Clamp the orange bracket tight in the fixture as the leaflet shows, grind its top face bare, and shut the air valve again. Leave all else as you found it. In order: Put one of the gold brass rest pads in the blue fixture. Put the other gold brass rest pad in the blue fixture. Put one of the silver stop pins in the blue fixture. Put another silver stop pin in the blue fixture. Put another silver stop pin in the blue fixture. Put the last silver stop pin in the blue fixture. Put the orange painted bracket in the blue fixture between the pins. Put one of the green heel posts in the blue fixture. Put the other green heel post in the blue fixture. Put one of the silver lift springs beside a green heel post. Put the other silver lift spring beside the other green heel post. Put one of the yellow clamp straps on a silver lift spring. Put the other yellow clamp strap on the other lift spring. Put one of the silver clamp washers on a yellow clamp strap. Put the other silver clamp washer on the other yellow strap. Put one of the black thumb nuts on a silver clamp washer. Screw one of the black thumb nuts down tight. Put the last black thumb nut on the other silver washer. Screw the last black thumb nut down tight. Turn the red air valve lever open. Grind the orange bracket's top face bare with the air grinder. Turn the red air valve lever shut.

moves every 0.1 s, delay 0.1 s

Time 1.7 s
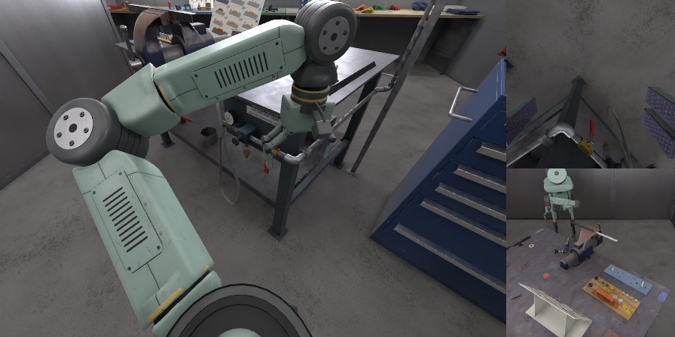C545 R524575334500600500401500484120e442544311 E491545

hold
R500498500
R500494500e500494500
R500488500e500488500
R500483500e500483500
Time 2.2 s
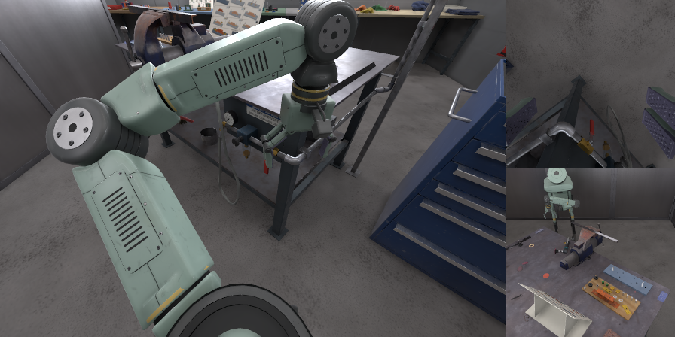C545 R524575334500600500401500484120e442545311 E491545

R500478500e501480500
R500476500e501479500
R500477500e501478500
R500480500e500479500
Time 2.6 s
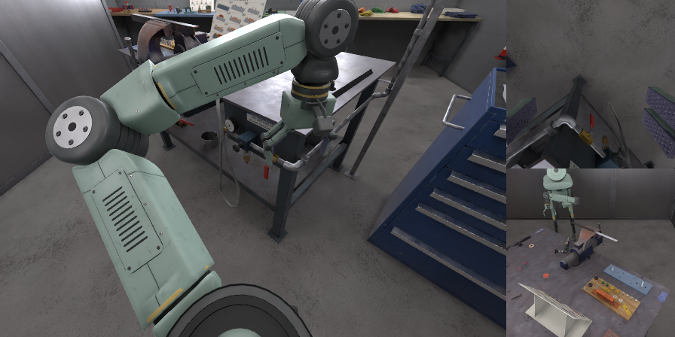C545 R524573334500600500401500484120e442545311 E491545

R500481500e500480500
R500480500e500480500
R500479500e500479500
R500479500e500479500
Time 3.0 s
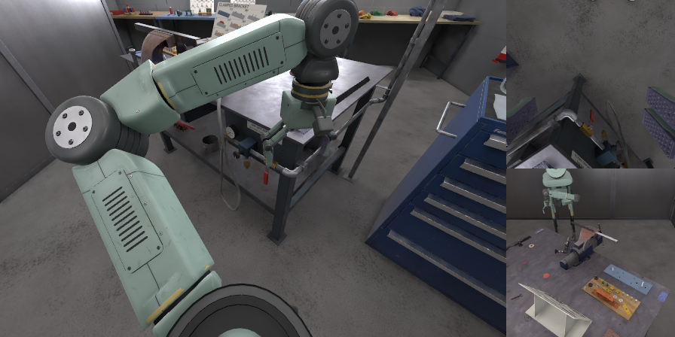C545 R524573334500600500401500484120e442545311 E491545

R500480500e500480500
R500482500e500481500
R500482500e500481500
R500481500e500481500
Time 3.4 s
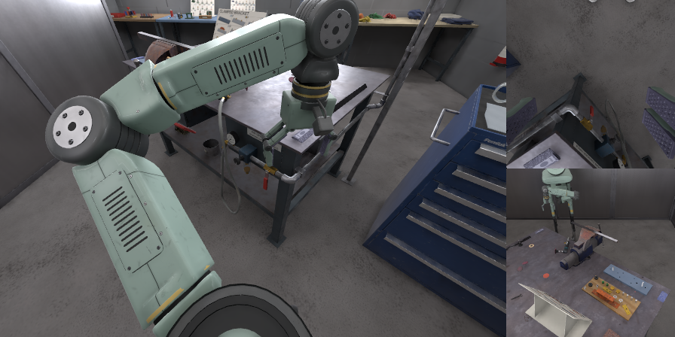C545 R524573334500600500401500484120e442544311 E491545

R500480500e500480500
R500480500e500480500
R500480500e500480500
R500482500e500481500
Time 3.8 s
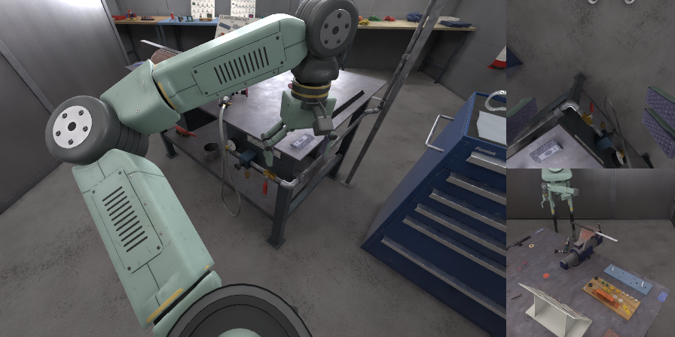C545 R524573334500600500401500484120e442544311 E491545

R500484500e499482500
R500489500e499486501
hold
hold
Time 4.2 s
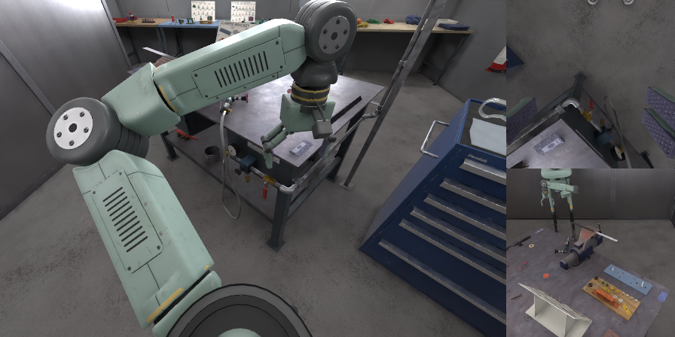C545 R524575334500600500401500484120e442545311 E491545

hold
hold
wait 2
B501501500
B504503501
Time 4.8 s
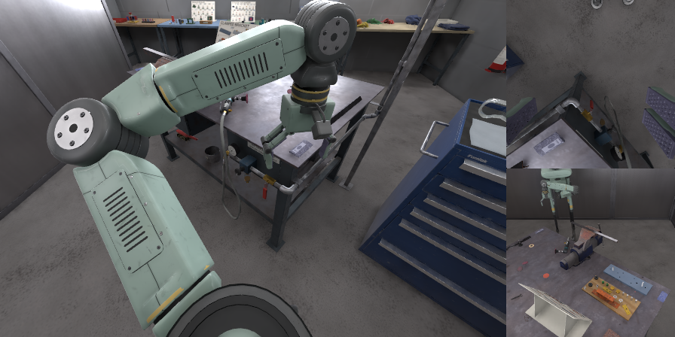C545 R524575334500600500401500484120e442544311 E491545

B507506502
B510509502
B513511503
B516514504
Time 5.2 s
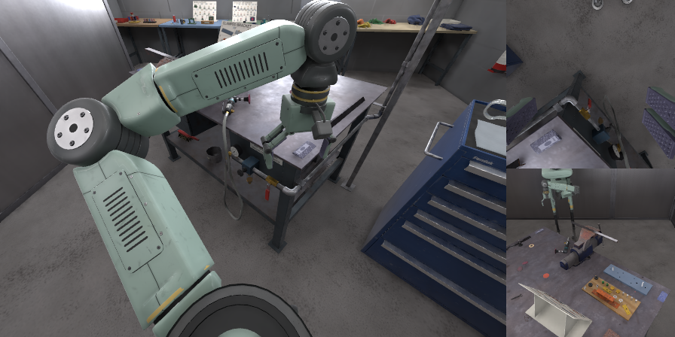C545 R524575334500600500401500484120e442544311 E491545

B519516504
B522519504
B525521505
B528524506
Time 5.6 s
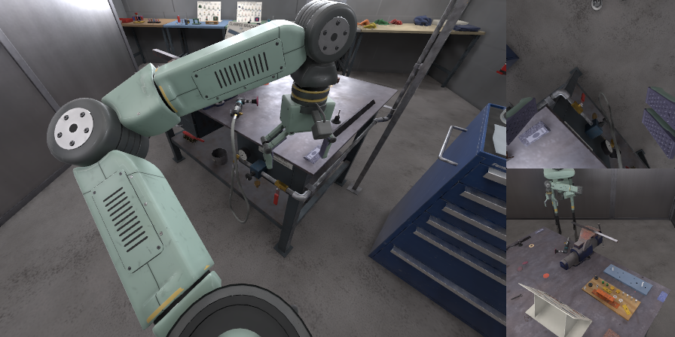C544 R524575334500600500401500484120e441544311 E491545

B530526507
B532528508
B534529508
B537531508
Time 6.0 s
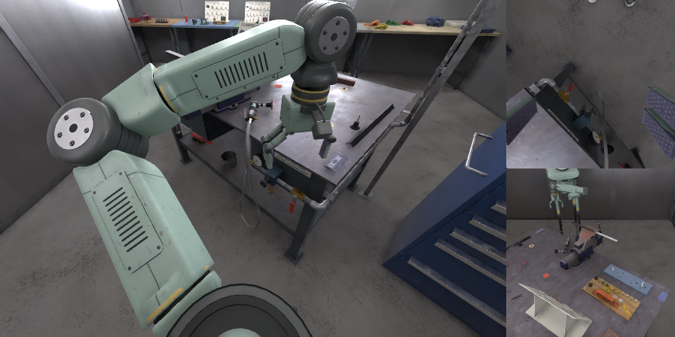C545 R524575334500600500401500484120e442544311 E491545

B540534508
B540535509
B543537510
B544538510
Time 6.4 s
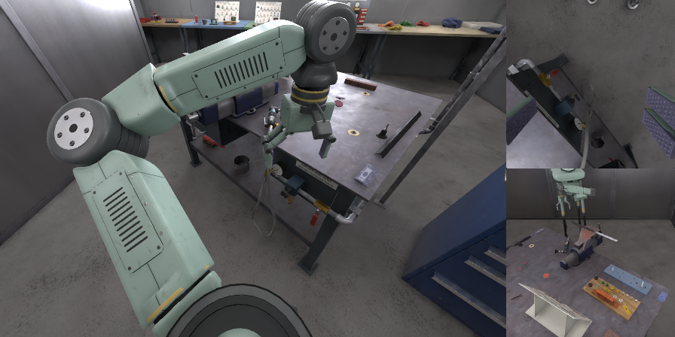C545 R524575334500600500401500484120e441544311 E491545

B546539510
B547541510
B549543511
B549543511
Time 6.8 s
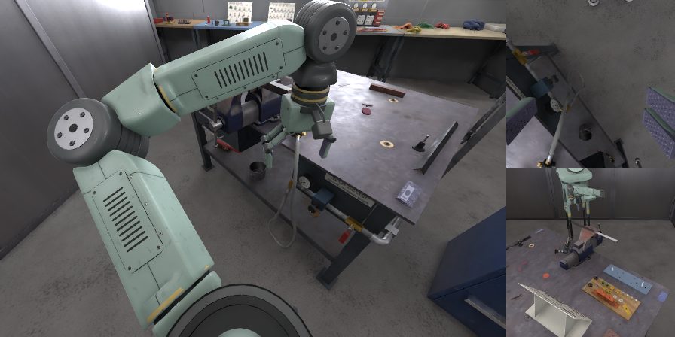C544 R523575334500600500401500484120e441544312 E491545

B551544511
B551543511
B553545512
B552546512
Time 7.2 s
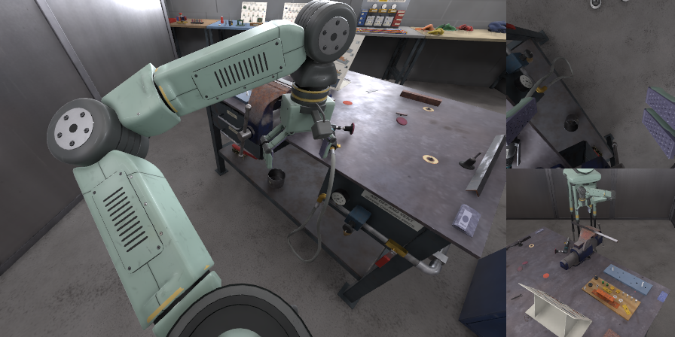C544 R523575334500600500401500484120e441544311 E491545

B552546512
B552545512
B552545511
B552544511
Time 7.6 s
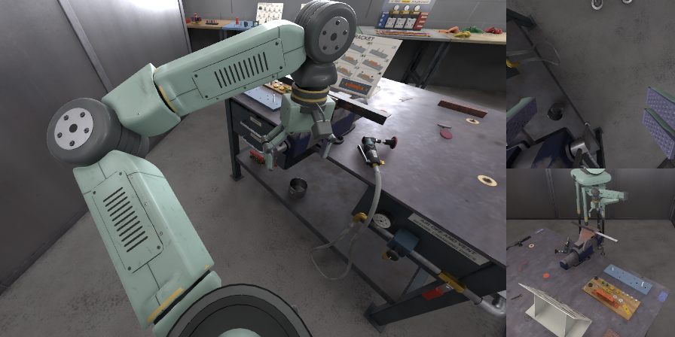C544 R524575334500600500401500484120e441544312 E491545

B553545512
B552545512
B551545511
B549543511
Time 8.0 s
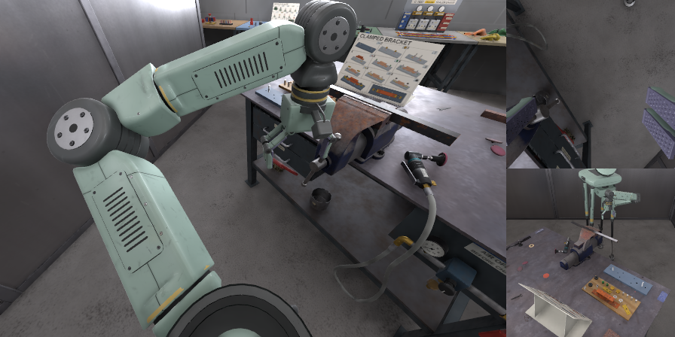C545 R524575334500600500401500484120e442544311 E491545

B548541511
B546540510
B546540510
B544538510
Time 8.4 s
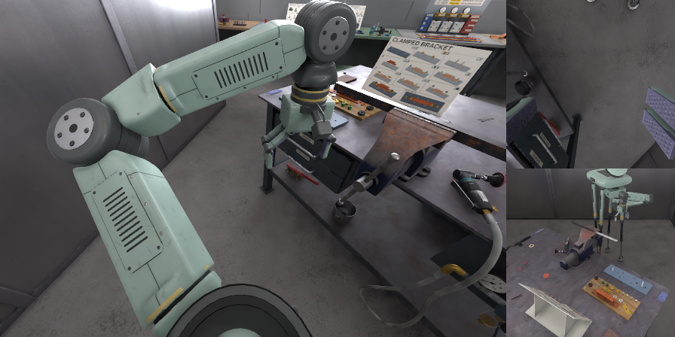C545 R524575334500600500401500484120e441544311 E491545

B543536510
B541535509
B538533508
B536532508
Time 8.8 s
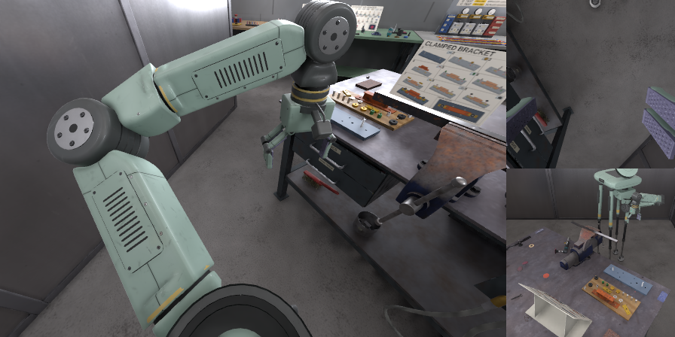C545 R524575334500600500401500484120e442544311 E491545

B534529508
B533528507
B530525506
B527523506
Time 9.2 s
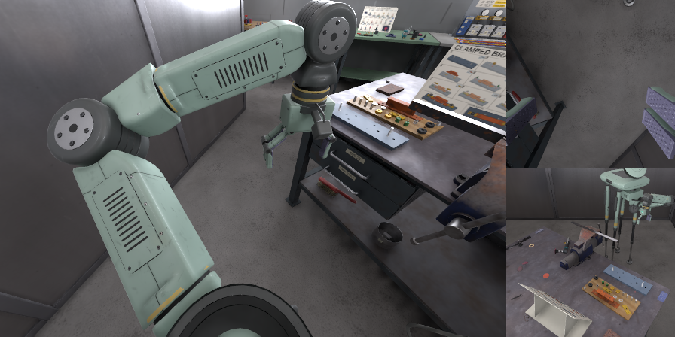C545 R524575334500600500401500484120e442544311 E491545

B523520506
B521519505
B519516504
B516513503
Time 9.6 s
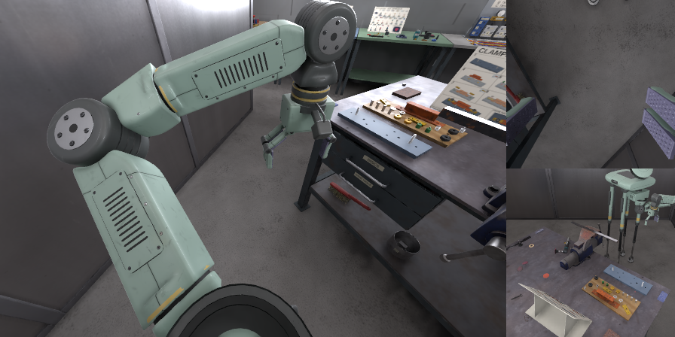C545 R524575334500600500401500484120e441544311 E491545

B513511503
B510509502
B507506502
B504503501
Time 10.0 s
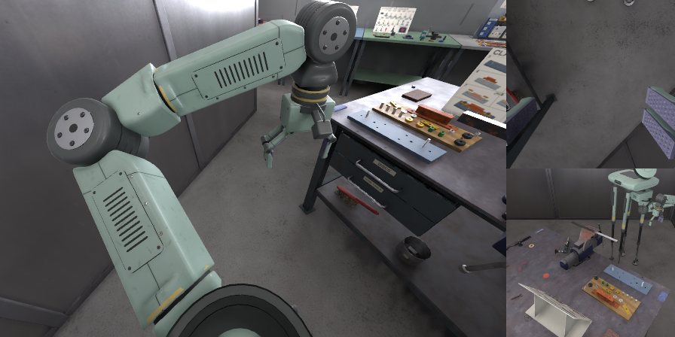C545 R524575334500600500401500484120e442544311 E491545

hold
hold
hold
hold
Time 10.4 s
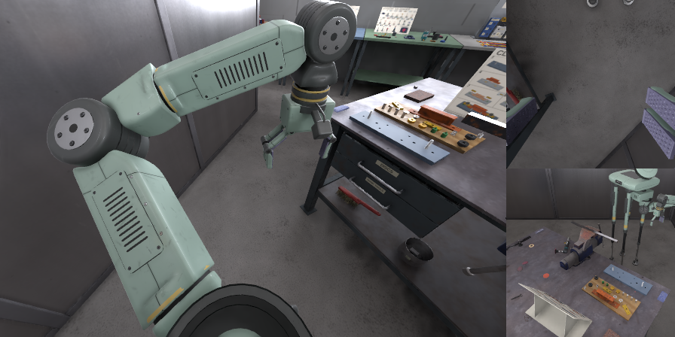C545 R524575334500600500401500484120e442544311 E491545

hold
B503500498
B508500493
B515501487
B523501481
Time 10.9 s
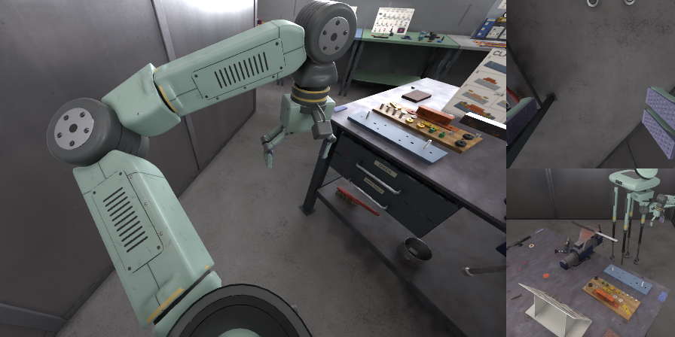C544 R524575334500600500401500484120e441544310 E491545

B529501476
B535501471
B541501465
B547501460
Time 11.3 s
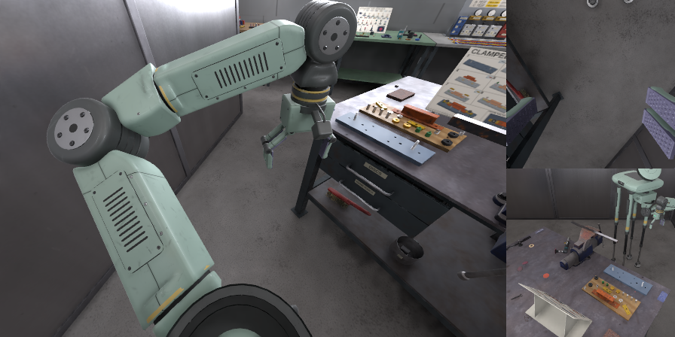C544 R524575334500600500401500484120e440544309 E491545

B552501457
B556501454
B559500450
B563500447
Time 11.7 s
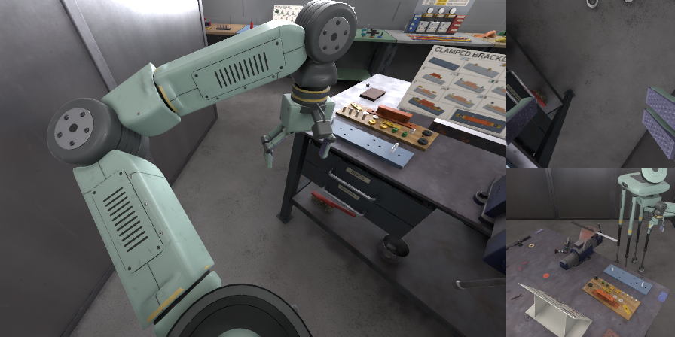C545 R524575334500600500401500484120e440544307 E491545

B567500443
B570500441
B571500441
B572500440
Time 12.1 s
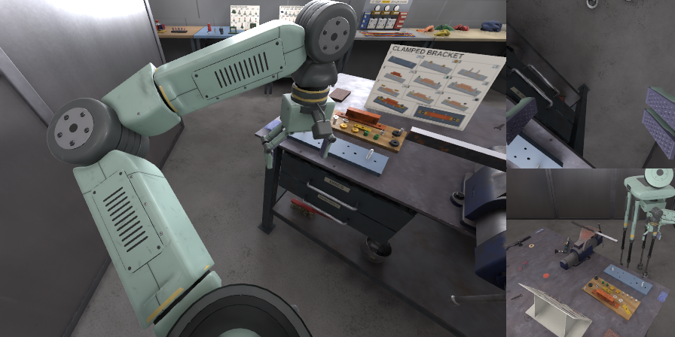C544 R524575334500600500401500484120e440544306 E491545

B570500441
B571500439
B569500442
B567500444
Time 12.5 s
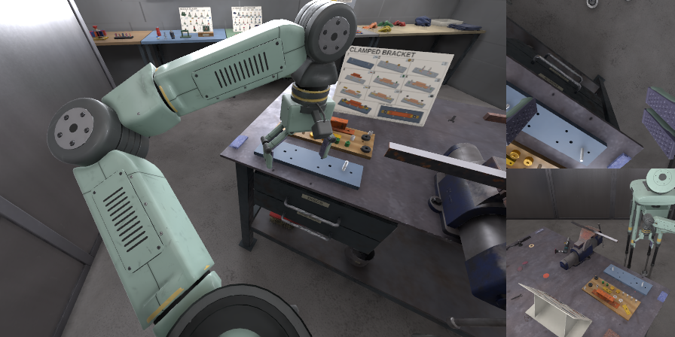C545 R524575334500600500401500484120e440544306 E491545

B564500446
B560500449
B558500451
B554501455
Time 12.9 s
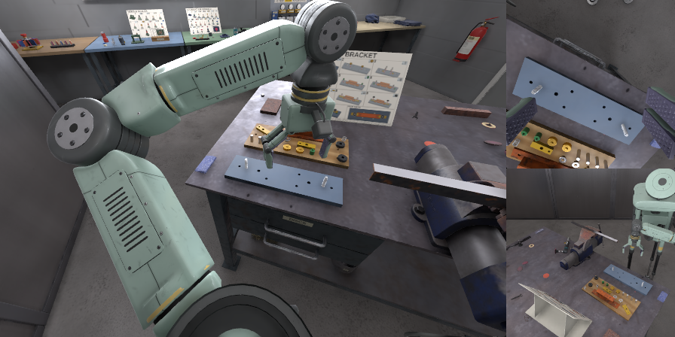C545 R524575334500600500401500484120e440544307 E491545

B549501459
B542501464
B537501468
B532501473
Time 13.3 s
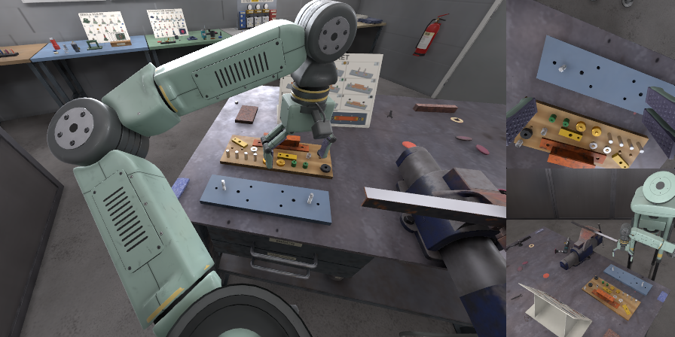C545 R524575334500600500401500484120e441544309 E491545

B525501479
B519501485
B512501490
hold
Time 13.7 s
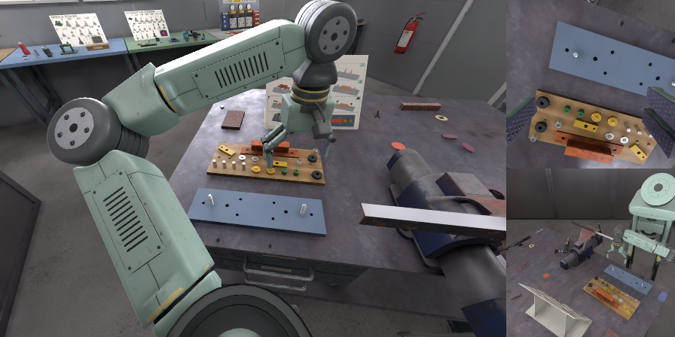C545 R524575334500600500401500484120e441544310 E491545

hold
hold
hold
hold
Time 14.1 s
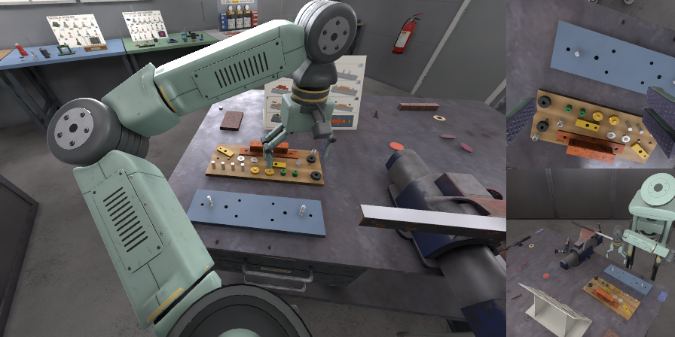C544 R524575334500600500401500484120e442544311 E491545

hold
hold
R493505510500494500460
R484511522500488500460
R478516531500483500460
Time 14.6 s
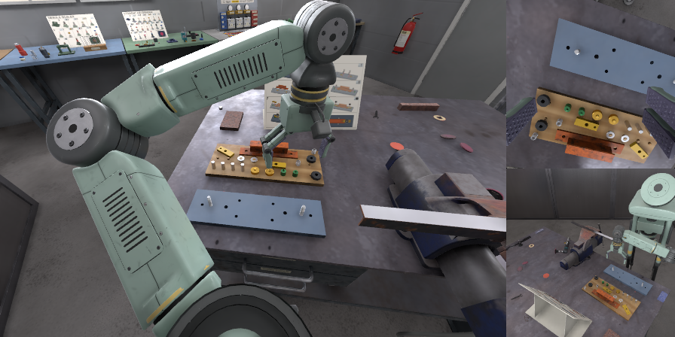C544 R522576336500600500402500480120e441545311 E491545

R474519536500480500460
R472520538501478500460
R472520539501478500460
R475520536501480500460
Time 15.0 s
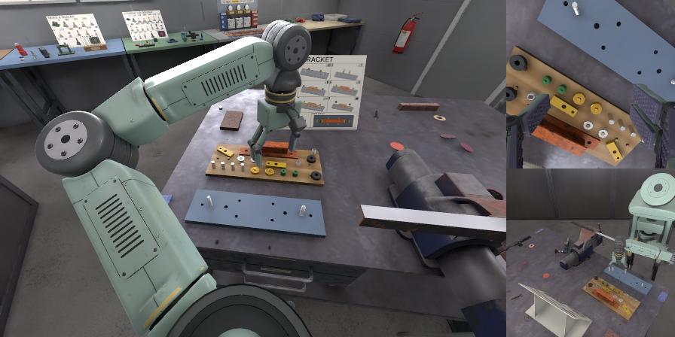C545 R511584351500600500412500453092e436549309 E491545

R477521532501482501460
R483523523501487501468
R490524514501492500500
R496521507501496500500
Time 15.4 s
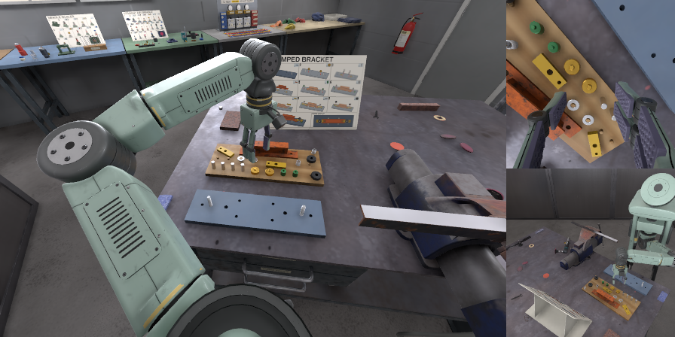C545 R502594365500600499427500432055e434553309 E491545

R499517502
R500510500
R500503500
R500500500500499500500
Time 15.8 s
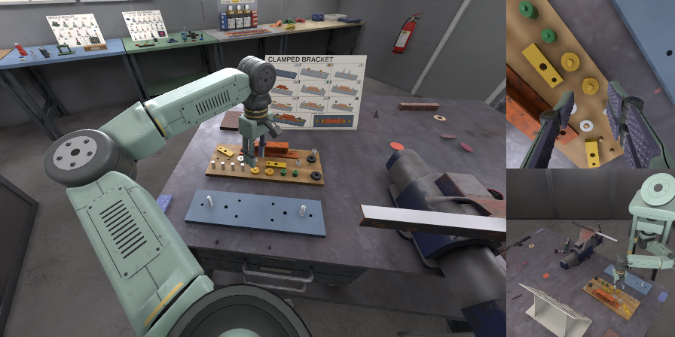C545 R501601367500600500430500429041e433556309 E491545

hold
hold
R500510500
R500520501
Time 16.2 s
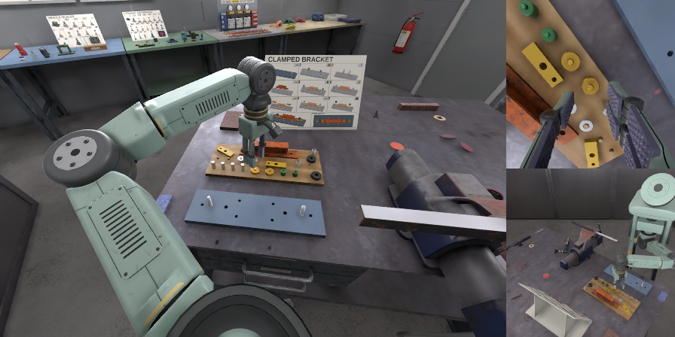C545 R501601367500600500430500428041e433556309 E491545

R500522501
R500519500
R500518499
R500516500
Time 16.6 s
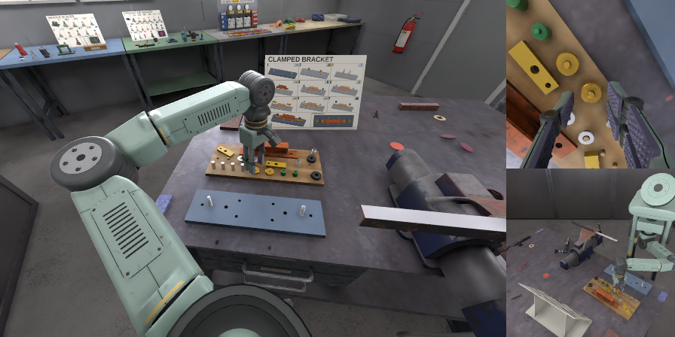C545 R501610367500600500430500428041e432560309 E491545

R500510501
hold
hold
R500499499500500500475
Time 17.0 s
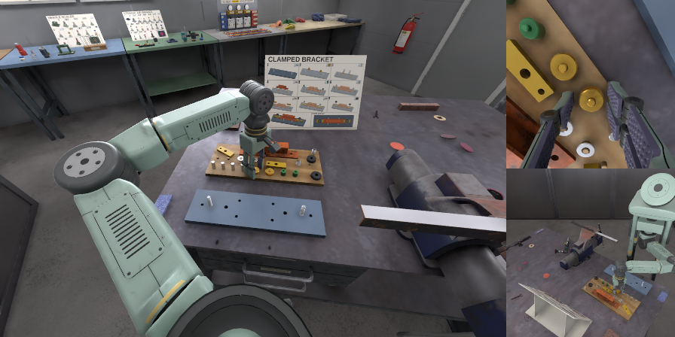C545 R501614367500600500430500428041e432563309 E491545

hold
R500500500
hold
hold
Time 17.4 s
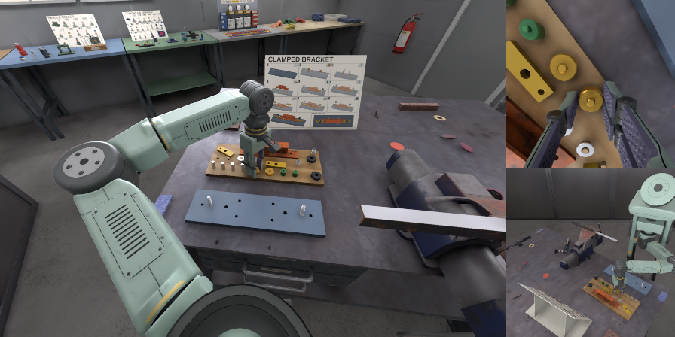C545 R501614367500600500430500428029e432563309 E491545

hold
hold
hold
hold
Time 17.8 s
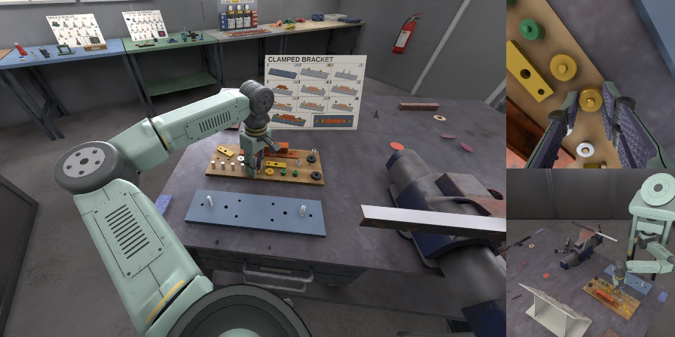C545 R501614367500600500430500428028e432563309 E491545

hold
R500494500
R500487500
R500479500
R500472500
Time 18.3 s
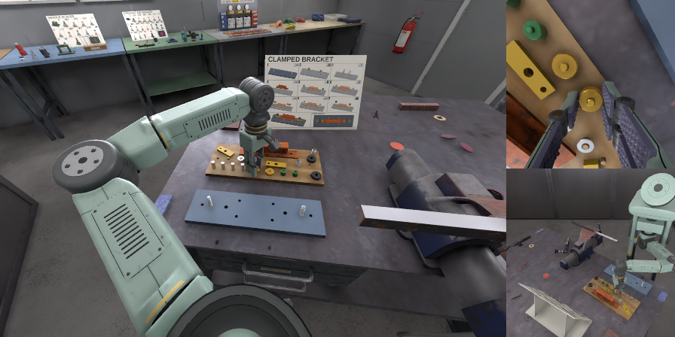C545 R501612367500600500430500428028e432561309 E491545

R498464497500499500500
R496459493500497500500
R489468481500490500500
R481482469500484500500
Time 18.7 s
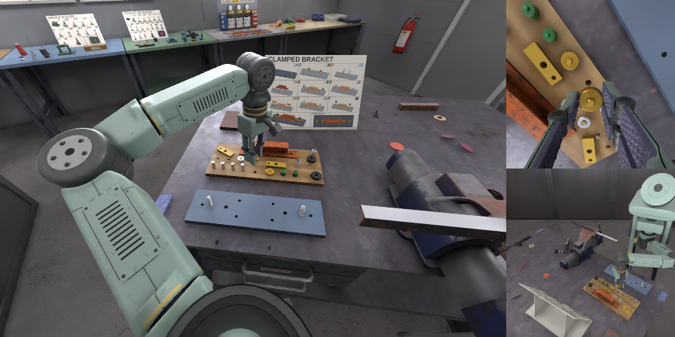C545 R500596365500600500432500427028e433554307 E491545

R476492459499479500500
R473498453499476500500
R472501452499475500500
R473502454499477500500
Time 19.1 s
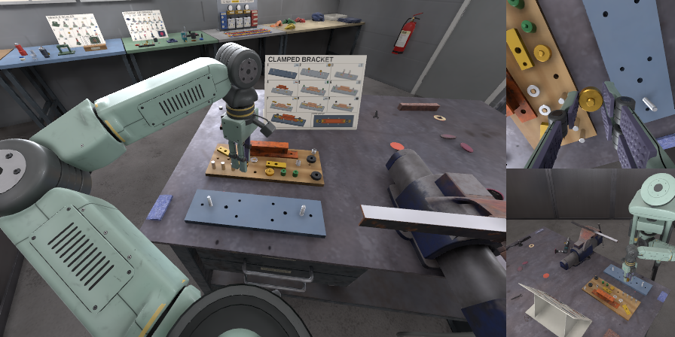C545 R490591349500600501456501410028e422550292 E491545

R478508462499481500500
R485516473499486500500
R491524484499491500500
R496529493499496500500
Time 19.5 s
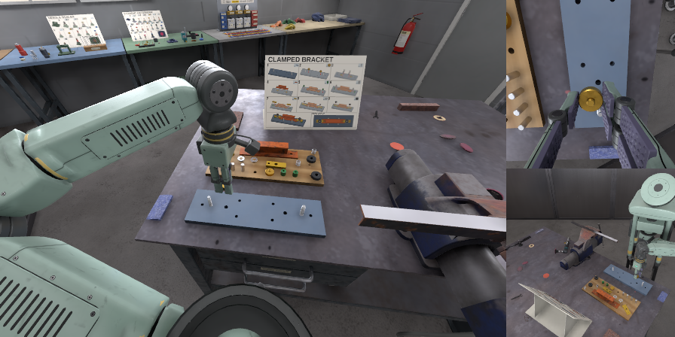C544 R480595332500600501484501401028e414551273 E491545

R499527497e496509497
R500521499e498506499
R500511500
R500503500
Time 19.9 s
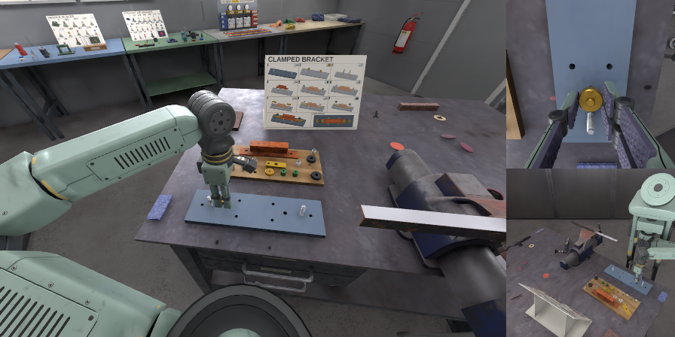C545 R479607330499600500488500401028e412555271 E491545

hold
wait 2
R499501501
R499503501
R500504500
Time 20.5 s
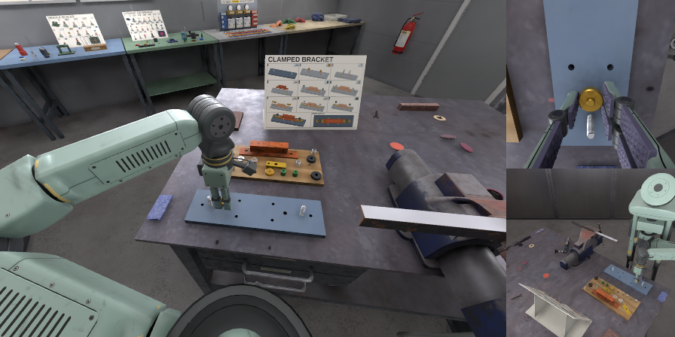C545 R479608330500600500487500401028e412555271 E491545

R500504500
R500504500
R500504500
R500504500
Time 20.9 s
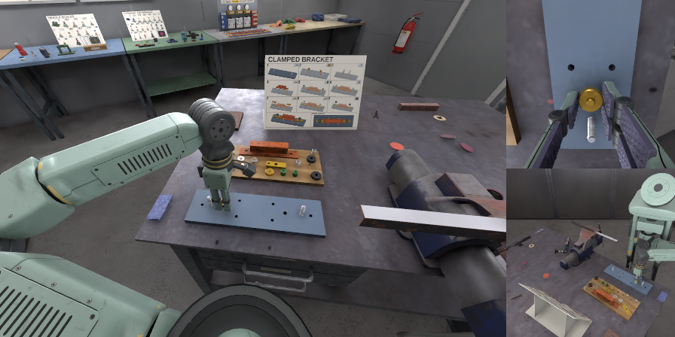C545 R479610330500600500487500401028e411556271 E491545

R500504500
R500505500
R500505500
R500504500
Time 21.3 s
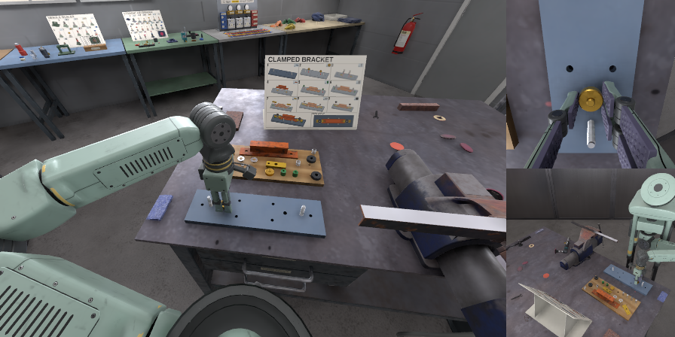C545 R479612330500600500487500401028e411557271 E491545

R500503500
R500502500
R500501500500500499510
hold
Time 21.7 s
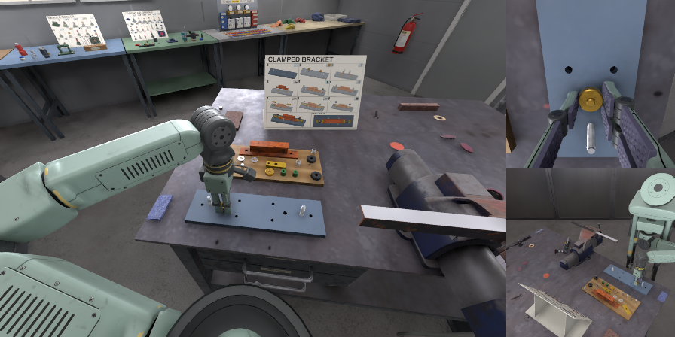C545 R479613330500600500487500401028e411558272 E491545

hold
hold
hold
hold
R500484500
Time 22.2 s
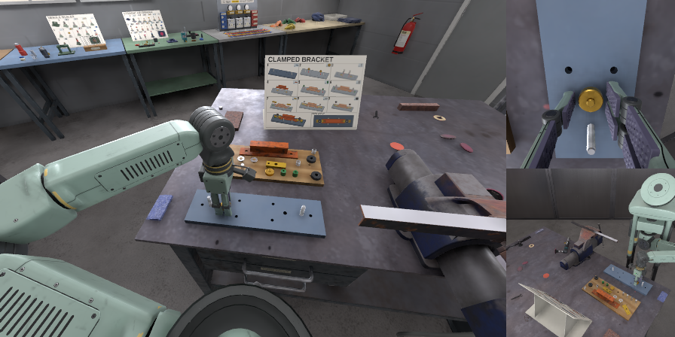C545 R479613330501600500487500401038e411558271 E491545

R500467500
R502457502500497501500
R505456505500494501503
R511468511500486500500
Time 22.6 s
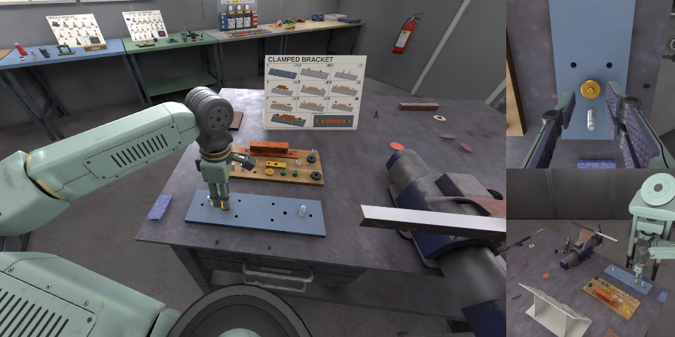C544 R479601331500600500489500401038e412552271 E491545

R517483518500477500500
R521494522499471500500e516484526
R524499525500468500500e516493531
R524501525501468500500e515500532
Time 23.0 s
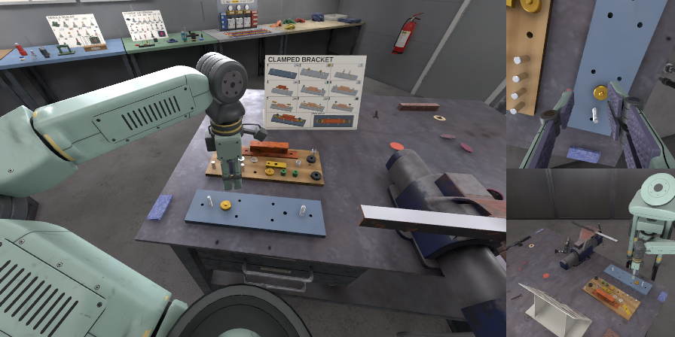C545 R486592338500600500521500402041e419543279 E491545

R524500525501468500500e517500532
R524500525500468500500e517502531
R524500524500468500500e518502529
R524500525501467500500e519506530
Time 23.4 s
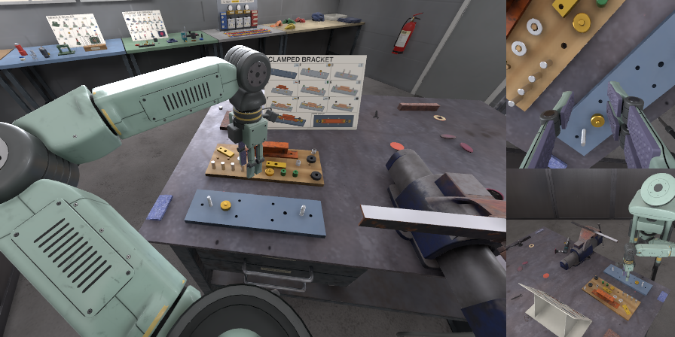C545 R497592349500600499564500423041e427542294 E491545

R524500526501468500500e520505528
R523501524501469499500e521498522
R522503522501471500500e521494518
R517509517501477500500e515505517
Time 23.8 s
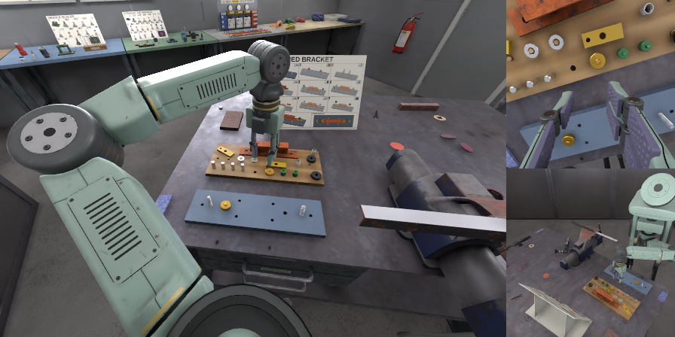C545 R508592360500600499593500463041e436543306 E491545

R510516511501485500500e506517515
R504520506501493500500e500517509
R502519502501498500500
R501511500
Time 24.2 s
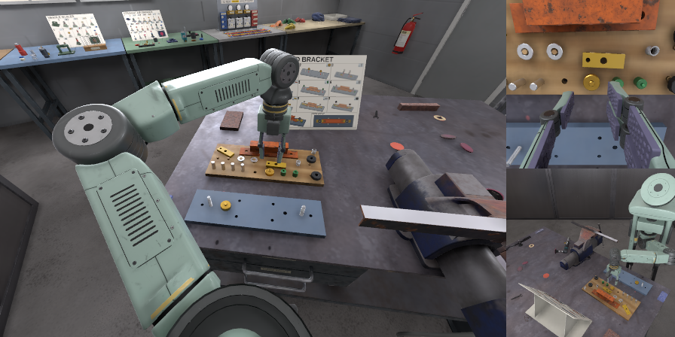C545 R513598365500600500599500487041e441548312 E491545

R500503500
hold
hold
R500510499
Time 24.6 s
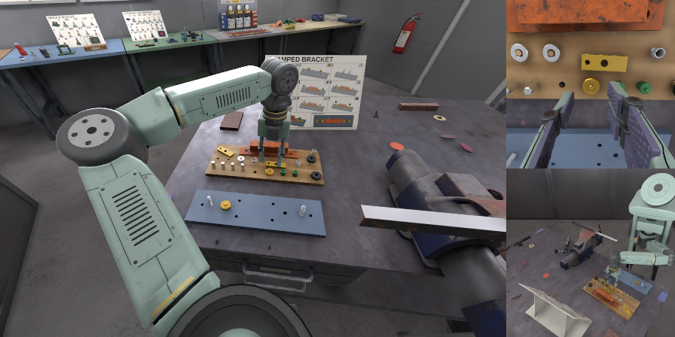C545 R513601365500600500599500488041e440549313 E491545

R500520498499500499500
R500523499
R500520500
R500517500
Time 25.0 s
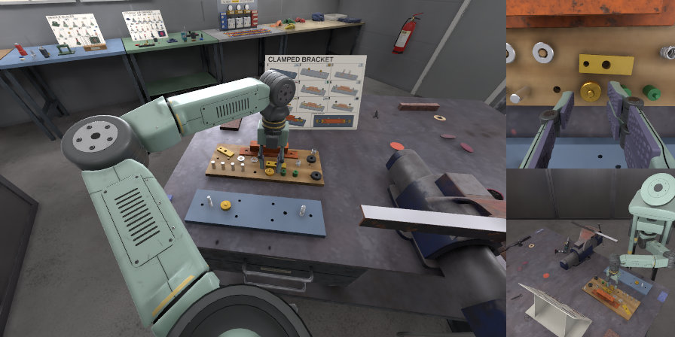C545 R513609365501600499599499488041e439552313 E491545

R500516499
R500510500
hold
hold
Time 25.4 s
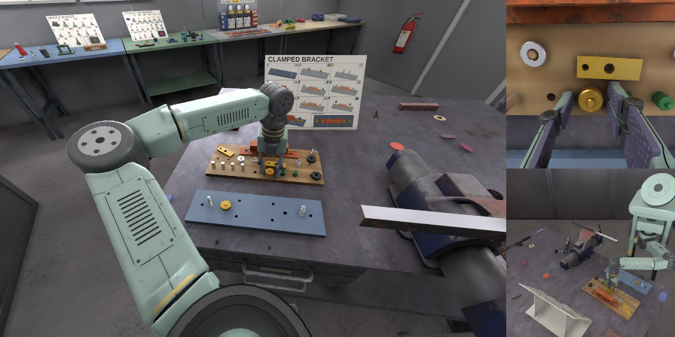C545 R513615365501600499599499488041e439555314 E491545

R500500500500500500475
hold
hold
hold
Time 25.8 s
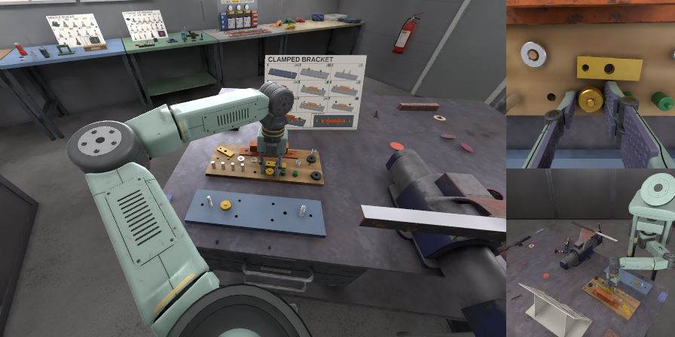C545 R513615365501600499599499488030e439555314 E491545

hold
hold
hold
hold
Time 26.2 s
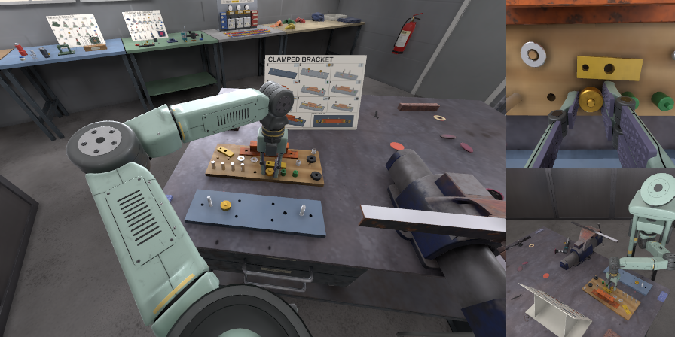C545 R513615365501600499599499488028e439555314 E491545

R500493500
R500486500
R500478500
R500471499
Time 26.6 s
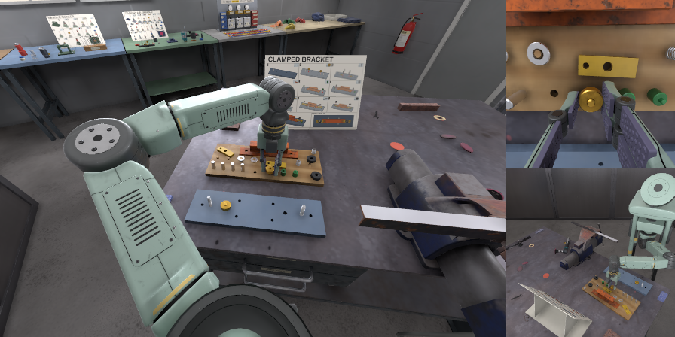C545 R513611365501600499599499488028e439554313 E491545

R500462498500502500500
R501459495500505500500
R503470488500513500500
R504484481500521501500
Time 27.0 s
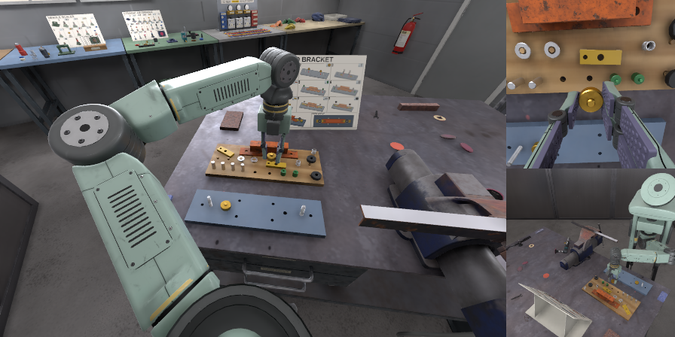C545 R513594363501600500598499481028e440547311 E491545

R505494477500527501500
R506498474499530500500
R506500473499530500500
R506500473499531500500
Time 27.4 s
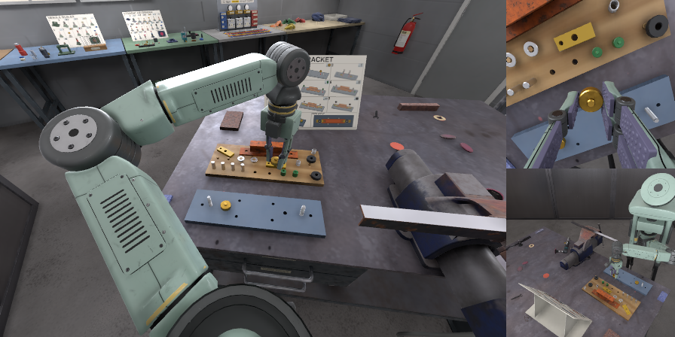C545 R516592352500600500582500443028e438547310 E491545

R505500473499531500500e496513502
R506500473499531500500
R506500473499530500500e497501498
R506500472499531500500e497493494
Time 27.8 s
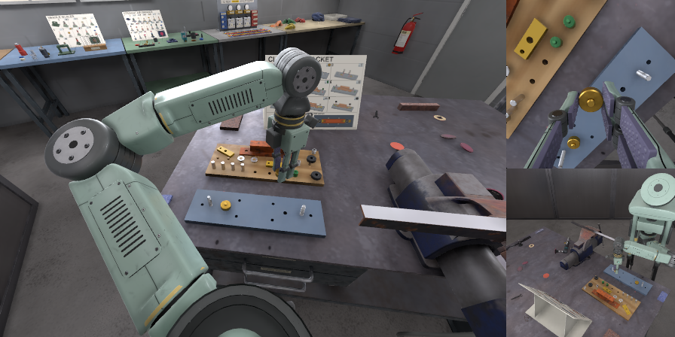C545 R518592340500600500546500411028e436552310 E491545

R506500473500530500500
R506501474500530500500
R504507479499524500500e498503500
R503515484499518500500e497496495
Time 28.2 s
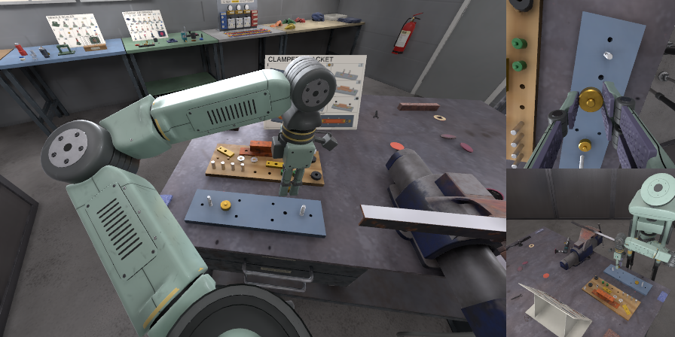C545 R521592329500600500502500400028e435552309 E491545

R502523491499510500500e496502497
R501529496500505500500
R500527499
R500521499
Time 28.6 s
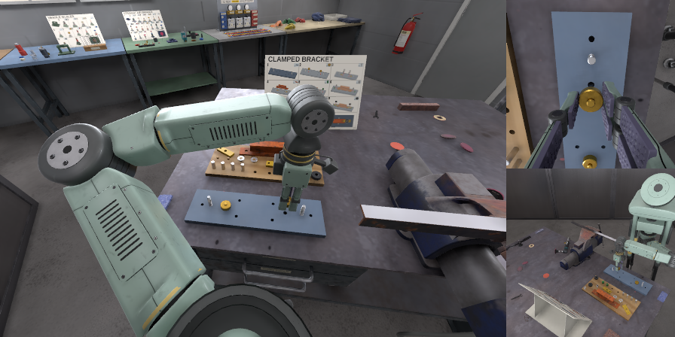C545 R521603325499600500488500401028e434553309 E491545

R500511499
R500503500
hold
hold
R500500500
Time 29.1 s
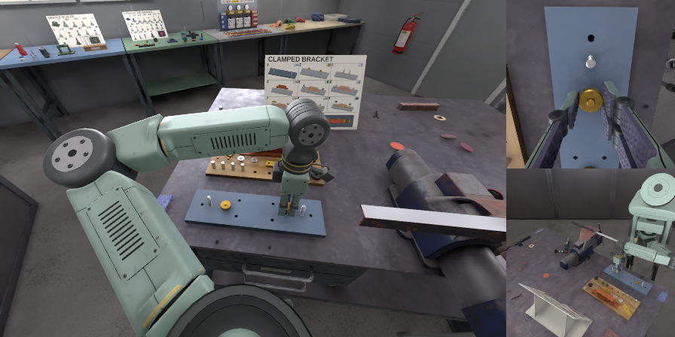C545 R521607325499600500488500401028e433556309 E491545

R501502501500500499500
R501503501
R500504500
R500504500
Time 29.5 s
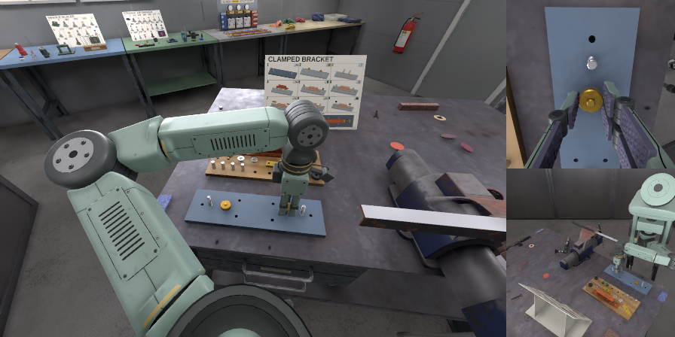C545 R522608325500600500488500401028e433557309 E491545

R500504500
R500505500
R500505500
R500504500
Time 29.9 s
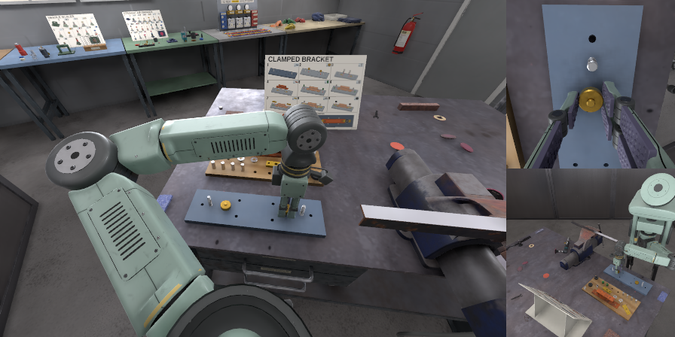C545 R522610325500600500488500401028e433558309 E491545

R500500500
hold
hold
hold
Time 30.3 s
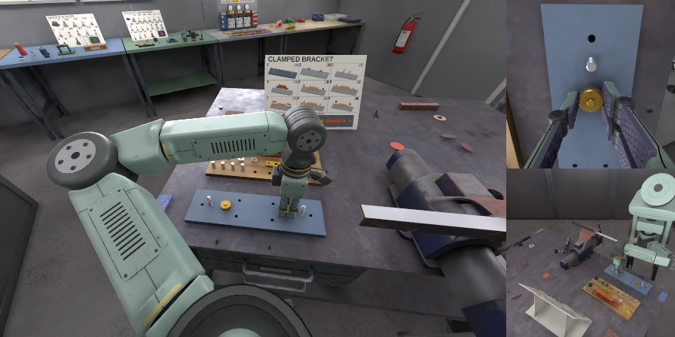C545 R521610325500600500488500401028e433558309 E491545

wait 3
R500501500
R500502500
R500503500
R500503500
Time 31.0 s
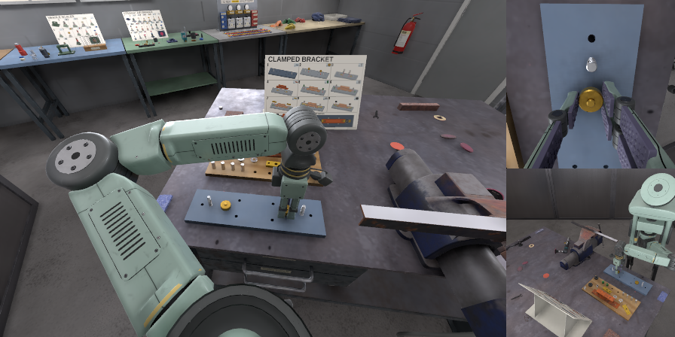C545 R521611325500600500488500401028e433558309 E491545

R500502500
R500502500
R500503500
R500503500
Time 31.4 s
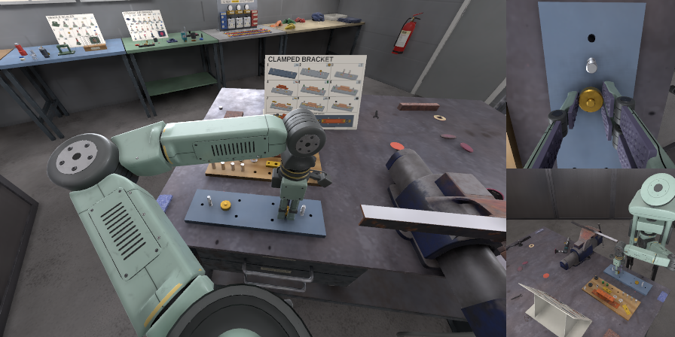C545 R521612325500600500488500401028e433558309 E491545

R500502500
R500502500
R500503500
hold
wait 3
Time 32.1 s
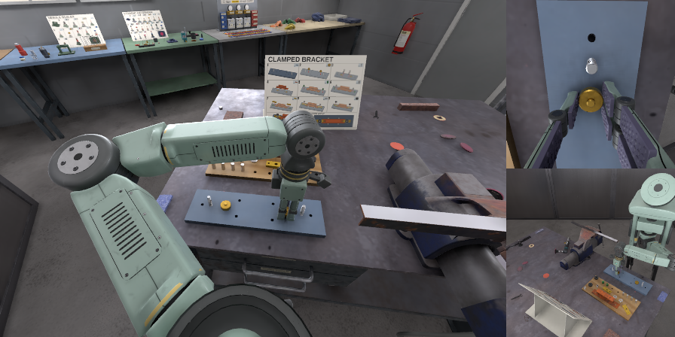C544 R522613325500600500488500401028e433559310 E491545

hold
R501503500
hold
R500502499
R499502499
hold
R499503500
hold
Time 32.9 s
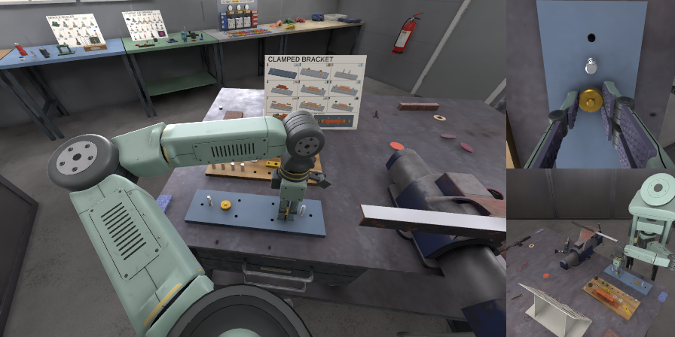C544 R521613325500600500488500401028e432559309 E491545

R499503501
R499503502
R500503502
hold
R501502502
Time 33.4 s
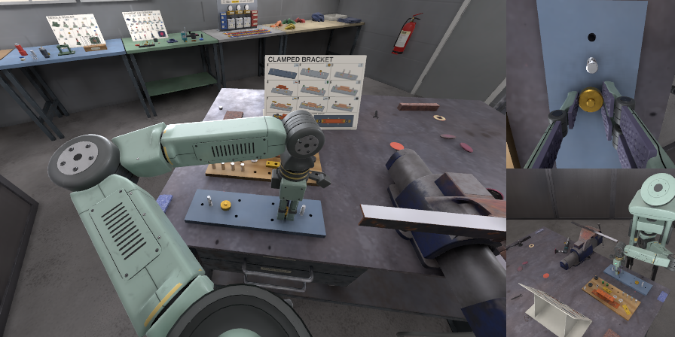C544 R521613325500600499488499401028e433559310 E491545

R502502502
R503503501
hold
R502502500
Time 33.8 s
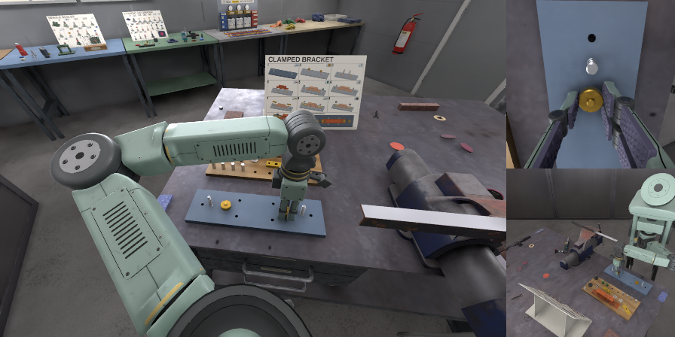C544 R522613325500600499488499401028e433559310 E491545

R503502500
R503503499
R502503498
R502502498
R501502497
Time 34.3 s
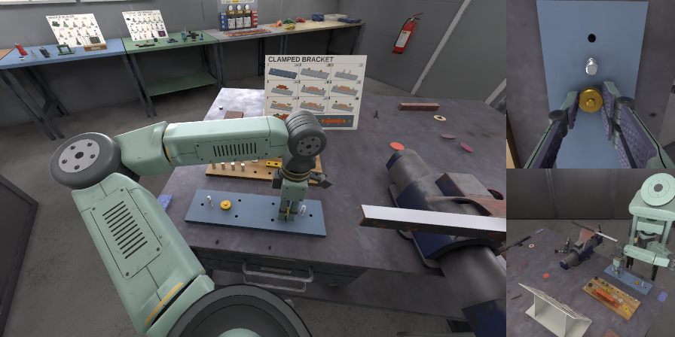C545 R522613325500600500488500401028e433558310 E491545

hold
R500503497
R499503498
R499503499
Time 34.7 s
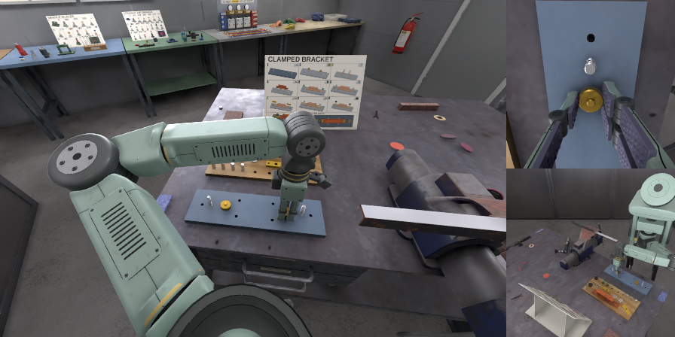C545 R521613325500600501488501401028e433558309 E491545

R498503499
hold
R497503500
R497503502
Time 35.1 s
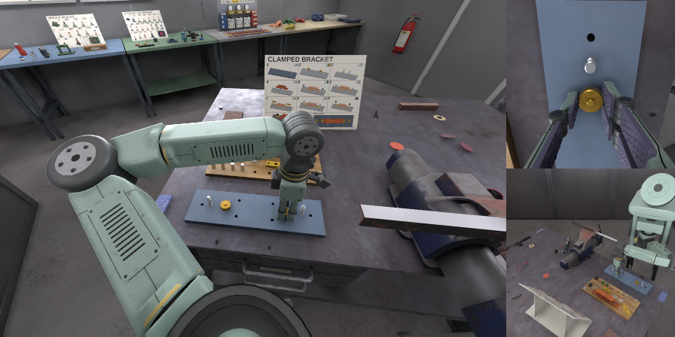C545 R521613325501600500488500401028e432559309 E491545

hold
R498503502
R499503504
R498503505
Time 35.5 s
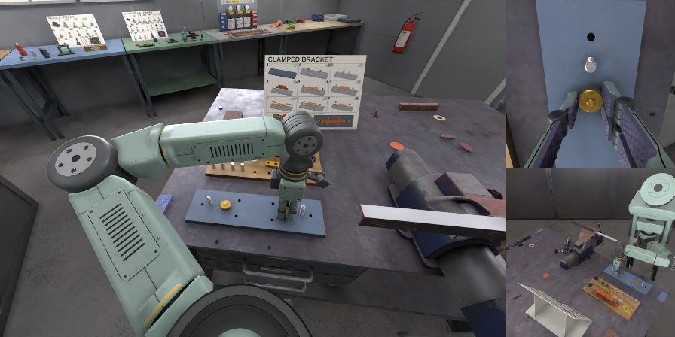C544 R521613325501600499488500401028e432559309 E491545

R499503504
R500502504
R501503503
R501503502
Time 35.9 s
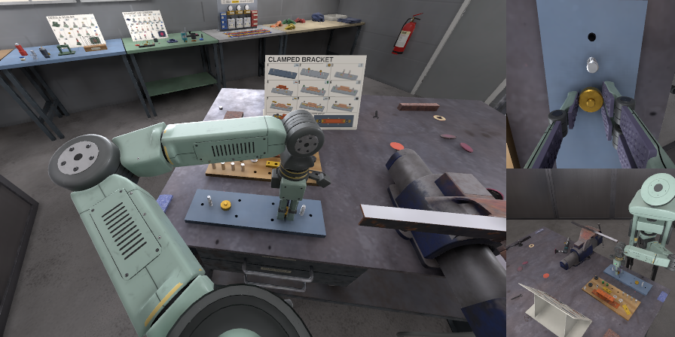C544 R521613326500600499488499401028e433559310 E491545

R501503501
R501502499
R501502498500499499500
R500503498
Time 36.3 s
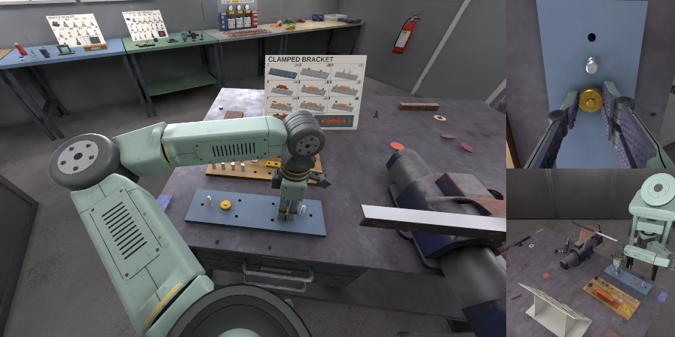C545 R522613325500600500488500401028e433559310 E491545

R499503498500500500500
hold
R500503499
R501502499
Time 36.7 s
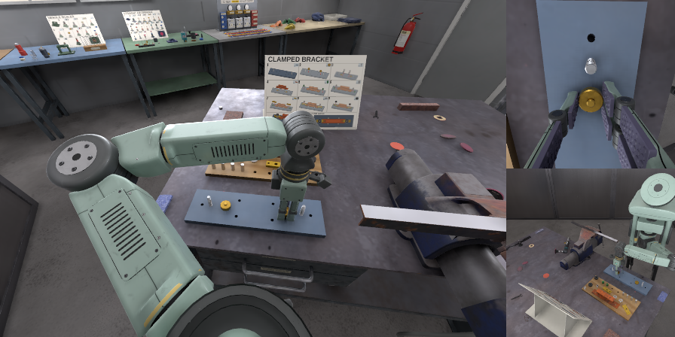C545 R521613325500600500489500401028e432559309 E491545

hold
R502503498
R502503497
R503503497
R504503496
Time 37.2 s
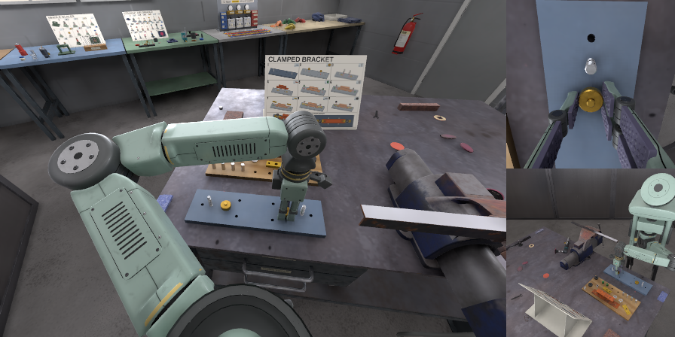C545 R522613325500600500489500401028e433558310 E491545

R504503495
R502503496
R501503498499501499500
R500502499500501500500
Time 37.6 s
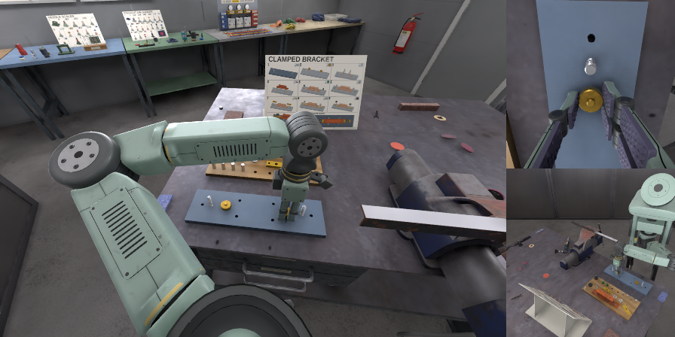C545 R522613325499600501489501401028e433558310 E491545

R499502499
R499501500500500500500
R499499501
hold
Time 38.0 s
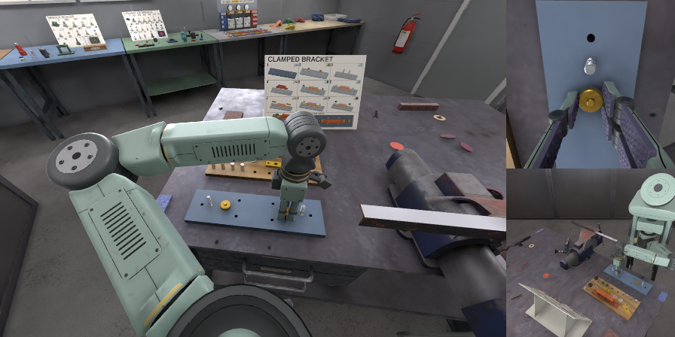C545 R521613325500600501488501401028e433558309 E491545

R500501501
R499503500
R499503500
hold
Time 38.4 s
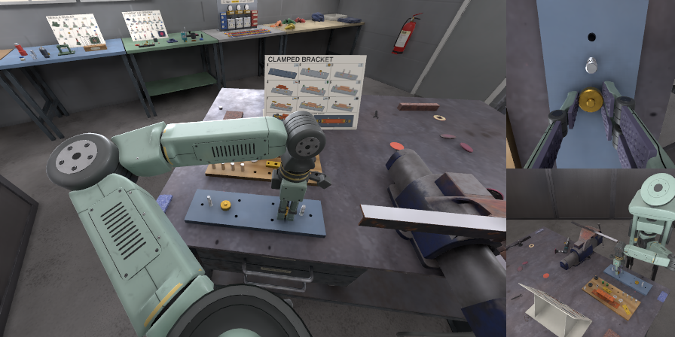C544 R521613325500600501488501401028e433558309 E491545

R500503500500499501500
R499503499
hold
R498503498
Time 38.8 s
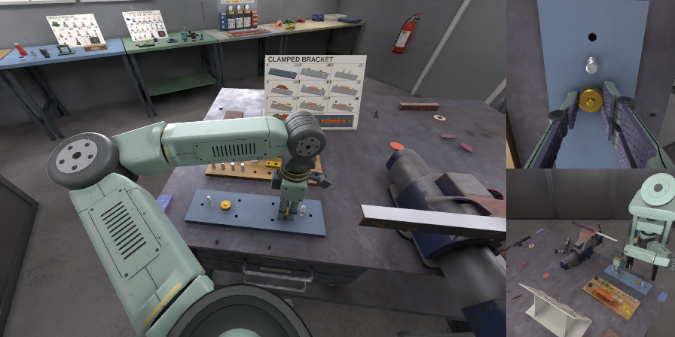C545 R521613325499600501489501401028e433558309 E491545

R498503497
R497503497
R496503497
R495503496
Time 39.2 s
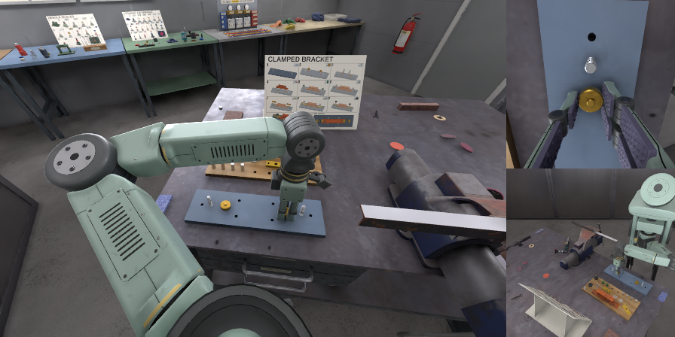C545 R521613325500600501490501401028e432558309 E491545

hold
R497503498499501501500
R499503499500501500500
R499503500
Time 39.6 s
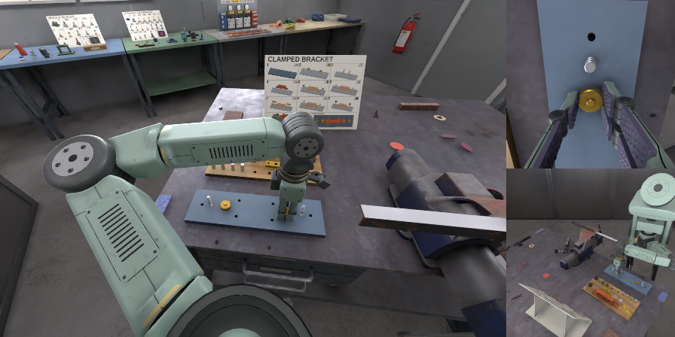C545 R521613325501600502489502401028e432558308 E491545

R500502500500499500500
R500501501
R501500501
hold
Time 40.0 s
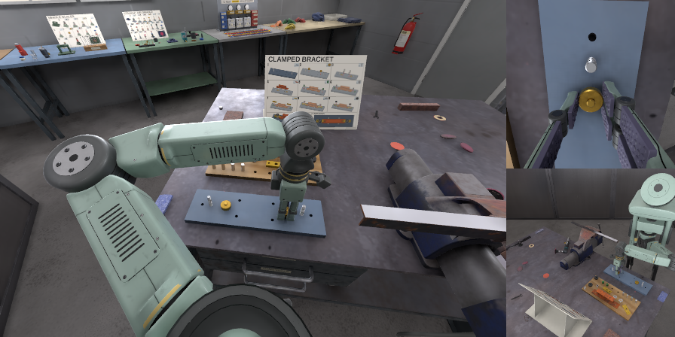C545 R521613325501600502490502401028e432558309 E491545

R501501500
R500502500
hold
R500503500
R499503501
hold
R498503501
R497503501
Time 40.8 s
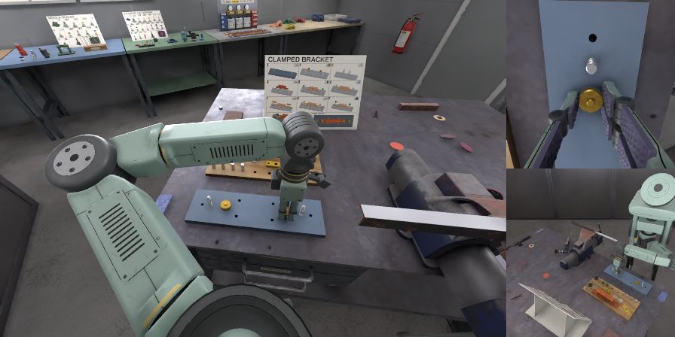C544 R521613325501600501490501401028e432559309 E491545

R497503502
R497503503
R496503504
hold
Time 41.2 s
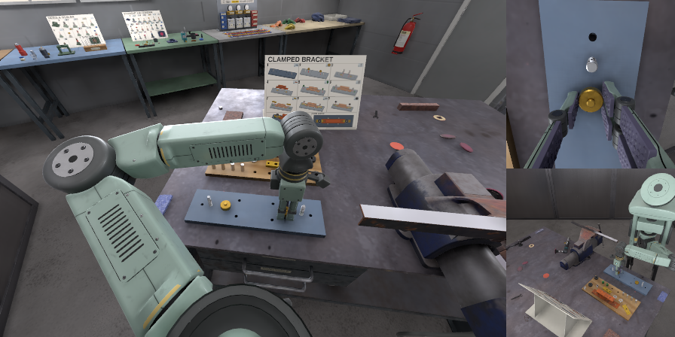C544 R521613325501600501490501401028e431559309 E491545

R496502505
R497503504
R499503503502499501500
R500503501
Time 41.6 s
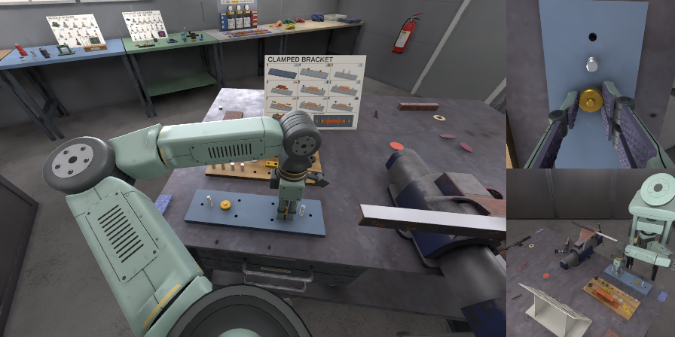C544 R521613326502600500489500401028e431559309 E491545

R501503500
R501503499
R501502498
R501503498
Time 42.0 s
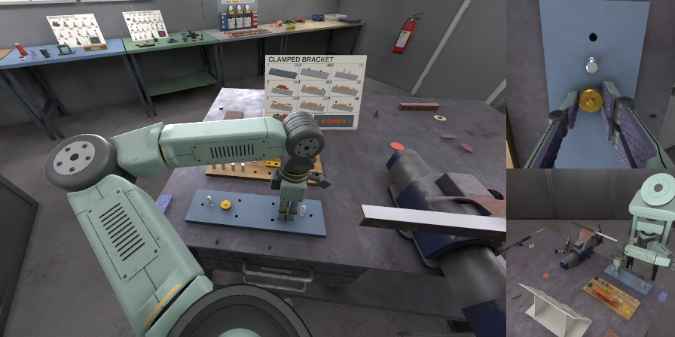C544 R521613325501600502490502400028e432558309 E491545

R501503499500501500500
R500503499
hold
R501502500
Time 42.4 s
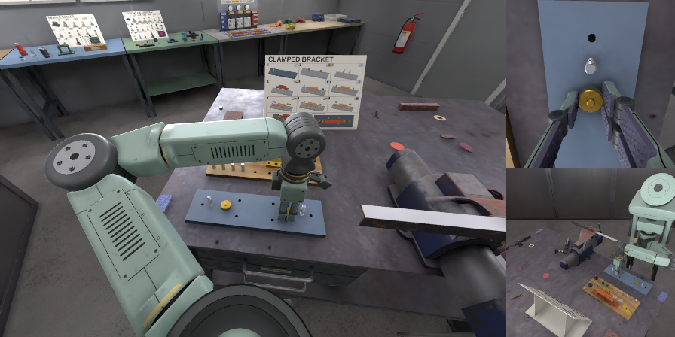C545 R521613325501600502490502401028e432558309 E491545

R501503501
hold
R502503502
R503502502
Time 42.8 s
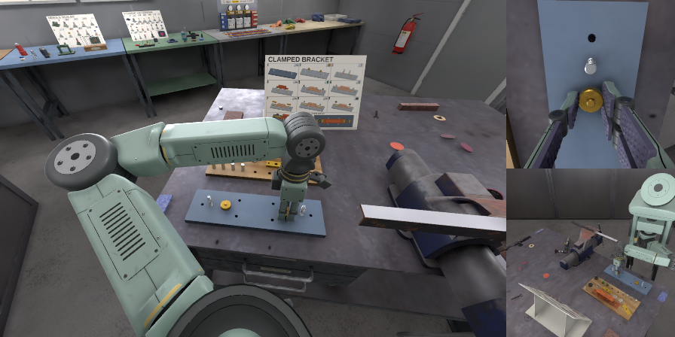C544 R522613325500600502489502401028e432558309 E491545

R503503503
R504503503
R505502503
R506502503
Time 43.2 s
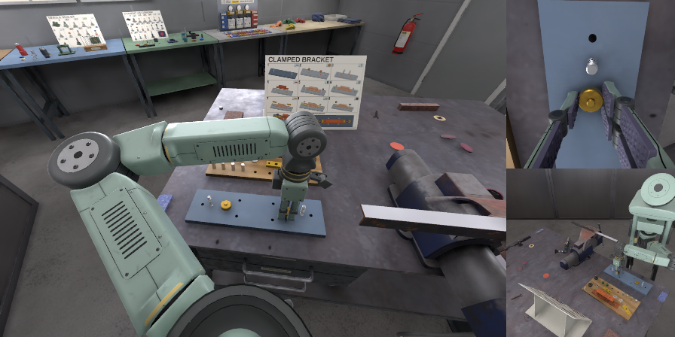C544 R522613325499600501489501401028e433558310 E491545

R505501502
R503500501
R501499500
R499500499501501498500
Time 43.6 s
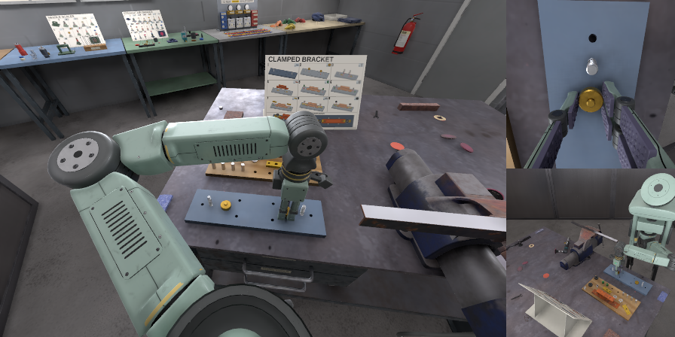C545 R522613325499600501489501401028e433558310 E491545

R499501499
R499502499
R499503499
hold
R499503500
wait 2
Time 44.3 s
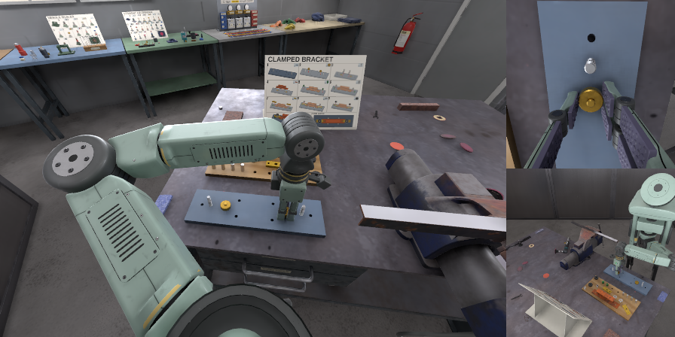C544 R521613325501600502488502401028e432558309 E491545

R500503501
R500503500
R500503499
R501503499
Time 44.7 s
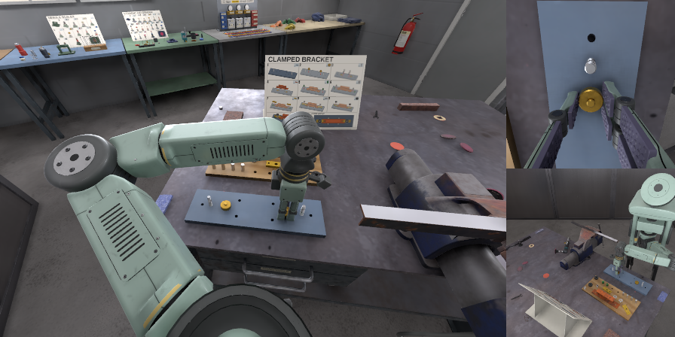C544 R521613325501600502489502401028e432558309 E491545

hold
R502503498
R502503497
R503503496
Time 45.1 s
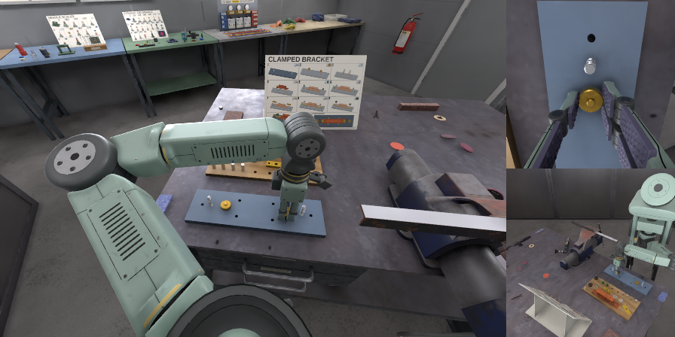C545 R522613325500600502489502401028e432558309 E491545

R503503495
R503502495
R502503496
R501503497499501499500
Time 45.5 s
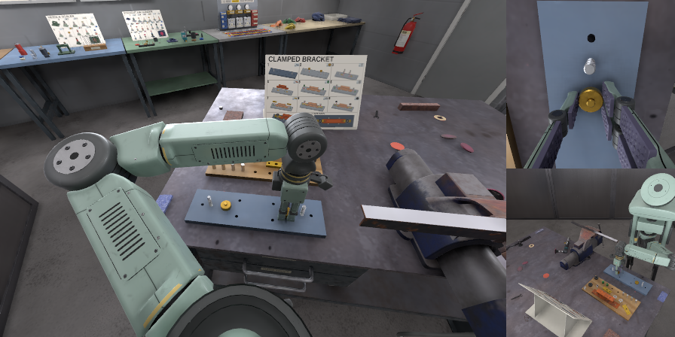C545 R522613325500600503489503401028e433558309 E491545

R500503499
R499503500
R498503502
R498503502500499500500
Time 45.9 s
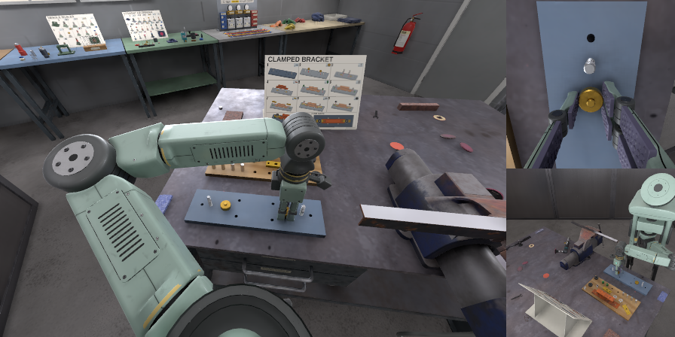C544 R521613325501600502488502401028e432558309 E491545

R498502502
R499503502500499500500
R499503501500499500500
R499503501501499500500
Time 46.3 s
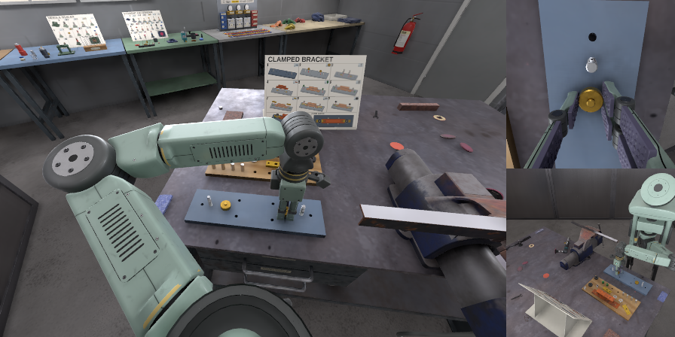C544 R521613325501600501490501401028e432559309 E491545

hold
R498502500
R497503500
R496503500
R495503500
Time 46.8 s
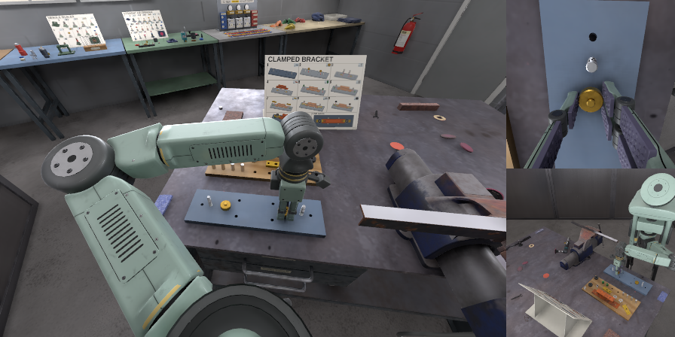C545 R521613325502600502490502401028e431559308 E491545

R494503500
R494503501
R495502501
R497500501
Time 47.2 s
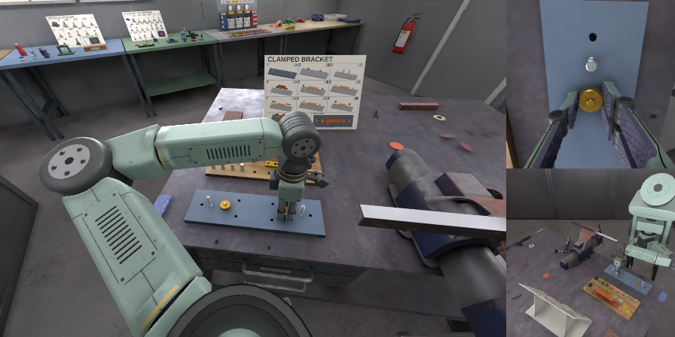C544 R521613325502600502490502401028e430559308 E491545

R500499501
R501500501
R502501501501499501500
R501503501
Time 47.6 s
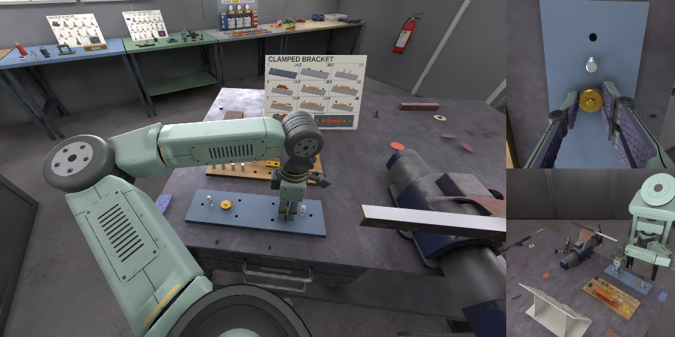C545 R521613325501600502490502401028e432558308 E491545

hold
R500503500
hold
hold
hold
R500500500500500500500
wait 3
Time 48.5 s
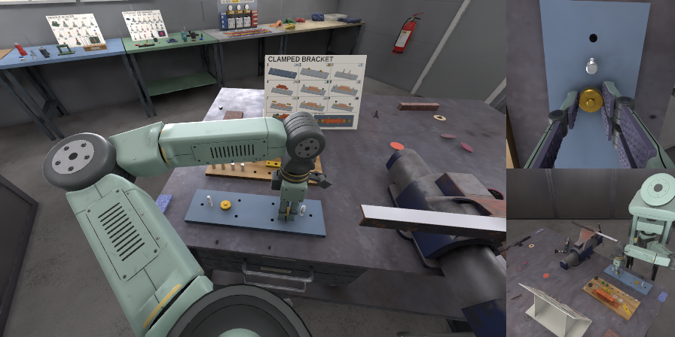C545 R521613325501600502491502400028e432558309 E491545

R500500500500500500510
hold
hold
hold
hold
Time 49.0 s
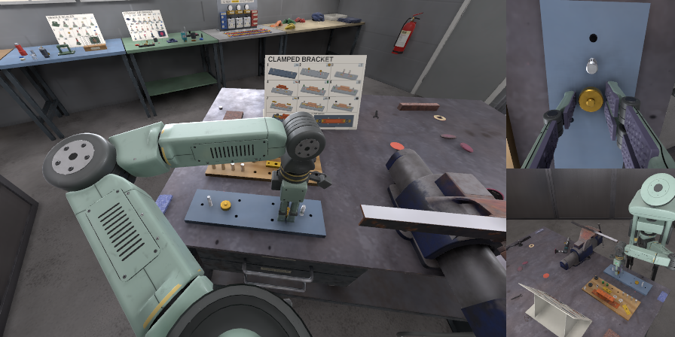C545 R521613325501600502491502400038e432558309 E491545

hold
R500486500
R500471500
R498461503500499500500
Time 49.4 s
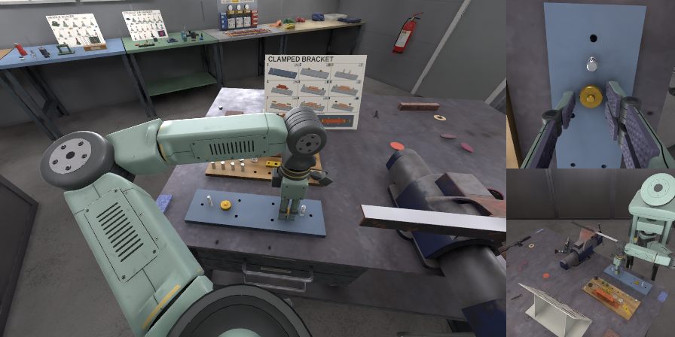C545 R521609325501600502491502400038e432557308 E491545

R494458508500497500500
R486468520499494500500
R477483531499490500485
R471493540499487500500
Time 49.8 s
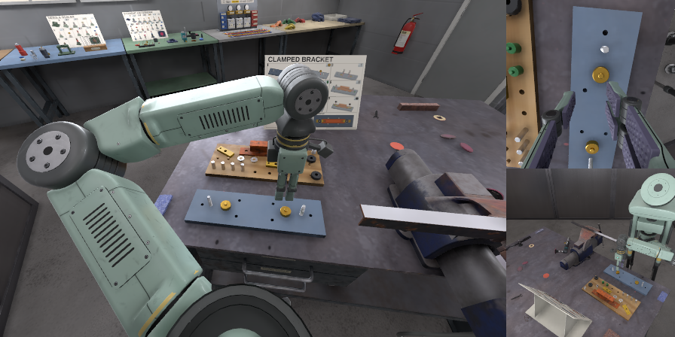C544 R517594331501600502497502400038e432550305 E491545

R467498545500485500500
R466501546500485500500
R467501545500485500500
R467502545500485501500
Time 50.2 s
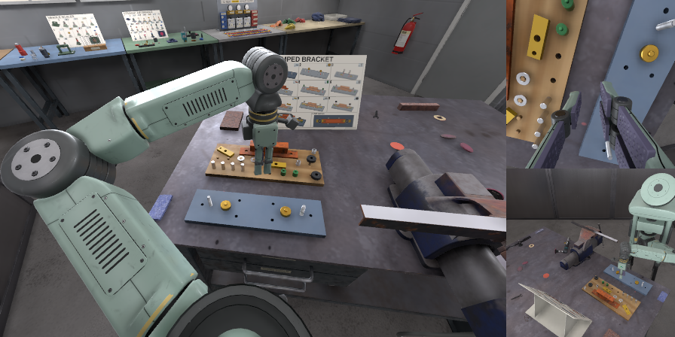C545 R503593351501600500520500402023e429552302 E491545

R470504541500486501500
R478510531501490501500
R486517520501493500500
R493520511
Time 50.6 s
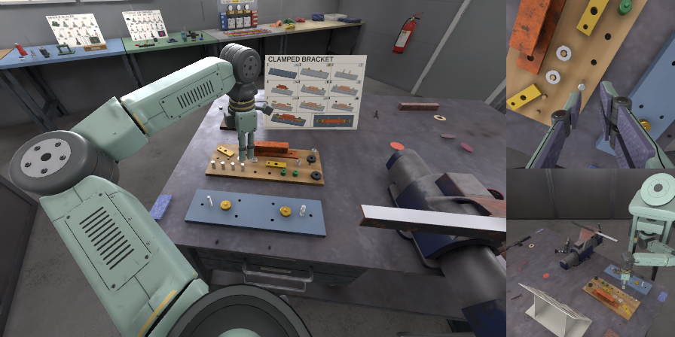C545 R491596366501600500537499407023e429553303 E491545

R497518505
R499511501
hold
hold
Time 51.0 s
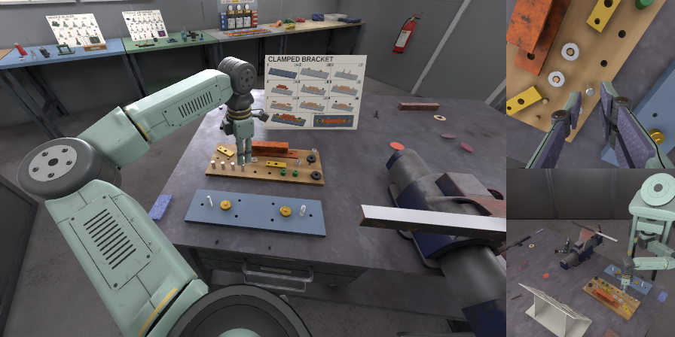C545 R490602368501600500539500408023e428557304 E491545

hold
R500510500500500501500
R499520500
R500522501
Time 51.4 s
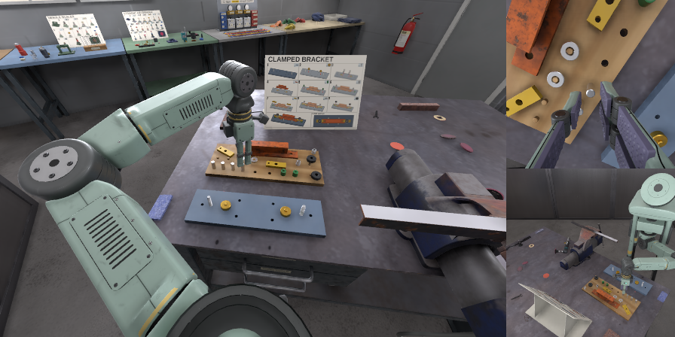C544 R490605368500600500539500408023e428557304 E491545

R500519501
R500511500
hold
hold
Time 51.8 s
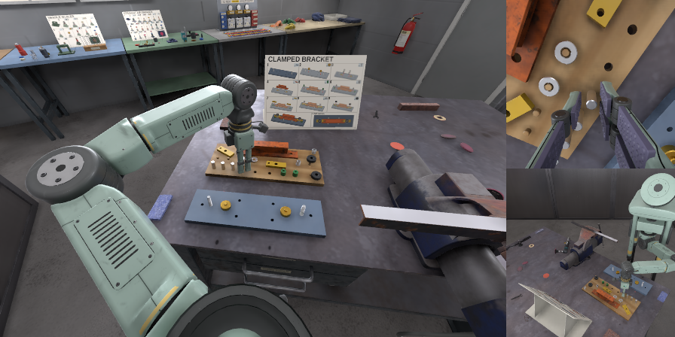C545 R490611368500600500539500408023e427561304 E491545

R500500500500500500477
hold
hold
hold
hold
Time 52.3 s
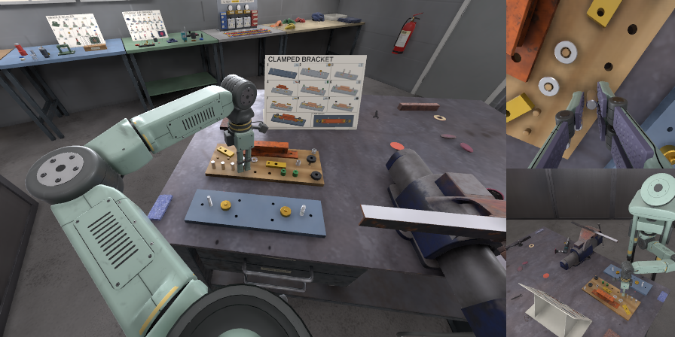C545 R490611368500600500539500408012e427561304 E491545

hold
hold
hold
hold
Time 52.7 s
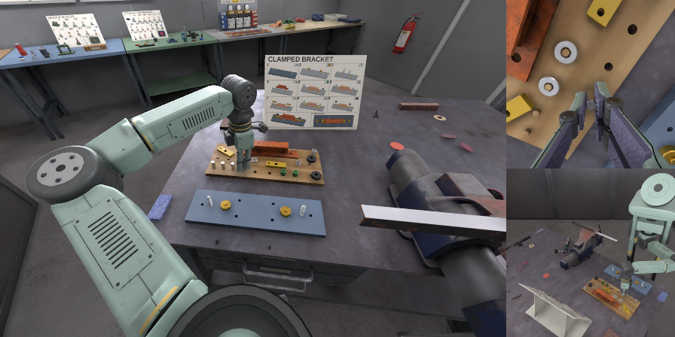C545 R490611368500600500539500408009e427561304 E491545

hold
R500493500
R500485500
R500477500
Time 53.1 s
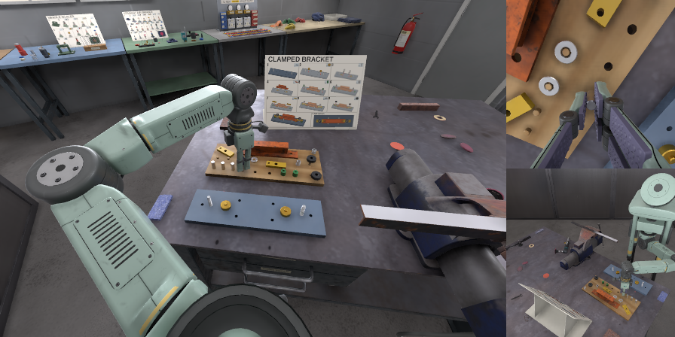C545 R490610368500600500539500408009e427560304 E491545

R501470499
R505466493500502501500
R510466484500506501500
R519478471499512500500
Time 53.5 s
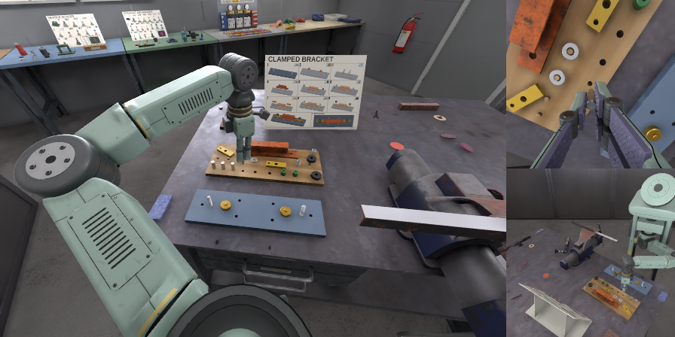C545 R491598367500600500537501407009e429554303 E491545

R528490459499517500500
R532498454499520500500
R533501453499521500500
R531504455499519499500e502507506
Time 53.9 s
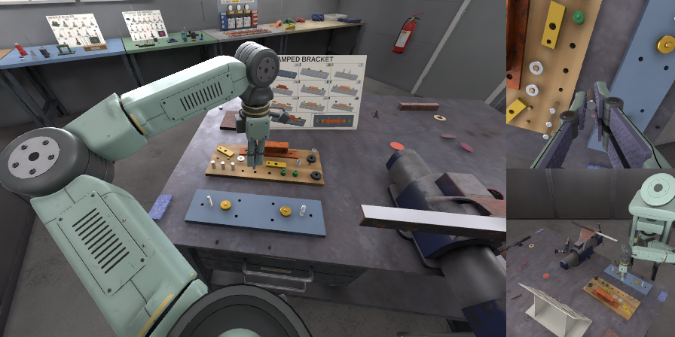C545 R501591351499600501515501401009e429550302 E491545

R526509462499516499500e503507507
R518517474499511499500e502509506
R510524485499506500500
R505525493499503500500
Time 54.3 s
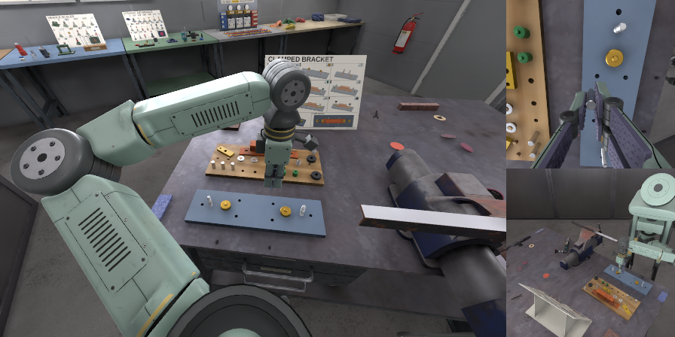C545 R512595335499600501491501400009e430553304 E491545

R502522498
R500513500
R500504500500500499500
hold
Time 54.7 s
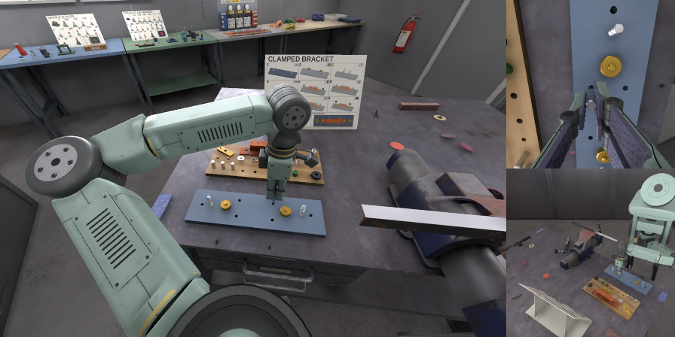C545 R514604333499600500488500401009e429557305 E491545

hold
hold
R500502500
R500504500
R500505499
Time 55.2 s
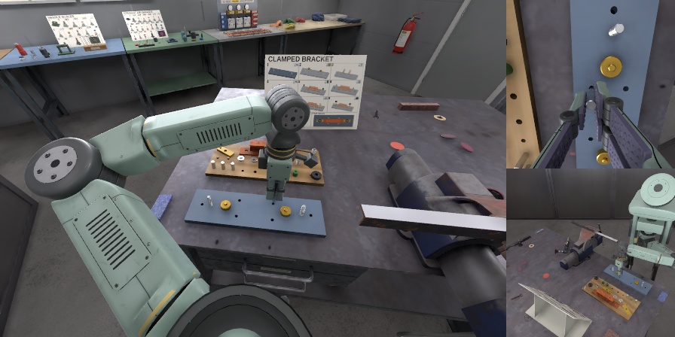C545 R514605333500600500488500401009e429557305 E491545

R500505499
R500505500
R500505501
R500505500
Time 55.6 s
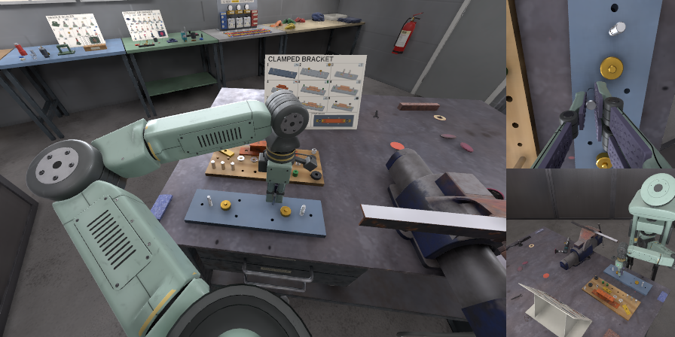C545 R514607333500600500488500401009e429558305 E491545

R500505500
R500505500
R500504500
hold
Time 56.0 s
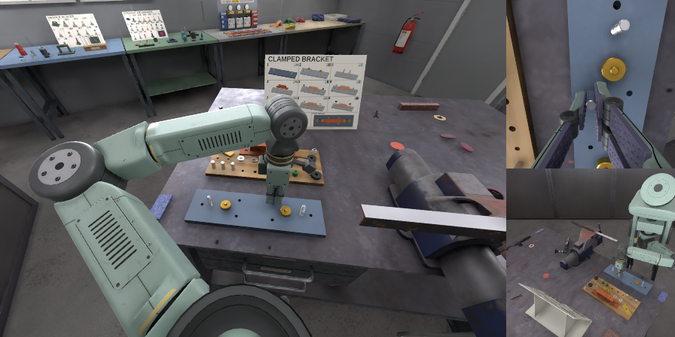C545 R514609333500600500488500401009e429559305 E491545

R500501500500500500511
hold
hold
hold
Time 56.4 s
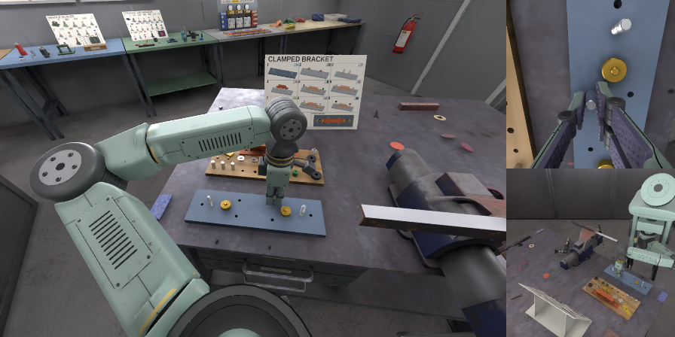C545 R514610333500600500488500401016e428560305 E491545

hold
hold
R500483500
R499465501
R495460506500498500500
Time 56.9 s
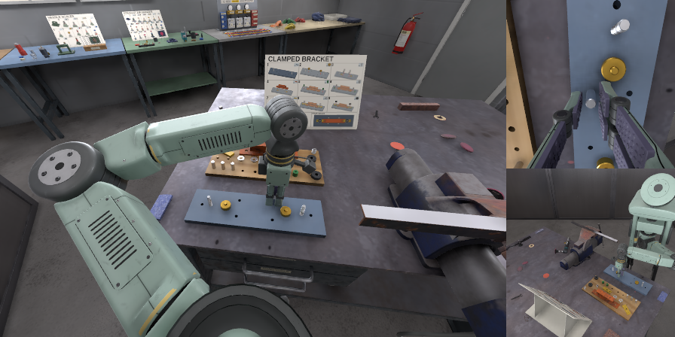C545 R514607333500600500488500401020e429558305 E491545

R488463514500495500503
R476476526500492500500
R466490537499489500500e493491487
R462498543500487500500e494488486
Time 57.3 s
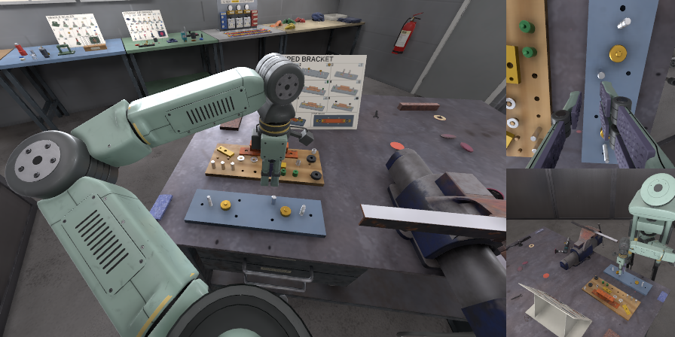C544 R508592339500600500495500400024e428552302 E491545

R461500544501486501500e496493491
R460501544500486501500e498499497
R462503542500487500500
R471510532501490500500
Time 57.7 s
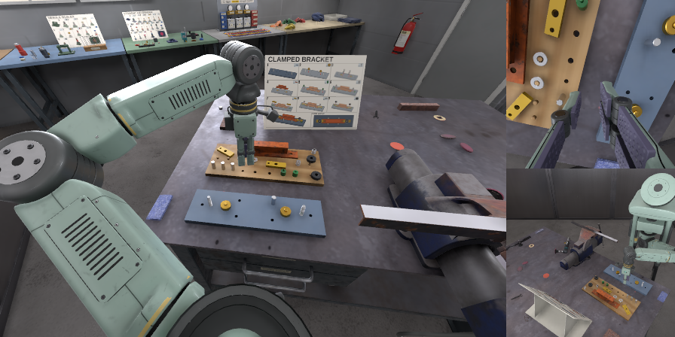C545 R491592359500600499516499401023e427550299 E491545

R480517521501493501500
R490521511
R497520505501499501500
R499512502
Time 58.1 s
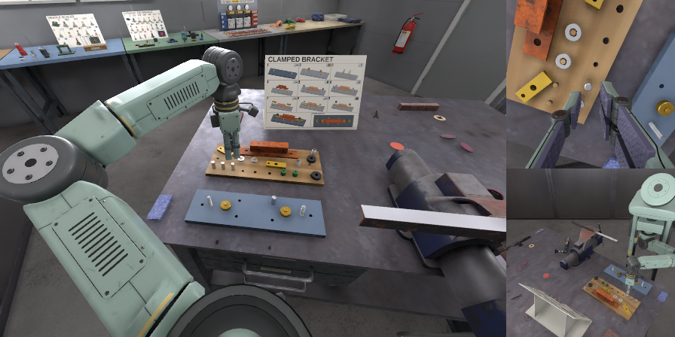C545 R482598369500600499526499404023e426553300 E491545

hold
hold
R500508500
R500516500
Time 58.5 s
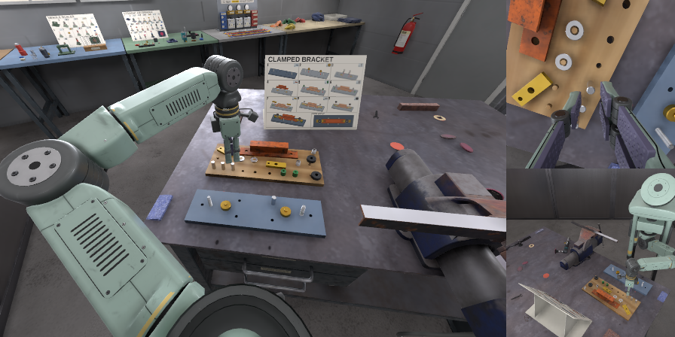C545 R481601369500600500527500404023e426555300 E491545

R500518500
R500516500501500499500
R500514500
R499513500500500500500
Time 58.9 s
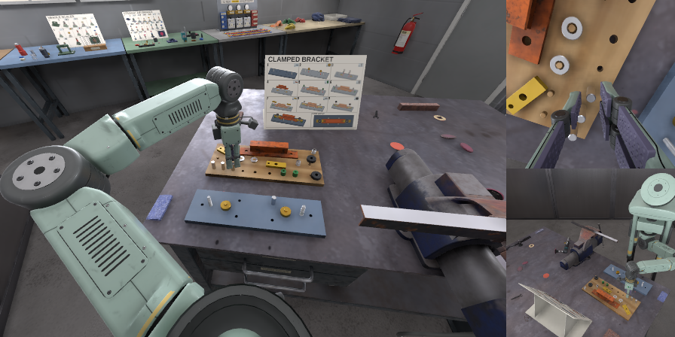C545 R481608369500600500527500404023e425558300 E491545

R500508499
hold
hold
R500500501500500500476
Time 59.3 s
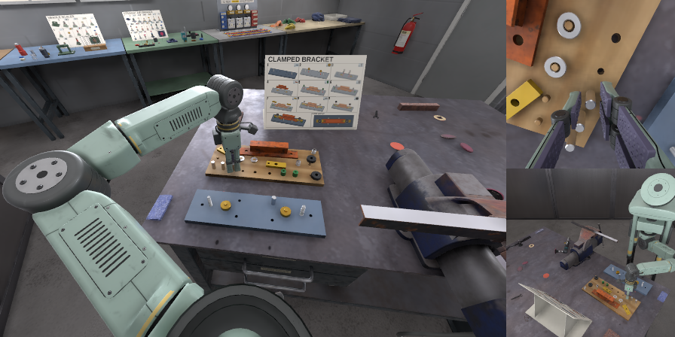C545 R481612369500600500527500404023e424560300 E491545

R500500501
hold
hold
hold
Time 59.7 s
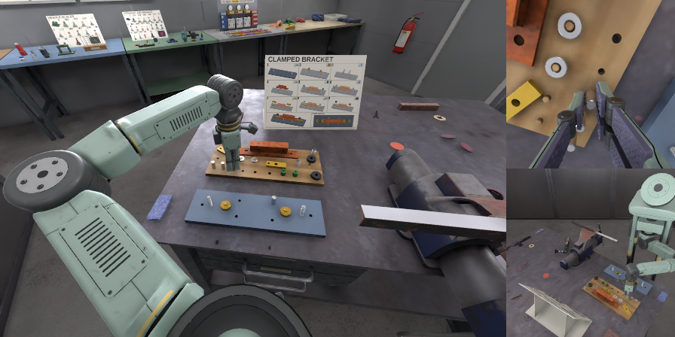C545 R481611369500600500527500404011e424560300 E491545

hold
hold
hold
hold
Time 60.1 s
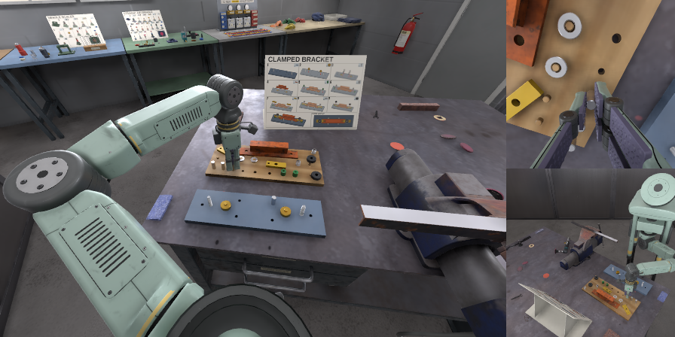C545 R481611369500600500527500404009e424560300 E491545

hold
R500494500
R500487500
R500480499
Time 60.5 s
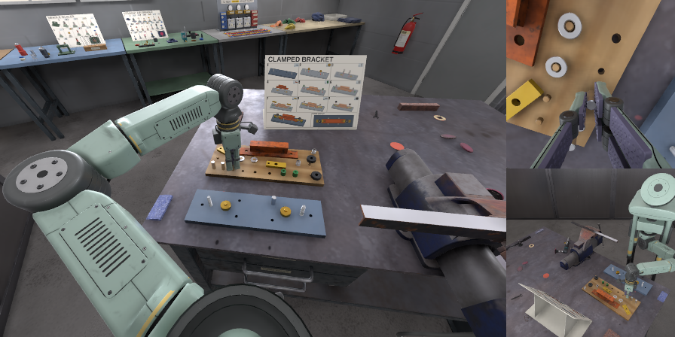C545 R481611369500600500527500404009e424559300 E491545

R500475499
R501468496500501500500
R502465489500504500500
R505474475500508500500
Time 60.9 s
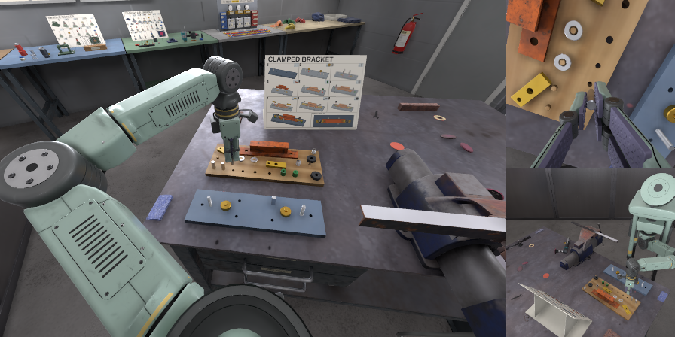C545 R482599368500600500526500403009e425554299 E491545

R509487462500513500500
R511496453499516500500
R511500450499517500500
R510505455499515500500
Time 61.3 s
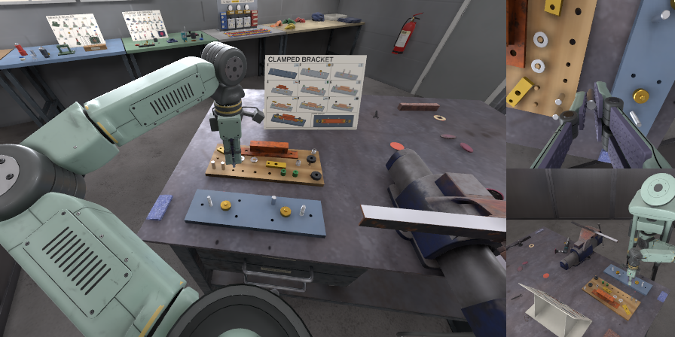C545 R485592353500600501508501400009e422551291 E491545

R508511462498512500500
R506518475498508500500
R504524487499505499500
R501525495
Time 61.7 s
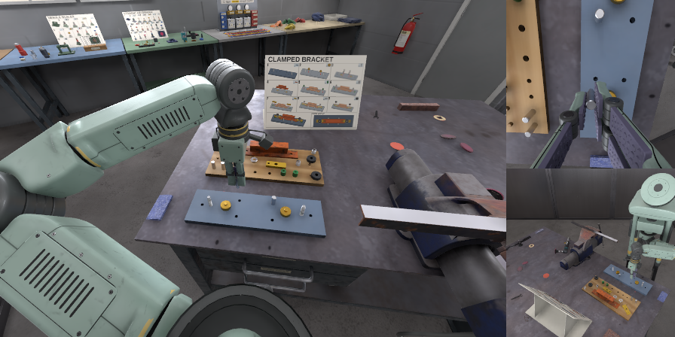C544 R488596337500600501490501400009e417554285 E491545

R500519499
R500511499
hold
hold
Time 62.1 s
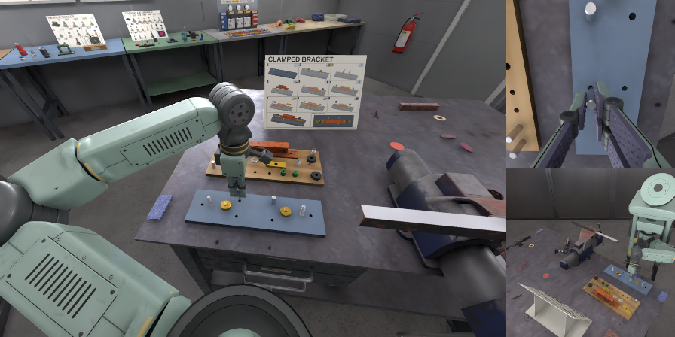C545 R489604336500600500488500401009e415559285 E491545

hold
R501501501
R501502501
R500503501499500501500
R500504500
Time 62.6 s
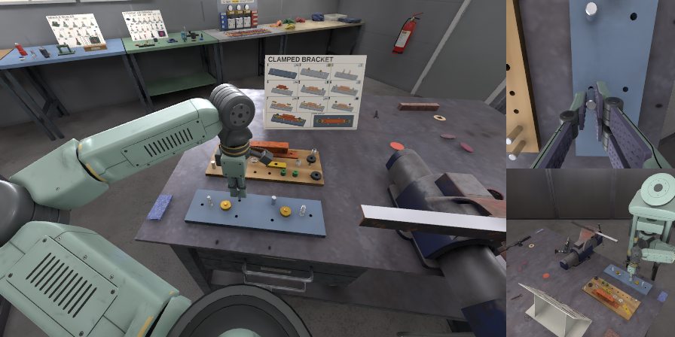C545 R489605336500600500488500401009e416559285 E491545

R500504500
R500504500
R500505500
R500505500
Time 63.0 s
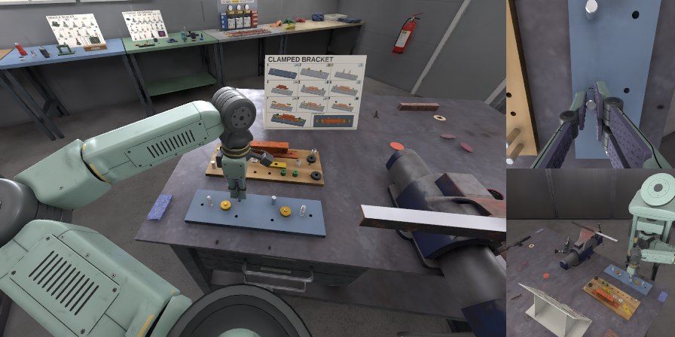C545 R489607336500600499488499401009e416559286 E491545

R500504500
R500504500
R500504500
R500505500
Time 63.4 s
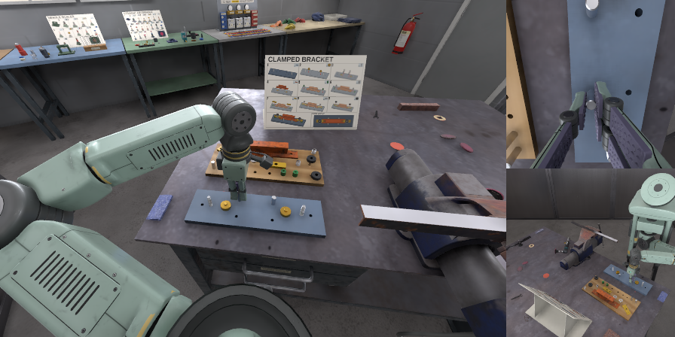C545 R489609336499600500488499401009e416560286 E491545

R500504500
hold
R500500500500500500511
hold
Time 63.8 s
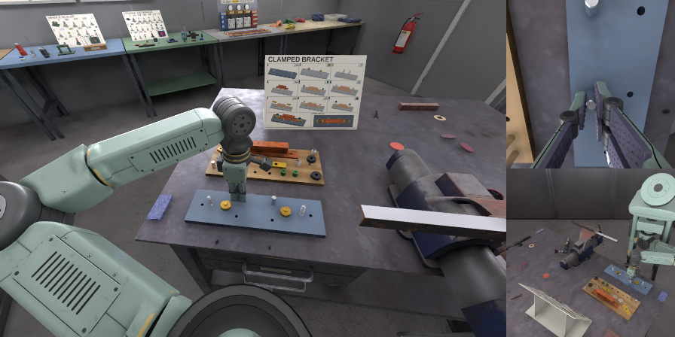C545 R489610336500600499488499401009e415561286 E491545

hold
hold
hold
hold
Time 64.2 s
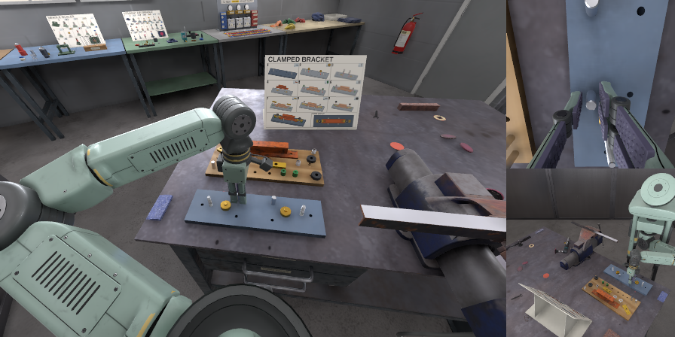C545 R489610336500600499488499401020e415561286 E491545

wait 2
R500486500
R500471501
R498462504500499500500
R495463510500496500503
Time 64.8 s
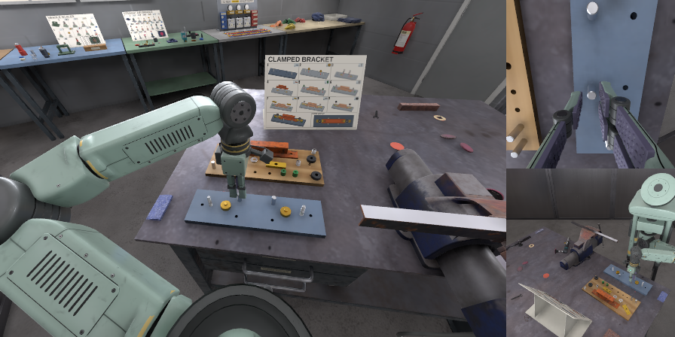C545 R489602336500600500488500401020e416558285 E491545

R490474523500492500500
R485487535500489500500
R480495544500486500500
R478499546500485500500
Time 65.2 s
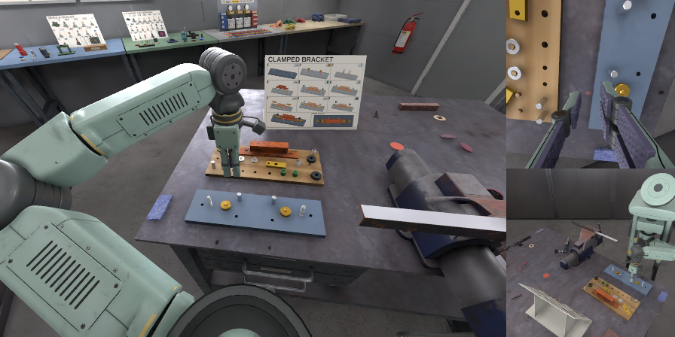C545 R484592348500600499502499400023e419552288 E491545

R479502545501485500500
R482506540501487501500
R486512530501490501500
R491518518501494500500
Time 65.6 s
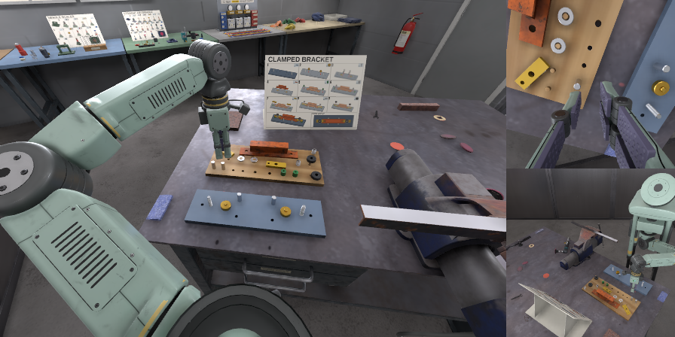C545 R475593367500600499523499403023e423552295 E491545

R496519509501497500500
R498517504
R500511501
hold
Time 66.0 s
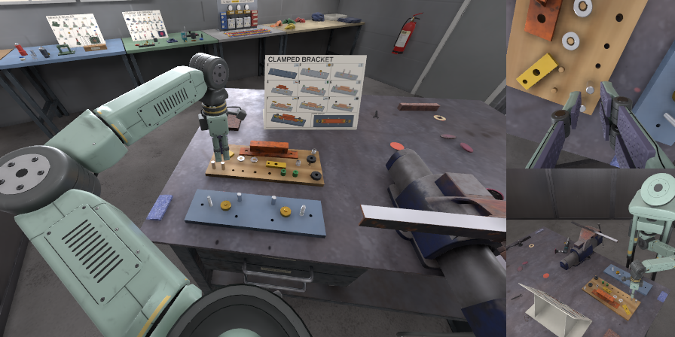C545 R473601370500600499526499404023e424555297 E491545

hold
R499510500
R498521500501500500500
R499524500
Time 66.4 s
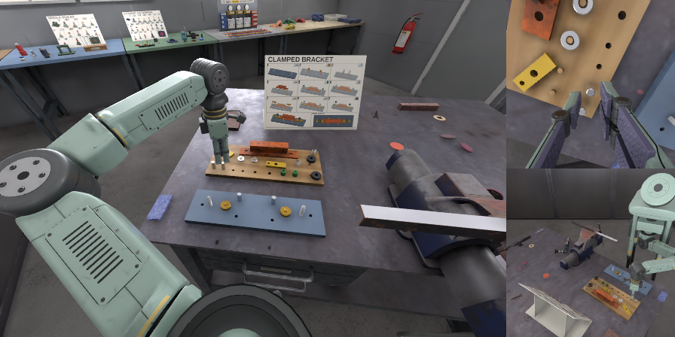C544 R473604370500600500527500404023e423556297 E491545

R500520500
R501511500
hold
R500500500
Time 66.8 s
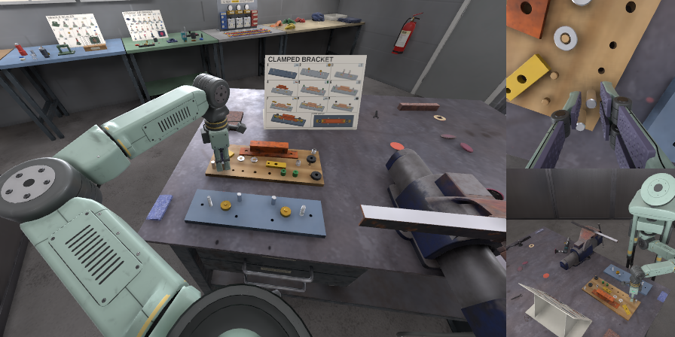C545 R473611370500600500527500404023e422560296 E491545

R500500500500500500476
hold
hold
hold
hold
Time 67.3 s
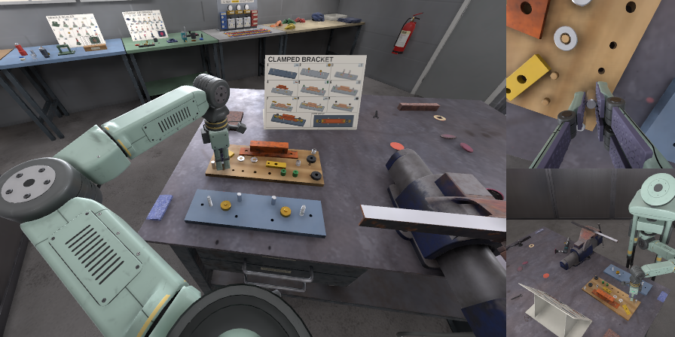C545 R473611370500600500527500404011e422560296 E491545

hold
hold
hold
hold
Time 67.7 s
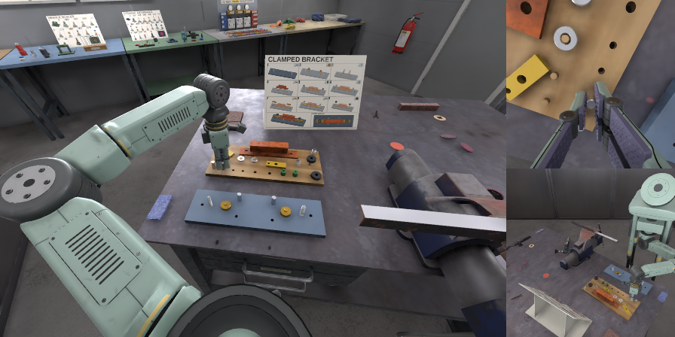C545 R473611370500600500527500404009e422560296 E491545

hold
R500494500
R500486500
R500479500
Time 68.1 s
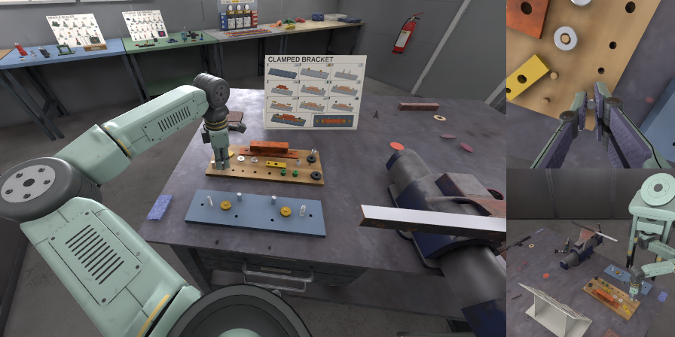C545 R473610370500600500527500404009e422560296 E491545

R500473499
R501467495500501500500
R504465488500503500500
R508476472499506500500
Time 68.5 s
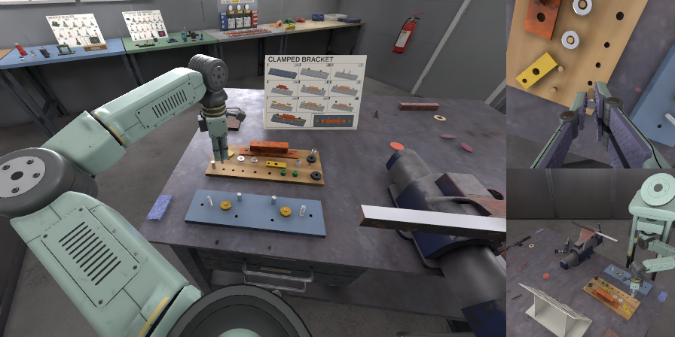C545 R473598369500600501526501403009e423554295 E491545

R512489458499510500500
R515496450500512500500
R516499448499512500500
R516501447498512500500
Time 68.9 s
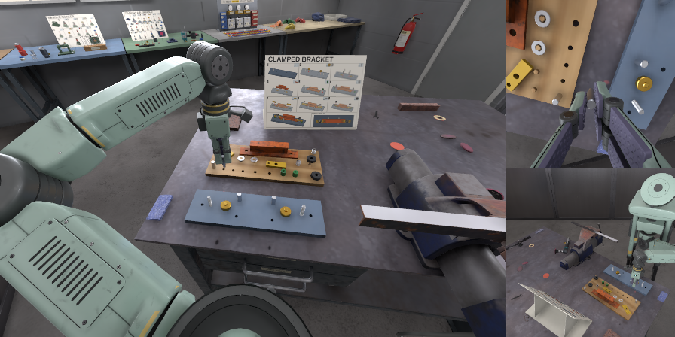C545 R478591353500600502513502401009e419551287 E491545

R515502448498512499500
R514505451499511499500e492496475
R512509459499509500500e495492477
R509516473499507500500e496500487
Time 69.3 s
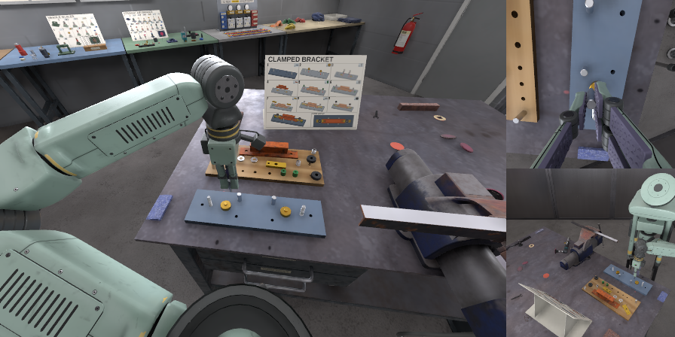C545 R485592331500600501495501400009e415551276 E491545

R505523486499504499500
R502524494
R500521498
R500512500
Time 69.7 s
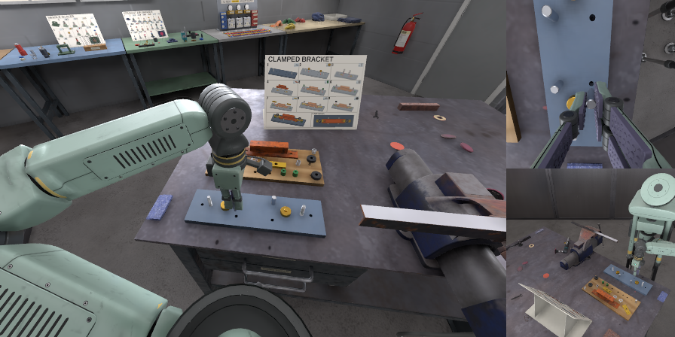C545 R487601323500600500489500401009e413553273 E491545

hold
hold
hold
R500500500
R501502500
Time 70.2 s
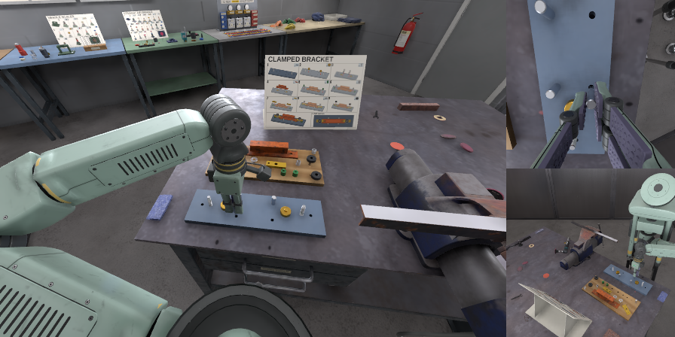C545 R487604323500600500489500401009e412554273 E491545

R501504500499500500500
R501504500
R500504500
R500504500
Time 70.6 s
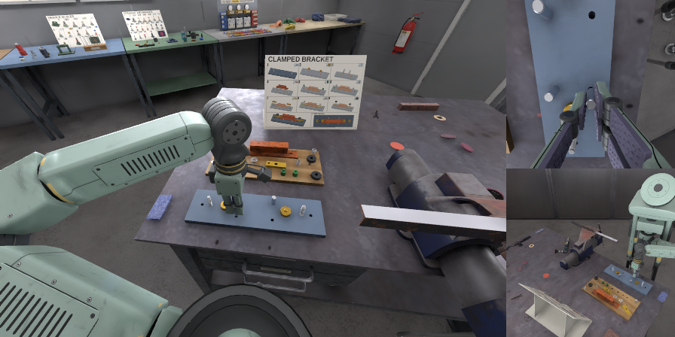C545 R487605323500600499489500401009e412555273 E491545

R500504500
R500504500
R500505500
R501505500
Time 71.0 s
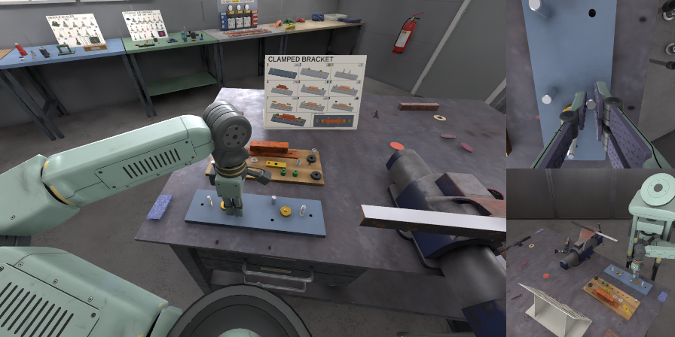C545 R487607323500600500489500401009e412556273 E491545

R501504500
R500504500
R500504500
hold
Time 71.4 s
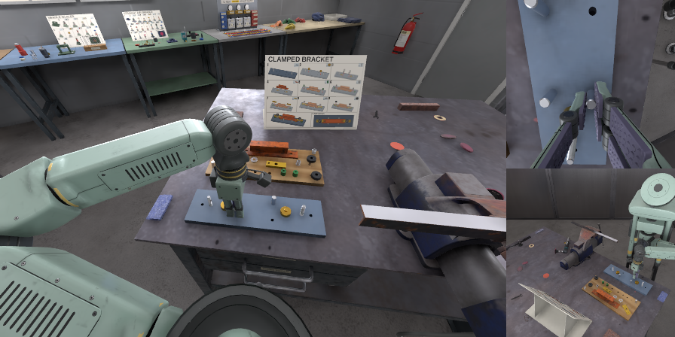C545 R487609323500600500489500401009e412556274 E491545

R500500499500500500511
hold
hold
hold
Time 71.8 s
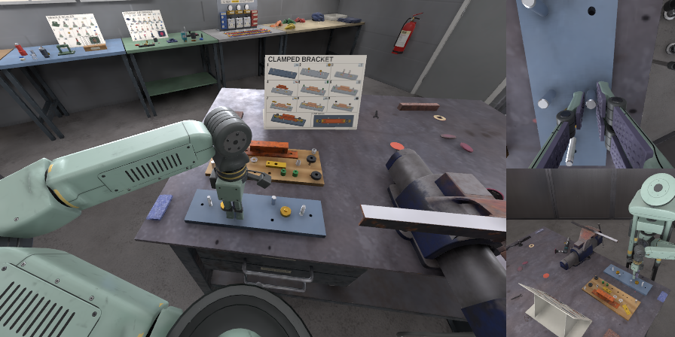C545 R487610323500600500488500401018e412557274 E491545

hold
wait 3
R500485500
R500470501
R498463506500499500500
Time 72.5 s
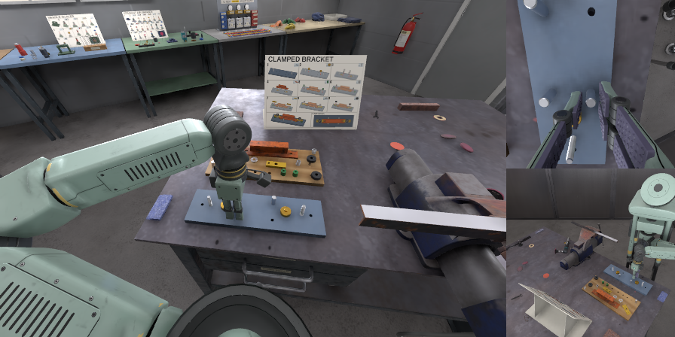C545 R487607322500600500489500401020e412555273 E491545

R494463513500496500503
R488475526500492500500
R482488539500488500500
R478497546500486500500
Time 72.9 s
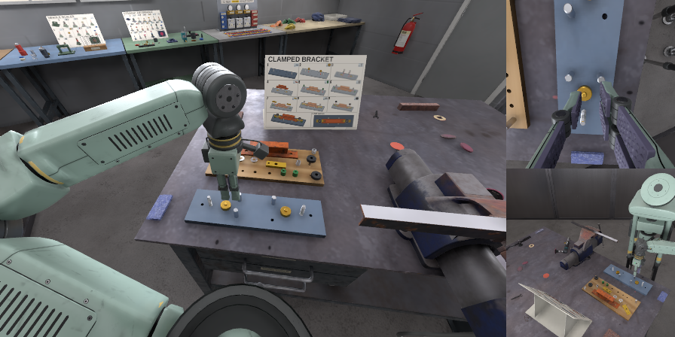C544 R484592329500600500495500400023e414549274 E491545

R477500550500485501500
R477500550501485501500
R477500550501485500500
R477502549501485500500
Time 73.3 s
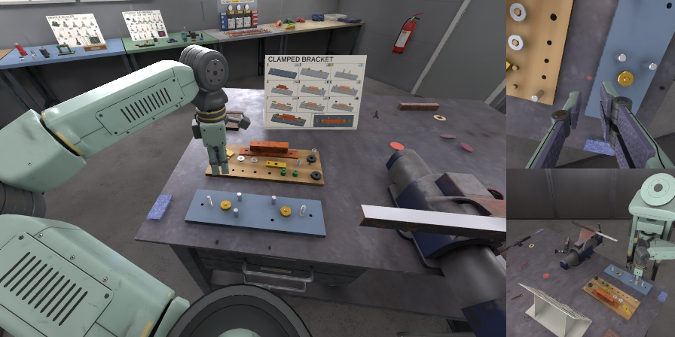C545 R475591350500600499517499401023e418548282 E491545

R479504544501486501500
R484510533501490501500
R490517520502494501500
R495520511
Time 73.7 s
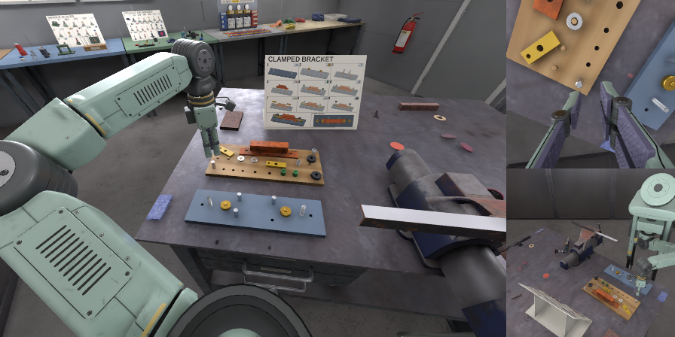C545 R466594368501600498536498407023e422549291 E491545

R498518504501499501500
R500511501
hold
hold
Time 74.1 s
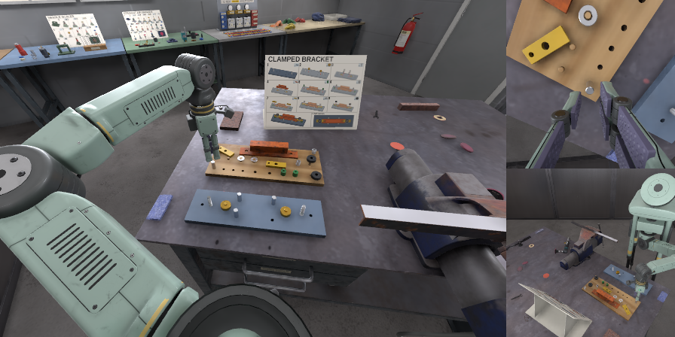C545 R465601371500600500539500408023e422552293 E491545

hold
R499508501
R499516501
R499518501500499499500
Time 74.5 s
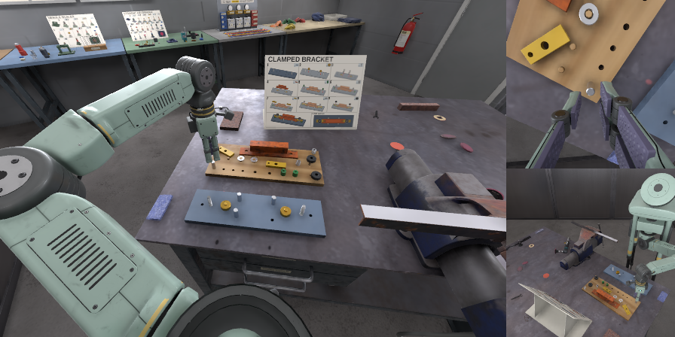C544 R465603371500600500539500408023e422552293 E491545

R499515501
R499514500
R500514499
hold
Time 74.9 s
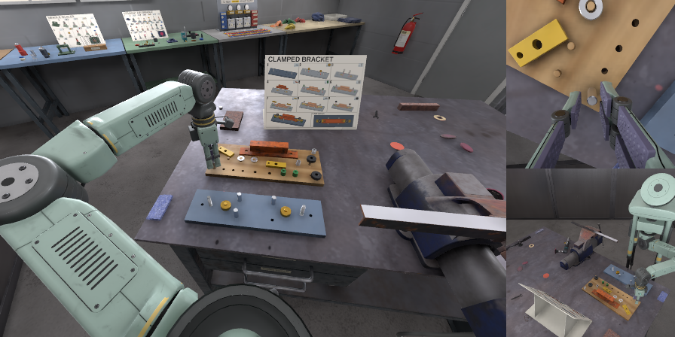C545 R464610372500600500539500408023e421556293 E491545

R500502500
hold
R500500500500500500477
hold
hold
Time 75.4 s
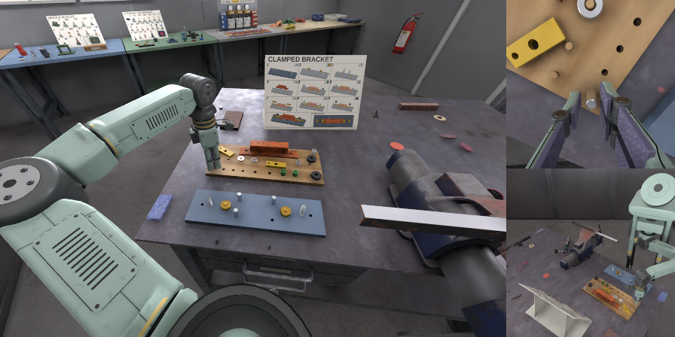C545 R464611371500600500539500408022e420557293 E491545

hold
hold
hold
hold
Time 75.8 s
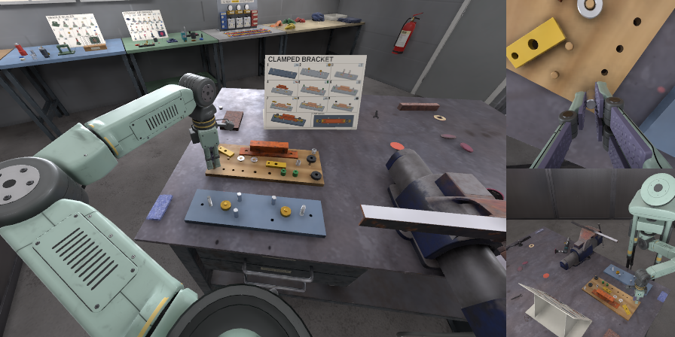C545 R464611371500600500539500408010e420557293 E491545

hold
hold
hold
R500494500
R500487500
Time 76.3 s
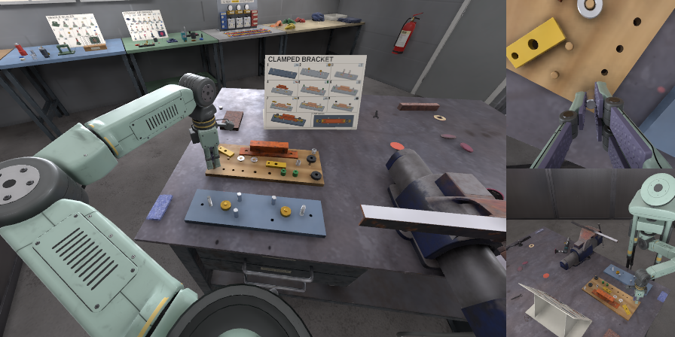C545 R464611371500600500539500408010e420557293 E491545

R500481500
R501477500
R502470498500501500500
R504466495
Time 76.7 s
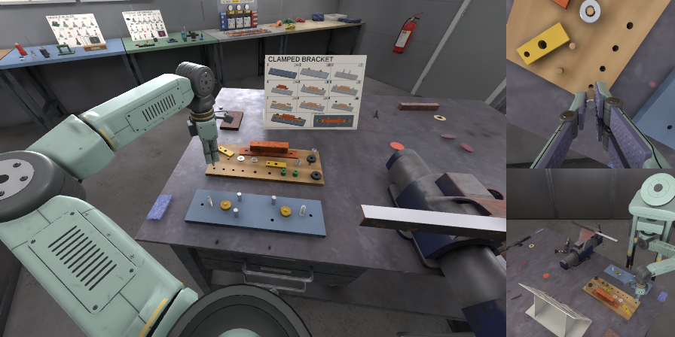C545 R464604371501600500539500408010e421553292 E491545

R508473489500501500500
R512484483500502500500
R512494483500502500500
R512498485499502500500
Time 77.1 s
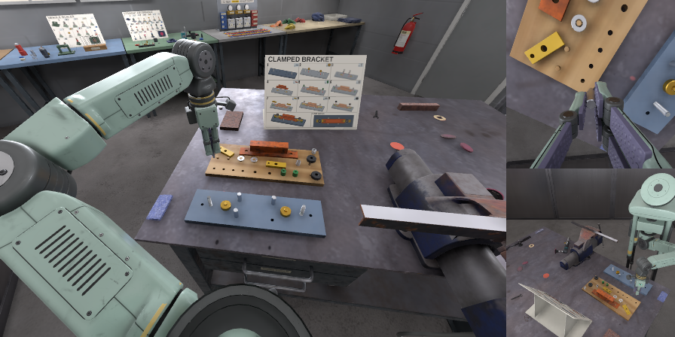C545 R468592367500600501537501407010e422547290 E491545

R507500492
hold
hold
R500500500
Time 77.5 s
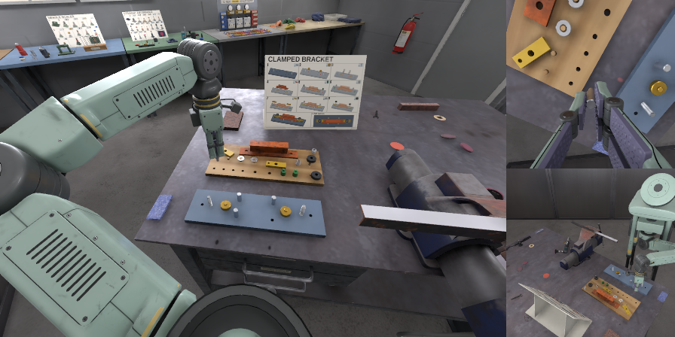C545 R471592363500600500536500407010e422547289 E491545

B499500499
B491496494
B479490484
B469485477
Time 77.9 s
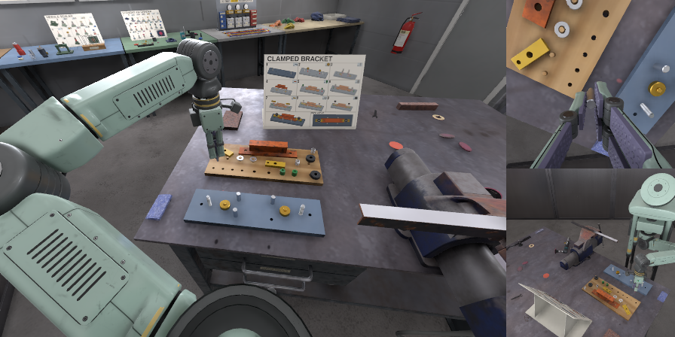C545 R471592363501600500536499407010e422547288 E491545

R502498498 B468485477
B478490484
hold
hold
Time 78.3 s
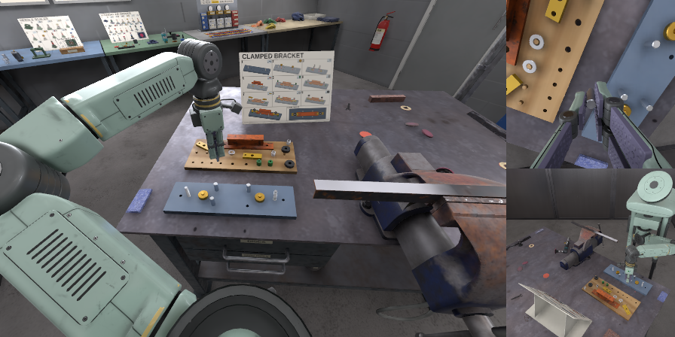C544 R471591363500600500536500407010e421547289 E491545

hold
hold
hold
hold
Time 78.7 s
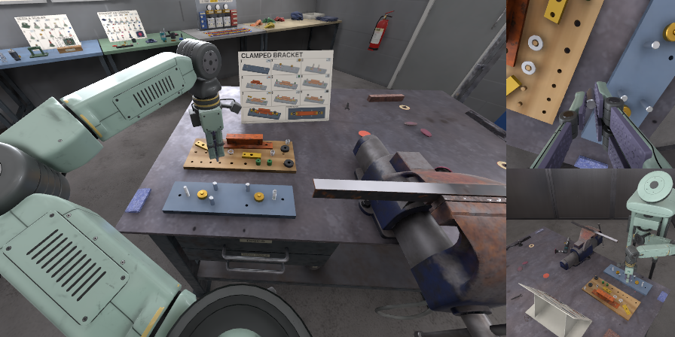C545 R471592363500600500536500407010e422547289 E491545

hold
hold
R508500489500504500500
R517500477500509500500
R524499467500512500500
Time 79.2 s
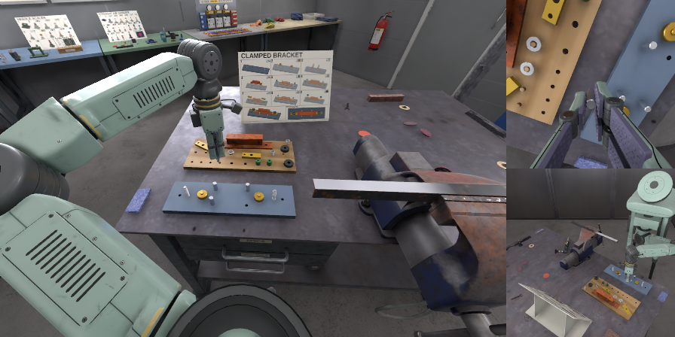C545 R472592361500600500533500406010e421547288 E491545

R529499461500515500500
R531500459499516500500
R530501461499515500500
R526505465499513499500
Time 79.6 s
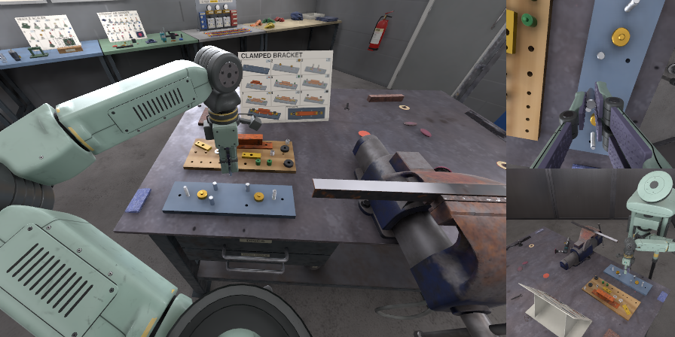C545 R484592345500600501513501401010e419546284 E491545

R520510473499511499500
R514518482499508499500
R508523491
R503523496499501500500
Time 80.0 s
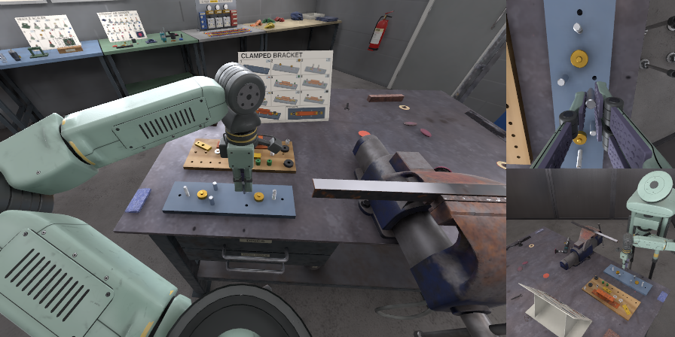C545 R493596333500600501496501400010e418548283 E491545

R500518499
R500510500
hold
hold
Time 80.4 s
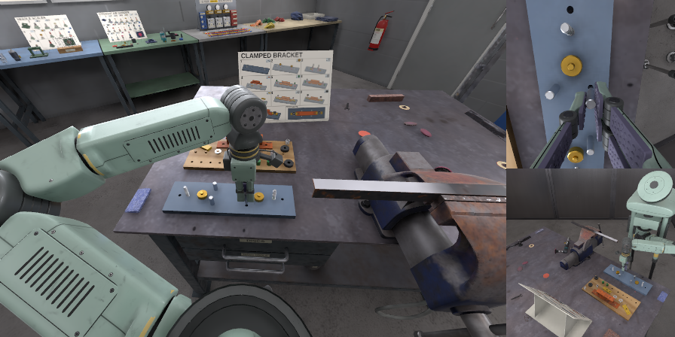C545 R494604332500600500495500400010e418552284 E491545

hold
R500501500
R500502501501500500500
R500503501
R500504500
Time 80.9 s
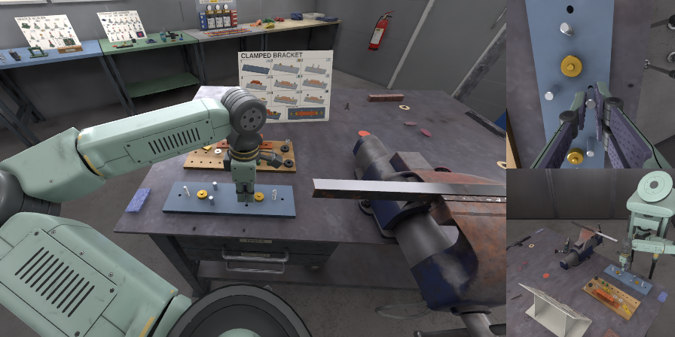C545 R494605332500600500495500400010e417552284 E491545

R500504500
R500504500
R500504500
R500505500
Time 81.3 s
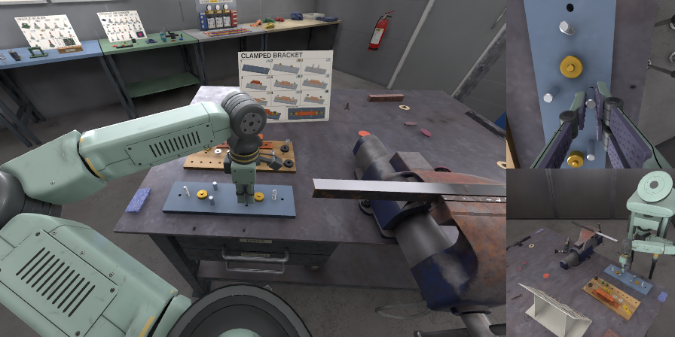C545 R494606332500600501495501400010e417553284 E491545

R500505500
R500504500
R500504500
R500504500
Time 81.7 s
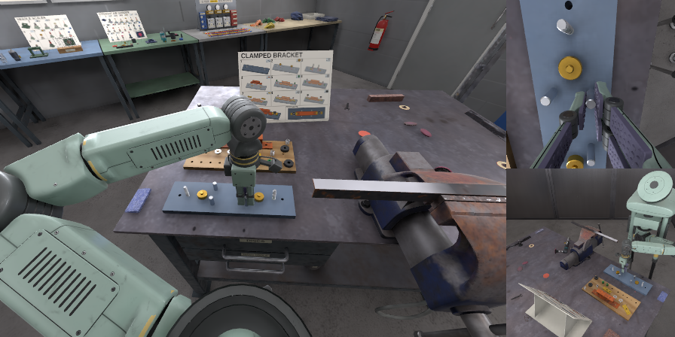C545 R494608332500600500495500400010e417553284 E491545

R500503500
R500502500
R500501500500500500510
R500500500
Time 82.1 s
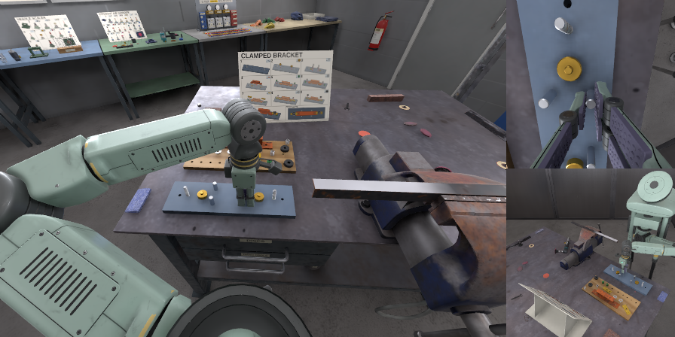C545 R494610332500600501495501400010e417554285 E491545

hold
hold
hold
hold
R500485500
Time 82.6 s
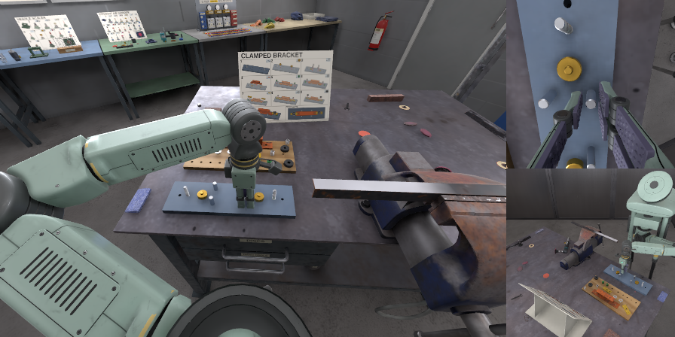C545 R494610332500600501495501400020e417554285 E491545

R500470501
R500462506
R499463513500500500528
R499474528
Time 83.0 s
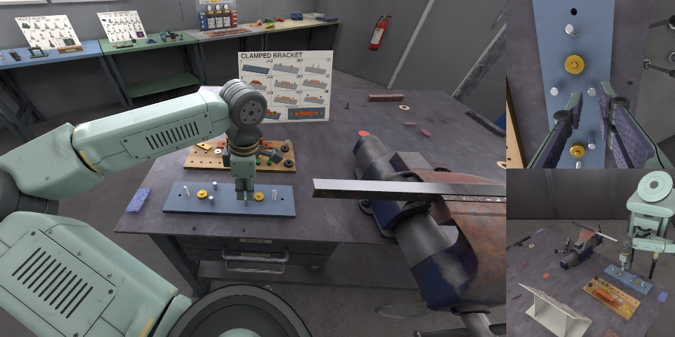C544 R494599333500600501495501400020e418550284 E491545

R498488542
R498497551
R498499555500499500500
R497500556
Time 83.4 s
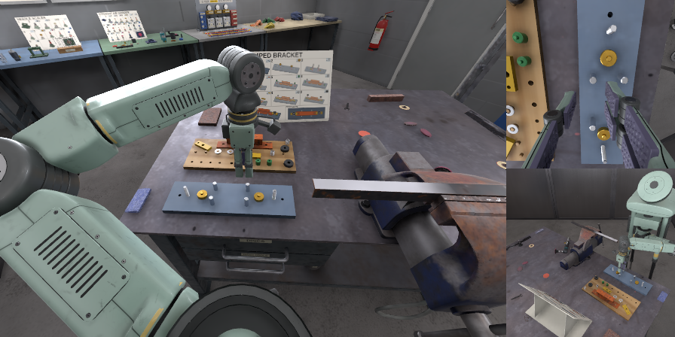C545 R493592349500600500495500400040e424547293 E491545

R497501556
R497501556
R497501556
R498501554
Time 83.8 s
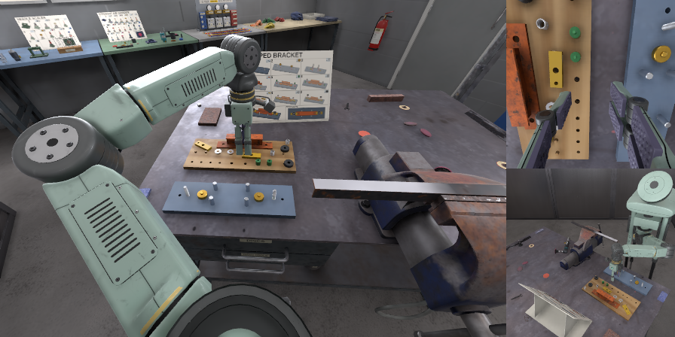C545 R492591374501600499496499400048e434548307 E491545

R498500552502499501500
R498500546
R498502538
R498506525
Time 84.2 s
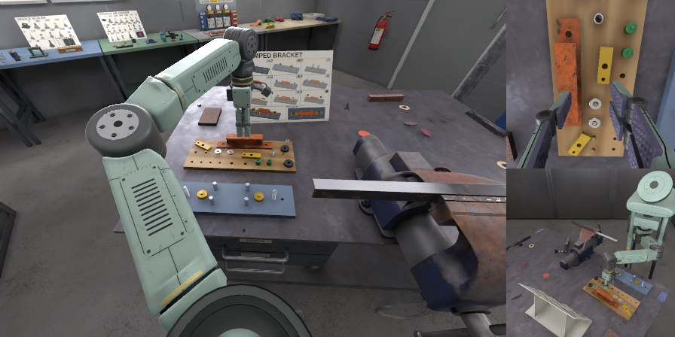C545 R491591396500600499497499400048e448550319 E491545

R499509515501500500500
R499507507
R500503502
hold
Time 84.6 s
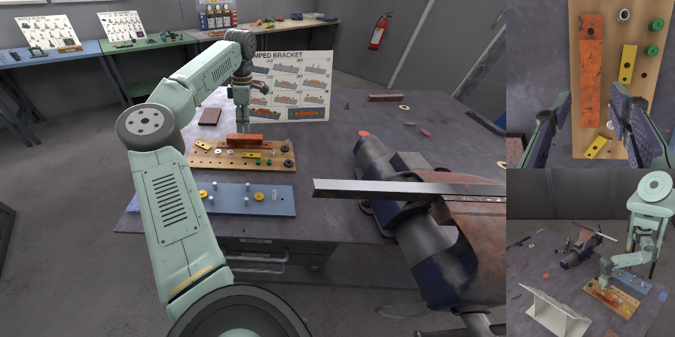C545 R490594403500600500497500400048e454552323 E491545

hold
R500510500
R500520500
R499523500
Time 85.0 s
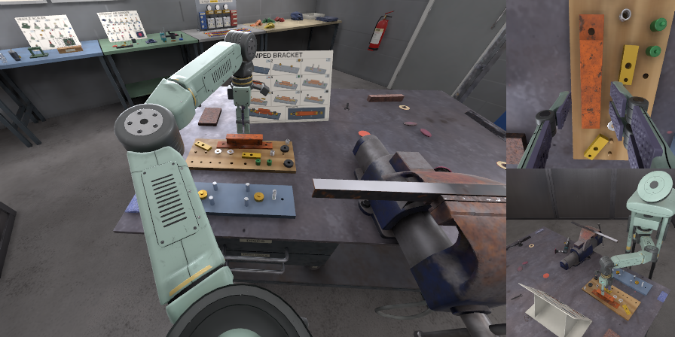C544 R491596403500600500497500400048e453553323 E491545

R499521500
R499518500
R500516500
R501509500
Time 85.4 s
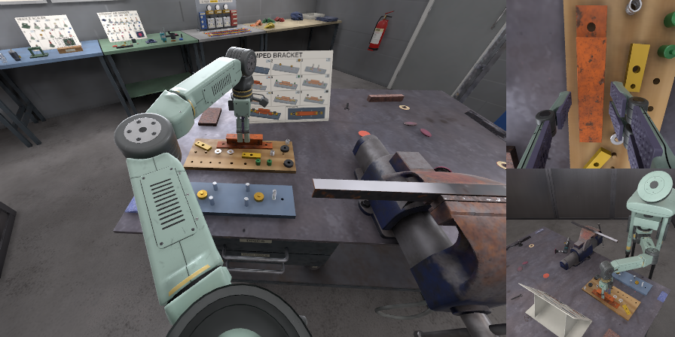C545 R490605403500600500497500400048e451557323 E491545

hold
hold
R500500500500500500470
hold
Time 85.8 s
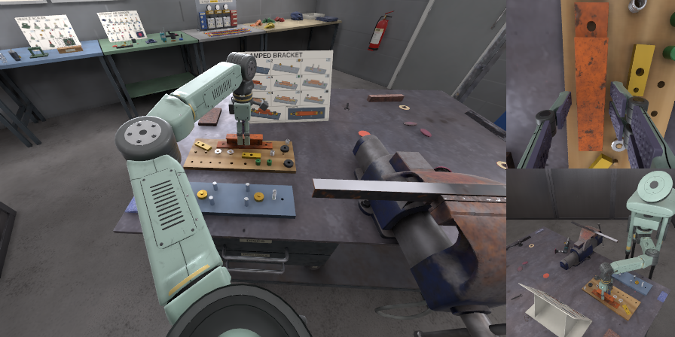C545 R491607403500600500497500400048e450558323 E491545

hold
hold
hold
hold
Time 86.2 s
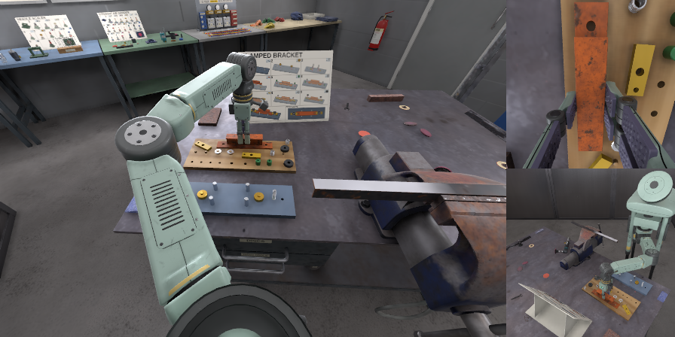C545 R491607403500600500497500400031e450558323 E491545

hold
hold
hold
hold
R500493500
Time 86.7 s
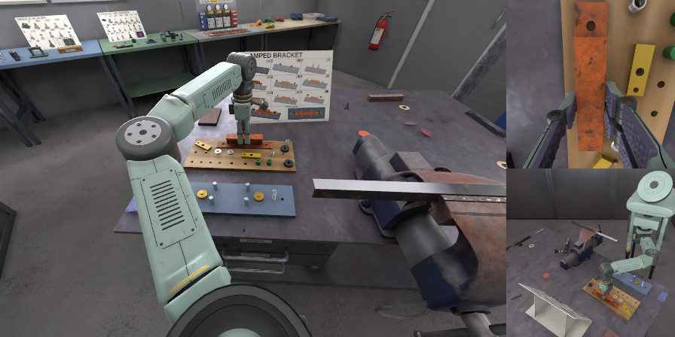C545 R491607403500600500497500400031e450558323 E491545

R500486500
R500476500
R500467498
R499466487
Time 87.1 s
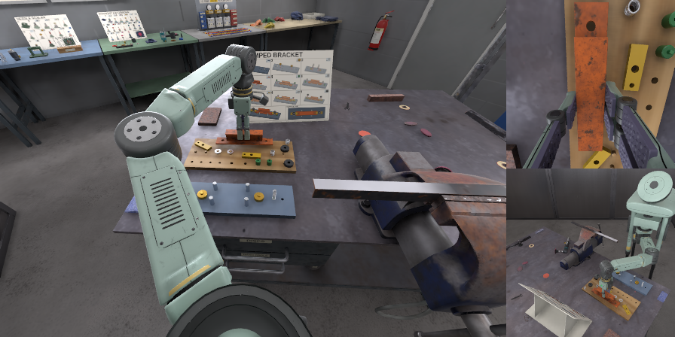C545 R490601403500600500497500400031e451556323 E491545

R496472474
R494482460
R493492449
R493498444
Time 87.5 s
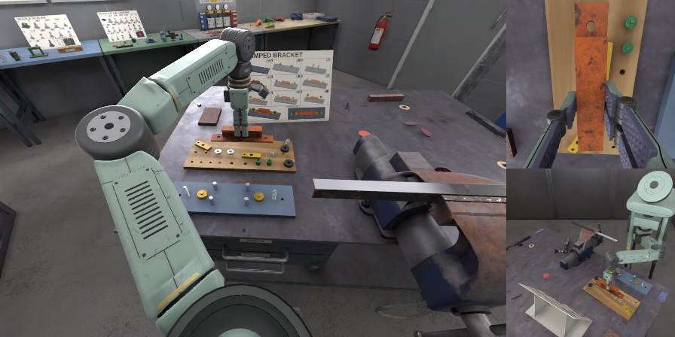C545 R489591390500600501497501400031e444550316 E491545

R492499443499501500500
R493498444
R493498444
R493498444
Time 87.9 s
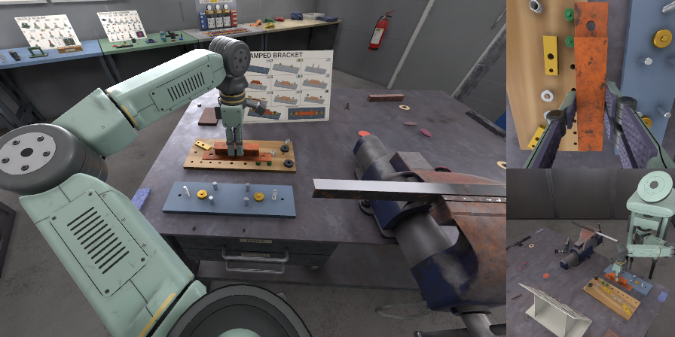C545 R486592365500600501496501400031e429548300 E491545

R493498447
R494499453499501500500
R495501464
R497507477
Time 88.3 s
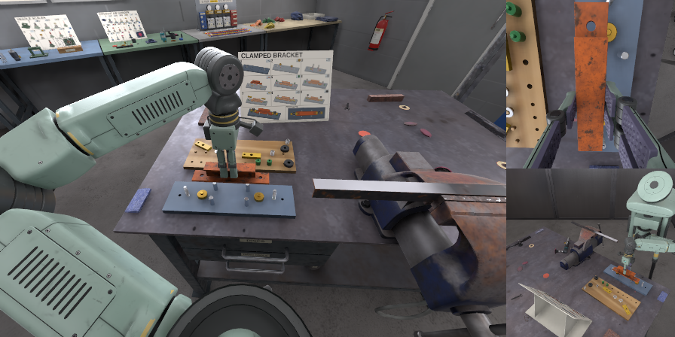C545 R483592344499600502495501400031e419548284 E491545

R498511488
R500507497
hold
hold
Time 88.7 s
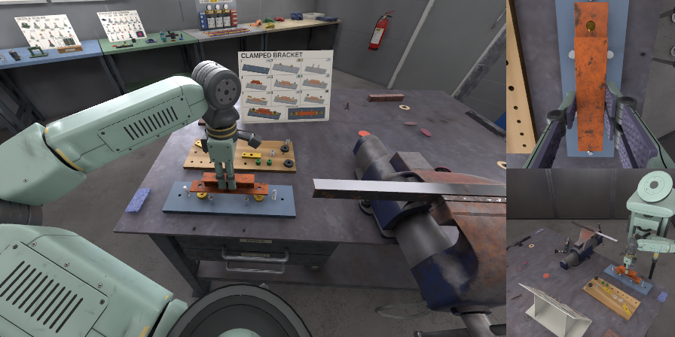C545 R482596339500600501495501400031e416550279 E491545

hold
R500499499
R500500499
R500501499499500499500
R500502500
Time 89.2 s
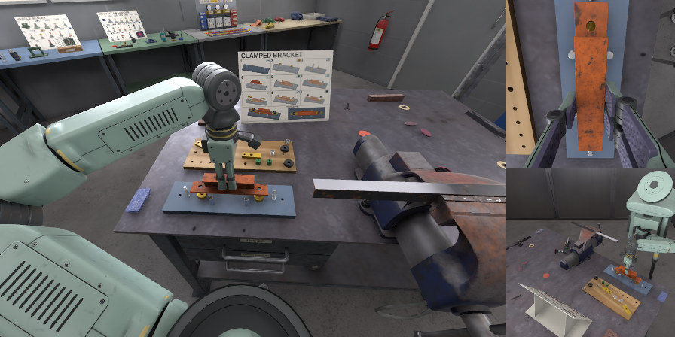C545 R482596339500600500495500400031e416551279 E491545

R500503500500500500500
R500503499
R500503499
R500503500
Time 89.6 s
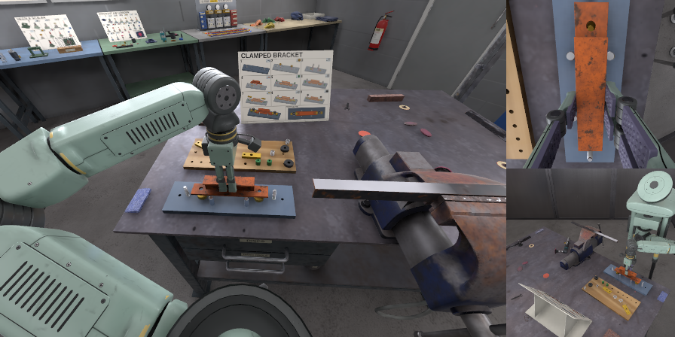C545 R482599339500600500495500400031e415552279 E491545

R500502500
R500502500
R500503500
R500503500
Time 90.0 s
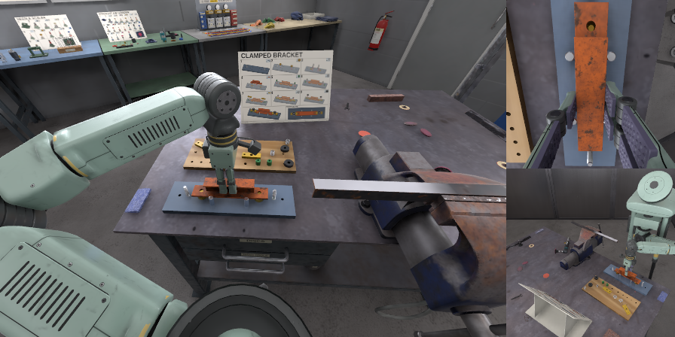C545 R482601339500600500495500400031e415553279 E491545

R500503500
R500503499
R500501499
hold
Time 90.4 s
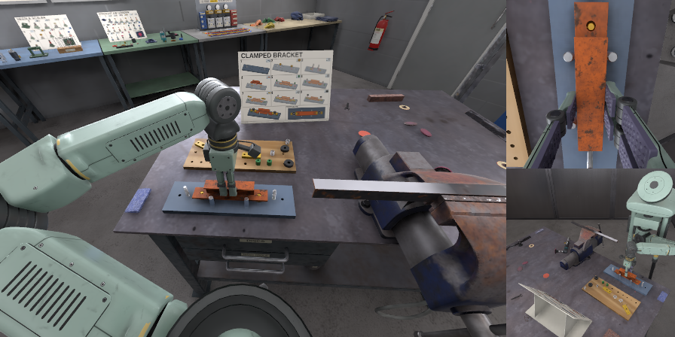C545 R482603339500600500495500400031e415554279 E491545

R500499500
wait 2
R500501500500500500510
R500501500500500500509
hold
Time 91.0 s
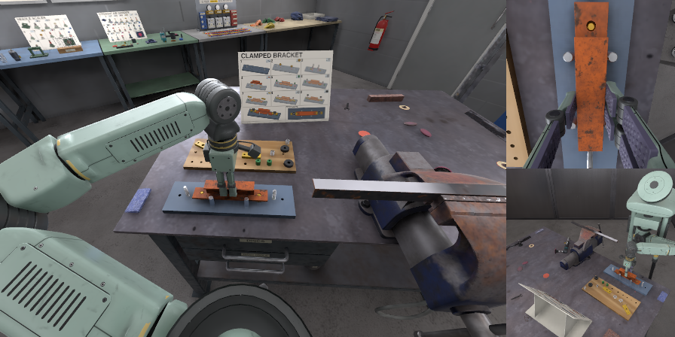C545 R482603339500600500495500400035e415554280 E491545

hold
hold
hold
R501485500
R502471502
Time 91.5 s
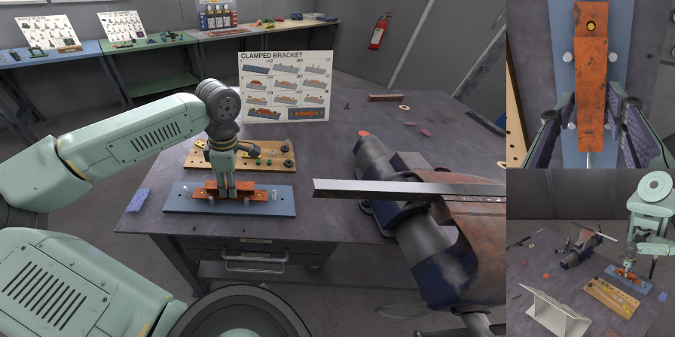C545 R482603339500600500495500400040e415554279 E491545

R511471512
R520480524500500500489
R529490535
R534497541
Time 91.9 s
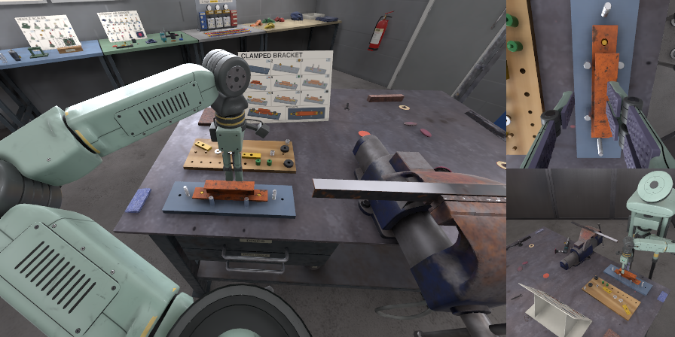C545 R488592346500600500495500400038e420548286 E491545

R536500542
R536500543
R535501541
R532504538
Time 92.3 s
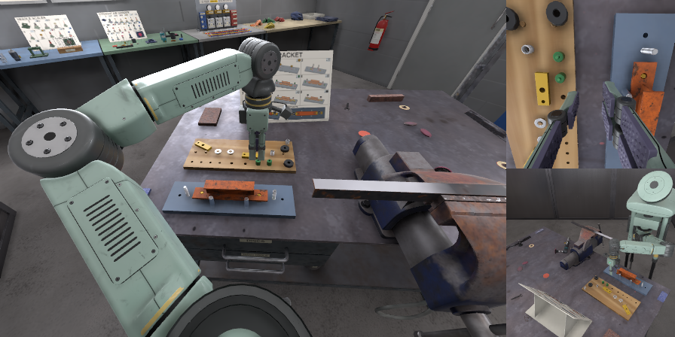C545 R504591365500600499495499400029e434545305 E491545

R524511529
R515517518
R507520510
R502518503
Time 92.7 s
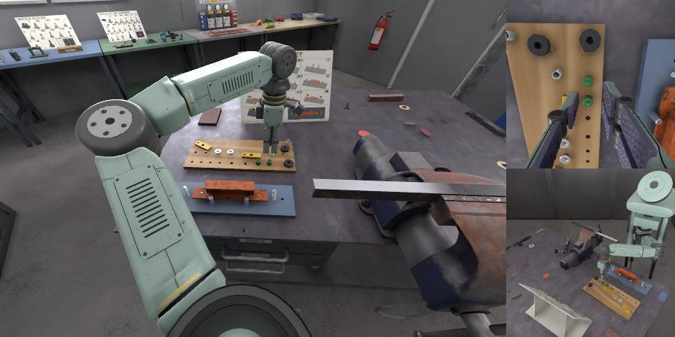C545 R513597375500600499495499400029e446547316 E491545

R501511501
R500504500
hold
hold
R499510500
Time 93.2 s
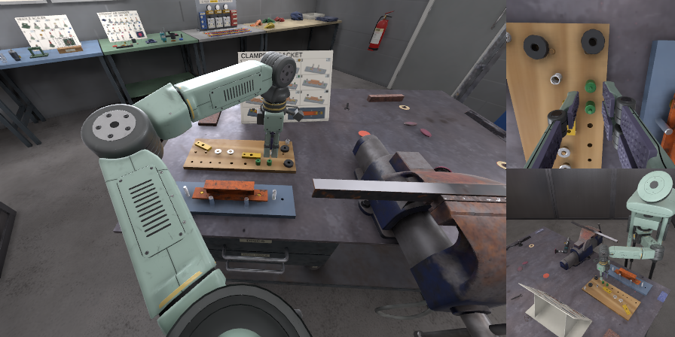C545 R513601376500600500495500400029e445550317 E491545

R499520501
R499523501
R500520500
R500518500
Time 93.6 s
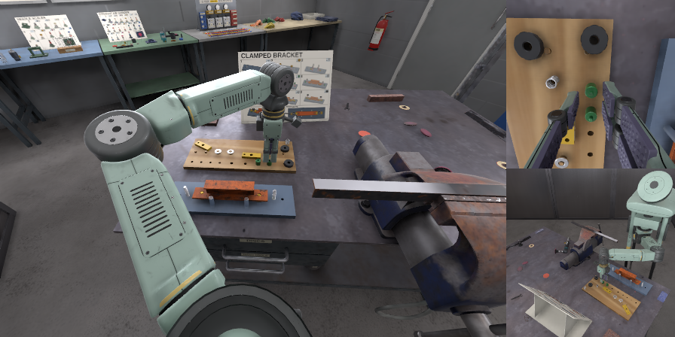C545 R513608376500600500495500400029e444553317 E491545

R500516500
R500509500
R500503500
hold
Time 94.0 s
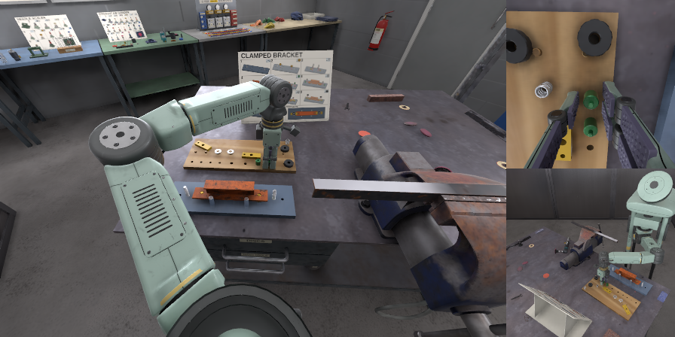C545 R513614376500600500495500400029e444556318 E491545

R500500500500500500478
hold
hold
hold
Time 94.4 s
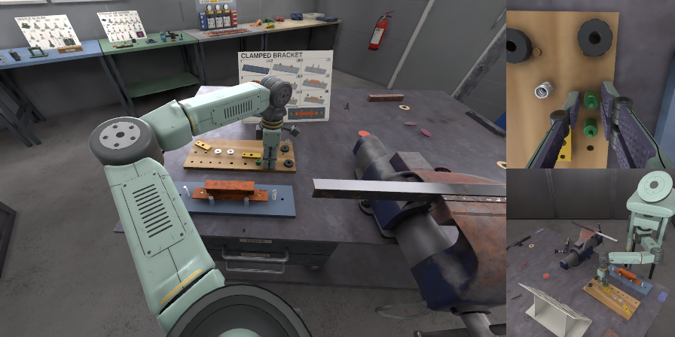C545 R513614376500600500495500400022e444556318 E491545

hold
hold
hold
hold
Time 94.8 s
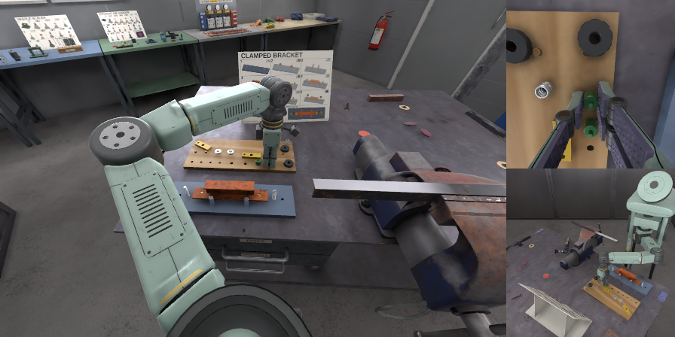C545 R513614376500600500495500400016e444556318 E491545

hold
hold
R500493500
R500485500
R500475500
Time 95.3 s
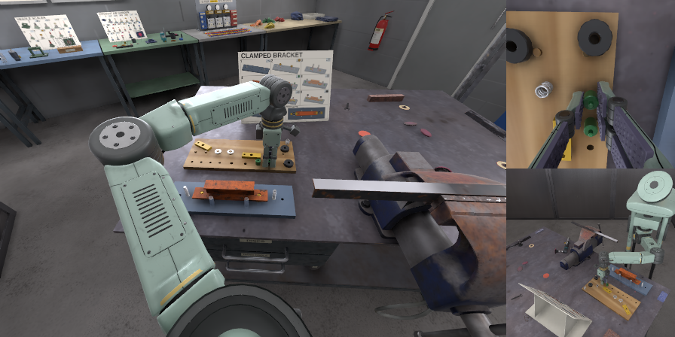C545 R513613376500600500495500400016e444555318 E491545

R500467499
R501460493
R503460484499500500500
R506473469
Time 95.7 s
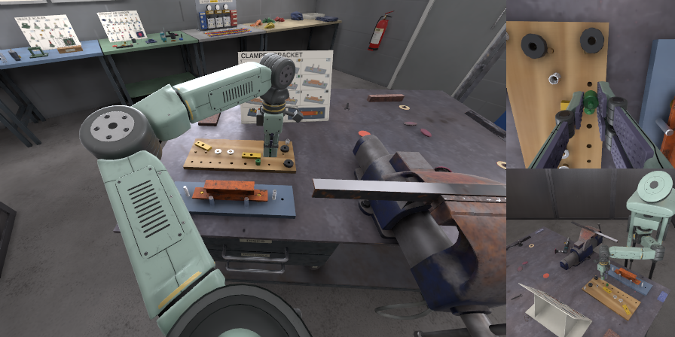C545 R513599375500600500495500400016e445549316 E491545

R509488453
R511497445
R511501443
R510506448e487507492
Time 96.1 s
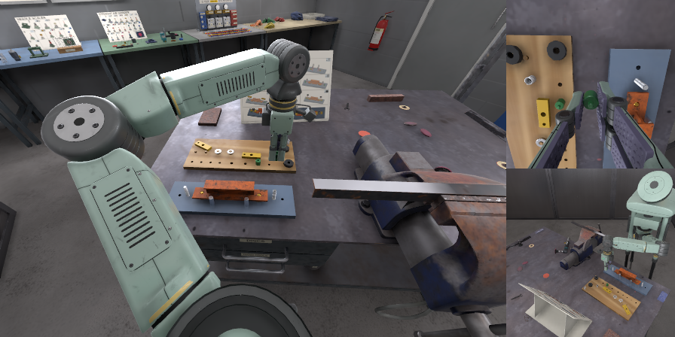C545 R517591357500600501495501400016e441543310 E491545

R508512457e490515499
R505523474
R503530487
R501529495
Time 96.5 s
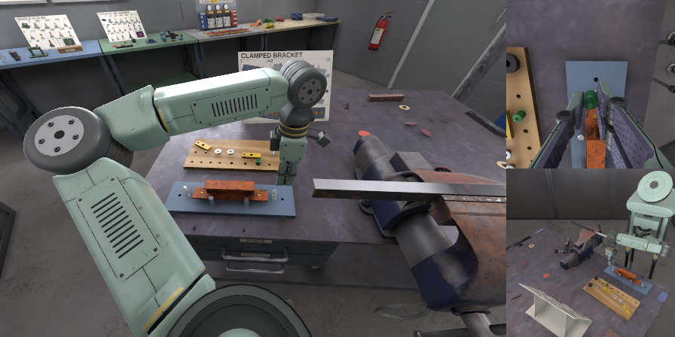C545 R520597339500600500495500400016e436546308 E491545

R500524498
R500513500
R500504500
hold
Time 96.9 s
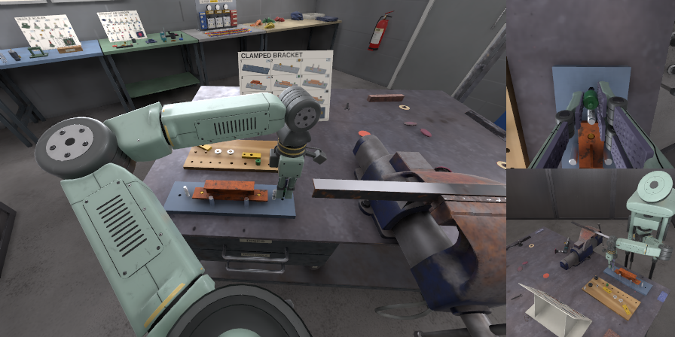C545 R521607337500600499495499400016e435551309 E491545

hold
hold
R500501499
R500503499501500500500
R500504500
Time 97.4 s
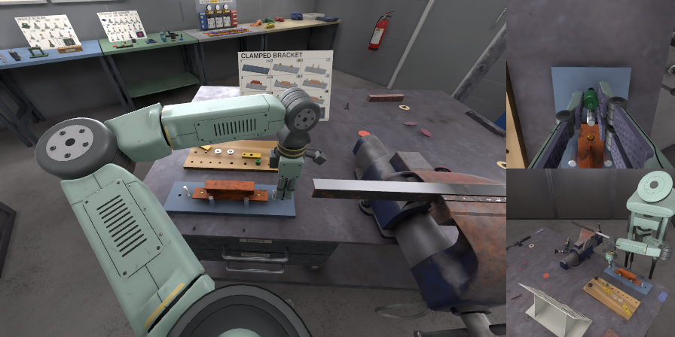C545 R521608337500600500495500400016e435551309 E491545

R500504500
R500504500
R500504500
R500504499
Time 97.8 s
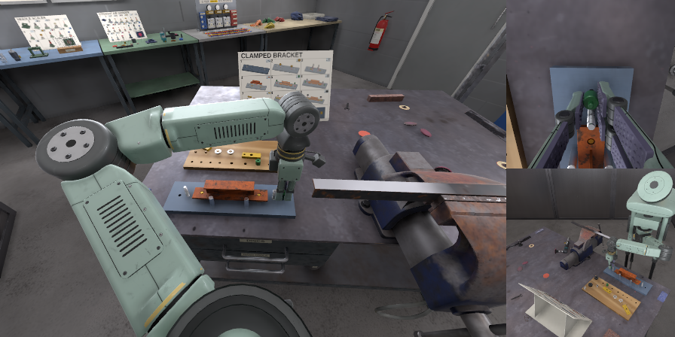C545 R521609337500600500495500400016e435551309 E491545

R500504499
R500505500
R500505500
R500504500
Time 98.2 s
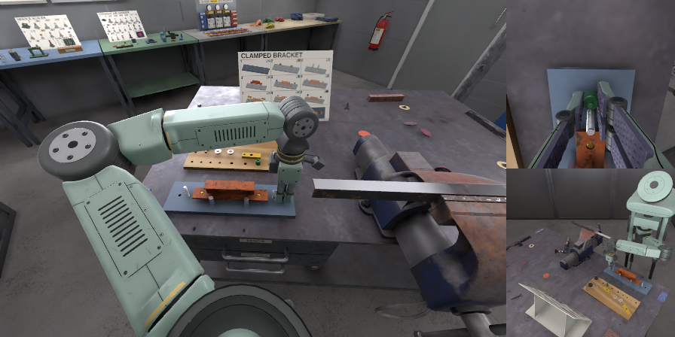C545 R521612337500600500495500400016e434552309 E491545

R500503500
R500502500
R500501500500500500510
hold
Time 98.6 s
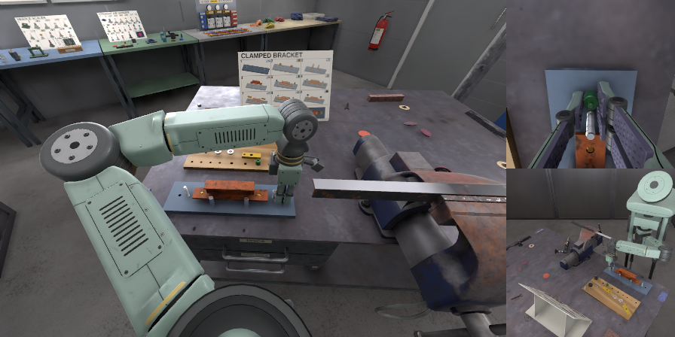C545 R521613337500600500495500400016e434553309 E491545

hold
hold
hold
hold
R500486500
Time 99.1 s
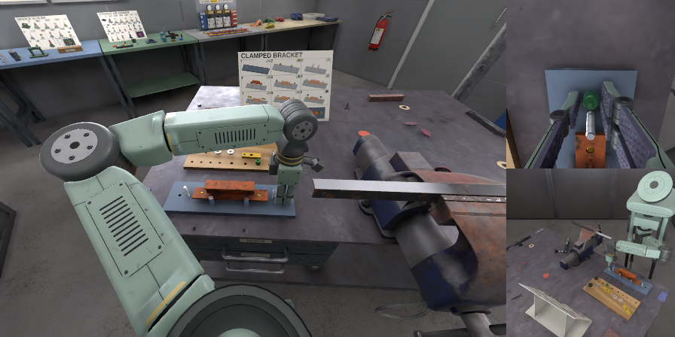C545 R521613337500600500495500400026e434553309 E491545

R500470501
R499459502500502500500
R497458506500504500500
R493467517500511500500
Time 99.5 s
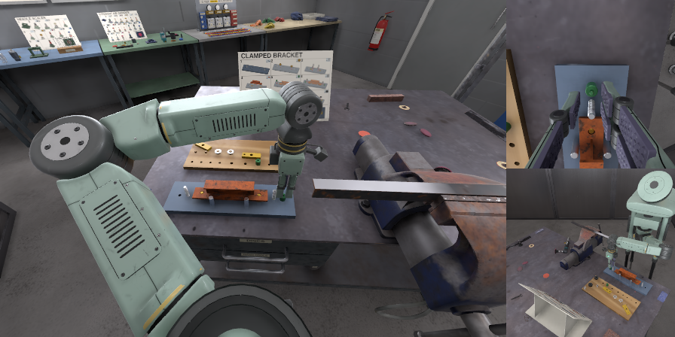C545 R520602337500600500494500400026e435548308 E491545

R488481528500519501503
R484492537499524501500
R482498542500528500500
R481501544500529500500e504509508
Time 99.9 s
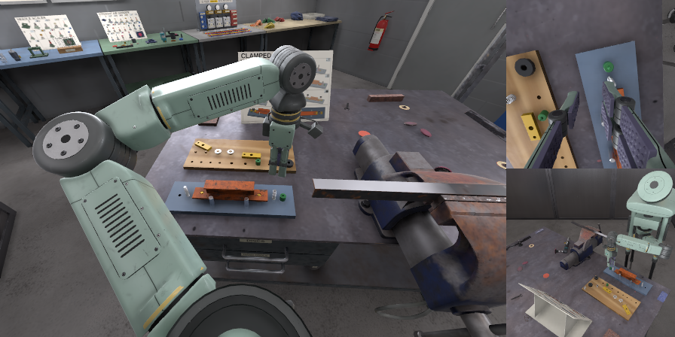C545 R515591349500600500469500405029e436549309 E491545

R480502545500530500500e506501506
R481502543501528501500e507502507
R484504538502525501500
R488511528501519500500
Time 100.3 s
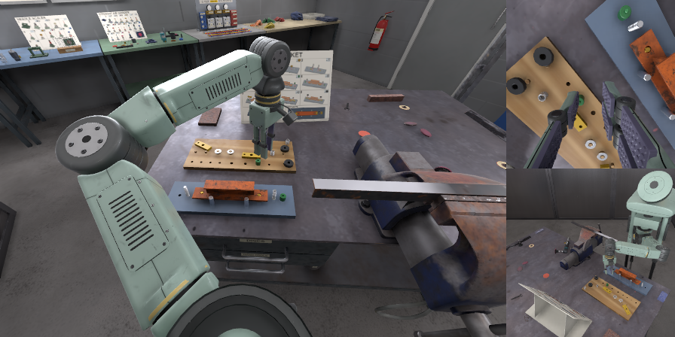C545 R507592368501600499431500428029e439552313 E491545

R493518517501511500500
R496520509501506500500
R498517503
R500510501
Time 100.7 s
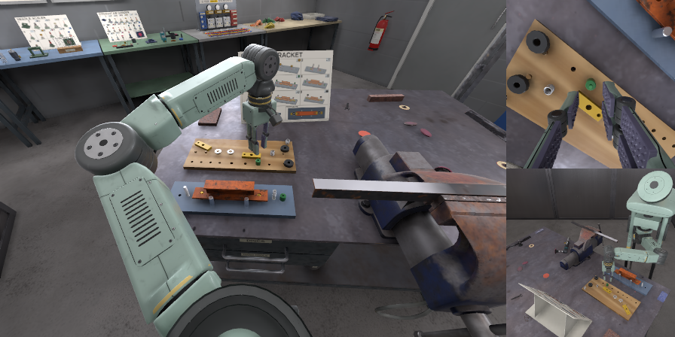C545 R503598376501600499418500443029e440557316 E491545

hold
R500500500
hold
hold
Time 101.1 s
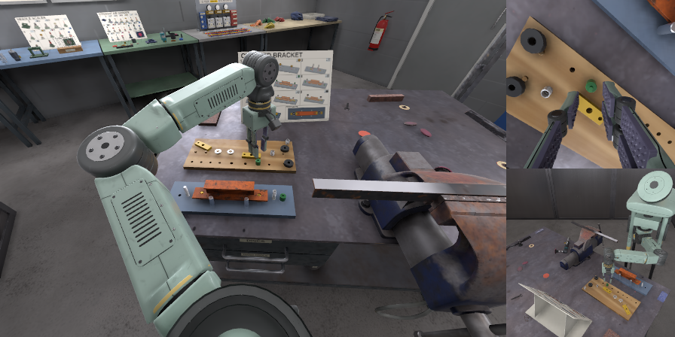C545 R503601377501600500418500443029e439559316 E491545

hold
R500511500500500501500
R500521500
R501523500
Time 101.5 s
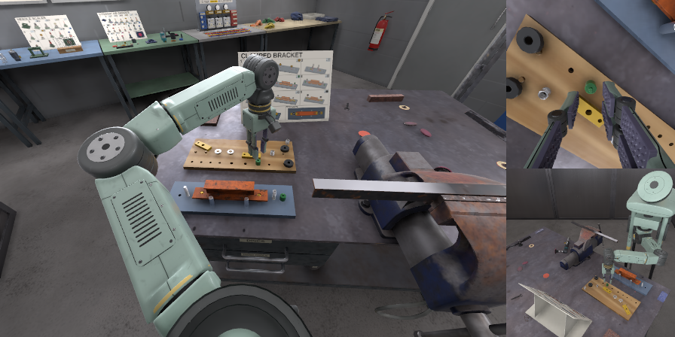C544 R503604377500600500418500443029e439559316 E491545

R501520500
R500518500
R499516500
R500509500
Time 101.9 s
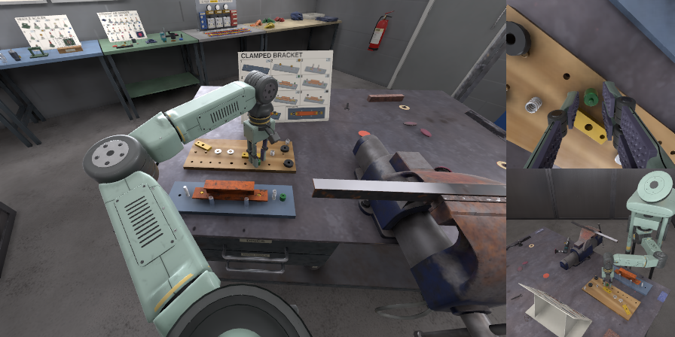C545 R503613377500600500418500443029e438564316 E491545

hold
hold
R500500499501500500478
hold
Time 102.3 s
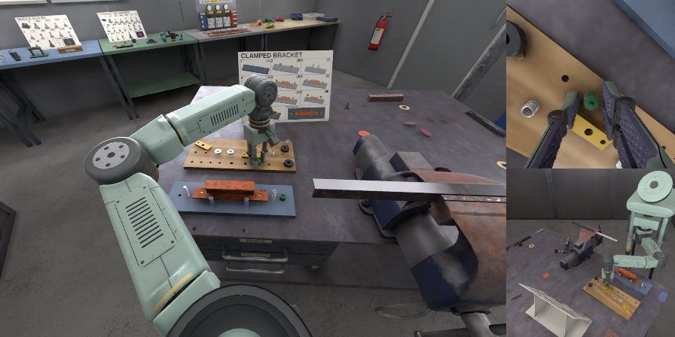C545 R503614377500600500418500443029e438565316 E491545

R500500500500500500500
hold
hold
hold
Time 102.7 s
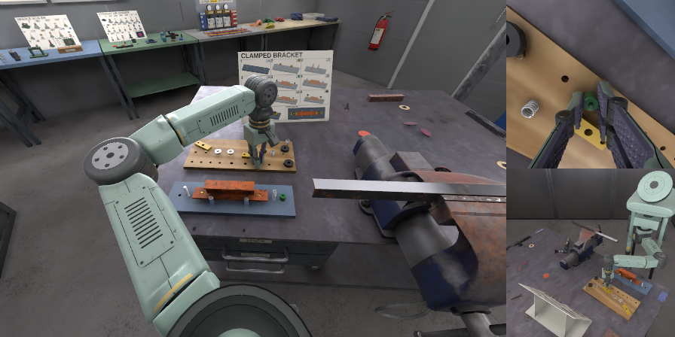C545 R503614377500600500418500443016e438565316 E491545

hold
hold
hold
hold
R500494500
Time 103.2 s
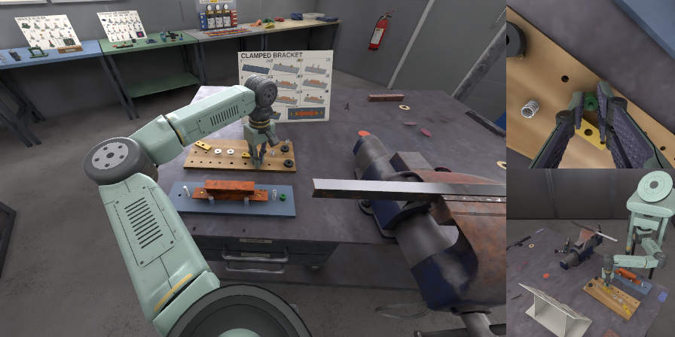C545 R503614377500600500418500443016e438565316 E491545

R500486500
R500478500
R500472500
R497464498500499500500
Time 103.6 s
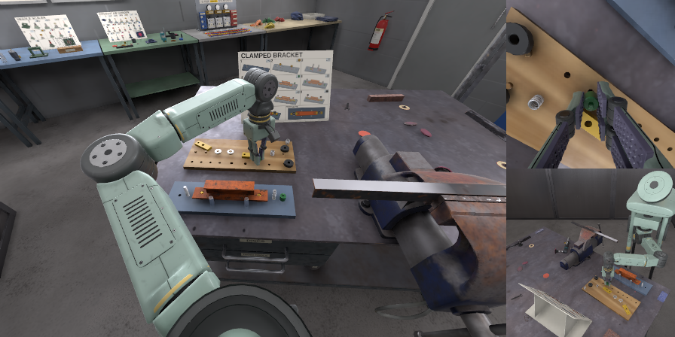C545 R503609377500600500418500443015e438562316 E491545

R491459495500496500500e500467489
R478469487500491500500e489468478
R466483479499485500500
R456493474499481500500
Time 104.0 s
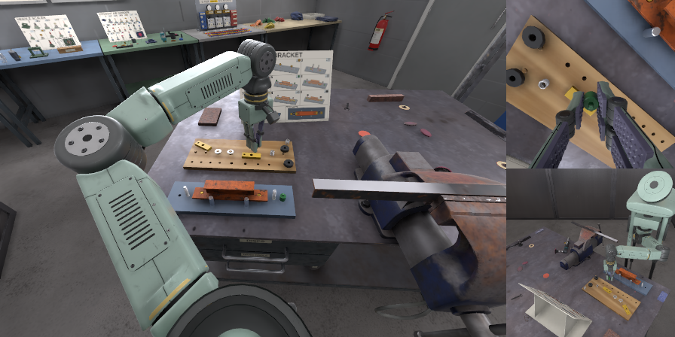C544 R499594374500600501422500438015e437551310 E491545

R452498472499479500500
R451500470500478500500
R451501470500479500500
R451501471499479500500
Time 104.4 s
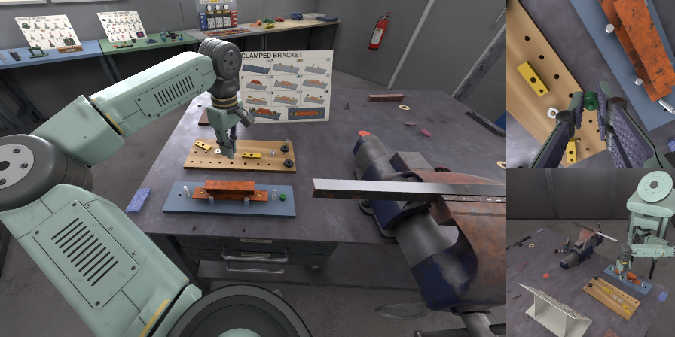C545 R479592362500600501444501417015e423549293 E491545

R452500471499479500500
R451500471499478500500
R452501471499479500500
R461507477499483500500
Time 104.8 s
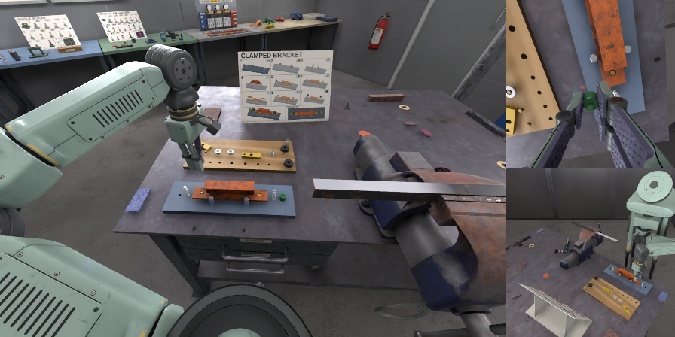C545 R457592349500600501474501403015e413550272 E491545

R471515483499487501500
R483523490500492501500
R492529495
R497528498500499500500
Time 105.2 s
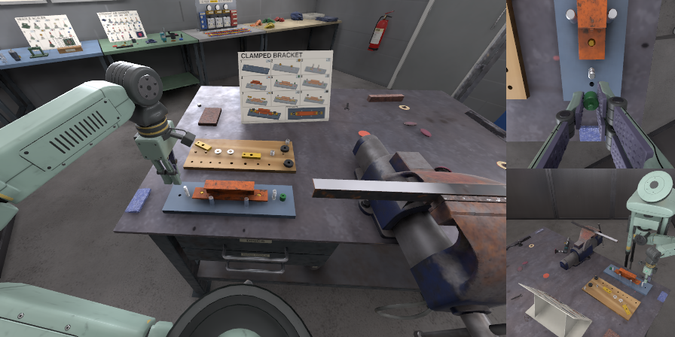C545 R444598341500600500494500400016e410553259 E491545

R499522500
R500512500
hold
hold
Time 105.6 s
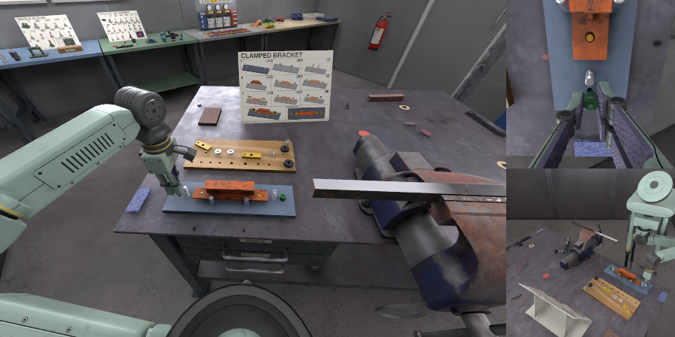C545 R443607340500600500495500400015e408558258 E491545

hold
R500500501
R500501502
R500503502
R500504501
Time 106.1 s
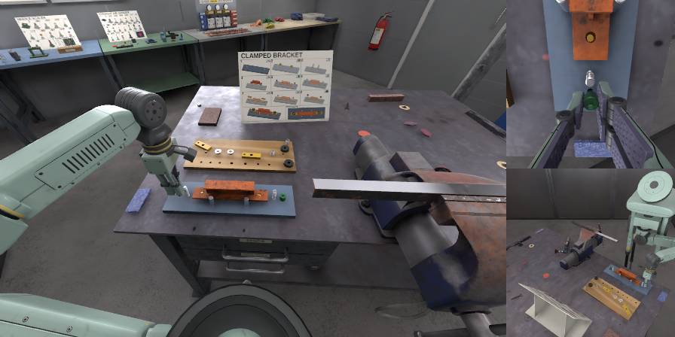C545 R443608341500600500495500400015e408558258 E491545

R500505500
R500505500
R500505500
R500505500
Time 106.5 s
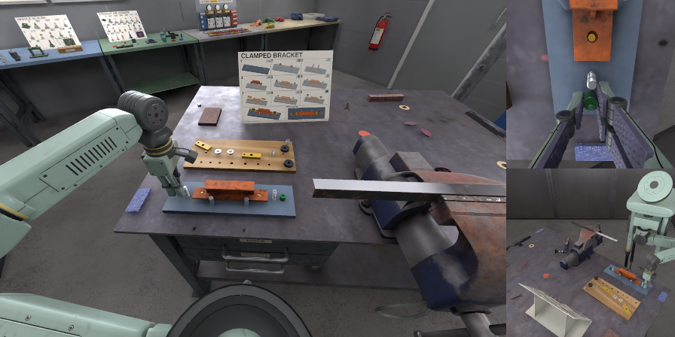C545 R443610341500600500495500400015e408559259 E491545

R500506500
R500506500
R500505500
hold
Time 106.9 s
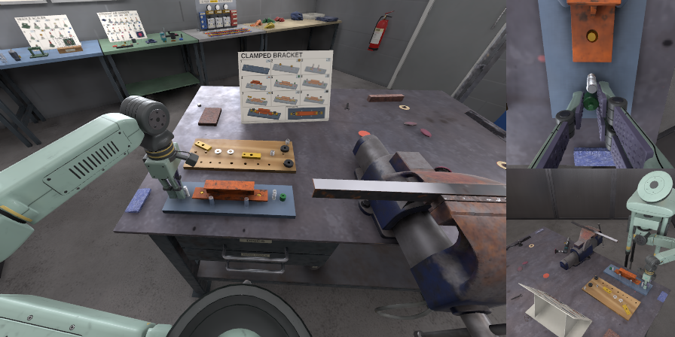C545 R443612341500600500495500400015e408560258 E491545

R500501500500500500510
hold
hold
hold
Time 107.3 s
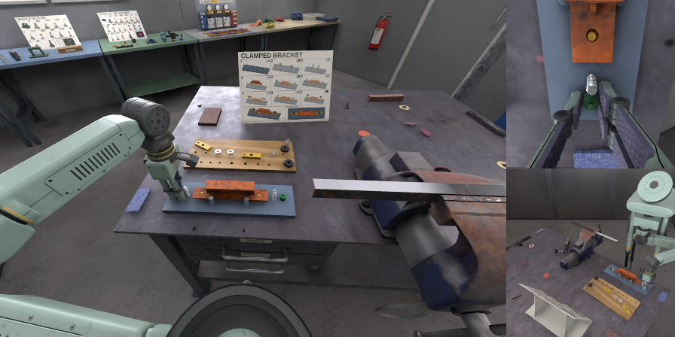C545 R443613341500600500495500400024e408561259 E491545

hold
hold
R500484500
R501468500
R503459502
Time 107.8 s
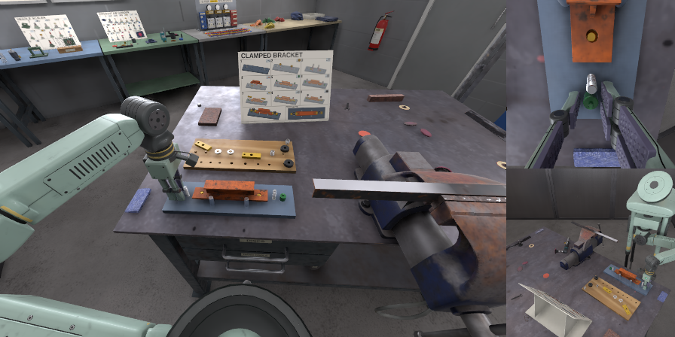C545 R443610341500600500495500400026e408559258 E491545

R507457505500501500500
R519469513500503500500
R532481521500505500500
R540493527499506500500
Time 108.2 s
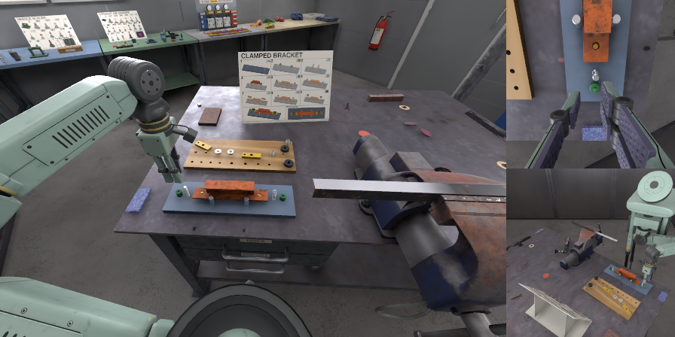C544 R447593344500600500493500400026e411551263 E491545

R545498530500507500500
R547501531500507500500
R547501531501507500500
R546500531501507499500
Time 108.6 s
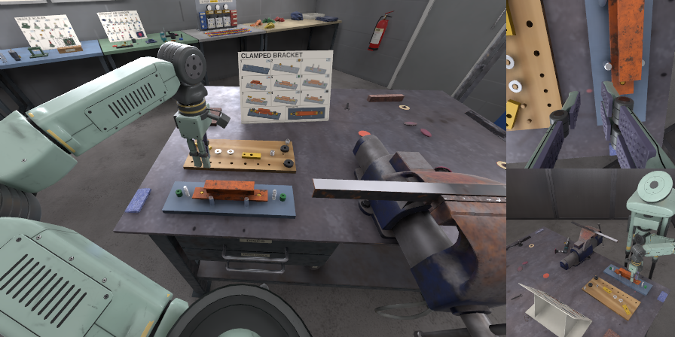C545 R466592357500600499483499401026e418548283 E491545

R547500531501508499500
R546501530500507500500
R546500530501507500500
R546500531501507500500
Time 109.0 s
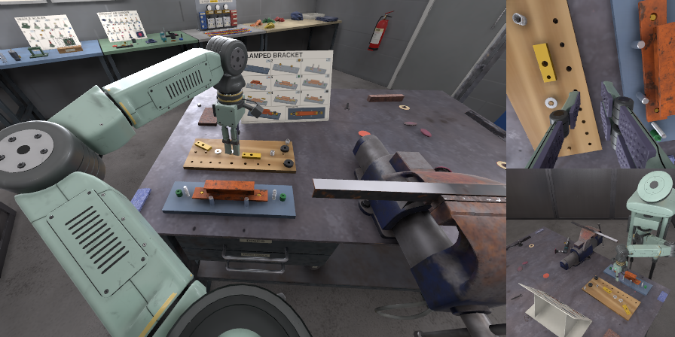C545 R487592370500600499472499404026e431547302 E491545

R545500531501507500500
R545502530501507500500
R541504527501506500500
R531510521501505499500
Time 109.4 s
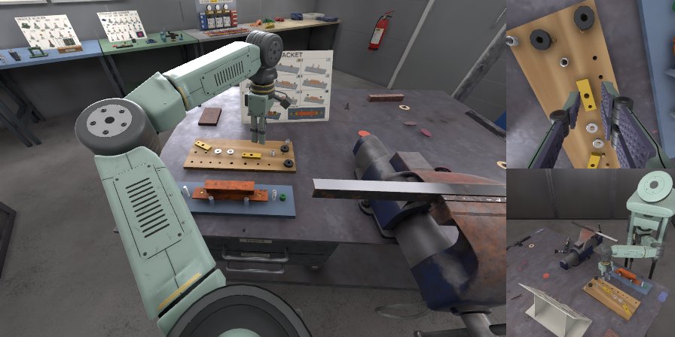C545 R507592383499600499462499408026e448547318 E491545

R518517513501503499500
R508520507
R503518502
R501511500
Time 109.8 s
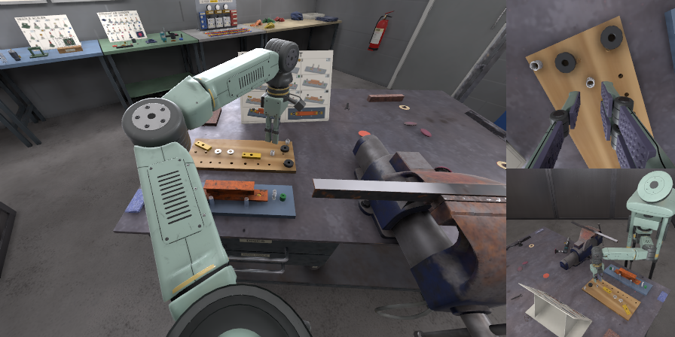C545 R517598390500600499457499410026e457551324 E491545

R499504500
hold
hold
R500508500
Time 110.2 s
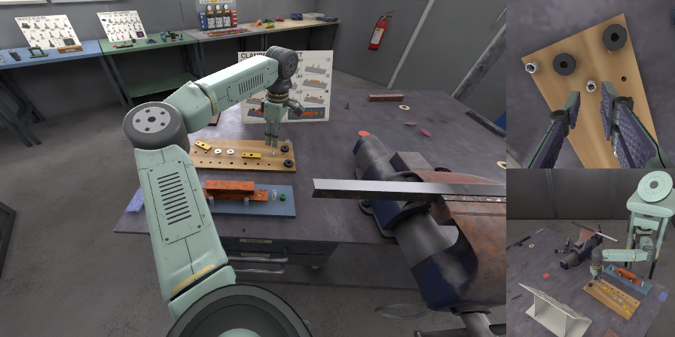C545 R517601390500600500457500410026e456552324 E491545

R500516500
R500519500
R500518500
R500515500
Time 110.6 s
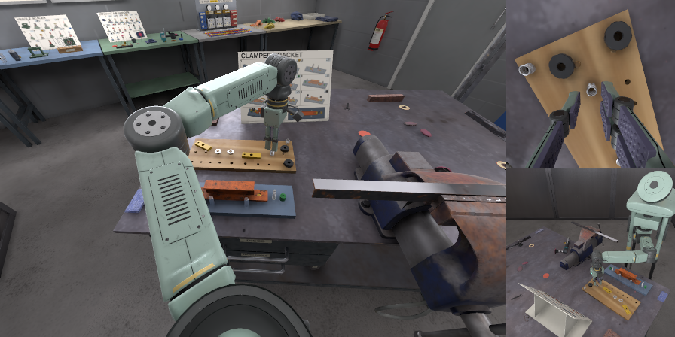C545 R517607390500600500457500410026e455555325 E491545

R500513500
R499509500
hold
hold
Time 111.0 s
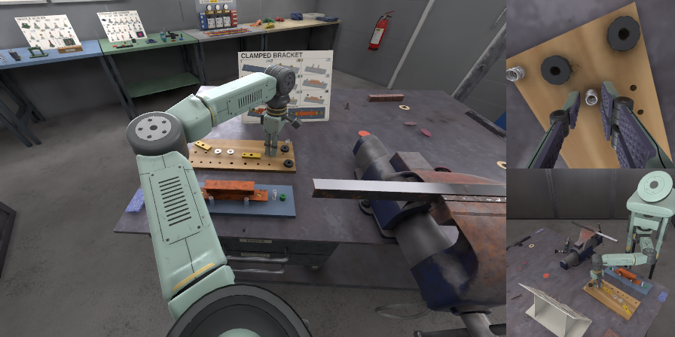C545 R517612390500600500457500410026e454557325 E491545

R500499500500501500474
hold
hold
hold
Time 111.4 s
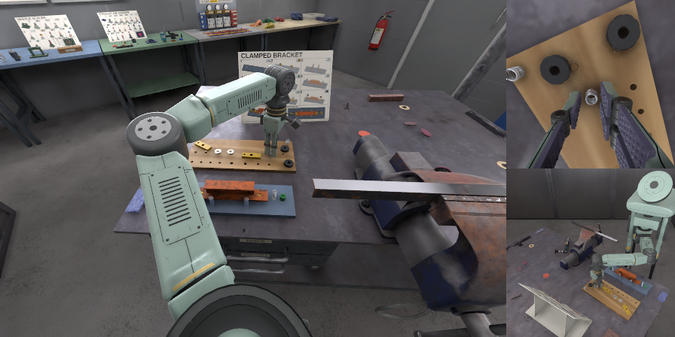C545 R517612390500600500457500410021e454557325 E491545

hold
hold
hold
hold
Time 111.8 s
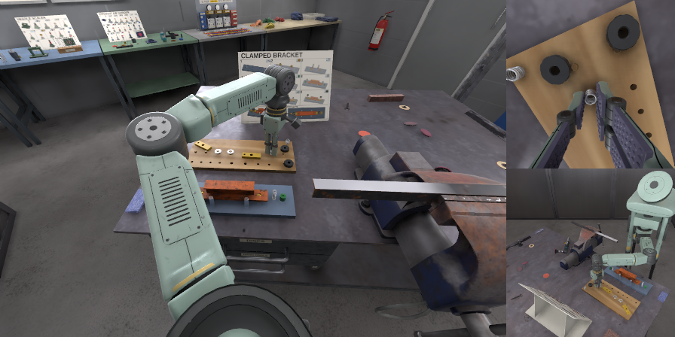C545 R517612390500600500457500410014e454557325 E491545

hold
hold
R500494500
R500487500
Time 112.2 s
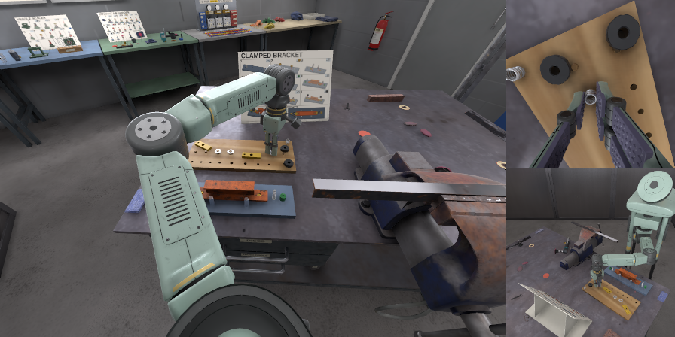C545 R517612390500600500457500410014e454557325 E491545

R501478500
R500471499
R495464496500499501500
R488463491500498501500
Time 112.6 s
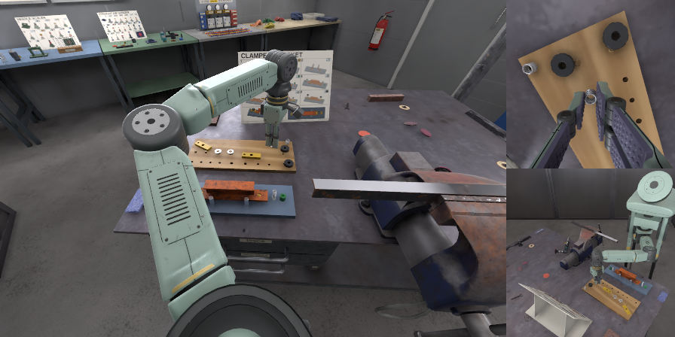C545 R517601389500600500457500410014e455553324 E491545

R476474483500496500500
R464488474500494500500e466488473
R457497469499493500500
R455499468499492500500
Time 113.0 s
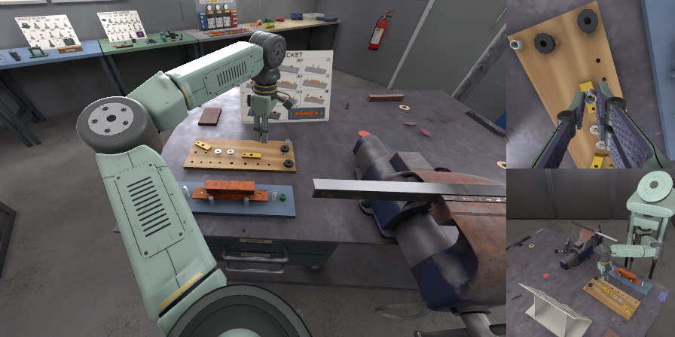C545 R505592381499600501463501407014e447546316 E491545

R453500467499492500500
R455500467499492500500
R454501466499492500500
R454501466499492500500
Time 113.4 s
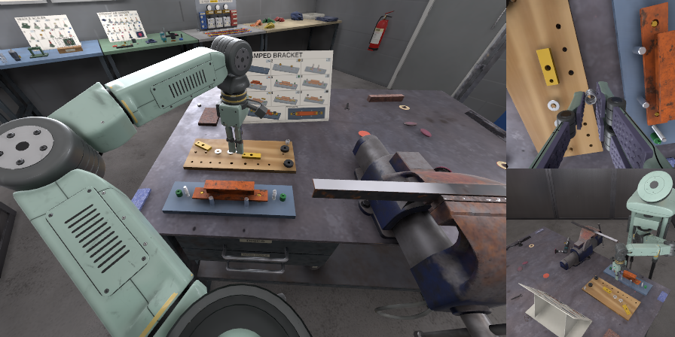C545 R484591366499600501475501403014e430545299 E491545

R454501467499493500500
R454501467499493500500
R455500467499492500500
R458501469499493500500
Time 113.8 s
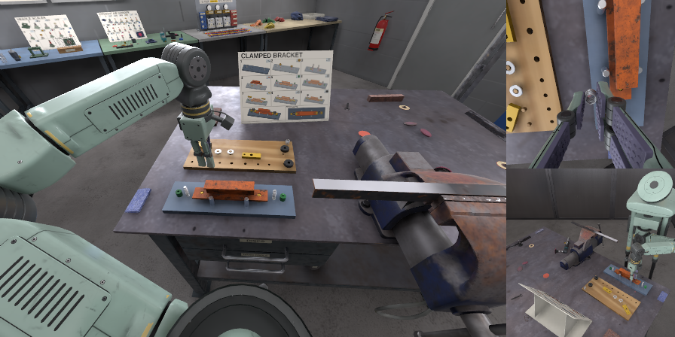C545 R464591351500600501486501401014e417547279 E491545

R465505475499494500500
R473510481499496500500
R485514489499498500500
R494516496
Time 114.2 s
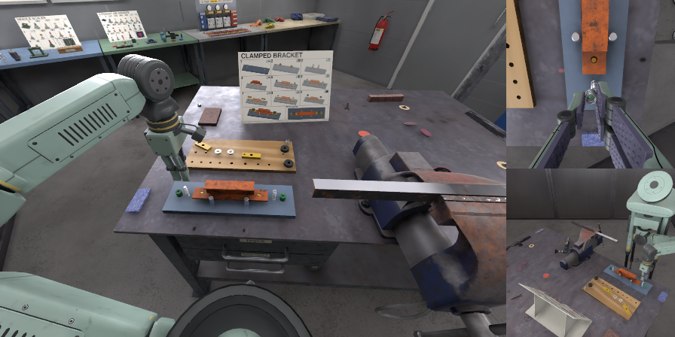C545 R450594341500600500494500400014e411550263 E491545

R498511499
hold
hold
hold
hold
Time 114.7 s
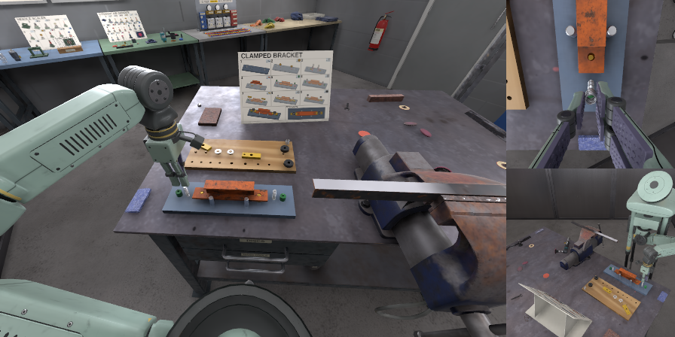C545 R449598341500600500494500400014e410553261 E491545

R500501499
R500503499
R499505499501499500500
R500505500
R500505500500500500500
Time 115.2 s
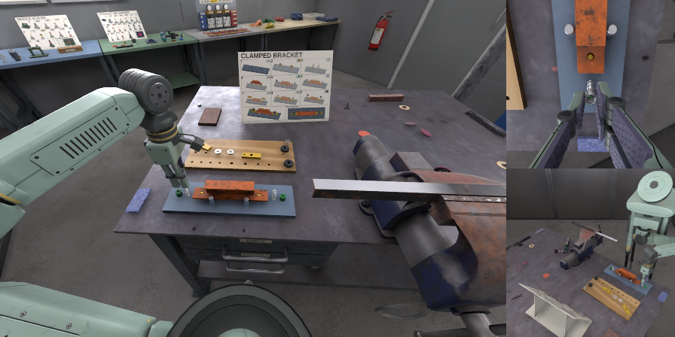C545 R449599340500600501495500400014e410553260 E491545

R500506500
R500506500
R500505500
R500505500
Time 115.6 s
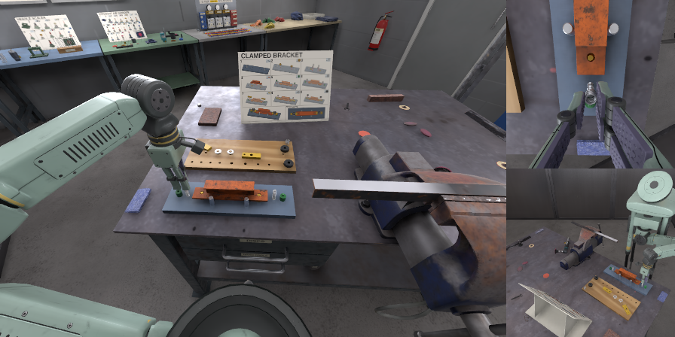C545 R449602340500600500495500400014e409554260 E491545

R500506500
R500506500
R500505500
R500505500
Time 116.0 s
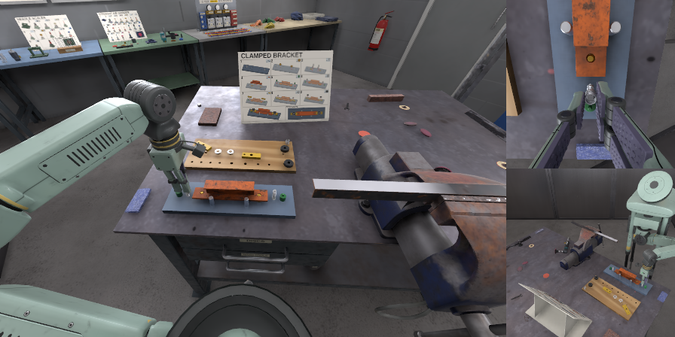C545 R449604340500600500495500400014e409556260 E491545

R500505500
R500505500
R500505500
R500505500
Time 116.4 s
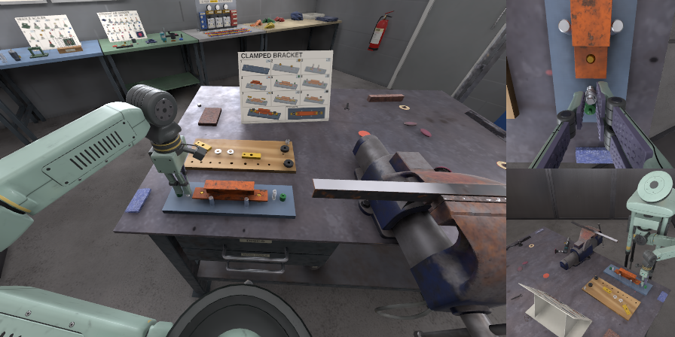C545 R449607340500600500495500400014e409557260 E491545

R500505500
hold
R500501500500500500510
hold
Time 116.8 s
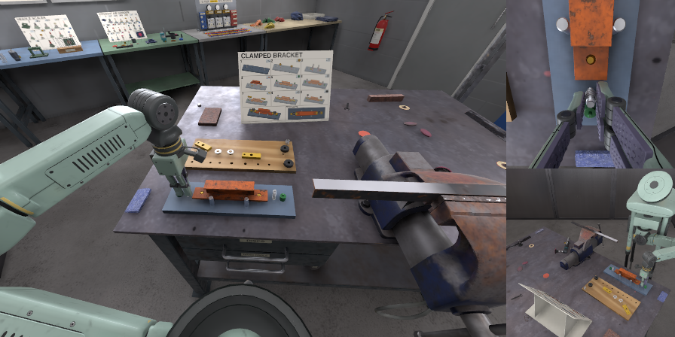C545 R449608340500600500495500400014e409557260 E491545

hold
hold
hold
hold
R500484500
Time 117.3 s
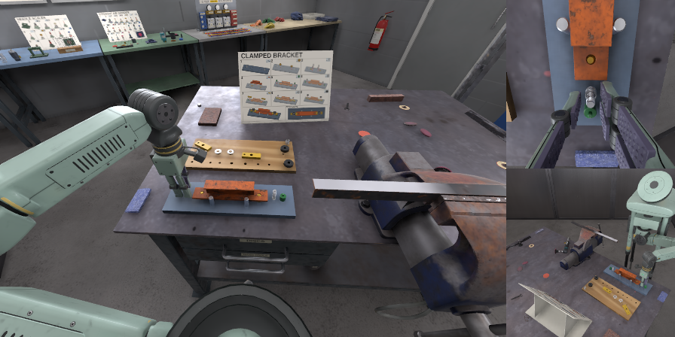C545 R449608341500600500495500400024e409558260 E491545

R501469500
R508464505
R515466512500501500503
R527479522
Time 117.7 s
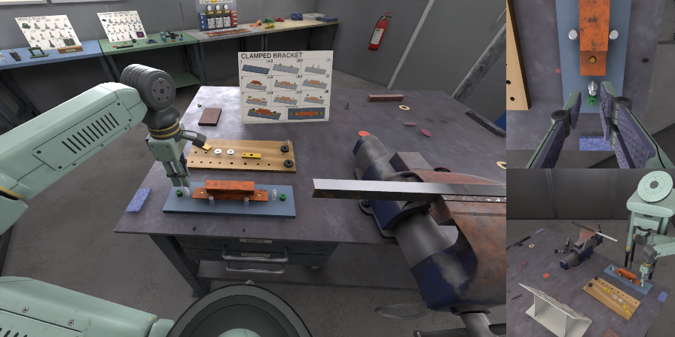C544 R451595342500600501494501400024e410552262 E491545

R537493530500501500500
R543499535500502500500
R544500535500502500500
R544500534500502500500
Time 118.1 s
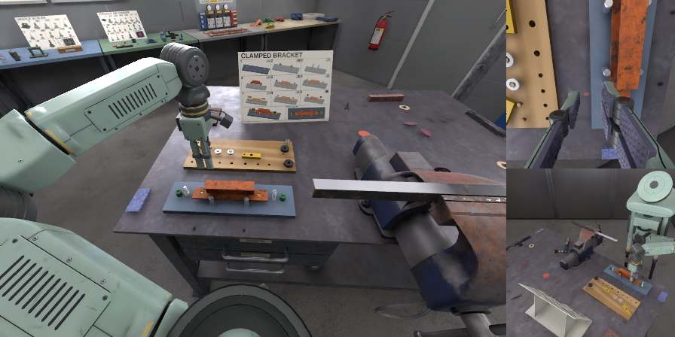C545 R468592355500600500492500400027e417547279 E491545

R545500536501502500500
R545500536501502500500
R545500536501502500500
R545501536501502500500
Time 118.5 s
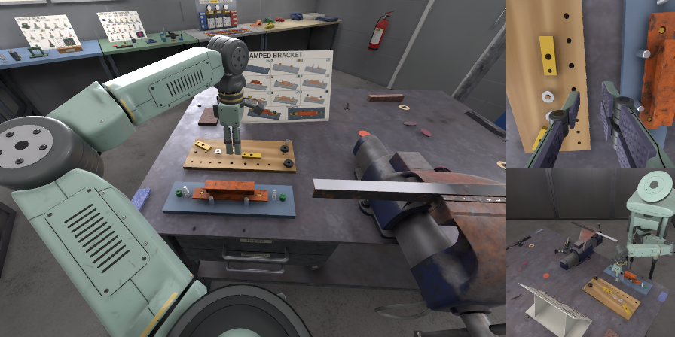C545 R487591371500600499489499401027e430545299 E491545

R544501535
R544500535501502499500
R544500536
R544501536501502500500
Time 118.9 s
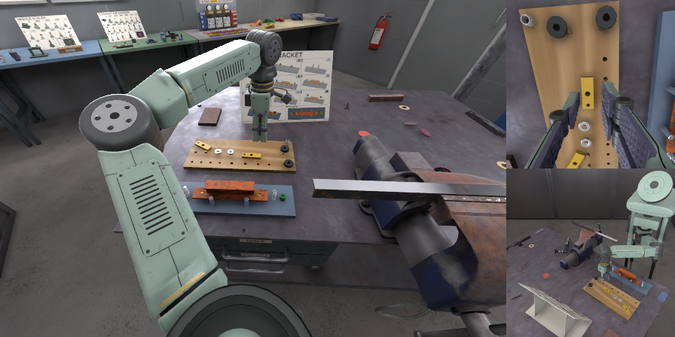C545 R507591386500600499486499401027e448545317 E491545

R545501536
R542502534502502500500
R540504532502502500500
R529511524
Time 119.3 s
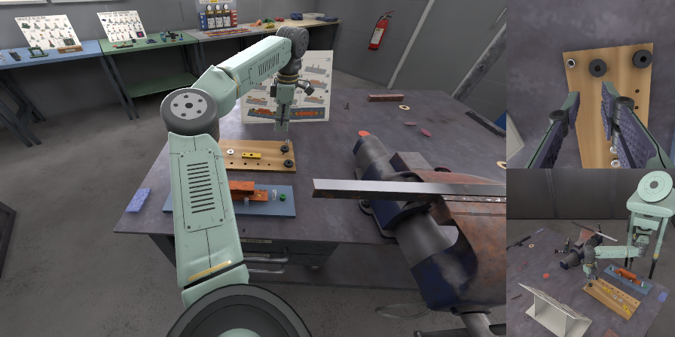C545 R526592401500600499483499401027e471548329 E491545

R518518516501501500500
R508520509
R503518504
R500511501
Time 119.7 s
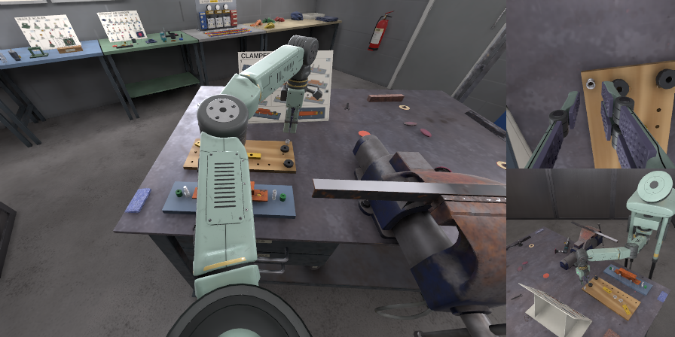C545 R534599407500600500482500402027e484553333 E491545

hold
hold
R500500500
R500501500
R500509500
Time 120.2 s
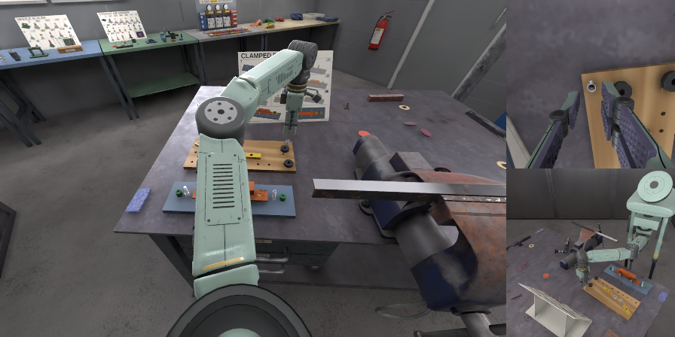C545 R534601407500600500482500402027e483554334 E491545

R499517500
R499519500
R499517500
R500515499
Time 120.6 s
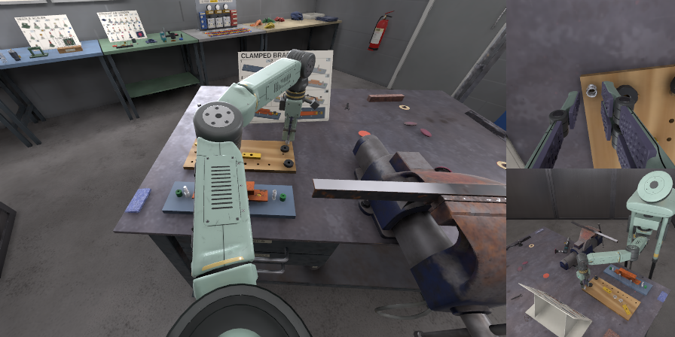C545 R534608407500600500482500402027e481556334 E491545

R500514500
R500508500
hold
R500500500
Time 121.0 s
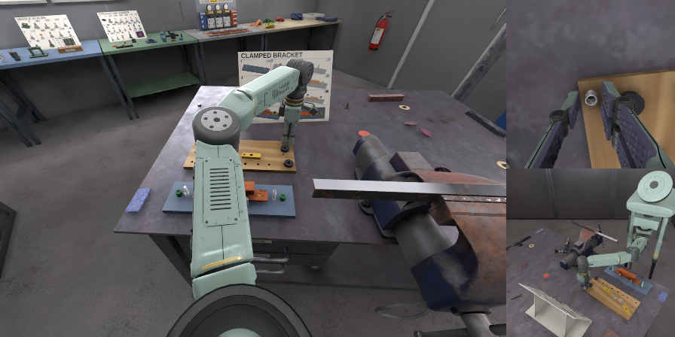C545 R534613407500600500482500402027e480559334 E491545

R500500500500500500473
hold
hold
hold
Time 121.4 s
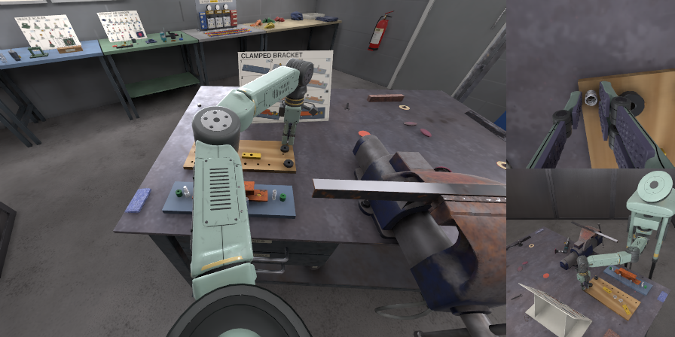C545 R534613407500600500482500402017e480559335 E491545

hold
hold
hold
hold
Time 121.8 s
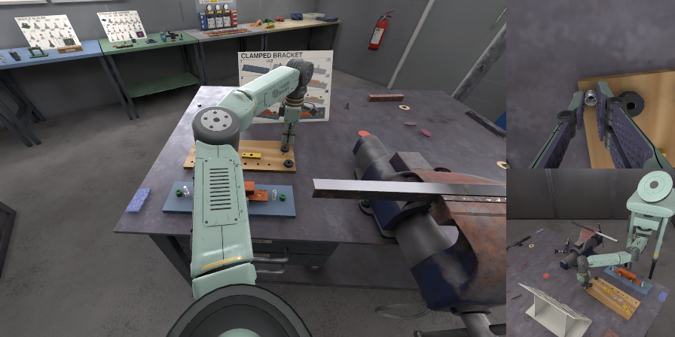C545 R534612407500600500482500402013e480559335 E491545

hold
hold
R500493500
R500486500
R500477500
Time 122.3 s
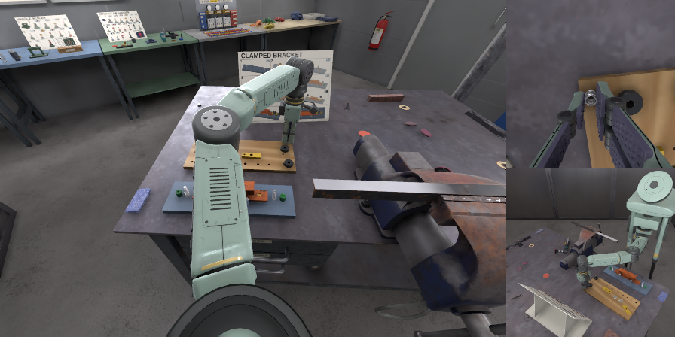C545 R533611407500600500482500402013e480559334 E491545

R500470499
R499464494
R496463486500499500500
R491474471500498500500
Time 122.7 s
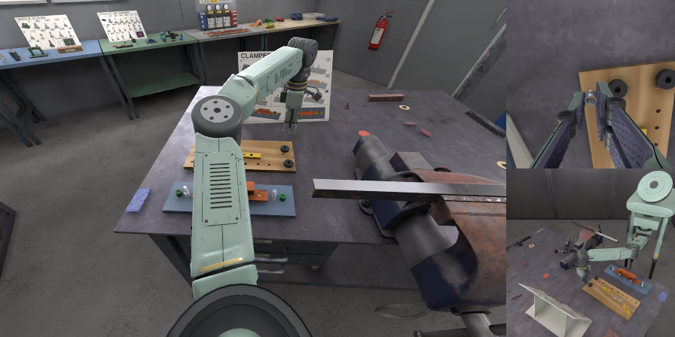C545 R533597405500600501483500402013e482553333 E491545

R488489456499498500500
R486497448499497500500e452486478
R485500445499497500500e454486475
R484500444498497499500
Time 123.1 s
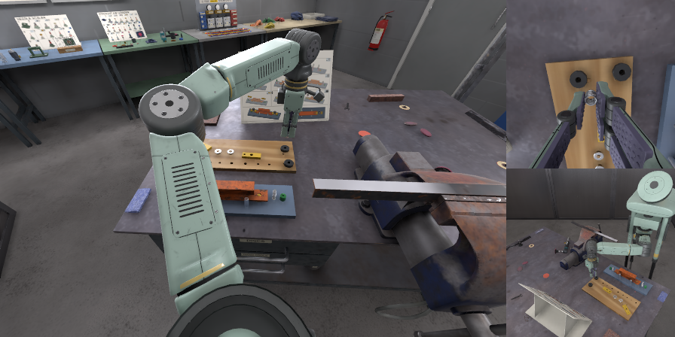C545 R528591386500600502486502401013e465545326 E491545

R485500445498497499500e461500478
R484501443498497500500e462508479
R484501444498497500500e466505477
R485500446498497500500e470499475
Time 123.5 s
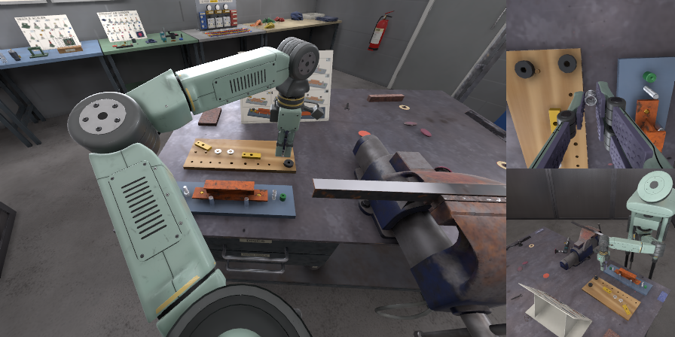C545 R521591361500600502491502400013e446544315 E491545

R486501448499497500500
R489506458499498500500
R492511470498498500500
R495515483
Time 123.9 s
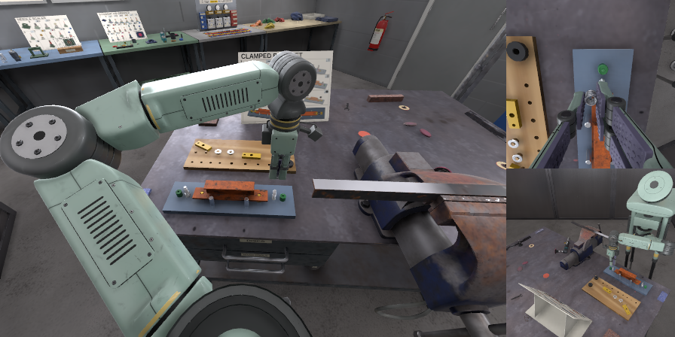C544 R515593341500600502494502400013e434543304 E491545

R498516493
R500511498
hold
hold
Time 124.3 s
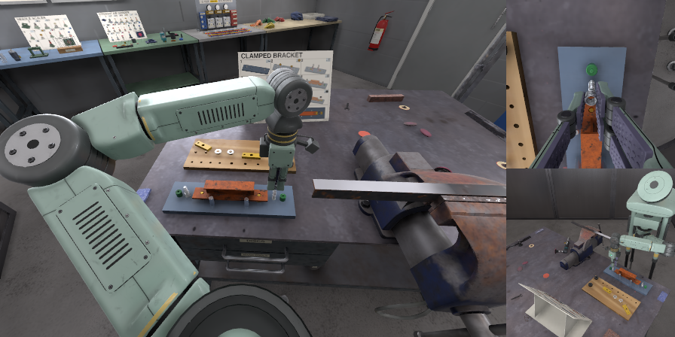C545 R514599337500600500495500400013e431546302 E491545

hold
R500501500
R500502500
R500503500
R500505500
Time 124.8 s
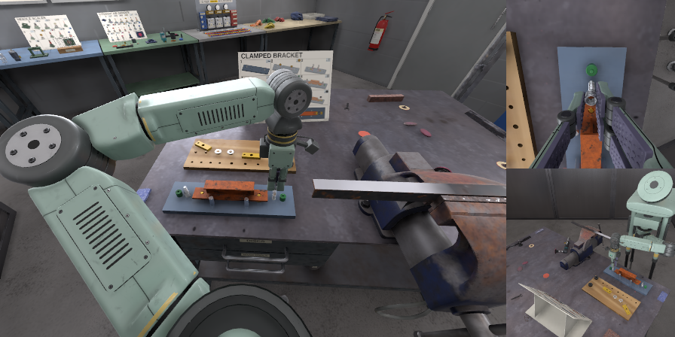C545 R514599338500600500495500400013e431546302 E491545

R500506500
R500505500
R500505500
R500505500
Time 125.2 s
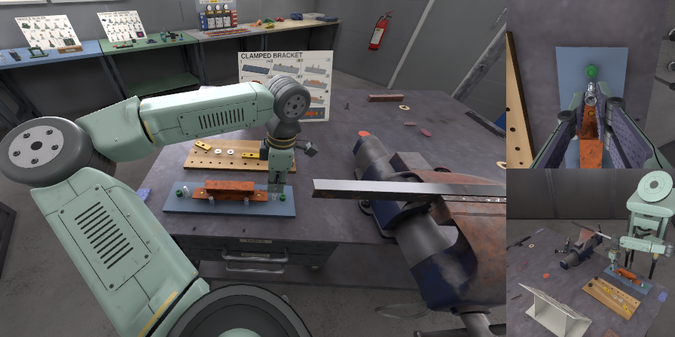C545 R514601337500600500495500400013e431547303 E491545

R500505500
R500505500
R500505500
R500505500
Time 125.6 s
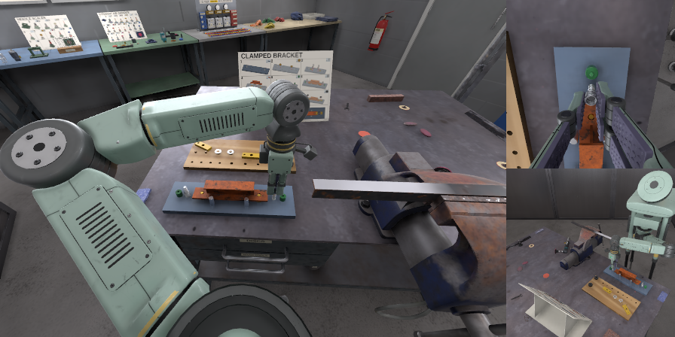C545 R514604337500600500495500400013e431548303 E491545

R500505500
R500505500
R500505500
R500506500
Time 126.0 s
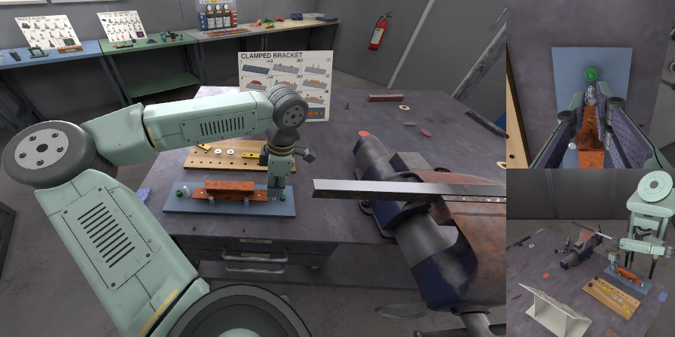C545 R514606337500600500495500400013e431549303 E491545

R500506500
R500505500
R500504499
hold
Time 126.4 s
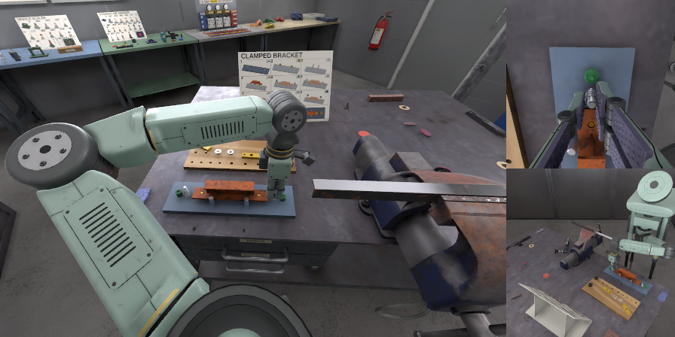C545 R514608337500600500495500400013e431550303 E491545

R500500500500500500510
hold
hold
hold
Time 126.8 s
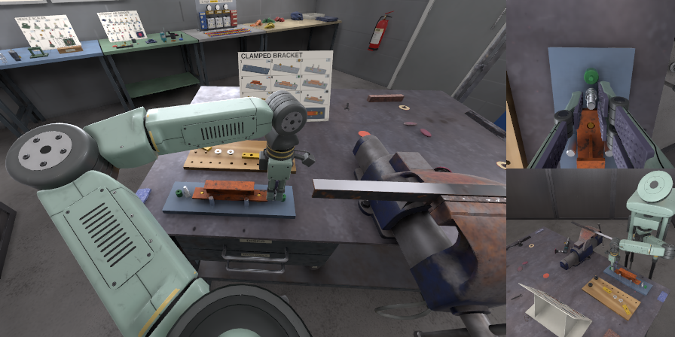C545 R514609337500600500495500400022e430550303 E491545

hold
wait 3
R500483500
R499466501
R492461508500502500500
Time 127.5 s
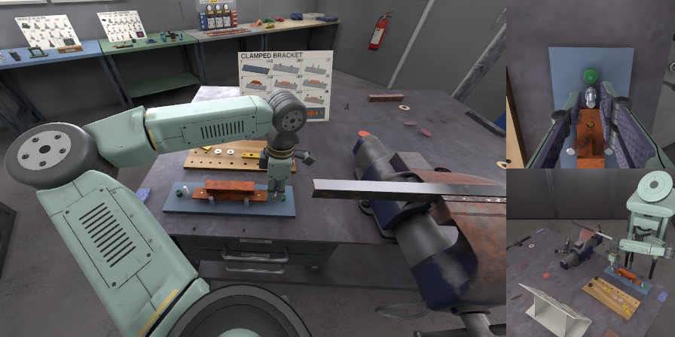C545 R514606337500600500495500400023e431549303 E491545

R483467517500504500512
R472481528499507500500
R463493537499509500500
R458499541500510500500
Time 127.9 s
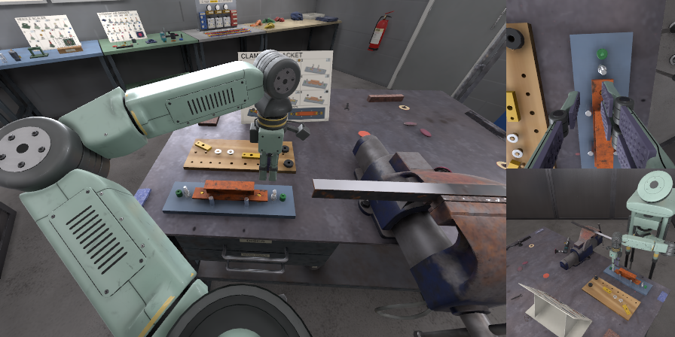C544 R507592345500600500489500401030e430546300 E491545

R455501544501510500500
R456501544501510501500
R456501543500511501500
R457501542500511501500e505496504
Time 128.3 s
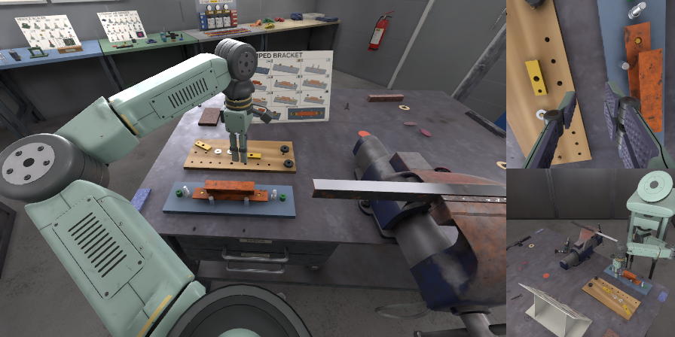C545 R488592363501600500474500403035e427552300 E491545

R457501543501510501500e507491504
R456499543502510501500
R456500544501510501500
R457502543501510501500
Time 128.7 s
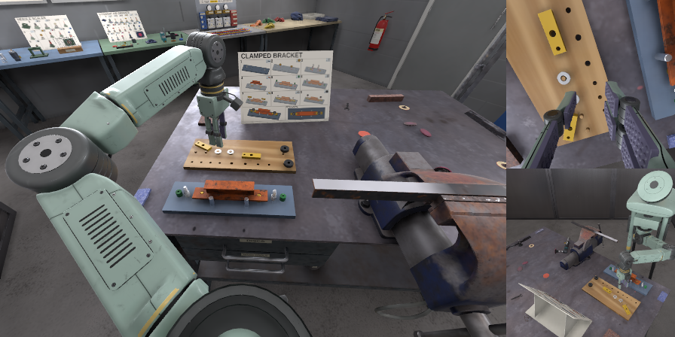C544 R469591382501600499459500409035e430552304 E491545

R461504540501510501500
R468510531501508501500
R479517520501505501500
R488520512
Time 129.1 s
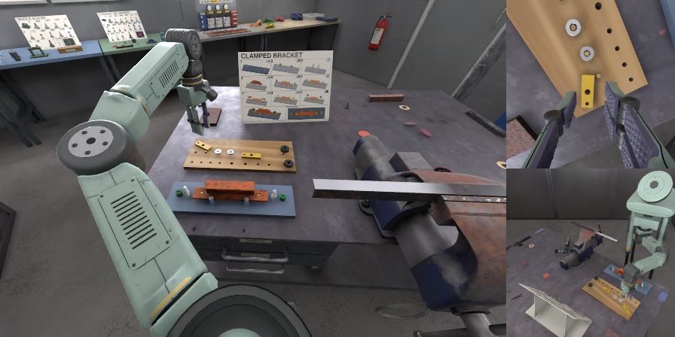C545 R453593398501600499446499416035e438554313 E491545

R495520505501501501500
R499512502
hold
hold
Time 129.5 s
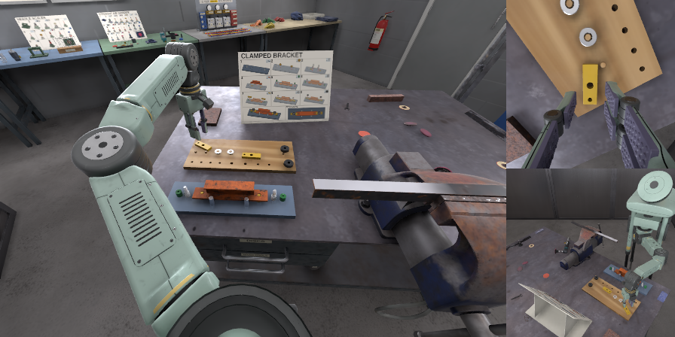C545 R450601402500600499444500417035e438558314 E491545

R500501500
R500503500
R500511500
R500520500501500500500
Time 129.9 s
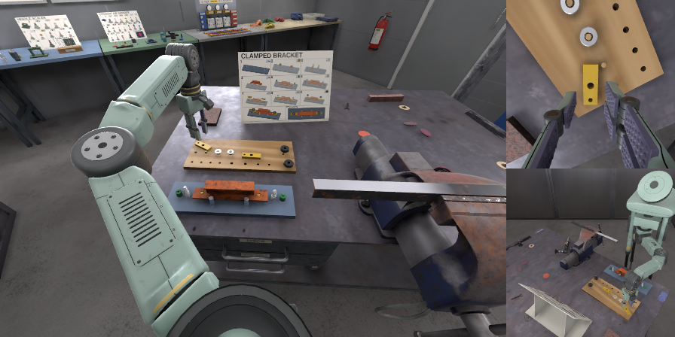C545 R450601402500600500444500417035e438558314 E491545

R500523500
R500520500
R500518500
R499516500
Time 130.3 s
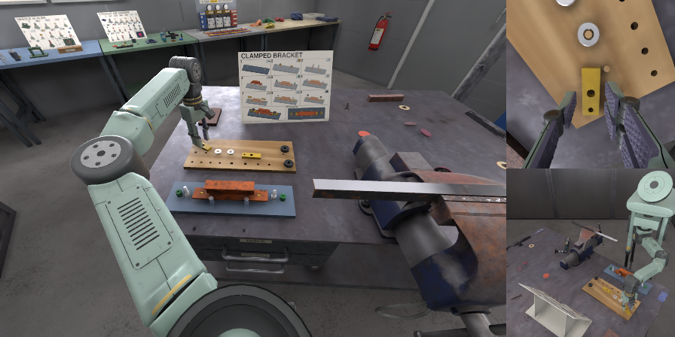C545 R450610402500600500444500417035e435563313 E491545

R500510500
hold
hold
R500501500500500500474
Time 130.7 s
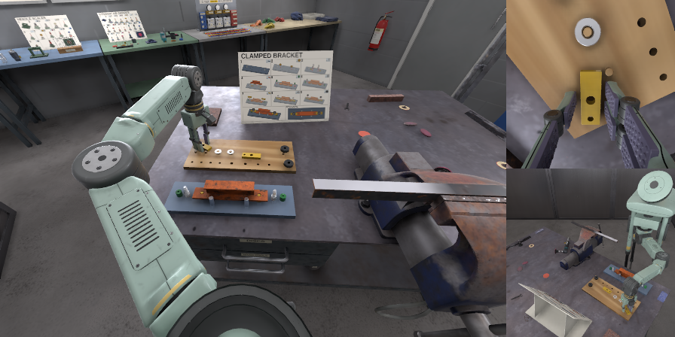C545 R450615402500600500444500417035e435565313 E491545

hold
hold
hold
hold
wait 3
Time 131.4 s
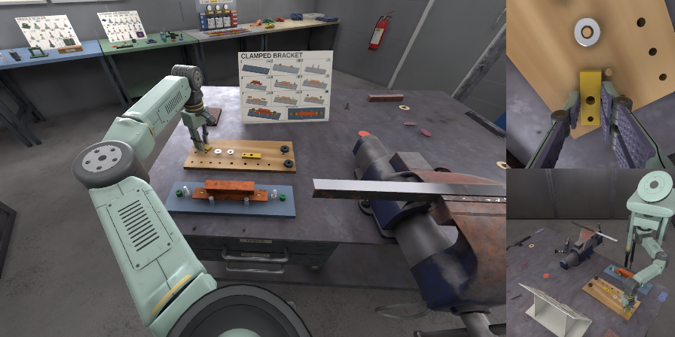C545 R450615402500600500444500417024e435565313 E491545

hold
hold
hold
hold
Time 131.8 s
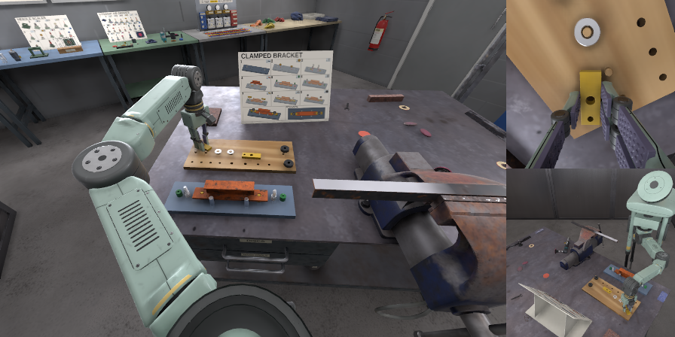C545 R450615402500600500444500417024e435565313 E491545

R500494500
R500486500
R500474500
R500464499
R500458494500498500500
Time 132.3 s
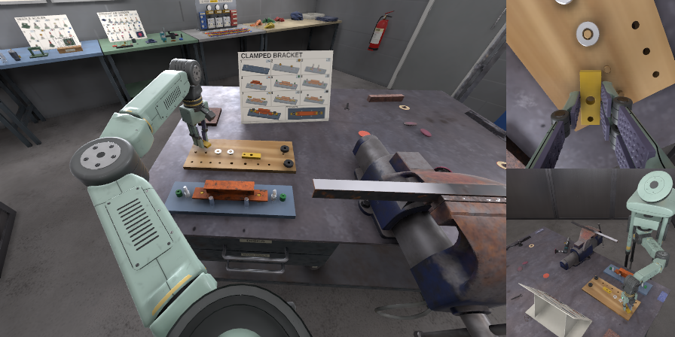C545 R450609402500600500444500417024e436562313 E491545

R500460485500496500500
R500473468500492500500
R500488452499488500500
R499496443499486499500
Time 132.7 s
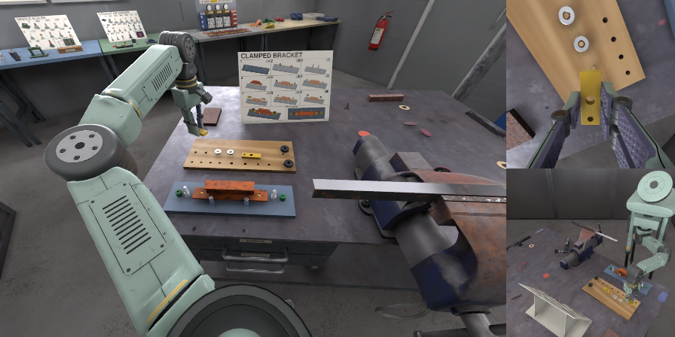C545 R450593394500600501450501413024e432554307 E491545

R499499439499485499500
R500500439499485499500
R500500440499485499500
R500500440499485499500
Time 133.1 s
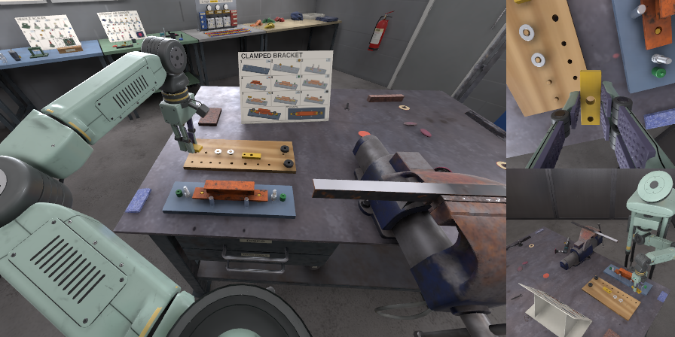C545 R449592368499600502470501405024e418552285 E491545

R500502443498485499500
R500509454498488499500
R500515470499492499500
R500520484499496499500
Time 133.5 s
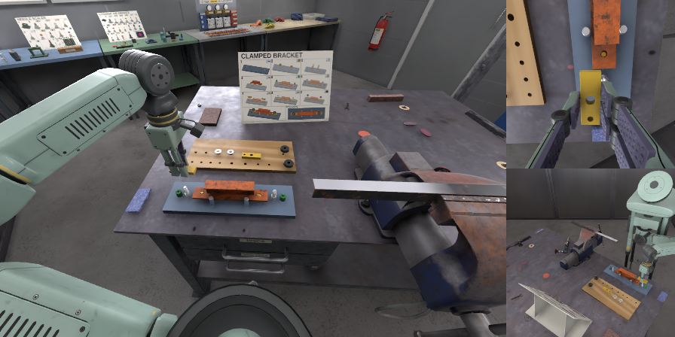C544 R449593345499600501491501400024e411552265 E491545

R500519494
R500511498
hold
hold
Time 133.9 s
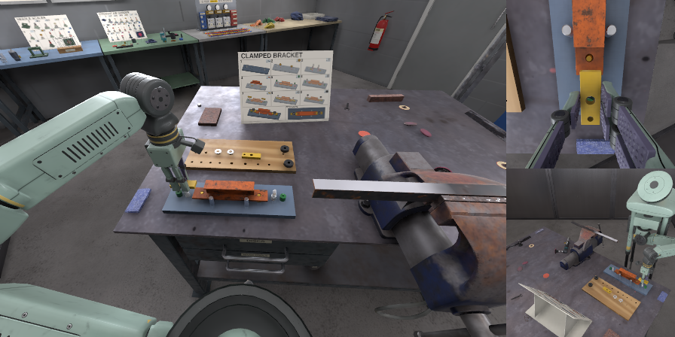C545 R449601340500600500494500400024e409555260 E491545

R500500501
R500501502500499500500
R500503502
R500504501
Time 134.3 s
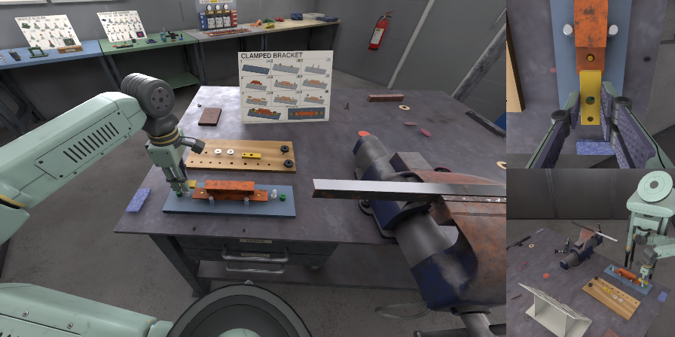C545 R449601340500600500495500400024e409555261 E491545

R500505500
R500505500
R500505500
R500505500
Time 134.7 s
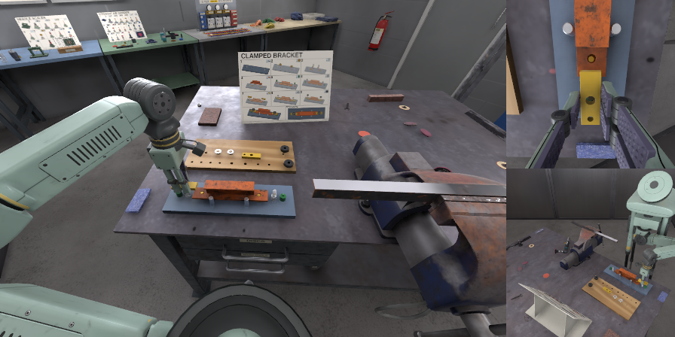C545 R449603341500600500495500400024e409556261 E491545

R500505500
R500505500
R500505500
R500505500
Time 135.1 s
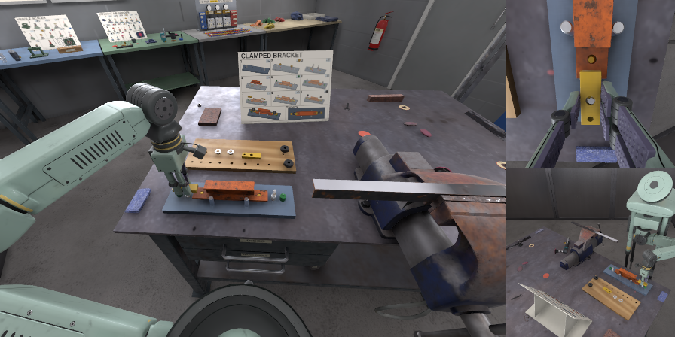C545 R449606341500600500495500400024e409557261 E491545

R500505500
R500505500
R500505500
hold
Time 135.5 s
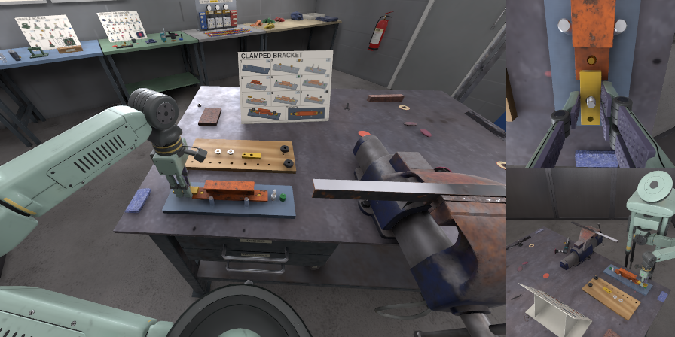C545 R449608341500600500495500400024e408559261 E491545

R500501500500500500510
R500500500500500500508
hold
hold
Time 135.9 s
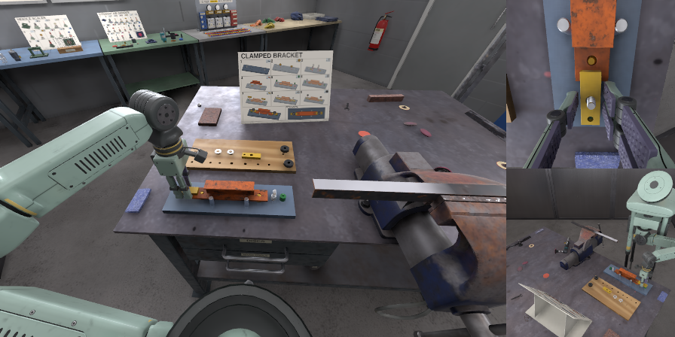C545 R449609341500600500495500400032e408559261 E491545

hold
hold
R500484500
R501468500500499500500
R503463502500495500500
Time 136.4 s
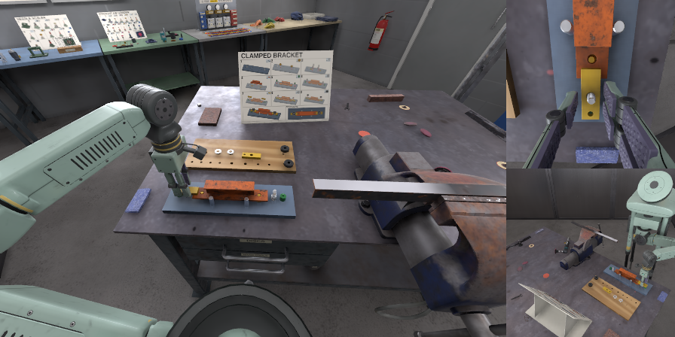C545 R449604341500600500496500400032e409558261 E491545

R505466506500490500503
R510478511500481500500
R515491514500473500500
R517499516500469500500
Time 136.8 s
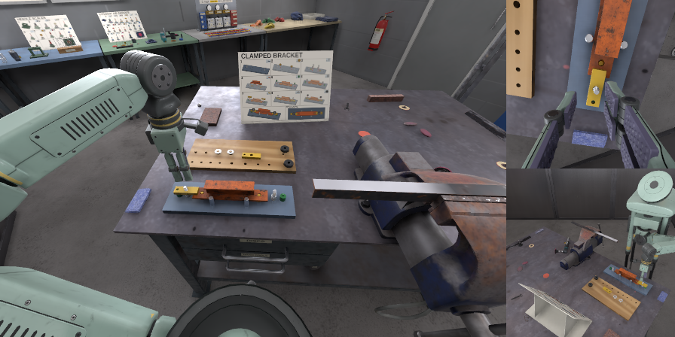C544 R453592344500600501517501402035e412549264 E491545

R517500516500468499500
R517500516500469499500e507498520
R517500517500468500500e507500522
R517500517500468500500e509495520
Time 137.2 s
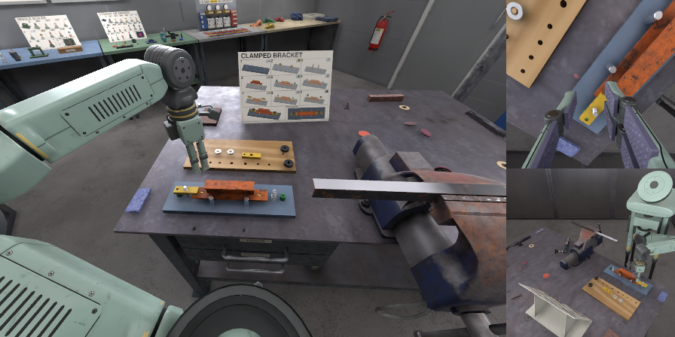C544 R460592351500600500562500421035e416543272 E491545

R517500516501468500500e507501521
R517500516501469500500e508501521
R517500517500469500500e511496520
R518500517500468500500e510502522
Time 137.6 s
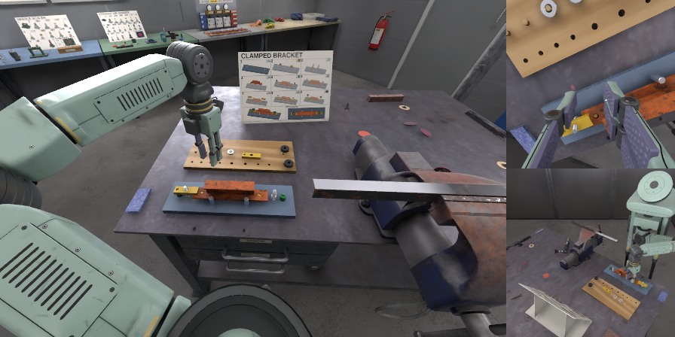C545 R468592359500600500591500460035e420543282 E491545

R517500516501468500500e510502520
R517500516501468500500e512497518
R517500516500469500500e511503521
R517500516500469500500e511503520
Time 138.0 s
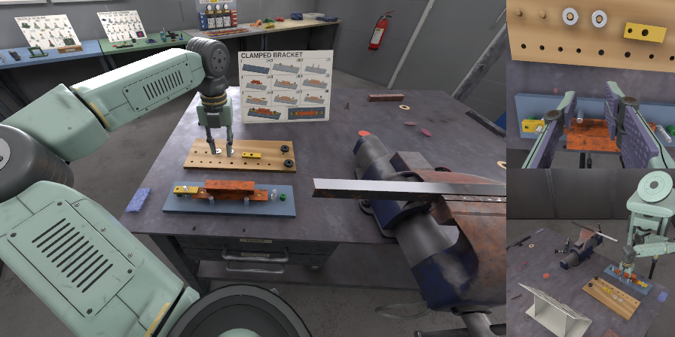C545 R476591366500600500600500508035e425542291 E491545

R516501516500468500500e514496517
R517500516501468500500e513500518
R518499516501469500500e512505519
R517500516500469500500e515501518
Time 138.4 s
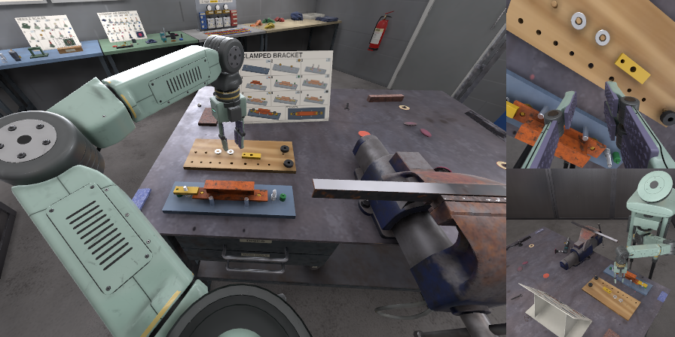C545 R483592373500600500584500553035e431543300 E491545

R517500517500468500500
R517500516501469500500
R517500517501468500500e515505518
R516501516500469500500e514509518
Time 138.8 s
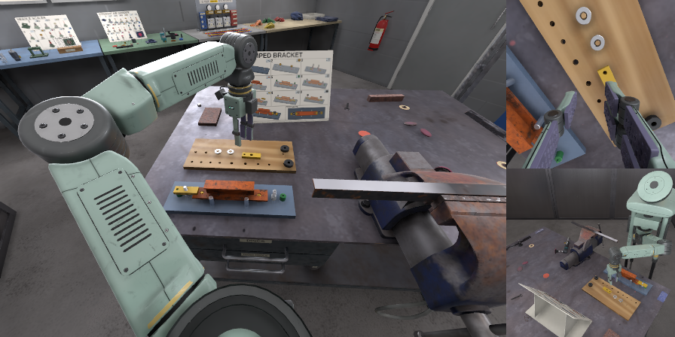C545 R491592381500600500549500587035e438542307 E491545

R515504515500471500500e515503514
R512509511501479500500
R508516507501486500500
R504520504500493500500
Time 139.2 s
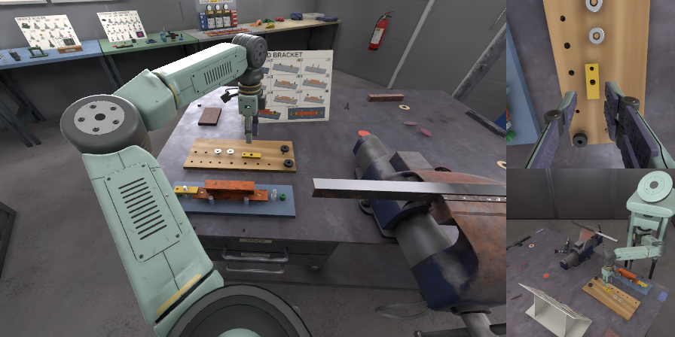C544 R497594386500600500514500599035e444544313 E491545

R501519501500497500500
R500511500
hold
hold
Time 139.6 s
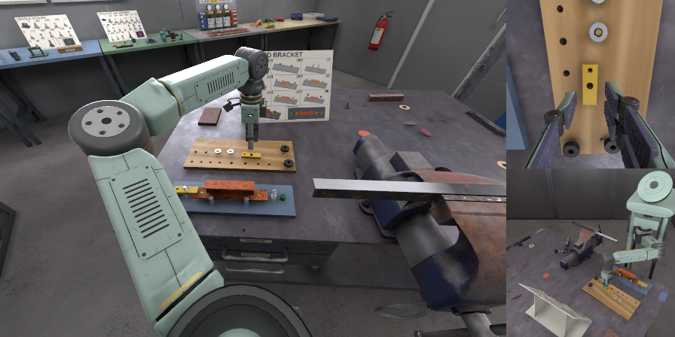C545 R498601387500600500509500600035e444547315 E491545

R501511499500501500500
R501521499
R500522500
R499520500
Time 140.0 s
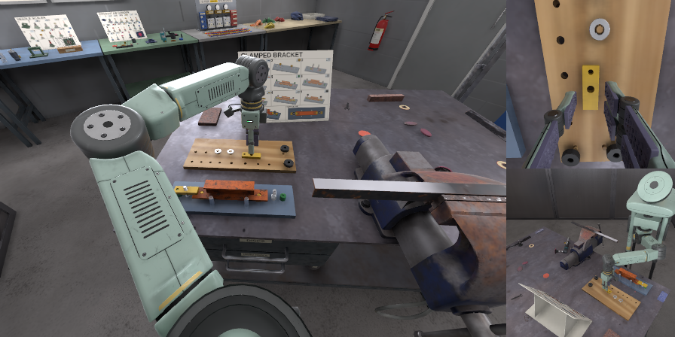C545 R498607387500600500510500600035e443549315 E491545

R500518500
R500516500
R500509500
hold
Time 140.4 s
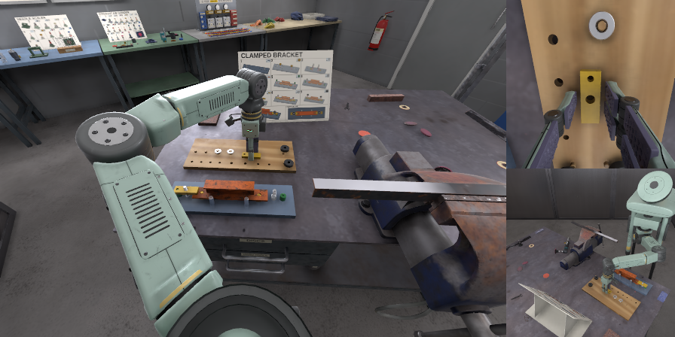C545 R498614387500600500510500600035e442552315 E491545

hold
R500500500500501500475
hold
hold
hold
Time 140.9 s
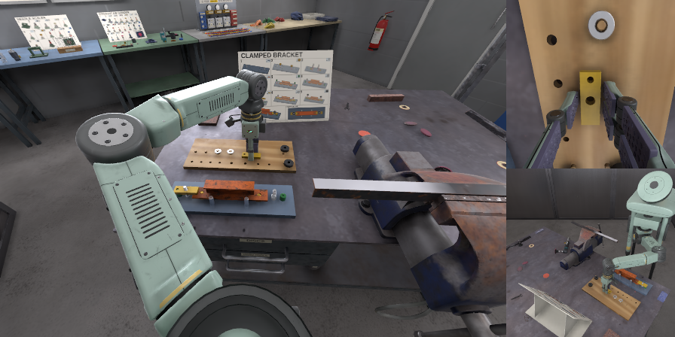C545 R498614387500600500511500599028e442553315 E491545

hold
hold
hold
hold
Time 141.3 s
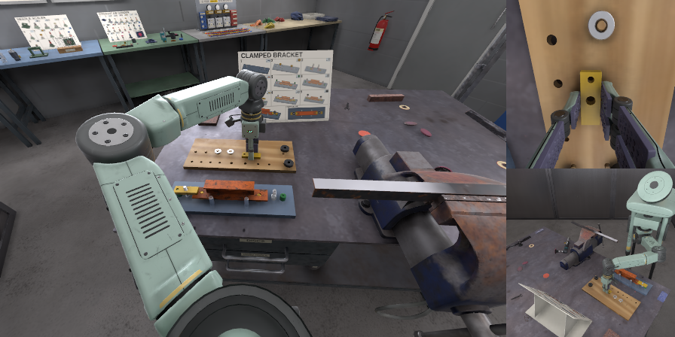C545 R498614387500600500511500599024e442553316 E491545

R500494500
R500486500
R500476500
R500469500
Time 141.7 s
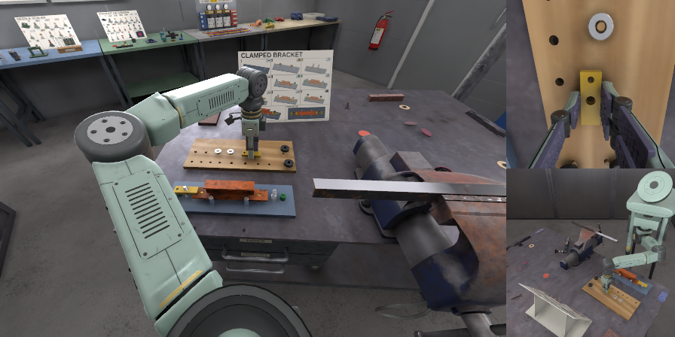C545 R498611386500600500511500599024e442551315 E491545

R501461498500502500500
R502458496500507500500
R503469492500515500500
R505485487500524500500
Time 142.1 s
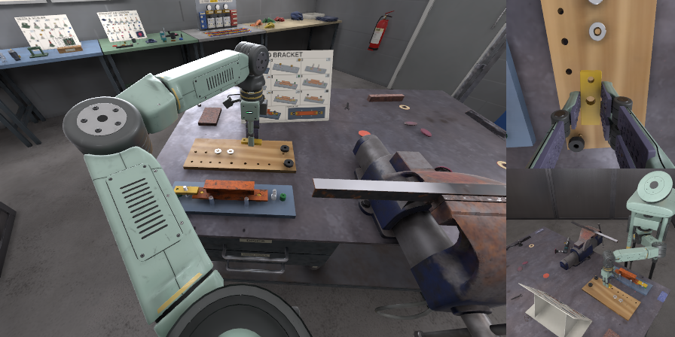C545 R498595386500600500515500599024e444544313 E491545

R505495484500529500500
R505499483500531500500
R506500482499532500500e492509498
R506500482499532500500
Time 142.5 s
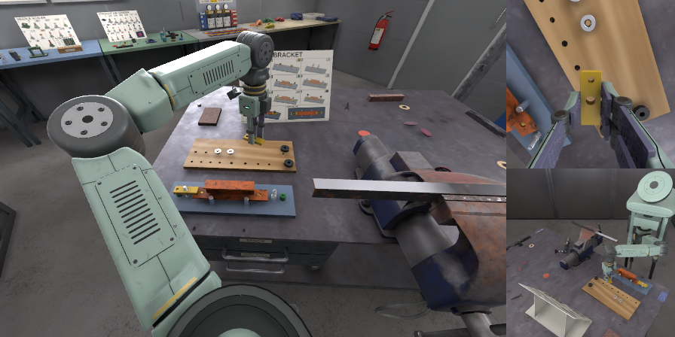C545 R500591379500600501554499584024e442544311 E491545

R506500482500532500500
R506499482500532500500
R506500482499533500500
R506500482499532500500
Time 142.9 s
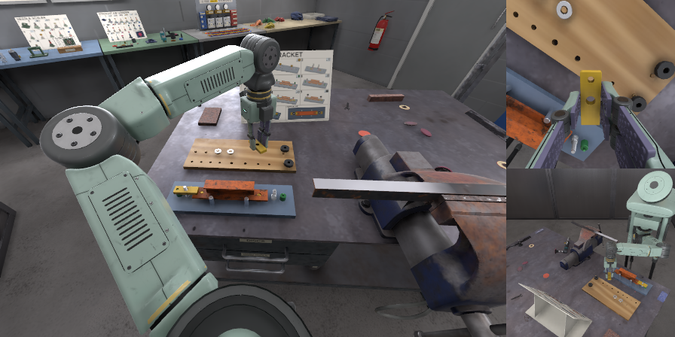C545 R503591371500600501588500548024e438547310 E491545

R507500482500533500500
R506500483500532500500
R506500483499531500500
R506500482499532500500
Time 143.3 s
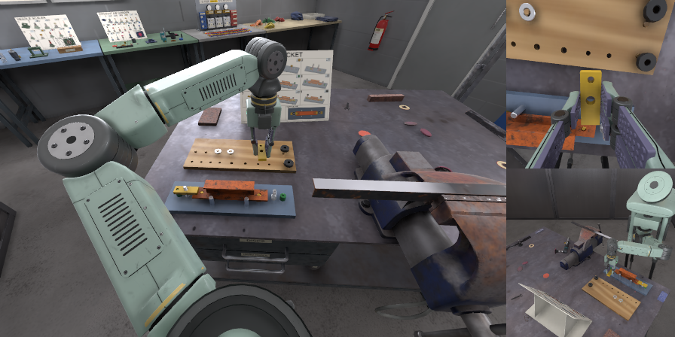C545 R506591363500600501600500500024e436550309 E491545

R506499482500533500500e496497495
R505499482500532500500e497495495
R506499482499531500500e497504499
R507500483499532500500e497506500
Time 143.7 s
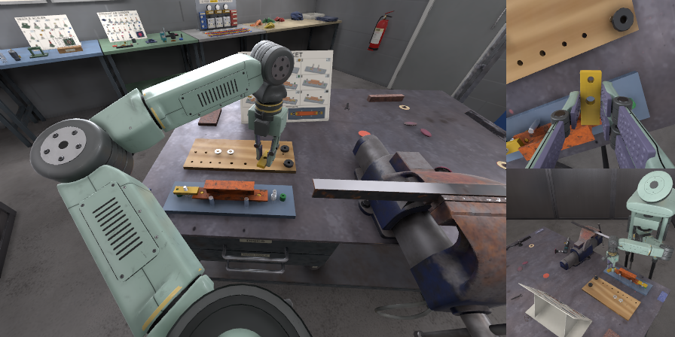C545 R508592355500600501588500452024e434551308 E491545

R506500483499533500500e498494495
R506499482500532500500e498494495
R506499481500533500500
R506500483499532500500e497501498
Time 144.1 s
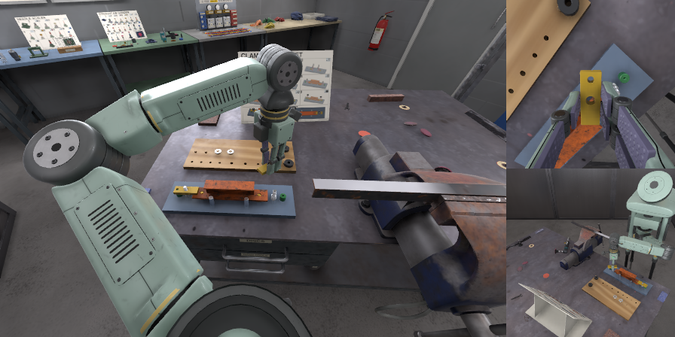C544 R511591347500600500554500416024e433551306 E491545

R506501483499531500500e499494496
R506501483500529500500e499500499
R504508487500523500500
R502515492499515500500
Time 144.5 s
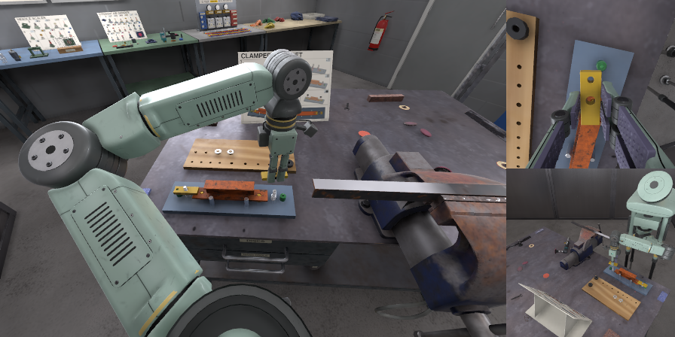C544 R513592340500600500509500400024e432551306 E491545

R501518496499508500500
R501517498500503500500
R501511500
hold
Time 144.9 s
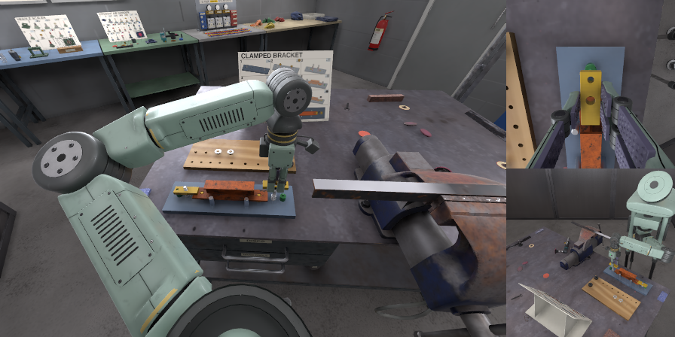C545 R514599337500600500494500400024e431556307 E491545

R500500500
hold
hold
R500501500500500499500
R499502499500499498500
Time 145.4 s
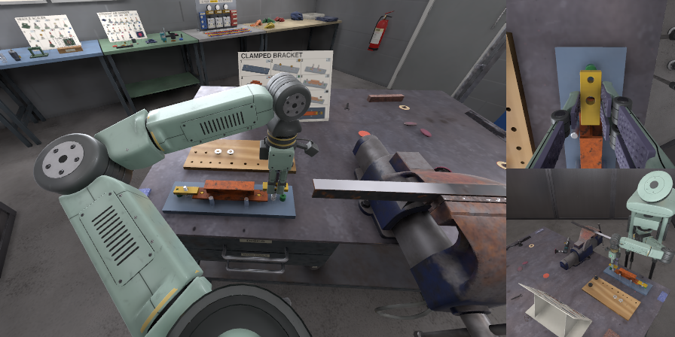C545 R514601337500600500494500400024e431557307 E491545

R499503499
R500504500
R500505501
R500505500
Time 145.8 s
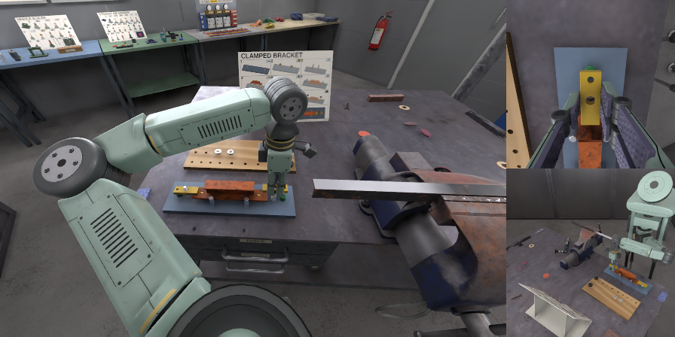C545 R514602337501600500495500400024e430558306 E491545

R500504500
R500504500
R500504500
R500504500
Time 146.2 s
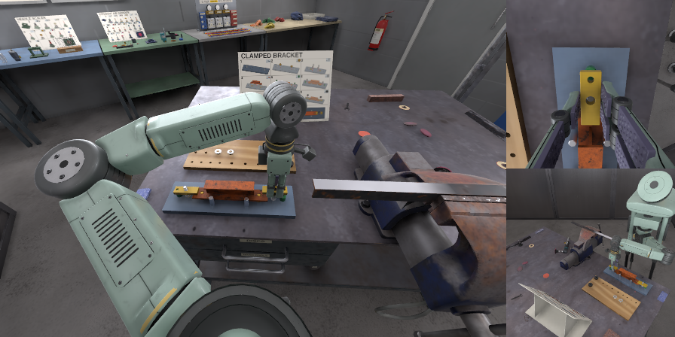C545 R514604337501600500495500400024e430559306 E491545

R500505500
R500505500
R500504500
R500504500
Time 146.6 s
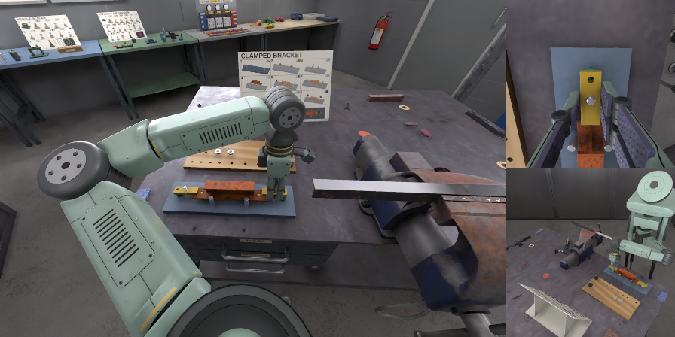C545 R514607337502600500495500400024e430560307 E491545

R500504499
R500504499
R500502500
R500501501501500500510
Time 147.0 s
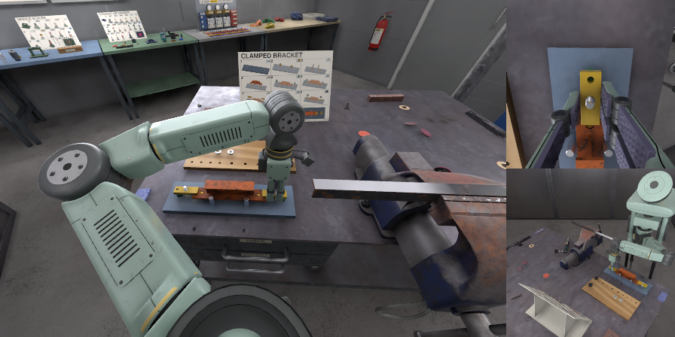C545 R514609337501600500495500400024e429561307 E491545

R500500500501500500508
hold
hold
hold
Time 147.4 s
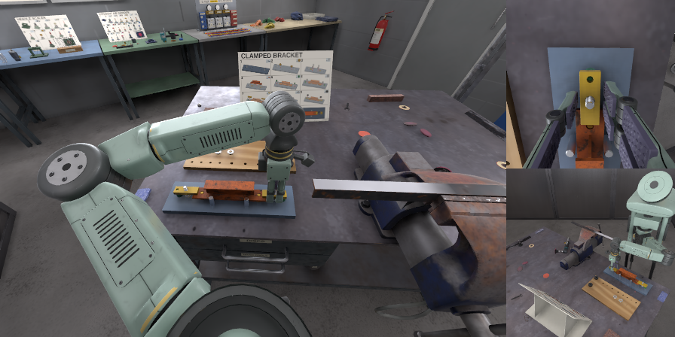C545 R514609337501600501495501400032e429561306 E491545

hold
R500483501
R499466502
R493462509499496500500
R486466520499492500505
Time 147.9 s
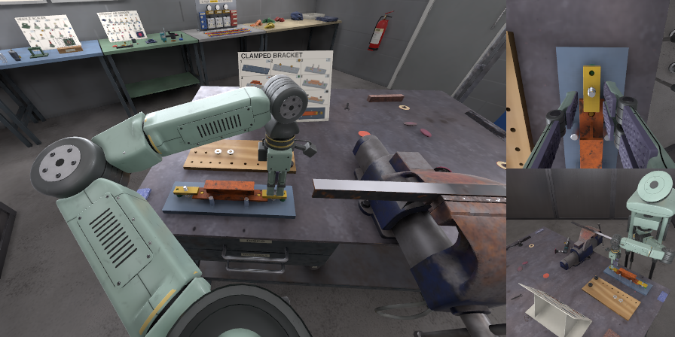C545 R514599338502600501496501400032e430558306 E491545

R477480534500486500500
R470493545500481501500
R467500549500479501500
R466501550500479501500
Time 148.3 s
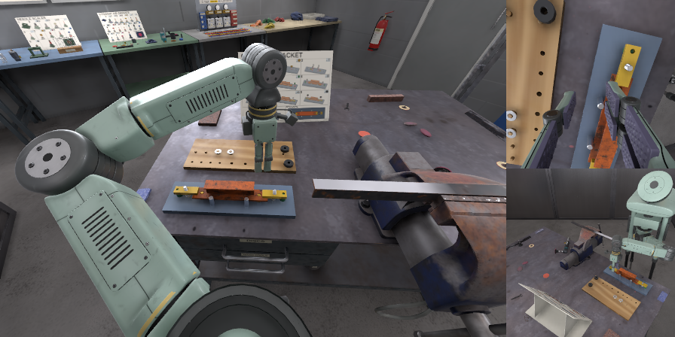C545 R503592354501600500519500402037e430553304 E491545

R465500551500479501500
R465500552501478501500
R465501551501478501500
R468503547501481501500
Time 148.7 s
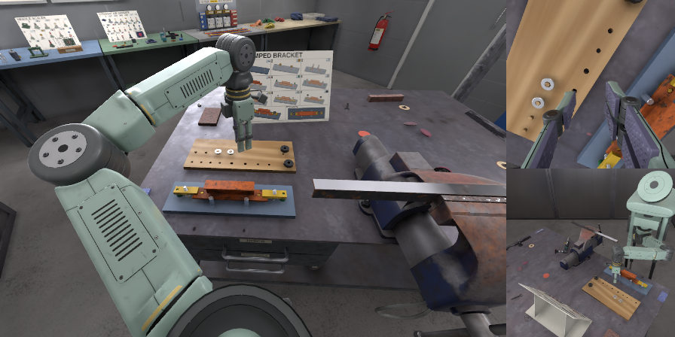C545 R488591376501600499550499413037e433552307 E491545

R475510537501485501500
R483518525501489501500
R491522513501494501500
R496521506
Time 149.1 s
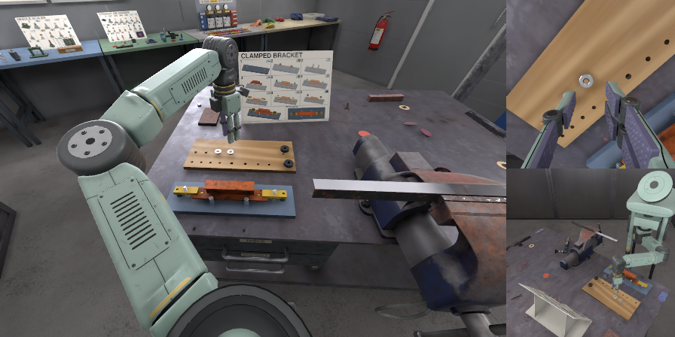C545 R478596390500600499566499425037e437554312 E491545

R499513502501499500500
hold
hold
hold
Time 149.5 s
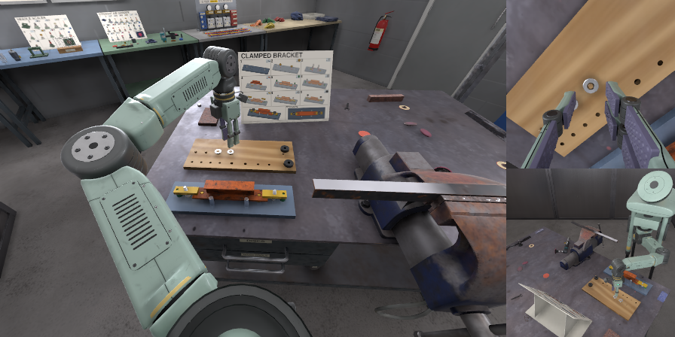C545 R478601391500600500567500426037e437557312 E491545

R500510500
R500519500
R499521500
R499519499
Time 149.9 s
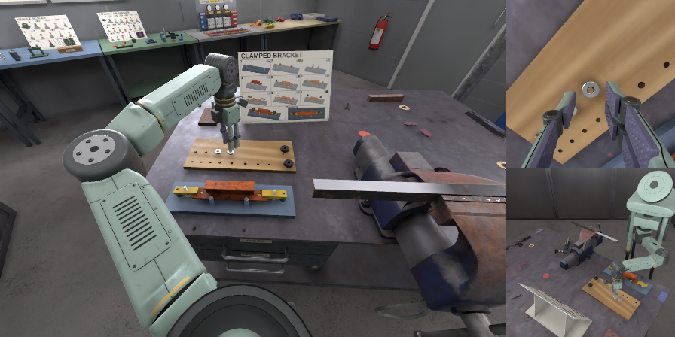C545 R478606391500600500567500426037e436559312 E491545

R500517499
R500515500
R500509500
R500503500
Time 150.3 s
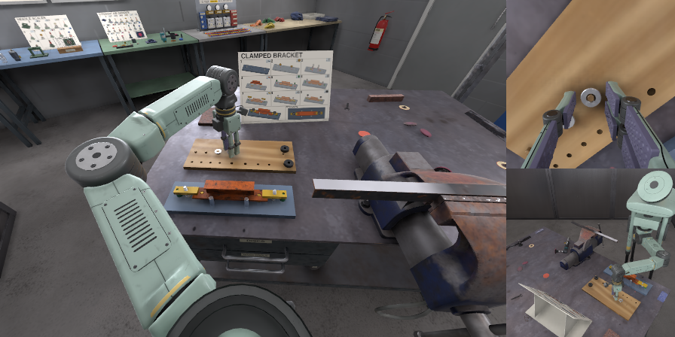C545 R477613391500600500567500426037e434562312 E491545

hold
R500500500500500501475
hold
hold
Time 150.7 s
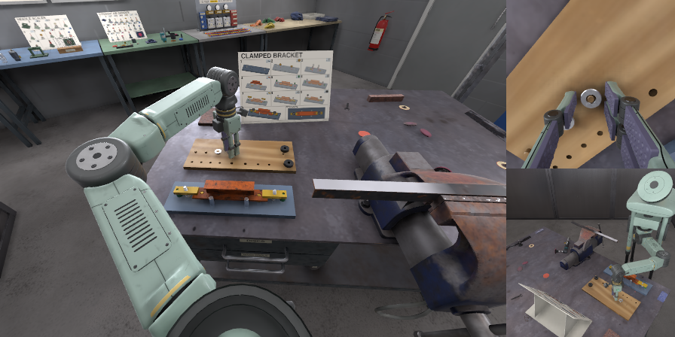C545 R477614391500600500567500426032e434563312 E491545

hold
hold
hold
hold
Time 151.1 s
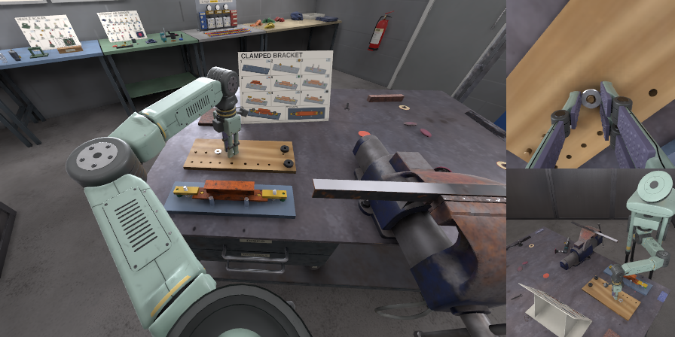C545 R477614391499600500567500426023e434562312 E491545

hold
R500494500
R500486500
R501478500
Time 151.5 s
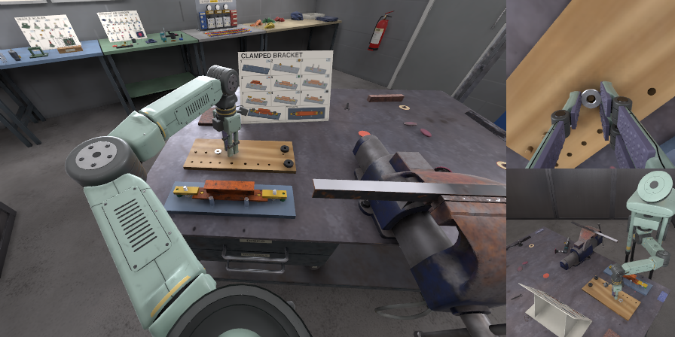C545 R477612391499600500567500426023e435562312 E491545

R501473500
R502465497500502500500
R506461491500504500500
R514470479500509500500
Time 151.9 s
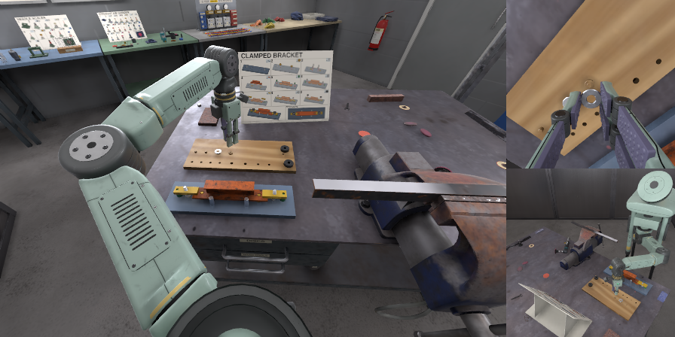C545 R478598390500600500566501425023e436556312 E491545

R522484467499514500500e491496489
R528494459499517500500
R531499455499519500500
R532501453499520499500
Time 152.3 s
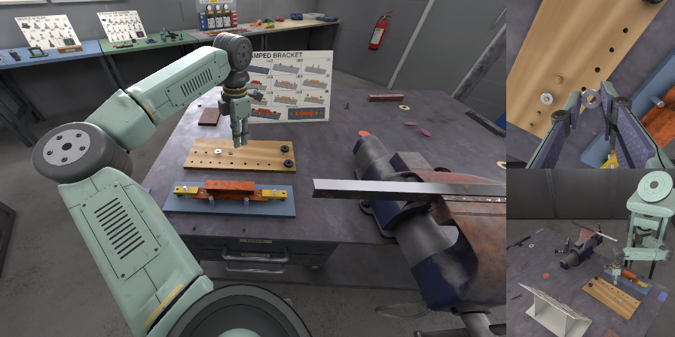C545 R488591375499600501548501412023e433552308 E491545

R532501453499520499500
R532501453499520500500
R532501454498519500500
R532502455498519499500
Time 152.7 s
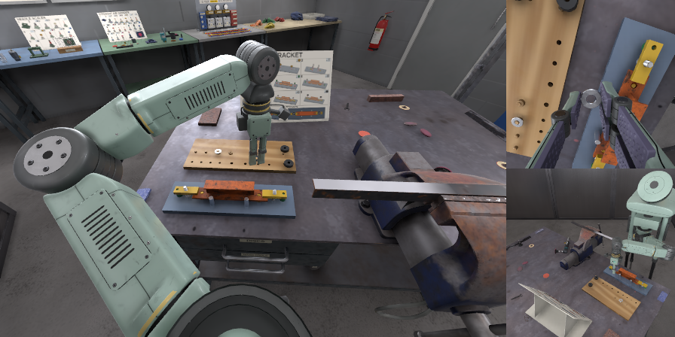C545 R502592355499600502520502402023e430552304 E491545

R529505458499518499500
R521512469499513500500
R513518482499508500500
R507521491
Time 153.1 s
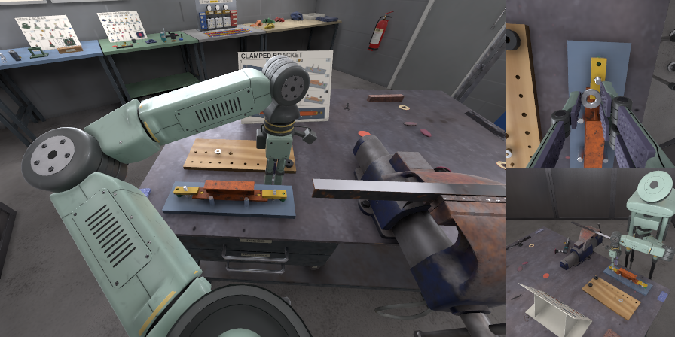C544 R513595339499600501497501400023e431553306 E491545

R503519496
R501511498500501499500
R500503500
R500500500500500500500
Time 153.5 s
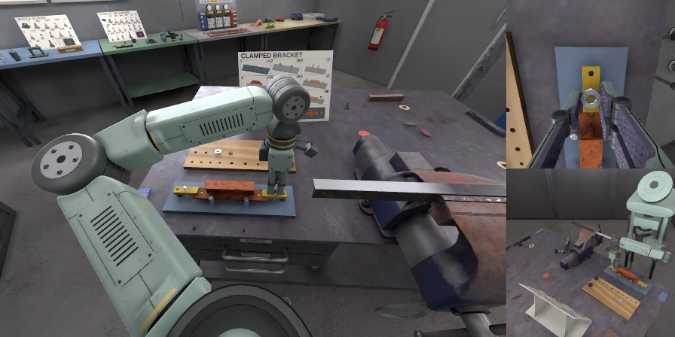C545 R514601337500600500494500400023e431556306 E491545

R500500500
hold
R500501500
R500503500
R500504500499500500500
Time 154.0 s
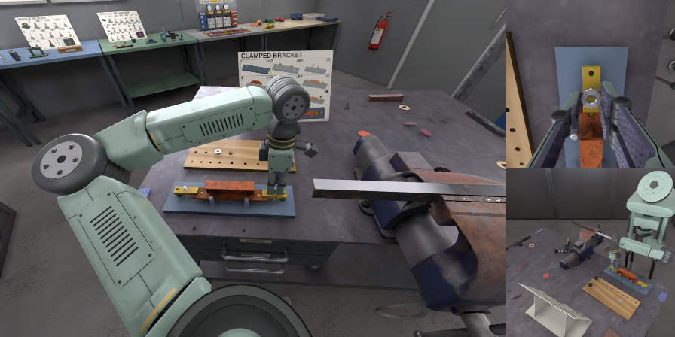C545 R514602337500600500495500400023e431557307 E491545

R500505500
R500505500
R500504500
R500504500
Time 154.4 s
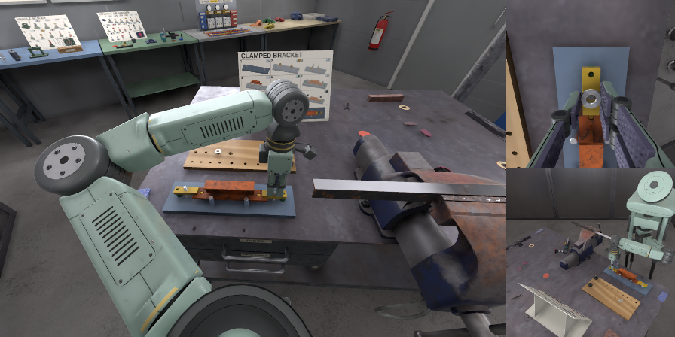C545 R514604337500600499495499400023e431558307 E491545

R500505500
R500505500
R500504500
hold
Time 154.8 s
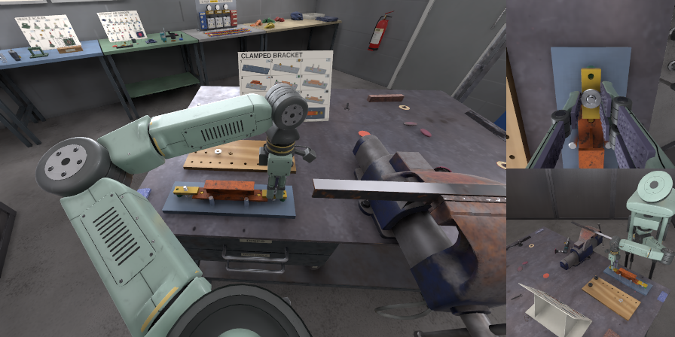C545 R514606337500600499495499400023e430559307 E491545

R500501500500500500511
hold
hold
hold
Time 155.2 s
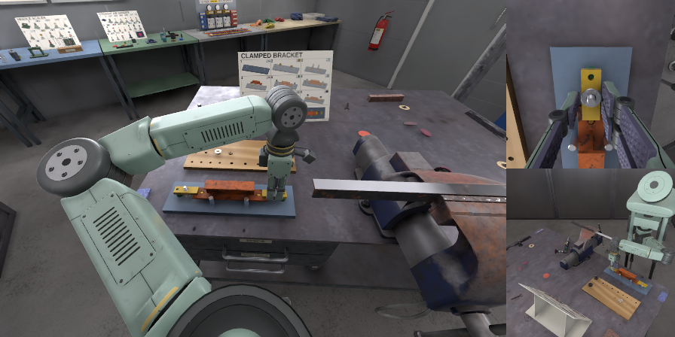C545 R514606337500600499495499400031e430559307 E491545

hold
hold
R500484500
R499469502
R492466509
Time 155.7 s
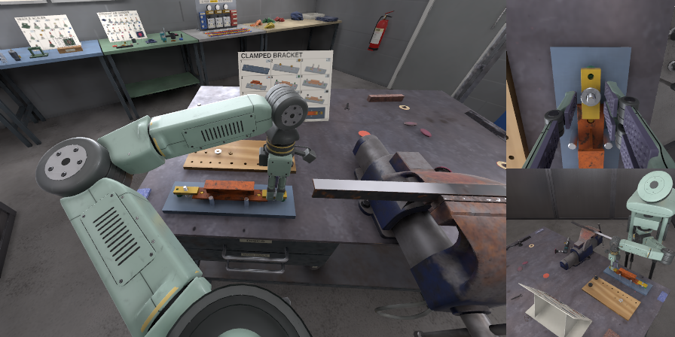C545 R514604337500600499495499400034e431558307 E491545

R483472518500499500503e498477487
R473484530500497500500e495483486
R466494539500497500500e494498492
R463500542500497500500
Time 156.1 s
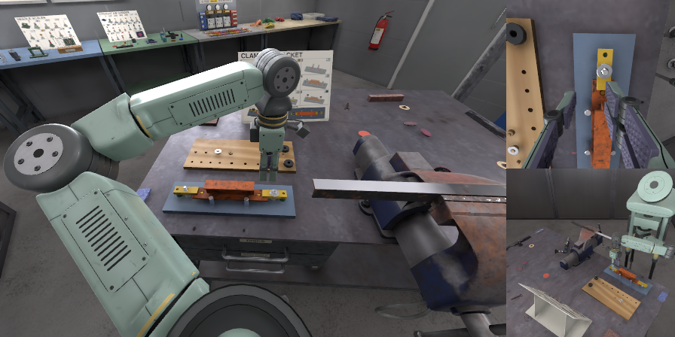C544 R507592345500600500497500400037e430550303 E491545

R461501543501497501500
R462501542501497501500
R462501543501497500500
R463501543501497500500
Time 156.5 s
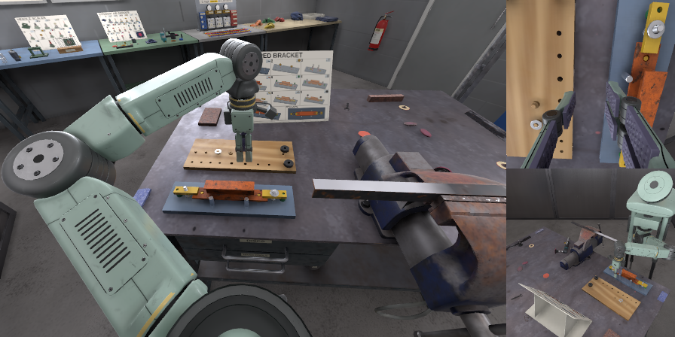C544 R490592364500600499501499400037e428553302 E491545

R462500543501497501500
R463501541501497501500
R467504538501497501500
R475511529501498501500
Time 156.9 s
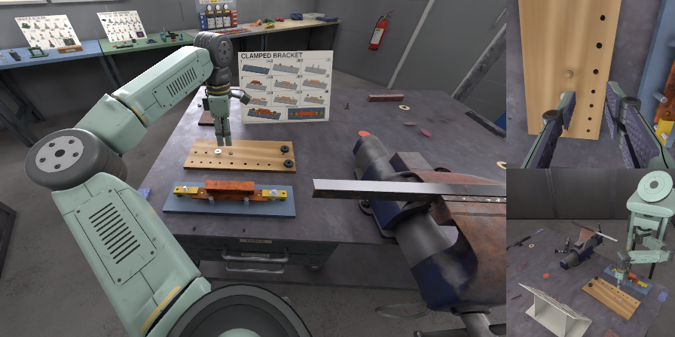C545 R474592383501600499506499400037e432554307 E491545

R484518519
R492521510501499501500
R497519503
R499511501
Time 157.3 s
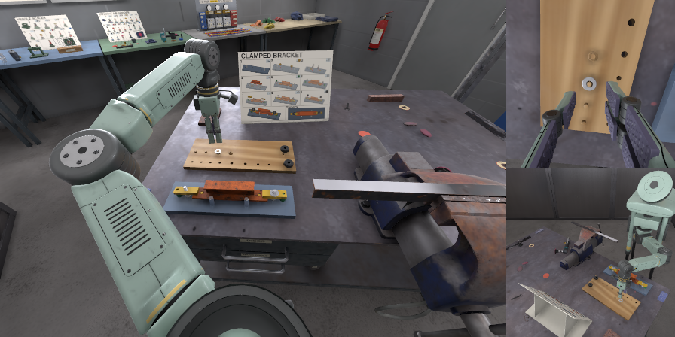C545 R466598392500600499508499400037e434557310 E491545

hold
hold
hold
R500510500
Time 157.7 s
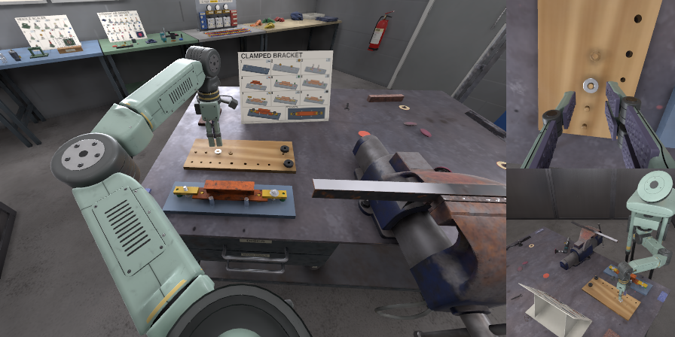C545 R466601392500600500508500400037e433559310 E491545

R500519500
R499522500
R500519500
R501517499
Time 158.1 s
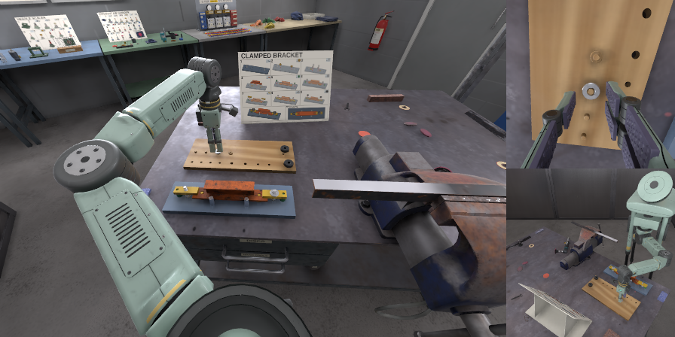C545 R465609392500600500508500400037e432562310 E491545

R500515499
R499510500
hold
hold
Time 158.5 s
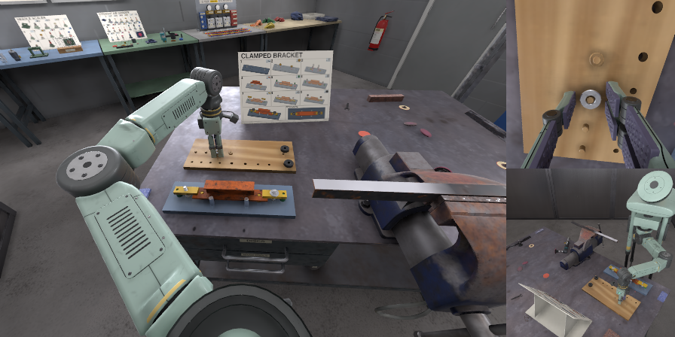C545 R466614392500600500508500400037e431565309 E491545

R500499500500500499475
hold
R500500500500500500500
hold
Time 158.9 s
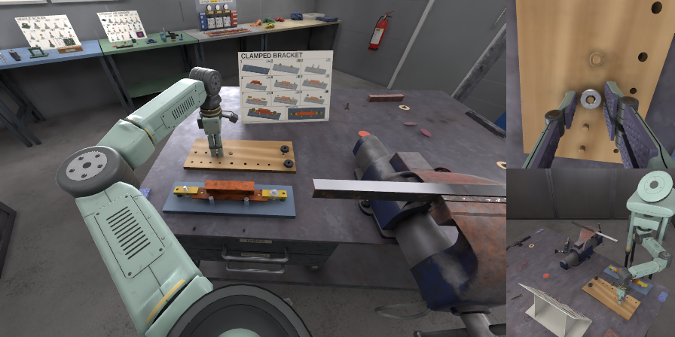C545 R466614392501600500508500400030e431565309 E491545

hold
hold
hold
hold
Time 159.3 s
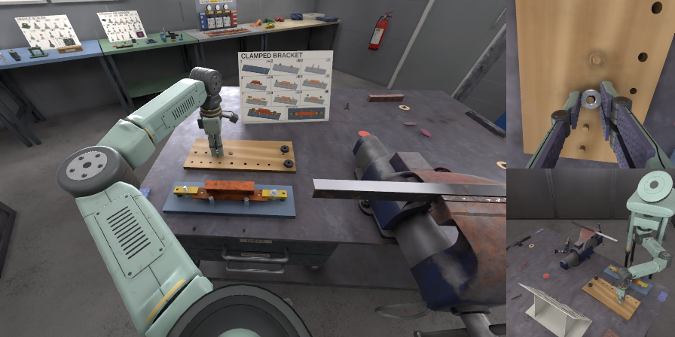C545 R466614392500600500508500400023e431565309 E491545

hold
hold
R500494500
R500486500
R500478500
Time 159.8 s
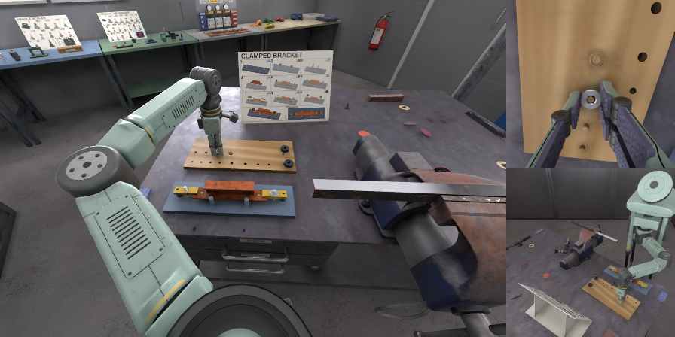C545 R466613392500600500508500400023e431565309 E491545

R500472499
R499464495
R497461489500501500500
R492471475500502500500e488481479
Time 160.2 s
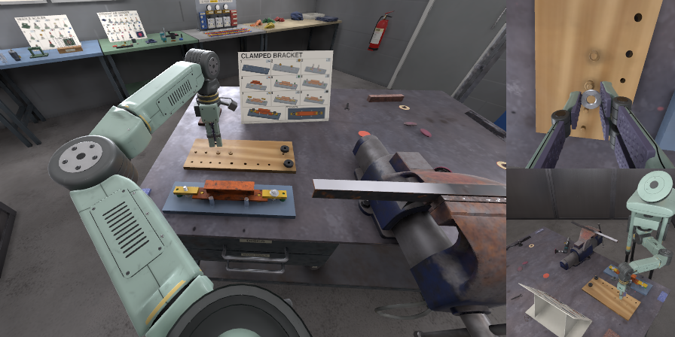C545 R465600391500600500508500400023e432558309 E491545

R487485460500503500500e477482464
R484495450499504500500e472490457
R483499446499504499500e471498454
R483501445499504499500
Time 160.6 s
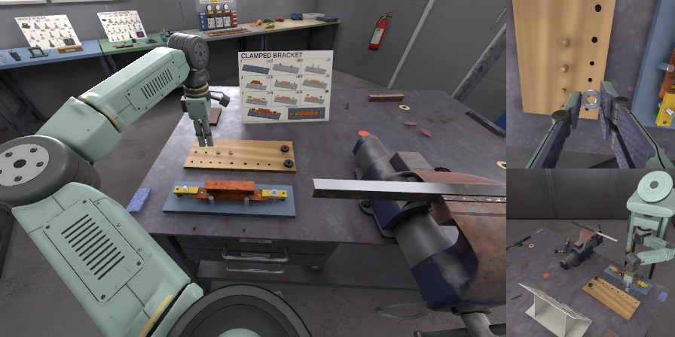C544 R460592376500600501504501400023e424551295 E491545

R483501446499504499500
R484503448498504500500
R485505451498503500500e486499452
R489511465499502500500e493494461
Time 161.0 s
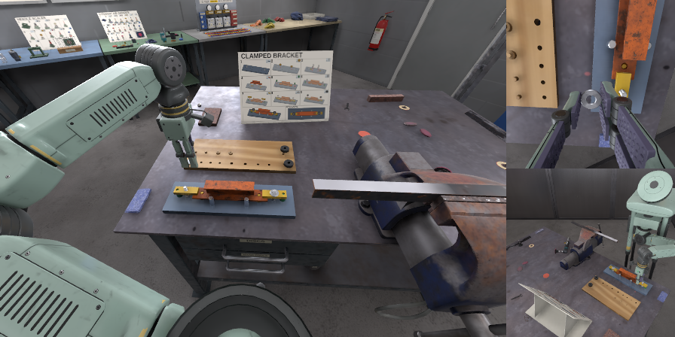C545 R453592352500600501498501400023e413553273 E491545

R494518478499502499500e495499473
R497522489
R498519496
R499511499
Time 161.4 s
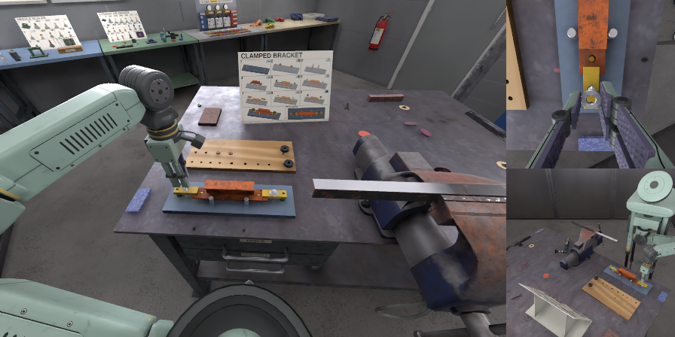C545 R450599341500600500495500400023e410553261 E491545

hold
hold
hold
R500501500
R500502501500500501500
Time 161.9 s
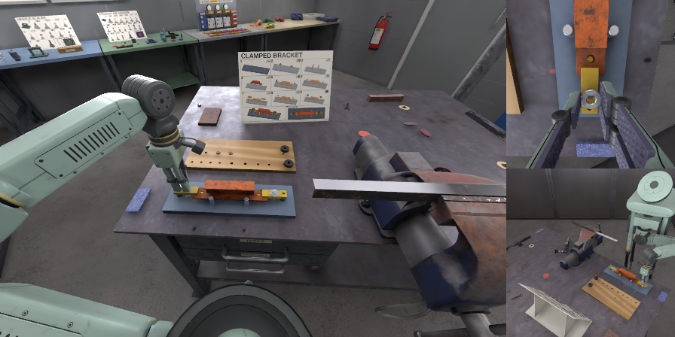C545 R449602340501600500495500400023e410554260 E491545

R500503501
R500504500
R500505500
R500505500
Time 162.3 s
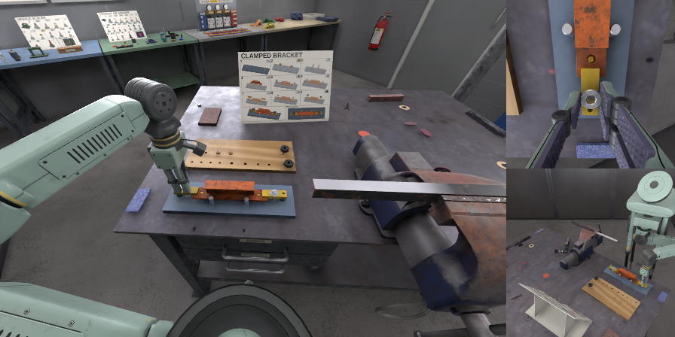C545 R449603341500600500495500400023e410554261 E491545

R500504500
R500504500
R500504500
R500505500
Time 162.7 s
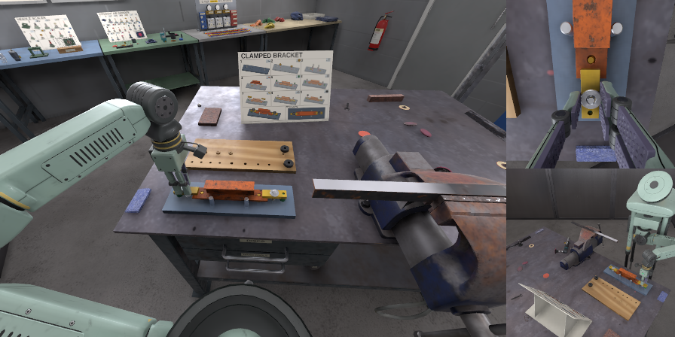C545 R449605341500600500495500400023e409555261 E491545

R500504500
hold
R500500500500500500511
hold
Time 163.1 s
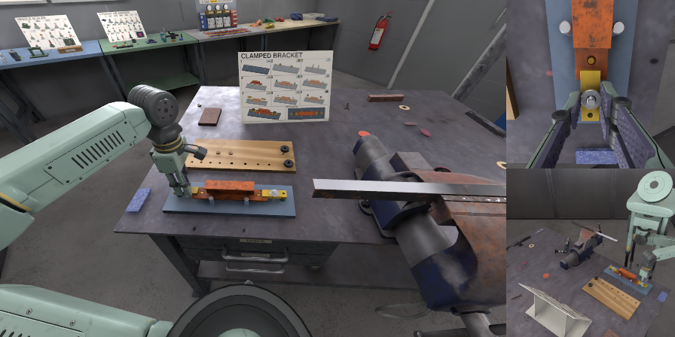C545 R449606341500600500495500400023e409556261 E491545

hold
hold
hold
hold
R500484500
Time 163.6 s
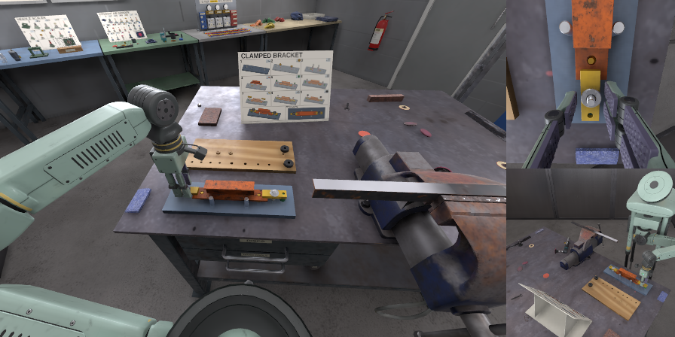C545 R449606341500600500495500400034e409556261 E491545

R502468501
R512466505500502500500
R524473510500504500511
R538485516500505500500
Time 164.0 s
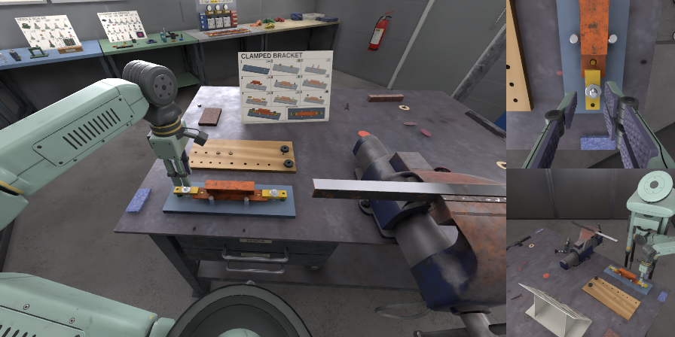C544 R453594342500600500493500400034e411551263 E491545

R549495521500506500500
R553500523500507500500
R553500523500508500500
R553500522500508500500
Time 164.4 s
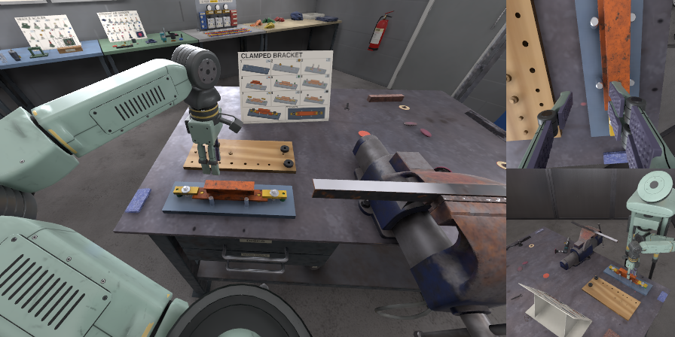C545 R474592351499600500483500401045e418546279 E491545

R554500523500508499500
R554500523500507499500
R553500522501507500500
R553500522501508500500
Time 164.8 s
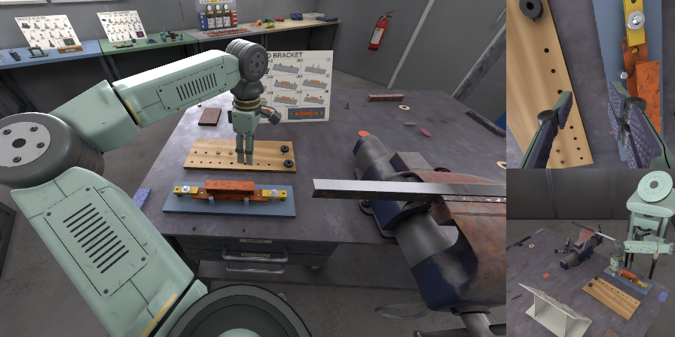C545 R498592361499600499472499404045e430544299 E491545

R553500523501508499500
R551501522501507499500
R548503520501506499500
R536510516501505500500
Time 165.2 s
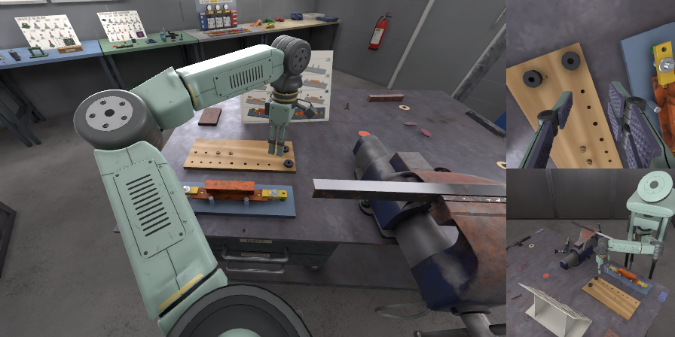C545 R521592371500600499461499408045e448543316 E491545

R523517511501504500500
R511520505
R503519502
R500511500
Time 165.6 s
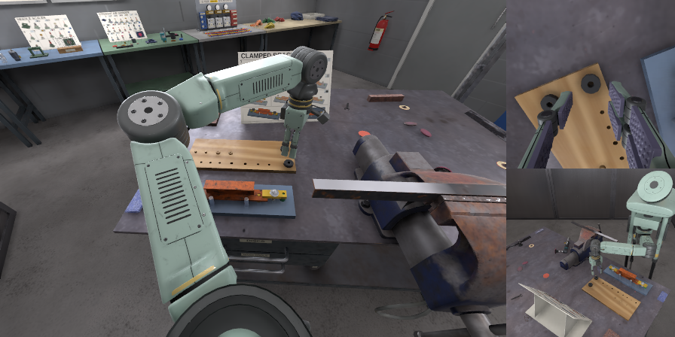C545 R530599374499600500457499410045e457547323 E491545

hold
hold
hold
R499511500
R499521500
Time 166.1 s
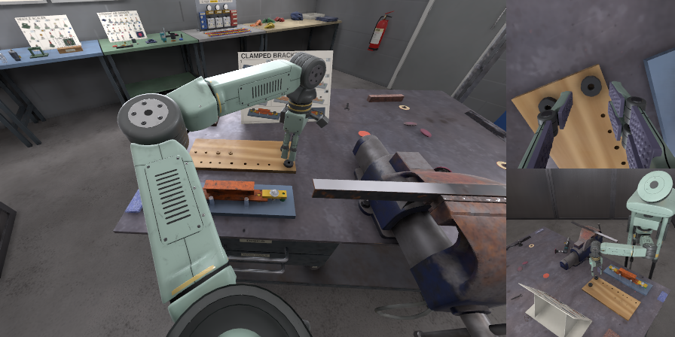C545 R530601375500600500457500410045e457548323 E491545

R499522501500500499500
R500519500
R499518499
R500516500
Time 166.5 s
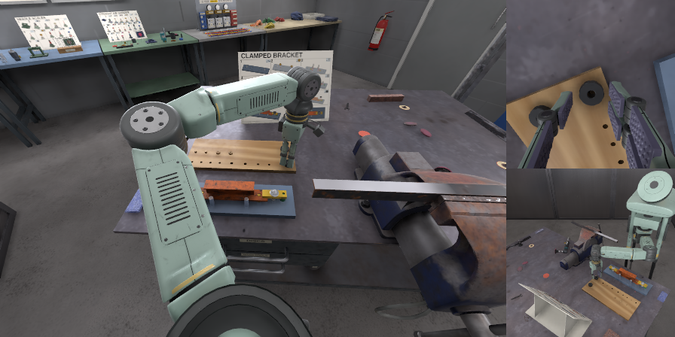C545 R530610375500600500457500410045e455552324 E491545

R500509501
hold
hold
R500500499500500500475
hold
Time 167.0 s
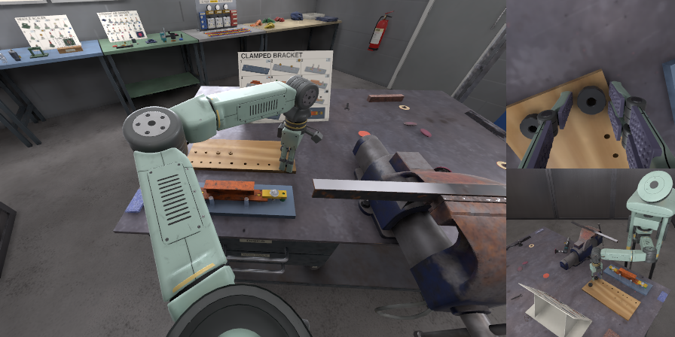C545 R530614375500600500457500410045e455554324 E491545

hold
hold
hold
hold
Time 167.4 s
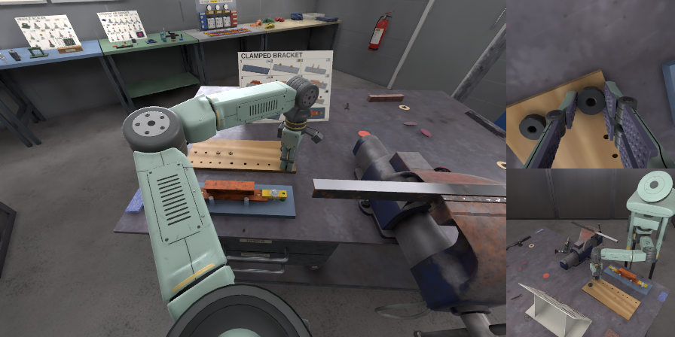C545 R530614374500600500457500410031e454554324 E491545

hold
hold
hold
hold
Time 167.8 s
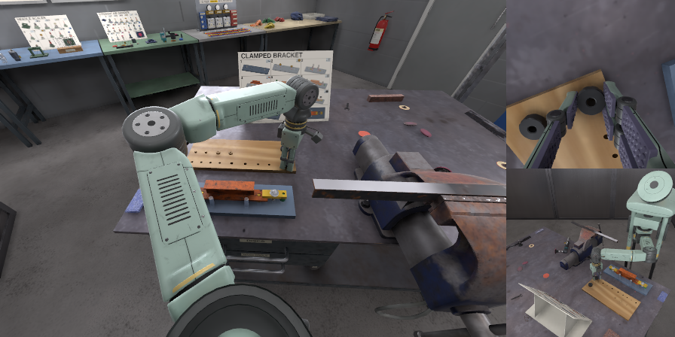C545 R530614374500600500457500410030e454554324 E491545

R500493500
R500485500
R500476500
R500469500
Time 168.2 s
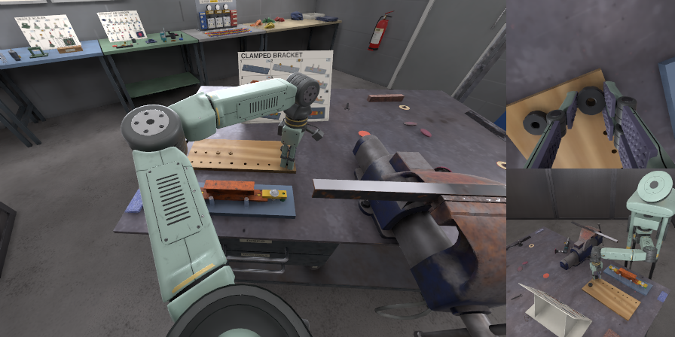C545 R530611374501600500457500410030e455553324 E491545

R500461499500497500500
R499461497500492500500
R497472494500484501500
R496486491499476500500e496495495
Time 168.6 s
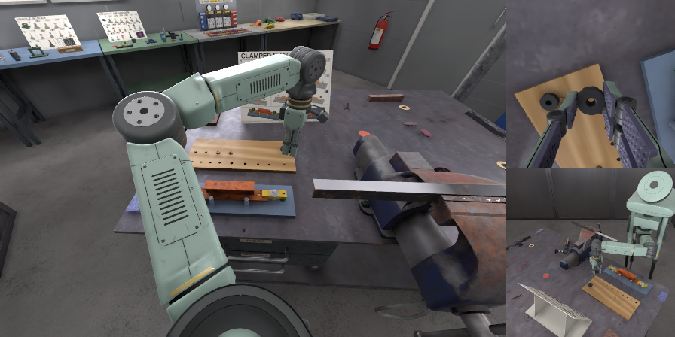C545 R530596374501600500462501407030e456546322 E491545

R495496489499471500500e492501496
R495499488500469500500
R495500487500468500500e491498494
R494500487500468500500e490504496
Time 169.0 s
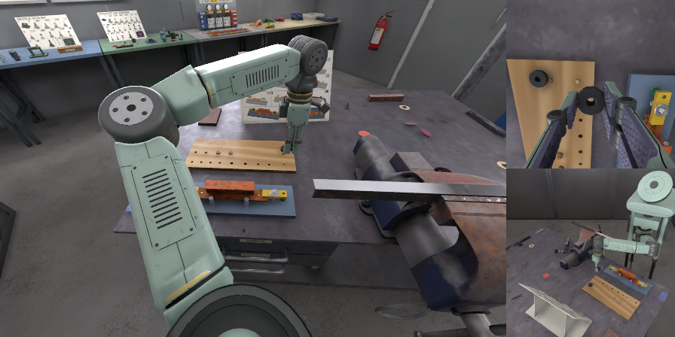C545 R528592369500600500503500400030e453543319 E491545

R494500488500468500500e491500494
R495500488500468500500e493494492
R495500488499468500500e492501495
R495500488499468500500e491503495
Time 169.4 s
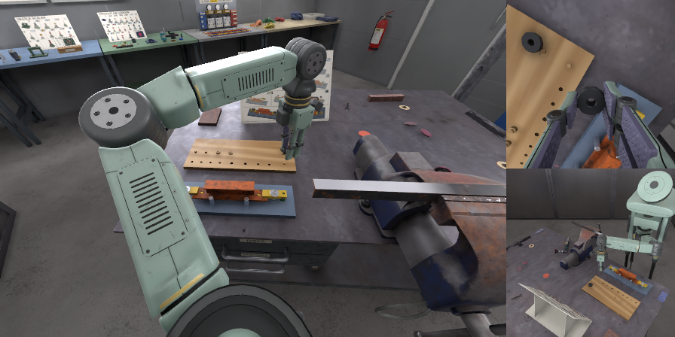C545 R525592364500600501550501413030e449542316 E491545

R495501488500467500500e492498493
R495500487500468500500e491503495
R495499487500468500500e491502495
R494500488499468500500e492497492
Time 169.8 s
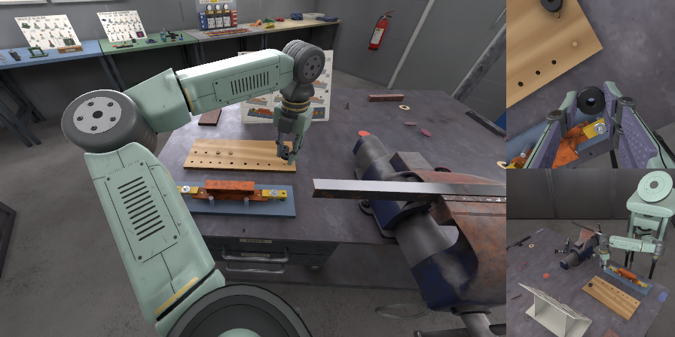C544 R523592358500600501585500448030e445543314 E491545

R495500488499468500500e492503495
R495500488500468500500e492503495
R495500488500468500500e493496492
R495500487500468500500e492502494
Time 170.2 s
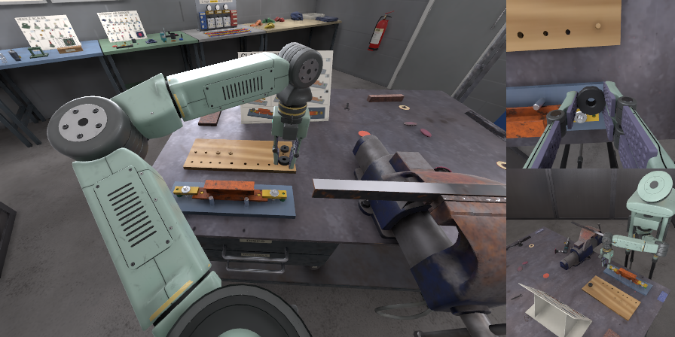C545 R521592353500600500600500494030e442544311 E491545

R494500487500468500500e492502494
R494500488499468500500e493496491
R495499488499468500500e493502494
R496500487500468500500e493502494
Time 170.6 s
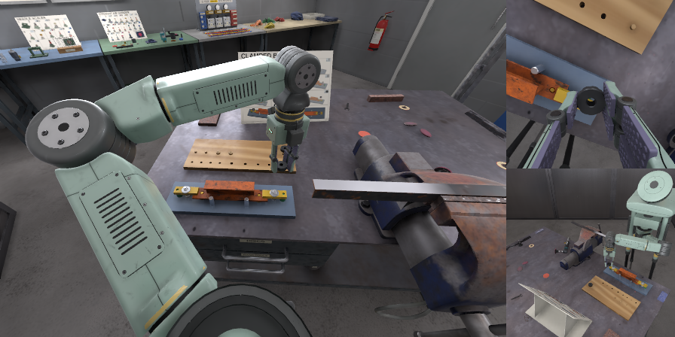C545 R518592347500600500591500542030e438543307 E491545

R495501488500467500500e493495490
R495500488499468500500e493501494
R495500488499468500500e493502494
R495502489500471500500e494494489
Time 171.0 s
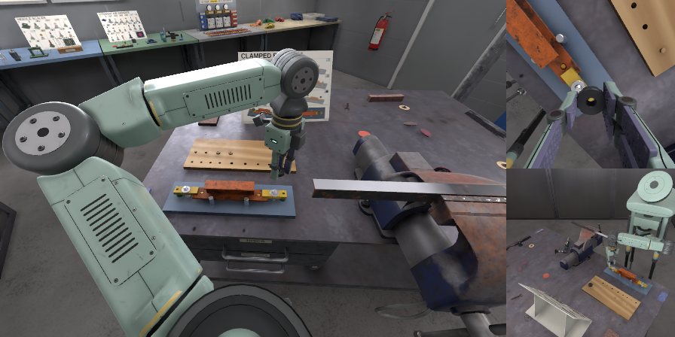C544 R516592342500600500559500581030e435543305 E491545

R496508490500477500500e495493489
R497514494500485500500e496498494
R499518498499492500500e497503499
R500518499e498505501
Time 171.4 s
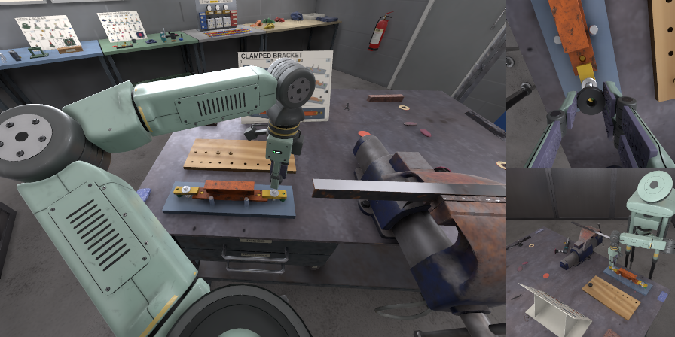C544 R514595338500600500528500596030e433542301 E491545

R500511499e498504501
R500503500501500500500e499502500
hold
hold
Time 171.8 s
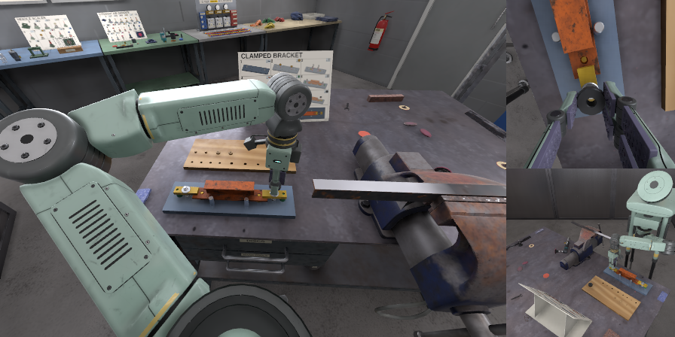C545 R514601337500600500525500597030e432543301 E491545

hold
R499501499
R499503499
R500504499
R500504499
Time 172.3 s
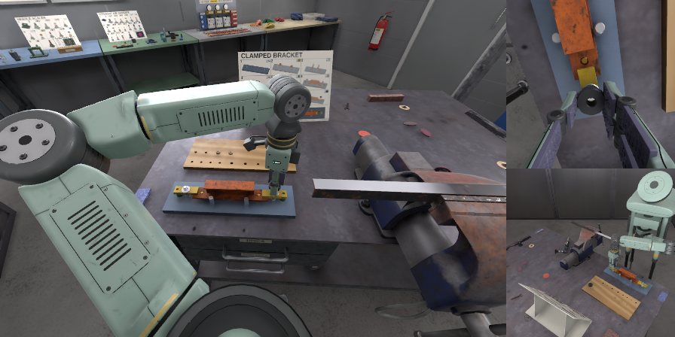C545 R514601337500600500525500597030e432543301 E491545

R500504500
R500504500
R500504500
R500503500
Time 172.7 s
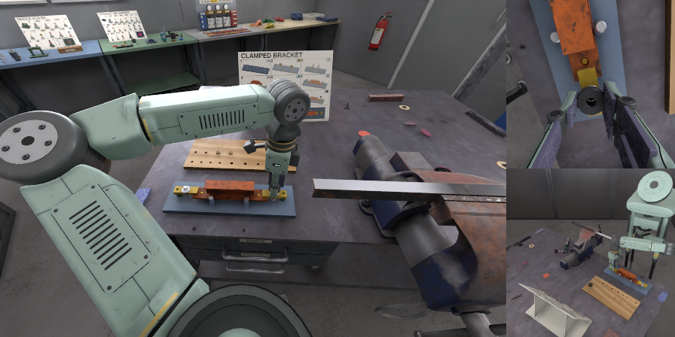C545 R514603337500600500526500597030e431544301 E491545

R500502500
hold
hold
hold
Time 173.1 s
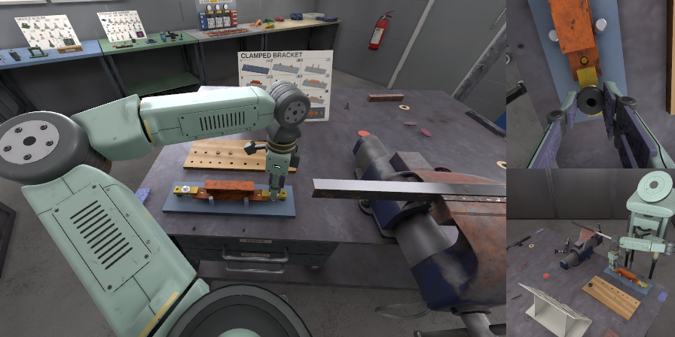C545 R514604337500600500526500597030e431544301 E491545

R499500500500521500500
R499500500500543500500
R499500500500550500500
R499500501500550500500e498525510
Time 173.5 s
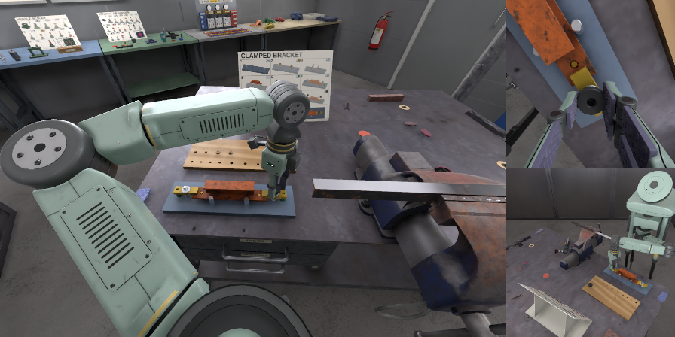C545 R514604337500600500562500578030e431548303 E491545

R499500501500551500500
R499500501500550500500
R500500501500550500500e501503502
R500500501500551500500
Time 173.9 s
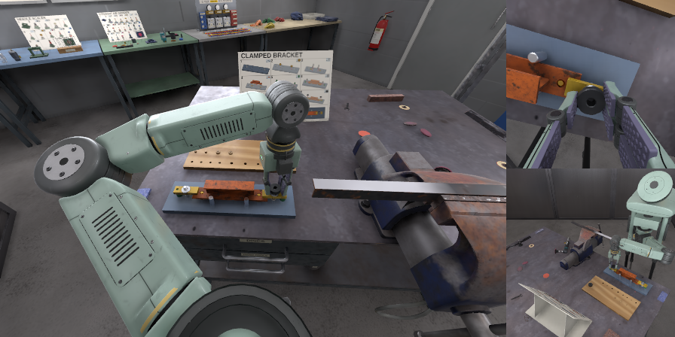C545 R514604337500600500599500512030e430558307 E491545

R500500500500551500500e500497499
R500500500500552500500e501498500
R500500500500551500500e501494498
R500500500500550501500
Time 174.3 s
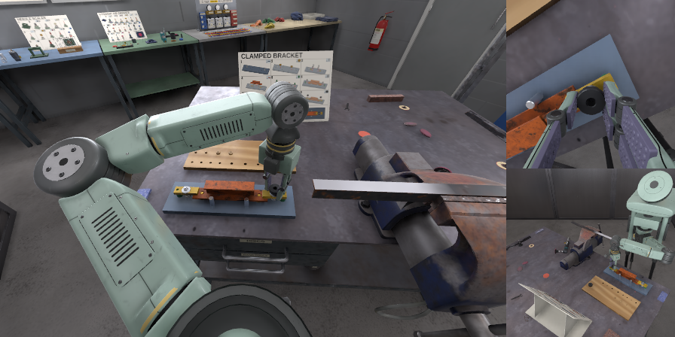C545 R514604337500600500579500439030e430558307 E491545

R500500500500551501500e501500501
R501500500500552500500e500499500
R501500499500551500500e500502501
R501500499500551500500e501498500
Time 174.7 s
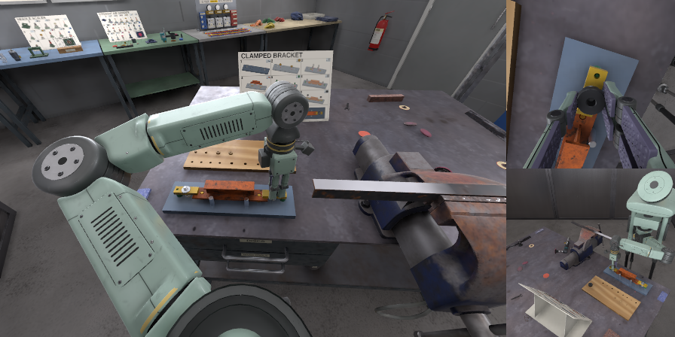C545 R514604337500600500514500401030e430558306 E491545

R500500499500551500500
R500500499500551500500e500499499
R500500499500550500500e500498499
R500500499500550500500e501499500
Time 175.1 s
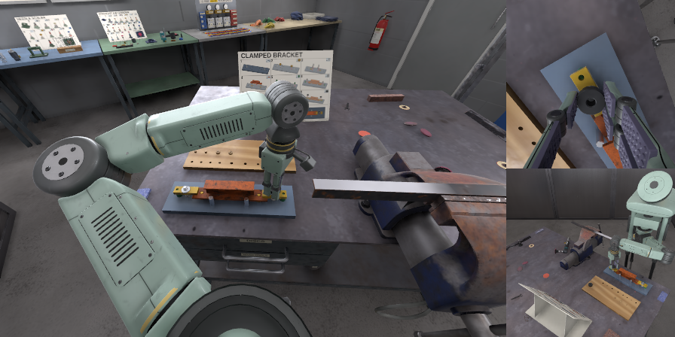C545 R514604337500600500440500420030e430558306 E491545

R500500498500552500500e500500500
R500500498500551500500e500503501
R500500498500551501500e500499500
R499500498500550501500e499499499
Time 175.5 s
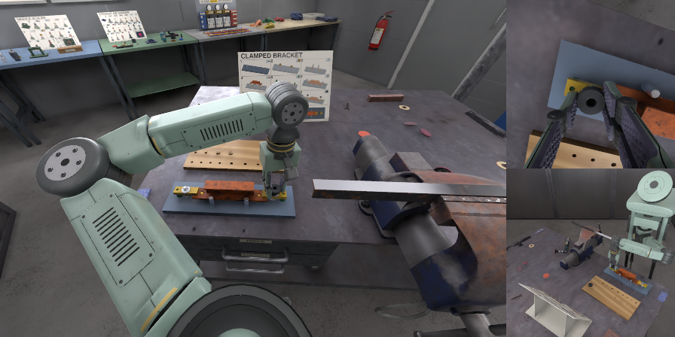C545 R514604337500600500401500485030e430558307 E491545

R499500499500551500500e500496498
R499500499500552501500
R499500499500550501500
R499500499500548501500
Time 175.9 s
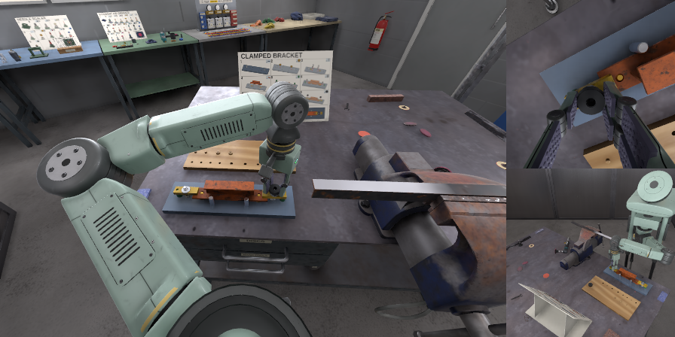C545 R514604337501600500419500559030e430559307 E491545

R498500499500529501500e501508503
hold
hold
hold
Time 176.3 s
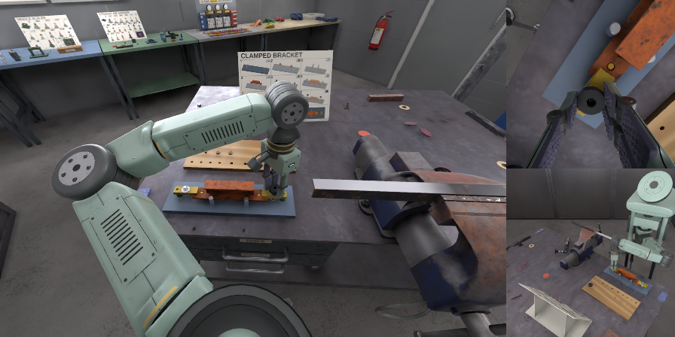C545 R515604337501600500445500584030e431563309 E491545

R500500500500500500500
hold
hold
hold
R499500500500500500511
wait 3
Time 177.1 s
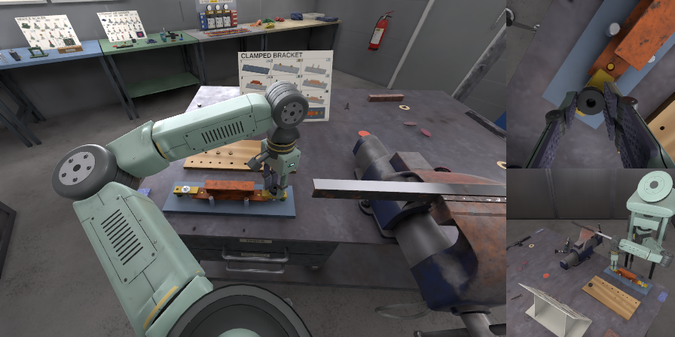C545 R514604337501600500446500584035e431564309 E491545

hold
hold
R500500500500491500500
R500500500500470500500
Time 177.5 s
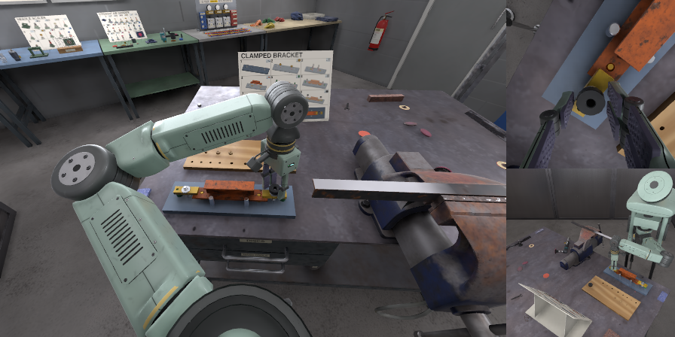C545 R514604337501600500444500583042e431564309 E491545

R499500499500454500500
R499500499500449500500
R500500500500448500500
R500500500500447500500e500476490
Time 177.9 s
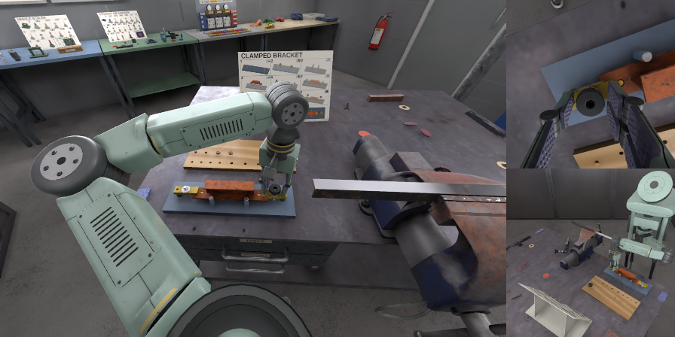C545 R514604337500600500404500529042e430557306 E491545

R500500500500447500500
R500499500500447500500
R500500500500447499500e501494497
R500500500500447499500e498506501
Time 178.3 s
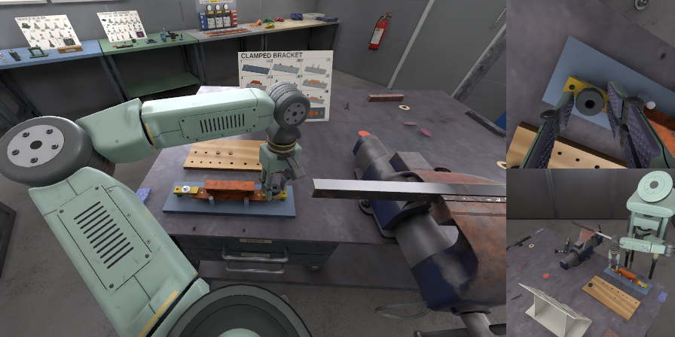C545 R514604337499600500414500450042e431547302 E491545

R500500500500448500500e499503501
R500500501500447500500e500501501
R500500500500447500500e500499500
R500500500500448500500e500500500
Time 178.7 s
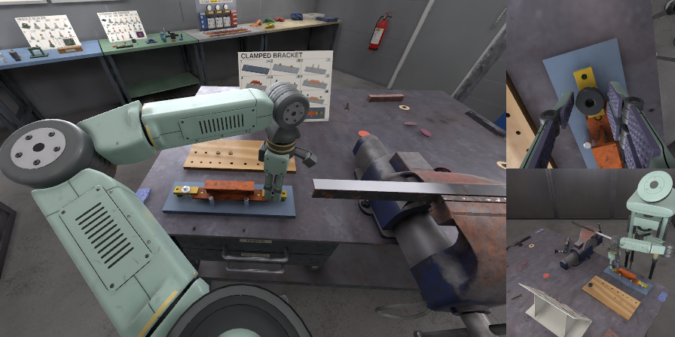C545 R514604337500600500477500403042e431548303 E491545

R500500500500447500500e500499499
R500500500500447500500e500500500
R500500500500446500500e500498499
R500500500500447500500e500500500
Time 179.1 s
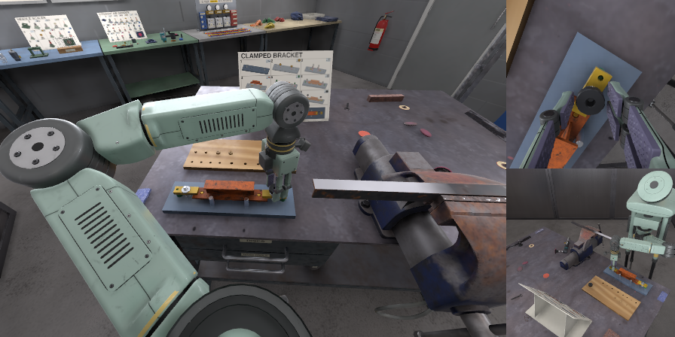C545 R514604337500600500555500416042e431548302 E491545

R500500500500448500500e501499500
R500500500500448500500e500504502
R500500500500447500500e500500500
R500500500500446500500e500502501
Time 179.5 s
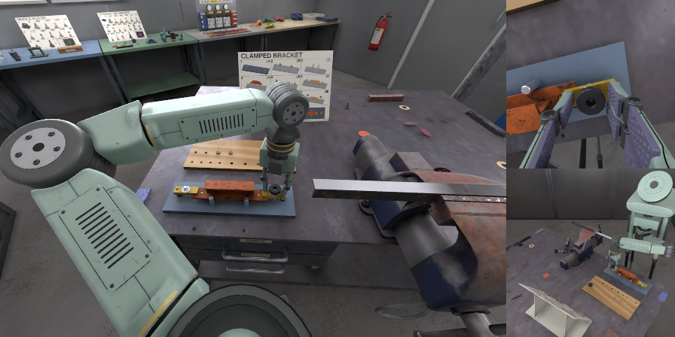C545 R514604337500600500598500480042e431548303 E491545

R500500500500446501500e500497499
R500500500500447500500e500501500
R500500500500447500500e500497498
R500500500500448500500e500500500
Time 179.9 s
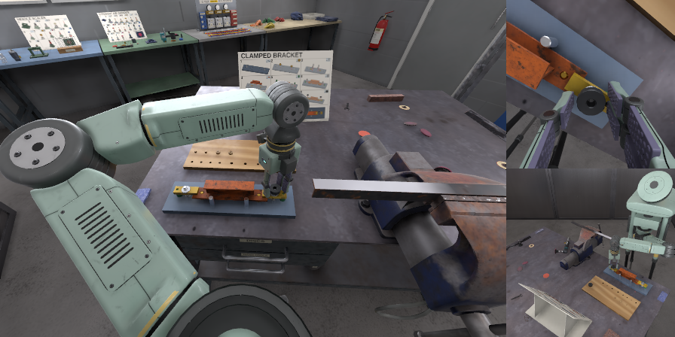C545 R514604337500600500581500558042e431548302 E491545

R500499500500447500500e501497499
R500500500500447500500
R500500500500455500478
R500500500500477500500
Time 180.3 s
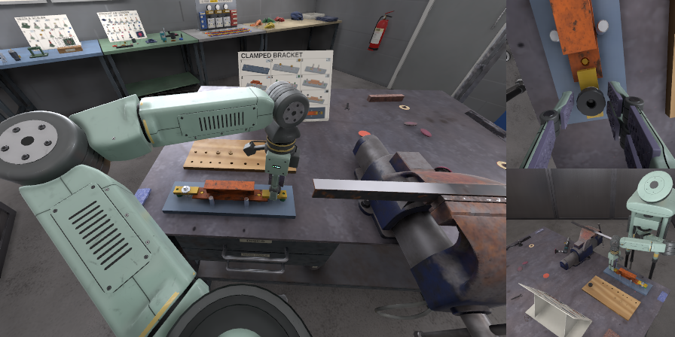C545 R514604337500600500515500599042e431544301 E491545

hold
R500500500500499500500
hold
hold
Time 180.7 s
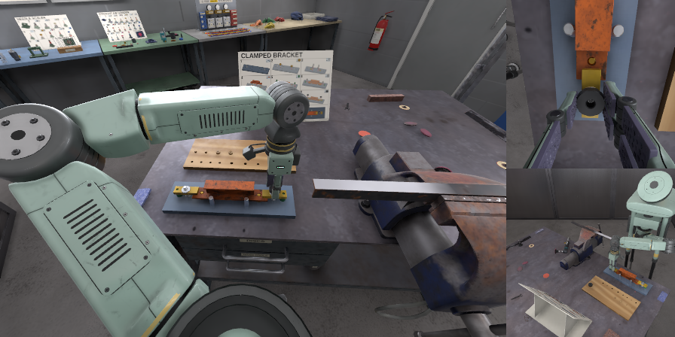C545 R514604337500600500502500600031e432541299 E491545

hold
hold
hold
hold
R500500499500523500500e497514506
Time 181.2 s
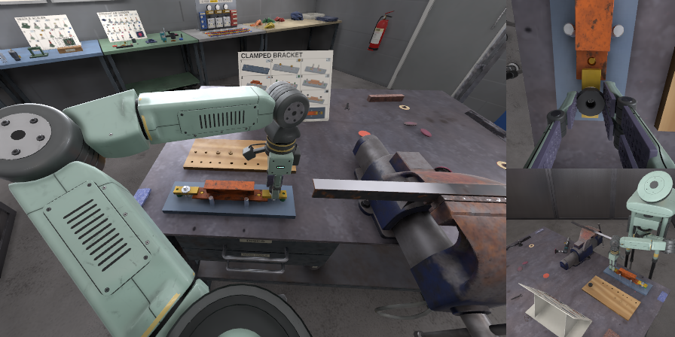C545 R514604337500600500502500600030e432541299 E491545

R500500499500546500500
R500500499500554500500
R500500499500552500500e497525510
R500500499500553500500
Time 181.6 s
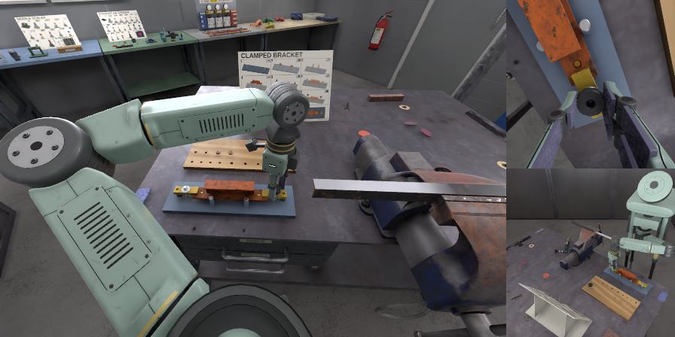C545 R514604337500600500553500585030e431548303 E491545

R500500499500553500500
R500500499500553500500
R499500499500554500500e500506502
R499500499500553500500e501499500
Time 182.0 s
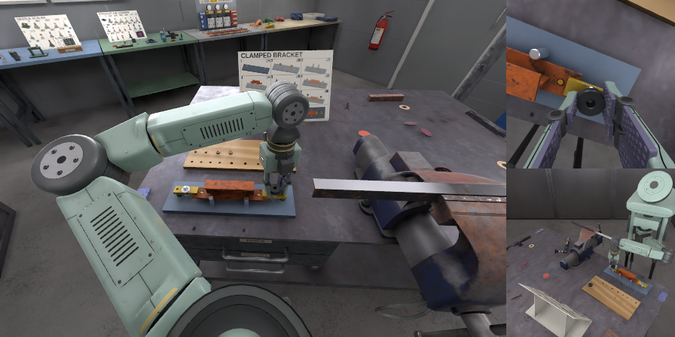C545 R514604337500600500598500520030e430558307 E491545

R499500499500553500500e500496498
R499500499500554500500
R499500499500553501500e500500500
R499500499500553501500e500499500
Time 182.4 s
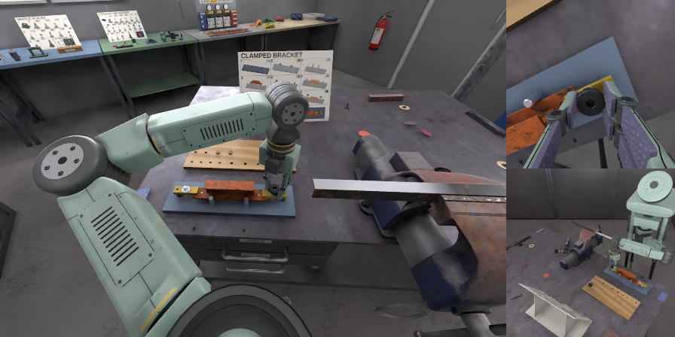C545 R514604337500600500582500443030e430558307 E491545

R499500499500554500500e500499499
R499500499500555501500e500500500
R499500499500553501500e500497499
R499500500500553500500e500498499
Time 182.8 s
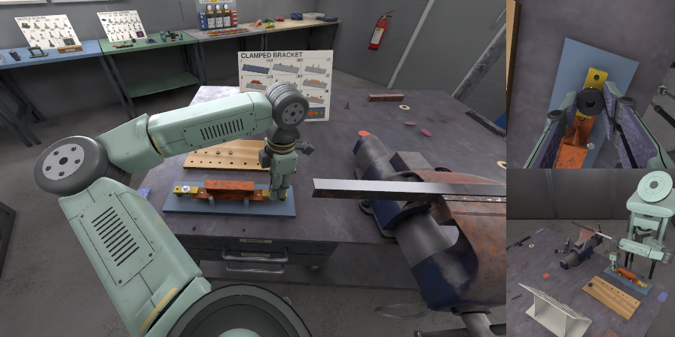C545 R514604337500600500515500401030e430558307 E491545

R499500500500554500500e500503501
R499500500500553500500e500500500
R499500500500554500500
R499500500500553500500e500499499
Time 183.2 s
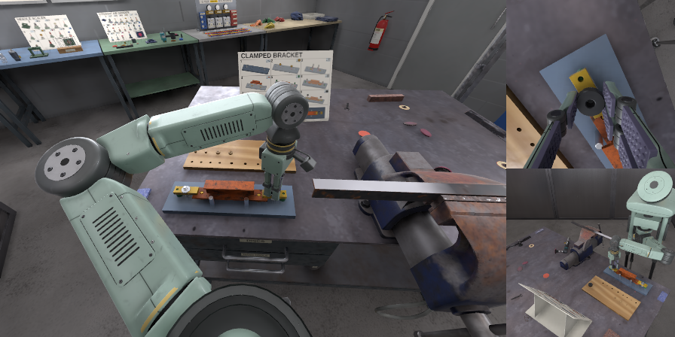C545 R514605337500600500440500420030e430558307 E491545

R499500500500554500500e500499499
R499500500500553500500e499496498
R499500500500553500500e500500500
R499500500500553500500e500500500
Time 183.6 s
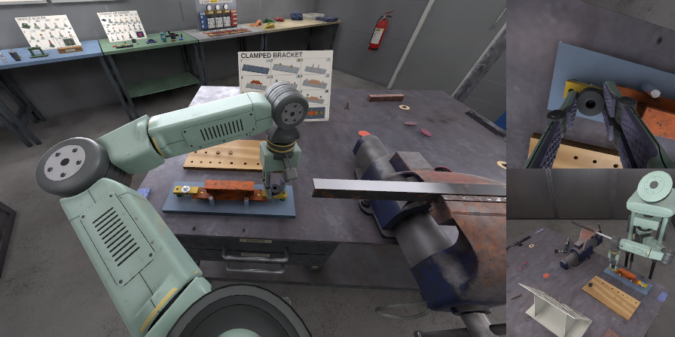C545 R514605337500600500401500489030e430558307 E491545

R499500500500553500500e500501500
R500500500500553500500
R500500500500549500500
R500500500500529500500
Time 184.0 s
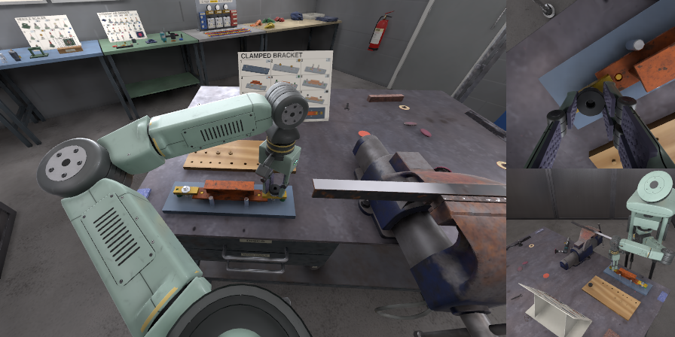C545 R514605337500600500424500565030e430560307 E491545

R500500500500510500500
hold
hold
R500500500500500500512
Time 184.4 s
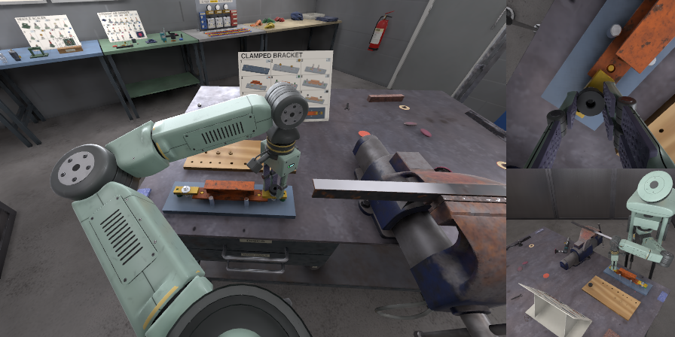C545 R514605337500600500444500583030e431563309 E491545

hold
hold
hold
R500500500500496500500
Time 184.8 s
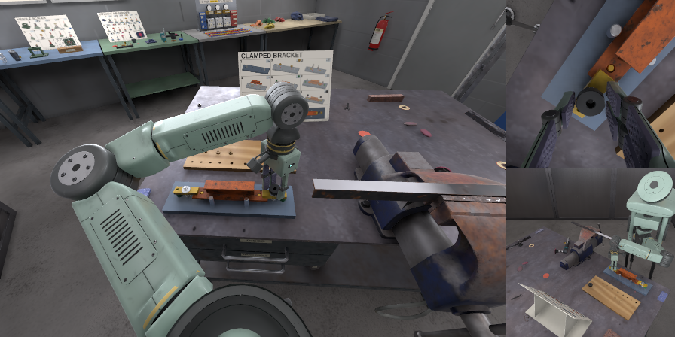C545 R514605337500600500444500583042e431563309 E491545

R500500500500477500500
R500499500500458500500
R500499500500449500500e499477491
R500500500500448500500
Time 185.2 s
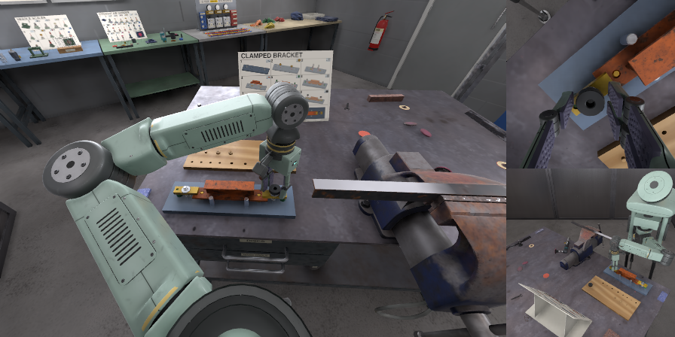C545 R514605337500600500419500559042e430560307 E491545

R500500500500447500500
R499500500500448500500
R500499500500448500500
R500500500501448500500e500492496
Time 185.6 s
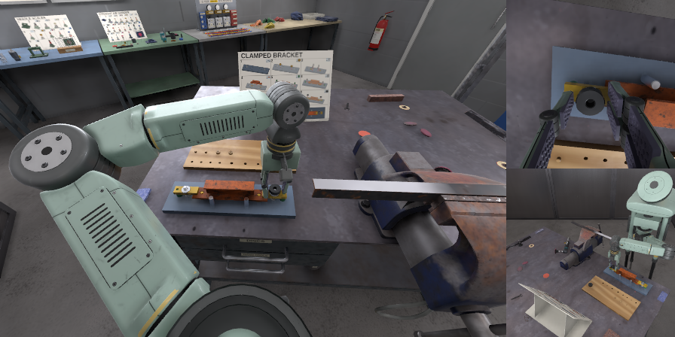C545 R514604337500600500402500482042e431549303 E491545

R500500500501448499500e499500498
R500500500500448499500e499503500
R500499500500447500500e499505502
R500500500500447500500e500501501
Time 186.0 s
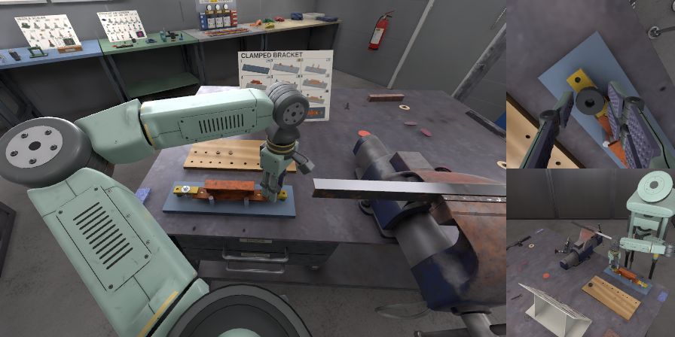C545 R514604337500600500444500417042e431547302 E491545

R500500500500447500500e500499500
R500500500500448500500e500499500
R500500500500447500500e500501500
R500500500500447500500e500499499
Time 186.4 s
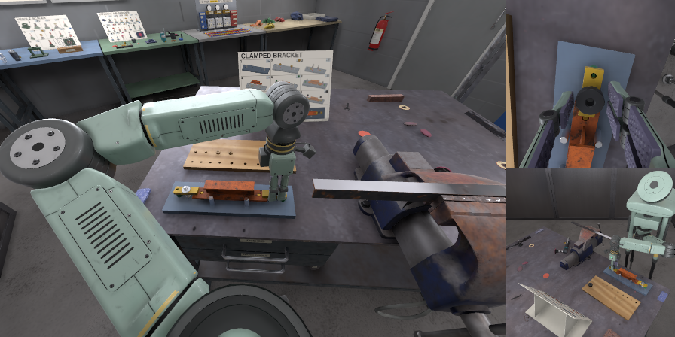C545 R514604337500600500521500402042e431548302 E491545

R500500500500448500500e500500500
R500500500500447500500e501498500
R500500500500447500500e500500500
R500499500500447500500e500500500
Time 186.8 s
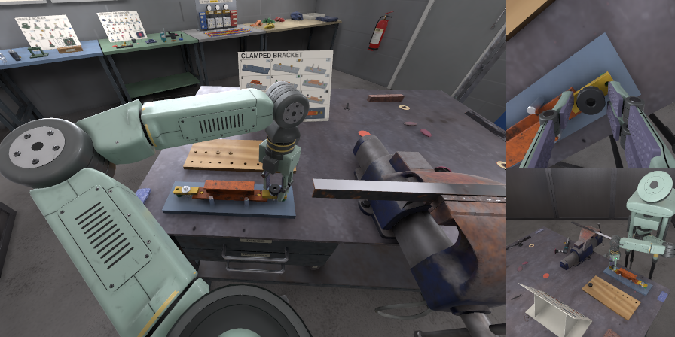C545 R514604337500600500585500448042e431547302 E491545

R500499500500446500500e499505502
R500500500500447500500e501499500
R500501500500448500500e500501500
R500500500500448500500e500498499
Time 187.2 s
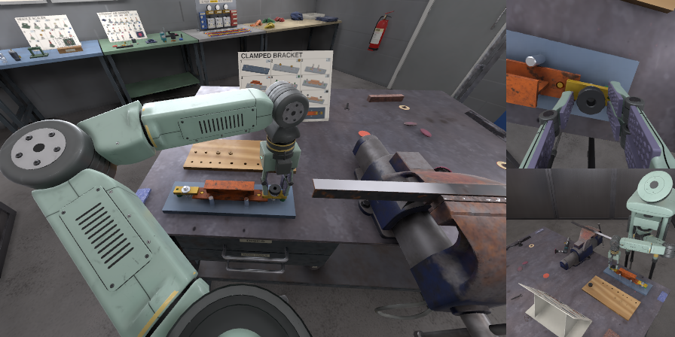C545 R514604337500600500596500527042e431547302 E491545

R500500500500448500500e500501501
R500500500500447500500e501497499
R500500500500448500500
R500499500500451500478e501494497
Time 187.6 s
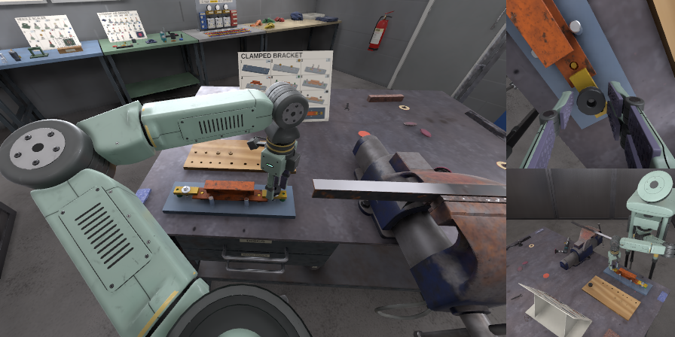C545 R514604337500600500547500588042e431547302 E491545

R500499500500469500500e499506503
hold
R500500500500499500500
hold
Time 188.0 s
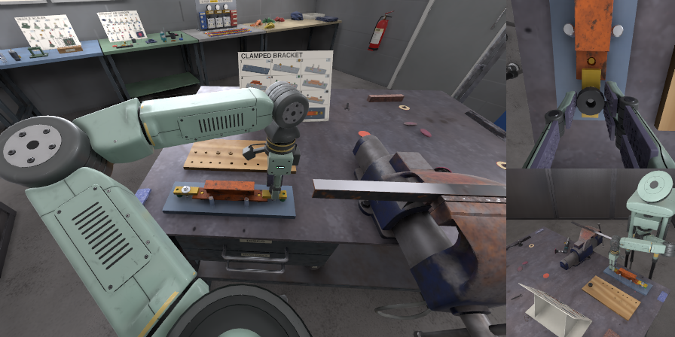C545 R514604337500600500502500600032e431546302 E491545

hold
hold
hold
hold
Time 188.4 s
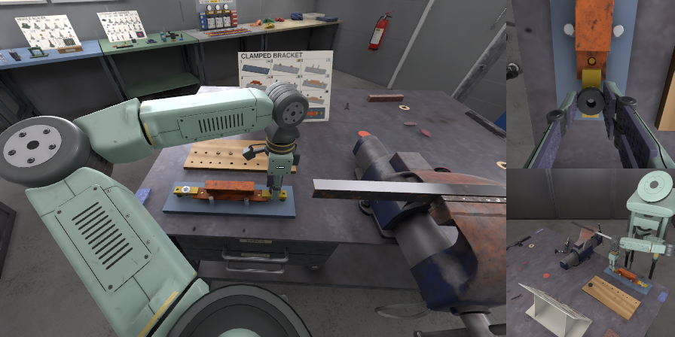C545 R514604337500600500503500600031e431546302 E491545

hold
R500500500500522500500
R500500500500545500500
R500500500500552500500e499524510
R500500500500553500500
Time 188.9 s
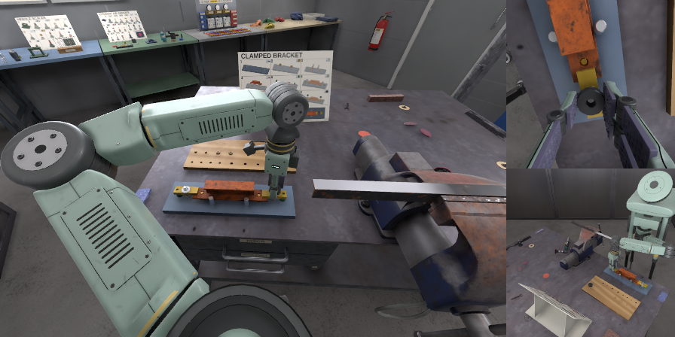C545 R514604337500600500535500594031e430550303 E491545

R500500499500553500500
R500500499500553500500e500507503
R500500499500553500500e501503502
R500500499500554500500e500497499
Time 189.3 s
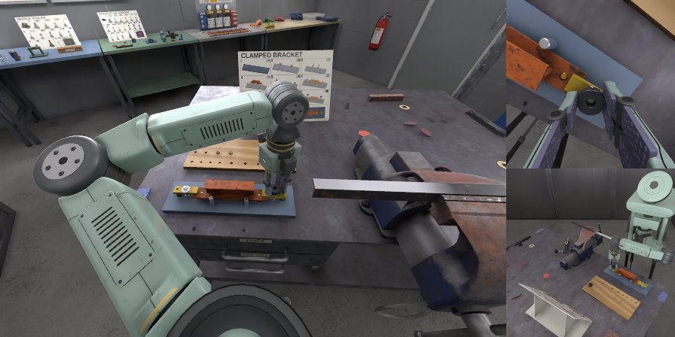C545 R514604337500600500592500540031e430557306 E491545

R500500499500554500500e500500500
R500500499500554500500e500501500
R500500499499553500500e500500500
R499500499499553500500e500503501
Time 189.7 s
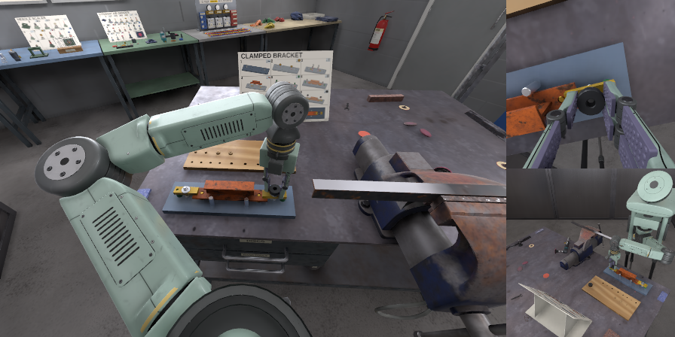C545 R514604337500600500592500460031e430558307 E491545

R499500499500553500500e500499499
R499500499500554500500e500499499
R499500499500553501500e500497499
R499500499500553501500e500502501
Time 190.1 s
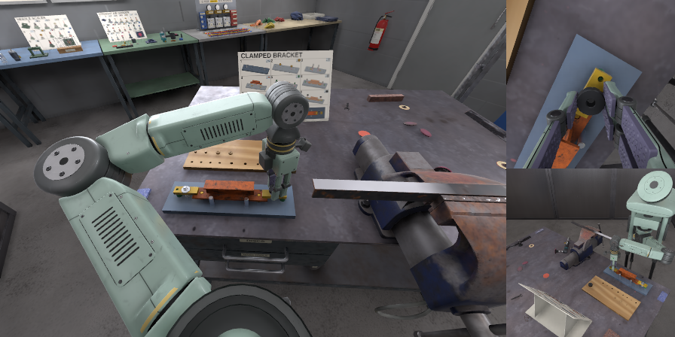C545 R514604337500600500534500406031e430558307 E491545

R499500499500553500500e500499499
R499500499500552501500e500499500
R499500499500553501500e500494498
R499500500500553500500e499500499
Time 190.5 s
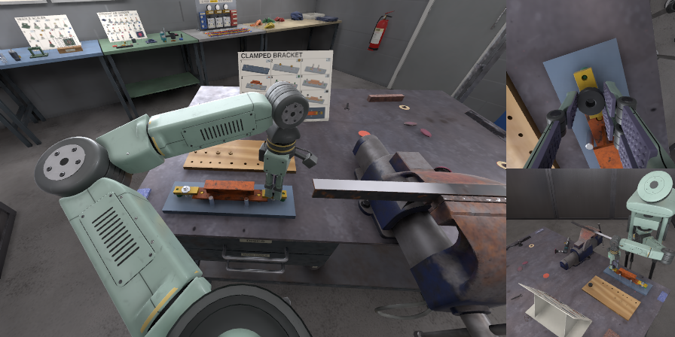C545 R514604337500600500455500411031e430559307 E491545

R499500500500553500500e499500499
R499500500500553501500e500499500
R499500500500552501500e499503501
R499500500500553500500e499500499
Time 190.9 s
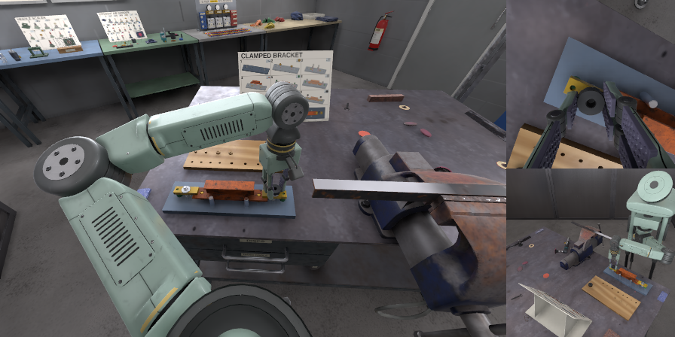C545 R514604337500600500404500471031e430558307 E491545

R499500500500554500500e500499499
R499500500500552500500e501497499
R499500500500553500500
R499500500500549500500e501512505
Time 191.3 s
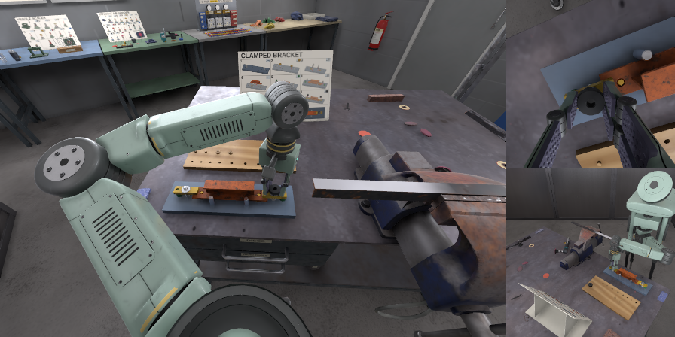C545 R514604337500600500413500550031e430558306 E491545

R500500500500531500500
hold
hold
R500500500500500500500
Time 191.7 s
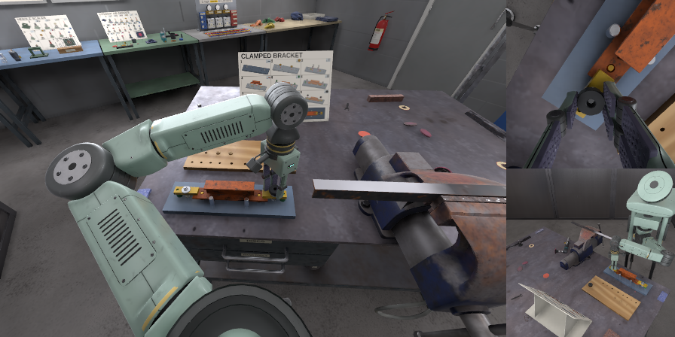C545 R514605337500600500445500584031e430562308 E491545

R500500500500500500511
hold
hold
hold
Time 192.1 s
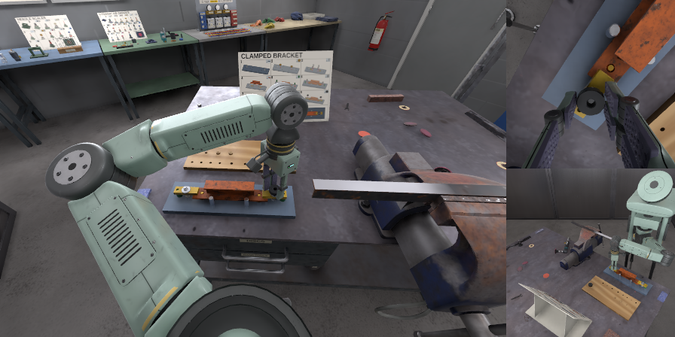C545 R514605337500600500445500584038e430562308 E491545

R500500500500496500500
R500500500500478500500
R500500500500458500500
R500500500500449500500
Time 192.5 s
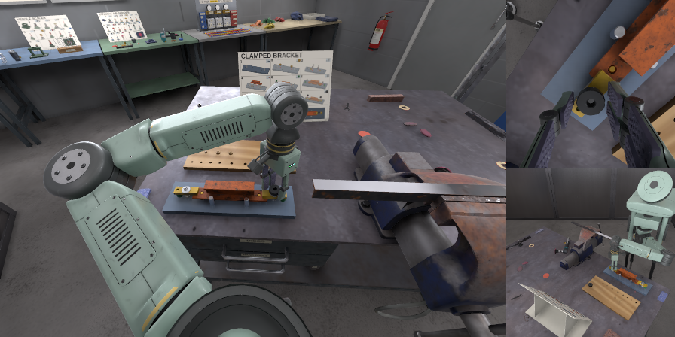C545 R514605337500600500434500575042e430560307 E491545

R500500500500447500500
R500500500500447500500
R500500500500448500500e501476489
R500500500500448500500e500490495
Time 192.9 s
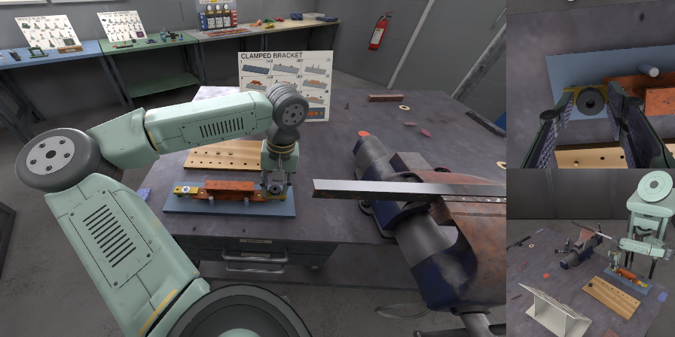C545 R514605337500600500400500504042e430551304 E491545

R499499500500447500500e500495497
R500500501500448500500e499501500
R500500500500448500500e499499499
R500500500500446500500e499501500
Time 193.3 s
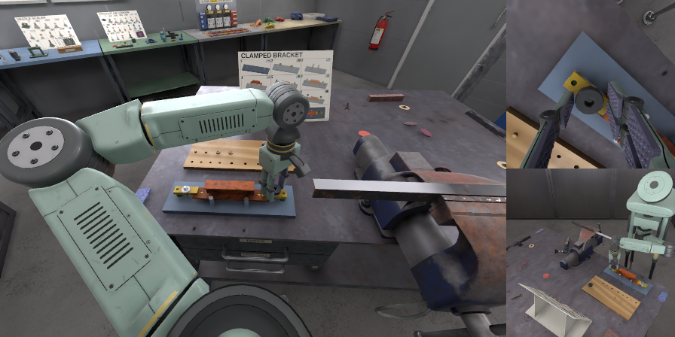C545 R514604337500600500427500431042e431548303 E491545

R500500500501447500500e500498499
R500500500501447500500e500502501
R500500500500448500500e500498499
R500500500500447500500e499501500
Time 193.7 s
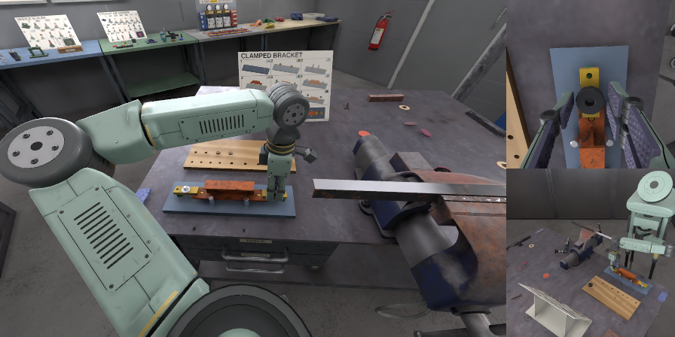C545 R514605337500600500501500400042e431548302 E491545

R500500500500447500500e500502501
R500500500500447500500e499503501
R500500500500448500500e499499499
R500500500500447500500e500500500
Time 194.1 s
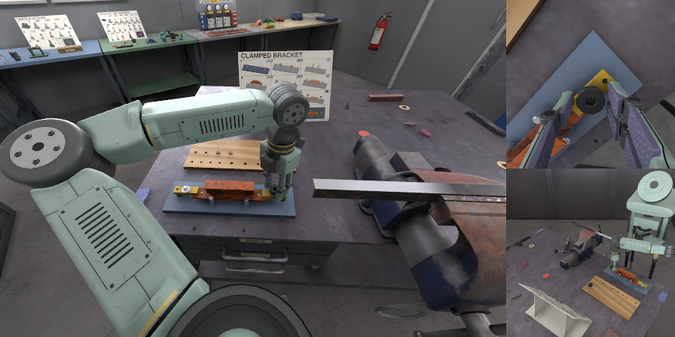C545 R514605337500600500573500432042e431548303 E491545

R500500500500447500500e500498499
R500500500500448500500e500501500
R500500500500447500500e500499499
R500500500500447500500e500500500
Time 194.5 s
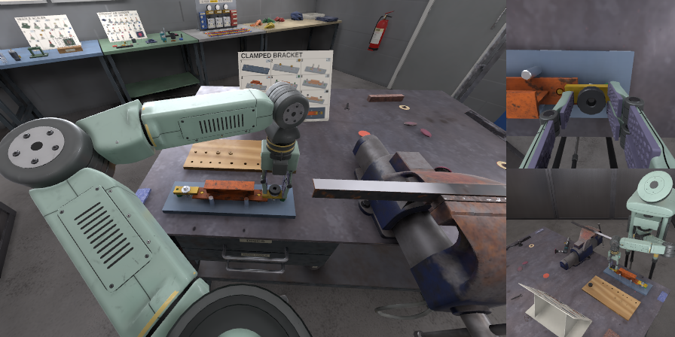C545 R514604337500600500600500506042e431547302 E491545

R500500500500446500500e501498500
R500500500500447500500e500501501
R500500500500447500500e501494497
R500500500500447500500e501497499
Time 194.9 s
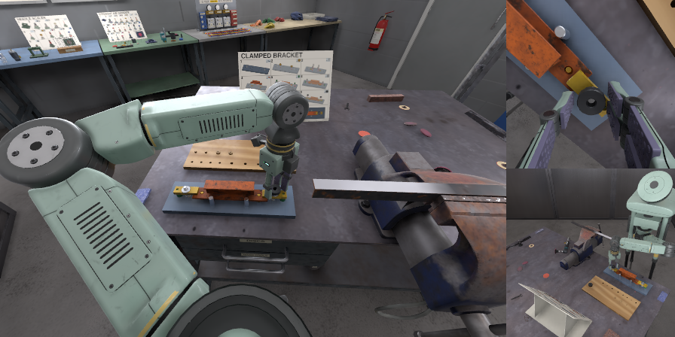C545 R514605337500600500565500576042e431547302 E491545

R500500500500451500478e501497499
R500500500500469500500
hold
hold
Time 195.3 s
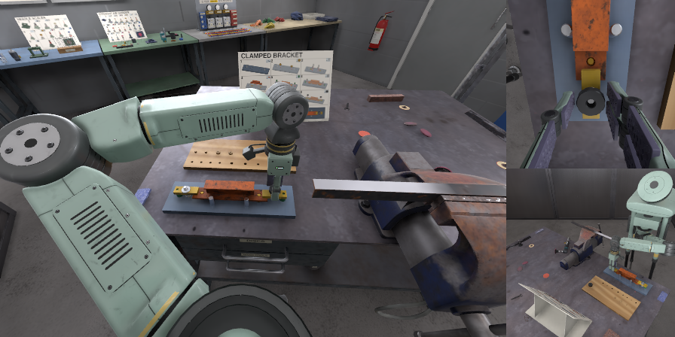C545 R514605337500600500503500600037e431545301 E491545

R500500500500500500500
hold
hold
hold
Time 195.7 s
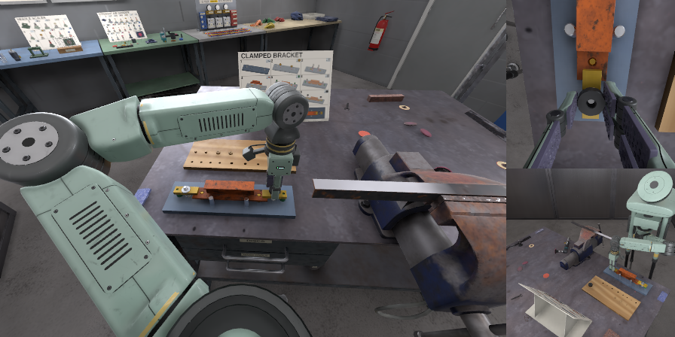C545 R514605337500600500502500600031e431545301 E491545

hold
hold
R500500500500523500500
R500500500500545500500e498522510
R501500500500553500500
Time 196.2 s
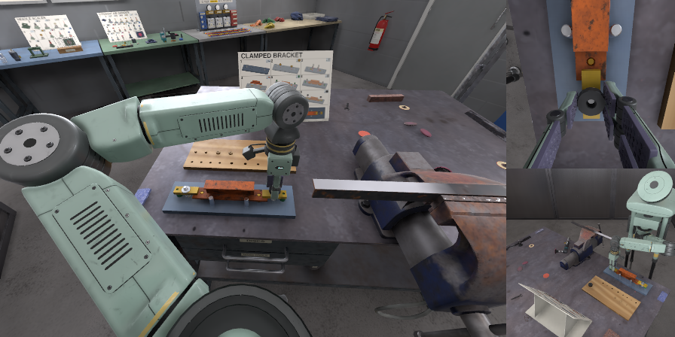C545 R514605337500600500516500599031e431546302 E491545

R501500500500553500500
R501500500500554500500
R500500499500553500500
R500500499500552500500e500507502
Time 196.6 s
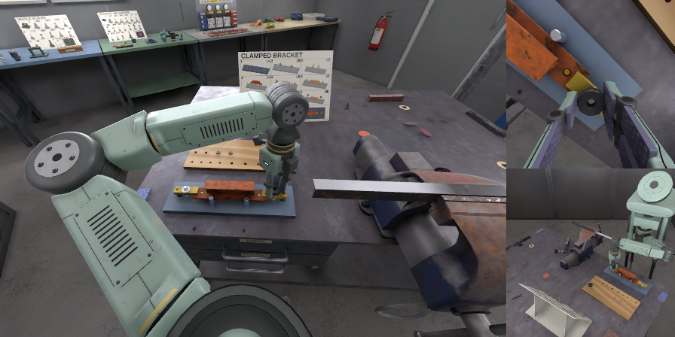C545 R514605337500600500583500556031e430556306 E491545

R500500499499553500500e500500500
R500500499499554500500e500497499
R500500499500554500500
R500500498500553500500e501499500
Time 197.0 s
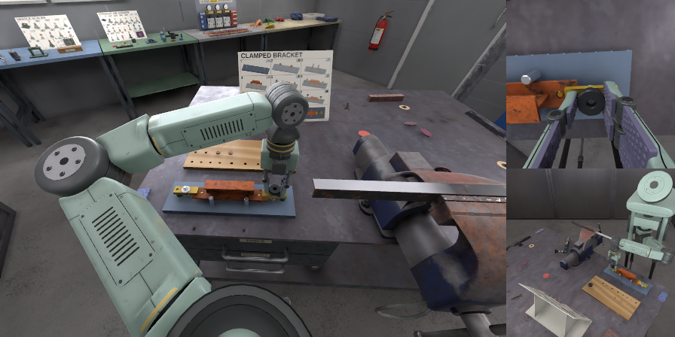C545 R514605337500600500598500480031e430558307 E491545

R500500498499552500500e501498500
R499500498499554501500e500494498
R499500498500553501500
R499500498500553501500e500500500
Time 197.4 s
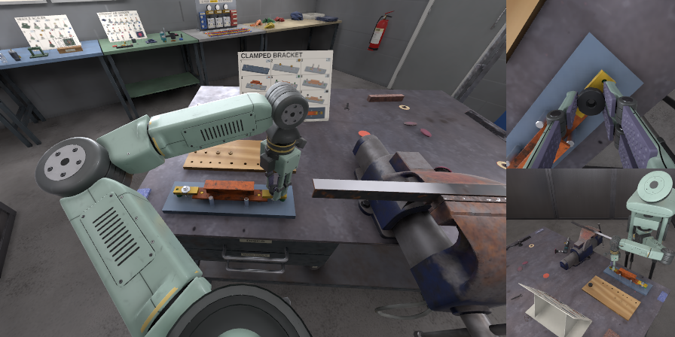C545 R514605337500600500552500415031e430558306 E491545

R499500499500554501500e499498499
R499500499500553501500e499501500
R499500499500553501500e500497499
R498500499500554501500e500498499
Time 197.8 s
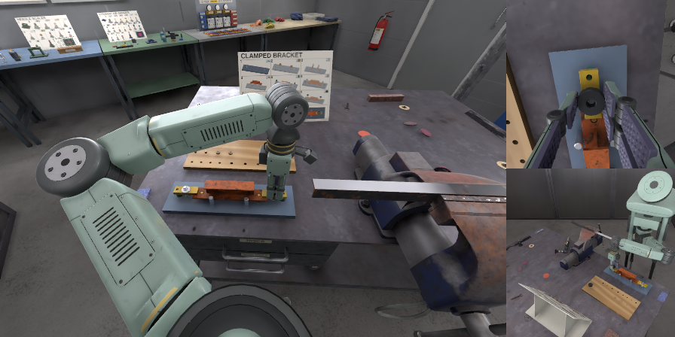C545 R514605337500600500475501403031e430559307 E491545

R498500499500554501500e499497498
R498500500500554501500
R498500500500552501500e500497499
R498500500500553501500e499498499
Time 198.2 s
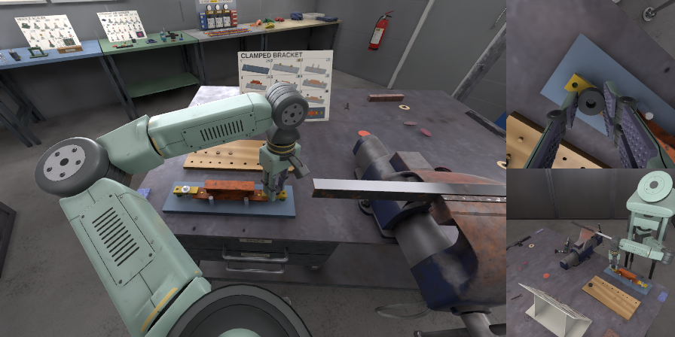C545 R514605337501600500412501452031e430559307 E491545

R498500500500553501500e500499500
R499500500500552501500e500499500
R499500500500553501500
R499500501500553501500
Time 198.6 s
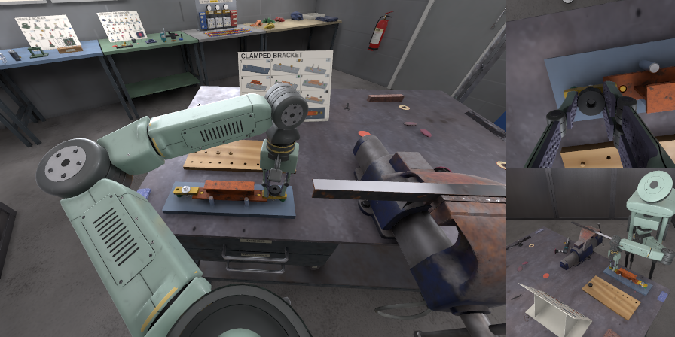C545 R514605337501600500405501531031e430559307 E491545

R499500501500549500500
R499500501501531500500
hold
hold
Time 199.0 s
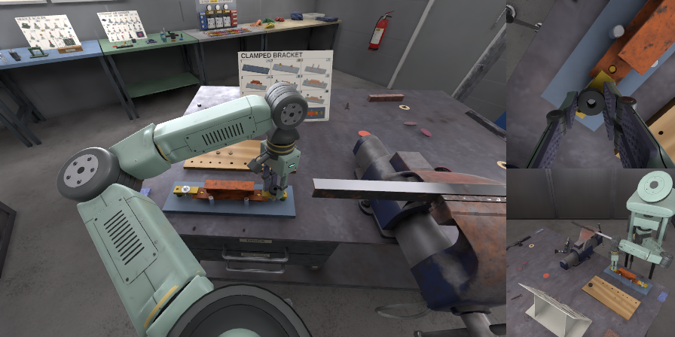C545 R514605337500600500444501583031e431566309 E491545

R500500501500500500500
hold
hold
R500500501500499500511
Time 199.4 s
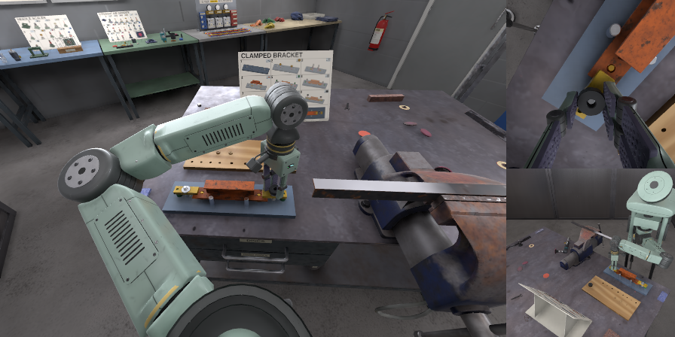C545 R514605337500600500446501584031e431566310 E491545

hold
hold
hold
R500500499500496500500
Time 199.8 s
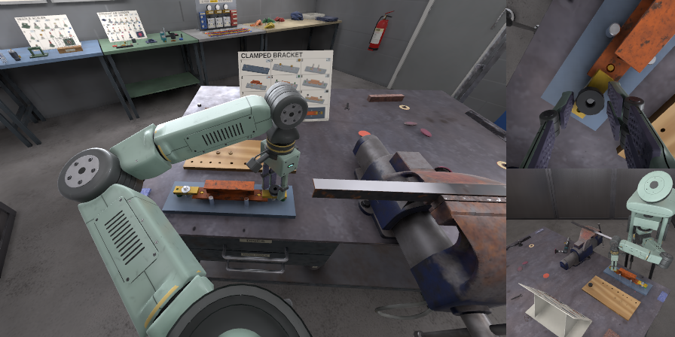C545 R514605337500600500445501584042e431566310 E491545

R500500500500478500500e498487495
R500500500500458500500
R500500500500449500500
R500500500500447500500
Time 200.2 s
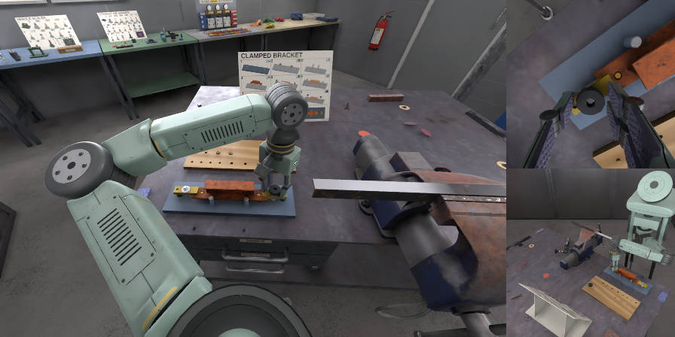C545 R514605337500600500415500553042e430561308 E491545

R500499500500447500500
R499500500500447500500
R499500500500446500500
R500500500500448500500
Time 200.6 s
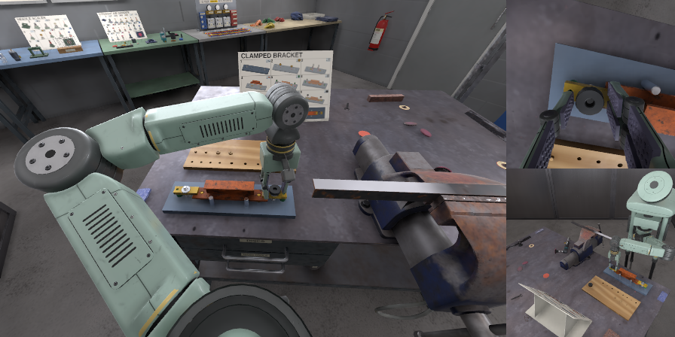C545 R514605337500600500403500475042e430552304 E491545

R500500500500447500500e501493497
R500499500501448500500e499500499
R500500500501447500500e499502500
R500500500500447500500e500498499
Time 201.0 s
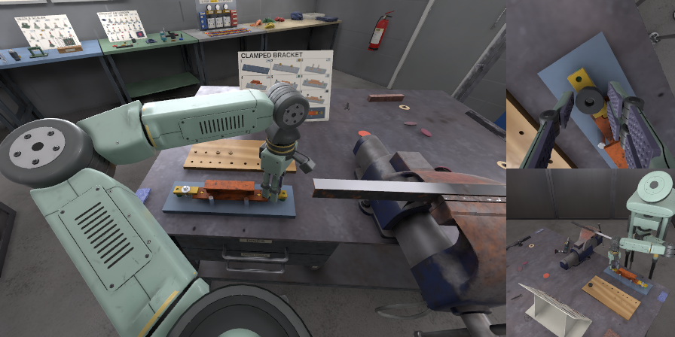C545 R514605337500600500452500412042e431547302 E491545

R501500500500448499500e499501500
R500500500500447500500e500499500
R500500500500448500500e500500500
R500500500500447500500e500498499
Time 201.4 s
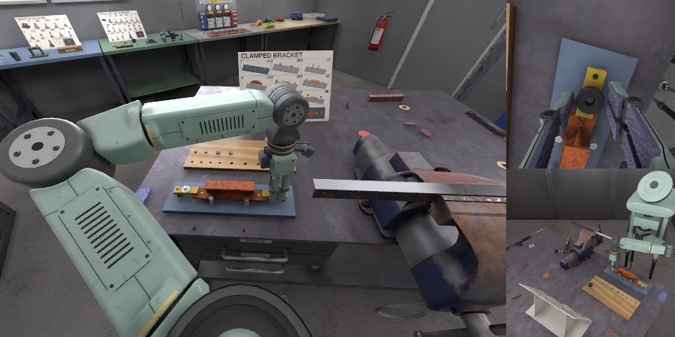C545 R514605337500600500530500405042e431547302 E491545

R500500500500447500500e499501500
R500500500500448500500e499505502
R500500500500447500500e500502501
R500500500500447500500e500501500
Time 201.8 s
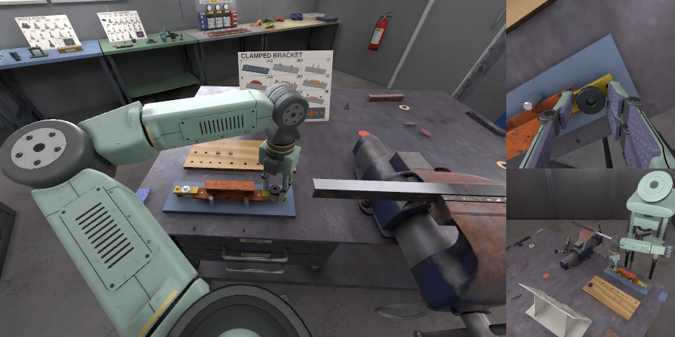C545 R514605337500600500590500456042e431548303 E491545

R500500500500448500500e500499499
R500500500500447500500e500500500
R500500500500447500500e501498500
R500500500500447500500e500500500
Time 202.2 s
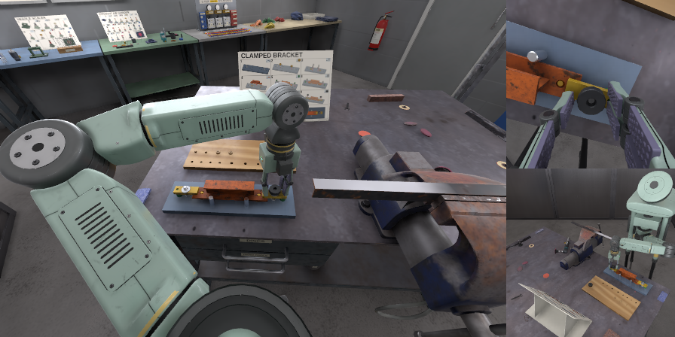C545 R514605337500600500594500535042e431548302 E491545

R500500500500447500500e501499500
R500500500500447500500e501501501
R500500500500448500500e501499500
R500500500500450500478
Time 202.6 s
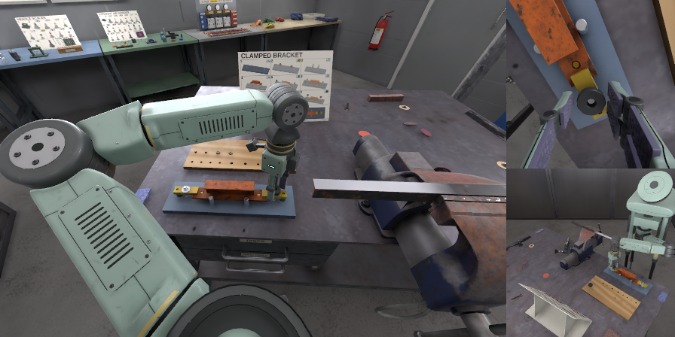C545 R514605337500600500539500592042e431548302 E491545

R500500500500470500500
R500500499500490500500
hold
hold
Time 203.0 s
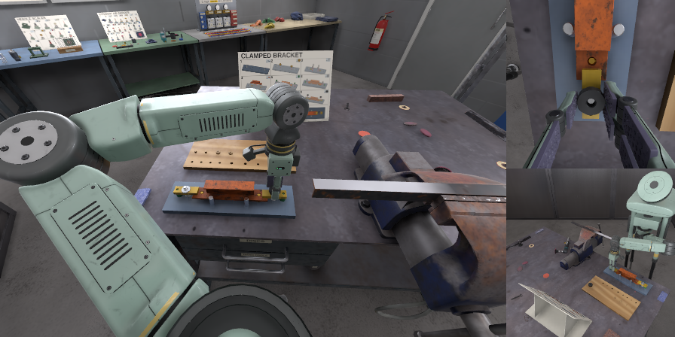C545 R514605337500600500503500600032e431544301 E491545

R500500500
hold
hold
R500500500500522500500e498513506
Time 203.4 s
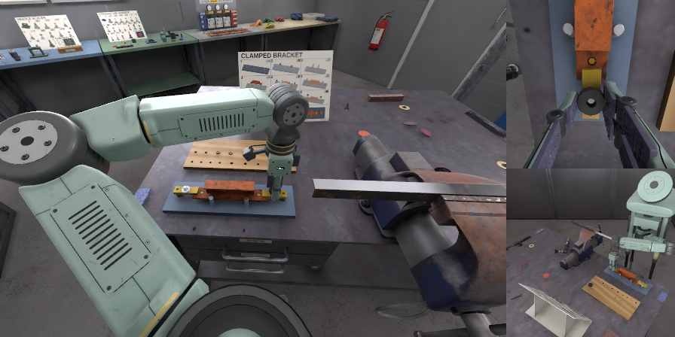C545 R514605337500600500503500600031e431544301 E491545

R500500500500545500500
R500500500500553500500
R500500500500553500500e499524510
R500500500500552500500
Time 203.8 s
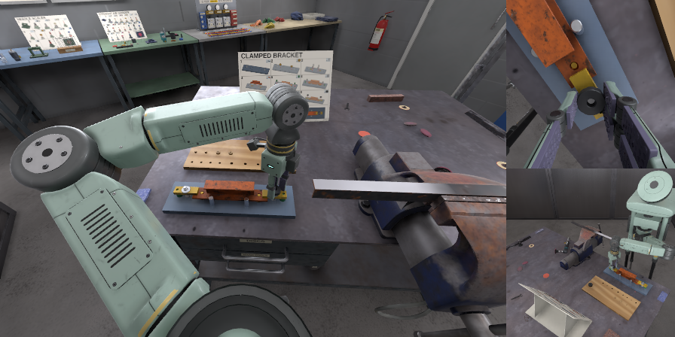C545 R514605337500600500563500578031e430551304 E491545

R500500500500552500500
R500500500500554500500e501504502
R500500500500554500500
R500500499500553500500e500498499
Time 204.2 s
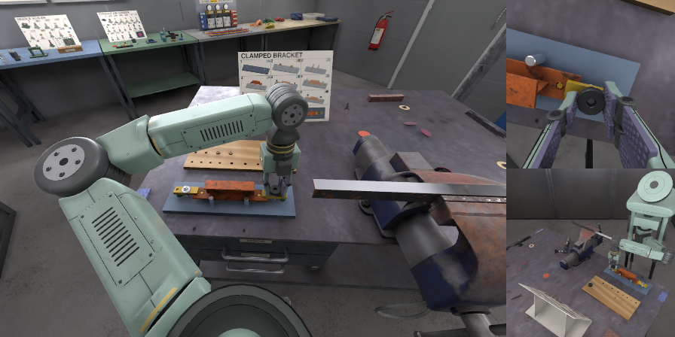C545 R514605337500600500600500509031e430558307 E491545

R500500499500553501500
R500500499500553501500e500499500
R500500499499553500500e501498500
R500500499499553500500e500497499
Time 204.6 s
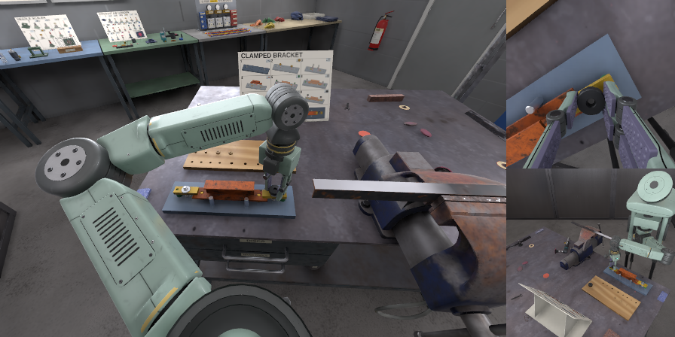C545 R514605337500600500576500435031e430559307 E491545

R500500499500554500500e501499500
R500500499500554500500e500504501
R500500499500554500500e500499499
R500500499500553501500
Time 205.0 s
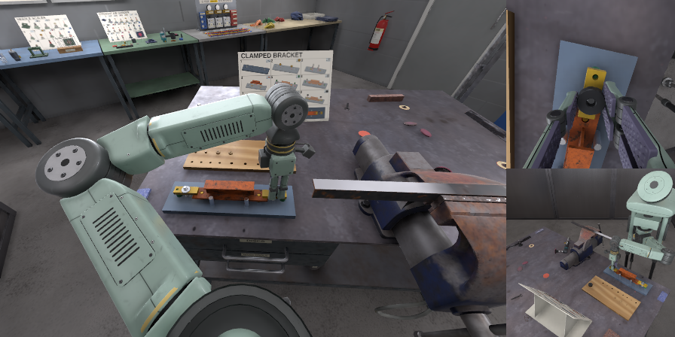C545 R514605337500600500504500400031e430559307 E491545

R499500499500551501500e501498500
R500500500500498500500e500499500
hold
hold
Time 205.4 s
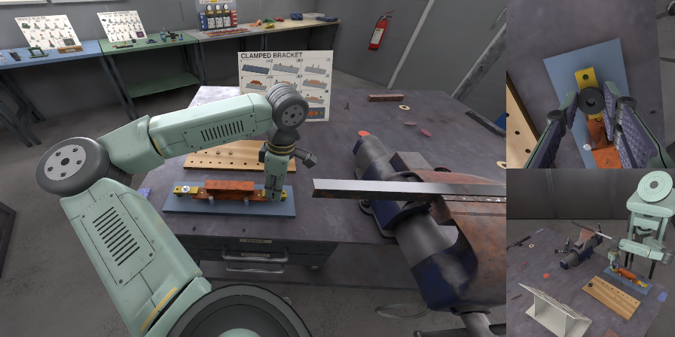C545 R514605337500600501475501403031e430558307 E491545

hold
hold
R500500500500509500500
R500500500500520500500e500498499
R500500500500525500500e499492496
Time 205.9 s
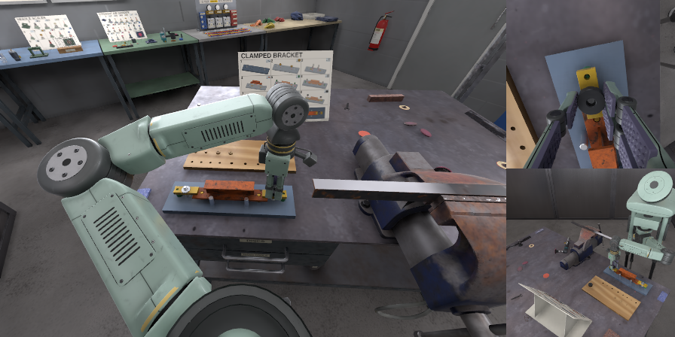C545 R514605337500600501472501404031e430559307 E491545

R500500500500525500500
R500500500500526500500
R500500500500526500500e500506502
R500500500500525500500e500494498
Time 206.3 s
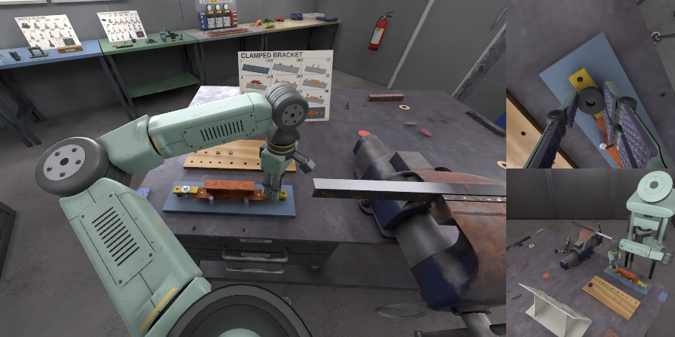C545 R514605337500600501438501421031e430559307 E491545

R499500500500525501500e500491497
R499500500500526501500
R499500501500526500500
R499500502500525500500
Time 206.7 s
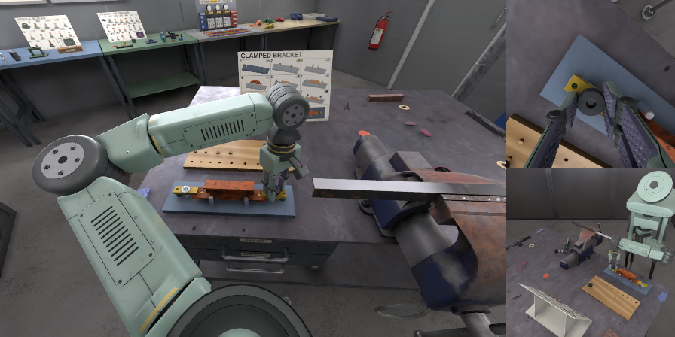C544 R514605337500600500414500450031e430558307 E491545

R499500503501526500500e501499500
R499500503501526500500e500490496
R499500503501524500500
R499500503501519501500
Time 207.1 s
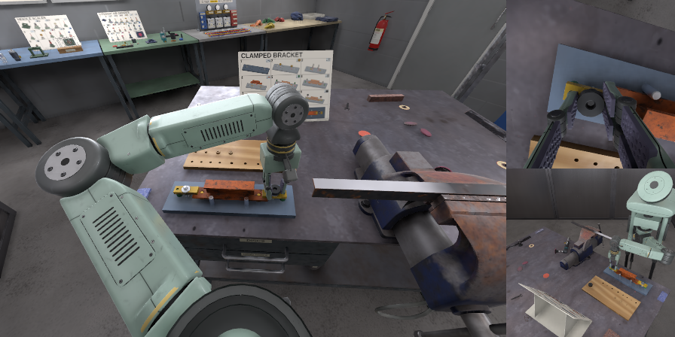C544 R514605337500600499401500484030e430558307 E491545

R500500503501513501500
R500500503501511500500
R500500503501511500500
R500500503501511500500
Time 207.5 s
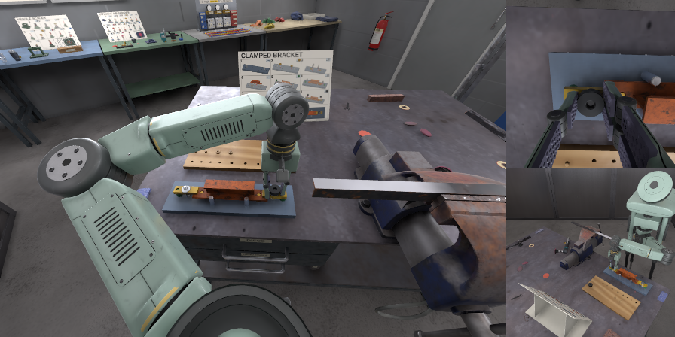C544 R514605337500600499400500505030e430559307 E491545

R500500503501510500500
R500500503501510500500e501498500
R500500503501511500500e500493498
R500500503501511500500e500491497
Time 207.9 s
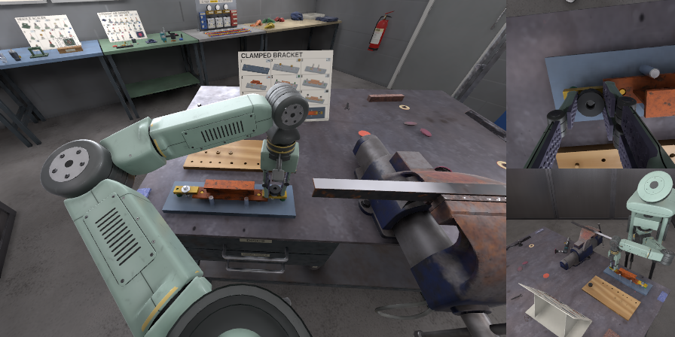C544 R514605337500600499401500517030e430560307 E491545

R500500503501511500500
R500500503501511500500e502497500
R500500503501511500500
hold
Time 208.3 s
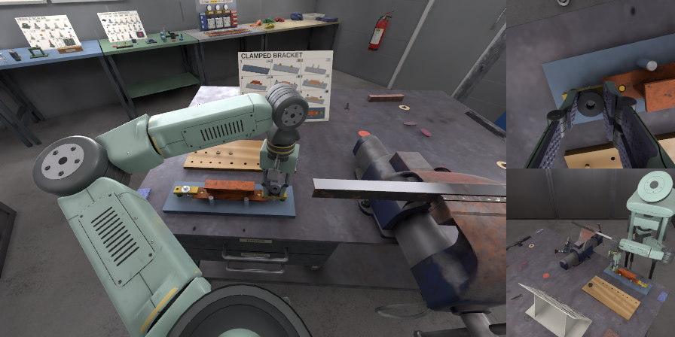C544 R514605337500600499404500529030e430557306 E491545

hold
R500500500500500500500
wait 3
R500500500500500500511
hold
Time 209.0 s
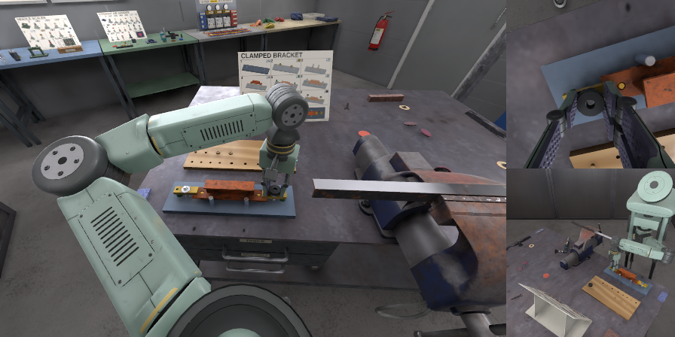C545 R514605337500600500406500534031e430557306 E491545

hold
hold
hold
hold
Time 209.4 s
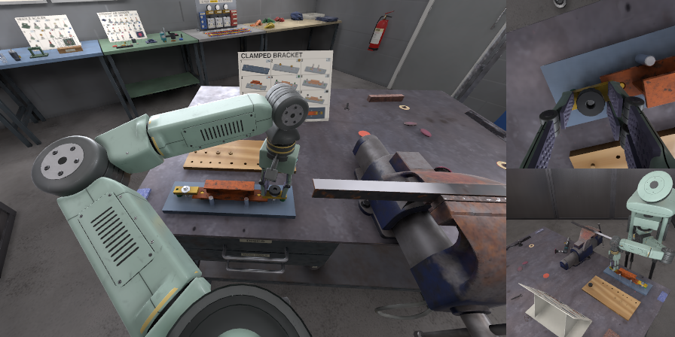C545 R514605337500600500406500534042e430557306 E491545

R500484501501502500500
R501468503501500500500
R503467508500491500500
R504477514500483500503
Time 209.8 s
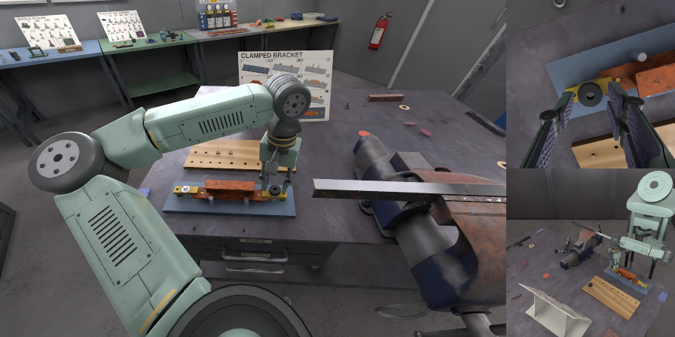C545 R514598337500600501406500534042e431554306 E491545

R505487519500475500500
R505496522500469500500
R506500524500467500500
R506500524500467500500
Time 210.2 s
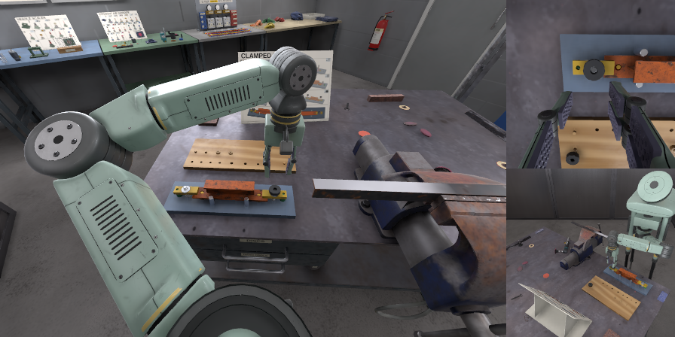C545 R516592345500600500400500498045e436547308 E491545

R506500524501466500500
R506500523501468500500e511500510
R507500523501468499500e512504512
R506501524500467499500
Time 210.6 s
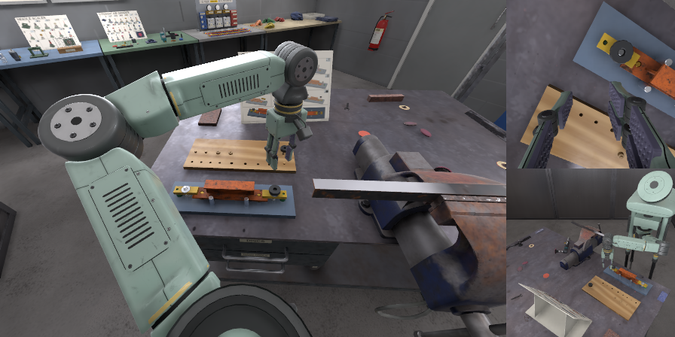C544 R519592356500600500413499450045e442543311 E491545

R506500524500467500500
R506499523501467500500e513504512
R506500523501467500500e513507513
R506501524501467500500e515500510
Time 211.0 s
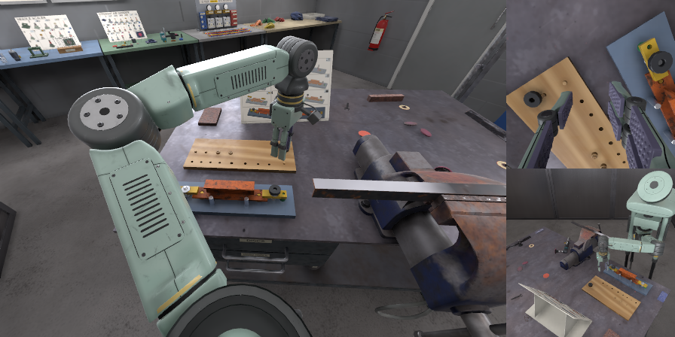C544 R522591366500600499449500414045e448543316 E491545

R506500524501467500500
R506499523501468500500
R506500524501467500500
R507500523501467500500e516507512
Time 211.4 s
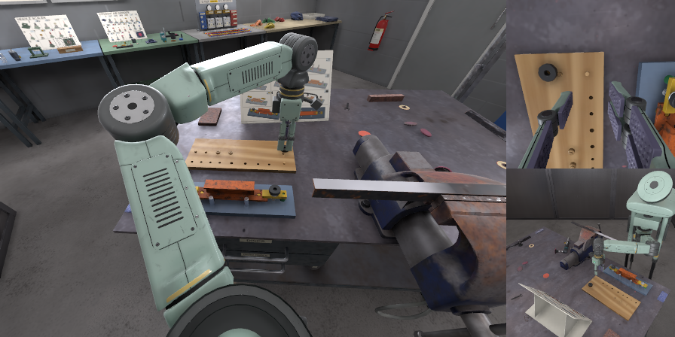C545 R524591377500600500497500400045e455542320 E491545

R506500523501467500500e517509513
R506501524500467500500
R506500524500467500500
R506502522501470500500
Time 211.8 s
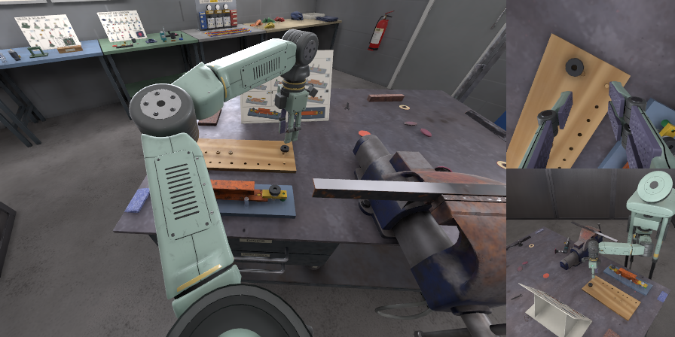C545 R527592387500600499547499412045e464544325 E491545

R504509516501477500500
R503516510501485500500
R501520506501492500500
R501520503
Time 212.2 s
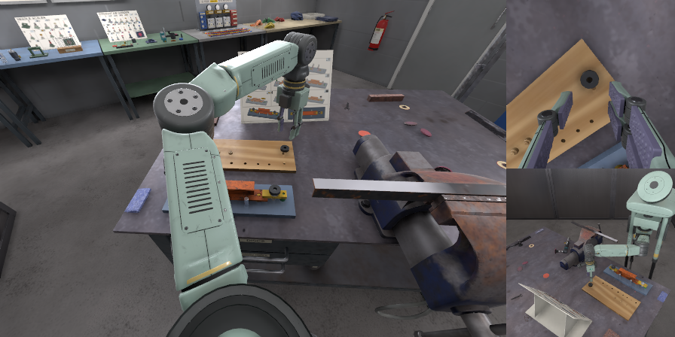C545 R529595395500600500575500434045e469546328 E491545

R500512500
R500504500500500500500
hold
hold
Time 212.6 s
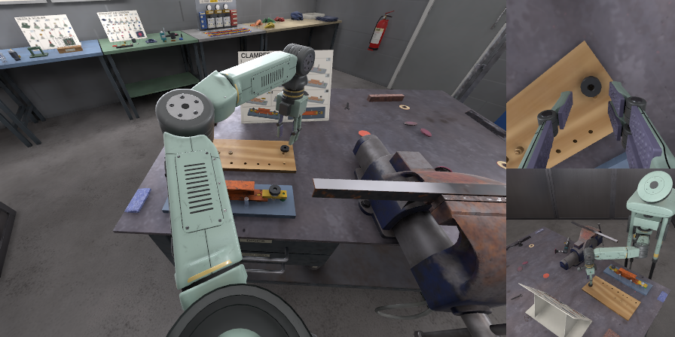C545 R529601395500600500577500436045e469548328 E491545

R500510499
R500519498
R500522499
R500520500
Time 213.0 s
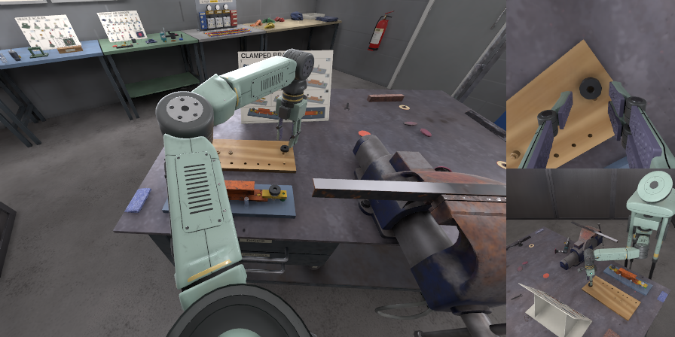C545 R529605395500600500577500436045e468550329 E491545

R499518500
R500516500
R500509500
hold
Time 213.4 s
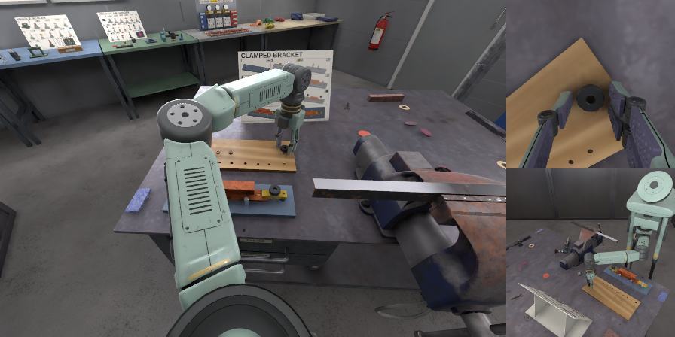C545 R529613395500600500577500436045e467553330 E491545

hold
R500500500500500500475
R500500500
hold
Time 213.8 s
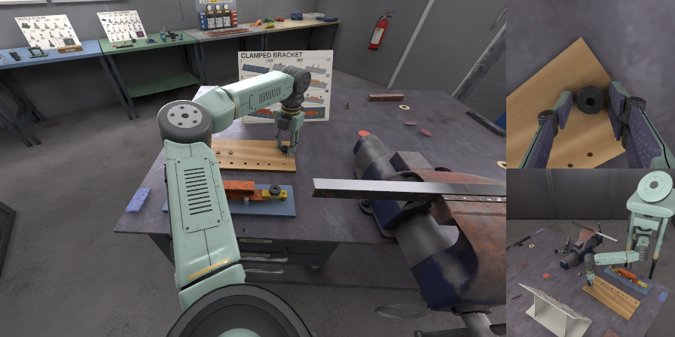C545 R529614395500600500577500436043e467554330 E491545

hold
hold
hold
hold
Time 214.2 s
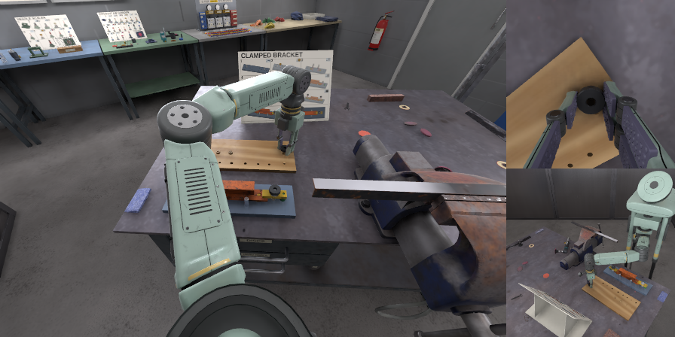C545 R529614395500600500577500436031e467554330 E491545

hold
hold
hold
R500493500
R500485500
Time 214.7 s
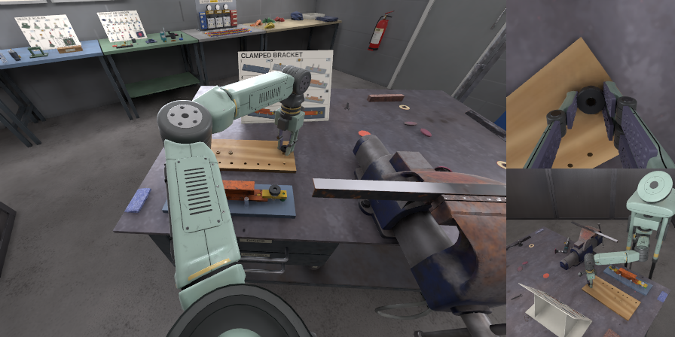C545 R529614395500600500577500436030e467554330 E491545

R500475500
R499467500500499501500
R496460497500496501500
R492460494500492500500
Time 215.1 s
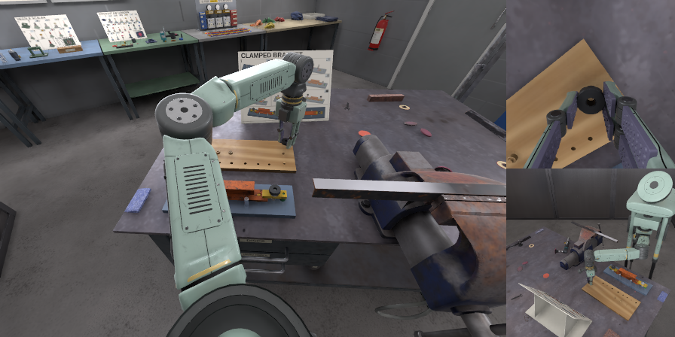C545 R529604395500600500577500436030e468549328 E491545

R482473487500482500500
R472488481500473500500e471492485
R468497478499469500500e464500483
R467500477499467500500e465499481
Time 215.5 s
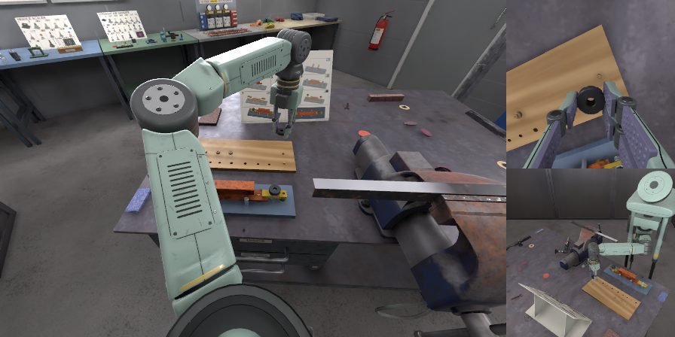C545 R522592390500600501591501458030e461542323 E491545

R467501477499466500500e465504481
R466500477499467500500e467503479
R466501477499467500500e470496474
R467500477499466500500e471500474
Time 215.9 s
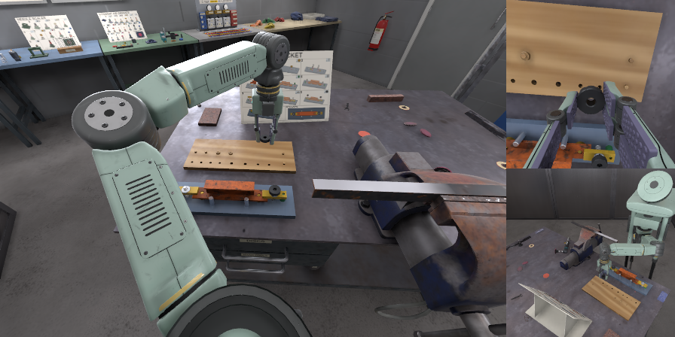C545 R507592379500600501600500508030e445543314 E491545

R467500477499466500500e471506476
R466501477499467500500e473501472
R466500477500467500500e476497469
R467500477500467500500e476506472
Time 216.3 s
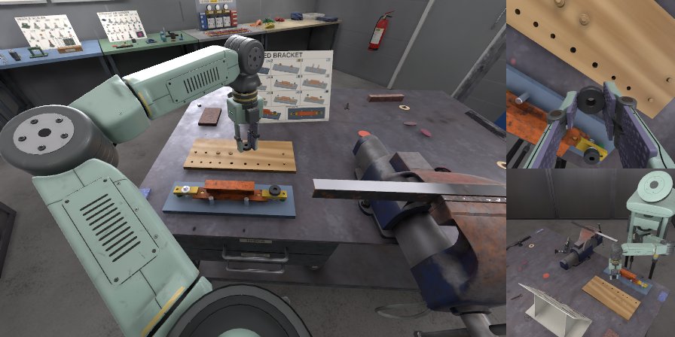C545 R492592369500600500582500557030e433543302 E491545

R467500477499467500500e477506471
R466500478499466500500e481498467
R466500477499466500500
R467500477499467500500e486494464
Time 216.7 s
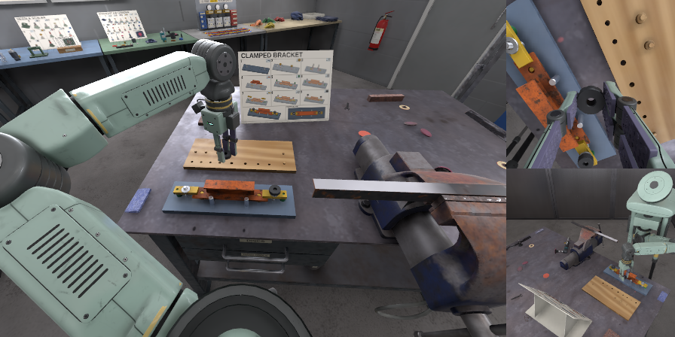C545 R477591359500600500543500590030e423543287 E491545

R467500477500467500500e484506468
R466500476500466500500e485508467
R467500477499467500500e490500465
R469501479499469500500e494495466
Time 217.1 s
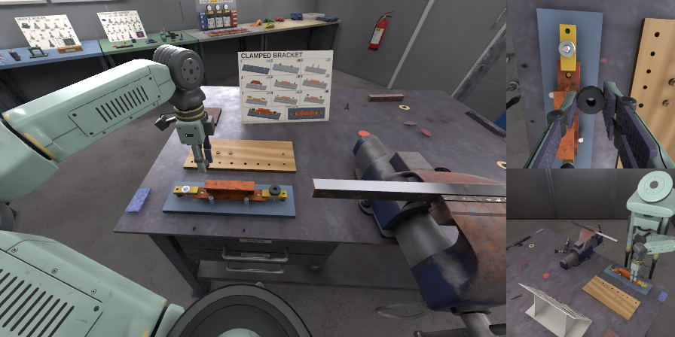C545 R462592348500600501493499600030e416544272 E491545

R475507483499475500500
R482514488499483500500
R490518494500491501500
R497518498500496501500
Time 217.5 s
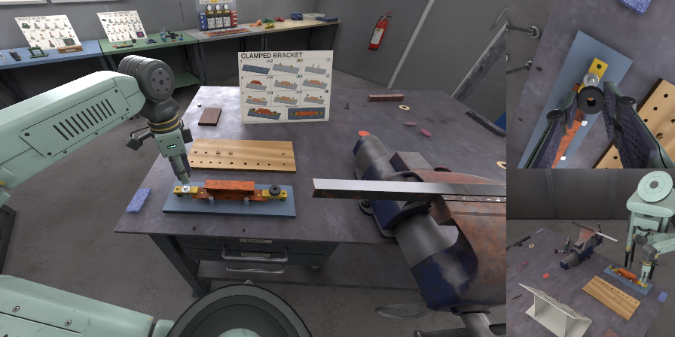C544 R451595341501600499457501590030e413544259 E491545

R499511499500499500500
R500504500
hold
hold
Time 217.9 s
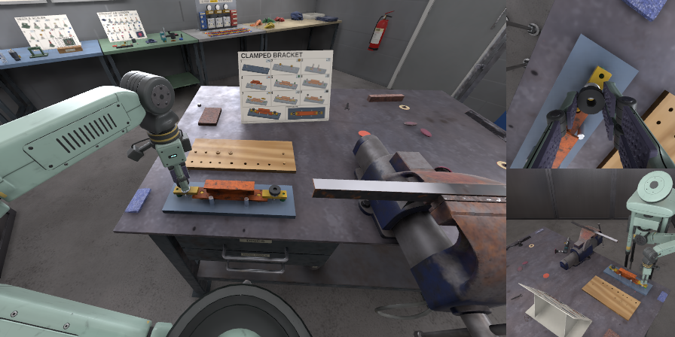C545 R450600340500600500453500588030e412545258 E491545

R500500500
R500502501
R500503501
R500504500
R499504500
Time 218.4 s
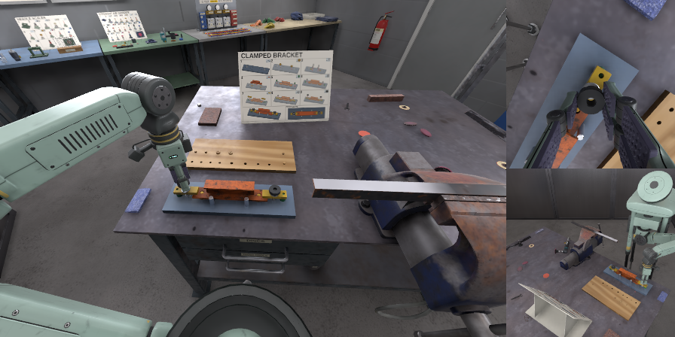C545 R450601341500600500454500589030e412545259 E491545

R499504500
R500504500
R500505500
R500504500
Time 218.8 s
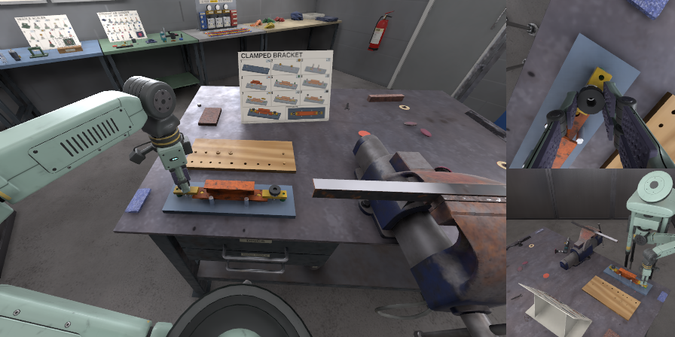C545 R450602340500600500454500589030e412546258 E491545

hold
hold
R500500500500521500500
R500500500500543500500
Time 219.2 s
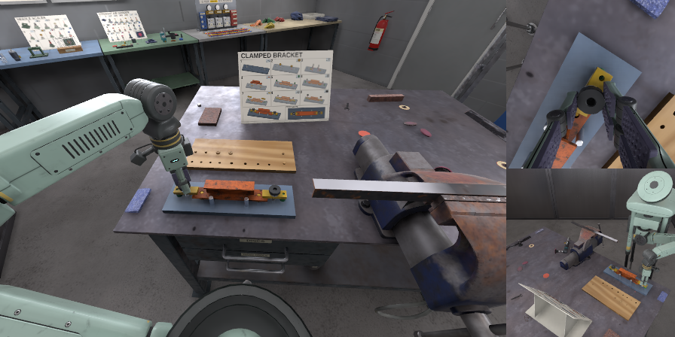C545 R450603341500600500454500589030e412547259 E491545

R500500500500550500500e494520505
R500500500500551500500
R500500500500550500500
R500500500500551500500
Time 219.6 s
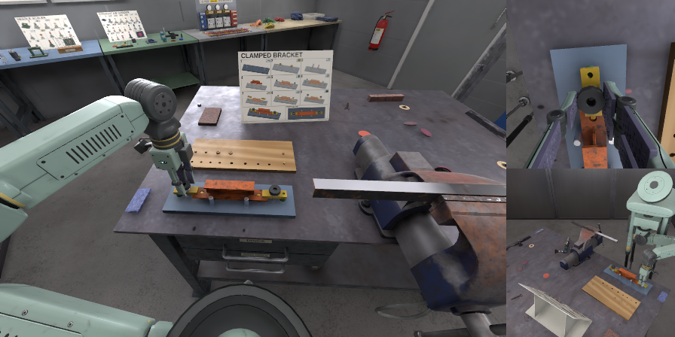C545 R450603340500600500522500598030e410554260 E491545

R500500501500551500500e499502500
R500500501500551500500
R500500501500550500500e500499500
R500500501500551500500e501496499
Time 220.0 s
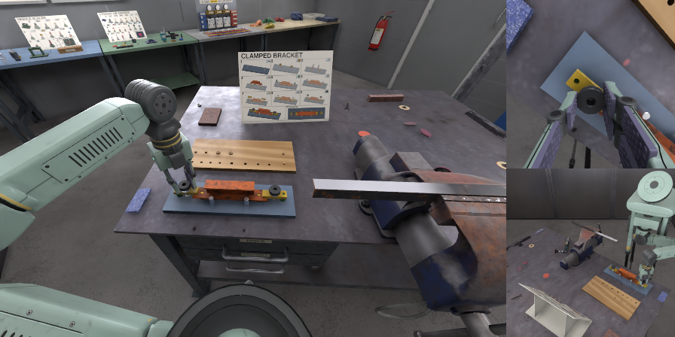C544 R449604340500600500584500554030e409558261 E491545

R501500501500551500500
R501500501500552500500e501498501
R501500501500551500500
R501500501500550500500e499503501
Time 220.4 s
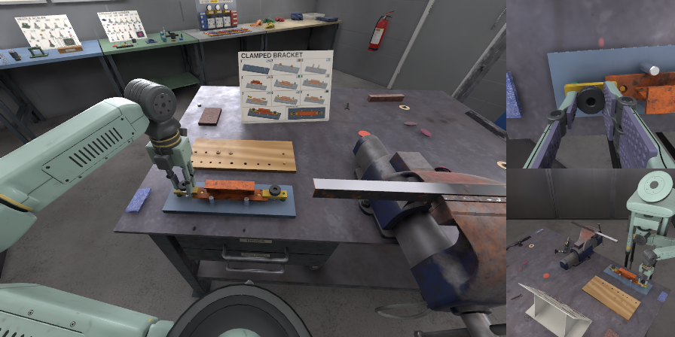C545 R449604340500600500598500478030e409557261 E491545

R501500501500551500500e501495499
R501500500500552500500
R502500500500552500500e500499499
R502500500500551500500e501496500
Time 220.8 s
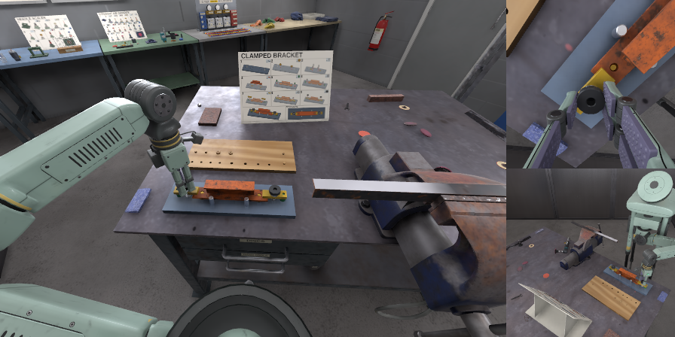C545 R449604340500600500555500416030e409558261 E491545

R502500500500551500500
R502500500499551500500e501497501
R502500500499551500500e501496500
R502500499499551500500e500502502
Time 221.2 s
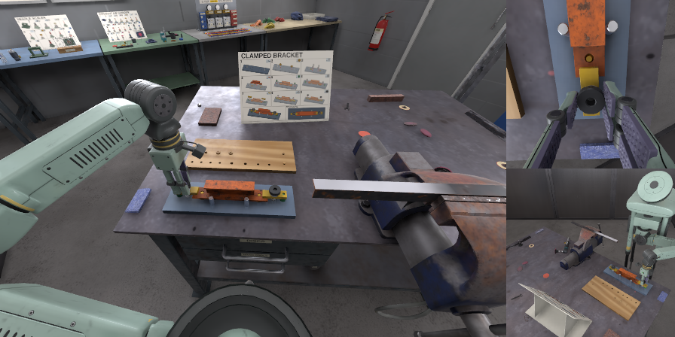C545 R449604341500600500480500402030e409558261 E491545

R501500499499552500500e501496500
R501500499499552500500
R501500499499551500500e500499500
R501500499499552500500e501496500
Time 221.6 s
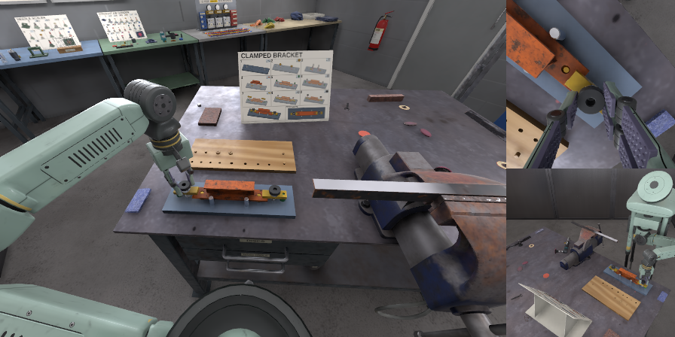C545 R449604341500600501417500444030e409558261 E491545

R501500499499552500500
R501500499499547500500
R501500499500529500500
R500500499500510500500
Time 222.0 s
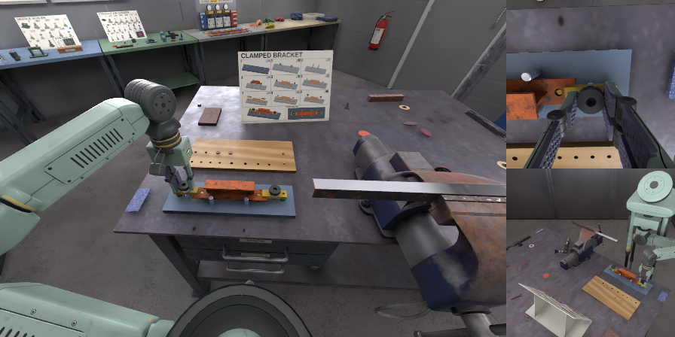C545 R449604341500600500401500517030e408560262 E491545

hold
hold
R500500499500500500511
hold
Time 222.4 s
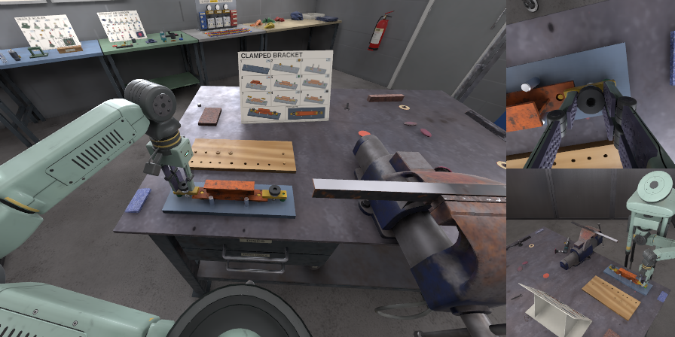C545 R449604341500600500403500526030e408561262 E491545

hold
hold
R500500500500496500500
R500500500500477500500
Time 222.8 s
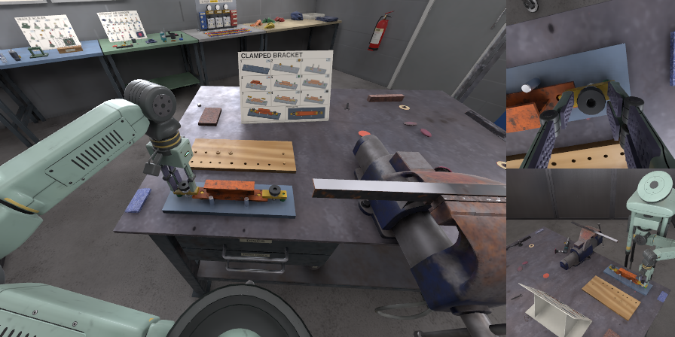C545 R449604340500600500403500525042e408561262 E491545

R500500500500457500500e503483495
R500500500500448500500
R500500500500446500500
R500500500500446500500
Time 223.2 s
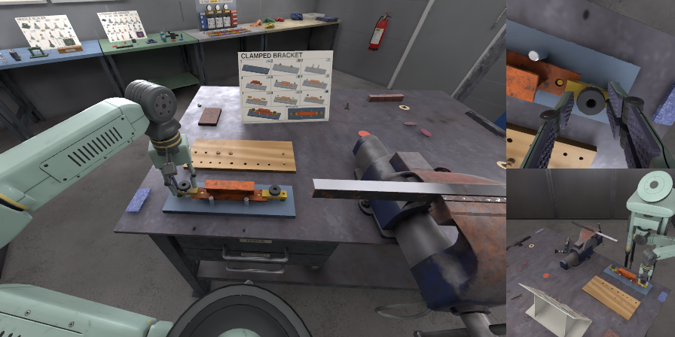C545 R449604340500600500407500463042e409556261 E491545

R500500500500447500500
R500499500500446500500
R500499500500446500500e502493497
R500500500501447500500
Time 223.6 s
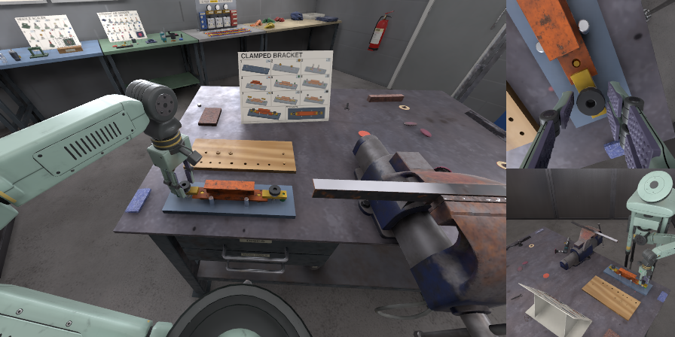C545 R449604340500600500464499407042e411548259 E491545

R500501500501448500500e499503499
R500500500500446500500e499502500
R500500500500447499500e498505501
R500500500500447500500e500499500
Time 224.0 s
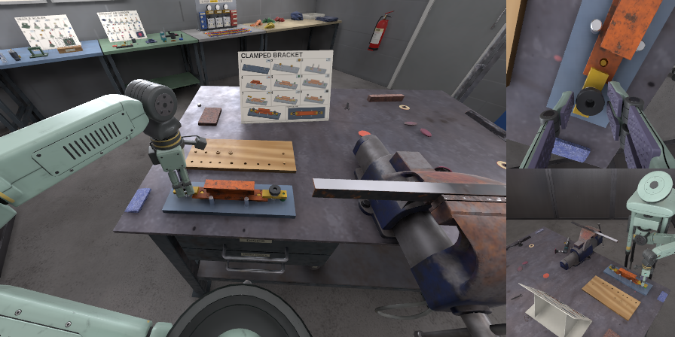C545 R449604340500600500543500410042e412547259 E491545

R500500500500446500500e500500500
R500500500500446500500e500500500
R500500500500447500500e501496499
R500500500500447500500e500500500
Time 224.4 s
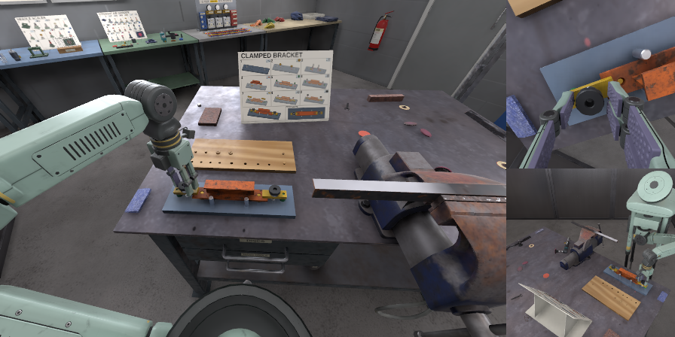C545 R450604340500600500595500470042e411548259 E491545

R500500500500447500500e500501500
R500500500500446500500e499503501
R500499500500447500500
R500500500500447500500e500500500
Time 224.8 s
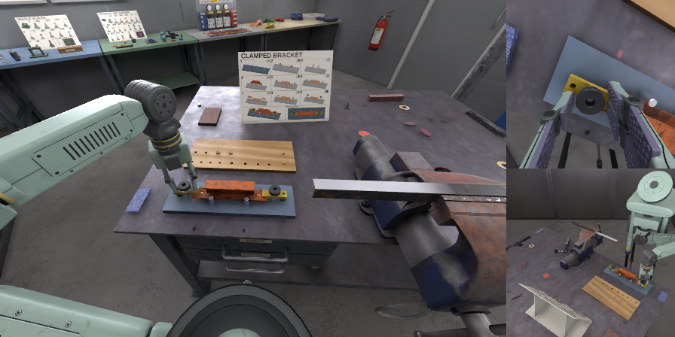C545 R450604340500600500587500549042e411548259 E491545

R500500500500448500500e500501500
R500500500500447500500e499504501
R500500500500447500500e500500500
R501500500500446500500e499503501
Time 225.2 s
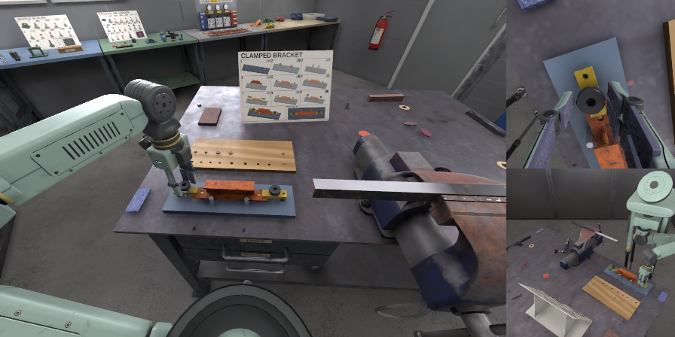C545 R449604340500600500526500597042e411547258 E491545

R500500500500446500500e500500500
R500500500500446500500
R500500500500450500478
R500500500500470500500
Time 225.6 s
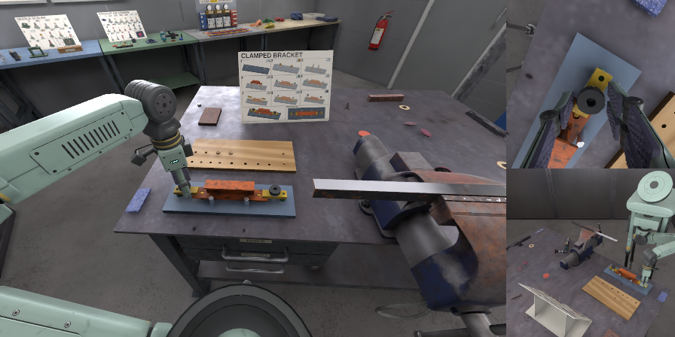C545 R450604340500600500447500585041e412545258 E491545

R500500500500490500500
hold
hold
hold
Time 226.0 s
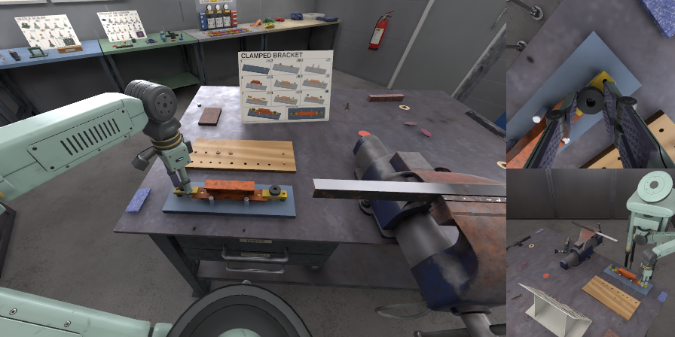C545 R449604341500600500433500574031e414542257 E491545

hold
hold
R500500499500522500500e496512504
R500500499500545500500
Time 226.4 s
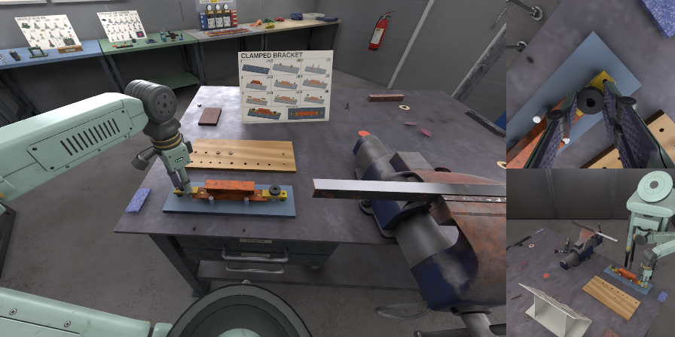C545 R449604341500600500437500577031e414542257 E491545

R501500500499553500500
R501500500499553500500
R500500500500553500500
R500500500500553499500e494522505
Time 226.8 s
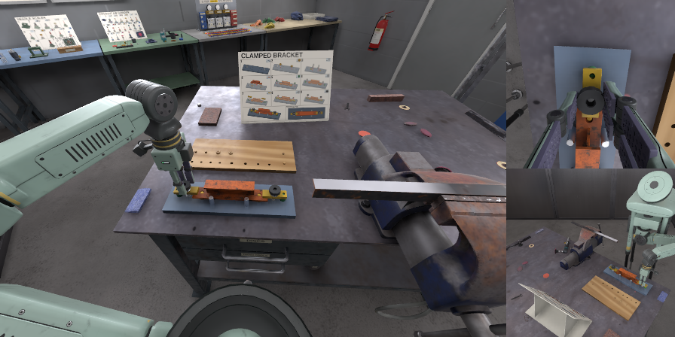C545 R449604340500600500510500599030e411550259 E491545

R500500500500553499500
R501500500500552500500e498508502
R501500500500553500500e500500500
R500500500500554500500
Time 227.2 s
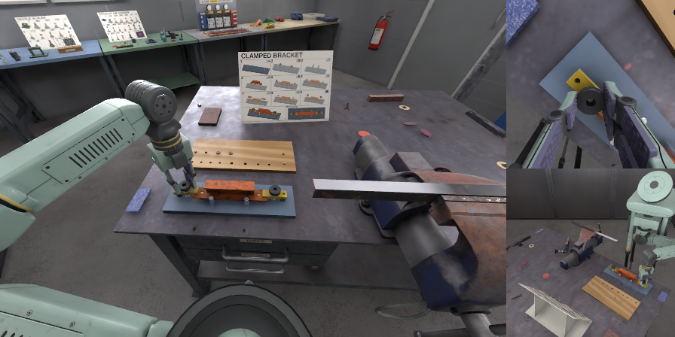C545 R449604340500600500580500561030e409557261 E491545

R500500500499553500500e500499500
R501500500499554500500e501497501
R501500500500553500500e500501501
R501500500500553500500e500498499
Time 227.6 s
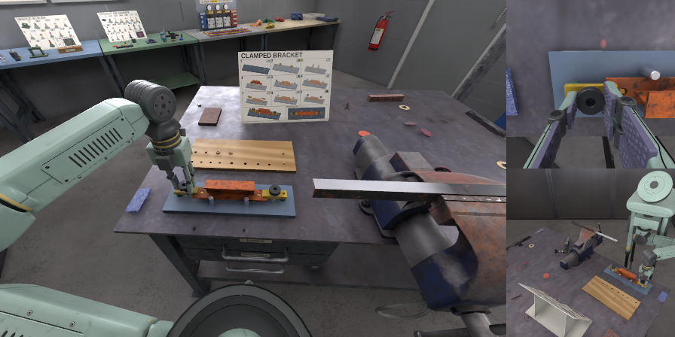C545 R449604340500600500599500484030e409557261 E491545

R501500500500553500500
R501500500500553500500e500501501
R501500500500552500500e501497500
R501500500500553500500
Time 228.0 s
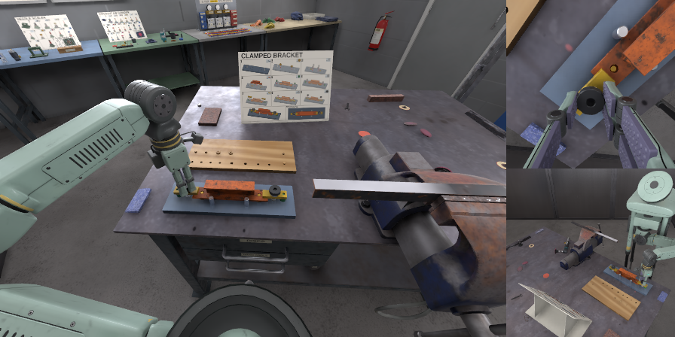C545 R449604340500600500556500417030e409558261 E491545

R501500500500553500500e501498501
R501500500500553500500e500497498
R501500500500554500500e500497498
R501500500500554500500e500497498
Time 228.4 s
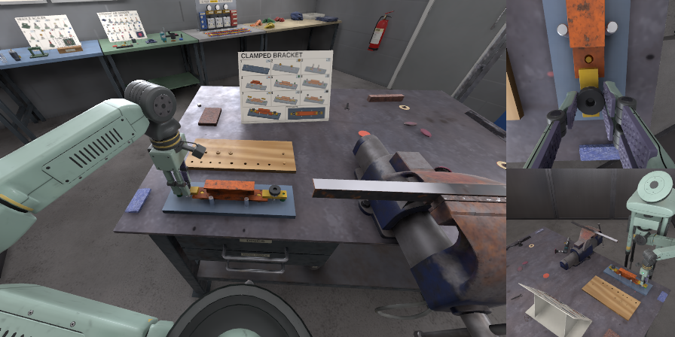C545 R449604340500600500479500402030e409558261 E491545

R501500500500553500500
R501500500500552500500e500500500
R501500500500553500500e500498499
R501500500500553500500
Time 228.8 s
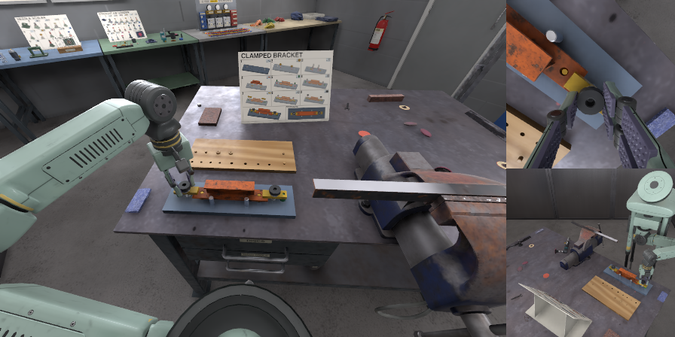C545 R449604341500600500415500447030e409558261 E491545

R501500500500554500500
R501500500500549500500
R501500500500531500500
hold
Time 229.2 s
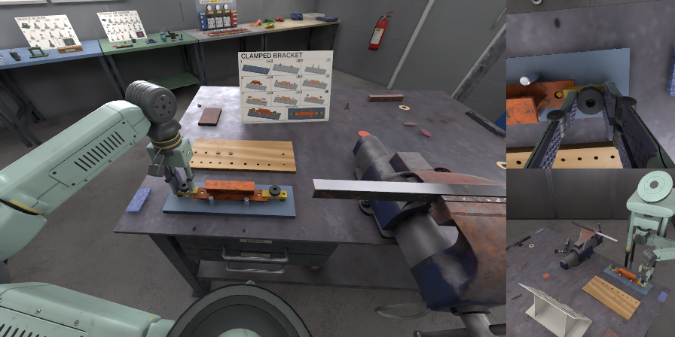C545 R449604341500600500402500519030e408563263 E491545

hold
R501500500500500500500
R501500500500500500511
hold
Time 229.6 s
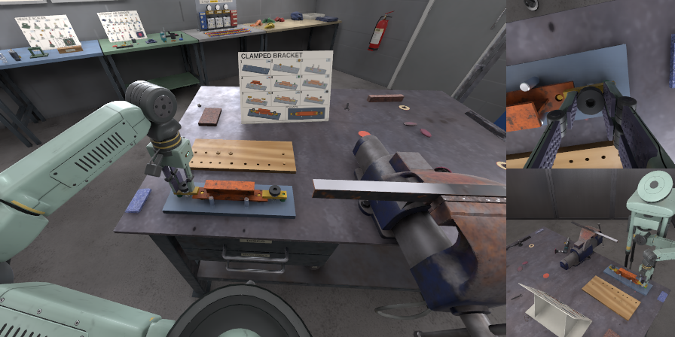C545 R449604341500600500403500524031e408564263 E491545

hold
hold
R499500500500496500500
R500500500500477500500
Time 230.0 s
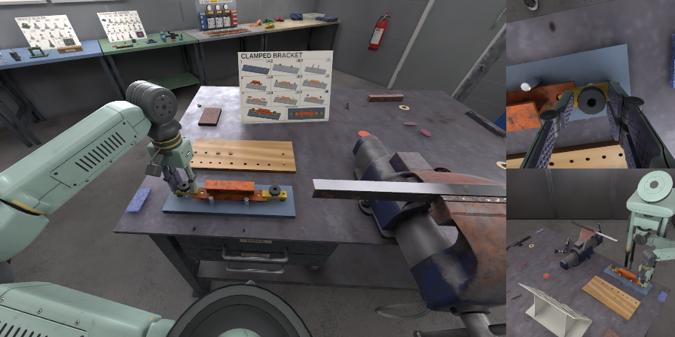C545 R450604341500600500403500523042e408564263 E491545

R500500500500457500500
R500500499500449500500e503482494
R499499500500447500500
R500499500500448500500
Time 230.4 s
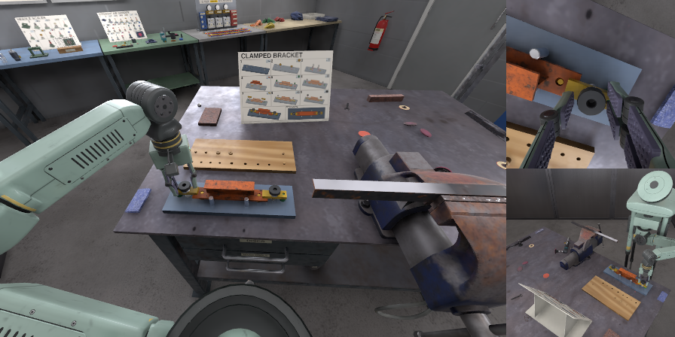C545 R450604340500600500408500460041e409559262 E491545

R500500500500448500500
R500500500501447500500
R500500500501447500500
R500499500500447499500e504488497
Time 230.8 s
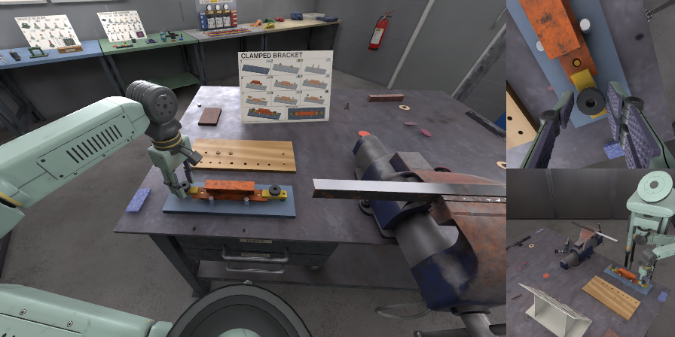C545 R450604341500600500465500406041e410551260 E491545

R500500500500447499500e501496498
R499500500500446500500e501497499
R500500500500447500500e500501500
R500499500500448500500
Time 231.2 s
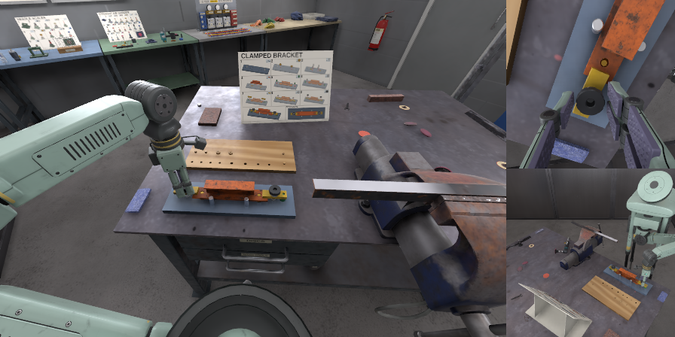C545 R449604340500600500545500411041e411548259 E491545

R500500500500448500500e500500500
R500500500500448500500e499502500
R500500500500448500500e498505501
R500499500500448501500e500500500
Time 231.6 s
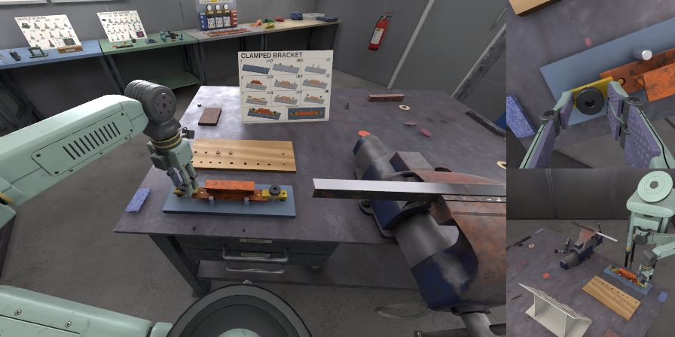C545 R449604340500600500595500470041e412547258 E491545

R501500500500447500500e500499500
R500500500500447500500e500499500
R500500500500448500500e499502500
R500500500500447500500e500501500
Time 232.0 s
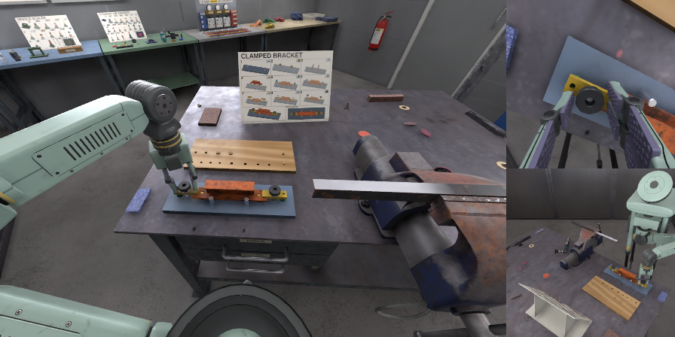C545 R449604341500600500588500548041e411548259 E491545

R500500500500447500500e501497499
R500500500500446500500e500500500
R500500500500447500500e500500500
R500500500500448500500e499503501
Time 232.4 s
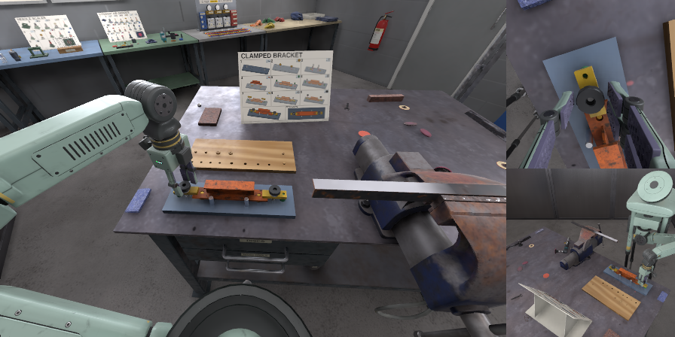C545 R450604341500600500525500597041e411547259 E491545

R500499500500448500500
R500500500500447500500e505486497
R500500500500450500478e504490498
R500500500500469500500
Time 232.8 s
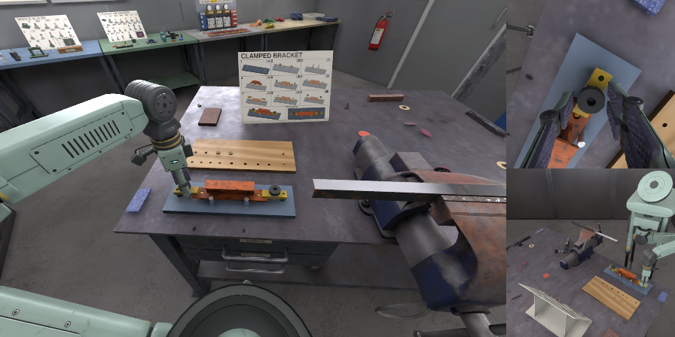C545 R449604340500600500449500586041e412545258 E491545

hold
hold
hold
hold
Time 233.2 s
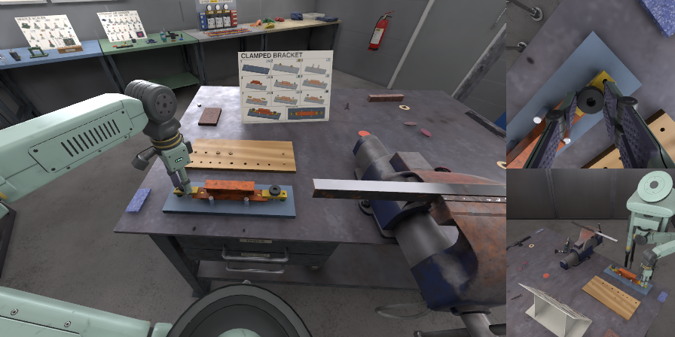C545 R449604341500600500434500575032e413543258 E491545

hold
hold
R500500500500522500500e496512504
R500500500500545500500
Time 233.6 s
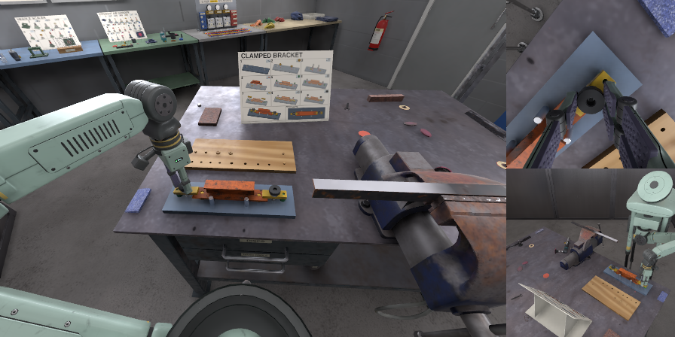C545 R449604340500600500438500578031e413543258 E491545

R500500500500552500500
R500500500500553500500
R500500500500553500500
R500500500500552500500e495520505
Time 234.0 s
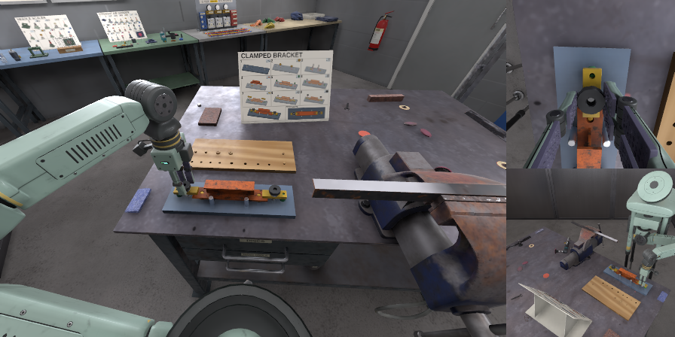C545 R449604340500600500512500599031e410552260 E491545

R501500500500554500500
R501500500500553499500e499504501
R501500500500554499500
R501500500500553500500e501498500
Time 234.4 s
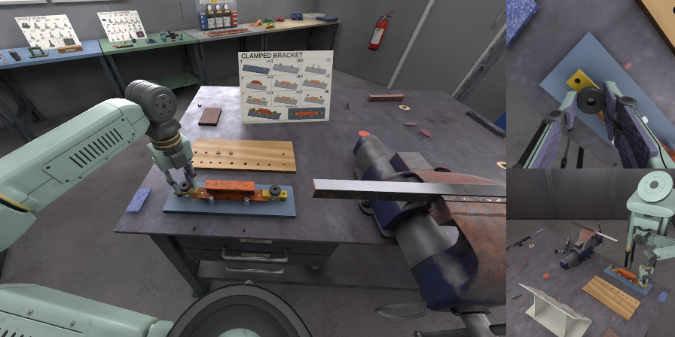C545 R449604340500600500580500560031e409558261 E491545

R501500500500553500500e501495498
R501500500500553500500
R501500500500553500500e500499500
R501500500500554500500
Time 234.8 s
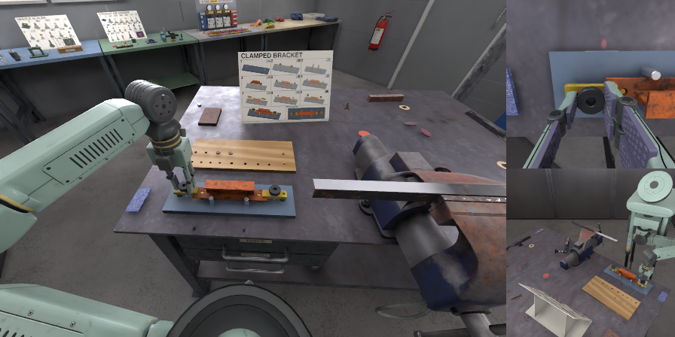C545 R449604340500600500598500483031e409558261 E491545

R501500500499552500500e500503503
R501500500499553500500e501496500
R501500500500554500500
R501500500500553500500e500499499
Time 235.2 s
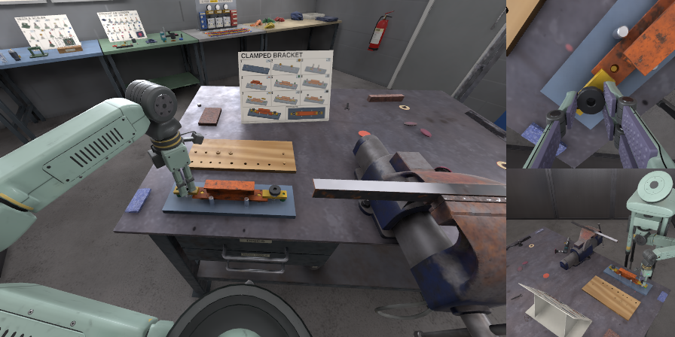C545 R449604341499600500556500417031e409558261 E491545

R501500500500553500500e501496499
R501500499500552500500
R501500499499554500500e500500500
R501500499499554500500e500498499
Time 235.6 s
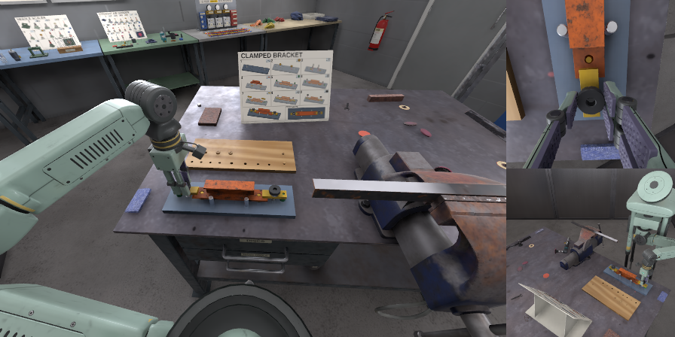C545 R449604341500600501479500402031e409559261 E491545

R501500499499554500500e500498499
R500500500499553500500e501497501
R500500500499553500500
R500500500499554500500e500501502
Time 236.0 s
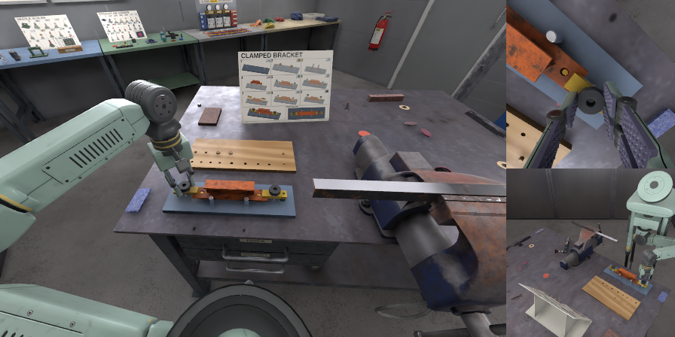C545 R449604341500600500414500449031e409558261 E491545

R500500500500552500500e501496499
R500500500500550500500
R500500500500531500500
R500500500500510500500
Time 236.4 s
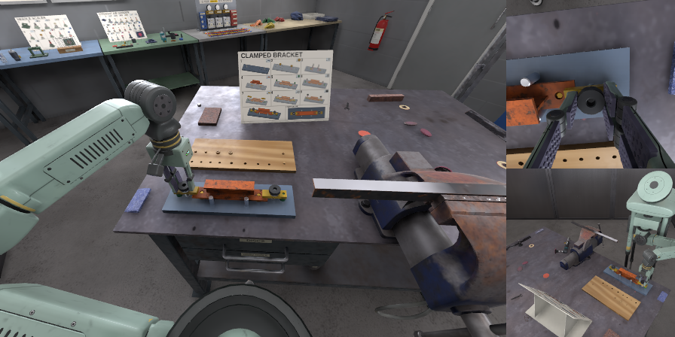C545 R449604340500600500402500520031e408559261 E491545

hold
hold
R500500500500500500511
hold
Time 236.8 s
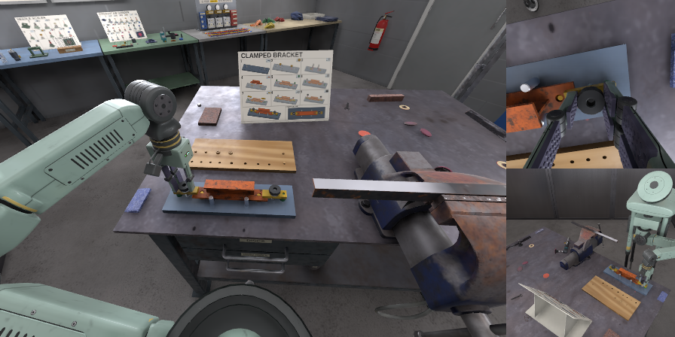C545 R449604340500600500403500524031e408560262 E491545

hold
hold
R500500500500496500500
R500500500500477500500
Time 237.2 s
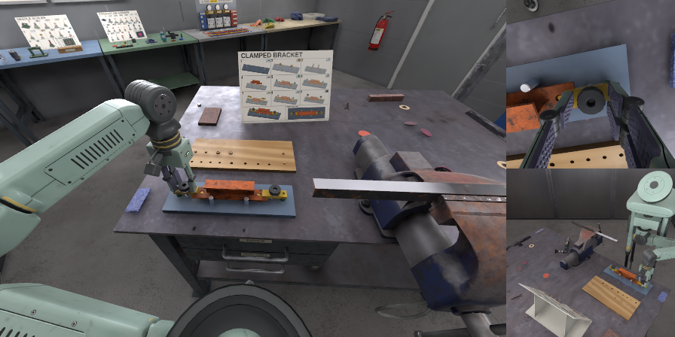C545 R449604340500600500403500524042e408560262 E491545

R500500500500457500500
R500500500500449500500
R500499500500447500500e505479494
R500499500500448500500
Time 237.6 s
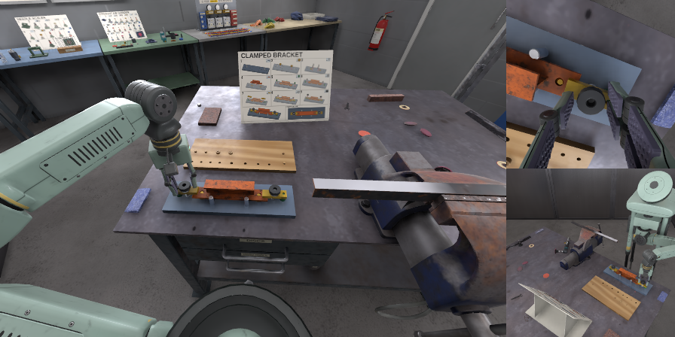C545 R449604340500600500408500462042e409555261 E491545

R500500500500446500500
R500500500500447500500e503490498
R500500500500448500500e500498499
R500500500501448500500e501497498
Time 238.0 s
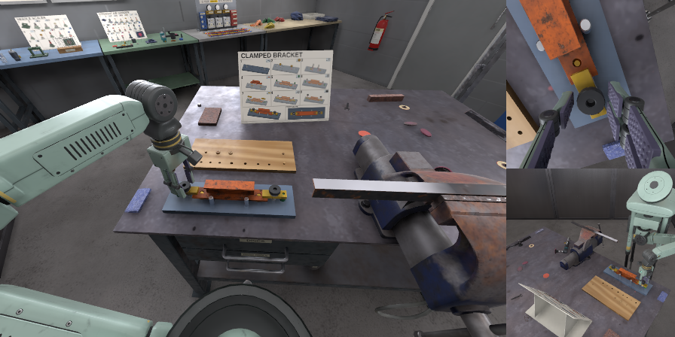C545 R450604341500600500465500406042e411548259 E491545

R500500500501446500500e500500499
R500500500500447500500e500500500
R500500500500448500500e499503501
R500500500500448500500
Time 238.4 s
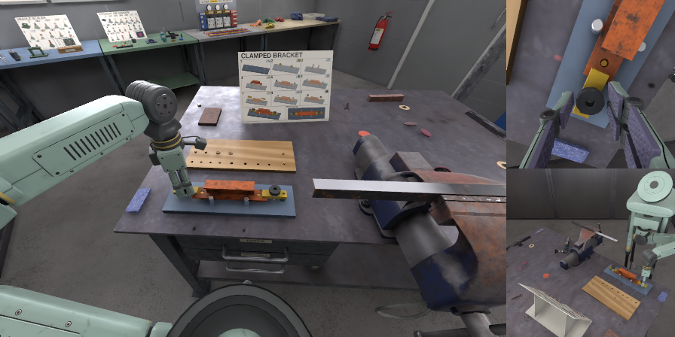C545 R449604340500600500544500410042e412547259 E491545

R500500500500446500500e499501500
R500500500500446500500e499502500
R500500500500446500500e498506501
R500499500500447500500
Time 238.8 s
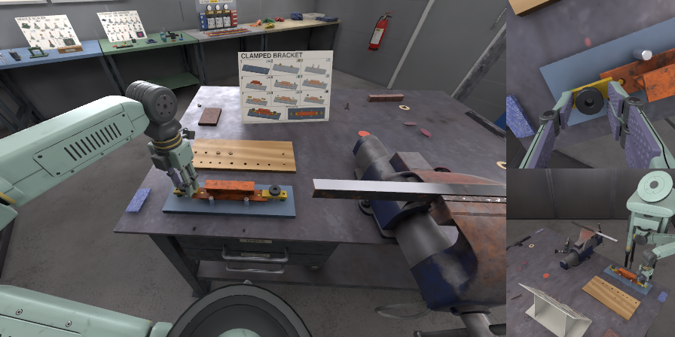C545 R450604340500600500595500470042e411548259 E491545

R500500500500447500500e500499499
R500500500500447500500e500500500
R500500500500447500500e501497499
R500500500500446500500e500500500
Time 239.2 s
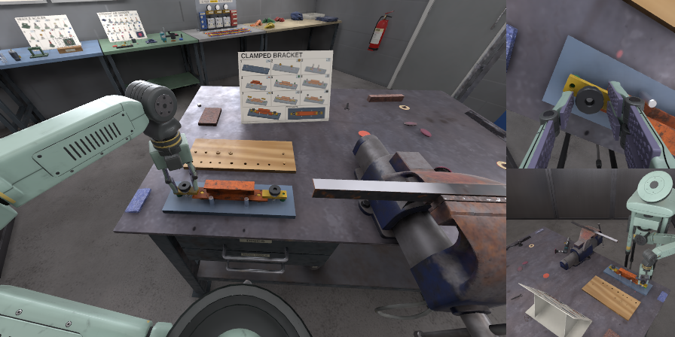C545 R450604341500600500588500548042e412548259 E491545

R500500500500446500500e500500500
R500500500500448500500e499503501
R500500500500448500500
R500500500500448500500e500501500
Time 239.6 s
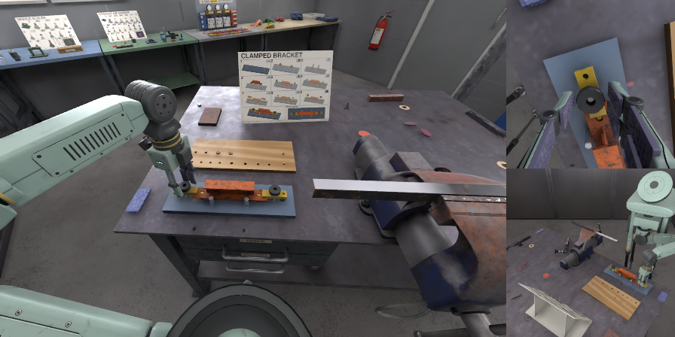C545 R450604340500600500525500597042e411548259 E491545

R500500500500446500500e500500500
R500501500500447500500
R500500500500451500478
R500499500500469500500
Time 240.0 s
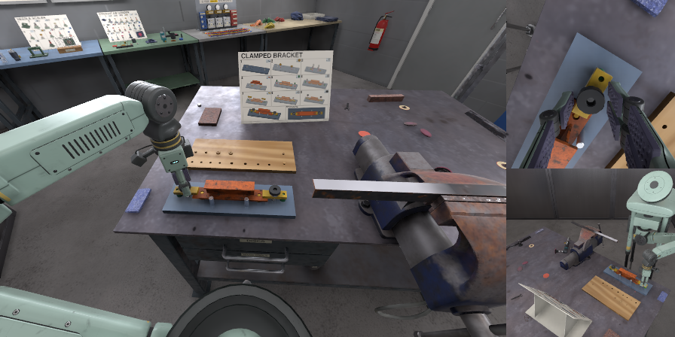C545 R449605340500600500448500585042e412545258 E491545

R500499500500489500500
hold
hold
hold
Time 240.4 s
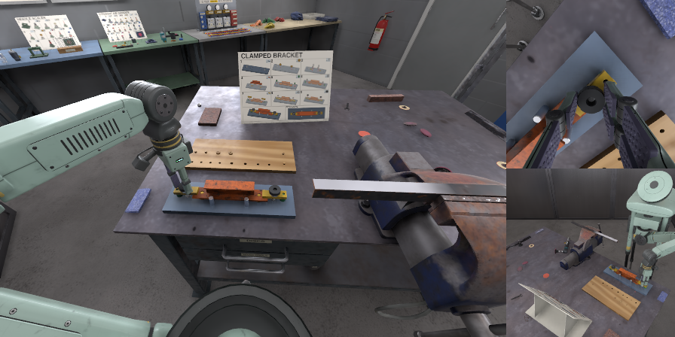C545 R450604340500600500433500574032e414541257 E491545

hold
hold
hold
hold
R500501500500523500500e495513502
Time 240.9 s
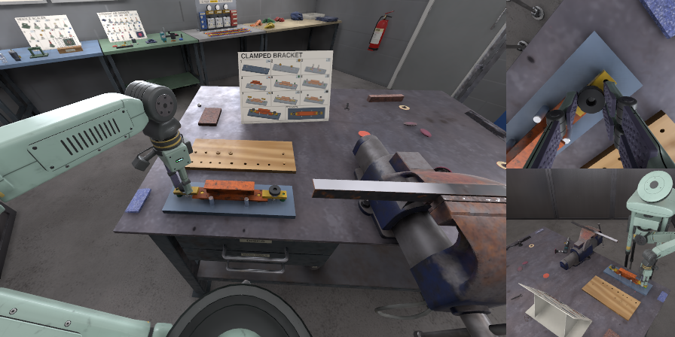C545 R450604340500600500433500574031e414541257 E491545

R500501500500545500500
R500501500500553500500
R500501500500554500500
R500501500500554500500
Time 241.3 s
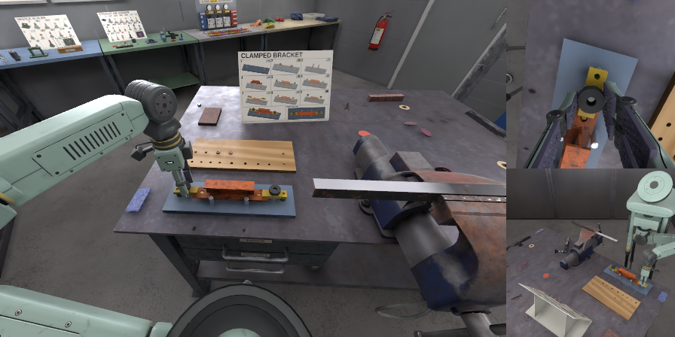C545 R450604340500600500490500600031e411548259 E491545

R500501501500553500500e494521506
R500501501500554500500
R500501501500554500500
R501501501500553500500e499504501
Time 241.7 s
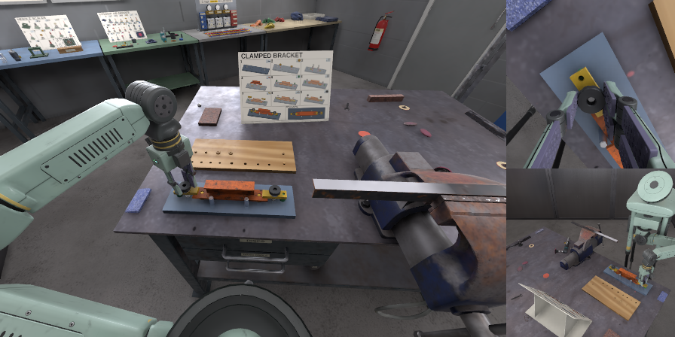C544 R449604340500600500565500576031e409556261 E491545

R501501501500554500500
R501501501500553500500e500504503
R501501501500554500500e501496500
R501501501500554500500
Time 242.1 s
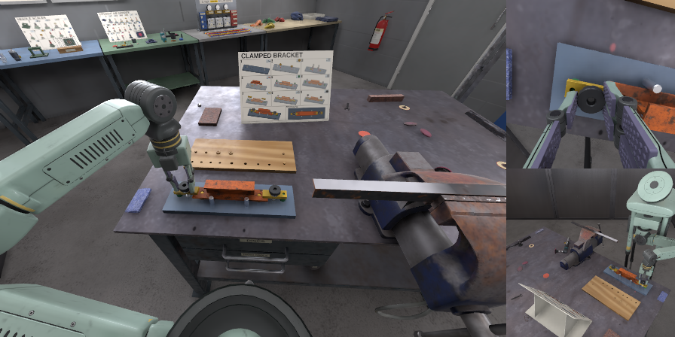C545 R449604340500600500600500505031e409559261 E491545

R501501500500554500500e501496499
R502501500500554500500
R502501500500552500500e500503502
R502501500499553500500e501496500
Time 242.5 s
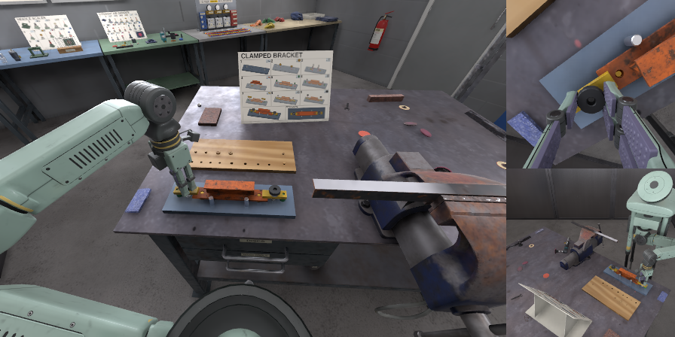C545 R449604340500600500572500431031e409558261 E491545

R502501500499553500500
R502501500500553500500e500500500
R502501499500553499500e500498498
R501501499499553500500
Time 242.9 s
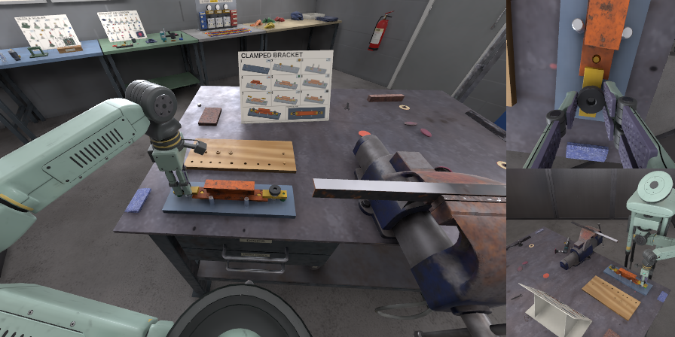C545 R449604341500600500499500400031e409558261 E491545

R501501499499553500500e500499500
R501501499499553499500e501497500
R501501499499553500500e499503500
R501501499499552500500e500499500
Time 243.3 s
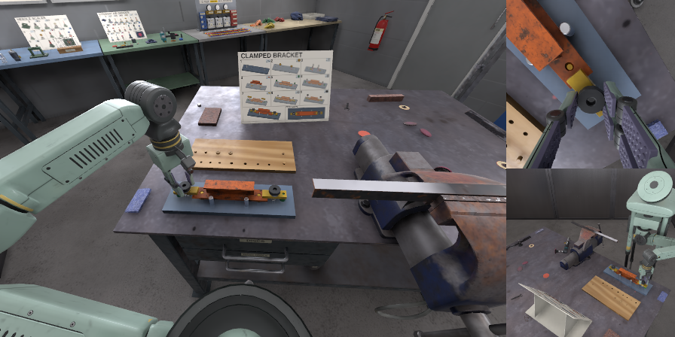C545 R449604341500600501427500432031e409558261 E491545

R501501499499554500500
R500501499499554500500e498510503
R500501499499549500500
R500501499500530500500
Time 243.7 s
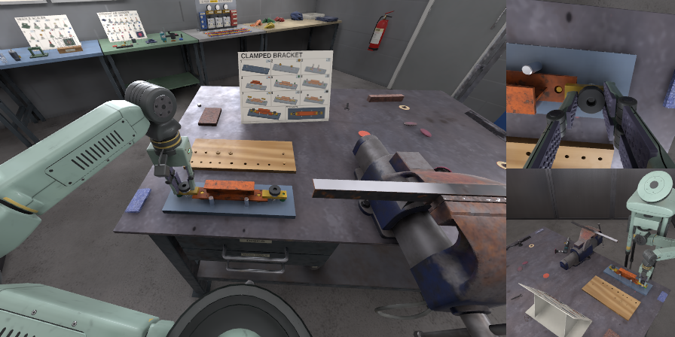C545 R449605341500600500400500505031e408561262 E491545

hold
hold
hold
R500500500500500500511
hold
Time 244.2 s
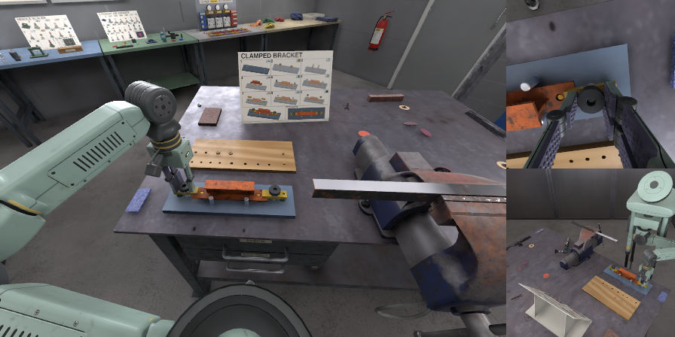C545 R450605341501600500403500523031e408563262 E491545

hold
hold
hold
hold
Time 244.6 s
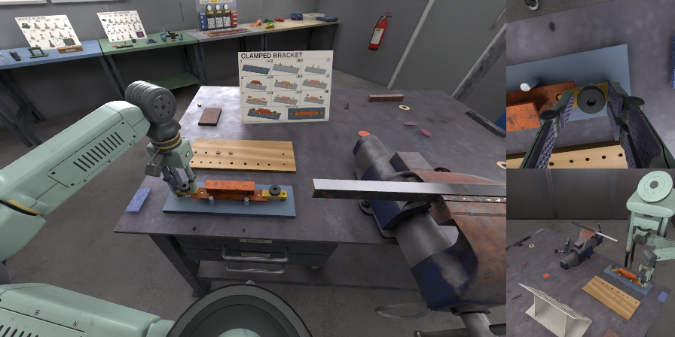C545 R450605341501600500403500523042e408563262 E491545

R500500500500488500500
R500500500500466500500
R500500499500451500500
R500500500500448500500
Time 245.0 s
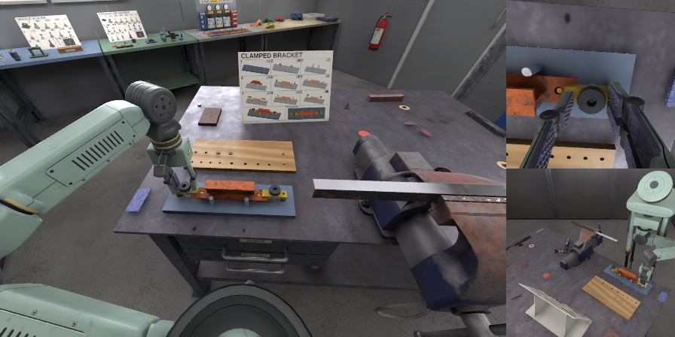C545 R450605341500600500401500490042e408561262 E491545

R500500500500447500500
R500500500500448500500
R500500500500447500500e506479495
R500500500500446500500
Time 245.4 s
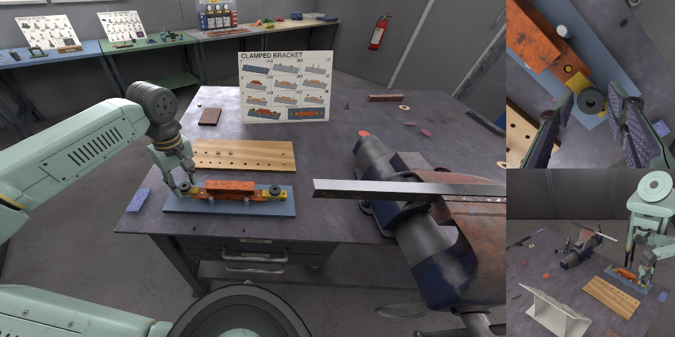C545 R450605340500600500439500421042e410554260 E491545

R500500500500447500500e504487496
R500500500500447500500e500498498
R499500500501448500500
R500500500501448500500e499501499
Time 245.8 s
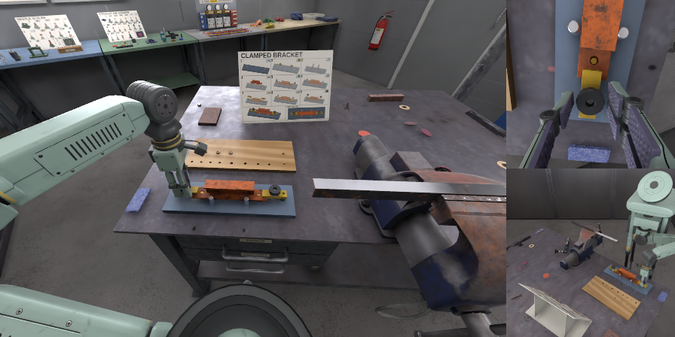C545 R450604341500600500516500401042e412548259 E491545

R500499500500448500500e499502500
R500500500500448499500e498506501
R500500500500446500500
R500500500500447500500e500500501
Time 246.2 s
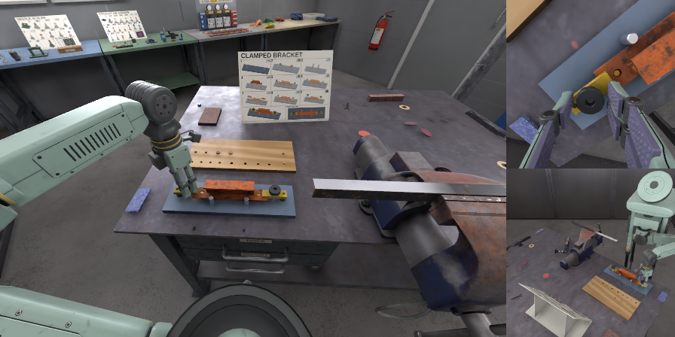C545 R450605340500600500582500442042e411548259 E491545

R500500500500446500500e500500500
R500501500500446500500e498506501
R500500500500448500500e500501500
R500500500500448500500e501497500
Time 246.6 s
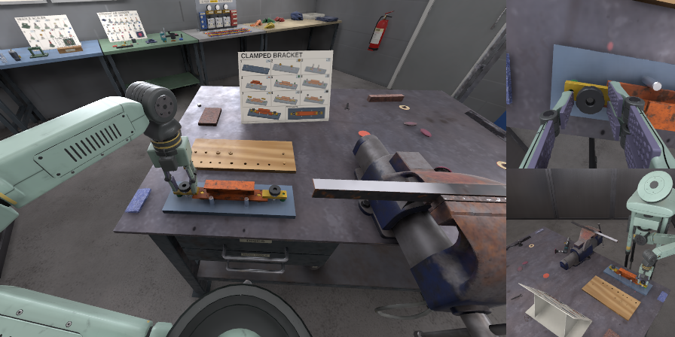C545 R450605340500600500598500520042e411548259 E491545

R500499500500446500500e500499500
R500500500500447500500e501496499
R500500500500447500500e500501500
R500500500500448500500e500501500
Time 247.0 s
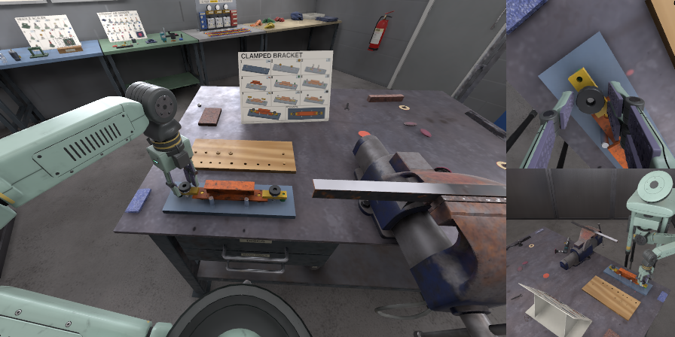C545 R449605340500600500553500585042e412547258 E491545

R500500500500446500500e499504501
R500500500500448500500e501498500
R500500500500447500500e504490499
R500500500500448500500e502495500
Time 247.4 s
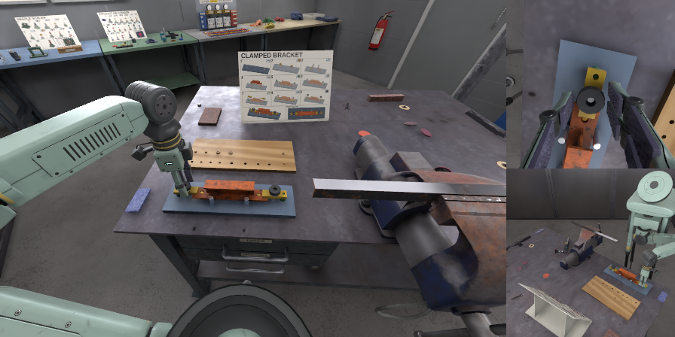C545 R449605340500600500476500597042e412547258 E491545

R500500500500458500478e499502500
R500500500500480500500
hold
hold
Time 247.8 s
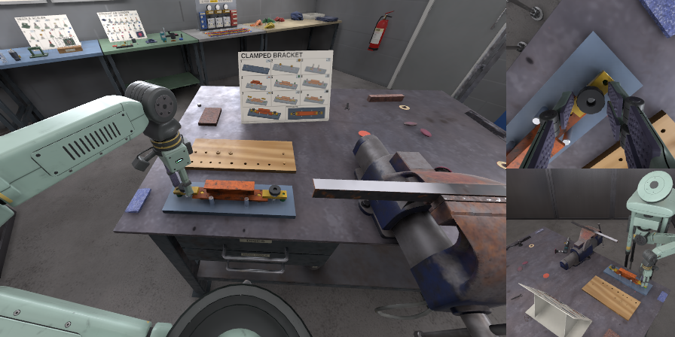C545 R449604340500600500434500575042e412546258 E491545

hold
hold
hold
hold
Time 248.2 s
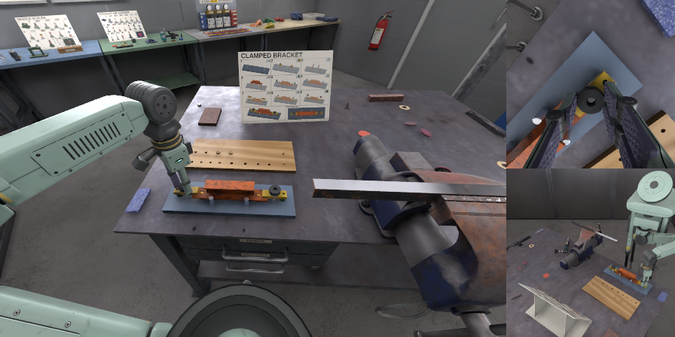C545 R449604340500600500434500575032e412546258 E491545

hold
hold
hold
hold
R500500500500522500500
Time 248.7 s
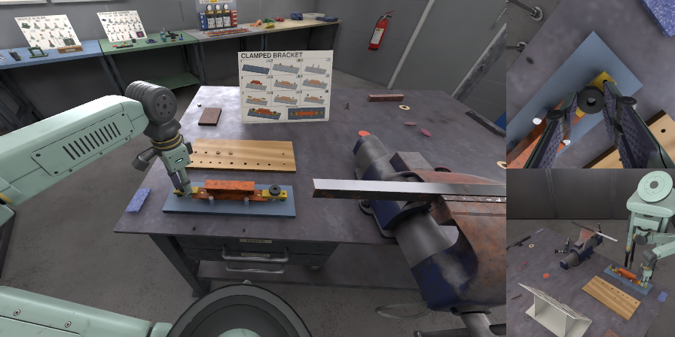C545 R449604340500600500434500575031e412546258 E491545

R500500500500545500500
R500500500500552500500
R500500500500553500500
R500500500500553500500e495521506
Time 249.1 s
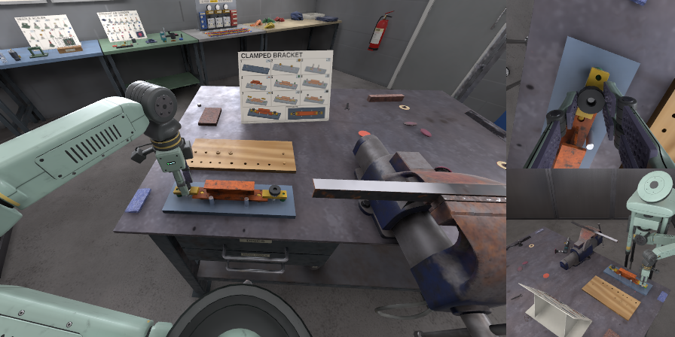C545 R449604340500600500482500598031e410551259 E491545

R500500500500554500500
R500500500500554500500e499508504
R501500500500554500500e500499500
R501500500500553500500
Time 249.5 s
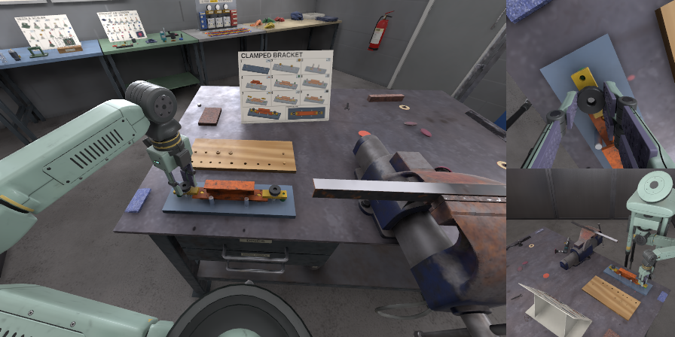C545 R449604340500600500558500581031e409558261 E491545

R501500500500553500500e501497500
R501500501500553500500
R501500500500554500500e500503502
R501500500499553500500e501496500
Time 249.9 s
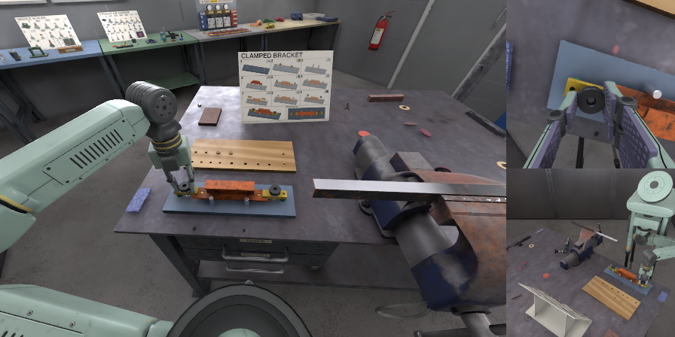C544 R449605340500600500599500513031e408559261 E491545

R501500500499551500500
R501500500500539500500
R501500500500526499500e499505501
R501500500500520499500e501495499
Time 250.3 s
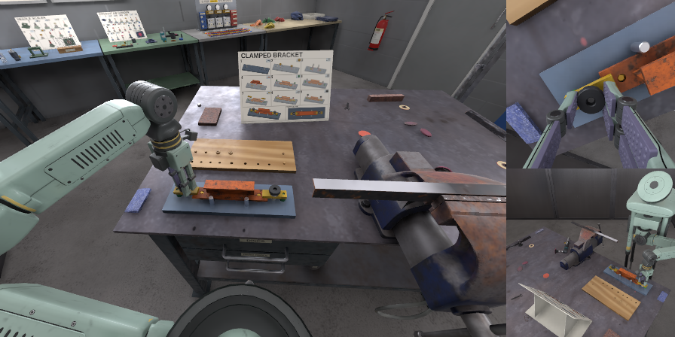C545 R449605340499600500584501446031e408559262 E491545

R502500500500518499500e502489497
R500500500500500500500e500500500
hold
hold
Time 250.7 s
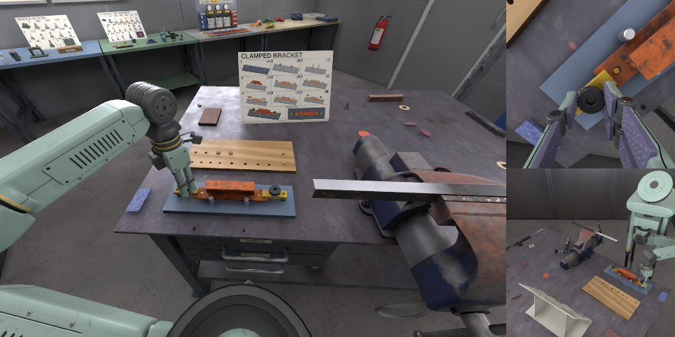C545 R449605341500600500572501431031e409558261 E491545

hold
hold
R500500500500501500500
R500500500500510500500
R500500500500520500500e501497500
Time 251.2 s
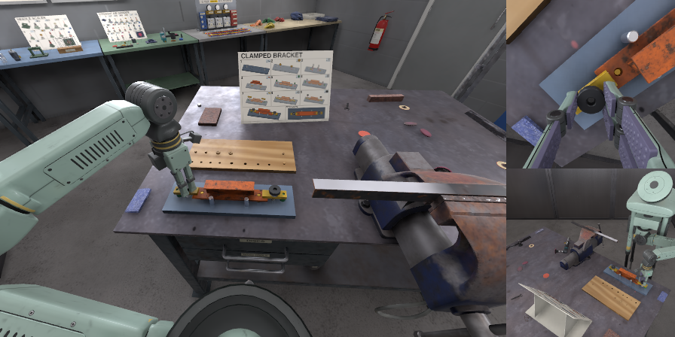C545 R449605340499600500573501431031e408559261 E491545

R500500500500524500500e502490497
R500500500500525500500
R500500500500525500500
R500500500499526500500
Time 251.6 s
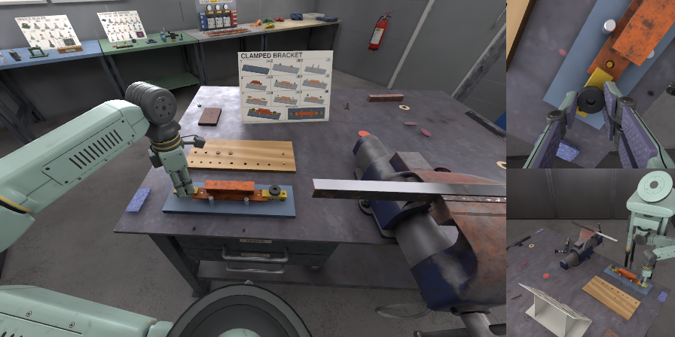C545 R449605341500600501544501410031e409557261 E491545

R500500500499525500500
R500500500500526500500e501497500
R500500500500525500500e502489497
R500500499500525500500
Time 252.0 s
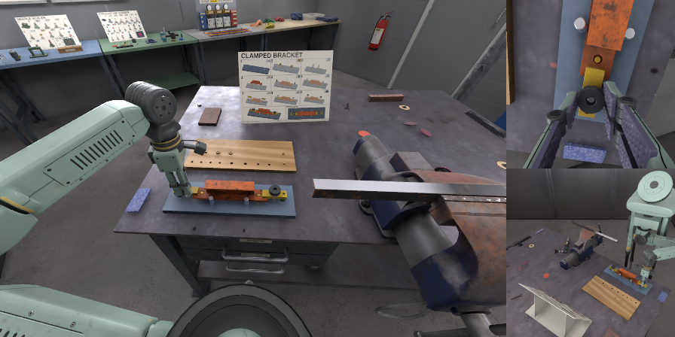C545 R449605341500600501508501400031e408559261 E491545

R500499499499526500500
R500499499499526500500
R499499499500526501500
R498499500500525501500e501496499
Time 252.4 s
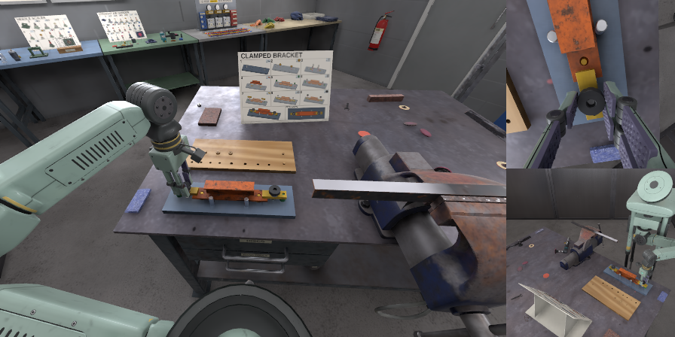C545 R450605340500600500471500404031e408560261 E491545

R498499500500525501500e502488496
R497499501500525501500
R497499501500526501500
R497499501501524500500
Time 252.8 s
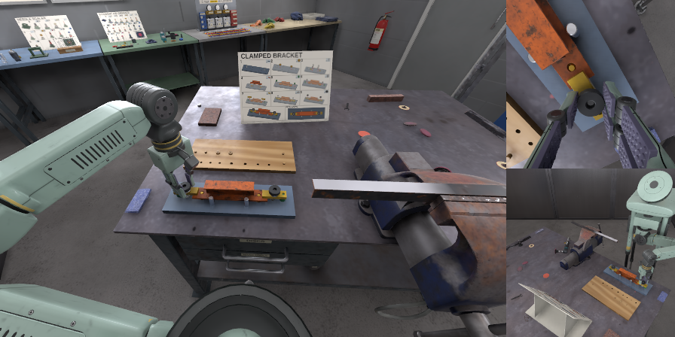C545 R450605340500600500438500421030e408558261 E491545

R497499502501516500500
hold
R498499502501503501500
hold
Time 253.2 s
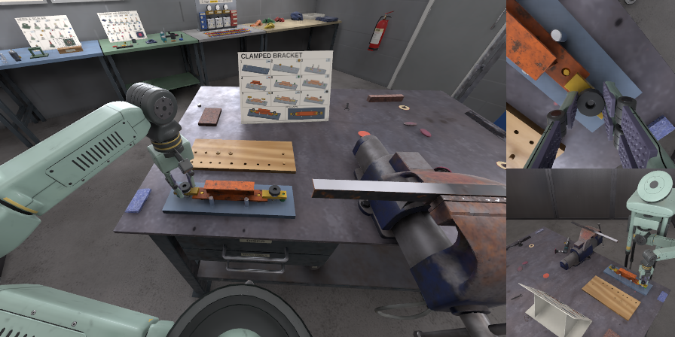C545 R450605340500600500426500433030e408560262 E491545

R500500500500500500500
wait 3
R499500500500500500511
hold
hold
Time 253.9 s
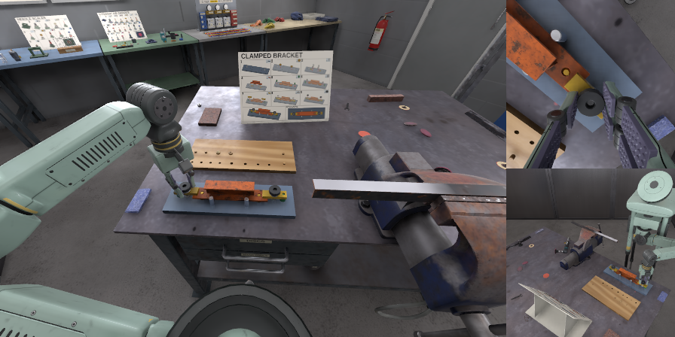C545 R450605340500600500425500433031e408560262 E491545

hold
hold
hold
R500485501500502501500e505478497
R500470501500501501500e508466496
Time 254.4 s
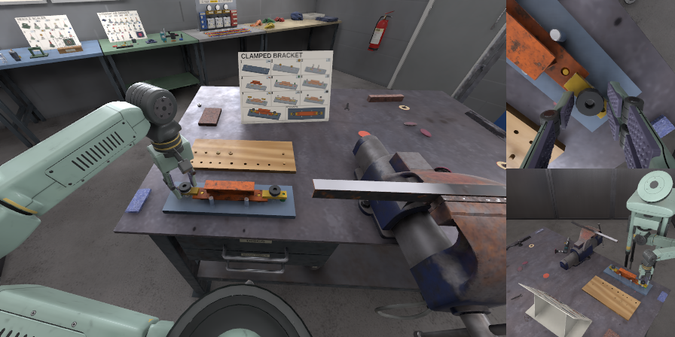C545 R450605340500600500425500433041e408560261 E491545

R504467500501493500500e508472498
R510474499501485499500
R516485498500478500500
R521493497500472500500
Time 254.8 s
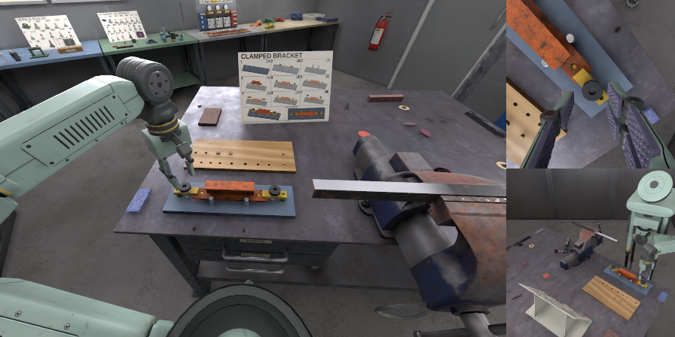C545 R451593340500600501432500426041e412548260 E491545

R523497496500470500500e505490505
R522498496500470499500e503497507
R522498497500469499500e504494507
R522497496500469500500e503498510
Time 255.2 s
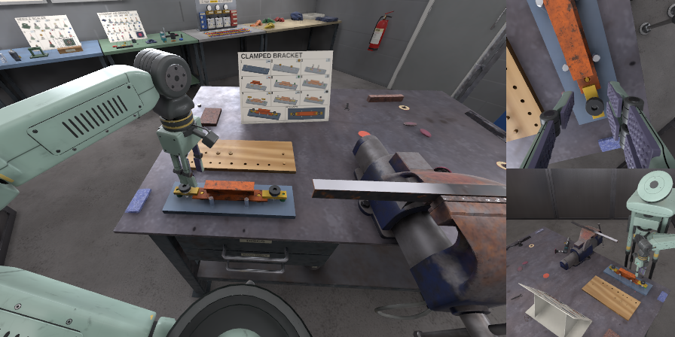C545 R461590338500600500470500404041e414543262 E491545

R522497496500469500500e503498510
R522498497500469499500e502501511
R521498497500471499500e503499511
R521498496500471500500e502502513
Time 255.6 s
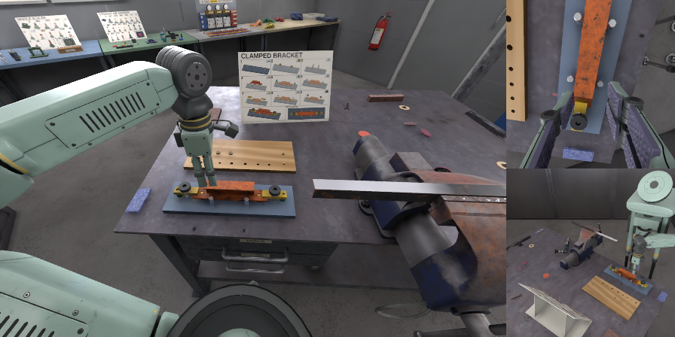C545 R471589337500600500517500401041e415542267 E491545

R519497497500475500500e504498510
R516498498500479499500e503499509
R512499498500483500500e500505510
R508499498500488500500e501503507
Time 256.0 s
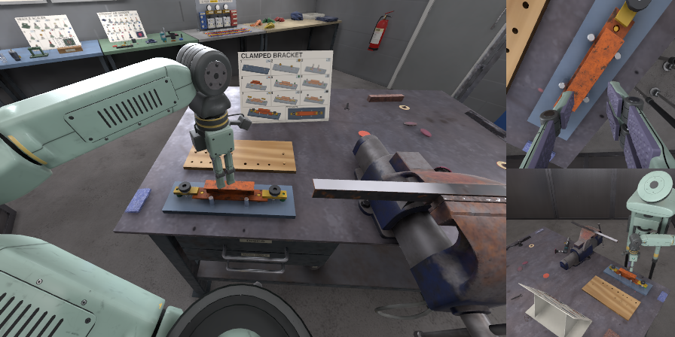C545 R479588335500600500553500415041e417541271 E491545

R504499499500494500500
R501499500500498500500
R500500500
hold
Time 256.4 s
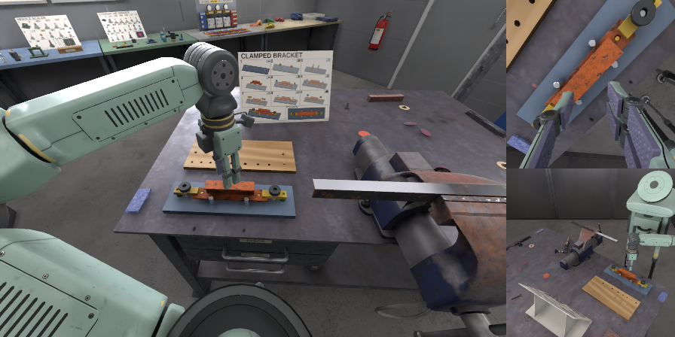C545 R481588335500600500563501422041e417541273 E491545

hold
B496499501
B488497501
B478496502
B470494503
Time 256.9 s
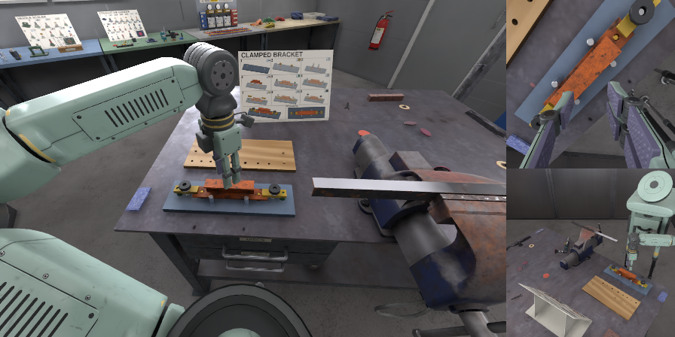C545 R481588335500600500563500422041e418541273 E491545

B463492505
B456490505
B450489506
B445488506
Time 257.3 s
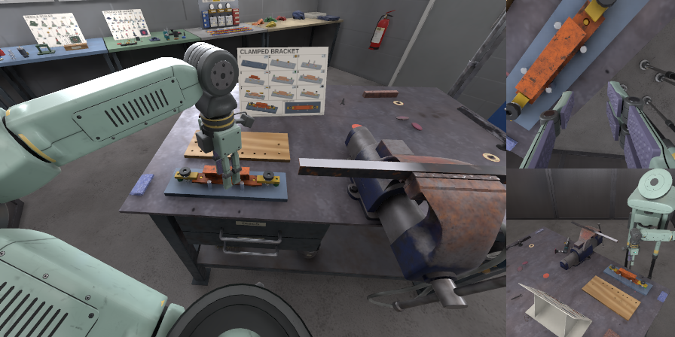C545 R481588335500600500563500422041e417541273 E491545

B439487507
B437487507
B435486508
B434486508
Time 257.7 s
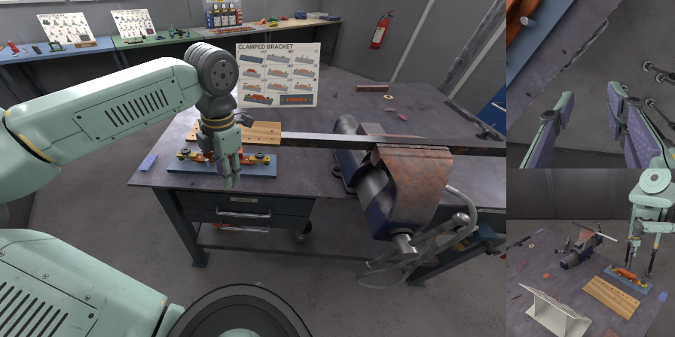C544 R481588335500600500563500422041e417541273 E491545

B434486507
B435486507
B437486507
B440487507
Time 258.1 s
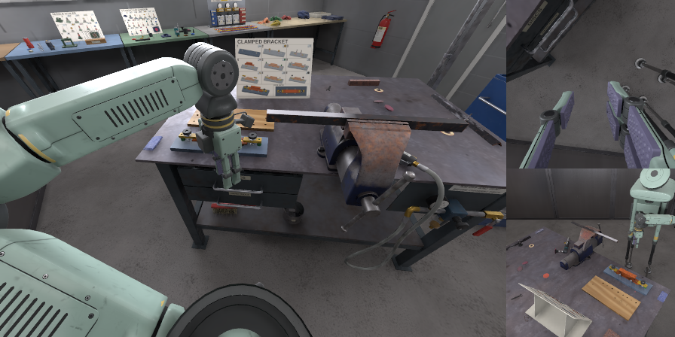C544 R481588335500600500563500422041e417541273 E491545

B443488507
B450489506
B457490505
B464492504
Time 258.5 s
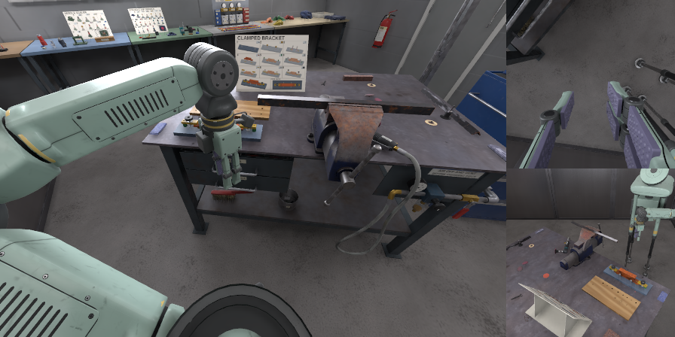C544 R481588335500600500563501422041e417542273 E491545

B471494503
B479496502
B487498502
hold
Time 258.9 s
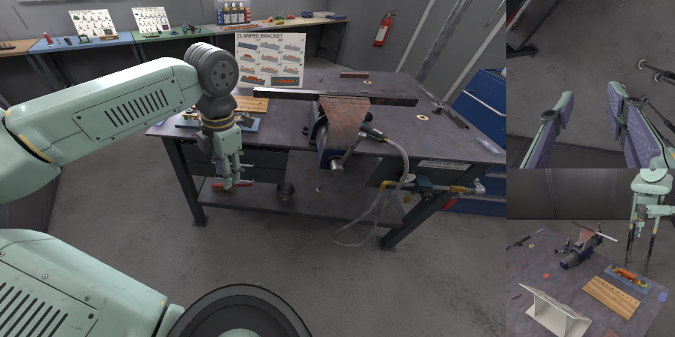C544 R481588335500600500563501422041e417542273 E491545

hold
R500501501
hold
hold
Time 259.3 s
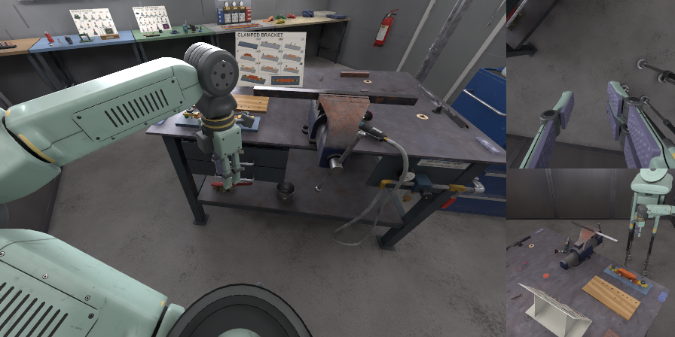C545 R481588335500600500563500422041e417541273 E491545

hold
hold
hold
B500497498
B499493497
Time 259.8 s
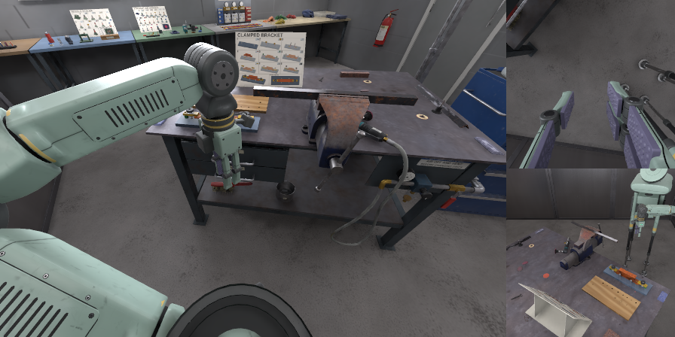C545 R482588335500600500563500422041e417541273 E491545

B498490495
B498488494
B497485492
B497482491
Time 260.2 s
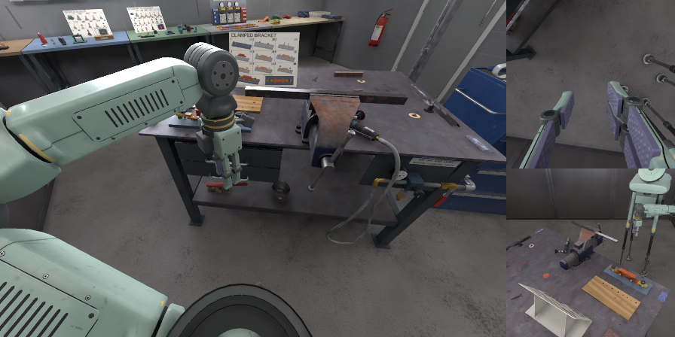C544 R482588335500600500563500422041e416541273 E491545

B496479490
B496477488
B495474487
B495471486
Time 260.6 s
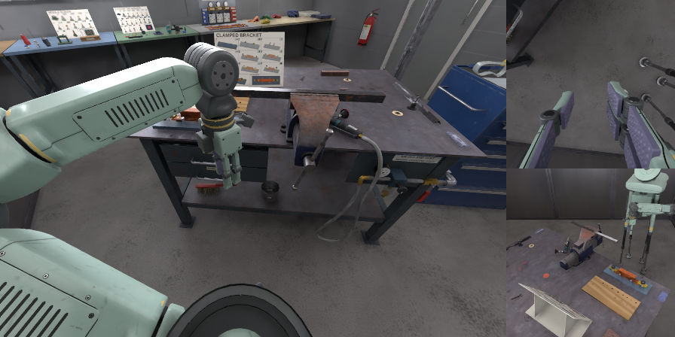C545 R482588335500600500563500422041e416541273 E491545

B495469485
B494467483
B493465482
B493463481
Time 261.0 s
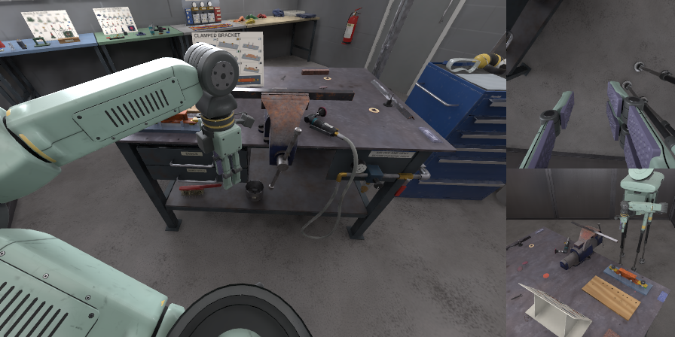C545 R482588335500600500563500422041e415541272 E491545

B493461480
B493460480
B492459480
B492458479
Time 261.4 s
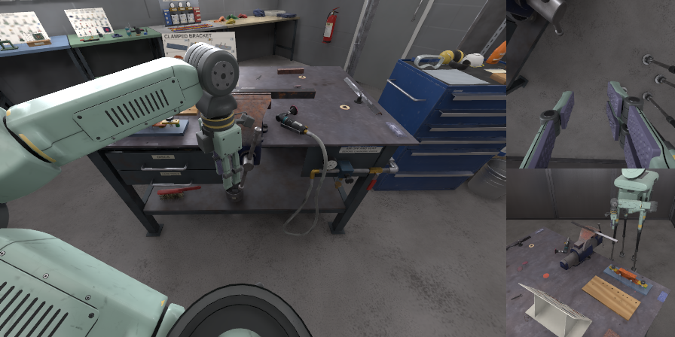C545 R481588335500600500563500422041e414541272 E491545

B492457478
B492457478
B491456478
B491456478
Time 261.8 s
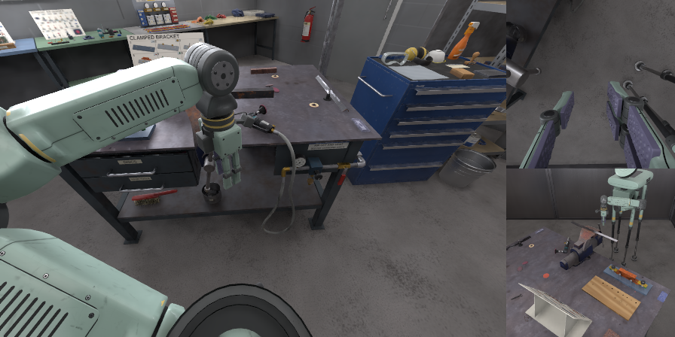C545 R481588335500600500563500422041e414541272 E491545

B491455477
B492456478
B492457478
B492457478
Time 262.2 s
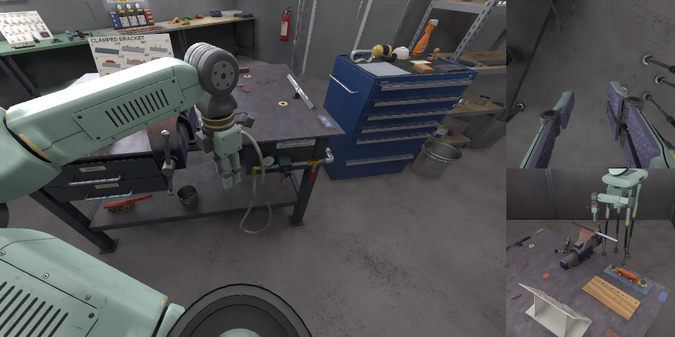C545 R482588335500600500563500422041e414541272 E491545

B492458479
B492458479
B492460479
B493461480
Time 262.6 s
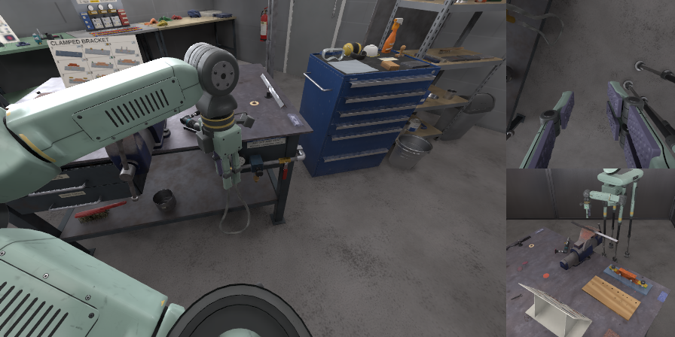C545 R481588335499600500563500422041e414541272 E491545

B493462481
B493464482
B494467484
B495469485
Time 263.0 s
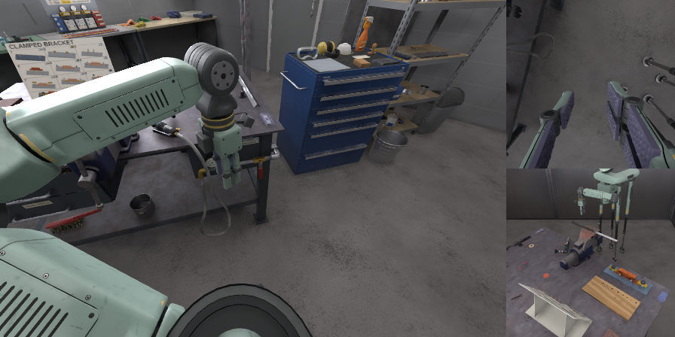C545 R481588335499600500563501422041e415541273 E491545

B495471485
B495473486
B495476488
B496478489
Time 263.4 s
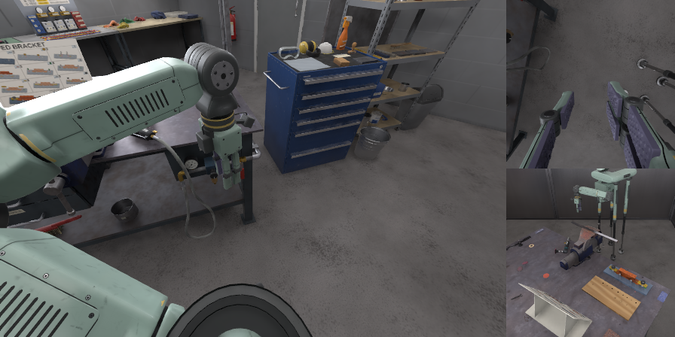C545 R482588335500600500563500422041e416541273 E491545

B497481490
B497484492
B498487494
B498490495
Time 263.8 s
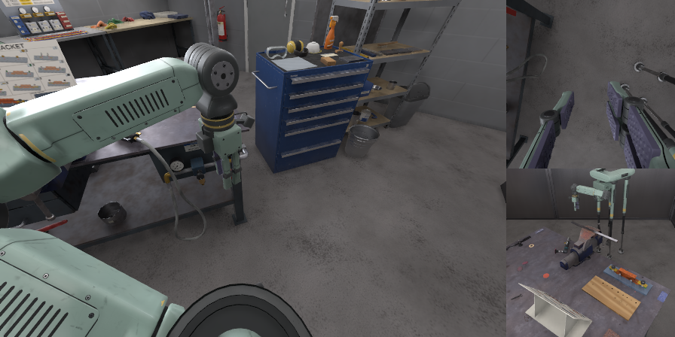C545 R481588335499600500563500422041e416541273 E491545

B499493496
B499496498
hold
hold
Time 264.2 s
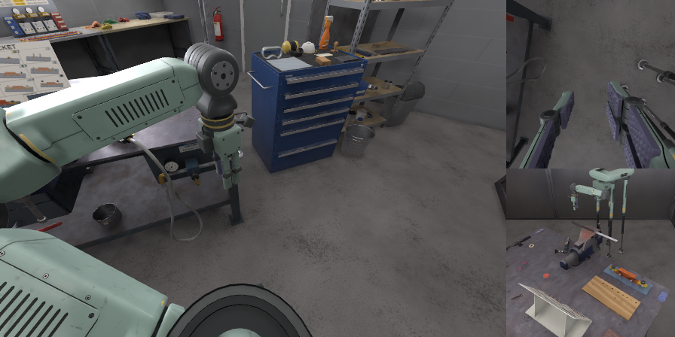C545 R481588335500600500563500422041e417541273 E491545

hold
hold
hold
E512499
E535497
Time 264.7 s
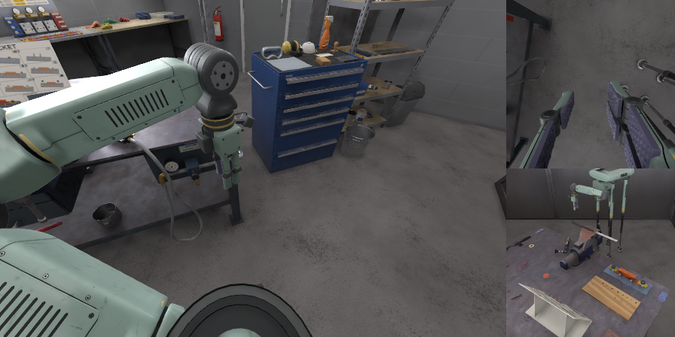C545 R482588335500600500563500422041e417541273 E491545

E560494
E570493
E556495
hold
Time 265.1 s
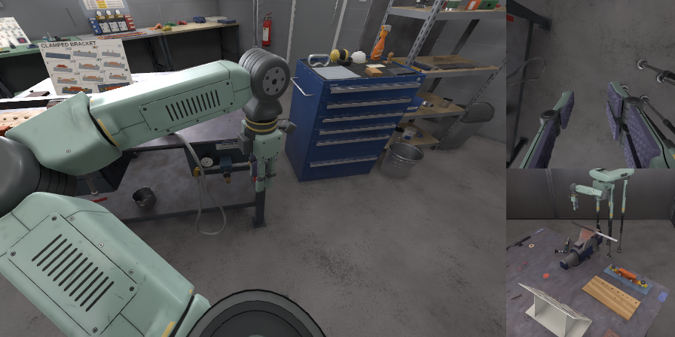C543 R507588336500600500542500409041e430542291 E504543

hold
hold
hold
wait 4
R502499500500501499500
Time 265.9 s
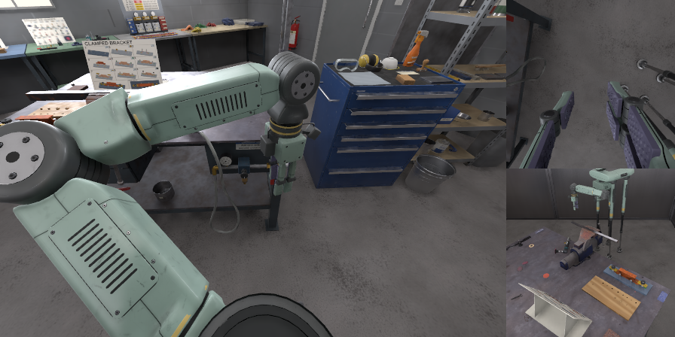C543 R515589335500600500535500407041e435542296 E509543

R504498500500502498500
R507496500499503497500
R509495500499504495500
R511494499499506493500
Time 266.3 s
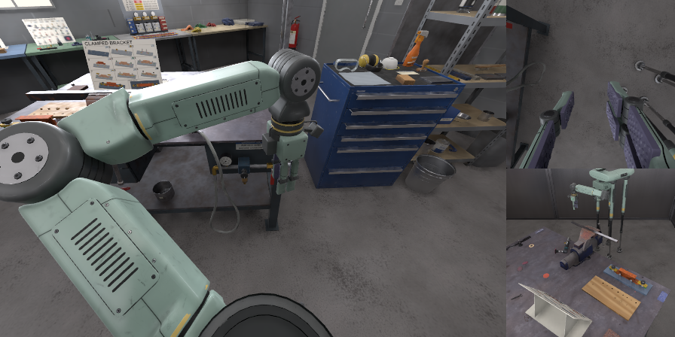C543 R517587335503600499532498405041e435543297 E509543

R513492499499507492500e499514508
R516490499498509491500e501515511
R518488498498510489500e502517512
R518486498499510488500e501520512
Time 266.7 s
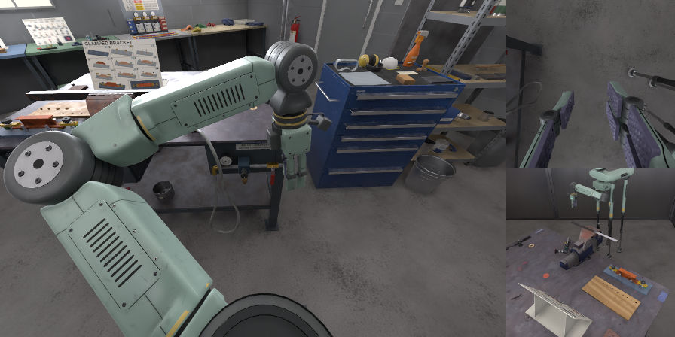C543 R523583334516599496520493402041e435548300 E509543

R519484497499512486500
R520481497498513484500
R519479497498514483500
R518476496498515482500e506529516
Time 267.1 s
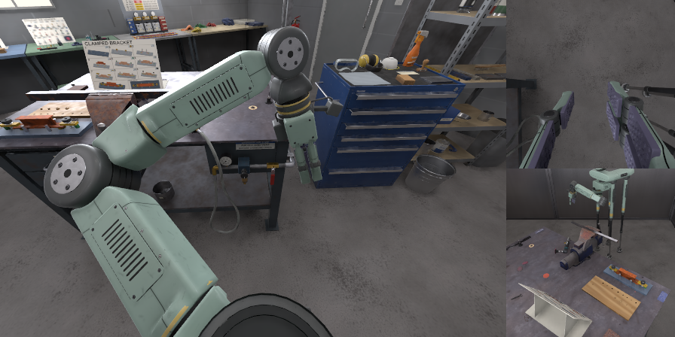C543 R532575333536593489499488401041e435557305 E509543

R516474495499515480500e509531517
R514473496499516478500e509532515
R511471496499516477500e512535516
R508470497499516475500
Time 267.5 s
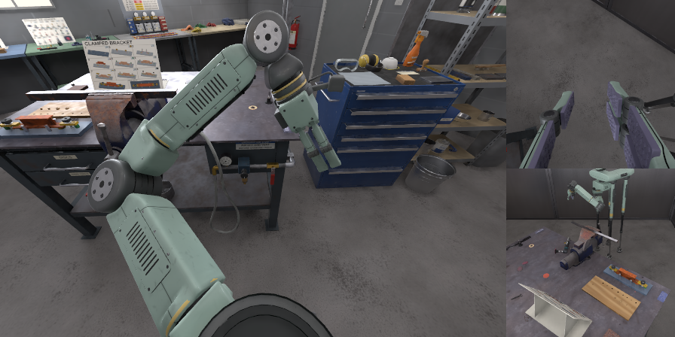C543 R538563331559577476472492404041e439570312 E509543

R504469499500517473500
R499469501500516471500
R495469503500515469500e521543512
R489471506499514468500e524546510
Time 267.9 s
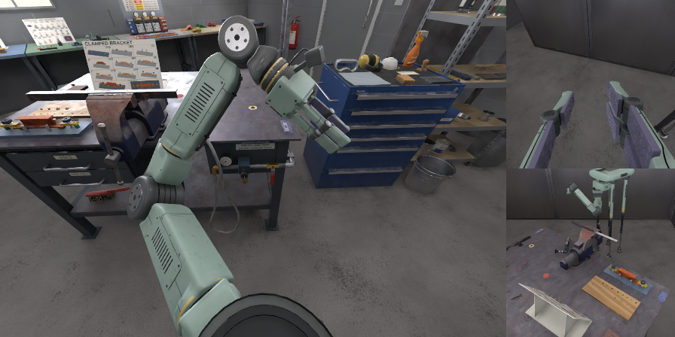C543 R539550331578548459450509414041e445586318 E509543

R484475510499513467500e526547507
R479480514499511465500e526545504
R473485519499509464500e528546500
R469492523498506463500e530546497
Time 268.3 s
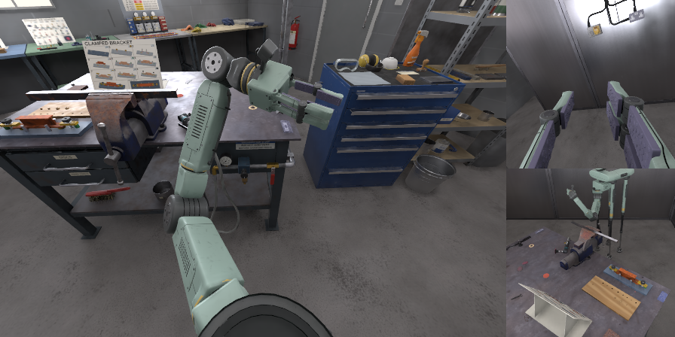C543 R531539336583505444446536424041e456606321 E509543

R466500527496504462500e532547493
R462510531495501461500e533547489
R460520534494498462500e533545485
R459532537492496462500e534544480
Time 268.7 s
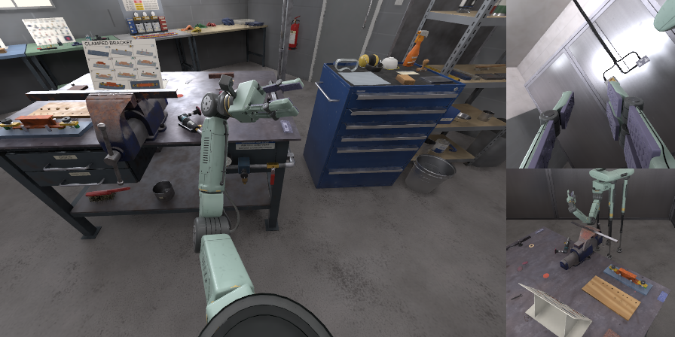C543 R515541349570457443471557423041e469626318 E509543

R460542537489493463500e534542476
R461553538486491464500e536542472
R467560536482492466500e539538470
R479553531480497472500e539530472
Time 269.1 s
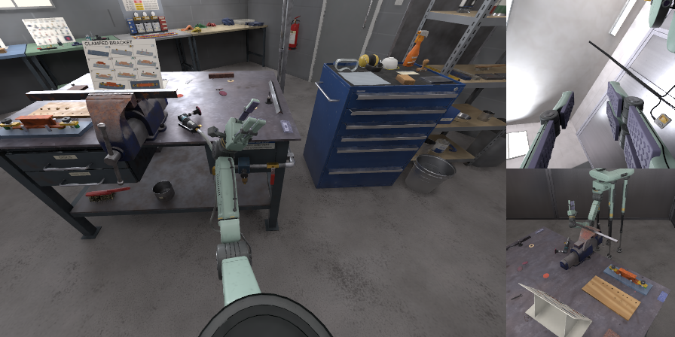C543 R497561365540417461511546412041e484644308 E509543

R493535523482505481500e536519480
R504514517486513488500e532510489
R512500514488519491500e532505494
R516492512490522492500e531502496
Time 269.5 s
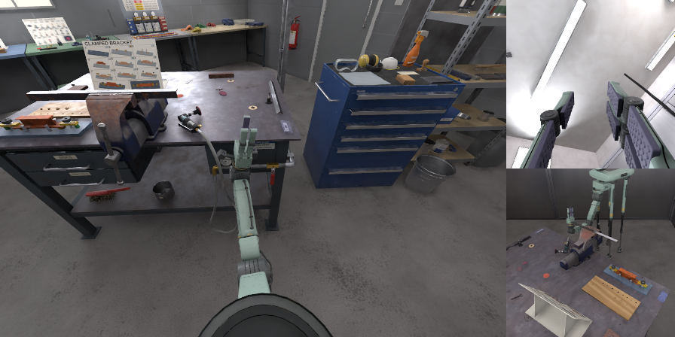C543 R495574375514402483509518402041e499654299 E509543

R517490511491524493500e530501496
R516491510491525493500e530500495
R516494510491525492500e531500492
R516498510492523492500e529500491
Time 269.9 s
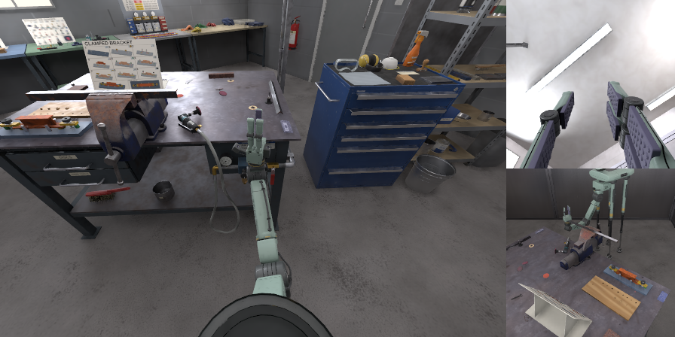C543 R503571380499400495474505404041e513654297 E509543

R516501510492524492500e528501489
R515504509492523491500e526501487
R516506509492523491500e525501485
R516509509492523491500e524500484
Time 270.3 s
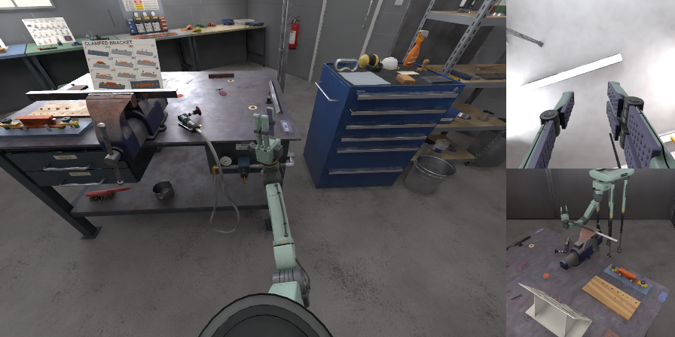C543 R510571384487401510442500419041e525655292 E509543

R515512509492522490500e522501483
R514516510491521490500e520501481
R513522512490520490500e518502480
R511529516487518490500e516502479
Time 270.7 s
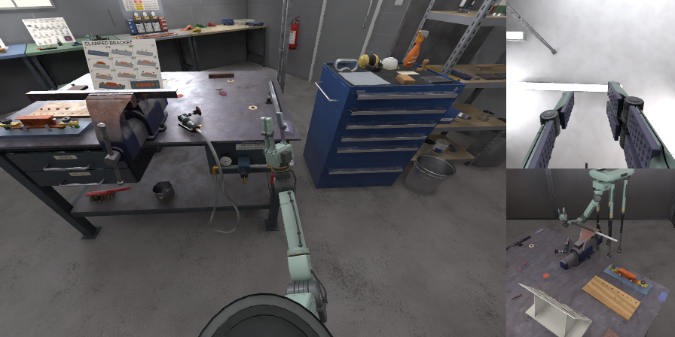C543 R516578388479407529418501443041e534655284 E509543

R509536519484515490500e513503478
R507544522481513490500e509504478
R506553524479512490500e506505478
R504560524477510491500e504505478
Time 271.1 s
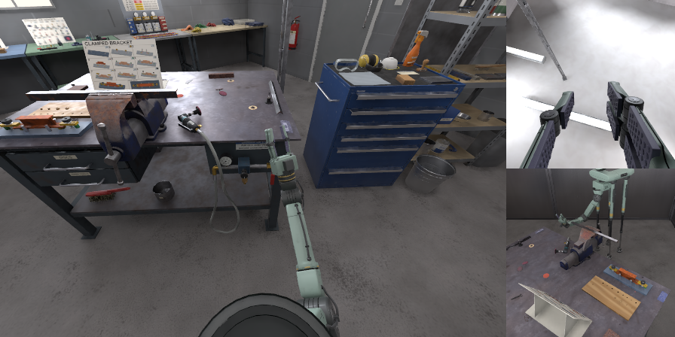C543 R520595397475421556407502462041e540657275 E509543

R504567522475509493500e501505478
R504568518475508494500
R504569514475507495500
R503565509477506496500
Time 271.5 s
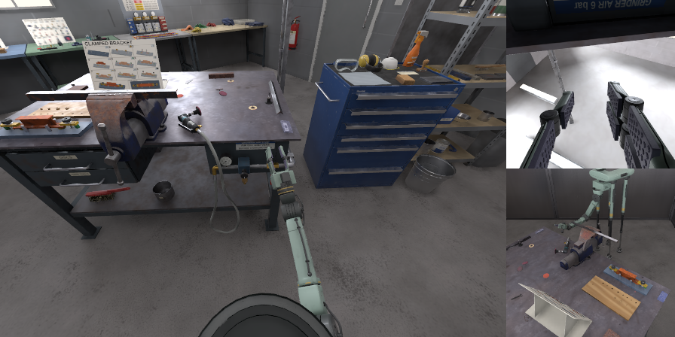C543 R522625406478450584403501475041e540659265 E509543

R503563505478506496500
R504558501480506497500
R503553499482505498500
R503548497483505498500
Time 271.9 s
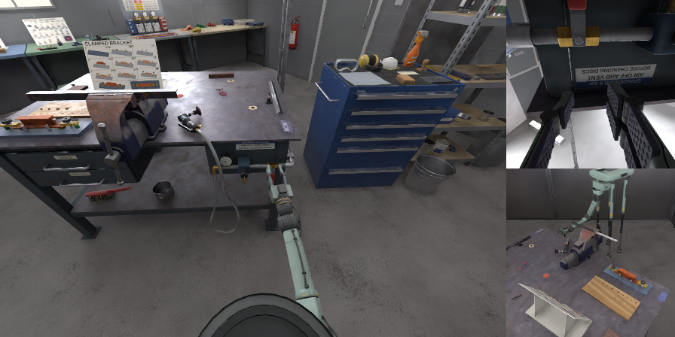C543 R523652407485480597401499484041e538661258 E509543

R503543495485505498500
R502537494487504498500
R502534494488503498500
R502528494490503498500
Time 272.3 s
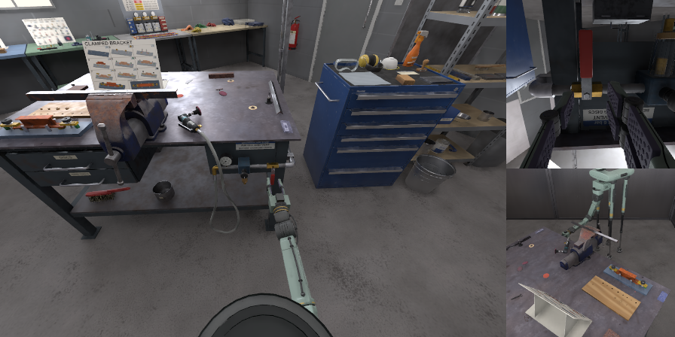C543 R524671405491501600400499491041e535663254 E509543

R501523494492503499500
R501518495494502499500
R501513497495501499500
R500509498496501500500
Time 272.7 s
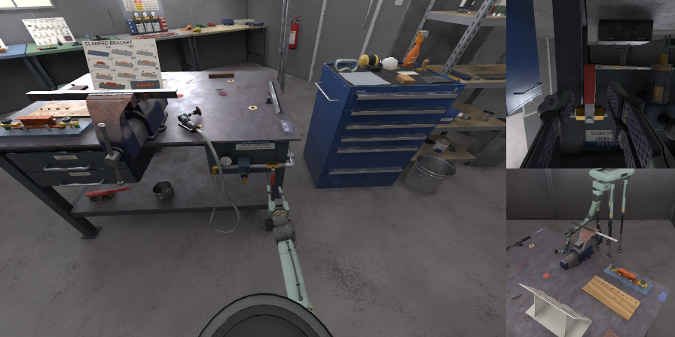C543 R525680403495512599400500495041e534664252 E509543

R500504499
R500502499
hold
hold
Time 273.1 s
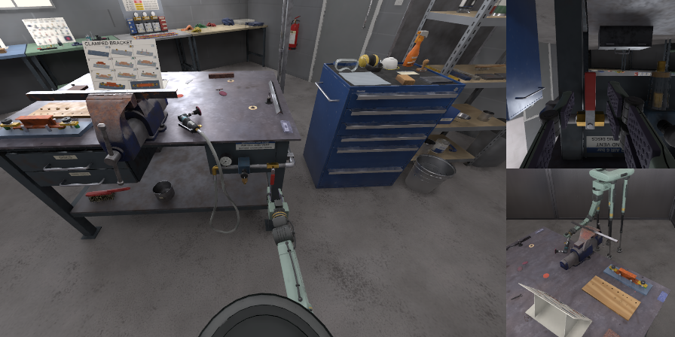C543 R525682402496515599400500496041e533664252 E509543

R500498511
R499497522
R498498526
R499498526500500499500
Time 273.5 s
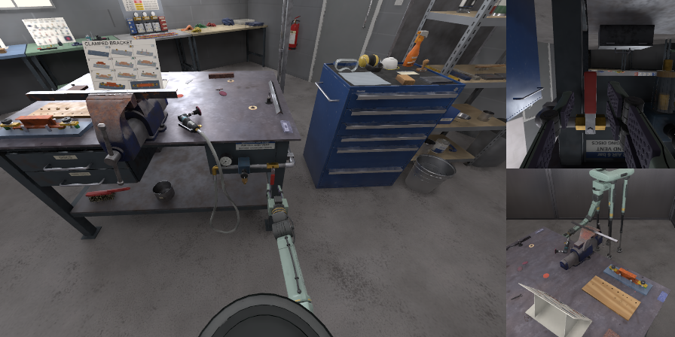C543 R525681408495515599400500495041e533663256 E509543

R499498522
R499498518500500500500
R500499517
R500499516
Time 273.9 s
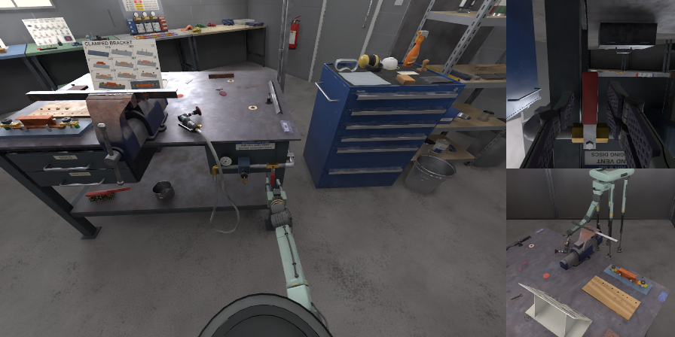C543 R524681418495515599400500495041e533662267 E509543

R499500509
hold
hold
R501499500500500500466
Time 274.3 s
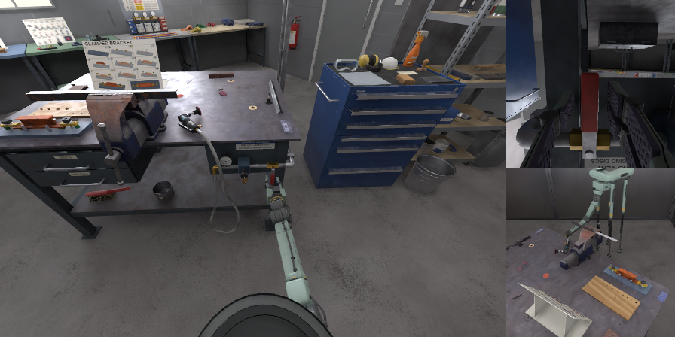C543 R524681421495515599400500495041e533661271 E509543

hold
hold
hold
hold
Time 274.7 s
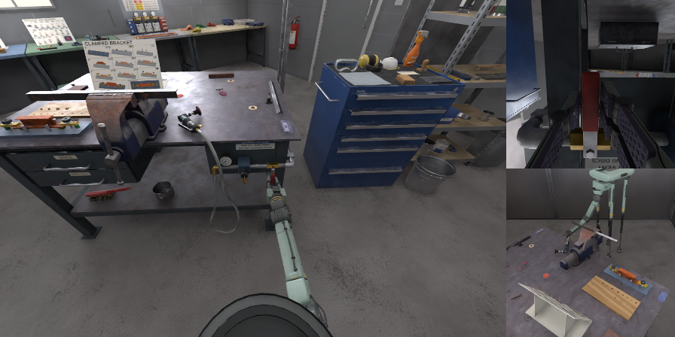C543 R524681421495515599400500495021e533661271 E509543

hold
hold
hold
hold
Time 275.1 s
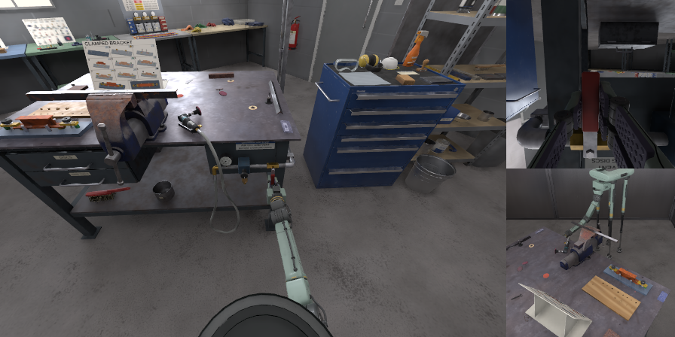C543 R524681421495515599400500495019e533661271 E509543

hold
R497500500500500505500
R493500500500500511500
R490499499499500516500
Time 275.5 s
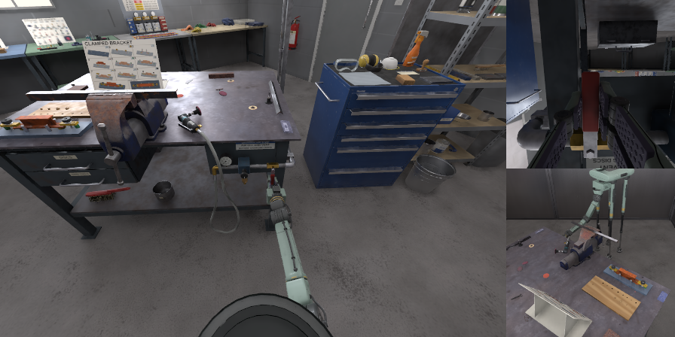C543 R523681421494515599400495495019e533661271 E509543

R488498499499500520500
R486497499499500523500
R485495499499500525500
R485493499499500527500
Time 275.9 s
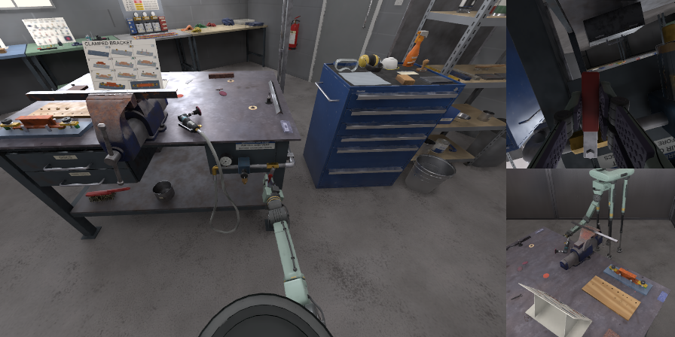C543 R518680421490514599407465496019e532661271 E509543

R485491499499499528500
R486489499499499529500
R486487499499499531500
R488486499499499530500
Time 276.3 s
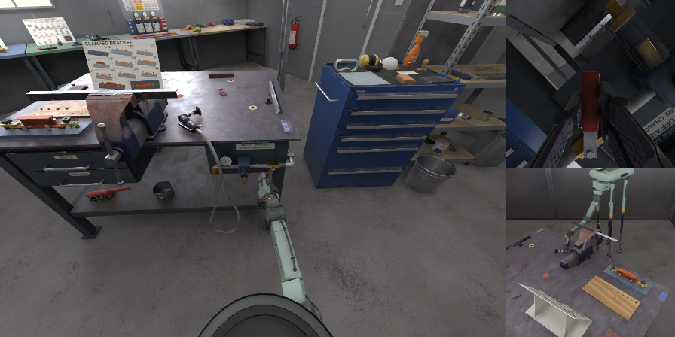C543 R512676421485511598430428497019e531662271 E509543

R490485499499499529500
R492485499499499527500
R494485499499499526500
R496486499500499523500
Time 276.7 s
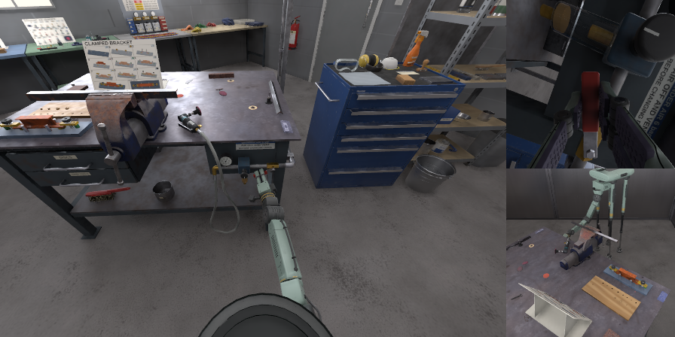C543 R508669420482506598467406499019e530662270 E509543

R497487500500499521500
R498489500500500518500
R499491500500500513500
R499495500500500507500
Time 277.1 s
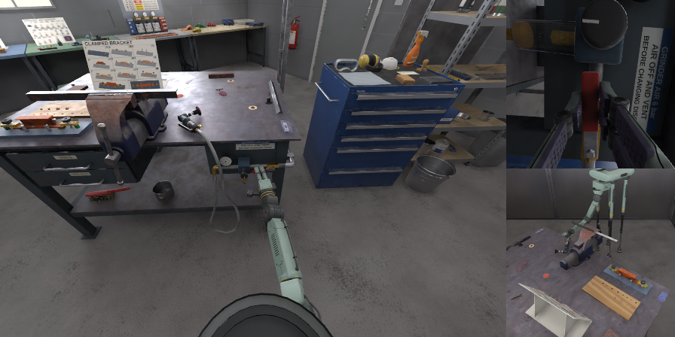C543 R507664420481501598496400500019e530662270 E509543

hold
hold
R499499500501500500517
hold
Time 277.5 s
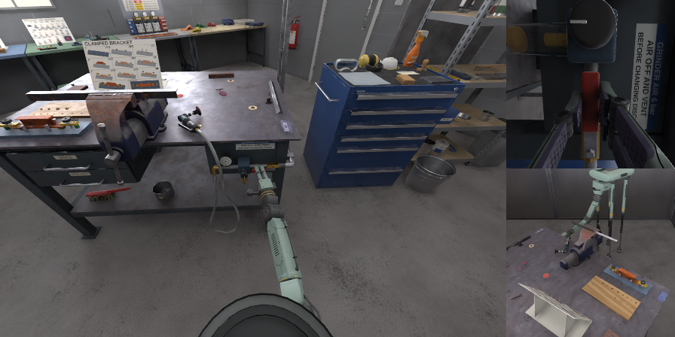C543 R507664420481501598500400500019e529662270 E509543

hold
hold
hold
hold
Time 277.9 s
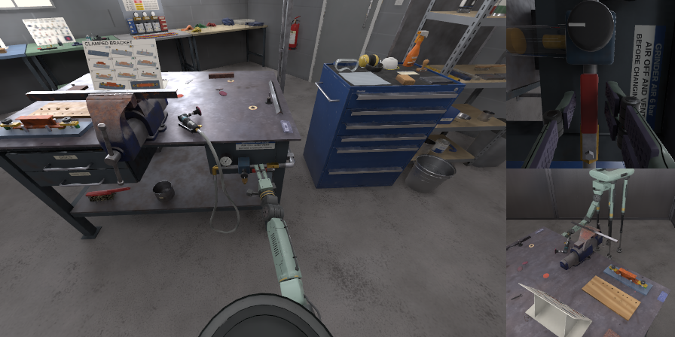C543 R507664420481500598500400500036e530662270 E509543

R501500497
R502500484
R502500469e502507470
R502500462
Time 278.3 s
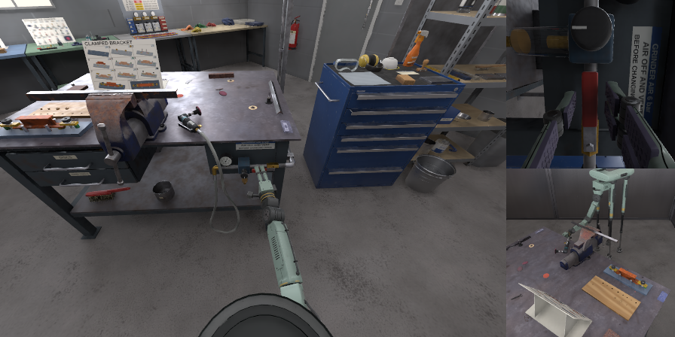C543 R507664415481500598500400500036e530663267 E509543

R502500462
R501498463500498498540e512499465
R501492466498495491540e528490471
R500487471497491484540e541483480
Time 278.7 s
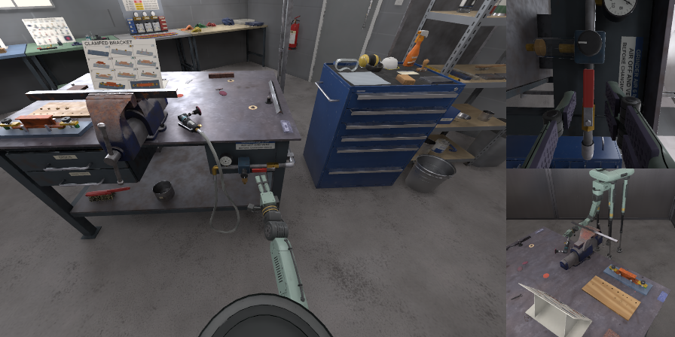C543 R508662399479501598497400500039e531665251 E509543

R499482476496488477540e553474491
R499479482495486473540e561465502
R499476484495485471500e564455510
R498476484495485471500e563447515
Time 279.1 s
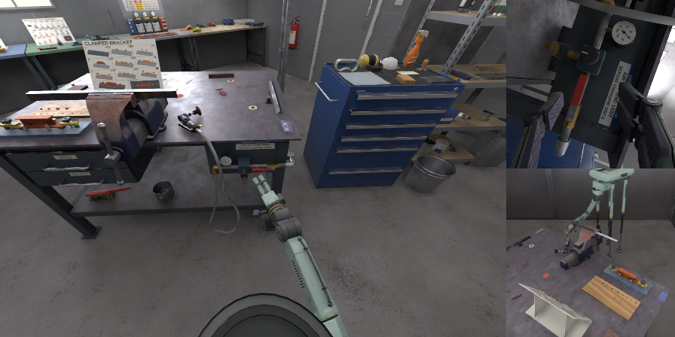C543 R508654389466517592462408503071e551655245 E509543

R499477484496485472500e557441518
R499477484496485472500e552434521
R500476484495485471500
R500477484495486472500
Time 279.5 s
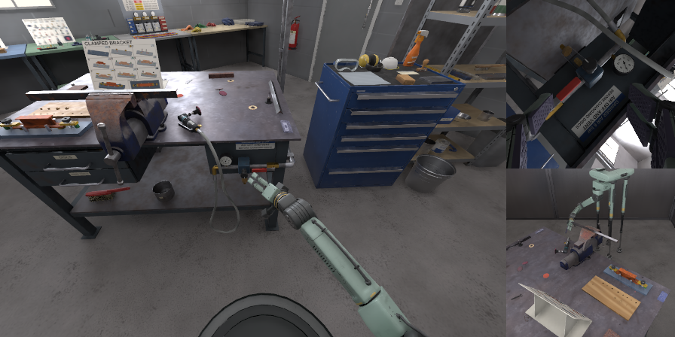C543 R507644382459540582426433496090e576630252 E509543

R500477485495486472500
R501477486495486473500
R501475488494486474500
R502472491492485475500
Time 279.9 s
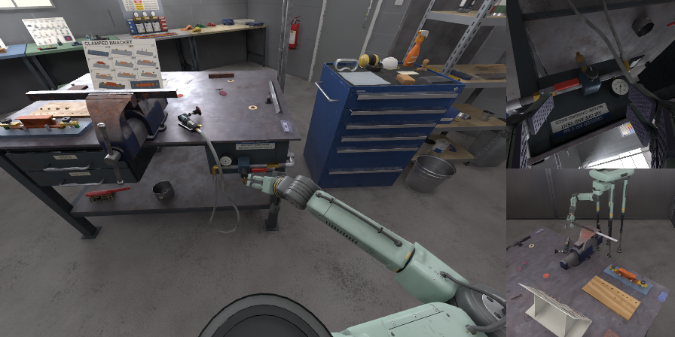C543 R508633375465563569407468482090e588597263 E509543

R504469497489485477500
R505466502487486479500
R505462507485486481500
R506458512482486482500
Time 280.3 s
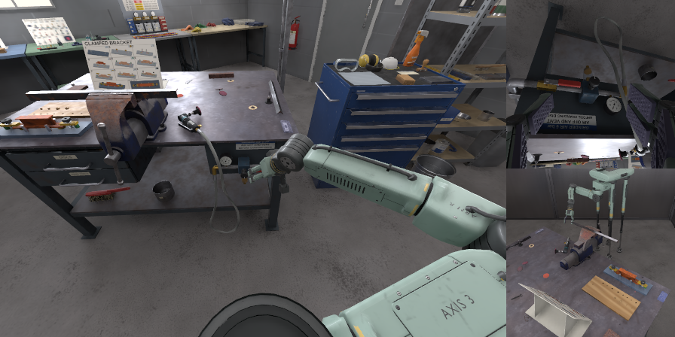C543 R510619374477583550407497463090e586563275 E509543

R506455517479487484500e469471546
R506454520479488487500e466486551
R506458519480489489500e465496550
R506466516483492490500e464495543
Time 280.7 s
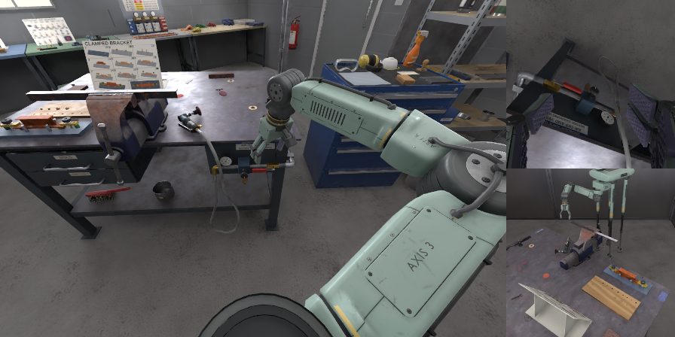C543 R512599381491598519417503445090e573549294 E509543

R504474513487494492500e467490532
R504480510490496494500e473490523
R503491506495498497500e485495512
hold
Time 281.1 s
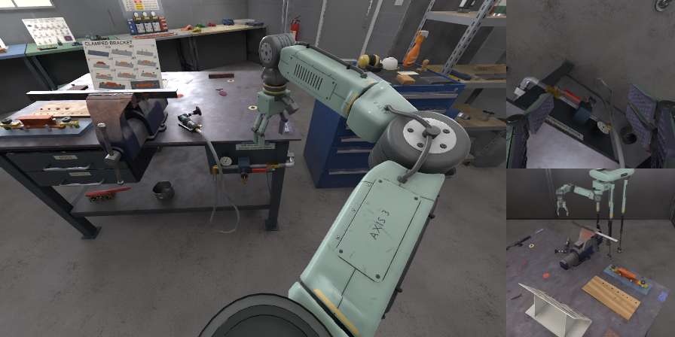C543 R514588386500600500422500437090e559546308 E509543

hold
R501500500500501500500
hold
B504504501
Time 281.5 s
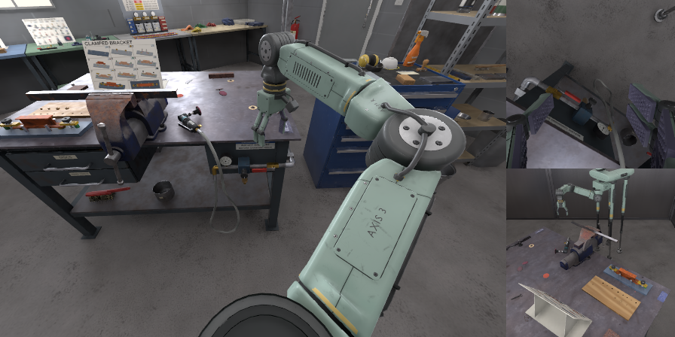C543 R514588386500600500422500437090e558545309 E509543

B510510501
B516517502
B522523503
R499501501 B527528504
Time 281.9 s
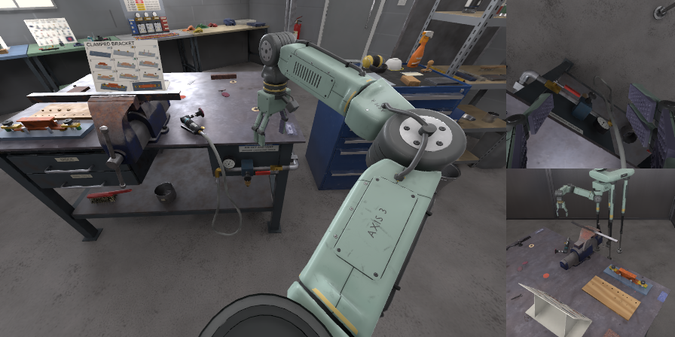C543 R514588386500600500422500438090e559545307 E509543

B532532504
B536536504
B538538504
B538539505
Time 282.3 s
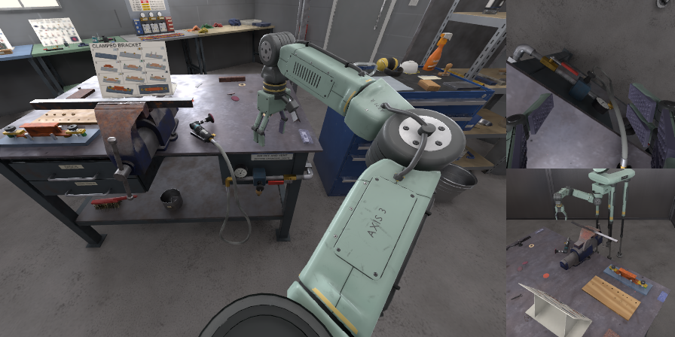C543 R514589386500600500422500438090e560545306 E509543

B539540505
B538539505
B537538505
B534534505
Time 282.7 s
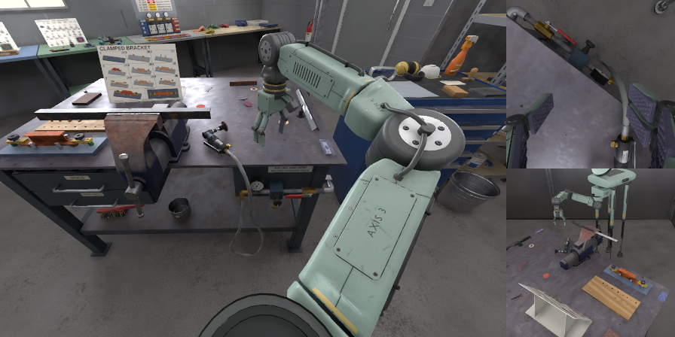C543 R514589386500600500422500438090e560545306 E509543

B531531504
B526527503
B520521502
B514515502
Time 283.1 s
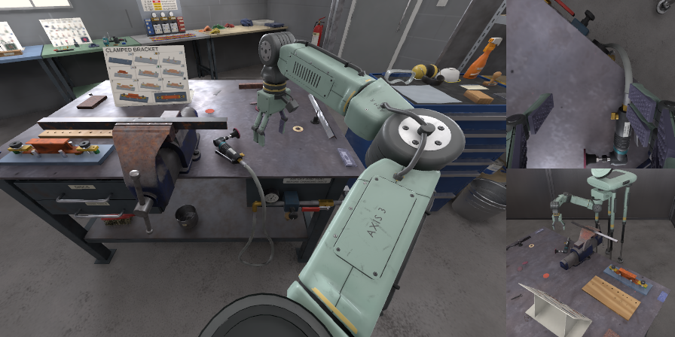C543 R514589386500600500422500438090e559545307 E509543

B508508501
hold
hold
hold
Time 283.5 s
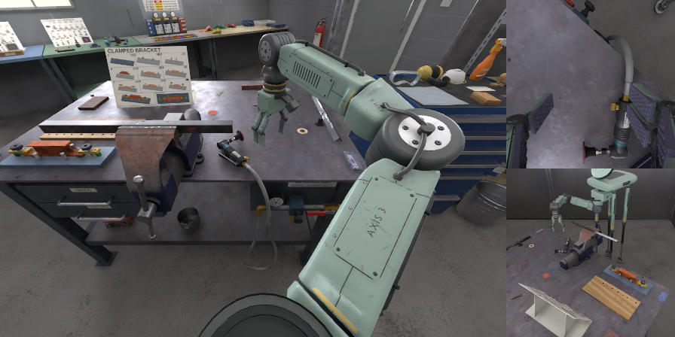C543 R514589386500600500422500438090e558545309 E509543

hold
hold
hold
R487501503
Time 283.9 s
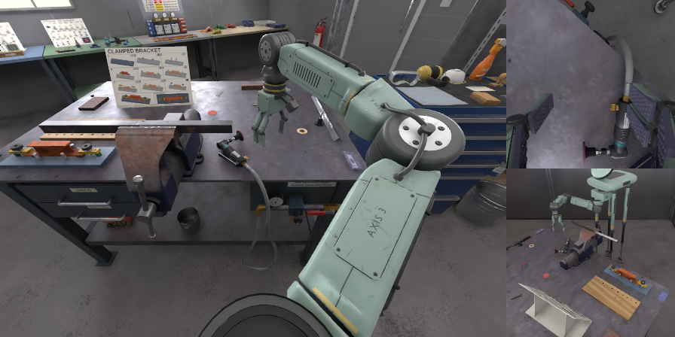C543 R514588386500600500422500438090e558545309 E509543

R473503508
R463505511e477500519
R457505513e471500521
R454504514e468502522
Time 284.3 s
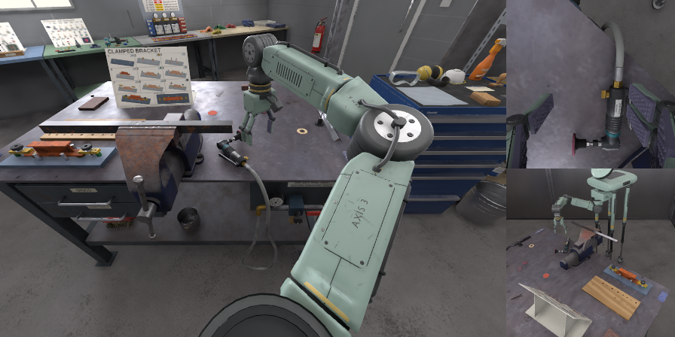C543 R501590390500600499422500438090e552546314 E509543

R457505513e469503520
R461505511e472503516
R468504509e475503513
R476502507e481502509
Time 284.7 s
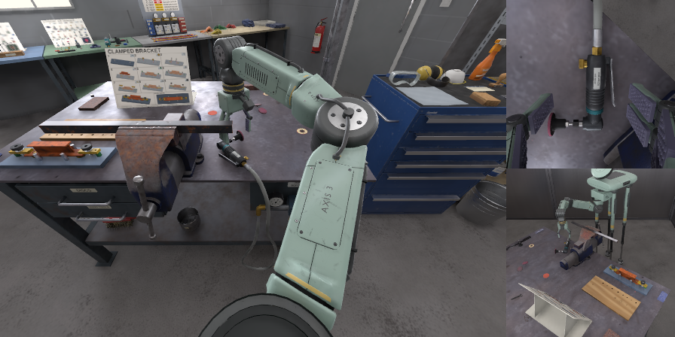C543 R483592395500600499422500438090e538547324 E509543

R482501505
R490501503
hold
hold
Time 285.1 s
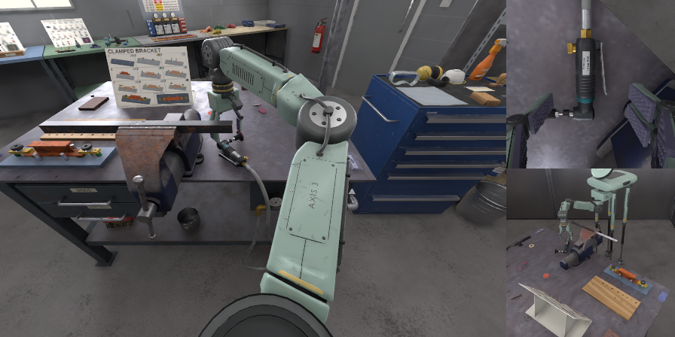C543 R477593397500600500422500438090e531548327 E509543

hold
R500515501
R500529502500501500500
R500534502500502500500e506513502
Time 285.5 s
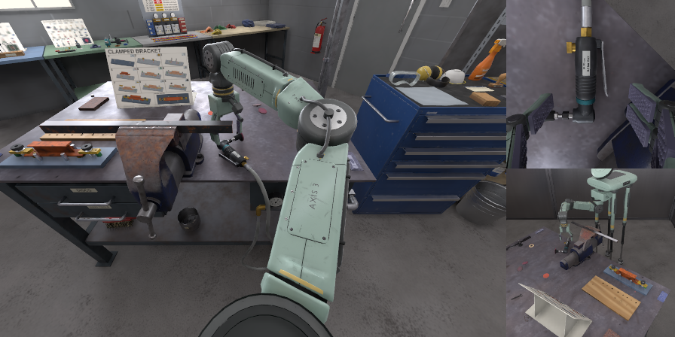C543 R477597398500600500422500438090e531549327 E509543

R499532501e505511502
R499528500
R500526500
R500524500
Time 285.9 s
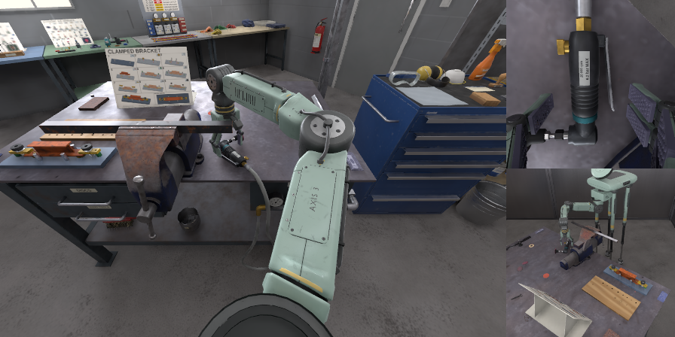C543 R476611398500600500421500439090e534555328 E509543

R500520500
R500512500
hold
hold
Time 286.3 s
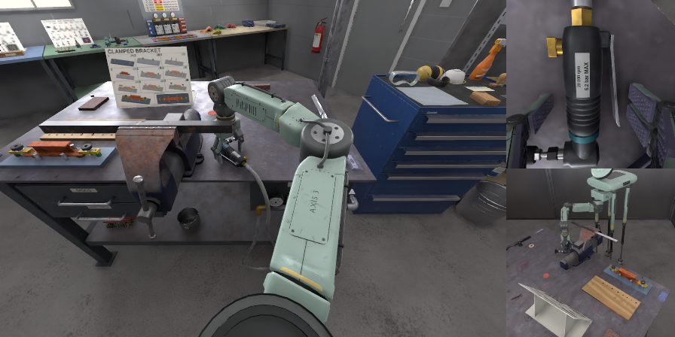C543 R476618398500600500421500439090e535560329 E509543

R500500500500500500460
R500500500500500500460
R500500500500500500460
R500500500500500500460
R500500500500500500460
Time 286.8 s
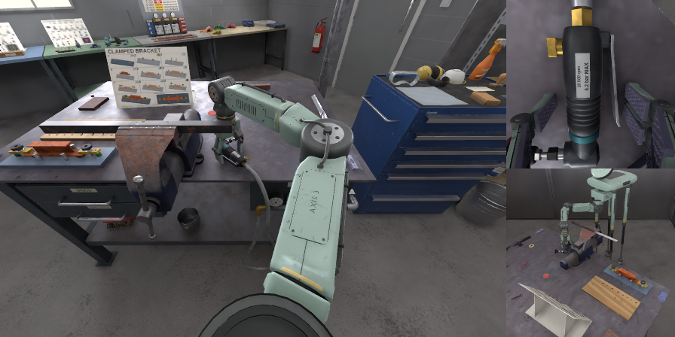C543 R476618398500600500421500439078e535560329 E509543

R500500500500500500460
R501500501500500500460
R500500500500500500490
R499501499500500500490
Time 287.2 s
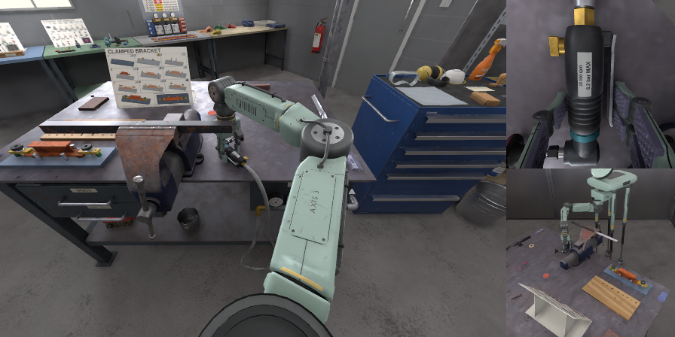C543 R477618398500600500421500439049e535560329 E509543

R499501499500500500490
R499501499500500500490
R499501500500500500490
R499501500500500500490
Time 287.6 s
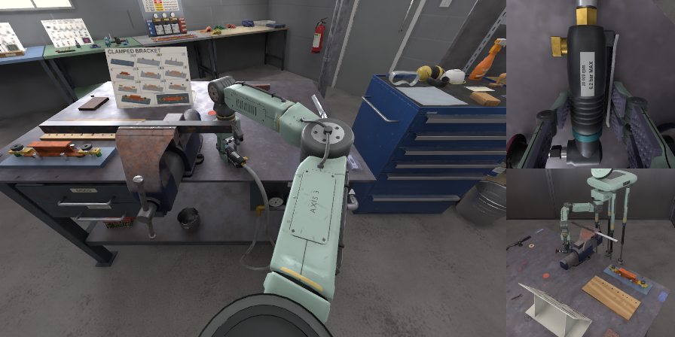C543 R477618398500600501421501439047e535560329 E509543

R499501500499500501490
hold
R499501500500500500500
hold
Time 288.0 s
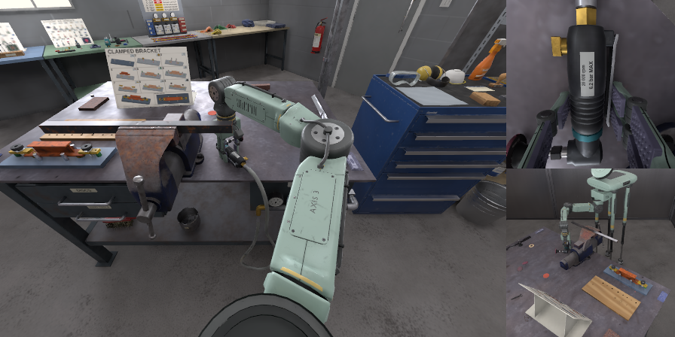C543 R477618398500600500421500439046e535560329 E509543

hold
hold
R500488500501500499500e498489498
R502474500502500497500
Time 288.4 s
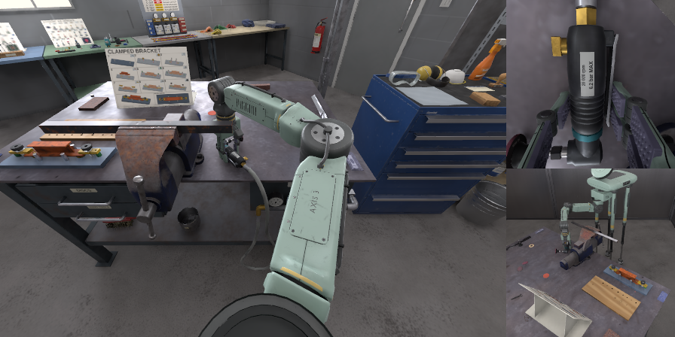C543 R476618398500600501421501439046e535560329 E509543

R509463498503500496500
R517459495502500497500
R529459494e514479486
R539456492e519477482
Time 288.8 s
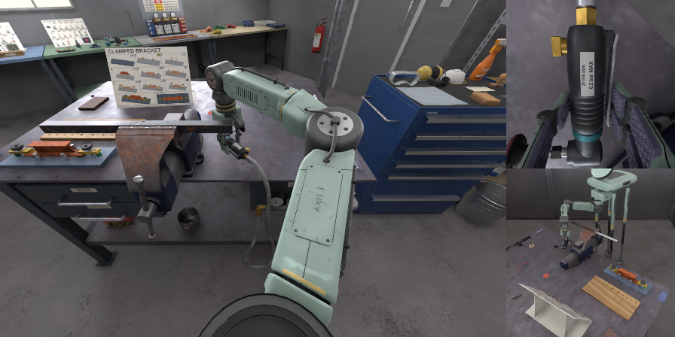C543 R480605397504600504421506439046e536552326 E509543

R541456490499501500500e521480479
R538456488499502502500e519482480
R528459485499505508500e522487479
R517462482499508514500e525494479
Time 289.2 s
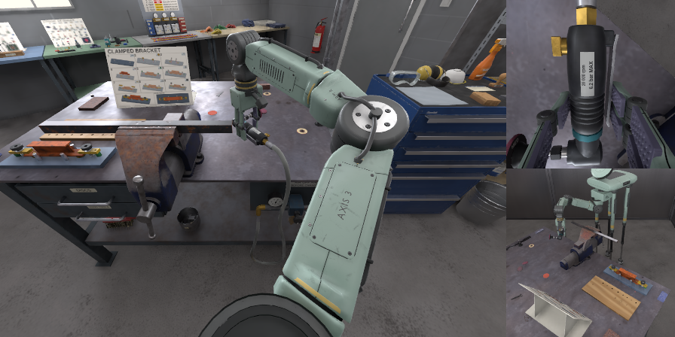C543 R497586393502600504420504440046e546543317 E509543

R506464479498512521500e529501477
R498466476497514527500e533508475
R495467475497515529500e535514473
R494467475498516530500e536519471
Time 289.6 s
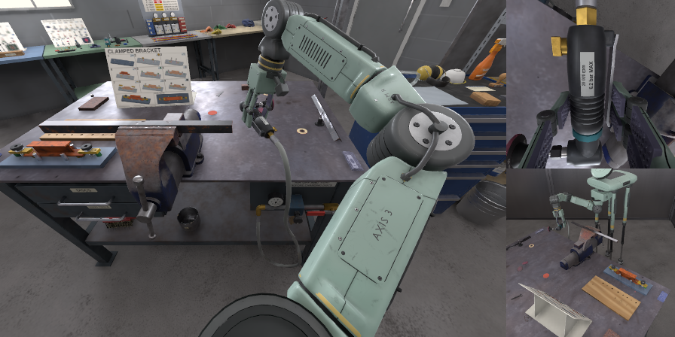C543 R501571384472596505414477454046e559544306 E509543

R494467475498516530500e535523469
R494466474497516531500e533527468
R494465474497515531500e531530466
R494465475497515531500e527531466
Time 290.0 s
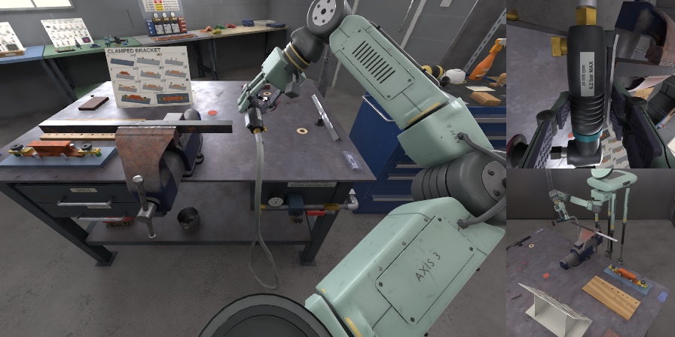C543 R498557373435575516424440475046e575553292 E509543

R494464475497516532500e525534463
R495465475498515532500e521535463
R495465475498515532500e518534461
R496466476498515531500e514529461
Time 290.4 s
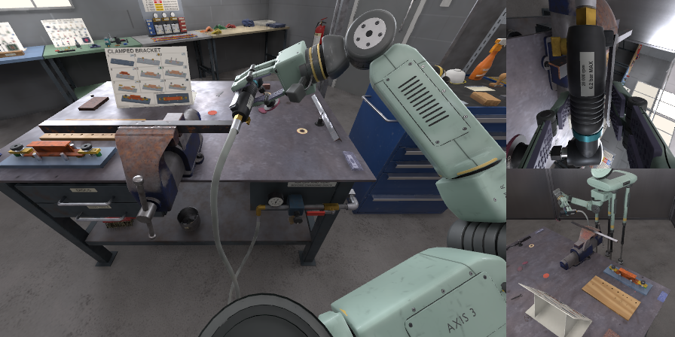C543 R496543362415541533454411491046e586566276 E509543

R497469478498514528500e510521463
R498473482499511524500e507515468
R498478486499509520500e505508472
R499484490499506515500e503503479
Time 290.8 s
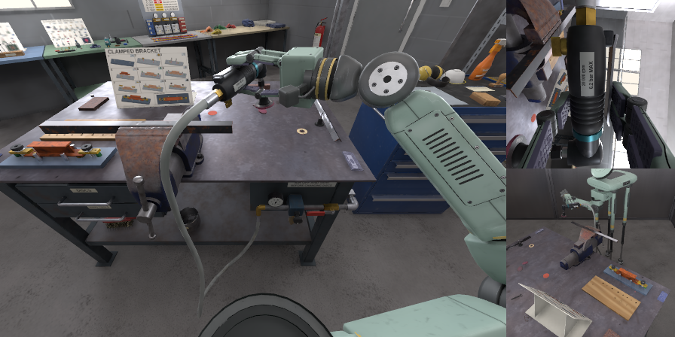C543 R494530353414506551492400498046e591575259 E509543

R500491494499503508500e501500489
hold
R500498500500500502500
hold
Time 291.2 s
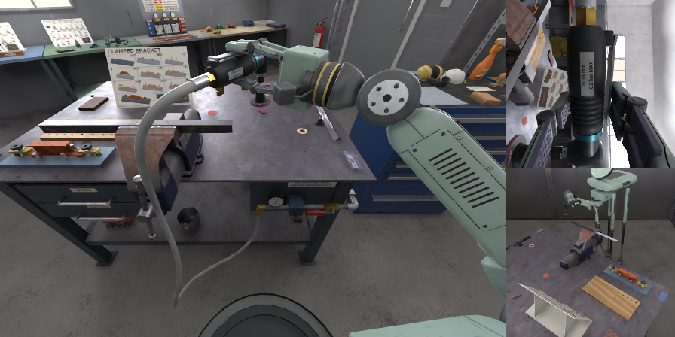C543 R494526350417497556504400500046e591575253 E509543

hold
hold
hold
hold
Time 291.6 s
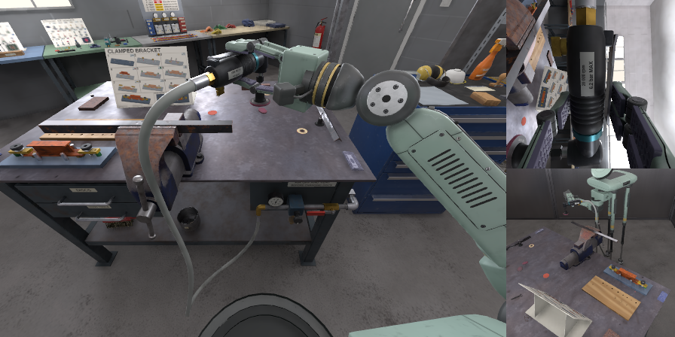C543 R494526350417496556505400499046e591575254 E509543

hold
hold
hold
hold
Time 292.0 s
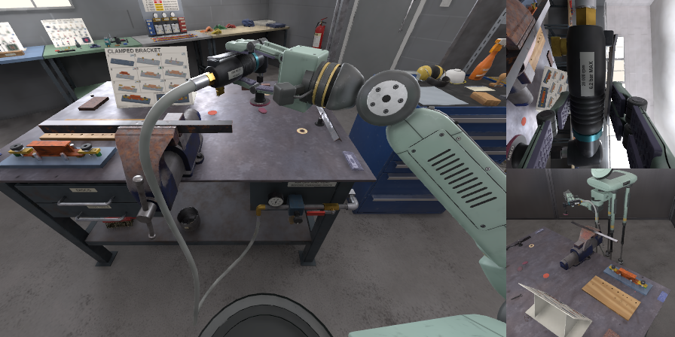C543 R494526350417496556504400499046e591575254 E509543

hold
hold
hold
hold
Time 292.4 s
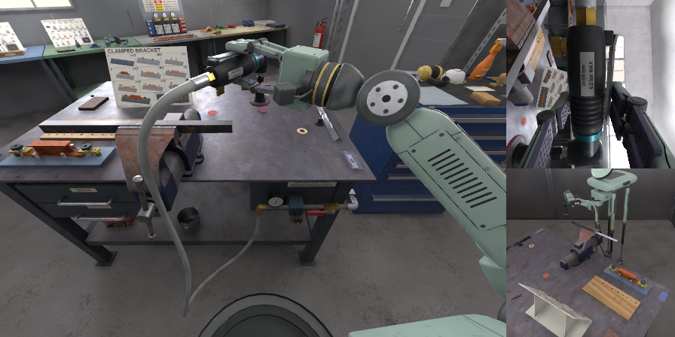C543 R494526350417496556504400499046e591575254 E509543

hold
hold
hold
hold
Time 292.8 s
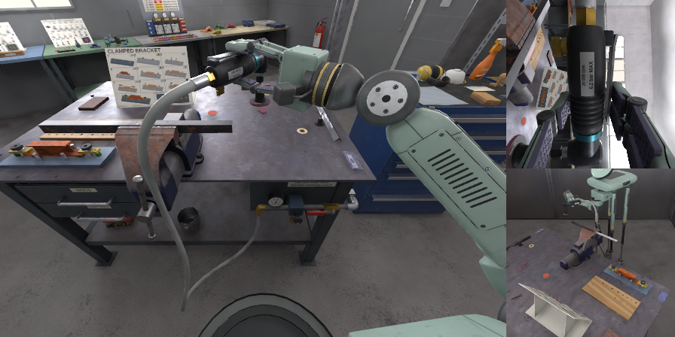C543 R494526350417496556504400499046e591575254 E509543

hold
hold
hold
hold
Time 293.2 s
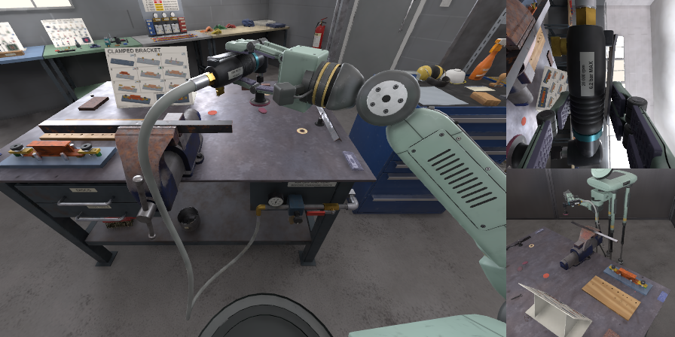C543 R494526350417496556504400499046e591575254 E509543

hold
B498502500
B495507500
B491513500
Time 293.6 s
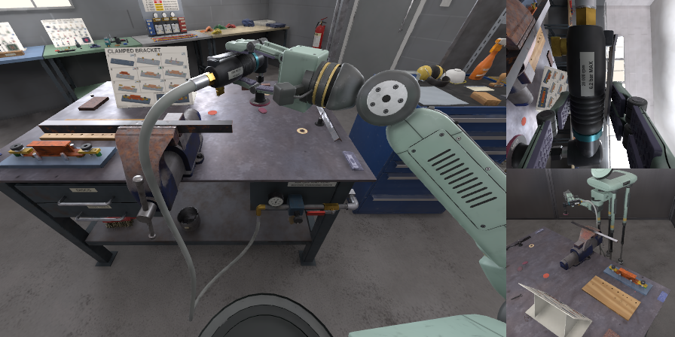C543 R494526350417496556505400499046e591575254 E509543

B486518500
B482523500
B480528500
R500499500499500502500 B477533501
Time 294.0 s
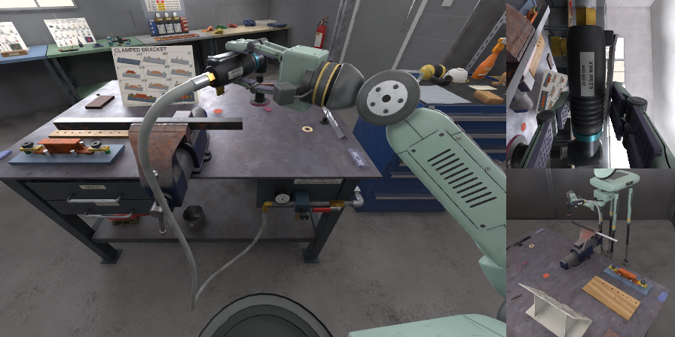C543 R494526350417496556505400499046e591575254 E509543

B474535501
B472538500
B471540500
R499498499 B470541500
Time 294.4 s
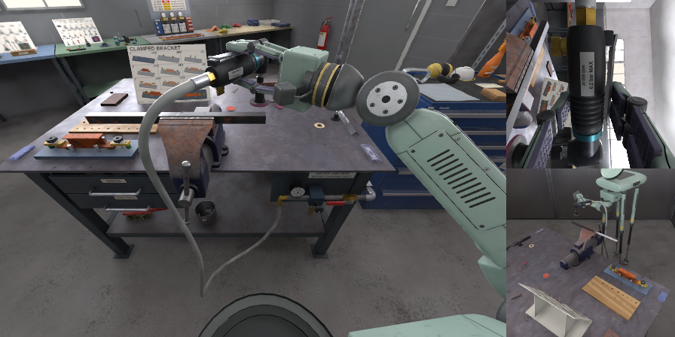C543 R494526350417495556505400500046e591576254 E509543

B469542500
B471540500
B472539501
B473537501
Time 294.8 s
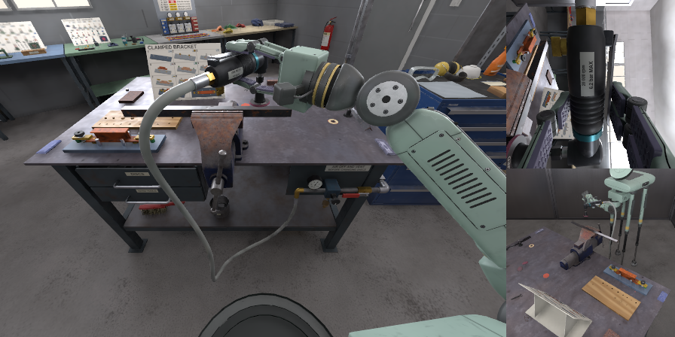C543 R494526350417495556505400500046e591575254 E509543

B475534500
B478530500
B481526500
B484522500
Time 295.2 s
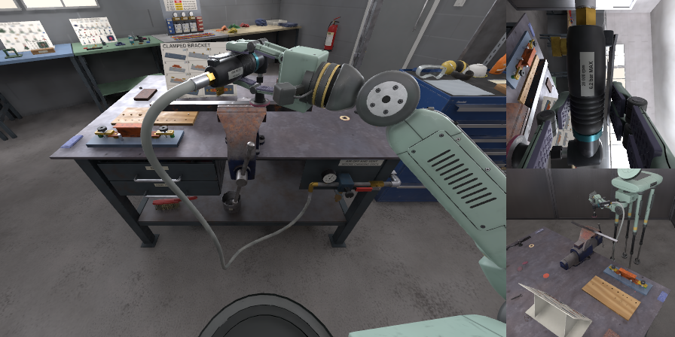C543 R494526350417496556505400500046e591575254 E509543

B488516500
B492510500
R502499501500500502500 B496505500
hold
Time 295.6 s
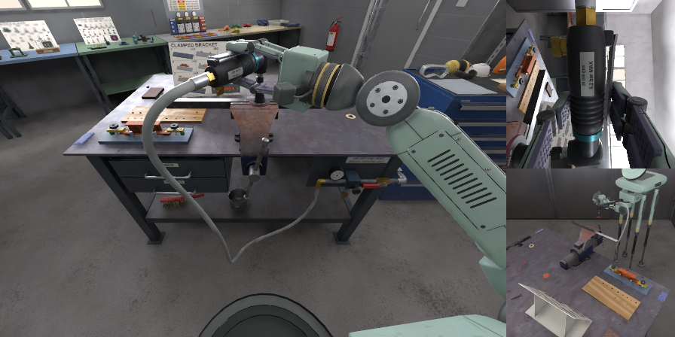C543 R494526350417496556505400500046e591575254 E509543

hold
hold
hold
hold
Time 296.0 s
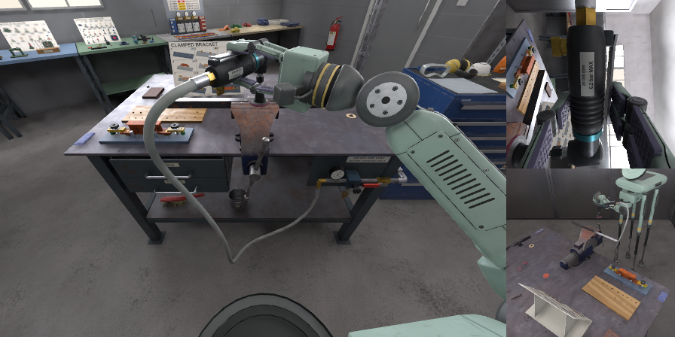C543 R494526350417495556506400499046e591576254 E509543

B500502500
B499505500
B498510501
B498515502
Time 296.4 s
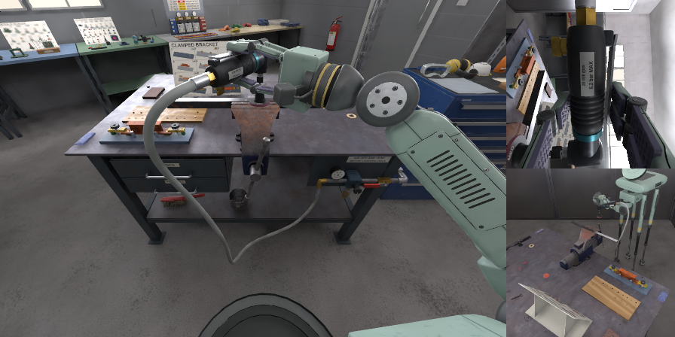C543 R494526350417495556506400499046e591576254 E509543

B498519502
B497523502
B496527502
B495530502
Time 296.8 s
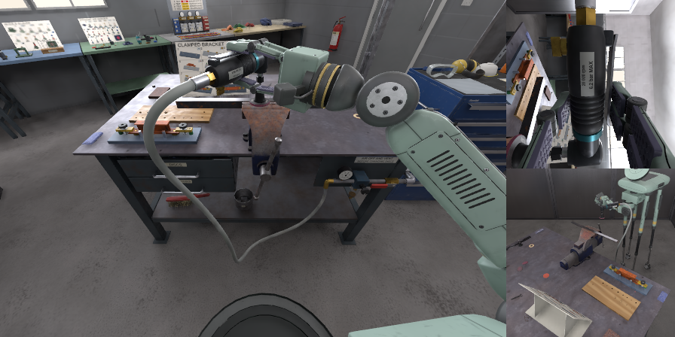C543 R494526350417495556506400499046e591576254 E509543

B495534503
B494536503
B494539503
B494541504
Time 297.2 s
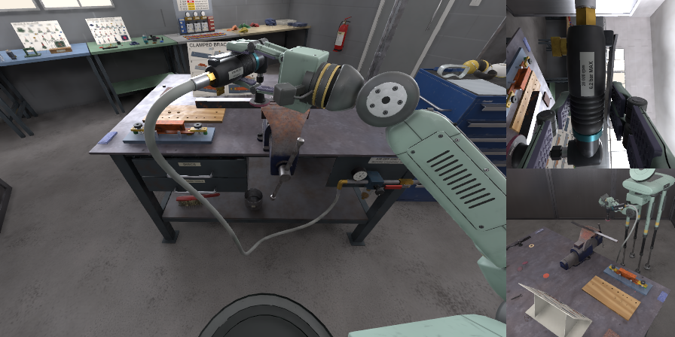C543 R494526350417495556506400499046e591576254 E509543

B494541504
B494542504
B494543503
B494543503
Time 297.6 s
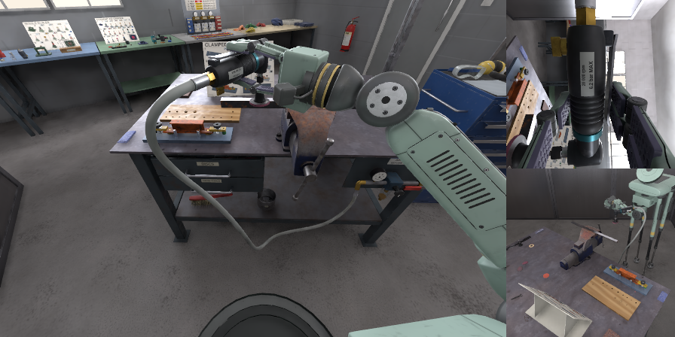C543 R494526350417495556506400499046e591576254 E509543

B494541504
B494540504
B494538503
B494536503
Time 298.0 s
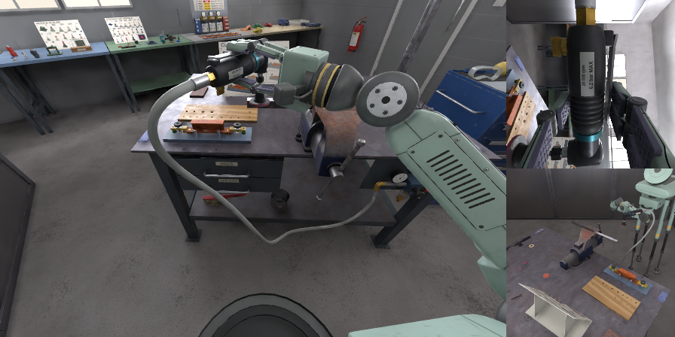C543 R494526350417495556506400499046e591576254 E509543

B495534503
B496531503
B496526502
B496522502
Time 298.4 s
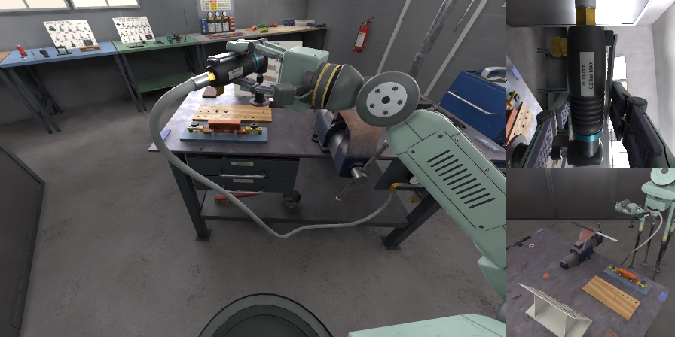C543 R494526350417495556505400499046e591576254 E509543

B497518501
B498515501
B499510501
B499505501
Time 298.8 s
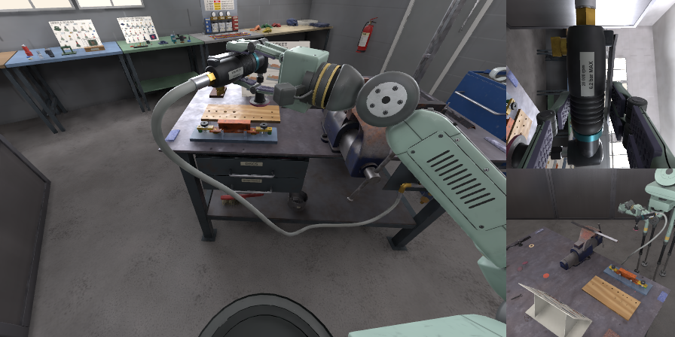C543 R494526350417495556505400499046e591576254 E509543

hold
hold
hold
hold
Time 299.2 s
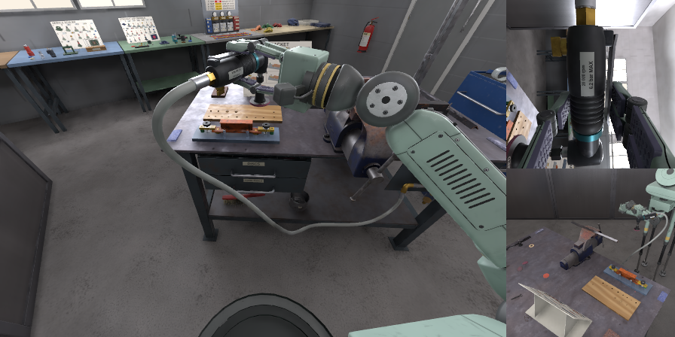C543 R494526350417495556506400499046e591576254 E509543

hold
hold
hold
hold
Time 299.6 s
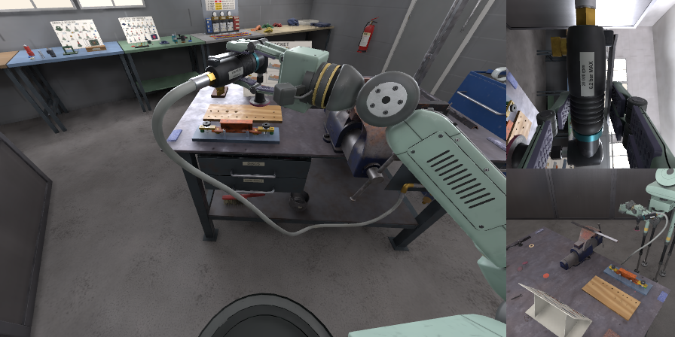C543 R494526350417495556506400499046e591576254 E509543

Re499504505
Re500515512
hold
hold
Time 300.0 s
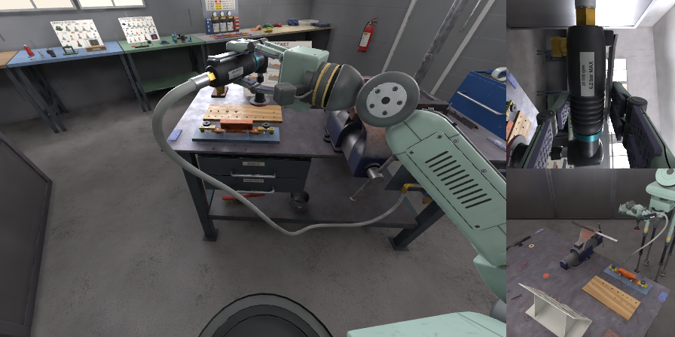C543 R494526350417495556505400499046e591579256 E509543

hold
hold
hold
hold
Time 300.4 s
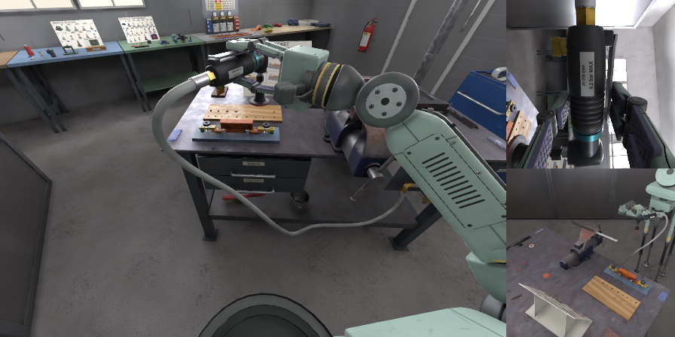C543 R494526350417495556505400499046e591579257 E509543

hold
R500498499
hold
hold
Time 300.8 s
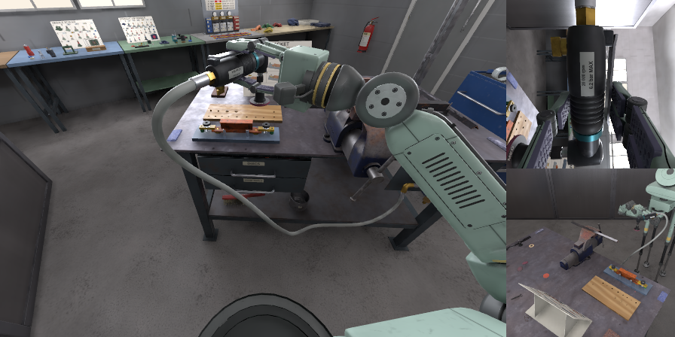C543 R494526350417495556506400499046e591579257 E509543

hold
hold
R499499502
R492503514500503501500
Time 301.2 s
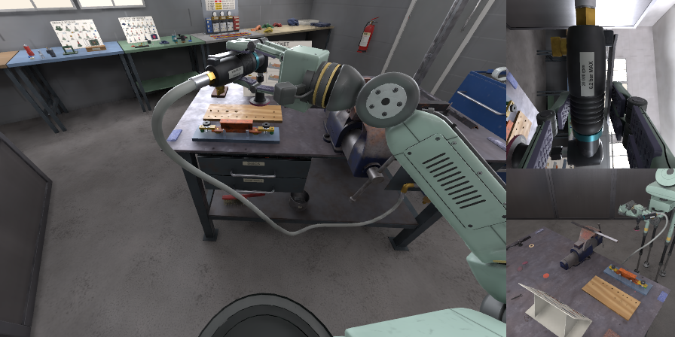C543 R494526350417495556506400499046e591579257 E509543

R484507527500506501500
R477510538499508502500
R474512546499509502500e490502549
R472513548500510501500e482543578
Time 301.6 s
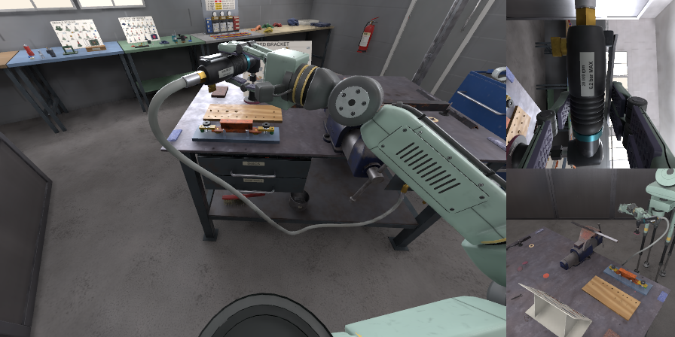C543 R488529361421495562506400499046e590569261 E509543

R470515556500512502500e458585604
R467514561500513503500e422612619
R468513562499513504500e384614609
R470516557499512504500e382586574
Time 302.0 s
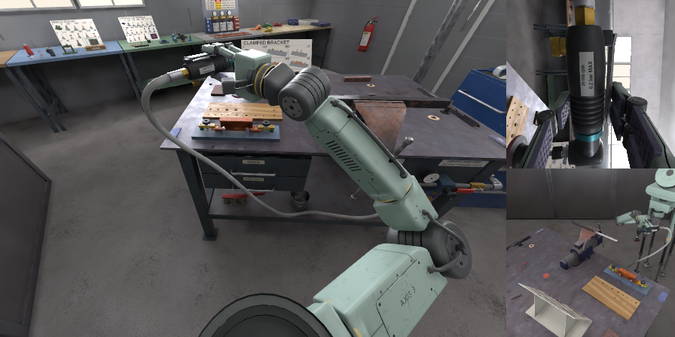C543 R476533380430496571504400497046e575594297 E509543

R469522557498512503500
R468519554499511502500
R472512547501511502500
R473514543500510502500
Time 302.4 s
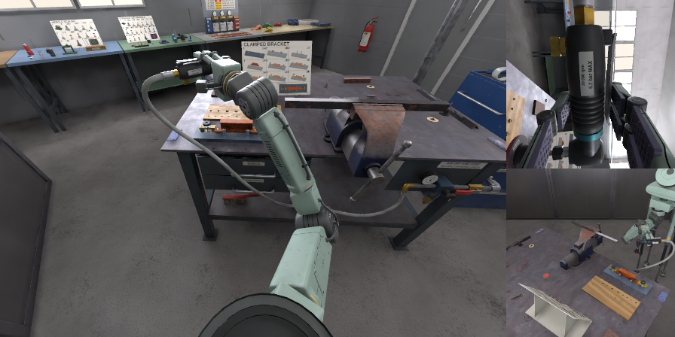C543 R463542405442496581505400498046e540617319 E509543

R476518539500508501500e472502510
R481519530501506501500e479505505
R486519521501505502500
R490520514501504502500
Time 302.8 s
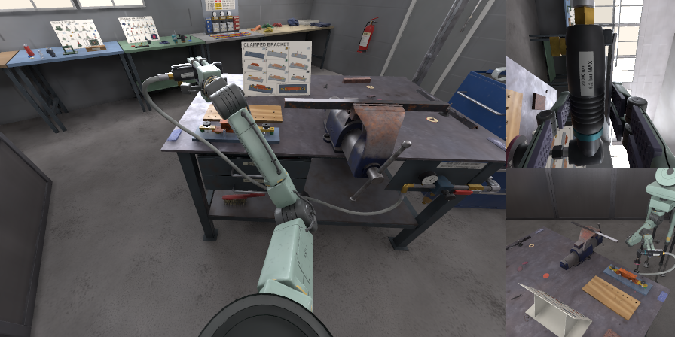C543 R453551422452496588504400498046e528618325 E509543

R493520510501503501500
R495523507
R496524505
R497527503e498517490
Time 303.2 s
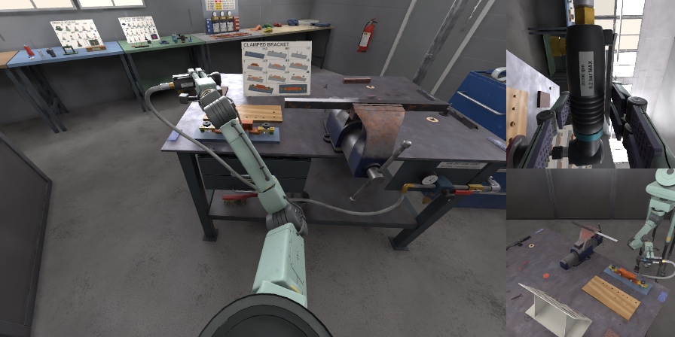C543 R450561428456496590505400497046e523624323 E509543

R499528502500501501500e499518489
R500525501e498518489
R500520500
R500511499
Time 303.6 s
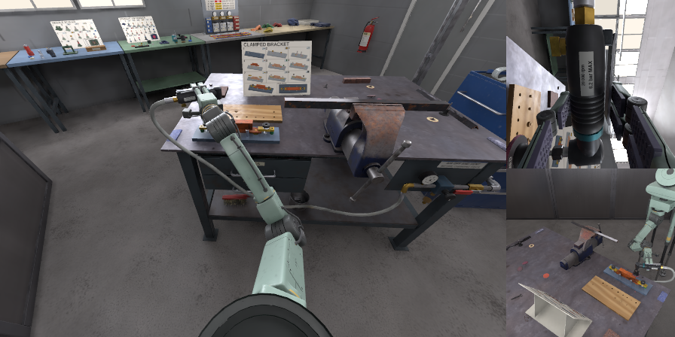C543 R449573429456496590504400498046e522631319 E509543

hold
hold
hold
hold
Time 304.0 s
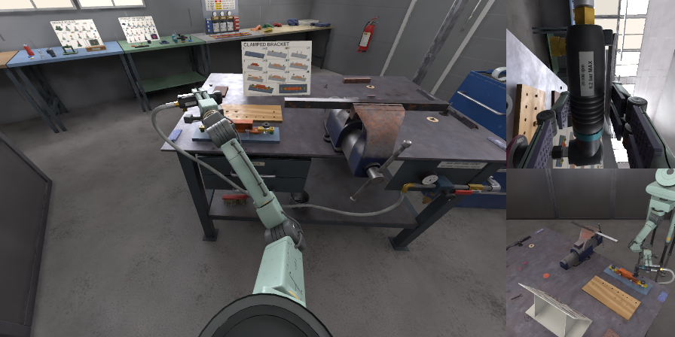C543 R449577428456496590504400498046e522633317 E509543

R500498500501501502500
hold
hold
hold
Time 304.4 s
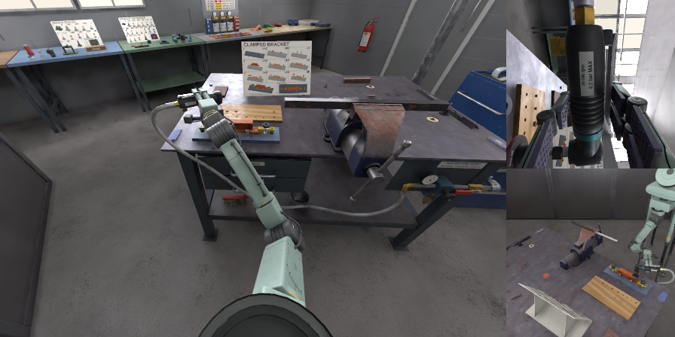C543 R449577428457496590505400498046e522633317 E509543

hold
hold
R500500500
R500502500
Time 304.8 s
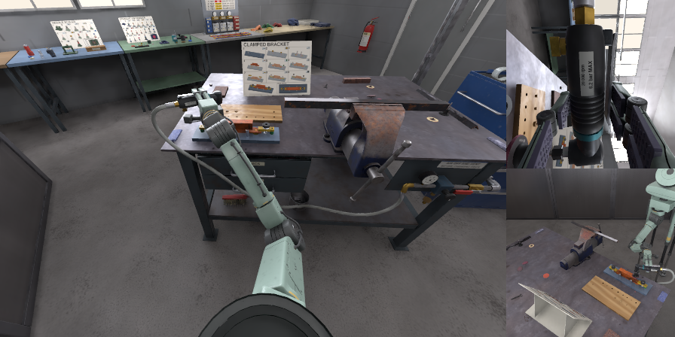C543 R449577428457496590505400497046e522633317 E509543

R500503501
R500502501
R500503500
R500503499
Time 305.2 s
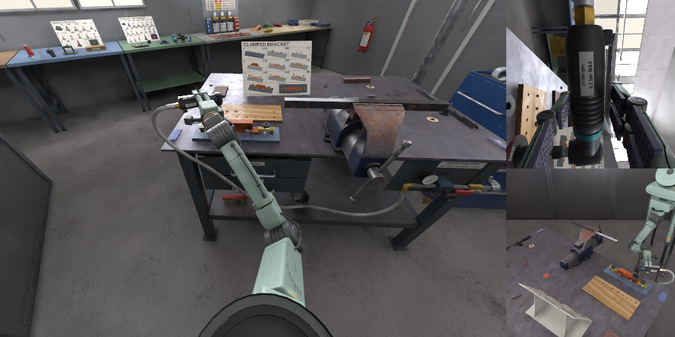C543 R449578429457496590505400497046e521634316 E509543

R500504500
R500499500
R498498500
hold
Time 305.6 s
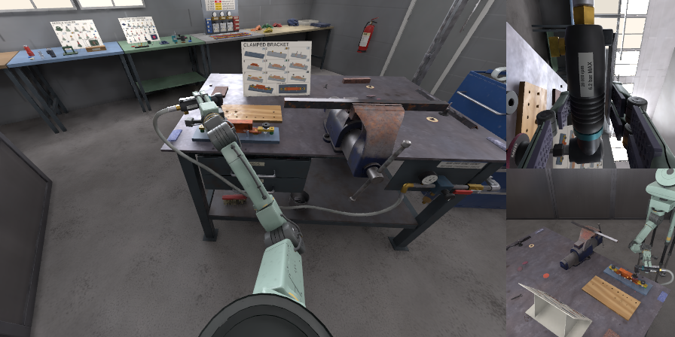C543 R449579428457496590503400497046e521635316 E509543

R501499500500500502500
R501498500
hold
R500499501
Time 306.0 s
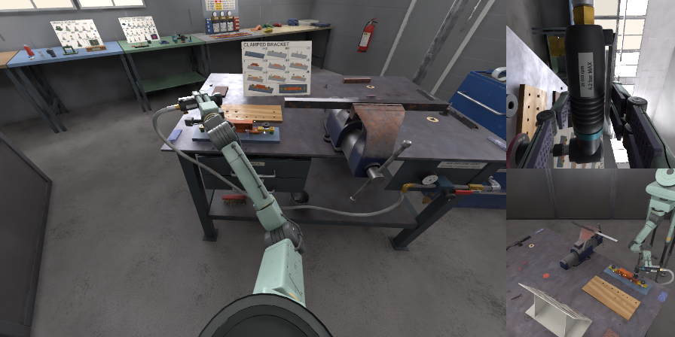C543 R449579428456496590504400497046e522634316 E509543

R503500501
R505502500
R506504500
R506505501
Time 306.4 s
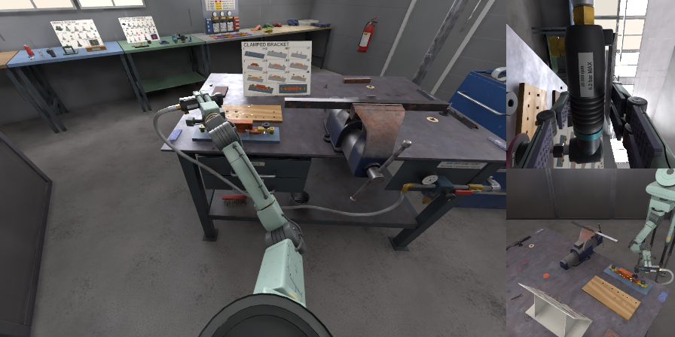C543 R450579429456495590504400497046e522635316 E509543

R505504501
R504504502
R504505503
R505505503
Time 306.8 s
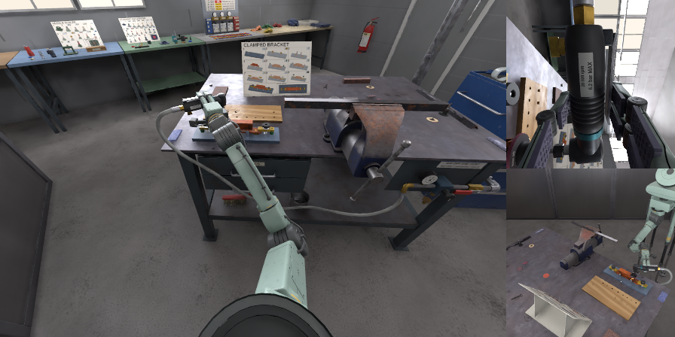C543 R453579428457496590503400497046e524635315 E509543

R506505503
R506505504
R507505504
R506505504
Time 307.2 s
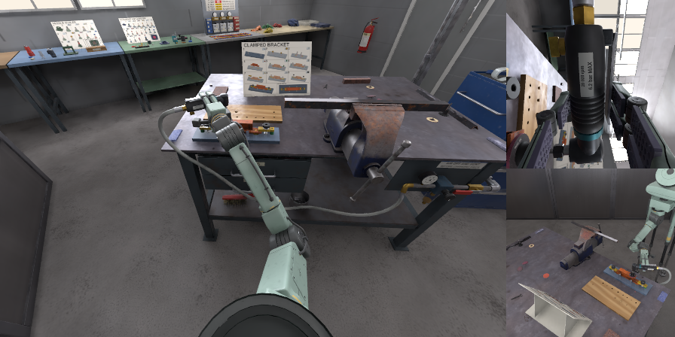C543 R456579428457496590504400497046e525636314 E509543

R506505504
R507505504
R507505503
R506505503
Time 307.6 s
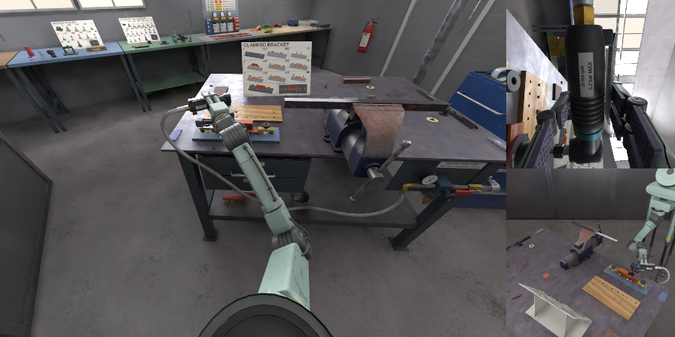C543 R458579428456496590504400497046e527636314 E509543

R506505504
R506505504
R506505504
R507505504
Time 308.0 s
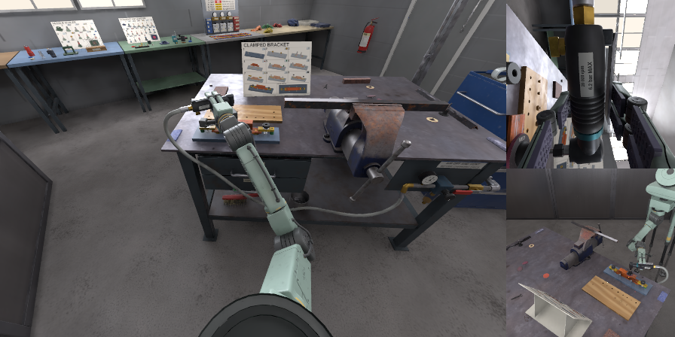C543 R461579428456496590504400497046e528636313 E509543

R507505504
R506505504
R506505503
R506505503
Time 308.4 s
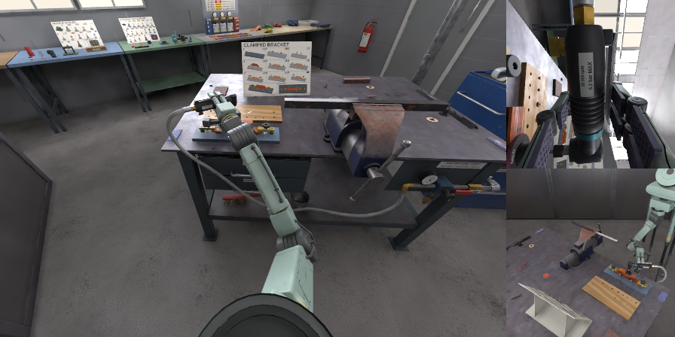C543 R464579428456496590504400497046e530636312 E509543

R507505504
R507505504
R507505504
R506505504
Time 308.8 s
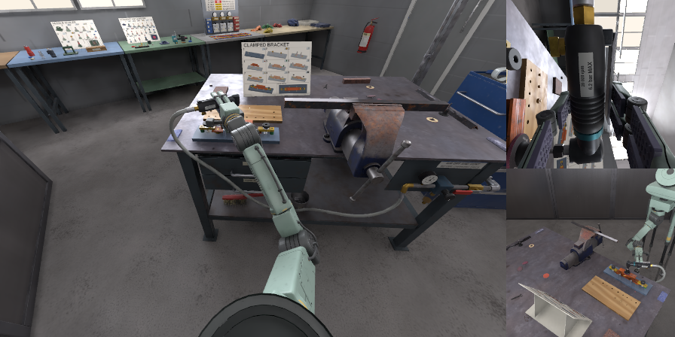C543 R467579427457496590504400497046e532636311 E509543

R506505504
R507505504
R507505504
R507505504
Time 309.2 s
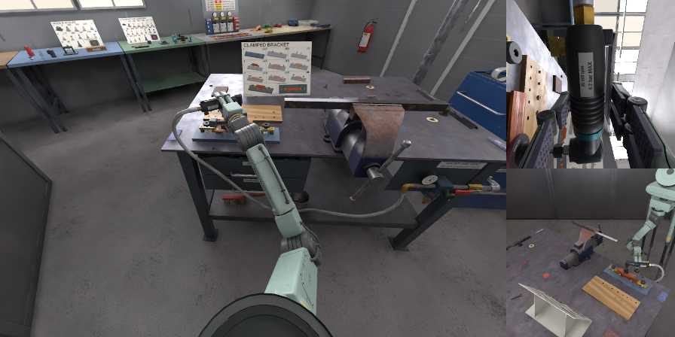C543 R469579427456495590504400497046e533636310 E509543

R506505503
R506505503
R507505504
R507505504
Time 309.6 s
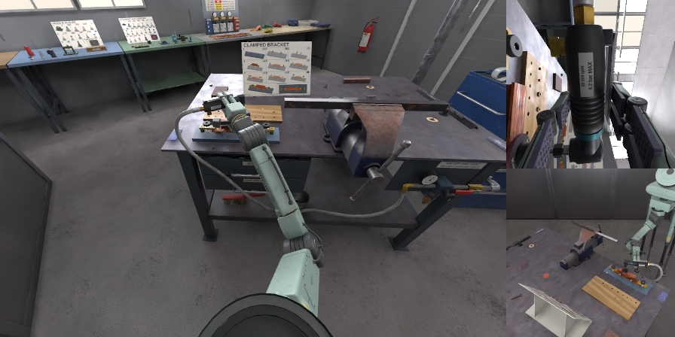C543 R472579427457495590504400497046e535636310 E509543

R507505504
R506505504
R507505504
R507505503
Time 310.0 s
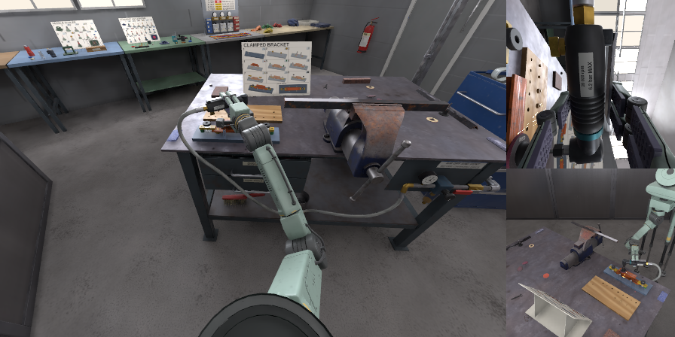C543 R475579427456495590504400497046e536636309 E509543

R507505503
R506505504
R506505504
R507505504
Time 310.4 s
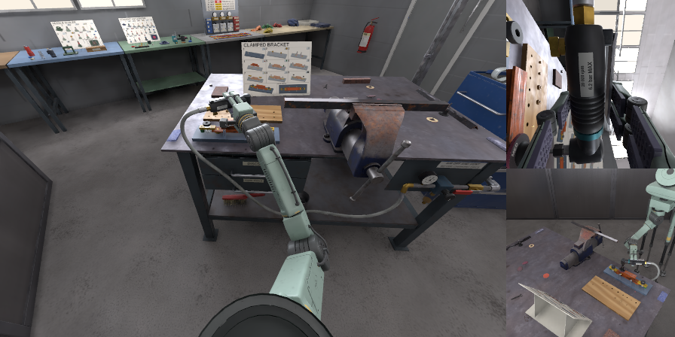C543 R478579427457495590504400497046e538636308 E509543

R507505504
R507505503
R506505503
R506505504
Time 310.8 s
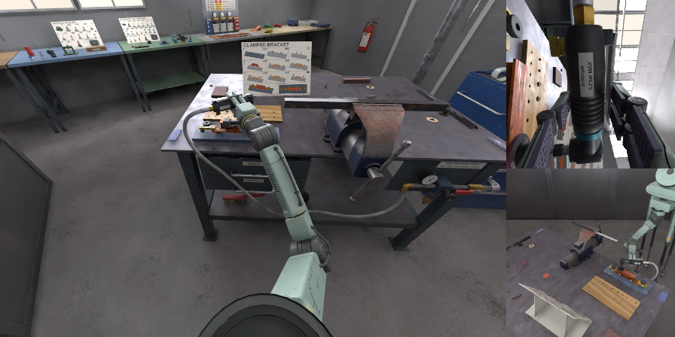C543 R481579427456495590504400497046e539636307 E509543

R504505504
hold
hold
hold
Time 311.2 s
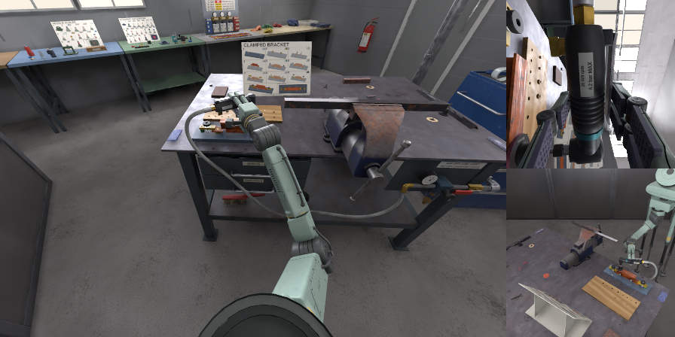C543 R482579427456495590504400497046e540636307 E509543

R498505504
R496505504
R494505504
R494505504
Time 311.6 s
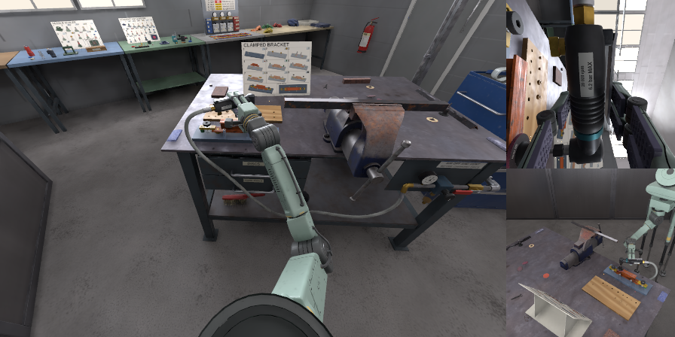C543 R481579427457495590504400497046e539636307 E509543

R494505504
R494505504
R494505504
R493505504
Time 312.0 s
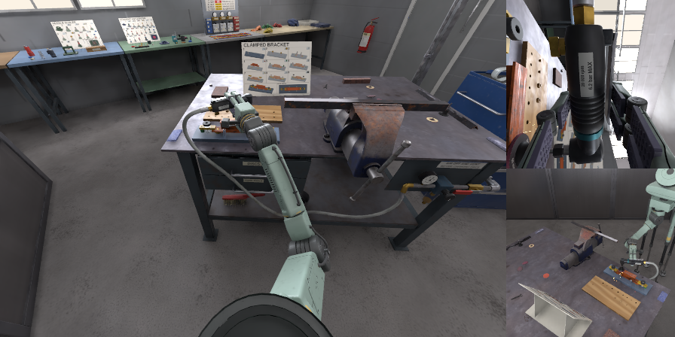C543 R479579427456495590504400497046e538636308 E509543

R493505504
R493505504
R494505504
R494505504
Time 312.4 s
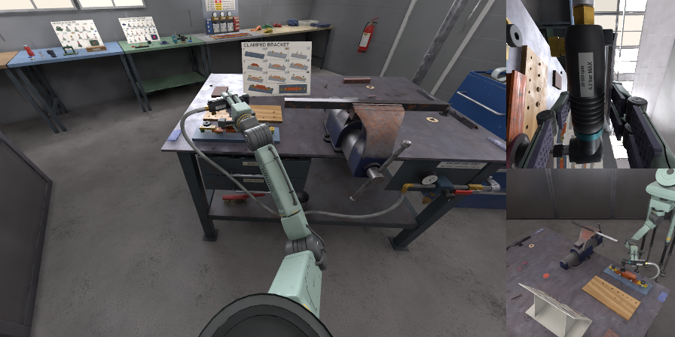C543 R476579427456495590504400497046e536637309 E509543

R494506504
R494506504
R493505504
R494505505
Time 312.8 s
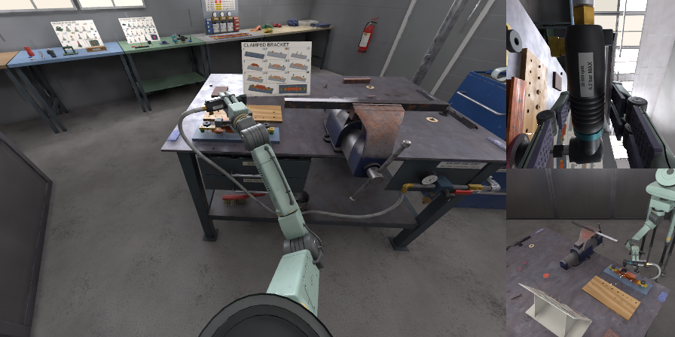C543 R473579427456495590504400497046e534637309 E509543

R494506505
R493505504
R493505504
R494505504
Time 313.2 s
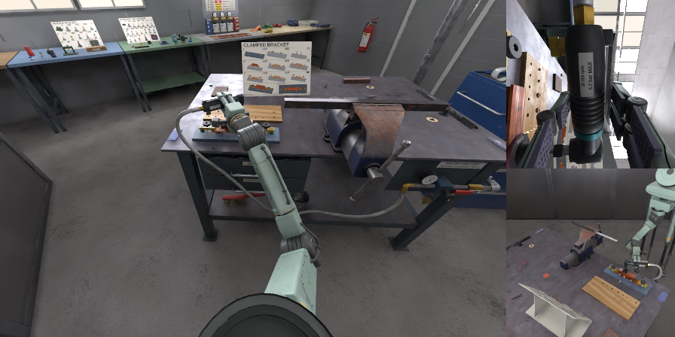C543 R470579428457496590504400497046e532637310 E509543

R494505504
R493505504
R493505505
R493505505
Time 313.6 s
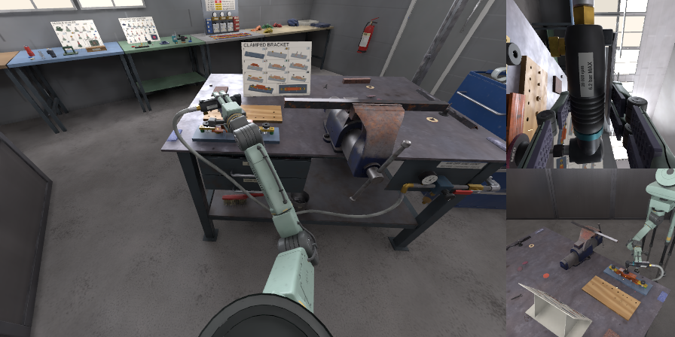C543 R468579428456496590504400497046e531637311 E509543

R494505504
R493505504
R493505504
R493505504
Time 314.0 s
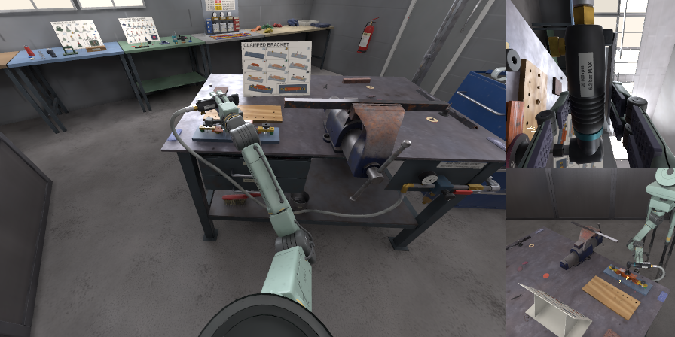C543 R465579428456496590504400497046e529637312 E509543

R494505504
R493505504
R493505504
R493505504
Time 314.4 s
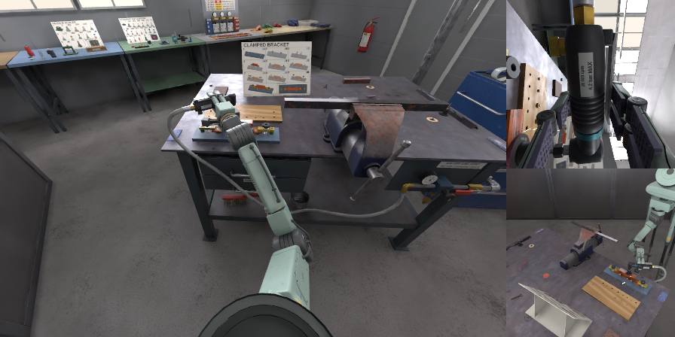C543 R462579429456496590504400497046e527637313 E509543

R494505504
R494505504
R493505504
R493505504
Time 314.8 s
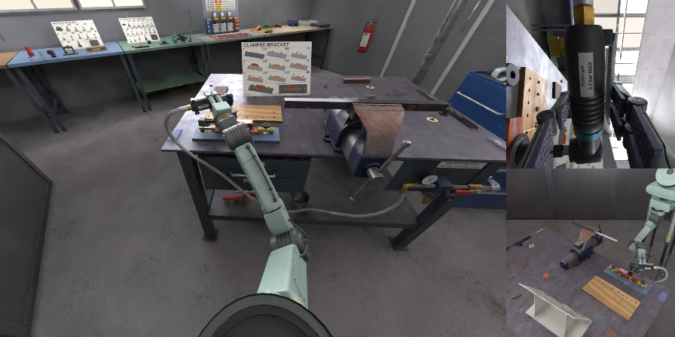C543 R460579429456496590504400497046e525637313 E509543

R494505504
R494505504
R493505504
R493505504
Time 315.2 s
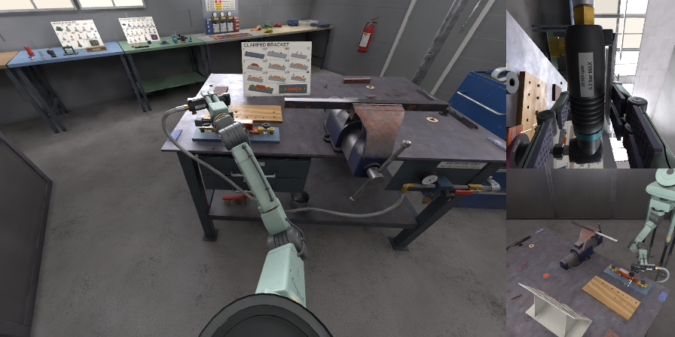C543 R457579429456495590504400497046e523637314 E509543

R494506504
R494505504
R493505505
R493505505
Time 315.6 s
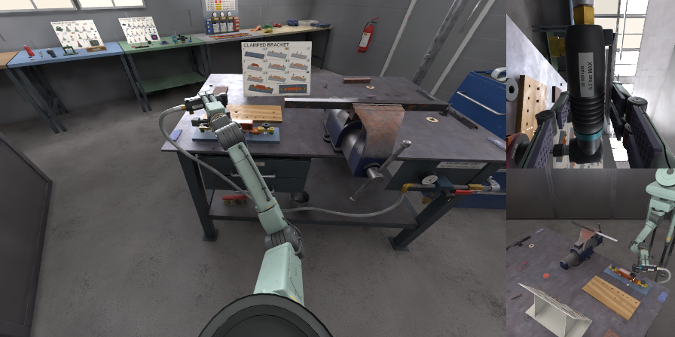C543 R454579429456496590504400497046e521637315 E509543

R493505504
R494505503
R493505503
R493505503
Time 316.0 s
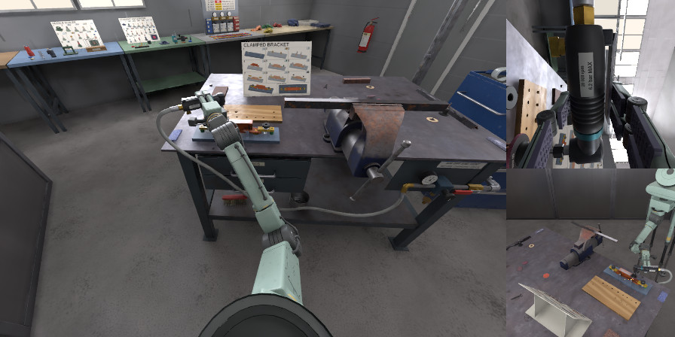C543 R451579429456496590503400497046e520636315 E509543

R494505503
hold
hold
hold
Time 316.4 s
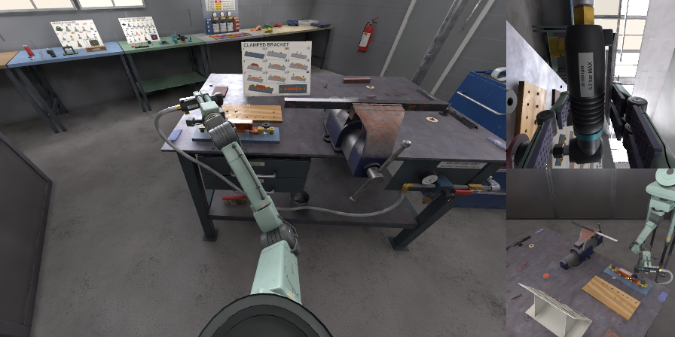C543 R450579430456496590502400496046e519636316 E509543

R501504502
R503505502
R505505502
R505505502
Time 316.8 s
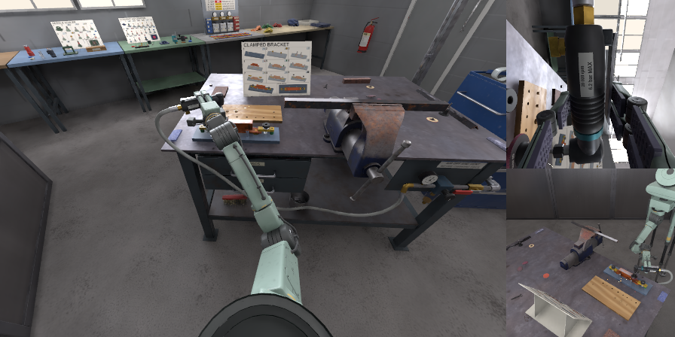C543 R451579429457496590503400496046e519636316 E509543

R505505503
R505505503
R506505503
R507506504
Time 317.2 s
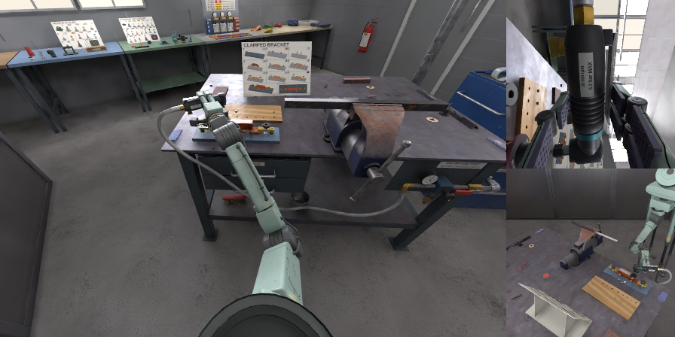C543 R453579429456495590503400496046e520637315 E509543

R507506504
R506505504
R506505504
R507505504
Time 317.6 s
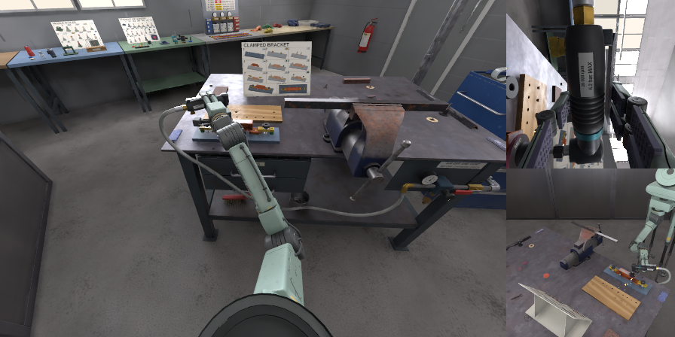C543 R456579429456495590504400497046e522637314 E509543

R507505504
R507505504
R507505503500501502500
R507505503
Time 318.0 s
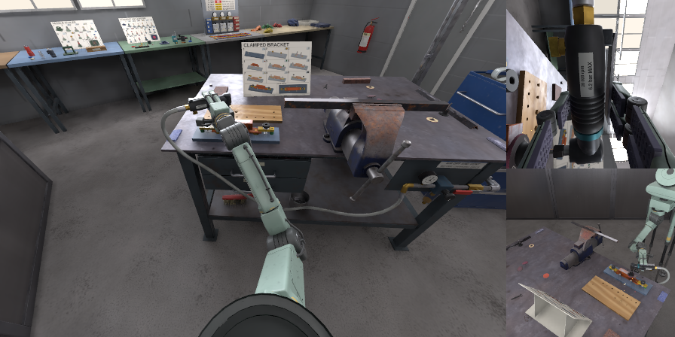C543 R458579429456495590504400497046e523637314 E509543

R507505504
R507505504
R506505503
R506505503
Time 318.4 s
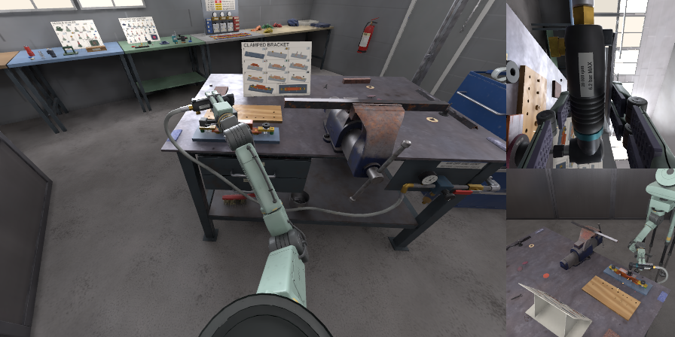C543 R461579429457495590504400496046e525638313 E509543

R506505504
R506505504
R506505503
R507505503
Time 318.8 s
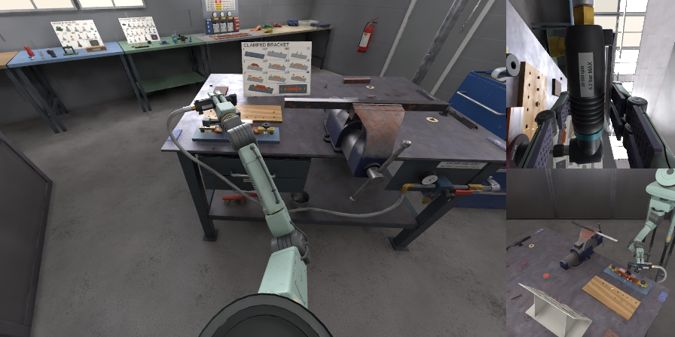C543 R464579428457495590504400496046e526638312 E509543

R507505504
R506505504
R506505503
R506505503
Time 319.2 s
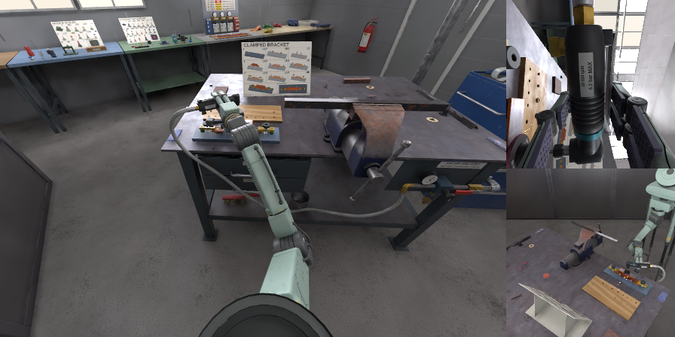C543 R467579428457495590503400496046e527638311 E509543

R506505503
R506505504
R506505504
R506505503
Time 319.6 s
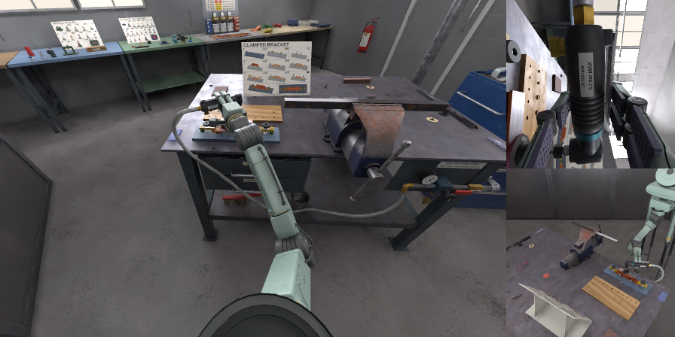C543 R469579428457495590504400496046e529638310 E509543

R506505503
R507505503
R507505504
R506506504
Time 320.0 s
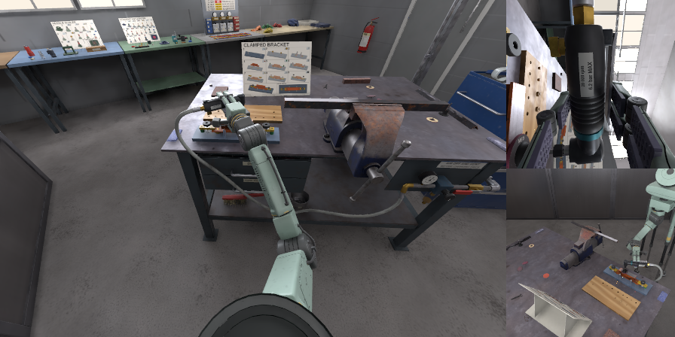C543 R472579428457495590504400496046e530639310 E509543

R506506503
R506505503
R506505504
R506506504
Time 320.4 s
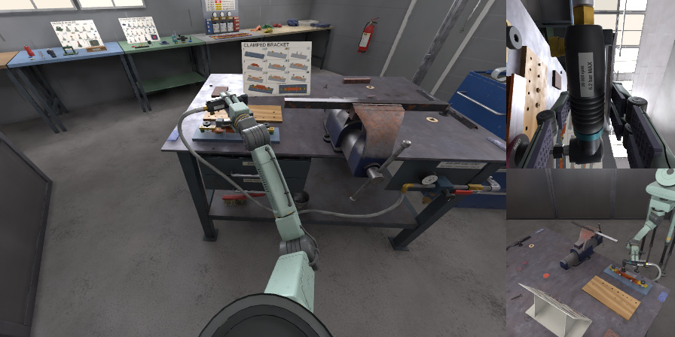C543 R475579428457495590504400496046e532639309 E509543

R507506503
R506505503
R506505504
R506506504
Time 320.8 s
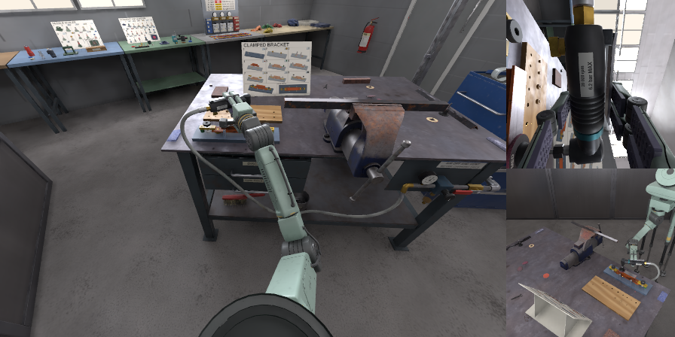C543 R478579427457495590503400496046e533639308 E509543

R507506503
R506505503
R506505504
R506506504
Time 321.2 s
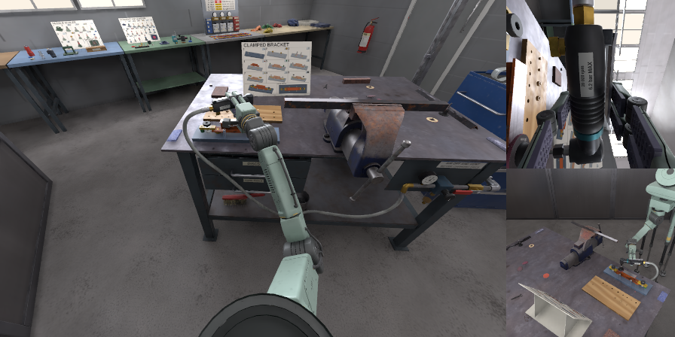C543 R480579427457495590504400496046e534639307 E509543

hold
hold
R500506504
hold
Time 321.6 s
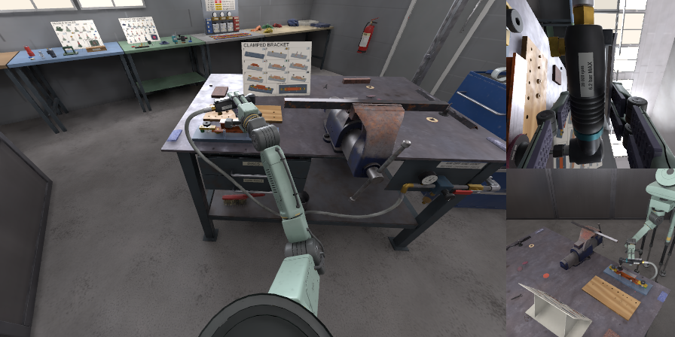C543 R482579427457495590503400496046e535639307 E509543

hold
R497505504
R495505504
R494506504
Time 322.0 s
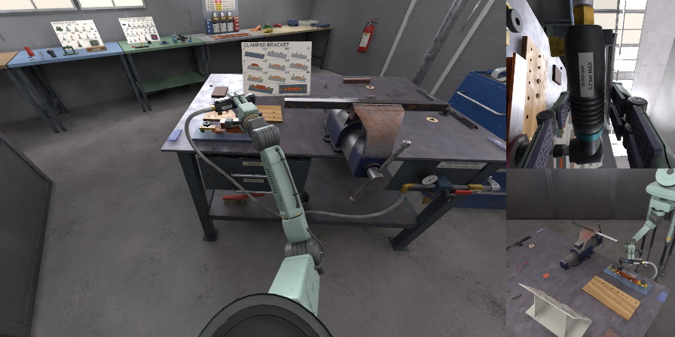C543 R482579427457495590504400496046e535639307 E509543

R493506504
R493505504
R493505505
R494506505
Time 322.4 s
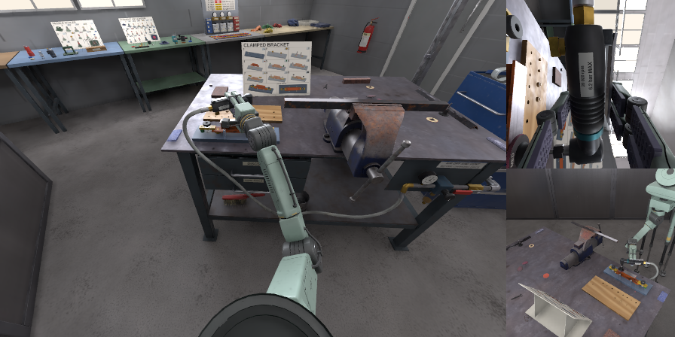C543 R479579427457495590504400496046e533639308 E509543

R494505504
R494505504
R493505504
R494505504
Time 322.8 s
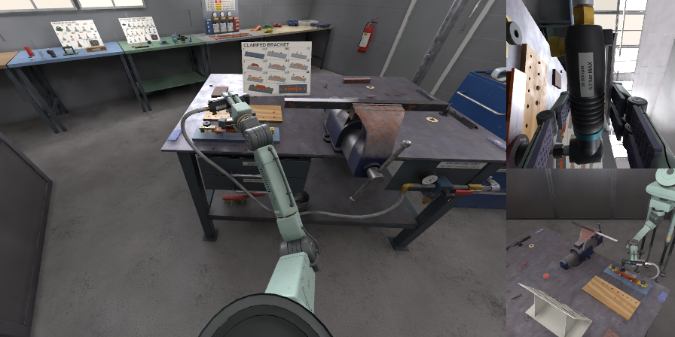C543 R476579428457495590504400496046e532639309 E509543

R494505504
R494506504
R494505504
R494505504
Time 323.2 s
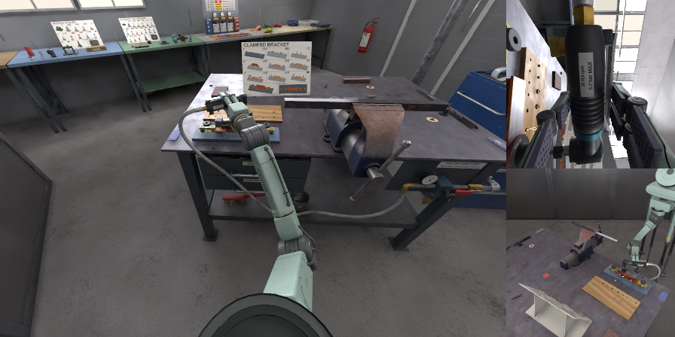C543 R473579428457495590504400496046e530639309 E509543

R493506504
R493505504
R493505504
R493505505
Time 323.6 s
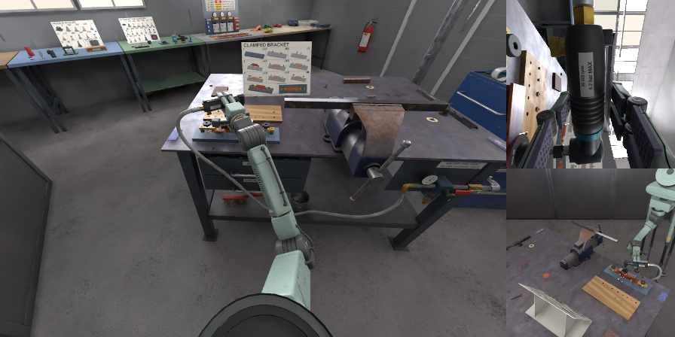C543 R471579428457495590503400496046e528639310 E509543

R493505504
R494505504
R494505504
R493505504
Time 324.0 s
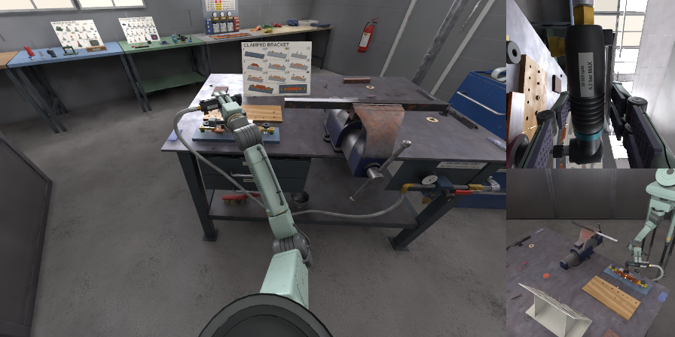C543 R468579428457495590503400496046e527639311 E509543

R493505504
R494505504
R494505504
R493505504
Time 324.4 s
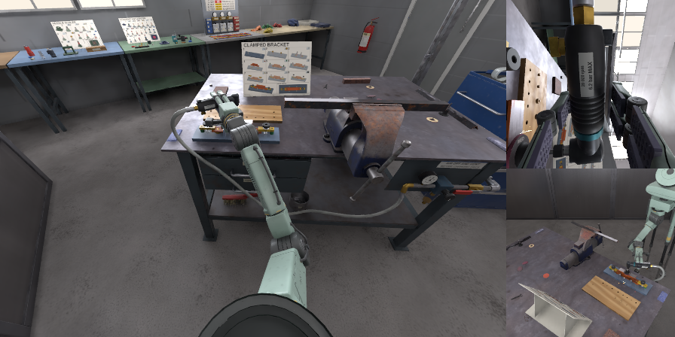C543 R465579428457495590503400496046e525639311 E509543

R493505504
R494505504
R494505504
R493505504
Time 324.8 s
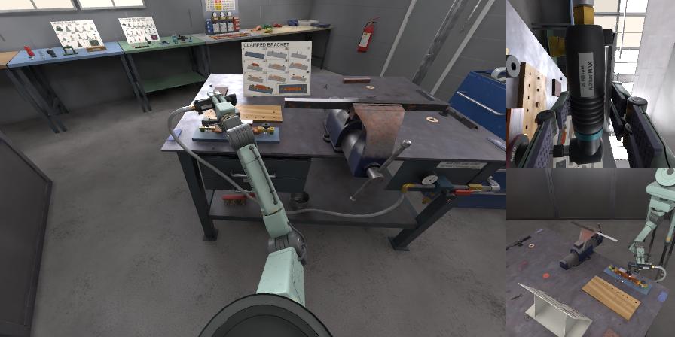C543 R463579428457495590503400496046e523639312 E509543

R493505505
R493505505
R494505504
R494505504
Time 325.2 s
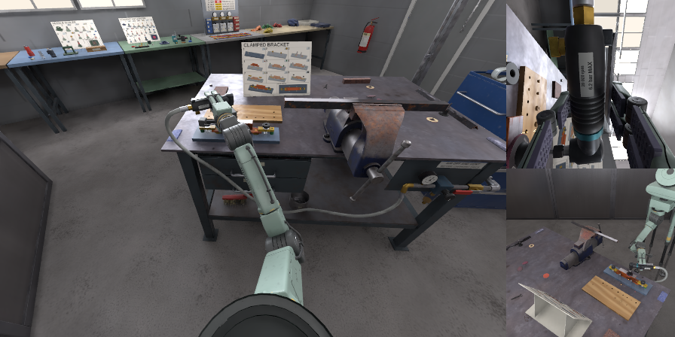C543 R460579429457495590503400496046e522639313 E509543

R493505504
R493505504
R494505504
R494505504
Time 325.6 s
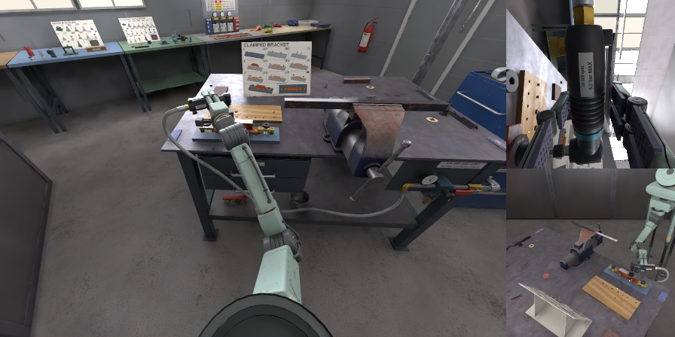C543 R457579429457495590503400496046e520639313 E509543

R493505504
R493505504
R494505504
R494505504
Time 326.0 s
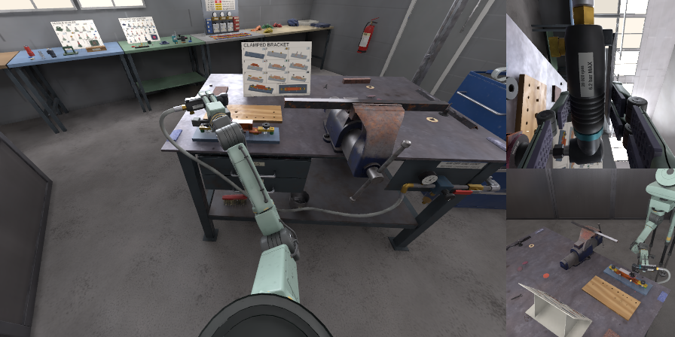C543 R454579429457495590503400496046e518639314 E509543

R494505504
R494505504
R493505504
R494505504
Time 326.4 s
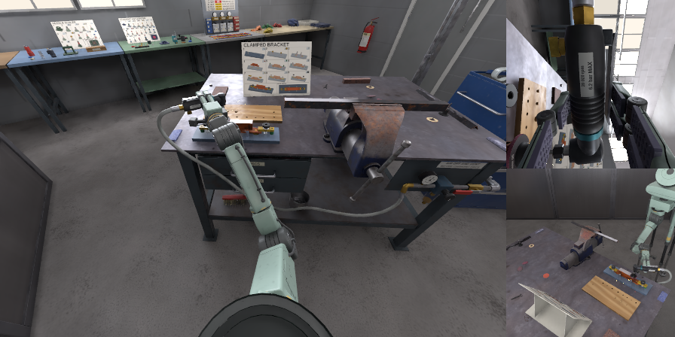C543 R452579429457495590503400496046e517638315 E509543

R494505504
hold
R498504503
R498504502
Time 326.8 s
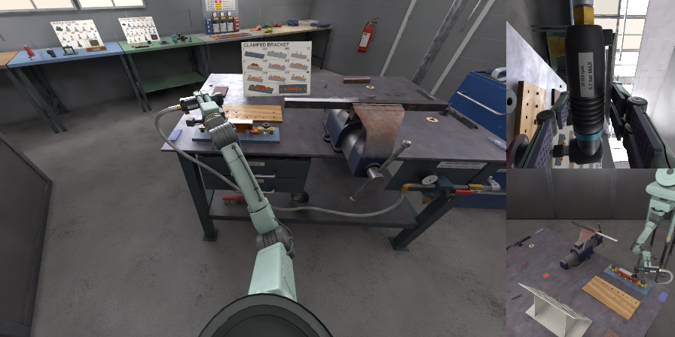C543 R450579430457495590502400496046e515638315 E509543

hold
hold
hold
R501504502
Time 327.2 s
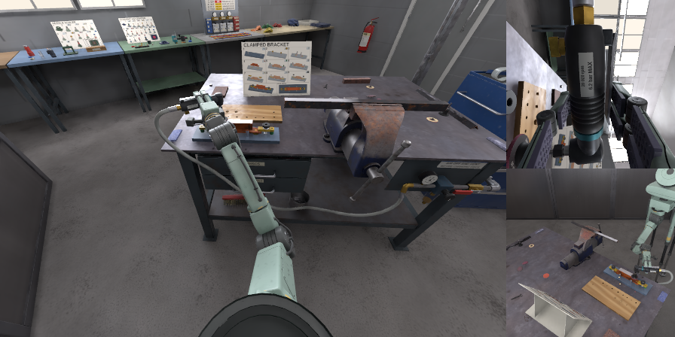C543 R450579430457495590503400496046e515638315 E509543

R504505502
R505505502
R505505502
R506505503
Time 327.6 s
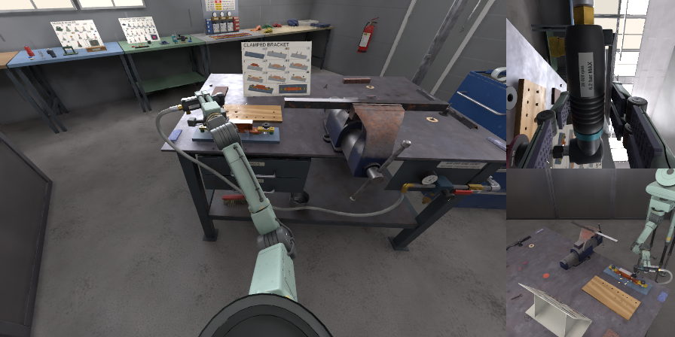C543 R451579429457495590503400496046e516638315 E509543

R506505503
R506506503
R507506503
R506505503
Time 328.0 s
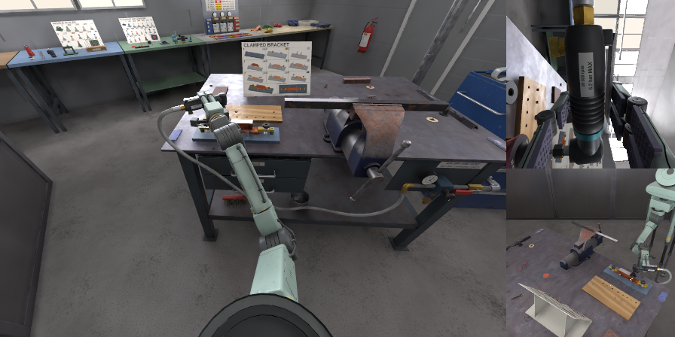C543 R454579429457495590503400496046e517639314 E509543

R506505504
R507506504
R507505504
R507505504
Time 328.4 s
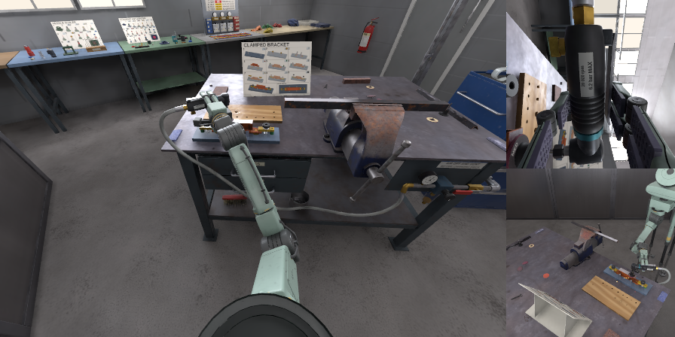C543 R456579429457495590504400496046e519639313 E509543

R507505504
R507505504
R507505504
R507505503
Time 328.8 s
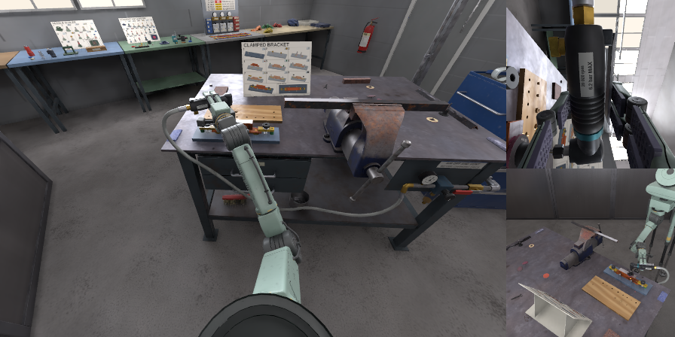C543 R459579429457495590504400496046e520639313 E509543

R507505503
R507505504
R507505504
R507505503
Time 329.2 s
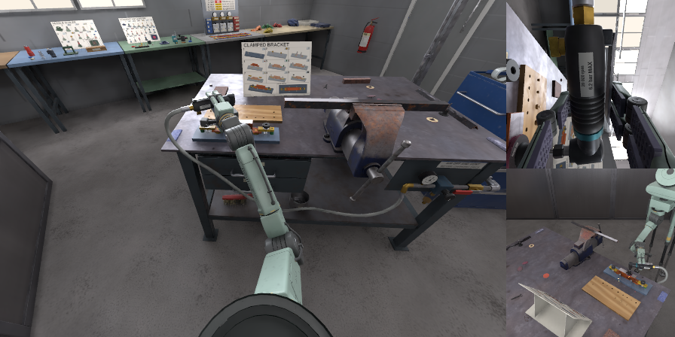C543 R462579428457495590504400496046e522640312 E509543

R507505503
R507505504
R506505504
R506505503
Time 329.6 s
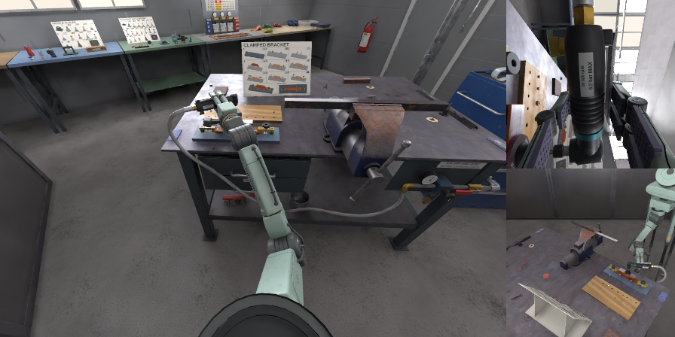C543 R465579428457495590504400496046e523640311 E509543

R507505503
R507505503
R507505504
R507505504
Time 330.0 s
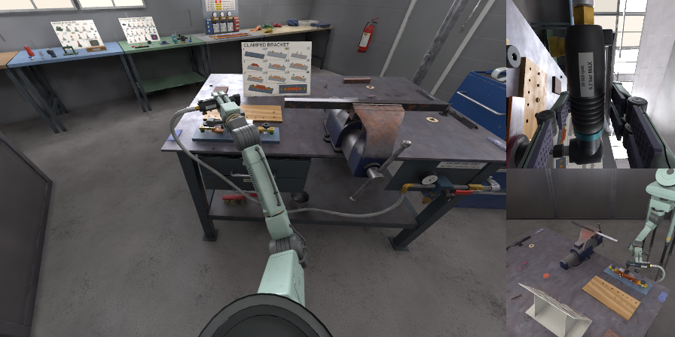C543 R467579428457495590504400496046e524640311 E509543

R507505503
R507505503
R507505503
R507505504
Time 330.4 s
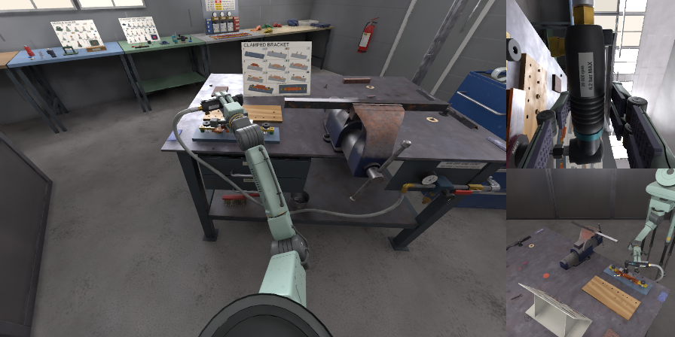C543 R470579428457495590504400496046e526640310 E509543

R507506504
R507506503
R507505503
R506505504
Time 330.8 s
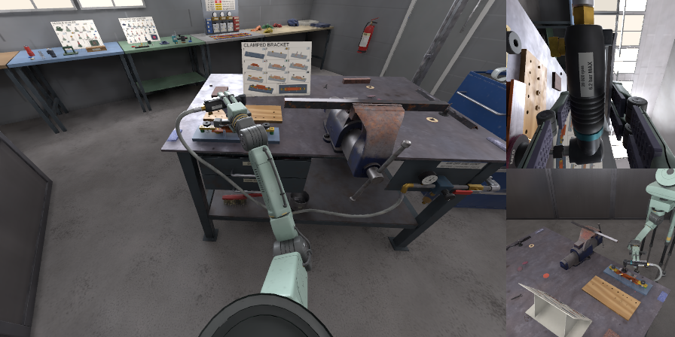C543 R473579427457495590504400496046e527641309 E509543

R507505504
R508506503
R508505503
R507505504
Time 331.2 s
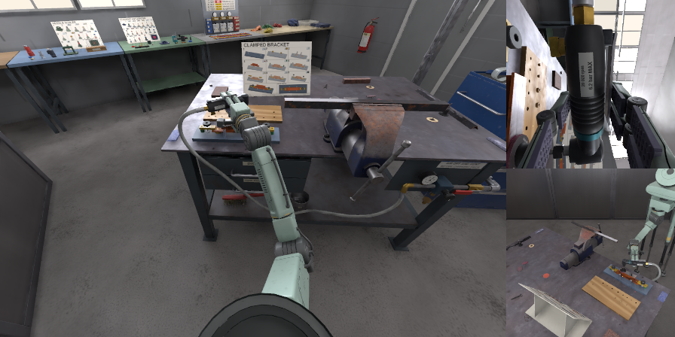C543 R476579427457495590504400496046e528641308 E509543

R507505504
R507505503
R507505503
R507505504
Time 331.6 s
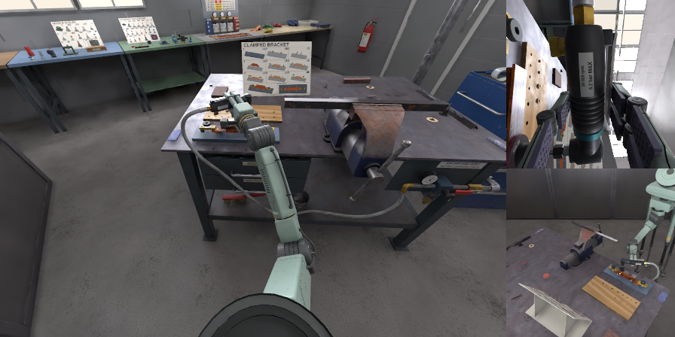C543 R478579427457495590504400496046e530641308 E509543

R507505504
R506505503
R506505503
R505505503
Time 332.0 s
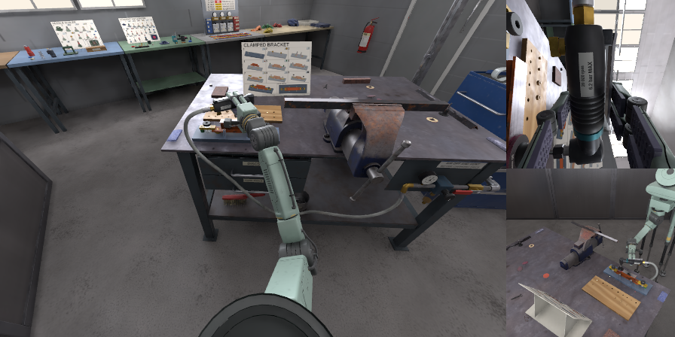C543 R481579427457495590504400496046e531641307 E509543

hold
hold
hold
R500490504
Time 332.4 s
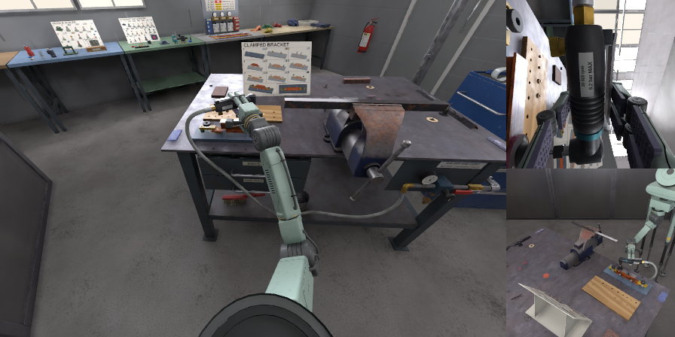C543 R482579427457495590504400496046e531641307 E509543

R500474503
R501457495501499502500
R502451487501499502500e510477515
R502455480500497502500e513479510
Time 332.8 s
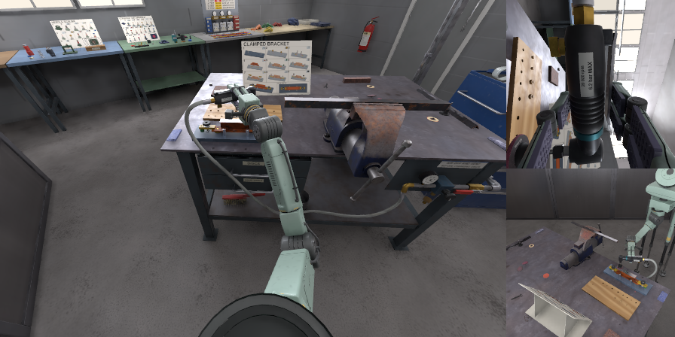C543 R483569426456496590504400497046e533635311 E509543

R503461474500495502500
R506466466501493502500
R507472459501492502500
R507475452501491501500
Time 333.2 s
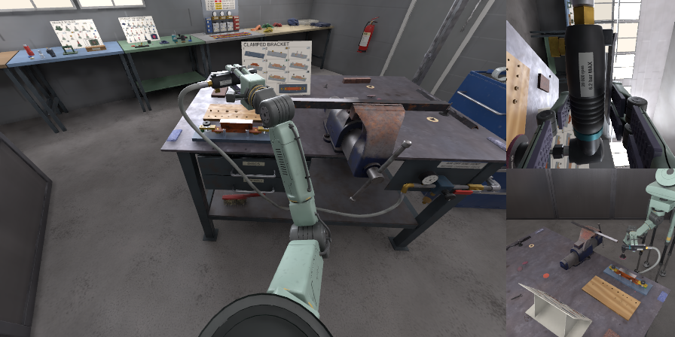C543 R484553415450496586505400498046e539628314 E509543

R507478449501490501500e521496489
R508479448500489501500
R508479448500489502500
R507479448500489502500
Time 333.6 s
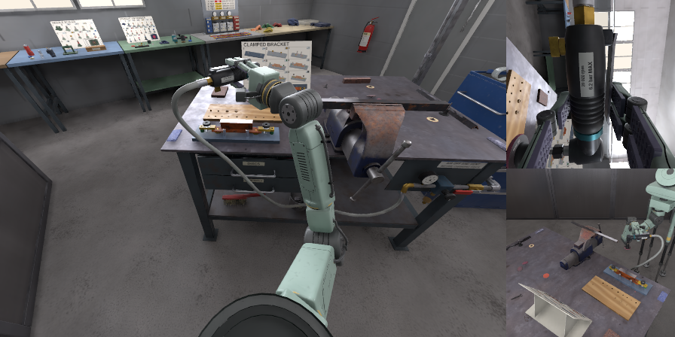C543 R487543393438495578506400499046e548626309 E509543

R508480448500489501500
R509479448501489501500
R508480451500490502500e516491492
R507483457500491502500
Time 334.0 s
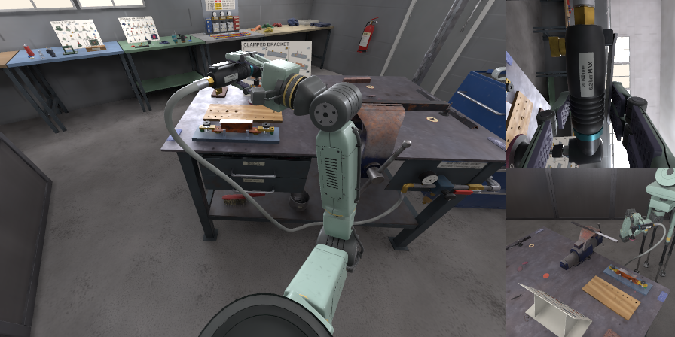C543 R491534370426495567506400499046e554623306 E509543

R506485462500493501500
R504488472500494501500
R503490479500495502500
R502495489
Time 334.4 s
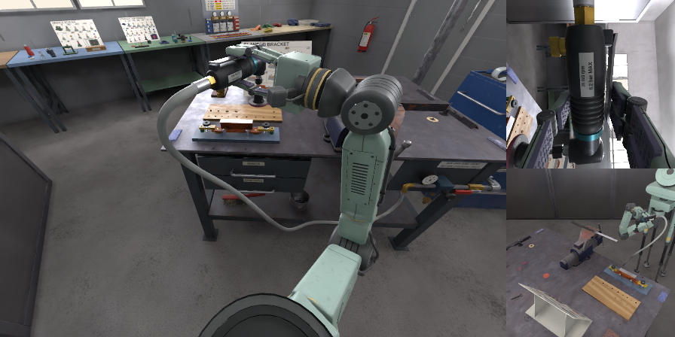C543 R493528353419495558505400500046e560619304 E509543

hold
hold
hold
hold
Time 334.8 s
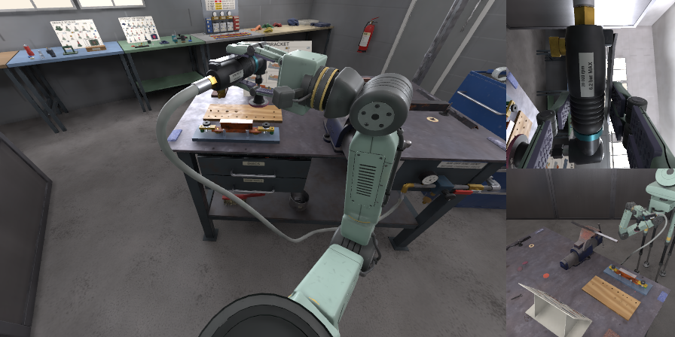C543 R494527351417495556506400500046e560619303 E509543

R500498500
hold
hold
hold
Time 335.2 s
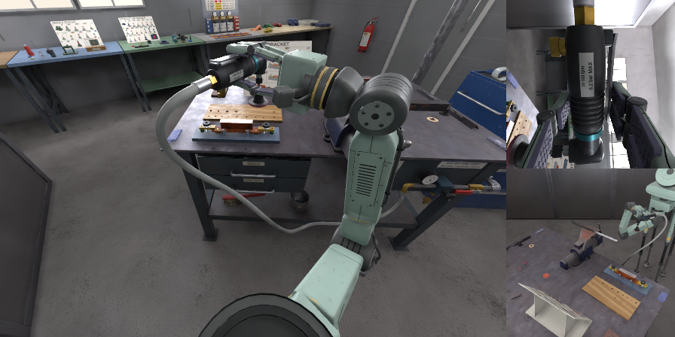C543 R494527351417495556506400500046e560618303 E509543

hold
hold
hold
hold
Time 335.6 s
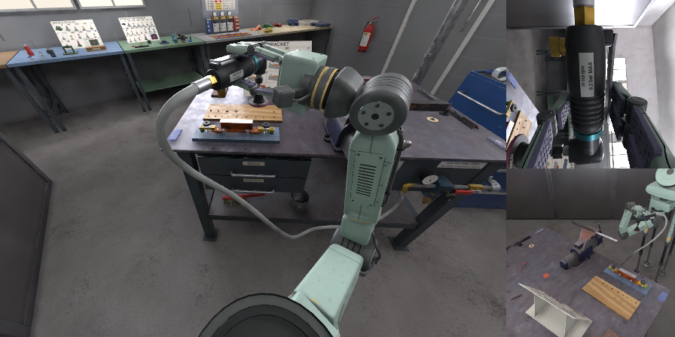C543 R494527351417495556506400500046e560618303 E509543

hold
hold
hold
hold
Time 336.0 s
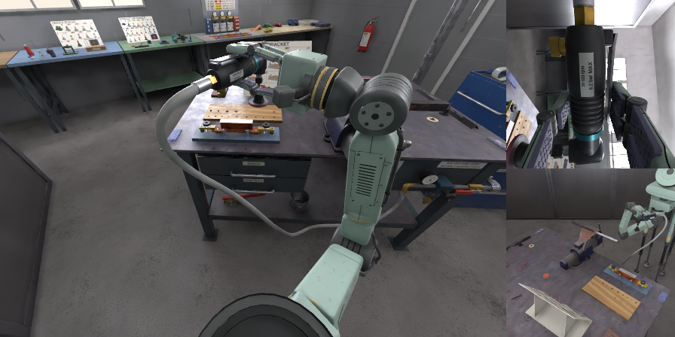C543 R494527351417495556506400500046e560618303 E509543

hold
hold
B500498500
B501493500
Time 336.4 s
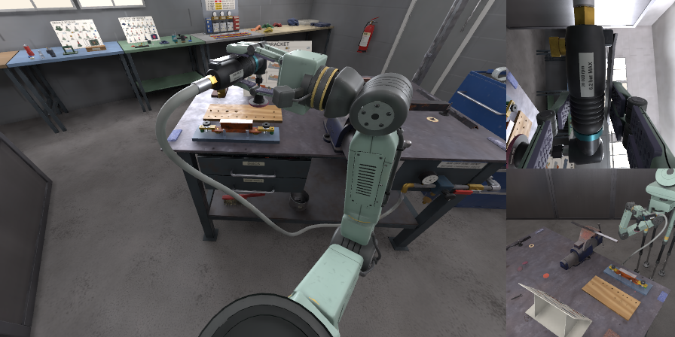C543 R494527351417495556506400500046e560618303 E509543

B502488499
B503484498
B503480498
B503476498
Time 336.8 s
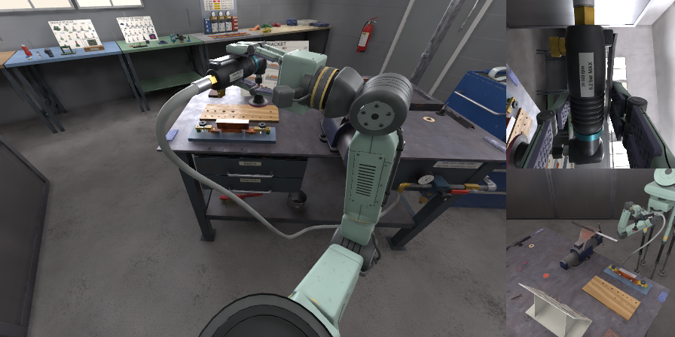C543 R494527351417495556506400500046e560618303 E509543

B504472498
B505468497
B506465497
B506463497
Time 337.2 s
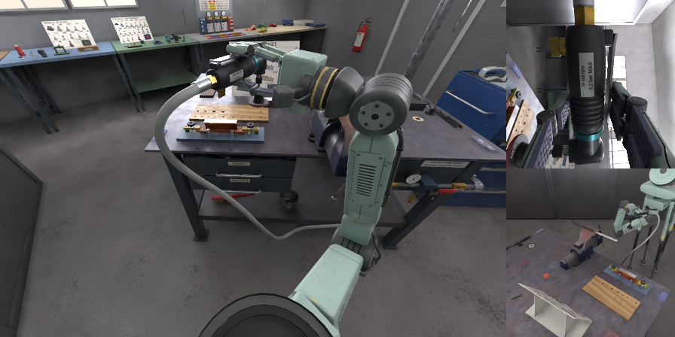C543 R494527351417495556506400500046e561619303 E509543

B506461497
B506460497
B506459497
B506458496
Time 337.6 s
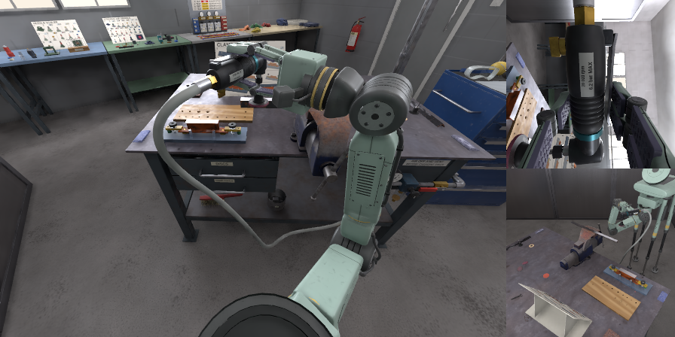C543 R494527351417495556506400500046e560619303 E509543

B506457496
B506458496
B506459497
B506461497
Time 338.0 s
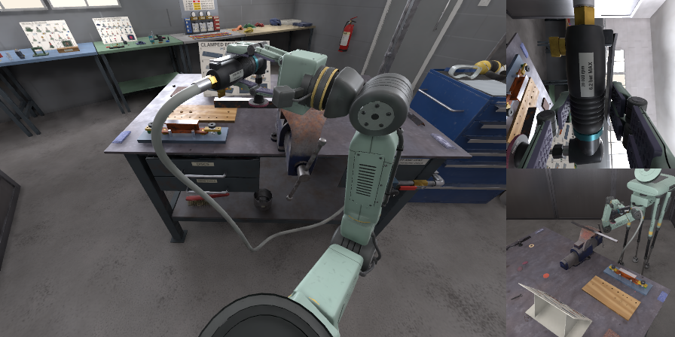C543 R494527351417495556506400500046e560619303 E509543

B506463497
B505465497
B505467497
B504471497
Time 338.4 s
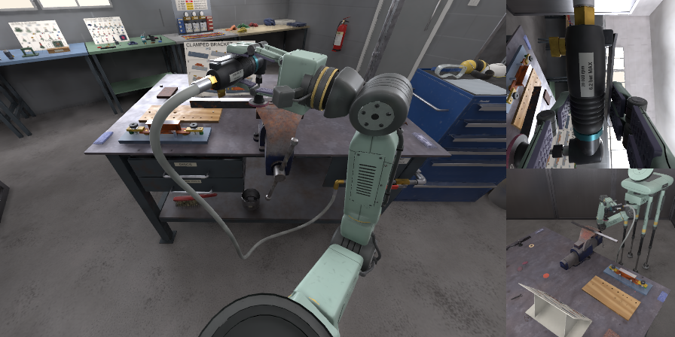C543 R494527351417495556506400500046e560619303 E509543

B504475498
B503479499
B503483499
B502487499
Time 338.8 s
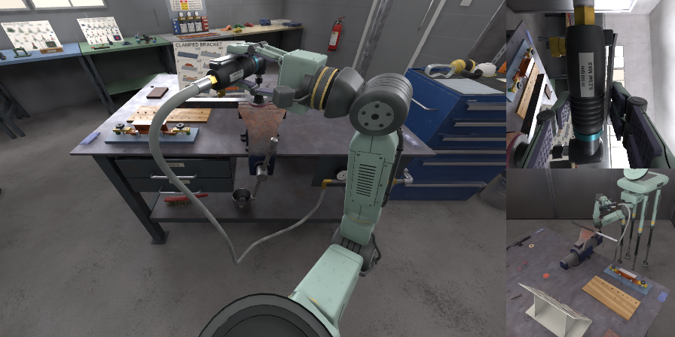C543 R494527351417494556506400500046e560619303 E509543

B501491499
hold
hold
hold
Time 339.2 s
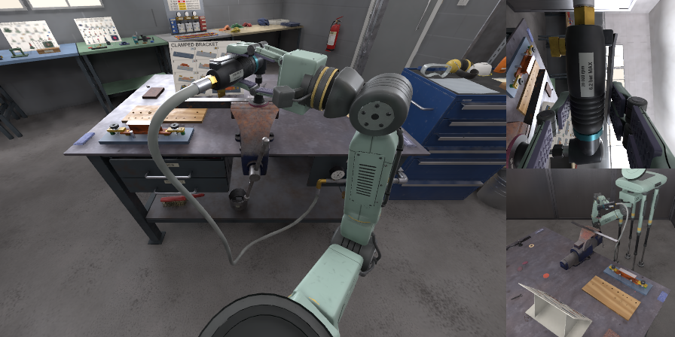C543 R494527351417494556506400500046e560619303 E509543

hold
hold
hold
hold
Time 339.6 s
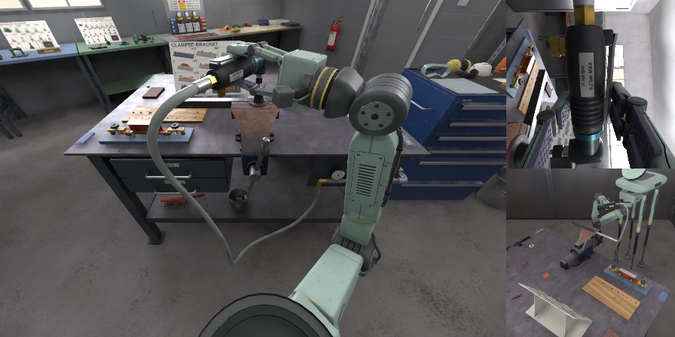C543 R494527351417494556506400500046e560619303 E509543

hold
hold
hold
B503496500
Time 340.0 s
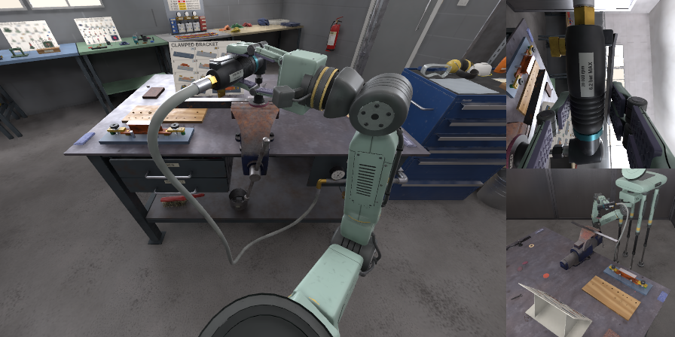C543 R494527351417495556506400500046e560619303 E509543

B507490500
B512484500
B516479499
B519474499
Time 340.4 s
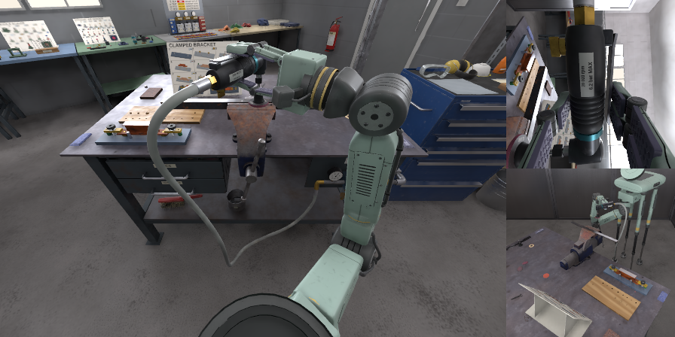C543 R494527351417495556506400500046e560619303 E509543

B522469500
B525466500
B528463499
B529462499
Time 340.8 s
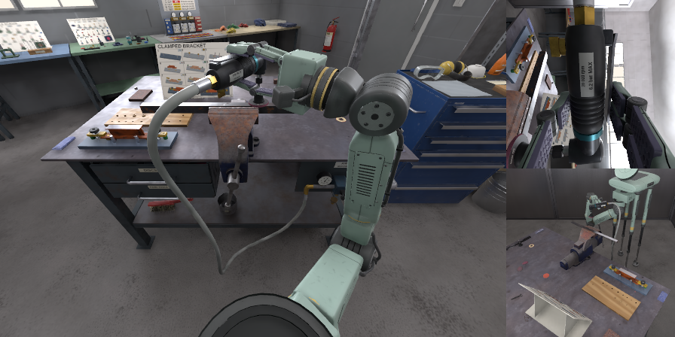C543 R494527351417495556506400500046e560619304 E509543

B530460499
B530459499
B530458499
B529460499
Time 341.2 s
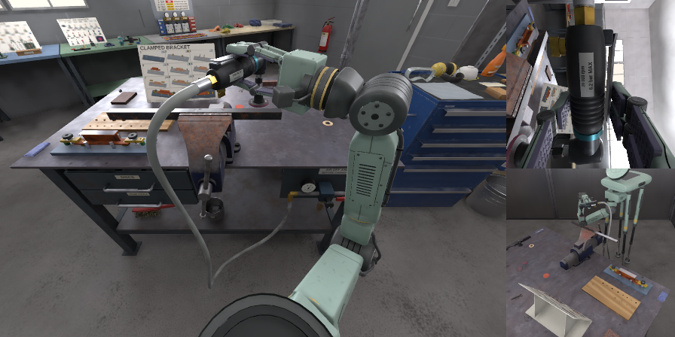C543 R494527351417495556506400500046e560619303 E509543

B528462499
B526464500
B523468500
B521472499
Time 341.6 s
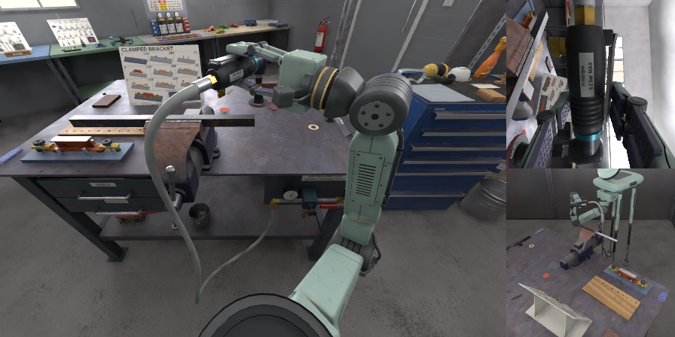C543 R494527351417494556506400500046e560618303 E509543

B518477499
B514482500
B509487500
B505493500
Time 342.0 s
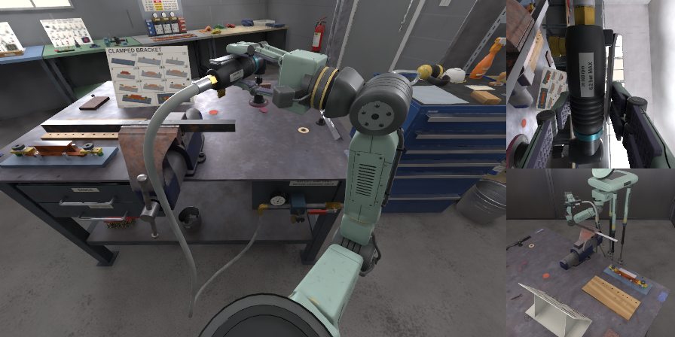C543 R494527351417494556506400500046e560619303 E509543

hold
hold
hold
hold
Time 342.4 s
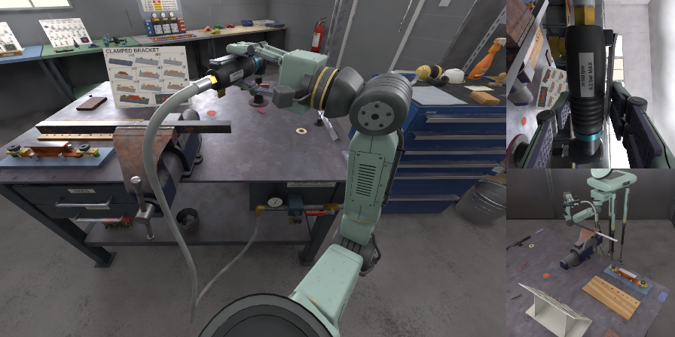C543 R494527351417495556506400500046e560619303 E509543

hold
hold
hold
hold
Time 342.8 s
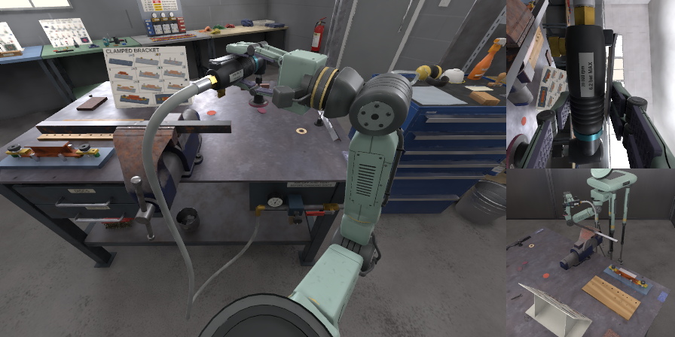C543 R494527351417494556506400500046e560619303 E509543

hold
hold
R501508506500495493500
R502518514500490484500
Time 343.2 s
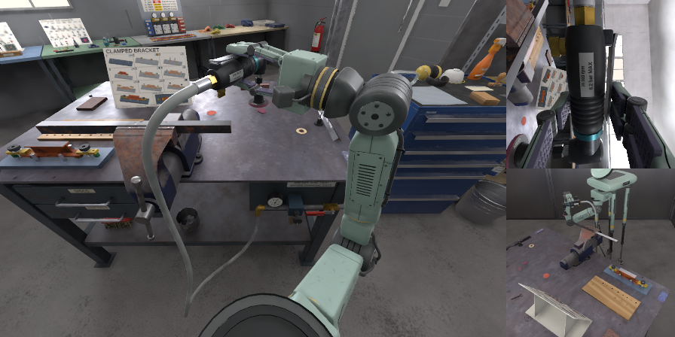C543 R494527351417494556506400500046e560619303 E509543

R503525520501487478500
R503528522501485474500
R504530522501484472500
R504530523501484471500
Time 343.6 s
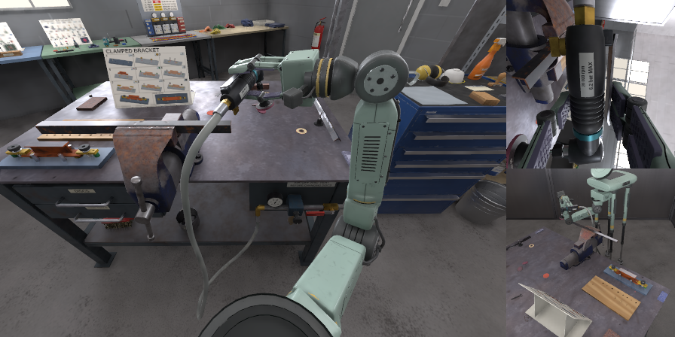C543 R495538359411522539474404496046e561610308 E509543

R504529523501485471500e503458511
R504529522501485472500e510450503
R506529523501485471500e511442499
R507530524502485471500
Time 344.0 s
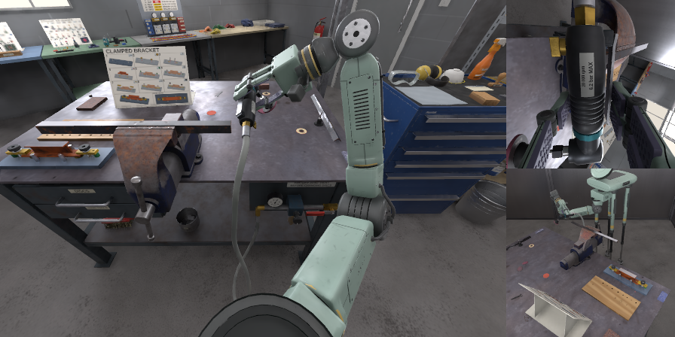C543 R496552369422560518438424482046e563591312 E509543

R506530524502484471500e497440501
R504530524502484471500e494434499
R508528523502485471500e484441502
R506528524502484470500e474448506
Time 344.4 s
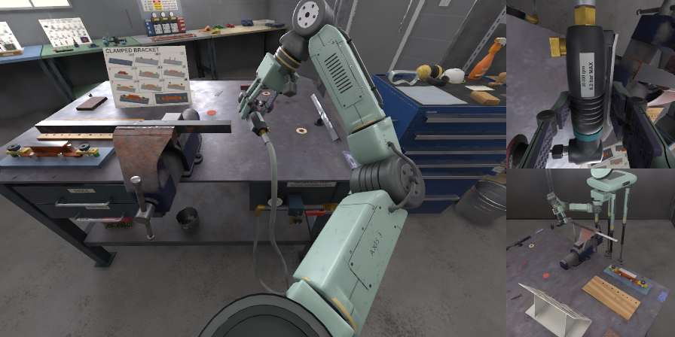C543 R499566380452588503418457462046e562566313 E509543

R501529523502486473500e470462511
R494529520502488477500e471480513
R483533517502491482500
R471536513502495488500
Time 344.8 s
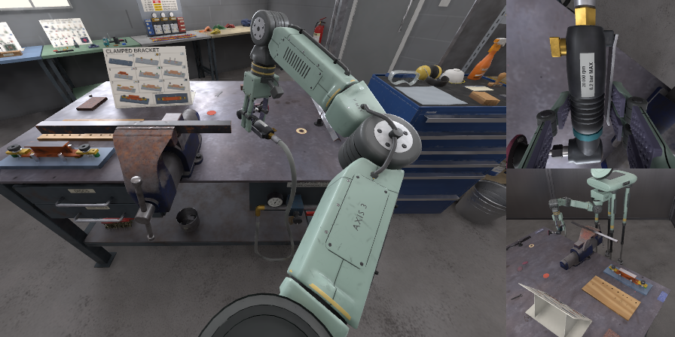C543 R500580390489599499419491443046e550551318 E509543

R462537510502498494500
R458537508502500497500e476514518
R462533506501500498500e478512514
R468530504501500498500e481513512
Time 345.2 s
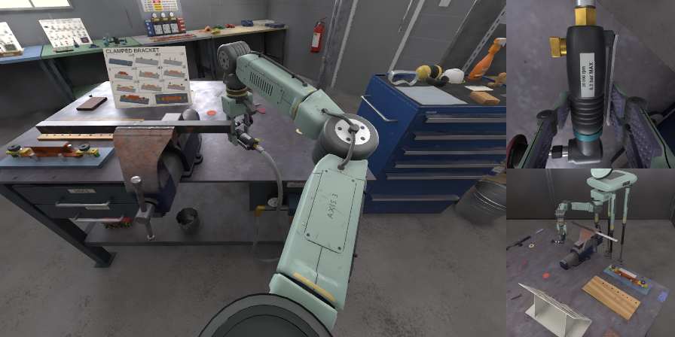C543 R485597395501600502421502439046e540556325 E509543

R479525502e488511508
R488522501e494510505
R495521500e499511503
R498519500e500508502
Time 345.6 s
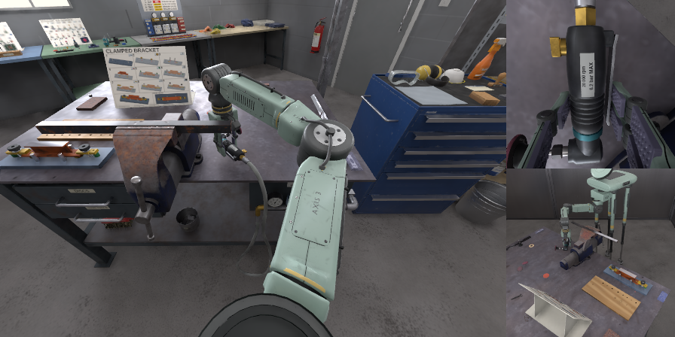C543 R475610397503600502421504439046e535561329 E509543

R499511499e500505501
R500501499
hold
R500497500500500499500
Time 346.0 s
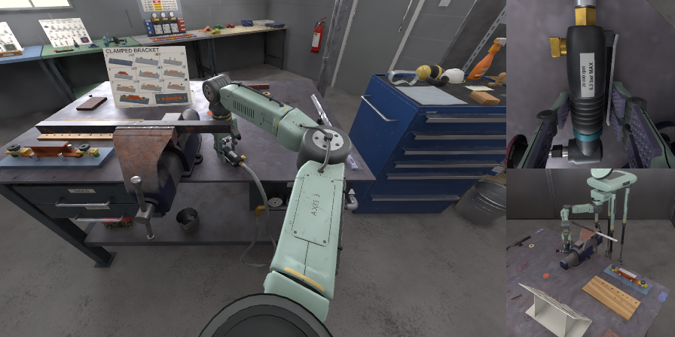C543 R475616397503600503421504439046e535564330 E509543

hold
R500498500500500499500
hold
R500498499500500499500
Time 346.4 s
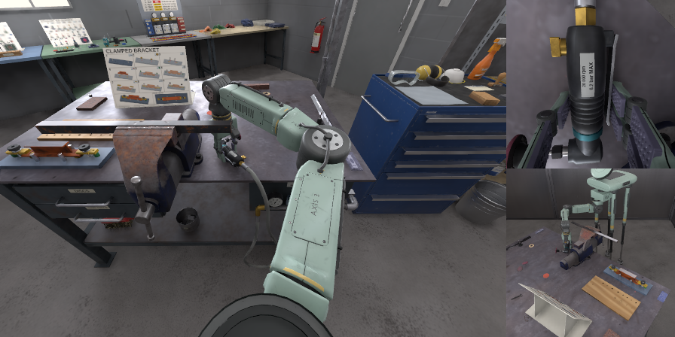C543 R475616397503600503421504439046e535564330 E509543

R500499499
R500501500
R500503500
R500503499
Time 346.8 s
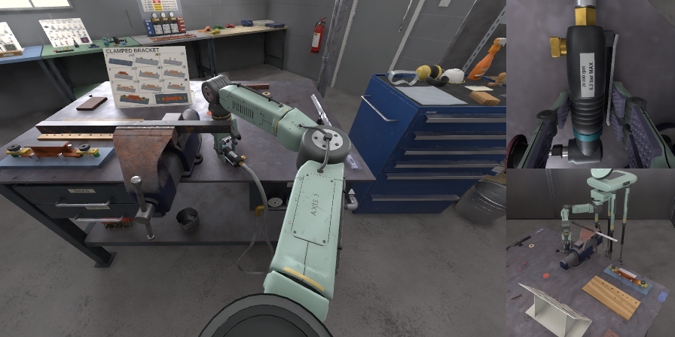C543 R475616397504600503421505439046e535564330 E509543

R500497499
hold
hold
hold
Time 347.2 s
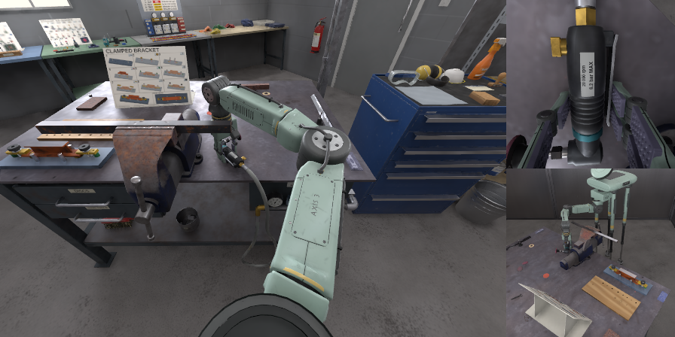C543 R475617397504600503421505439046e535564330 E509543

hold
hold
hold
hold
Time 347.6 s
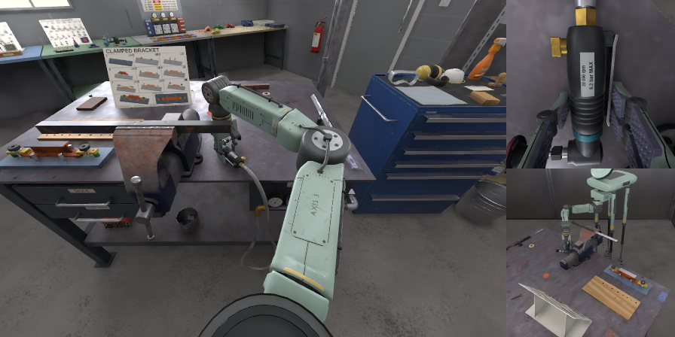C543 R475617397504600503421505439046e535565330 E509543

R500498500
R500500500500500500539
hold
R500498499500500499500
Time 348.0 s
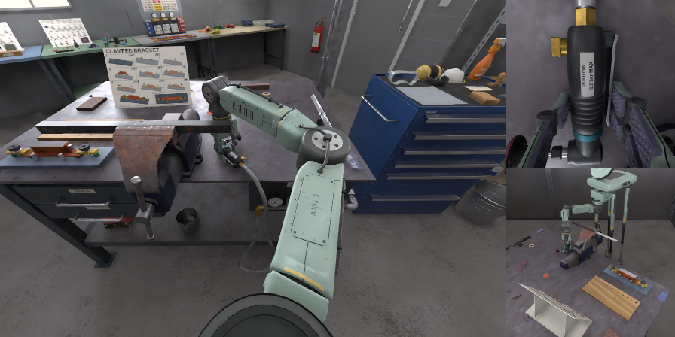C543 R475617397503600503421504439046e535565330 E509543

hold
hold
hold
hold
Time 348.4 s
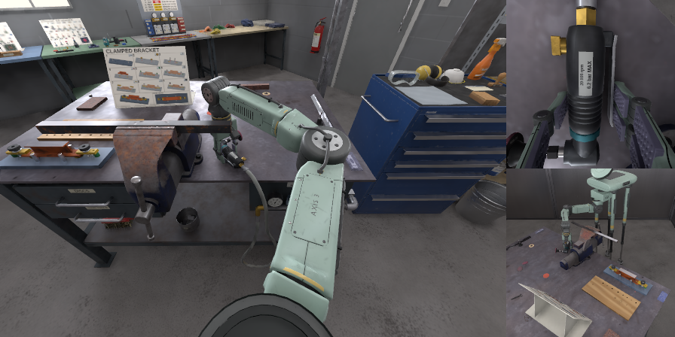C543 R475617397504600503421505439055e535565330 E509543

hold
hold
hold
hold
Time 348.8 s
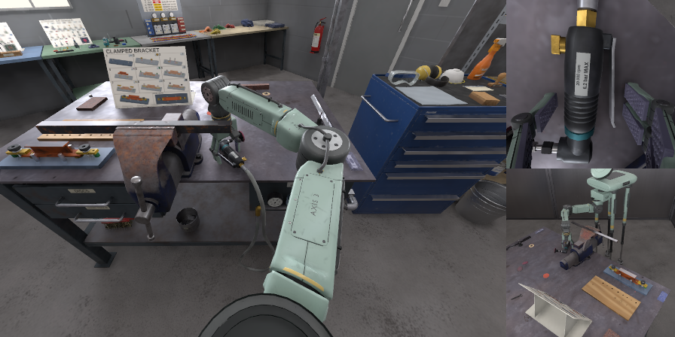C543 R475616397504600503421505439085e535564330 E509543

hold
hold
hold
hold
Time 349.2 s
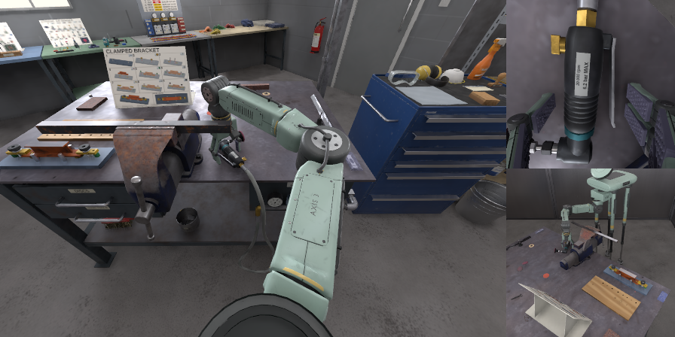C543 R475616397504600503421505439085e535564330 E509543

hold
hold
R500486500
R502470500
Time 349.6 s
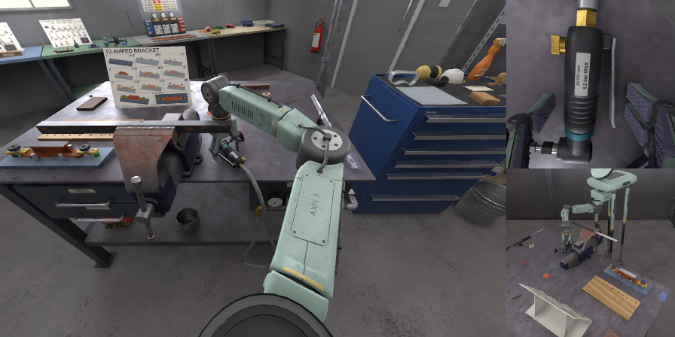C543 R475616397504600503421505439085e535564330 E509543

R509461498
R518463495500500501460e510480491
R532471491499500501460e523484485
R544478488499500501460e531490482
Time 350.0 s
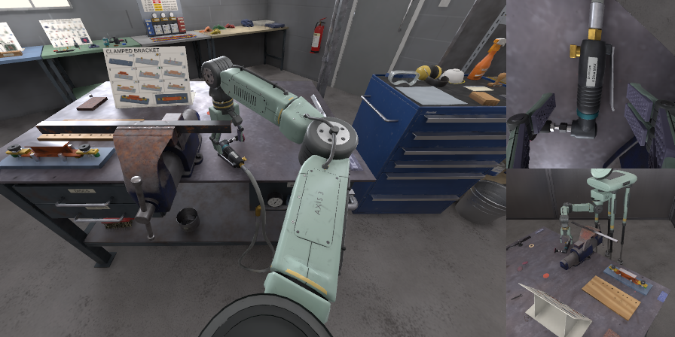C543 R479602396503600503421505439085e536557328 E509543

R549482487499500501460e534495480
R547483488498500501464e530495479
R541485489498500501500e524495482
R535488491e520496484
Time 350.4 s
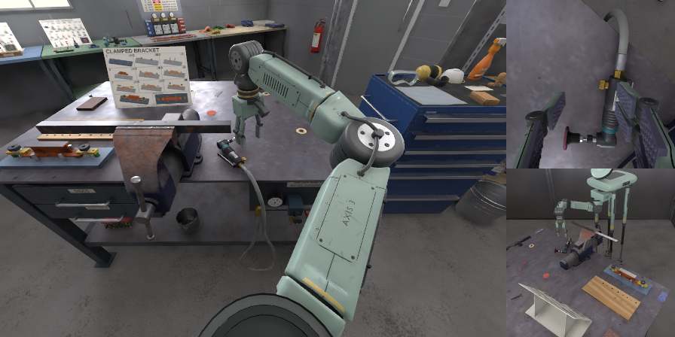C543 R499593390502600502421502439058e550554319 E509543

R527491493499500501500e514497488
R520493495
R511496497
hold
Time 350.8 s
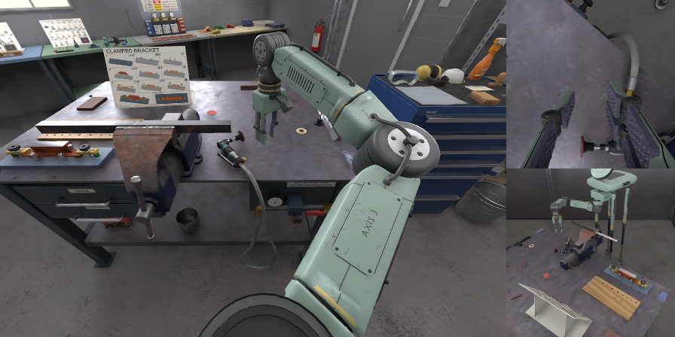C543 R511588387500600501421501439039e557553313 E509543

hold
hold
hold
hold
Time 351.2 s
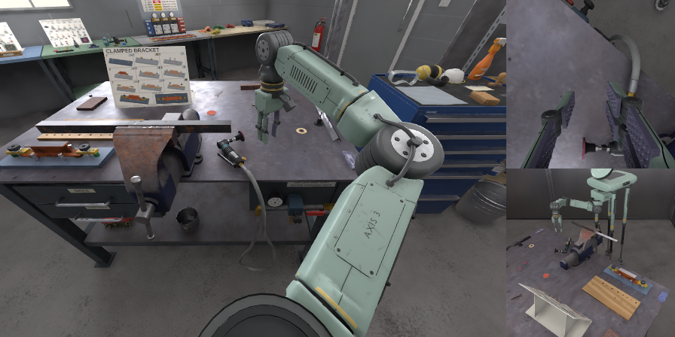C543 R512588386500600501421501439039e558553312 E509543

hold
B497497500
B491491499
B484484498
B478478497
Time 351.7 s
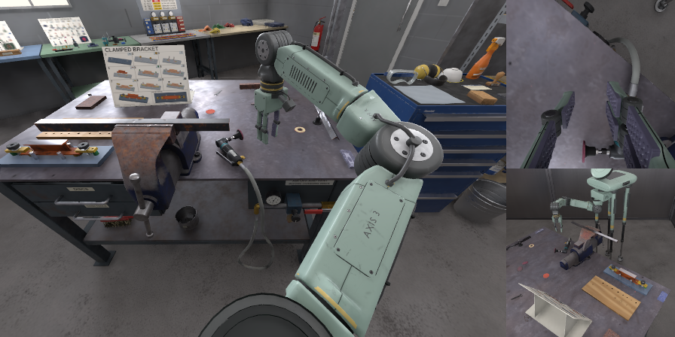C543 R512588386500600500421501439039e557553313 E509543

B473473497
B469468497
B466465496
B462462496
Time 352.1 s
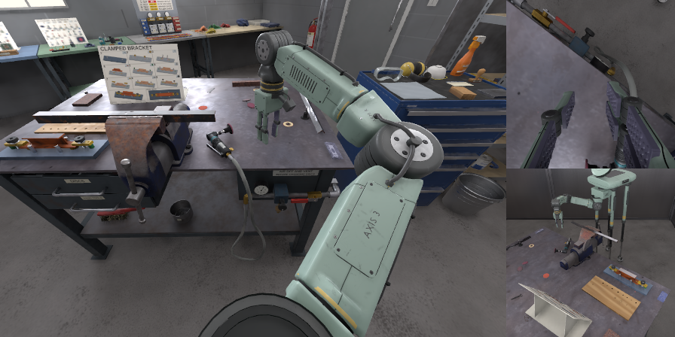C543 R512588386500600501421501439039e556553315 E509543

B460460495
B461460495
B462461496
B463463496
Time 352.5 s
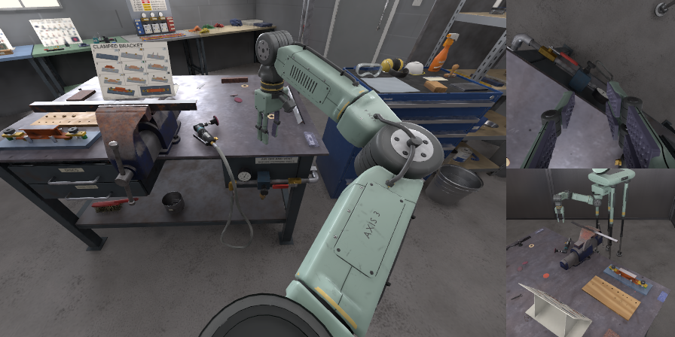C543 R512588386500600501421501439039e556553315 E509543

B465466496
B469469496
B474473497
B478478498
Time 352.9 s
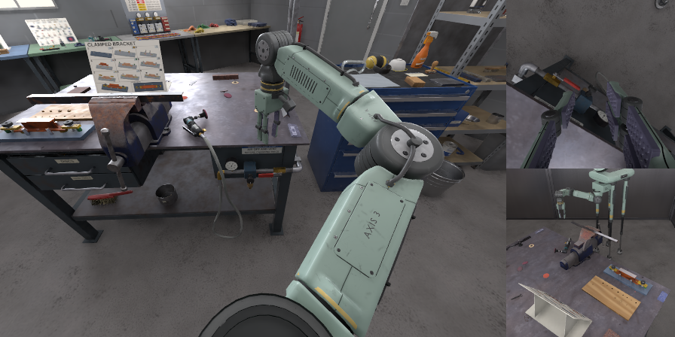C543 R512588386500600501421501439039e556553314 E509543

B485485498
B491490499
hold
hold
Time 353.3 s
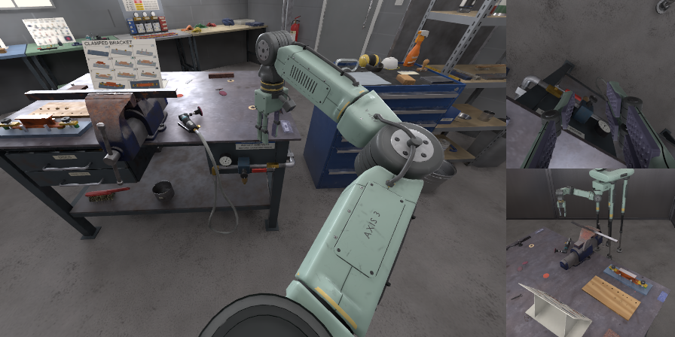C543 R512588386500600501421501439039e558553313 E509543

hold
hold
hold
R499515493507503504500
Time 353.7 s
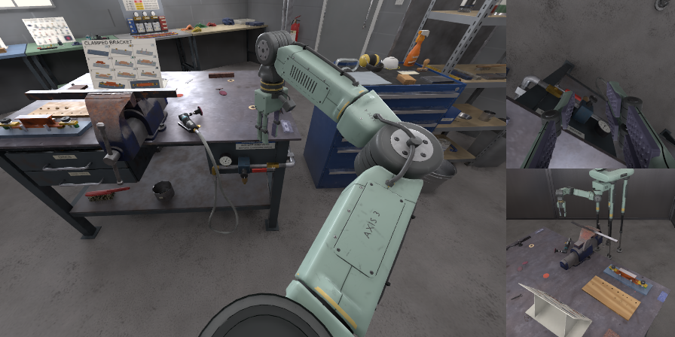C543 R512588386500600501421501439039e558553313 E509543

R497530486514507508500
R498541480519510511500e548535458
R497546478521511513500e548543449
R496548478522512515500
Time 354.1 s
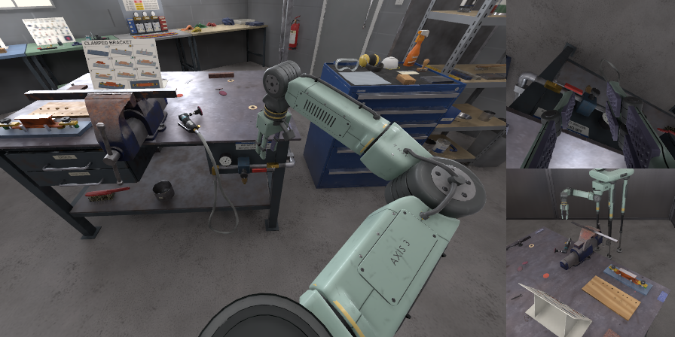C543 R511602380490597524414504449039e571562302 E509543

R496544483520512517500
R495541488518512519500
R496538493516513520500e510565454
R496534499513514522500e501565457
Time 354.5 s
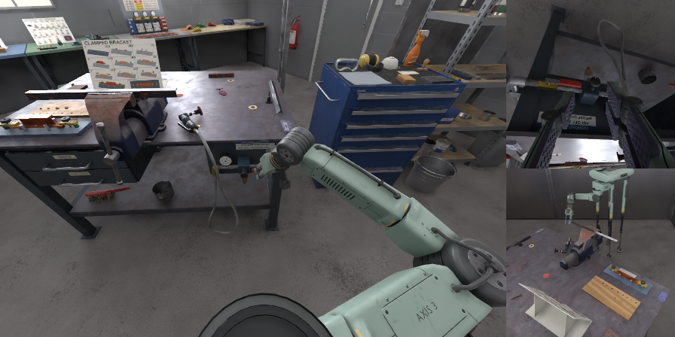C543 R509621374475580554406493466039e585587279 E509543

R497532504510515524500
R498529510508515526500
R499526515506514527500
R499523517505514527500
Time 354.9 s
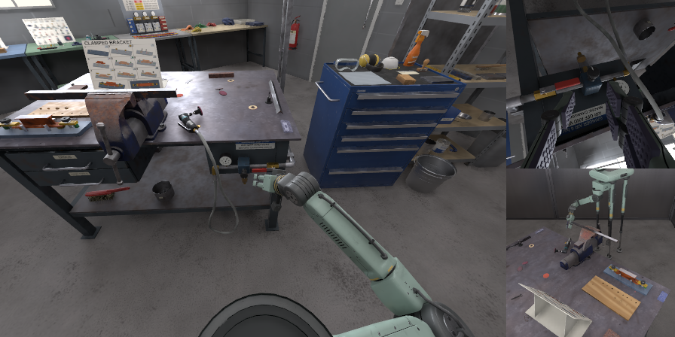C543 R508635377463559571409462484039e582617262 E509543

R499523518505514528500e463556478
R499523519505514528500e459552480
R500524519505515528500e454548483
R500524519504515529500e449545485
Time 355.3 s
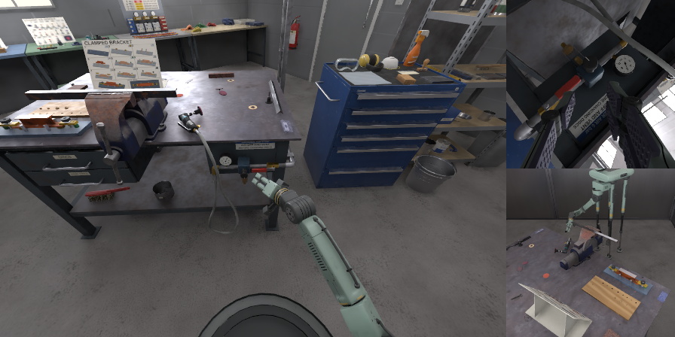C543 R508645385459536584431428498039e566642252 E509543

R500523519504514529500
R500524519505514528500
R500523518505514526500
R501520516504512523500
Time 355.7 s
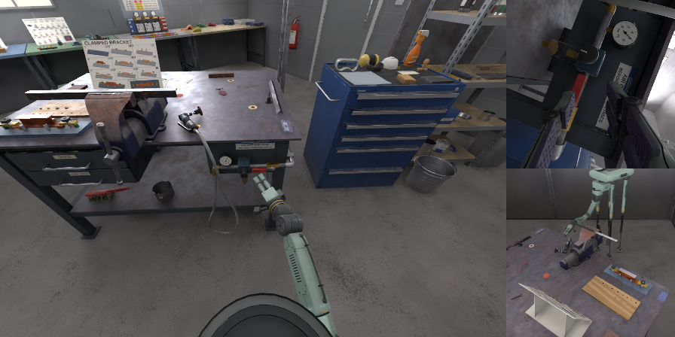C543 R508655393467513593468405503039e544659248 E509543

R501517513503510520500
R501514510502508516500
R500510508501506512500
R500506504501504506500
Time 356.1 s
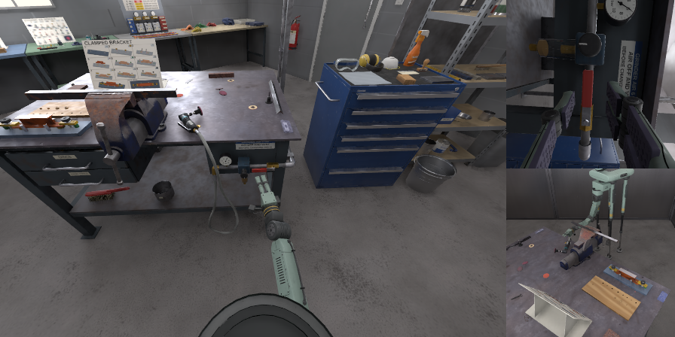C543 R508662399479501598497400501039e530665249 E509543

hold
hold
hold
R500500512
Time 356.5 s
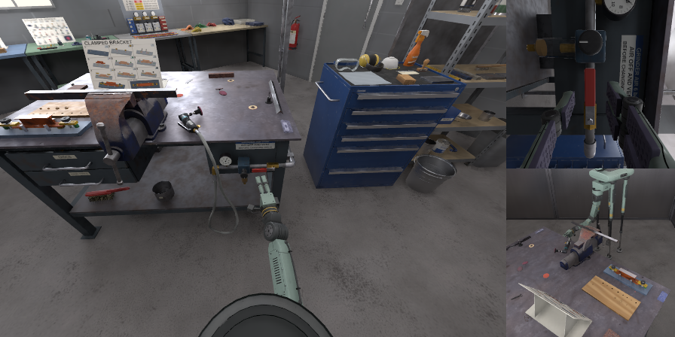C543 R508663399481500598500400500039e527666249 E509543

R499500523
R497501527499499500500
R498501526
R498500524
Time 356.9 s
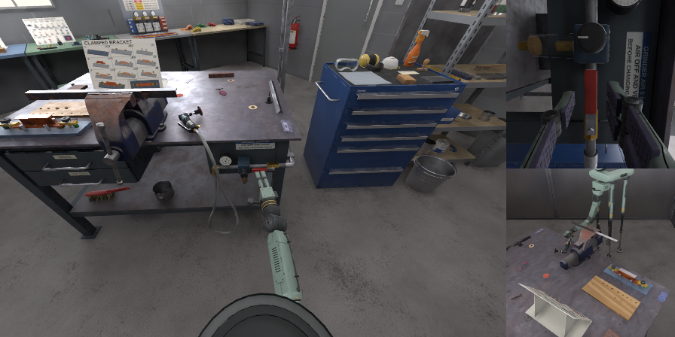C543 R508663409480501598500400501039e527666257 E509543

R499500521
R500500518
R500499515
R499499509
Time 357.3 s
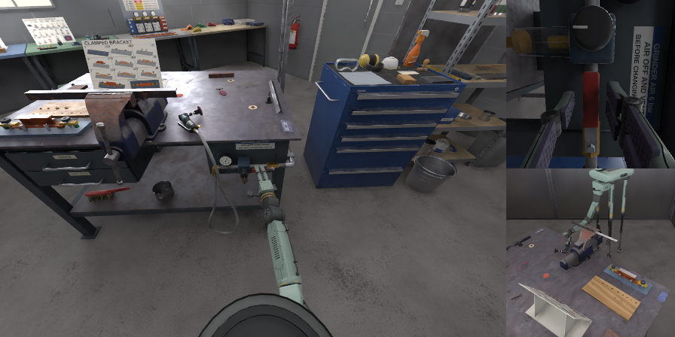C543 R507663418480501598500400501039e528663267 E509543

hold
hold
R501500500500500500468
hold
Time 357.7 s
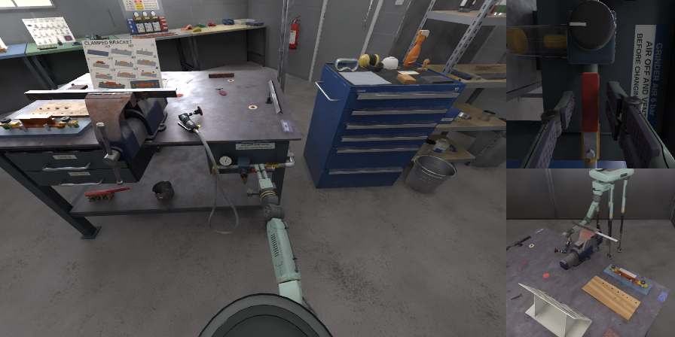C543 R507663419480501598500400501039e528663269 E509543

R500500500
hold
hold
hold
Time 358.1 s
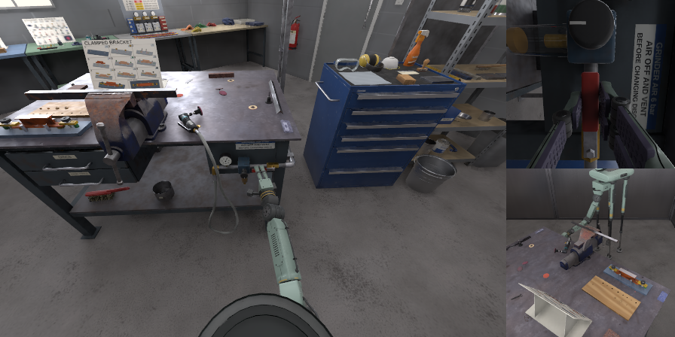C543 R507663419480501598500400501020e528663269 E509543

hold
hold
hold
hold
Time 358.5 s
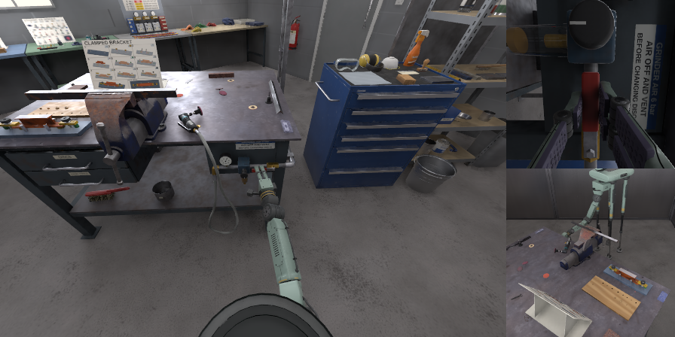C543 R507663419480501598500400501019e528663269 E509543

R500503500500500495500
R500507500501500489500
R501510500501500483500
R502512500501500480500
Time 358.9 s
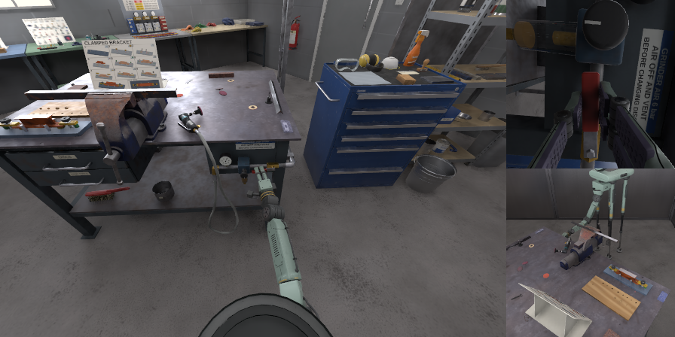C543 R507665420480502598489401500019e529663270 E509543

R503513500501500478500
R505514500501500475500
R507515500501500472500
R509515500501500471500
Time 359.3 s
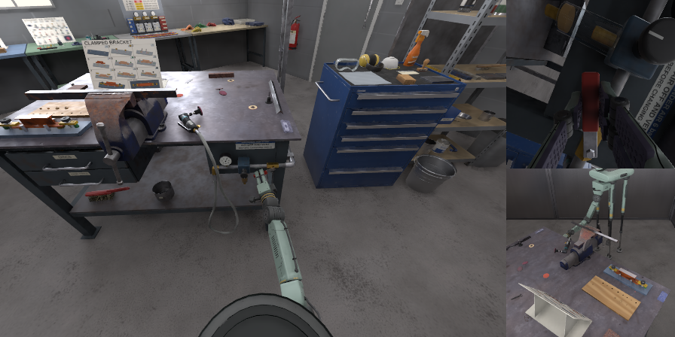C543 R509671420482507598455411498019e530662270 E509543

R511514501501500470500
R513513501501501470500
R514511501501501470500
R516510501501501470500
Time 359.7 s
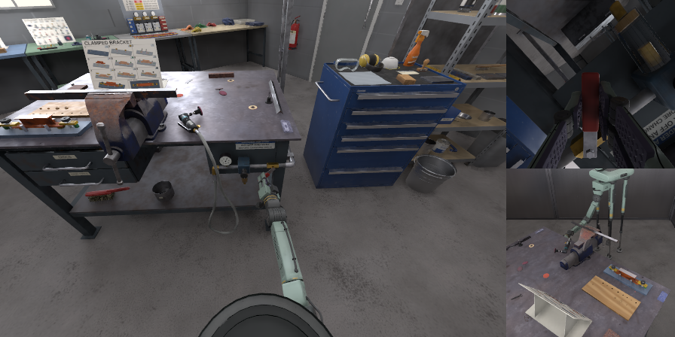C543 R514677420486512598420440496019e531662270 E509543

R516508501501501472500
R515506501501501473500
R514504501501501476500
R512502501501501480500
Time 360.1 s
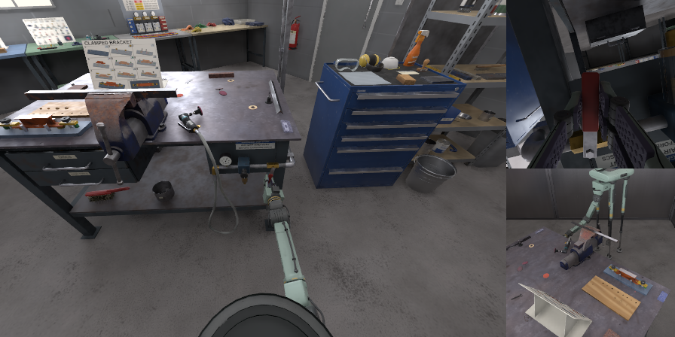C543 R520680420492515599403478495019e532662270 E509543

R510501501501501483500
R508500500501501487500
R505500500500501492500
hold
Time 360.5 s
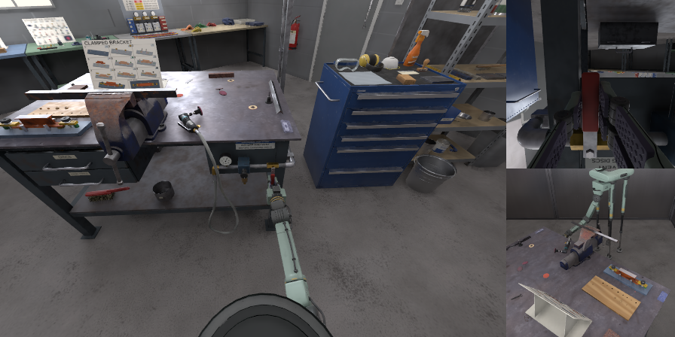C543 R524680420495515599400500495019e532661270 E509543

hold
R501500500500501498517
hold
hold
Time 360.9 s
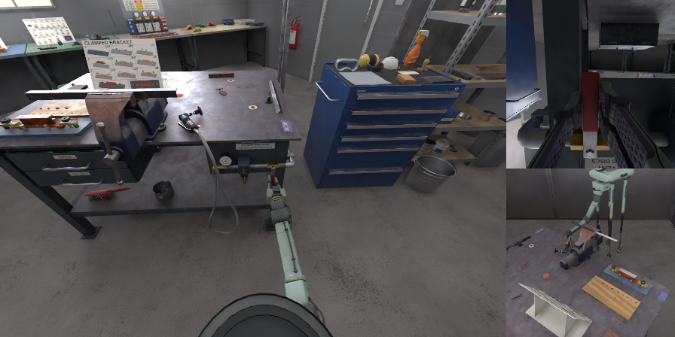C543 R524680420496516599400501496022e532662270 E509543

hold
hold
hold
R500500498
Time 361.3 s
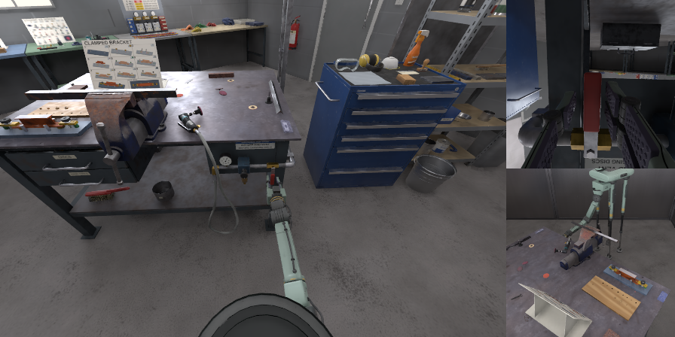C543 R525680420497516599400502496036e531662270 E509543

R501500486
R502500472
R502500464
R502500462500500500540e506503462
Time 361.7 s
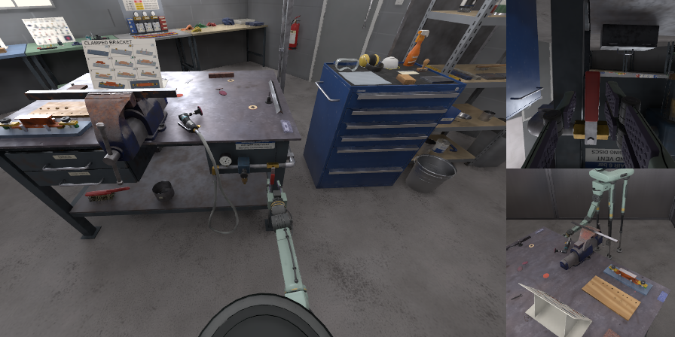C543 R525680412497516599400502496036e531663263 E509543

R501500464500500500540
R501499467500499501540
R501496472500499501540
R501494475500500500540
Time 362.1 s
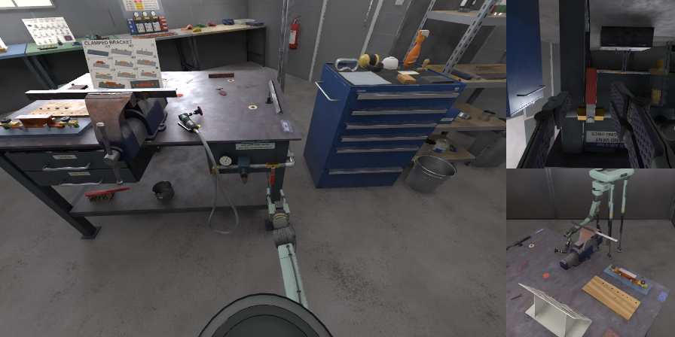C543 R526679396497515599400502496054e532664247 E509543

R500492478500500500540
R501490479500500500533
R501489479
R501488479
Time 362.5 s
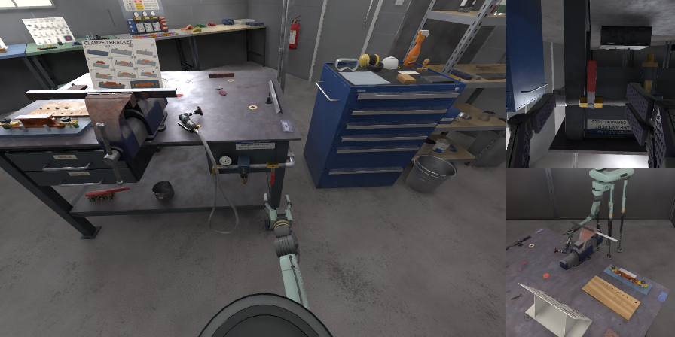C543 R526675387497515599400502497089e534663237 E509543

R500489481
R500490482
R500493488
R501497495
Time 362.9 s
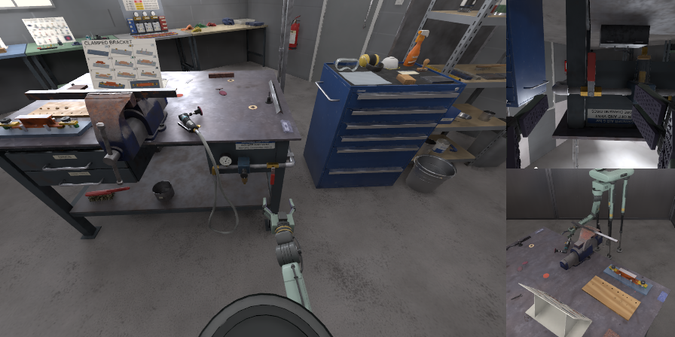C543 R526670378497515599400502497100e535661228 E509543

R500500499
hold
hold
hold
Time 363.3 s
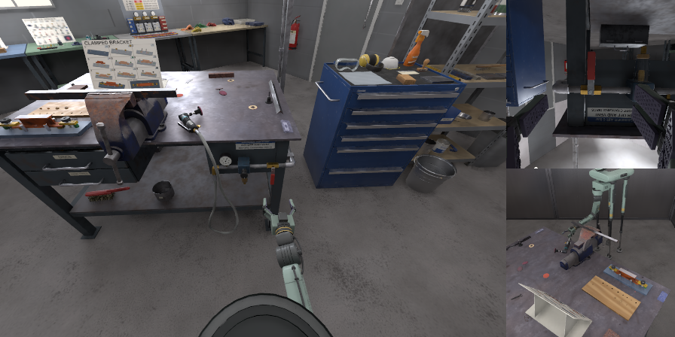C543 R526670378497515599400502497100e536660227 E509543

hold
hold
hold
hold
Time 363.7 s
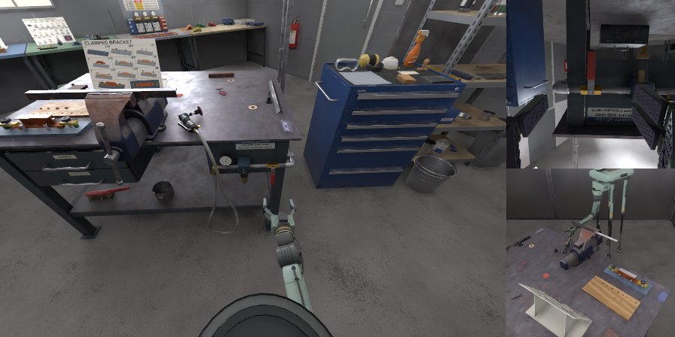C543 R526670378497515599400502497100e536660227 E509543

done
